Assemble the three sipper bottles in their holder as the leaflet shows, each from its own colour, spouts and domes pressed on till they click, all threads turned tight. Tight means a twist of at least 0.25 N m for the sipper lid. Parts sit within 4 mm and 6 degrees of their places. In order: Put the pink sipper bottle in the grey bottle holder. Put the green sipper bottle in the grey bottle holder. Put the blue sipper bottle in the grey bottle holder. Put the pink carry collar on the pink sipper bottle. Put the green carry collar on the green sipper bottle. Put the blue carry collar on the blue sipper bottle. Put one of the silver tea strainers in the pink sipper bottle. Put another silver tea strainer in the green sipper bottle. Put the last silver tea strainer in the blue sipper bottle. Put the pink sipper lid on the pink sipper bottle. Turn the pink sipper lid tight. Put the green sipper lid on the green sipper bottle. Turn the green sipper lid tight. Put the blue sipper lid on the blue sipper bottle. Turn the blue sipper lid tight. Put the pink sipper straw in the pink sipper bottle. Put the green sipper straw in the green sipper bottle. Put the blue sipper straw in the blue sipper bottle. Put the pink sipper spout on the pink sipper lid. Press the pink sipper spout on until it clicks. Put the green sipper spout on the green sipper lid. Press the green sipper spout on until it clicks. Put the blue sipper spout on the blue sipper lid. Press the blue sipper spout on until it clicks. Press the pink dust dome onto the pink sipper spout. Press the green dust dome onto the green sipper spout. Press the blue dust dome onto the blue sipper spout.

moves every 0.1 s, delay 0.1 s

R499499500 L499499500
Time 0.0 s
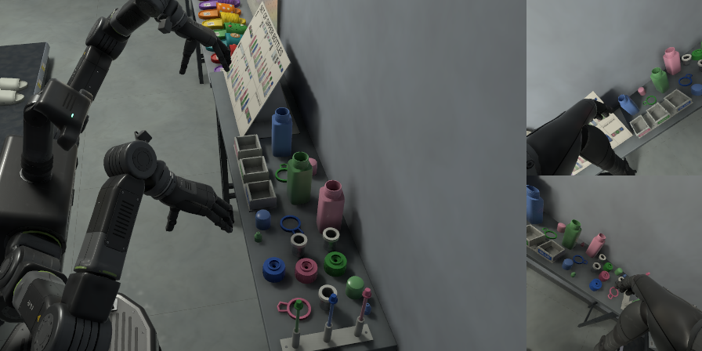C544 R469700422500600500599500517096t515488623i521606624m504606625r487607622l472604602e427685348 L463682542500600500401500483096t515512623i521394624m504394625r487393622l472396602e390680579

R498496500 L498496500
R497491499500500499500e505499502 L497491499e506499500
R497484499e506496502 L496483499500500499500e508496499
R497478499e504489503 L496477499e507489498
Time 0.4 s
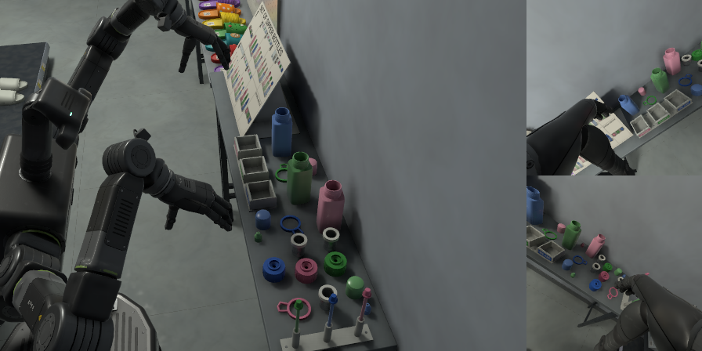C544 R468698422500600500599500517096t515488623i521606624m504606625r487607622l472604602e428685348 L463680542500600500401500483096t515512623i521394624m504394625r487393622l472396602e391680579

R497474500e502484504 L496474500500500499500e505485496
R497469500500500499500e502481506 L497469499e506481493
R499473500e501482505 L499473499e505482493
R500478499e499483503 L500477500e503482495
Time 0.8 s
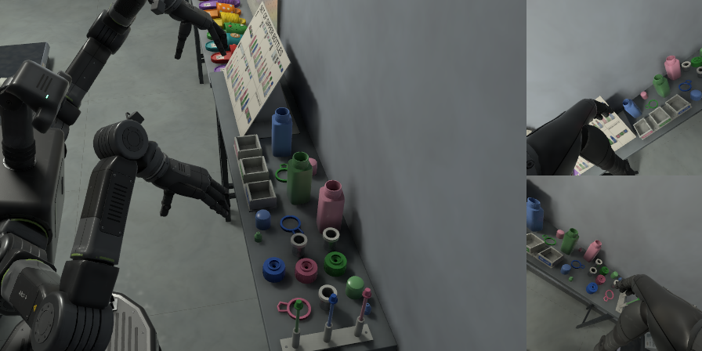C544 R467687422501600500599499517096t515488623i521606624m504606625r487607622l472604602e429679349 L462669542501600500401501483096t515512623i521394624m504394625r487393622l472396602e393674578

R500478500e498481502 L500478500e501481496
R499476500e497478502 L499476500e499479496
R498475500e496477502 L499476500e499478495
R499476500e496479502 L499476500e500479495
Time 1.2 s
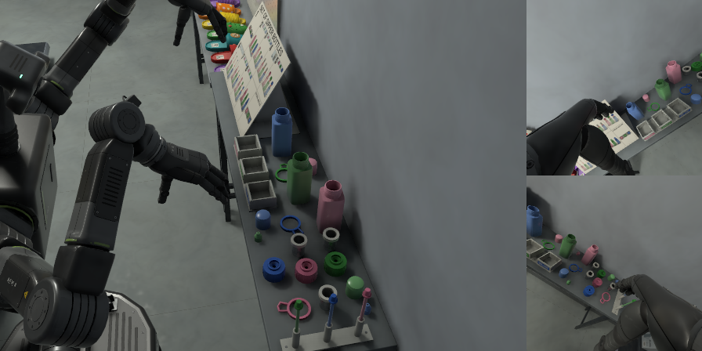C544 R467678422501600500599499517096t515488623i521606624m504606625r487607622l472604602e428671350 L462660542501600500401501483096t515512623i521394624m504394625r487393622l472396602e394666576

R500478500e497480502 L500478500e500481495
R501478500e497481502 L500478500e500481495
R500480500e497482502 L500480500e501482495
R499480500500500500500e498483502 L499480499e501483495
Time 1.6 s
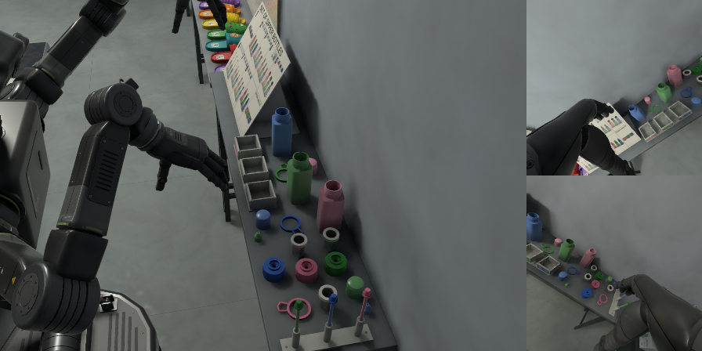C544 R468670422501600500599499517096t515488623i521606624m504606625r487607622l472604602e426663351 L462651542501600500401501483096t515512623i521394624m504394625r487393622l472396602e393658574

R499481500e498483502 L499482499e501484496
R499481500e498483502 L500481500e501484496
R500481500e498483502 L500480500e502484496
R500479500500500501500e498481502 L500479500e502483495
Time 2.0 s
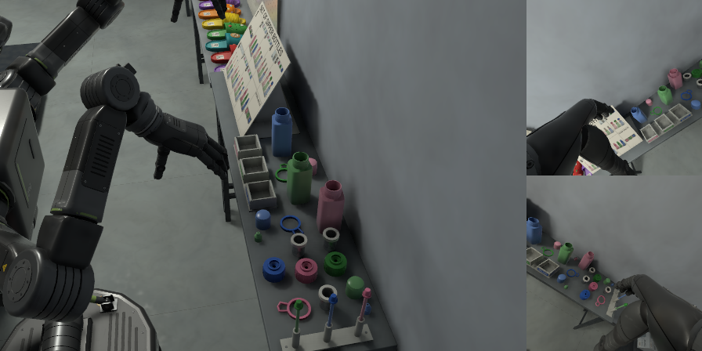C544 R468663422501600500599499517096t515488623i521606624m504606625r487607622l472604602e425656352 L463644542501600500401501483096t515512623i521394624m504394625r487393622l472396602e394652572

R500480500e499482502 L500480500e502483495
R500481500e500484502 L500481500500500501500e504485495
R500483500e499485501 L500483500e504486496
R500487500e499488501 L501488500e505491497
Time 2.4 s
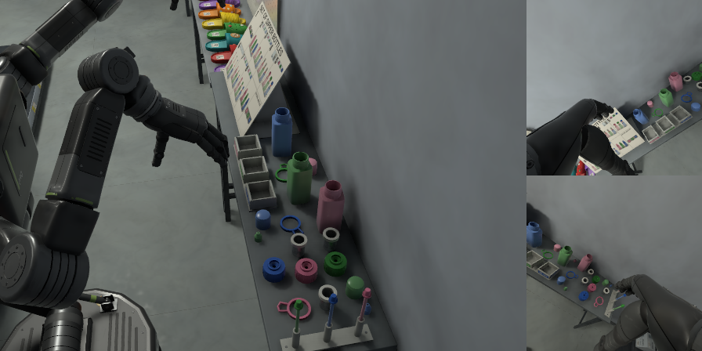C544 R468655422500600500599500517096t515488623i521606624m504606625r487607622l472604602e425649353 L463636542500600500401500483096t515512623i521394624m504394625r487393622l472396602e395645570

R500494500e501495501 Le504499498
Re502502501
hold
hold
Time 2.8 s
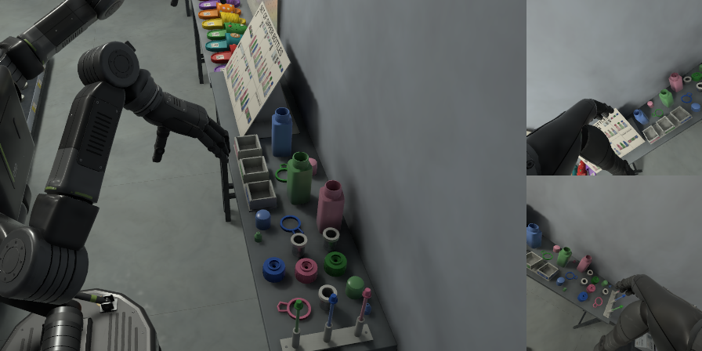C544 R469653422500600500599500517096t515488623i521606624m504606625r487607622l472604602e425646353 L464635543500600500401500483096t515512623i521394624m504394625r487393622l472396602e396644570

hold
hold
B501499500
L499498500 B505494499
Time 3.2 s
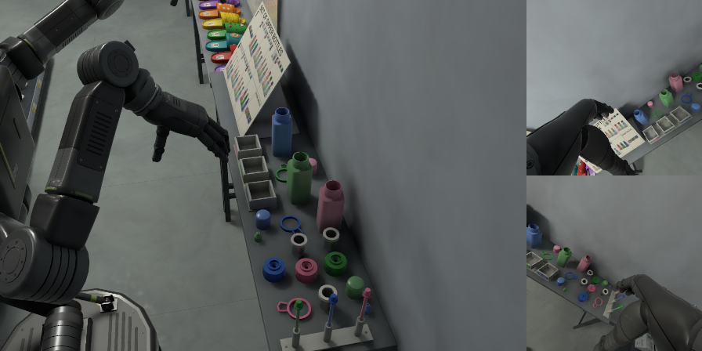C544 R469653422500600500599500517096t515488623i521606624m504606625r487607622l472604602e425646353 L463635542500600500401500483096t515512623i521394624m504394625r487393622l472396602e396644569

B512485498
B521475496
B528466495
B534459494
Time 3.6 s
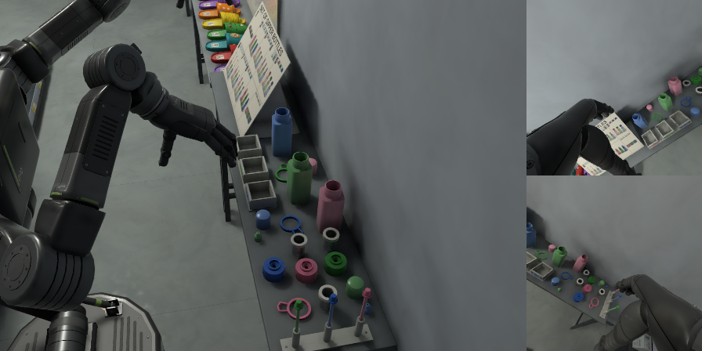C544 R474652416500600500599500516096t515488623i521606624m504606625r487607622l472604602e430646348 L470634537501600499401501484096t515512623i521394624m504394625r487393622l472396602e402643565

B539453493
B543450493
B544448493
B544447492
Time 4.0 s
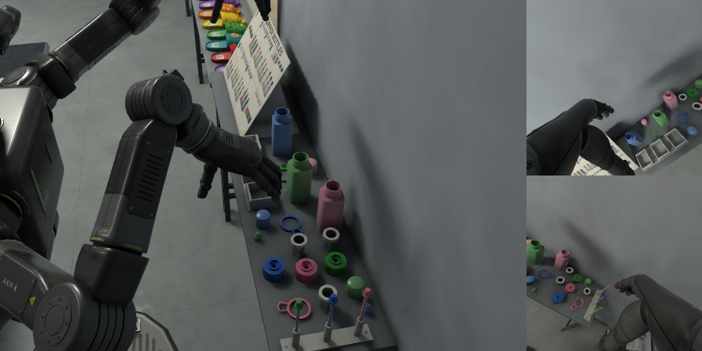C544 R494653396500600500599500514096t515488623i521606624m504606625r487607622l472604602e446646331 L492635517500600500401500486096t515512623i521394624m504394625r487393622l472396602e422643548

B542450492
B539453493
B535458494
B528466495
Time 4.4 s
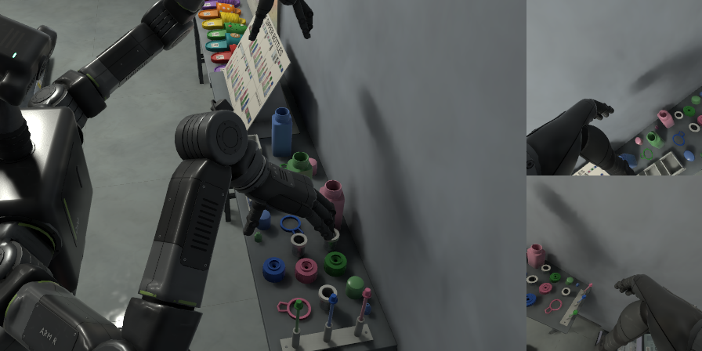C544 R513653376500600500599500512096t515488623i521606624m504606625r487607622l472604602e464646312 L514635496500600500401500488096t515512623i521394624m504394625r487393622l472396602e445643529

B521475496
B513484498
hold
hold
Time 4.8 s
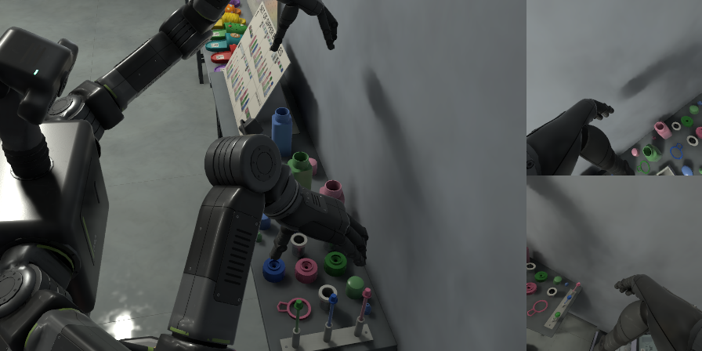C544 R521653366500600500599500511096t515488623i521606624m504606625r487607622l472604602e473646301 L523634487500600500401500489096t515512623i521394624m504394625r487393622l472396602e456643519

hold
hold
hold
hold
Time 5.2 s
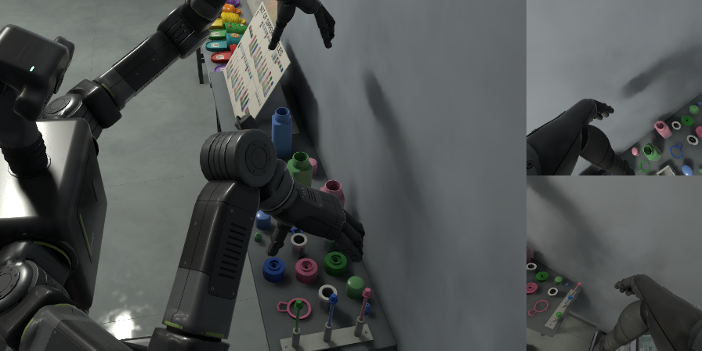C544 R520652367500600500599500511096t515488623i521606624m504606625r487607622l472604602e473646301 L522634488500600499401500489096t515512623i521394624m504394625r487393622l472396602e457643518

hold
hold
hold
hold
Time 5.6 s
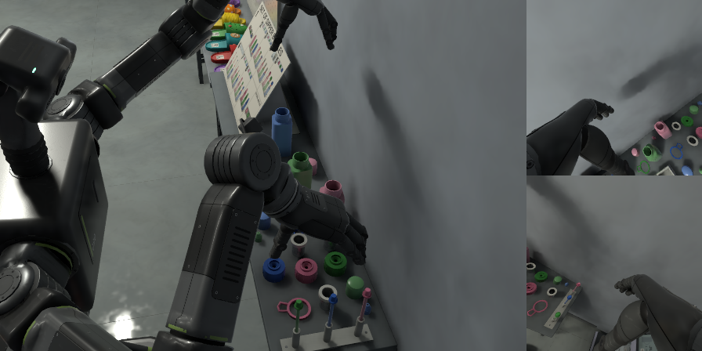C544 R521653367500600500599500511096t515488623i521606624m504606625r487607622l472604602e474646301 L523635487500600500401500489096t515512623i521394624m504394625r487393622l472396602e457643518

hold
hold
Lr500503501
Li501500500m501500500r500525500l501510505
Li502500500m502500500r501555484l504540505
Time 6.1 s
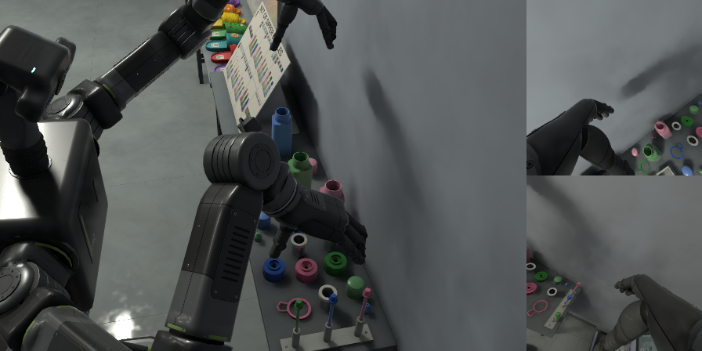C544 R521653367500600500599500511096t515488623i521606624m504606625r487607622l472604602e474646301 L523634487500600500401500489096t515512623i521394624m504394625r487394622l472396602e457643518

Li502500500r502559458l507562483
Lr502537446l506551456
Lr501512463l503524456
Lr501501485l500502474
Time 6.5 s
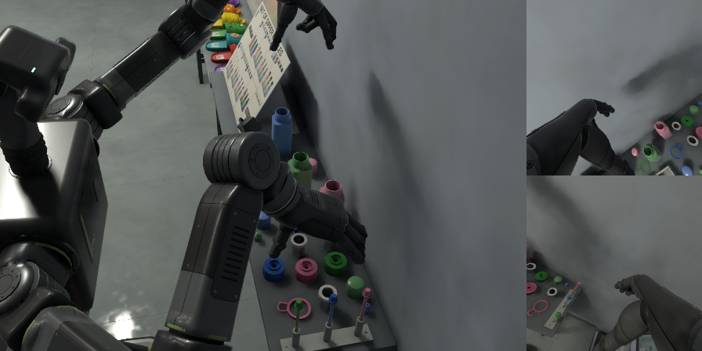C544 R521653367500600500599500511096t515488623i521606624m504606625r487607622l472604602e474646301 L522634487500600500401500489096t515512623i523394624m506394625r489459582l478459587e457643518

Lr501500496l500500494
R497499499 L499500499500499500500t500497501i501506501m500503500l500499497
R491501497 L501506498500497500500t500491501i501512501m500509500r500500499e498500502
R483503494 L504515496500493500500t500489501i500514501m500512500e495500505
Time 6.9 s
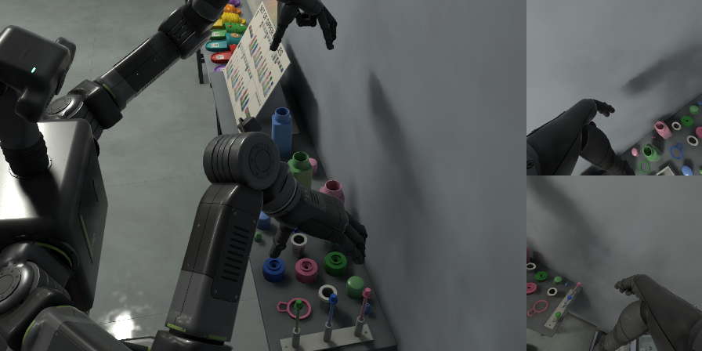C544 R521653367500600500599500511096t515488623i521606624m504606625r487607622l472604602e473646301 L523635487500600500401500488096t515512623i523396625m506394625r490460567l478462562e457643518

R472506489e482499481 L508527493500487500500t500489500i500512500m500512500e493499506
R462508485e475499475 L512538490500482500500t500488500i500511500m500512500e498505503
R455510482e471503473 L515548488500478500500t500488500i500504500m500512500e504509500
R452512481 L517554486500476500500t500493500i500504500m500505500e509510495
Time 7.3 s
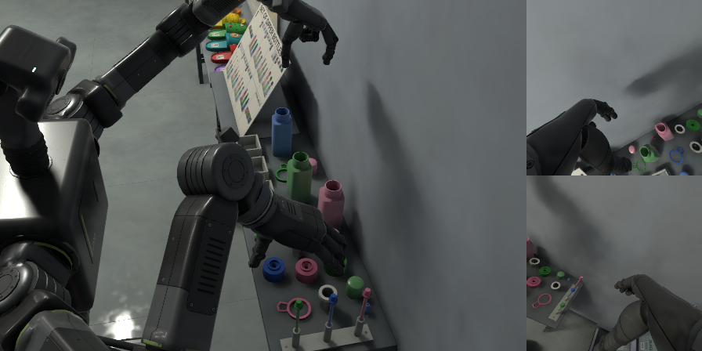C544 R511655363500600500599500511096t515488623i521606624m504606625r487607622l472604602e467646294 L526645485500600500404500473071t515498624i524413626m506409625r490460566l478461560e455644520

R453512481 L518556486500474500500t500495500i500503500m500505500
R456511483 L518557486500474500500t500495500r500500499l501500499
R462508486 L518557486500475500500t501483498i499509499m500509498r500500497l501500497e520514482
R469506489 L518557487500476500500t500496500i500502500m500502500r500500499l500500499e519511480
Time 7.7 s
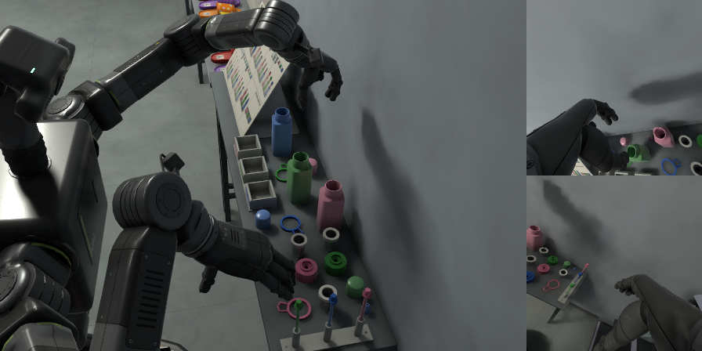C544 R493660356501600500599499511096t515488623i521606624m504606625r487607622l472604602e456650284 L533667480500600500419500442056t515489624i524418626m506417625r490460566l478461560e461649516

R477504492 L516556489500477499500t500504500i500499500m501499500r500500501l500500501e519514479
R484503495 L514556490500479499500
R492500498 L512552492500482500500
R497500500 L510548493500485500500
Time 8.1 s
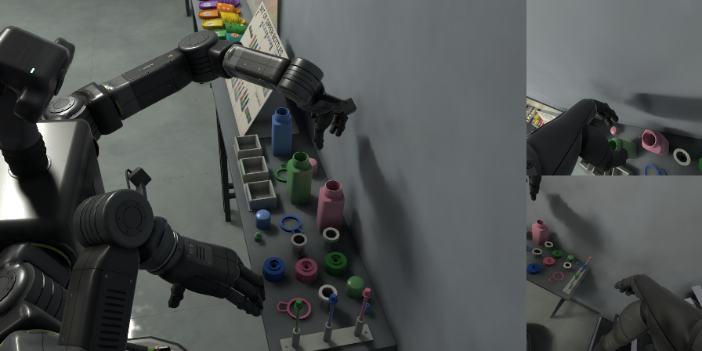C544 R484663352500600500599500511096t515488623i521606624m504606625r487607622l472604602e449652280 L540689475500600500440500420052t515486624i524419625m507419625r490460566l479461560e468655508

L508541495500489500500
L505536497500492499500
L502529498500495500500e504512493
L501523499500497500500
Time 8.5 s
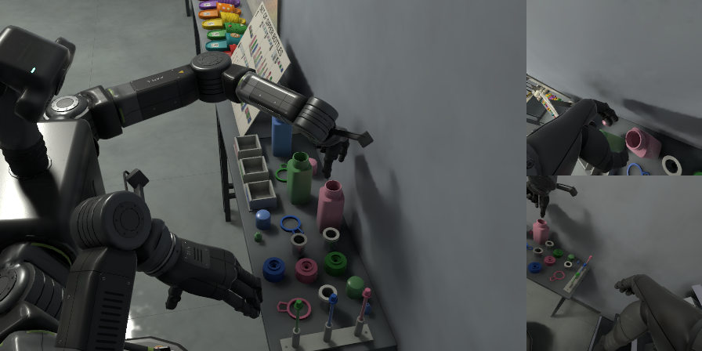C544 R483663351500600500599500511096t515488623i521606624m504606625r487607622l472604602e449652280 L544707472500600500455500411054t515488624i524419625m507419625r490460566l479461560e473664502

L500516500
L499512501
hold
L499501501
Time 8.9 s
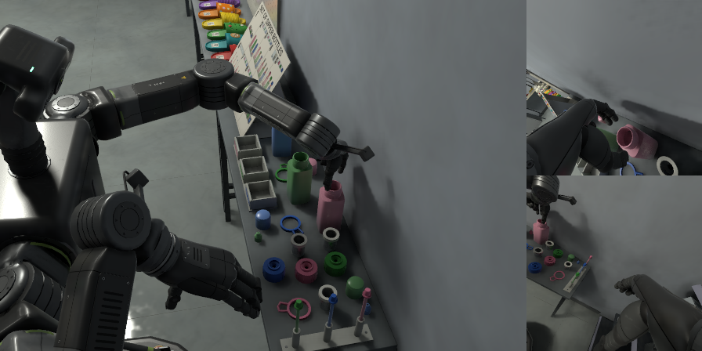C544 R483663351500600500599500511096t515488623i521606624m504606625r487607622l472604602e449652280 L544715472500600500457500410054t515488624i524419625m507419625r490460566l479461560e473668501

hold
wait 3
R498498501
R497497502 L498498501
hold
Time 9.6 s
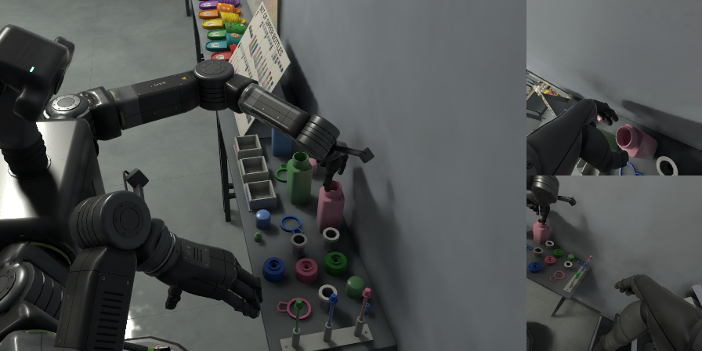C544 R483663351500600500599500511096t515488623i521606624m504606625r487607622l472604602e449652280 L544715472500600500457500410054t515488624i524419625m507419625r490460566l479461560e473668501

L498498502
hold
hold
hold
L500504500
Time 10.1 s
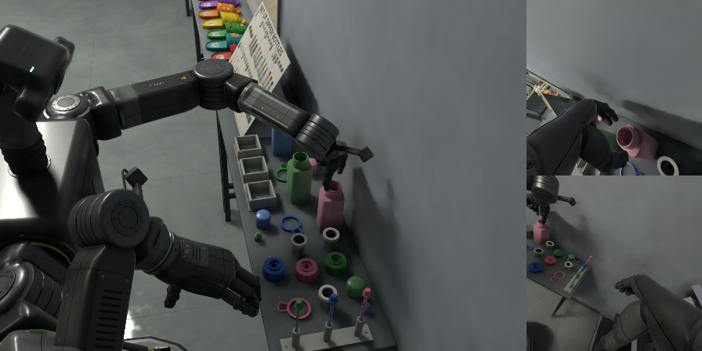C544 R483663352500600500599500511096t515488623i521606624m504606625r487607622l472604602e449652280 L544715472500600500457500410054t515488624i524419625m507419625r490460566l479461560e473668501

L501510501
L500516501
L500517501t500496500i500503500m500502500
L499515501t500494500i500505500m500505500
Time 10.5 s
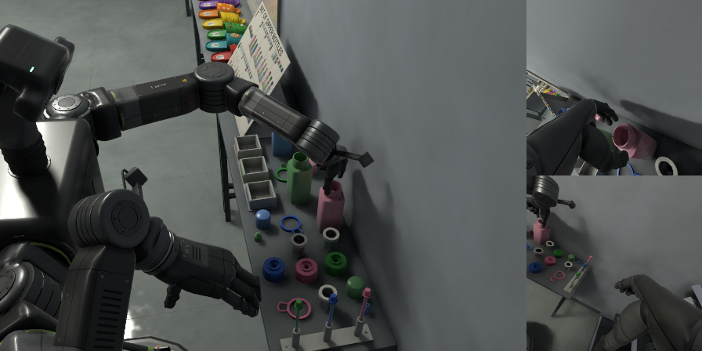C544 R483663352500600500599500511096t515488623i521606624m504606625r487607622l472604602e449652280 L545719472500600500457500410054t515488624i524419625m507419625r490460566l479461560e473670501

L499511501i500505500
L498505501t500496500i500505500m500505500
Lt500496500i500505500m500504500
L499499500i500505500m500504500
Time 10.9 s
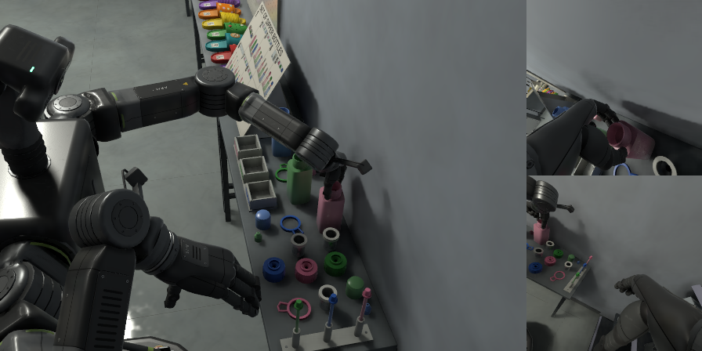C544 R483663352500600500599500511096t515488623i521606624m504606625r487607622l472604602e449652280 L544724472500600500457500410043t515482624i524424625m507424625r490460566l479461560e473672501

Lt500496500i500505500m500504500
Lt500501500i500500499m500504500
L499499501i500499500m500504500
Lm500504500
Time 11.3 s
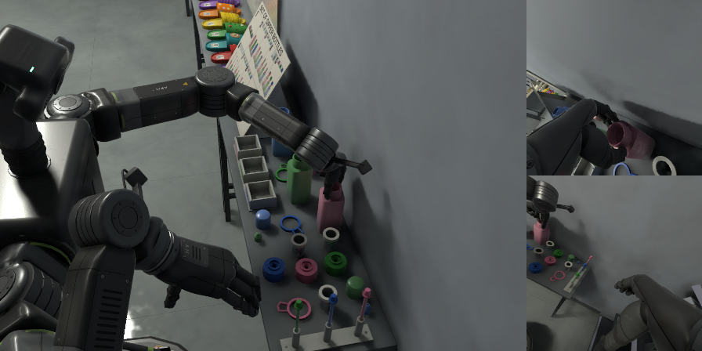C544 R483663352500600500599500511096t515488623i521606624m504606625r487607622l472604602e449652280 L545724472500600500457500410038t515481624i524428626m507429625r490460566l479461560e473672501

Lt500498500m499500500
Lt500492499i500503499m500501499r500500499l500500499
Lt500490499i500504499m500502499r500500497l501500497
Lm500504499
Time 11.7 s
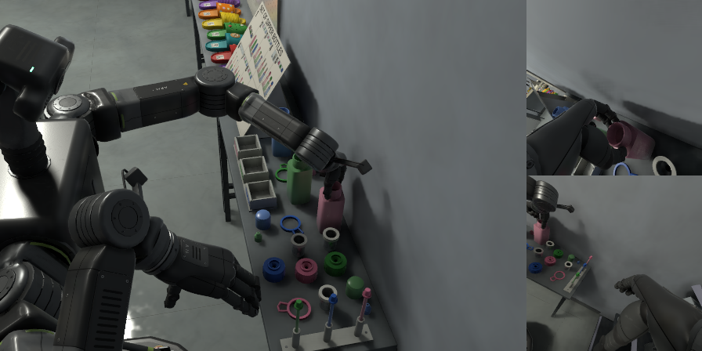C544 R483663352500600500599500511096t515488623i521606624m504606625r487607622l472604602e449652280 L544724472500600500457500410037t515480624i524427625m506430625r490460565l479461559e473672501

Lt500491499i499505500m500505499r500500497l501500497
Lt501490498i499506499m500506498r500500497l500500497
Lt501488498m500506498r500500497
Lt501487498i499507499m499507498r500500497l500500498
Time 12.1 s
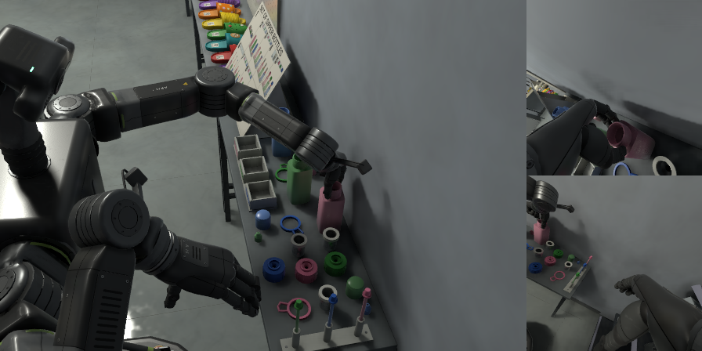C544 R483663352500600500599500511096t515488623i521606624m504606625r487607622l472604602e449652280 L545724472500600500457500410035t515480624i524428625m507430625r490460561l479461555e473672501

Lr500500497l500499498
L499498501t501486497m500508498l500499498
L499491501r500499498l500499498
L499481501t501485497i499507498l500499498
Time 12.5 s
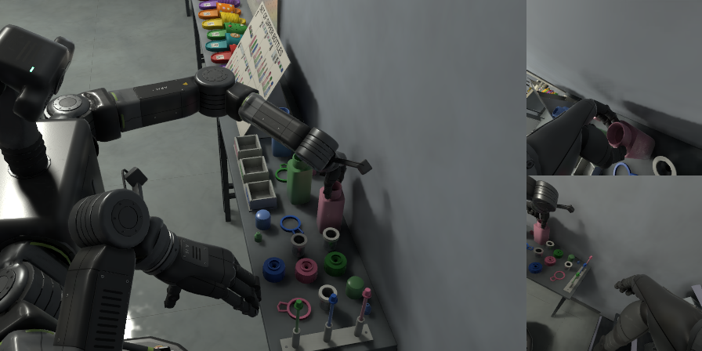C544 R483663352500600500599500511096t515488623i521606624m504606625r487607622l472604602e449652280 L545724472500600500457500410035t515479624i524428626m506431625r490460558l479460553e473672501

L499467500i499508498e501482500
L498456501r499499499l500499499e501476500
L498444502t501484497e500470499
L496438505500499500500t501483496m499509497r499499499e497463500
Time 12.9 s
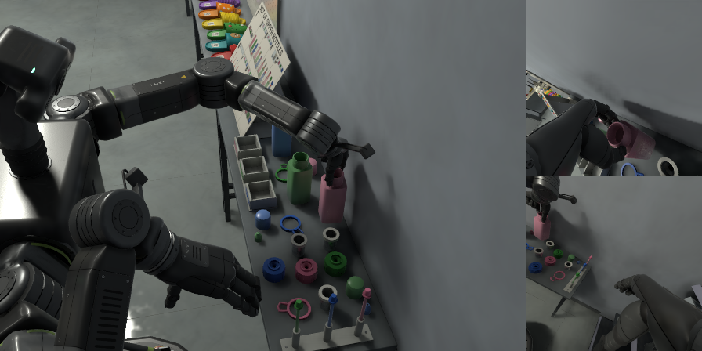C544 R483663352500600500599500511096t515488623i521606624m504606625r487607622l472604602e449652280 L544710472500600500457500410035t515479624i523428625m507431625r490459557l478458551e474667501

L491437512t501482496i499509498r500498499e491452507
L483443523e481447515
L474453535500499500500e470449526
L468466544e465468535
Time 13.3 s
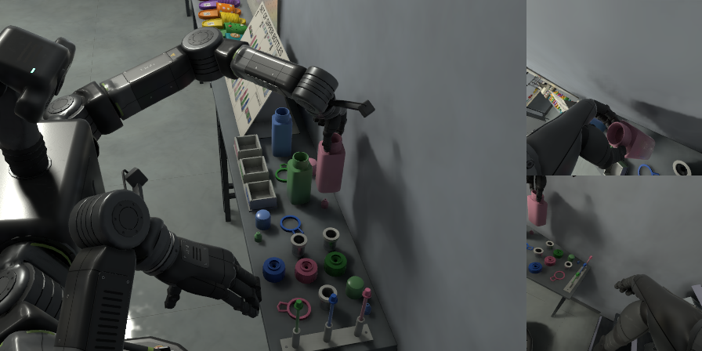C544 R483663351500600500599500511096t515488623i521606624m504606625r487607622l472604602e449652280 L540687478500600500458500409034t515479624i523428625m506431625r490457556l478458551e470649504

L464479550500499500500e461484541
L463488553500499500500e458491541
L462495554e455495540
L462500553500499501500
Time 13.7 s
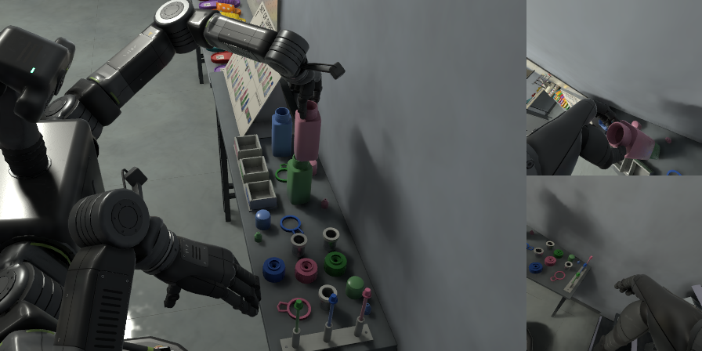C544 R483663352500600500599500511096t515488623i521606624m504606625r487607622l472604602e449652280 L528680494501600500459500409034t515479624i523428625m506431625r490457556l478458551e454640519

L461505553500498501500
L462508552
L462511551
L463514551500499500500
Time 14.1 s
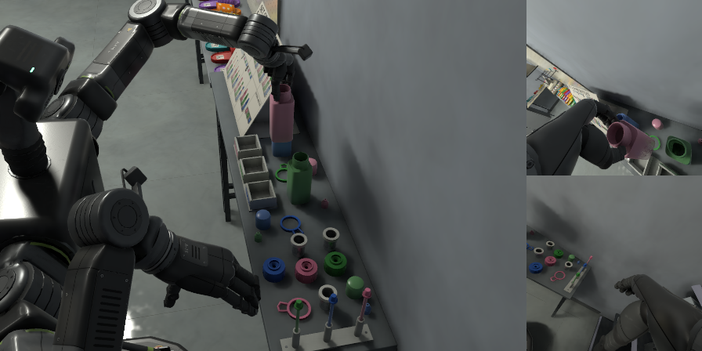C544 R483663352500600500599500511096t515488623i521606624m504606625r487607622l472604602e449652280 L511682518500600500461500408034t515479624i523428625m506431625r490457556l478458551e436644533

L464519549
L466523547500498500500
L470527541
L474530536
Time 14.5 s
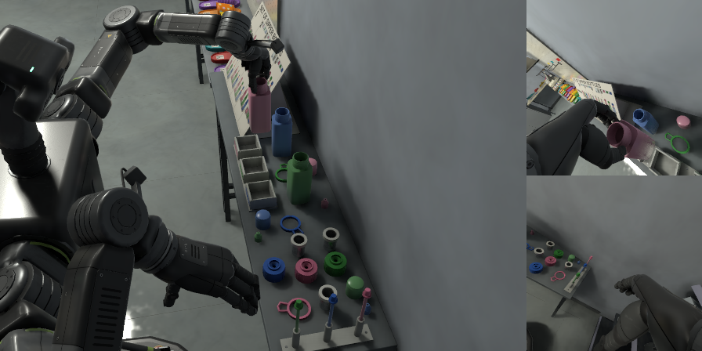C544 R482662352500600500599500511096t515488623i521606624m504606625r487607622l472604602e449652280 L497690537500600499462500407034t515479624i523428625m506431625r490457556l478458551e417655542

L481532527501499501500
L487531519
L492529511
L495525506
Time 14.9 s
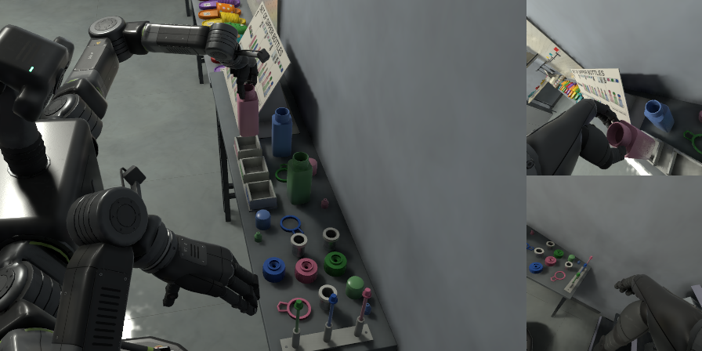C544 R482662352500600500599500511096t515488623i521606624m504606625r487607622l472604602e449652280 L490703547500600500463500407034t515479624i523428625m506431625r490457556l478458551e406663545

L498520502
L500513500
L500507499
hold
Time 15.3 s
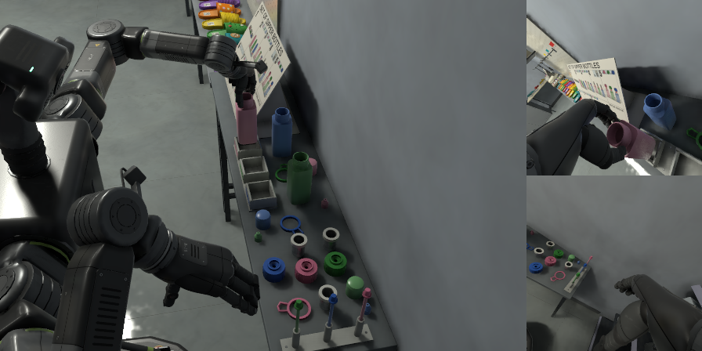C544 R482662352500600500599500511096t515488623i521606624m504606625r487607622l472604602e449652280 L489710549500600500463500407034t515479624i523428625m506431625r490457556l478458551e403665545

hold
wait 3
L502499499
hold
L502499498
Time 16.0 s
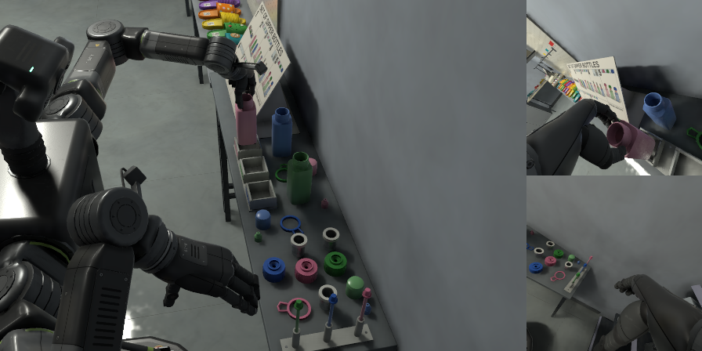C544 R482662352500600500599500511096t515488623i521606624m504606625r487607622l472604602e449652280 L489711549500600500463500407034t515479624i523428625m506431625r490457556l478458551e403665545

hold
hold
hold
L501501499500499500500
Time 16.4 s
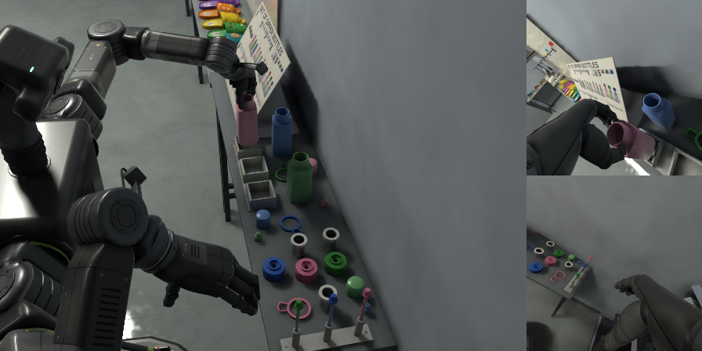C544 R482662352500600500599500511096t515488623i521606624m504606625r487607622l472604602e449652280 L489711548500600500463500407034t515479624i523428625m506431625r490457556l478458551e404665545

L501503498500498500500
L501506498500497500500
L501508499
L500511499
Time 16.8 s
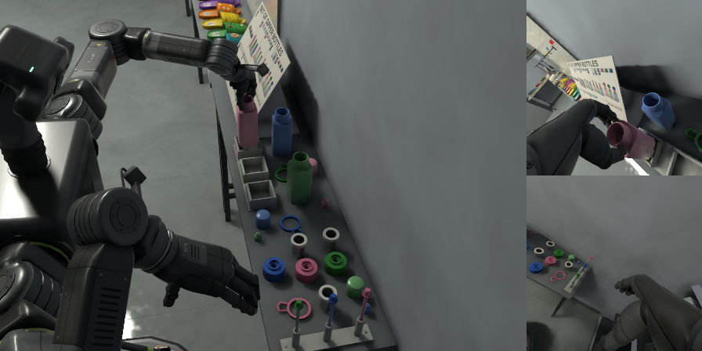C544 R482662352500600500599500511096t515488623i521606624m504606625r487607622l472604602e449652280 L490712548500600500466500406034t515479624i523428625m506431625r490457556l478458551e404665545

L500512499
L500514499
L500515500t501487498i499506499m500507498
L500514500t500495499i500502499m500502499
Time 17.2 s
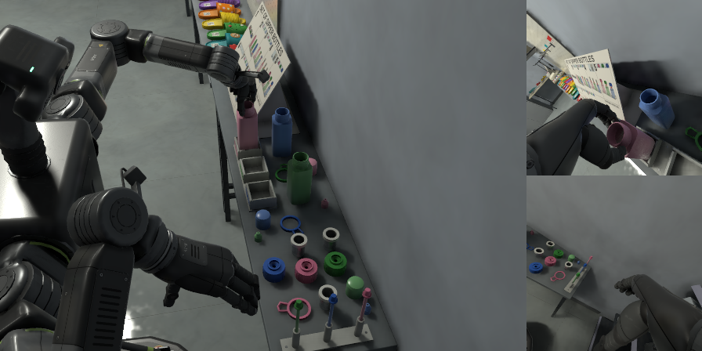C544 R482662352500600500599500511096t515488623i521606624m504606625r487607622l472604602e449652280 L490717548500600500466500406034t515479624i523428625m506431625r490457556l478458551e405665545

L500510500t500501500i500499500m500499500
L500505499t500501500i500499500
Lt500502500i500498500m500498500
Lt500502500i500498500m500498500
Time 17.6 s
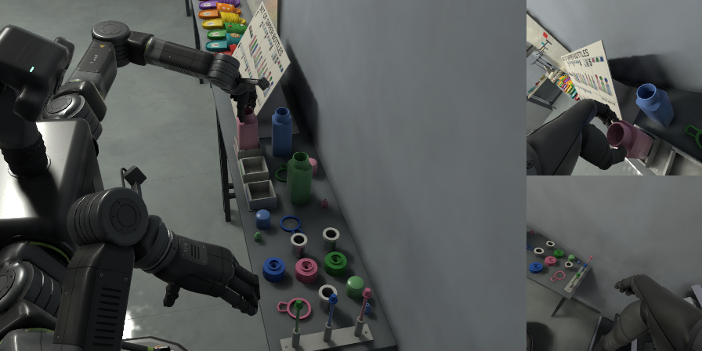C544 R482662352500600500599500511096t515488623i521606624m504606625r487607622l472604602e449652280 L490722548500600500466500406038t515481624i524427625m506430625r490457556l478458551e405666545

Lt500505500i500494500m500493500r500501501l500501501
Lt500505500i500493500m500491500r500501502l500500503
Li500496500r500502506l501502505
Li500498500r500501504l500501503
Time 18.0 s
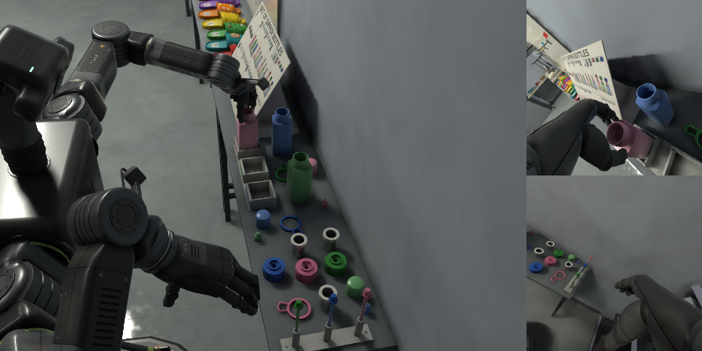C544 R482662352500600500599500511096t515488623i521606624m504606625r487607622l472604602e449652280 L490722548500600500466500406048t515485625i524421625m506423625r490458557l478459552e405666545

L500496500r500501507l501502505
L500489500r500501505
L504480495r500501503
L511473486r500500501l500500501e512490499
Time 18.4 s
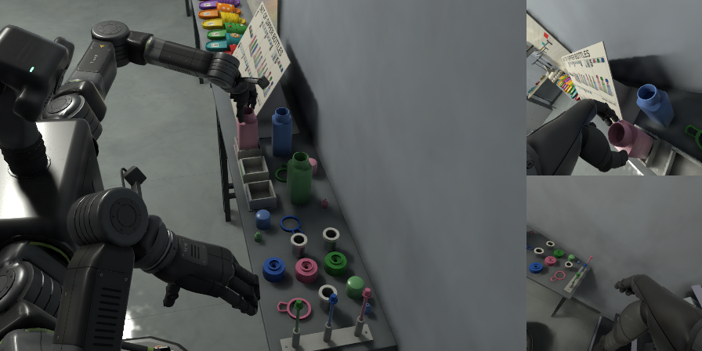C544 R482662352500600500599500511096t515488623i521606624m504606625r487607622l472604602e449652280 L489720548500600500466500406052t515487624i524420625m506420625r490460564l479461558e405666545

Re497498499 L520474473500502500500r500500501l500500501e526485497
L529480461e537481494
L535489453500503500500
L538493450500503500500
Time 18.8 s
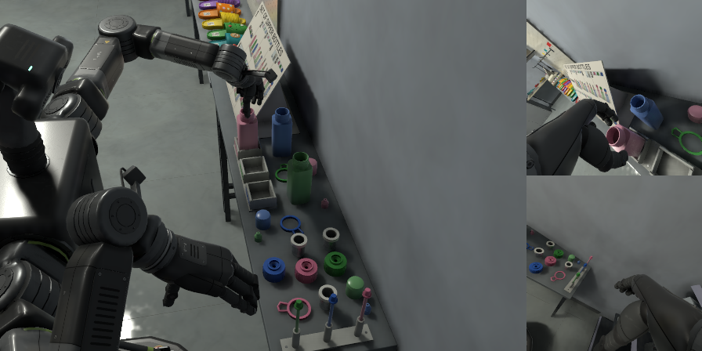C544 R482663352500600500599500511096t515488623i521606624m504606625r487607622l472604602e448651280 L496711539500600500465500406053t515487624i524420625m506420625r490460566l479461559e413661544

L537498451500503500500
L535499453500502500500e549487479
L533500456500502500500e547488476
L530501459500502500500
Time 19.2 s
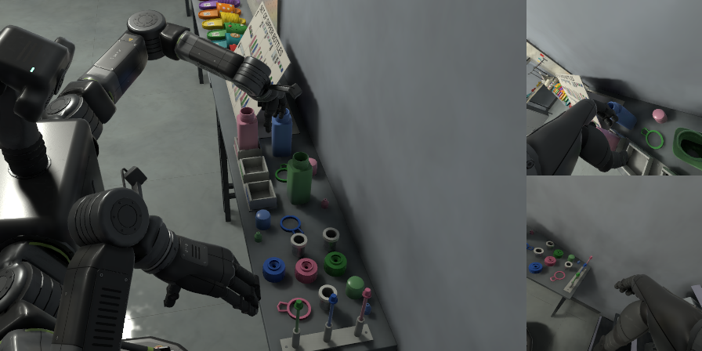C544 R483663352500600500599500511096t515488623i521606624m504606625r487607622l472604602e448651280 L511710520500600500461500408053t515487624i524420625m506420625r490460566l479461560e433655537

L527503464500502500500
L522504469500502500500
L518505476500502499500
L514507481
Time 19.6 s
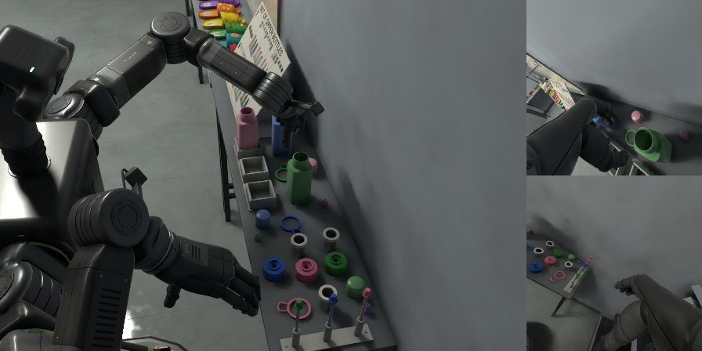C544 R483663352500600500599500511096t515488623i521606624m504606625r487607622l472604602e448651280 L522711505500600501459500409053t515487624i524420625m506420625r490460566l479461560e448653528

L509509487
L505508493
L502506497
hold
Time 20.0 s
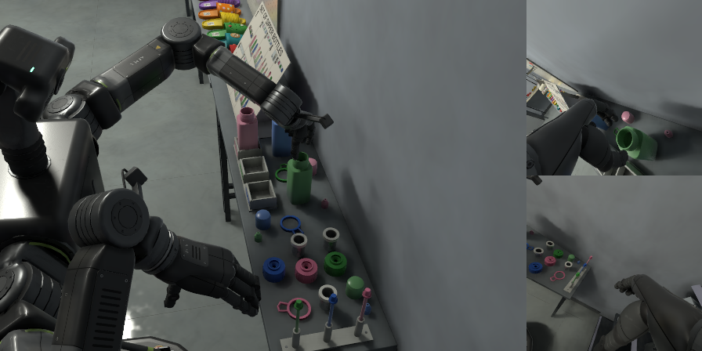C544 R483663352500600500599500511096t515488623i521606624m504606625r487607622l472604602e448651280 L527714499500600501458501409053t515487624i524420625m506420625r490460566l479461560e454654524

L499500500
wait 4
L499499501
L498499501
hold
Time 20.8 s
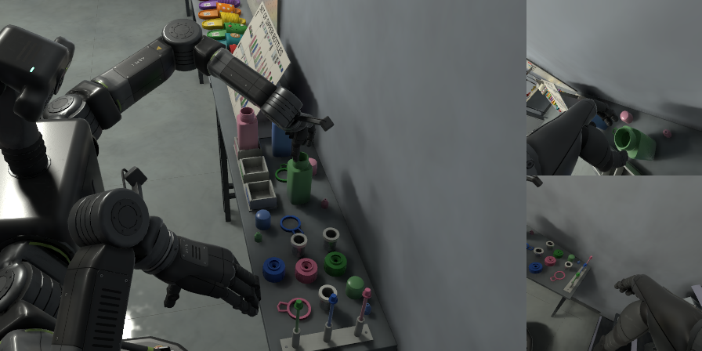C544 R483663352500600500599500511096t515488623i521606624m504606625r487607622l472604602e448651280 L527715499500600501458501409053t515487624i524420625m506420625r490460566l479461560e454655524

hold
hold
L499504501
L499510501499501500500e501501500
L499516501
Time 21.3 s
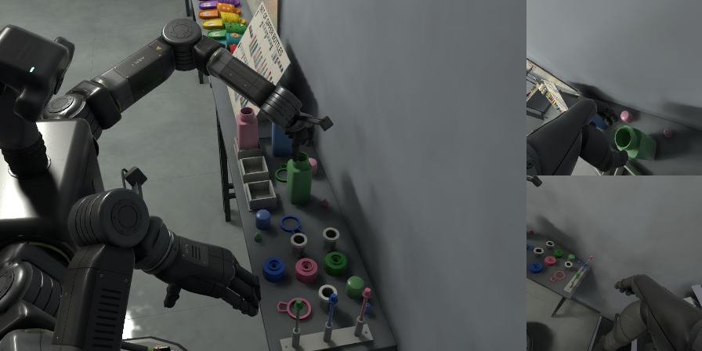C544 R483663352500600500599500511096t515488623i521606624m504606625r487607622l472604602e448651280 L526716499501600501458501409053t515487624i524420625m506420625r490460566l479461560e454655524

L500516500t500497500i500503500m500503500
L500515500t500495500i500505500m500505500
L500511500
L499506500t500495500i500505500m500505500
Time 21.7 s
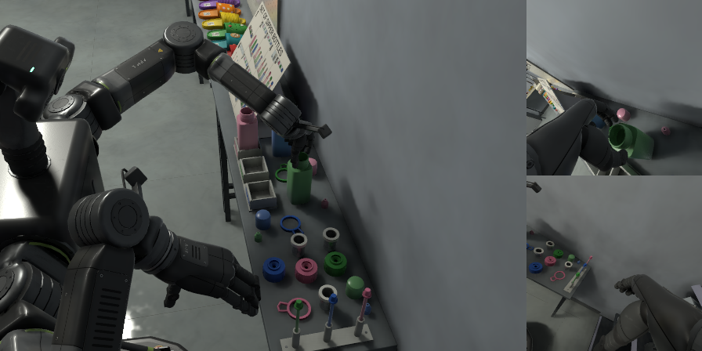C544 R483663352500600500599500511096t515488623i521606624m504606625r487607622l472604602e448651280 L527722499500600500457500410048t515485624i524422625m506422625r490460566l479461560e454657524

Lt500496500i500505500m500505500
Lt500496500i500505500m500505500
Lt500501500i500505500m500505500
Lt500499500i500501500m501500500
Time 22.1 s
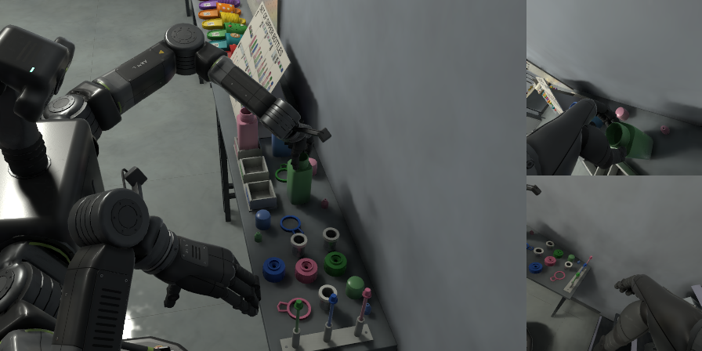C544 R483663352500600500599500511096t515488623i521606624m504606625r487607622l472604602e448651280 L526724499500600500457500410038t515481625i524428625m506428625r490460566l479461560e455658524

Lt501492498i500502499m500502499r500500499l500500499
Lt501484497i499504499m500504498r500500497l501500497
L499495500t502481496i499508498m500508497
L499489501r500500497l501499497
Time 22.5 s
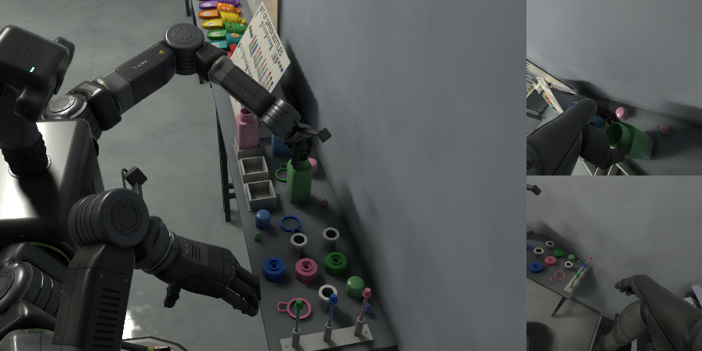C544 R483663352500600500599500511096t515488623i521606624m504606625r487607622l472604602e448651280 L526724499500600500457500410036t515479624i524428625m506429625r490460565l479461558e455658524

L496478503i499510499m500509498r500500497l501499497
L490468507500501500500t501489498i499507499m500506499r500500497
L479464515500502500500t501488498r500500497l500500498
L466469526500503500500t501486497i499508498m500507498r500500497l500500498e460488526
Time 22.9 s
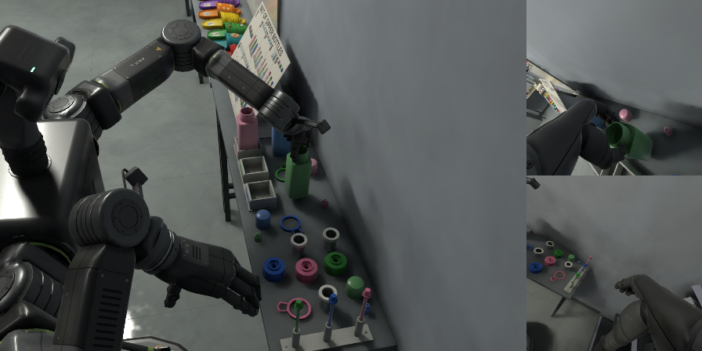C544 R483663352500600500599500511096t515488623i521606624m504606625r487607622l472604602e448651280 L525717500500600500457500410035t515479624i524428626m506429625r490460561l479460555e452655526

L457479533500504500500t501484497m500508497l500500498
L455489534500504500500t501483496i499509498r500499498l500499498
L459497530500504501500
L465500526500503501500r499499499
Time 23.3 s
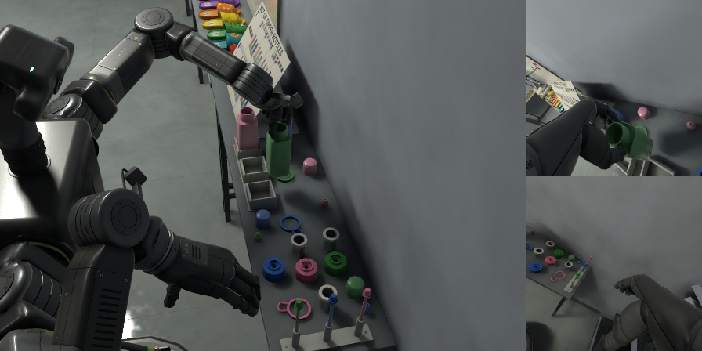C544 R482663352500600500599500511096t515488623i521606624m504606625r487607622l472604602e448651280 L510708511501600500452500412035t515479624i524429625m507430625r490460558l479460552e434654537

L472502521500502500500
L478504516500502500500r500499499l500499499
L484506512
L490507507500501501500
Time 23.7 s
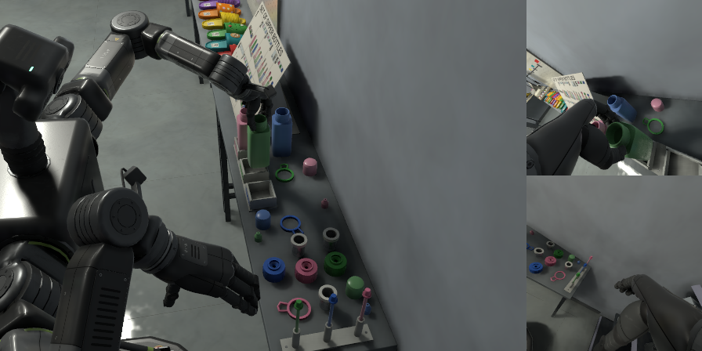C544 R482662352500600500599500511096t515488623i521606624m504606625r487607622l472604602e448651280 L498709520501600500449500414035t515479624i524429625m507429625r490459557l479459551e419658543

L495506503r499499499
hold
L500500500
hold
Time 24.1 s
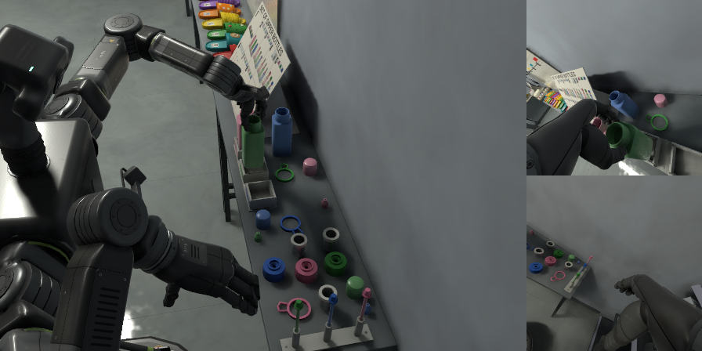C544 R482662352500600500599500511096t515488623i521606624m504606625r487607622l472604602e448651280 L495711522500600500448500414035t515479624i524429625m507429625r490458556l478458551e415660544

hold
hold
hold
L502499499
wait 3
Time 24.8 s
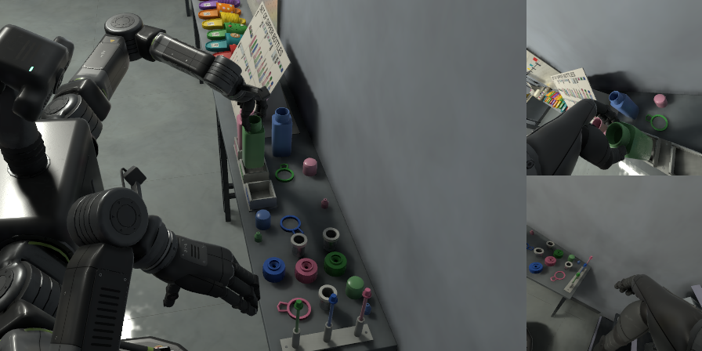C544 R482662352500600500599500511096t515488623i521606624m504606625r487607622l472604602e448651280 L496711522500600500449500414035t515479624i524429625m507429625r490458556l478458551e416660543

L499501500500500499500
L499504500500500498500
L499507500t502483497m499508498r500499500
L499508500
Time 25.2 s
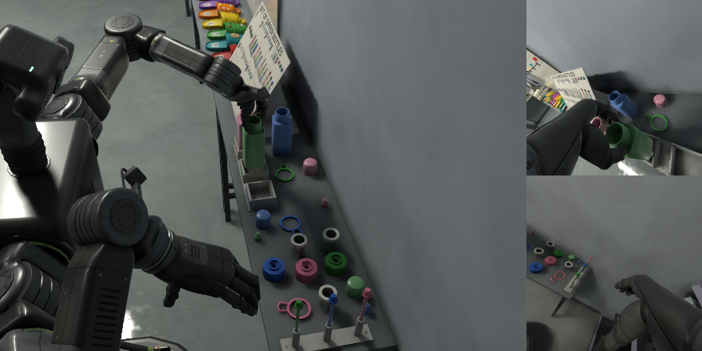C544 R482662352500600500599500511096t515488623i521606624m504606625r487607622l472604602e448651280 L495712522501600500449500414035t515479624i524429625m507429625r490458556l478458551e415660544

L499510500
L500513500
L500515500
L501516500t502487497i499507498m500505498
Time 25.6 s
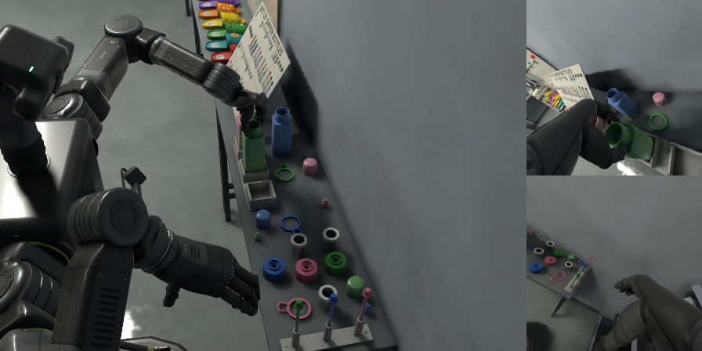C544 R482662352500600500599500511096t515488623i521606624m504606625r487607622l472604602e448651280 L495716522502600500448500414035t515479624i524429625m506430625r490457556l478458551e415662544

L500514499t500496499i500502499m500502499
L500510499t500501500i500499500m500499500
Lt500501500i500499500m500499500
L500501500t500501500i500498500m500498500
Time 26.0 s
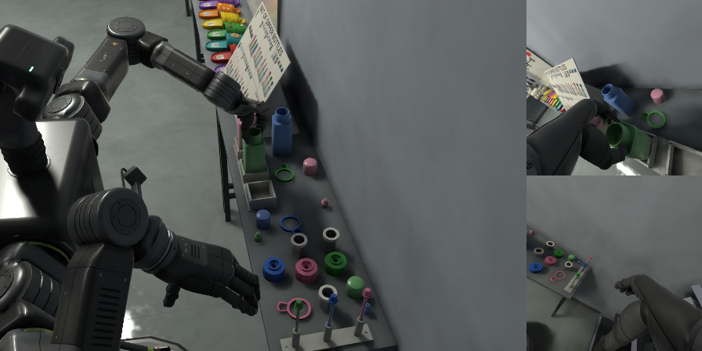C544 R482662352500600500599500511096t515488623i521606624m504606625r487607622l472604602e448651280 L495722522502600500449501414037t515481624i524428625m506429625r490457556l478458551e415663544

Lt500502500i500498500m500498500
Lt500505500i500495500m500494500r500501501l500501501
Lt500506500i500494500m500493500r500500503
Lt500504500r500501504l501502505
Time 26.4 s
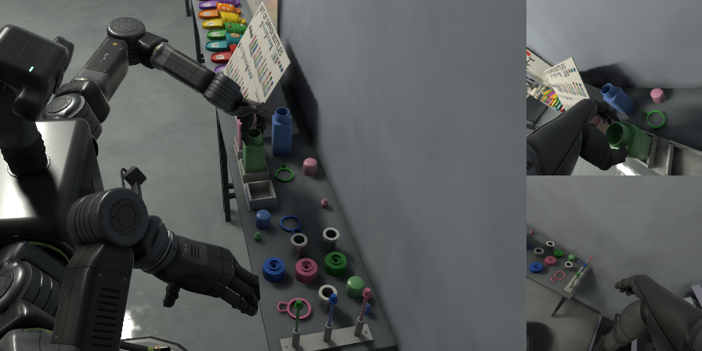C544 R482662352500600500599500511096t515488623i521606624m504606625r487607622l472604602e448651280 L495722522502600500449501414043t515483624i524425625m506426625r490457556l478458551e415663544

Lr500503505l501501504
L500495499r500502506l501502504
L500488499m501499500l501502503
L503479503r500499503l500501503
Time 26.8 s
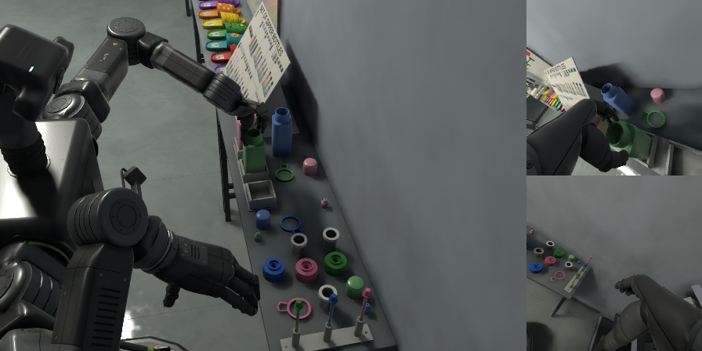C544 R482662352500600500599500511096t515488623i521606624m504606625r487607622l472604602e448651280 L495722522502600500449501414052t515487624i524420625m506420625r490460562l479461556e415663544

L508471510r500500502
L517471521500501500500e500491499
Re502502501 L526478532500503500500l500499501e505491499
L531489539500503501500
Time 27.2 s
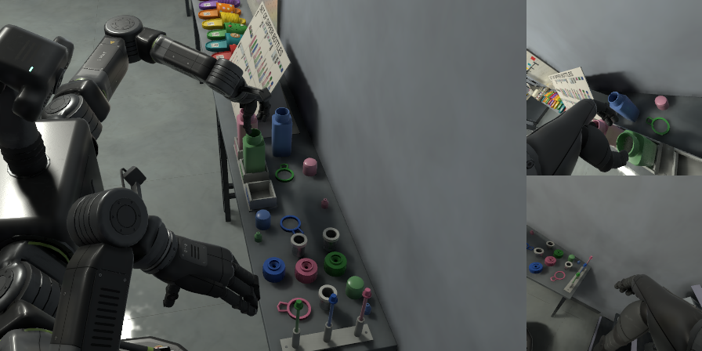C544 R482662352500600500599500511096t515488623i521606624m504606625r487607622l472604602e448651280 L498712526502600500448501414052t515487624i524420625m507420625r490460566l478462559e415661544

L531497539501503501500
L528500535501503500500
L524503530501503500500
L518507524
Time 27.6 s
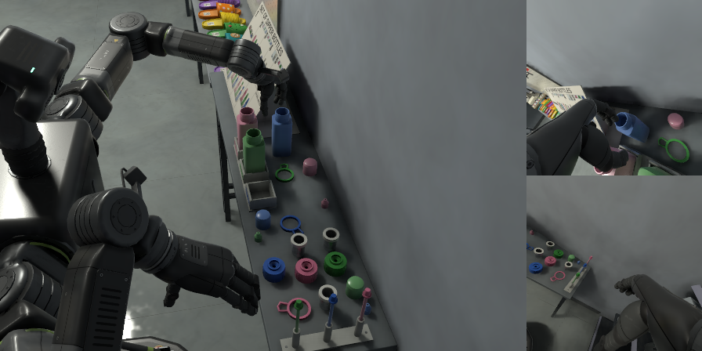C544 R483662352500600500599500511096t515488623i521606624m504606625r487607622l472604602e449652280 L510710541500600500445500417052t515487624i524420625m507420625r490460566l478461559e419659543

L514510517501501500500
L509511511
L505509506500501500500
L502506502
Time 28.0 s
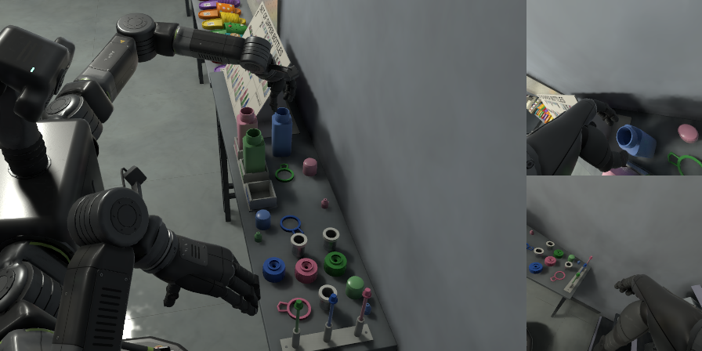C544 R482662352500600500599500511096t515488623i521606624m504606625r487607622l472604602e449652280 L516713549500600500443500418052t515487624i524420625m507420625r490460566l478461559e423659542

L500503500
hold
hold
L500504498
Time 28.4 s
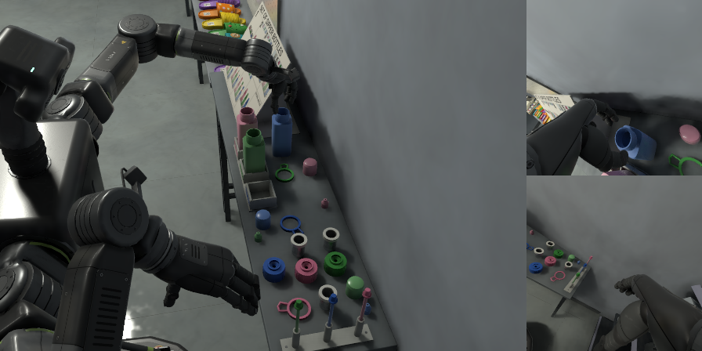C544 R482662352500600500599500511096t515488623i521606624m504606625r487607622l472604602e449652280 L516715549500600500442500418052t515487624i524420625m507420625r490460566l478461559e423660542

L500510498
L500515498
L500517499t500497500i500503500m500503500
L500515500t500495500i500505500m500505500
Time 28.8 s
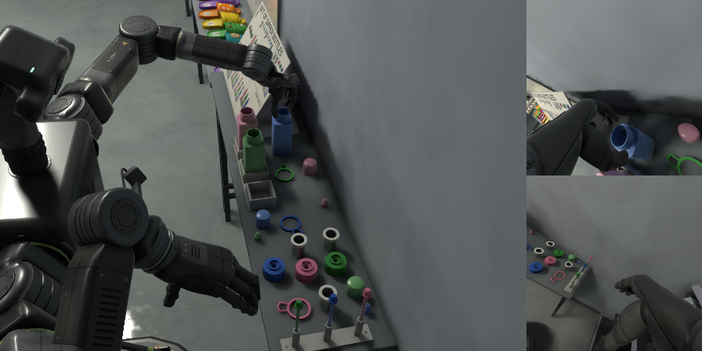C544 R482662352500600500599500511096t515488623i521606624m504606625r487607622l472604602e449652280 L516720549500600500442500418052t515487624i524420625m507420625r490460566l478461559e424661542

L500511500t500495500
Lt500495500i500505500m500505500
L499501499t500496500i500505500m500505500
Lt500496500m500505500
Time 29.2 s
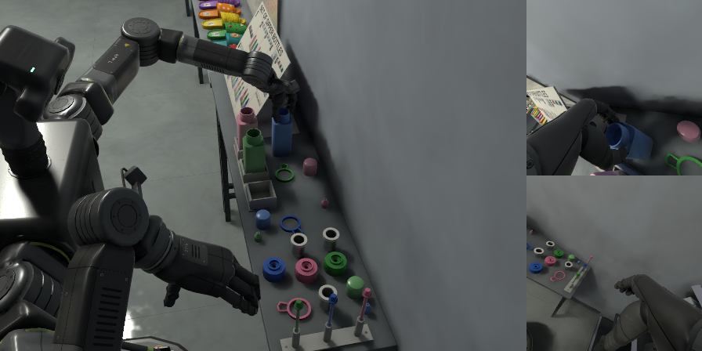C544 R483662352500600500599500511096t515488623i521606624m504606625r487607622l472604602e449652280 L516724549500600500442500418040t515481624i524426625m507426625r490460566l478461559e424662542

Lt500496500i500504500m500505500
Li499501500m500501500
Lt500490498i499504499m499504498r500500498l501500498
Lt501483496i499506498m499507497r500500497
L500495500t501483496i499508498l501499497e500495501
L500488500t501483496i499509498m500509497r500500497
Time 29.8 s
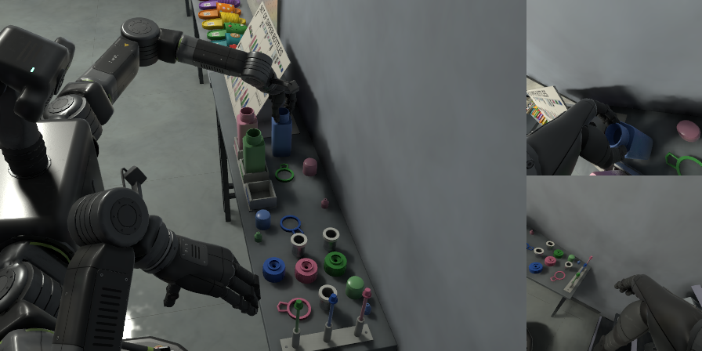C544 R482663352500600500599500511096t515488623i521606624m504606625r487607622l472604602e449652280 L516724549500600500442500418035t515479624i524429625m506428625r490460564l479461558e424662542

L501475499m500509498r500500497l501500498
L500464499l500500498
L500452498r500500497l500500498
L499443496
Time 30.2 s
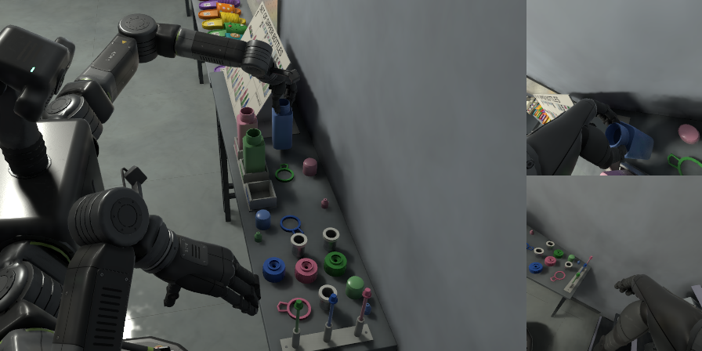C544 R483663352500600500599500511096t515488623i521606624m504606625r487607622l472604602e449652280 L516714549500600500442500418035t515479624i524429625m506428625r490460561l479460555e424660542

L497439489501499500500r500499497l500499498e501482497
L494440481e502479496
L491446469500498500500
L488454459500498500500r500499498l500499498
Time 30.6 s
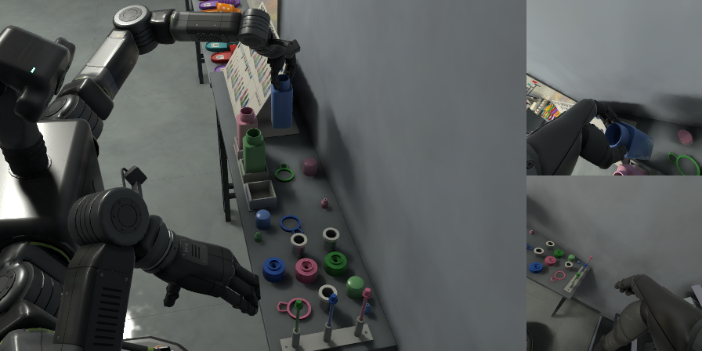C544 R483662352500600500599500511096t515488623i521606624m504606625r487607622l472604602e449652280 L515691544500600501443501418035t515479624i524429625m506428625r490459558l478459553e423654541

L485467449500497500500
L483480443500497501500
L483492440499497501500m500509497r500498499
L483502440499496501500e515487491
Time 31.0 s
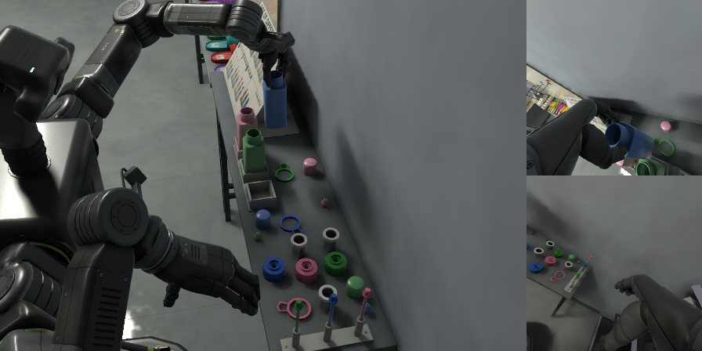C544 R482662352500600500599500511096t515488623i521606624m504606625r487607622l472604602e449652280 L509679524501600501447501415035t515479624i524429625m506428625r490458556l478458551e426648539

L484515444500496501500
L485528449500497501500
L488539460499498501500
L491544472
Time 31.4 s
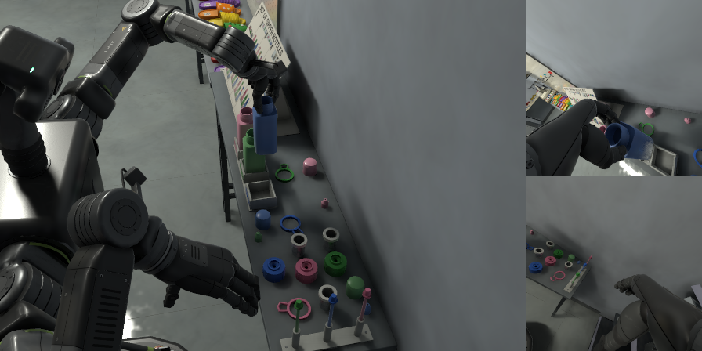C544 R482663352500600500599500511096t515488623i521606624m504606625r487607622l472604602e449652280 L503686503500600501450501413035t515479624i524429625m506429625r490457556l478458551e432645535

L495543483499499500500e511511498
L497539491e508509498
L498533496
L499528498
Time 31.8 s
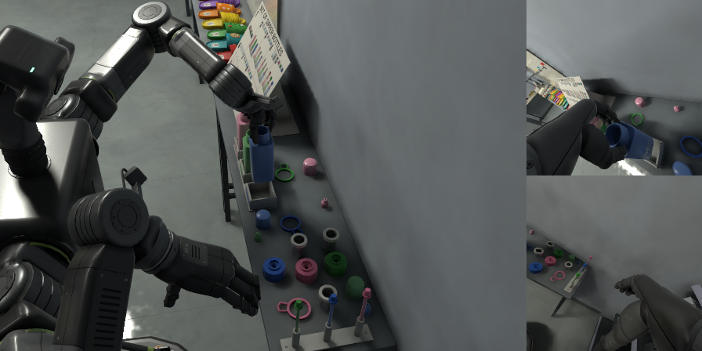C544 R483663352500600500599500511096t515488623i521606624m504606625r487607622l472604602e449652280 L501702496500600500452500413035t515479624i524429625m506429625r490457556l478458551e437649534

L500520500
L500514500
L499508501
L499503500
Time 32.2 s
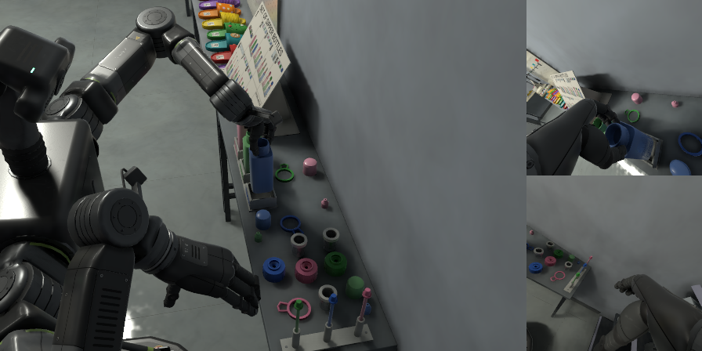C544 R483663352500600500599500511096t515488623i521606624m504606625r487607622l472604602e449652280 L501710496500600500451500413035t515479624i524429625m506429625r490457556l478458551e438652534

hold
hold
hold
L501501500501499501500
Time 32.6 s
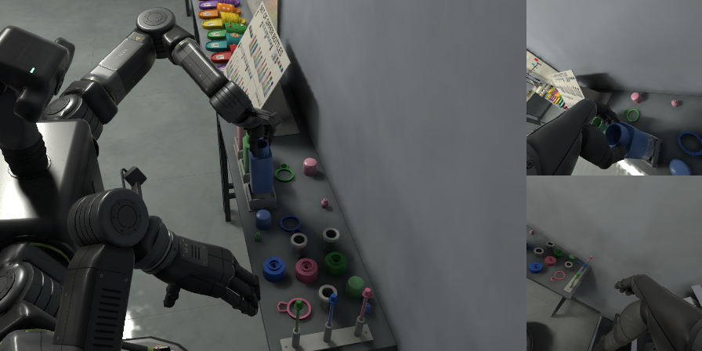C544 R482663352500600500599500511096t515488623i521606624m504606625r487607622l472604602e449652280 L501711496500600500451500413035t515479624i524429625m506429625r490457556l478458551e438653535

L501504500
L500507500
L500508500
L500510500500500501500
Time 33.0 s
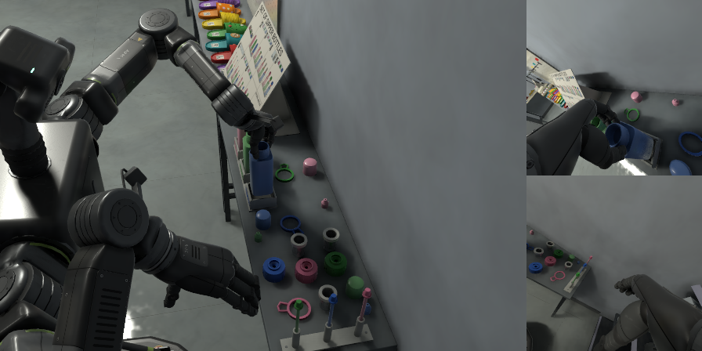C544 R483663352500600500599500511096t515488623i521606624m504606625r487607622l472604602e449652280 L501713496499600501452500412035t515479624i524429625m506429625r490457556l478458551e439653534

L500513500
L500515500
L499516500t500487497i499507499m500507498
L499513500t500496500i500502500m500502500
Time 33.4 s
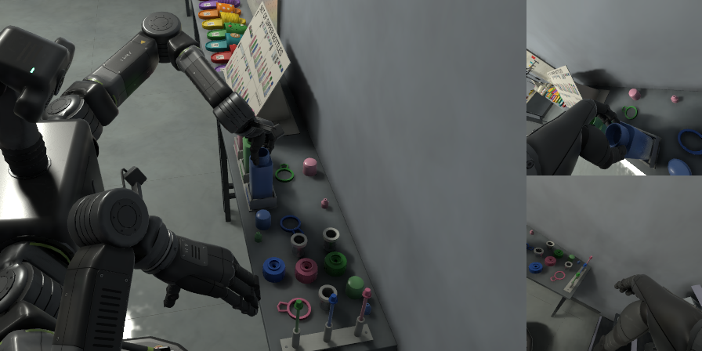C544 R483663352500600500599500511096t515488623i521606624m504606625r487607622l472604602e449652280 L501719496498600501452500412035t515479624i524429625m506429625r490457556l478458551e441655534

L499510500t500501500i500499500m500499500
L500505500t500501500i500498500m500499500
Lt500501500i500498500m500498500
Lt500502500i500498500m500498500
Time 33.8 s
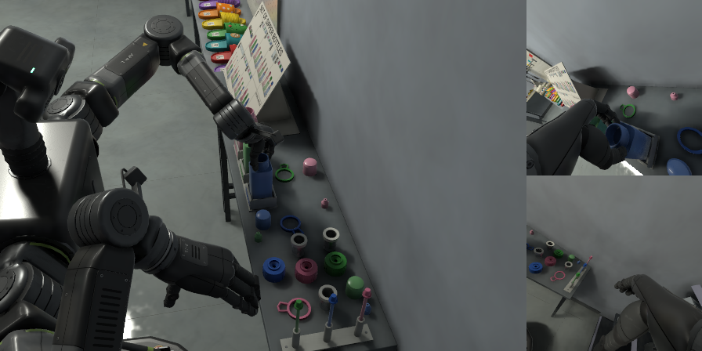C544 R483663352500600500599500511096t515488623i521606624m504606625r487607622l472604602e449652280 L501722496498600501452500412039t515481624i524428625m506427625r490457556l478458551e441657534

Lt500505500i500495500m500494500r500501501l500501501
Lt500505500i500494500m500494500r500501502
Li500495500r500502506l501502505
Lr500501504l501501504
L500497500i500498500r500503504l501502504
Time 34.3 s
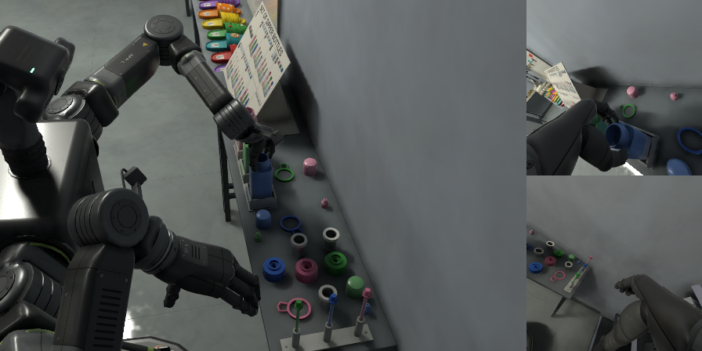C544 R483663352500600500599500511096t515488623i521606624m504606625r487607622l472604602e449652280 L501722496498600501452500412050t515486624i524421625m506421626r490458558l478460553e441657534

L500490500r500502503l501502503e499492499
L500482498500502500500r500501503
L502476490500510499500l500500502
L504477480500520500500t500503500i500497500m500497500r500500502
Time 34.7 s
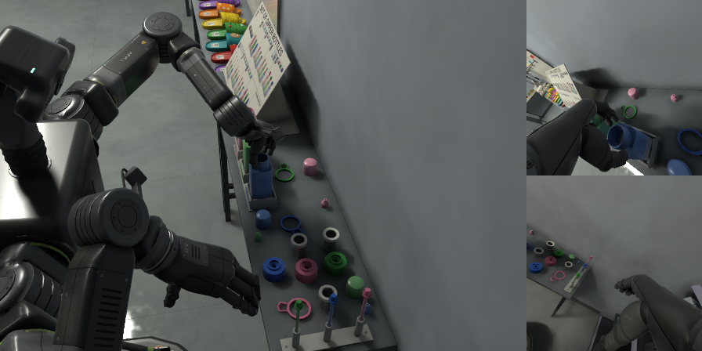C544 R483663352500600500599500511096t515488623i521606624m504606625r487607622l472604602e449652280 L501719496499600501452500413052t515486624i524420625m506420626r491461563l479462557e441655534

L507486470500530500500t500505500i500496500m500495500r500500502
L508498464500536500500l500499501
L509507461500539499500r499499501e503500498
L509511461500539500500
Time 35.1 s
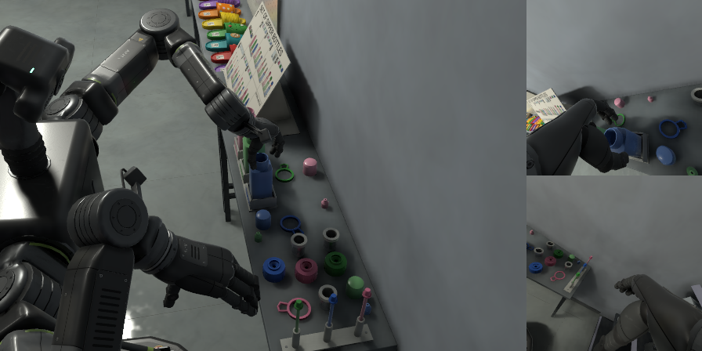C544 R482663352500600500599500511096t515488623i521606624m504606625r487607622l472604602e449652280 L503713485499600501424500435059t515490625i524416625m506416626r491461565l479462559e441653533

L509512461499539500500
L508514462499539500500
L509514462499539499500
L509515462499540500500e510505494
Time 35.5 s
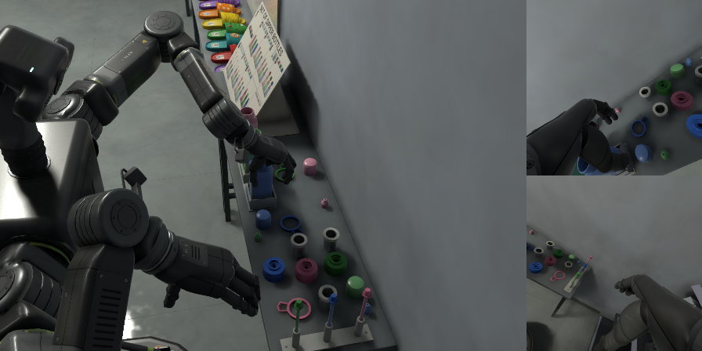C544 R483663352500600500599500511096t515488623i521606624m504606625r487607622l472604602e449652280 L507718470500600502402500483061t515491625i524416625m506415626r490460566l479461559e443654532

L509516461499539500500e514503492
L509516462499539500500e517502489
L509517461498539500500e520503486
L509517462498539500500e524503481
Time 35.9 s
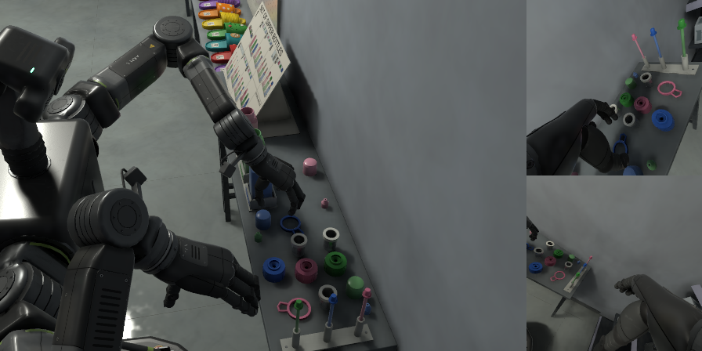C544 R483662352500600500599500511096t515488623i521606624m504606625r487607622l472604602e449652280 L511724455500600502407500536061t515491625i524416625m506415626r490460566l479461559e449656529

L509518463499538500500e527505477
L509517463499537500500e528510475
L509517464499537500500e529519472
L510518463499539500500
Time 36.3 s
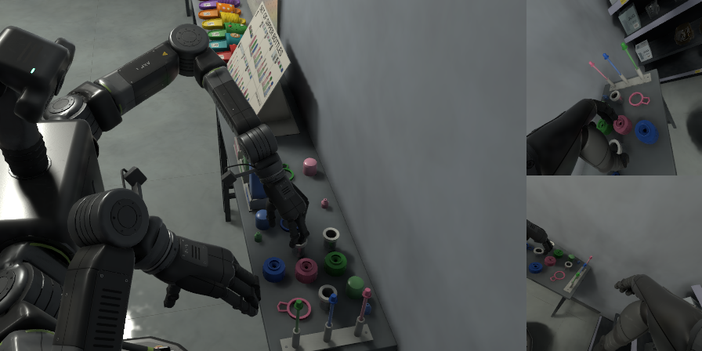C544 R483663352500600500599500511096t515488623i521606624m504606625r487607622l472604602e449652280 L514730442500600501432499574061t515491625i524416625m506415626r490460566l479461559e459658520

L510519462499539499500
L508520462499539500500
L507519464499537500500
L507517467499534499500e522527452
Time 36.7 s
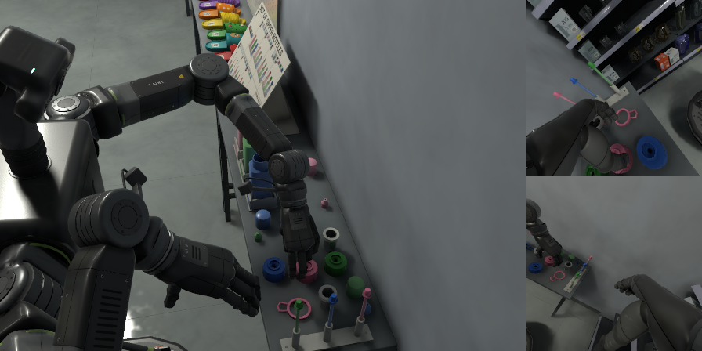C544 R483663352500600500599500511096t515488623i521606624m504606625r487607622l472604602e449652280 L519739425500600500484500599061t515491625i524416625m506415626r490460566l479461559e470671507

L506516472499529499500
L505515477500525499500
L503514482500520500500
L503513485500516499500
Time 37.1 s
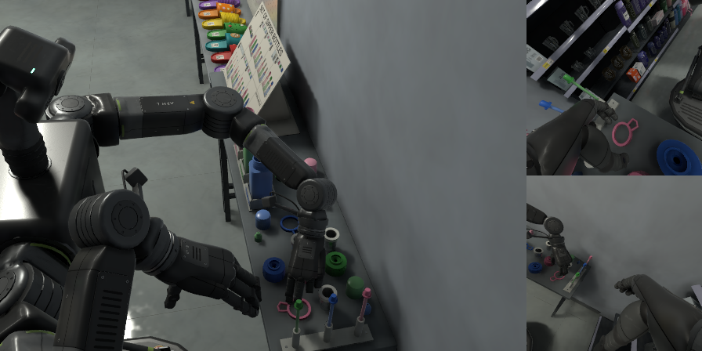C544 R483663351500600500599500511096t515488623i521606624m504606625r487607622l472604602e449652280 L521746413499600499526501597061t515491625i524416625m506415626r490460566l479461559e478681488

L502511490500511499500
L500509494500506499500
L499505498500503500500
hold
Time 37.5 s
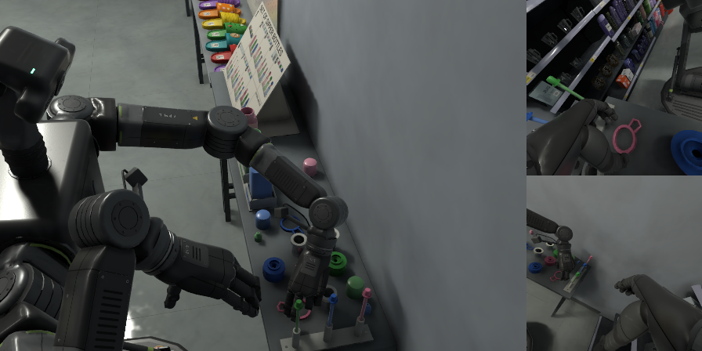C544 R483663352500600500599500511096t515488623i521606624m504606625r487607622l472604602e449651280 L522751408500600499542501591061t515491625i524416625m506415626r490460566l479461559e480685478

L500499501
hold
hold
L499503501
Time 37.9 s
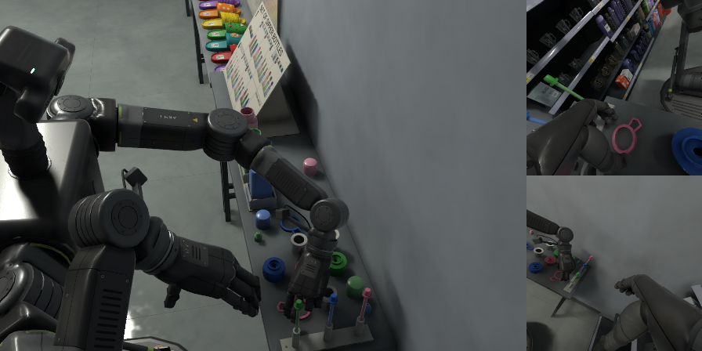C544 R483663352500600500599500511096t515488623i521606624m504606625r487607622l472604602e449651280 L523751408499600499543501590061t515491625i524416625m506415626r490460566l479461559e480686477

L499508501501500499500
L499510501
L499508501
L499504501
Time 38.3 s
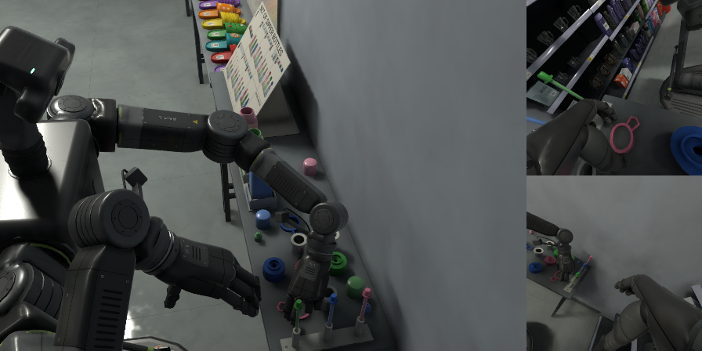C544 R483663352500600500599500511096t515488623i521606624m504606625r487607622l472604602e449652280 L523754408500600500543500590061t515491625i524416625m506415626r490460566l479461559e479687476

hold
hold
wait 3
L498498502
hold
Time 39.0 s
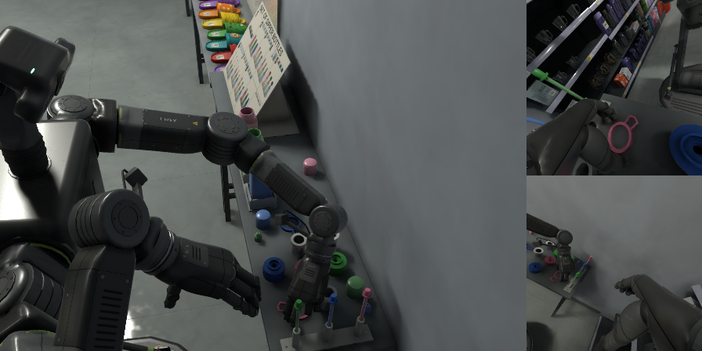C544 R483663352500600500599500511096t515488623i521606624m504606625r487607622l472604602e449651280 L522755408500600500543500590061t515491625i524416625m506415626r490460566l479461559e479688476

hold
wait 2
L499500500
L499501500
L499502501
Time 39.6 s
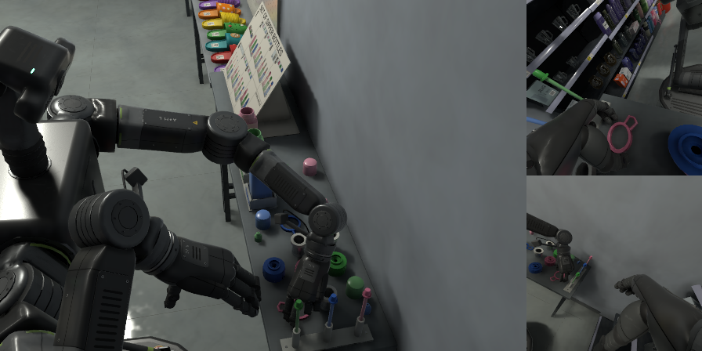C544 R483663352500600500599500511096t515488623i521606624m504606625r487607622l472604602e449651280 L522755408500600500543500591061t515491625i524416625m506415626r490460566l479461559e479688476

L499502501t500497500i500503500m500503500
Lt500495500i500505500m500505500
Li500505500
Lt500496500i500505500m500505500
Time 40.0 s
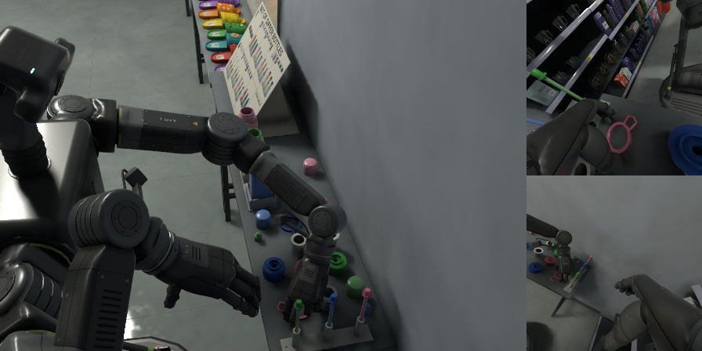C544 R483663352500600500599500511096t515488623i521606624m504606625r487607622l472604602e449651280 L522756408500600500543500590057t515489625i524418625m506417625r490460566l479461559e479688476

Lt500496500i500505500m500505500
Lt500501500i499500500m500505500
Lm500505500
L500501502t501496500i499502500m500501500
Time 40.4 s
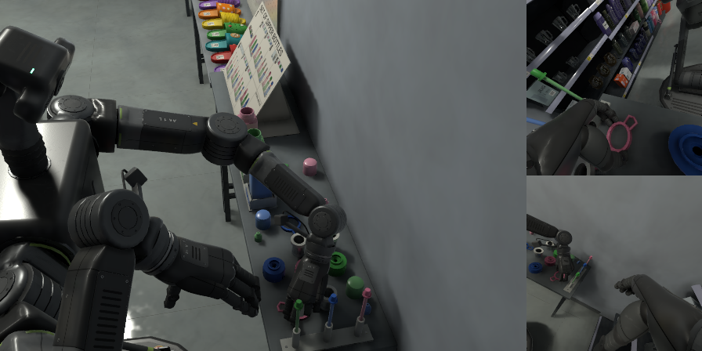C544 R483663352500600500599500511096t515488623i521606624m504606625r487607622l472604602e449651280 L522756408500600500543500590051t515488625i524422625m506421625r490460566l479461559e479688476

Lt501493500i500503500r500500497l500500498
hold
L499502501i500503500m500502500r500500497l501500497
Lr500500497
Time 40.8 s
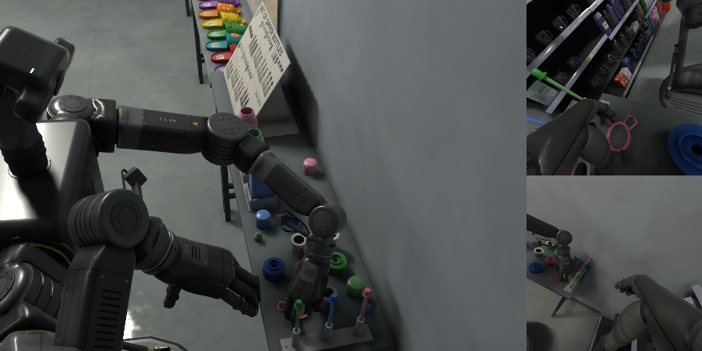C544 R483663352500600500599500511096t515488623i521606624m504606625r487607622l472604602e449651280 L522756408500600500543500590050t515487625i524422625m506421625r490460563l479461557e479688476

Ll501499498
Lt500494499r500499498l500499498
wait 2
L499498501
L499493501
L499486502
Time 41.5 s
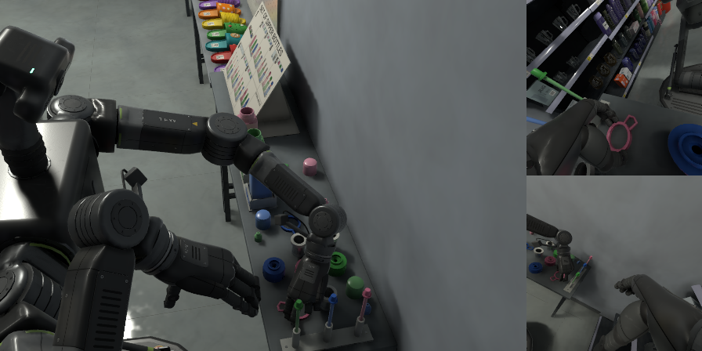C544 R483663352500600500599500511096t515488623i521606624m504606625r487607622l472604602e449652280 L522756408500600500543500590050t515486624i524422626m506421625r490459560l479460555e479688476

L499479504500499500500
L497474509
L496470514
L494468522500499500500e497481527
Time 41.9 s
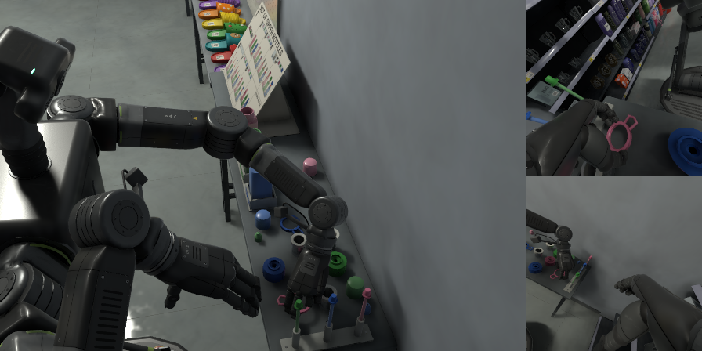C544 R483663352500600500599500511096t515488623i521606624m504606625r487607622l472604602e449651280 L522751409500600500542500591050t515486624i524422626m506421626r490459560l479460554e479685480

L493467529500498500500e494479533
L491468538500497500500e490481539
L489468545500497501500e485483543
L487470552500497501500e480483546
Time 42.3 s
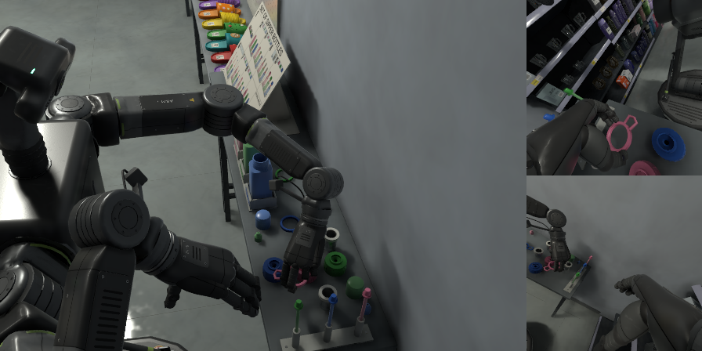C544 R483663352500600500599500511096t515488623i521606624m504606625r487607622l472604602e449652280 L520737420501600500540499592050t515486624i524422626m506421626r490459560l479460554e477677492

L487471556500496501500e476484546
L486473559500496500500e471486546
L486476561500496500500e468489544
L485478562500496500500e467490540
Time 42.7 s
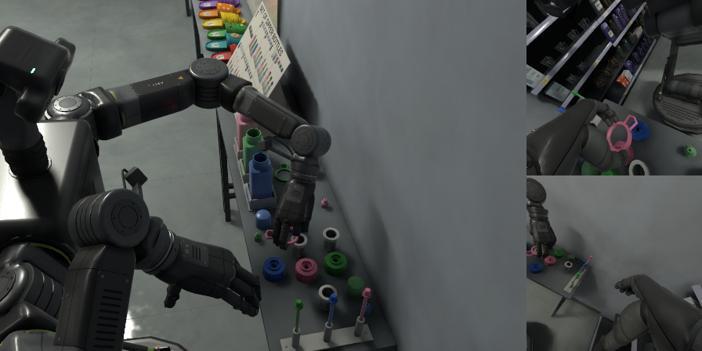C544 R483663352500600500599500511096t515488623i521606624m504606625r487607622l472604602e449652280 L515726441500600500535500594050t515486624i524422626m506421626r490459560l479460554e467671511

L485480562500496501500e466492536
L485481562500496501500e464492533
L486483563500496501500e464493529
L486484563500496500500e467495525
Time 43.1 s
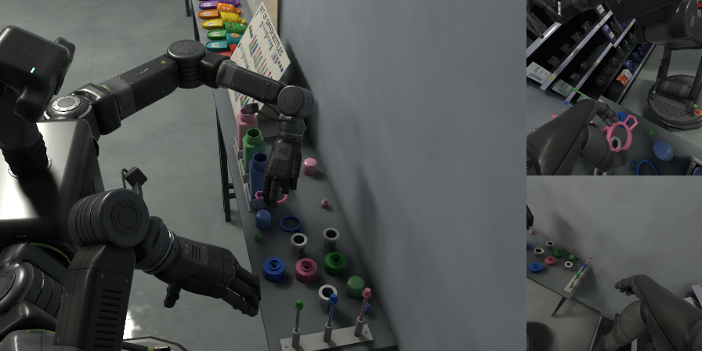C544 R483663352500600500599500511096t515488623i521606624m504606625r487607622l472604602e449652280 L510719462500600500530500595050t515486624i524422626m506421626r490459560l479460554e453668526

L486485563500496500500e467496522
L486486564500495500500e469496519
L485486563500495501500e470496516
L485487563501496501500e475497512
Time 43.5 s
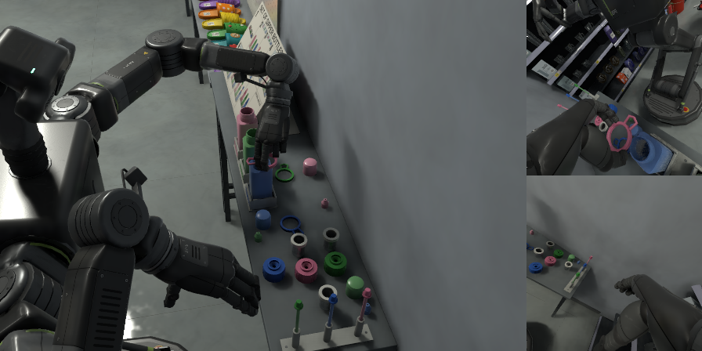C544 R483662352500600500599500511096t515488623i521606624m504606625r487607622l472604602e449652280 L503712490501600499524501597050t515486624i524422626m506421626r490459560l479460554e440666535

L485489563501496501500e477498510
L486490564501496500500e480497508
L486494563501496500500e486498506
L487495559501496500500
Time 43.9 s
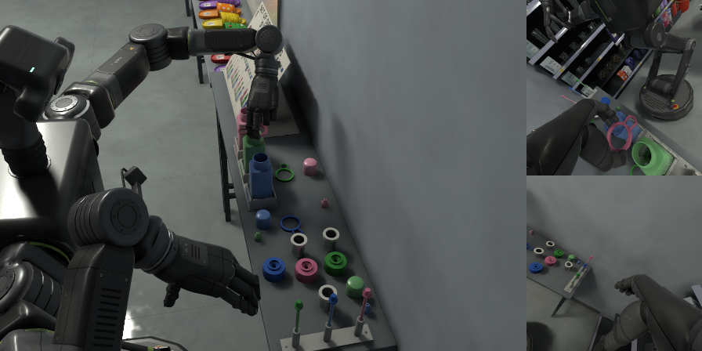C544 R482663352500600500599500511096t515488623i521606624m504606625r487607622l472604602e449652280 L497708516500600499518501598050t515486624i524422626m506421626r490459560l479460554e430665540

L488498554501496501500
L489503547501497501500
L492507539501498500500
L494512529501498500500
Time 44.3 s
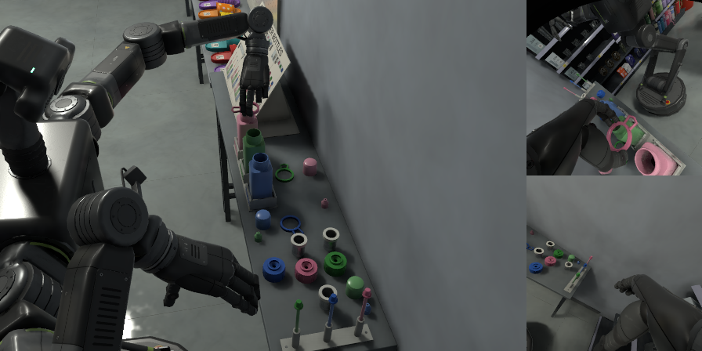C544 R482662352500600500599500511096t515488623i521606624m504606625r487607622l472604602e449652280 L492707538500600499512501599050t515486624i524422626m506421626r490459560l479460554e427665541

L496515521
L498514511
L499511504
L500506500
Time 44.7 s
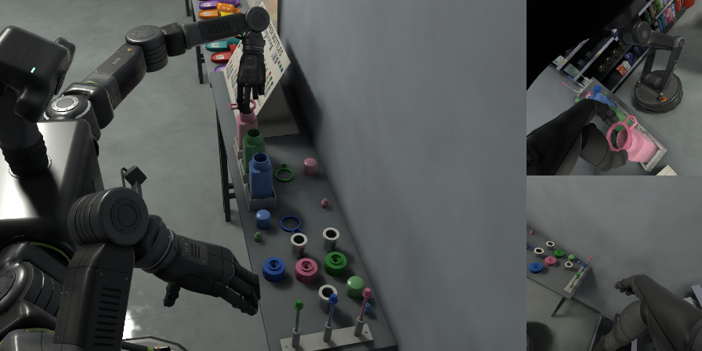C544 R482662352500600500599500511096t515488623i521606624m504606625r487607622l472604602e449652280 L490713547500600500511500599050t515486624i524422626m506421626r490459560l479460554e428667541

hold
hold
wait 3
L500499498
hold
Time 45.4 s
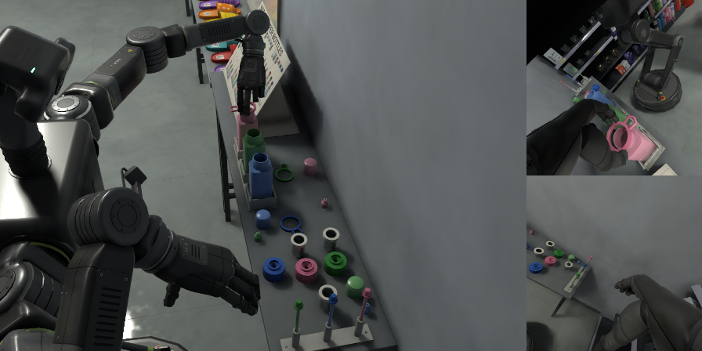C544 R482662352500600500599500511096t515488623i521606624m504606625r487607622l472604602e449652280 L490715548500600500511500599050t515486624i524422626m506421626r490459560l479460554e428667541

hold
Lt501495500i499504499m500503499r500499499
hold
hold
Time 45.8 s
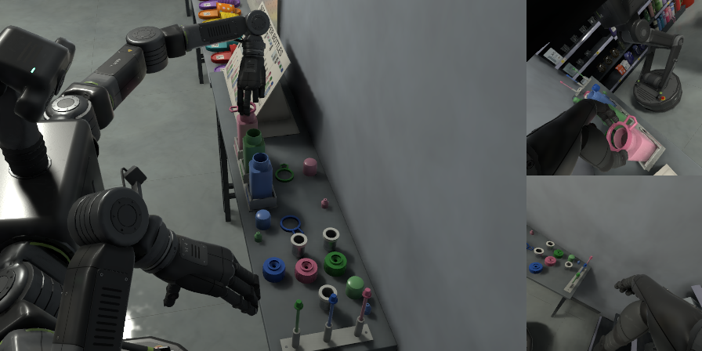C544 R482662352500600500599500511096t515488623i521606624m504606625r487607622l472604602e449652280 L490715547500600500511500599050t515486624i523422625m506421626r490459560l479460554e428667541

L501500500499498500500
L501503500498497500500
L501505500498497500500
L500507500499498500500
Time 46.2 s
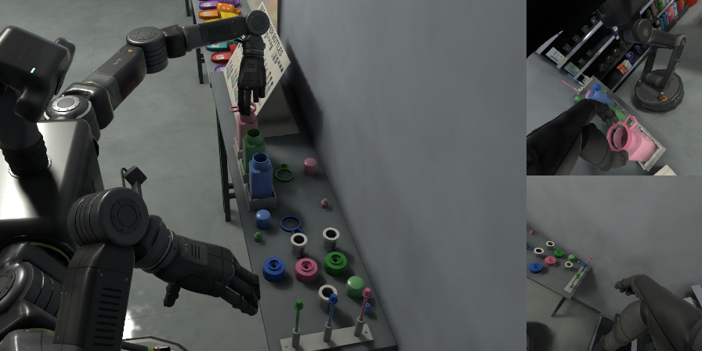C544 R482662352500600500599500511096t515488623i521606624m504606625r487607622l472604602e449652280 L490715547500600499509501600050t515487624i523423625m506422625r490459560l479460554e428668541

L500509500
L499511499
L500511499
L500511499t500495500i500502500m500501500
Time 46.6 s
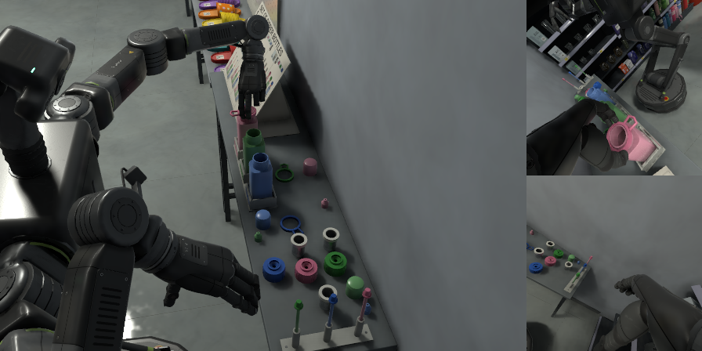C544 R482662352500600500599500511096t515488623i521606624m504606625r487607622l472604602e449652280 L490719548500600498507502600050t515487624i523423625m506422625r490459560l479460554e428669541

L500509499t500498500i500501500
L500507499t500501500i500499500m500499500
Li500499500m500499500
Lt500502500i500498500m500498500
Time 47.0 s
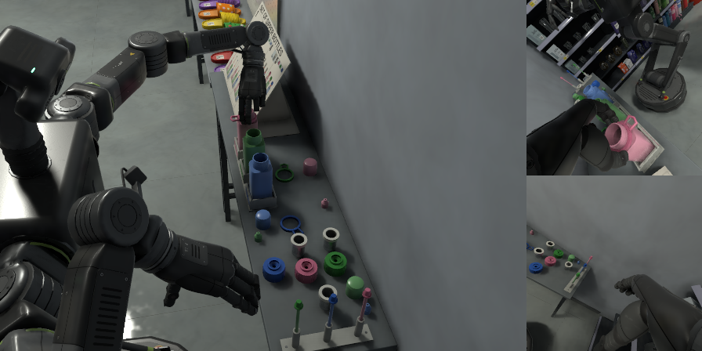C544 R482662352500600500599500511096t515488623i521606624m504606625r487607622l472604602e449652280 L490723547500600498507502600051t515488625i523422625m506421625r490459560l479460554e428670540

Lt500503500i500497500m500497500
Lt500504500i500496500m500496500
Lt500502500i500496500m500496500r500500502l500500502
Li500497500m500497500l500501504
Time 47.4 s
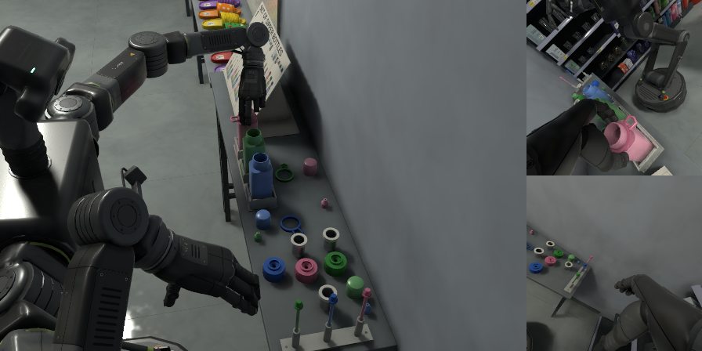C544 R482662352500600500599500511096t515488623i521606624m504606625r487607622l472604602e449652280 L491724547500600498507502600057t515491625i523419625m506418625r490459560l479460554e428671540

L500495500
L500487500r500500502e500493500
L502476497500497500500r500500502l501500502e498489501
L506466492500493500500r500500502
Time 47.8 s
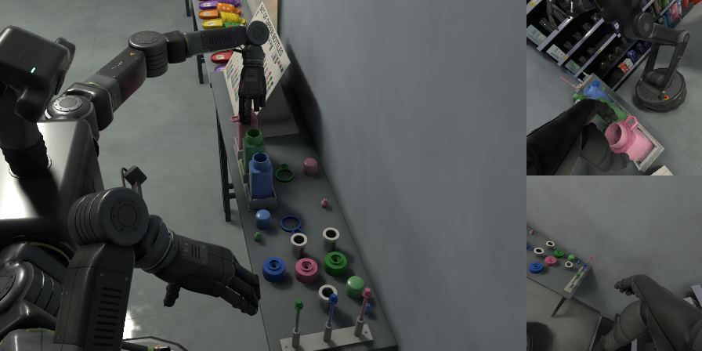C544 R482662352500600500599500511096t515488623i521606624m504606625r487607622l472604602e449652280 L491722548500600498507502600061t515492625i523416625m506415625r490459562l478461558e428670540

L515471483500484500500r500500502
L527488472500474500500
L535507465500467501500r500501501
L537520463500464500500r500501501
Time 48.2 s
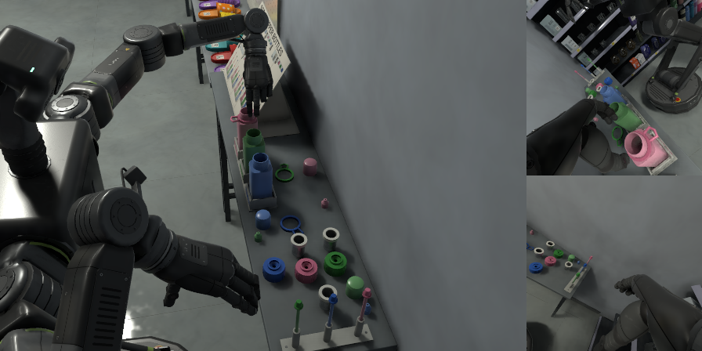C544 R482662352500600500599500511096t515488623i521606624m504606625r487607622l472604602e449652280 L496712542500600498487502599061t515492625i523416625m506415625r490459565l479461560e426667541

L536529464501464500500
L533538466501466500500e496506501
L528543471500472499500e502506499
L522546478500478499500
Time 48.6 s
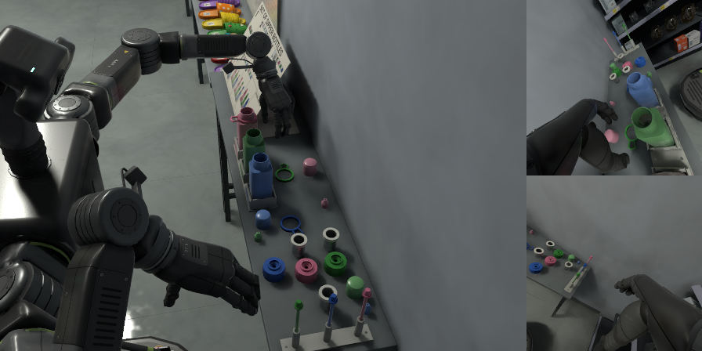C544 R482662352500600500599500511096t515488623i521606624m504606625r487607622l472604602e449652280 L510723528499600500443500582061t515492625i523416625m506415625r490460566l479461560e424669542

L515545485500485499500
L509543490501490499500
L505537494501494499500
L503530496
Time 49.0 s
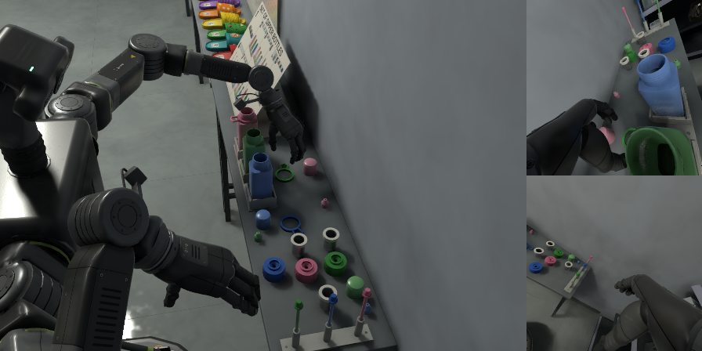C544 R483663352500600500599500511096t515488623i521606624m504606625r487607622l472604602e449651280 L517740521500600499425500567061t515492625i523416625m506415625r490460566l479461560e427673541

L501523498500498500500
L500518499
L500511500
hold
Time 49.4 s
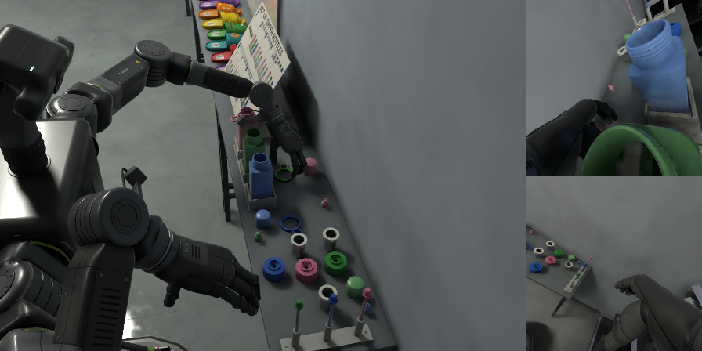C544 R483663352500600500599500511096t515488623i521606624m504606625r487607622l472604602e449651280 L518751520500600499423500564061t515492625i523416625m506415625r490460566l479461560e429677540

L500500500
hold
hold
L499504500
L499509500
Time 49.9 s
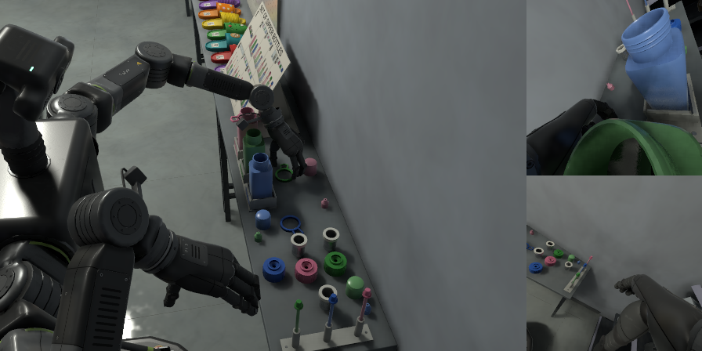C544 R482662352500600500599500511096t515488623i521606624m504606625r487607622l472604602e449651280 L518752521500600500423500564061t515492625i523416625m506415625r490460566l479461560e429678539

L500511499
L501509499
L500505499
hold
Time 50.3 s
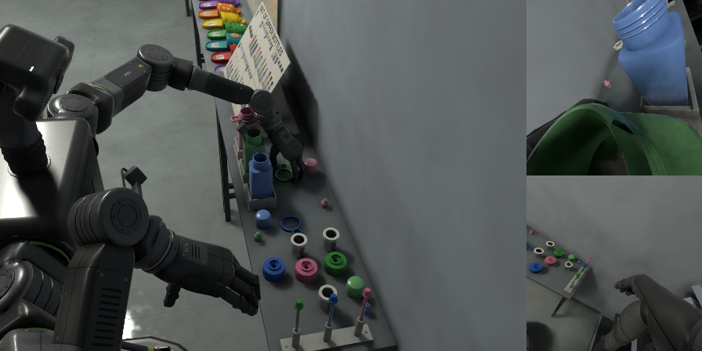C544 R483663352500600500599500511096t515488623i521606624m504606625r487607622l472604602e449651280 L518756521500600500423500564061t515492625i523416625m506415625r490460566l479461560e430679539

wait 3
L500501500
hold
hold
Lt500497499i500503500m500502500
L499502500t500495500i500505500m500505500
Li500505500
Lt500495500i500505500m500505500
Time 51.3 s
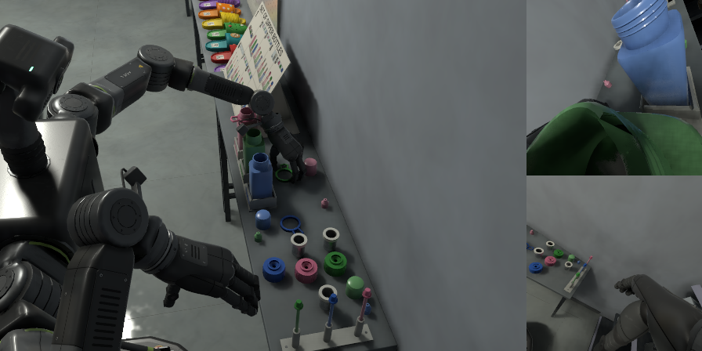C544 R482663352500600500599500511096t515488623i521606624m504606625r487607622l472604602e449651280 L518756521500600500423500564056t515489624i523419625m506418625r490460566l479461560e430680539

Lt500495500i500505500m500505500
Lm500505500
Lt501500500i501500500
L500501500t500497500i500501500m501500500
Lt500494500m500501500r500500498l500500498
Li500502500r500500497
Ll500500497
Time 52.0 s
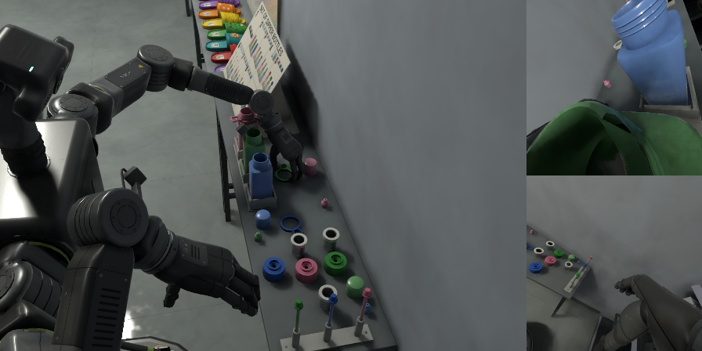C544 R482663352500600500599500511096t515488623i521606624m504606625r487607622l472604602e449651280 L518756521500600500423500564051t515488624i524423625m507422625r490460565l479461559e430680539

Lt500494500i500503500m500502500r500500497
Ll501500498
hold
L500499500r500499498l500499498
L500495500
L500488500
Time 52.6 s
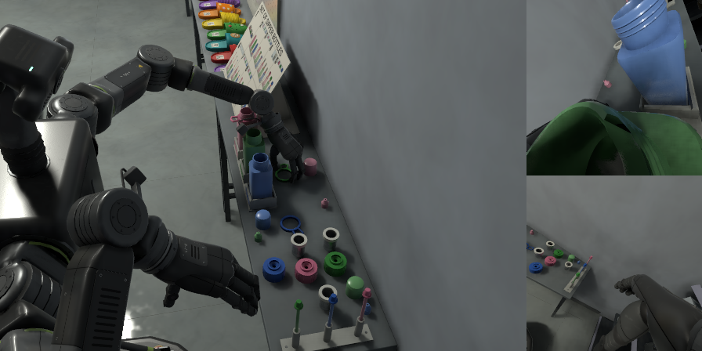C544 R482662352500600500599500511096t515488623i521606624m504606625r487607622l472604602e449651280 L518756521500600500423500564050t515487625i524423625m506422625r490460561l479460555e430680539

L500480499
L500473499
L500468499
L500461500
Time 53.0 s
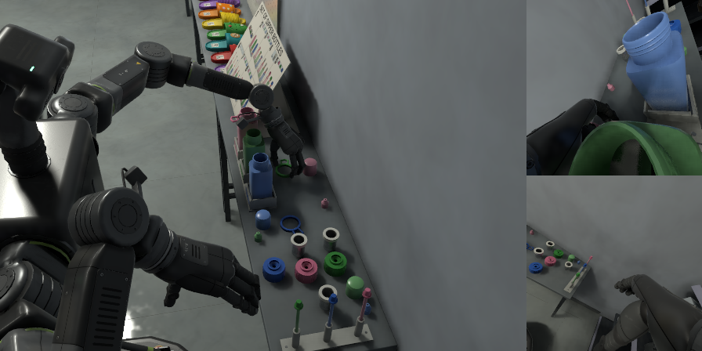C544 R483662352500600500599500511096t515488623i521606624m504606625r487607622l472604602e449651280 L518750521500600500423500564050t515487625i524423626m506422625r490459560l478460554e428677540

L499456500500498500500
L496450500500492500500
L493445500500484500500t501494499m500503499
L489446500500476500500
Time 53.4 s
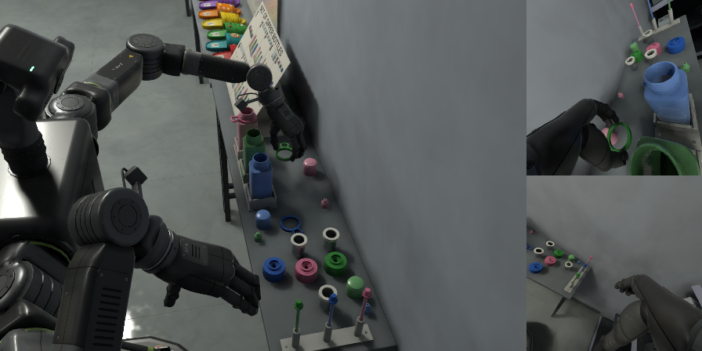C544 R483663352500600500599500511096t515488623i521606624m504606625r487607622l472604602e449651280 L518733521500600500421500561050t515487625i524423626m506422625r490459560l478460554e424672542

L485454500500468500500
L483466500500463500500
L483476500499461500500
L484485501499461500500
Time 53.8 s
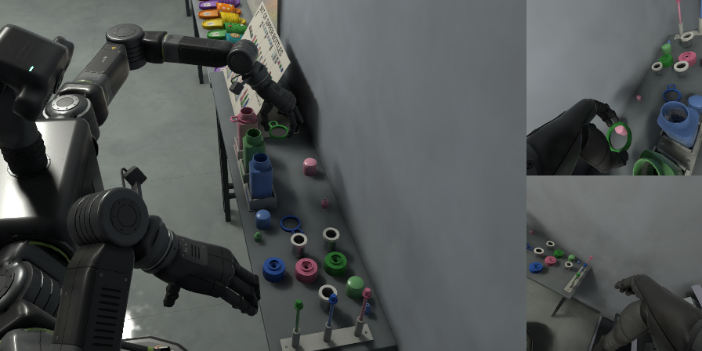C544 R482662352500600500599500511096t515488623i521606624m504606625r487607622l472604602e449651280 L512715521501600500403500525050t515487624i524423626m506422625r490459560l478460554e413667544

L484491501500460501500
L484494501500460501500
L484496500500461500500e505496500
L485498500500462500500e509495500
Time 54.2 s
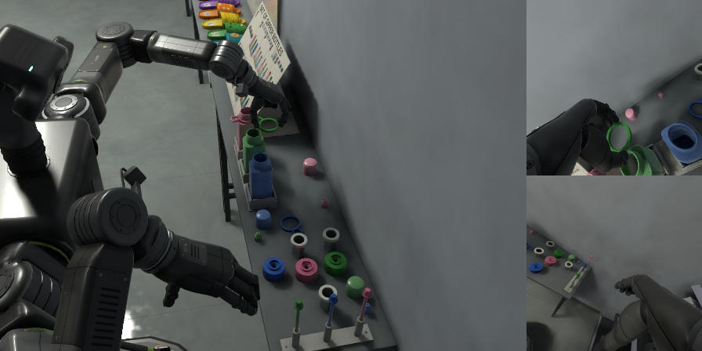C544 R482662352500600500599500511096t515488623i521606624m504606625r487607622l472604602e449651280 L506711522500600500404500472050t515487624i524423626m506422625r490459560l478460554e409666545

L486500500500464501500
L487502500500468501500
L488503500500473501500
L490505500500477501500
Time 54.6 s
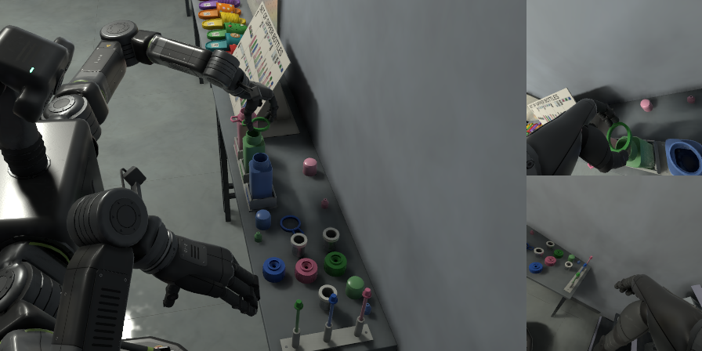C544 R482662352500600500599500511096t515488623i521606624m504606625r487607622l472604602e449652280 L500710522501600500428501430050t515487624i524423626m506422625r490459560l478460554e412665544

L492506501500481501500
L495507500500486501500
L497508500500491501500
L498507500
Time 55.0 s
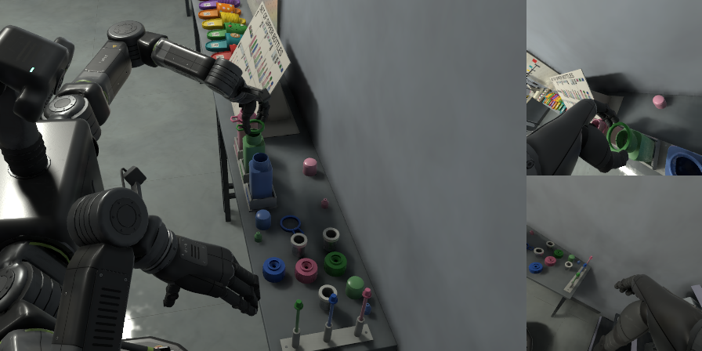C544 R482662352500600500599500511096t515488623i521606624m504606625r487607622l472604602e449652280 L496712522501600500449501414050t515487624i524423626m506422625r490459560l478460554e417665544

L499504500
hold
hold
hold
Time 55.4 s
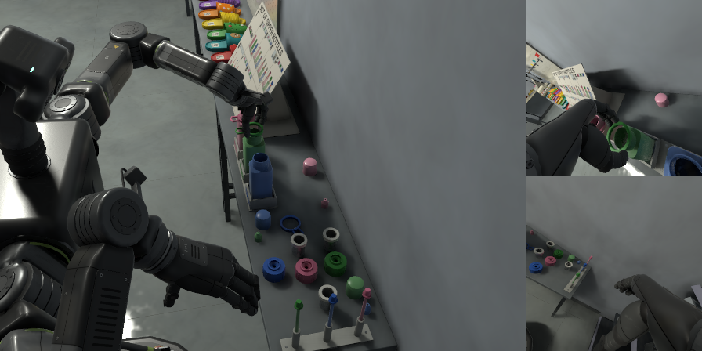C544 R482662352500600500599500511096t515488623i521606624m504606625r487607622l472604602e449652280 L496714522500600500452500412050t515487624i524423626m506422625r490459560l478460554e417665543

hold
hold
L501500500
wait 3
L500501500
L500503500500499500500
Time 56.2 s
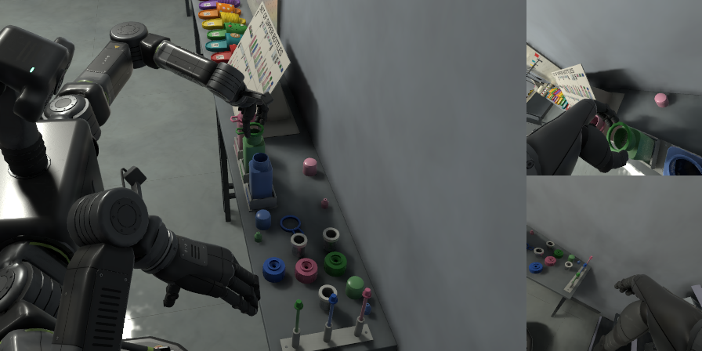C544 R482662352500600500599500511096t515488623i521606624m504606625r487607622l472604602e449652280 L496715522500600500452500412050t515487624i524423626m506422625r490459560l478460554e418665543

L500506501
L500508500
L500510500
L500510500
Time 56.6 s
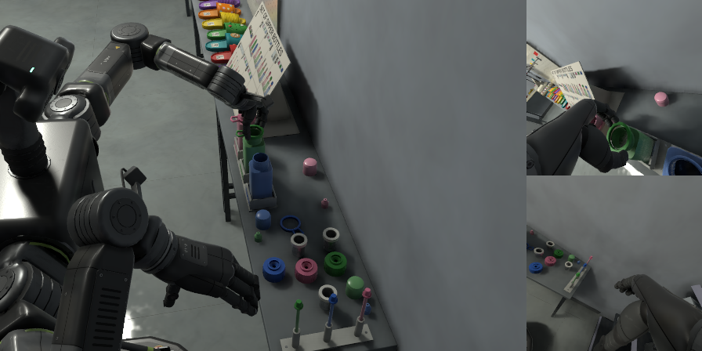C544 R482662352500600500599500511096t515488623i521606624m504606625r487607622l472604602e449652280 L496717522500600500453500412050t515487624i524423626m506422625r490459560l478460554e418666543

L500511500
L500512500t500496500m500502500
L500510499t500499500i500501500m500501500
L500507500t500501500i500499500m500499500
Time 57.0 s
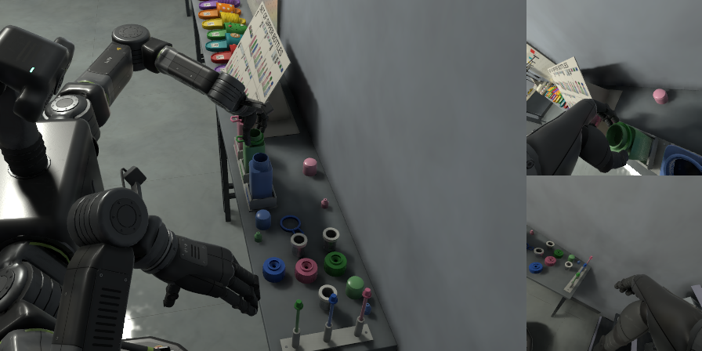C544 R482662352500600500599500511096t515488623i521606624m504606625r487607622l472604602e449652280 L496722522500600500453500412050t515487624i524423626m506422625r490459560l478460554e418667543

L500504500t500501500i500498500
Lt500502500i500498500m500498500
Lt500502500i500497500m500497500
Lt500504500i500494500m500495500r500500501l500500501
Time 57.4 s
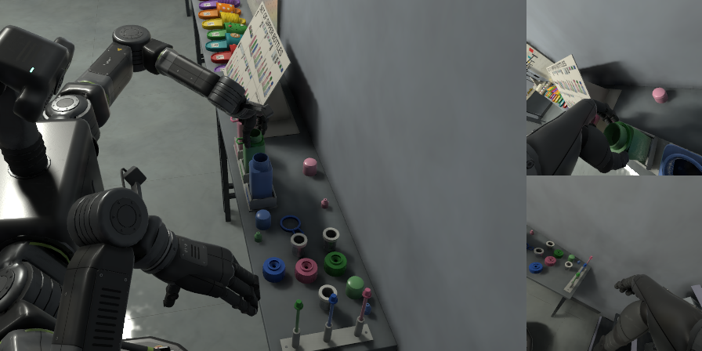C544 R482662352500600500599500511096t515488623i521606624m504606625r487607622l472604602e449652280 L496724522500600500453500412054t515489624i524421626m506420625r490459560l478460554e418668543

Lt500502500m500495500r500501503l500500502
Lr500501505
L500495499l500500502
L500487499
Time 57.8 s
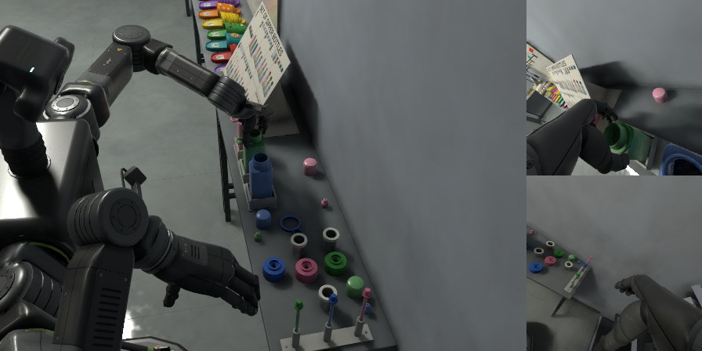C544 R482662352500600500599500511096t515488623i521606624m504606625r487607622l472604602e449652280 L496724522500600500453500412061t515492624i524416626m507415625r490460563l478460556e418668543

L502475497r500500502l500500502e502490500
L504464492
L511465478500501500500l501501502
L519478461
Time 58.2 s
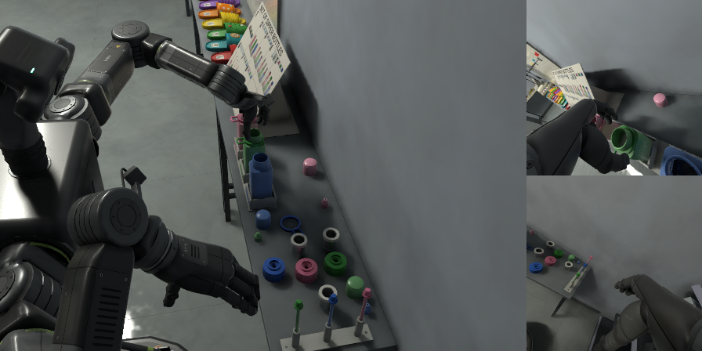C544 R482662352500600500599500511096t515488623i521606624m504606625r487607622l472604602e449652280 L497713520501600500453500412062t515492624i524415626m507415625r490460566l478460558e419665543

L526496448
L528508444500501500500
L528517445
L527522447500502500500e551504469
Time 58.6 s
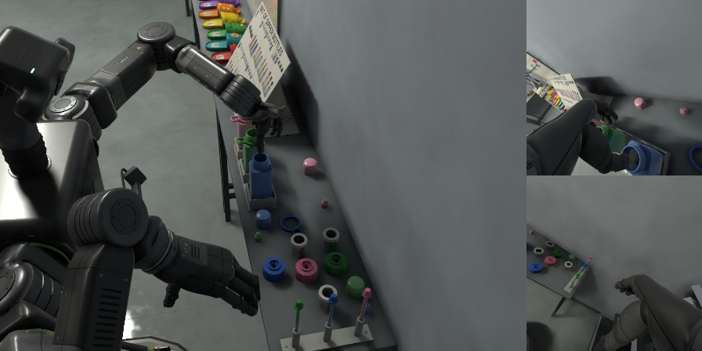C544 R483663352500600500599500511096t515488623i521606624m504606625r487607622l472604602e449652280 L507712501500600500452500412062t515492624i524415626m507415625r490460566l479461559e437663537

L524530450e546508468
L521537455e540514468
L517542463e532520471
L513544473500501500500e523522476
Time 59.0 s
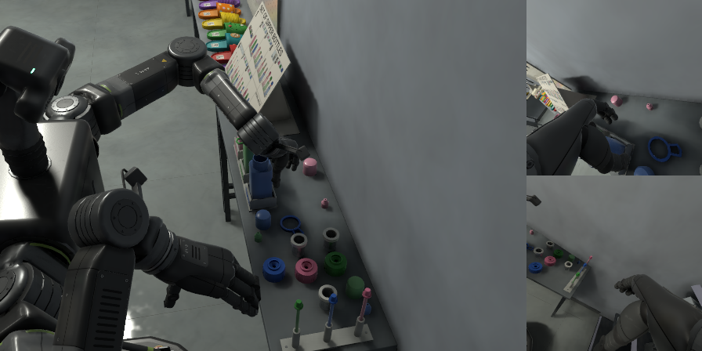C544 R483663352500600500599500511096t515488623i521606624m504606625r487607622l472604602e449652280 L516725482500600500450500413062t515492624i524415626m507415625r490460566l479461559e456666524

L509544481e516522481
L505541488e511521485
L503535493499500499500e506518491
L501529497
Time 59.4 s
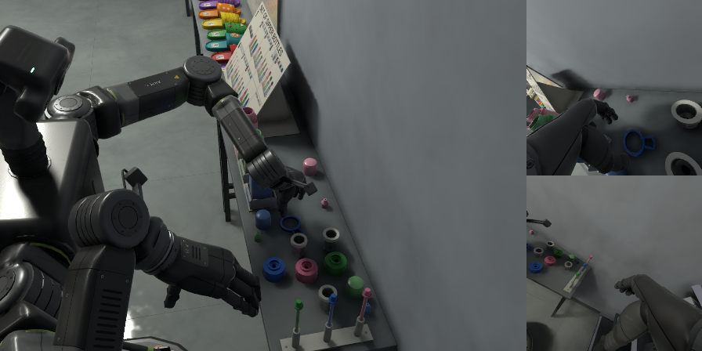C544 R483663352500600500599500511096t515488623i521606624m504606625r487607622l472604602e449652280 L520742474499600501450500414062t515492624i524415626m507415625r490460566l479461559e463675516

L500523499
L500517499
L499511500
hold
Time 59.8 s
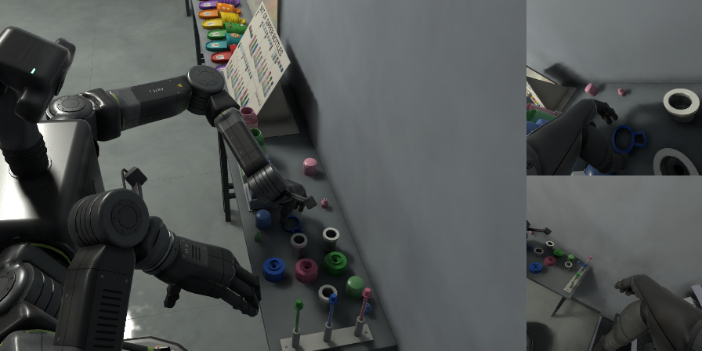C544 R483663352500600500599500511096t515488623i521606624m504606625r487607622l472604602e449652280 L521751473500600500450500413062t515492624i524415626m507415625r490460566l479461559e464680514

L499500501
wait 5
L499499501
hold
hold
hold
L499504501
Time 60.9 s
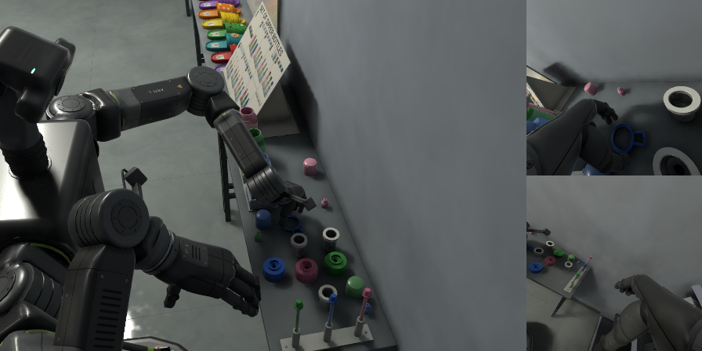C544 R483663352500600500599500511096t515488623i521606624m504606625r487607622l472604602e449652280 L520752473500600500450500414062t515492624i524415626m507415625r490460566l479461559e464681514

L499509501
L499512501
L500509500
L500505501
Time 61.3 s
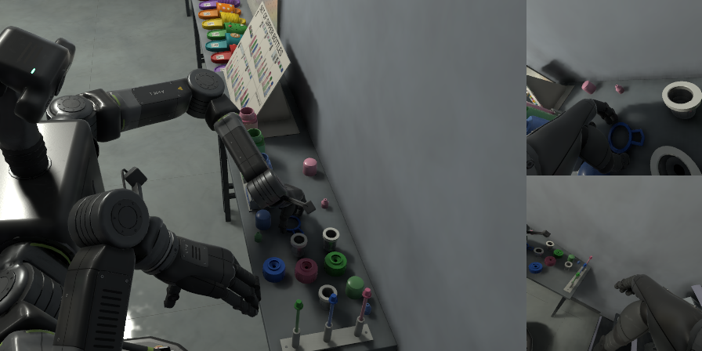C544 R483663352500600500599500511096t515488623i521606624m504606625r487607622l472604602e449652280 L520755474500600500450500414062t515492624i524415626m507415625r490460566l479461559e464682513

hold
hold
L499501500
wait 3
L499502501t500494500i500505500m500505500
hold
hold
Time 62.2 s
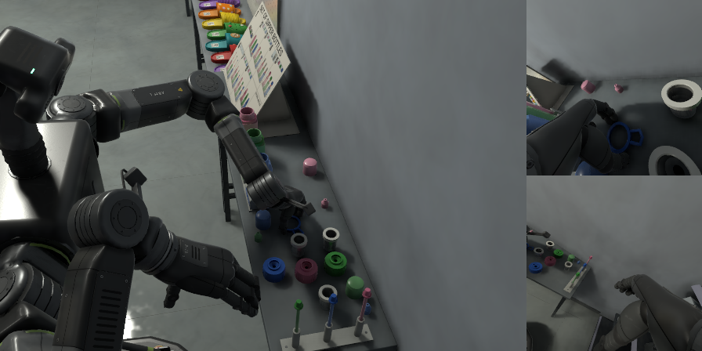C544 R483663352500600500599500511096t515488623i521606624m504606625r487607622l472604602e449652280 L520756474500600500450500413059t515490624i524417626m506417625r490460566l479461559e464683513

L499501500t500495500i500505500m500505500
Lt500495500i500505500m500505500
Li500505500
L499502500t500501500i500505500m500499500
Li499506500
L499501500t500498500i499501500m500501500
Lt500493500i499502500m500503500r500499498l500500498
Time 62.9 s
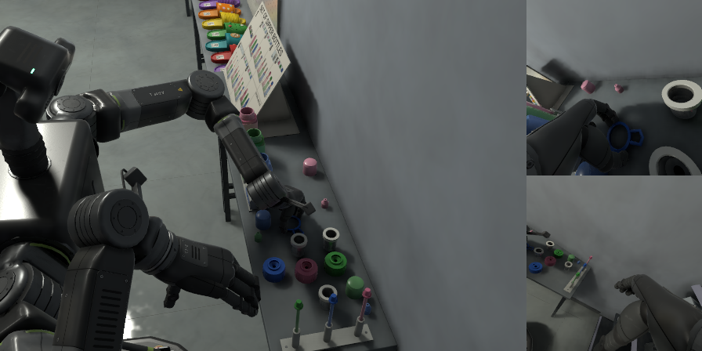C544 R483663352500600500599500511096t515488623i521606624m504606625r487607622l472604602e449652280 L521756474501600500450501413052t515488624i524422626m506421625r490460566l479461559e464683513

Lr500500497
Ll500500497
Li500504499m500503499r500500497
Lm500504499l500499498
Lr499499498l500499498
hold
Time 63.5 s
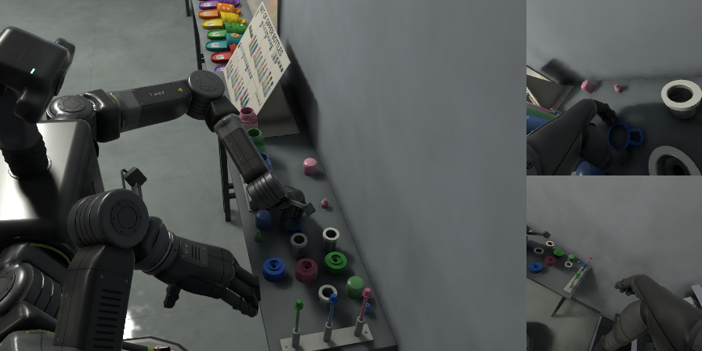C544 R483663352500600500599500511096t515488623i521606624m504606625r487607622l472604602e449652280 L520756474500600500450500414050t515487625i524423625m506422625r491460562l479460556e464683513

L499498500
L499493500
L499485501
L499478502500501500500
L498473502500503500500
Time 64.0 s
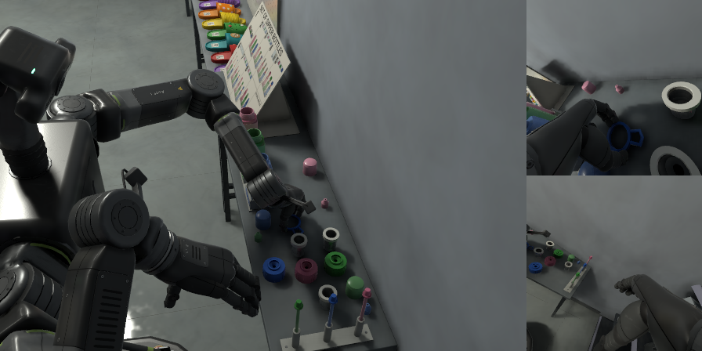C544 R483663352500600500599500511096t515488623i521606624m504606625r487607622l472604602e449652280 L520754474500600500450500414050t515487625i524423625m506422625r490459561l478460555e464682513

L498467502500505500500
L496461504500509500500e492477513
L495456506500514500500e486472519
L492453509500522500500i500502500m500503500r500499499
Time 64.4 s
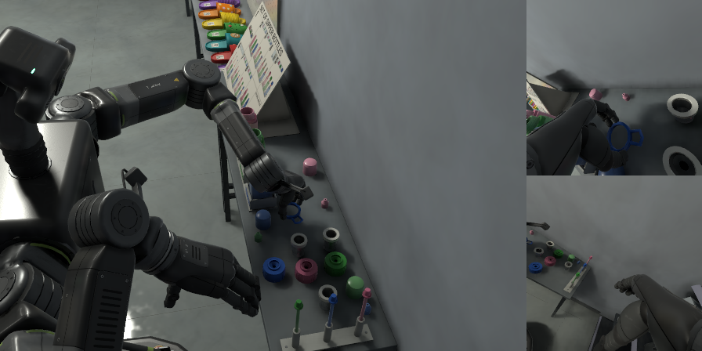C544 R483663352500600500599500511096t515488623i521606624m504606625r487607622l472604602e449652280 L520742474500600500444500417050t515487625i524423625m506422625r490459561l478460555e462676517

L489453512500528500500
L487458515500533500500
L485463516500537500500
L485471516500539500500
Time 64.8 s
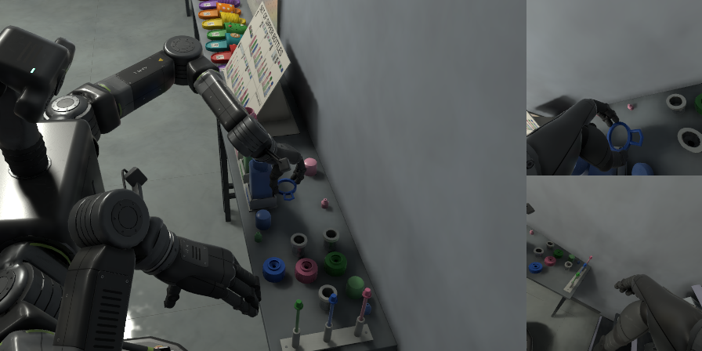C544 R483663352500600500599500511096t515488623i521606624m504606625r487607622l472604602e449652280 L516724478500600500419500442050t515487625i524422625m506422625r490458560l478460554e450666529

L486476516500539500500e449492527
L486480517500539500500
L486483516499538501500
L486485516499539501500
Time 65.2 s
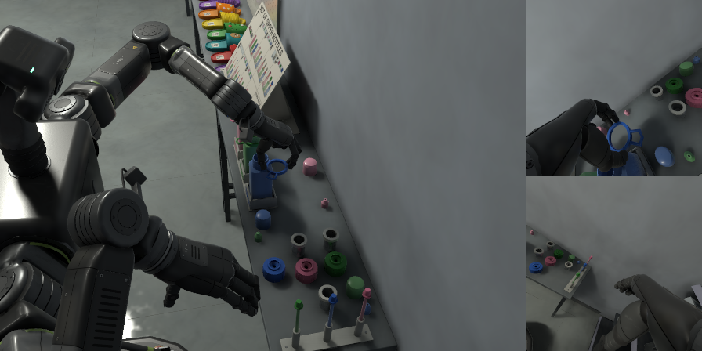C544 R482663352500600500599500511096t515488623i521606624m504606625r487607622l472604602e449652280 L510714485500600501400500491050t515487625i524422625m506422625r490458560l478460554e431663539

L487488515499538500500
L488491515500536499500
L489495514500533500500
L490498512500529500500
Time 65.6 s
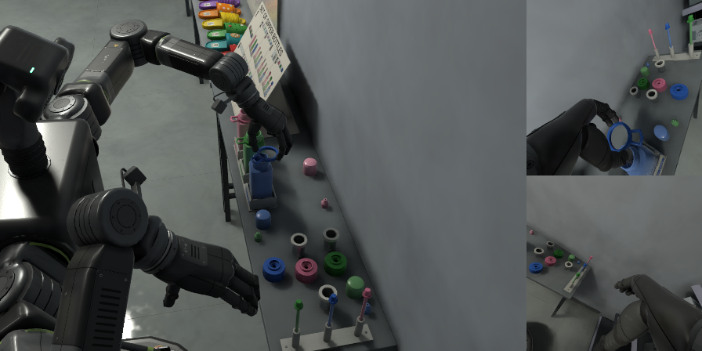C544 R482662352500600500599500511096t515488623i521606624m504606625r487607622l472604602e449652280 L505709491500600500409500541050t515487625i524422625m506422625r490458560l478460554e417664543

L492502510500525500500
L493508508500520500500
L495513506500516501500
L497513504500510501500
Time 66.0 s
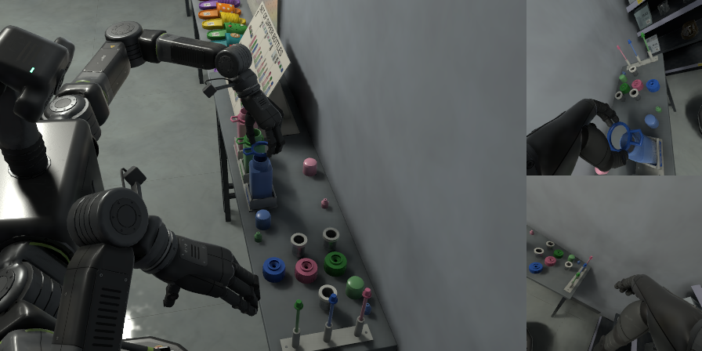C544 R482662352500600500599500511096t515488623i521606624m504606625r487607622l472604602e449652280 L501710495501600500428501570050t515487625i524422625m506422625r490458560l478460554e415666544

L498511501
L499507500
hold
hold
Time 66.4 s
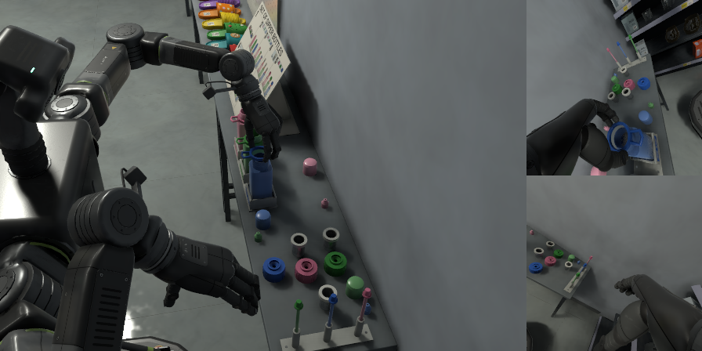C544 R482662352500600500599500511096t515488623i521606624m504606625r487607622l472604602e449652280 L500714496500600500435500576050t515487625i524422625m506422625r490458560l478460554e415667544

hold
hold
hold
L501499499
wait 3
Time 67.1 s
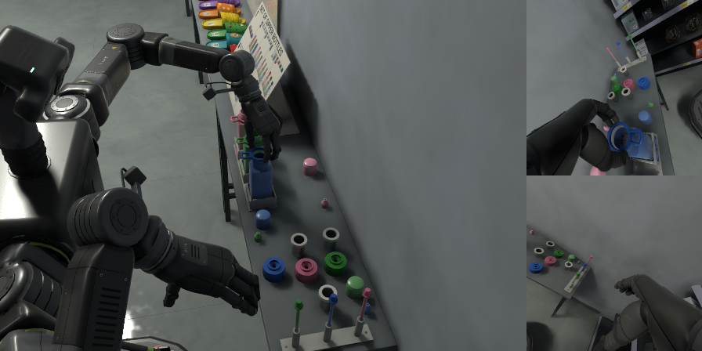C544 R482662352500600500599500511096t515488623i521606624m504606625r487607622l472604602e449652280 L500714496500600500435500576050t515487625i524422625m506422625r490458560l478460554e415667544

L500501500501500499500
L500503500502499498500t501494499
L500506499503498498500
L500508499
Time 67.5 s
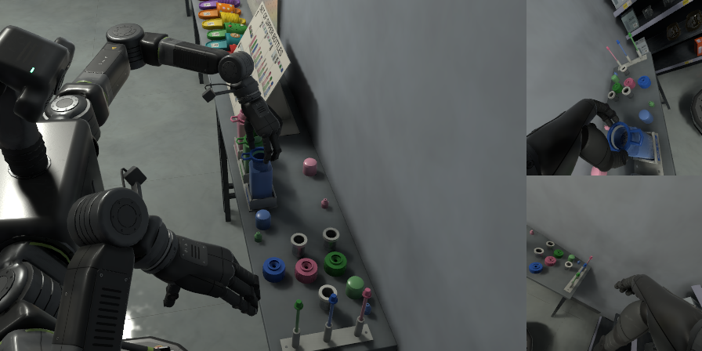C544 R482662352500600500599500511096t515488623i521606624m504606625r487607622l472604602e449652280 L501715496501600501434500575050t515487624i524422625m506422625r490458560l478460554e415667544

L500510499
L500511500
L500511500e501498500
L500511500t500496500m500502499
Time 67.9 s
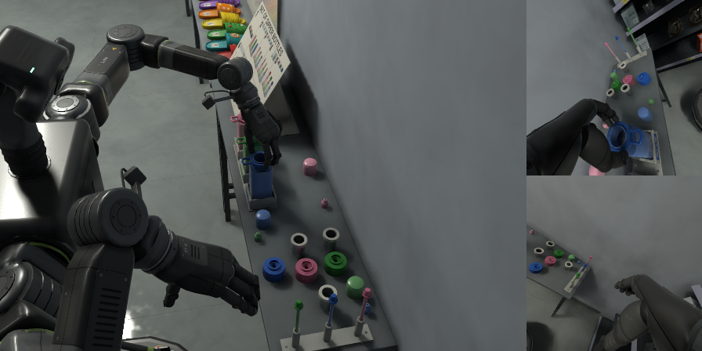C544 R482662352500600500599500511096t515488623i521606624m504606625r487607622l472604602e449652280 L501720496502600503434499575050t515487624i524422625m506422625r490458560l478460554e415667544

L501509500t500499500i500501500m500501500
L500509500t500501500i500499500m500499500
Lt500501500i500498500m500498500
Lt500502500i500498500m500498500
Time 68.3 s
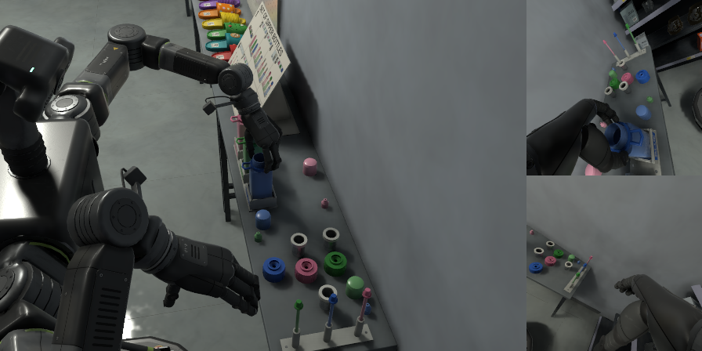C544 R482663352500600500599500511096t515488623i521606624m504606625r487607622l472604602e449652280 L501723496502600503433499575052t515488624i524422625m506421625r490458560l478460554e415667544

Lt500502500i500497500m500497500
Lt500504500i500494500m500495500r500500501l500500501
Lt500502500r500500502l500500502
hold
L500495499r500500502l500500502
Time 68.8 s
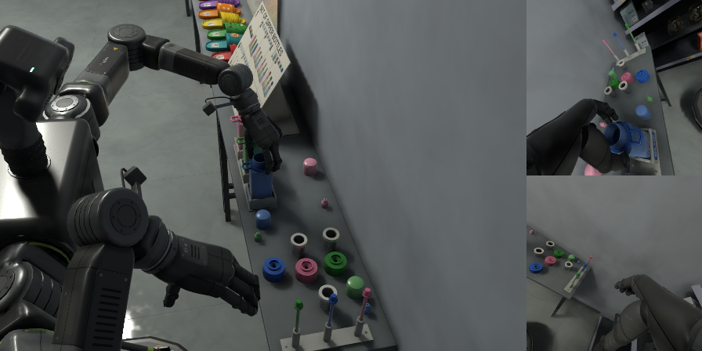C544 R482662352500600500599500511096t515488623i521606624m504606625r487607622l472604602e449652280 L501724496502600503433499575061t515491624i524416625m506416625r490458561l478460555e415667544

L500487499i499500500r500500502
L504477496500496500500r500500502l500500502
L510468491500490500500r500500502
L519473482500481500500t500494500i500505500m500505500r500501503l501501502
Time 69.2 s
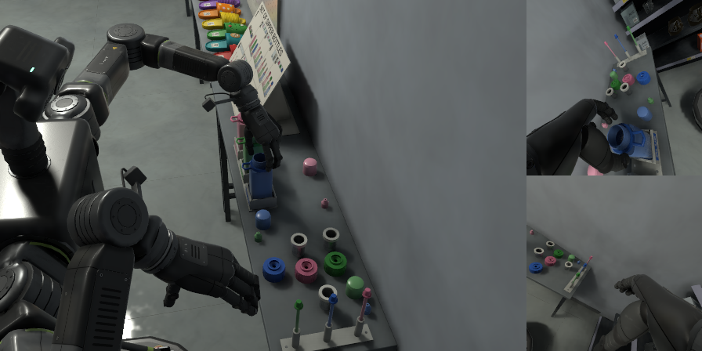C544 R482662352500600500599500511096t515488623i521606624m504606625r487607622l472604602e449652280 L501719496502600503432499574061t515491624i524415625m506415625r490458564l478460557e415667544

L528488474500471501500
L533504467500464501500i500505500r500501501
L536512465499462500500t500496500i500502500r500500499l501500500
L537517464499461499500t500499500r500501500e554496477
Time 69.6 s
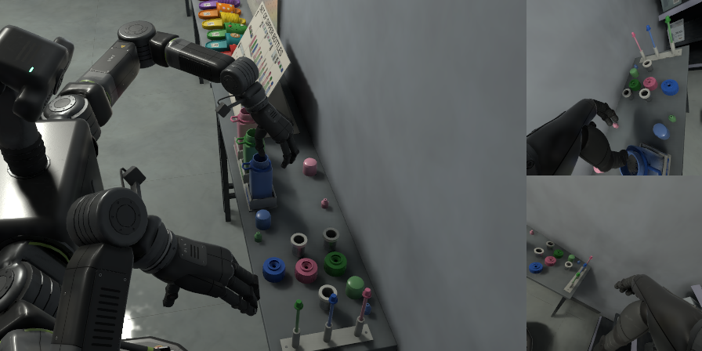C544 R482662352500600500599500511096t515488623i521606624m504606625r487607622l472604602e449652280 L510713487499600503411498546052t515486624i524420625m506420625r490459566l479461559e426664541

L537519465499461499500e559497469
L536520465500461499500t500501500
L535522465500462499500
L533524467500463499500r500499500
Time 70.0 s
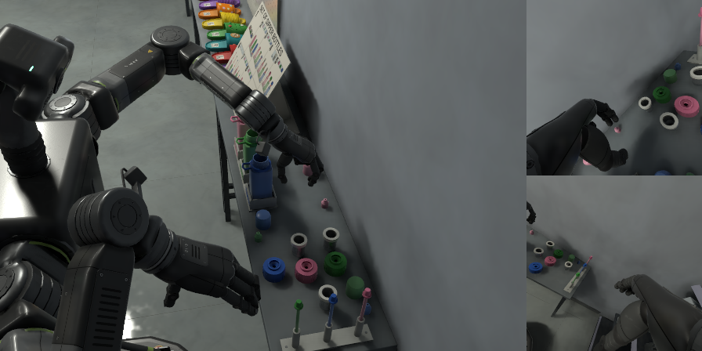C544 R483662352500600500599500511096t515488623i521606624m504606625r487607622l472604602e449651280 L525720473499600501400499495050t515485624i524421625m506420625r490460566l479461559e448663530

L531524470500466499500
L527523473500470499500e541513449
L523523477500474500500e533512452
L518522482500478500500
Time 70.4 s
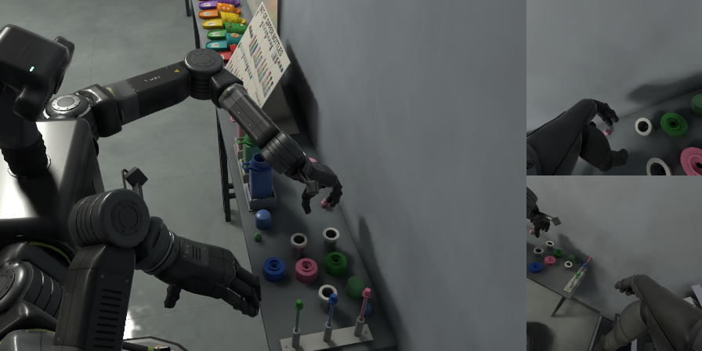C544 R483663352500600500599500511096t515488623i521606624m504606625r487607622l472604602e449651280 L538730460499600500413499451050t515486624i524421625m506420625r490460566l479461559e468669510

L514520486500483500500
L509517491500489499500
L504513496500494499500
L501508500
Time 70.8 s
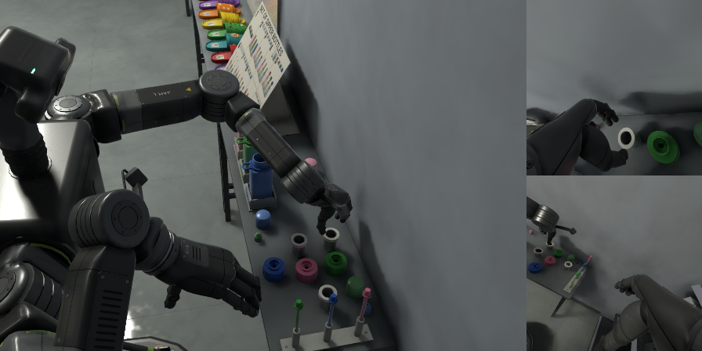C544 R483663352500600500599500511096t515488623i521606624m504606625r487607622l472604602e449652280 L544738454499600500428499431050t515486624i524421625m506420625r490460566l479461559e476674496

L500503501
L499500500
hold
hold
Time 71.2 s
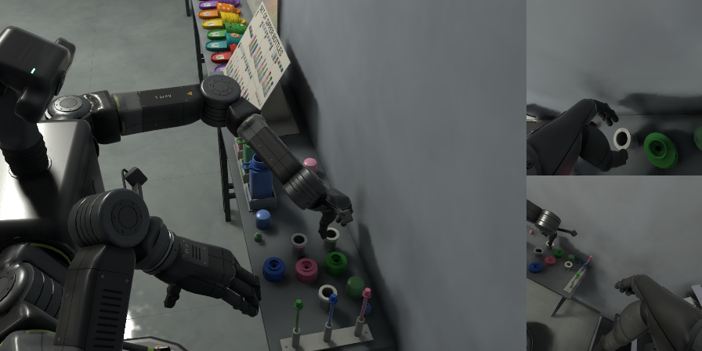C544 R483663352500600500599500511096t515488623i521606624m504606625r487607622l472604602e449652280 L545740454500600500429500430050t515486624i524421625m506420625r490460566l479461559e476675495

hold
hold
L498499502
hold
hold
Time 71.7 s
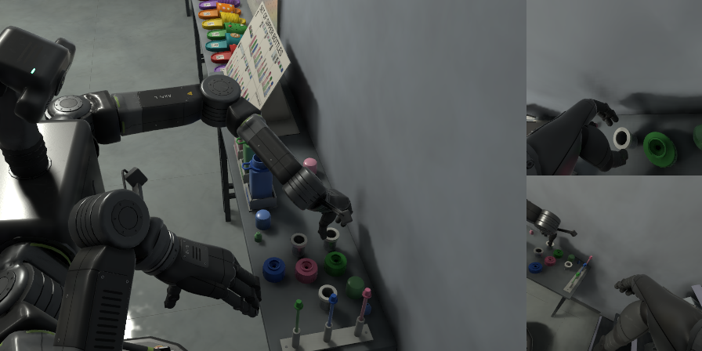C544 R483663352500600500599500511096t515488623i521606624m504606625r487607622l472604602e449652280 L545740454500600500429500430050t515486624i524421625m506420625r490460566l479461559e476675495

hold
L499505501
L499511501t500497500i500503500m500503500
L498514501t500495500i500505500m500505500
L499512501i500505500m500505500
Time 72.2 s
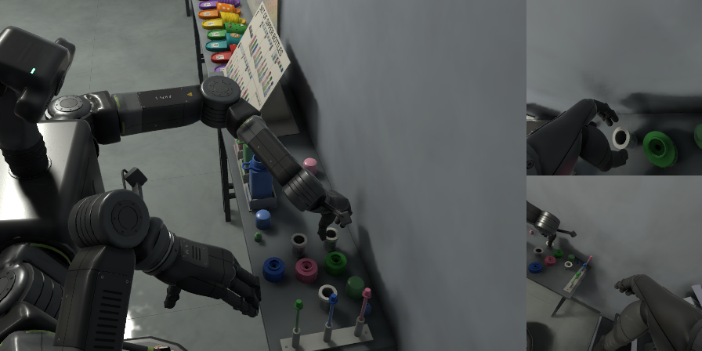C544 R483663352500600500599500511096t515488623i521606624m504606625r487607622l472604602e449652280 L545743454500600500429500430049t515485624i524421625m506421625r490460566l479461559e476677495

L499507501t500496500i500505500m500505500
Lt500496500i500505500m500505500
Li500505500m500505500
Lt500501500i500505500m500505500
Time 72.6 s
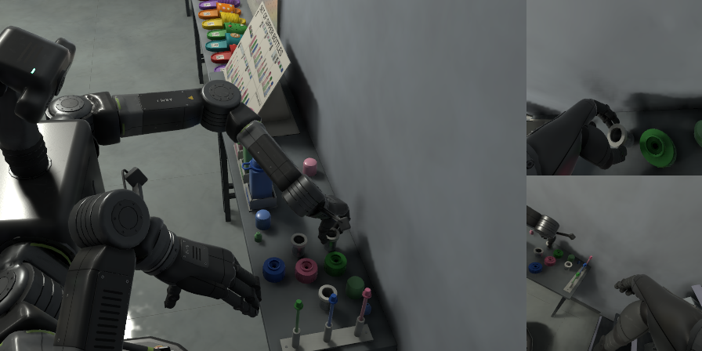C544 R483663352500600500599500511096t515488623i521606624m504606625r487607622l472604602e449652280 L544746454500600500429500430038t515480624i524428625m506427625r490460566l479461559e476679495

Lt500497500i500501500m500501500
Lt500491499i500502500m500502499r500500498l500500498
Lt501488498i500501499r500500497
Lt501489498i499505499m500505498r500500497l500500497
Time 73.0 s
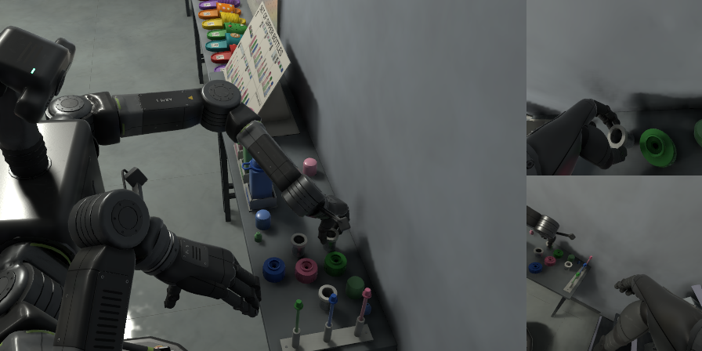C544 R483663352500600500599500511096t515488623i521606624m504606625r487607622l472604602e449652280 L544746454500600500429500430036t515480625i524430626m506429626r490460566l479460559e476679495

Lm500506498r500500497
L499495502i499507499r500500497l501500498
L499489502r500500497l501499498
L496480507e499487507
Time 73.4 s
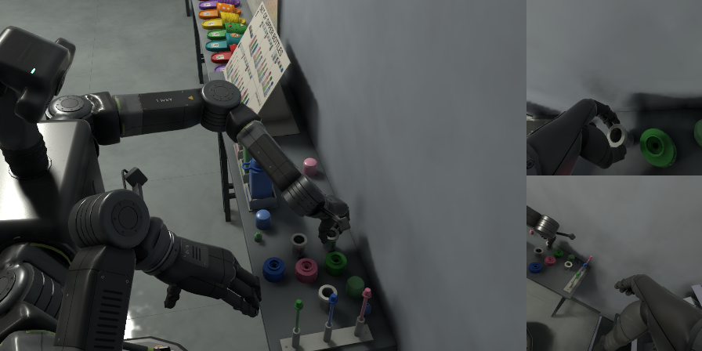C544 R483663352500600500599500511096t515488623i521606624m504606625r487607622l472604602e449652280 L544746454500600500429500430034t515479624i524429626m507429625r490460562l479460556e476678495

L491471514500499500500i500505499r500500497l500500498
L485465527500498500500
L478463538500498500500r500499497l500500498
L474465546500498500500
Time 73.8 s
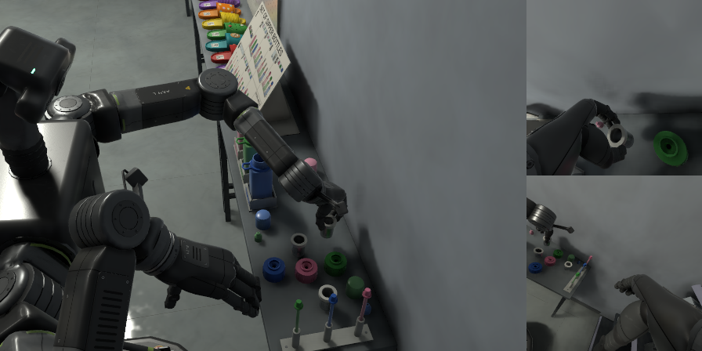C544 R483663352500600500599500511096t515488623i521606624m504606625r487607622l472604602e449652280 L542736459500600500430500429034t515479624i524430626m507429625r490460559l479460553e473673501

L471467549500497500500e469480544
L471469550500497501500i499505499r499499499l500499499e467481540
L471471551500497501500e462484540
L471473551e459490538
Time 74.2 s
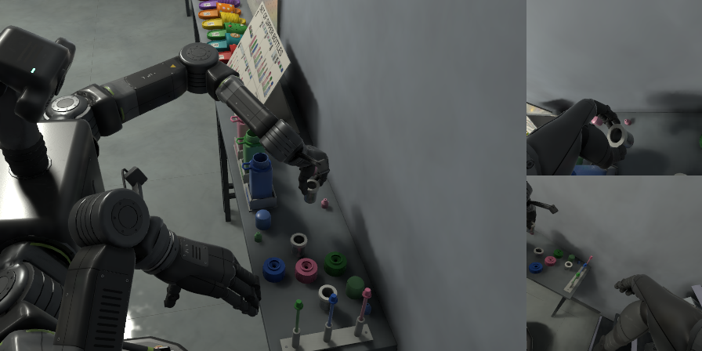C544 R483663352500600500599500511096t515488623i521606624m504606625r487607622l472604602e449652280 L531723478500600500432500426034t515479624i524430626m507429625r490459557l479459552e461665518

L470474552500497500500r500499499l500499499e457492535
L470474552500497500500e454493532
L470475553500497501500e452494529
L470476553500497501500e452494525
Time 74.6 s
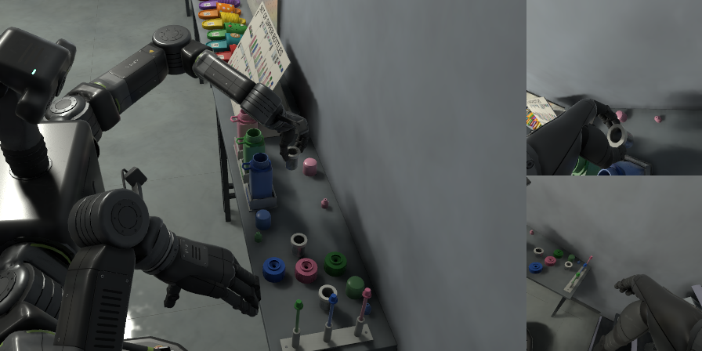C544 R483663352500600500599500511096t515488623i521606624m504606625r487607622l472604602e449652280 L519713498500600500435500424034t515479624i524430626m507429625r490458556l478458551e444662532

L469478553500497501500
L470479553500497500500
L470480552500497500500
L471484550501497500500
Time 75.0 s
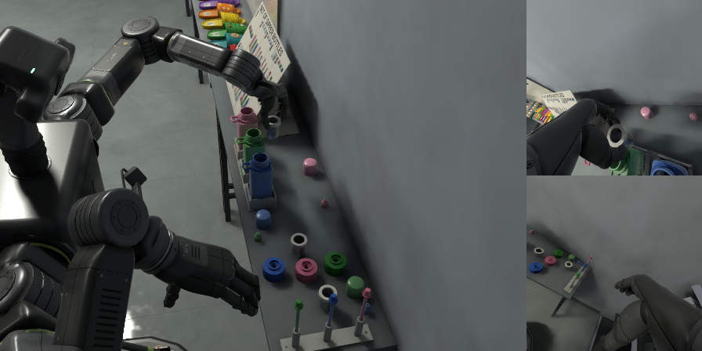C544 R482663352500600500599500511096t515488623i521606624m504606625r487607622l472604602e449652280 L507704519500600500438499421034t515479624i524430626m507429625r490458556l478458551e424661541

L473487547
L476491542500498500500
L480497536500498501500
L483502530
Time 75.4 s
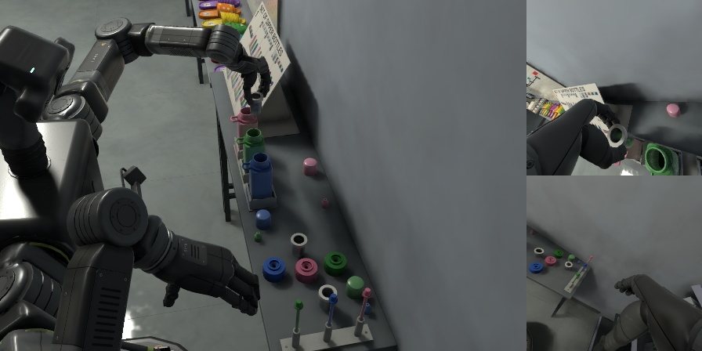C544 R482662352500600500599500511096t515488623i521606624m504606625r487607622l472604602e449652280 L496699538500600500440500420034t515479624i524430626m507429625r490458556l478458551e408664545

L488509523501498500500
L492512515
L496512507
L499508502
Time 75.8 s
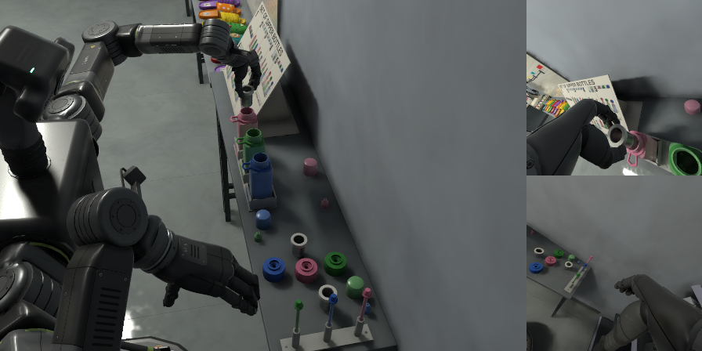C544 R482662352500600500599500511096t515488623i521606624m504606625r487607622l472604602e449652280 L491702548500600500443500418034t515479624i524430626m507429625r490458556l478458551e400666545

L500504499
hold
hold
hold
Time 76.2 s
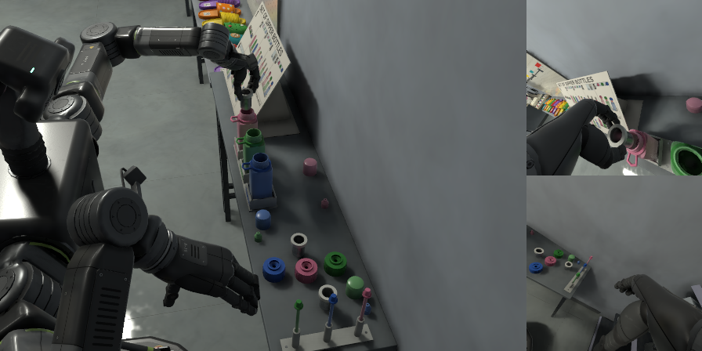C544 R482662352500600500599500511096t515488623i521606624m504606625r487607622l472604602e449652280 L490704548500600500443500418034t515479624i524430626m507429625r490458556l478458551e399667545

hold
hold
L502499498
hold
L502499499
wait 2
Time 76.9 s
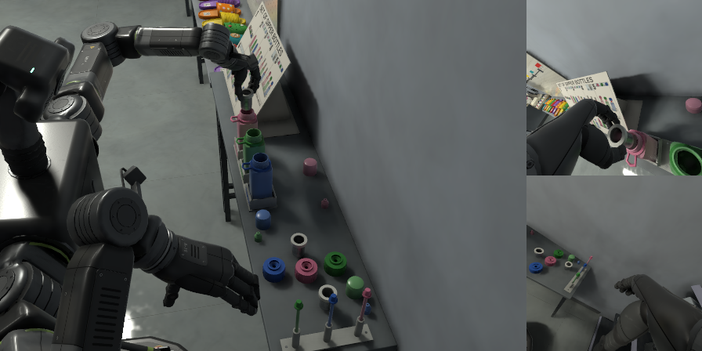C544 R482662352500600500599500511096t515488623i521606624m504606625r487607622l472604602e449652280 L491704548500600500443500418034t515479624i524430626m507429625r490458556l478458551e400666545

hold
L500501499500500499500
L500503499500500498500
L499506499500500498500t502490498m499505499r500499500
L500508499
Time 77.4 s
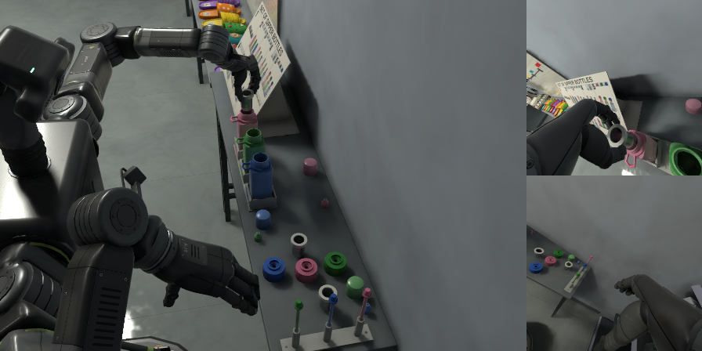C544 R482662352500600500599500511096t515488623i521606624m504606625r487607622l472604602e449652280 L491705548501600500443501418034t515479624i524430626m507429625r490458556l478458551e399667545

L500510499
L500512499
L500514500
L501515500
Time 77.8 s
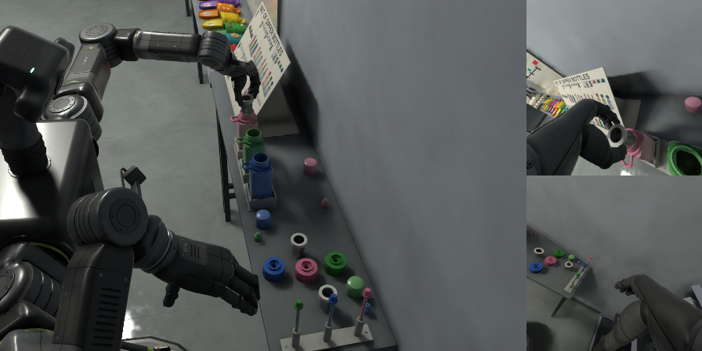C544 R482662352500600500599500511096t515488623i521606624m504606625r487607622l472604602e449652280 L490709548502600500443501418034t516479624i524430626m506429625r490457556l478458551e398667545

L501516500
L501516499t500493499i499504499m500503499
L500514499t500498500i500501500m500501500
L500510499t500501500i500499500m500499500
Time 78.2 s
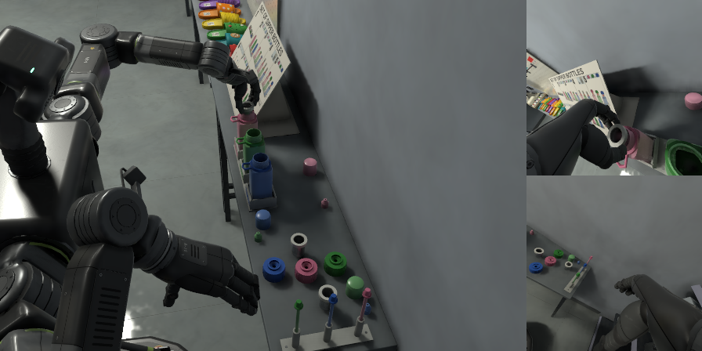C544 R482662352500600500599500511096t515488623i521606624m504606625r487607622l472604602e449652280 L491716548502600500443501418035t516479624i524430626m506429625r490457556l478458551e398668545

Lt500501500i500499500
L500501500t500501500i500498500m500498500
Lt500502500i500497500m500497500
Lt500505500i500493500m500494500r500501501l500501501
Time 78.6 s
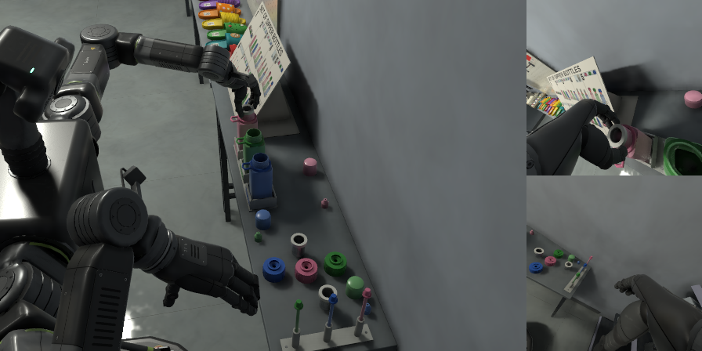C544 R482662352500600500599500511096t515488623i521606624m504606625r487607622l472604602e449652280 L490718548502600500443501418039t516481625i524428626m506428626r490457556l478458551e398668545

Lt499505500i500493500m500494500r500500503
L501499499t499503500r500501504l501502505
Lr500503504l501501503
L501494499r500502506l501501506
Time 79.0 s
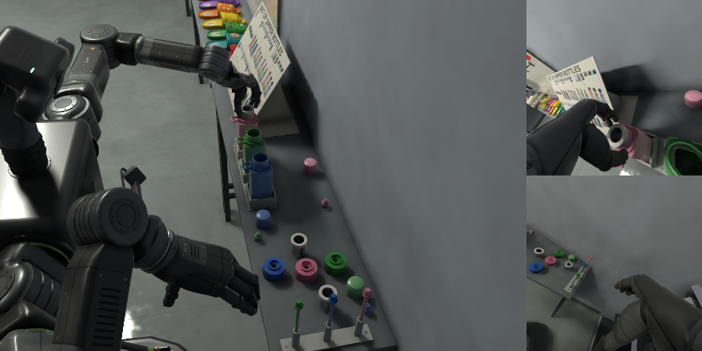C544 R482662352500600500599500511096t515488623i521606624m504606625r487607622l472604602e449652280 L490718548502600500443501418050t515486625i524421626m506421626r490458559l478460554e398668545

L500487499r500500504l500501504
L503479491r500500504l500501504
L508475475
L516479457
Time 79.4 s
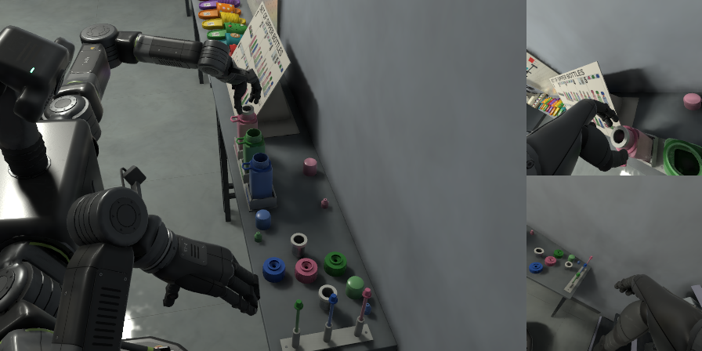C544 R482662352500600500599500511096t515488623i521606624m504606625r487607622l472604602e449652280 L491713546502600500443501418050t515486625i524420626m506421626r490460565l478461559e398668545

L520488444r500500501e540490498
L522497438e548488495
L522502436e553488491
L522506436500500501500e557491486
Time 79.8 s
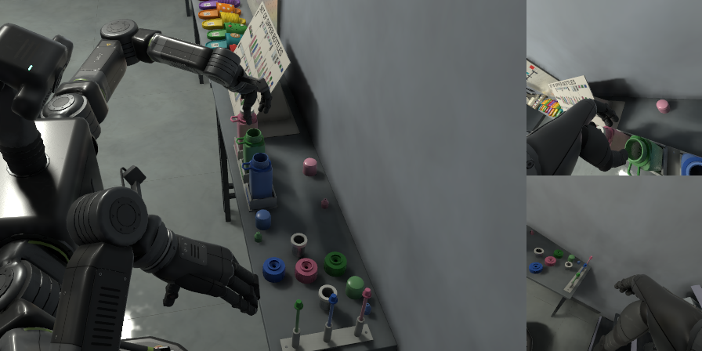C544 R482662352500600500599500511096t515488623i521606624m504606625r487607622l472604602e448651280 L499709524502600500443502418050t515486625i524420626m506421626r490460566l478461559e412664544

L522507437e557493482
L521508438e557494477
L521510437
L521511438
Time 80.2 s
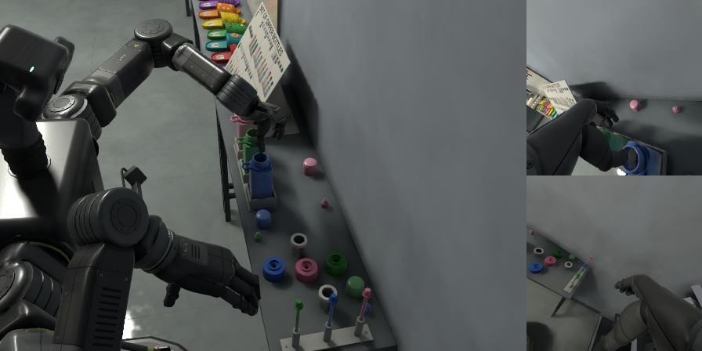C544 R483663352500600500599500511096t515488623i521606624m504606625r487607622l472604602e449651280 L507712499502600501443501418050t515486625i524420626m506421626r490460566l478461559e435661537

L521512437499500501500
L521516438e551504458
L520519440e547507454
L519522444e541509454
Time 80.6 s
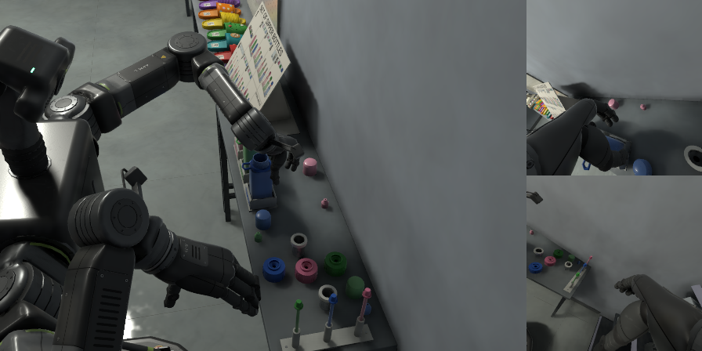C544 R483662352500600500599500511096t515488623i521606624m504606625r487607622l472604602e449652280 L516718475500600500443500418050t515486625i524420626m506421626r490460566l478461559e457662523

L516525449e534513456
L514526458
L510528467
L507528477500500500500
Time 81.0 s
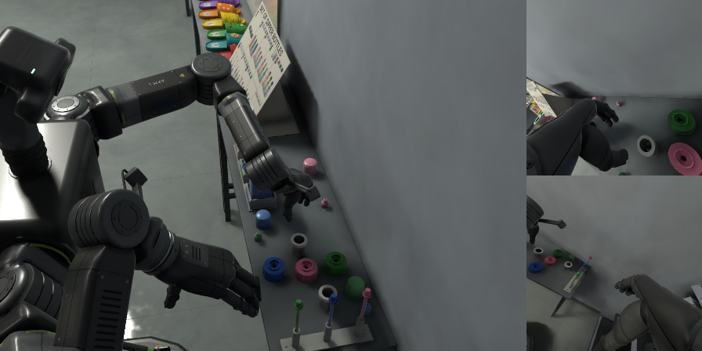C544 R483663352500600500599500511096t515488623i521606624m504606625r487607622l472604602e449652280 L523728455500600500443500418050t515486625i524420626m506421626r490460566l478461559e471667505

L504526485
L502522492
L500517497
L500510500
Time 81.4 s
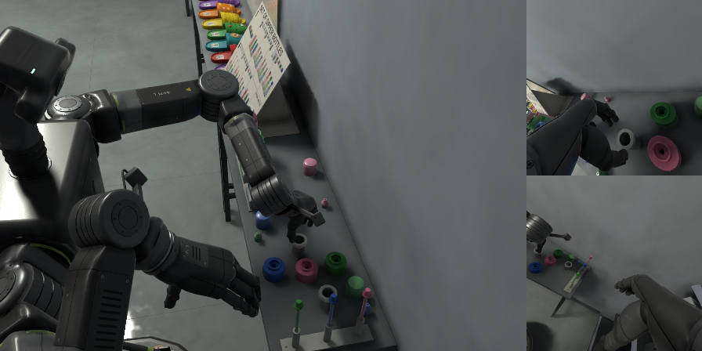C544 R483663352500600500599500511096t515488623i521606624m504606625r487607622l472604602e449652280 L524738449500600500443500418050t515486625i524420626m506421626r490460566l478461559e475673498

hold
hold
hold
hold
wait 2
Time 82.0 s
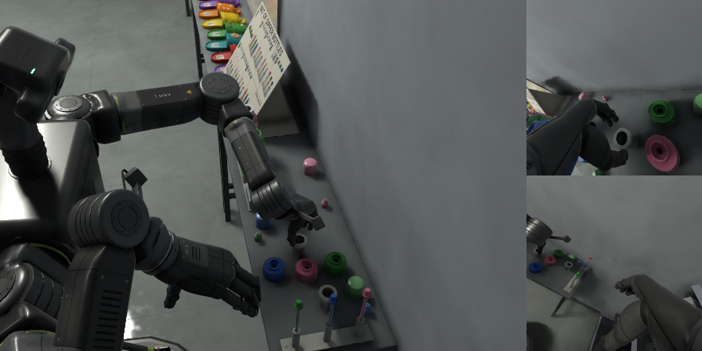C544 R483663352500600500599500511096t515488623i521606624m504606625r487607622l472604602e449652280 L525740449500600500443500418050t515486625i524420626m506421626r490460566l478461559e475675497

L498499502
hold
L498499502
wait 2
L499506501
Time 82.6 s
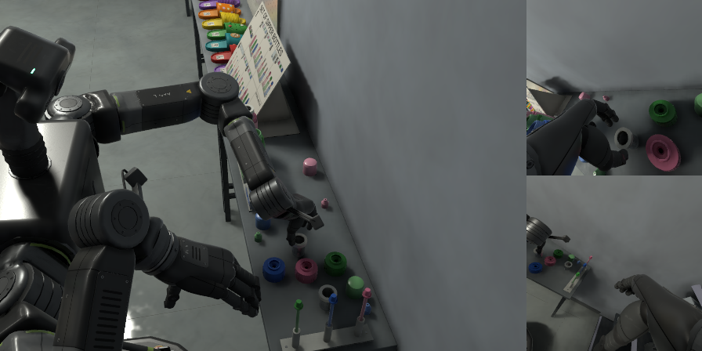C544 R483663352500600500599500511096t515488623i521606624m504606625r487607622l472604602e449652280 L524740449500600500443500418050t515486625i524420626m506421626r490460566l478461559e475675498

L499512501t500497500i500503500m500503500
L499515501t500495500i500505500m500505500e500505498
L500512501t500495500i500505500m500506500
L499507501t500495500i500506500m500506500
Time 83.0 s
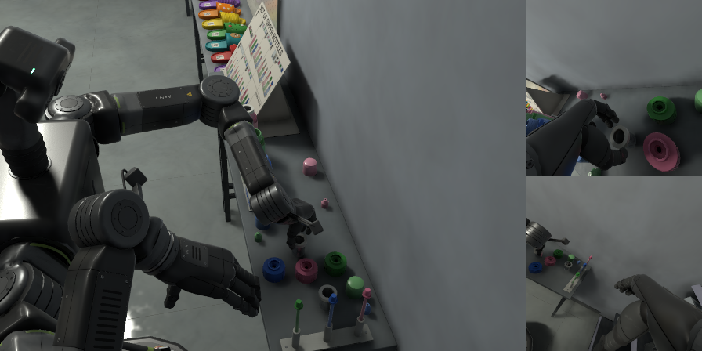C544 R483663352500600500599500511096t515488623i521606624m504606625r487607622l472604602e449652280 L524744450500600500443500418043t515483625i524424626m506425626r490460566l478461559e475677497

L499503501t500496500i500506500m500506500
Lt500496500i500506500m500506500
Lt500499500i500502500m500501500
Lt500494499i500502499m500502499r500500499
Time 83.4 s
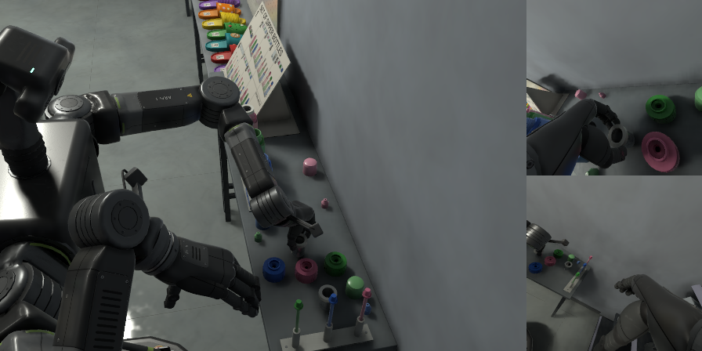C544 R483663352500600500599500511096t515488623i521606624m504606625r487607622l472604602e449652280 L524746450500600500443500418036t515480625i524429626m506430626r490460566l478461559e475678497

Lt500489498i499504499m500503498r500500497l501500497
hold
L499495501t501490498i499506499m500505499r500500497
L499488501m500505499r500500497l501499497
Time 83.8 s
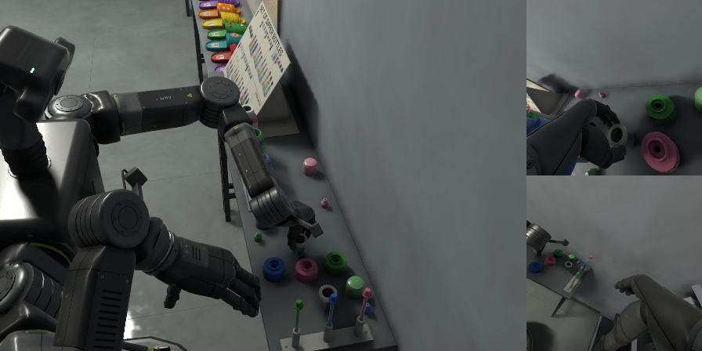C544 R483663352500600500599500511096t515488623i521606624m504606625r487607622l472604602e449652280 L524746450500600500443500418034t515479624i524429626m506430625r490460563l479461557e475678497

L498476503r500500497
L497464507r500500497
L494454514r500500497l500500498e493474518
L490448524e487470527
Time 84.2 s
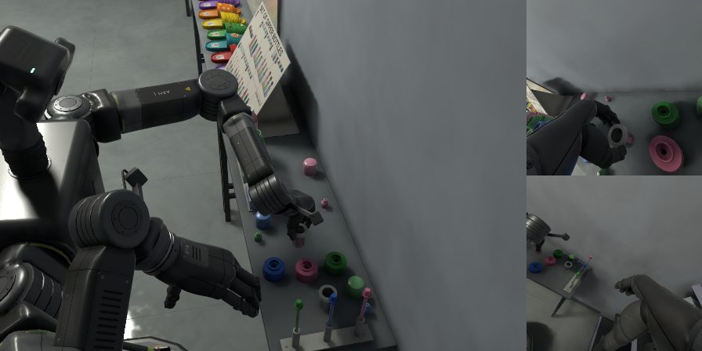C544 R483663352500600500599500511096t515488623i521606624m504606625r487607622l472604602e449652280 L524736451500600500443500418034t515479624i524429626m506430626r490460560l479460554e474674499

L487447534e480469534
L483451543r499499498l500499498e473469539
L481457549e466465541
L479464553
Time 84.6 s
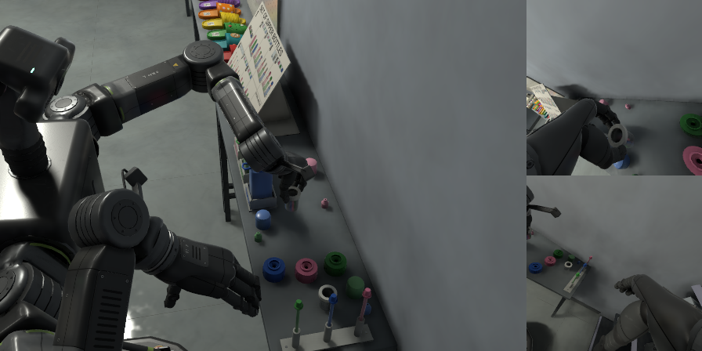C544 R483663352500600500599500511096t515488623i521606624m504606625r487607622l472604602e449652280 L519718462501600500443500418034t515479624i524429626m506430626r490460558l479460552e467662511

L478467555r500498499l500499499
L477473558
L478475558
L478478559e445499535
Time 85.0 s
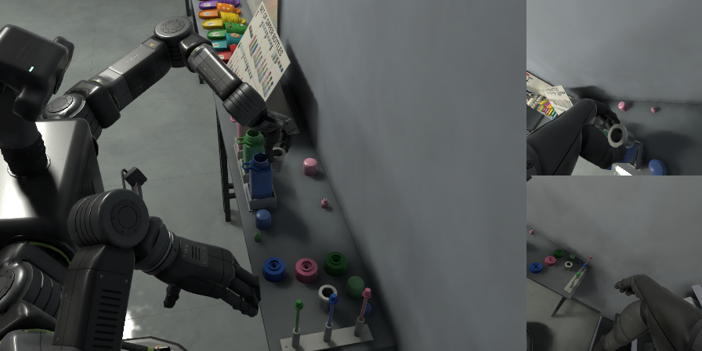C544 R483663352500600500599500511096t515488623i521606624m504606625r487607622l472604602e449651280 L510704486500600500443500418034t515479624i524429626m506430626r490458556l478458551e450655527

L478481558e447503529
L478486554e449507524
L481491549e455508518
L483499542
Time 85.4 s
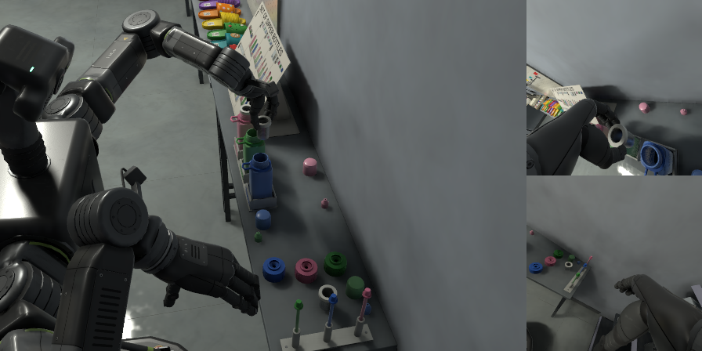C544 R482662352500600500599500511096t515488623i521606624m504606625r487607622l472604602e449652280 L502697506500600500443500418034t515479624i524429626m506430626r490457556l478458551e429656539

L487505534
L491512524500501500500
L495515515
L498514507
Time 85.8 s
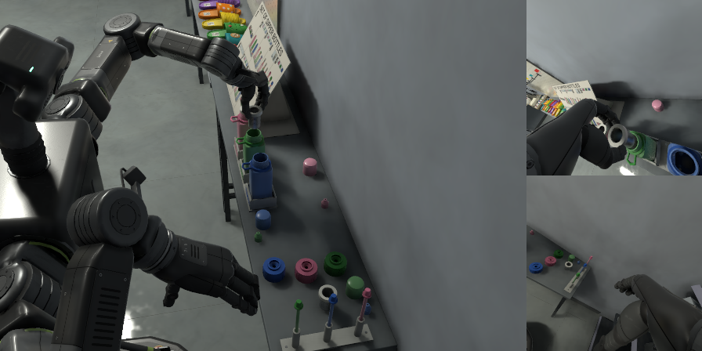C544 R482662352500600500599500511096t515488623i521606624m504606625r487607622l472604602e449652280 L496700521500600500442500419034t515479624i524429626m506430626r490457556l478458551e416660543

L499510502
hold
hold
hold
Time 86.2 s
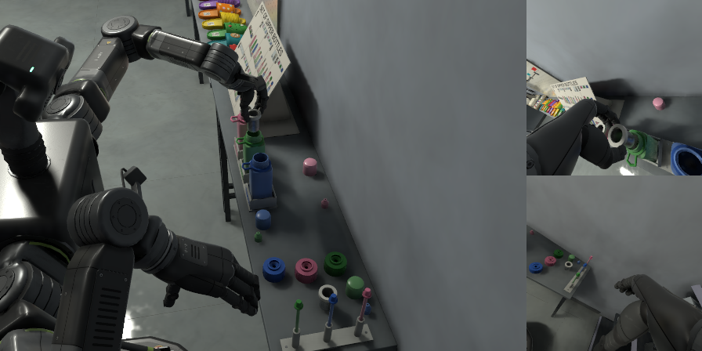C544 R482662352500600500599500511096t515488623i521606624m504606625r487607622l472604602e449652280 L496704522500600500442500419034t515479624i524429626m506430626r490457556l478458551e414662544

hold
hold
L502499498
hold
hold
L500500500
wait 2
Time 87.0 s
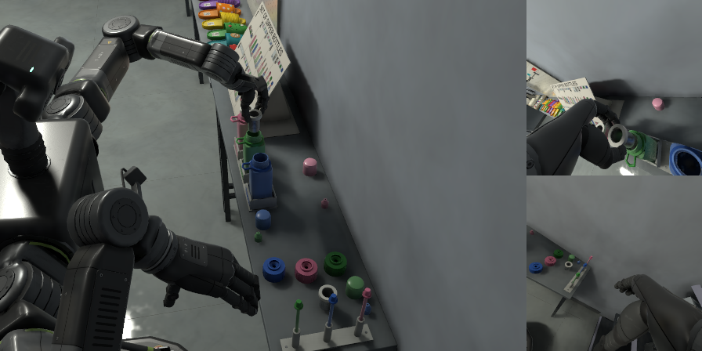C544 R482662352500600500599500511096t515488623i521606624m504606625r487607622l472604602e449652280 L496704522500600500442500419034t515479624i524429626m506430626r490457556l478458551e414661544

L499501500501500500500
L499503500501500499500
L499506500501500499500
L499508500501500499500
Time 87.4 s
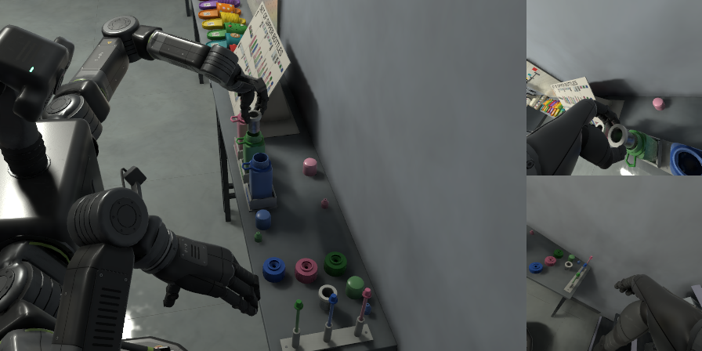C544 R482662352500600500599500511096t515488623i521606624m504606625r487607622l472604602e449652280 L496705522501600501442501419034t515479624i524429626m506430626r490457556l478458551e414662544

L500510500
L500512499
L500514500
L500516500
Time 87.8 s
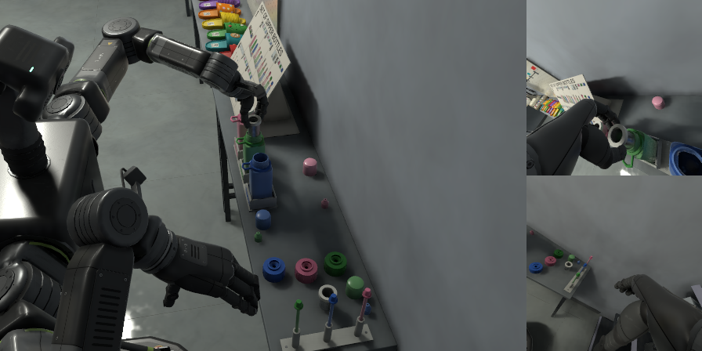C544 R482662352500600500599500511096t515488623i521606624m504606625r487607622l472604602e449652280 L496709522501600502442502419034t515479624i524429626m506430626r490457556l478458551e414663544

L500517500
L500516500t501493499i500504499m500504499
L500513499t500498500i500501500m500501500
L500509500t500501500i500499500m500499500
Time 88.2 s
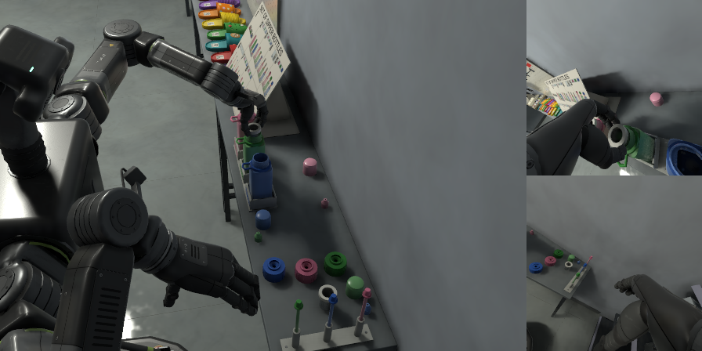C544 R482662352500600500599500511096t515488623i521606624m504606625r487607622l472604602e449652280 L495716522501600502442502419034t516479624i524429626m506430626r490457556l478458551e413664544

L500505499t500501500i500499500m500498500
Lt500502500i500498500m500498500
Lt500502500i500497500m500497500
Lt500505500i500494500m500493500r500501501l500501501
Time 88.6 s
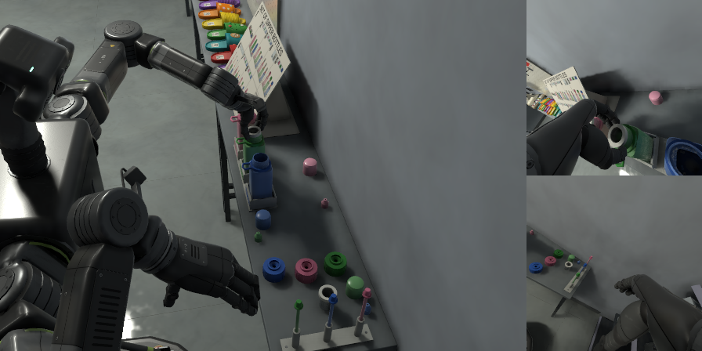C544 R482662352500600500599500511096t515488623i521606624m504606625r487607622l472604602e449652280 L495718522501600502442502419039t515481625i524427626m506428626r490457556l478458551e414665544

Li500494500m500493500r500503503
Lr500502506l500501504
Ll500501503
L501495500r500500503l501501506
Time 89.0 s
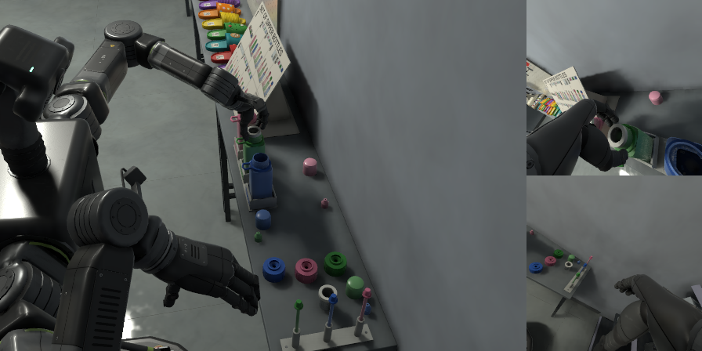C544 R482662352500600500599500511096t515488623i521606624m504606625r487607622l472604602e449652280 L495718522501600502442502419050t515486625i524421626m506421626r490460560l478460553e414665544

L501487500r500500502l500500503
L504481491500503500500r500500502l500500503
L509479475500507500500r500500502l500500502
L516485458500512500500r500500502l501501502
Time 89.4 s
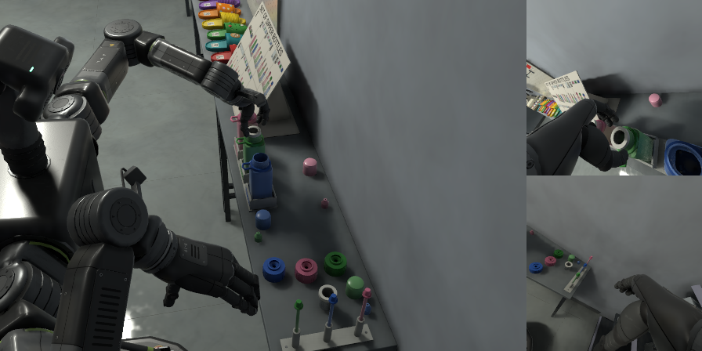C544 R482662352500600500599500511096t515488623i521606624m504606625r487607622l472604602e449652280 L496713520502600501440502420050t515486625i524421626m506421626r490460564l478460558e414664544

L521494447500515500500r500500502l501500501
L523504441500517501500l501500501e544491486
L523509438500518501500
L523511439499518500500
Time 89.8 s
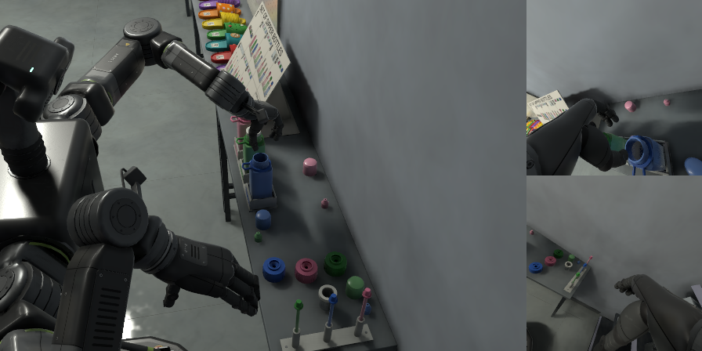C544 R482663352500600500599500511096t515488623i521606624m504606625r487607622l472604602e449652280 L505712499501600501425502434050t515486625i524421626m506421626r490460566l479461559e428661540

L522512440499518500500
L522513440499517500500e544499473
L523514440500517500500
L523515440500517500500
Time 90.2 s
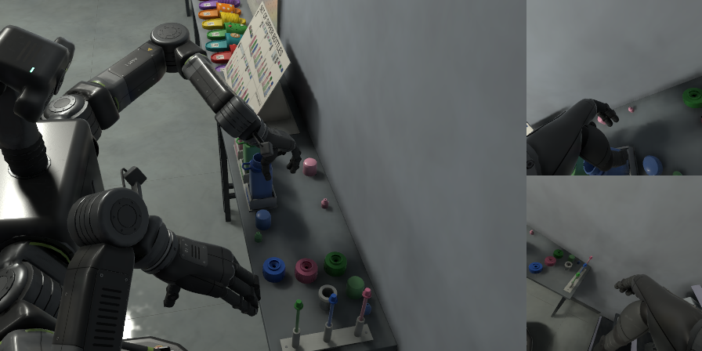C544 R483662352500600500599500511096t515488623i521606624m504606625r487607622l472604602e449652280 L514717475501600501411501454050t515486625i524421626m506421626r490460566l479461560e446661532

L522516441499518500500
L522515441499518500500e535507465
L522515442499517500500e533506463
L522516443500517500500e531508460
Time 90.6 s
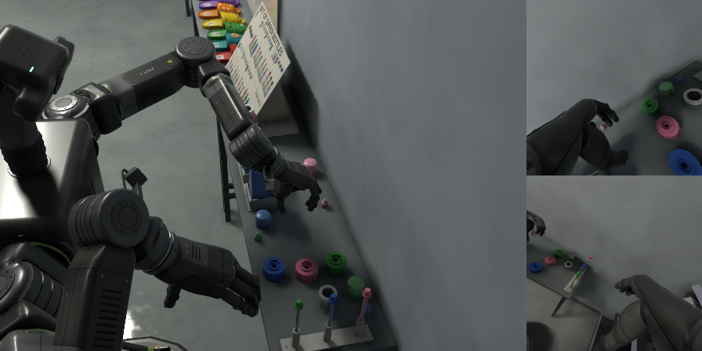C544 R483663352500600500599500511096t515488623i521606624m504606625r487607622l472604602e449651280 L523723452500600500403500477050t515486625i524421626m506421626r490460566l479461560e461663518

L521517442500517499500e528511459
L520517446499516499500e523511462
L518517450499515500500
L517516457500513500500
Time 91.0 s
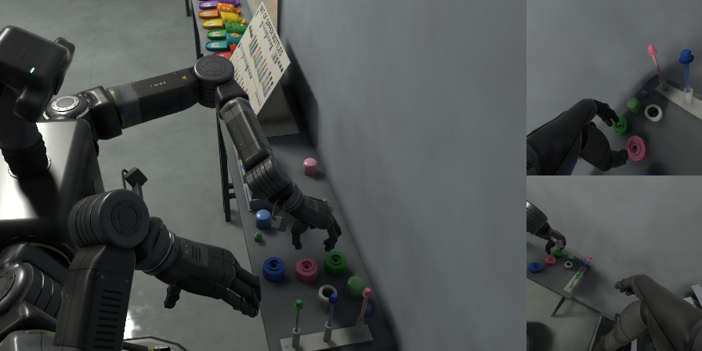C544 R483663352500600500599500511096t515488623i521606624m504606625r487607622l472604602e449652280 L531730429500600500400500499050t515486625i524421626m506421626r490460566l479461560e473666502

L515514463500511499500
L512514471499509499500
L509513477499507499500
L506511484499505499500e505506483
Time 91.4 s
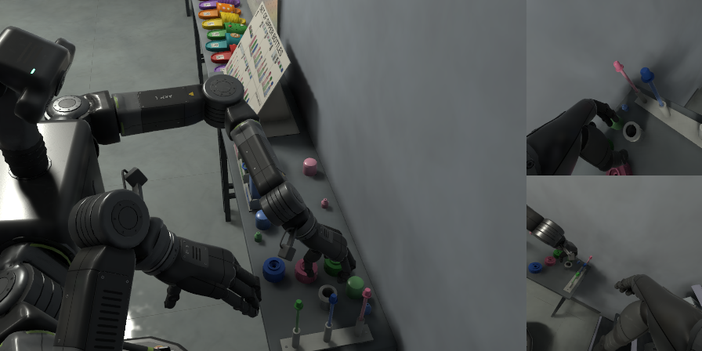C544 R483663352500600500599500511096t515488623i521606624m504606625r487607622l472604602e449652280 L537736415500600501401499512050t515486625i524421626m506421626r490460566l479461560e478671489

L503509491500503499500
L501506496
hold
hold
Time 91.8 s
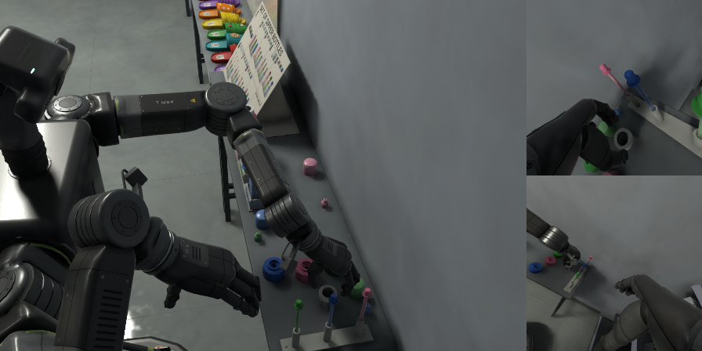C544 R483663352500600500599500511096t515488623i521606624m504606625r487607622l472604602e449651280 L539740410500600500402500518050t515486625i524421626m506421626r490460566l479461560e480674485

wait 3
L498498502
hold
hold
L499499501
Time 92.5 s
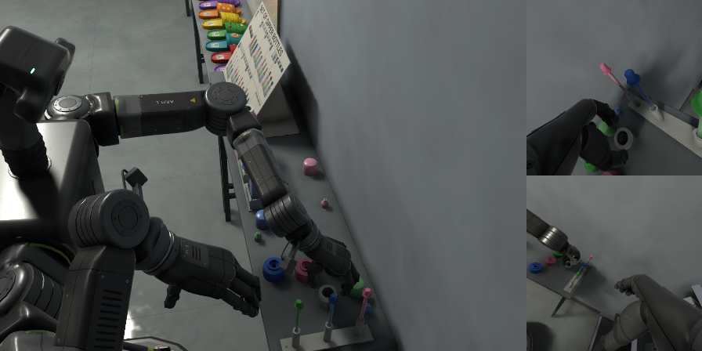C544 R483663352500600500599500511096t515488623i521606624m504606625r487607622l472604602e449652280 L539740411500600500402500517050t515486625i524421626m506421626r490460566l479461560e480674485

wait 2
L499505501
L499512501t500497500i500503500m500504500
L499515501t500495500i500506500m500506500
L499512501t500495500
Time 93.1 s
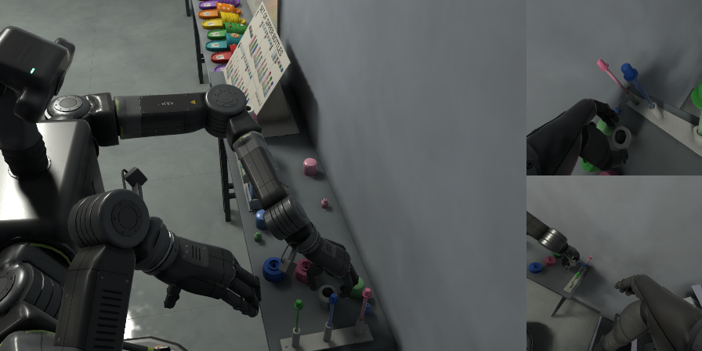C544 R483663352500600500599500511096t515488623i521606624m504606625r487607622l472604602e449652280 L538743411500600500402500517047t515485625i524422626m506423626r490460566l479461560e480675485

L499506501t500495500i500506500m500506500
Lt500495500i500506500m500506500
Li500507500m500506500
Lt500499499i500502499m500502499
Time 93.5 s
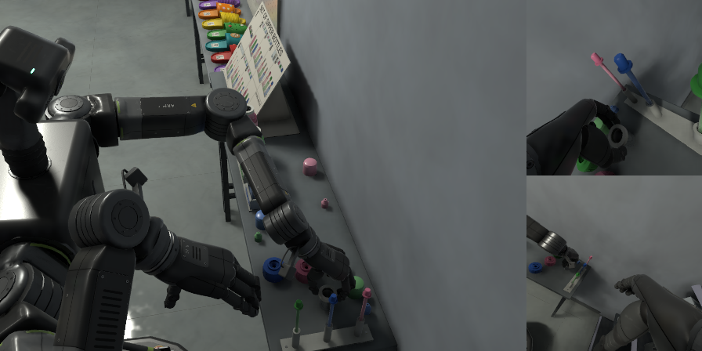C544 R483663352500600500599500511096t515488623i521606624m504606625r487607622l472604602e449652280 L538746411500600500402500517036t515480625i524429626m506429626r490460566l479461560e479677484

Lt500494499i499503499m500503499r500500499l500500499
Lt501489498i499503499m500504498r500500497l500500497
hold
L499495502i499505499r500500497l501500497
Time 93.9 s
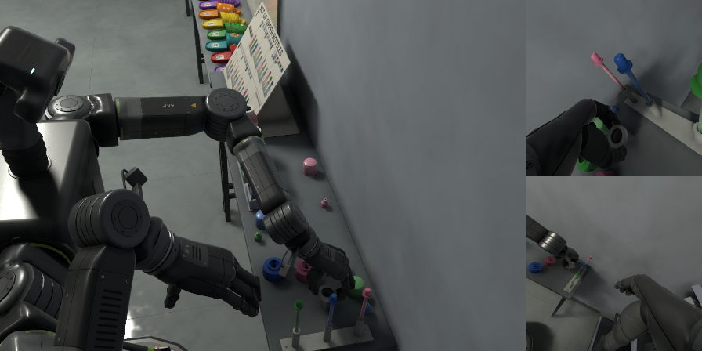C544 R483663352500600500599500511096t515488623i521606624m504606625r487607622l472604602e449652280 L538746411500600500402500517035t515480624i524430626m506430626r490460564l479461558e479677484

L498488503r500500497l501499498
L495479510l501500498
L490472521r500500497l500500498
L485467535e488477538
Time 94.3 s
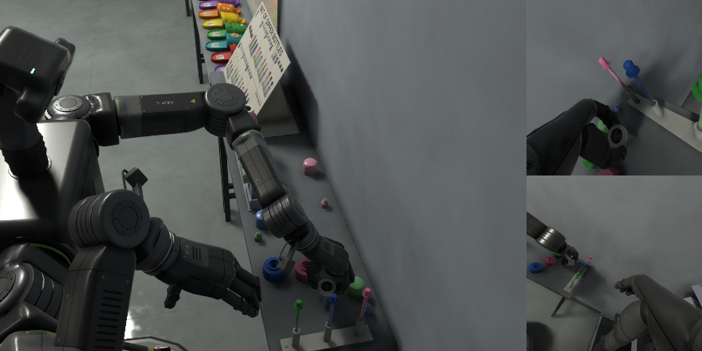C544 R483663352500600500599500511096t515488623i521606624m504606625r487607622l472604602e449652280 L537741413500600500402500517035t515480624i524430626m506430625r490460561l479460555e479675486

L480465546r500499497l500500498e482474546
L477466553e475476551
L475467555t500490499i500505499l500499498e469480552
L474468556e463482552
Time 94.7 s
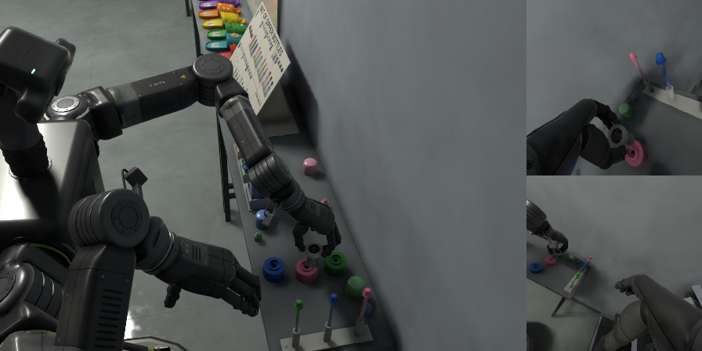C544 R483663352500600500599500511096t515488623i521606624m504606625r487607622l472604602e449652280 L530728431501600500402501517035t515480624i524430626m506430625r491459558l479460553e472666504

L474470557r499499499e459484549
L474471558e454487547
L474472558r500499499l500499499e450490544
L475472558e447491540
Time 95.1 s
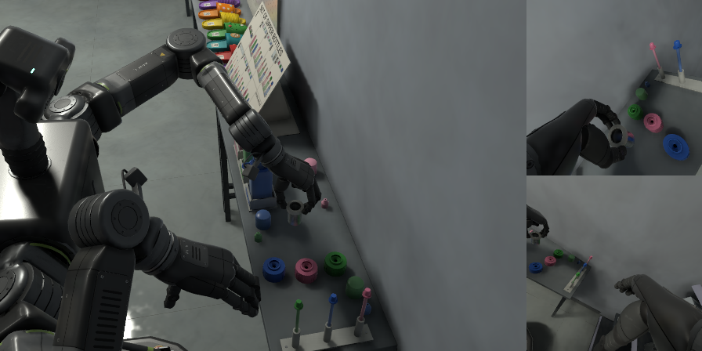C544 R483663352500600500599500511096t515488623i521606624m504606625r487607622l472604602e449652280 L520716453501600500402501517034t515479625i524430626m506430625r490459557l478459552e456660523

L474473559
L475475557r499498499
L476479553
L480483547
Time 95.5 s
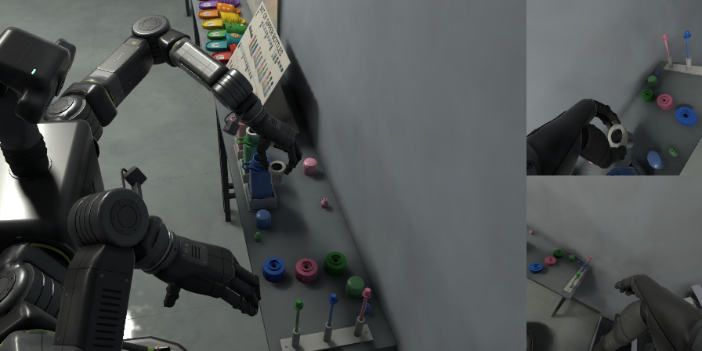C544 R482662352500600500599500511096t515488623i521606624m504606625r487607622l472604602e449652280 L510706476501600500402501517034t515479625i524430626m506430625r490457556l478458551e434658537

L482486542
L485491536
L488497529
L491502521
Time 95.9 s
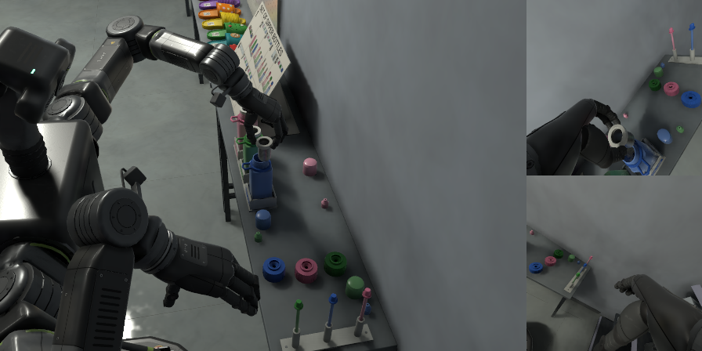C544 R482662352500600500599500511096t515488623i521606624m504606625r487607622l472604602e449652280 L502701492501600500402501517034t515479625i524430626m506430625r490457556l478458551e417661543

L495506512
L498506506
hold
hold
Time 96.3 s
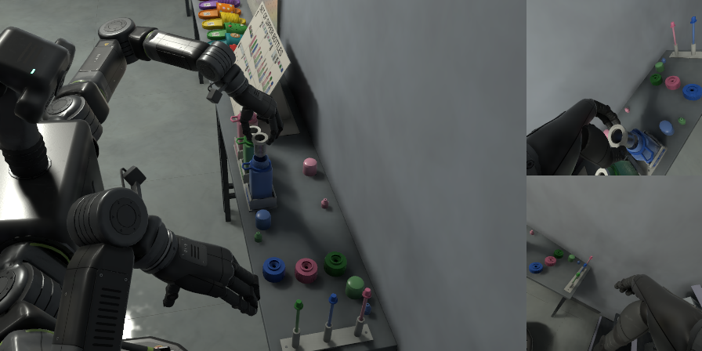C544 R482662352500600500599500511096t515488623i521606624m504606625r487607622l472604602e449652280 L500703496500600500402500517034t515479625i524430626m506430625r490457556l478458551e412663544

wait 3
L501499499
L501500498
hold
hold
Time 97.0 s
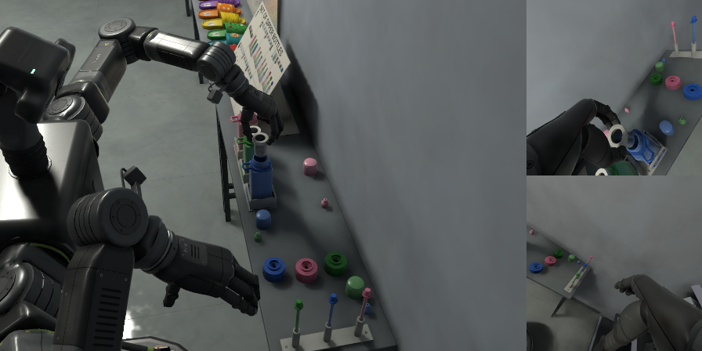C544 R482662352500600500599500511096t515488623i521606624m504606625r487607622l472604602e449652280 L501703496500600500402500517034t515479625i524430626m506430625r490457556l478458551e412663544

L500499500
Lt502490498i499505499
hold
L501501500500500501500
L501504500
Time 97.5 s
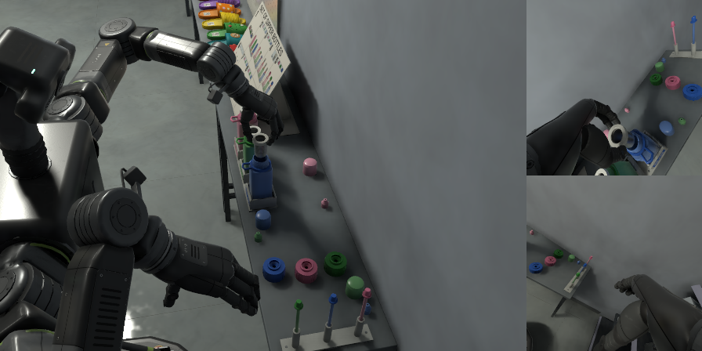C544 R482662352500600500599500511096t515488623i521606624m504606625r487607622l472604602e449652280 L501704496500600500402500517034t516479625i524430626m506430625r490457556l478458551e412663544

L500507500
L500508500500500501500e500499499
L500510500e500499500
L500512500e500500500
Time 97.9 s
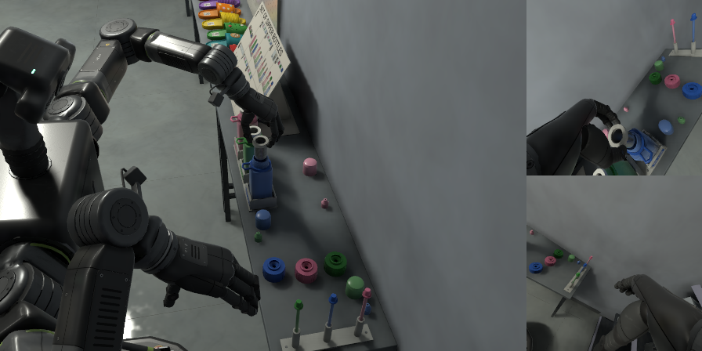C544 R482662352500600500599500511096t515488623i521606624m504606625r487607622l472604602e449652280 L501706496499600500402499517034t516479625i524430626m506430625r490457556l478458551e412663544

L500515500e500502500
L500515500
L500516499t500491498
L500516499t500493499i499504499m500503499
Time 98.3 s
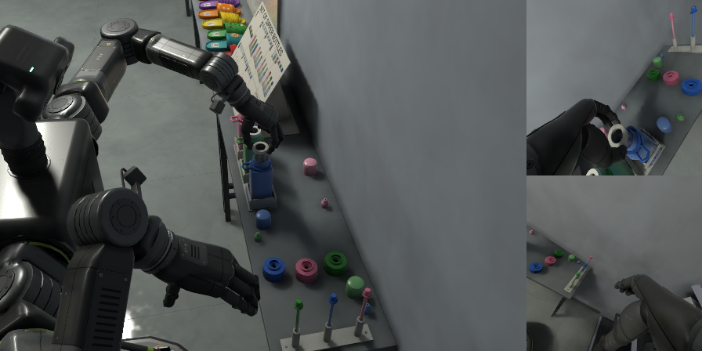C544 R482662352500600500599500511096t515488623i521606624m504606625r487607622l472604602e449652280 L501711496499600500402498518034t516479625i524430626m506430625r490457556l478458551e412664544

L500513500t500498500i500501500m500501500
L500509500t500501500i500499500m500499500
L500505500i500498500m500498500
Lt500501500i500498500m500498500
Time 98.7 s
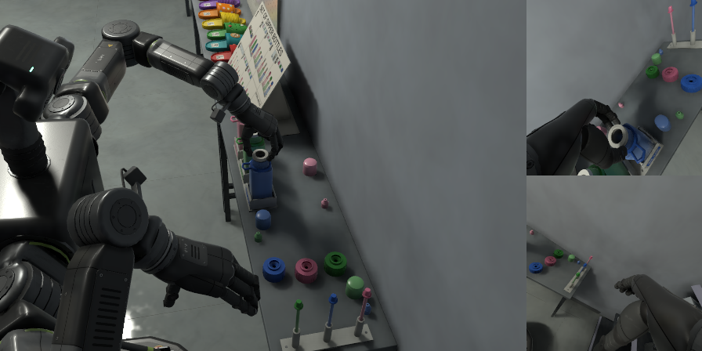C544 R482663352500600500599500511096t515488623i521606624m504606625r487607622l472604602e449652280 L501717496498600500402498517036t516481625i524430626m506429626r490457556l478458551e412665544

Lt500502500i500497500m500497500
Lt500505500i500494500m500494500r500501501l500501501
Lt500505500i500493500m500493500
Lt500503500r500502506l501502505
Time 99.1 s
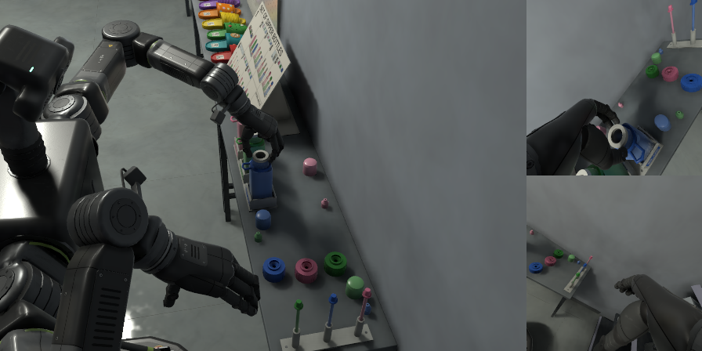C544 R482662352500600500599500511096t515488623i521606624m504606625r487607622l472604602e449652280 L501718496499600500402499517043t516483625i524426626m506425626r490457556l478458551e412665544

Lr500501504l501501503
L500495500t499500500r500501507l501501503
L500487500l500501504
L505483490500494500500t499504500i500495500m500496500r500501505
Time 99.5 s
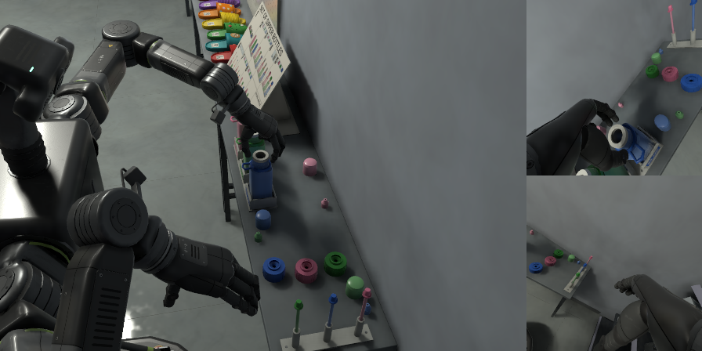C544 R482662352500600500599500511096t515488623i521606624m504606625r487607622l472604602e449652280 L501717496499600500402499517051t516486625i524421626m506420626r490459561l478460555e412665544

L512488472500484500500t500505500i500494500m500495500r500500502l500500503
L520499453501474500500r500500501
L524512444501468500500l501500501e579489471
L526521440500465500500e587493459
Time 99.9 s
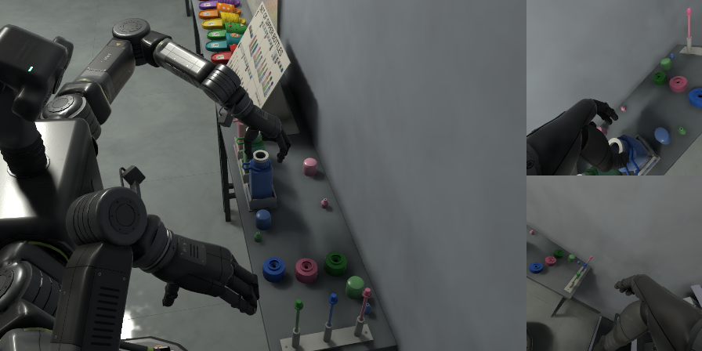C544 R482662352500600500599500511096t515488623i521606624m504606625r487607622l472604602e449652280 L504713487498600500400498499060t515490625i524415626m506416626r490460566l478461559e424662542

L526525442500465499500e586499446
L525528442500465499500e581508436
L524527443500466499500e571514428
L522529445500467499500e559520425
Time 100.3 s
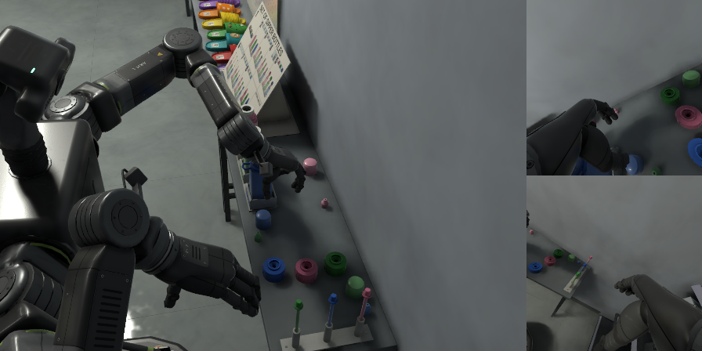C544 R483663352500600500599500511096t515488623i521606624m504606625r487607622l472604602e449652280 L515722464499600500412499453061t515491625i524415626m506415626r490459566l479461560e457662522

L520528449500470499500e545524429
L517526456500474499500e532523436
L514524463500478500500e522521443
L512521471500482500500
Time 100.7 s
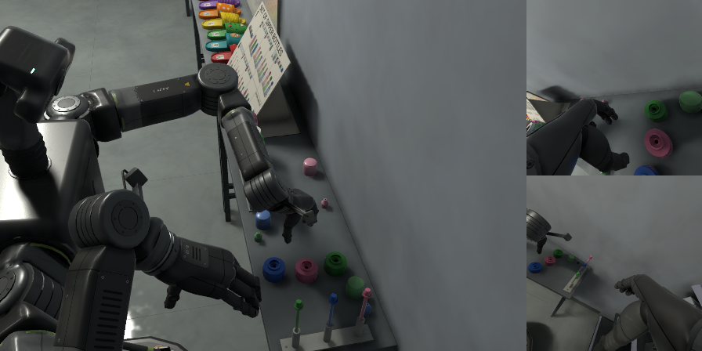C544 R483663351500600500599500511096t515488623i521606624m504606625r487607622l472604602e449652280 L524734444499600500438499422061t515491625i524415626m506415626r490459566l479461560e476670495

L509519478500486499500
L506516486500491499500
L503512492500495499500
L501508497
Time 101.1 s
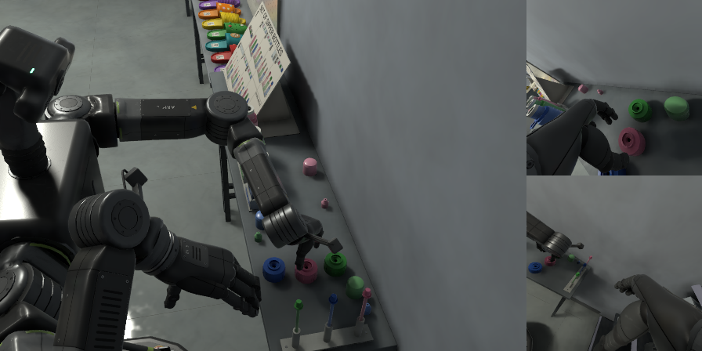C544 R483663352500600500599500511096t515488623i521606624m504606625r487607622l472604602e449651280 L528742434500600500456500410061t515491625i524415626m506415626r490459566l479461560e481677479

hold
hold
hold
hold
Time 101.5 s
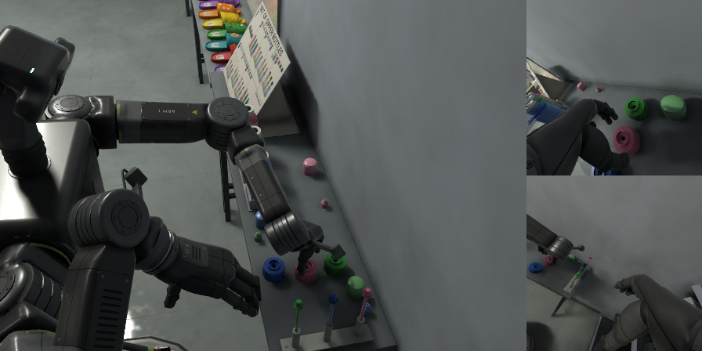C544 R483663352500600500599500511096t515488623i521606624m504606625r487607622l472604602e449651280 L528744433500600500457500410061t515491625i524415626m506415626r490459566l479461560e481679477

hold
L498499501
L498499502
hold
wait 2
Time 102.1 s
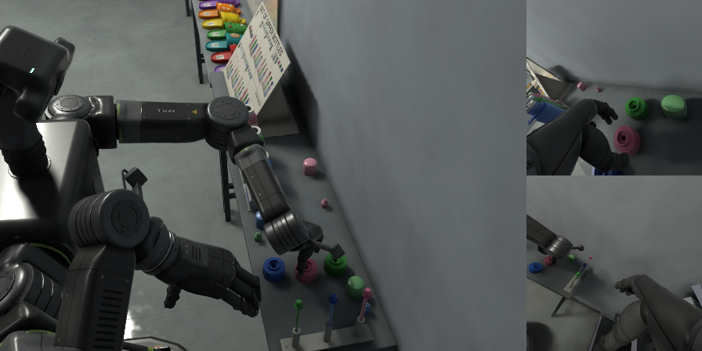C544 R483663352500600500599500511096t515488623i521606624m504606625r487607622l472604602e449651280 L528744433500600500457500410061t515491625i524415626m506415626r490459566l479461560e481679478

L499504501
L499510501
L499516501
L499518500t500498500i500502500m500503500
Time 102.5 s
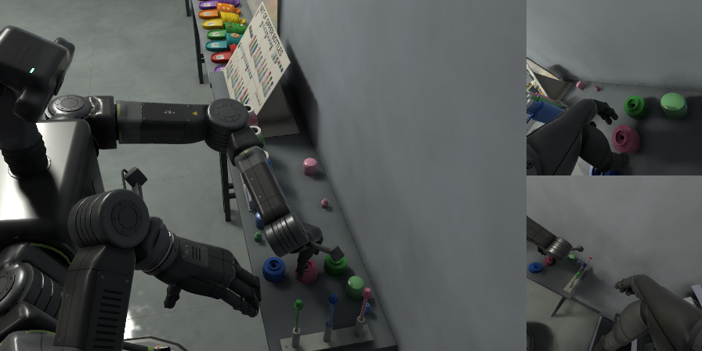C544 R483663352500600500599500511096t515488623i521606624m504606625r487607622l472604602e449651280 L528747433500600500457500410061t515491625i524415626m506415626r490459566l479461560e481680478

L499516500t500495500i500504500m500505500
L499512501i500504500m500505500
L499506501t500496500i500505500m500506500
L499502501t500496500i500505500m500506500
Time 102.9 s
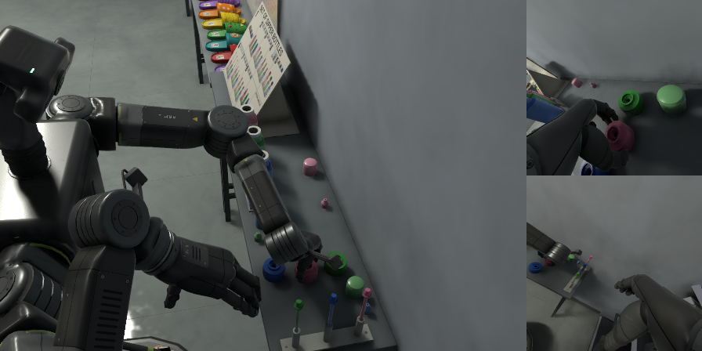C544 R483663352500600500599500511096t515488623i521606624m504606625r487607622l472604602e449651280 L528753433500600500457500410053t515487625i524419626m506420626r490459566l479461560e480684476

Lt500501500i500505500m500501500
Li500505500
Lt500496500i499502500m500504499
Lt501483498i499506499m500509498r500500498l500499498
Lt502472494i499511497m500513496r500500497l501500497
L499495501t502470493i499513497m500514496l501500497
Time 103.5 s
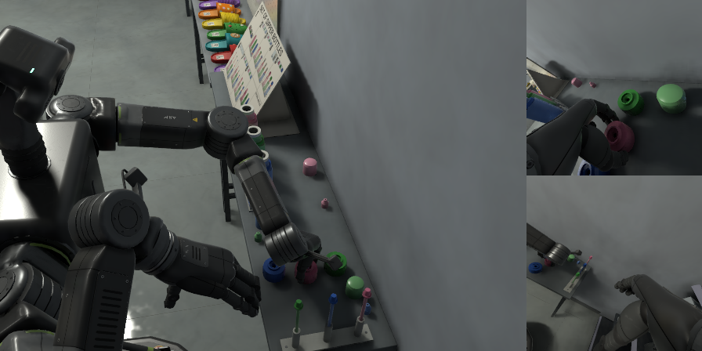C544 R483663352500600500599500511096t515488623i521606624m504606625r487607622l472604602e449651280 L528753433500600500457500410048t515487625i524424626m506424626r490459566l479461559e480684476

L499488501t502470493i498515497m500516495r500500497l501500497e502491501
L499475504500499500500r500500497e502484505
L497463508l500500498e502478511
L494453517500498500500r500500497l500500498e499474521
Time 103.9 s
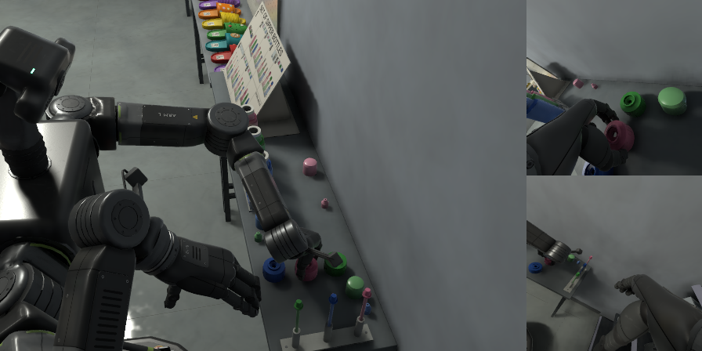C544 R483663352500600500599500511096t515488623i521606624m504606625r487607622l472604602e449652280 L528749433500600500457500410046t515485625i524424625m506424625r490460562l479461555e480681477

L490448528500496500500e496466529
L488447539500495500500r500499497l500499498e492451534
L485452547500494500500e486440537
L483459553500493501500e480438537
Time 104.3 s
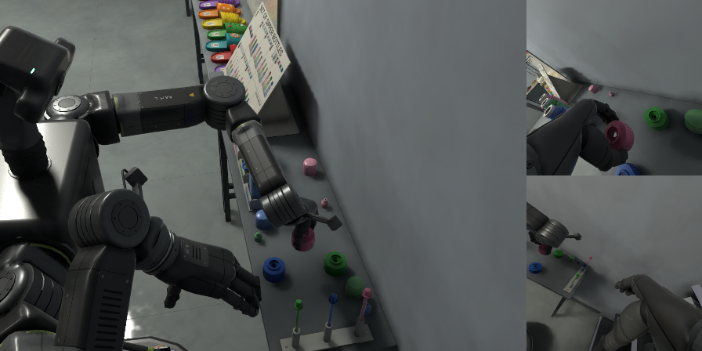C544 R483663352500600500599500511096t515488623i521606624m504606625r487607622l472604602e449651280 L525730443501600500461500408046t515485625i524424625m506424625r490460559l479460553e479667488

L481464557500492501500r500499498l500499499e474453540
L480468559500492501500e469463542
L479473560500492501500e466473542
L480475561500492501500r500498499l500499499e463480542
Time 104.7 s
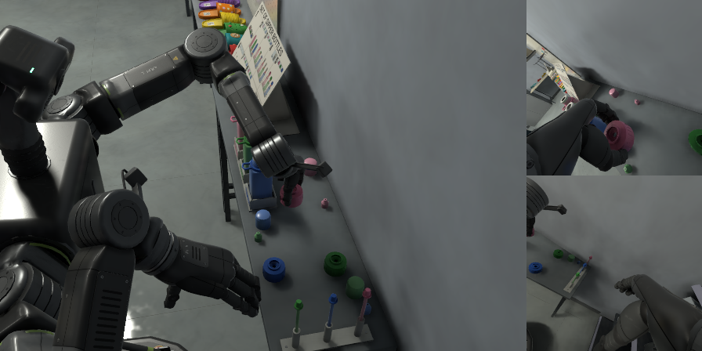C544 R483663352500600500599500511096t515488623i521606624m504606625r487607622l472604602e449652280 L518716464500600500471500404046t515485625i524424625m506424625r490458556l478459551e469648504

L480478562500492501500e461489542
L479480564500492500500
L479483563501492500500
L479484563501491500500
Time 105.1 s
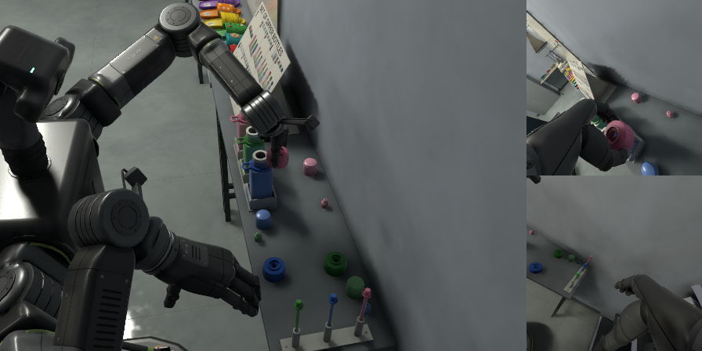C544 R483663352500600500599500511096t515488623i521606624m504606625r487607622l472604602e449652280 L510707488500600499481499402046t515485625i524424625m506424625r490457556l478458550e453642521

L479485564501491500500e456505531
L479487564500491500500e455507528
L480489563500492500500e459510523
L480492561500492501500e462514520
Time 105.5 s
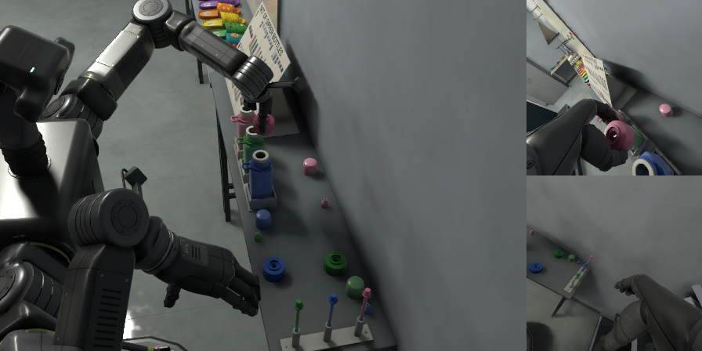C544 R483663352500600500599500511096t515488623i521606624m504606625r487607622l472604602e449652280 L502701513501600499493499400046t515485625i524424625m506424625r490456556l478458550e436645534

L481496558501492500500e466514516
L483503552501493500500e471517513
L486508544501494500500
L489513534501496500500
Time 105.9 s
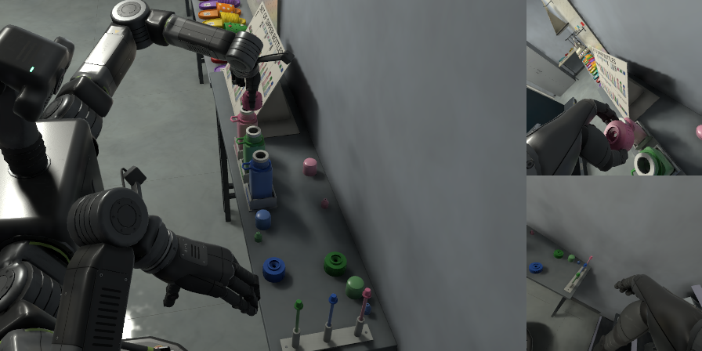C544 R482662352500600500599500511096t515488623i521606624m504606625r487607622l472604602e449652280 L494700536500600499503499400046t515485625i524424625m506424625r490456556l478458550e421650541

L493516524501497500500
L496517514
L498515506
L499510501
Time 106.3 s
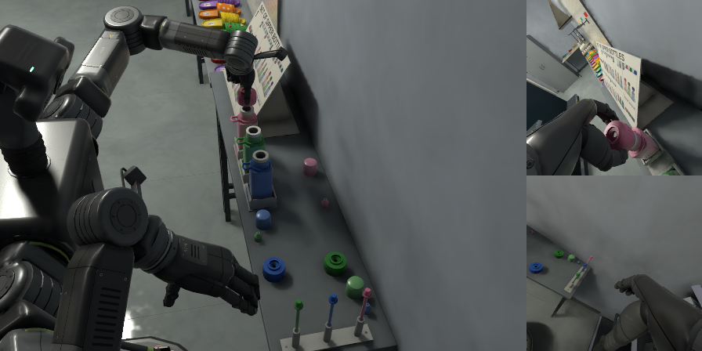C544 R482662352500600500599500511096t515488623i521606624m504606625r487607622l472604602e449652280 L490706548500600500508500400046t515485625i524424625m506424625r490456556l478458550e416655543

L500504500
L500501499500499500500
hold
hold
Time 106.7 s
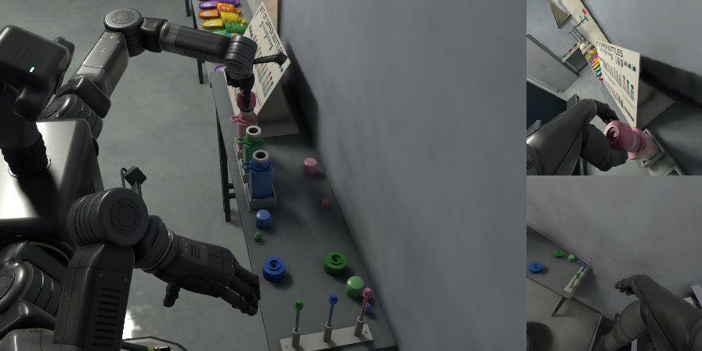C544 R482662352500600500599500511096t515488623i521606624m504606625r487607622l472604602e449652280 L490709548500600500508500400046t515485625i524424625m506424625r490456556l478458550e416656543

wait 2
L501499499
hold
L501499499
L501499499
hold
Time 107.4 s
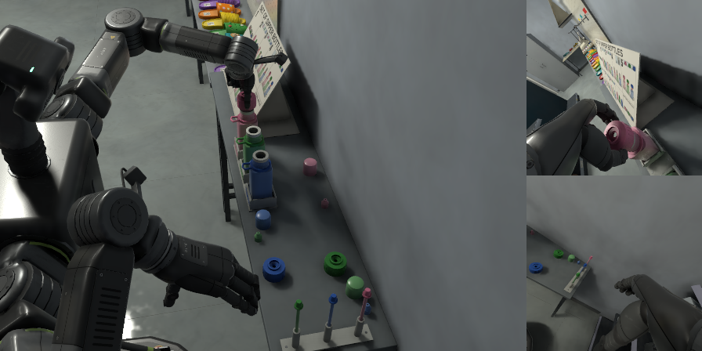C544 R482662352500600500599500511096t515488623i521606624m504606625r487607622l472604602e449652280 L490709548500600500509500400046t515485625i524424625m506424625r490456556l478458550e416656543

hold
L500501500
L499504500
L499508500
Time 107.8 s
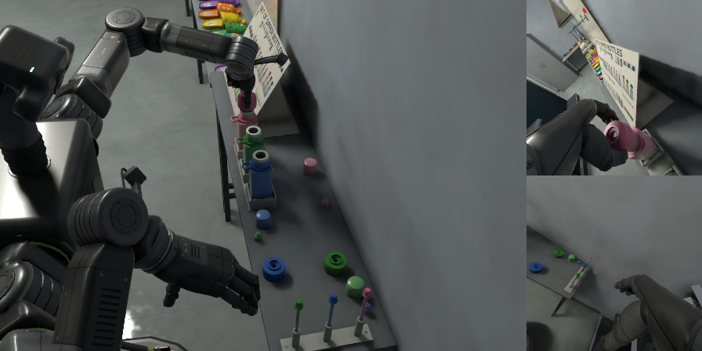C544 R482662352500600500599500511096t515488623i521606624m504606625r487607622l472604602e449652280 L491709548500600500509500400046t515485625i524424625m506424625r490456556l478458550e417656543

L499510500
L500512500
L500513499
L500512499
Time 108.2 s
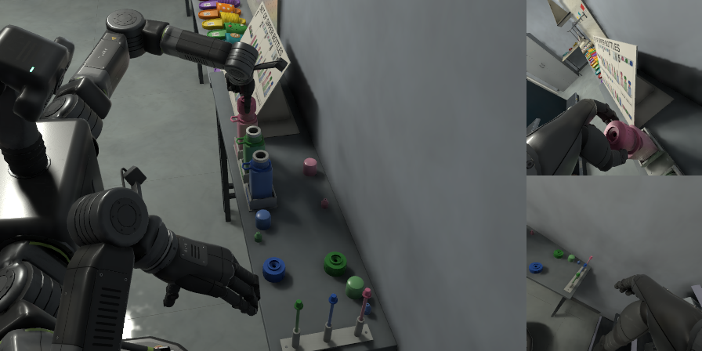C544 R482662352500600500599500511096t515488623i521606624m504606625r487607622l472604602e449652280 L490714548500600500509500400046t515485625i524424625m506424625r490456556l478458550e417657543

L500510499
hold
hold
hold
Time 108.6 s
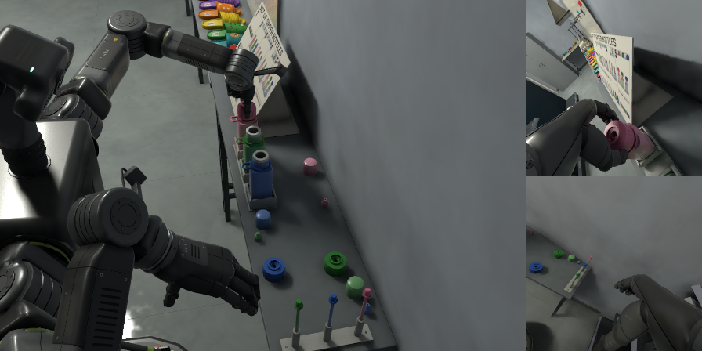C544 R482662352500600500599500511096t515488623i521606624m504606625r487607622l472604602e449652280 L490717548500600500509500400046t515485625i524424625m506424625r490456556l478458550e417658543

L501500500500523500500t501466491i499517497m500518495
L501500500500546500500
L500500500500559500500i498517497
L499500500500560500500t503466491
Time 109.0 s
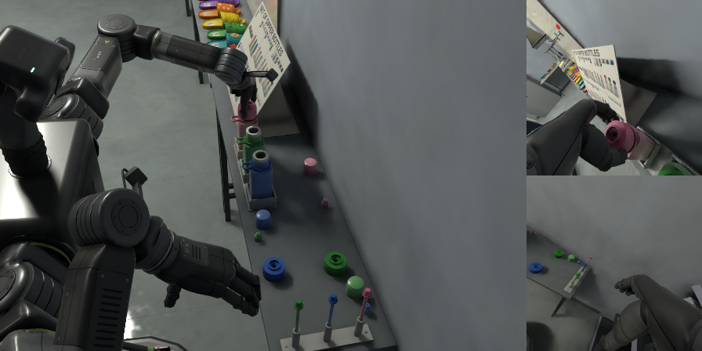C544 R483663352500600500599500511096t515488623i521606624m504606625r487607622l472604602e449652280 L491717548499600500471500404046t514485625i525424625m506424625r490456556l478458550e410661544

L500500499500558499500t503468492i498515497m499517495
L501500499499555499500t503470492m499516495
L501500499500551499500t502471493i498514497
L501500499500549500500t502473494m500515496
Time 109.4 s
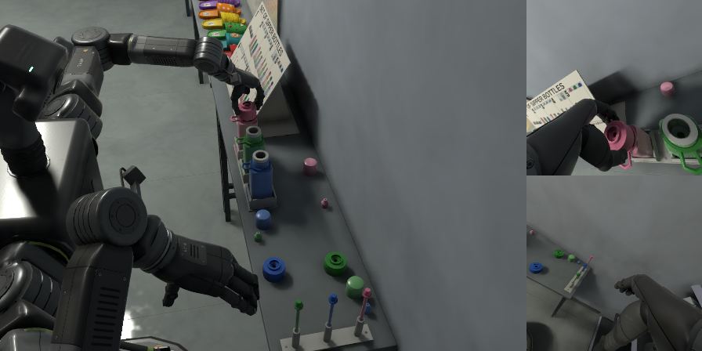C544 R482662352500600500599500511096t515488623i521606624m504606625r487607622l472604602e449652280 L491717548499600500413499451046t515485624i525424625m506424625r490456556l478458550e392670545

L500500499500548500500i498513498
L501500499499547500500
L501500499499547499500
L501500499500548500500
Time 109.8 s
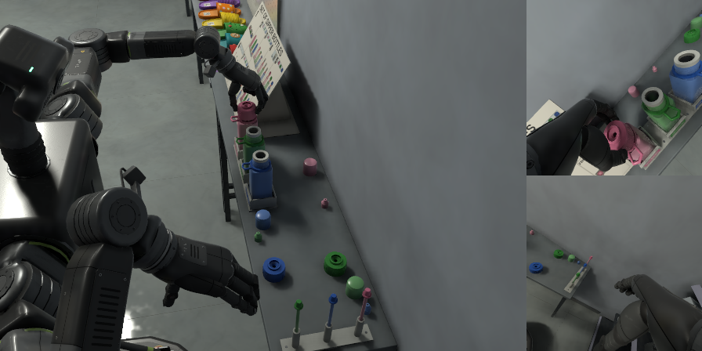C544 R482662352500600500599500511096t515488623i521606624m504606625r487607622l472604602e449652280 L491717547499600500401499514046t515485624i524424626m506424625r490456556l478458550e390670544

L500500499500550500500
L500500499500553500500
L500500499500556500500e552483497
L501500499500559500500t501481497i499510499m500510498
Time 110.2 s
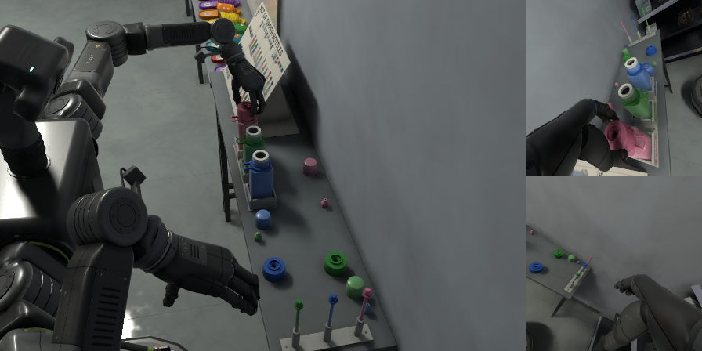C544 R482662352500600500599500511096t515488623i521606624m504606625r487607622l472604602e449652280 L491718548500600500433500574046t515485624i524424626m506424625r490456556l478458550e402666545

L501500498500561500500t500494500i500503500m500503500e564487488
L500500498500556500500t500501500i500499500m500499500
L500500498500537500500t500501500i500498500
L500500499501510501500t500501500i500498500m500498500
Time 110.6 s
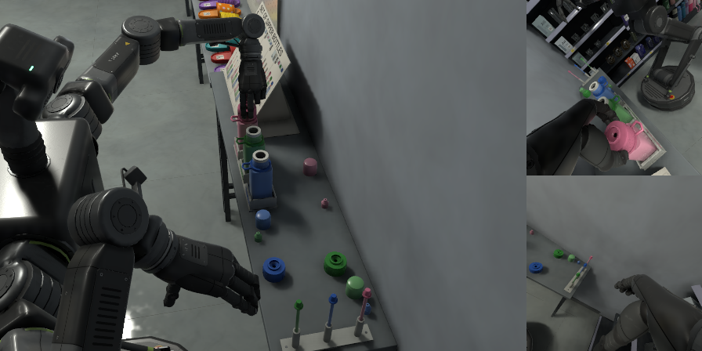C544 R483663352500600500599500511096t515488623i521606624m504606625r487607622l472604602e449652280 L491718547501600500503500600050t516487625i524423626m505423626r490456556l478458550e425661541

L500500500501478501500t499501500i500497500m500497500
Re500501500 L499499500501455500500t499505500i500494500m500494500r500501502l500501501e454502513
L498499501500443500500t500503500i500496500m500496500r500502504l500501503
L499499500500441500500t500501500i499498500m501497500r500504505l501502506
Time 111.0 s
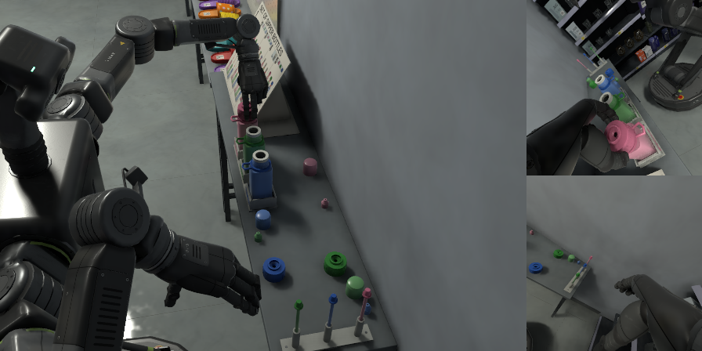C544 R483663352500600500599500511096t515488623i521606624m504606625r487607622l472604602e449652280 L491718547500600501471499596057t515490625i524418626m505418626r490457557l478459551e421661543

L500498500500442499500t500499500r500502506l501501504
L501498499500445499500t500498500
L501498499500447499500r500499503l500500502
L501498499500451499500r500500502
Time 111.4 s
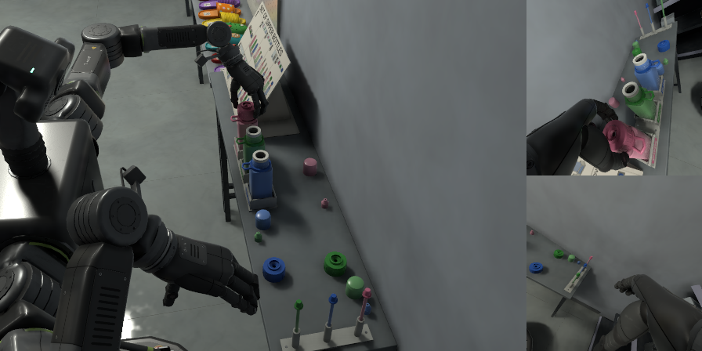C544 R482662352500600500599500511096t515488623i521606624m504606625r487607622l472604602e449652280 L491718548498600500412499548058t515490625i523417626m506417626r490460563l478460556e399667545

L501498499501453499500r500500502
L500499499501454499500r500500502l500500502
L501499499500454499500
L501499499500453500500
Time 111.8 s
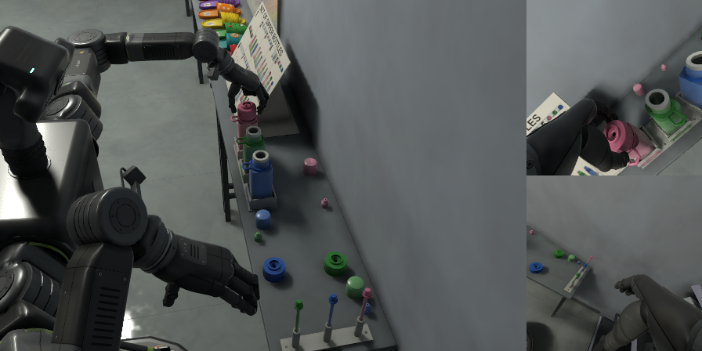C544 R482662352500600500599500511096t515488623i521606624m504606625r487607622l472604602e449652280 L490718548499600500401499486058t515489625i523417626m506417626r490460565l478460558e389671544

L501499499500452500500l501501501
L501499499500449500500
L501500500500445500500
Re500501500 L501500500500442501500t500496500i500504500m500505500e548480500
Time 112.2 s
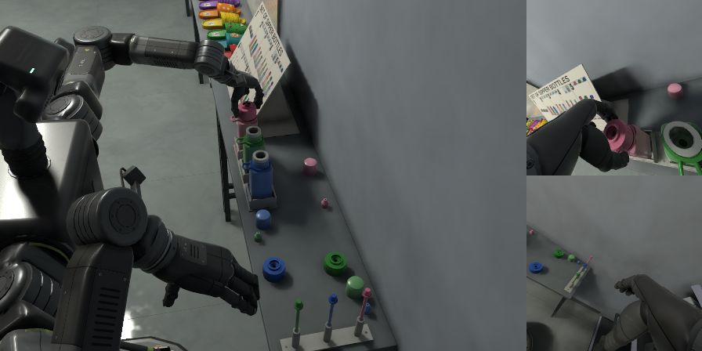C544 R482662352500600500599500511096t515488623i521606624m504606625r487607622l472604602e449652280 L490718547500600499431500428058t515489625i523417626m506417626r490460566l479461560e394669545

L501499500500440501500t500490500i500510500
L501497501501451501500i500506500m500506500
L500500499501472502500t500501500i500501500m500506500
L500500499501500501500t502488498i499508498m500507498r500500499l500500499
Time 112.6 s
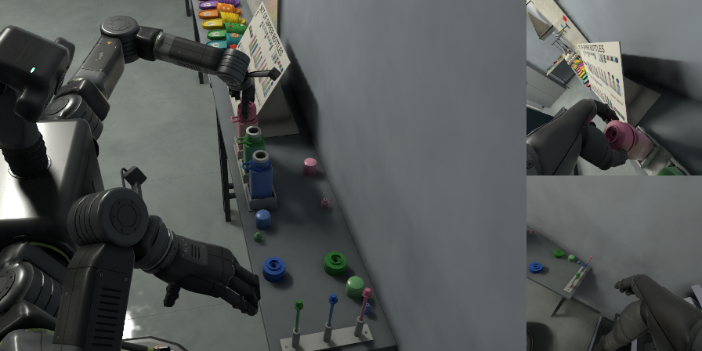C544 R483663352500600500599500511096t515488623i521606624m504606625r487607622l472604602e449652280 L491718548501600500495500400049t514485625i524422626m506421626r490460566l479461560e412662544

L499500500500530501500t503472494i498516497m499514496r500500497l500500498
L498500500499549501500t504457486i498522495m499519493l501500497
L498500500500558500500r500500497
L500499499500558499500t503458486i498523495m500520494r500500497l501499497
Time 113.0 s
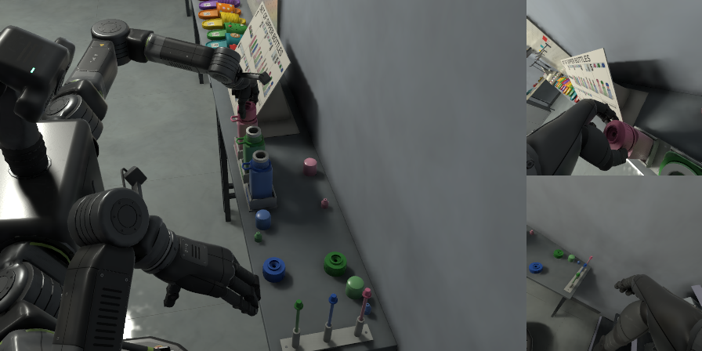C544 R482662352500600500599500511096t515488623i521606624m504606625r487607622l472604602e449652280 L491718548499600499455499411046t516484624i524423625m505423625r491460563l479461557e405665545

L500499499500555499500t503459486
L501499500500551500500t502462488i498522495m500519494r499500497l500500498
L501499500500548500500t501467490i498519496m500517495r499500497l500500498
L501499500500547499500t501472493i498517497m501514496l500500498
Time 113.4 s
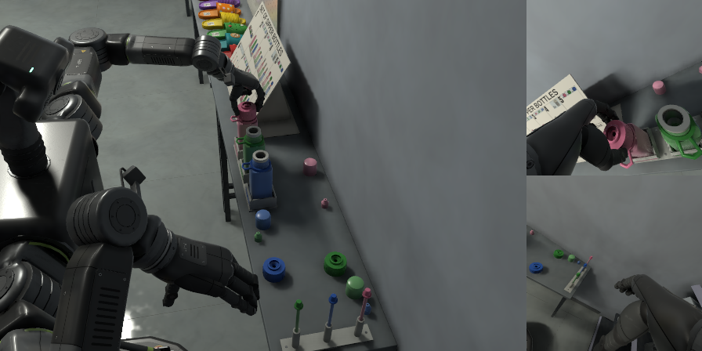C544 R482662352500600500599500511096t515488623i521606624m504606625r487607622l472604602e449652280 L490718548499600500407499463045t516483625i525423626m505423625r490460560l479460554e391670545

L501499499499547499500t500477495i498514498m501512497r500499497l500499498
L501499499499547499500t500479496i498513498m501511498l500499498
L501499499500547500500t500480496i498512498m500510498
L500500500500549500500r500499499l500499499
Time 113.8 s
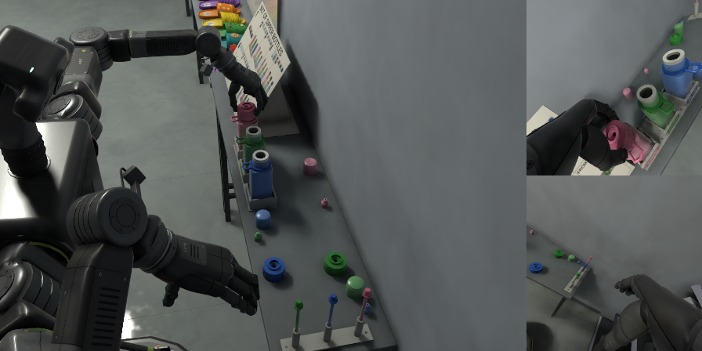C544 R482662352500600500599500511096t515488623i521606624m504606625r487607622l472604602e449652280 L490718547499600500403499525047t515485625i524423626m506423626r490459557l479459552e391670545

Re499500500 L501500499500552500500t501475494i498514497m500512496r500498499e540484501
L501499499500555500500t501469492i498517496m500515495
L501499500500557500500i498516497m500514496
L500500499500559500500t500486498i499507499m500506499e563487488
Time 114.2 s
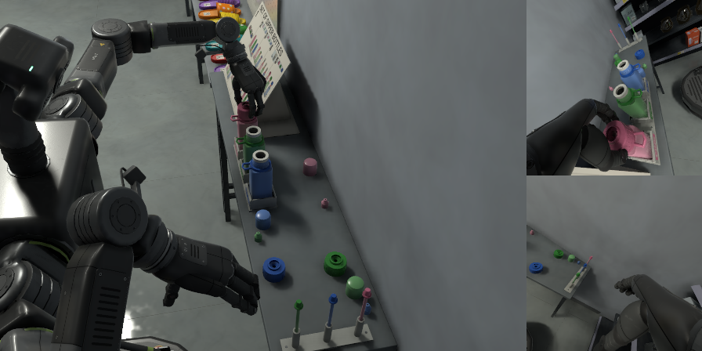C544 R482662352500600500599500511096t515488623i521606624m504606625r487607622l472604602e449652280 L490718548500600501443499582046t515485624i524424625m506423625r490457556l478458551e405664545

L501499499500558500500t500501500i500499500m500499500r500501500
L500499498500544500500i500499500m500499500
L500499498t500501500i500498500m500498500
L499499500501490501500t499501500i500498500m500498500
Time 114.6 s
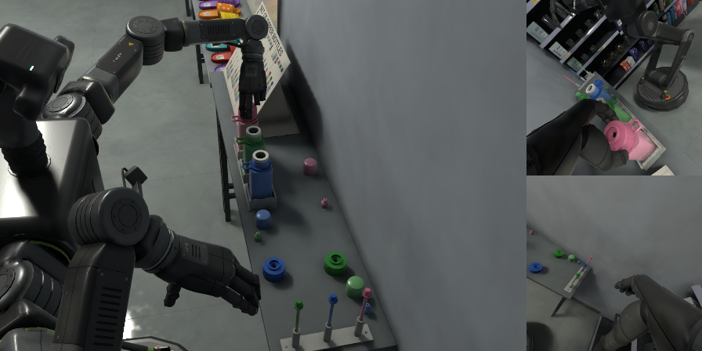C544 R483663352500600500599500511096t515488623i521606624m504606625r487607622l472604602e449651280 L491718547501600499507501600050t516487624i524422626m506422625r490458556l478458551e427661540

L499499500501464501500t499503500i500496500m500496500
L498499500501447500500t500504500i500496500m500496500r500502503l500502504
L499499500500441499500t500502500r500501506l500501503
L500498499500441499500r500501505l501502506
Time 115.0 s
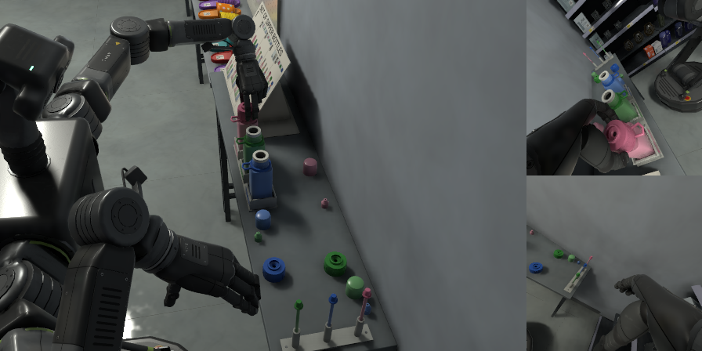C544 R482662352500600500599500511096t515488623i521606624m504606625r487607622l472604602e449651280 L491719548499600501460499591057t515490625i524418626m506418625r490460558l478460553e417662543

L500498499500443499500t500499500
L501498498500446499500r500500502l501501504
L501499499500450499500r500500502e465516497
L501499499500452499500r500500502
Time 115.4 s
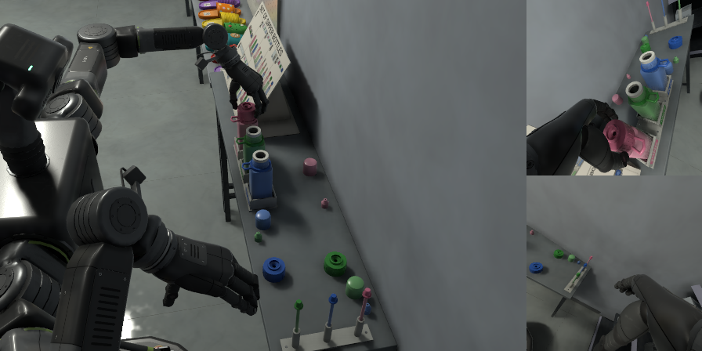C544 R482662352500600500599500511096t515488623i521606624m504606625r487607622l472604602e449651280 L490719548499600500408499539058t515490624i524417626m506417625r490460563l479461558e396667545

L501499499500453499500r500500502l500500501
L501497499500454499500r500500502
L501499499500454500500
L501499499500453500500
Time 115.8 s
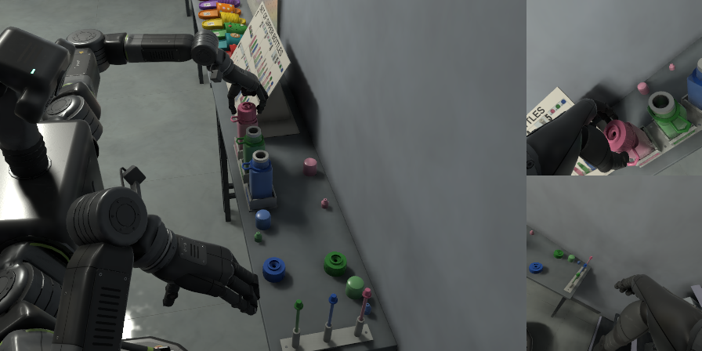C544 R482662352500600500599500511096t515488623i521606624m504606625r487607622l472604602e449652280 L490718548500600500403500477057t515489624i524417626m506417625r490460565l479461559e389671544

L502499499500450500500
L501500500500447500500e533488502
Re497498499 L501500500500443501500t500497500i500503500m500503500e545481501
L501500500500441501500t500492500i500508500m500508500
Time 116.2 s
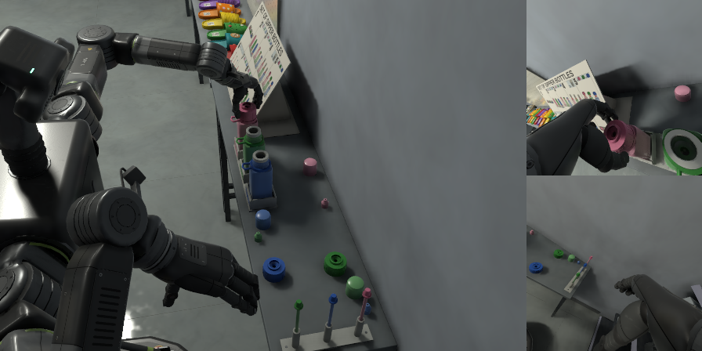C544 R482662352500600500599500511096t515488623i521606624m504606625r487607622l472604602e449652280 L490718548500600499440499420057t515489625i524417626m506417625r490460566l479461559e396668545

Re499500500 L501499500501444501500t500488500i500512500m500512500e554479495
L500500499501462501500t500493500i500511500m500511500
Lt502486498i499506499m500506498r500500499l500500499
Lt504469492i498511497m500511495r500500497l500500498
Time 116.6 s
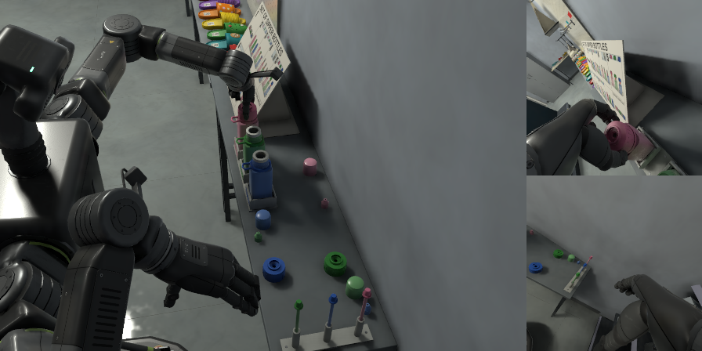C544 R483663352500600500599500511096t515488623i521606624m504606625r487607622l472604602e448651280 L491718548501600500498500400048t514487625i525424626m506424626r490460566l479461559e413661544

Lt506456486i497517495m499516493l501500497
Lt505460487i497520496m499518494r500500497
Lt505459486i497524494m500522493r500500497l501499497
L500499500500503501500m500522493
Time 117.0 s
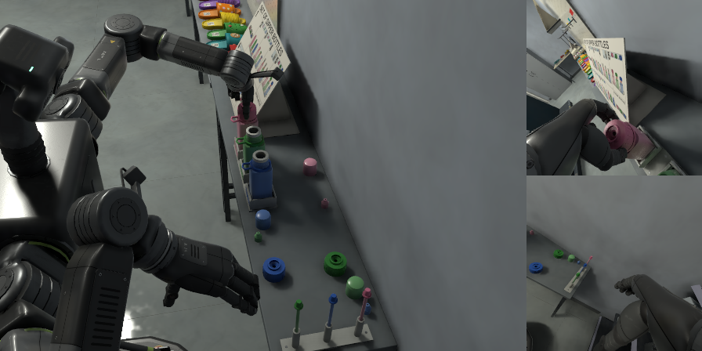C544 R482662352500600500599500511096t515488623i521606624m504606625r487607622l472604602e448651280 L491718548501600500498500400046t515483624i524422625m505422625r491460562l479461556e414661544

L500499500500521501500r500500497l500500498
L500500500500541500500r500500497l500500498
L499500500500553500500
L499500499500555499500
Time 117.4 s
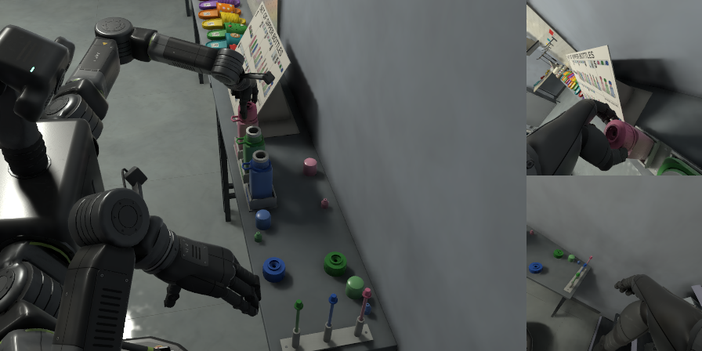C544 R483663352500600500599500511096t515488623i521606624m504606625r487607622l472604602e449651280 L491718548499600500464499407045t516483625i524423625m505423625r491460559l479461553e407663545

L500500499500555499500r499499499l500499498
L501500499500553499500
L501500499500550500500e479511496
L501500499500549500500t502459486r500499499l500499499
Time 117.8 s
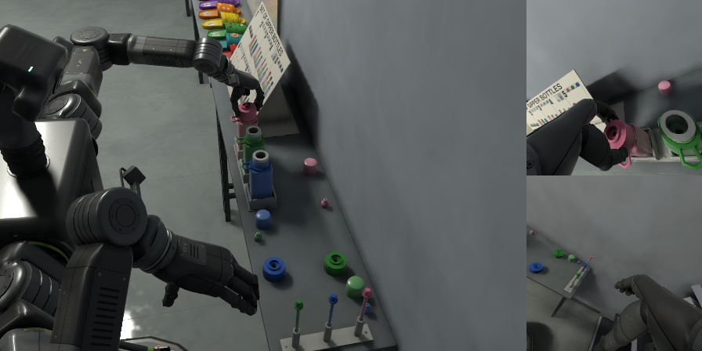C544 R482662352500600500599500511096t515488623i521606624m504606625r487607622l472604602e448651280 L490718548499600500411499454045t517483625i524422625m505423625r490459557l479460552e392669545

L501500499499547499500
L501500500499546499500
L501500500500546499500t501459485r500498499l500499500
L501500499500544499500
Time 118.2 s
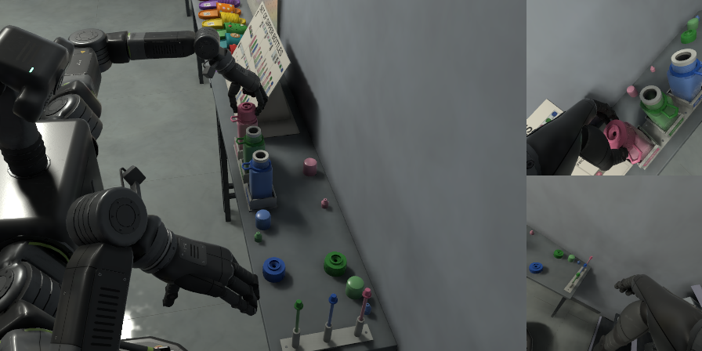C544 R482662352500600500599500511096t515488623i521606624m504606625r487607622l472604602e449652280 L490719548499600500401499516045t517483625i524423625m505423625r490458556l478459551e390670544

L501500499500541499500
L501499499500540500500
L501499499500539500500e534486500
L501499498500539500500
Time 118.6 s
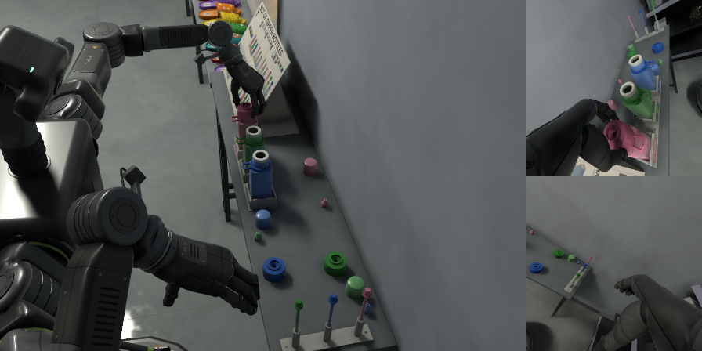C544 R482662352500600500599500511096t515488623i521606624m504606625r487607622l472604602e449652280 L490719548499600500425500566045t515483624i524423625m505423625r490457556l478458551e400667545

Re498499499 L501499499500539499500e539486496
Re503503501 L500499498500539500500
L500499498500537500500t497459486i498523495
L500499499500497500500
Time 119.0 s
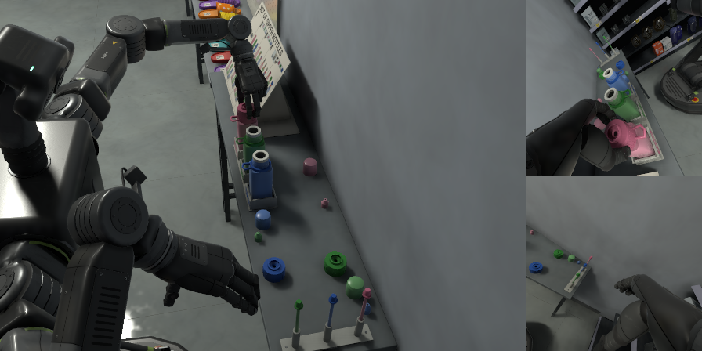C544 R482662352500600500599500511096t515488623i521606624m504606625r487607622l472604602e448651280 L491719548500600500467500594044t524483624i523422625m504426625r490457556l478458551e415662544

Lt489459486m503517494
Lt487458485
hold
hold
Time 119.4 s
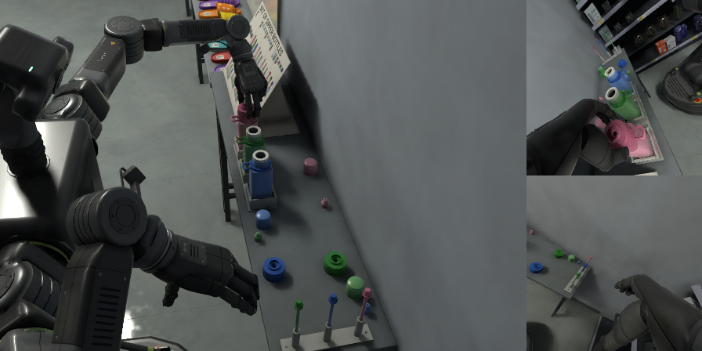C544 R482662352500600500599500511096t515488623i521606624m504606625r487607622l472604602e449652280 L491719548500600500458500591045t519483624i523422625m505424625r490457556l478458551e414662544

L501498498t495465489i499520496m501517494
Lt496485497i500508499m501507498
Lt500501500i499500500m500499500
L500498499i499499500
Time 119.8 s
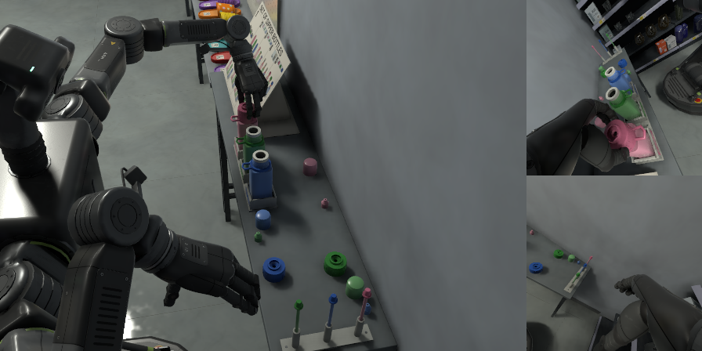C544 R482662352500600500599500511096t515488623i521606624m504606625r487607622l472604602e449652280 L491719548500600500458500591046t519484624i524422625m505424625r490457556l478458551e413662544

Lt499501500i499498500m500498500
L500496499t499501500i500498500m500498500
L500490499t499503500i500495500m500496500
R500500499 L500481498t497509500i500492500m501492500r500501502l500500503
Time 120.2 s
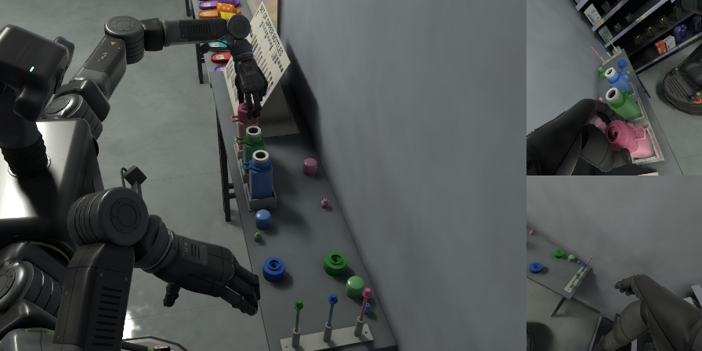C544 R482662352500600500599500511096t515488623i521606624m504606625r487607622l472604602e449652280 L491718548500600500459500591052t519487624i523420625m505421626r490457556l478458551e414662544

L504471490500496500500t497506500i500494500m501494500r500502506l501502505
L510465479500490500500t497502500i500499500m501497500r500502504l501503506
L519473462500481500500r500502506l500501503
L525485449500475500500r500501505l500500502e491496500
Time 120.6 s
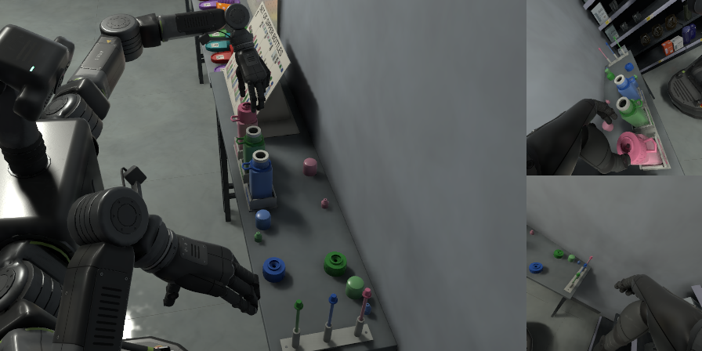C544 R482663352500600500599500511096t515488623i521606624m504606625r487607622l472604602e449652280 L493707543500600500451500587064t516493624i523414626m506415626r490459561l479460556e412661544

L528497441500471500500l500500502e496495500
L529501440500471500500
L530506439500470500500r500500501
L530507440500470499500l501500501
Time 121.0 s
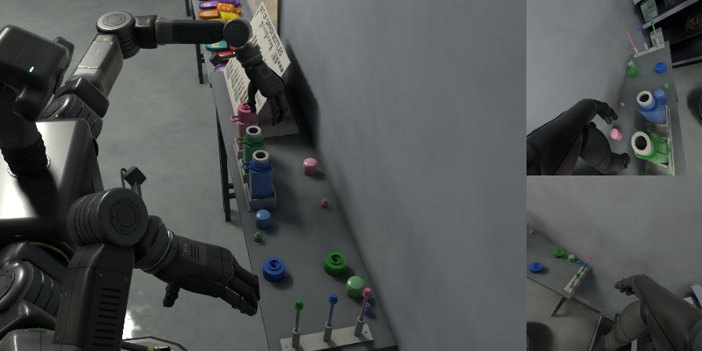C544 R482663352500600500599500511096t515488623i521606624m504606625r487607622l472604602e449652280 L505706521499600501422499562062t515492625i523415626m506415626r490460565l478460558e411659544

L529509441500471499500
L528510442499472499500
L528512443499472499500l500501501e546487484
L528512443500472499500e553492479
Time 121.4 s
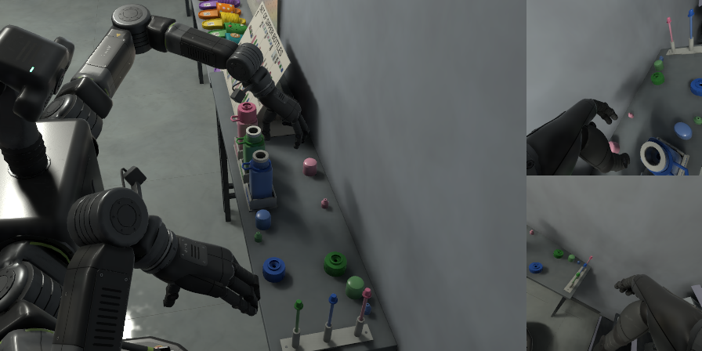C544 R482663352500600500599500511096t515488623i521606624m504606625r487607622l472604602e449652280 L516709498499600500404499527062t515492625i523415626m506415626r490460566l479460559e422653541

L528513442500472500500e562492469
L529514442500471500500e565489460
L529516442500470499500
L529518442500471499500
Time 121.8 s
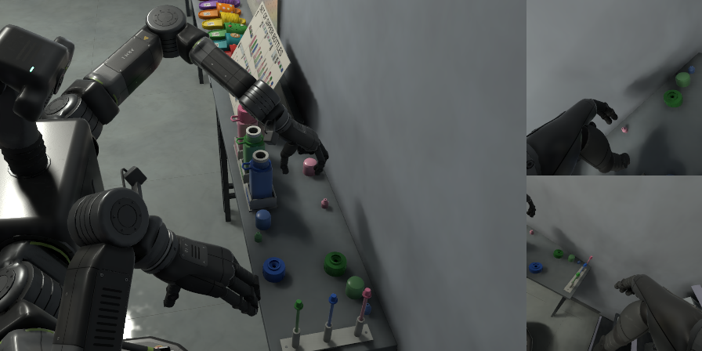C544 R483663352500600500599500511096t515488623i521606624m504606625r487607622l472604602e449652280 L527715475499600500401499489062t515492625i523415626m506415626r490460566l479461560e445649530

L527521443500472499500
L526524446500472499500e553510433
L524526451500474499500e544513431
L521528456500477500500
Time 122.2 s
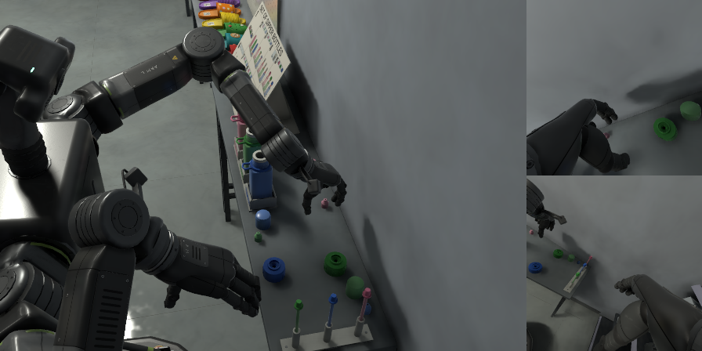C544 R483663352500600500599500511096t515488623i521606624m504606625r487607622l472604602e449652280 L539724453500600500412500453062t515492625i523415626m506415626r490460566l479461560e469651506

L517530464500482500500
L513530472500486499500
L508528483500490499500
L504525490500494499500
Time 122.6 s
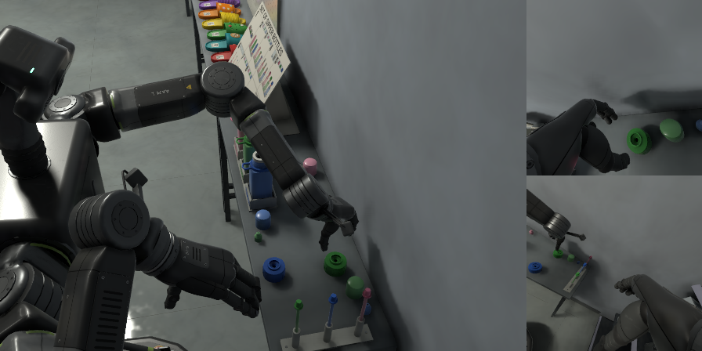C544 R483663351500600500599500511096t515488623i521606624m504606625r487607622l472604602e449652280 L545736440499600500426500433062t515492625i523415626m506415626r490460566l479461560e480660484

L502520495499497499500
L501515498
L500508500
hold
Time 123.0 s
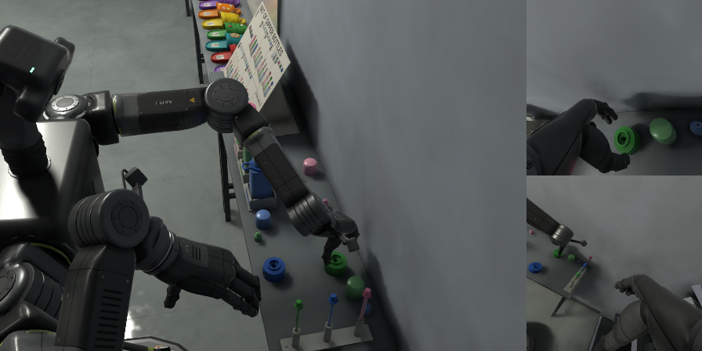C544 R483663352500600500599500511096t515488623i521606624m504606625r487607622l472604602e449652280 L547744437500600499429500430062t515492625i523415626m506415626r490460566l479461560e481667478

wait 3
L499499501
L498499502
hold
hold
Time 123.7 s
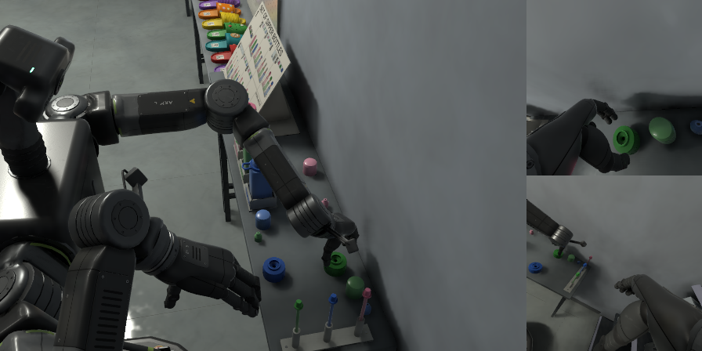C544 R483663352500600500599500511096t515488623i521606624m504606625r487607622l472604602e449652280 L546744438500600499428500430062t515492625i523415626m506415626r490460566l479461560e481667478

hold
L499504501
L498510501501500500500e501504495
L498516501e501507494
L499517501t500498500i500502500m500503500e501509494
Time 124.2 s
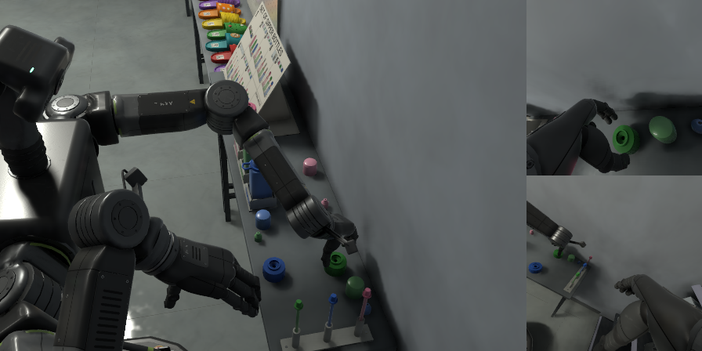C544 R483663352500600500599500511096t515488623i521606624m504606625r487607622l472604602e449652280 L546746438500600500428500430062t515492625i523415626m506415626r490460566l479461560e481668478

L499516501t500495500i500504500m500505500
L499512501i500504500m500505500
L499506501t500496500i500505500m500505500
Lt499496500i500505500m500506500
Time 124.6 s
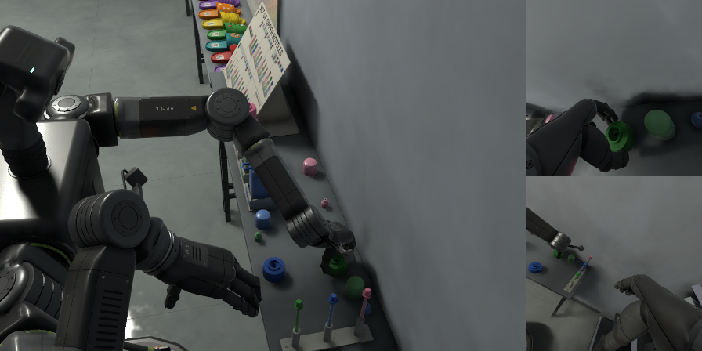C544 R483663352500600500599500511096t515488623i521606624m504606625r487607622l472604602e449652280 L546753438500600500428500430055t516488625i523418626m506419626r490460566l479461560e482672476

Lt499496500i500505500m500506500
L499499500t500501500i500505500m500500499
Lt500496500i500502500m500503499
Lt501484498i500506499m500508498r500499498l500499498
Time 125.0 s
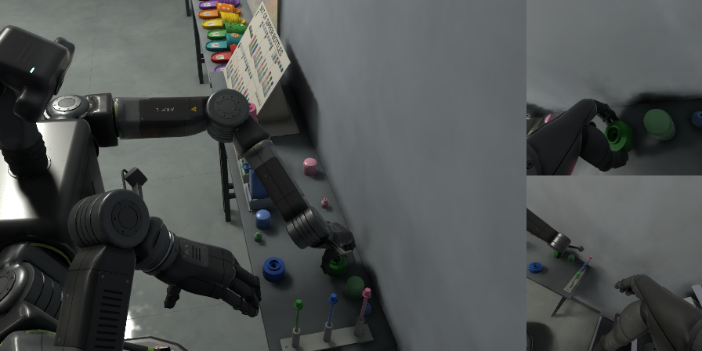C544 R483663352500600500599500511096t515488623i521606624m504606625r487607622l472604602e449652280 L546753438500600500428500430050t515487625i523423626m506423626r490460566l479461560e482672476

Lt502472495i499511498m500513497r500500497l501500497
Lt502470493i499513497m500514496l501500497
Lt502469493i499515497m500516496r500500497l501499497
L499495501r500500497l501500497
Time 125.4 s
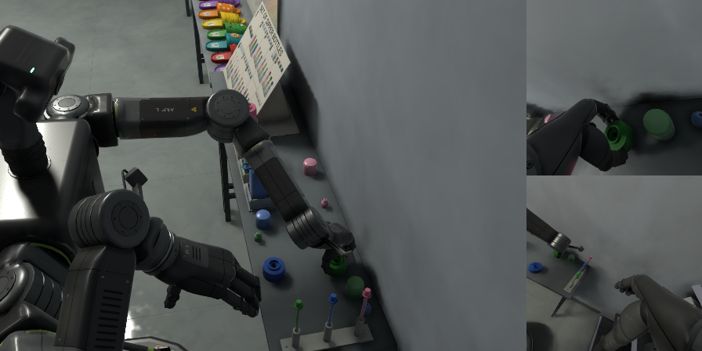C544 R483663352500600500599500511096t515488623i521606624m504606625r487607622l472604602e449652280 L546753438500600500428500430046t515485624i524424625m506424625r490460563l479461557e482672476

L499488501r500500497l500500498
L497476505499498500500i498515497r500500497l500500498
L493465512499497500500
L487457523500495500500t503470492r500499497l500499498e494470526
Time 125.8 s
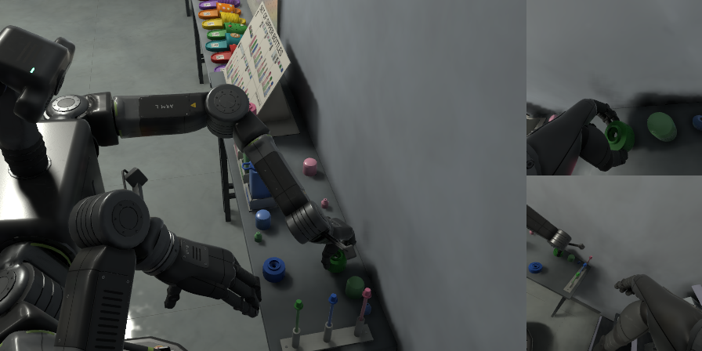C544 R483663352500600500599500511096t515488623i521606624m504606625r487607622l472604602e449652280 L546747439500600500429500429046t515485625i524424625m506424626r491460559l479460554e481670477

L480454533500493500500e490466533
L475455542500490500500e485466539
L471458548500488501500t503470493r499499499l500499499
L469463550500488501500
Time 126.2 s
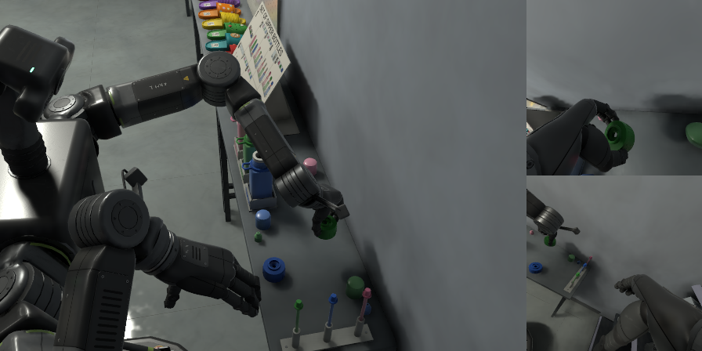C544 R483663352500600500599500511096t515488623i521606624m504606625r487607622l472604602e449652280 L538730452501600500437500422046t515485624i524424625m506424626r491459557l479460552e477657490

L469465552500488501500
L469469553500488501500r500499499l500499499e470480542
L468470555500487501500
L467472555501487501500
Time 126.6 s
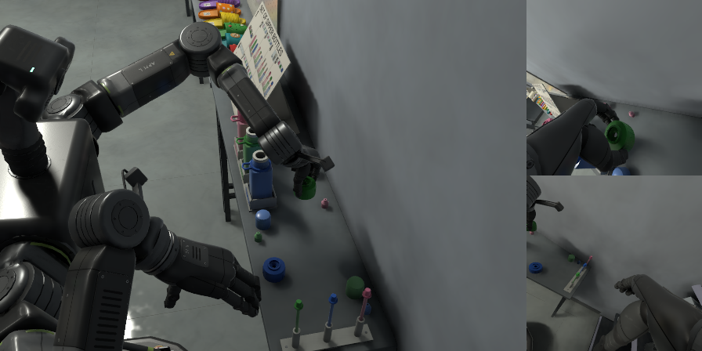C544 R483663352500600500599500511096t515488623i521606624m504606625r487607622l472604602e449652280 L526717472500600500451500413046t516485624i524424625m506424626r490458556l478458551e467649508

L466474556501486501500
L467475555500486500500e460492535
L467477556500487500500
L467480554500487501500
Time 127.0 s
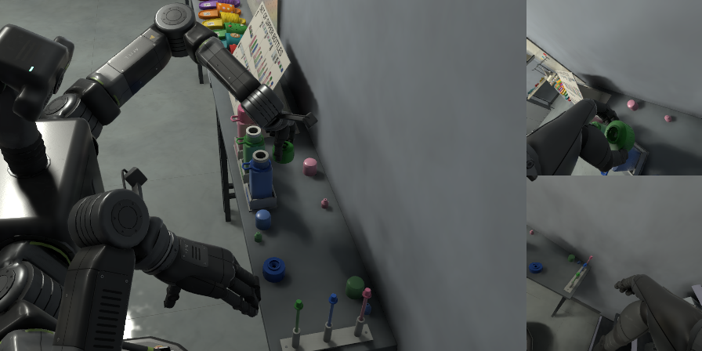C544 R483663352500600500599500511096t515488623i521606624m504606625r487607622l472604602e449652280 L513707493501600500468500405046t516485624i524424625m506424626r490458556l478458551e452645523

L468485552500488501500
L472491547501489501500
L476497542501490501500e469507517
Re497498499 L481505533501492501500e476507513
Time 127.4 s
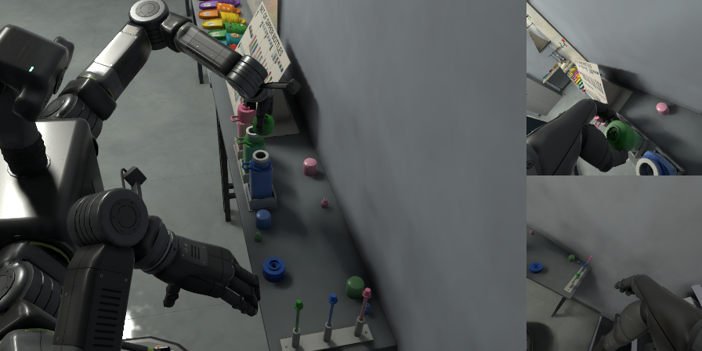C544 R482663352500600500599500511096t515488623i521606624m504606625r487607622l472604602e449652280 L501702513500600500483500402046t516485624i524424625m506424626r490458556l478458551e435647535

L486512523500494500500
L491515514500496500500
L496514507
L499510503
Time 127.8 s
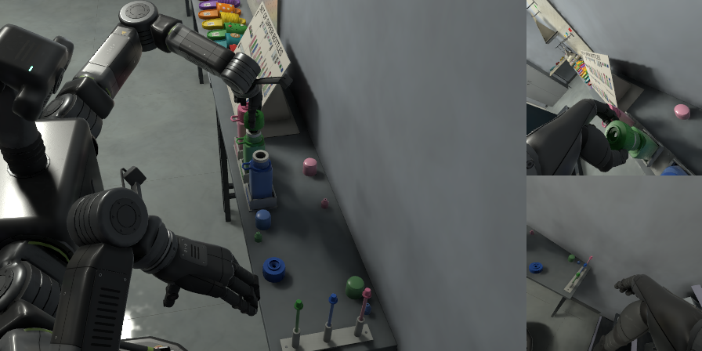C544 R482663352500600500599500511096t515488623i521606624m504606625r487607622l472604602e448651280 L496707522500600500490500400046t516485624i524424625m506424626r490458556l478458551e428650539

hold
hold
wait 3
L501499499
L501500498
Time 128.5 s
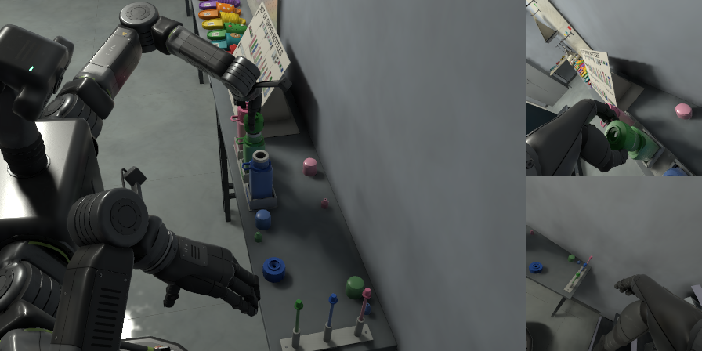C544 R482663352500600500599500511096t515488623i521606624m504606625r487607622l472604602e448651280 L496709522500600500491500400046t516485624i524424625m506424626r490458556l478458551e427651539

hold
hold
hold
L500501500501500501500
L499504501501500502500
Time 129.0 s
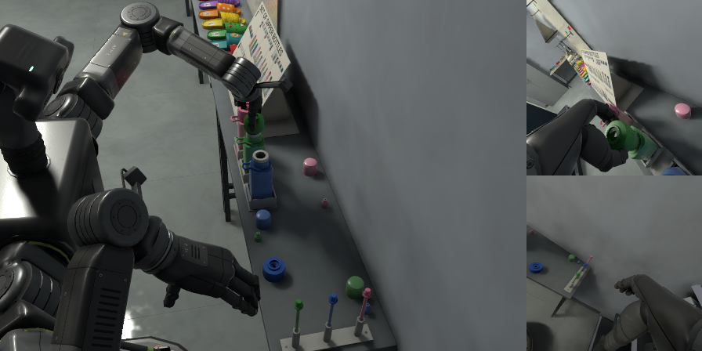C544 R482663352500600500599500511096t515488623i521606624m504606625r487607622l472604602e448651280 L496709522500600500491500400046t516485624i524424625m506424626r490458556l478458551e428651539

L499507501
L500510501500500501500
L500512500
L500513500
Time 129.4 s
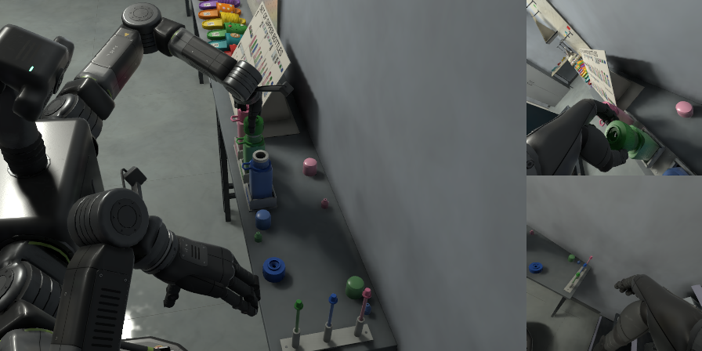C544 R482663352500600500599500511096t515488623i521606624m504606625r487607622l472604602e448651280 L496711522498600501490501400046t516485624i524424625m506424626r490458556l478458551e429652539

L500512500
L500510500
L500506500
hold
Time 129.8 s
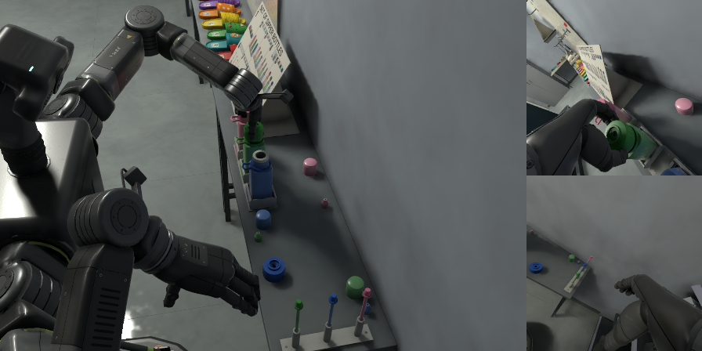C544 R482663352500600500599500511096t515488623i521606624m504606625r487607622l472604602e448651280 L496717522497600501490501400046t516485624i524424625m506424626r490458556l478458551e430653539

hold
L500500500500523500500e482502506
L500500500500546500500t503471494m500515495r500499500
L499500499500560500500
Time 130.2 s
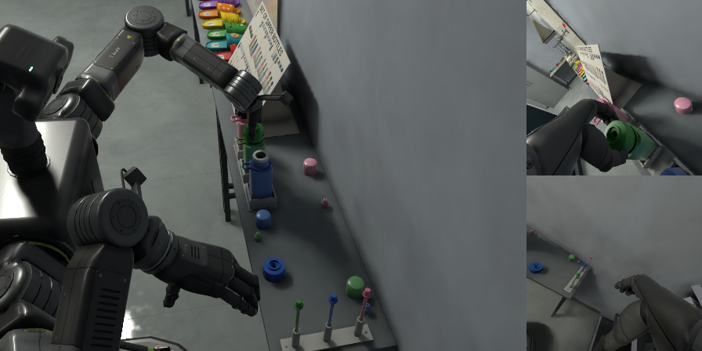C544 R483663352500600500599500511096t515488623i521606624m504606625r487607622l472604602e448651280 L496717522498600501482501402046t516485624i524424625m506424626r490458556l478458551e428654539

L499500499500561500500t502472494i498514497
L500500499500559500500
L501500499500556499500t500470493
L501500499500552499500
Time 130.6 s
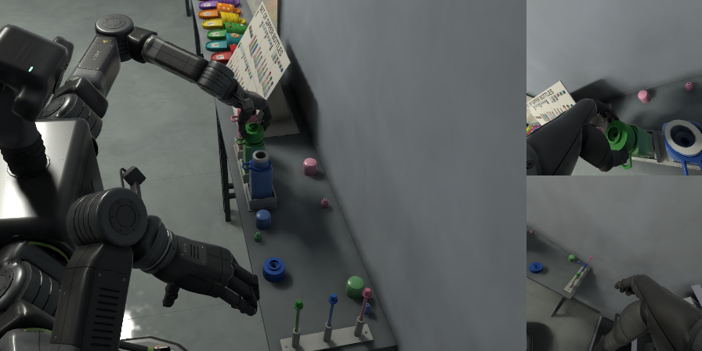C544 R482662352500600500599500511096t515488623i521606624m504606625r487607622l472604602e448651280 L496717522498600503417500444046t517486625i524424625m506425625r490457556l478458551e407662545

L501500499499549499500t500469492i498515497m500515495
L501500500499546500500
L501500500499545500500
L501500500500545499500
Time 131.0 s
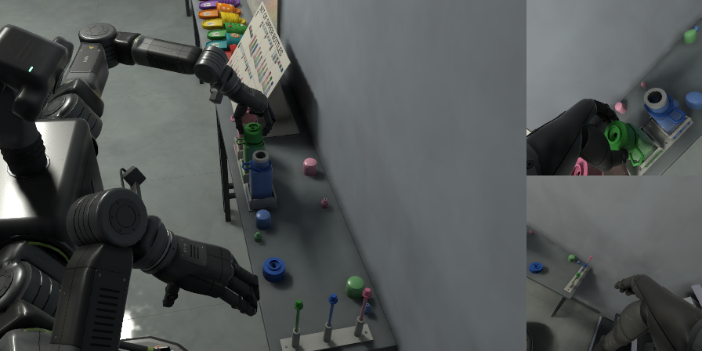C544 R482663352500600500599500511096t515488623i521606624m504606625r487607622l472604602e448651280 L496717522500600503400500508046t516485624i524424625m506425625r490457556l478458551e397667545

L500500499500547499500
L500500499500548499500
L500500498500550500500
L501500498500554500500
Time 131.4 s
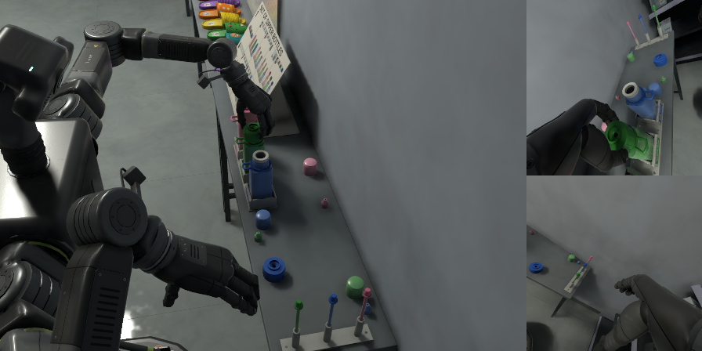C544 R482663352500600500599500511096t515488623i521606624m504606625r487607622l472604602e448651280 L496717522502600502424500565046t516485624i524424625m506425625r490457556l478458551e402665545

L500500498500559500500t501476495i498512498m500512496
L500500498500561500500t500491499i499504500m500505499e557490488
L500500498500559500500t500501500i500499500m500499500
L500500499500540500500i500499500
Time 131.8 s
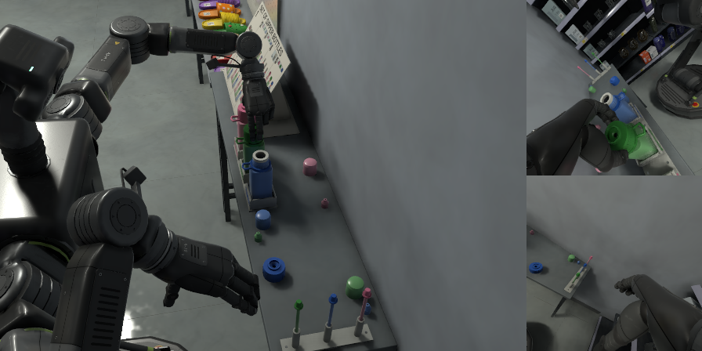C544 R482663352500600500599500511096t515488623i521606624m504606625r487607622l472604602e448651280 L496718522503600500490500600047t516486624i523424625m506425625r490457556l478458551e420661543

L500500499500516500500t500501500i500498500m500498500
L499499500501484501500t499501500i500498500m500497500e487499505
L499499500501459501500t499504500i500495500m500494500r500500501l500500501
L499499501500444500500t499503500i500495500r500503503l501502503
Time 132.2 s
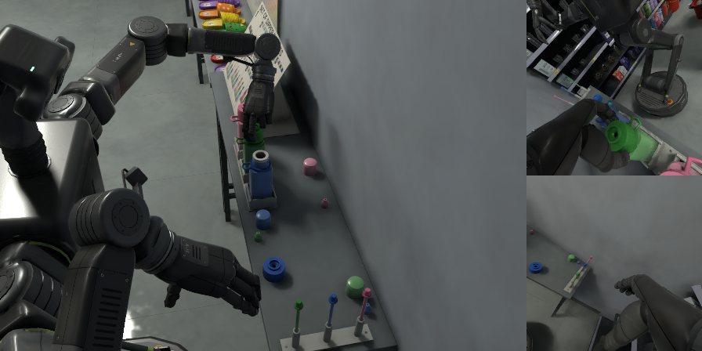C544 R483663352500600500599500511096t515488623i521606624m504606625r487607622l472604602e448651280 L496718521503600499518501598052t517489624i524422625m506422625r490457556l478458551e428660540

L499500501500441499500t499501500i500497500r500502506l501503504
L500498500500443499500t499499500r500501504l500501503
L501498499500445499500t499498500r500500503l500501502
L501498499500449499500r500500502l500500502
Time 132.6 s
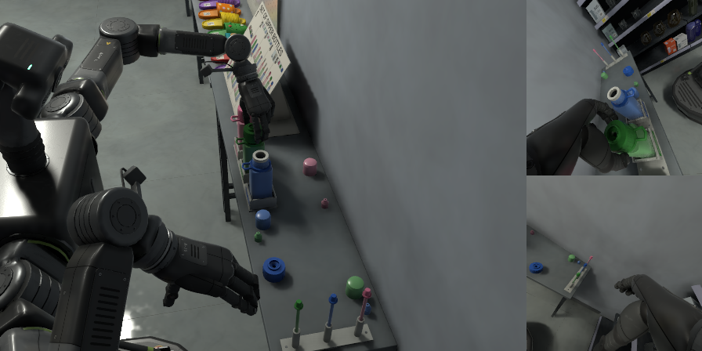C544 R482663352500600500599500511096t515488623i521606624m504606625r487607622l472604602e448651280 L496718522502600502445500584059t515491624i524417625m506417625r490459561l479460555e408664545

L500499499500453499500
L500498499500455499500r500500502l500500502
L501499499500456499500r500500502
L501499500500456500500r500500502l500500502
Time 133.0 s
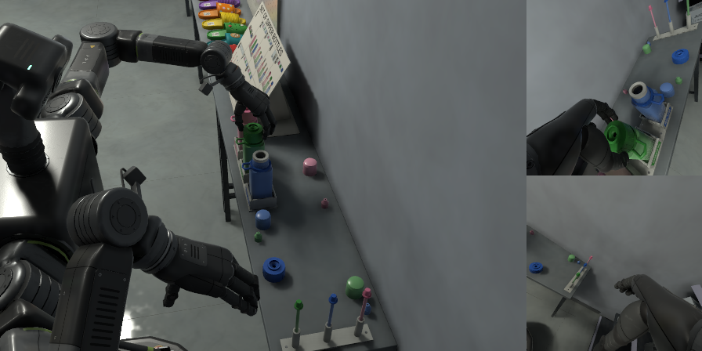C544 R482663352500600500599500511096t515488623i521606624m504606625r487607622l472604602e448651280 L496718522501600503405500533057t515490624i524417625m506417625r490459563l478460557e397667545

L501500500500455500500r500500502
L501499500500453500500
Re499500500 L501499499500450500500l501500501e530489499
L501499499500446500500
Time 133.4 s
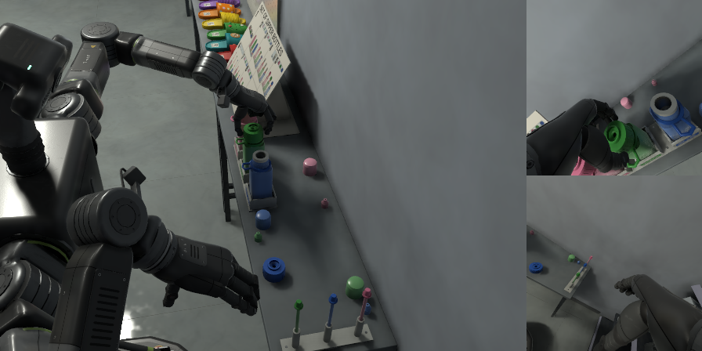C544 R482663352500600500599500511096t515488623i521606624m504606625r487607622l472604602e448651280 L496718522500600503404500473057t515489624i524417625m506417625r490459566l478460559e400666545

L501498500501443500500t500498500i500502500m500502500e552479492
L501500500501441501500t500492500i500505500m500505500
L501499501501442501500t500490500
L500500500501461501500t500496500i500505500m500505500
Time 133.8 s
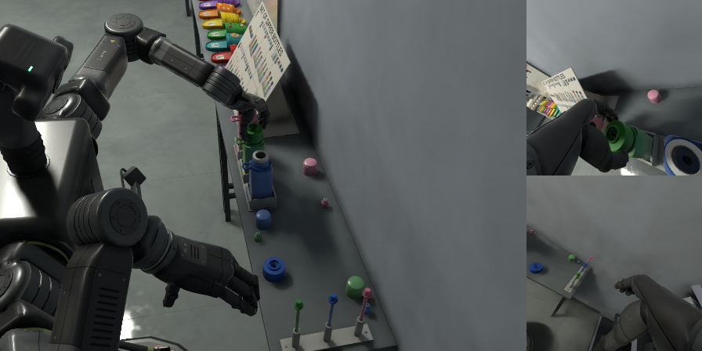C544 R482663352500600500599500511096t515488623i521606624m504606625r487607622l472604602e448651280 L496718522499600501449501414053t515487624i524419625m506419625r490459566l479461559e418659543

L500500500500484501500t501496500i500503500m500503500
L499500500500516501500t503480496i499510498m500510497r500500498l500500498
L499500500500541501500t505464490i498517497m499517495r500500497e463508511
L498500500500555501500t505459487i498520496m499519494l500500497
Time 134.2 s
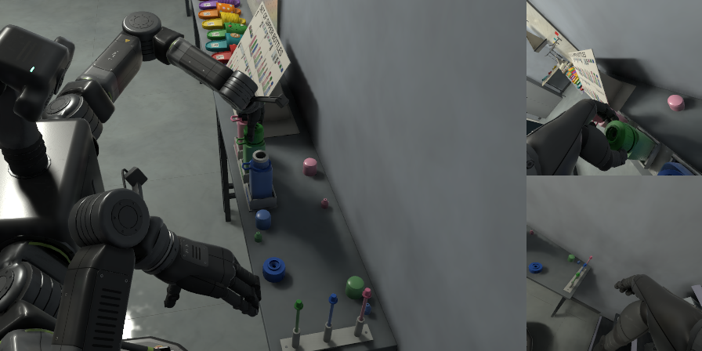C544 R483663352500600500599500511096t515488623i521606624m504606625r487607622l472604602e448651280 L496718522498600501473501404048t514485625i524422625m506422625r490459565l479461559e425658541

L499500500500559500500t503459486i498522496m500521494r500500497
L500500500500557500500i498523495r500500497l501499498
L500500499500555500500i498522495l501499498
L500500500500550500500t502462488i498521496m500520494r500500497l500499498
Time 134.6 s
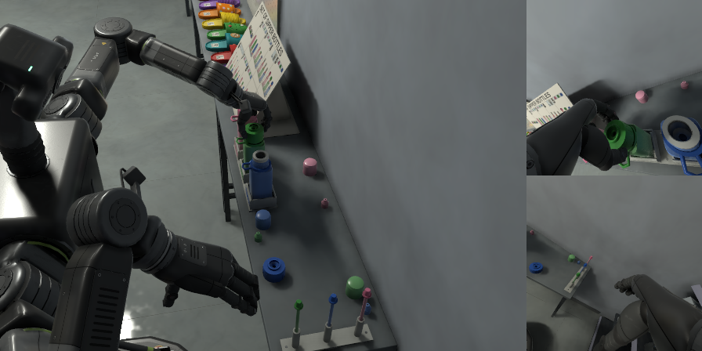C544 R482662352500600500599500511096t515488623i521606624m504606625r487607622l472604602e448651280 L496718522498600503414500449045t516483624i524422625m506422625r490459562l479460556e405664545

L501500500499547499500t502466490i498518496m500518495l500500498
L501500500499545499500t501471492i498516497m500515496r499499497l500500498
L501500500499544500500t501474494i498514498m500513497l500499498
L501500500500544500500t501476495i498512498m500512497r500499498l500499498
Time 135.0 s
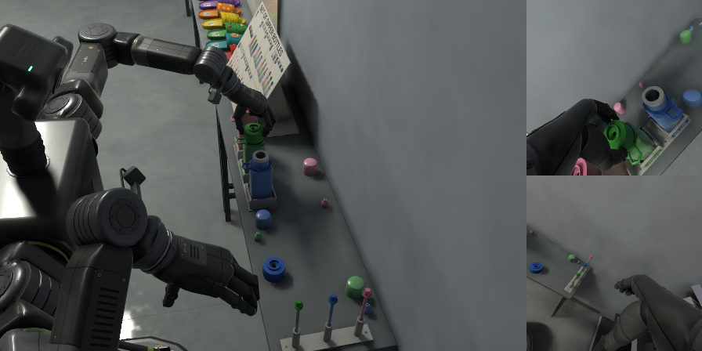C544 R482663352500600500599500511096t515488623i521606624m504606625r487607622l472604602e448651280 L496718522500600503401500511046t516483625i525423625m506422625r490459559l479460553e397667545

L501500499500545500500t500477495r500499498
L500500499500548500500t500476495
Re500501500 L500500499499551500500t501471493i498514497m500514496r500499499e534487498
L501500500499555500500t502466491i498517497m500516496
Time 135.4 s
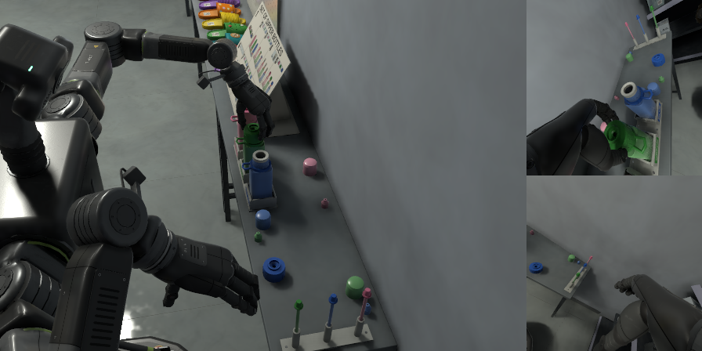C544 R482663352500600500599500511096t515488623i521606624m504606625r487607622l472604602e448651280 L495718522502600502425500566046t515484624i524423625m506422625r490458556l478459551e402666545

L501499500500557500500t502471493i498514498m500514497
L501500499500559500500t501489498i499505499m500505499
L500500498500557500500t500501500i500499500m500499500e554492483
L500500498500540500500t500501500i500499500
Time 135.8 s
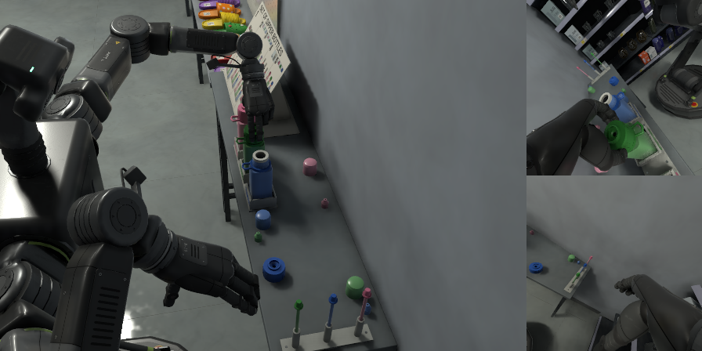C544 R482663352500600500599500511096t515488623i521606624m504606625r487607622l472604602e448651280 L496718522503600500491500600047t515484624i524423625m506422625r490457556l478459551e421661542

L500499499500516500500t499501500i500498500m500498500
L499500500501484501500t499501500i500498500m500497500
L499499500501459501500t499505500i500495500m500495500r500501501l500500501
L498499500500444500500r500502504l500500503
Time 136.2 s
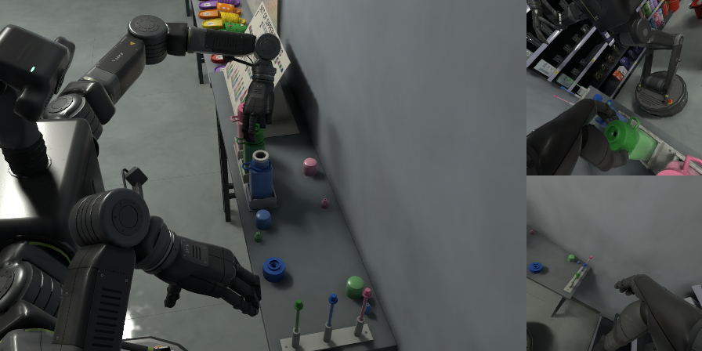C544 R483663352500600500599500511096t515488623i521606624m504606625r487607622l472604602e448651280 L496718521503600499518501598052t515487624i524420625m506420625r490457556l478459551e428660540

L499498500500441499500t500502500i500498500m500499500r500501504l500501503
L499499499500442499500r500501507l501502505
L500498499500446499500l500501503
L501499498500449499500t500499500i499501500r500500504l500500503
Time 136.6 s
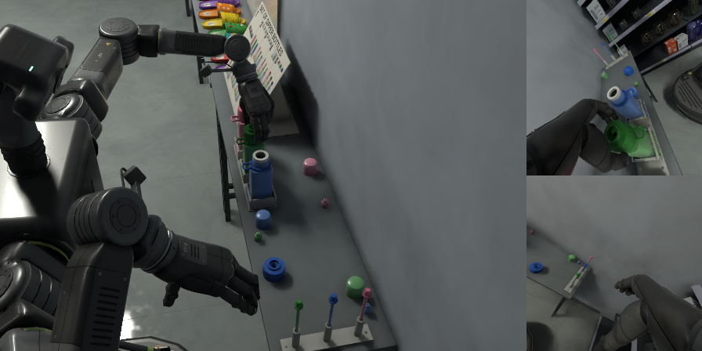C544 R482662352500600500599500511096t515488623i521606624m504606625r487607622l472604602e448651280 L496718522502600501445500584059t515490625i524417625m506417625r490459561l478460555e408664545

L501498499500453499500r500500502l500500502
L501498499500456499500r500500502
L501499499500457500500
L501500499500456500500l500500501
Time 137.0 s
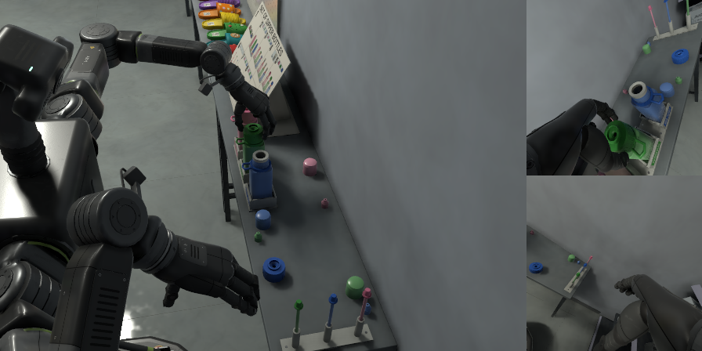C544 R482663352500600500599500511096t515488623i521606624m504606625r487607622l472604602e448651280 L496718522501600503406500533057t515490625i523417625m506417625r490460565l478460558e397667545

L501500499500455500500
L501499499500452500500l500501501
Re499500500 L501499500500450500500e531486499
L502499500501446500500
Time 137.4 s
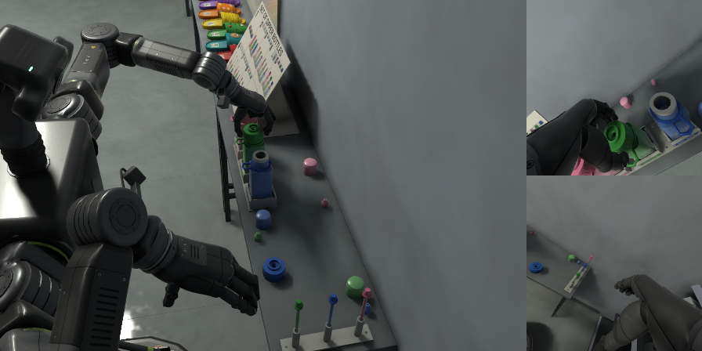C544 R482663352500600500599500511096t515488623i521606624m504606625r487607622l472604602e448651280 L495718522499600502404500472057t515490625i523417625m506417625r490460566l478460559e400667545

L502498501501442500500t500498500i500502500m500502500
L501500500500441501500t500492500i500508500m500508500e558479488
L501500500500443501500t500488500i500512500m500512500
L500499500501461501500t500489500i500512500m500512500
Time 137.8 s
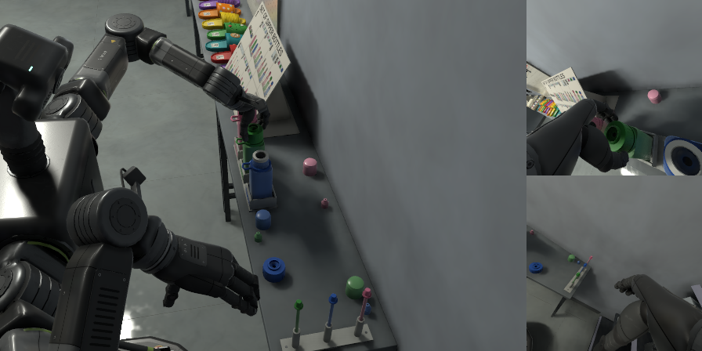C544 R482663352500600500599500511096t515488623i521606624m504606625r487607622l472604602e448651280 L496718522499600501449500414052t515487625i523420625m506420626r490460566l478461560e418659543

L499500499501481501500t502488498i500504499m500505498r500500499l501500499
L498500500t504471493i499510497m499511495r500500497l501499497
Lt506457485i498517495m499518492
Lt505460487i497519496r500500497l501500497
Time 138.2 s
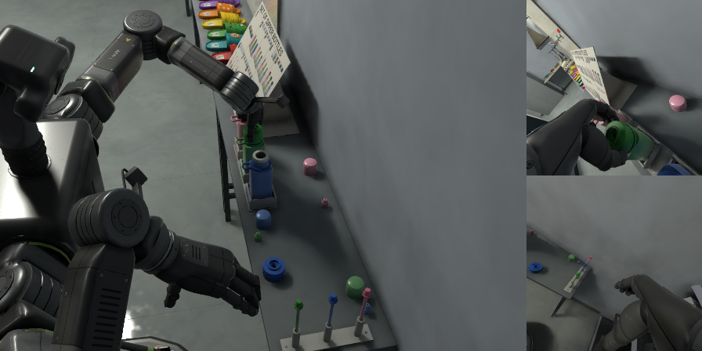C544 R483663352500600500599500511096t515488623i521606624m504606625r487607622l472604602e448651280 L496718522498600501482501402047t514485624i524423625m506422625r490460565l479461558e428657540

Lt505459487i497523495m500523493r500500497l500500498
L500499500500502501500l500500498
L500499500500519501500t504460486r500500497l500500498
L500500500500539500500
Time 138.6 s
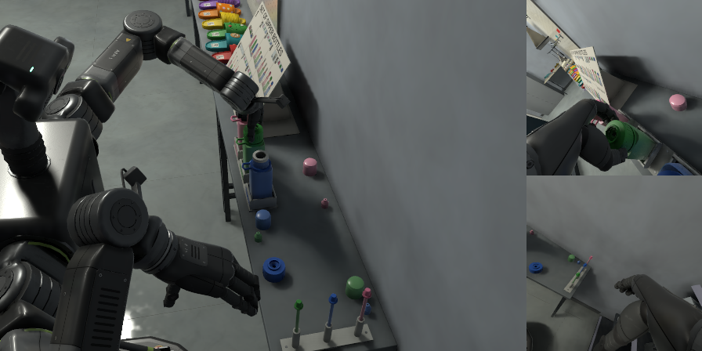C544 R482663352500600500599500511096t515488623i521606624m504606625r487607622l472604602e448651280 L496718522497600501481501402046t516484625i524423625m506423625r491460561l479460555e428657540

L499500500500553500500t503458486m500521493r499500497l500499498
L499500500500556499500
L499500500500556499500
L500500499500555499500r500499498l500499498
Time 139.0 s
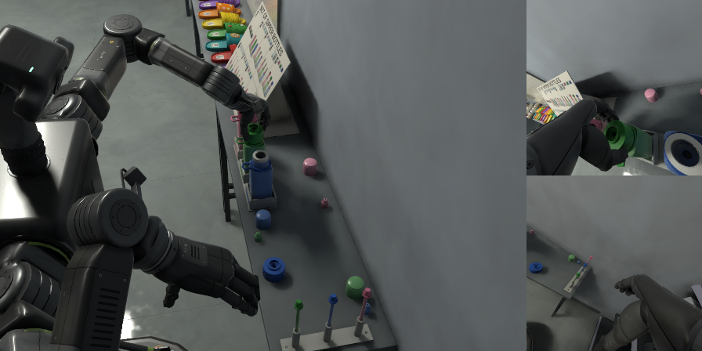C544 R482663352500600500599500511096t515488623i521606624m504606625r487607622l472604602e448651280 L496718522498600502428500430045t516484625i524423625m506423625r490460558l479460553e411662544

L500500499500552499500
L501500499499548499500
L501500500499546500500t502459486r500498499
L501500500499544500500
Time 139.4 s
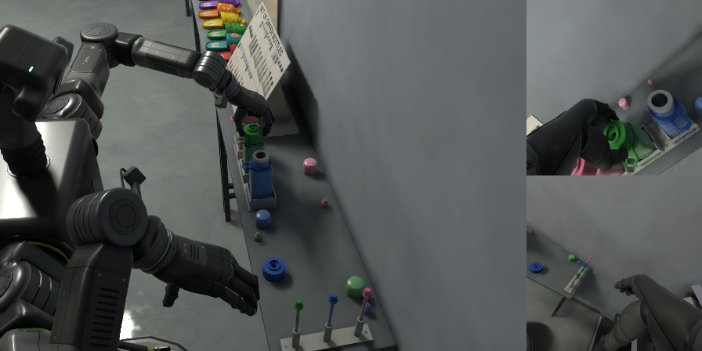C544 R482663352500600500599500511096t515488623i521606624m504606625r487607622l472604602e448651280 L496718522500600503400500494045t516484625i524423625m506423625r490459556l478459551e397667545

L501500500500544499500
L501499500500542499500
L501499500500541499500e519492501
L501499499500539499500
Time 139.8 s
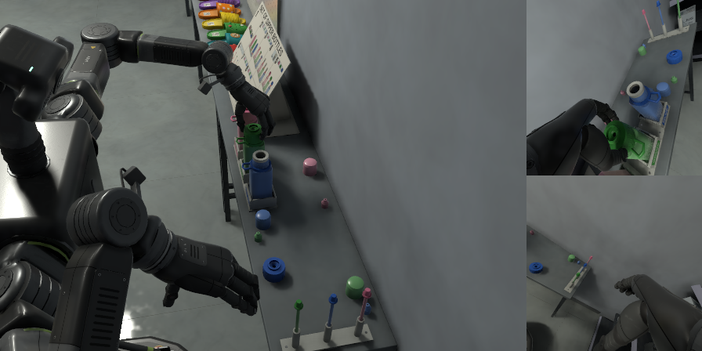C544 R482663352500600500599500511096t515488623i521606624m504606625r487607622l472604602e448651280 L495718522501600502414500551045t516484625i524424625m506423625r490457556l478459551e399667545

Re498499499 L501499499500539500500e528488498
Re503503501 L500500499500539500500
L501499499500539500500
L501499499500539500500
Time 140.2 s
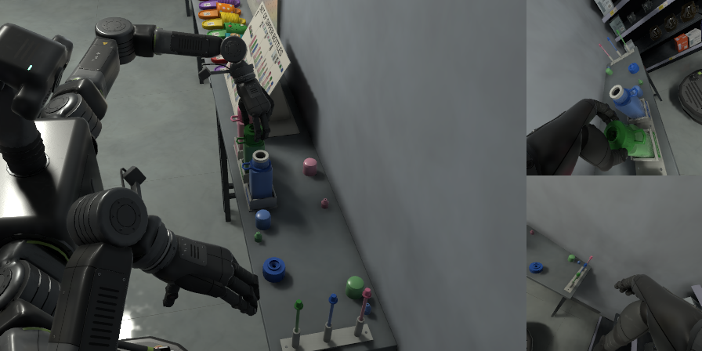C544 R482663352500600500599500511096t515488623i521606624m504606625r487607622l472604602e448651280 L496718522503600501451500587045t516484625i524423625m506423625r490457556l478459551e409663545

L500499499500539500500e537492490
L499499498499533500500t494458485
L499499499500494500500
Lt485459486m501517494
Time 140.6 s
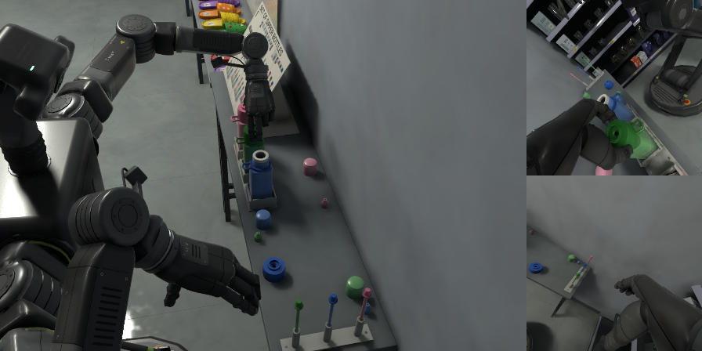C544 R483663352500600500599500511096t515488623i521606624m504606625r487607622l472604602e448651280 L496718522503600499497501600044t528483624i522423625m505426625r490457556l478459551e423660542

hold
hold
L501499499t492459486m501520493
Lt497469492i499517497m501515495
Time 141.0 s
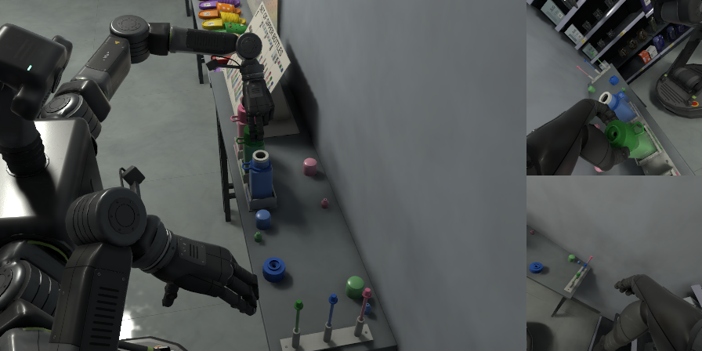C544 R482662352500600500599500511096t515488623i521606624m504606625r487607622l472604602e448651280 L496718522503600500481500598045t520483624i523423625m505424626r490457556l478459551e418661543

L501498499t497489499i500506500m501505499
Lt499500500i500499500m500499500
L500498499t499501500i500499500m500498500
Lt499501500i500498500m500498500
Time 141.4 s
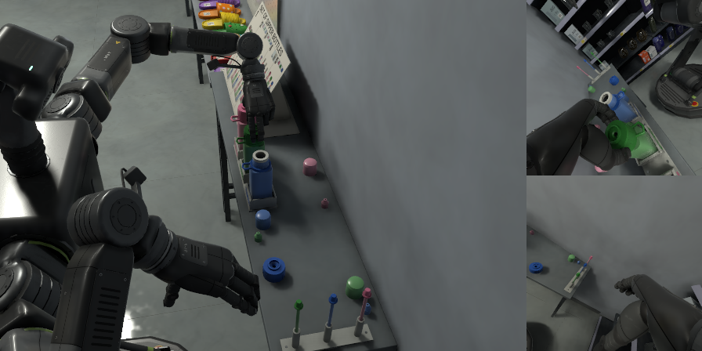C544 R482663352500600500599500511096t515488623i521606624m504606625r487607622l472604602e448651280 L496718522503600500481500598048t521486625i523422626m505423626r490457556l478459551e418661543

Lt499501500i500498500m500498500
L500497500t498505500i500495500m500495500r500501501l500501501
L500491500t496509499i500492499m501492499r500503503l501502503
L500483498t496505499i500495499m501494499r500502506l501502505
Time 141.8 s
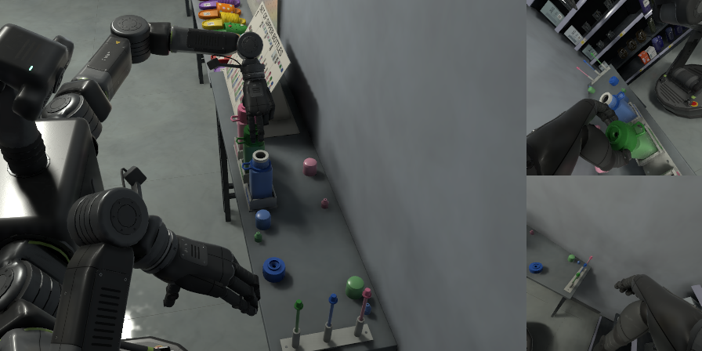C544 R482663352500600500599500511096t515488623i521606624m504606625r487607622l472604602e448651280 L496718522503600500482500598056t520489625i523418626m505419626r490458556l478459551e418661543

L502473490500496500500t497501500i500499500
L503469479500491500500t498498500m501500500r500500503
L505477462500482501500r500500502l500499503
L507491447500475501500r500500502
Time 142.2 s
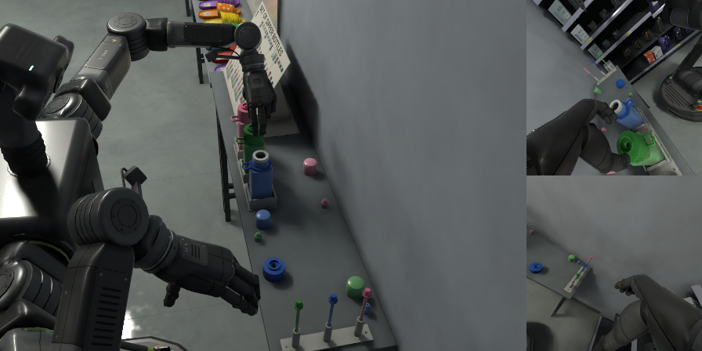C544 R482663352500600500599500511096t515488623i521606624m504606625r487607622l472604602e448651280 L497708517503600501474500597062t516492624i523415625m506415625r490460562l479461556e417660543

L508502438500471501500r500500502l500500503
L509507438500471500500r500500502e504494498
L509511439499471500500r500500502e513491496
L509513440499472500500r500500502e520486494
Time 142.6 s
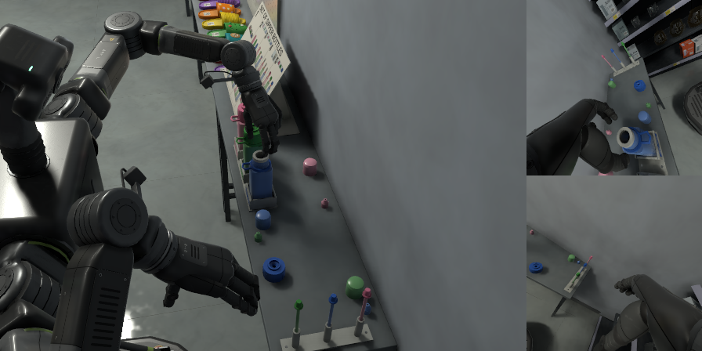C544 R482663352500600500599500511096t515488623i521606624m504606625r487607622l472604602e448651280 L500709494501600502440499580062t515492624i523415626m506415625r490460565l478461559e416659543

L508514442499473500500
L508514445499474500500e537490487
L507516446499474500500e545500483
L507518445499474500500e553505477
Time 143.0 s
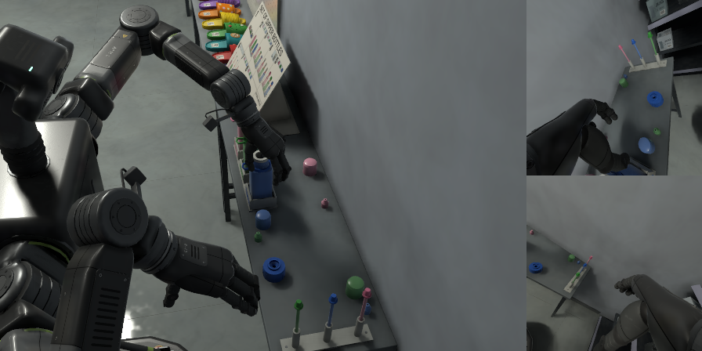C544 R482663352500600500599500511096t515488623i521606624m504606625r487607622l472604602e448651280 L503714471500600501415499553062t515492624i523415626m506415625r490460566l479461559e427653540

L508521444499473499500
L509524444499473499500
L508527448499475499500
L507529455499478499500
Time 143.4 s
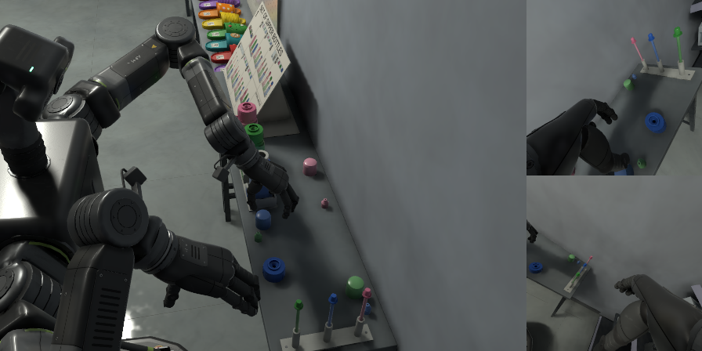C544 R483663352500600500599500511096t515488623i521606624m504606625r487607622l472604602e448651280 L507723450500600501402499520062t515492624i523415626m506415625r490460566l479461559e450656528

L504531464499482500500e542520455
L503530473499486500500e530519465
L502528482500491500500e520519474
L501526489500494499500e513518482
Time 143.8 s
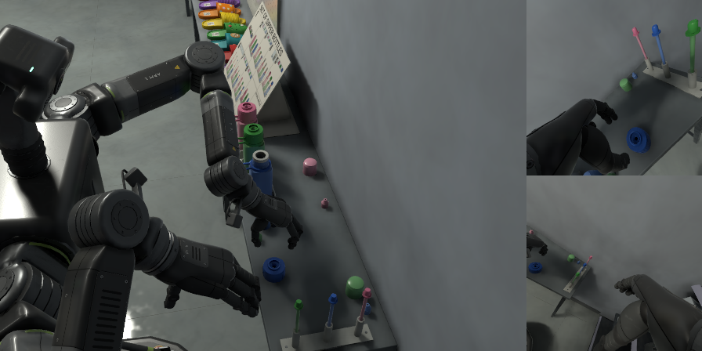C544 R483663352500600500599500511096t515488623i521606624m504606625r487607622l472604602e448651280 L509735436499600500400499497062t515492624i523415626m506415625r490460566l479461559e467663511

L500521495e507514489
L500516499500498500500
L499510500
hold
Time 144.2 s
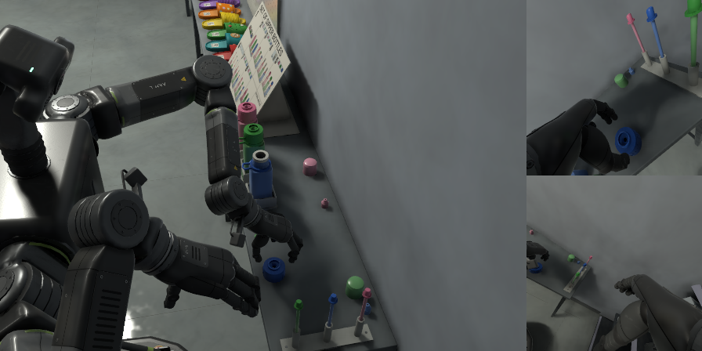C544 R483663352500600500599500511096t515488623i521606624m504606625r487607622l472604602e448651280 L509743433500600500400500493062t515492624i523415626m506415625r490460566l479461559e471669506

L499501501
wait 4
L499499502
hold
hold
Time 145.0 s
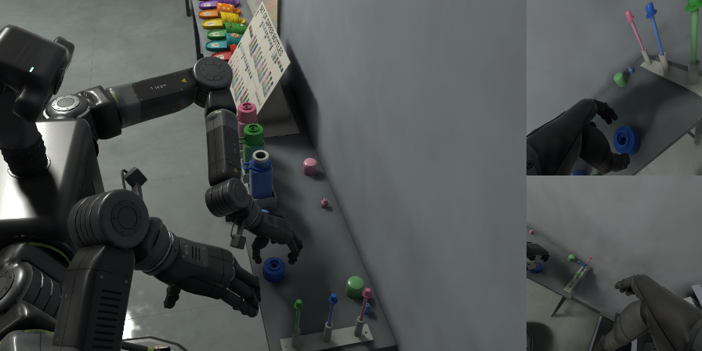C544 R483663352500600500599500511096t515488623i521606624m504606625r487607622l472604602e448651280 L509744433500600500400500493062t515492624i523415626m506415625r490460566l479461559e471670506

hold
L499505501
L499511501
L499517501
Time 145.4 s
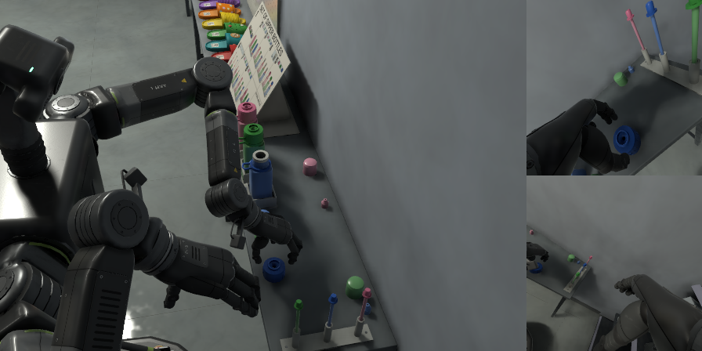C544 R483663352500600500599500511096t515488623i521606624m504606625r487607622l472604602e448651280 L509745434500600500400500493062t515492624i523415626m506415625r490460566l479461559e471670506

L500518501t500496500i501502500m500503500
L499516501t500494500i501504500m500505500
L499511501i500504500m500505500
L499506501t500495500i500505500m500505500e501502498
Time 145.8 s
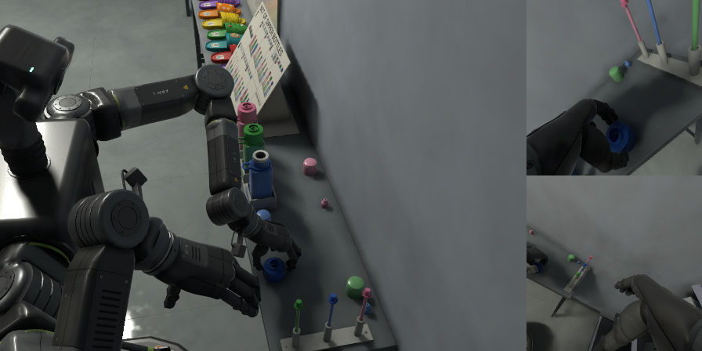C544 R483663352500600500599500511096t515488623i521606624m504606625r487607622l472604602e448651280 L509752434500600500400500493054t516488624i524418626m506419625r490460566l479461559e471675505

Lt499496500i500505500m500505500
Lt499501500i500505500m500500501
Lt499500500i500501500m500501500
Lt501488499i499504499m500505499r500500499l500500499
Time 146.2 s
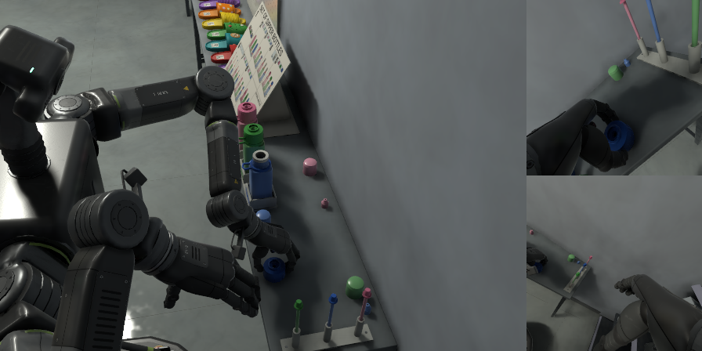C544 R483663352500600500599500511096t515488623i521606624m504606625r487607622l472604602e448651280 L509753434500600500400500493050t515487624i524422626m506421626r490460566l479461559e471675505

Lt502476496i499509498m500511497r500500497l501500497
Lt503470493i499513497m500514496
L500496501i499514498r500500497
L500490501t502471493i498516498m500516496r500500497l500500498
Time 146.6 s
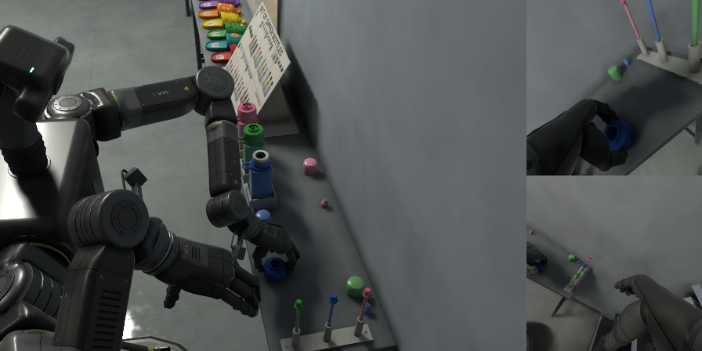C544 R483663352500600500599500511096t515488623i521606624m504606625r487607622l472604602e448651280 L509753434500600500400500493046t515483624i524422625m506422625r490460563l479461557e471675505

L499479506500495499500l500500498
L498470514500489500500r500500497l500499498
L496462525500480500500e494479511
L495458535500472500500t503471493i498515497m499515496r500499497l500499498e492477513
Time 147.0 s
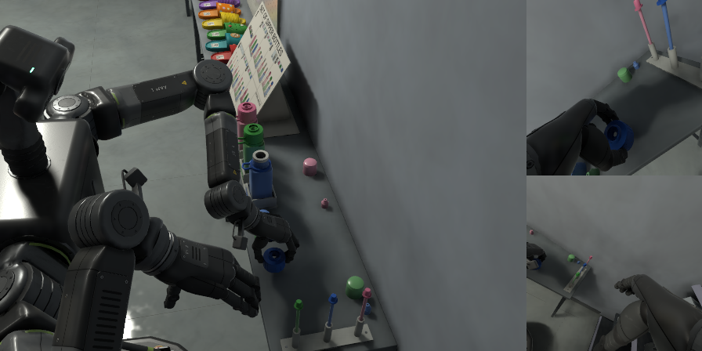C544 R483663352500600500599500511096t515488623i521606624m504606625r487607622l472604602e448651280 L509745437500600500401500483046t515484624i524423626m506423625r490460560l479460554e470672506

L494457541500466500500e491478513
L494460544500463500500e490482514
L494463545500463500500r499499498l500499498e489484513
L494465545501463501500e489484513
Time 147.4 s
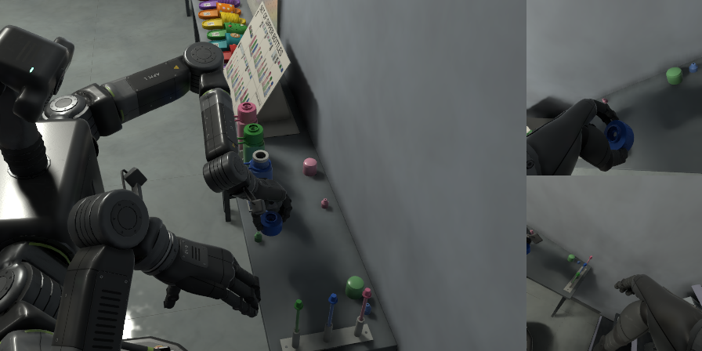C544 R483663352500600500599500511096t515488623i521606624m504606625r487607622l472604602e448651280 L507730450501600499416500446046t516484624i524423626m505423625r490459558l479459553e466664512

L494467545501463501500e489475510
L494468544501463501500r500498499e487462507
L495469545500462500500e485454504
L495470544500462500500e483455503
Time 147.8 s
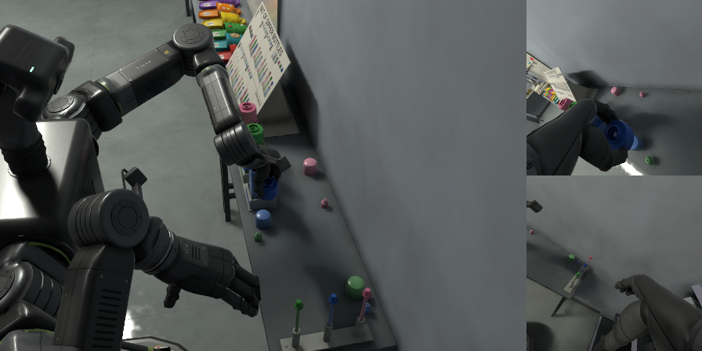C544 R483663352500600500599500511096t515488623i521606624m504606625r487607622l472604602e448651280 L504716470500600500457500410046t516484624i524423626m505423625r490458556l478458551e462654516

L494475542500465501500e483464503
L495478539501468501500e485469501
L496484535501471501500e488478501
L497489531501474500500e491489503
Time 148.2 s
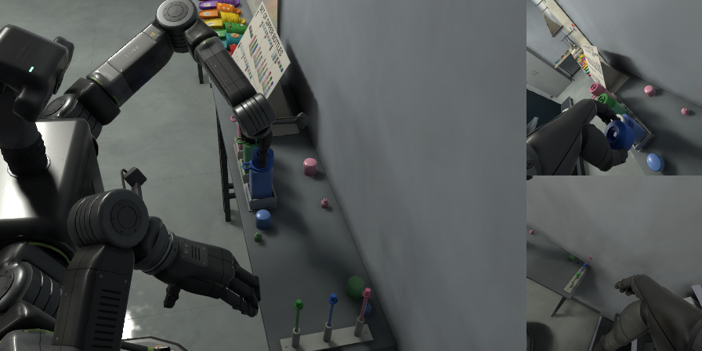C544 R483663352500600500599500511096t515488623i521606624m504606625r487607622l472604602e448651280 L502706486500600500503500400046t516484624i524423626m505423625r490457556l478458551e455639518

L496497525500479500500e494501506
L497503520500484500500e496505506
L498508514500489500500e499506504
L499510508501494500500e501505502
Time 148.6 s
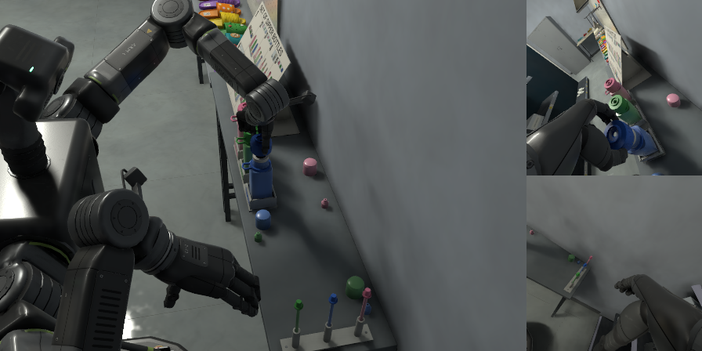C544 R483663352500600500599500511096t515488623i521606624m504606625r487607622l472604602e448651280 L501706495500600500529500404046t516484624i524423626m505423625r490457556l478458551e452637520

L499508503501497500500
hold
hold
hold
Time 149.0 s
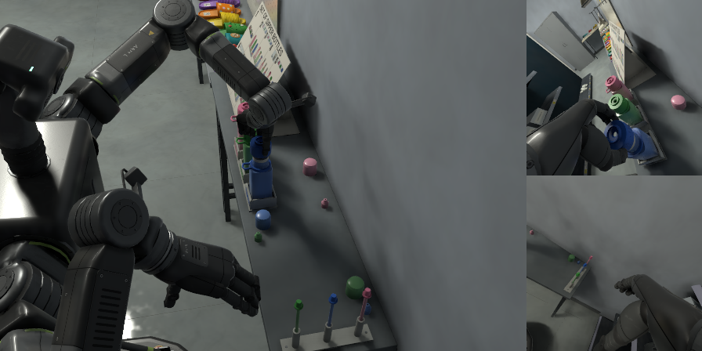C544 R483663352500600500599500511096t515488623i521606624m504606625r487607622l472604602e448651280 L501709496500600501533500406046t516484624i524423626m505423625r490457556l478458551e453639520

Lt501471493m501514496
hold
hold
hold
L500499500499500500500
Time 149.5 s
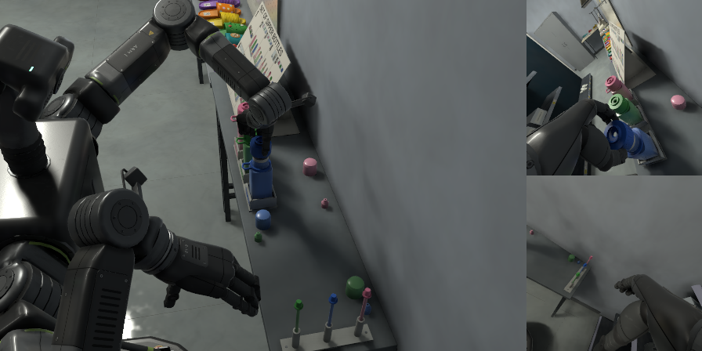C544 R483663352500600500599500511096t515488623i521606624m504606625r487607622l472604602e448651280 L501709496500600501533500406046t515484624i524423626m506423625r490457556l478458551e453639520

hold
hold
L499500500
hold
L499502500
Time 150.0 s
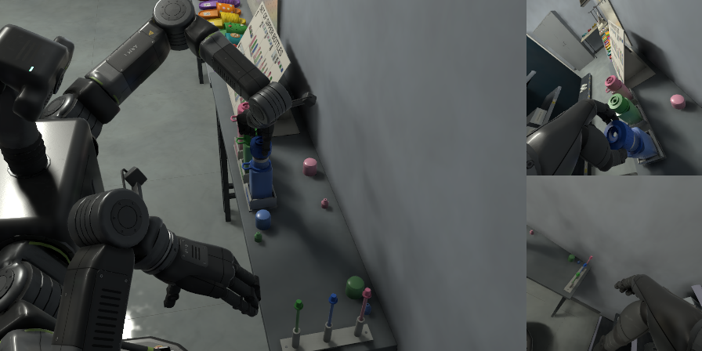C544 R483663352500600500599500511096t515488623i521606624m504606625r487607622l472604602e448651280 L501709496500600500533500406046t515484624i524423626m506423625r490457556l478458551e452639520

L499504500
L499508500
L500510500t503471493
L500512500
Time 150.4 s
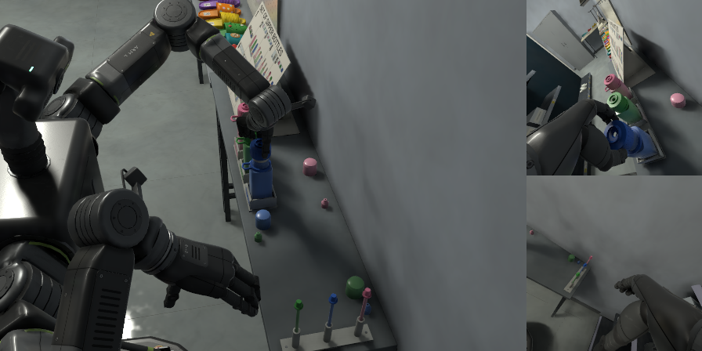C544 R483663352500600500599500511096t515488623i521606624m504606625r487607622l472604602e448651280 L500710496500600500533500406046t515484624i524423626m506423625r490457556l478458551e453640520

L500513500
L499512500
L499510500
L499506500
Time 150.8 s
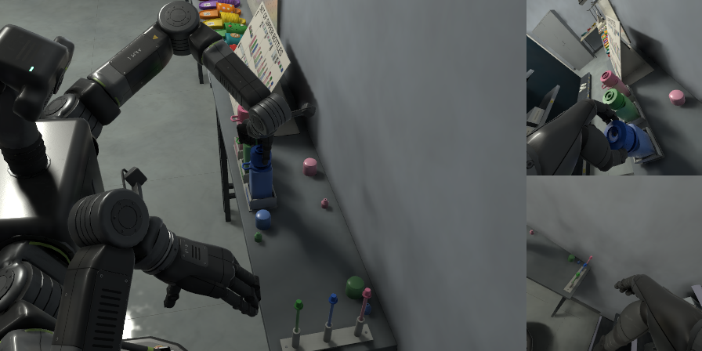C544 R483663352500600500599500511096t515488623i521606624m504606625r487607622l472604602e448651280 L501716496500600500533500406046t515484624i524423626m506423625r490457556l478458551e454642520

hold
hold
L500500501500523500500t504468492i498516497m499515496e490495507
L500500501500545500500t504467491m499516496
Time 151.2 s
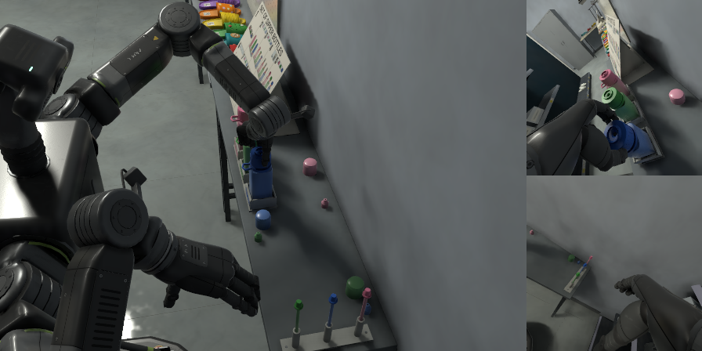C544 R482663352500600500599500511096t515488623i521606624m504606625r487607622l472604602e448651280 L501717496500600500532500405046t515484624i524423626m506423625r490457556l478458551e454643520

L499501500500558500500
L499501500499558500500i498517497e462512532
L499501500499559500500t502468491e454526537
L499501500500560499500
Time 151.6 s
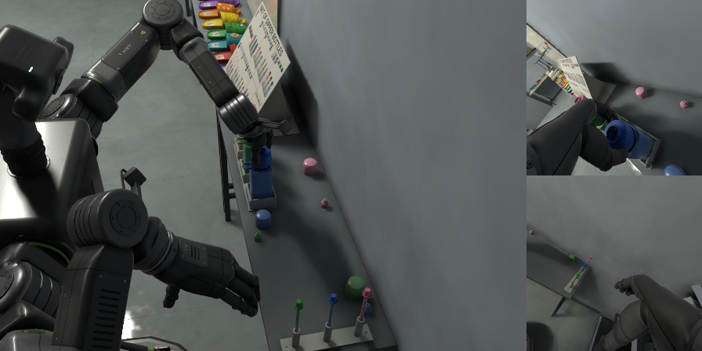C544 R482663352500600500599500511096t515488623i521606624m504606625r487607622l472604602e448651280 L501717496500600499458499409046t517484624i523423626m505423625r490457556l478458551e444643528

L499501500500559499500
L500501500500559500500
L500500500499554500500t501469492i499517497m501515496
L500500500499550500500
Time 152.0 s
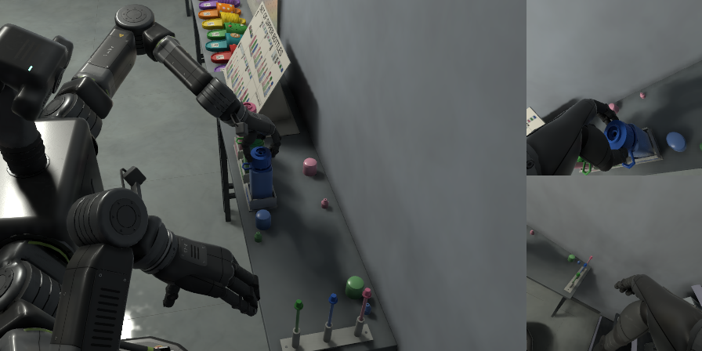C544 R482663352500600500599500511096t515488623i521606624m504606625r487607622l472604602e448651280 L501717496499600500406499467046t517483624i523423626m505423625r490457556l478458551e423653541

L500501500499547500500t500470492i498516497
L500501500499543500500
L500501500499541500500t501472493i498515497m500514497
L500501500499541500500
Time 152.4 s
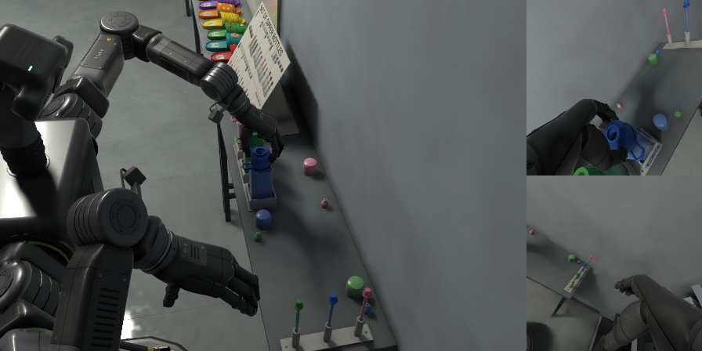C544 R482663352500600500599500511096t515488623i521606624m504606625r487607622l472604602e448651280 L500717496499600500404499527046t515483624i524423626m506423625r490457556l478458551e412659544

L501500500499542500500
L501500500499543500500t501473493m500514496e515505499
L500501500499545500500
L500501500499549500500
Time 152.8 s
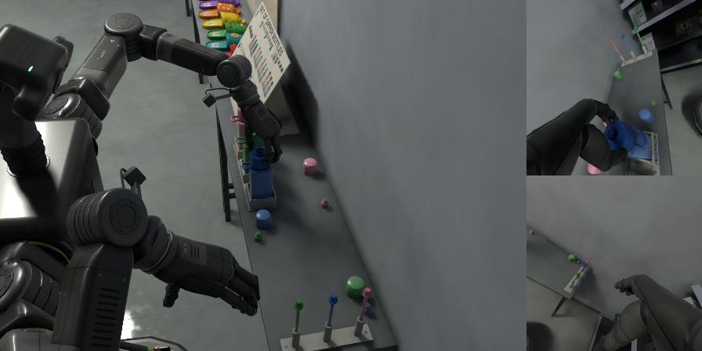C544 R482663352500600500599500511096t515488623i521606624m504606625r487607622l472604602e448651280 L500717496500600500434499575046t515484624i524423626m506423626r490457556l478458551e415660544

L500500499500554500500t502471493
L500500499500558500500t502470492
L500500499500559501500e550498480
L500500499500559501500
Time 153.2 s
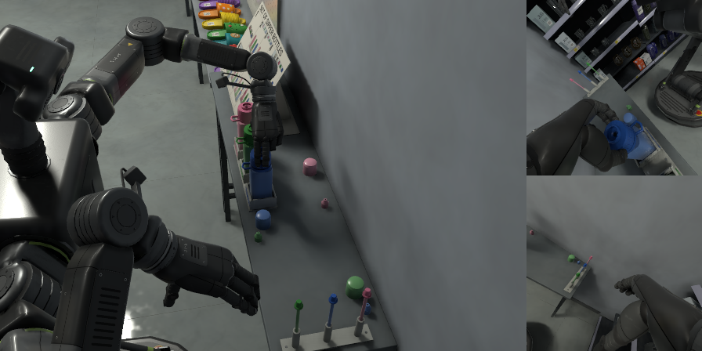C544 R482663352500600500599500511096t515488623i521606624m504606625r487607622l472604602e449651280 L500718496500600500501500600046t515484624i524423625m506423625r490457556l478458551e428661540

L500500499501559501500e548495473
L500500499501559500500t502471493
L500500499501559501500t501486498i499507499m500507499e538496472
L499500500501559501500t499500500i499500500m500500501
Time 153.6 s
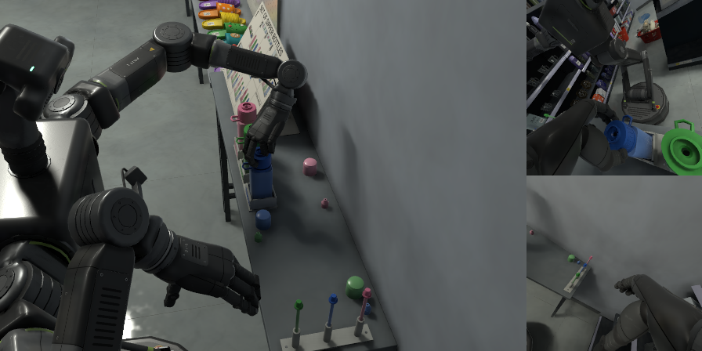C544 R483663352500600500599500511096t515488623i521606624m504606625r487607622l472604602e448651280 L501718496501600500572499569046t515484624i524423625m506423625r490457556l478458551e447660531

L500500500501546501500t499501500i500499500m500499500e521495481
L500500500501524501500t499501500i500498500m500498500
L500500501501493500500t499501500i500498500m500498499
L499500501501466500500t500503500i500497500m500497500
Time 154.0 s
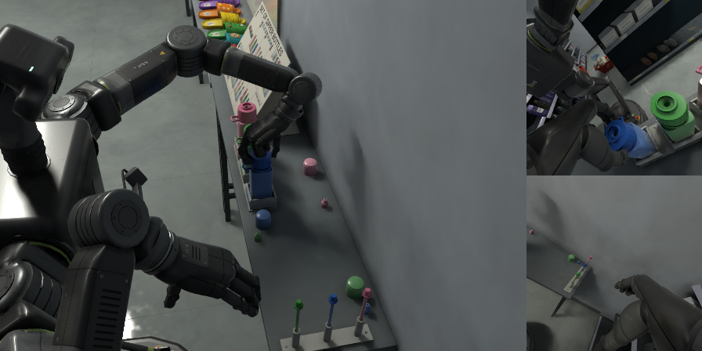C544 R483663352500600500599500511096t515488623i521606624m504606625r487607622l472604602e448651280 L501718495500600500597500526051t515487624i524420625m506421626r490457556l478458551e456659523

L499499502500448500500t500505500i500495500m500495500r500501502l500501501e475502521
L499499501500443500500t500503500i500496500m500497500r500502506l500502505
L499498501500441500500t500501500i500499500r500501504l500501504
L499498500500441500500i500501500r500503504l500501503e456503527
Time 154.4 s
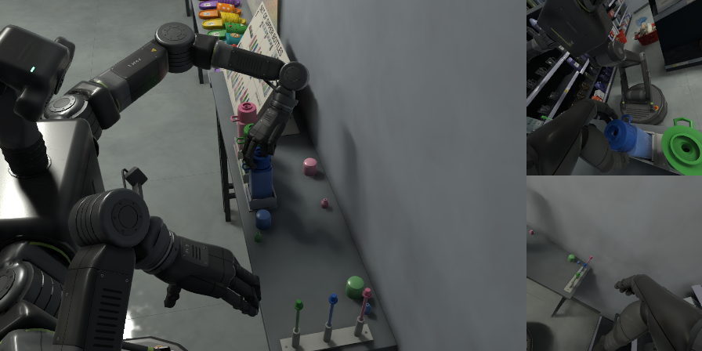C544 R483663352500600500599500511096t515488623i521606624m504606625r487607622l472604602e448652280 L501718496500600501560500580059t515490624i524416626m506417626r490459560l478460554e448660530

L499498500500441499500t500499500r500502504l501502503
L499498500500442499500l501501503e450499523
L499499500500443499500
L499499499500445499500r500499502l501500502
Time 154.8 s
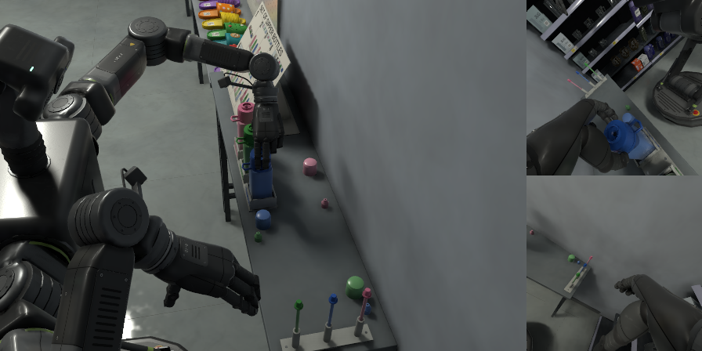C544 R482663352500600500599500511096t515488623i521606624m504606625r487607622l472604602e448651280 L501718496499600501484499599058t515490624i524417626m506417626r490461564l479461558e430661540

L500499499499448499500
L500498499499453499500l500500501
L500498499500456499500
L500499499500457500500
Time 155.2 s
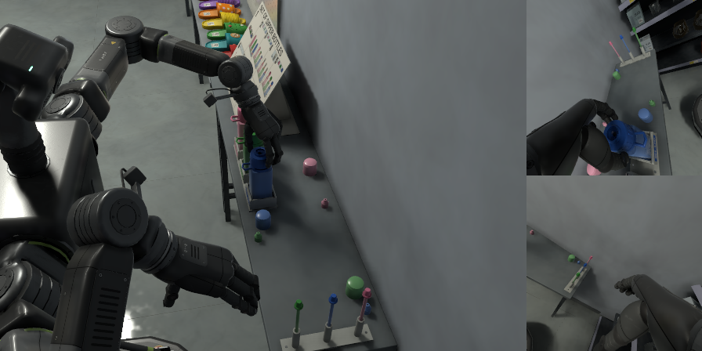C544 R482663352500600500599500511096t515488623i521606624m504606625r487607622l472604602e448651280 L500718496499600500425499566058t515490624i524417626m506417626r490460566l479461559e415662544

L500500499500458500500e494498500
L500499499500458500500
L501498499500457499500
L501499500500455500500
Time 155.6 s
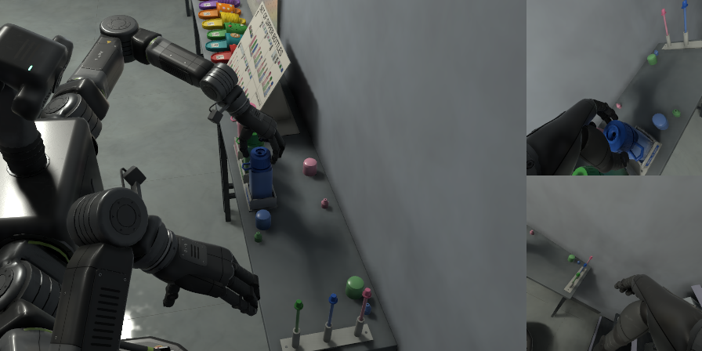C544 R482663352500600500599500511096t515488623i521606624m504606625r487607622l472604602e448651280 L500718496499600500401499515058t515490624i524417626m506417626r490460566l479461559e412662544

L501500500500452500500
L501500500500447500500e542486488
L501499500501444500500
L501499501501441501500
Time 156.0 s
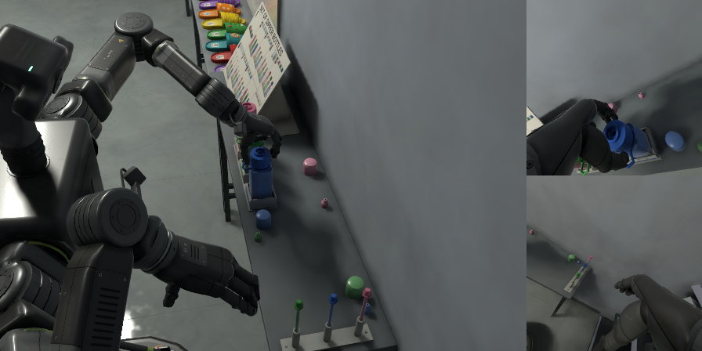C544 R482663352500600500599500511096t515488623i521606624m504606625r487607622l472604602e448651280 L500718496500600498413500450058t515490624i524417626m506417626r490460566l479461559e422659542

L501499500501441501500
L500500500501442501500e551491471
L500500499500441501500t500495500i500505500m501505500e546485468
L499500500500442501500t500489500i500510500m501511500e538477467
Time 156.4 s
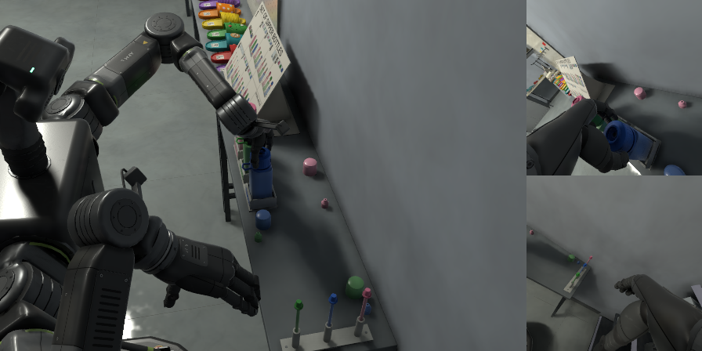C544 R483663352500600500599500511096t515488623i521606624m504606625r487607622l472604602e449651280 L501718496501600499475500403058t515489624i524417626m506417626r490460566l479461559e443655533

L499499500500451502500t500488500i500512500m500512500e527481474
L499498500501472501500t501496500i500503500m500502499
Lt503479496i499507498m499508496r500500498l500499498
Lt504464490i498514496m499515494r500500497l501500497
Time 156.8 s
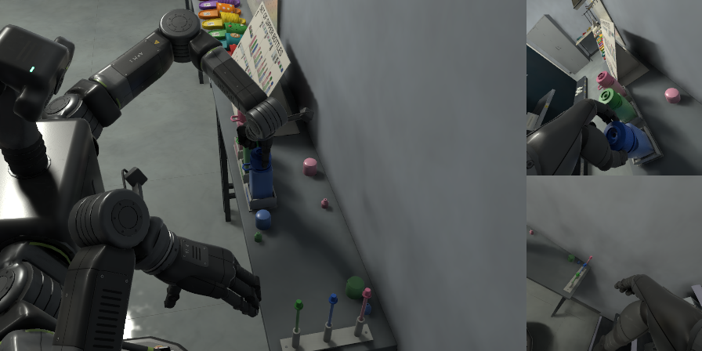C544 R483663352500600500599500511096t515488623i521606624m504606625r487607622l472604602e448651280 L501718496501600500529500404049t514486625i524423626m506422626r490460566l479461559e454648523

Lt505459486i498519495m499519493l501499497
Lt504461487m500520494r500500497l501499497
L500499500500503501500t504460486i497523495m500522493r500500497
L500499500500521501500l500500498
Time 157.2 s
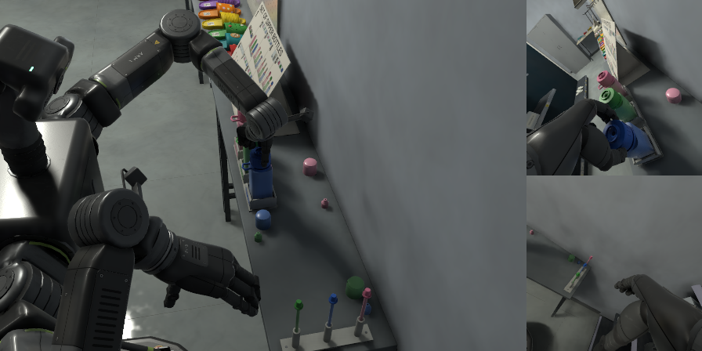C544 R483663352500600500599500511096t515488623i521606624m504606625r487607622l472604602e448651280 L501718496501600500529500404045t515482624i525423625m506422625r490460562l479460555e454648523

L499499501500544500500r500500497l500500498e477497518
L498499501499559500500
L498499501499563500500r500499497l500499498e455502531
L499499500500564499500
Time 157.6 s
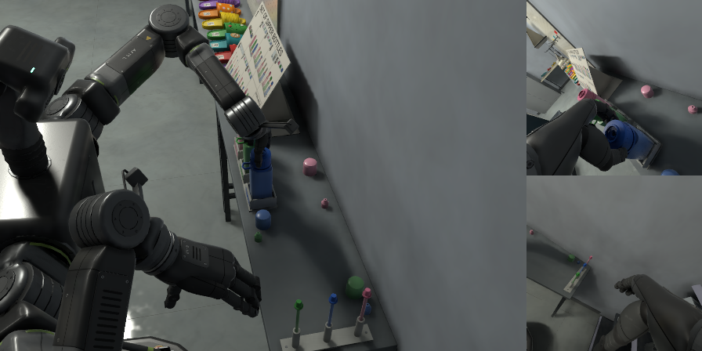C544 R483663352500600500599500511096t515488623i521606624m504606625r487607622l472604602e448652280 L501718496500600499470499404045t515483624i524423625m506422625r490460559l479460553e447648528

L499499500500563499500e442513531
L500499500500561499500r499499499l500499499
L500499500500557500500
L500499500500553499500
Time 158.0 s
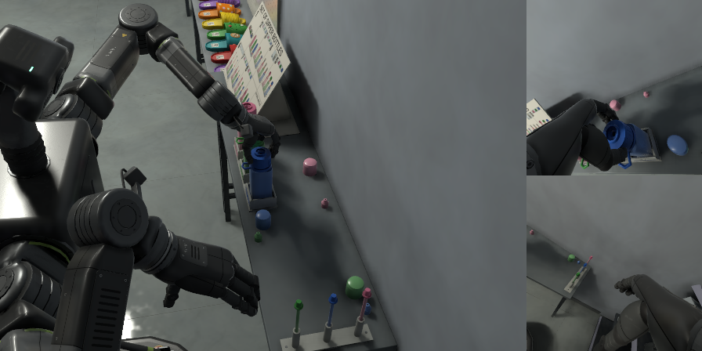C544 R482663352500600500599500511096t515488623i521606624m504606625r487607622l472604602e448651280 L500718496499600500409499458045t516483624i524423625m506422625r490459557l478459552e426653540

L500499500499547499500r500498499
L500499500499544499500e478506504
L501499500499542500500
L501499500499541500500e498505501
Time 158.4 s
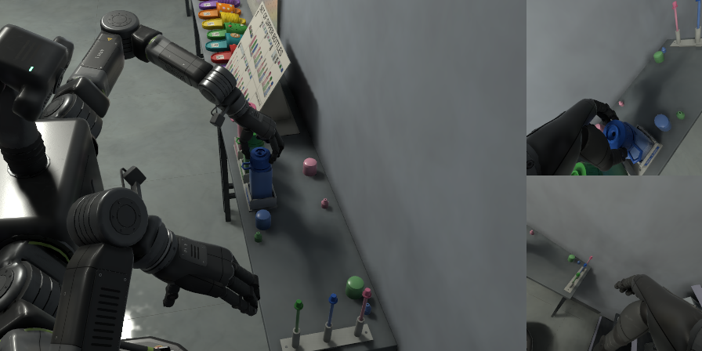C544 R482662352500600500599500511096t515488623i521606624m504606625r487607622l472604602e448651280 L500718496499600501402499521045t516483624i524423625m506422625r490457556l478458551e413659544

L501499500499540500500
L501499500499542499500
L501499500500543499500
L501499499500545500500
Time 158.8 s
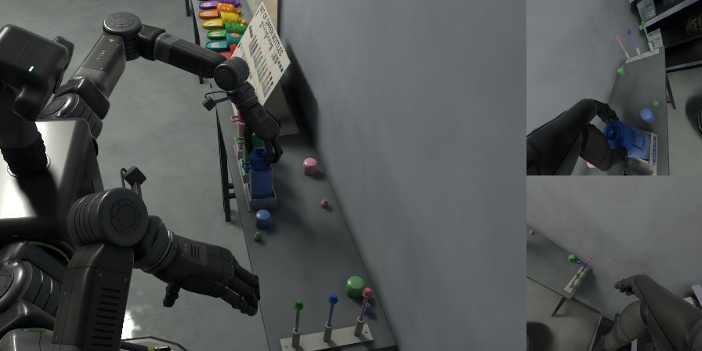C544 R482663352500600500599500511096t515488623i521606624m504606625r487607622l472604602e448651280 L500719496499600500428499570045t516483624i524423625m506422625r490457556l478458551e414660544

L500499499500550500500
L500499499499557500500
L500499499499555500500
L501499498499548500500e541497483
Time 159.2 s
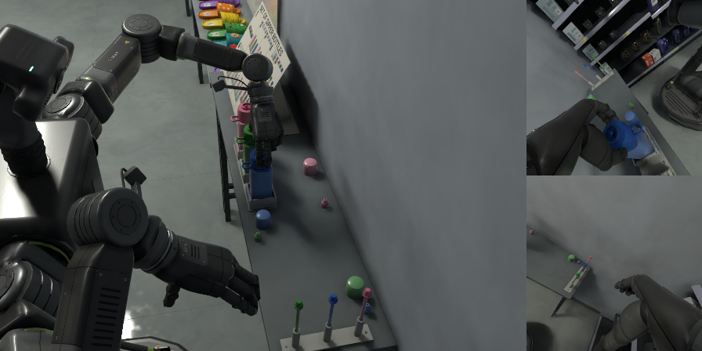C544 R482663352500600500599500511096t515488623i521606624m504606625r487607622l472604602e448651280 L500719496500600500490500600045t516483624i524423625m506422625r490457556l478458551e426660541

L500499499500541500500
L499499499500540500500t502459486m500521494
L499499499500539500500
L499499499500539500500e530497481
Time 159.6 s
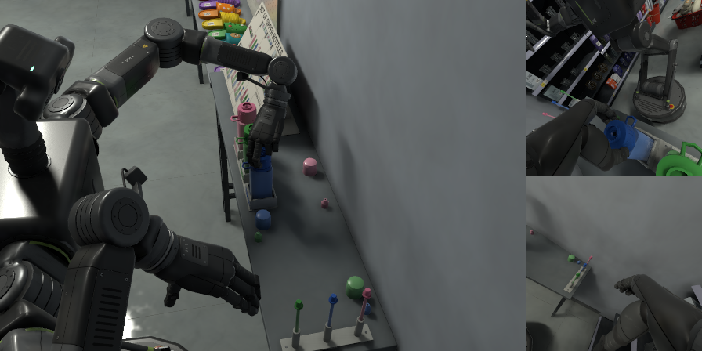C544 R483663352500600500599500511096t515488623i521606624m504606625r487607622l472604602e448651280 L501719496500600500545500589045t520484624i523423625m505424625r490457556l478458551e441659534

L499499499501539500500t495459486m501519494
L499499500500493500500t490459486m502517494
Lt485459485
hold
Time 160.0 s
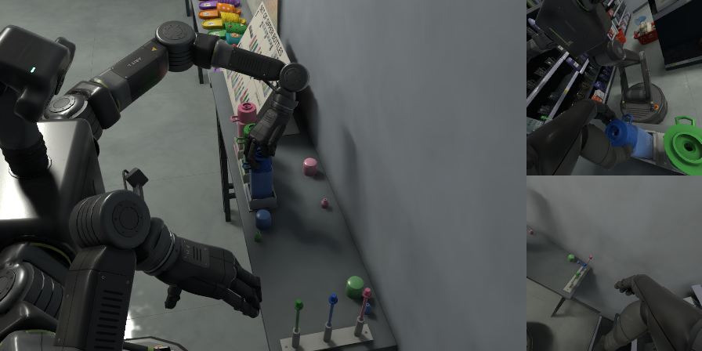C544 R483663351500600500599500511096t515488623i521606624m504606625r487607622l472604602e448651280 L501719496501600500558500581045t522483624i523423625m505424626r490457556l478458551e448659530

hold
hold
L500498498t495470492i499515497m501515496
Lt498491499i500505500m500504499
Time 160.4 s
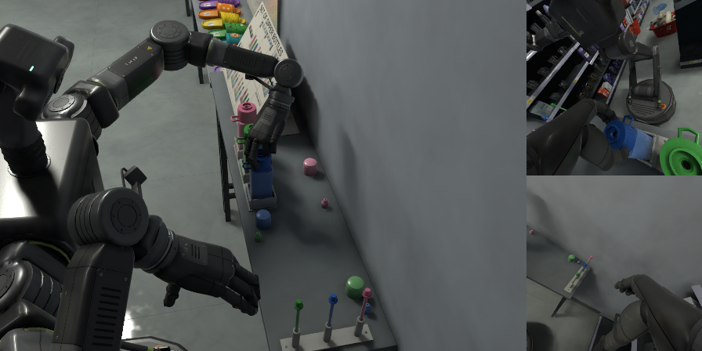C544 R483663352500600500599500511096t515488623i521606624m504606625r487607622l472604602e448651280 L501719496500600500555500584045t519483624i523423625m506423626r490457556l478458551e445660532

Lt500501500i500499500m500499500
Lt499501500i500499500m500498500
L500498500t499501500i500498500m500498500
L500497500t499501500i500498500m500498500
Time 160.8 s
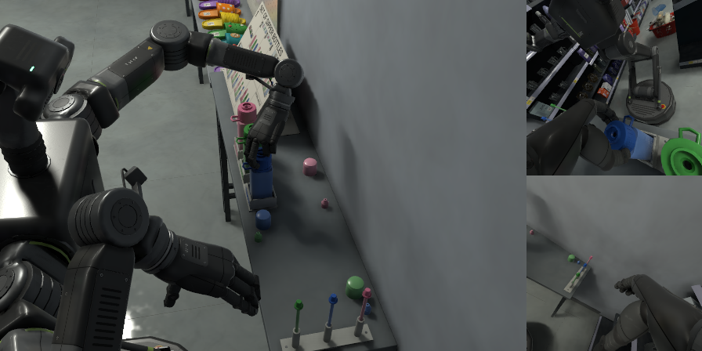C544 R483663352500600500599500511096t515488623i521606624m504606625r487607622l472604602e448651280 L501718496500600500556500583050t520486625i523421626m506421626r490457556l478458551e445660532

L500490500t498506500i500494500m500495500r500501502l500501501
L500482498500499500500t497507500i500492500m500493500r500503503l501502503
L504474490500496500500t497505500i500494500m500496500r500502506l501503504
L510472478500491500500t497495500i500503500m501505500r500501508l501502507
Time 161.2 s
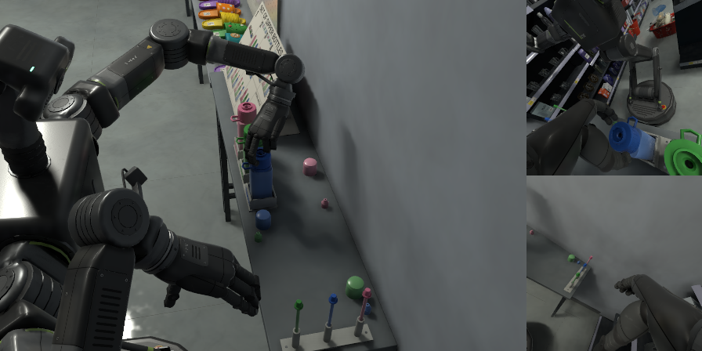C544 R483663352500600500599500511096t515488623i521606624m504606625r487607622l472604602e448651280 L501714495500600500555500584062t517492625i523414626m506415626r490459558l478460553e445659532

L519477462500485500500t498488500i500511500m501512500e512488489
L525485450500480500500t499488500m500513500r500500504e518488485
L528491443500478500500t500489500i500511500m500513500e519490483
L528494442500477500500t500490500i500511500m500506500e521492481
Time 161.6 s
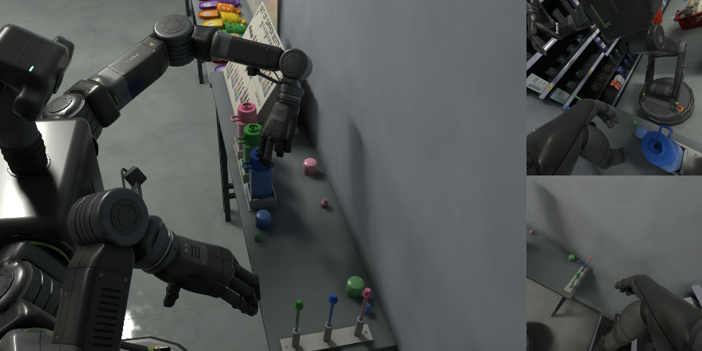C544 R483663352500600500599500511096t515488623i521606624m504606625r487607622l472604602e448651280 L509706480500600500536500593041t515481625i523424626m506427626r490459566l479461559e449654528

L528496442500477500500t500497500i500506500m500505500e522493479
L528496443500477499500t500496499i500505499m500502499e521493478
L528498442500476499500t500494498i500504499m500504498r500500499e522492475
L528499443500476499500t500498500i500501500m500500499r500501500e521489472
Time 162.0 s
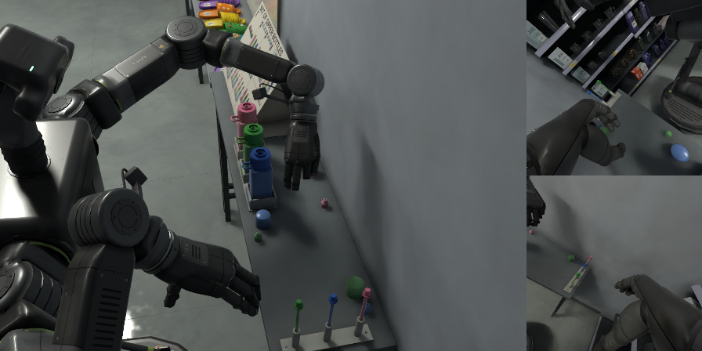C544 R483663352500600500599500511096t515488623i521606624m504606625r487607622l472604602e448651280 L520705457500600501506499600026t515474624i523433625m506434625r490460566l479461559e458651520

L529498442499476499500t500497500i500501500m500502500r500500499e523488467
L529500443499477499500t501492498i500504499m500504499r500500498l500499498e521487464
L528499444499477499500t500501500i501500500m500499500r500500501l500499500e521485459
L528500444500477499500r500500501l500500501e520485454
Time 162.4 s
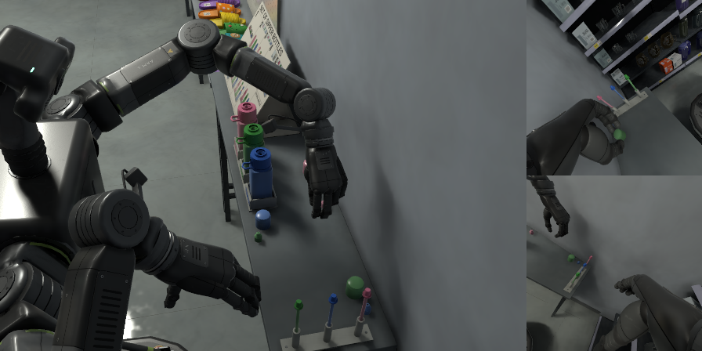C544 R483663352500600500599500511096t515488623i521606624m504606625r487607622l472604602e448651280 L532704434499600500474500597016t516468623i523436625m506437624r490460564l479461558e467647507

L528500444500477499500m500497501e519485448
L527502445500478499500m500499501e516490447
L525503450500479499500e514497449
L523503455500481499500e511500450
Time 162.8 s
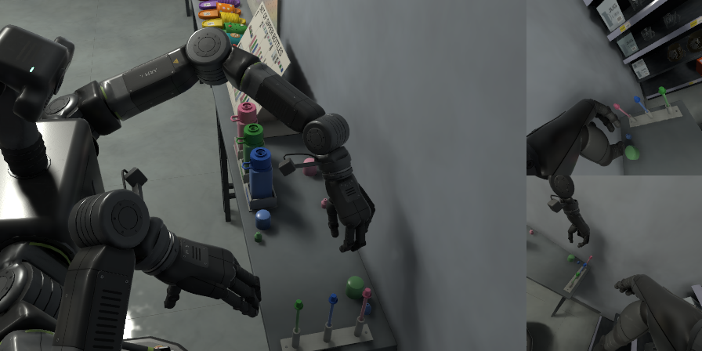C544 R483663352500600500599500511096t515488623i521606624m504606625r487607622l472604602e448651280 L543705412499600500447499585024t515473624i524434625m506434625r490460566l479461560e475641487

L520504462500483499500e508502454
L517504467500486498500e507508461
L513506473500488499500e506514469
L510507480500491499500e505514475
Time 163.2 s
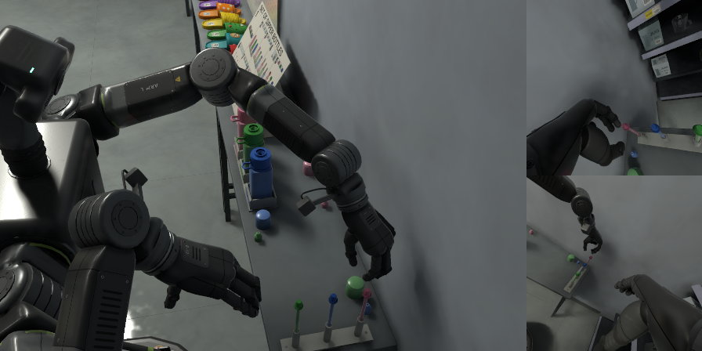C544 R483663352500600500599500511096t515488623i521606624m504606625r487607622l472604602e449651280 L550707398499600500431499572024t515473624i524434625m506434625r490460566l479461560e479643469

L506507488500494499500e504511483
L504506493500497499500e501509491
L501503498
hold
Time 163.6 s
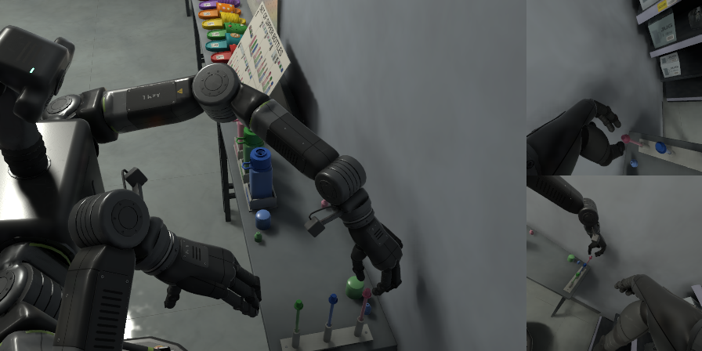C544 R483663352500600500599500511096t515488623i521606624m504606625r487607622l472604602e449651280 L554710392500600500424500565024t515473624i524434625m506434625r490460566l479461560e480648462

L499498501
hold
hold
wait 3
L498498502
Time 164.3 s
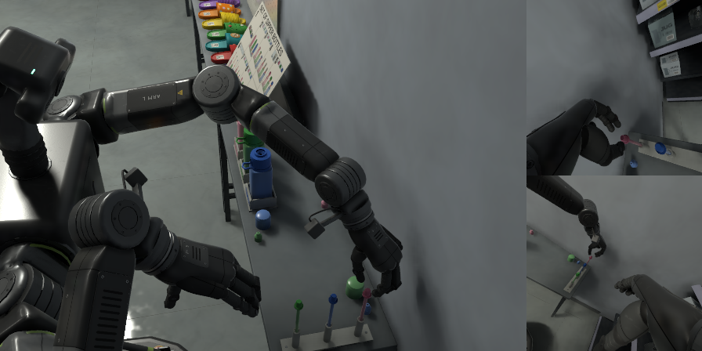C544 R483663352500600500599500511096t515488623i521606624m504606625r487607622l472604602e449651280 L554710392500600500424500566024t515473624i524434625m506434625r490460566l479461560e480648462

hold
hold
hold
L499506501e502507500
Re499501499 L499512501500499500500t500498500i499502500m500503500e503513502
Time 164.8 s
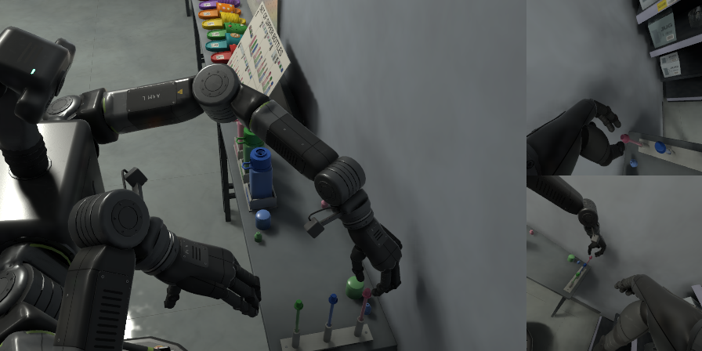C544 R483663352500600500599500511096t515488623i521606624m504606625r487607622l472604602e449651280 L554710392500600500424500566024t515473624i524434625m506434625r490460566l479461560e480648462

L499515501t500495500i499505500m500505500e503517503
L499512501i500505500m500505500
L499507501t500496500i500505500m500506500
Lt500497500i500505500m500505500
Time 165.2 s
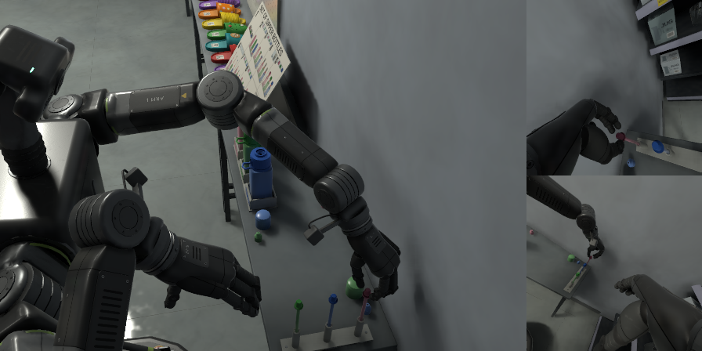C544 R483663352500600500599500511096t515488623i521606624m504606625r487607622l472604602e449651280 L554715392500600500424500565016t515469624i523438625m506438626r490460566l479461560e482653463

Lt500497500i500505500m500506500
Lt500496500i500505500m500506500
Lt500496500i500505500m500506500
Lt500501500i500506500m500501499
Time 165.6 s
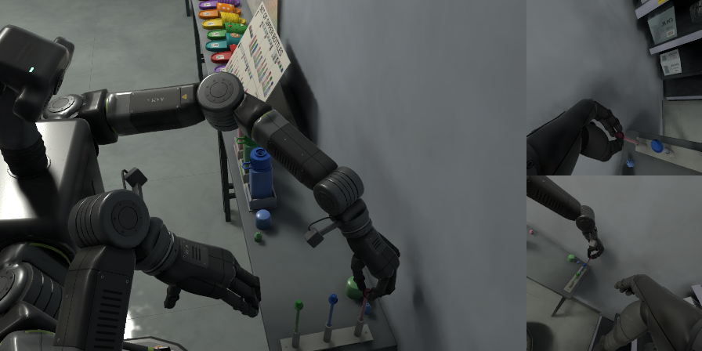C544 R483663352500600500599500511096t515488623i521606624m504606625r487607622l472604602e449651280 L554716392500600500424500565007t515466624i524444626m506444626r490460566l479461560e482654463

Lt500497499i500502499m500502498l500500499
Li499500499r500500498l500500498
hold
L498497501r500500498l501499498
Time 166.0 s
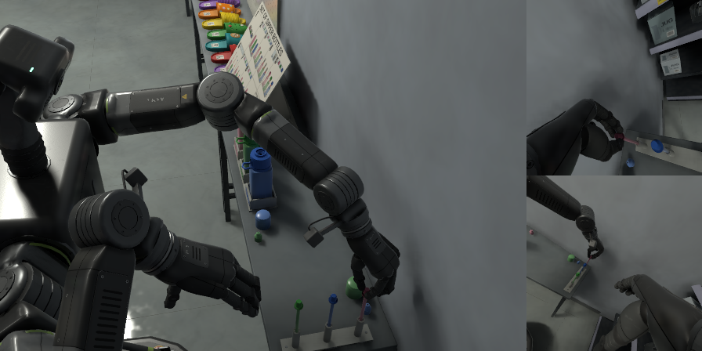C544 R483663352500600500599500511096t515488623i521606624m504606625r487607622l472604602e449651280 L554716392500600500424500565006t515467624i524446626m507446625r490460565l478461559e482654463

L498492501
L499486501e499500503
L499480501e500501503
L499475501e499501504
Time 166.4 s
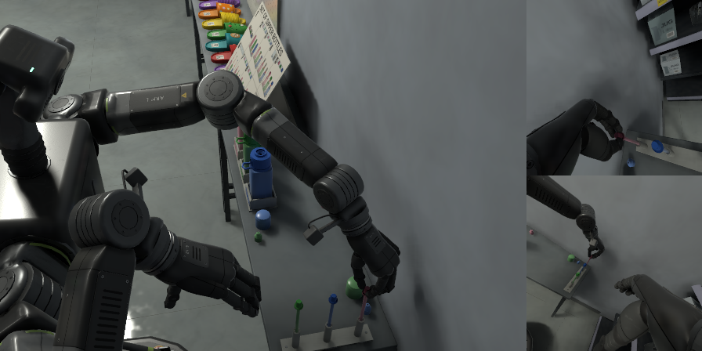C544 R483663352500600500599500511096t515488623i521606624m504606625r487607622l472604602e449651280 L553715392500600500424500565006t515466624i523445626m507446625r490460564l479460557e481653464

L499468501m500501500r500499499e499498502
L498464505e499495504
L495462511
L490464524500501500500
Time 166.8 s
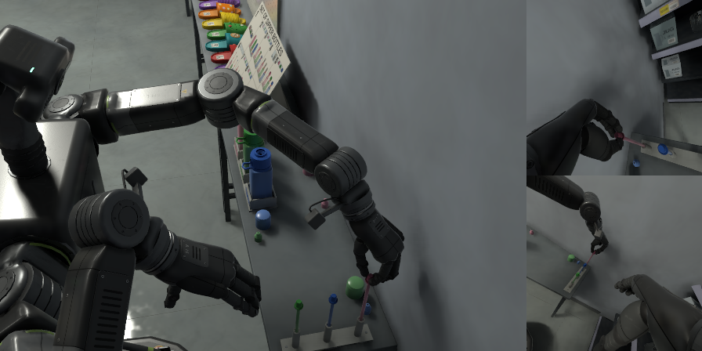C544 R483663352500600500599500511096t515488623i521606624m504606625r487607622l472604602e449651280 L553703392500600500424500565006t515466624i523445626m507445626r490459563l479460557e481652465

L484468538
L479475551
L476478557e481485559
L475480560499501501500e479489557
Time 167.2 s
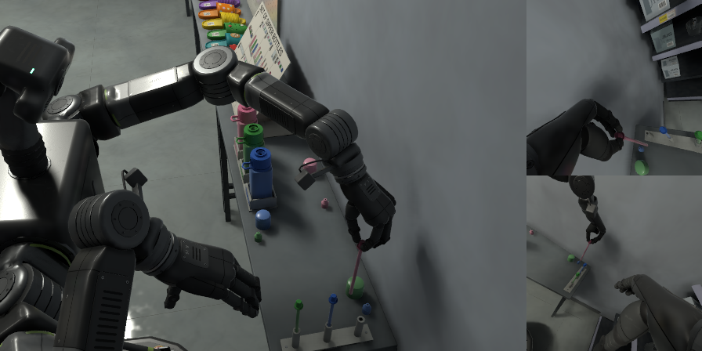C544 R483663352500600500599500511096t515488623i521606624m504606625r487607622l472604602e449651280 L548690405500600500424500565006t515466624i523445626m507445626r490459563l479460557e478646480

L475482560500502501500e475493555
L475485561e473497552
L475486560e470498549
L475486561500501501500e467500547
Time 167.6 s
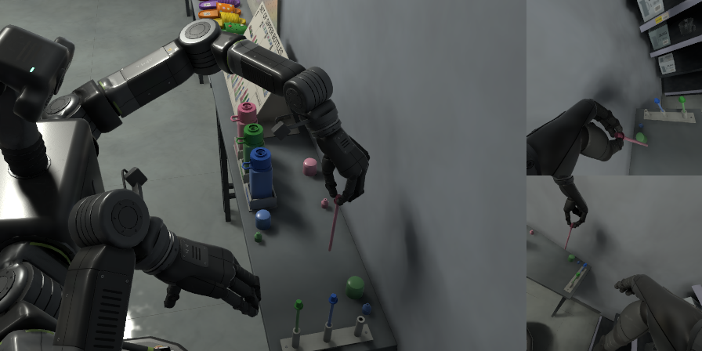C544 R483663352500600500599500511096t515488623i521606624m504606625r487607622l472604602e449652280 L539683428500600500425500567006t515466624i523445626m507445626r490459563l479460557e468643502

L475487562e465503544
L474487563
L474487562500501501500
L475488562
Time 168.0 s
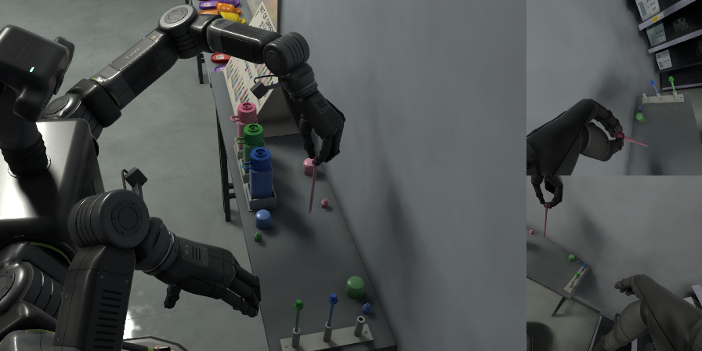C544 R483663352500600500599500511096t515488623i521606624m504606625r487607622l472604602e449652280 L529678452500600500426500567006t515466624i523445626m507445626r490459563l479460557e455644520

L475489561500502501500e463508529
L475489561e463509526
L475489561e462508523
L476489562500501500500
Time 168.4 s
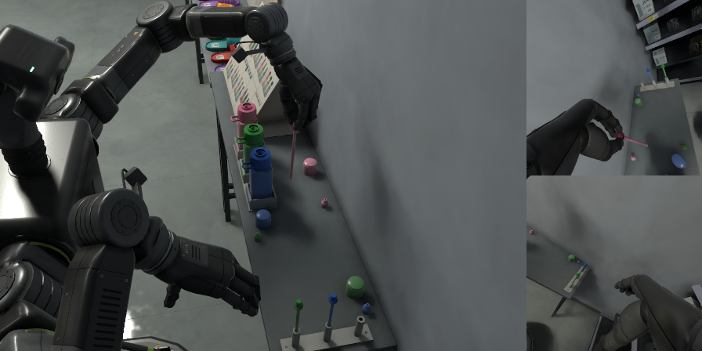C544 R483663352500600500599500511096t515488623i521606624m504606625r487607622l472604602e449652280 L519674476500600500427500569006t515466624i523445626m507445626r490459563l479460557e439647533

L476490562
L476490561
L476491561501501501500
L475491560
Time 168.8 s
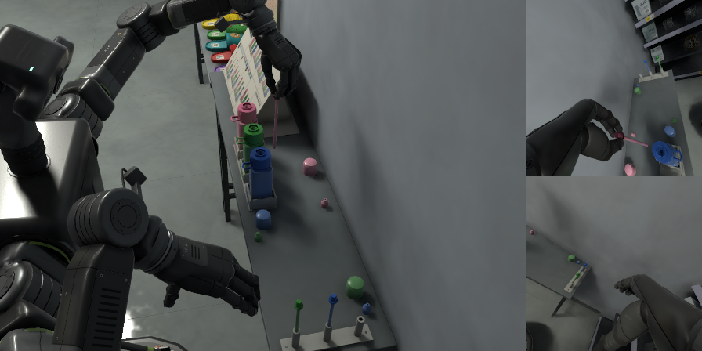C544 R482663352500600500599500511096t515488623i521606624m504606625r487607622l472604602e449652280 L509670501501600499428501569006t515466624i523445626m507445626r490459563l479460557e426652540

L476493560e478503506
L477494558500501500500
L479496554
L481498548
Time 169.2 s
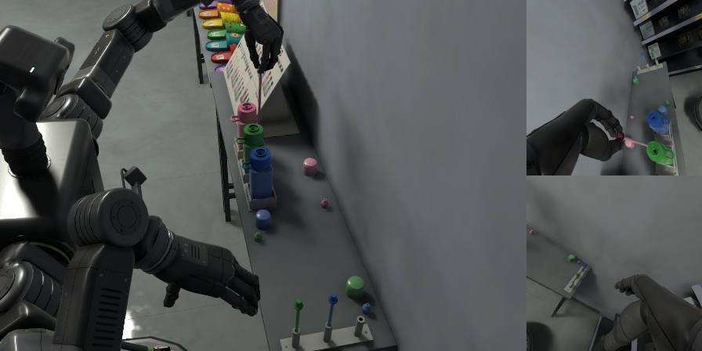C544 R482663352500600500599500511096t515488623i521606624m504606625r487607622l472604602e449652280 L500667525500600500429500570006t515466624i523445626m507445626r490459563l479460557e417654542

L484501541501501501500
L486503535
L489505527
L492507519
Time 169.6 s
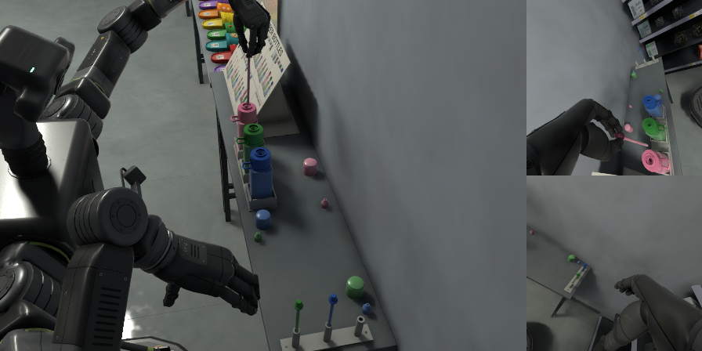C544 R482662352500600500599500511096t515488623i521606624m504606625r487607622l472604602e449652280 L493668542500600500430501571006t515466624i523445626m507445626r490459563l479460557e414656543

L496508510
L498507504
hold
hold
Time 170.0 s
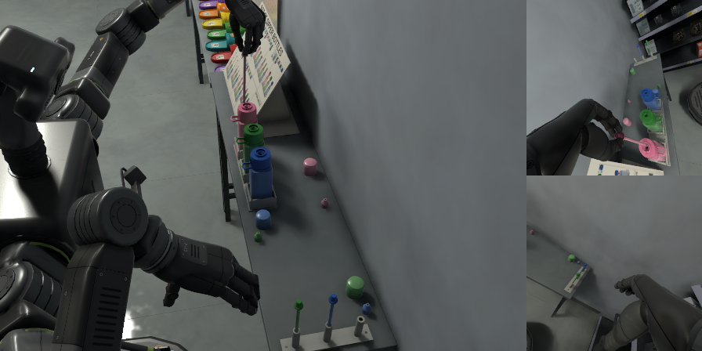C544 R482663352500600500599500511096t515488623i521606624m504606625r487607622l472604602e449652280 L490671548500600500430500571006t515466624i523445626m507445626r490459563l479460557e412657544

hold
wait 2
L501499498
L502499498
L502499498
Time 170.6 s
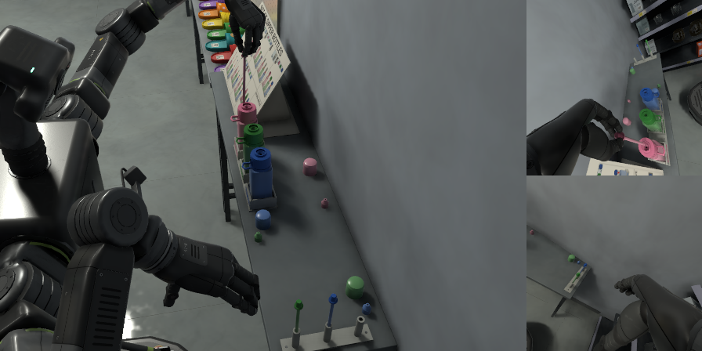C544 R482663352500600500599500511096t515488623i521606624m504606625r487607622l472604602e449652280 L490671548500600500430500571006t515466624i523445626m507445626r490459563l479460557e412657544

hold
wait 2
L501500499
L503501501
L505502502
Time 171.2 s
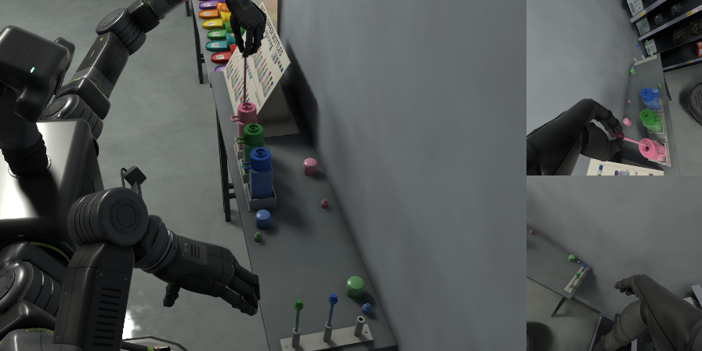C544 R482663352500600500599500511096t515488623i521606624m504606625r487607622l472604602e449652280 L491671547500600500430500571006t515466624i523445626m507445626r490459563l479460557e413657544

L505503502
L504504501
L502504500
L500505499
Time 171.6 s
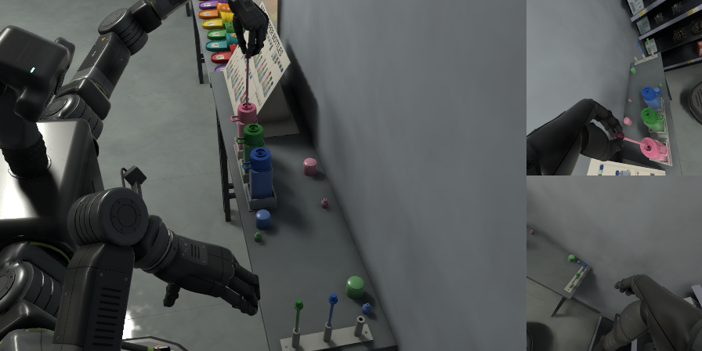C544 R482663352500600500599500511096t515488623i521606624m504606625r487607622l472604602e449652280 L492673548500600500430500571006t515466624i523445626m507445626r490459563l479460557e414657543

L499505499
L499506499
L500505499
L500504499
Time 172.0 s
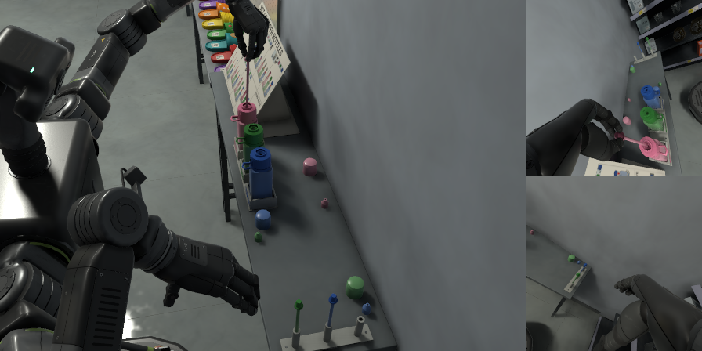C544 R482663352500600500599500511096t515488623i521606624m504606625r487607622l472604602e449652280 L492675548500600500430500571006t515466624i523445626m507445626r490459563l479460557e413658544

hold
hold
hold
hold
hold
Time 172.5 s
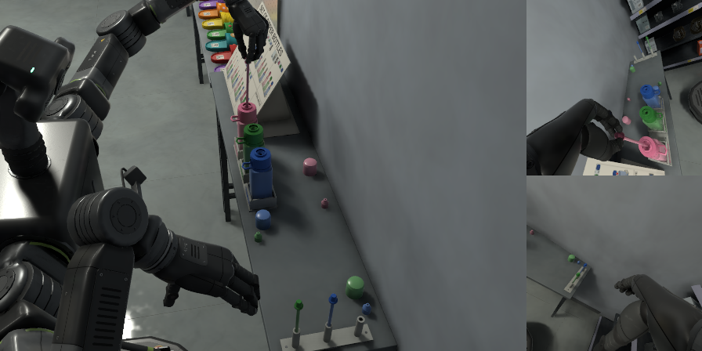C544 R482663352500600500599500511096t515488623i521606624m504606625r487607622l472604602e449652280 L492676548500600500430500571006t515466624i523445626m507445626r490459563l479460557e412659544

hold
hold
hold
hold
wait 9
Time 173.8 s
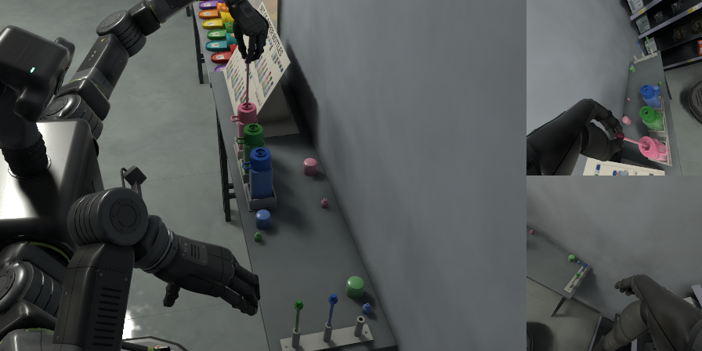C544 R482663352500600500599500511096t515488623i521606624m504606625r487607622l472604602e449652280 L492676548500600500430500571006t515466624i523445626m507445626r490459563l479460557e413659544

hold
hold
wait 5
L499503498501500499500
L498508497
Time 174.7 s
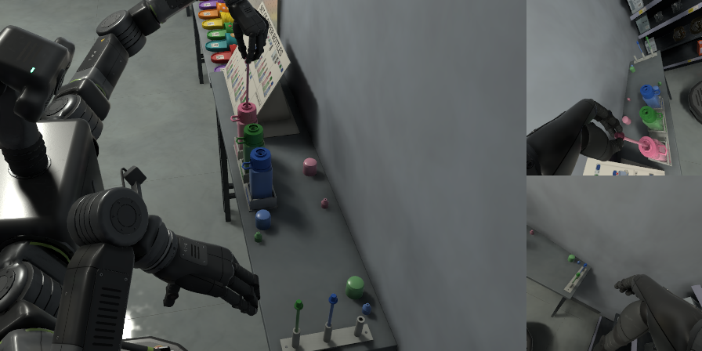C544 R482663352500600500599500511096t515488623i521606624m504606625r487607622l472604602e449652280 L492676548500600500430500571006t515466624i523445626m507445626r490459563l479460557e413659544

L496514496501500498500
L496519496501500497500
L497526497
L499531498
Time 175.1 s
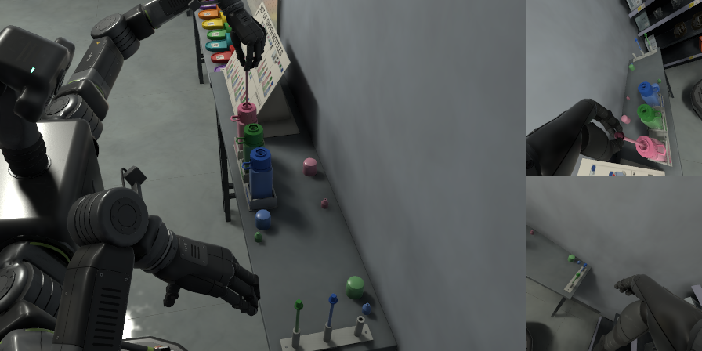C544 R482663352500600500599500511096t515488623i521606624m504606625r487607622l472604602e449652280 L491683547503600502430501571006t515466624i523445626m507445626r490459563l479460557e408661545

L500535499
L500536499
L500537500
L500535499
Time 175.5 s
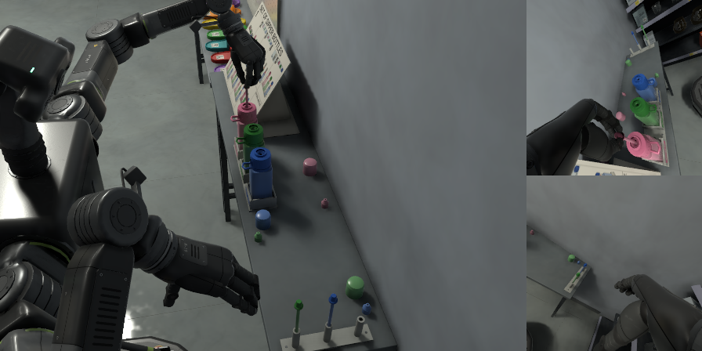C544 R482663352500600500599500511096t515488623i521606624m504606625r487607622l472604602e449652280 L491697547503600502430501571006t515466624i523445626m507445626r490459563l479460557e404665545

L500531499
L500526499
L501519499t500499500i500501500m500501500
L501513499t500501500i500499500m500499500
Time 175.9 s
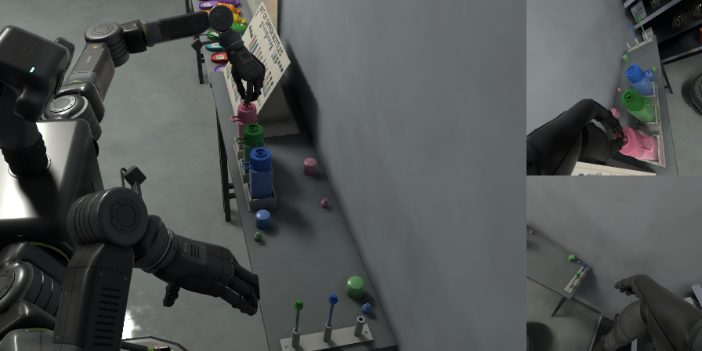C544 R482663352500600500599500511096t515488623i521606624m504606625r487607622l472604602e449652280 L491709547503600502430501571006t515466624i523445626m507445626r490459563l479460557e402667545

L501506499t500502500i500498500m500498500
Lt500502500i500497500m500497500
L500499499t500503500i500497500m500497500
Lt500505500i500493500m500493500r500500501
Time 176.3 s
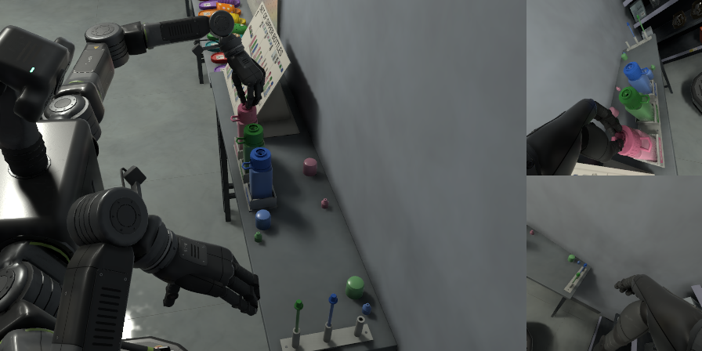C544 R482663352500600500599500511096t515488623i521606624m504606625r487607622l472604602e449652280 L491712547503600502430501571010t515468624i524442626m507443626r490459563l479460557e401667545

Lt500506500i500492500m500491500r500500502l500500501
Lt500503500l500500502
Lr500500502
Lr500501501l500501501
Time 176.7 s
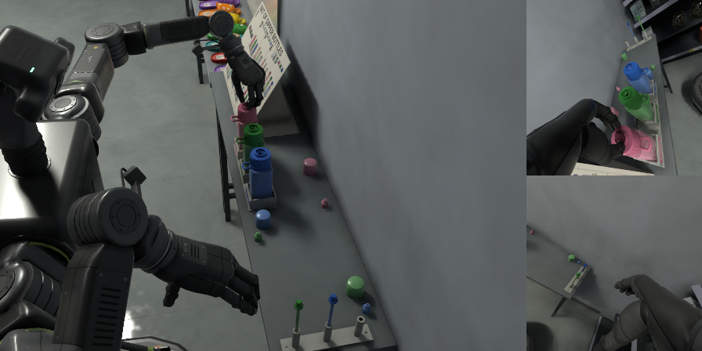C544 R482663352500600500599500511096t515488623i521606624m504606625r487607622l472604602e449652280 L491712547503600502430501571024t515473624i524434626m507434626r490459565l479460559e401667545

Lr500501501l500501501
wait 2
L501493499
L501485497
L503481482
L506484463
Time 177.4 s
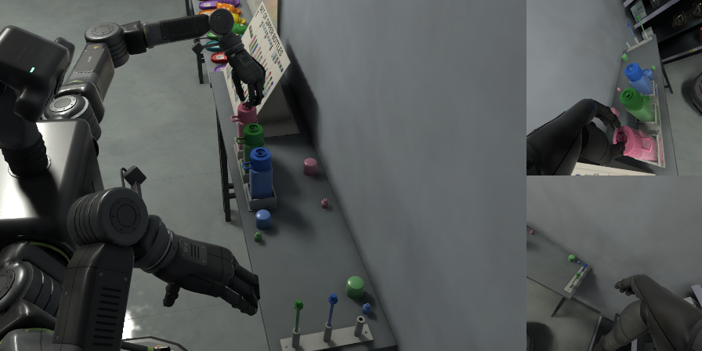C544 R482663352500600500599500511096t515488623i521606624m504606625r487607622l472604602e449652280 L491709547503600502430501571024t515473624i524434626m507433626r490460566l479461559e401667545

L509488447e501496500
L511491438e506495500
L512493435e511495501
L512497434499500501500e516496500
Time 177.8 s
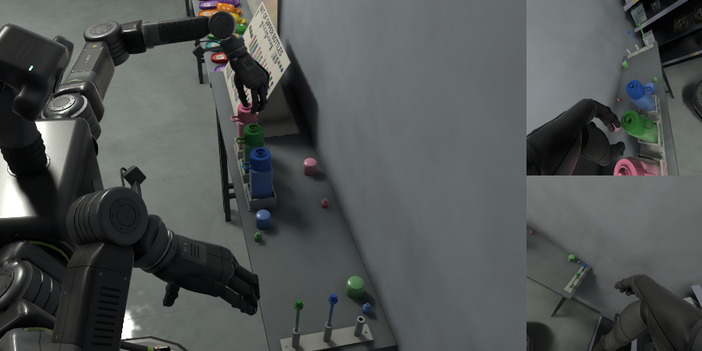C544 R482662352500600500599500511096t515488623i521606624m504606625r487607622l472604602e449651280 L494704529503600502430501571024t515473624i524434626m507433626r490460566l479461559e402665545

Re499500500 L511497435e520494498
L511498435e525492497
L511498435
L511498435
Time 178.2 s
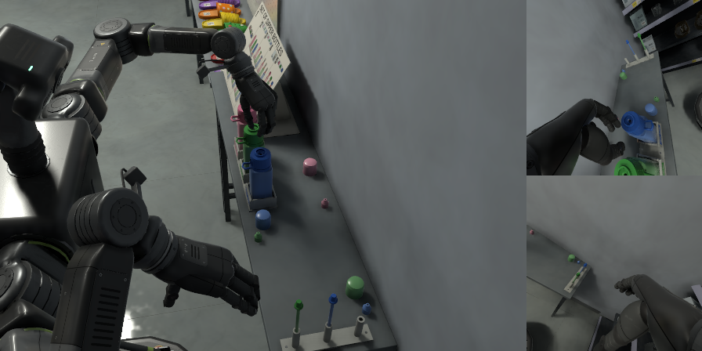C544 R482663352500600500599500511096t515488623i521606624m504606625r487607622l472604602e448651280 L499704503502600502430500571024t515473624i524434626m507433626r490460566l479461559e410663545

L511499434
L511499435e541487487
L511500435499500501500
L511500435
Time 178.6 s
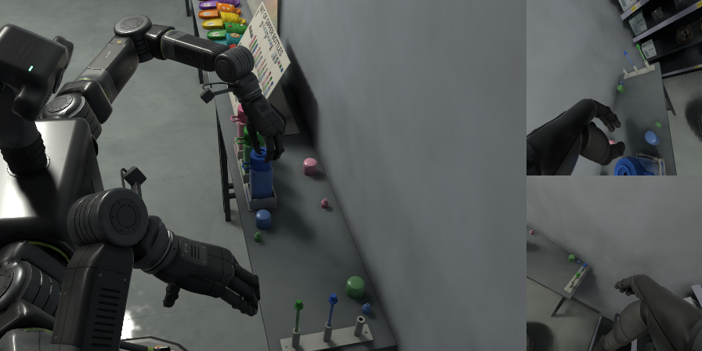C544 R482663352500600500599500511096t515488623i521606624m504606625r487607622l472604602e448651280 L503703478502600502430500571024t515473624i524434626m507433626r490460566l479461559e424660541

L511500434
L511500435e549487470
L511500435e548487466
L511501436e547487460
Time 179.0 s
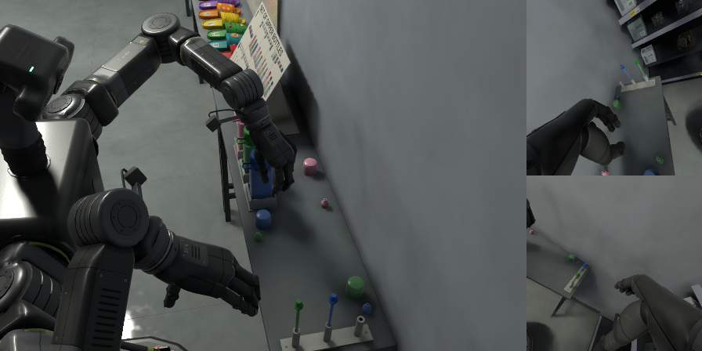C544 R483663352500600500599500511096t515488623i521606624m504606625r487607622l472604602e448651280 L508704452501600501430500571024t515473624i524434626m507433626r490460566l479461559e444654532

L511501436e544491458
L511502436499500500500e542493453
L510501436e538493450
L510503438
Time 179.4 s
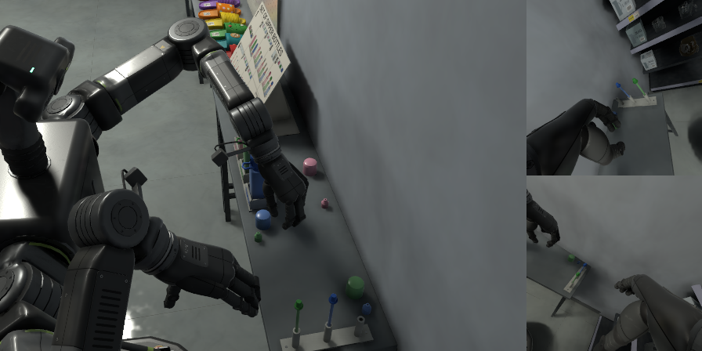C544 R483663352500600500599500511096t515488623i521606624m504606625r487607622l472604602e448651280 L512704426501600501430500571024t515473624i524434626m507433626r490460566l479461559e462650515

L509503441
L508503446
L507504453e518500456
L507504460499500500500
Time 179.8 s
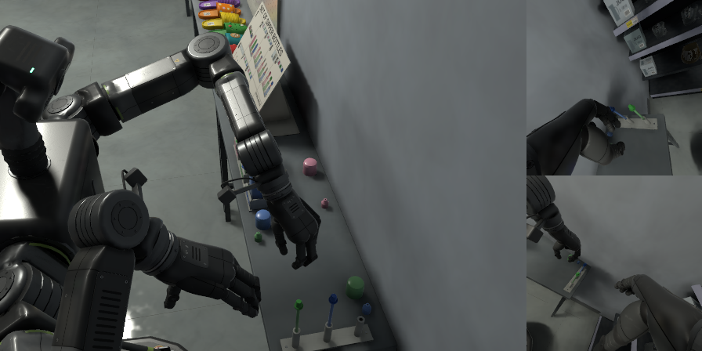C544 R483663351500600500599500511096t515488623i521606624m504606625r487607622l472604602e448651280 L516706402500600501430500571024t515473624i524434626m507433626r490460566l479461559e474649494

L505505468
L503506475
L502506484
L502506490
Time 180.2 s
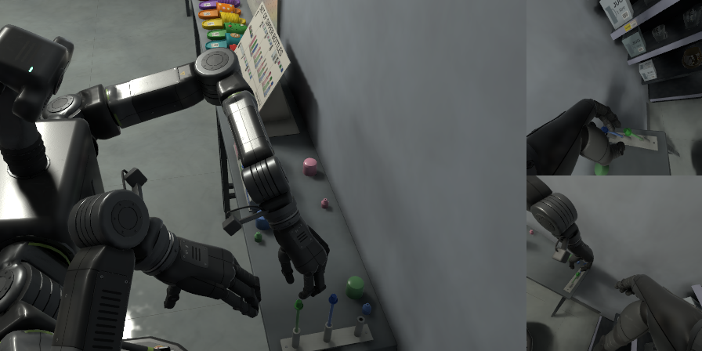C544 R483663352500600500599500511096t515488623i521606624m504606625r487607622l472604602e448651280 L519708388500600500430500571024t515473624i524434626m507433626r490460566l479461559e479651481

L500504496
hold
L499499501
hold
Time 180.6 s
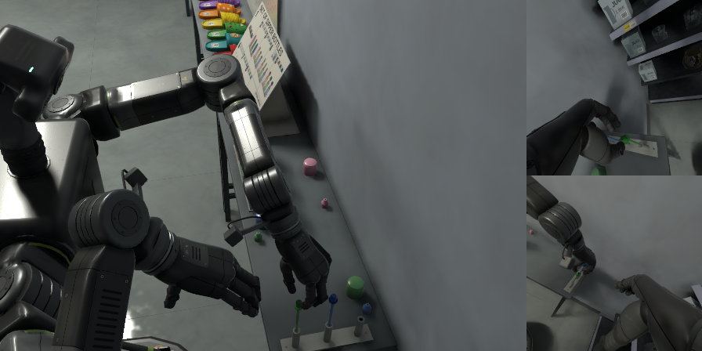C544 R483663352500600500599500511096t515488623i521606624m504606625r487607622l472604602e448651280 L519710385500600500430500571024t515473624i524434626m507433626r490460566l479461559e480652478

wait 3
L498499502
L498499503
L498499503
hold
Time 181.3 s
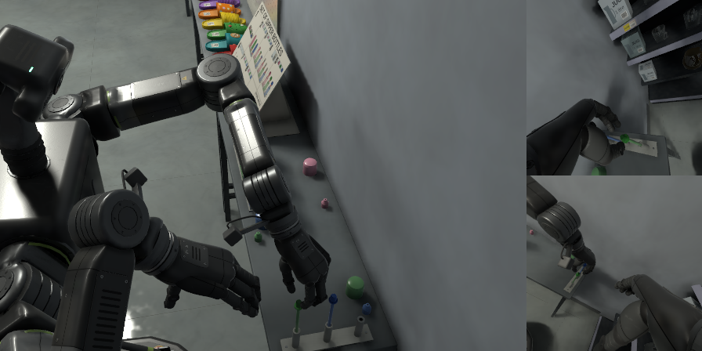C544 R483663352500600500599500511096t515488623i521606624m504606625r487607622l472604602e448651280 L519710385500600500430500571024t515473624i524434626m507433626r490460566l479461559e480652478

hold
hold
L499505501
L499512501t500497500i500504500m500504500
L499515501t500494500i500506500m500506500
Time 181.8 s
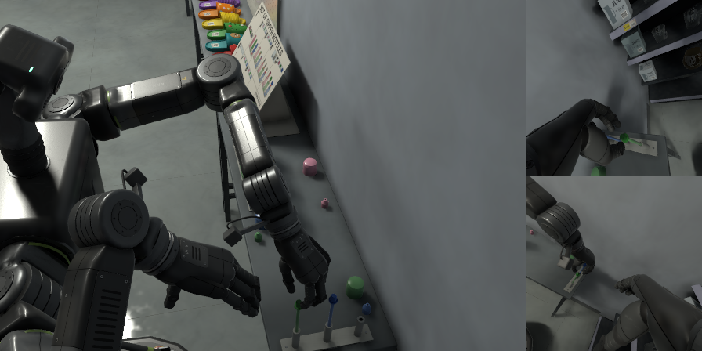C544 R483663352500600500599500511096t515488623i521606624m504606625r487607622l472604602e448651280 L519712386500600500430500571024t515473624i524434626m507434626r490460566l479461559e480652479

L499512501i500506500m500506500
L499506501t500495500i500506500m500507500e501501497
Lt500495500i500506500m500507500
Lt500495500i500506500m500507500
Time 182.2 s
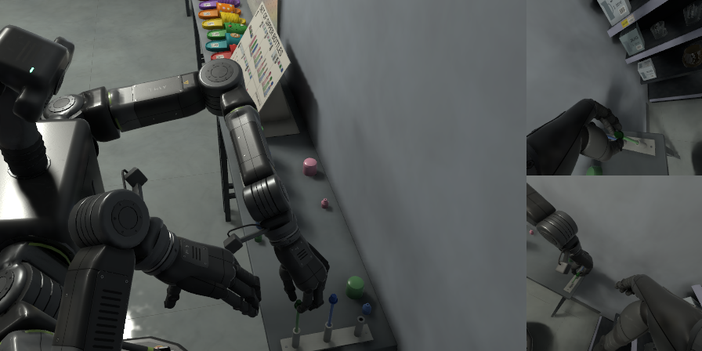C544 R483663352500600500599500511096t515488623i521606624m504606625r487607622l472604602e448651280 L519716386500600500430500571010t515467625i524441626m507442626r490460566l479461559e480655479

Lt500497500i500507500m499507500
L499499501t500496499i500503499m499503499
Li499501498m499501498r500500498l500500499
Ll500499498
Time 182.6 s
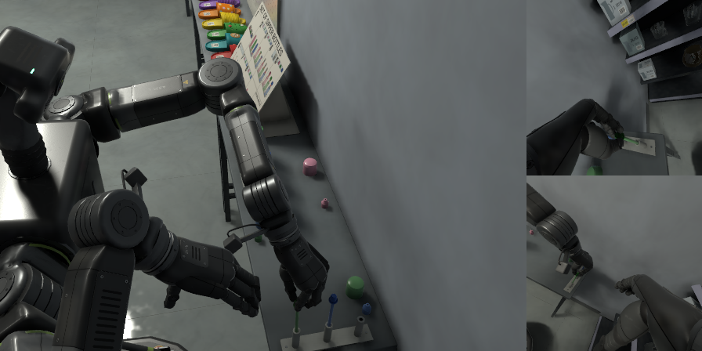C544 R483663352500600500599500511096t515488623i521606624m504606625r487607622l472604602e449651280 L519716386500600500430500571005t515466625i524447627m506446627r490460566l479461559e480654478

Lr500500498
hold
L499497501r500499498l500500499
L499492501
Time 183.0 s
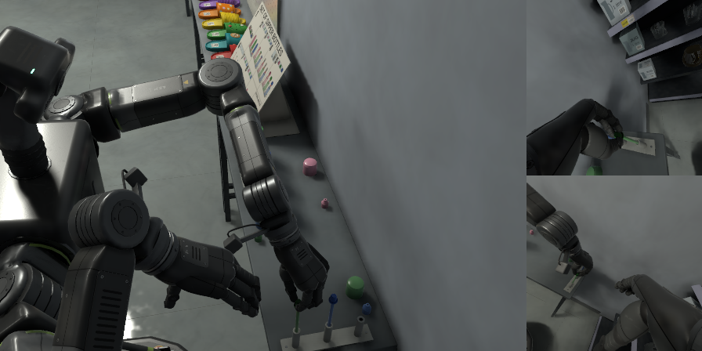C544 R483663352500600500599500511096t515488623i521606624m504606625r487607622l472604602e449651280 L519716386500600500430500571005t515465625i524444625m506445626r490460564l478460558e480655478

L499486501
L499481501
L499475501
L499469501
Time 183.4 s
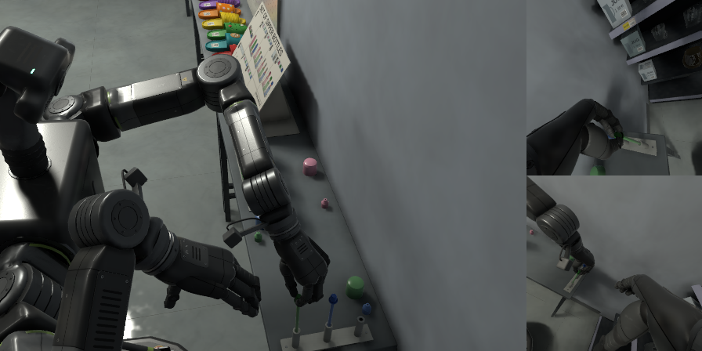C544 R483663352500600500599500511096t515488623i521606624m504606625r487607622l472604602e449651280 L519711386500600500430500571005t515465625i524444625m506445626r490459562l478460557e480653479

L499465505e495480502
L498463511
L496464524
L492470539
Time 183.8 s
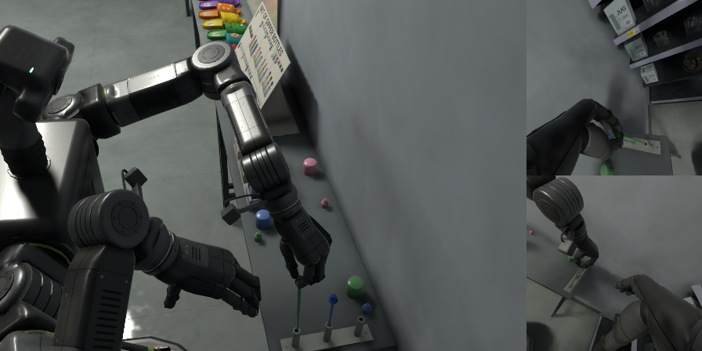C544 R483663352500600500599500511096t515488623i521606624m504606625r487607622l472604602e449651280 L519697388500600500430500571005t515465625i524444625m506445626r490459562l478460557e478646480

L491475552
L490478558e478495549
L489479562e473496551
L488481563e470498549
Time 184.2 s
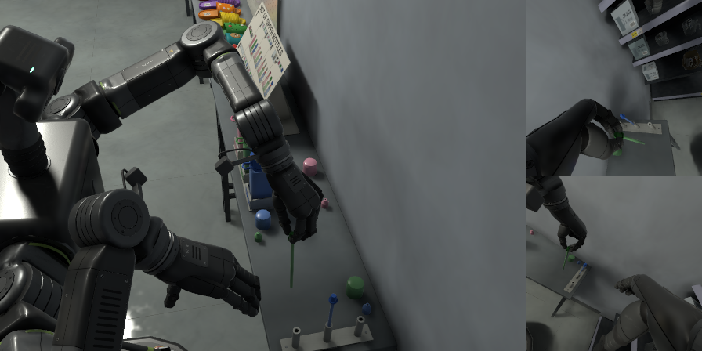C544 R483663352500600500599500511096t515488623i521606624m504606625r487607622l472604602e449651280 L515688408500600500430501571005t515465625i524444625m506445626r490459562l478460557e471643497

L488482563e467502548
L489483563e465505545
L489484564e464508541
L489485564e462508538
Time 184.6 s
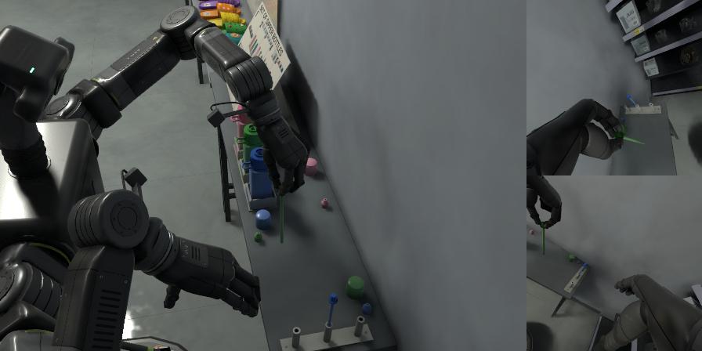C544 R483663352500600500599500511096t515488623i521606624m504606625r487607622l472604602e448651280 L511681433501600500430501571005t515465625i524444625m506445626r490459562l478460557e458643517

L489486564
L489485564
L489486564
L489486564
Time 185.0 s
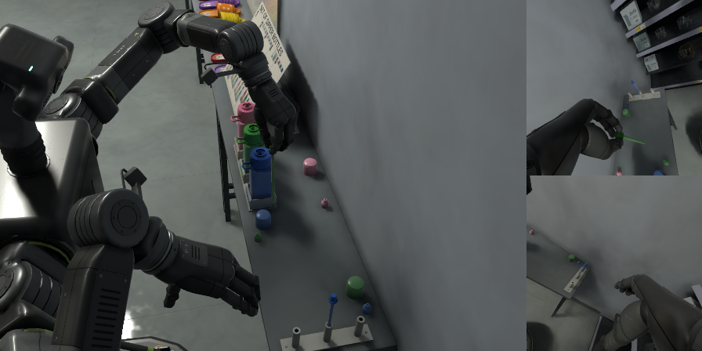C544 R482663352500600500599500511096t515488623i521606624m504606625r487607622l472604602e448651280 L506675458501600500430501571005t515465625i524444625m506445626r490459562l478460557e442647531

L490487564
L490488564e467508515
L489489564e468508513
L489489563e472507510
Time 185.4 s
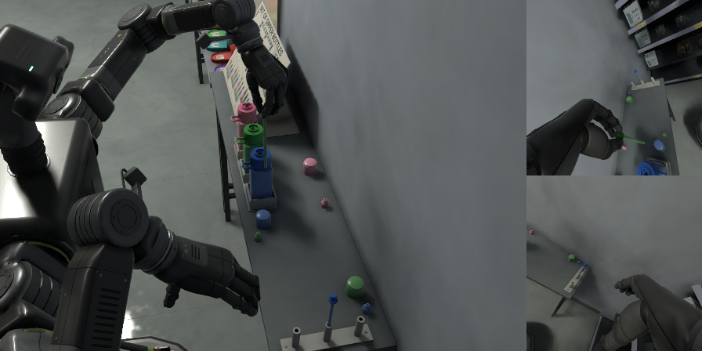C544 R482663352500600500599500511096t515488623i521606624m504606625r487607622l472604602e448651280 L502671483500600499430501571005t515465625i524444625m506445626r490459562l478460557e428652539

L490491560e476508508
L491494556e483505505
L492496550
L493498544
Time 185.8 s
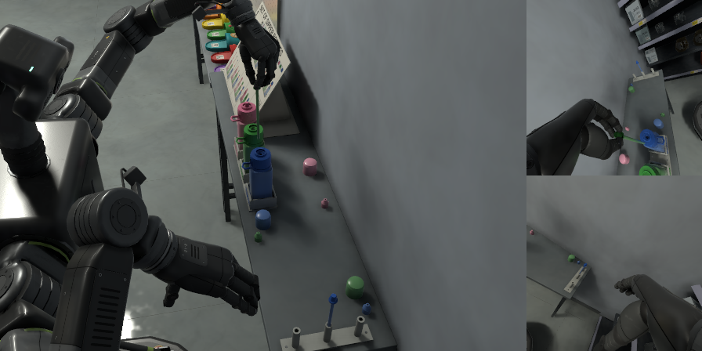C544 R482663352500600500599500511096t515488623i521606624m504606625r487607622l472604602e448651280 L498668507500600499430501571005t515465625i524444625m506445626r490459562l478460557e418655542

L494502535
L496505527
L497507520
L499508511
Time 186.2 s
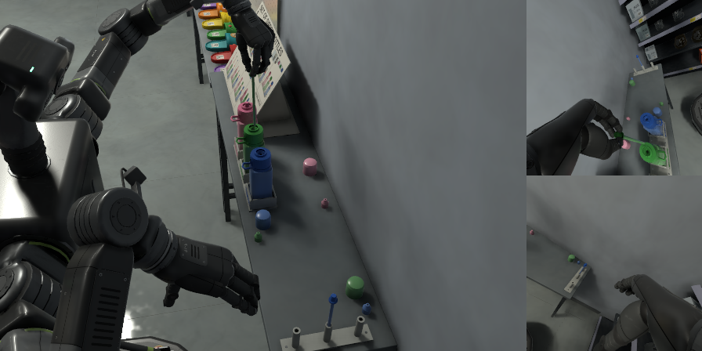C544 R482663352500600500599500511096t515488623i521606624m504606625r487607622l472604602e448651280 L496669520500600499430501571005t515465625i524444625m506445626r490459562l478460557e414657543

L499507505
L500504501501499500500
L500500499
hold
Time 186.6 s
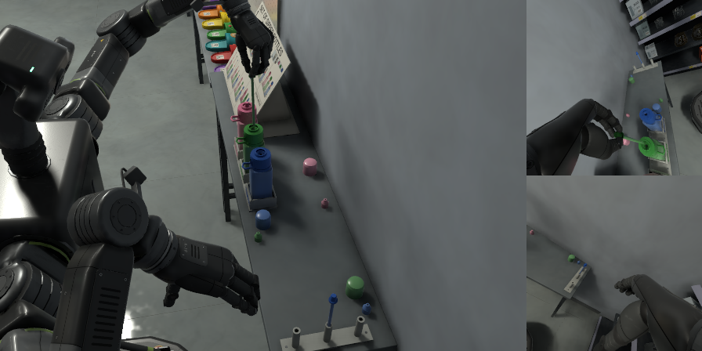C544 R482663352500600500599500511096t515488623i521606624m504606625r487607622l472604602e448651280 L495671523500600500429500571005t515465625i524444625m506445626r490459562l478460557e413658544

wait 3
L501499499
L502499498
hold
hold
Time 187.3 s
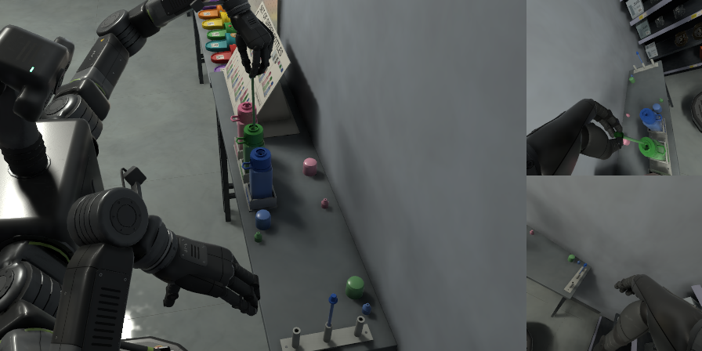C544 R482663352500600500599500511096t515488623i521606624m504606625r487607622l472604602e448651280 L495671522500600500429500571005t515465625i524444625m506445626r490459562l478460557e413658544

hold
L499500500
L499502502
L498503503
L498504504
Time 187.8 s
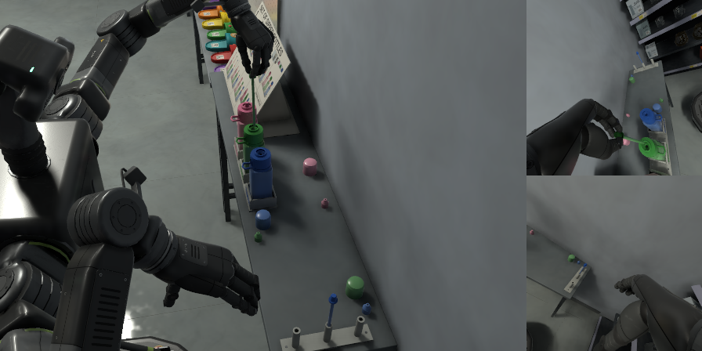C544 R482663352500600500599500511096t515488623i521606624m504606625r487607622l472604602e448651280 L495672522500600500429500571005t515465625i524444625m506445626r490459562l478460557e413658544

L498504502
L499505501
L500505499
L500505499
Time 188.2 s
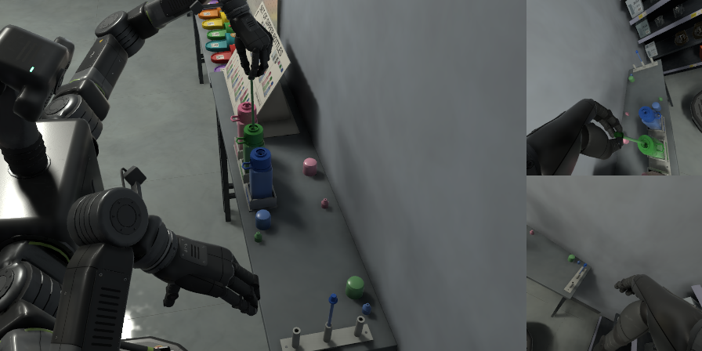C544 R482663352500600500599500511096t515488623i521606624m504606625r487607622l472604602e448651280 L495674524500600500429500571005t515465625i524444625m506445626r490459562l478460557e411659544

L500505499
L500506500
L501504499
L501502499
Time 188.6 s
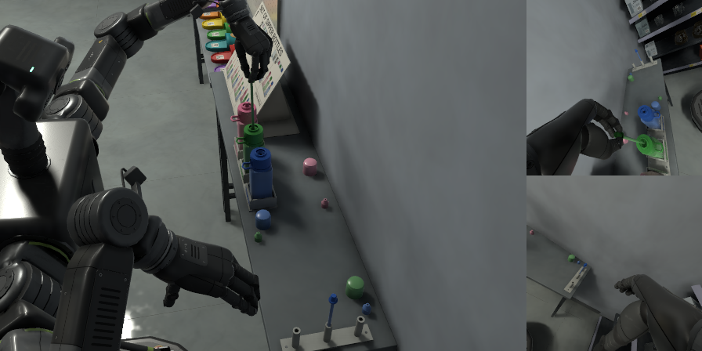C544 R482663352500600500599500511096t515488623i521606624m504606625r487607622l472604602e448651280 L495676524500600500429500571005t515465625i524444625m506445626r490459562l478460557e411660544

hold
hold
hold
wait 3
L501503498500500501500
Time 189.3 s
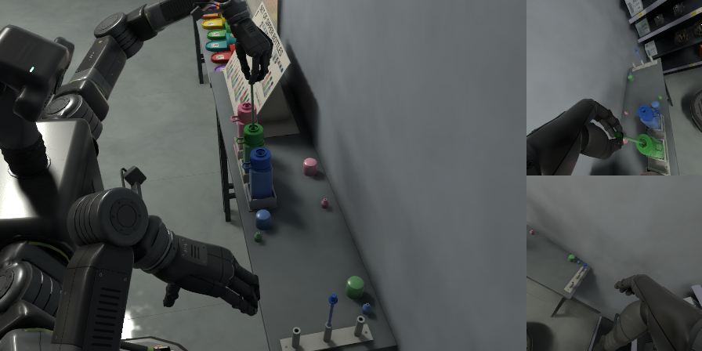C544 R482663352500600500599500511096t515488623i521606624m504606625r487607622l472604602e448651280 L495677523500600500429500571005t515465625i524444625m506445626r490459562l478460557e410660544

L502508497501500501500
L502514496503500502500
L502519496503500502500
L502526496
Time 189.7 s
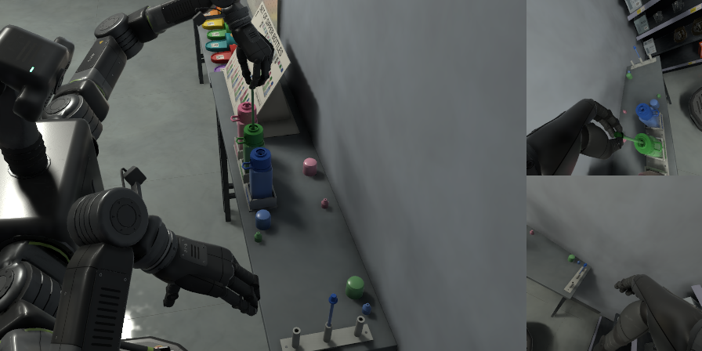C544 R482663352500600500599500511096t515488623i521606624m504606625r487607622l472604602e448651280 L495681523498600503429497571005t515465625i524444625m506445626r490459562l478460557e411661544

L501532498
L501535499501500500500
L500536500
L500536499
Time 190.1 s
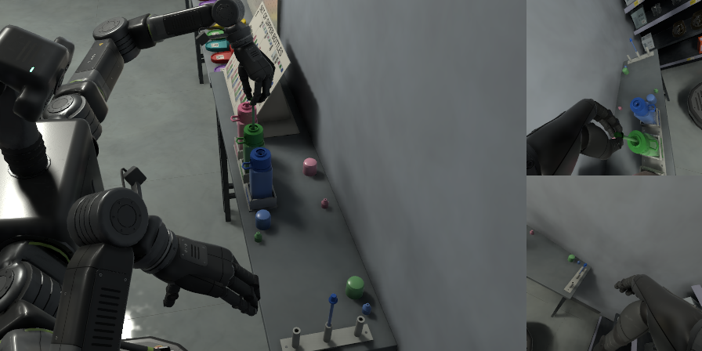C544 R482663352500600500599500511096t515488623i521606624m504606625r487607622l472604602e448651280 L496694522497600504429495571005t515465625i524444625m506445626r490459562l478460557e409663545

L500535499
L500532500
L500527500t500498499
L500520500t500499500i500501500m500501500
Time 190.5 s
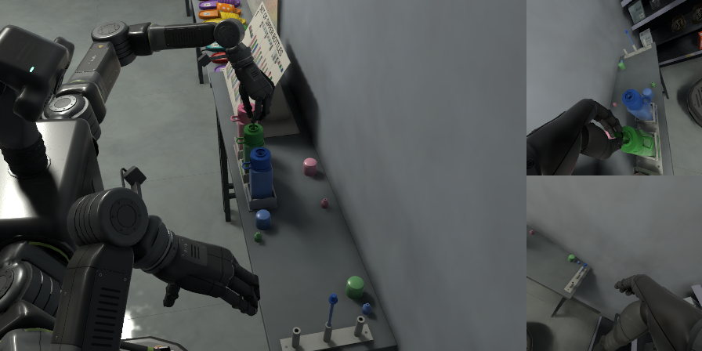C544 R482663352500600500599500511096t515488623i521606624m504606625r487607622l472604602e448651280 L496707522497600504429495571005t515465625i524444625m506445626r490459562l478460557e406666545

L500513499t500501500i500499500m500499500
L500506499t500501500i500498500m500498500
Lt500502500i500497500m500498500
Lt500503500i500497500m500497500
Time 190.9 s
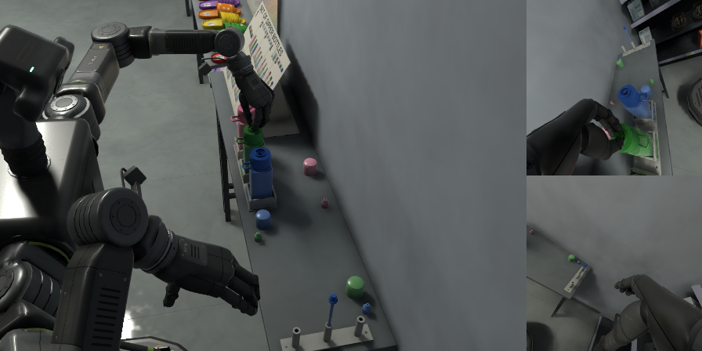C544 R482663352500600500599500511096t515488623i521606624m504606625r487607622l472604602e448651280 L496712522497600504429495571007t515466625i524443625m506444625r490459562l478460557e406667545

Lt500505500i500493500m500492500r500500501
Lt500506500i500489500m500488500r500500502l500500501
Li500488501m500488500l500500502
Li500490501m501490500r500500502
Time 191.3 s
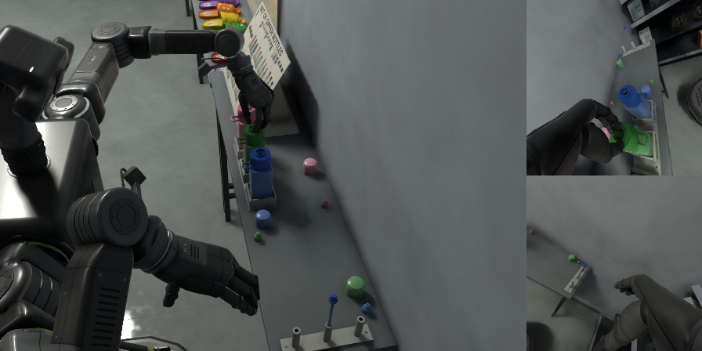C544 R482663352500600500599500511096t515488623i521606624m504606625r487607622l472604602e448651280 L495712522498600504429495571021t515472625i523436624m506436625r490459563l478460557e406667545

Li500493501
Lm501500501r500500502l501500501
Li501496501m500504501r500501501
Li501497501m500505500
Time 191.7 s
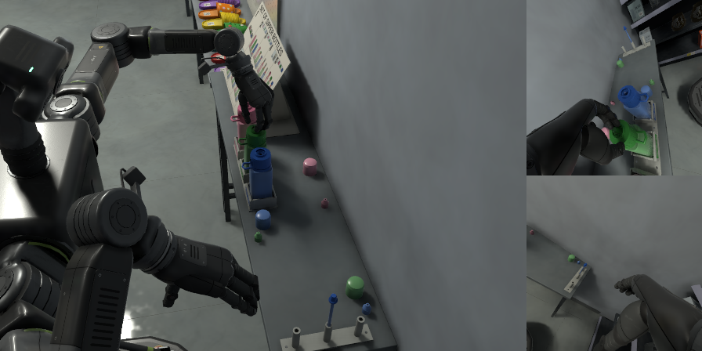C544 R482663352500600500599500511096t515488623i521606624m504606625r487607622l472604602e448651280 L495712522498600504429496571028t515473625i523430625m507430625r490459566l479460559e405667545

L501497500i501502500m500503500
L501489499i500505500
L504482488e505494500
L509481470e512493500
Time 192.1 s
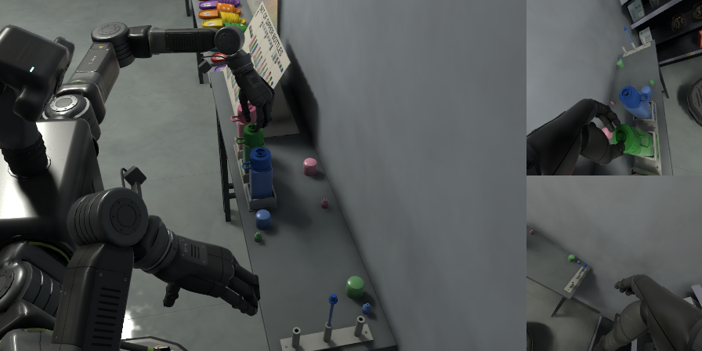C544 R482663352500600500599500511096t515488623i521606624m504606625r487607622l472604602e448651280 L496710522497600504429495571025t515473625i524432626m507434625r490460566l479460559e406667545

L515485452i500501500e521492499
L518491442499500500500e528493496
L519493438
L519495436
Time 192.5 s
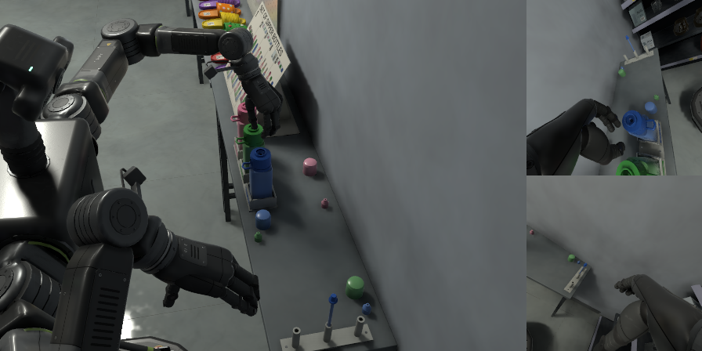C544 R482662352500600500599500511096t515488623i521606624m504606625r487607622l472604602e448651280 L501704503497600504429496571025t515473625i524433626m507434625r490460566l479460559e413664544

L519497436499500499500
L519497436e543490486
L519499436e543489482
L519499437e545489478
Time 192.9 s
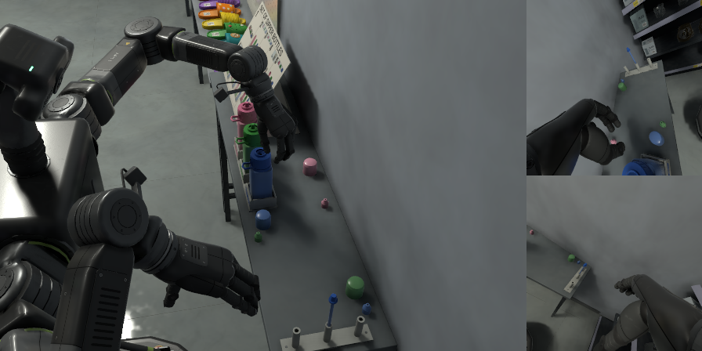C544 R482663352500600500599500511096t515488623i521606624m504606625r487607622l472604602e448651280 L509703478498600503429497571025t515473625i524433626m507434625r490460566l479460559e429661540

L519499436499500499500e546491474
L518500436e546492469
L518500437499500499500e545491465
L518500437
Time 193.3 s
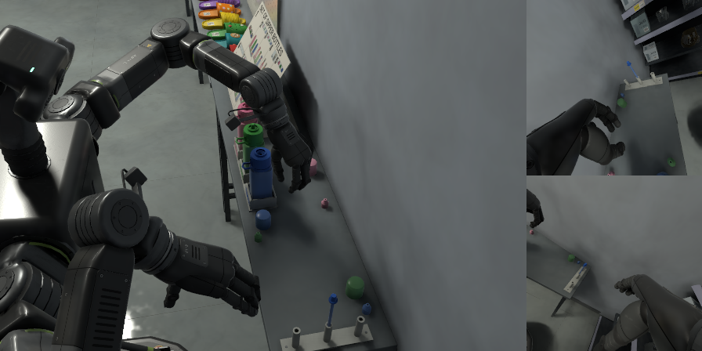C544 R483663352500600500599500511096t515488623i521606624m504606625r487607622l472604602e448651280 L517704453498600502429497571025t515473625i524433626m507434625r490460566l479460559e447657530

L519500438499500499500
L518501437
L518502437499500499500e536497451
L518503438e532495448
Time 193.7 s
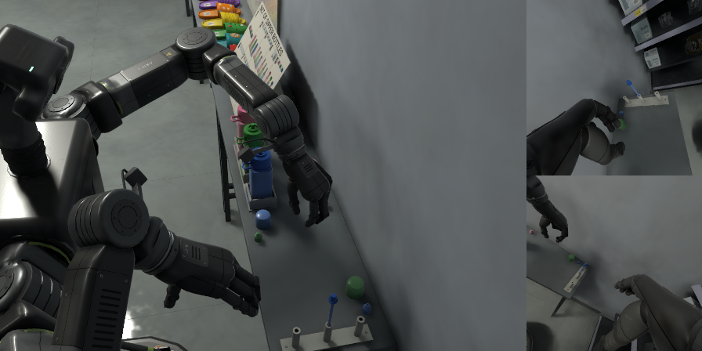C544 R483663352500600500599500511096t515488623i521606624m504606625r487607622l472604602e448651280 L525704428499600502429498571025t515473625i524433626m507434625r490460566l479460559e464654513

L517503441499500499500
L516503446
L514504452499500499500
L512504459
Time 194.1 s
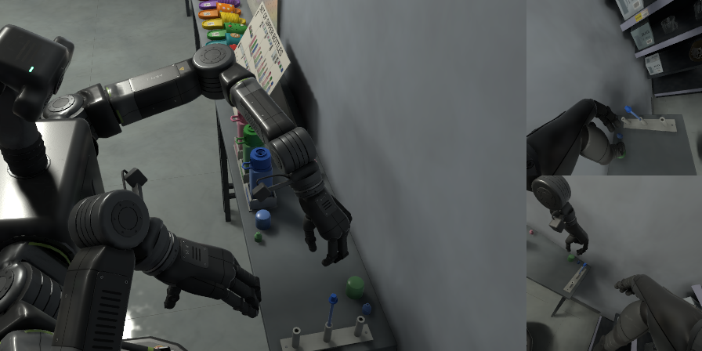C544 R483663351500600500599500511096t515488623i521606624m504606625r487607622l472604602e448651280 L532706404499600501430498571025t515473625i524433626m507434625r490460566l479460559e476654493

L510505467499500499500e509504467
L508506474e506503473
L505506482
L503506488
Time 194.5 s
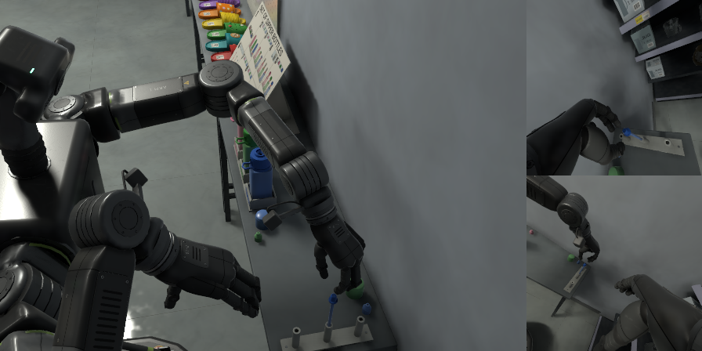C544 R483663352500600500599500511096t515488623i521606624m504606625r487607622l472604602e449651280 L536708391499600500430499571025t515473625i524433626m507434625r490460566l479460559e481656478

L501505495
hold
hold
hold
hold
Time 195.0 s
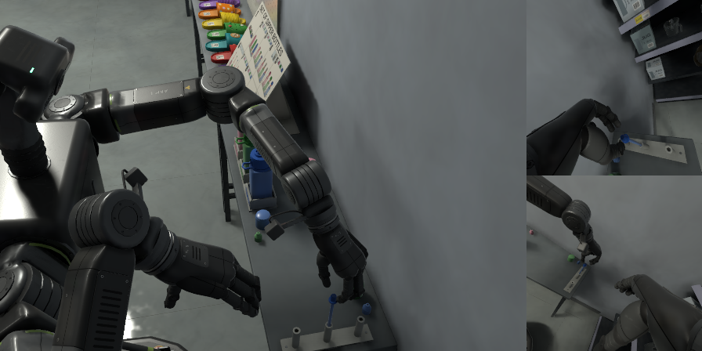C544 R483663352500600500599500511096t515488623i521606624m504606625r487607622l472604602e449651280 L537710389500600500430500571025t515473625i524433626m507434625r490460566l479460559e481657475

hold
L498499502
hold
L498498502
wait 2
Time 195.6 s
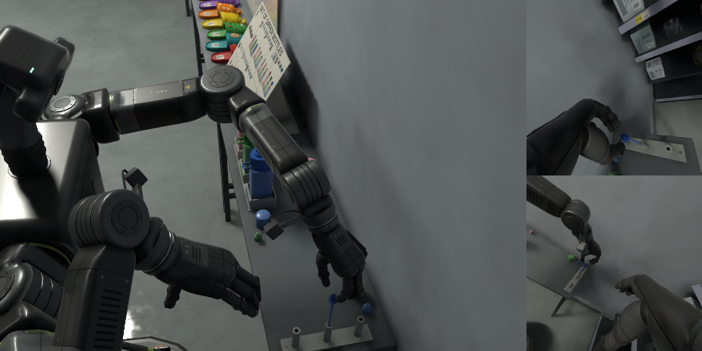C544 R483663352500600500599500511096t515488623i521606624m504606625r487607622l472604602e449651280 L536710389500600500430500571025t515473625i524433626m507434625r490460566l479460559e481657475

L499499501
L499502501
L499508501
L499513501t500494500i500506500m500504501
L499514501m500505501
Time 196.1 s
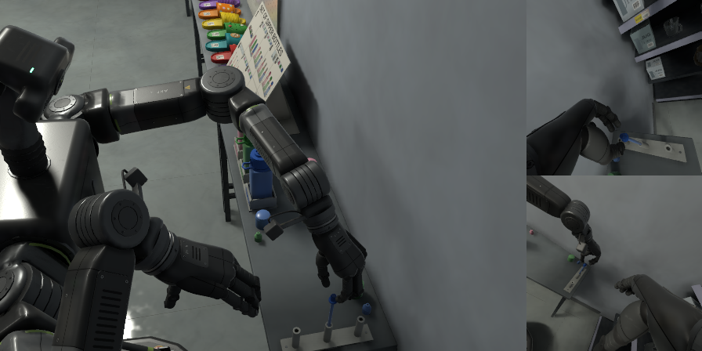C544 R483663352500600500599500511096t515488623i521606624m504606625r487607622l472604602e448651280 L536711389500600500430500571025t515473625i524433626m507434625r490460566l479460559e481658475

L499510501t500494500i500507500m500505500
L499505501t500494499i500507499m500507499
Lt500494500i500506500m500506500
Lt500495500i500506500m500506500
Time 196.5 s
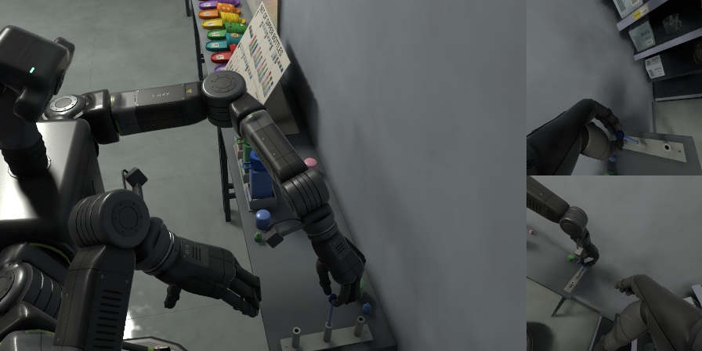C544 R483663352500600500599500511096t515488623i521606624m504606625r487607622l472604602e449651280 L536716389500600500430500571010t515466625i524441626m507441626r490460566l479460559e482660475

Lt500501500i499500500m500503500
Lt501497499i499502499m500502499r500500499l500500499
Lt501496498i499501499m499501499r500499498
Ll500500498
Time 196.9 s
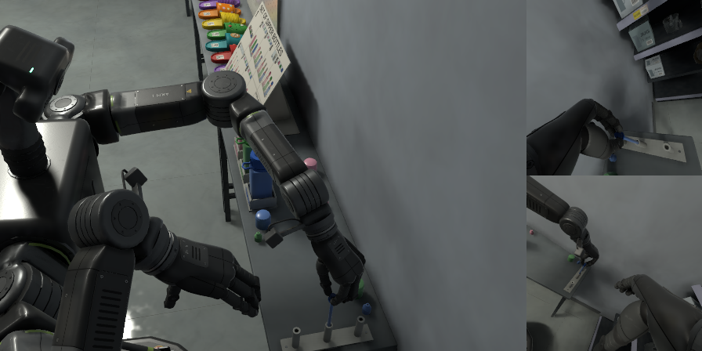C544 R483663352500600500599500511096t515488623i521606624m504606625r487607622l472604602e448651280 L536716389500600500430500571006t515465625i524444626m507445626r491460566l479460559e482660475

Lm500500499r499499498
hold
L498495501
L498490501
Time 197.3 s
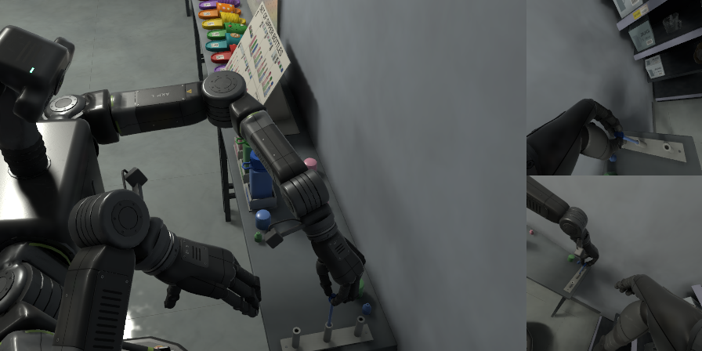C544 R483663352500600500599500511096t515488623i521606624m504606625r487607622l472604602e448651280 L536716389500600500430500571006t515464624i524444626m506444625r490459563l479460557e482660475

L499484501
L499479501
L500473501e498485499
L499468501t499498499r500500499l500500499e498483498
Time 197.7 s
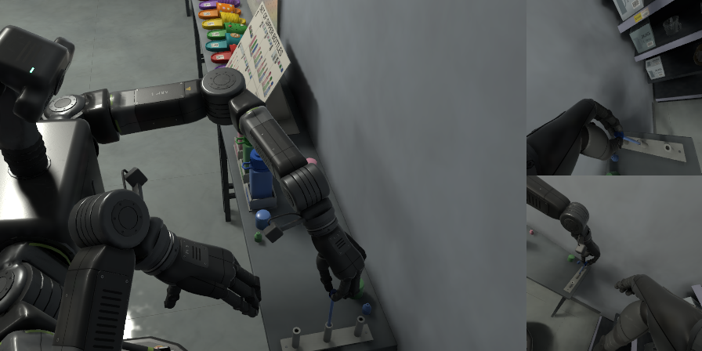C544 R483663352500600500599500511096t515488623i521606624m504606625r487607622l472604602e449651280 L536711389500600500430500571006t515464624i524444626m507444625r490459563l479460557e481658476

L497465506e496481504
L494463514e496482512
L490466529e491482526
L486472543
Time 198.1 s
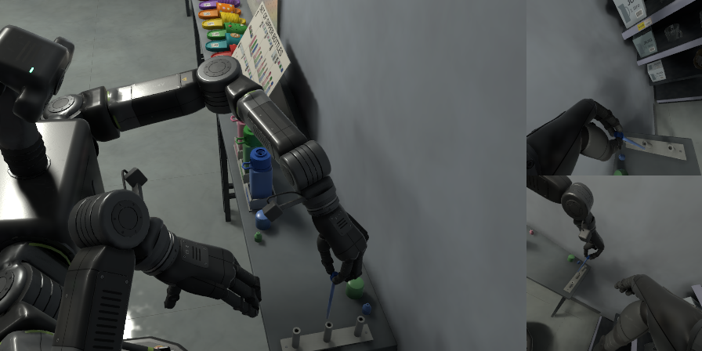C544 R483663352500600500599500511096t515488623i521606624m504606625r487607622l472604602e448651280 L536698391500600500430500571006t514464624i524444626m507444625r490459562l478460556e480651477

L482477554
L480478558
L479480560e474494552
L479481561e470495551
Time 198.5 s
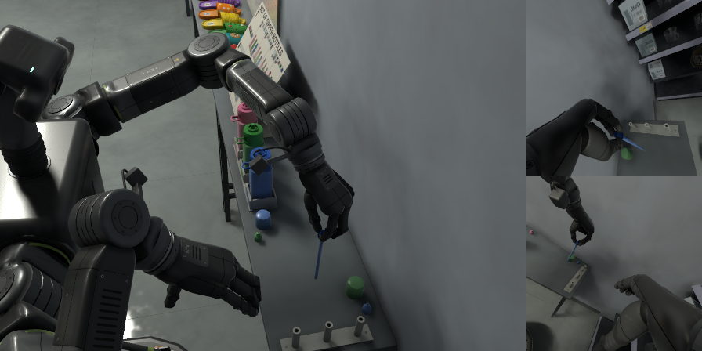C544 R483663352500600500599500511096t515488623i521606624m504606625r487607622l472604602e449651280 L529689410500600500429500571006t514464624i524444626m507444625r490459562l478460556e473647495

L479481561e468498548
L479482561e466501545
L480483562e464503542
L480485561e463507539
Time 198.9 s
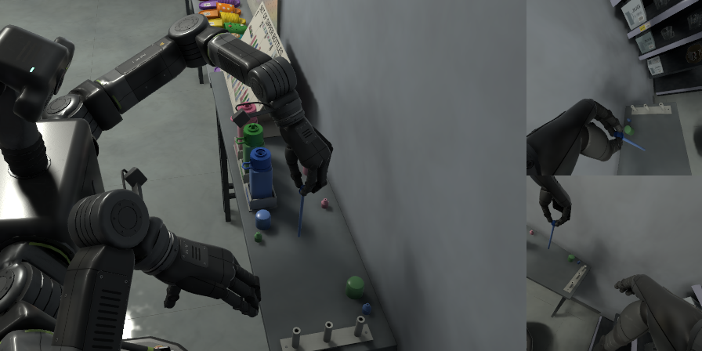C544 R483663352500600500599500511096t515488623i521606624m504606625r487607622l472604602e448651280 L521681433500600500429500571006t514464624i524444626m507444625r490459562l478460556e461646515

L480485562e461507536
L479484561t501497500e460506532
L479485562e459507529
L479486560
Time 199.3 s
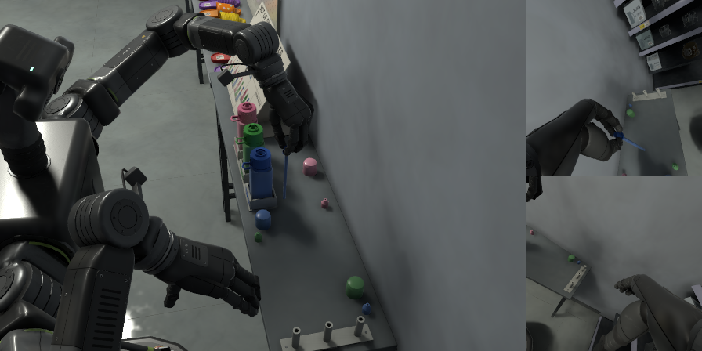C544 R483663352500600500599500511096t515488623i521606624m504606625r487607622l472604602e448651280 L513676458500600500429500571006t514464624i524444626m507444625r490459562l478460556e445648529

L482488557
L483489553
L485493545
L487495540
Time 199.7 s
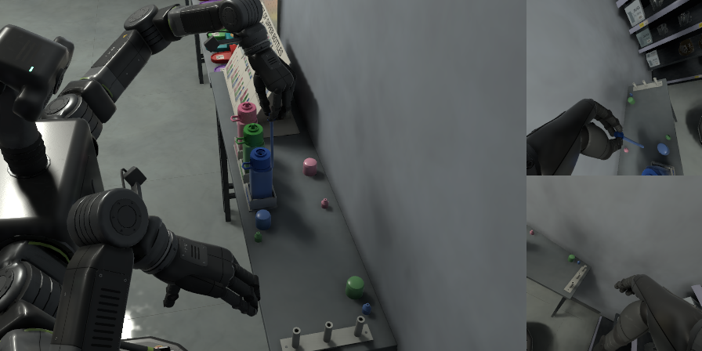C544 R482663352500600500599500511096t515488623i521606624m504606625r487607622l472604602e448651280 L506671480500600500430500571006t514464624i524444626m507443625r490459562l478460556e431652538

L490498532
L492500526
L495503517
L497505511
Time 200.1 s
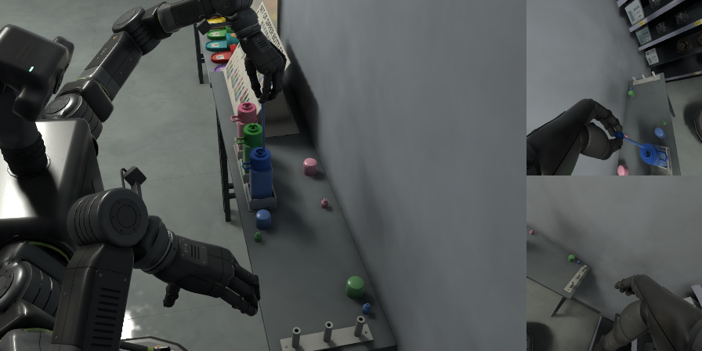C544 R482663352500600500599500511096t515488623i521606624m504606625r487607622l472604602e448651280 L501670494500600500430500571006t514464624i524444626m507444625r490459562l478460556e423655541

hold
L499501501
hold
hold
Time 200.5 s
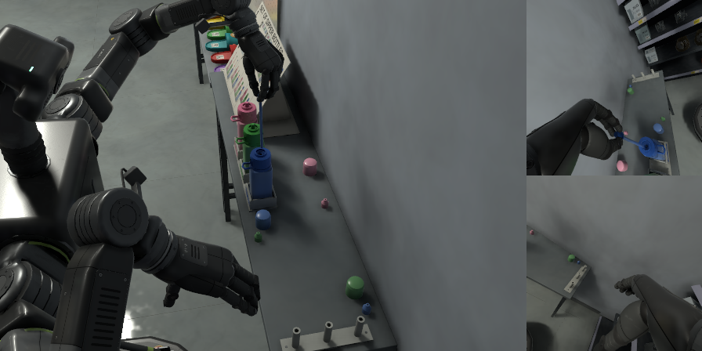C544 R482663352500600500599500511096t515488623i521606624m504606625r487607622l472604602e448651280 L500671497500600500430500571006t514464624i524444626m507443625r490459562l478460556e421656542

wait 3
L501500499
L502500498
hold
hold
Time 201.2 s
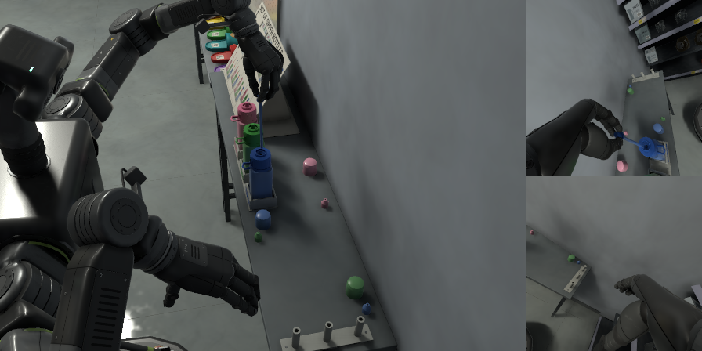C544 R482663352500600500599500511096t515488623i521606624m504606625r487607622l472604602e448651280 L500672496500600500430500571006t514464624i524444626m507444625r490459562l478460556e421656542

hold
L499500500
L498501498
L497502496
L497503495
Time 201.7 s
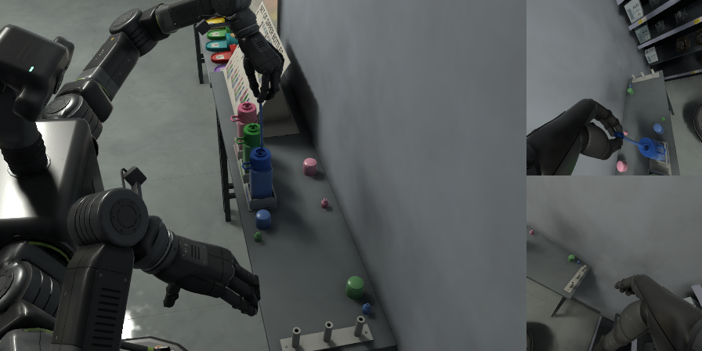C544 R482663352500600500599500511096t515488623i521606624m504606625r487607622l472604602e448651280 L500672496500600500430500571006t514464624i524444626m507444625r490459562l478460556e421657542

L498504497
L499505499e496500501
L500506500e495498501
L501506500e497501501
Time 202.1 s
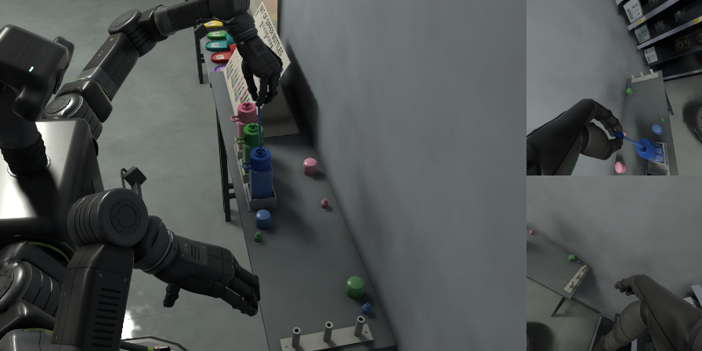C544 R482663352500600500599500511096t515488623i521606624m504606625r487607622l472604602e448651280 L499674495500600500430500571006t514464624i524444626m507443625r490459562l478460556e420657542

L500506500e497502501
L500505500
L500503500
hold
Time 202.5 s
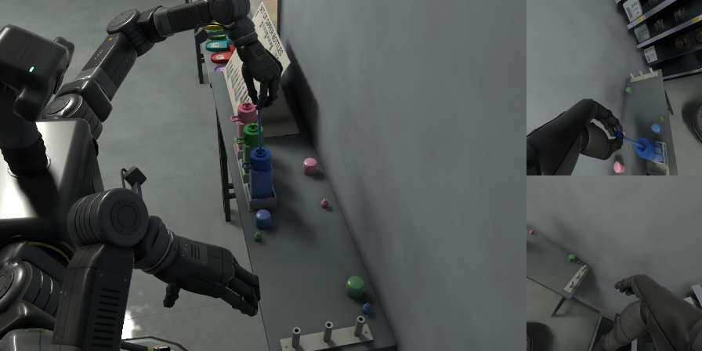C544 R482663352500600500599500511096t515488623i521606624m504606625r487607622l472604602e448651280 L500676495500600500430500571006t514464624i524444626m507444625r490459562l478460556e419657542

hold
hold
hold
hold
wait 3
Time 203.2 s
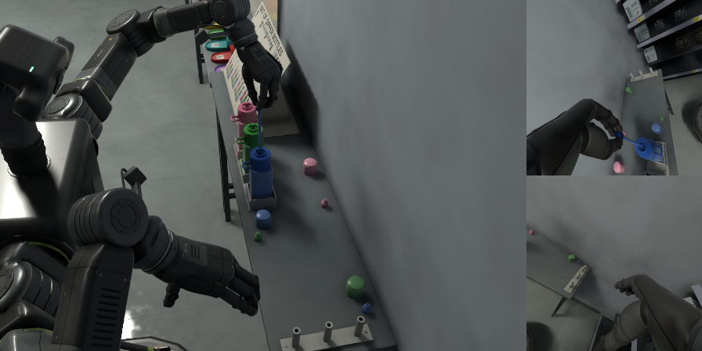C544 R482663352500600500599500511096t515488623i521606624m504606625r487607622l472604602e448651280 L500677495500600500430500571006t514464624i524444626m507444625r490459562l478460556e419657542

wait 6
L501503501499500500500
L502508502498500501500
L502515503498500502500
L502520503498500502500
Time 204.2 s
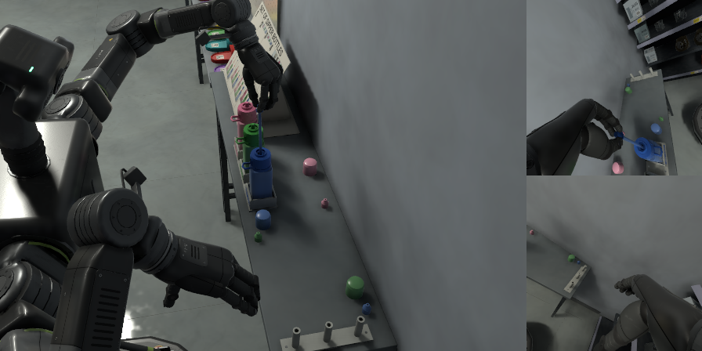C544 R482663352500600500599500511096t515488623i521606624m504606625r487607622l472604602e448651280 L500679496499600498430500571006t514464624i524444626m507444625r490459562l478460556e419658543

L502526502
L501531501499500500500
L500535500
L500537500
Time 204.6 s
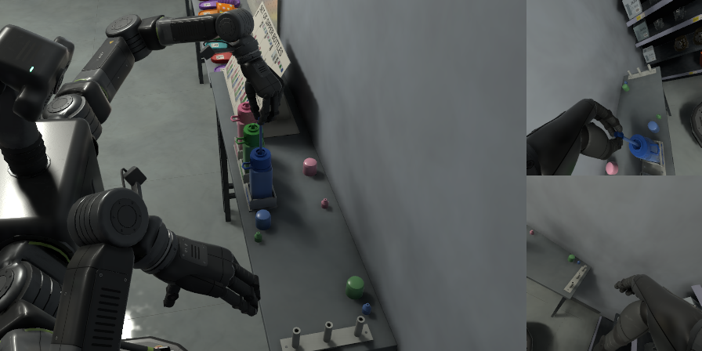C544 R482663352500600500599500511096t515488623i521606624m504606625r487607622l472604602e448651280 L501688496497600497430500571006t514464624i524444626m507443625r490459562l478460556e418661543

L500536500
L500536500
L500531500
L500527500t501498500
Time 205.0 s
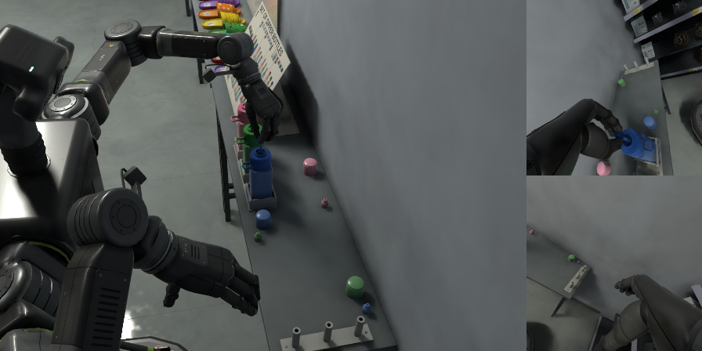C544 R482663352500600500599500511096t515488623i521606624m504606625r487607622l472604602e448651280 L500704496498600497430501571006t514464624i524444626m507444625r490459562l478460556e415665544

L500519499t500499500i500501500
L500513499t500501500i500499500m500499500
L500506499t500501500i500498500m500498500
L500502500t500502500i500498500m500497500
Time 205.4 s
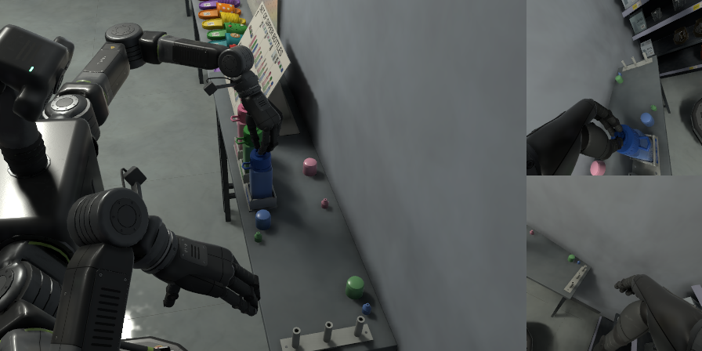C544 R482663352500600500599500511096t515488623i521606624m504606625r487607622l472604602e448651280 L500711496498600497430501571007t514465625i524443626m507443625r490459562l478460556e414666544

Lt500503500i500497500m500497500
Lt500506500i500492500m500493501r500500501l500500501
Lt500506500i500489500m500490501r500500502
Li500489500m500490501l500500502
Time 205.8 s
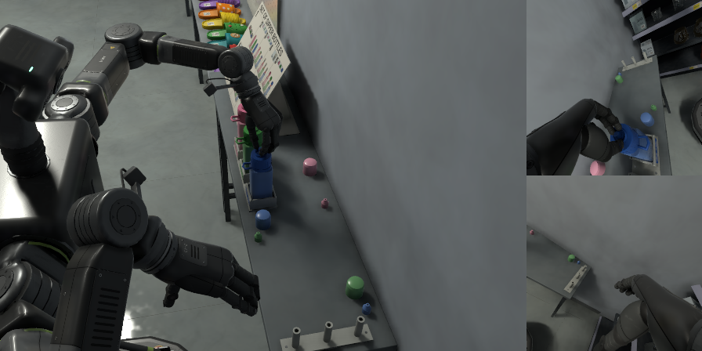C544 R482663352500600500599500511096t515488623i521606624m504606625r487607622l472604602e448651280 L500712496498600497430501571016t514470625i524438625m506439625r490459563l478460557e414667544

Lt501502500i500495500m500491501r500500502
Li500501500r500500502
Lm500495501l501500501
hold
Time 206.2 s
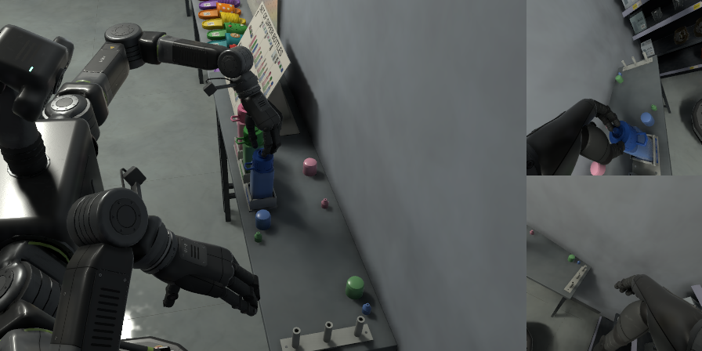C544 R482663352500600500599500511096t515488623i521606624m504606625r487607622l472604602e448651280 L500712496498600497430501571026t515472625i524432626m506432625r490459565l478460559e414667544

Li500502500m500498501
Ll500501501
L500497499m500500501
L500490500
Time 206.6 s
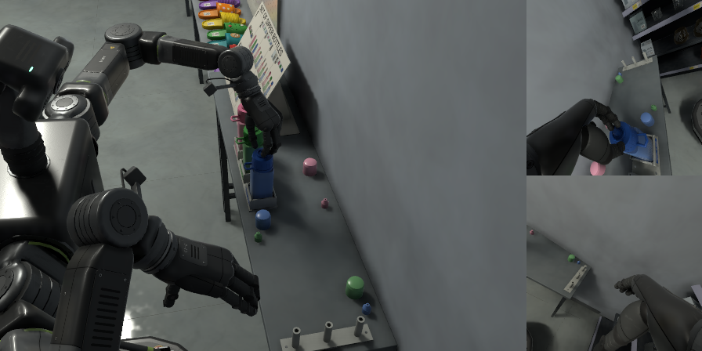C544 R482663352500600500599500511096t515488623i521606624m504606625r487607622l472604602e448651280 L500712496498600497430501571025t515473625i524434626m506431625r490459566l478461560e414667544

L504482499500496501500t500502500i500498500m500499501
L510476499499487501500m500501500e506492499
L517480497498477502500e507490499
L522493497497469502500
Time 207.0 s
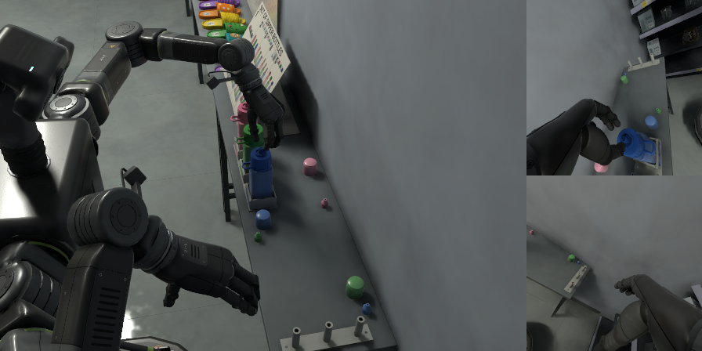C544 R482662352500600500599500511096t515488623i521606624m504606625r487607622l472604602e448651280 L503705496497600496422501563028t515474625i524432626m506431626r490459566l478461560e415665544

L525507497497465502500
L526515497496464501500
L527518497496464500500
L527521496496463500500
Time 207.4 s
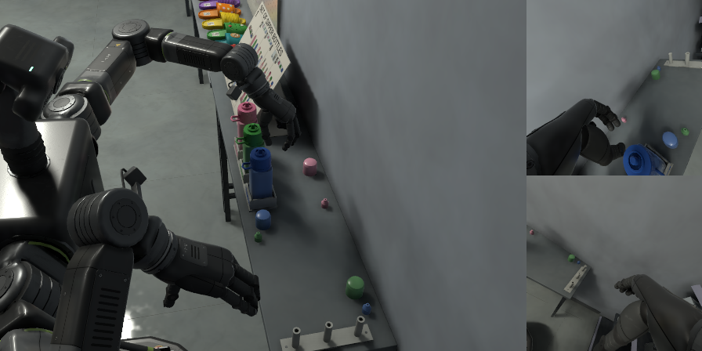C544 R482663352500600500599500511096t515488623i521606624m504606625r487607622l472604602e448651280 L512708495498599489402500521028t515475625i524432626m506431626r490459566l478461560e420664543

L526523496496463500500
L525525496496463499500
L525527497496463499500e534505486
L525527496497463498500
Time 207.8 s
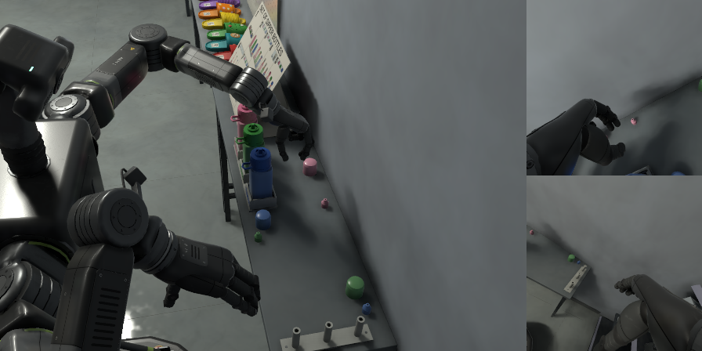C544 R482663352500600500599500511096t515488623i521606624m504606625r487607622l472604602e448651280 L523717493505599484404500472028t515475625i524432626m506431626r490459566l478461560e430665540

L526528496497463498500
L525528496497464497500
L524529496497465497500
L521528496498468497500e535514473
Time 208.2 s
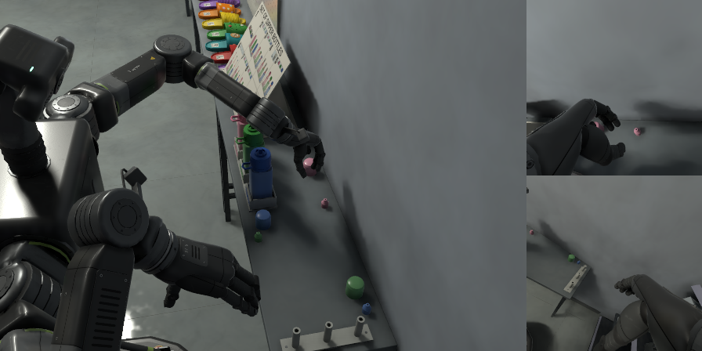C544 R483663352500600500599500511096t515488623i521606624m504606625r487607622l472604602e448651280 L534728492516598484429500429028t515475625i524432626m506431626r490459566l478461560e445669532

L518526496499471498500e532514472
L516524497499475498500e528513473
L513523497499479498500
L510521498500484498500
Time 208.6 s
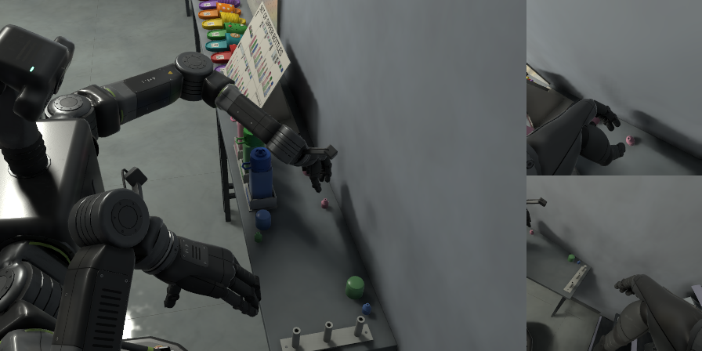C544 R483663352500600500599500511096t515488623i521606624m504606625r487607622l472604602e448651280 L541739491523597490460500408028t515475625i524432626m506431626r490459566l478461560e458675521

L507518499500489498500
L504513500500494499500
L501509500500497499500
hold
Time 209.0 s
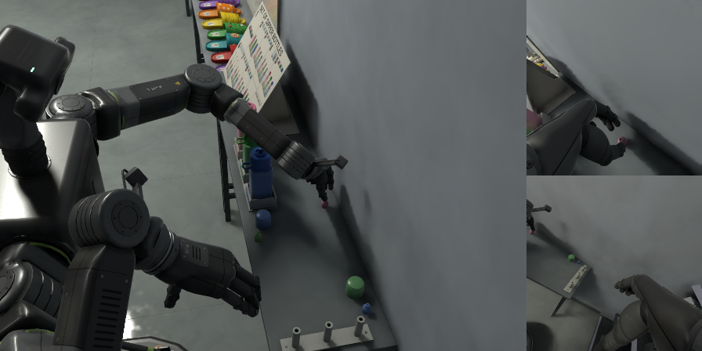C544 R483663352500600500599500511096t515488623i521606624m504606625r487607622l472604602e448651280 L544746490526596493473500404028t515475625i524432626m506431626r490459566l478461560e463680515

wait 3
L499499501
hold
L499499501
hold
hold
L499504501
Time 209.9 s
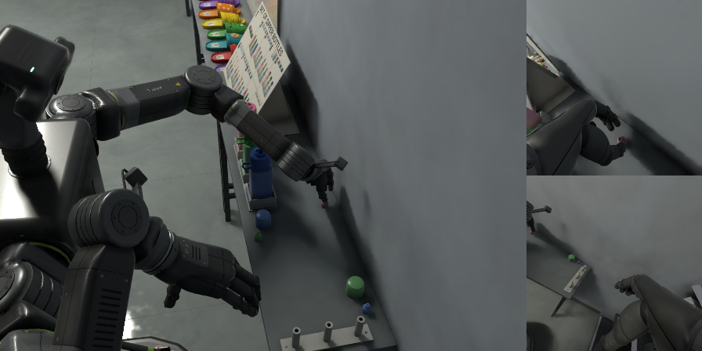C544 R483663352500600500599500511096t515488623i521606624m504606625r487607622l472604602e448651280 L544746490527596493474501403028t515475625i524432626m506431626r490459566l478461560e463681515

L499510501
L498516500
L499517500t500495500i500504500m500504500
L499515501t500493500i500506500m500506500
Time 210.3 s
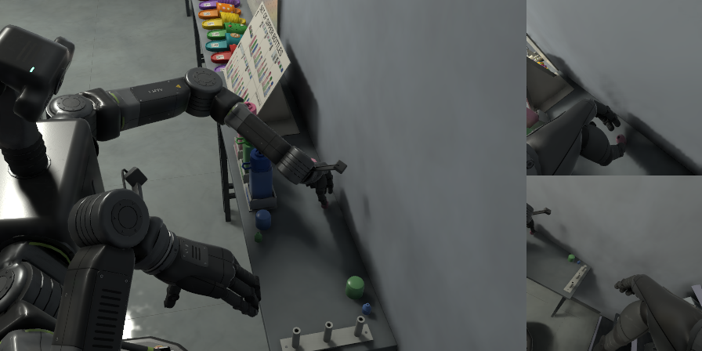C544 R483663352500600500599500511096t515488623i521606624m504606625r487607622l472604602e448651280 L544750490527596493474500404028t515475625i524432626m506431626r490459566l478461560e463682514

L499511501499500500500i500506500m500506500
L499505501t500494500i500506500m500506500
Lt500494500i500506500m500506500
L499500500t500498499i500502499m500502499
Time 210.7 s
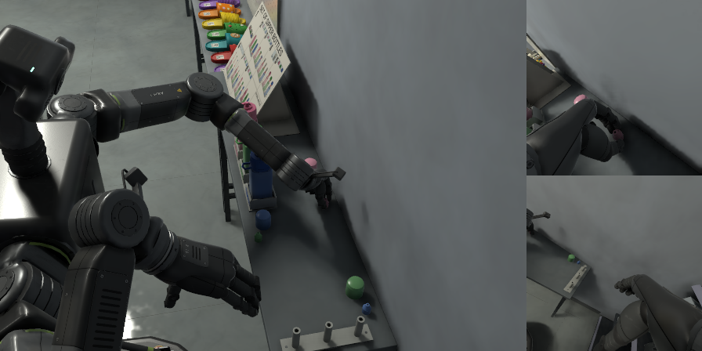C544 R483663352500600500599500511096t515488623i521606624m504606625r487607622l472604602e448651280 L544755490527596492474500404016t515468625i524438626m506438626r490459566l478461560e463685513

Lt500495498i499502499m500502498r500500499l501499498
Lr500500498
Lr500500497l501500497
Lr500500497l500500498
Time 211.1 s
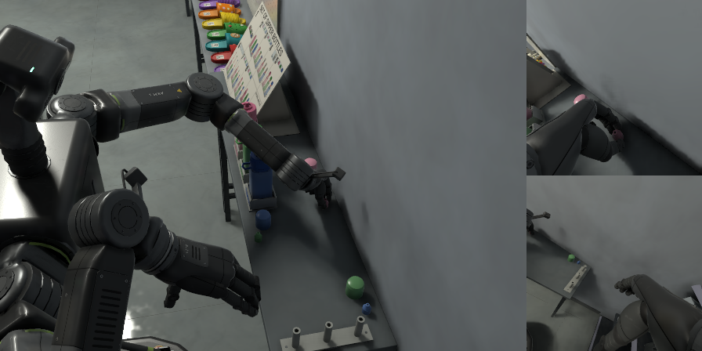C544 R483663352500600500599500511096t515488623i521606624m504606625r487607622l472604602e448651280 L544755490527596492474500404014t515468625i524439626m506439625r490459565l479461559e463685513

L499496501
L499489501e502491501
L497478504500499500500
L493467508
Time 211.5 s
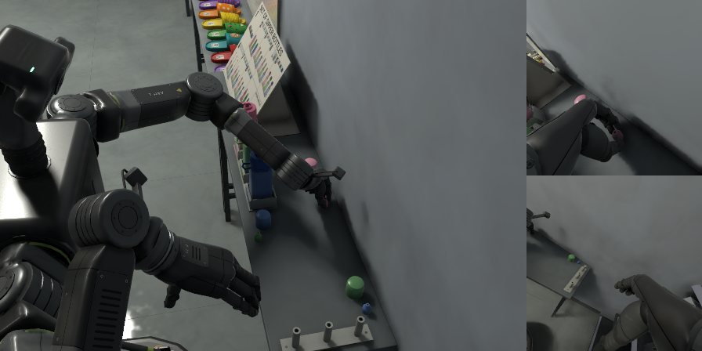C544 R483663352500600500599500511096t515488623i521606624m504606625r487607622l472604602e448651280 L544754490527596492474500404014t515468625i524439626m506439625r490460562l479461557e463684514

L485460516500499500500
L477455525500498500500
L469455532500497500500
L465458536500497500500e464479533
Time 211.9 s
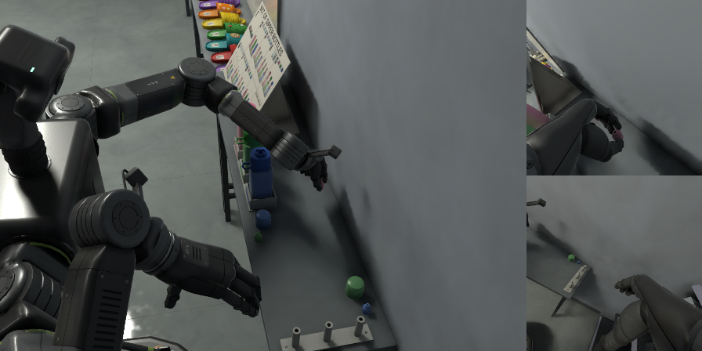C544 R483663352500600500599500511096t515488623i521606624m504606625r487607622l472604602e448651280 L539739496527596493476500403014t515468625i524439626m506439625r490460562l478461557e458677521

L463462539500497501500e460479532
L462465541500496501500e458481529
L461468541500496501500
L461469542500496500500
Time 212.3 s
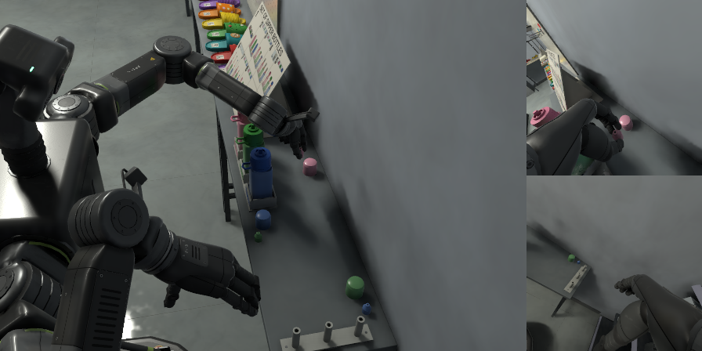C544 R483663352500600500599500511096t515488623i521606624m504606625r487607622l472604602e448651280 L525724511527596495480500402014t515468625i524439626m506439625r490460562l478461557e443669534

L461471542500497500500
L461471542500497500500
L462474539500496501500
L464477537500496500500
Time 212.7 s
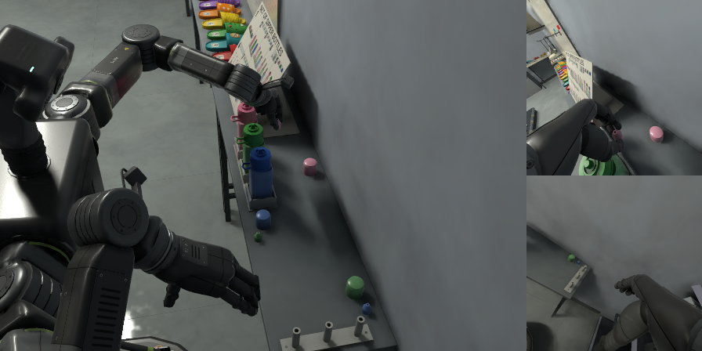C544 R482663352500600500599500511096t515488623i521606624m504606625r487607622l472604602e448651280 L509712527528596496484500401014t515468625i524439626m506439625r490460562l478461557e423666542

L468482534500497500500
L473486529500498500500
L478491524500498501500
L482496520500498501500
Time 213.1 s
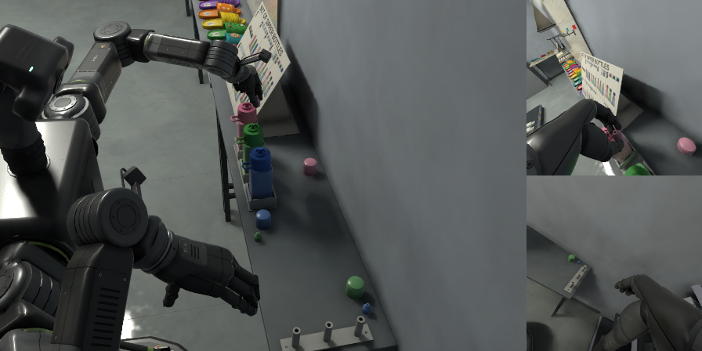C544 R482663352500600500599500511096t515488623i521606624m504606625r487607622l472604602e448651280 L496705541528596497489500401014t515468625i524439626m506439625r490460562l478461557e406666545

L487502515500498500500
L492506509
L496506504
hold
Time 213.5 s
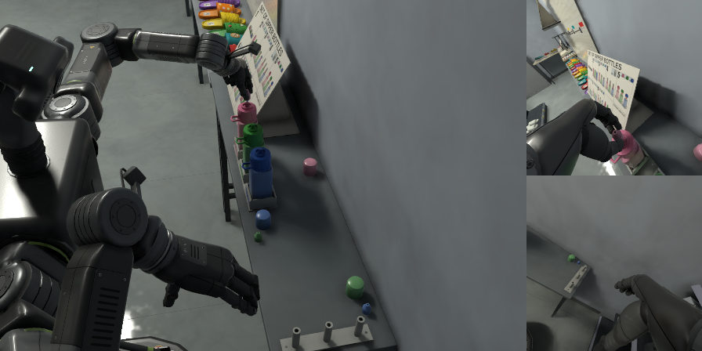C544 R482663352500600500599500511096t515488623i521606624m504606625r487607622l472604602e448651280 L490705548528596497491500400014t515468625i524439626m506439625r490460562l478461557e399667545

hold
hold
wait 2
L502500499
L502500498
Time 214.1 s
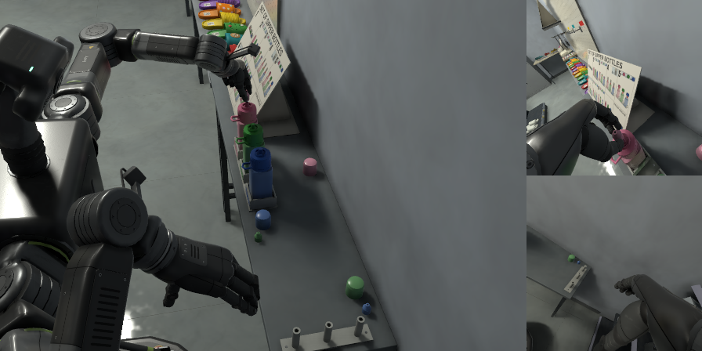C544 R482663352500600500599500511096t515488623i521606624m504606625r487607622l472604602e448651280 L490706548528596497491500400014t515468625i524439626m506439625r490460562l478461557e398667545

hold
L501499499
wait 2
L500500499501500499500
L500502498503500497500
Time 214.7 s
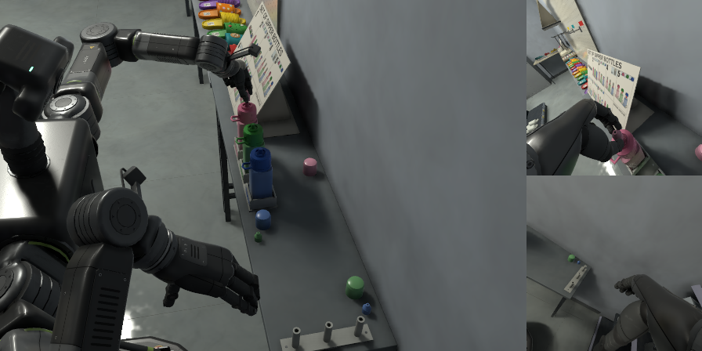C544 R482663352500600500599500511096t515488623i521606624m504606625r487607622l472604602e448651280 L490706548528596497491500400014t515468625i524439626m506439625r490460562l478461557e399667545

L500505497503500497500
L500506498502500498500
L500506499
L501505500
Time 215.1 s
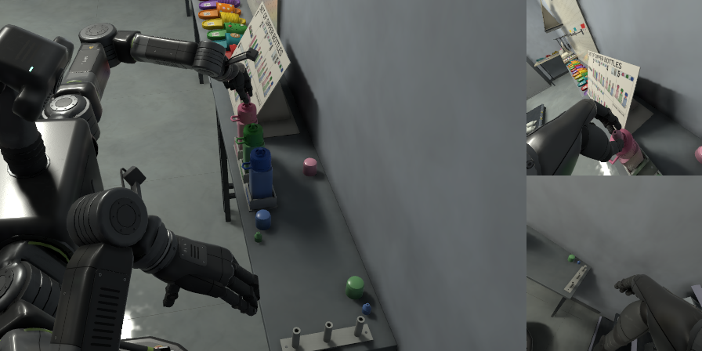C544 R482663352500600500599500511096t515488623i521606624m504606625r487607622l472604602e448651280 L490708547531595500491503400014t515468625i524439626m506439625r490460562l478461557e398667545

L501505500
L501505500
hold
hold
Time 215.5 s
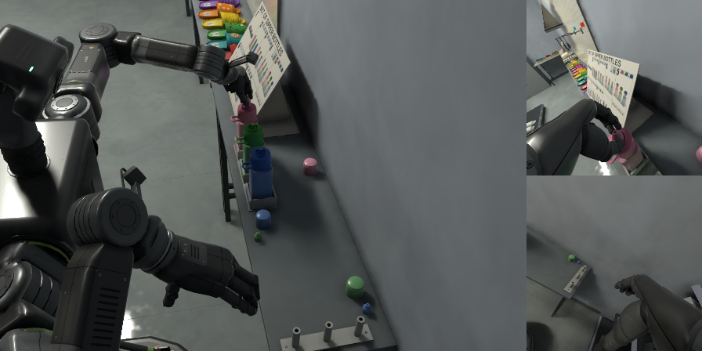C544 R482663352500600500599500511096t515488623i521606624m504606625r487607622l472604602e448651280 L490710547531595500491503400014t515468625i524439626m506439625r490460562l478461557e398667545

L500499499
hold
Lt501497499m500501500l500500499
Lt500499500i500501500
Lt500501500i500499500m500499500l500500501
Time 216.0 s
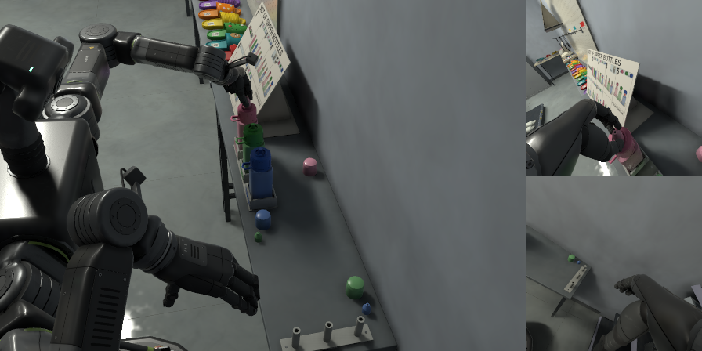C544 R482663352500600500599500511096t515488623i521606624m504606625r487607622l472604602e448651280 L490710547531595500491503400014t515468625i524439626m506438625r490460562l478461556e398667545

Lt500501500i500499500l500500501
Lt500502500i500498500m500498500
Lt500502500i500497500m500497500
Lt500504500i500495500m500495500r500500501
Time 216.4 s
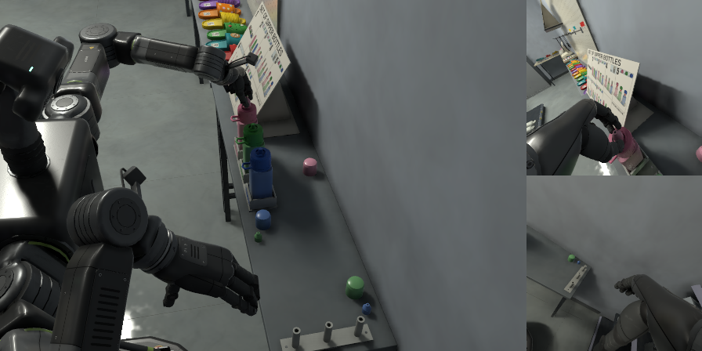C544 R482663352500600500599500511096t515488623i521606624m504606625r487607622l472604602e448651280 L490710547531595500491503400017t515469625i524437626m506437626r490460562l478461557e398667545

Lm500497500r500500502l501500501
Li500498500l501500502
Lr500500502
Lr500500502
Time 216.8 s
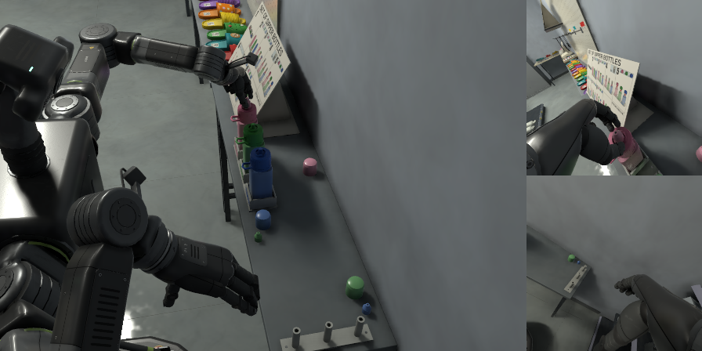C544 R482663352500600500599500511096t515488623i521606624m504606625r487607622l472604602e448651280 L490710547531595500491503400025t515473625i524433626m506433626r490460564l479461558e398667545

L502498500500500505500l500500501
L503497500500500511500
L504496499500500515500r500500501
L504496500500500516500
L504497500500500516500
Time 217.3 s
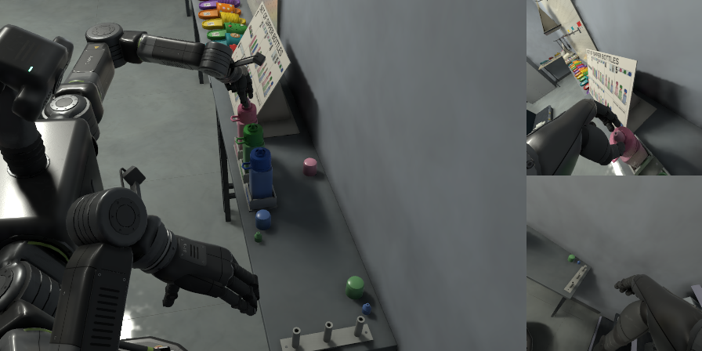C544 R482662352500600500599500511096t515488623i521606624m504606625r487607622l472604602e448651280 L490710547520598500491502400025t515473625i524433626m506433626r490460566l478461559e403667545

L503499500500499515500e526494498
L502500499500499510500
L501498500t500497500i500504500m500503500
L500498500t500494500i500507500m500506500
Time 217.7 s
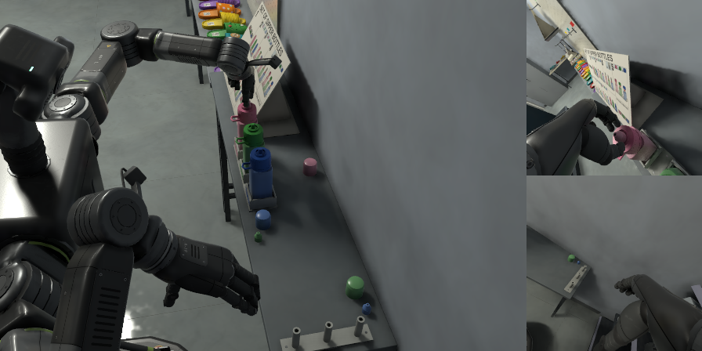C544 R482663352500600500599500511096t515488623i521606624m504606625r487607622l472604602e448651280 L491709548501600500492500400025t515473625i524433626m506433626r490460566l478461559e413665544

L500497500i500507500
Lt500494500i500507500m500506500
Lt500495500i500507500m500506500
Lt500495500i500507500m500506500
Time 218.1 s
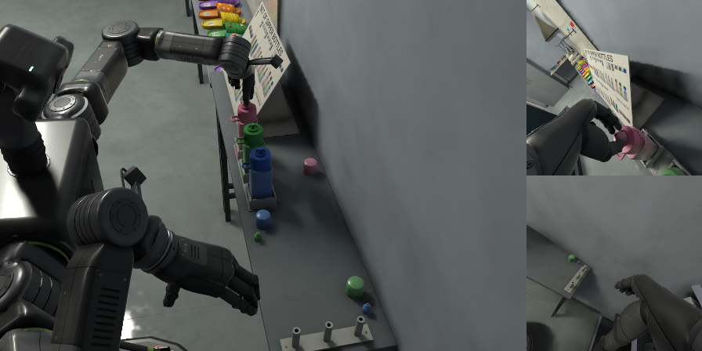C544 R482663352500600500599500511096t515488623i521606624m504606625r487607622l472604602e448651280 L491709548500600500492500400013t515467625i524440626m506439626r490460566l478461559e413665544

Lt500495499i500507499m500506499
Lt501491497i499505498m500505497r500500499
Lt502482493i498507496m499509495r500500497l501500498
L500502500t503474488i497510495m499513492
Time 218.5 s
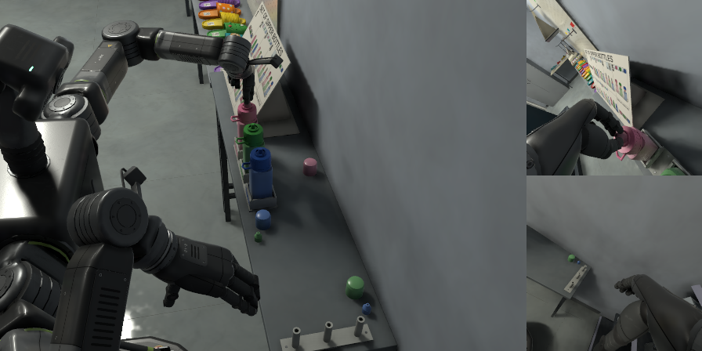C544 R482663352500600500599500511096t515488623i521606624m504606625r487607622l472604602e448651280 L491709548500600500492500400005t515465625i524447626m507443626r490460566l478461559e413665544

L500504500t502482493i498507497m499512494r500500497l501500497
L500506499t502484494i498508497m499513493r500500497
L500508499t502483493i498509496m499515492l501500498
L500511499t503480492i497510496m499516492r500500497l500500498
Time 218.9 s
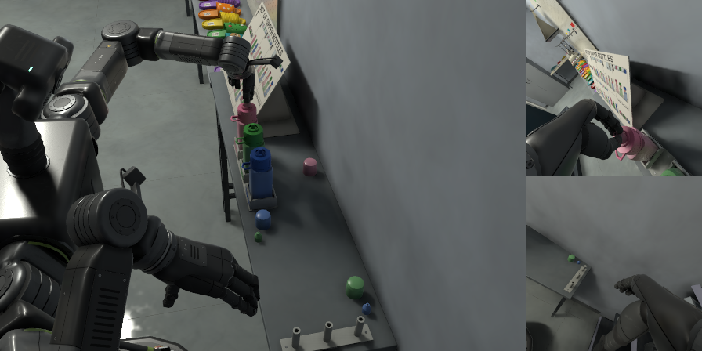C544 R482663352500600500599500511096t515488623i521606624m504606625r487607622l472604602e448651280 L491709548501600500492501400002t515461623i524447625m506441626r490460562l479461556e413665544

L500513500t503478491m499516492l500500498
L499514500t503477490i497511495m498514493r500499497l500500498
L501501501500500501500r500499497l500499498
L500500501
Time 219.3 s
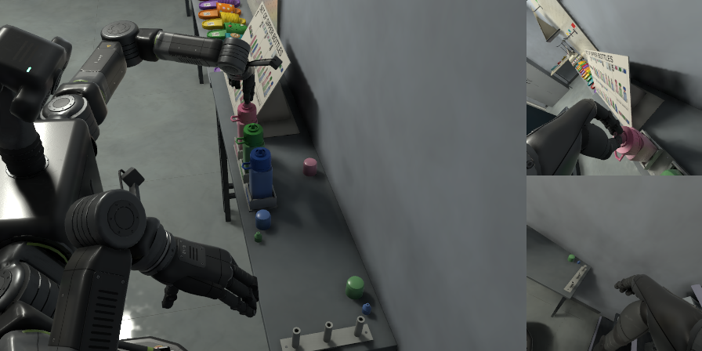C544 R482663351500600500599500511096t515488623i521606624m504606625r487607622l472604602e448651280 L491709547502600501492501400003t514462623i523447625m507441626r490460559l479460554e413665544

L501500501499500501500
Lt504479491r500499499l500499499
hold
hold
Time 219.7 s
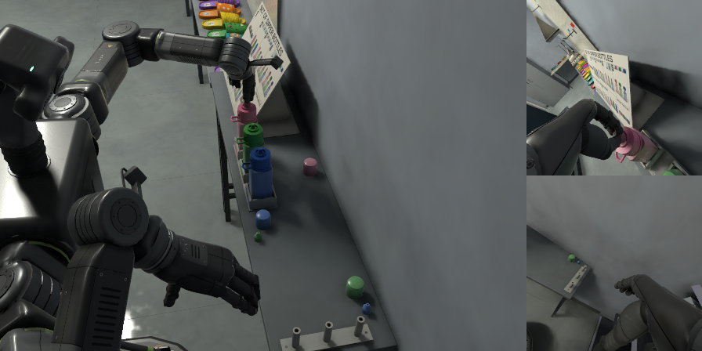C544 R482663352500600500599500511096t515488623i521606624m504606625r487607622l472604602e448651280 L491709548501600501492501400001t514460623i524448625m505440627r490459557l478459552e413665544

L500500499t503484494i497508497m500512495
L500499499t501494498i499503499m500504498
Lt500501500i500499500m500499500
Lt500501500i500499500m500499500
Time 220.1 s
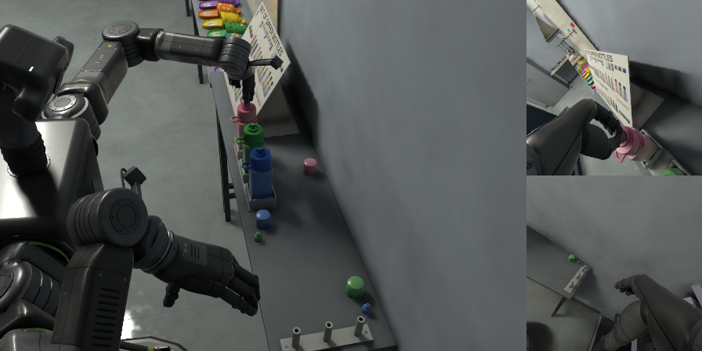C544 R482663352500600500599500511096t515488623i521606624m504606625r487607622l472604602e448651280 L491709547500600501492501400002t513461623i524448625m505440627r490458557l478459552e413665544

Lt500502500i500498500m500498500
Lt500502500i500497500m500497500
Lt501506500i501492500m500494500r500501502l500501501
Lt501511501i500485500m500492499r500502503l500500503
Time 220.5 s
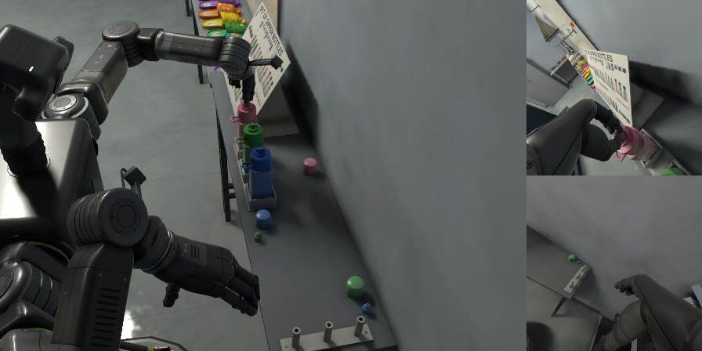C544 R482663352500600500599500511096t515488623i521606624m504606625r487607622l472604602e448651280 L491709547500600500492500400008t513464623i524445625m505437627r490458557l478459552e413665544

L500499500t501510501i500488500m501495499r500501506l500501504
L499499500r500500504l500501502
Lr500500503l501502503
Lt501501500r500500502l501501503
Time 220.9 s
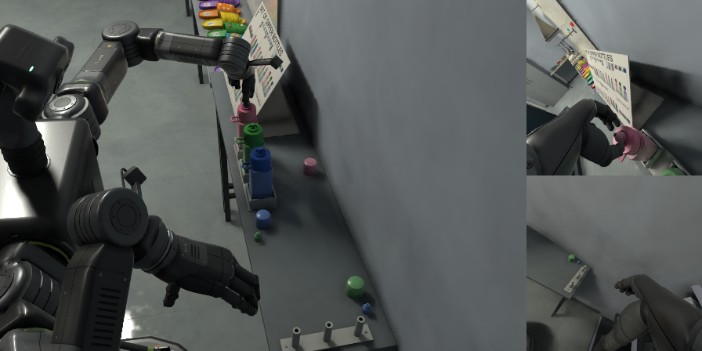C544 R482663352500600500599500511096t515488623i521606624m504606625r487607622l472604602e448651280 L491709548500600500492500400027t514474624i524432625m506431626r491460562l478460555e413665544

Ll501500504
Lr500500502l500500502
Lr500500502
L500495500l500500501
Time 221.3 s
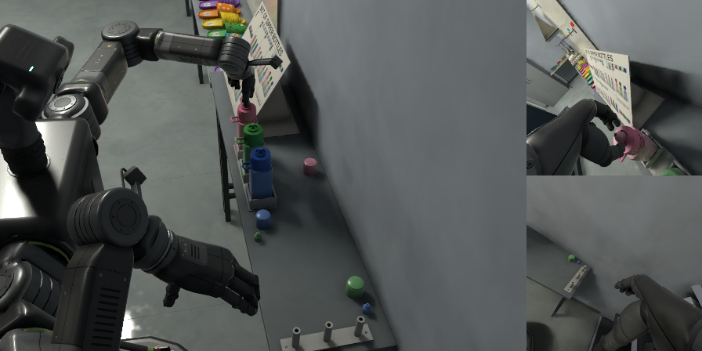C544 R482663352500600500599500511096t515488623i521606624m504606625r487607622l472604602e448651280 L491709548500600500492500400028t515474624i524432625m506431626r491460564l479461559e413665544

L500488500
L501480493500505500500
L502474481500514501500
L503476467500524501500
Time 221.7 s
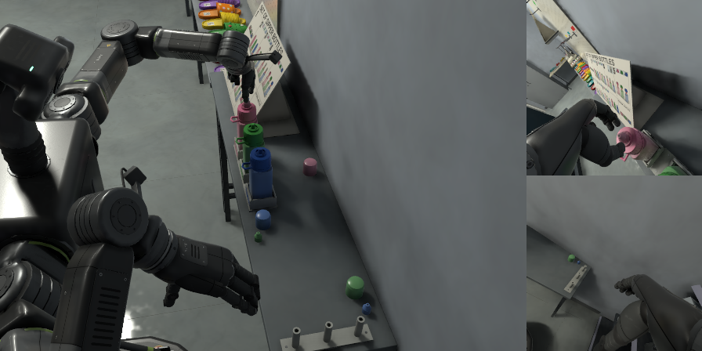C544 R482663352500600500599500511096t515488623i521606624m504606625r487607622l472604602e448651280 L491704546500600500487500401028t515474624i524432625m506431626r491460566l479461560e413665544

L504484457500531500500
L504494452500536500500
L504500451500537500500
L505503450499537500500
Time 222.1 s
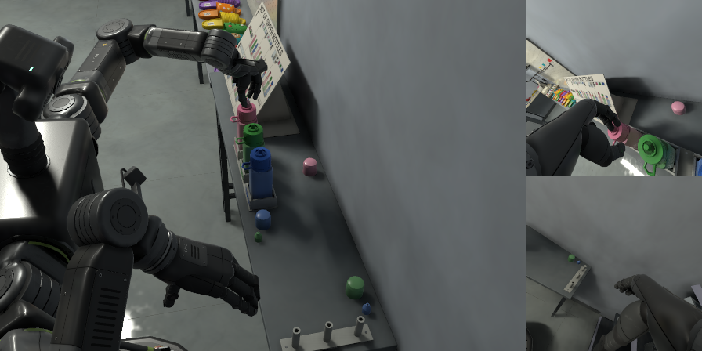C544 R482663352500600500599500511096t515488623i521606624m504606625r487607622l472604602e448651280 L492699532500600501453500412028t515474624i524432625m506431626r491460566l479461560e411664544

L505505451499537500500
L505507450499538500500
L504508450500537500500
L505510450499537500500e506498500
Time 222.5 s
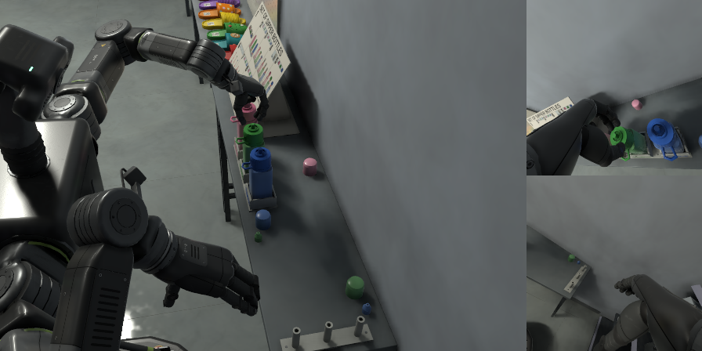C544 R482663352500600500599500511096t515488623i521606624m504606625r487607622l472604602e448651280 L494701510500600501412500452028t515474624i524432625m506431626r491460566l479461560e409665545

L505511450499537500500e509497499
L505513451499537500500
L505516450499537500500
L505520451499537500500
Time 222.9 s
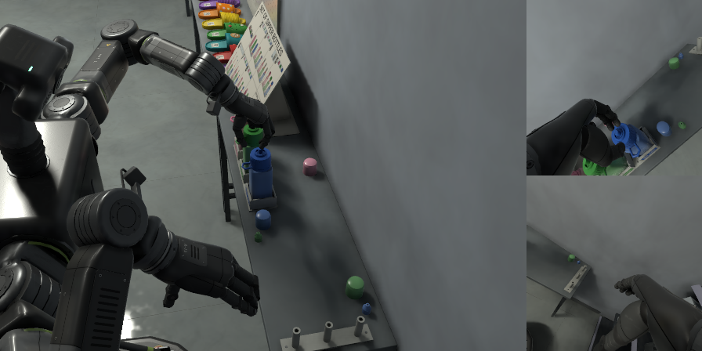C544 R482663352500600500599500511096t515488623i521606624m504606625r487607622l472604602e448651280 L496706490500600501400500501028t515474624i524432625m506431626r491460566l479461560e413664544

L505525451499537500500
L505533452499536500500
L505540455499533500500
L504545462500528500500e530513490
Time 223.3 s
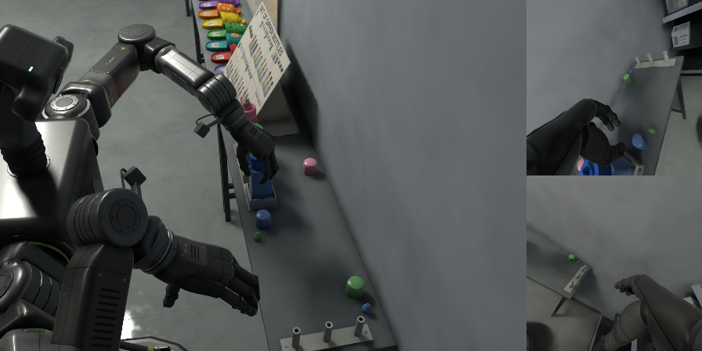C544 R482663352500600500599500511096t515488623i521606624m504606625r487607622l472604602e448651280 L498716471500600501412500548028t515474624i524432625m506431626r491460566l479461560e423666542

L503546472500521500500e526512490
L502545482500514500500
L501541491499507500500
L500535496499503500500
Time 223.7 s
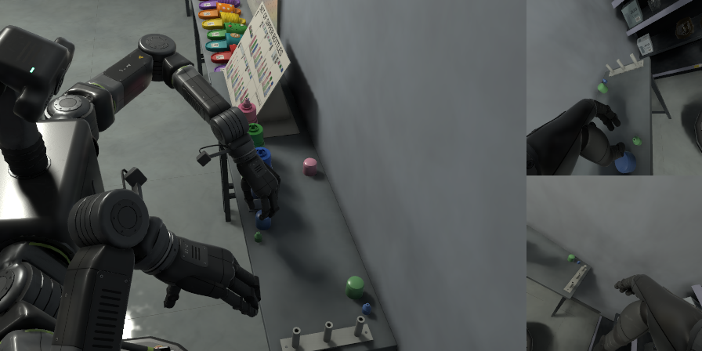C544 R483663352500600500599500511096t515488623i521606624m504606625r487607622l472604602e448651280 L499734461500600501428499570028t515474624i524432625m506431626r491460566l479461560e434671538

L499529499
L500522500500501499500
L500515500
L500509500
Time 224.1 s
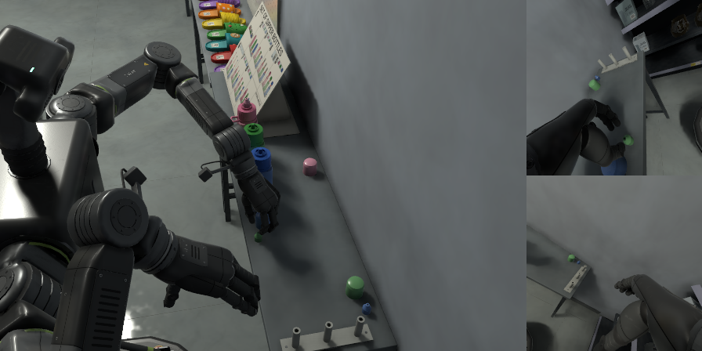C544 R482663352500600500599500511096t515488623i521606624m504606625r487607622l472604602e448651280 L499745460500600501430500571028t515474624i524432625m506431626r491460566l479461560e435677537

hold
hold
hold
L499504501500499500500
L499510502
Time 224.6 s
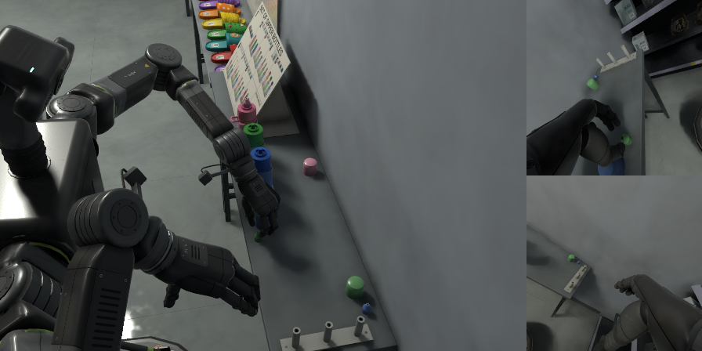C544 R482663352500600500599500511096t515488623i521606624m504606625r487607622l472604602e448651280 L499747460500600500430500571028t515474624i524432625m506431626r491460566l479461560e436678537

L499515501500499501500
L500516501t500498500i499501500m500504499
L500514500t500496500i499503500m500506499
L500511500m500505500
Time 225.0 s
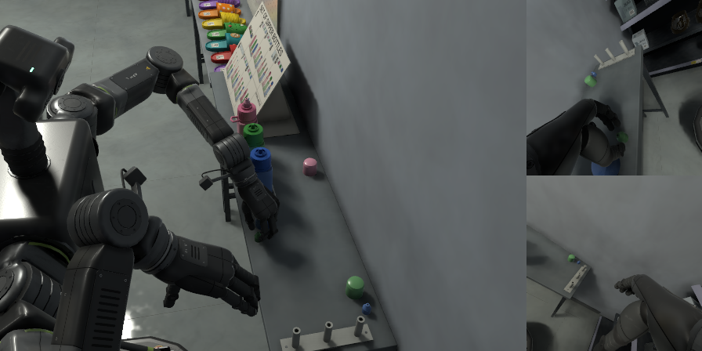C544 R482663352500600500599500511096t515488623i521606624m504606625r487607622l472604602e448651280 L499752460500600500429499571027t515474624i524432625m506432625r491460566l479461560e436680536

L500506500t500496500i500503500m500504500
Lt500497500i500503500m500504500
Lt500497500i500503500m500505500
Lt500497500i500503500m500505500
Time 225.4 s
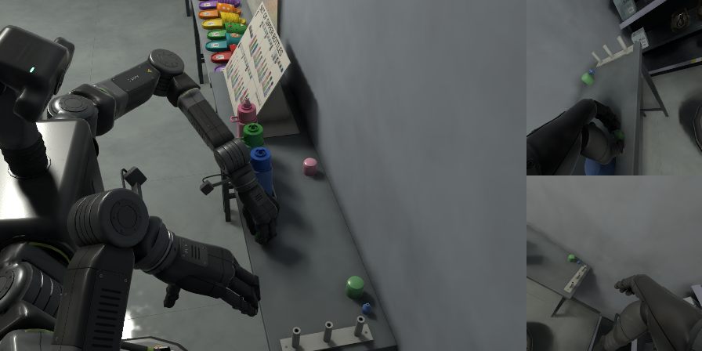C544 R482663352500600500599500511096t515488623i521606624m504606625r487607622l472604602e448651280 L499755461500600501429499571018t515469624i523436625m506438625r491460566l479461560e436681536

Lt500501500i500503500m500499500
Li500503501
Li500504501
Lt500497500i500500499m500502500
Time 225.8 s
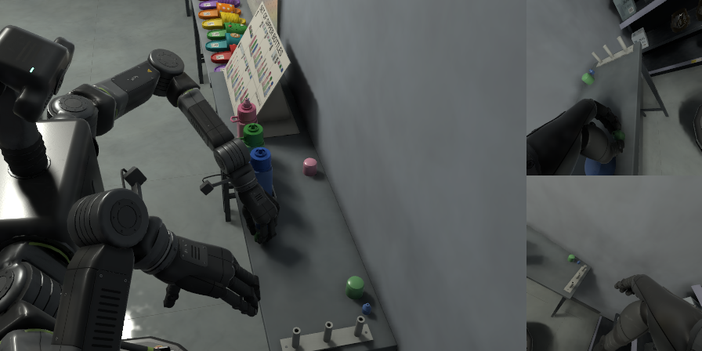C544 R482663352500600500599500511096t515488623i521606624m504606625r487607622l472604602e448651280 L499755461500600501429499571016t515470624i524439625m506439625r491460566l479461560e436681536

Lt500495499i500500499m500503499r500500499l500500498
Lt500494499m500504499r499500497
Li500502500l500500497
hold
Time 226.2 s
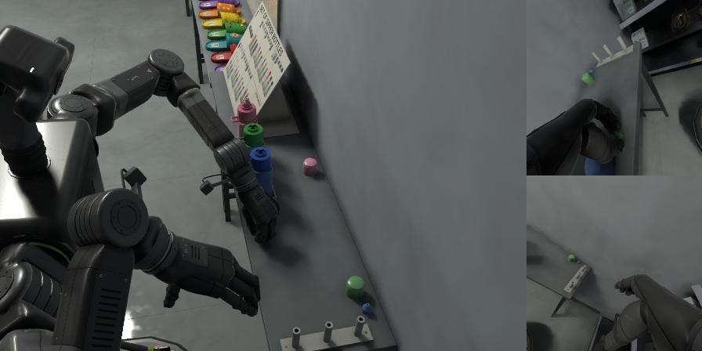C544 R482663352500600500599500511096t515488623i521606624m504606625r487607622l472604602e448651280 L499755461500600501429499571014t515469624i524439625m507440625r490460564l479461558e436681536

Lt500497499r500499498
Ll501499499
L500498500
L500492500
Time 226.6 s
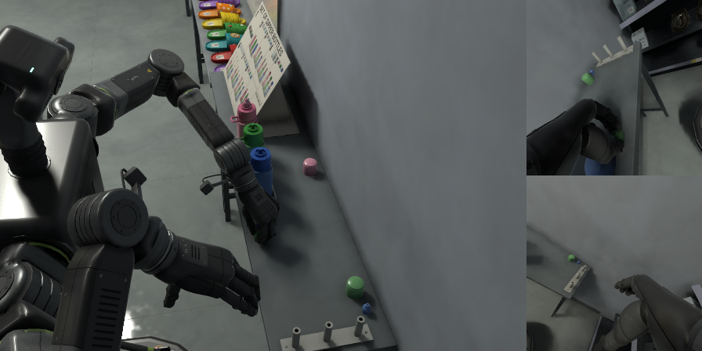C544 R482663352500600500599500511096t515488623i521606624m504606625r487607622l472604602e448651280 L499755461500600501429499571014t515469624i524439626m507441625r490459562l479460556e436681536

L500483500
L500470500e497485504
L500458501e495480505
L500447504e491477507
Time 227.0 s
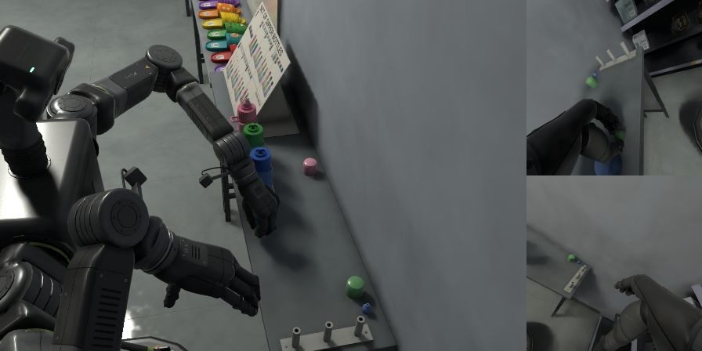C544 R483663352500600500599500511096t515488623i521606624m504606625r487607622l472604602e448651280 L499747460500600500429500571014t515469624i524439626m507441625r490459562l479460556e436679537

L500440509e487477508
L499439518e482476509
L498442526
L498448536
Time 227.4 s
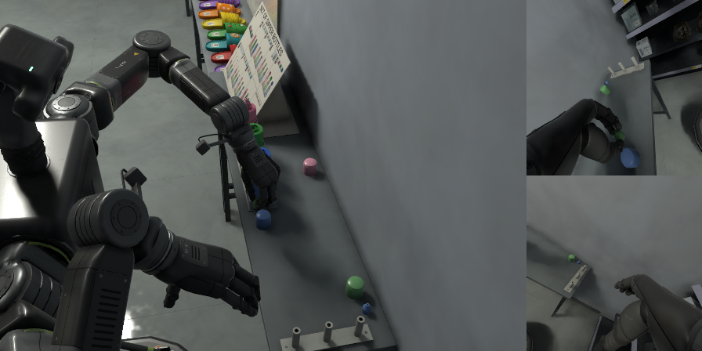C544 R482663352500600500599500511096t515488623i521606624m504606625r487607622l472604602e448651280 L499724465500600501429500571014t515469624i524439626m507441625r490459561l479460556e431669539

L498455545
L498463552
L498469556
L498476559
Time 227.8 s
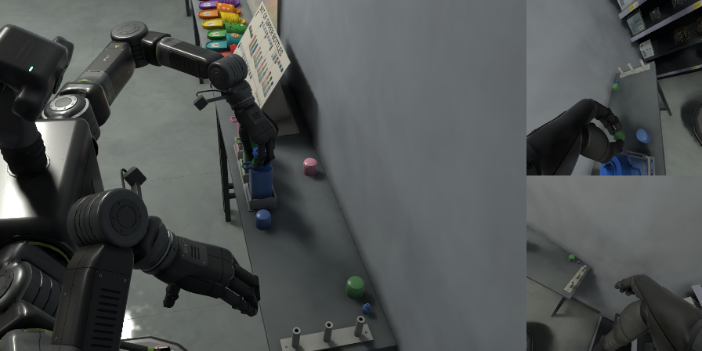C544 R482663352500600500599500511096t515488623i521606624m504606625r487607622l472604602e448651280 L498707483500600500429500571014t515469624i524439626m507441625r490459561l479460556e419665543

L497481559
L498486557
L498490552
L498498544
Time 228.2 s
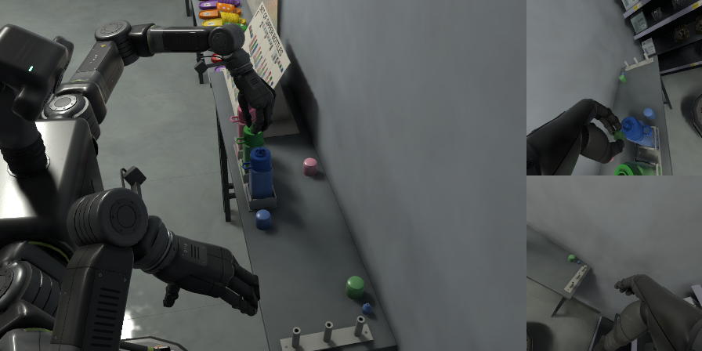C544 R482663352500600500599500511096t515488623i521606624m504606625r487607622l472604602e448651280 L496700506500600500429500571014t515469624i524439626m507441625r490459561l479460556e409665545

L498503538
L499509529
L500513519
L500514510
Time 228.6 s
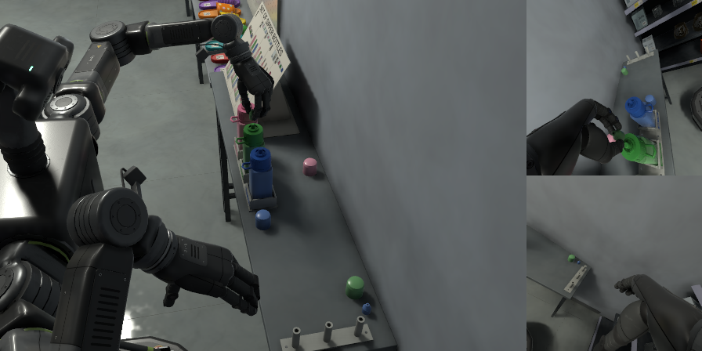C544 R482663352500600500599500511096t515488623i521606624m504606625r487607622l472604602e448651280 L496702520500600500429500571014t515469624i524439626m507441625r490459561l479460556e406666545

L500511504
L500506501
hold
Lt501496499i499502499
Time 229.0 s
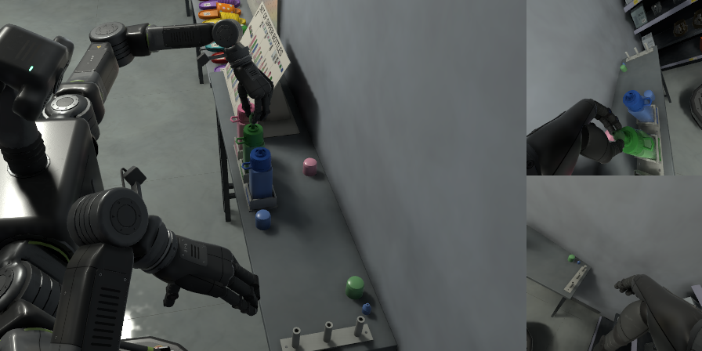C544 R482663352500600500599500511096t515488623i521606624m504606625r487607622l472604602e448651280 L495706522500600500429499571014t515469624i524439626m507441625r490459561l479460556e405666545

hold
hold
hold
hold
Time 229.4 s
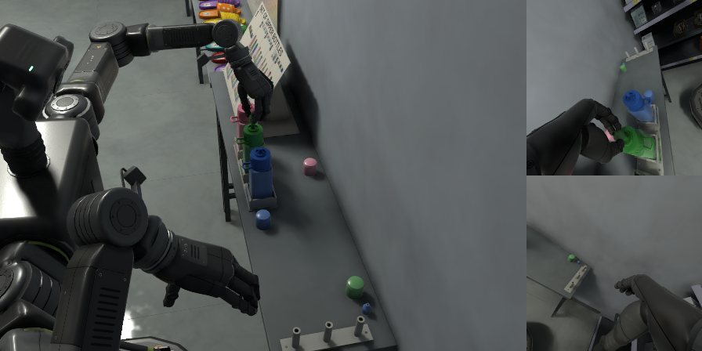C544 R482663352500600500599500511096t515488623i521606624m504606625r487607622l472604602e448651280 L495706522500600500429499571014t516469624i523439625m507441625r490459561l479460556e405666545

L501501500498500500500
L501503500497500500500
L500505500497500501500
L500506500
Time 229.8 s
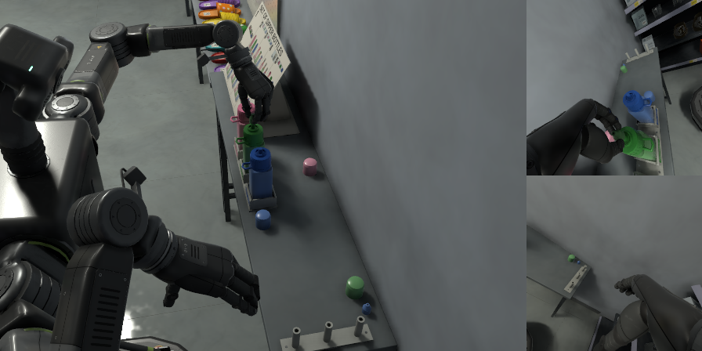C544 R482663352500600500599500511096t515488623i521606624m504606625r487607622l472604602e448651280 L496707522500600498429501571014t516469624i523439625m507441625r490459561l479460556e405667545

L500506500
L500506499
L500505499
L500504499
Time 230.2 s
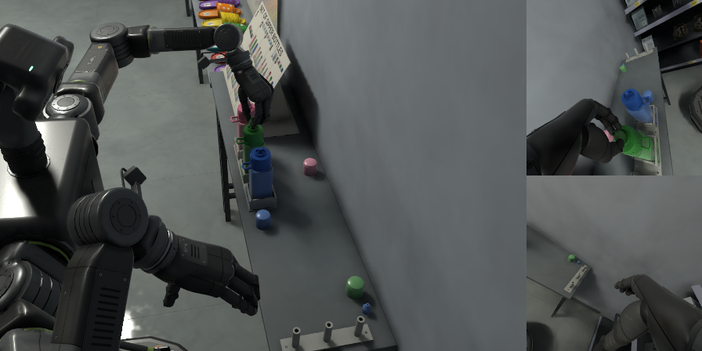C544 R482663352500600500599500511096t515488623i521606624m504606625r487607622l472604602e448651280 L495709522499600497429501571014t516469624i523439625m507441625r490459561l479460556e405667545

hold
hold
hold
Lt500497500i500501500m500501500
Lt500499500
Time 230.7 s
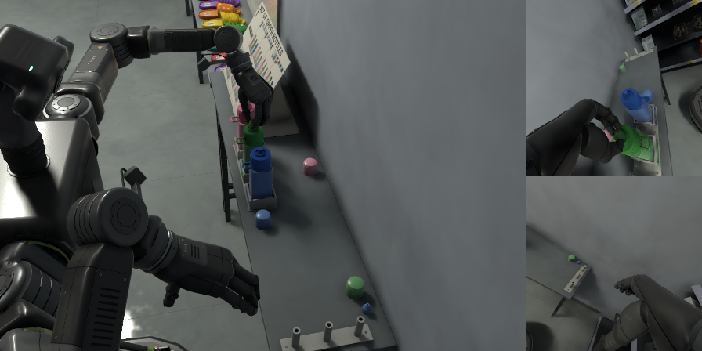C544 R482663352500600500599500511096t515488623i521606624m504606625r487607622l472604602e448651280 L495710522499600497429501571014t516469624i523439625m507441625r490459561l479460556e405667545

Lt500501500i500499500m500499500
Lt500501500i500499500m500499500
Lt500502500i500498500m500498500
hold
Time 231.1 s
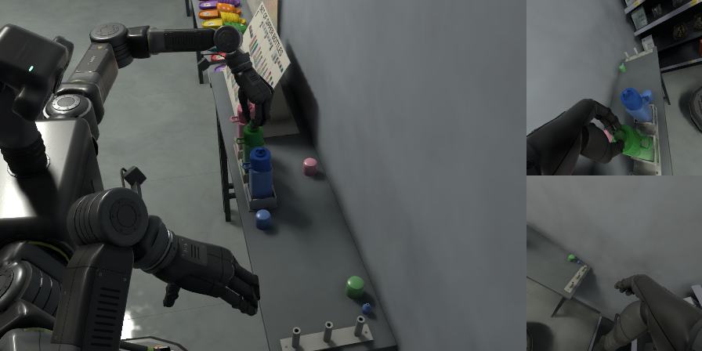C544 R482663352500600500599500511096t515488623i521606624m504606625r487607622l472604602e448651280 L495710522499600497429501571017t516470625i524438625m507439626r490459561l479460556e405667545

Lm500498500
Lt500499500i500499500m500497500r500500502l500500502
Lt500499500
L500498499502500499500r500500502
L500496498503500499500r500500502l500501501
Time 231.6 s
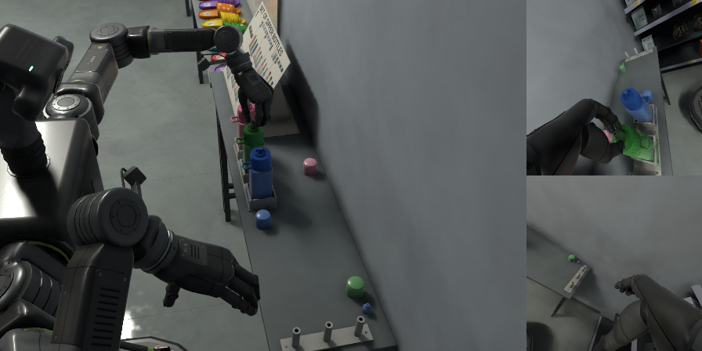C544 R482663352500600500599500511096t515488623i521606624m504606625r487607622l472604602e448651280 L495710522499600497429501571019t515471625i524436625m507436626r490459563l479460557e405667545

L500495498
Lt499496500i500504500m500504500r500501502l500501502
L501497499t499494500i500505500m500506500
Li500506500
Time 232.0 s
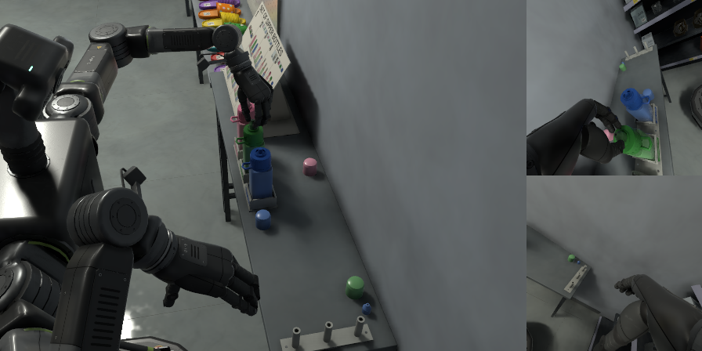C544 R482663352500600500599500511096t515488623i521606624m504606625r487607622l472604602e448651280 L495709522500600500429500571018t515470625i524437626m507436626r490459565l478461559e404667545

Lt500495500i500506500m500506500
Lt500495500i500506500m500506500
Lt500499500i500506500m500501500
Lt501492497i499503498m499504497l501500499
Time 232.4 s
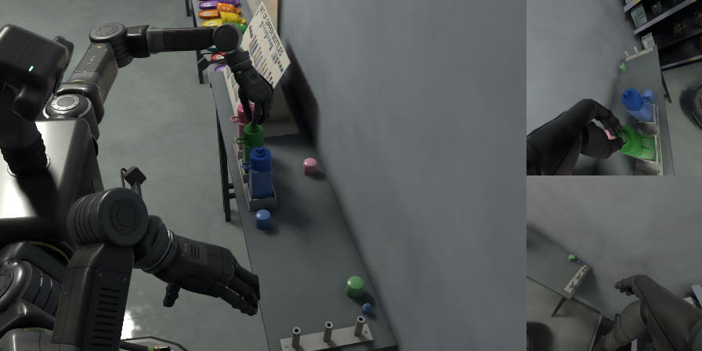C544 R482663352500600500599500511096t515488623i521606624m504606625r487607622l472604602e448651280 L496709522500600500429500571008t515465625i524443626m507442626r490460566l478461560e404667545

L500502500t502482493i498506497m499508495r500500497l501500497
L500504500t503476490i498508495m499511494
L500506500t502482493i498507497m499510495r500500497l501500497
L500508500t502481493i498509497m499512494r500500497l501499497
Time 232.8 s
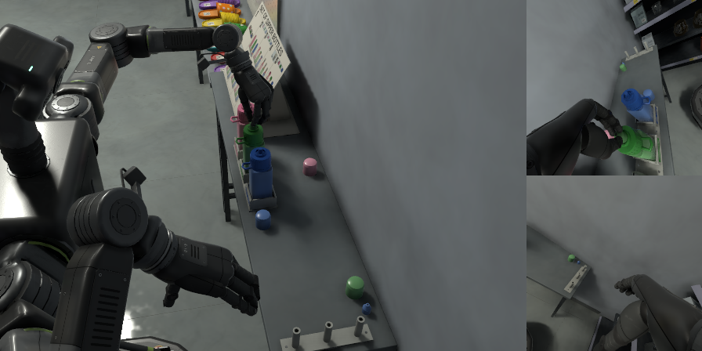C544 R482663352500600500599500511096t515488623i521606624m504606625r487607622l472604602e448651280 L496709522500600500429500571004t515462624i524445625m506442626r490460564l479461557e404667545

L500510500t503479492i498510496m499514493
L500512500t504477490i498512495m500515492r500500497l500500498
L500514500r500500497l500500498
L499516500t504476490m500513494l500500498
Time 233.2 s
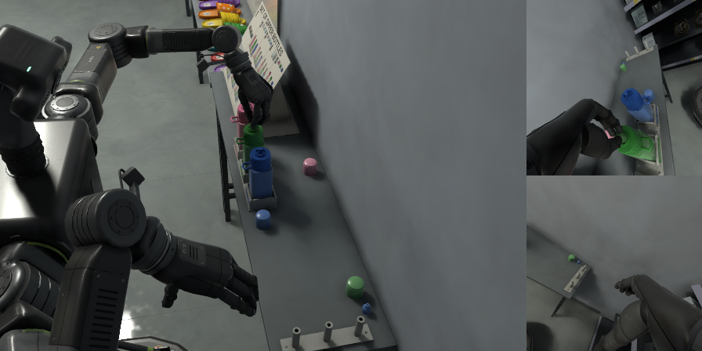C544 R482663352500600500599500511096t515488623i521606624m504606625r487607622l472604602e448651280 L496709522501600499429501570003t514462624i524446625m506442626r490460561l479460555e404667545

L501500501500500501500r500499498l500499498
L500500501
L501501500
Lm498515492r500499499l500499499
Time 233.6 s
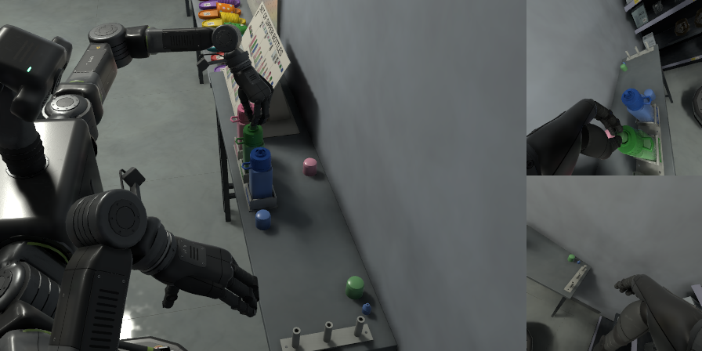C544 R482663352500600500599500511096t515488623i521606624m504606625r487607622l472604602e448651280 L496709522501600500429501570003t514461624i525445625m507441627r490459558l479460552e404667545

hold
hold
L499501500t503486495i498507497m499509495
Lt500498499i500501499m500502499
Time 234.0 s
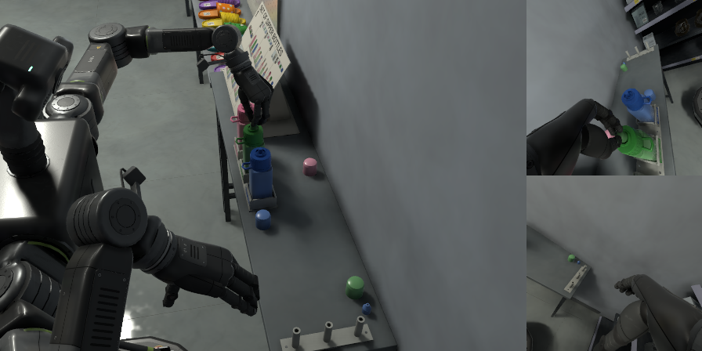C544 R482663352500600500599500511096t515488623i521606624m504606625r487607622l472604602e448651280 L496709522501600499429501570003t514461624i524445625m507441627r490459557l478459551e404667545

Lt500501500i500499500m500499500
L500500499501500501500t500501500i500499500m500498500
L500500499t500501500i500498500m500497500
Lt500502500i500497500m500497500
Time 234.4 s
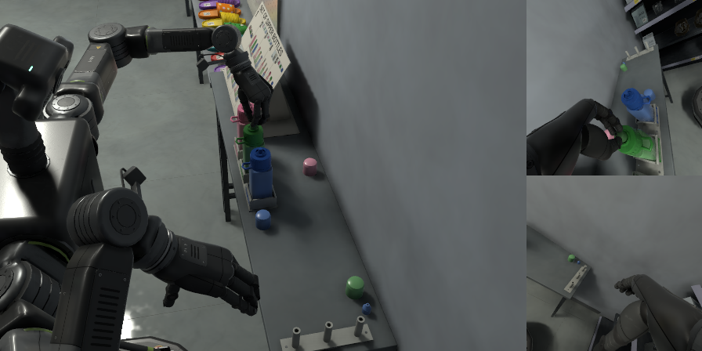C544 R482663352500600500599500511096t515488623i521606624m504606625r487607622l472604602e448651280 L495709522501600500429501570006t514463624i525444625m507441626r490459557l478459551e404667545

Lt501508500i500491500m500493500r500501502l500501501
Lt501513500i499488500m500492499r500501504l500501503
Li499491500m500494499l500501503
Lt501505500i499496500r500500506l501501505
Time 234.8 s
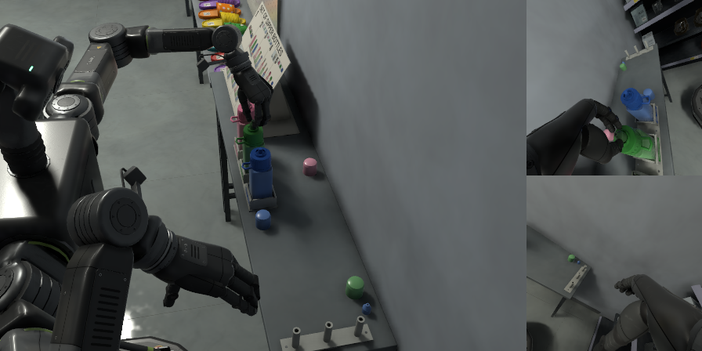C544 R482663352500600500599500511096t515488623i521606624m504606625r487607622l472604602e448651280 L495709522500600500429500570021t514470624i525436625m507434626r491460559l478460553e404667545

L500497500m499500500l500500503
L500490499t500499500r500500504l500500503
L503483495
L511482481501500498500l501501502
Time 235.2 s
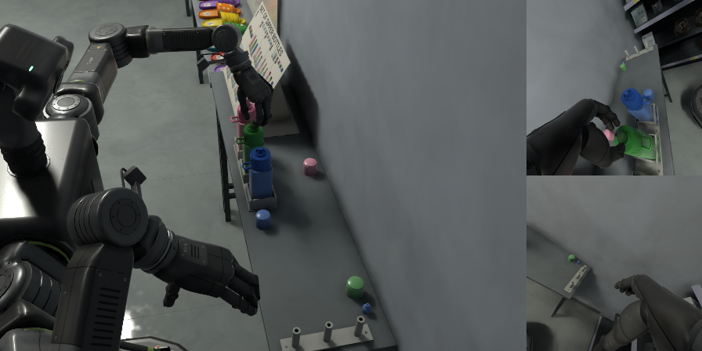C544 R482663352500600500599500511096t515488623i521606624m504606625r487607622l472604602e448651280 L495708522500600500429500570029t515476624i524431625m506431625r491460565l478460557e404667545

L519486464502499497500l501501502
L526496450502498496500
L530506444502498495500
L532512442503498494500e537501493
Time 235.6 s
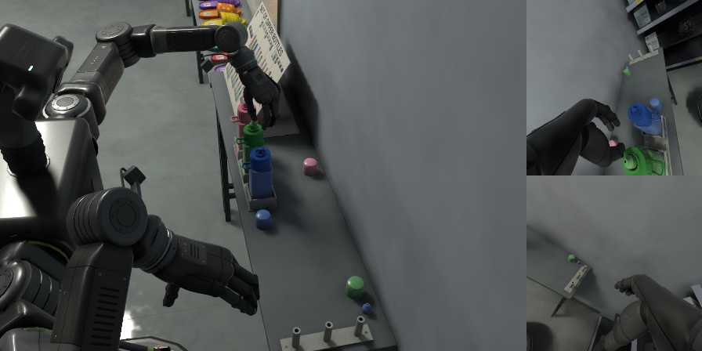C544 R482662352500600500599500511096t515488623i521606624m504606625r487607622l472604602e448651280 L502703511504600502428501569029t515475624i524431625m506431625r491460565l479461559e411666545

L532515442503498494500e539500491
L530516443503497494500e543500487
L530518443503497494500e545503484
L530518442503498494500e548505480
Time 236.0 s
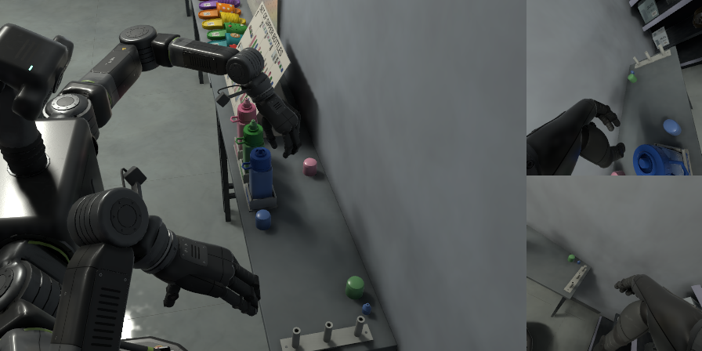C544 R482663352500600500599500511096t515488623i521606624m504606625r487607622l472604602e448651280 L513708491510599506426503568029t515475624i524431625m506431625r491460566l479461560e426667541

L531519443503498494500e550506475
L530519444503498494500
L530520444503498494500
L530522444503497494500
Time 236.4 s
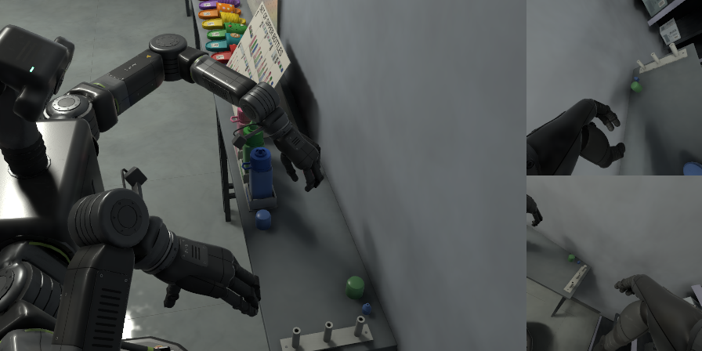C544 R483663352500600500599500511096t515488623i521606624m504606625r487607622l472604602e448651280 L527716466517598511424506565029t515475624i524431625m506431625r491460566l479461560e445669532

L530522444503497494500
L530522444503497494500e542514453
L530522445504498494500
L530523446504498494500
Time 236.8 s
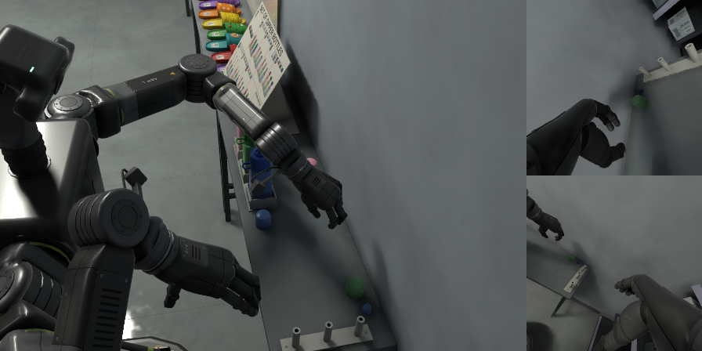C544 R483663352500600500599500511096t515488623i521606624m504606625r487607622l472604602e448651280 L538724446523596515423509563029t515475624i524431625m506431625r491460566l479461560e463675515

L529524447504498495500
L526524452503497495500
L523523457503498495500e518515447
L520521464503498495500e512512453
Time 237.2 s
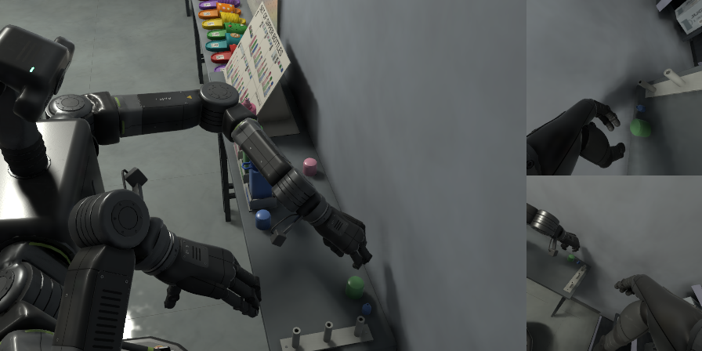C544 R483663352500600500599500511096t515488623i521606624m504606625r487607622l472604602e448651280 L551734422529593521422511561029t515475624i524431625m506431625r491460566l479461560e476681494

L517519470502499496500
L513518477501499497500
L510516484501499498500
L506513491
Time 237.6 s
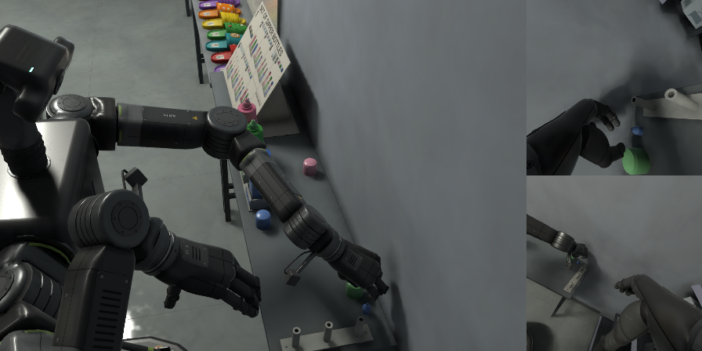C544 R483663352500600500599500511096t515488623i521606624m504606625r487607622l472604602e448651280 L559742409533591524421513560029t515475624i524431625m506431625r491460566l479461560e479686477

L503509496
L501506500500500499500
hold
hold
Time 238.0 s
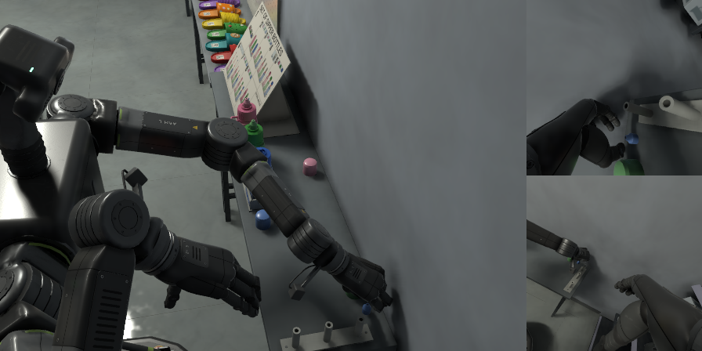C544 R483663352500600500599500511096t515488623i521606624m504606625r487607622l472604602e448651280 L561747406534591525421513560029t515475624i524431625m506431625r491460566l479461560e479689472

L499498501
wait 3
L498498502
hold
hold
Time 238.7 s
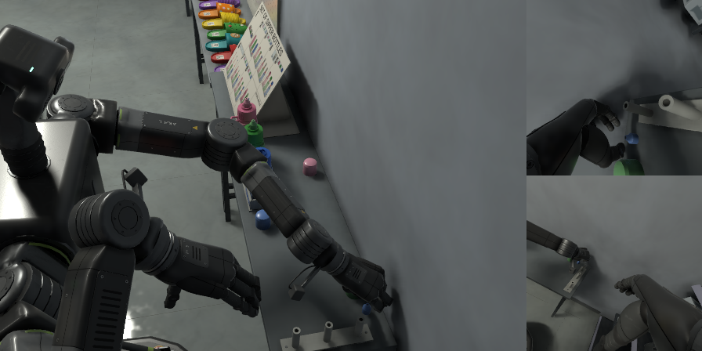C544 R483663352500600500599500511096t515488623i521606624m504606625r487607622l472604602e448651280 L561747406534591525421513560029t515475624i524431625m506431625r491460566l479461560e479689472

hold
L499504501501499500500
L499509500
L498516500
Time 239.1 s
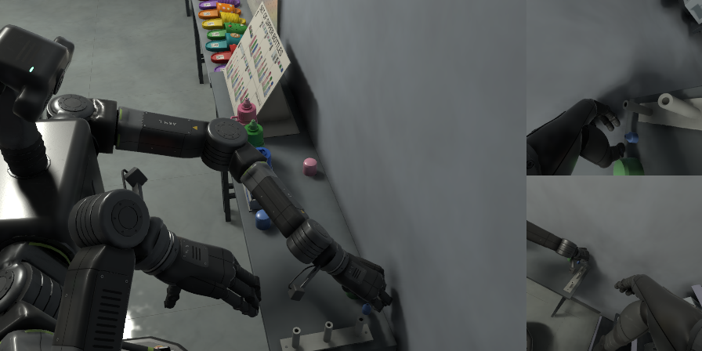C544 R483663352500600500599500511096t515488623i521606624m504606625r487607622l472604602e448651280 L560748407534591526421513559029t515475624i524431625m506431625r491460566l479461560e479689472

L499517501t500499501i500501501m500503500
L499516502t500497501i500504501m500505500
L499510501t500496500m500505500
L499506500t500494500i500507500m500505500
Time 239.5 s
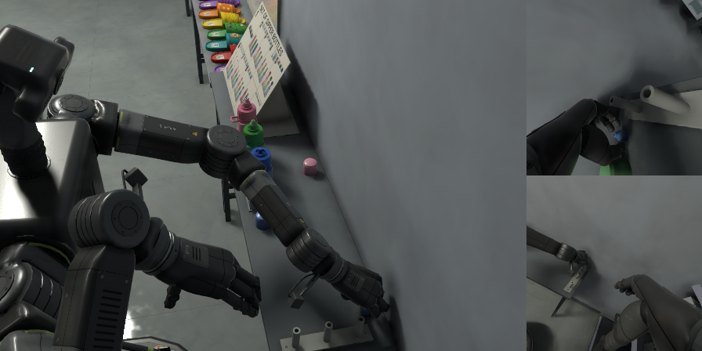C544 R483663352500600500599500511096t515488623i521606624m504606625r487607622l472604602e448651280 L560754407534591526420513559024t515474625i524434626m506435626r491460566l479461560e478693470

Lt500495500i500507500m500505500
Lt500496500i500507499m500505500
Lt501500500i500507500m500501500
Lt501496499i500503499m500502499
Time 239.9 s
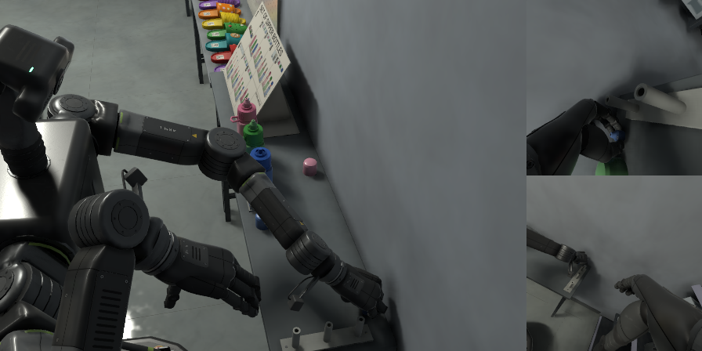C544 R483663352500600500599500511096t515488623i521606624m504606625r487607622l472604602e448651280 L560755407534590526420513559015t515470625i524441626m506440626r491460566l479461560e478694469

Lt501494499r499500499l500500498
Lr499500497
Ll500500498
Lt500496499l500499498
L499495501
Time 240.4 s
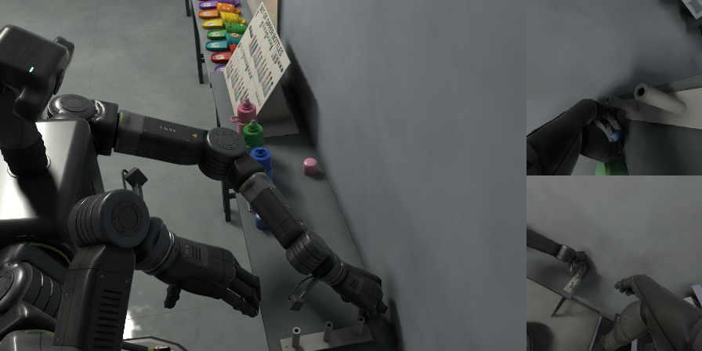C544 R483663352500600500599500511096t515488623i521606624m504606625r487607622l472604602e448651280 L560755407534590526420513559014t515469625i524441626m506440626r490460563l479461558e478694469

L498488501
L496478505r500499499e504486511
L493468511500501500500e504480521
L487461521500502500500e501477535
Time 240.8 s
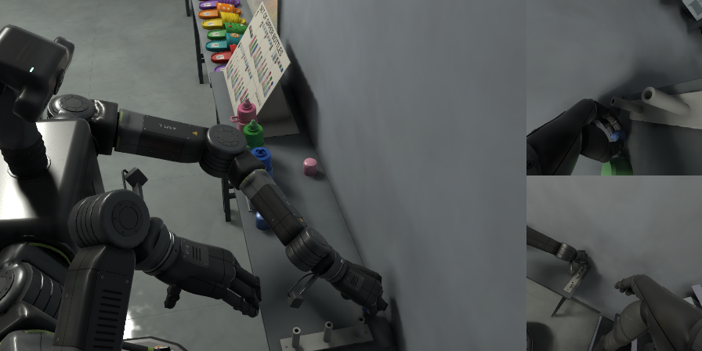C544 R483663352500600500599500511096t515488623i521606624m504606625r487607622l472604602e448651280 L560751407534590526421513559014t515469625i524441626m506440626r490460562l478460556e479692471

L479458531500503500500e496477546
L473460540500504500500e490477555
L469463545500505500500e484478558
L467468548500505501500e478480558
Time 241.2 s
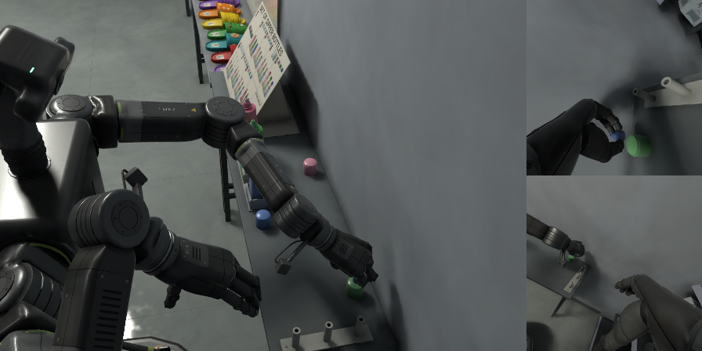C544 R483663352500600500599500511096t515488623i521606624m504606625r487607622l472604602e448651280 L553736418536590524423514562014t515469625i524441626m506440626r490459562l478460556e477683489

L466470550500505501500e472480558
L466474551500505501500e468481554
L466475551500505501500
L465477552500505501500
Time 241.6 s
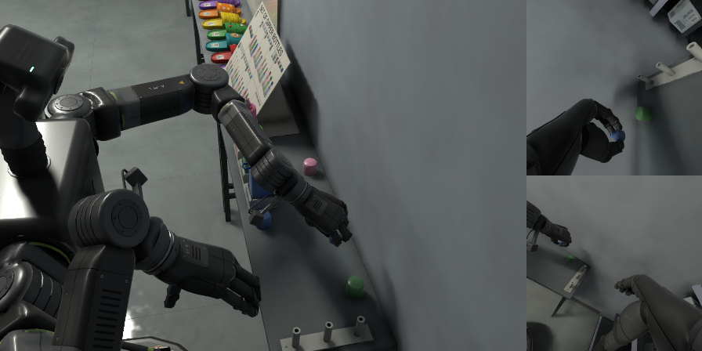C544 R483663352500600500599500511096t515488623i521606624m504606625r487607622l472604602e448651280 L540724436537590522428514568014t514469625i524441626m506440626r490459562l478460556e467675511

L465478553500505501500
L465479553500505500500t501495499
L465480552500505501500
L465480553500505501500
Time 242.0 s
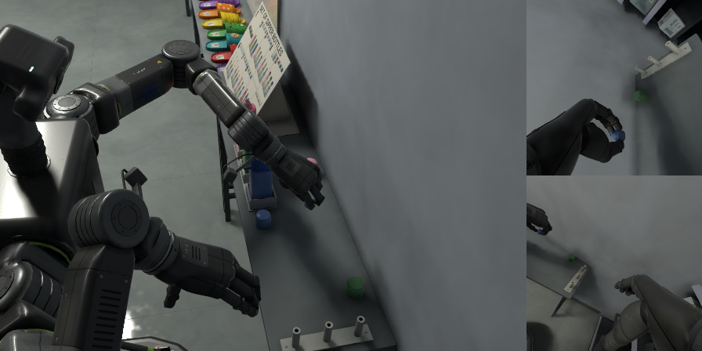C544 R483663352500600500599500511096t515488623i521606624m504606625r487607622l472604602e448651280 L527716456539590519432514572014t515469625i524441626m506440626r490459562l478460556e448670530

L465481553500506501500e437488529
L467483550500505500500e439491522
L470485546500505500500
L473488540500504501500
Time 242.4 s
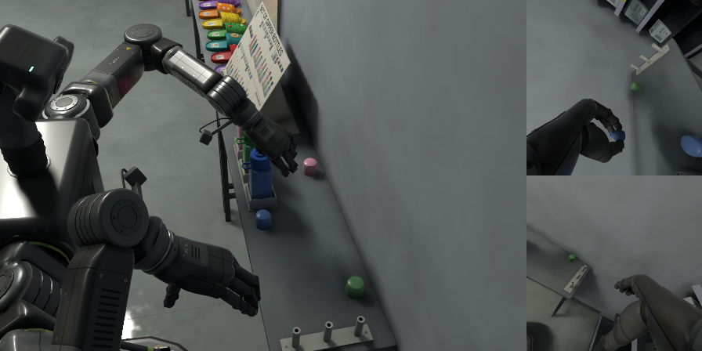C544 R482663352500600500599500511096t515488623i521606624m504606625r487607622l472604602e448651280 L513708476540590517438513577014t515469625i524441626m506440626r490459562l478460556e424665542

L477491536500504501500
L481495530500503501500
L485497525500502500500
L489501518
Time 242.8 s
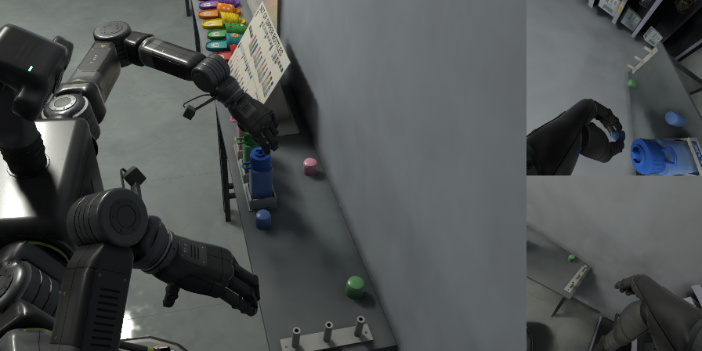C544 R482663352500600500599500511096t515488623i521606624m504606625r487607622l472604602e448651280 L503705491541590514442513580014t515469625i524441626m506440626r490459562l478460556e406666545

L494504511500501501500
L497504506
hold
hold
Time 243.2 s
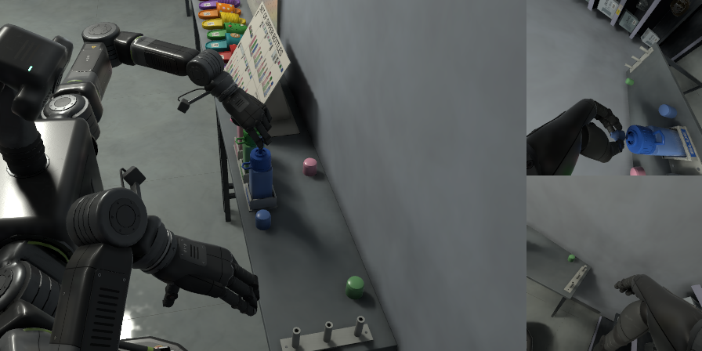C544 R482663352500600500599500511096t515488623i521606624m504606625r487607622l472604602e448651280 L500706496540590514443513581014t515469625i524441626m506440626r490459562l478460556e400667545

L501500499
hold
hold
L500502500501500499500
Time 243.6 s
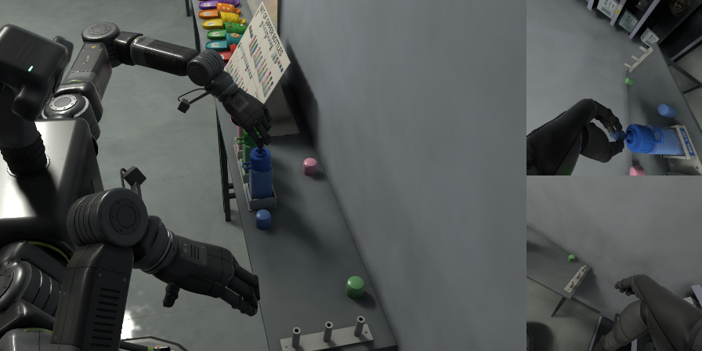C544 R482663352500600500599500511096t515488623i521606624m504606625r487607622l472604602e448651280 L500706496540590514443513581014t515469625i524441626m506440626r490459562l478460556e400667545

L500503499502500497500
L500505499
L500505499
L500506500
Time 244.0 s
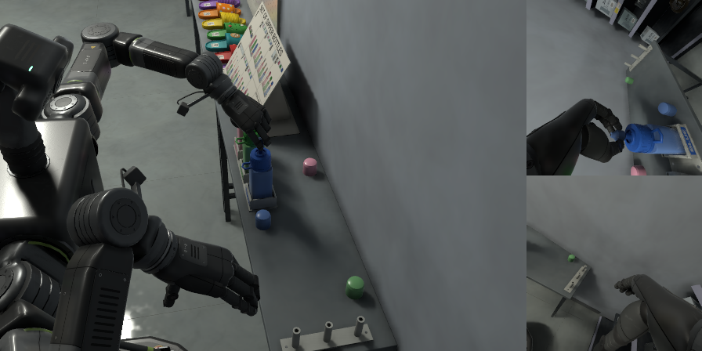C544 R482663352500600500599500511096t515488623i521606624m504606625r487607622l472604602e448651280 L500707496543589515443513581014t515469625i524441626m506440626r490459562l478460556e399667545

L500506500
L501506500
L501504500
hold
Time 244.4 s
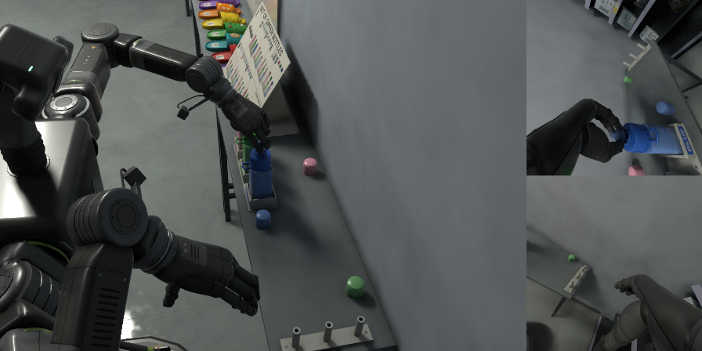C544 R482663352500600500599500511096t515488623i521606624m504606625r487607622l472604602e448651280 L500710496543589515443513581014t515469625i524441626m506440626r490459562l478460556e399667545

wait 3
L500500499
L501501499
hold
L501500499
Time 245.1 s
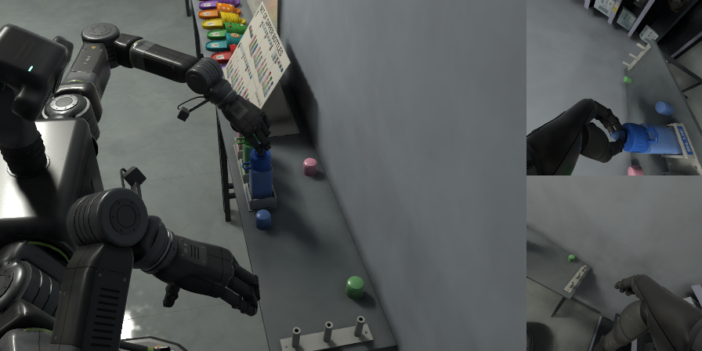C544 R482663352500600500599500511096t515488623i521606624m504606625r487607622l472604602e448651280 L500710496543589515443513581014t515469625i524441626m506440626r490459562l478460556e399667545

hold
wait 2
Lt501496499
Lt501498500i500501500m500501500
Lt500501500i500499500m500499500
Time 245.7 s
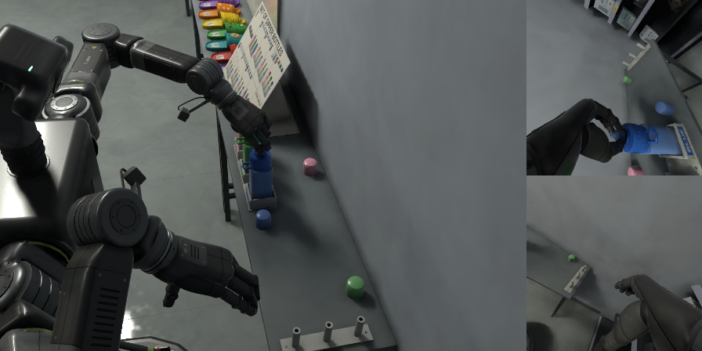C544 R482663352500600500599500511096t515488623i521606624m504606625r487607622l472604602e448651280 L500711496543589515443513581014t515469625i524441626m506440626r490459562l478460556e399667545

Li500499500
Lt500502500i500498500m500498500
Lt500502500i500497500m500497500
Lt500504500i500496500m500496500
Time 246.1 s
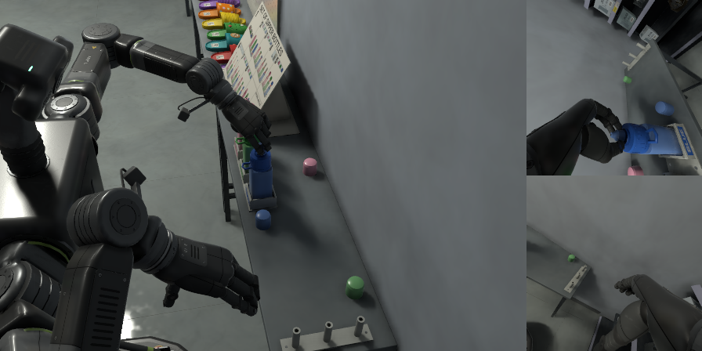C544 R482663352500600500599500511096t515488623i521606624m504606625r487607622l472604602e448651280 L500711496543589515443513581018t515471625i524439626m506438626r490459562l478460556e399667545

Li500494500m500495500r500500502l500500501
Lt500501500m500497500l500500502
Li499498500r500500502l501501503
Lt500499499r500500502l501501502
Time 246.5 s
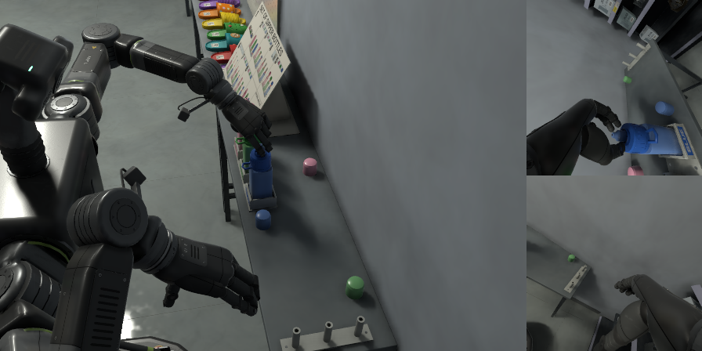C544 R482663352500600500599500511096t515488623i521606624m504606625r487607622l472604602e448651280 L500711496543589515443513581026t515474625i524433626m506433626r490459564l478460558e399667545

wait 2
L502499500498500505500r500501501
L503497501496500511500
L504496501495501515500
L504496501495501516500
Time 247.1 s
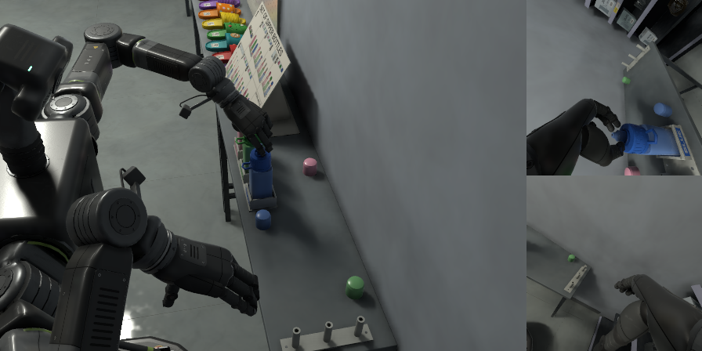C544 R482663352500600500599500511096t515488623i521606624m504606625r487607622l472604602e448651280 L500710496537592513443511581025t515473624i523433626m506433626r490460566l479461559e402667545

L504496501495501516500
L503496501495501516500
L503497500495501516500
L503499500495501516500
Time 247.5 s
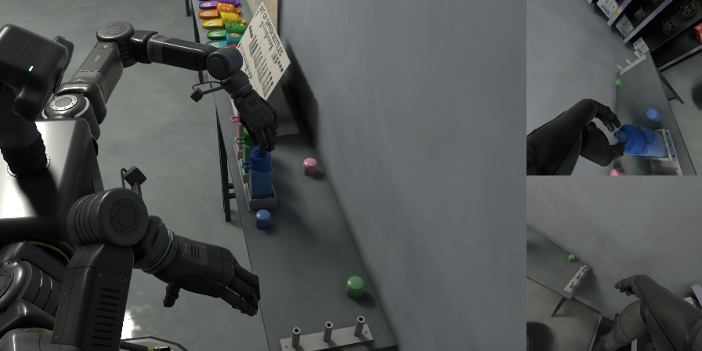C544 R482663352500600500599500511096t515488623i521606624m504606625r487607622l472604602e448651280 L500709496516599506442505581025t515473624i523433626m506433626r490460566l479461559e410666545

L503499500496501512500e518496497
Li500503499m500502499
L500498500t500496500i500507499m500506499
L499498500i500506500
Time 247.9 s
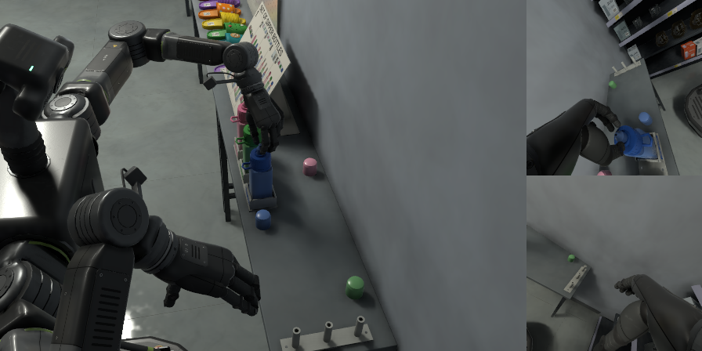C544 R483663352500600500599500511096t515488623i521606624m504606625r487607622l472604602e448651280 L501709496500600500443500582024t515473624i523434626m506433626r490460566l479461559e417665543

Li500504500m500504500
Lt500497500i500505500m500504500
Lt500497500i500505500m500504500
Lt500496500i500505500m500504500
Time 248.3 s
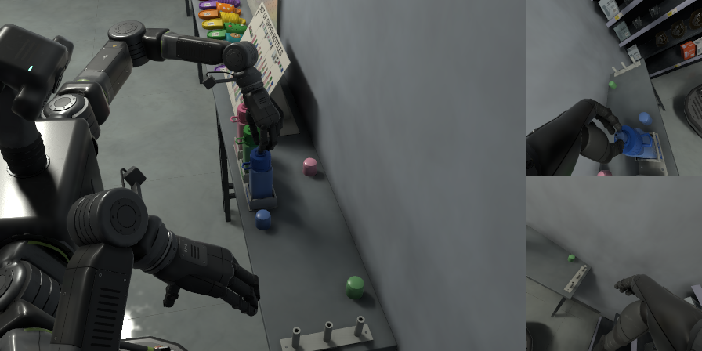C544 R482663352500600500599500511096t515488623i521606624m504606625r487607622l472604602e448651280 L501709496500600500443500582014t515469624i524441625m506440625r490460566l479461559e417665543

Lt500496500i500505500m500504500
Lt500496500i500506500m500504500
L500501500t501495499i499503499m500502499
L500504500t502485495i498506497m500506497r500499498l500499498
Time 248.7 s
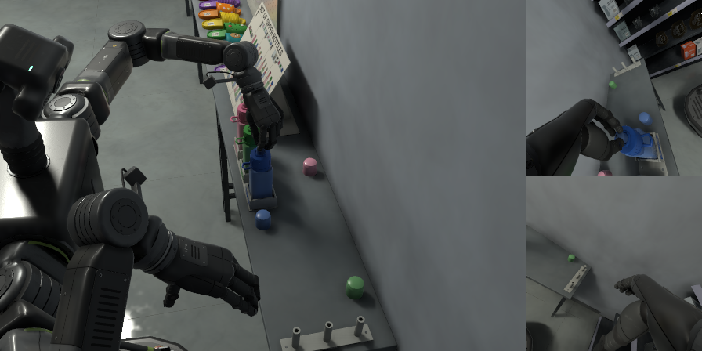C544 R482663352500600500599500511096t515488623i521606624m504606625r487607622l472604602e448651280 L501709496500600500443500582007t515466625i524446626m506443626r490460566l479461559e417665543

L500506500t503476490i497509495m499510494r500500497l501500497
L500508500t503476490i498510495m499511494r500500497l501500497
L499510500t503476490i498512495m499514493r500500497l501500498
L500511501t503478491r500500497l500500498
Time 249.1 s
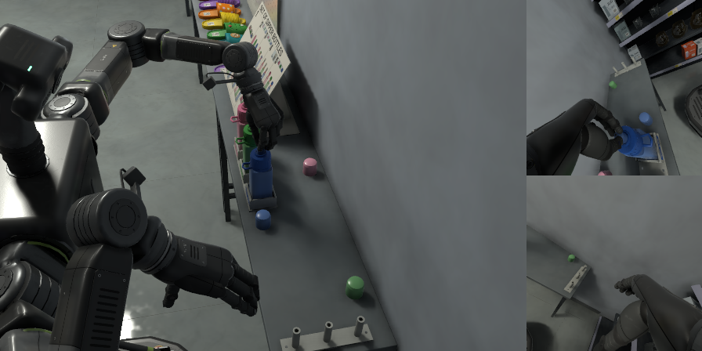C544 R482663352500600500599500511096t515488623i521606624m504606625r487607622l472604602e448651280 L501709496501600500443500582003t515463623i523447625m505443625r490460563l479461557e417665543

L500514501r500500497l500500498
L500515501t503478491m500513494r500500497l500500498
L502500501500500500500
L501500501500500501500r500499497l500499498
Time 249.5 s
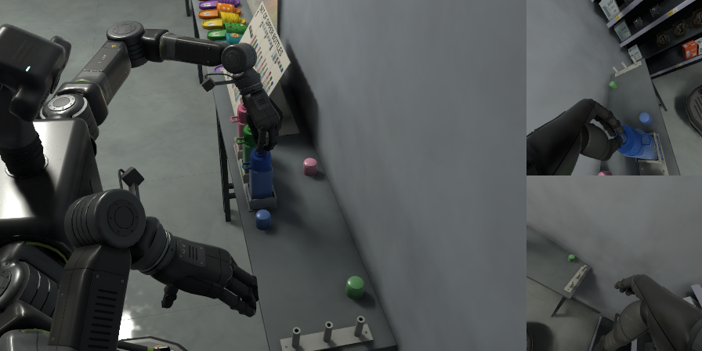C544 R482662352500600500599500511096t515488623i521606624m504606625r487607622l472604602e448651280 L501710496502600500443501582002t515463623i525449625m505443626r490460560l479461554e417665544

hold
L500502500i496511495m500515492l500499498
hold
Lr500499499l500499499
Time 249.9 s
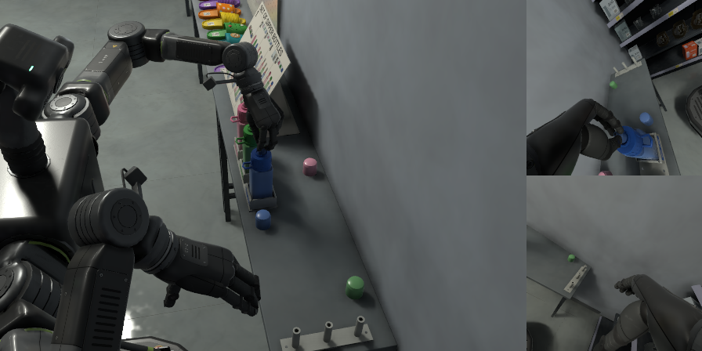C544 R482663352500600500599500511096t515488623i521606624m504606625r487607622l472604602e448651280 L501709496501600500443501582002t515461623i525448625m506442627r490459557l478460552e417665544

Lt503483493i497509496m499513493
L500501500500500502500t501493498i499503499m500505498
Lt500501500i500499500m500499500r500501501l500501501
L500500500t500501500
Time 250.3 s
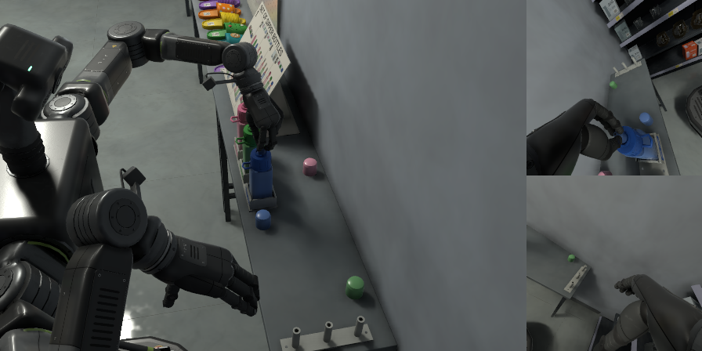C544 R482663352500600500599500511096t515488623i521606624m504606625r487607622l472604602e448651280 L501709496501600500442501582002t515462623i525448625m506442627r490458556l478459551e417665544

Lt500501500i500498500m500498500
Lt500502500i500497500m500497500
Lt500505500i501493500m500494500r500500501
Lt501513500i500485500m500490499r500500502l500500503
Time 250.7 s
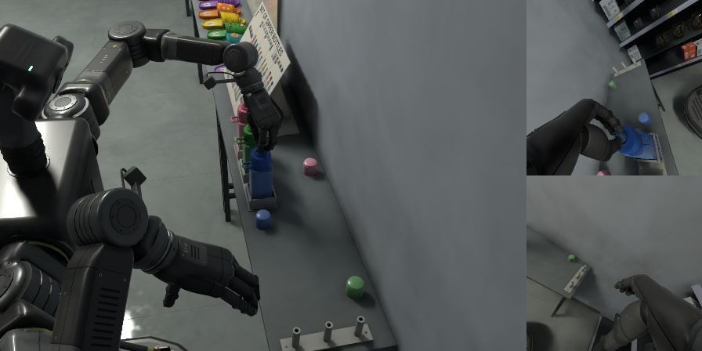C544 R482663352500600500599500511096t515488623i521606624m504606625r487607622l472604602e448651280 L501709496500600500442500582007t514464623i525446625m506440626r490460557l478460552e417665543

Lt501514500i499486500m500493499r500499505l501501503
Lt501508501i499492500r500500504
Lt500500501l501502503
L500492500m500501500r500500502
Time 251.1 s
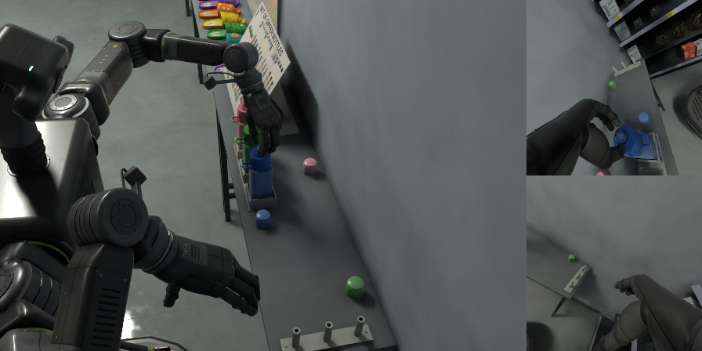C544 R482663352500600500599500511096t515488623i521606624m504606625r487607622l472604602e448651280 L501709496500600500442500582032t515478624i524431625m506431625r491459562l479461555e417665543

L501486501501501499500t500501500i500497500m500497500l500500502
L513491509504507498500t500508500i499492500m500492500r500500502l500500502
L526505519509515498500t500509500i499491500m500491500r499500502
L537520527511521497500
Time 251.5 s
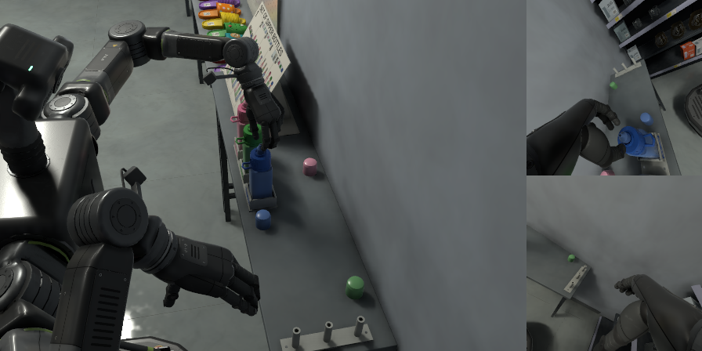C544 R482662352500600500599500511096t515488623i521606624m504606625r487607622l472604602e448651280 L502706497501600502445499584035t515478624i524428625m506428625r491459564l479462558e419664543

L542530531513524496500r500500502l500499501
L541534532512524494500e539505484
L539535532512523493500
L535534530511521492500
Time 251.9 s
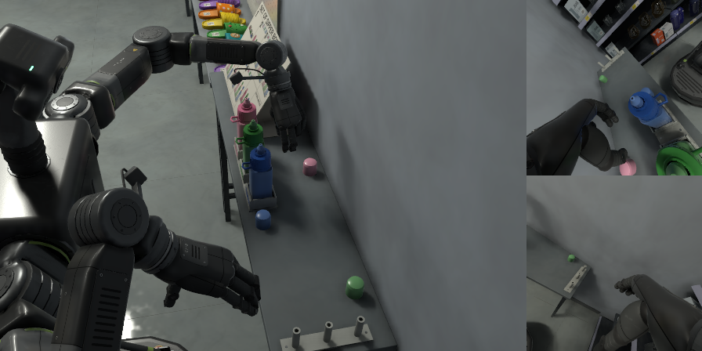C544 R483663352500600500599500511096t515488623i521606624m504606625r487607622l472604602e448651280 L516715508507599514468489594048t515484624i523422625m506422626r490460566l478461559e435666538

L531533525509519493500
L525530521507516493500
L521528518506513494500
L515525514505509495500
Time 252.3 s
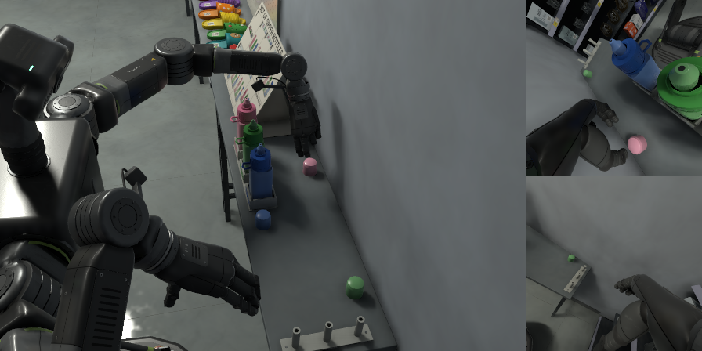C544 R483663352500600500599500511096t515488623i521606624m504606625r487607622l472604602e448651280 L531729520523595523496478597048t515485624i523422625m506422626r490460566l478461559e447671531

L511521509503506497500
L506516505502504498500
L502512502
hold
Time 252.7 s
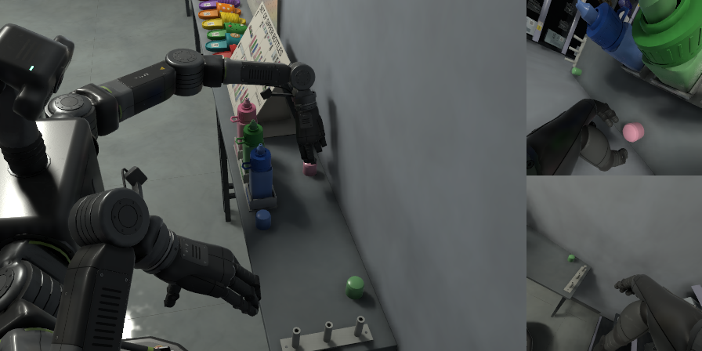C544 R483663352500600500599500511096t515488623i521606624m504606625r487607622l472604602e448651280 L536739525529593524505473596048t515484624i523422625m506422626r490460566l478461559e452676526

L499502500
hold
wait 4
L498498500
hold
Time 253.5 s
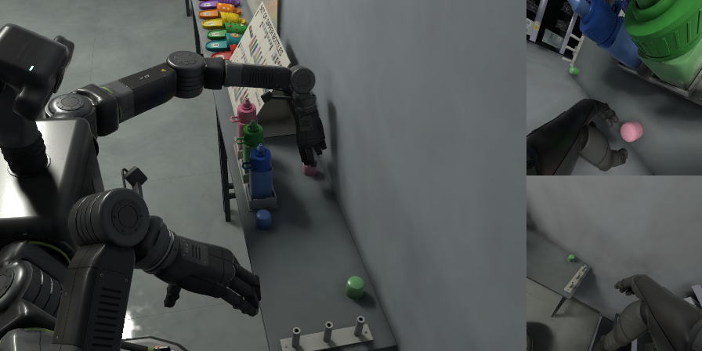C544 R483663352500600500599500511096t515488623i521606624m504606625r487607622l472604602e448651280 L536740525530592525505473596048t515485624i523422625m506422626r490460566l478461559e453676526

hold
hold
L500506499
L500514499
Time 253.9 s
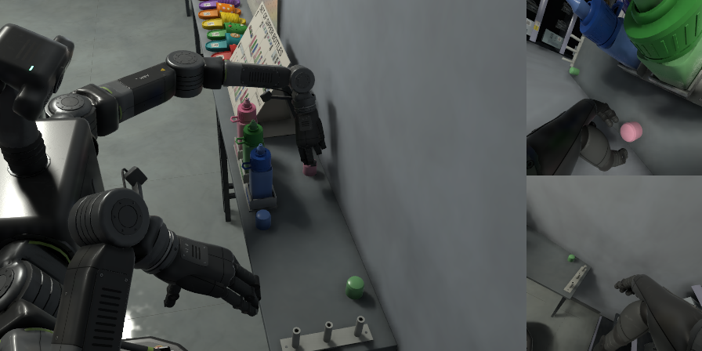C544 R483663352500600500599500511096t515488623i521606624m504606625r487607622l472604602e448651280 L536740525530592525505473596048t515485624i523422625m506422626r490460566l478461559e452676526

L499521499e502507497
L499522500500499499500t500496500i500502500m500503500e502508498
L499521500t500494500i500504500m500505500e502508497
L499517500i500504500m500505500
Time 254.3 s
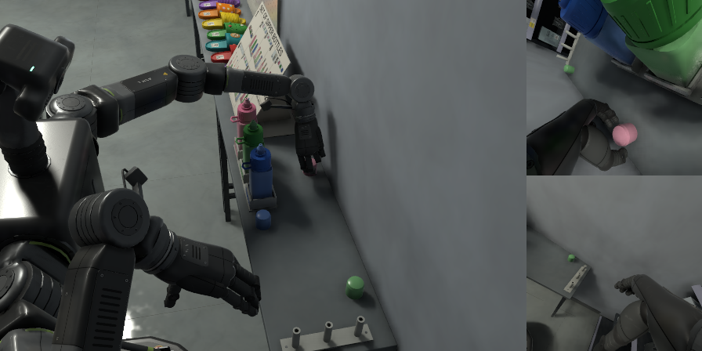C544 R483663352500600500599500511096t515488623i521606624m504606625r487607622l472604602e448651280 L536749525530592525504473596045t515483624i523423625m506423625r490460566l478461559e453679525

L500509500t500495500i500504500m500505500
Lt500501500i500504500m500502500
Lt501491499i500503500m500504499r500500499
Lt502481495i500506499m500508497r500500497l501500497
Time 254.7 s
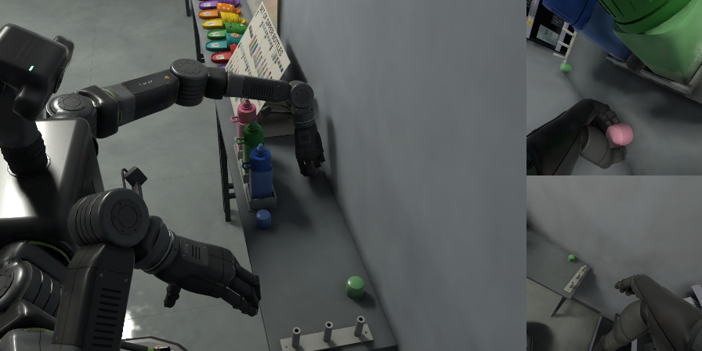C544 R483663352500600500599500511096t515488623i521606624m504606625r487607622l472604602e448651280 L536752525530592525504473596039t515481625i523427625m506428626r490460566l478461559e454681524

Lt502480495
Lt501483496i499506499r500500497
Lt501480495i499510498m500511497r500500497l501500498
L499496500t501477494i499512498m500513496l501500498
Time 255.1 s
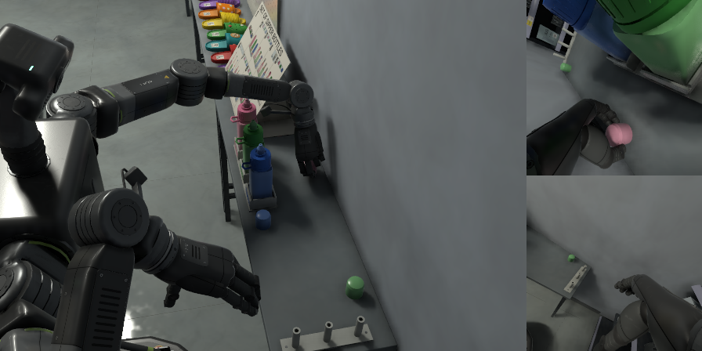C544 R483663352500600500599500511096t515488623i521606624m504606625r487607622l472604602e448651280 L536752525530592525504473596035t515477624i524427625m506428625r490460563l479461556e454681524

L499489500t501479495i499511498m500512497r500500497l500500498
L497478501t501483496i499508498m500510497r500500497l500500498
L493466503l500500498
L485455507t502483496m499510497r499499497l500499498
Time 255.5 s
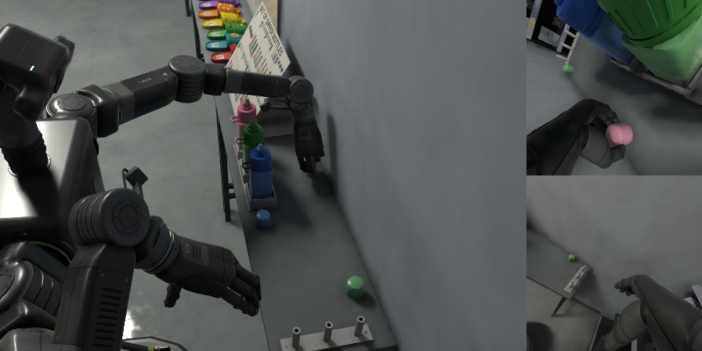C544 R483663352500600500599500511096t515488623i521606624m504606625r487607622l472604602e448651280 L536747525530592525504473596035t515477624i524427625m507428625r491460559l479461554e453679525

L477448511500501500500
L470445514e468475523
L464447517t502480495i498510498m500511496r500499499l500499499e466477522
L461450518499501500500t502478494i498511498m500512496e462480520
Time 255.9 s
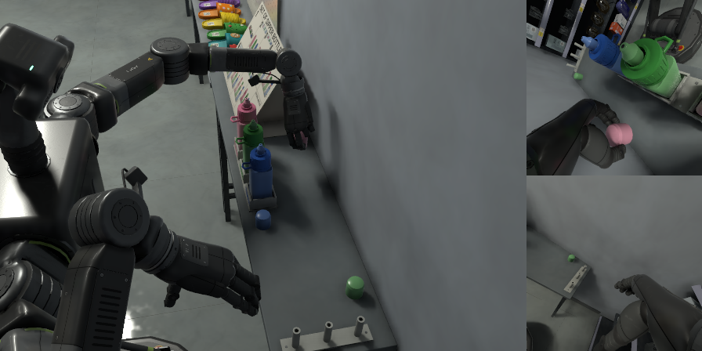C544 R483663352500600500599500511096t515488623i521606624m504606625r487607622l472604602e448651280 L527727530531592525505472596035t515477624i524427625m506428625r490459557l479460552e443671533

L458452520t502475493i498512498m500513496r500499499l500499499
L457455520500501501500r500499499
L456456521500501501500
L458461520r500499499
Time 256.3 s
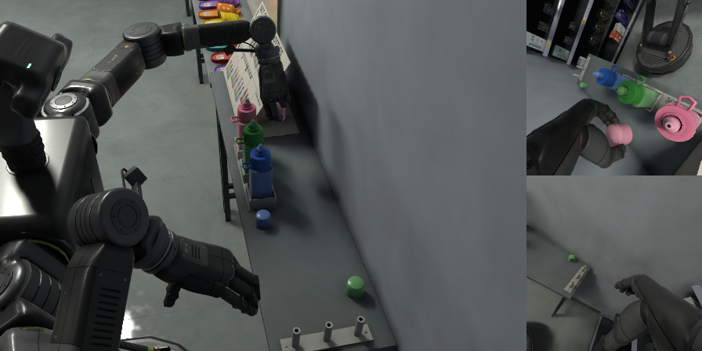C544 R482663352500600500599500511096t515488623i521606624m504606625r487607622l472604602e448651280 L510709537531592524506472596034t515477624i523427625m506428625r490458556l478459551e427664541

L458466520500502500500
L462478518
L468494515
L478509510
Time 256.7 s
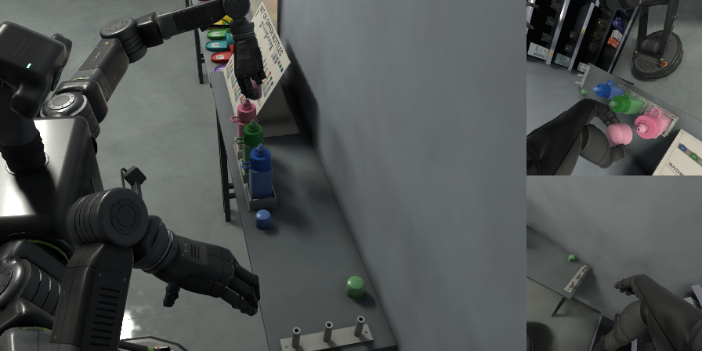C544 R482663352500600500599500511096t515488623i521606624m504606625r487607622l472604602e448651280 L494697545532592524508472596034t515477624i523427625m506428625r490457556l478459551e413663544

L490518505t501483496i499509498m500510497
L498519501
L501516499500500501500
L501509499t501483496
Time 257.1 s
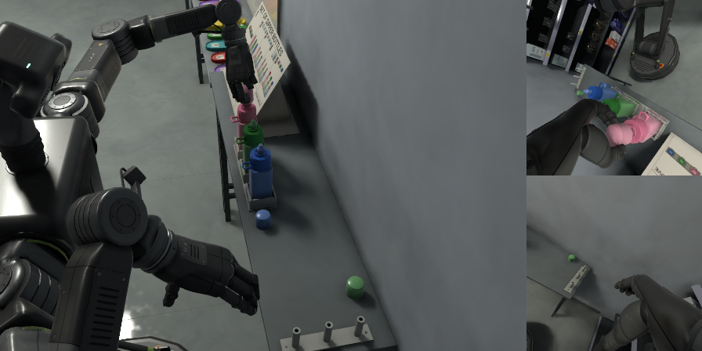C544 R482663352500600500599500511096t515488623i521606624m504606625r487607622l472604602e448651280 L490704547532592524508472596035t515477624i523427625m506428625r490457556l478459551e407664545

L500504499
L500500499
hold
hold
hold
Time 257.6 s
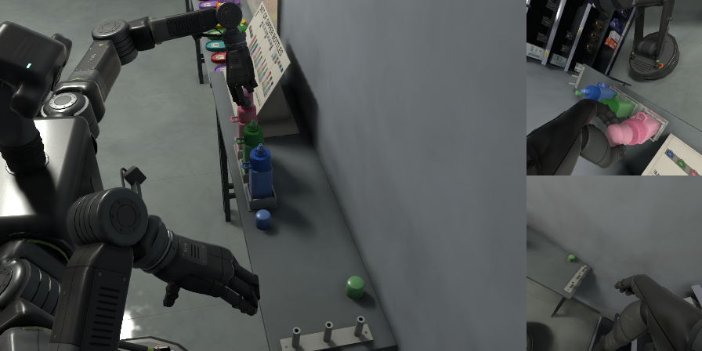C544 R482663352500600500599500511096t515488623i521606624m504606625r487607622l472604602e448651280 L490706547531592524508473596035t515477624i523427625m506428625r490457556l478459551e407665545

hold
L501499499
L502499499
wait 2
L500499499
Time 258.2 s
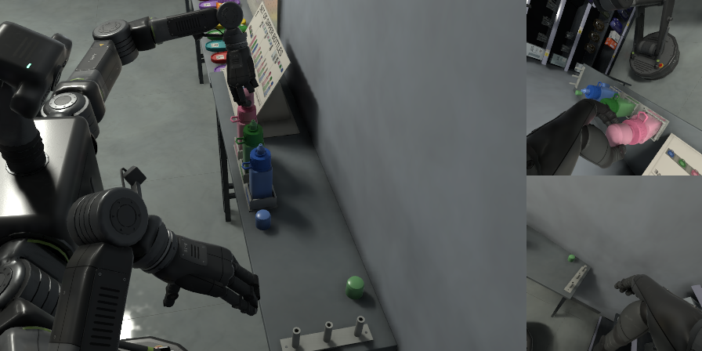C544 R482663352500600500599500511096t515488623i521606624m504606625r487607622l472604602e448651280 L490706547531592524508473596035t515477624i523427625m506428625r490457556l478459551e408665545

hold
L500499500499500500500
L500501502495500501500
L500503503491500503500
L501504503
L501505501497500501500
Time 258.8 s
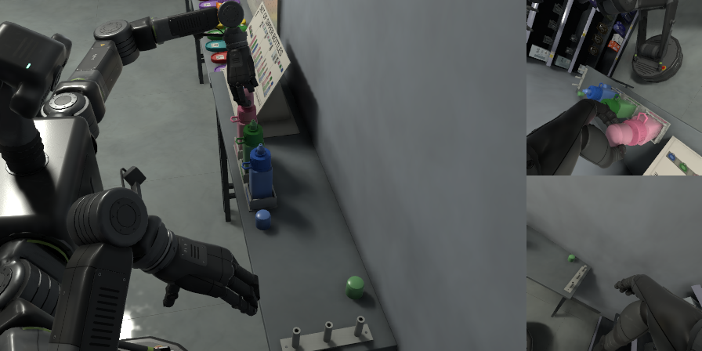C544 R482663352500600500599500511096t515488623i521606624m504606625r487607622l472604602e448651280 L490706547530594518509479597035t515477624i523427625m506428625r490457556l478459551e409665545

L500506499
L499506499
L500505499
L500505499
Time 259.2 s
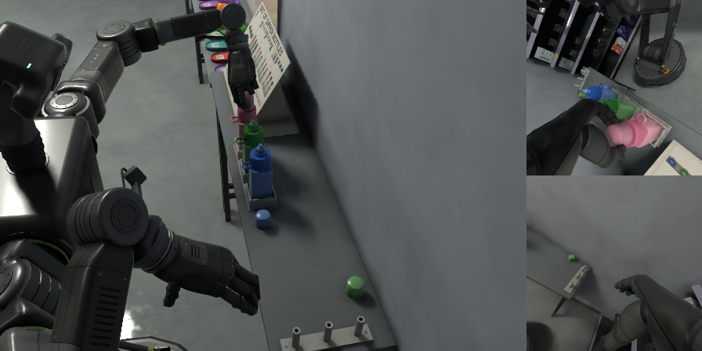C544 R482663352500600500599500511096t515488623i521606624m504606625r487607622l472604602e448651280 L490709548529594515509481598035t515477624i523427625m506428625r490457556l478459551e409665545

L500506499
L500508500t501480495i499509498m500510497
L501510500500500501500t501477494i499510498m500511497
L501511500t502474493i499511498
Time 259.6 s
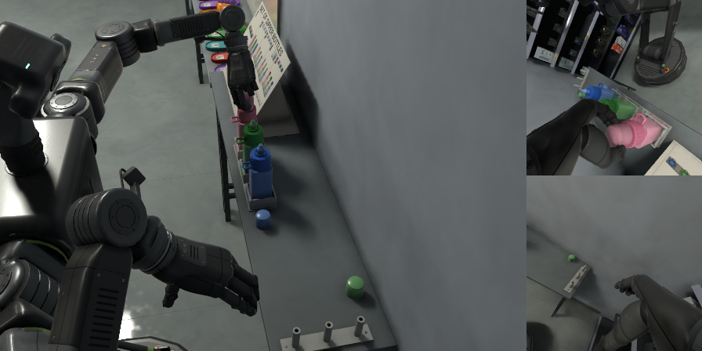C544 R482663352500600500599500511096t515488623i521606624m504606625r487607622l472604602e448651280 L490710547530594515508481598035t514478624i523428625m506429625r490457556l478459551e409666545

L501513501i499510498m500511497
L501500501500500500500
L501499501500500501500t504473493m500511497
hold
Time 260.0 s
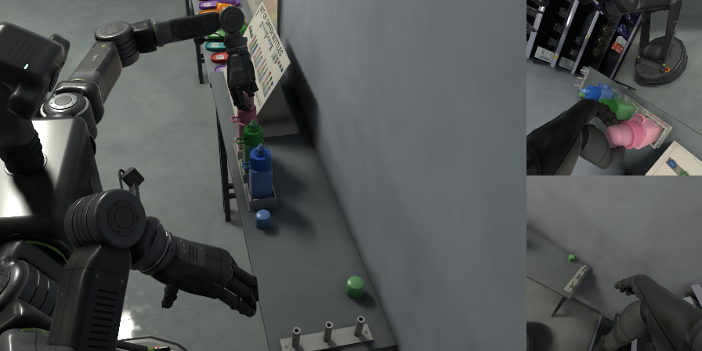C544 R482663352500600500599500511096t515488623i521606624m504606625r487607622l472604602e448651280 L490710547530594515508482598034t514479624i523429625m506430625r490457556l478459551e409666545

hold
hold
hold
L501501500501500501500t501482495i499508498m500509497
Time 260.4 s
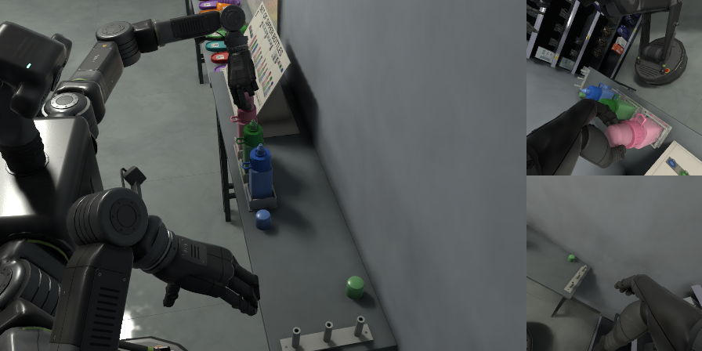C544 R482663352500600500599500511096t515488623i521606624m504606625r487607622l472604602e448651280 L490710547530594515508482598034t515478624i523429625m506429625r490457556l478459551e409666545

L501500500t500495499i500502499m500503499
Lt500501500i500499500m500499500
Lt500501500i500498500m500498500
Lt500501500i500498500m500498500
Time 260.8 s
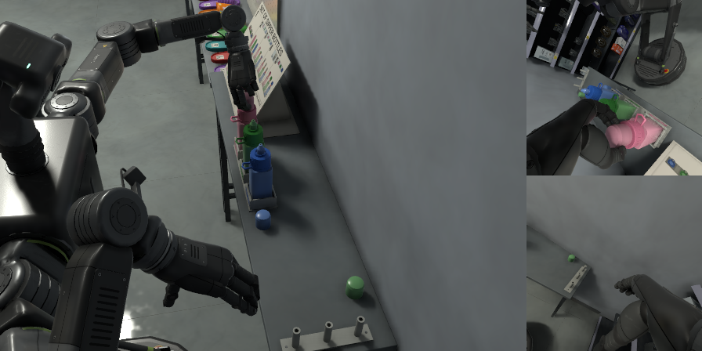C544 R482663352500600500599500511096t515488623i521606624m504606625r487607622l472604602e448651280 L490710547529595515508482598036t515480624i523428625m506429625r490457556l478459551e410666545

Lt500501500i500497500m500497500
Lt500505500i500495500m500494500r500501502l500501501
Li500495501r500501504l500501503
Lt500503500i500498501l501502504
L500494499r500501506l501501505
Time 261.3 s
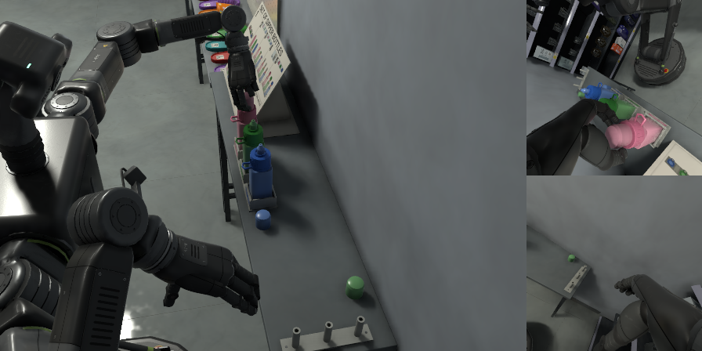C544 R482663352500600500599500511096t515488623i521606624m504606625r487607622l472604602e448651280 L490710548529595515508481598045t515483624i523423625m506423625r490458557l478459551e409666545

L500485499l500501503
L503475494r500500503l500500502
L507468485499500500500r500500502l500500502
L515472471i500499500r500500502
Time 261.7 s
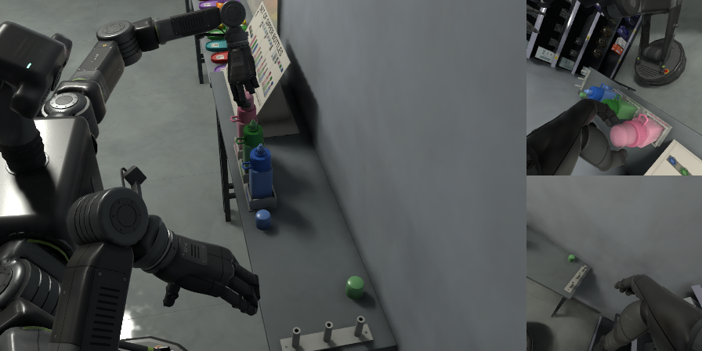C544 R482662352500600500599500511096t515488623i521606624m504606625r487607622l472604602e448651280 L490705547529594516508481598048t515485624i523422626m506421625r490459563l478461557e410665545

L523487454498499500500
L529502443498499500500r500501501l501500502
L530510440497499501500r500501501e524500495
L530513440497499500500e526500494
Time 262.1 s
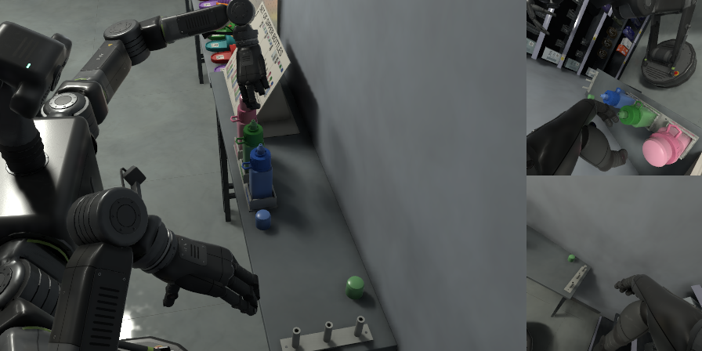C544 R482663352500600500599500511096t515488623i521606624m504606625r487607622l472604602e448651280 L498699532529595514507483598049t515485624i523422626m506421625r490459565l479461559e416664544

L530514441497499500500e528500492
L529515441497499500500
L530515441497499500500
L529517441497499500500
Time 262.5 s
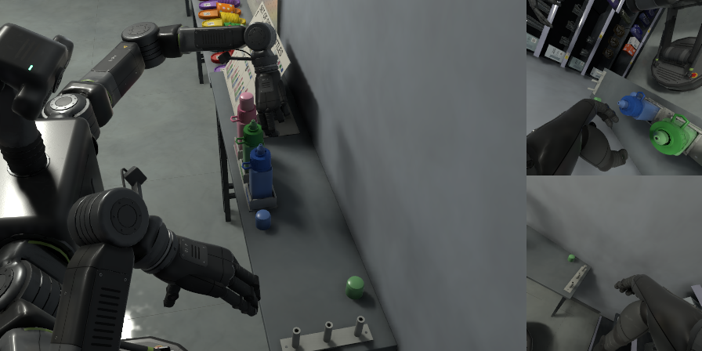C544 R482662352500600500599500511096t515488623i521606624m504606625r487607622l472604602e448651280 L510705508528596511506487599049t515485624i523421626m506421625r490460566l479461560e428665540

L529517442497499499500
L529517442497499499500
L529517442498499499500e537505476
L528517443498498499500e539504472
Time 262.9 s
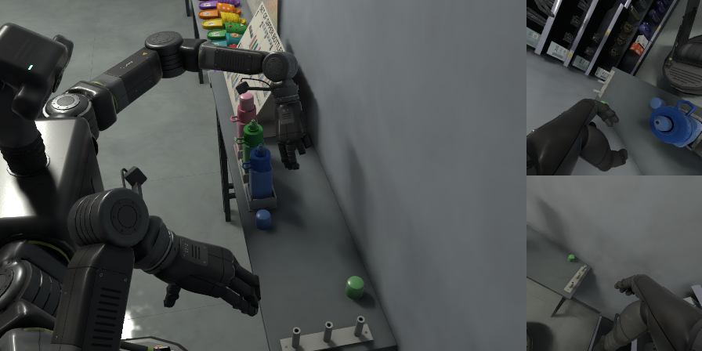C544 R483663352500600500599500511096t515488623i521606624m504606625r487607622l472604602e448651280 L522712485527596507505491599049t515485624i523421626m506421625r490460566l479461560e443668533

L528518443497498499500e537506470
L528520444e537510466
L529520443497499500500e536510462
L528520443
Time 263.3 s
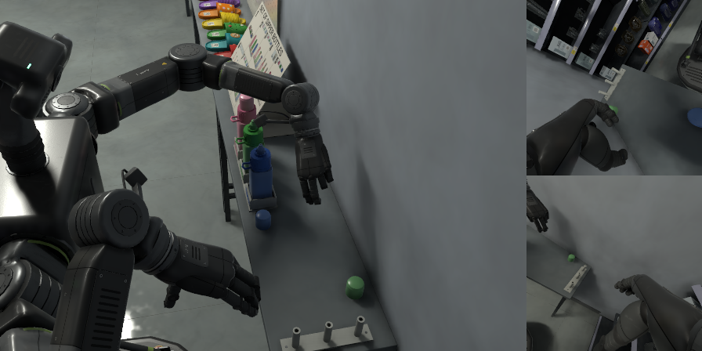C544 R483663352500600500599500511096t515488623i521606624m504606625r487607622l472604602e448651280 L534719462527596505503494600049t515485624i523421626m506421625r490460566l479461560e458670521

L528521444497499499500
L527521447
L525522451498499499500
L522521457498499499500
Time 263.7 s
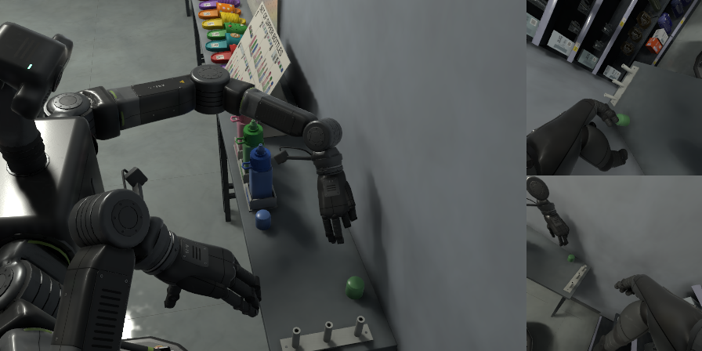C544 R483663352500600500599500511096t515488623i521606624m504606625r487607622l472604602e448651280 L545728439527596502502497600049t515485624i523421626m506421625r490460566l479461560e471675504

L518520464498499499500e514511460
L514519472
L511517479499499499500
L507515486
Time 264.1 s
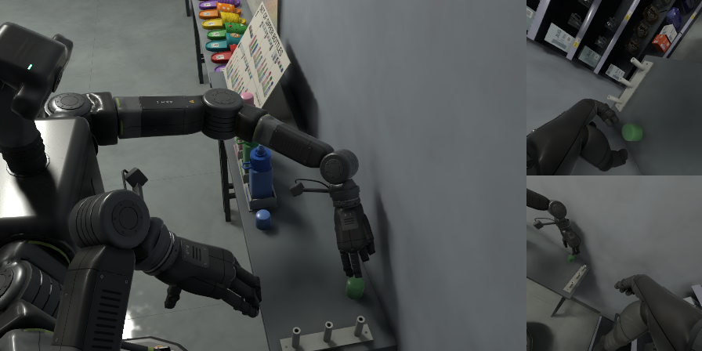C544 R483663352500600500599500511096t515488623i521606624m504606625r487607622l472604602e448651280 L553736424527596500501499600049t515485624i523421626m506421625r490460566l479461560e478680487

L504513492
L502508497
hold
L499500501
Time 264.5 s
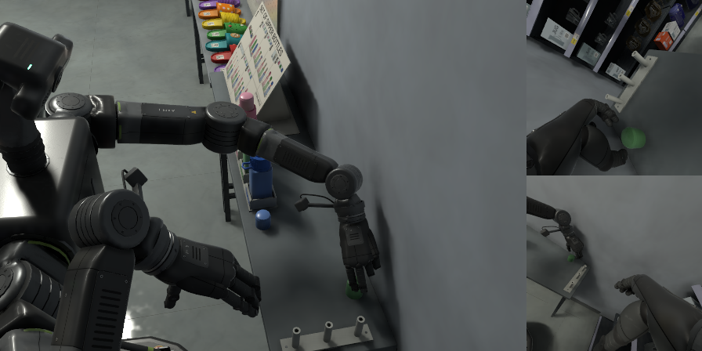C544 R483663352500600500599500511096t515488623i521606624m504606625r487607622l472604602e448650280 L555742419527596500500500600049t515485624i523421626m506421625r490460566l479461560e479683480

hold
hold
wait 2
L498498502
hold
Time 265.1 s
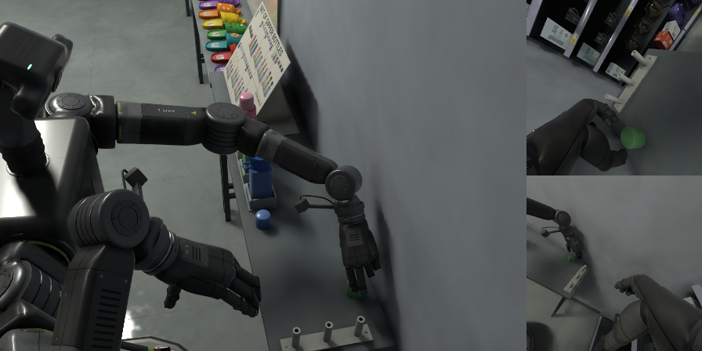C544 R483663352500600500599500511096t515488623i521606624m504606625r487607622l472604602e448650280 L555742419527596500500500600049t515485624i523421626m506421625r490460566l479461560e479684480

hold
hold
L499505501
L499511501
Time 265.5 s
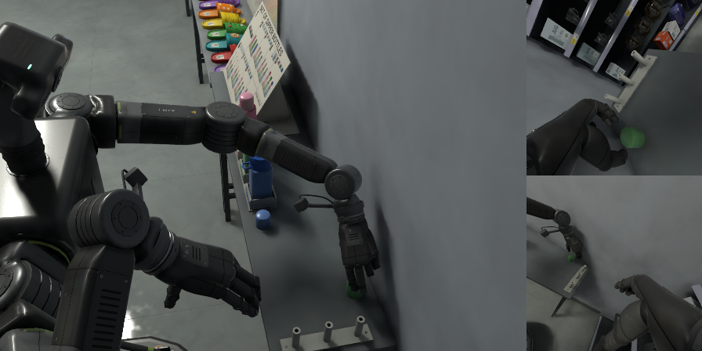C544 R483663352500600500599500511096t515488623i521606624m504606625r487607622l472604602e448650280 L555742420527596500500500600049t515485624i523421626m506421625r490460566l479461560e479684481

L498517501500500499500
L499517501t500497500i500503500m500502500
L499516501t500495500i500505500m500505500
L499512501t500495500i500505500
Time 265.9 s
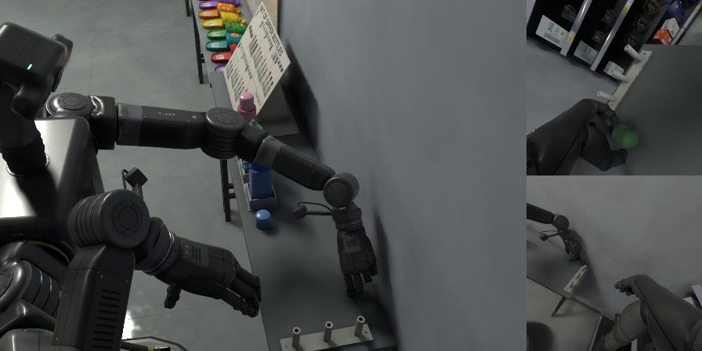C544 R483663352500600500599500511096t515488623i521606624m504606625r487607622l472604602e448650280 L555749420528596500500500600046t515484624i523423626m506422625r490460566l479461560e478687480

L499506501t500495500i500506500m500505500
Lt500496500i500506500m500504500
L499499501t500496500i500506500m500504500
Lt500501500i500500499m500502500
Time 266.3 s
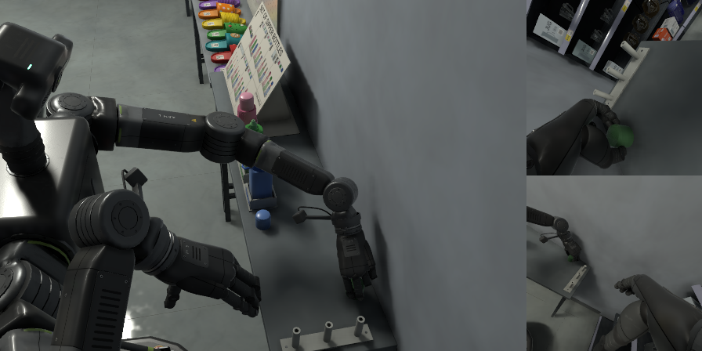C544 R483663352500600500599500511096t515488623i521606624m504606625r487607622l472604602e448650280 L555752420528596500500500600037t515480625i524429626m506428625r490460566l479461560e478689479

Lt501490498i500505499m500503499r500500499l500500499
Lt502479495i499510497m500507497r500500497l500500497
Lt503472492i498514497m500511496
Lt503474493r500500497l501500497
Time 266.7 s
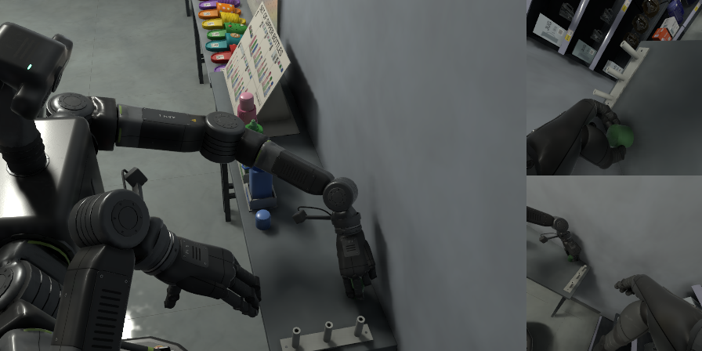C544 R483663352500600500599500511096t515488623i521606624m504606625r487607622l472604602e448650280 L555752420528596500500500600034t515478624i524430625m506429625r490460564l479461558e478689479

Lt503474493i498514497m500512497r500500497l501499498
L499495501r500500497l501499498
L499488502r500500497l500500498
L496478507e500486515
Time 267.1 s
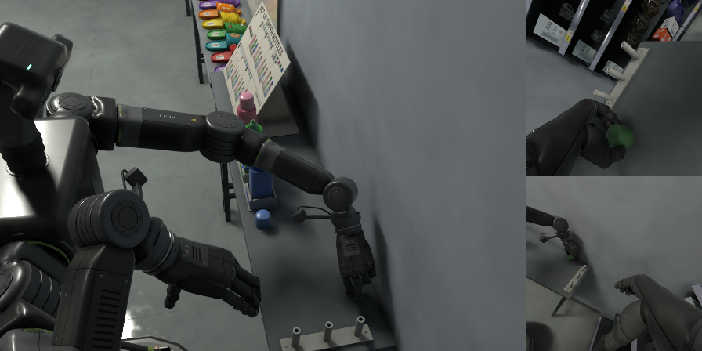C544 R483663352500600500599500511096t515488623i521606624m504606625r487607622l472604602e448650280 L555751420528596500500500600033t515478624i524430626m506429625r490460561l479460555e478689479

L490470516r500499497l500500498e497481530
L483463528
L476461540
L472460547r499499499l500499498
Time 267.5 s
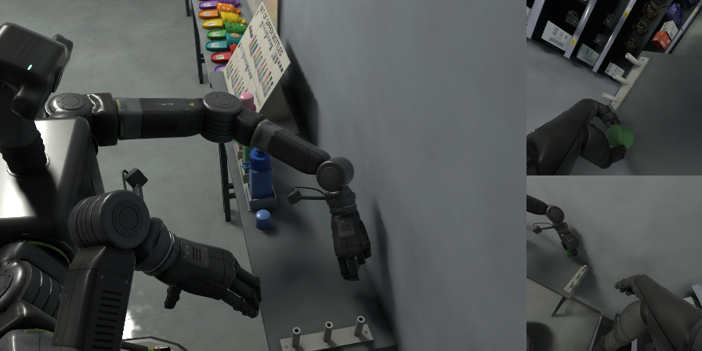C544 R483663352500600500599500511096t515488623i521606624m504606625r487607622l472604602e448651280 L551739427528596500500500600033t515478624i524430626m506429625r491459558l479460553e476683490

L471463550e475480553
L470464551e472482549
L469467551r500499499l500499499e469483545
L469467552e465485543
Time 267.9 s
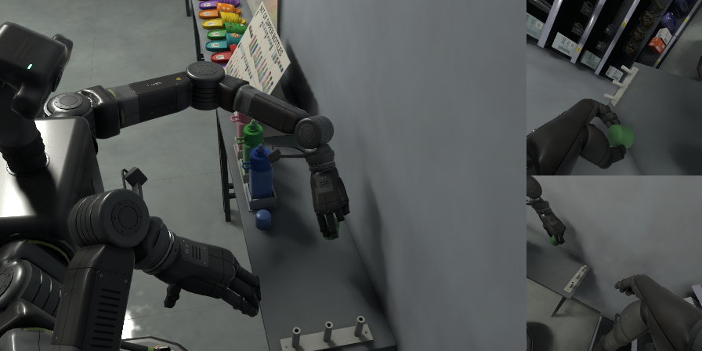C544 R483663352500600500599500511096t515488623i521606624m504606625r487607622l472604602e448651280 L539725447529596500500500600033t515478624i524430626m506430625r490459557l478459551e467675511

L469469553e463487539
L469470553e462489535
L468470554e460489532
L468472554500501501500e460490528
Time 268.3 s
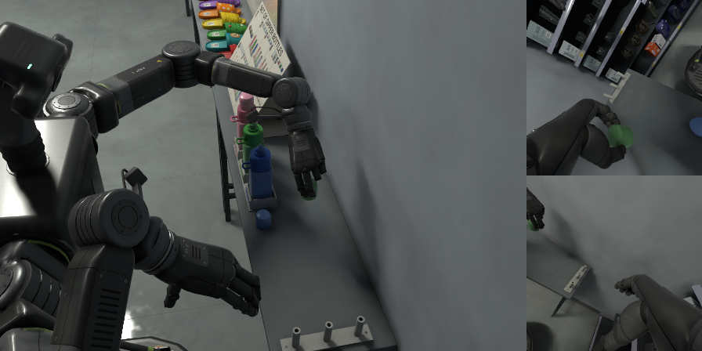C544 R483663352500600500599500511096t515488623i521606624m504606625r487607622l472604602e448651280 L527713467529596500500500600033t515478624i524430626m506430625r490458556l478458551e452670527

L469472554e461491524
L469473554e461492521
L468474555
L468475555
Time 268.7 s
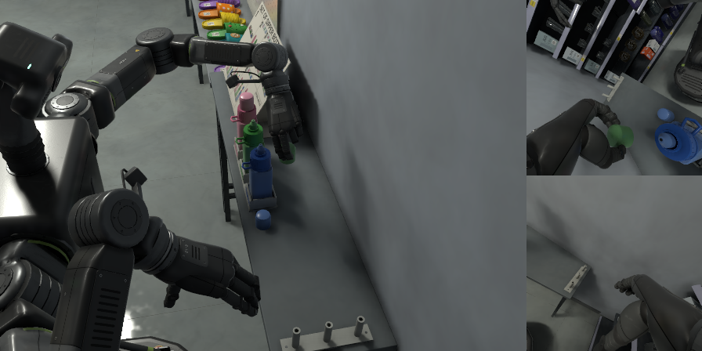C544 R483663352500600500599500511096t515488623i521606624m504606625r487607622l472604602e448651280 L515703488528596500500500600033t515478624i524430626m506430625r490458556l478458551e435666537

L467478555
L469483554
L471488551
L475498544
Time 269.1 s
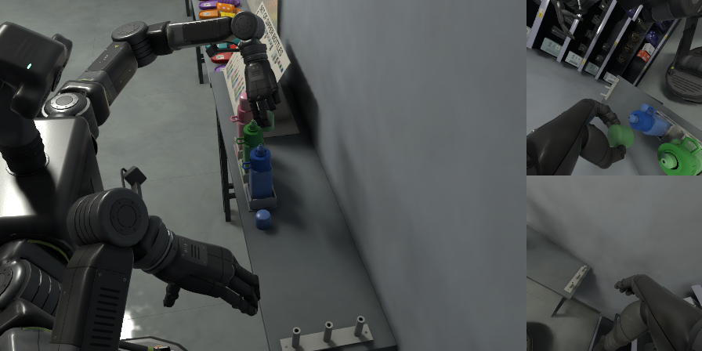C544 R482663352500600500599500511096t515488623i521606624m504606625r487607622l472604602e448651280 L502695509529596500500500600033t515478624i524430626m506430625r490458556l478458551e420665543

L480509535
L487519523
L494523511
L498521503
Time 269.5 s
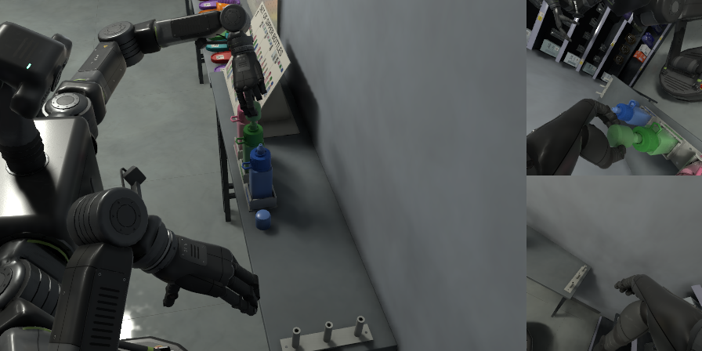C544 R482663352500600500599500511096t515488623i521606624m504606625r487607622l472604602e448651280 L495699522528596500501500600033t515478624i524430626m506430625r490458556l478458551e411666544

L500516500
L500509499
hold
hold
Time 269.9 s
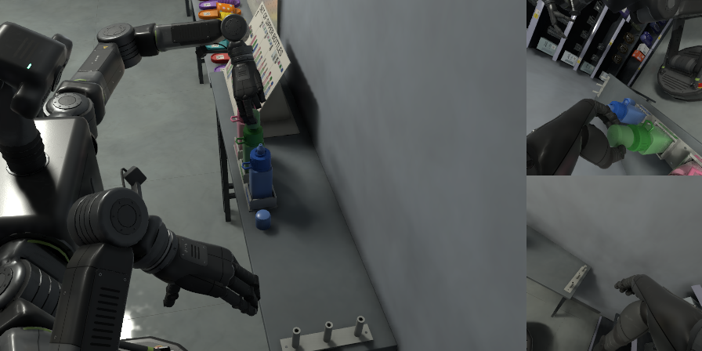C544 R482663352500600500599500511096t515488623i521606624m504606625r487607622l472604602e448651280 L494705522528596500501500600033t515478624i524430626m506430625r490458556l478458551e410667545

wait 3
L502499499
L502500498
Lt504474492m499512495r500499500
hold
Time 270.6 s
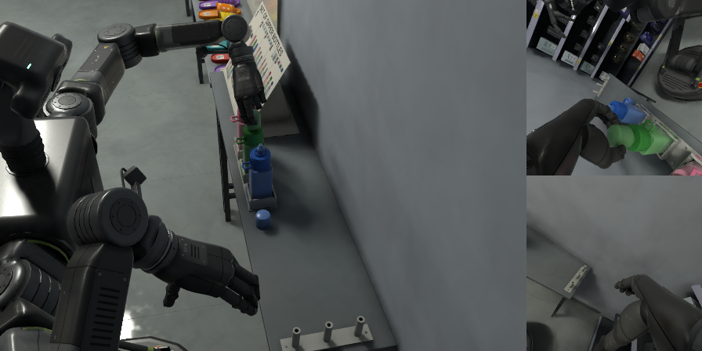C544 R482663352500600500599500511096t515488623i521606624m504606625r487607622l472604602e448651280 L495706522528596500501500600033t515478624i524430626m506430625r490458556l478458551e410667545

hold
hold
L500501500500500501500
L500503500500500502500
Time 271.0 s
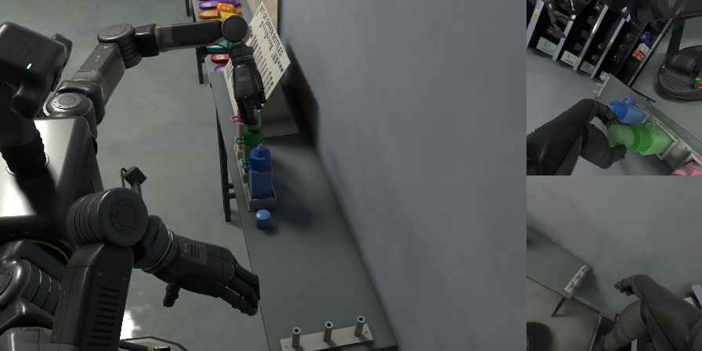C544 R482663352500600500599500511096t515488623i521606624m504606625r487607622l472604602e448651280 L495706522528596500501500600033t516478624i524430626m506430625r490457556l478458551e410667545

L501504500t501474493i499514496m500511496
L501505500
L500505500
L500506500
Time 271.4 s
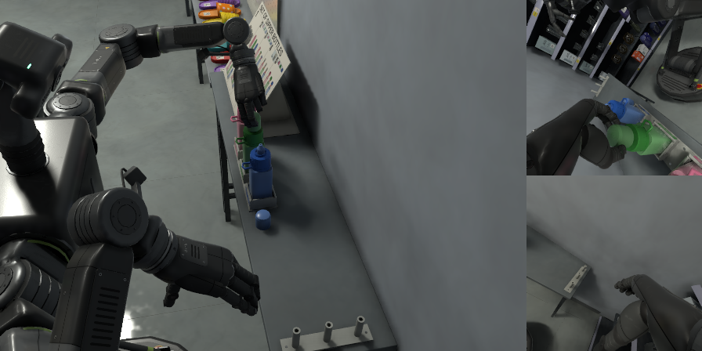C544 R482663352500600500599500511096t515488623i521606624m504606625r487607622l472604602e448651280 L495708522526596500501500600033t515478624i524431625m506430625r490457556l478458551e411667544

L500506499
L500506499
L500507500
L500509500
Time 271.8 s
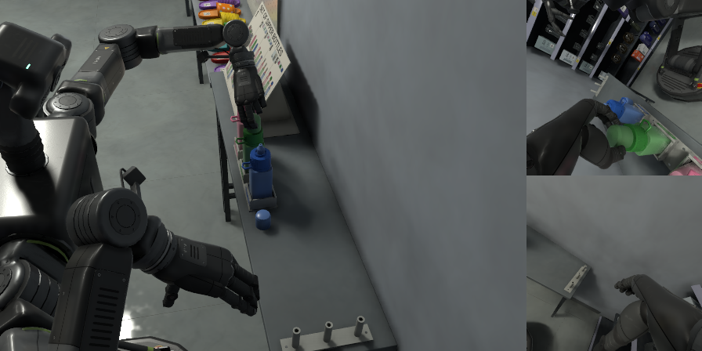C544 R482662352500600500599500511096t515488623i521606624m504606625r487607622l472604602e448651280 L495709522527596500501500600033t514479624i524431625m506430625r490457556l478458551e410668545

L501511500
L501513500t505473493i498512497e500499500
L501500501500500501500
hold
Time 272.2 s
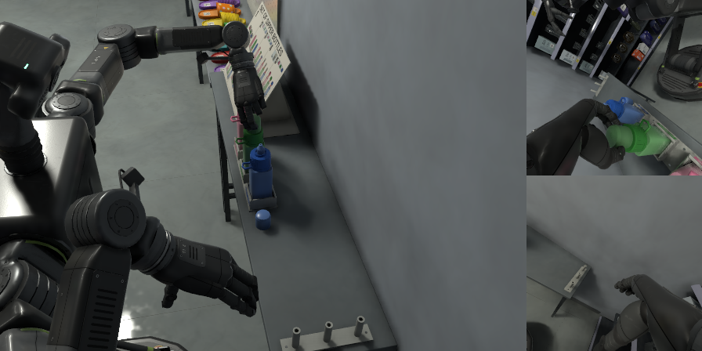C544 R482662352500600500599500511096t515488623i521606624m504606625r487607622l472604602e448651280 L495710522528596500500500600033t513479624i524432625m506430624r490457556l478458551e410668545

Lt504473492i498513497
hold
hold
hold
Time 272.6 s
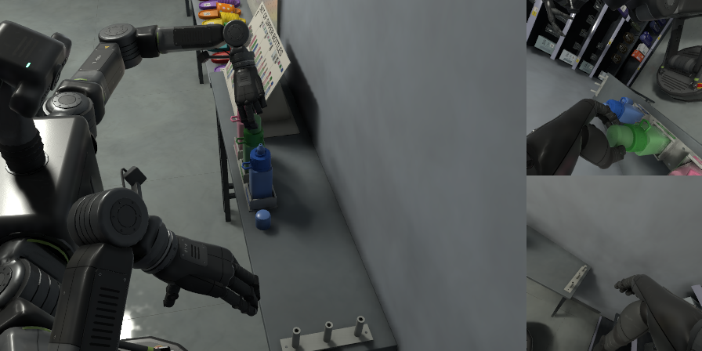C544 R482663352500600500599500511096t515488623i521606624m504606625r487607622l472604602e448650279 L495709522527596500501500600033t514478624i524431625m506430625r490457556l478458551e410667545

L501500500t501482496i499510498m500508498
L501499500t500495499i500503499m500502499
Lt500501500i500499500m500499500
Lt500501500m500499500
Lt500501500i500498500m500498500
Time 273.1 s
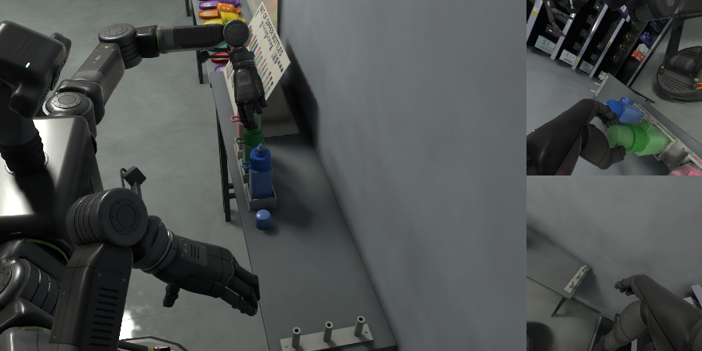C544 R482663352500600500599500511096t515488623i521606624m504606625r487607622l472604602e448650279 L495709522527596500501500600037t513480624i524429625m506428625r490457556l478458551e410667545

Lt500502500i500498500m500498500
Lt501506500i500493500m500494500r500501502l500501501
Lt501505500m500494500l500502503
Lt501503500m500496500r500502506l501502506
L500498499t501500500r500501504
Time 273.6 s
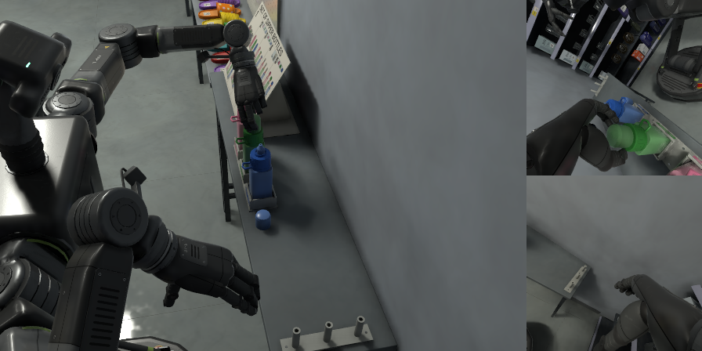C544 R482663352500600500599500511096t515488623i521606624m504606625r487607622l472604602e448650279 L495709522527596500500500600048t514486624i524422626m506422625r490458558l478460553e410667545

L500491499
L500481497500499501500r500500502l500500502
L502472489500493501500
L504469477500485502500r500500502l500500502
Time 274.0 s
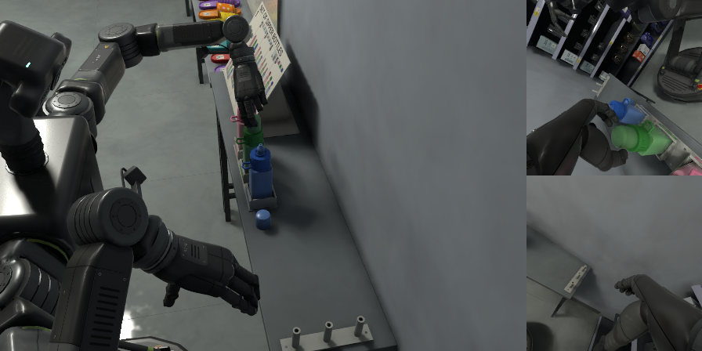C544 R482663352500600500599500511096t515488623i521606624m504606625r487607622l472604602e448650279 L495705522526597500499500600049t515485624i524422626m506422625r490459562l479461557e410667545

L506480463499475504500r500500502l500500502
L507495452499467505500
L508508447498463506500r500500502
L509513446498462505500
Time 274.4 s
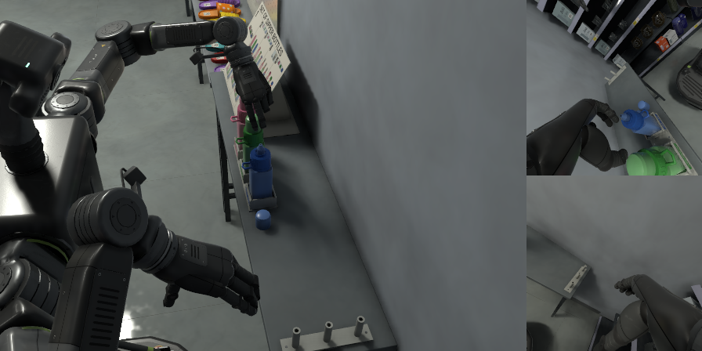C544 R482663352500600500599500511096t515488623i521606624m504606625r487607622l472604602e448650279 L497699507519598508464500593049t515485624i524422626m506422625r490459565l478461559e409665545

L509519448497463504500r500501501
L509523449496464503500
L508534452496466503500
L507543457496469502500
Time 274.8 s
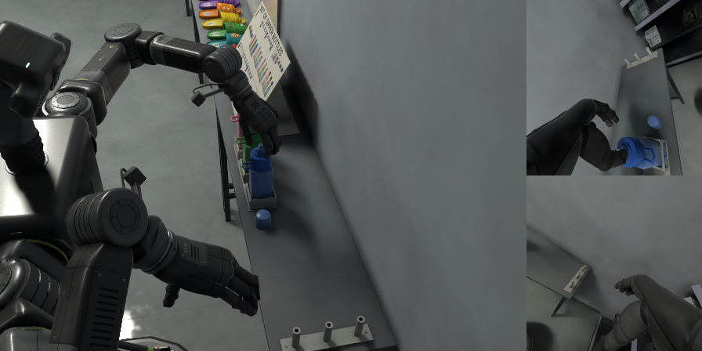C544 R482663352500600500599500511096t515488623i521606624m504606625r487607622l472604602e448650279 L500707487508599511423499564049t515485624i524422626m506422625r490460566l478461559e415666544

L505550466497476501500
L504551476497483500500
L502548486498489500500e516518493
L501543493499494500500e510514495
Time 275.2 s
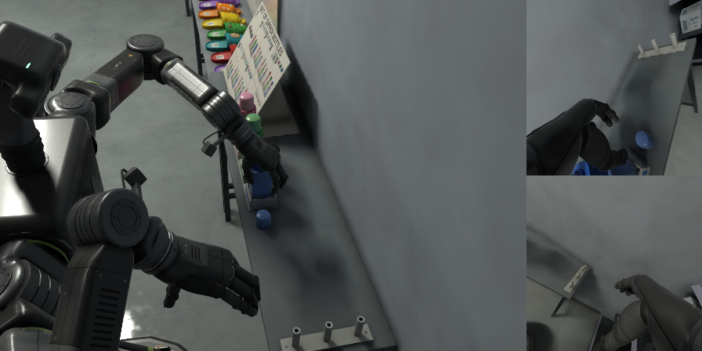C544 R483663352500600500599500511096t515488623i521606624m504606625r487607622l472604602e448650279 L502726474504600508408500538049t515485624i524422626m506422625r490460566l478461559e426672541

L500535497500497500500
L500529499
L499521500
L500514500
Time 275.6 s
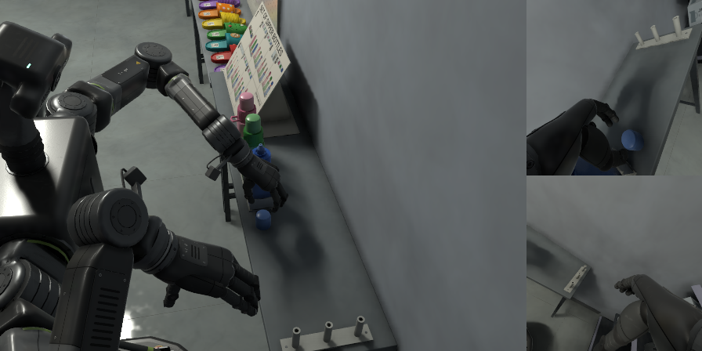C544 R482663352500600500599500511096t515488623i521606624m504606625r487607622l472604602e448651280 L502740473503600508406500535049t515485624i524422626m506422625r490460566l478461559e429678539

L500507500
hold
hold
hold
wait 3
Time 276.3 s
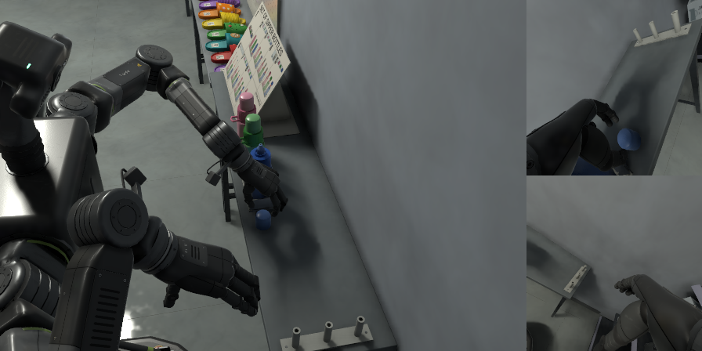C544 R482663352500600500599500511096t515488623i521606624m504606625r487607622l472604602e448651280 L502742473503600508406500535049t515485624i524422626m506422625r490460566l478461559e430679539

L499500501
hold
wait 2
L501505500
L501511499
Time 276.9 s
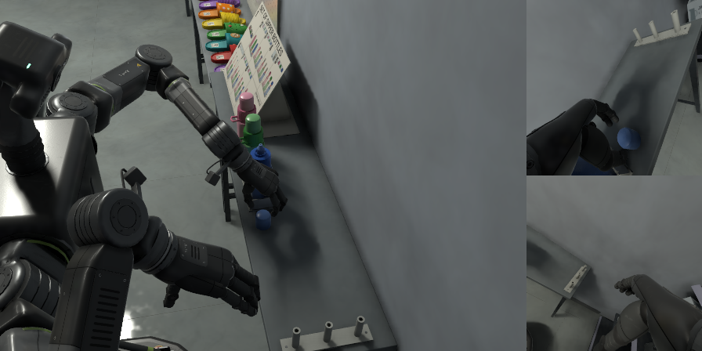C544 R482663352500600500599500511096t515488623i521606624m504606625r487607622l472604602e448651280 L502743473503600508406500535049t515485624i524422626m506422625r490460566l478461559e429679539

L501516499
L500517500t500497500i500503500m500502501
L500516501t500495500i500505500m500504501
L499512500t500495500i500505500m500505500
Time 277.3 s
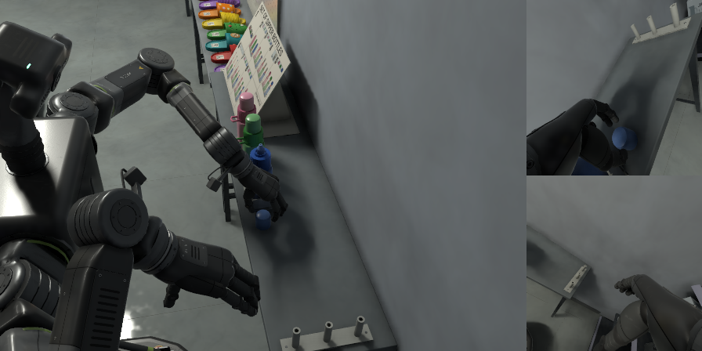C544 R482663352500600500599500511096t515488623i521606624m504606625r487607622l472604602e448651280 L502748473503600508406500535048t515485624i524422626m506422625r490460566l478461559e430682538

L500507500t500495500i500506500m500506500
Lt500496500i500506500m500506500
Lt500496500i500506500m500505500
Lt500496499i500502499m500502499
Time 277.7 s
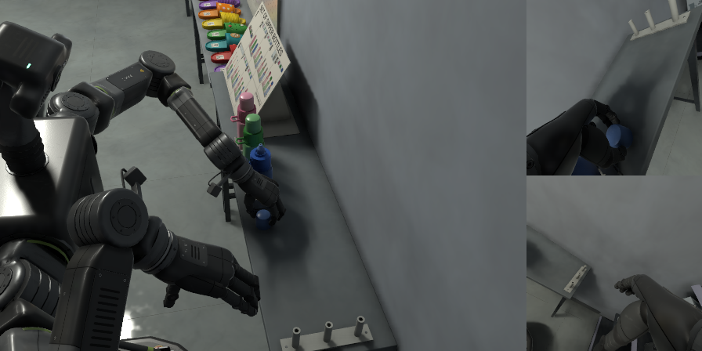C544 R482663352500600500599500511096t515488623i521606624m504606625r487607622l472604602e448651280 L502752473503600508406500535037t515480625i524428626m506428626r490460566l478461559e430683538

Lt501485497i499506499m500506498r500499498l501500498
Lt502475493i498510497m500510496r500500497
Lt502474493i498512497m500512496l501500497
Lt502474492i498514496m500514495r500500497
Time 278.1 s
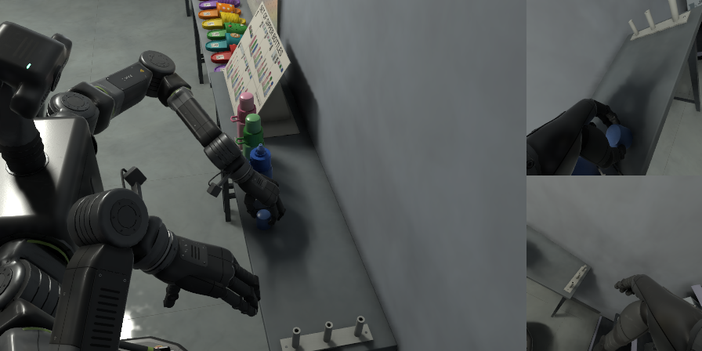C544 R482663352500600500599500511096t515488623i521606624m504606625r487607622l472604602e448651280 L502752473503600508406500535033t515478624i524430626m506429625r490460564l479461558e430683538

Lr500500497l500500498
L500495500r500500497l500500498
L500487500r500500497l500500498
L500475500
L500464500r500499497l500499498
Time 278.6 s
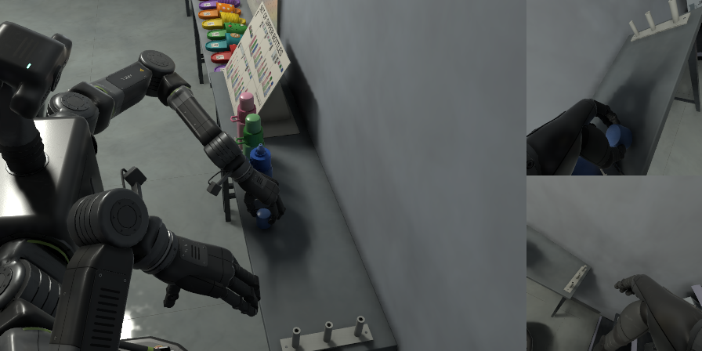C544 R482663352500600500599500511096t515488623i521606624m504606625r487607622l472604602e448651280 L502750473503600508406500535033t515477624i524430625m506429625r491460560l479460555e430683538

L500452501e497479505
L500441503e496476505
L499436506r499499499l500499498e494474505
L499436510
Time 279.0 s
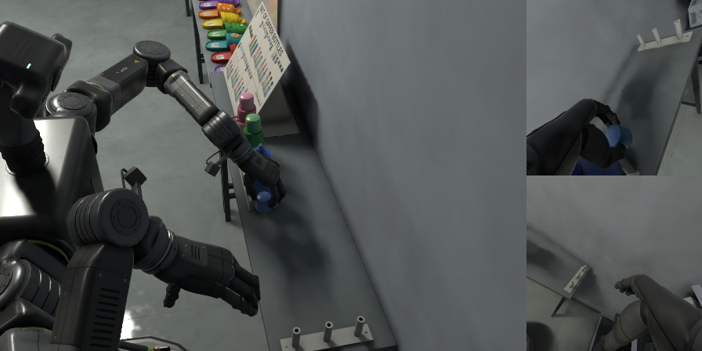C544 R482663352500600500599500511096t515488623i521606624m504606625r487607622l472604602e448651280 L502732474504600508406500535033t515477624i524430625m506429625r491459557l479460553e429675540

L499438516
L499440523t502475493r500499499
L498448531
L498458537
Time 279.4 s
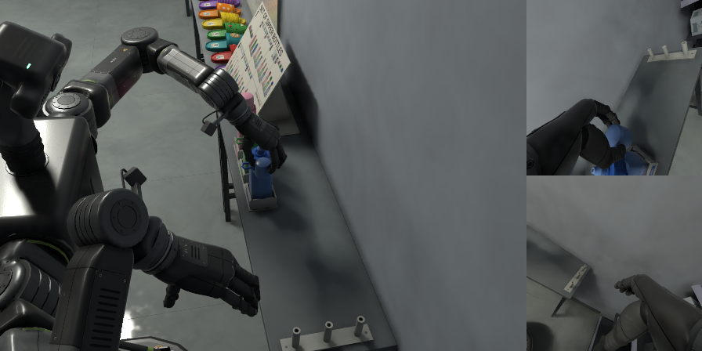C544 R482663352500600500599500511096t515488623i521606624m504606625r487607622l472604602e448651280 L502708480503600508406500535033t515477624i524431625m506429625r490458557l478459551e424667542

L498475537
L498495532
L499512522
L500521511
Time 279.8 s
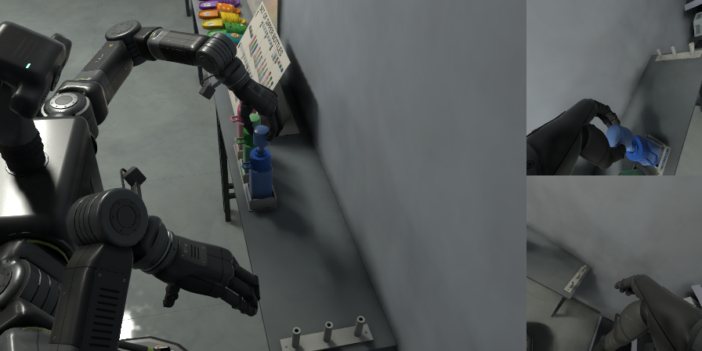C544 R482663352500600500599500511096t515488623i521606624m504606625r487607622l472604602e448651280 L501697493503600508406500535033t515478624i524431625m506429625r490458556l478459551e415665544

L500521503
L500516499
L500509499
hold
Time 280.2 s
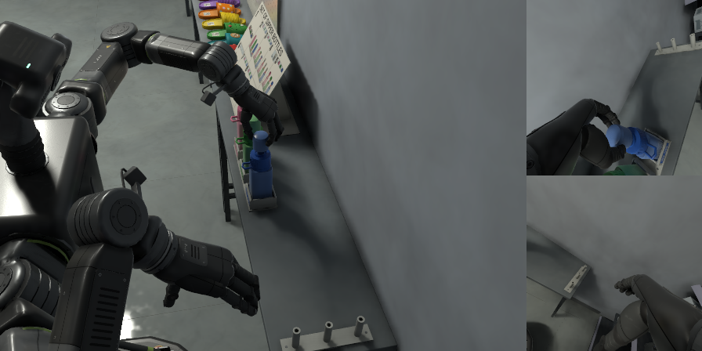C544 R482663352500600500599500511096t515488623i521606624m504606625r487607622l472604602e448651280 L501704496503600508406500535033t515478624i524431625m506429625r490458556l478459551e412666544

hold
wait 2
L500501500
L500503500
L499505500
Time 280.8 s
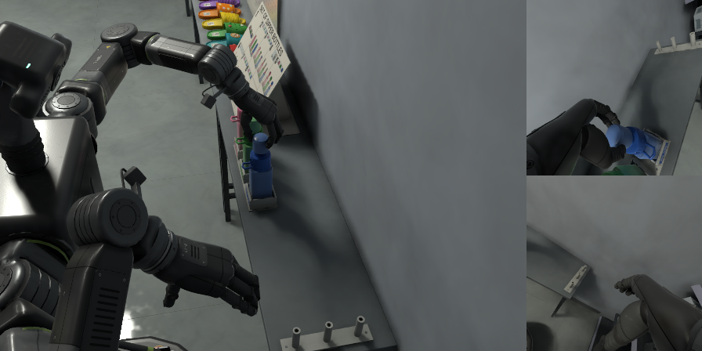C544 R482663352500600500599500511096t515488623i521606624m504606625r487607622l472604602e448651280 L501706496503600508406500535033t515478624i524431625m506429625r490458556l478459551e412667544

L500506500
L500506500
L500506499
L500505499
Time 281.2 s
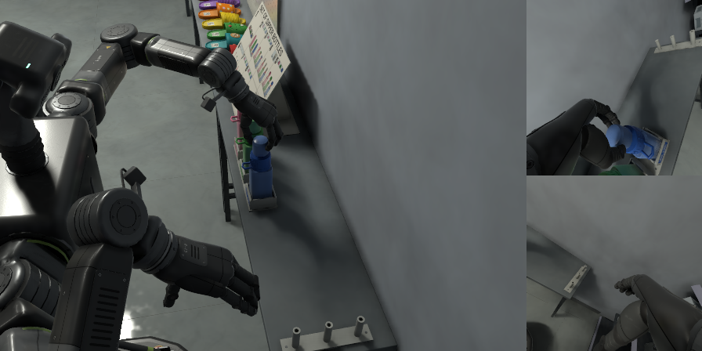C544 R482663352500600500599500511096t515488623i521606624m504606625r487607622l472604602e448651280 L500708496503600508406500535033t515478624i524431625m506429625r490458556l478459551e412667544

L500506500
L500507500
L500509500
L500511500
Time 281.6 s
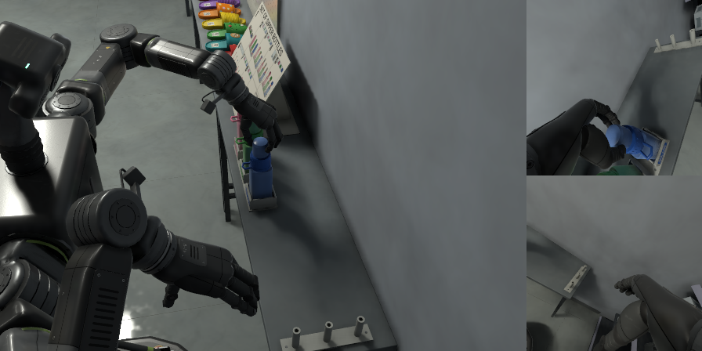C544 R482663352500600500599500511096t515488623i521606624m504606625r487607622l472604602e448651280 L500709496504600508406501535033t515478624i524431625m506430625r490458556l478459551e411667544

L500513500
L502500501500500500500
L501499501500500501500
hold
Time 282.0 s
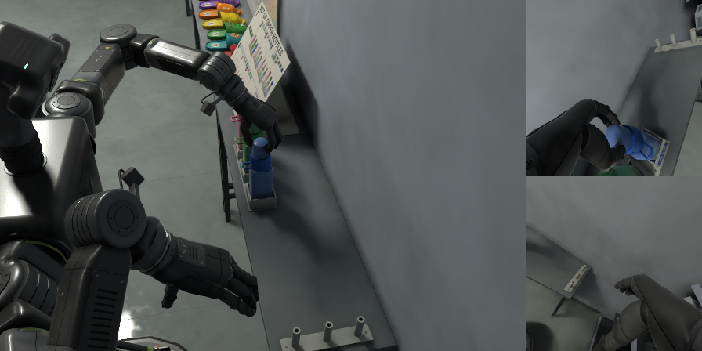C544 R482663352500600500599500511096t515488623i521606624m504606625r487607622l472604602e448651280 L500709496504600509406501535033t514478624i523431625m506430625r490458556l478459551e411667544

L500501500
hold
hold
Lt502475493i499512497m499512496r500499500
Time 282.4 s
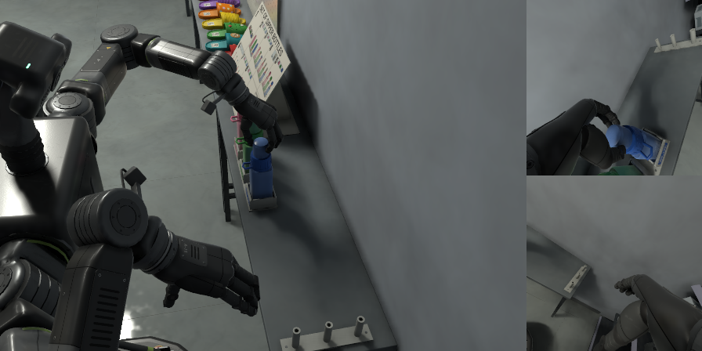C544 R482663352500600500599500511096t515488623i521606624m504606625r487607622l472604602e448651280 L501709496504600508406501535033t515478624i524431625m506430625r490458556l478459551e412667544

L499500500499500501500t501488498i499506499m500506499
Lt500501500i499500500m501500500r500501500
Li500499500m500499500r500501500
L500500501t500501500i500498500m500498500
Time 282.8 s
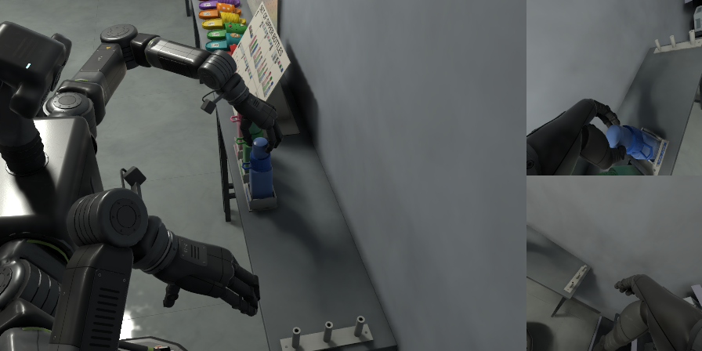C544 R482663352500600500599500511096t515488623i521606624m504606625r487607622l472604602e448651280 L500709496503600507406501535035t515480624i523430625m507429625r490458556l478459551e411667544

Lt500501500i500498500m500498500
Lt500503500i500497500m500497500
Lt500505500i500493500m500494500r500502502l501502502
Li500494500r500501506l500502505
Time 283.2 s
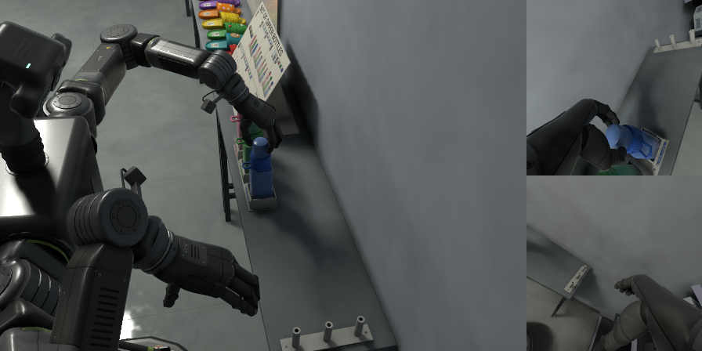C544 R482663352500600500599500511096t515488623i521606624m504606625r487607622l472604602e448651280 L500709496503600507406500535041t514482624i524427625m506426625r490458556l478459551e411667544

Lt501502500m500497500r500501506l500501504
L501497499l500500503
L500490499r500500502l500499503
L500480497r500500502
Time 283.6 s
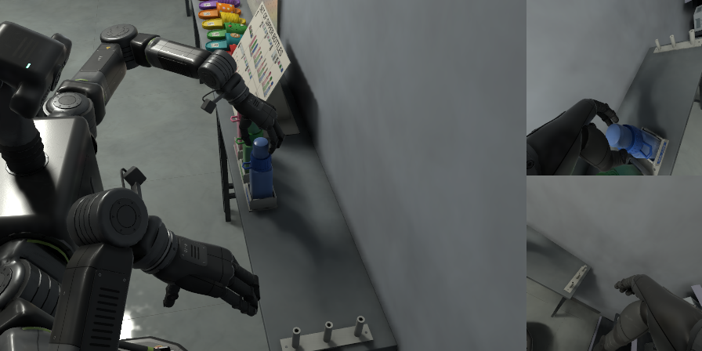C544 R482663352500600500599500511096t515488623i521606624m504606625r487607622l472604602e448651280 L500709496503600508406500535048t515485624i524422625m506422625r490460562l478460556e411667544

L496469490r500500502l500500502
L492464479499500501500r500500502
L484468463498500501500r500500502l500500501
L479476450497500502500l501500501
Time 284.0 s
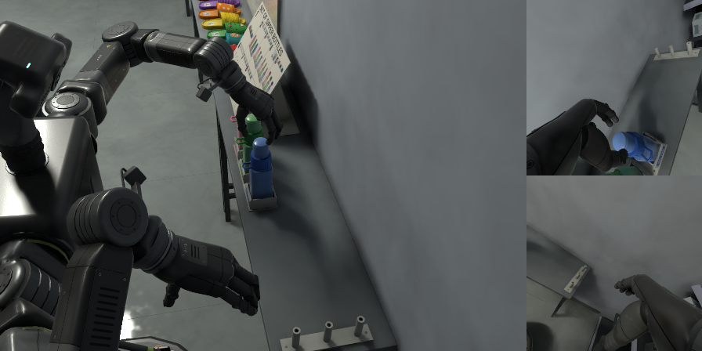C544 R482663352500600500599500511096t515488623i521606624m504606625r487607622l472604602e448651280 L498697491503600507406500534048t515485624i524422625m506422625r490460565l478460558e414666544

L477484445497500502500
L478488447497500502500e529490492
L481491455497500501500l500501501
L485493464497500501500
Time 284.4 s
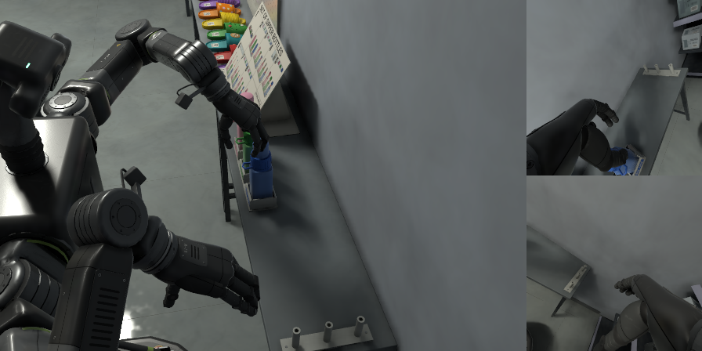C544 R482663352500600500599500511096t515488623i521606624m504606625r487607622l472604602e448650280 L490691472501600503406500534048t515485624i524422625m506422625r490460566l479460559e424663542

L490496475
L494497485
L497498494
hold
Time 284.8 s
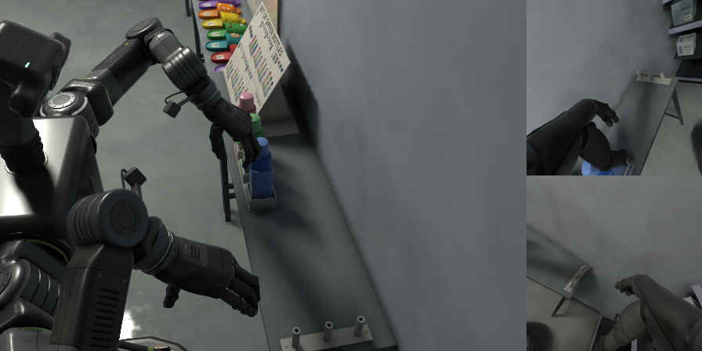C544 R482663352500600500599500511096t515488623i521606624m504606625r487607622l472604602e447650279 L486689460500600501406500534048t515485624i524422625m506422625r490460566l479461560e431661539

hold
hold
hold
hold
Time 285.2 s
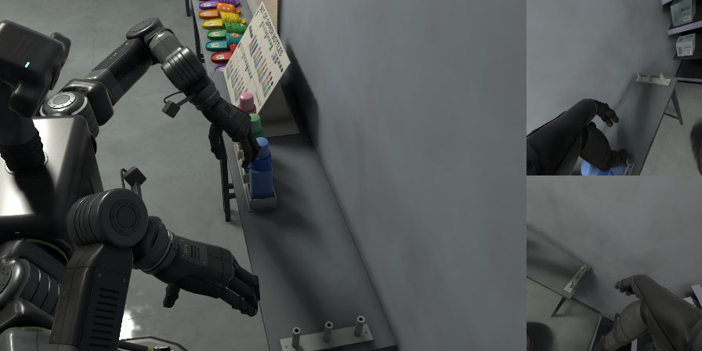C544 R482663352500600500599500511096t515488623i521606624m504606625r487607622l472604602e447650279 L485689460500600501406500534048t515485624i524422625m506422625r490460566l479461560e432661539

hold
hold
hold
hold
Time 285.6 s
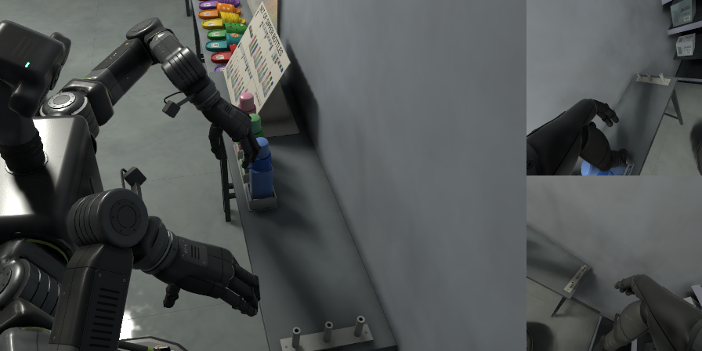C544 R482663352500600500599500511096t515488623i521606624m504606625r487607622l472604602e447650279 L485689460500600501406500534048t515485624i524422625m506422625r490460566l479461560e432661539

done
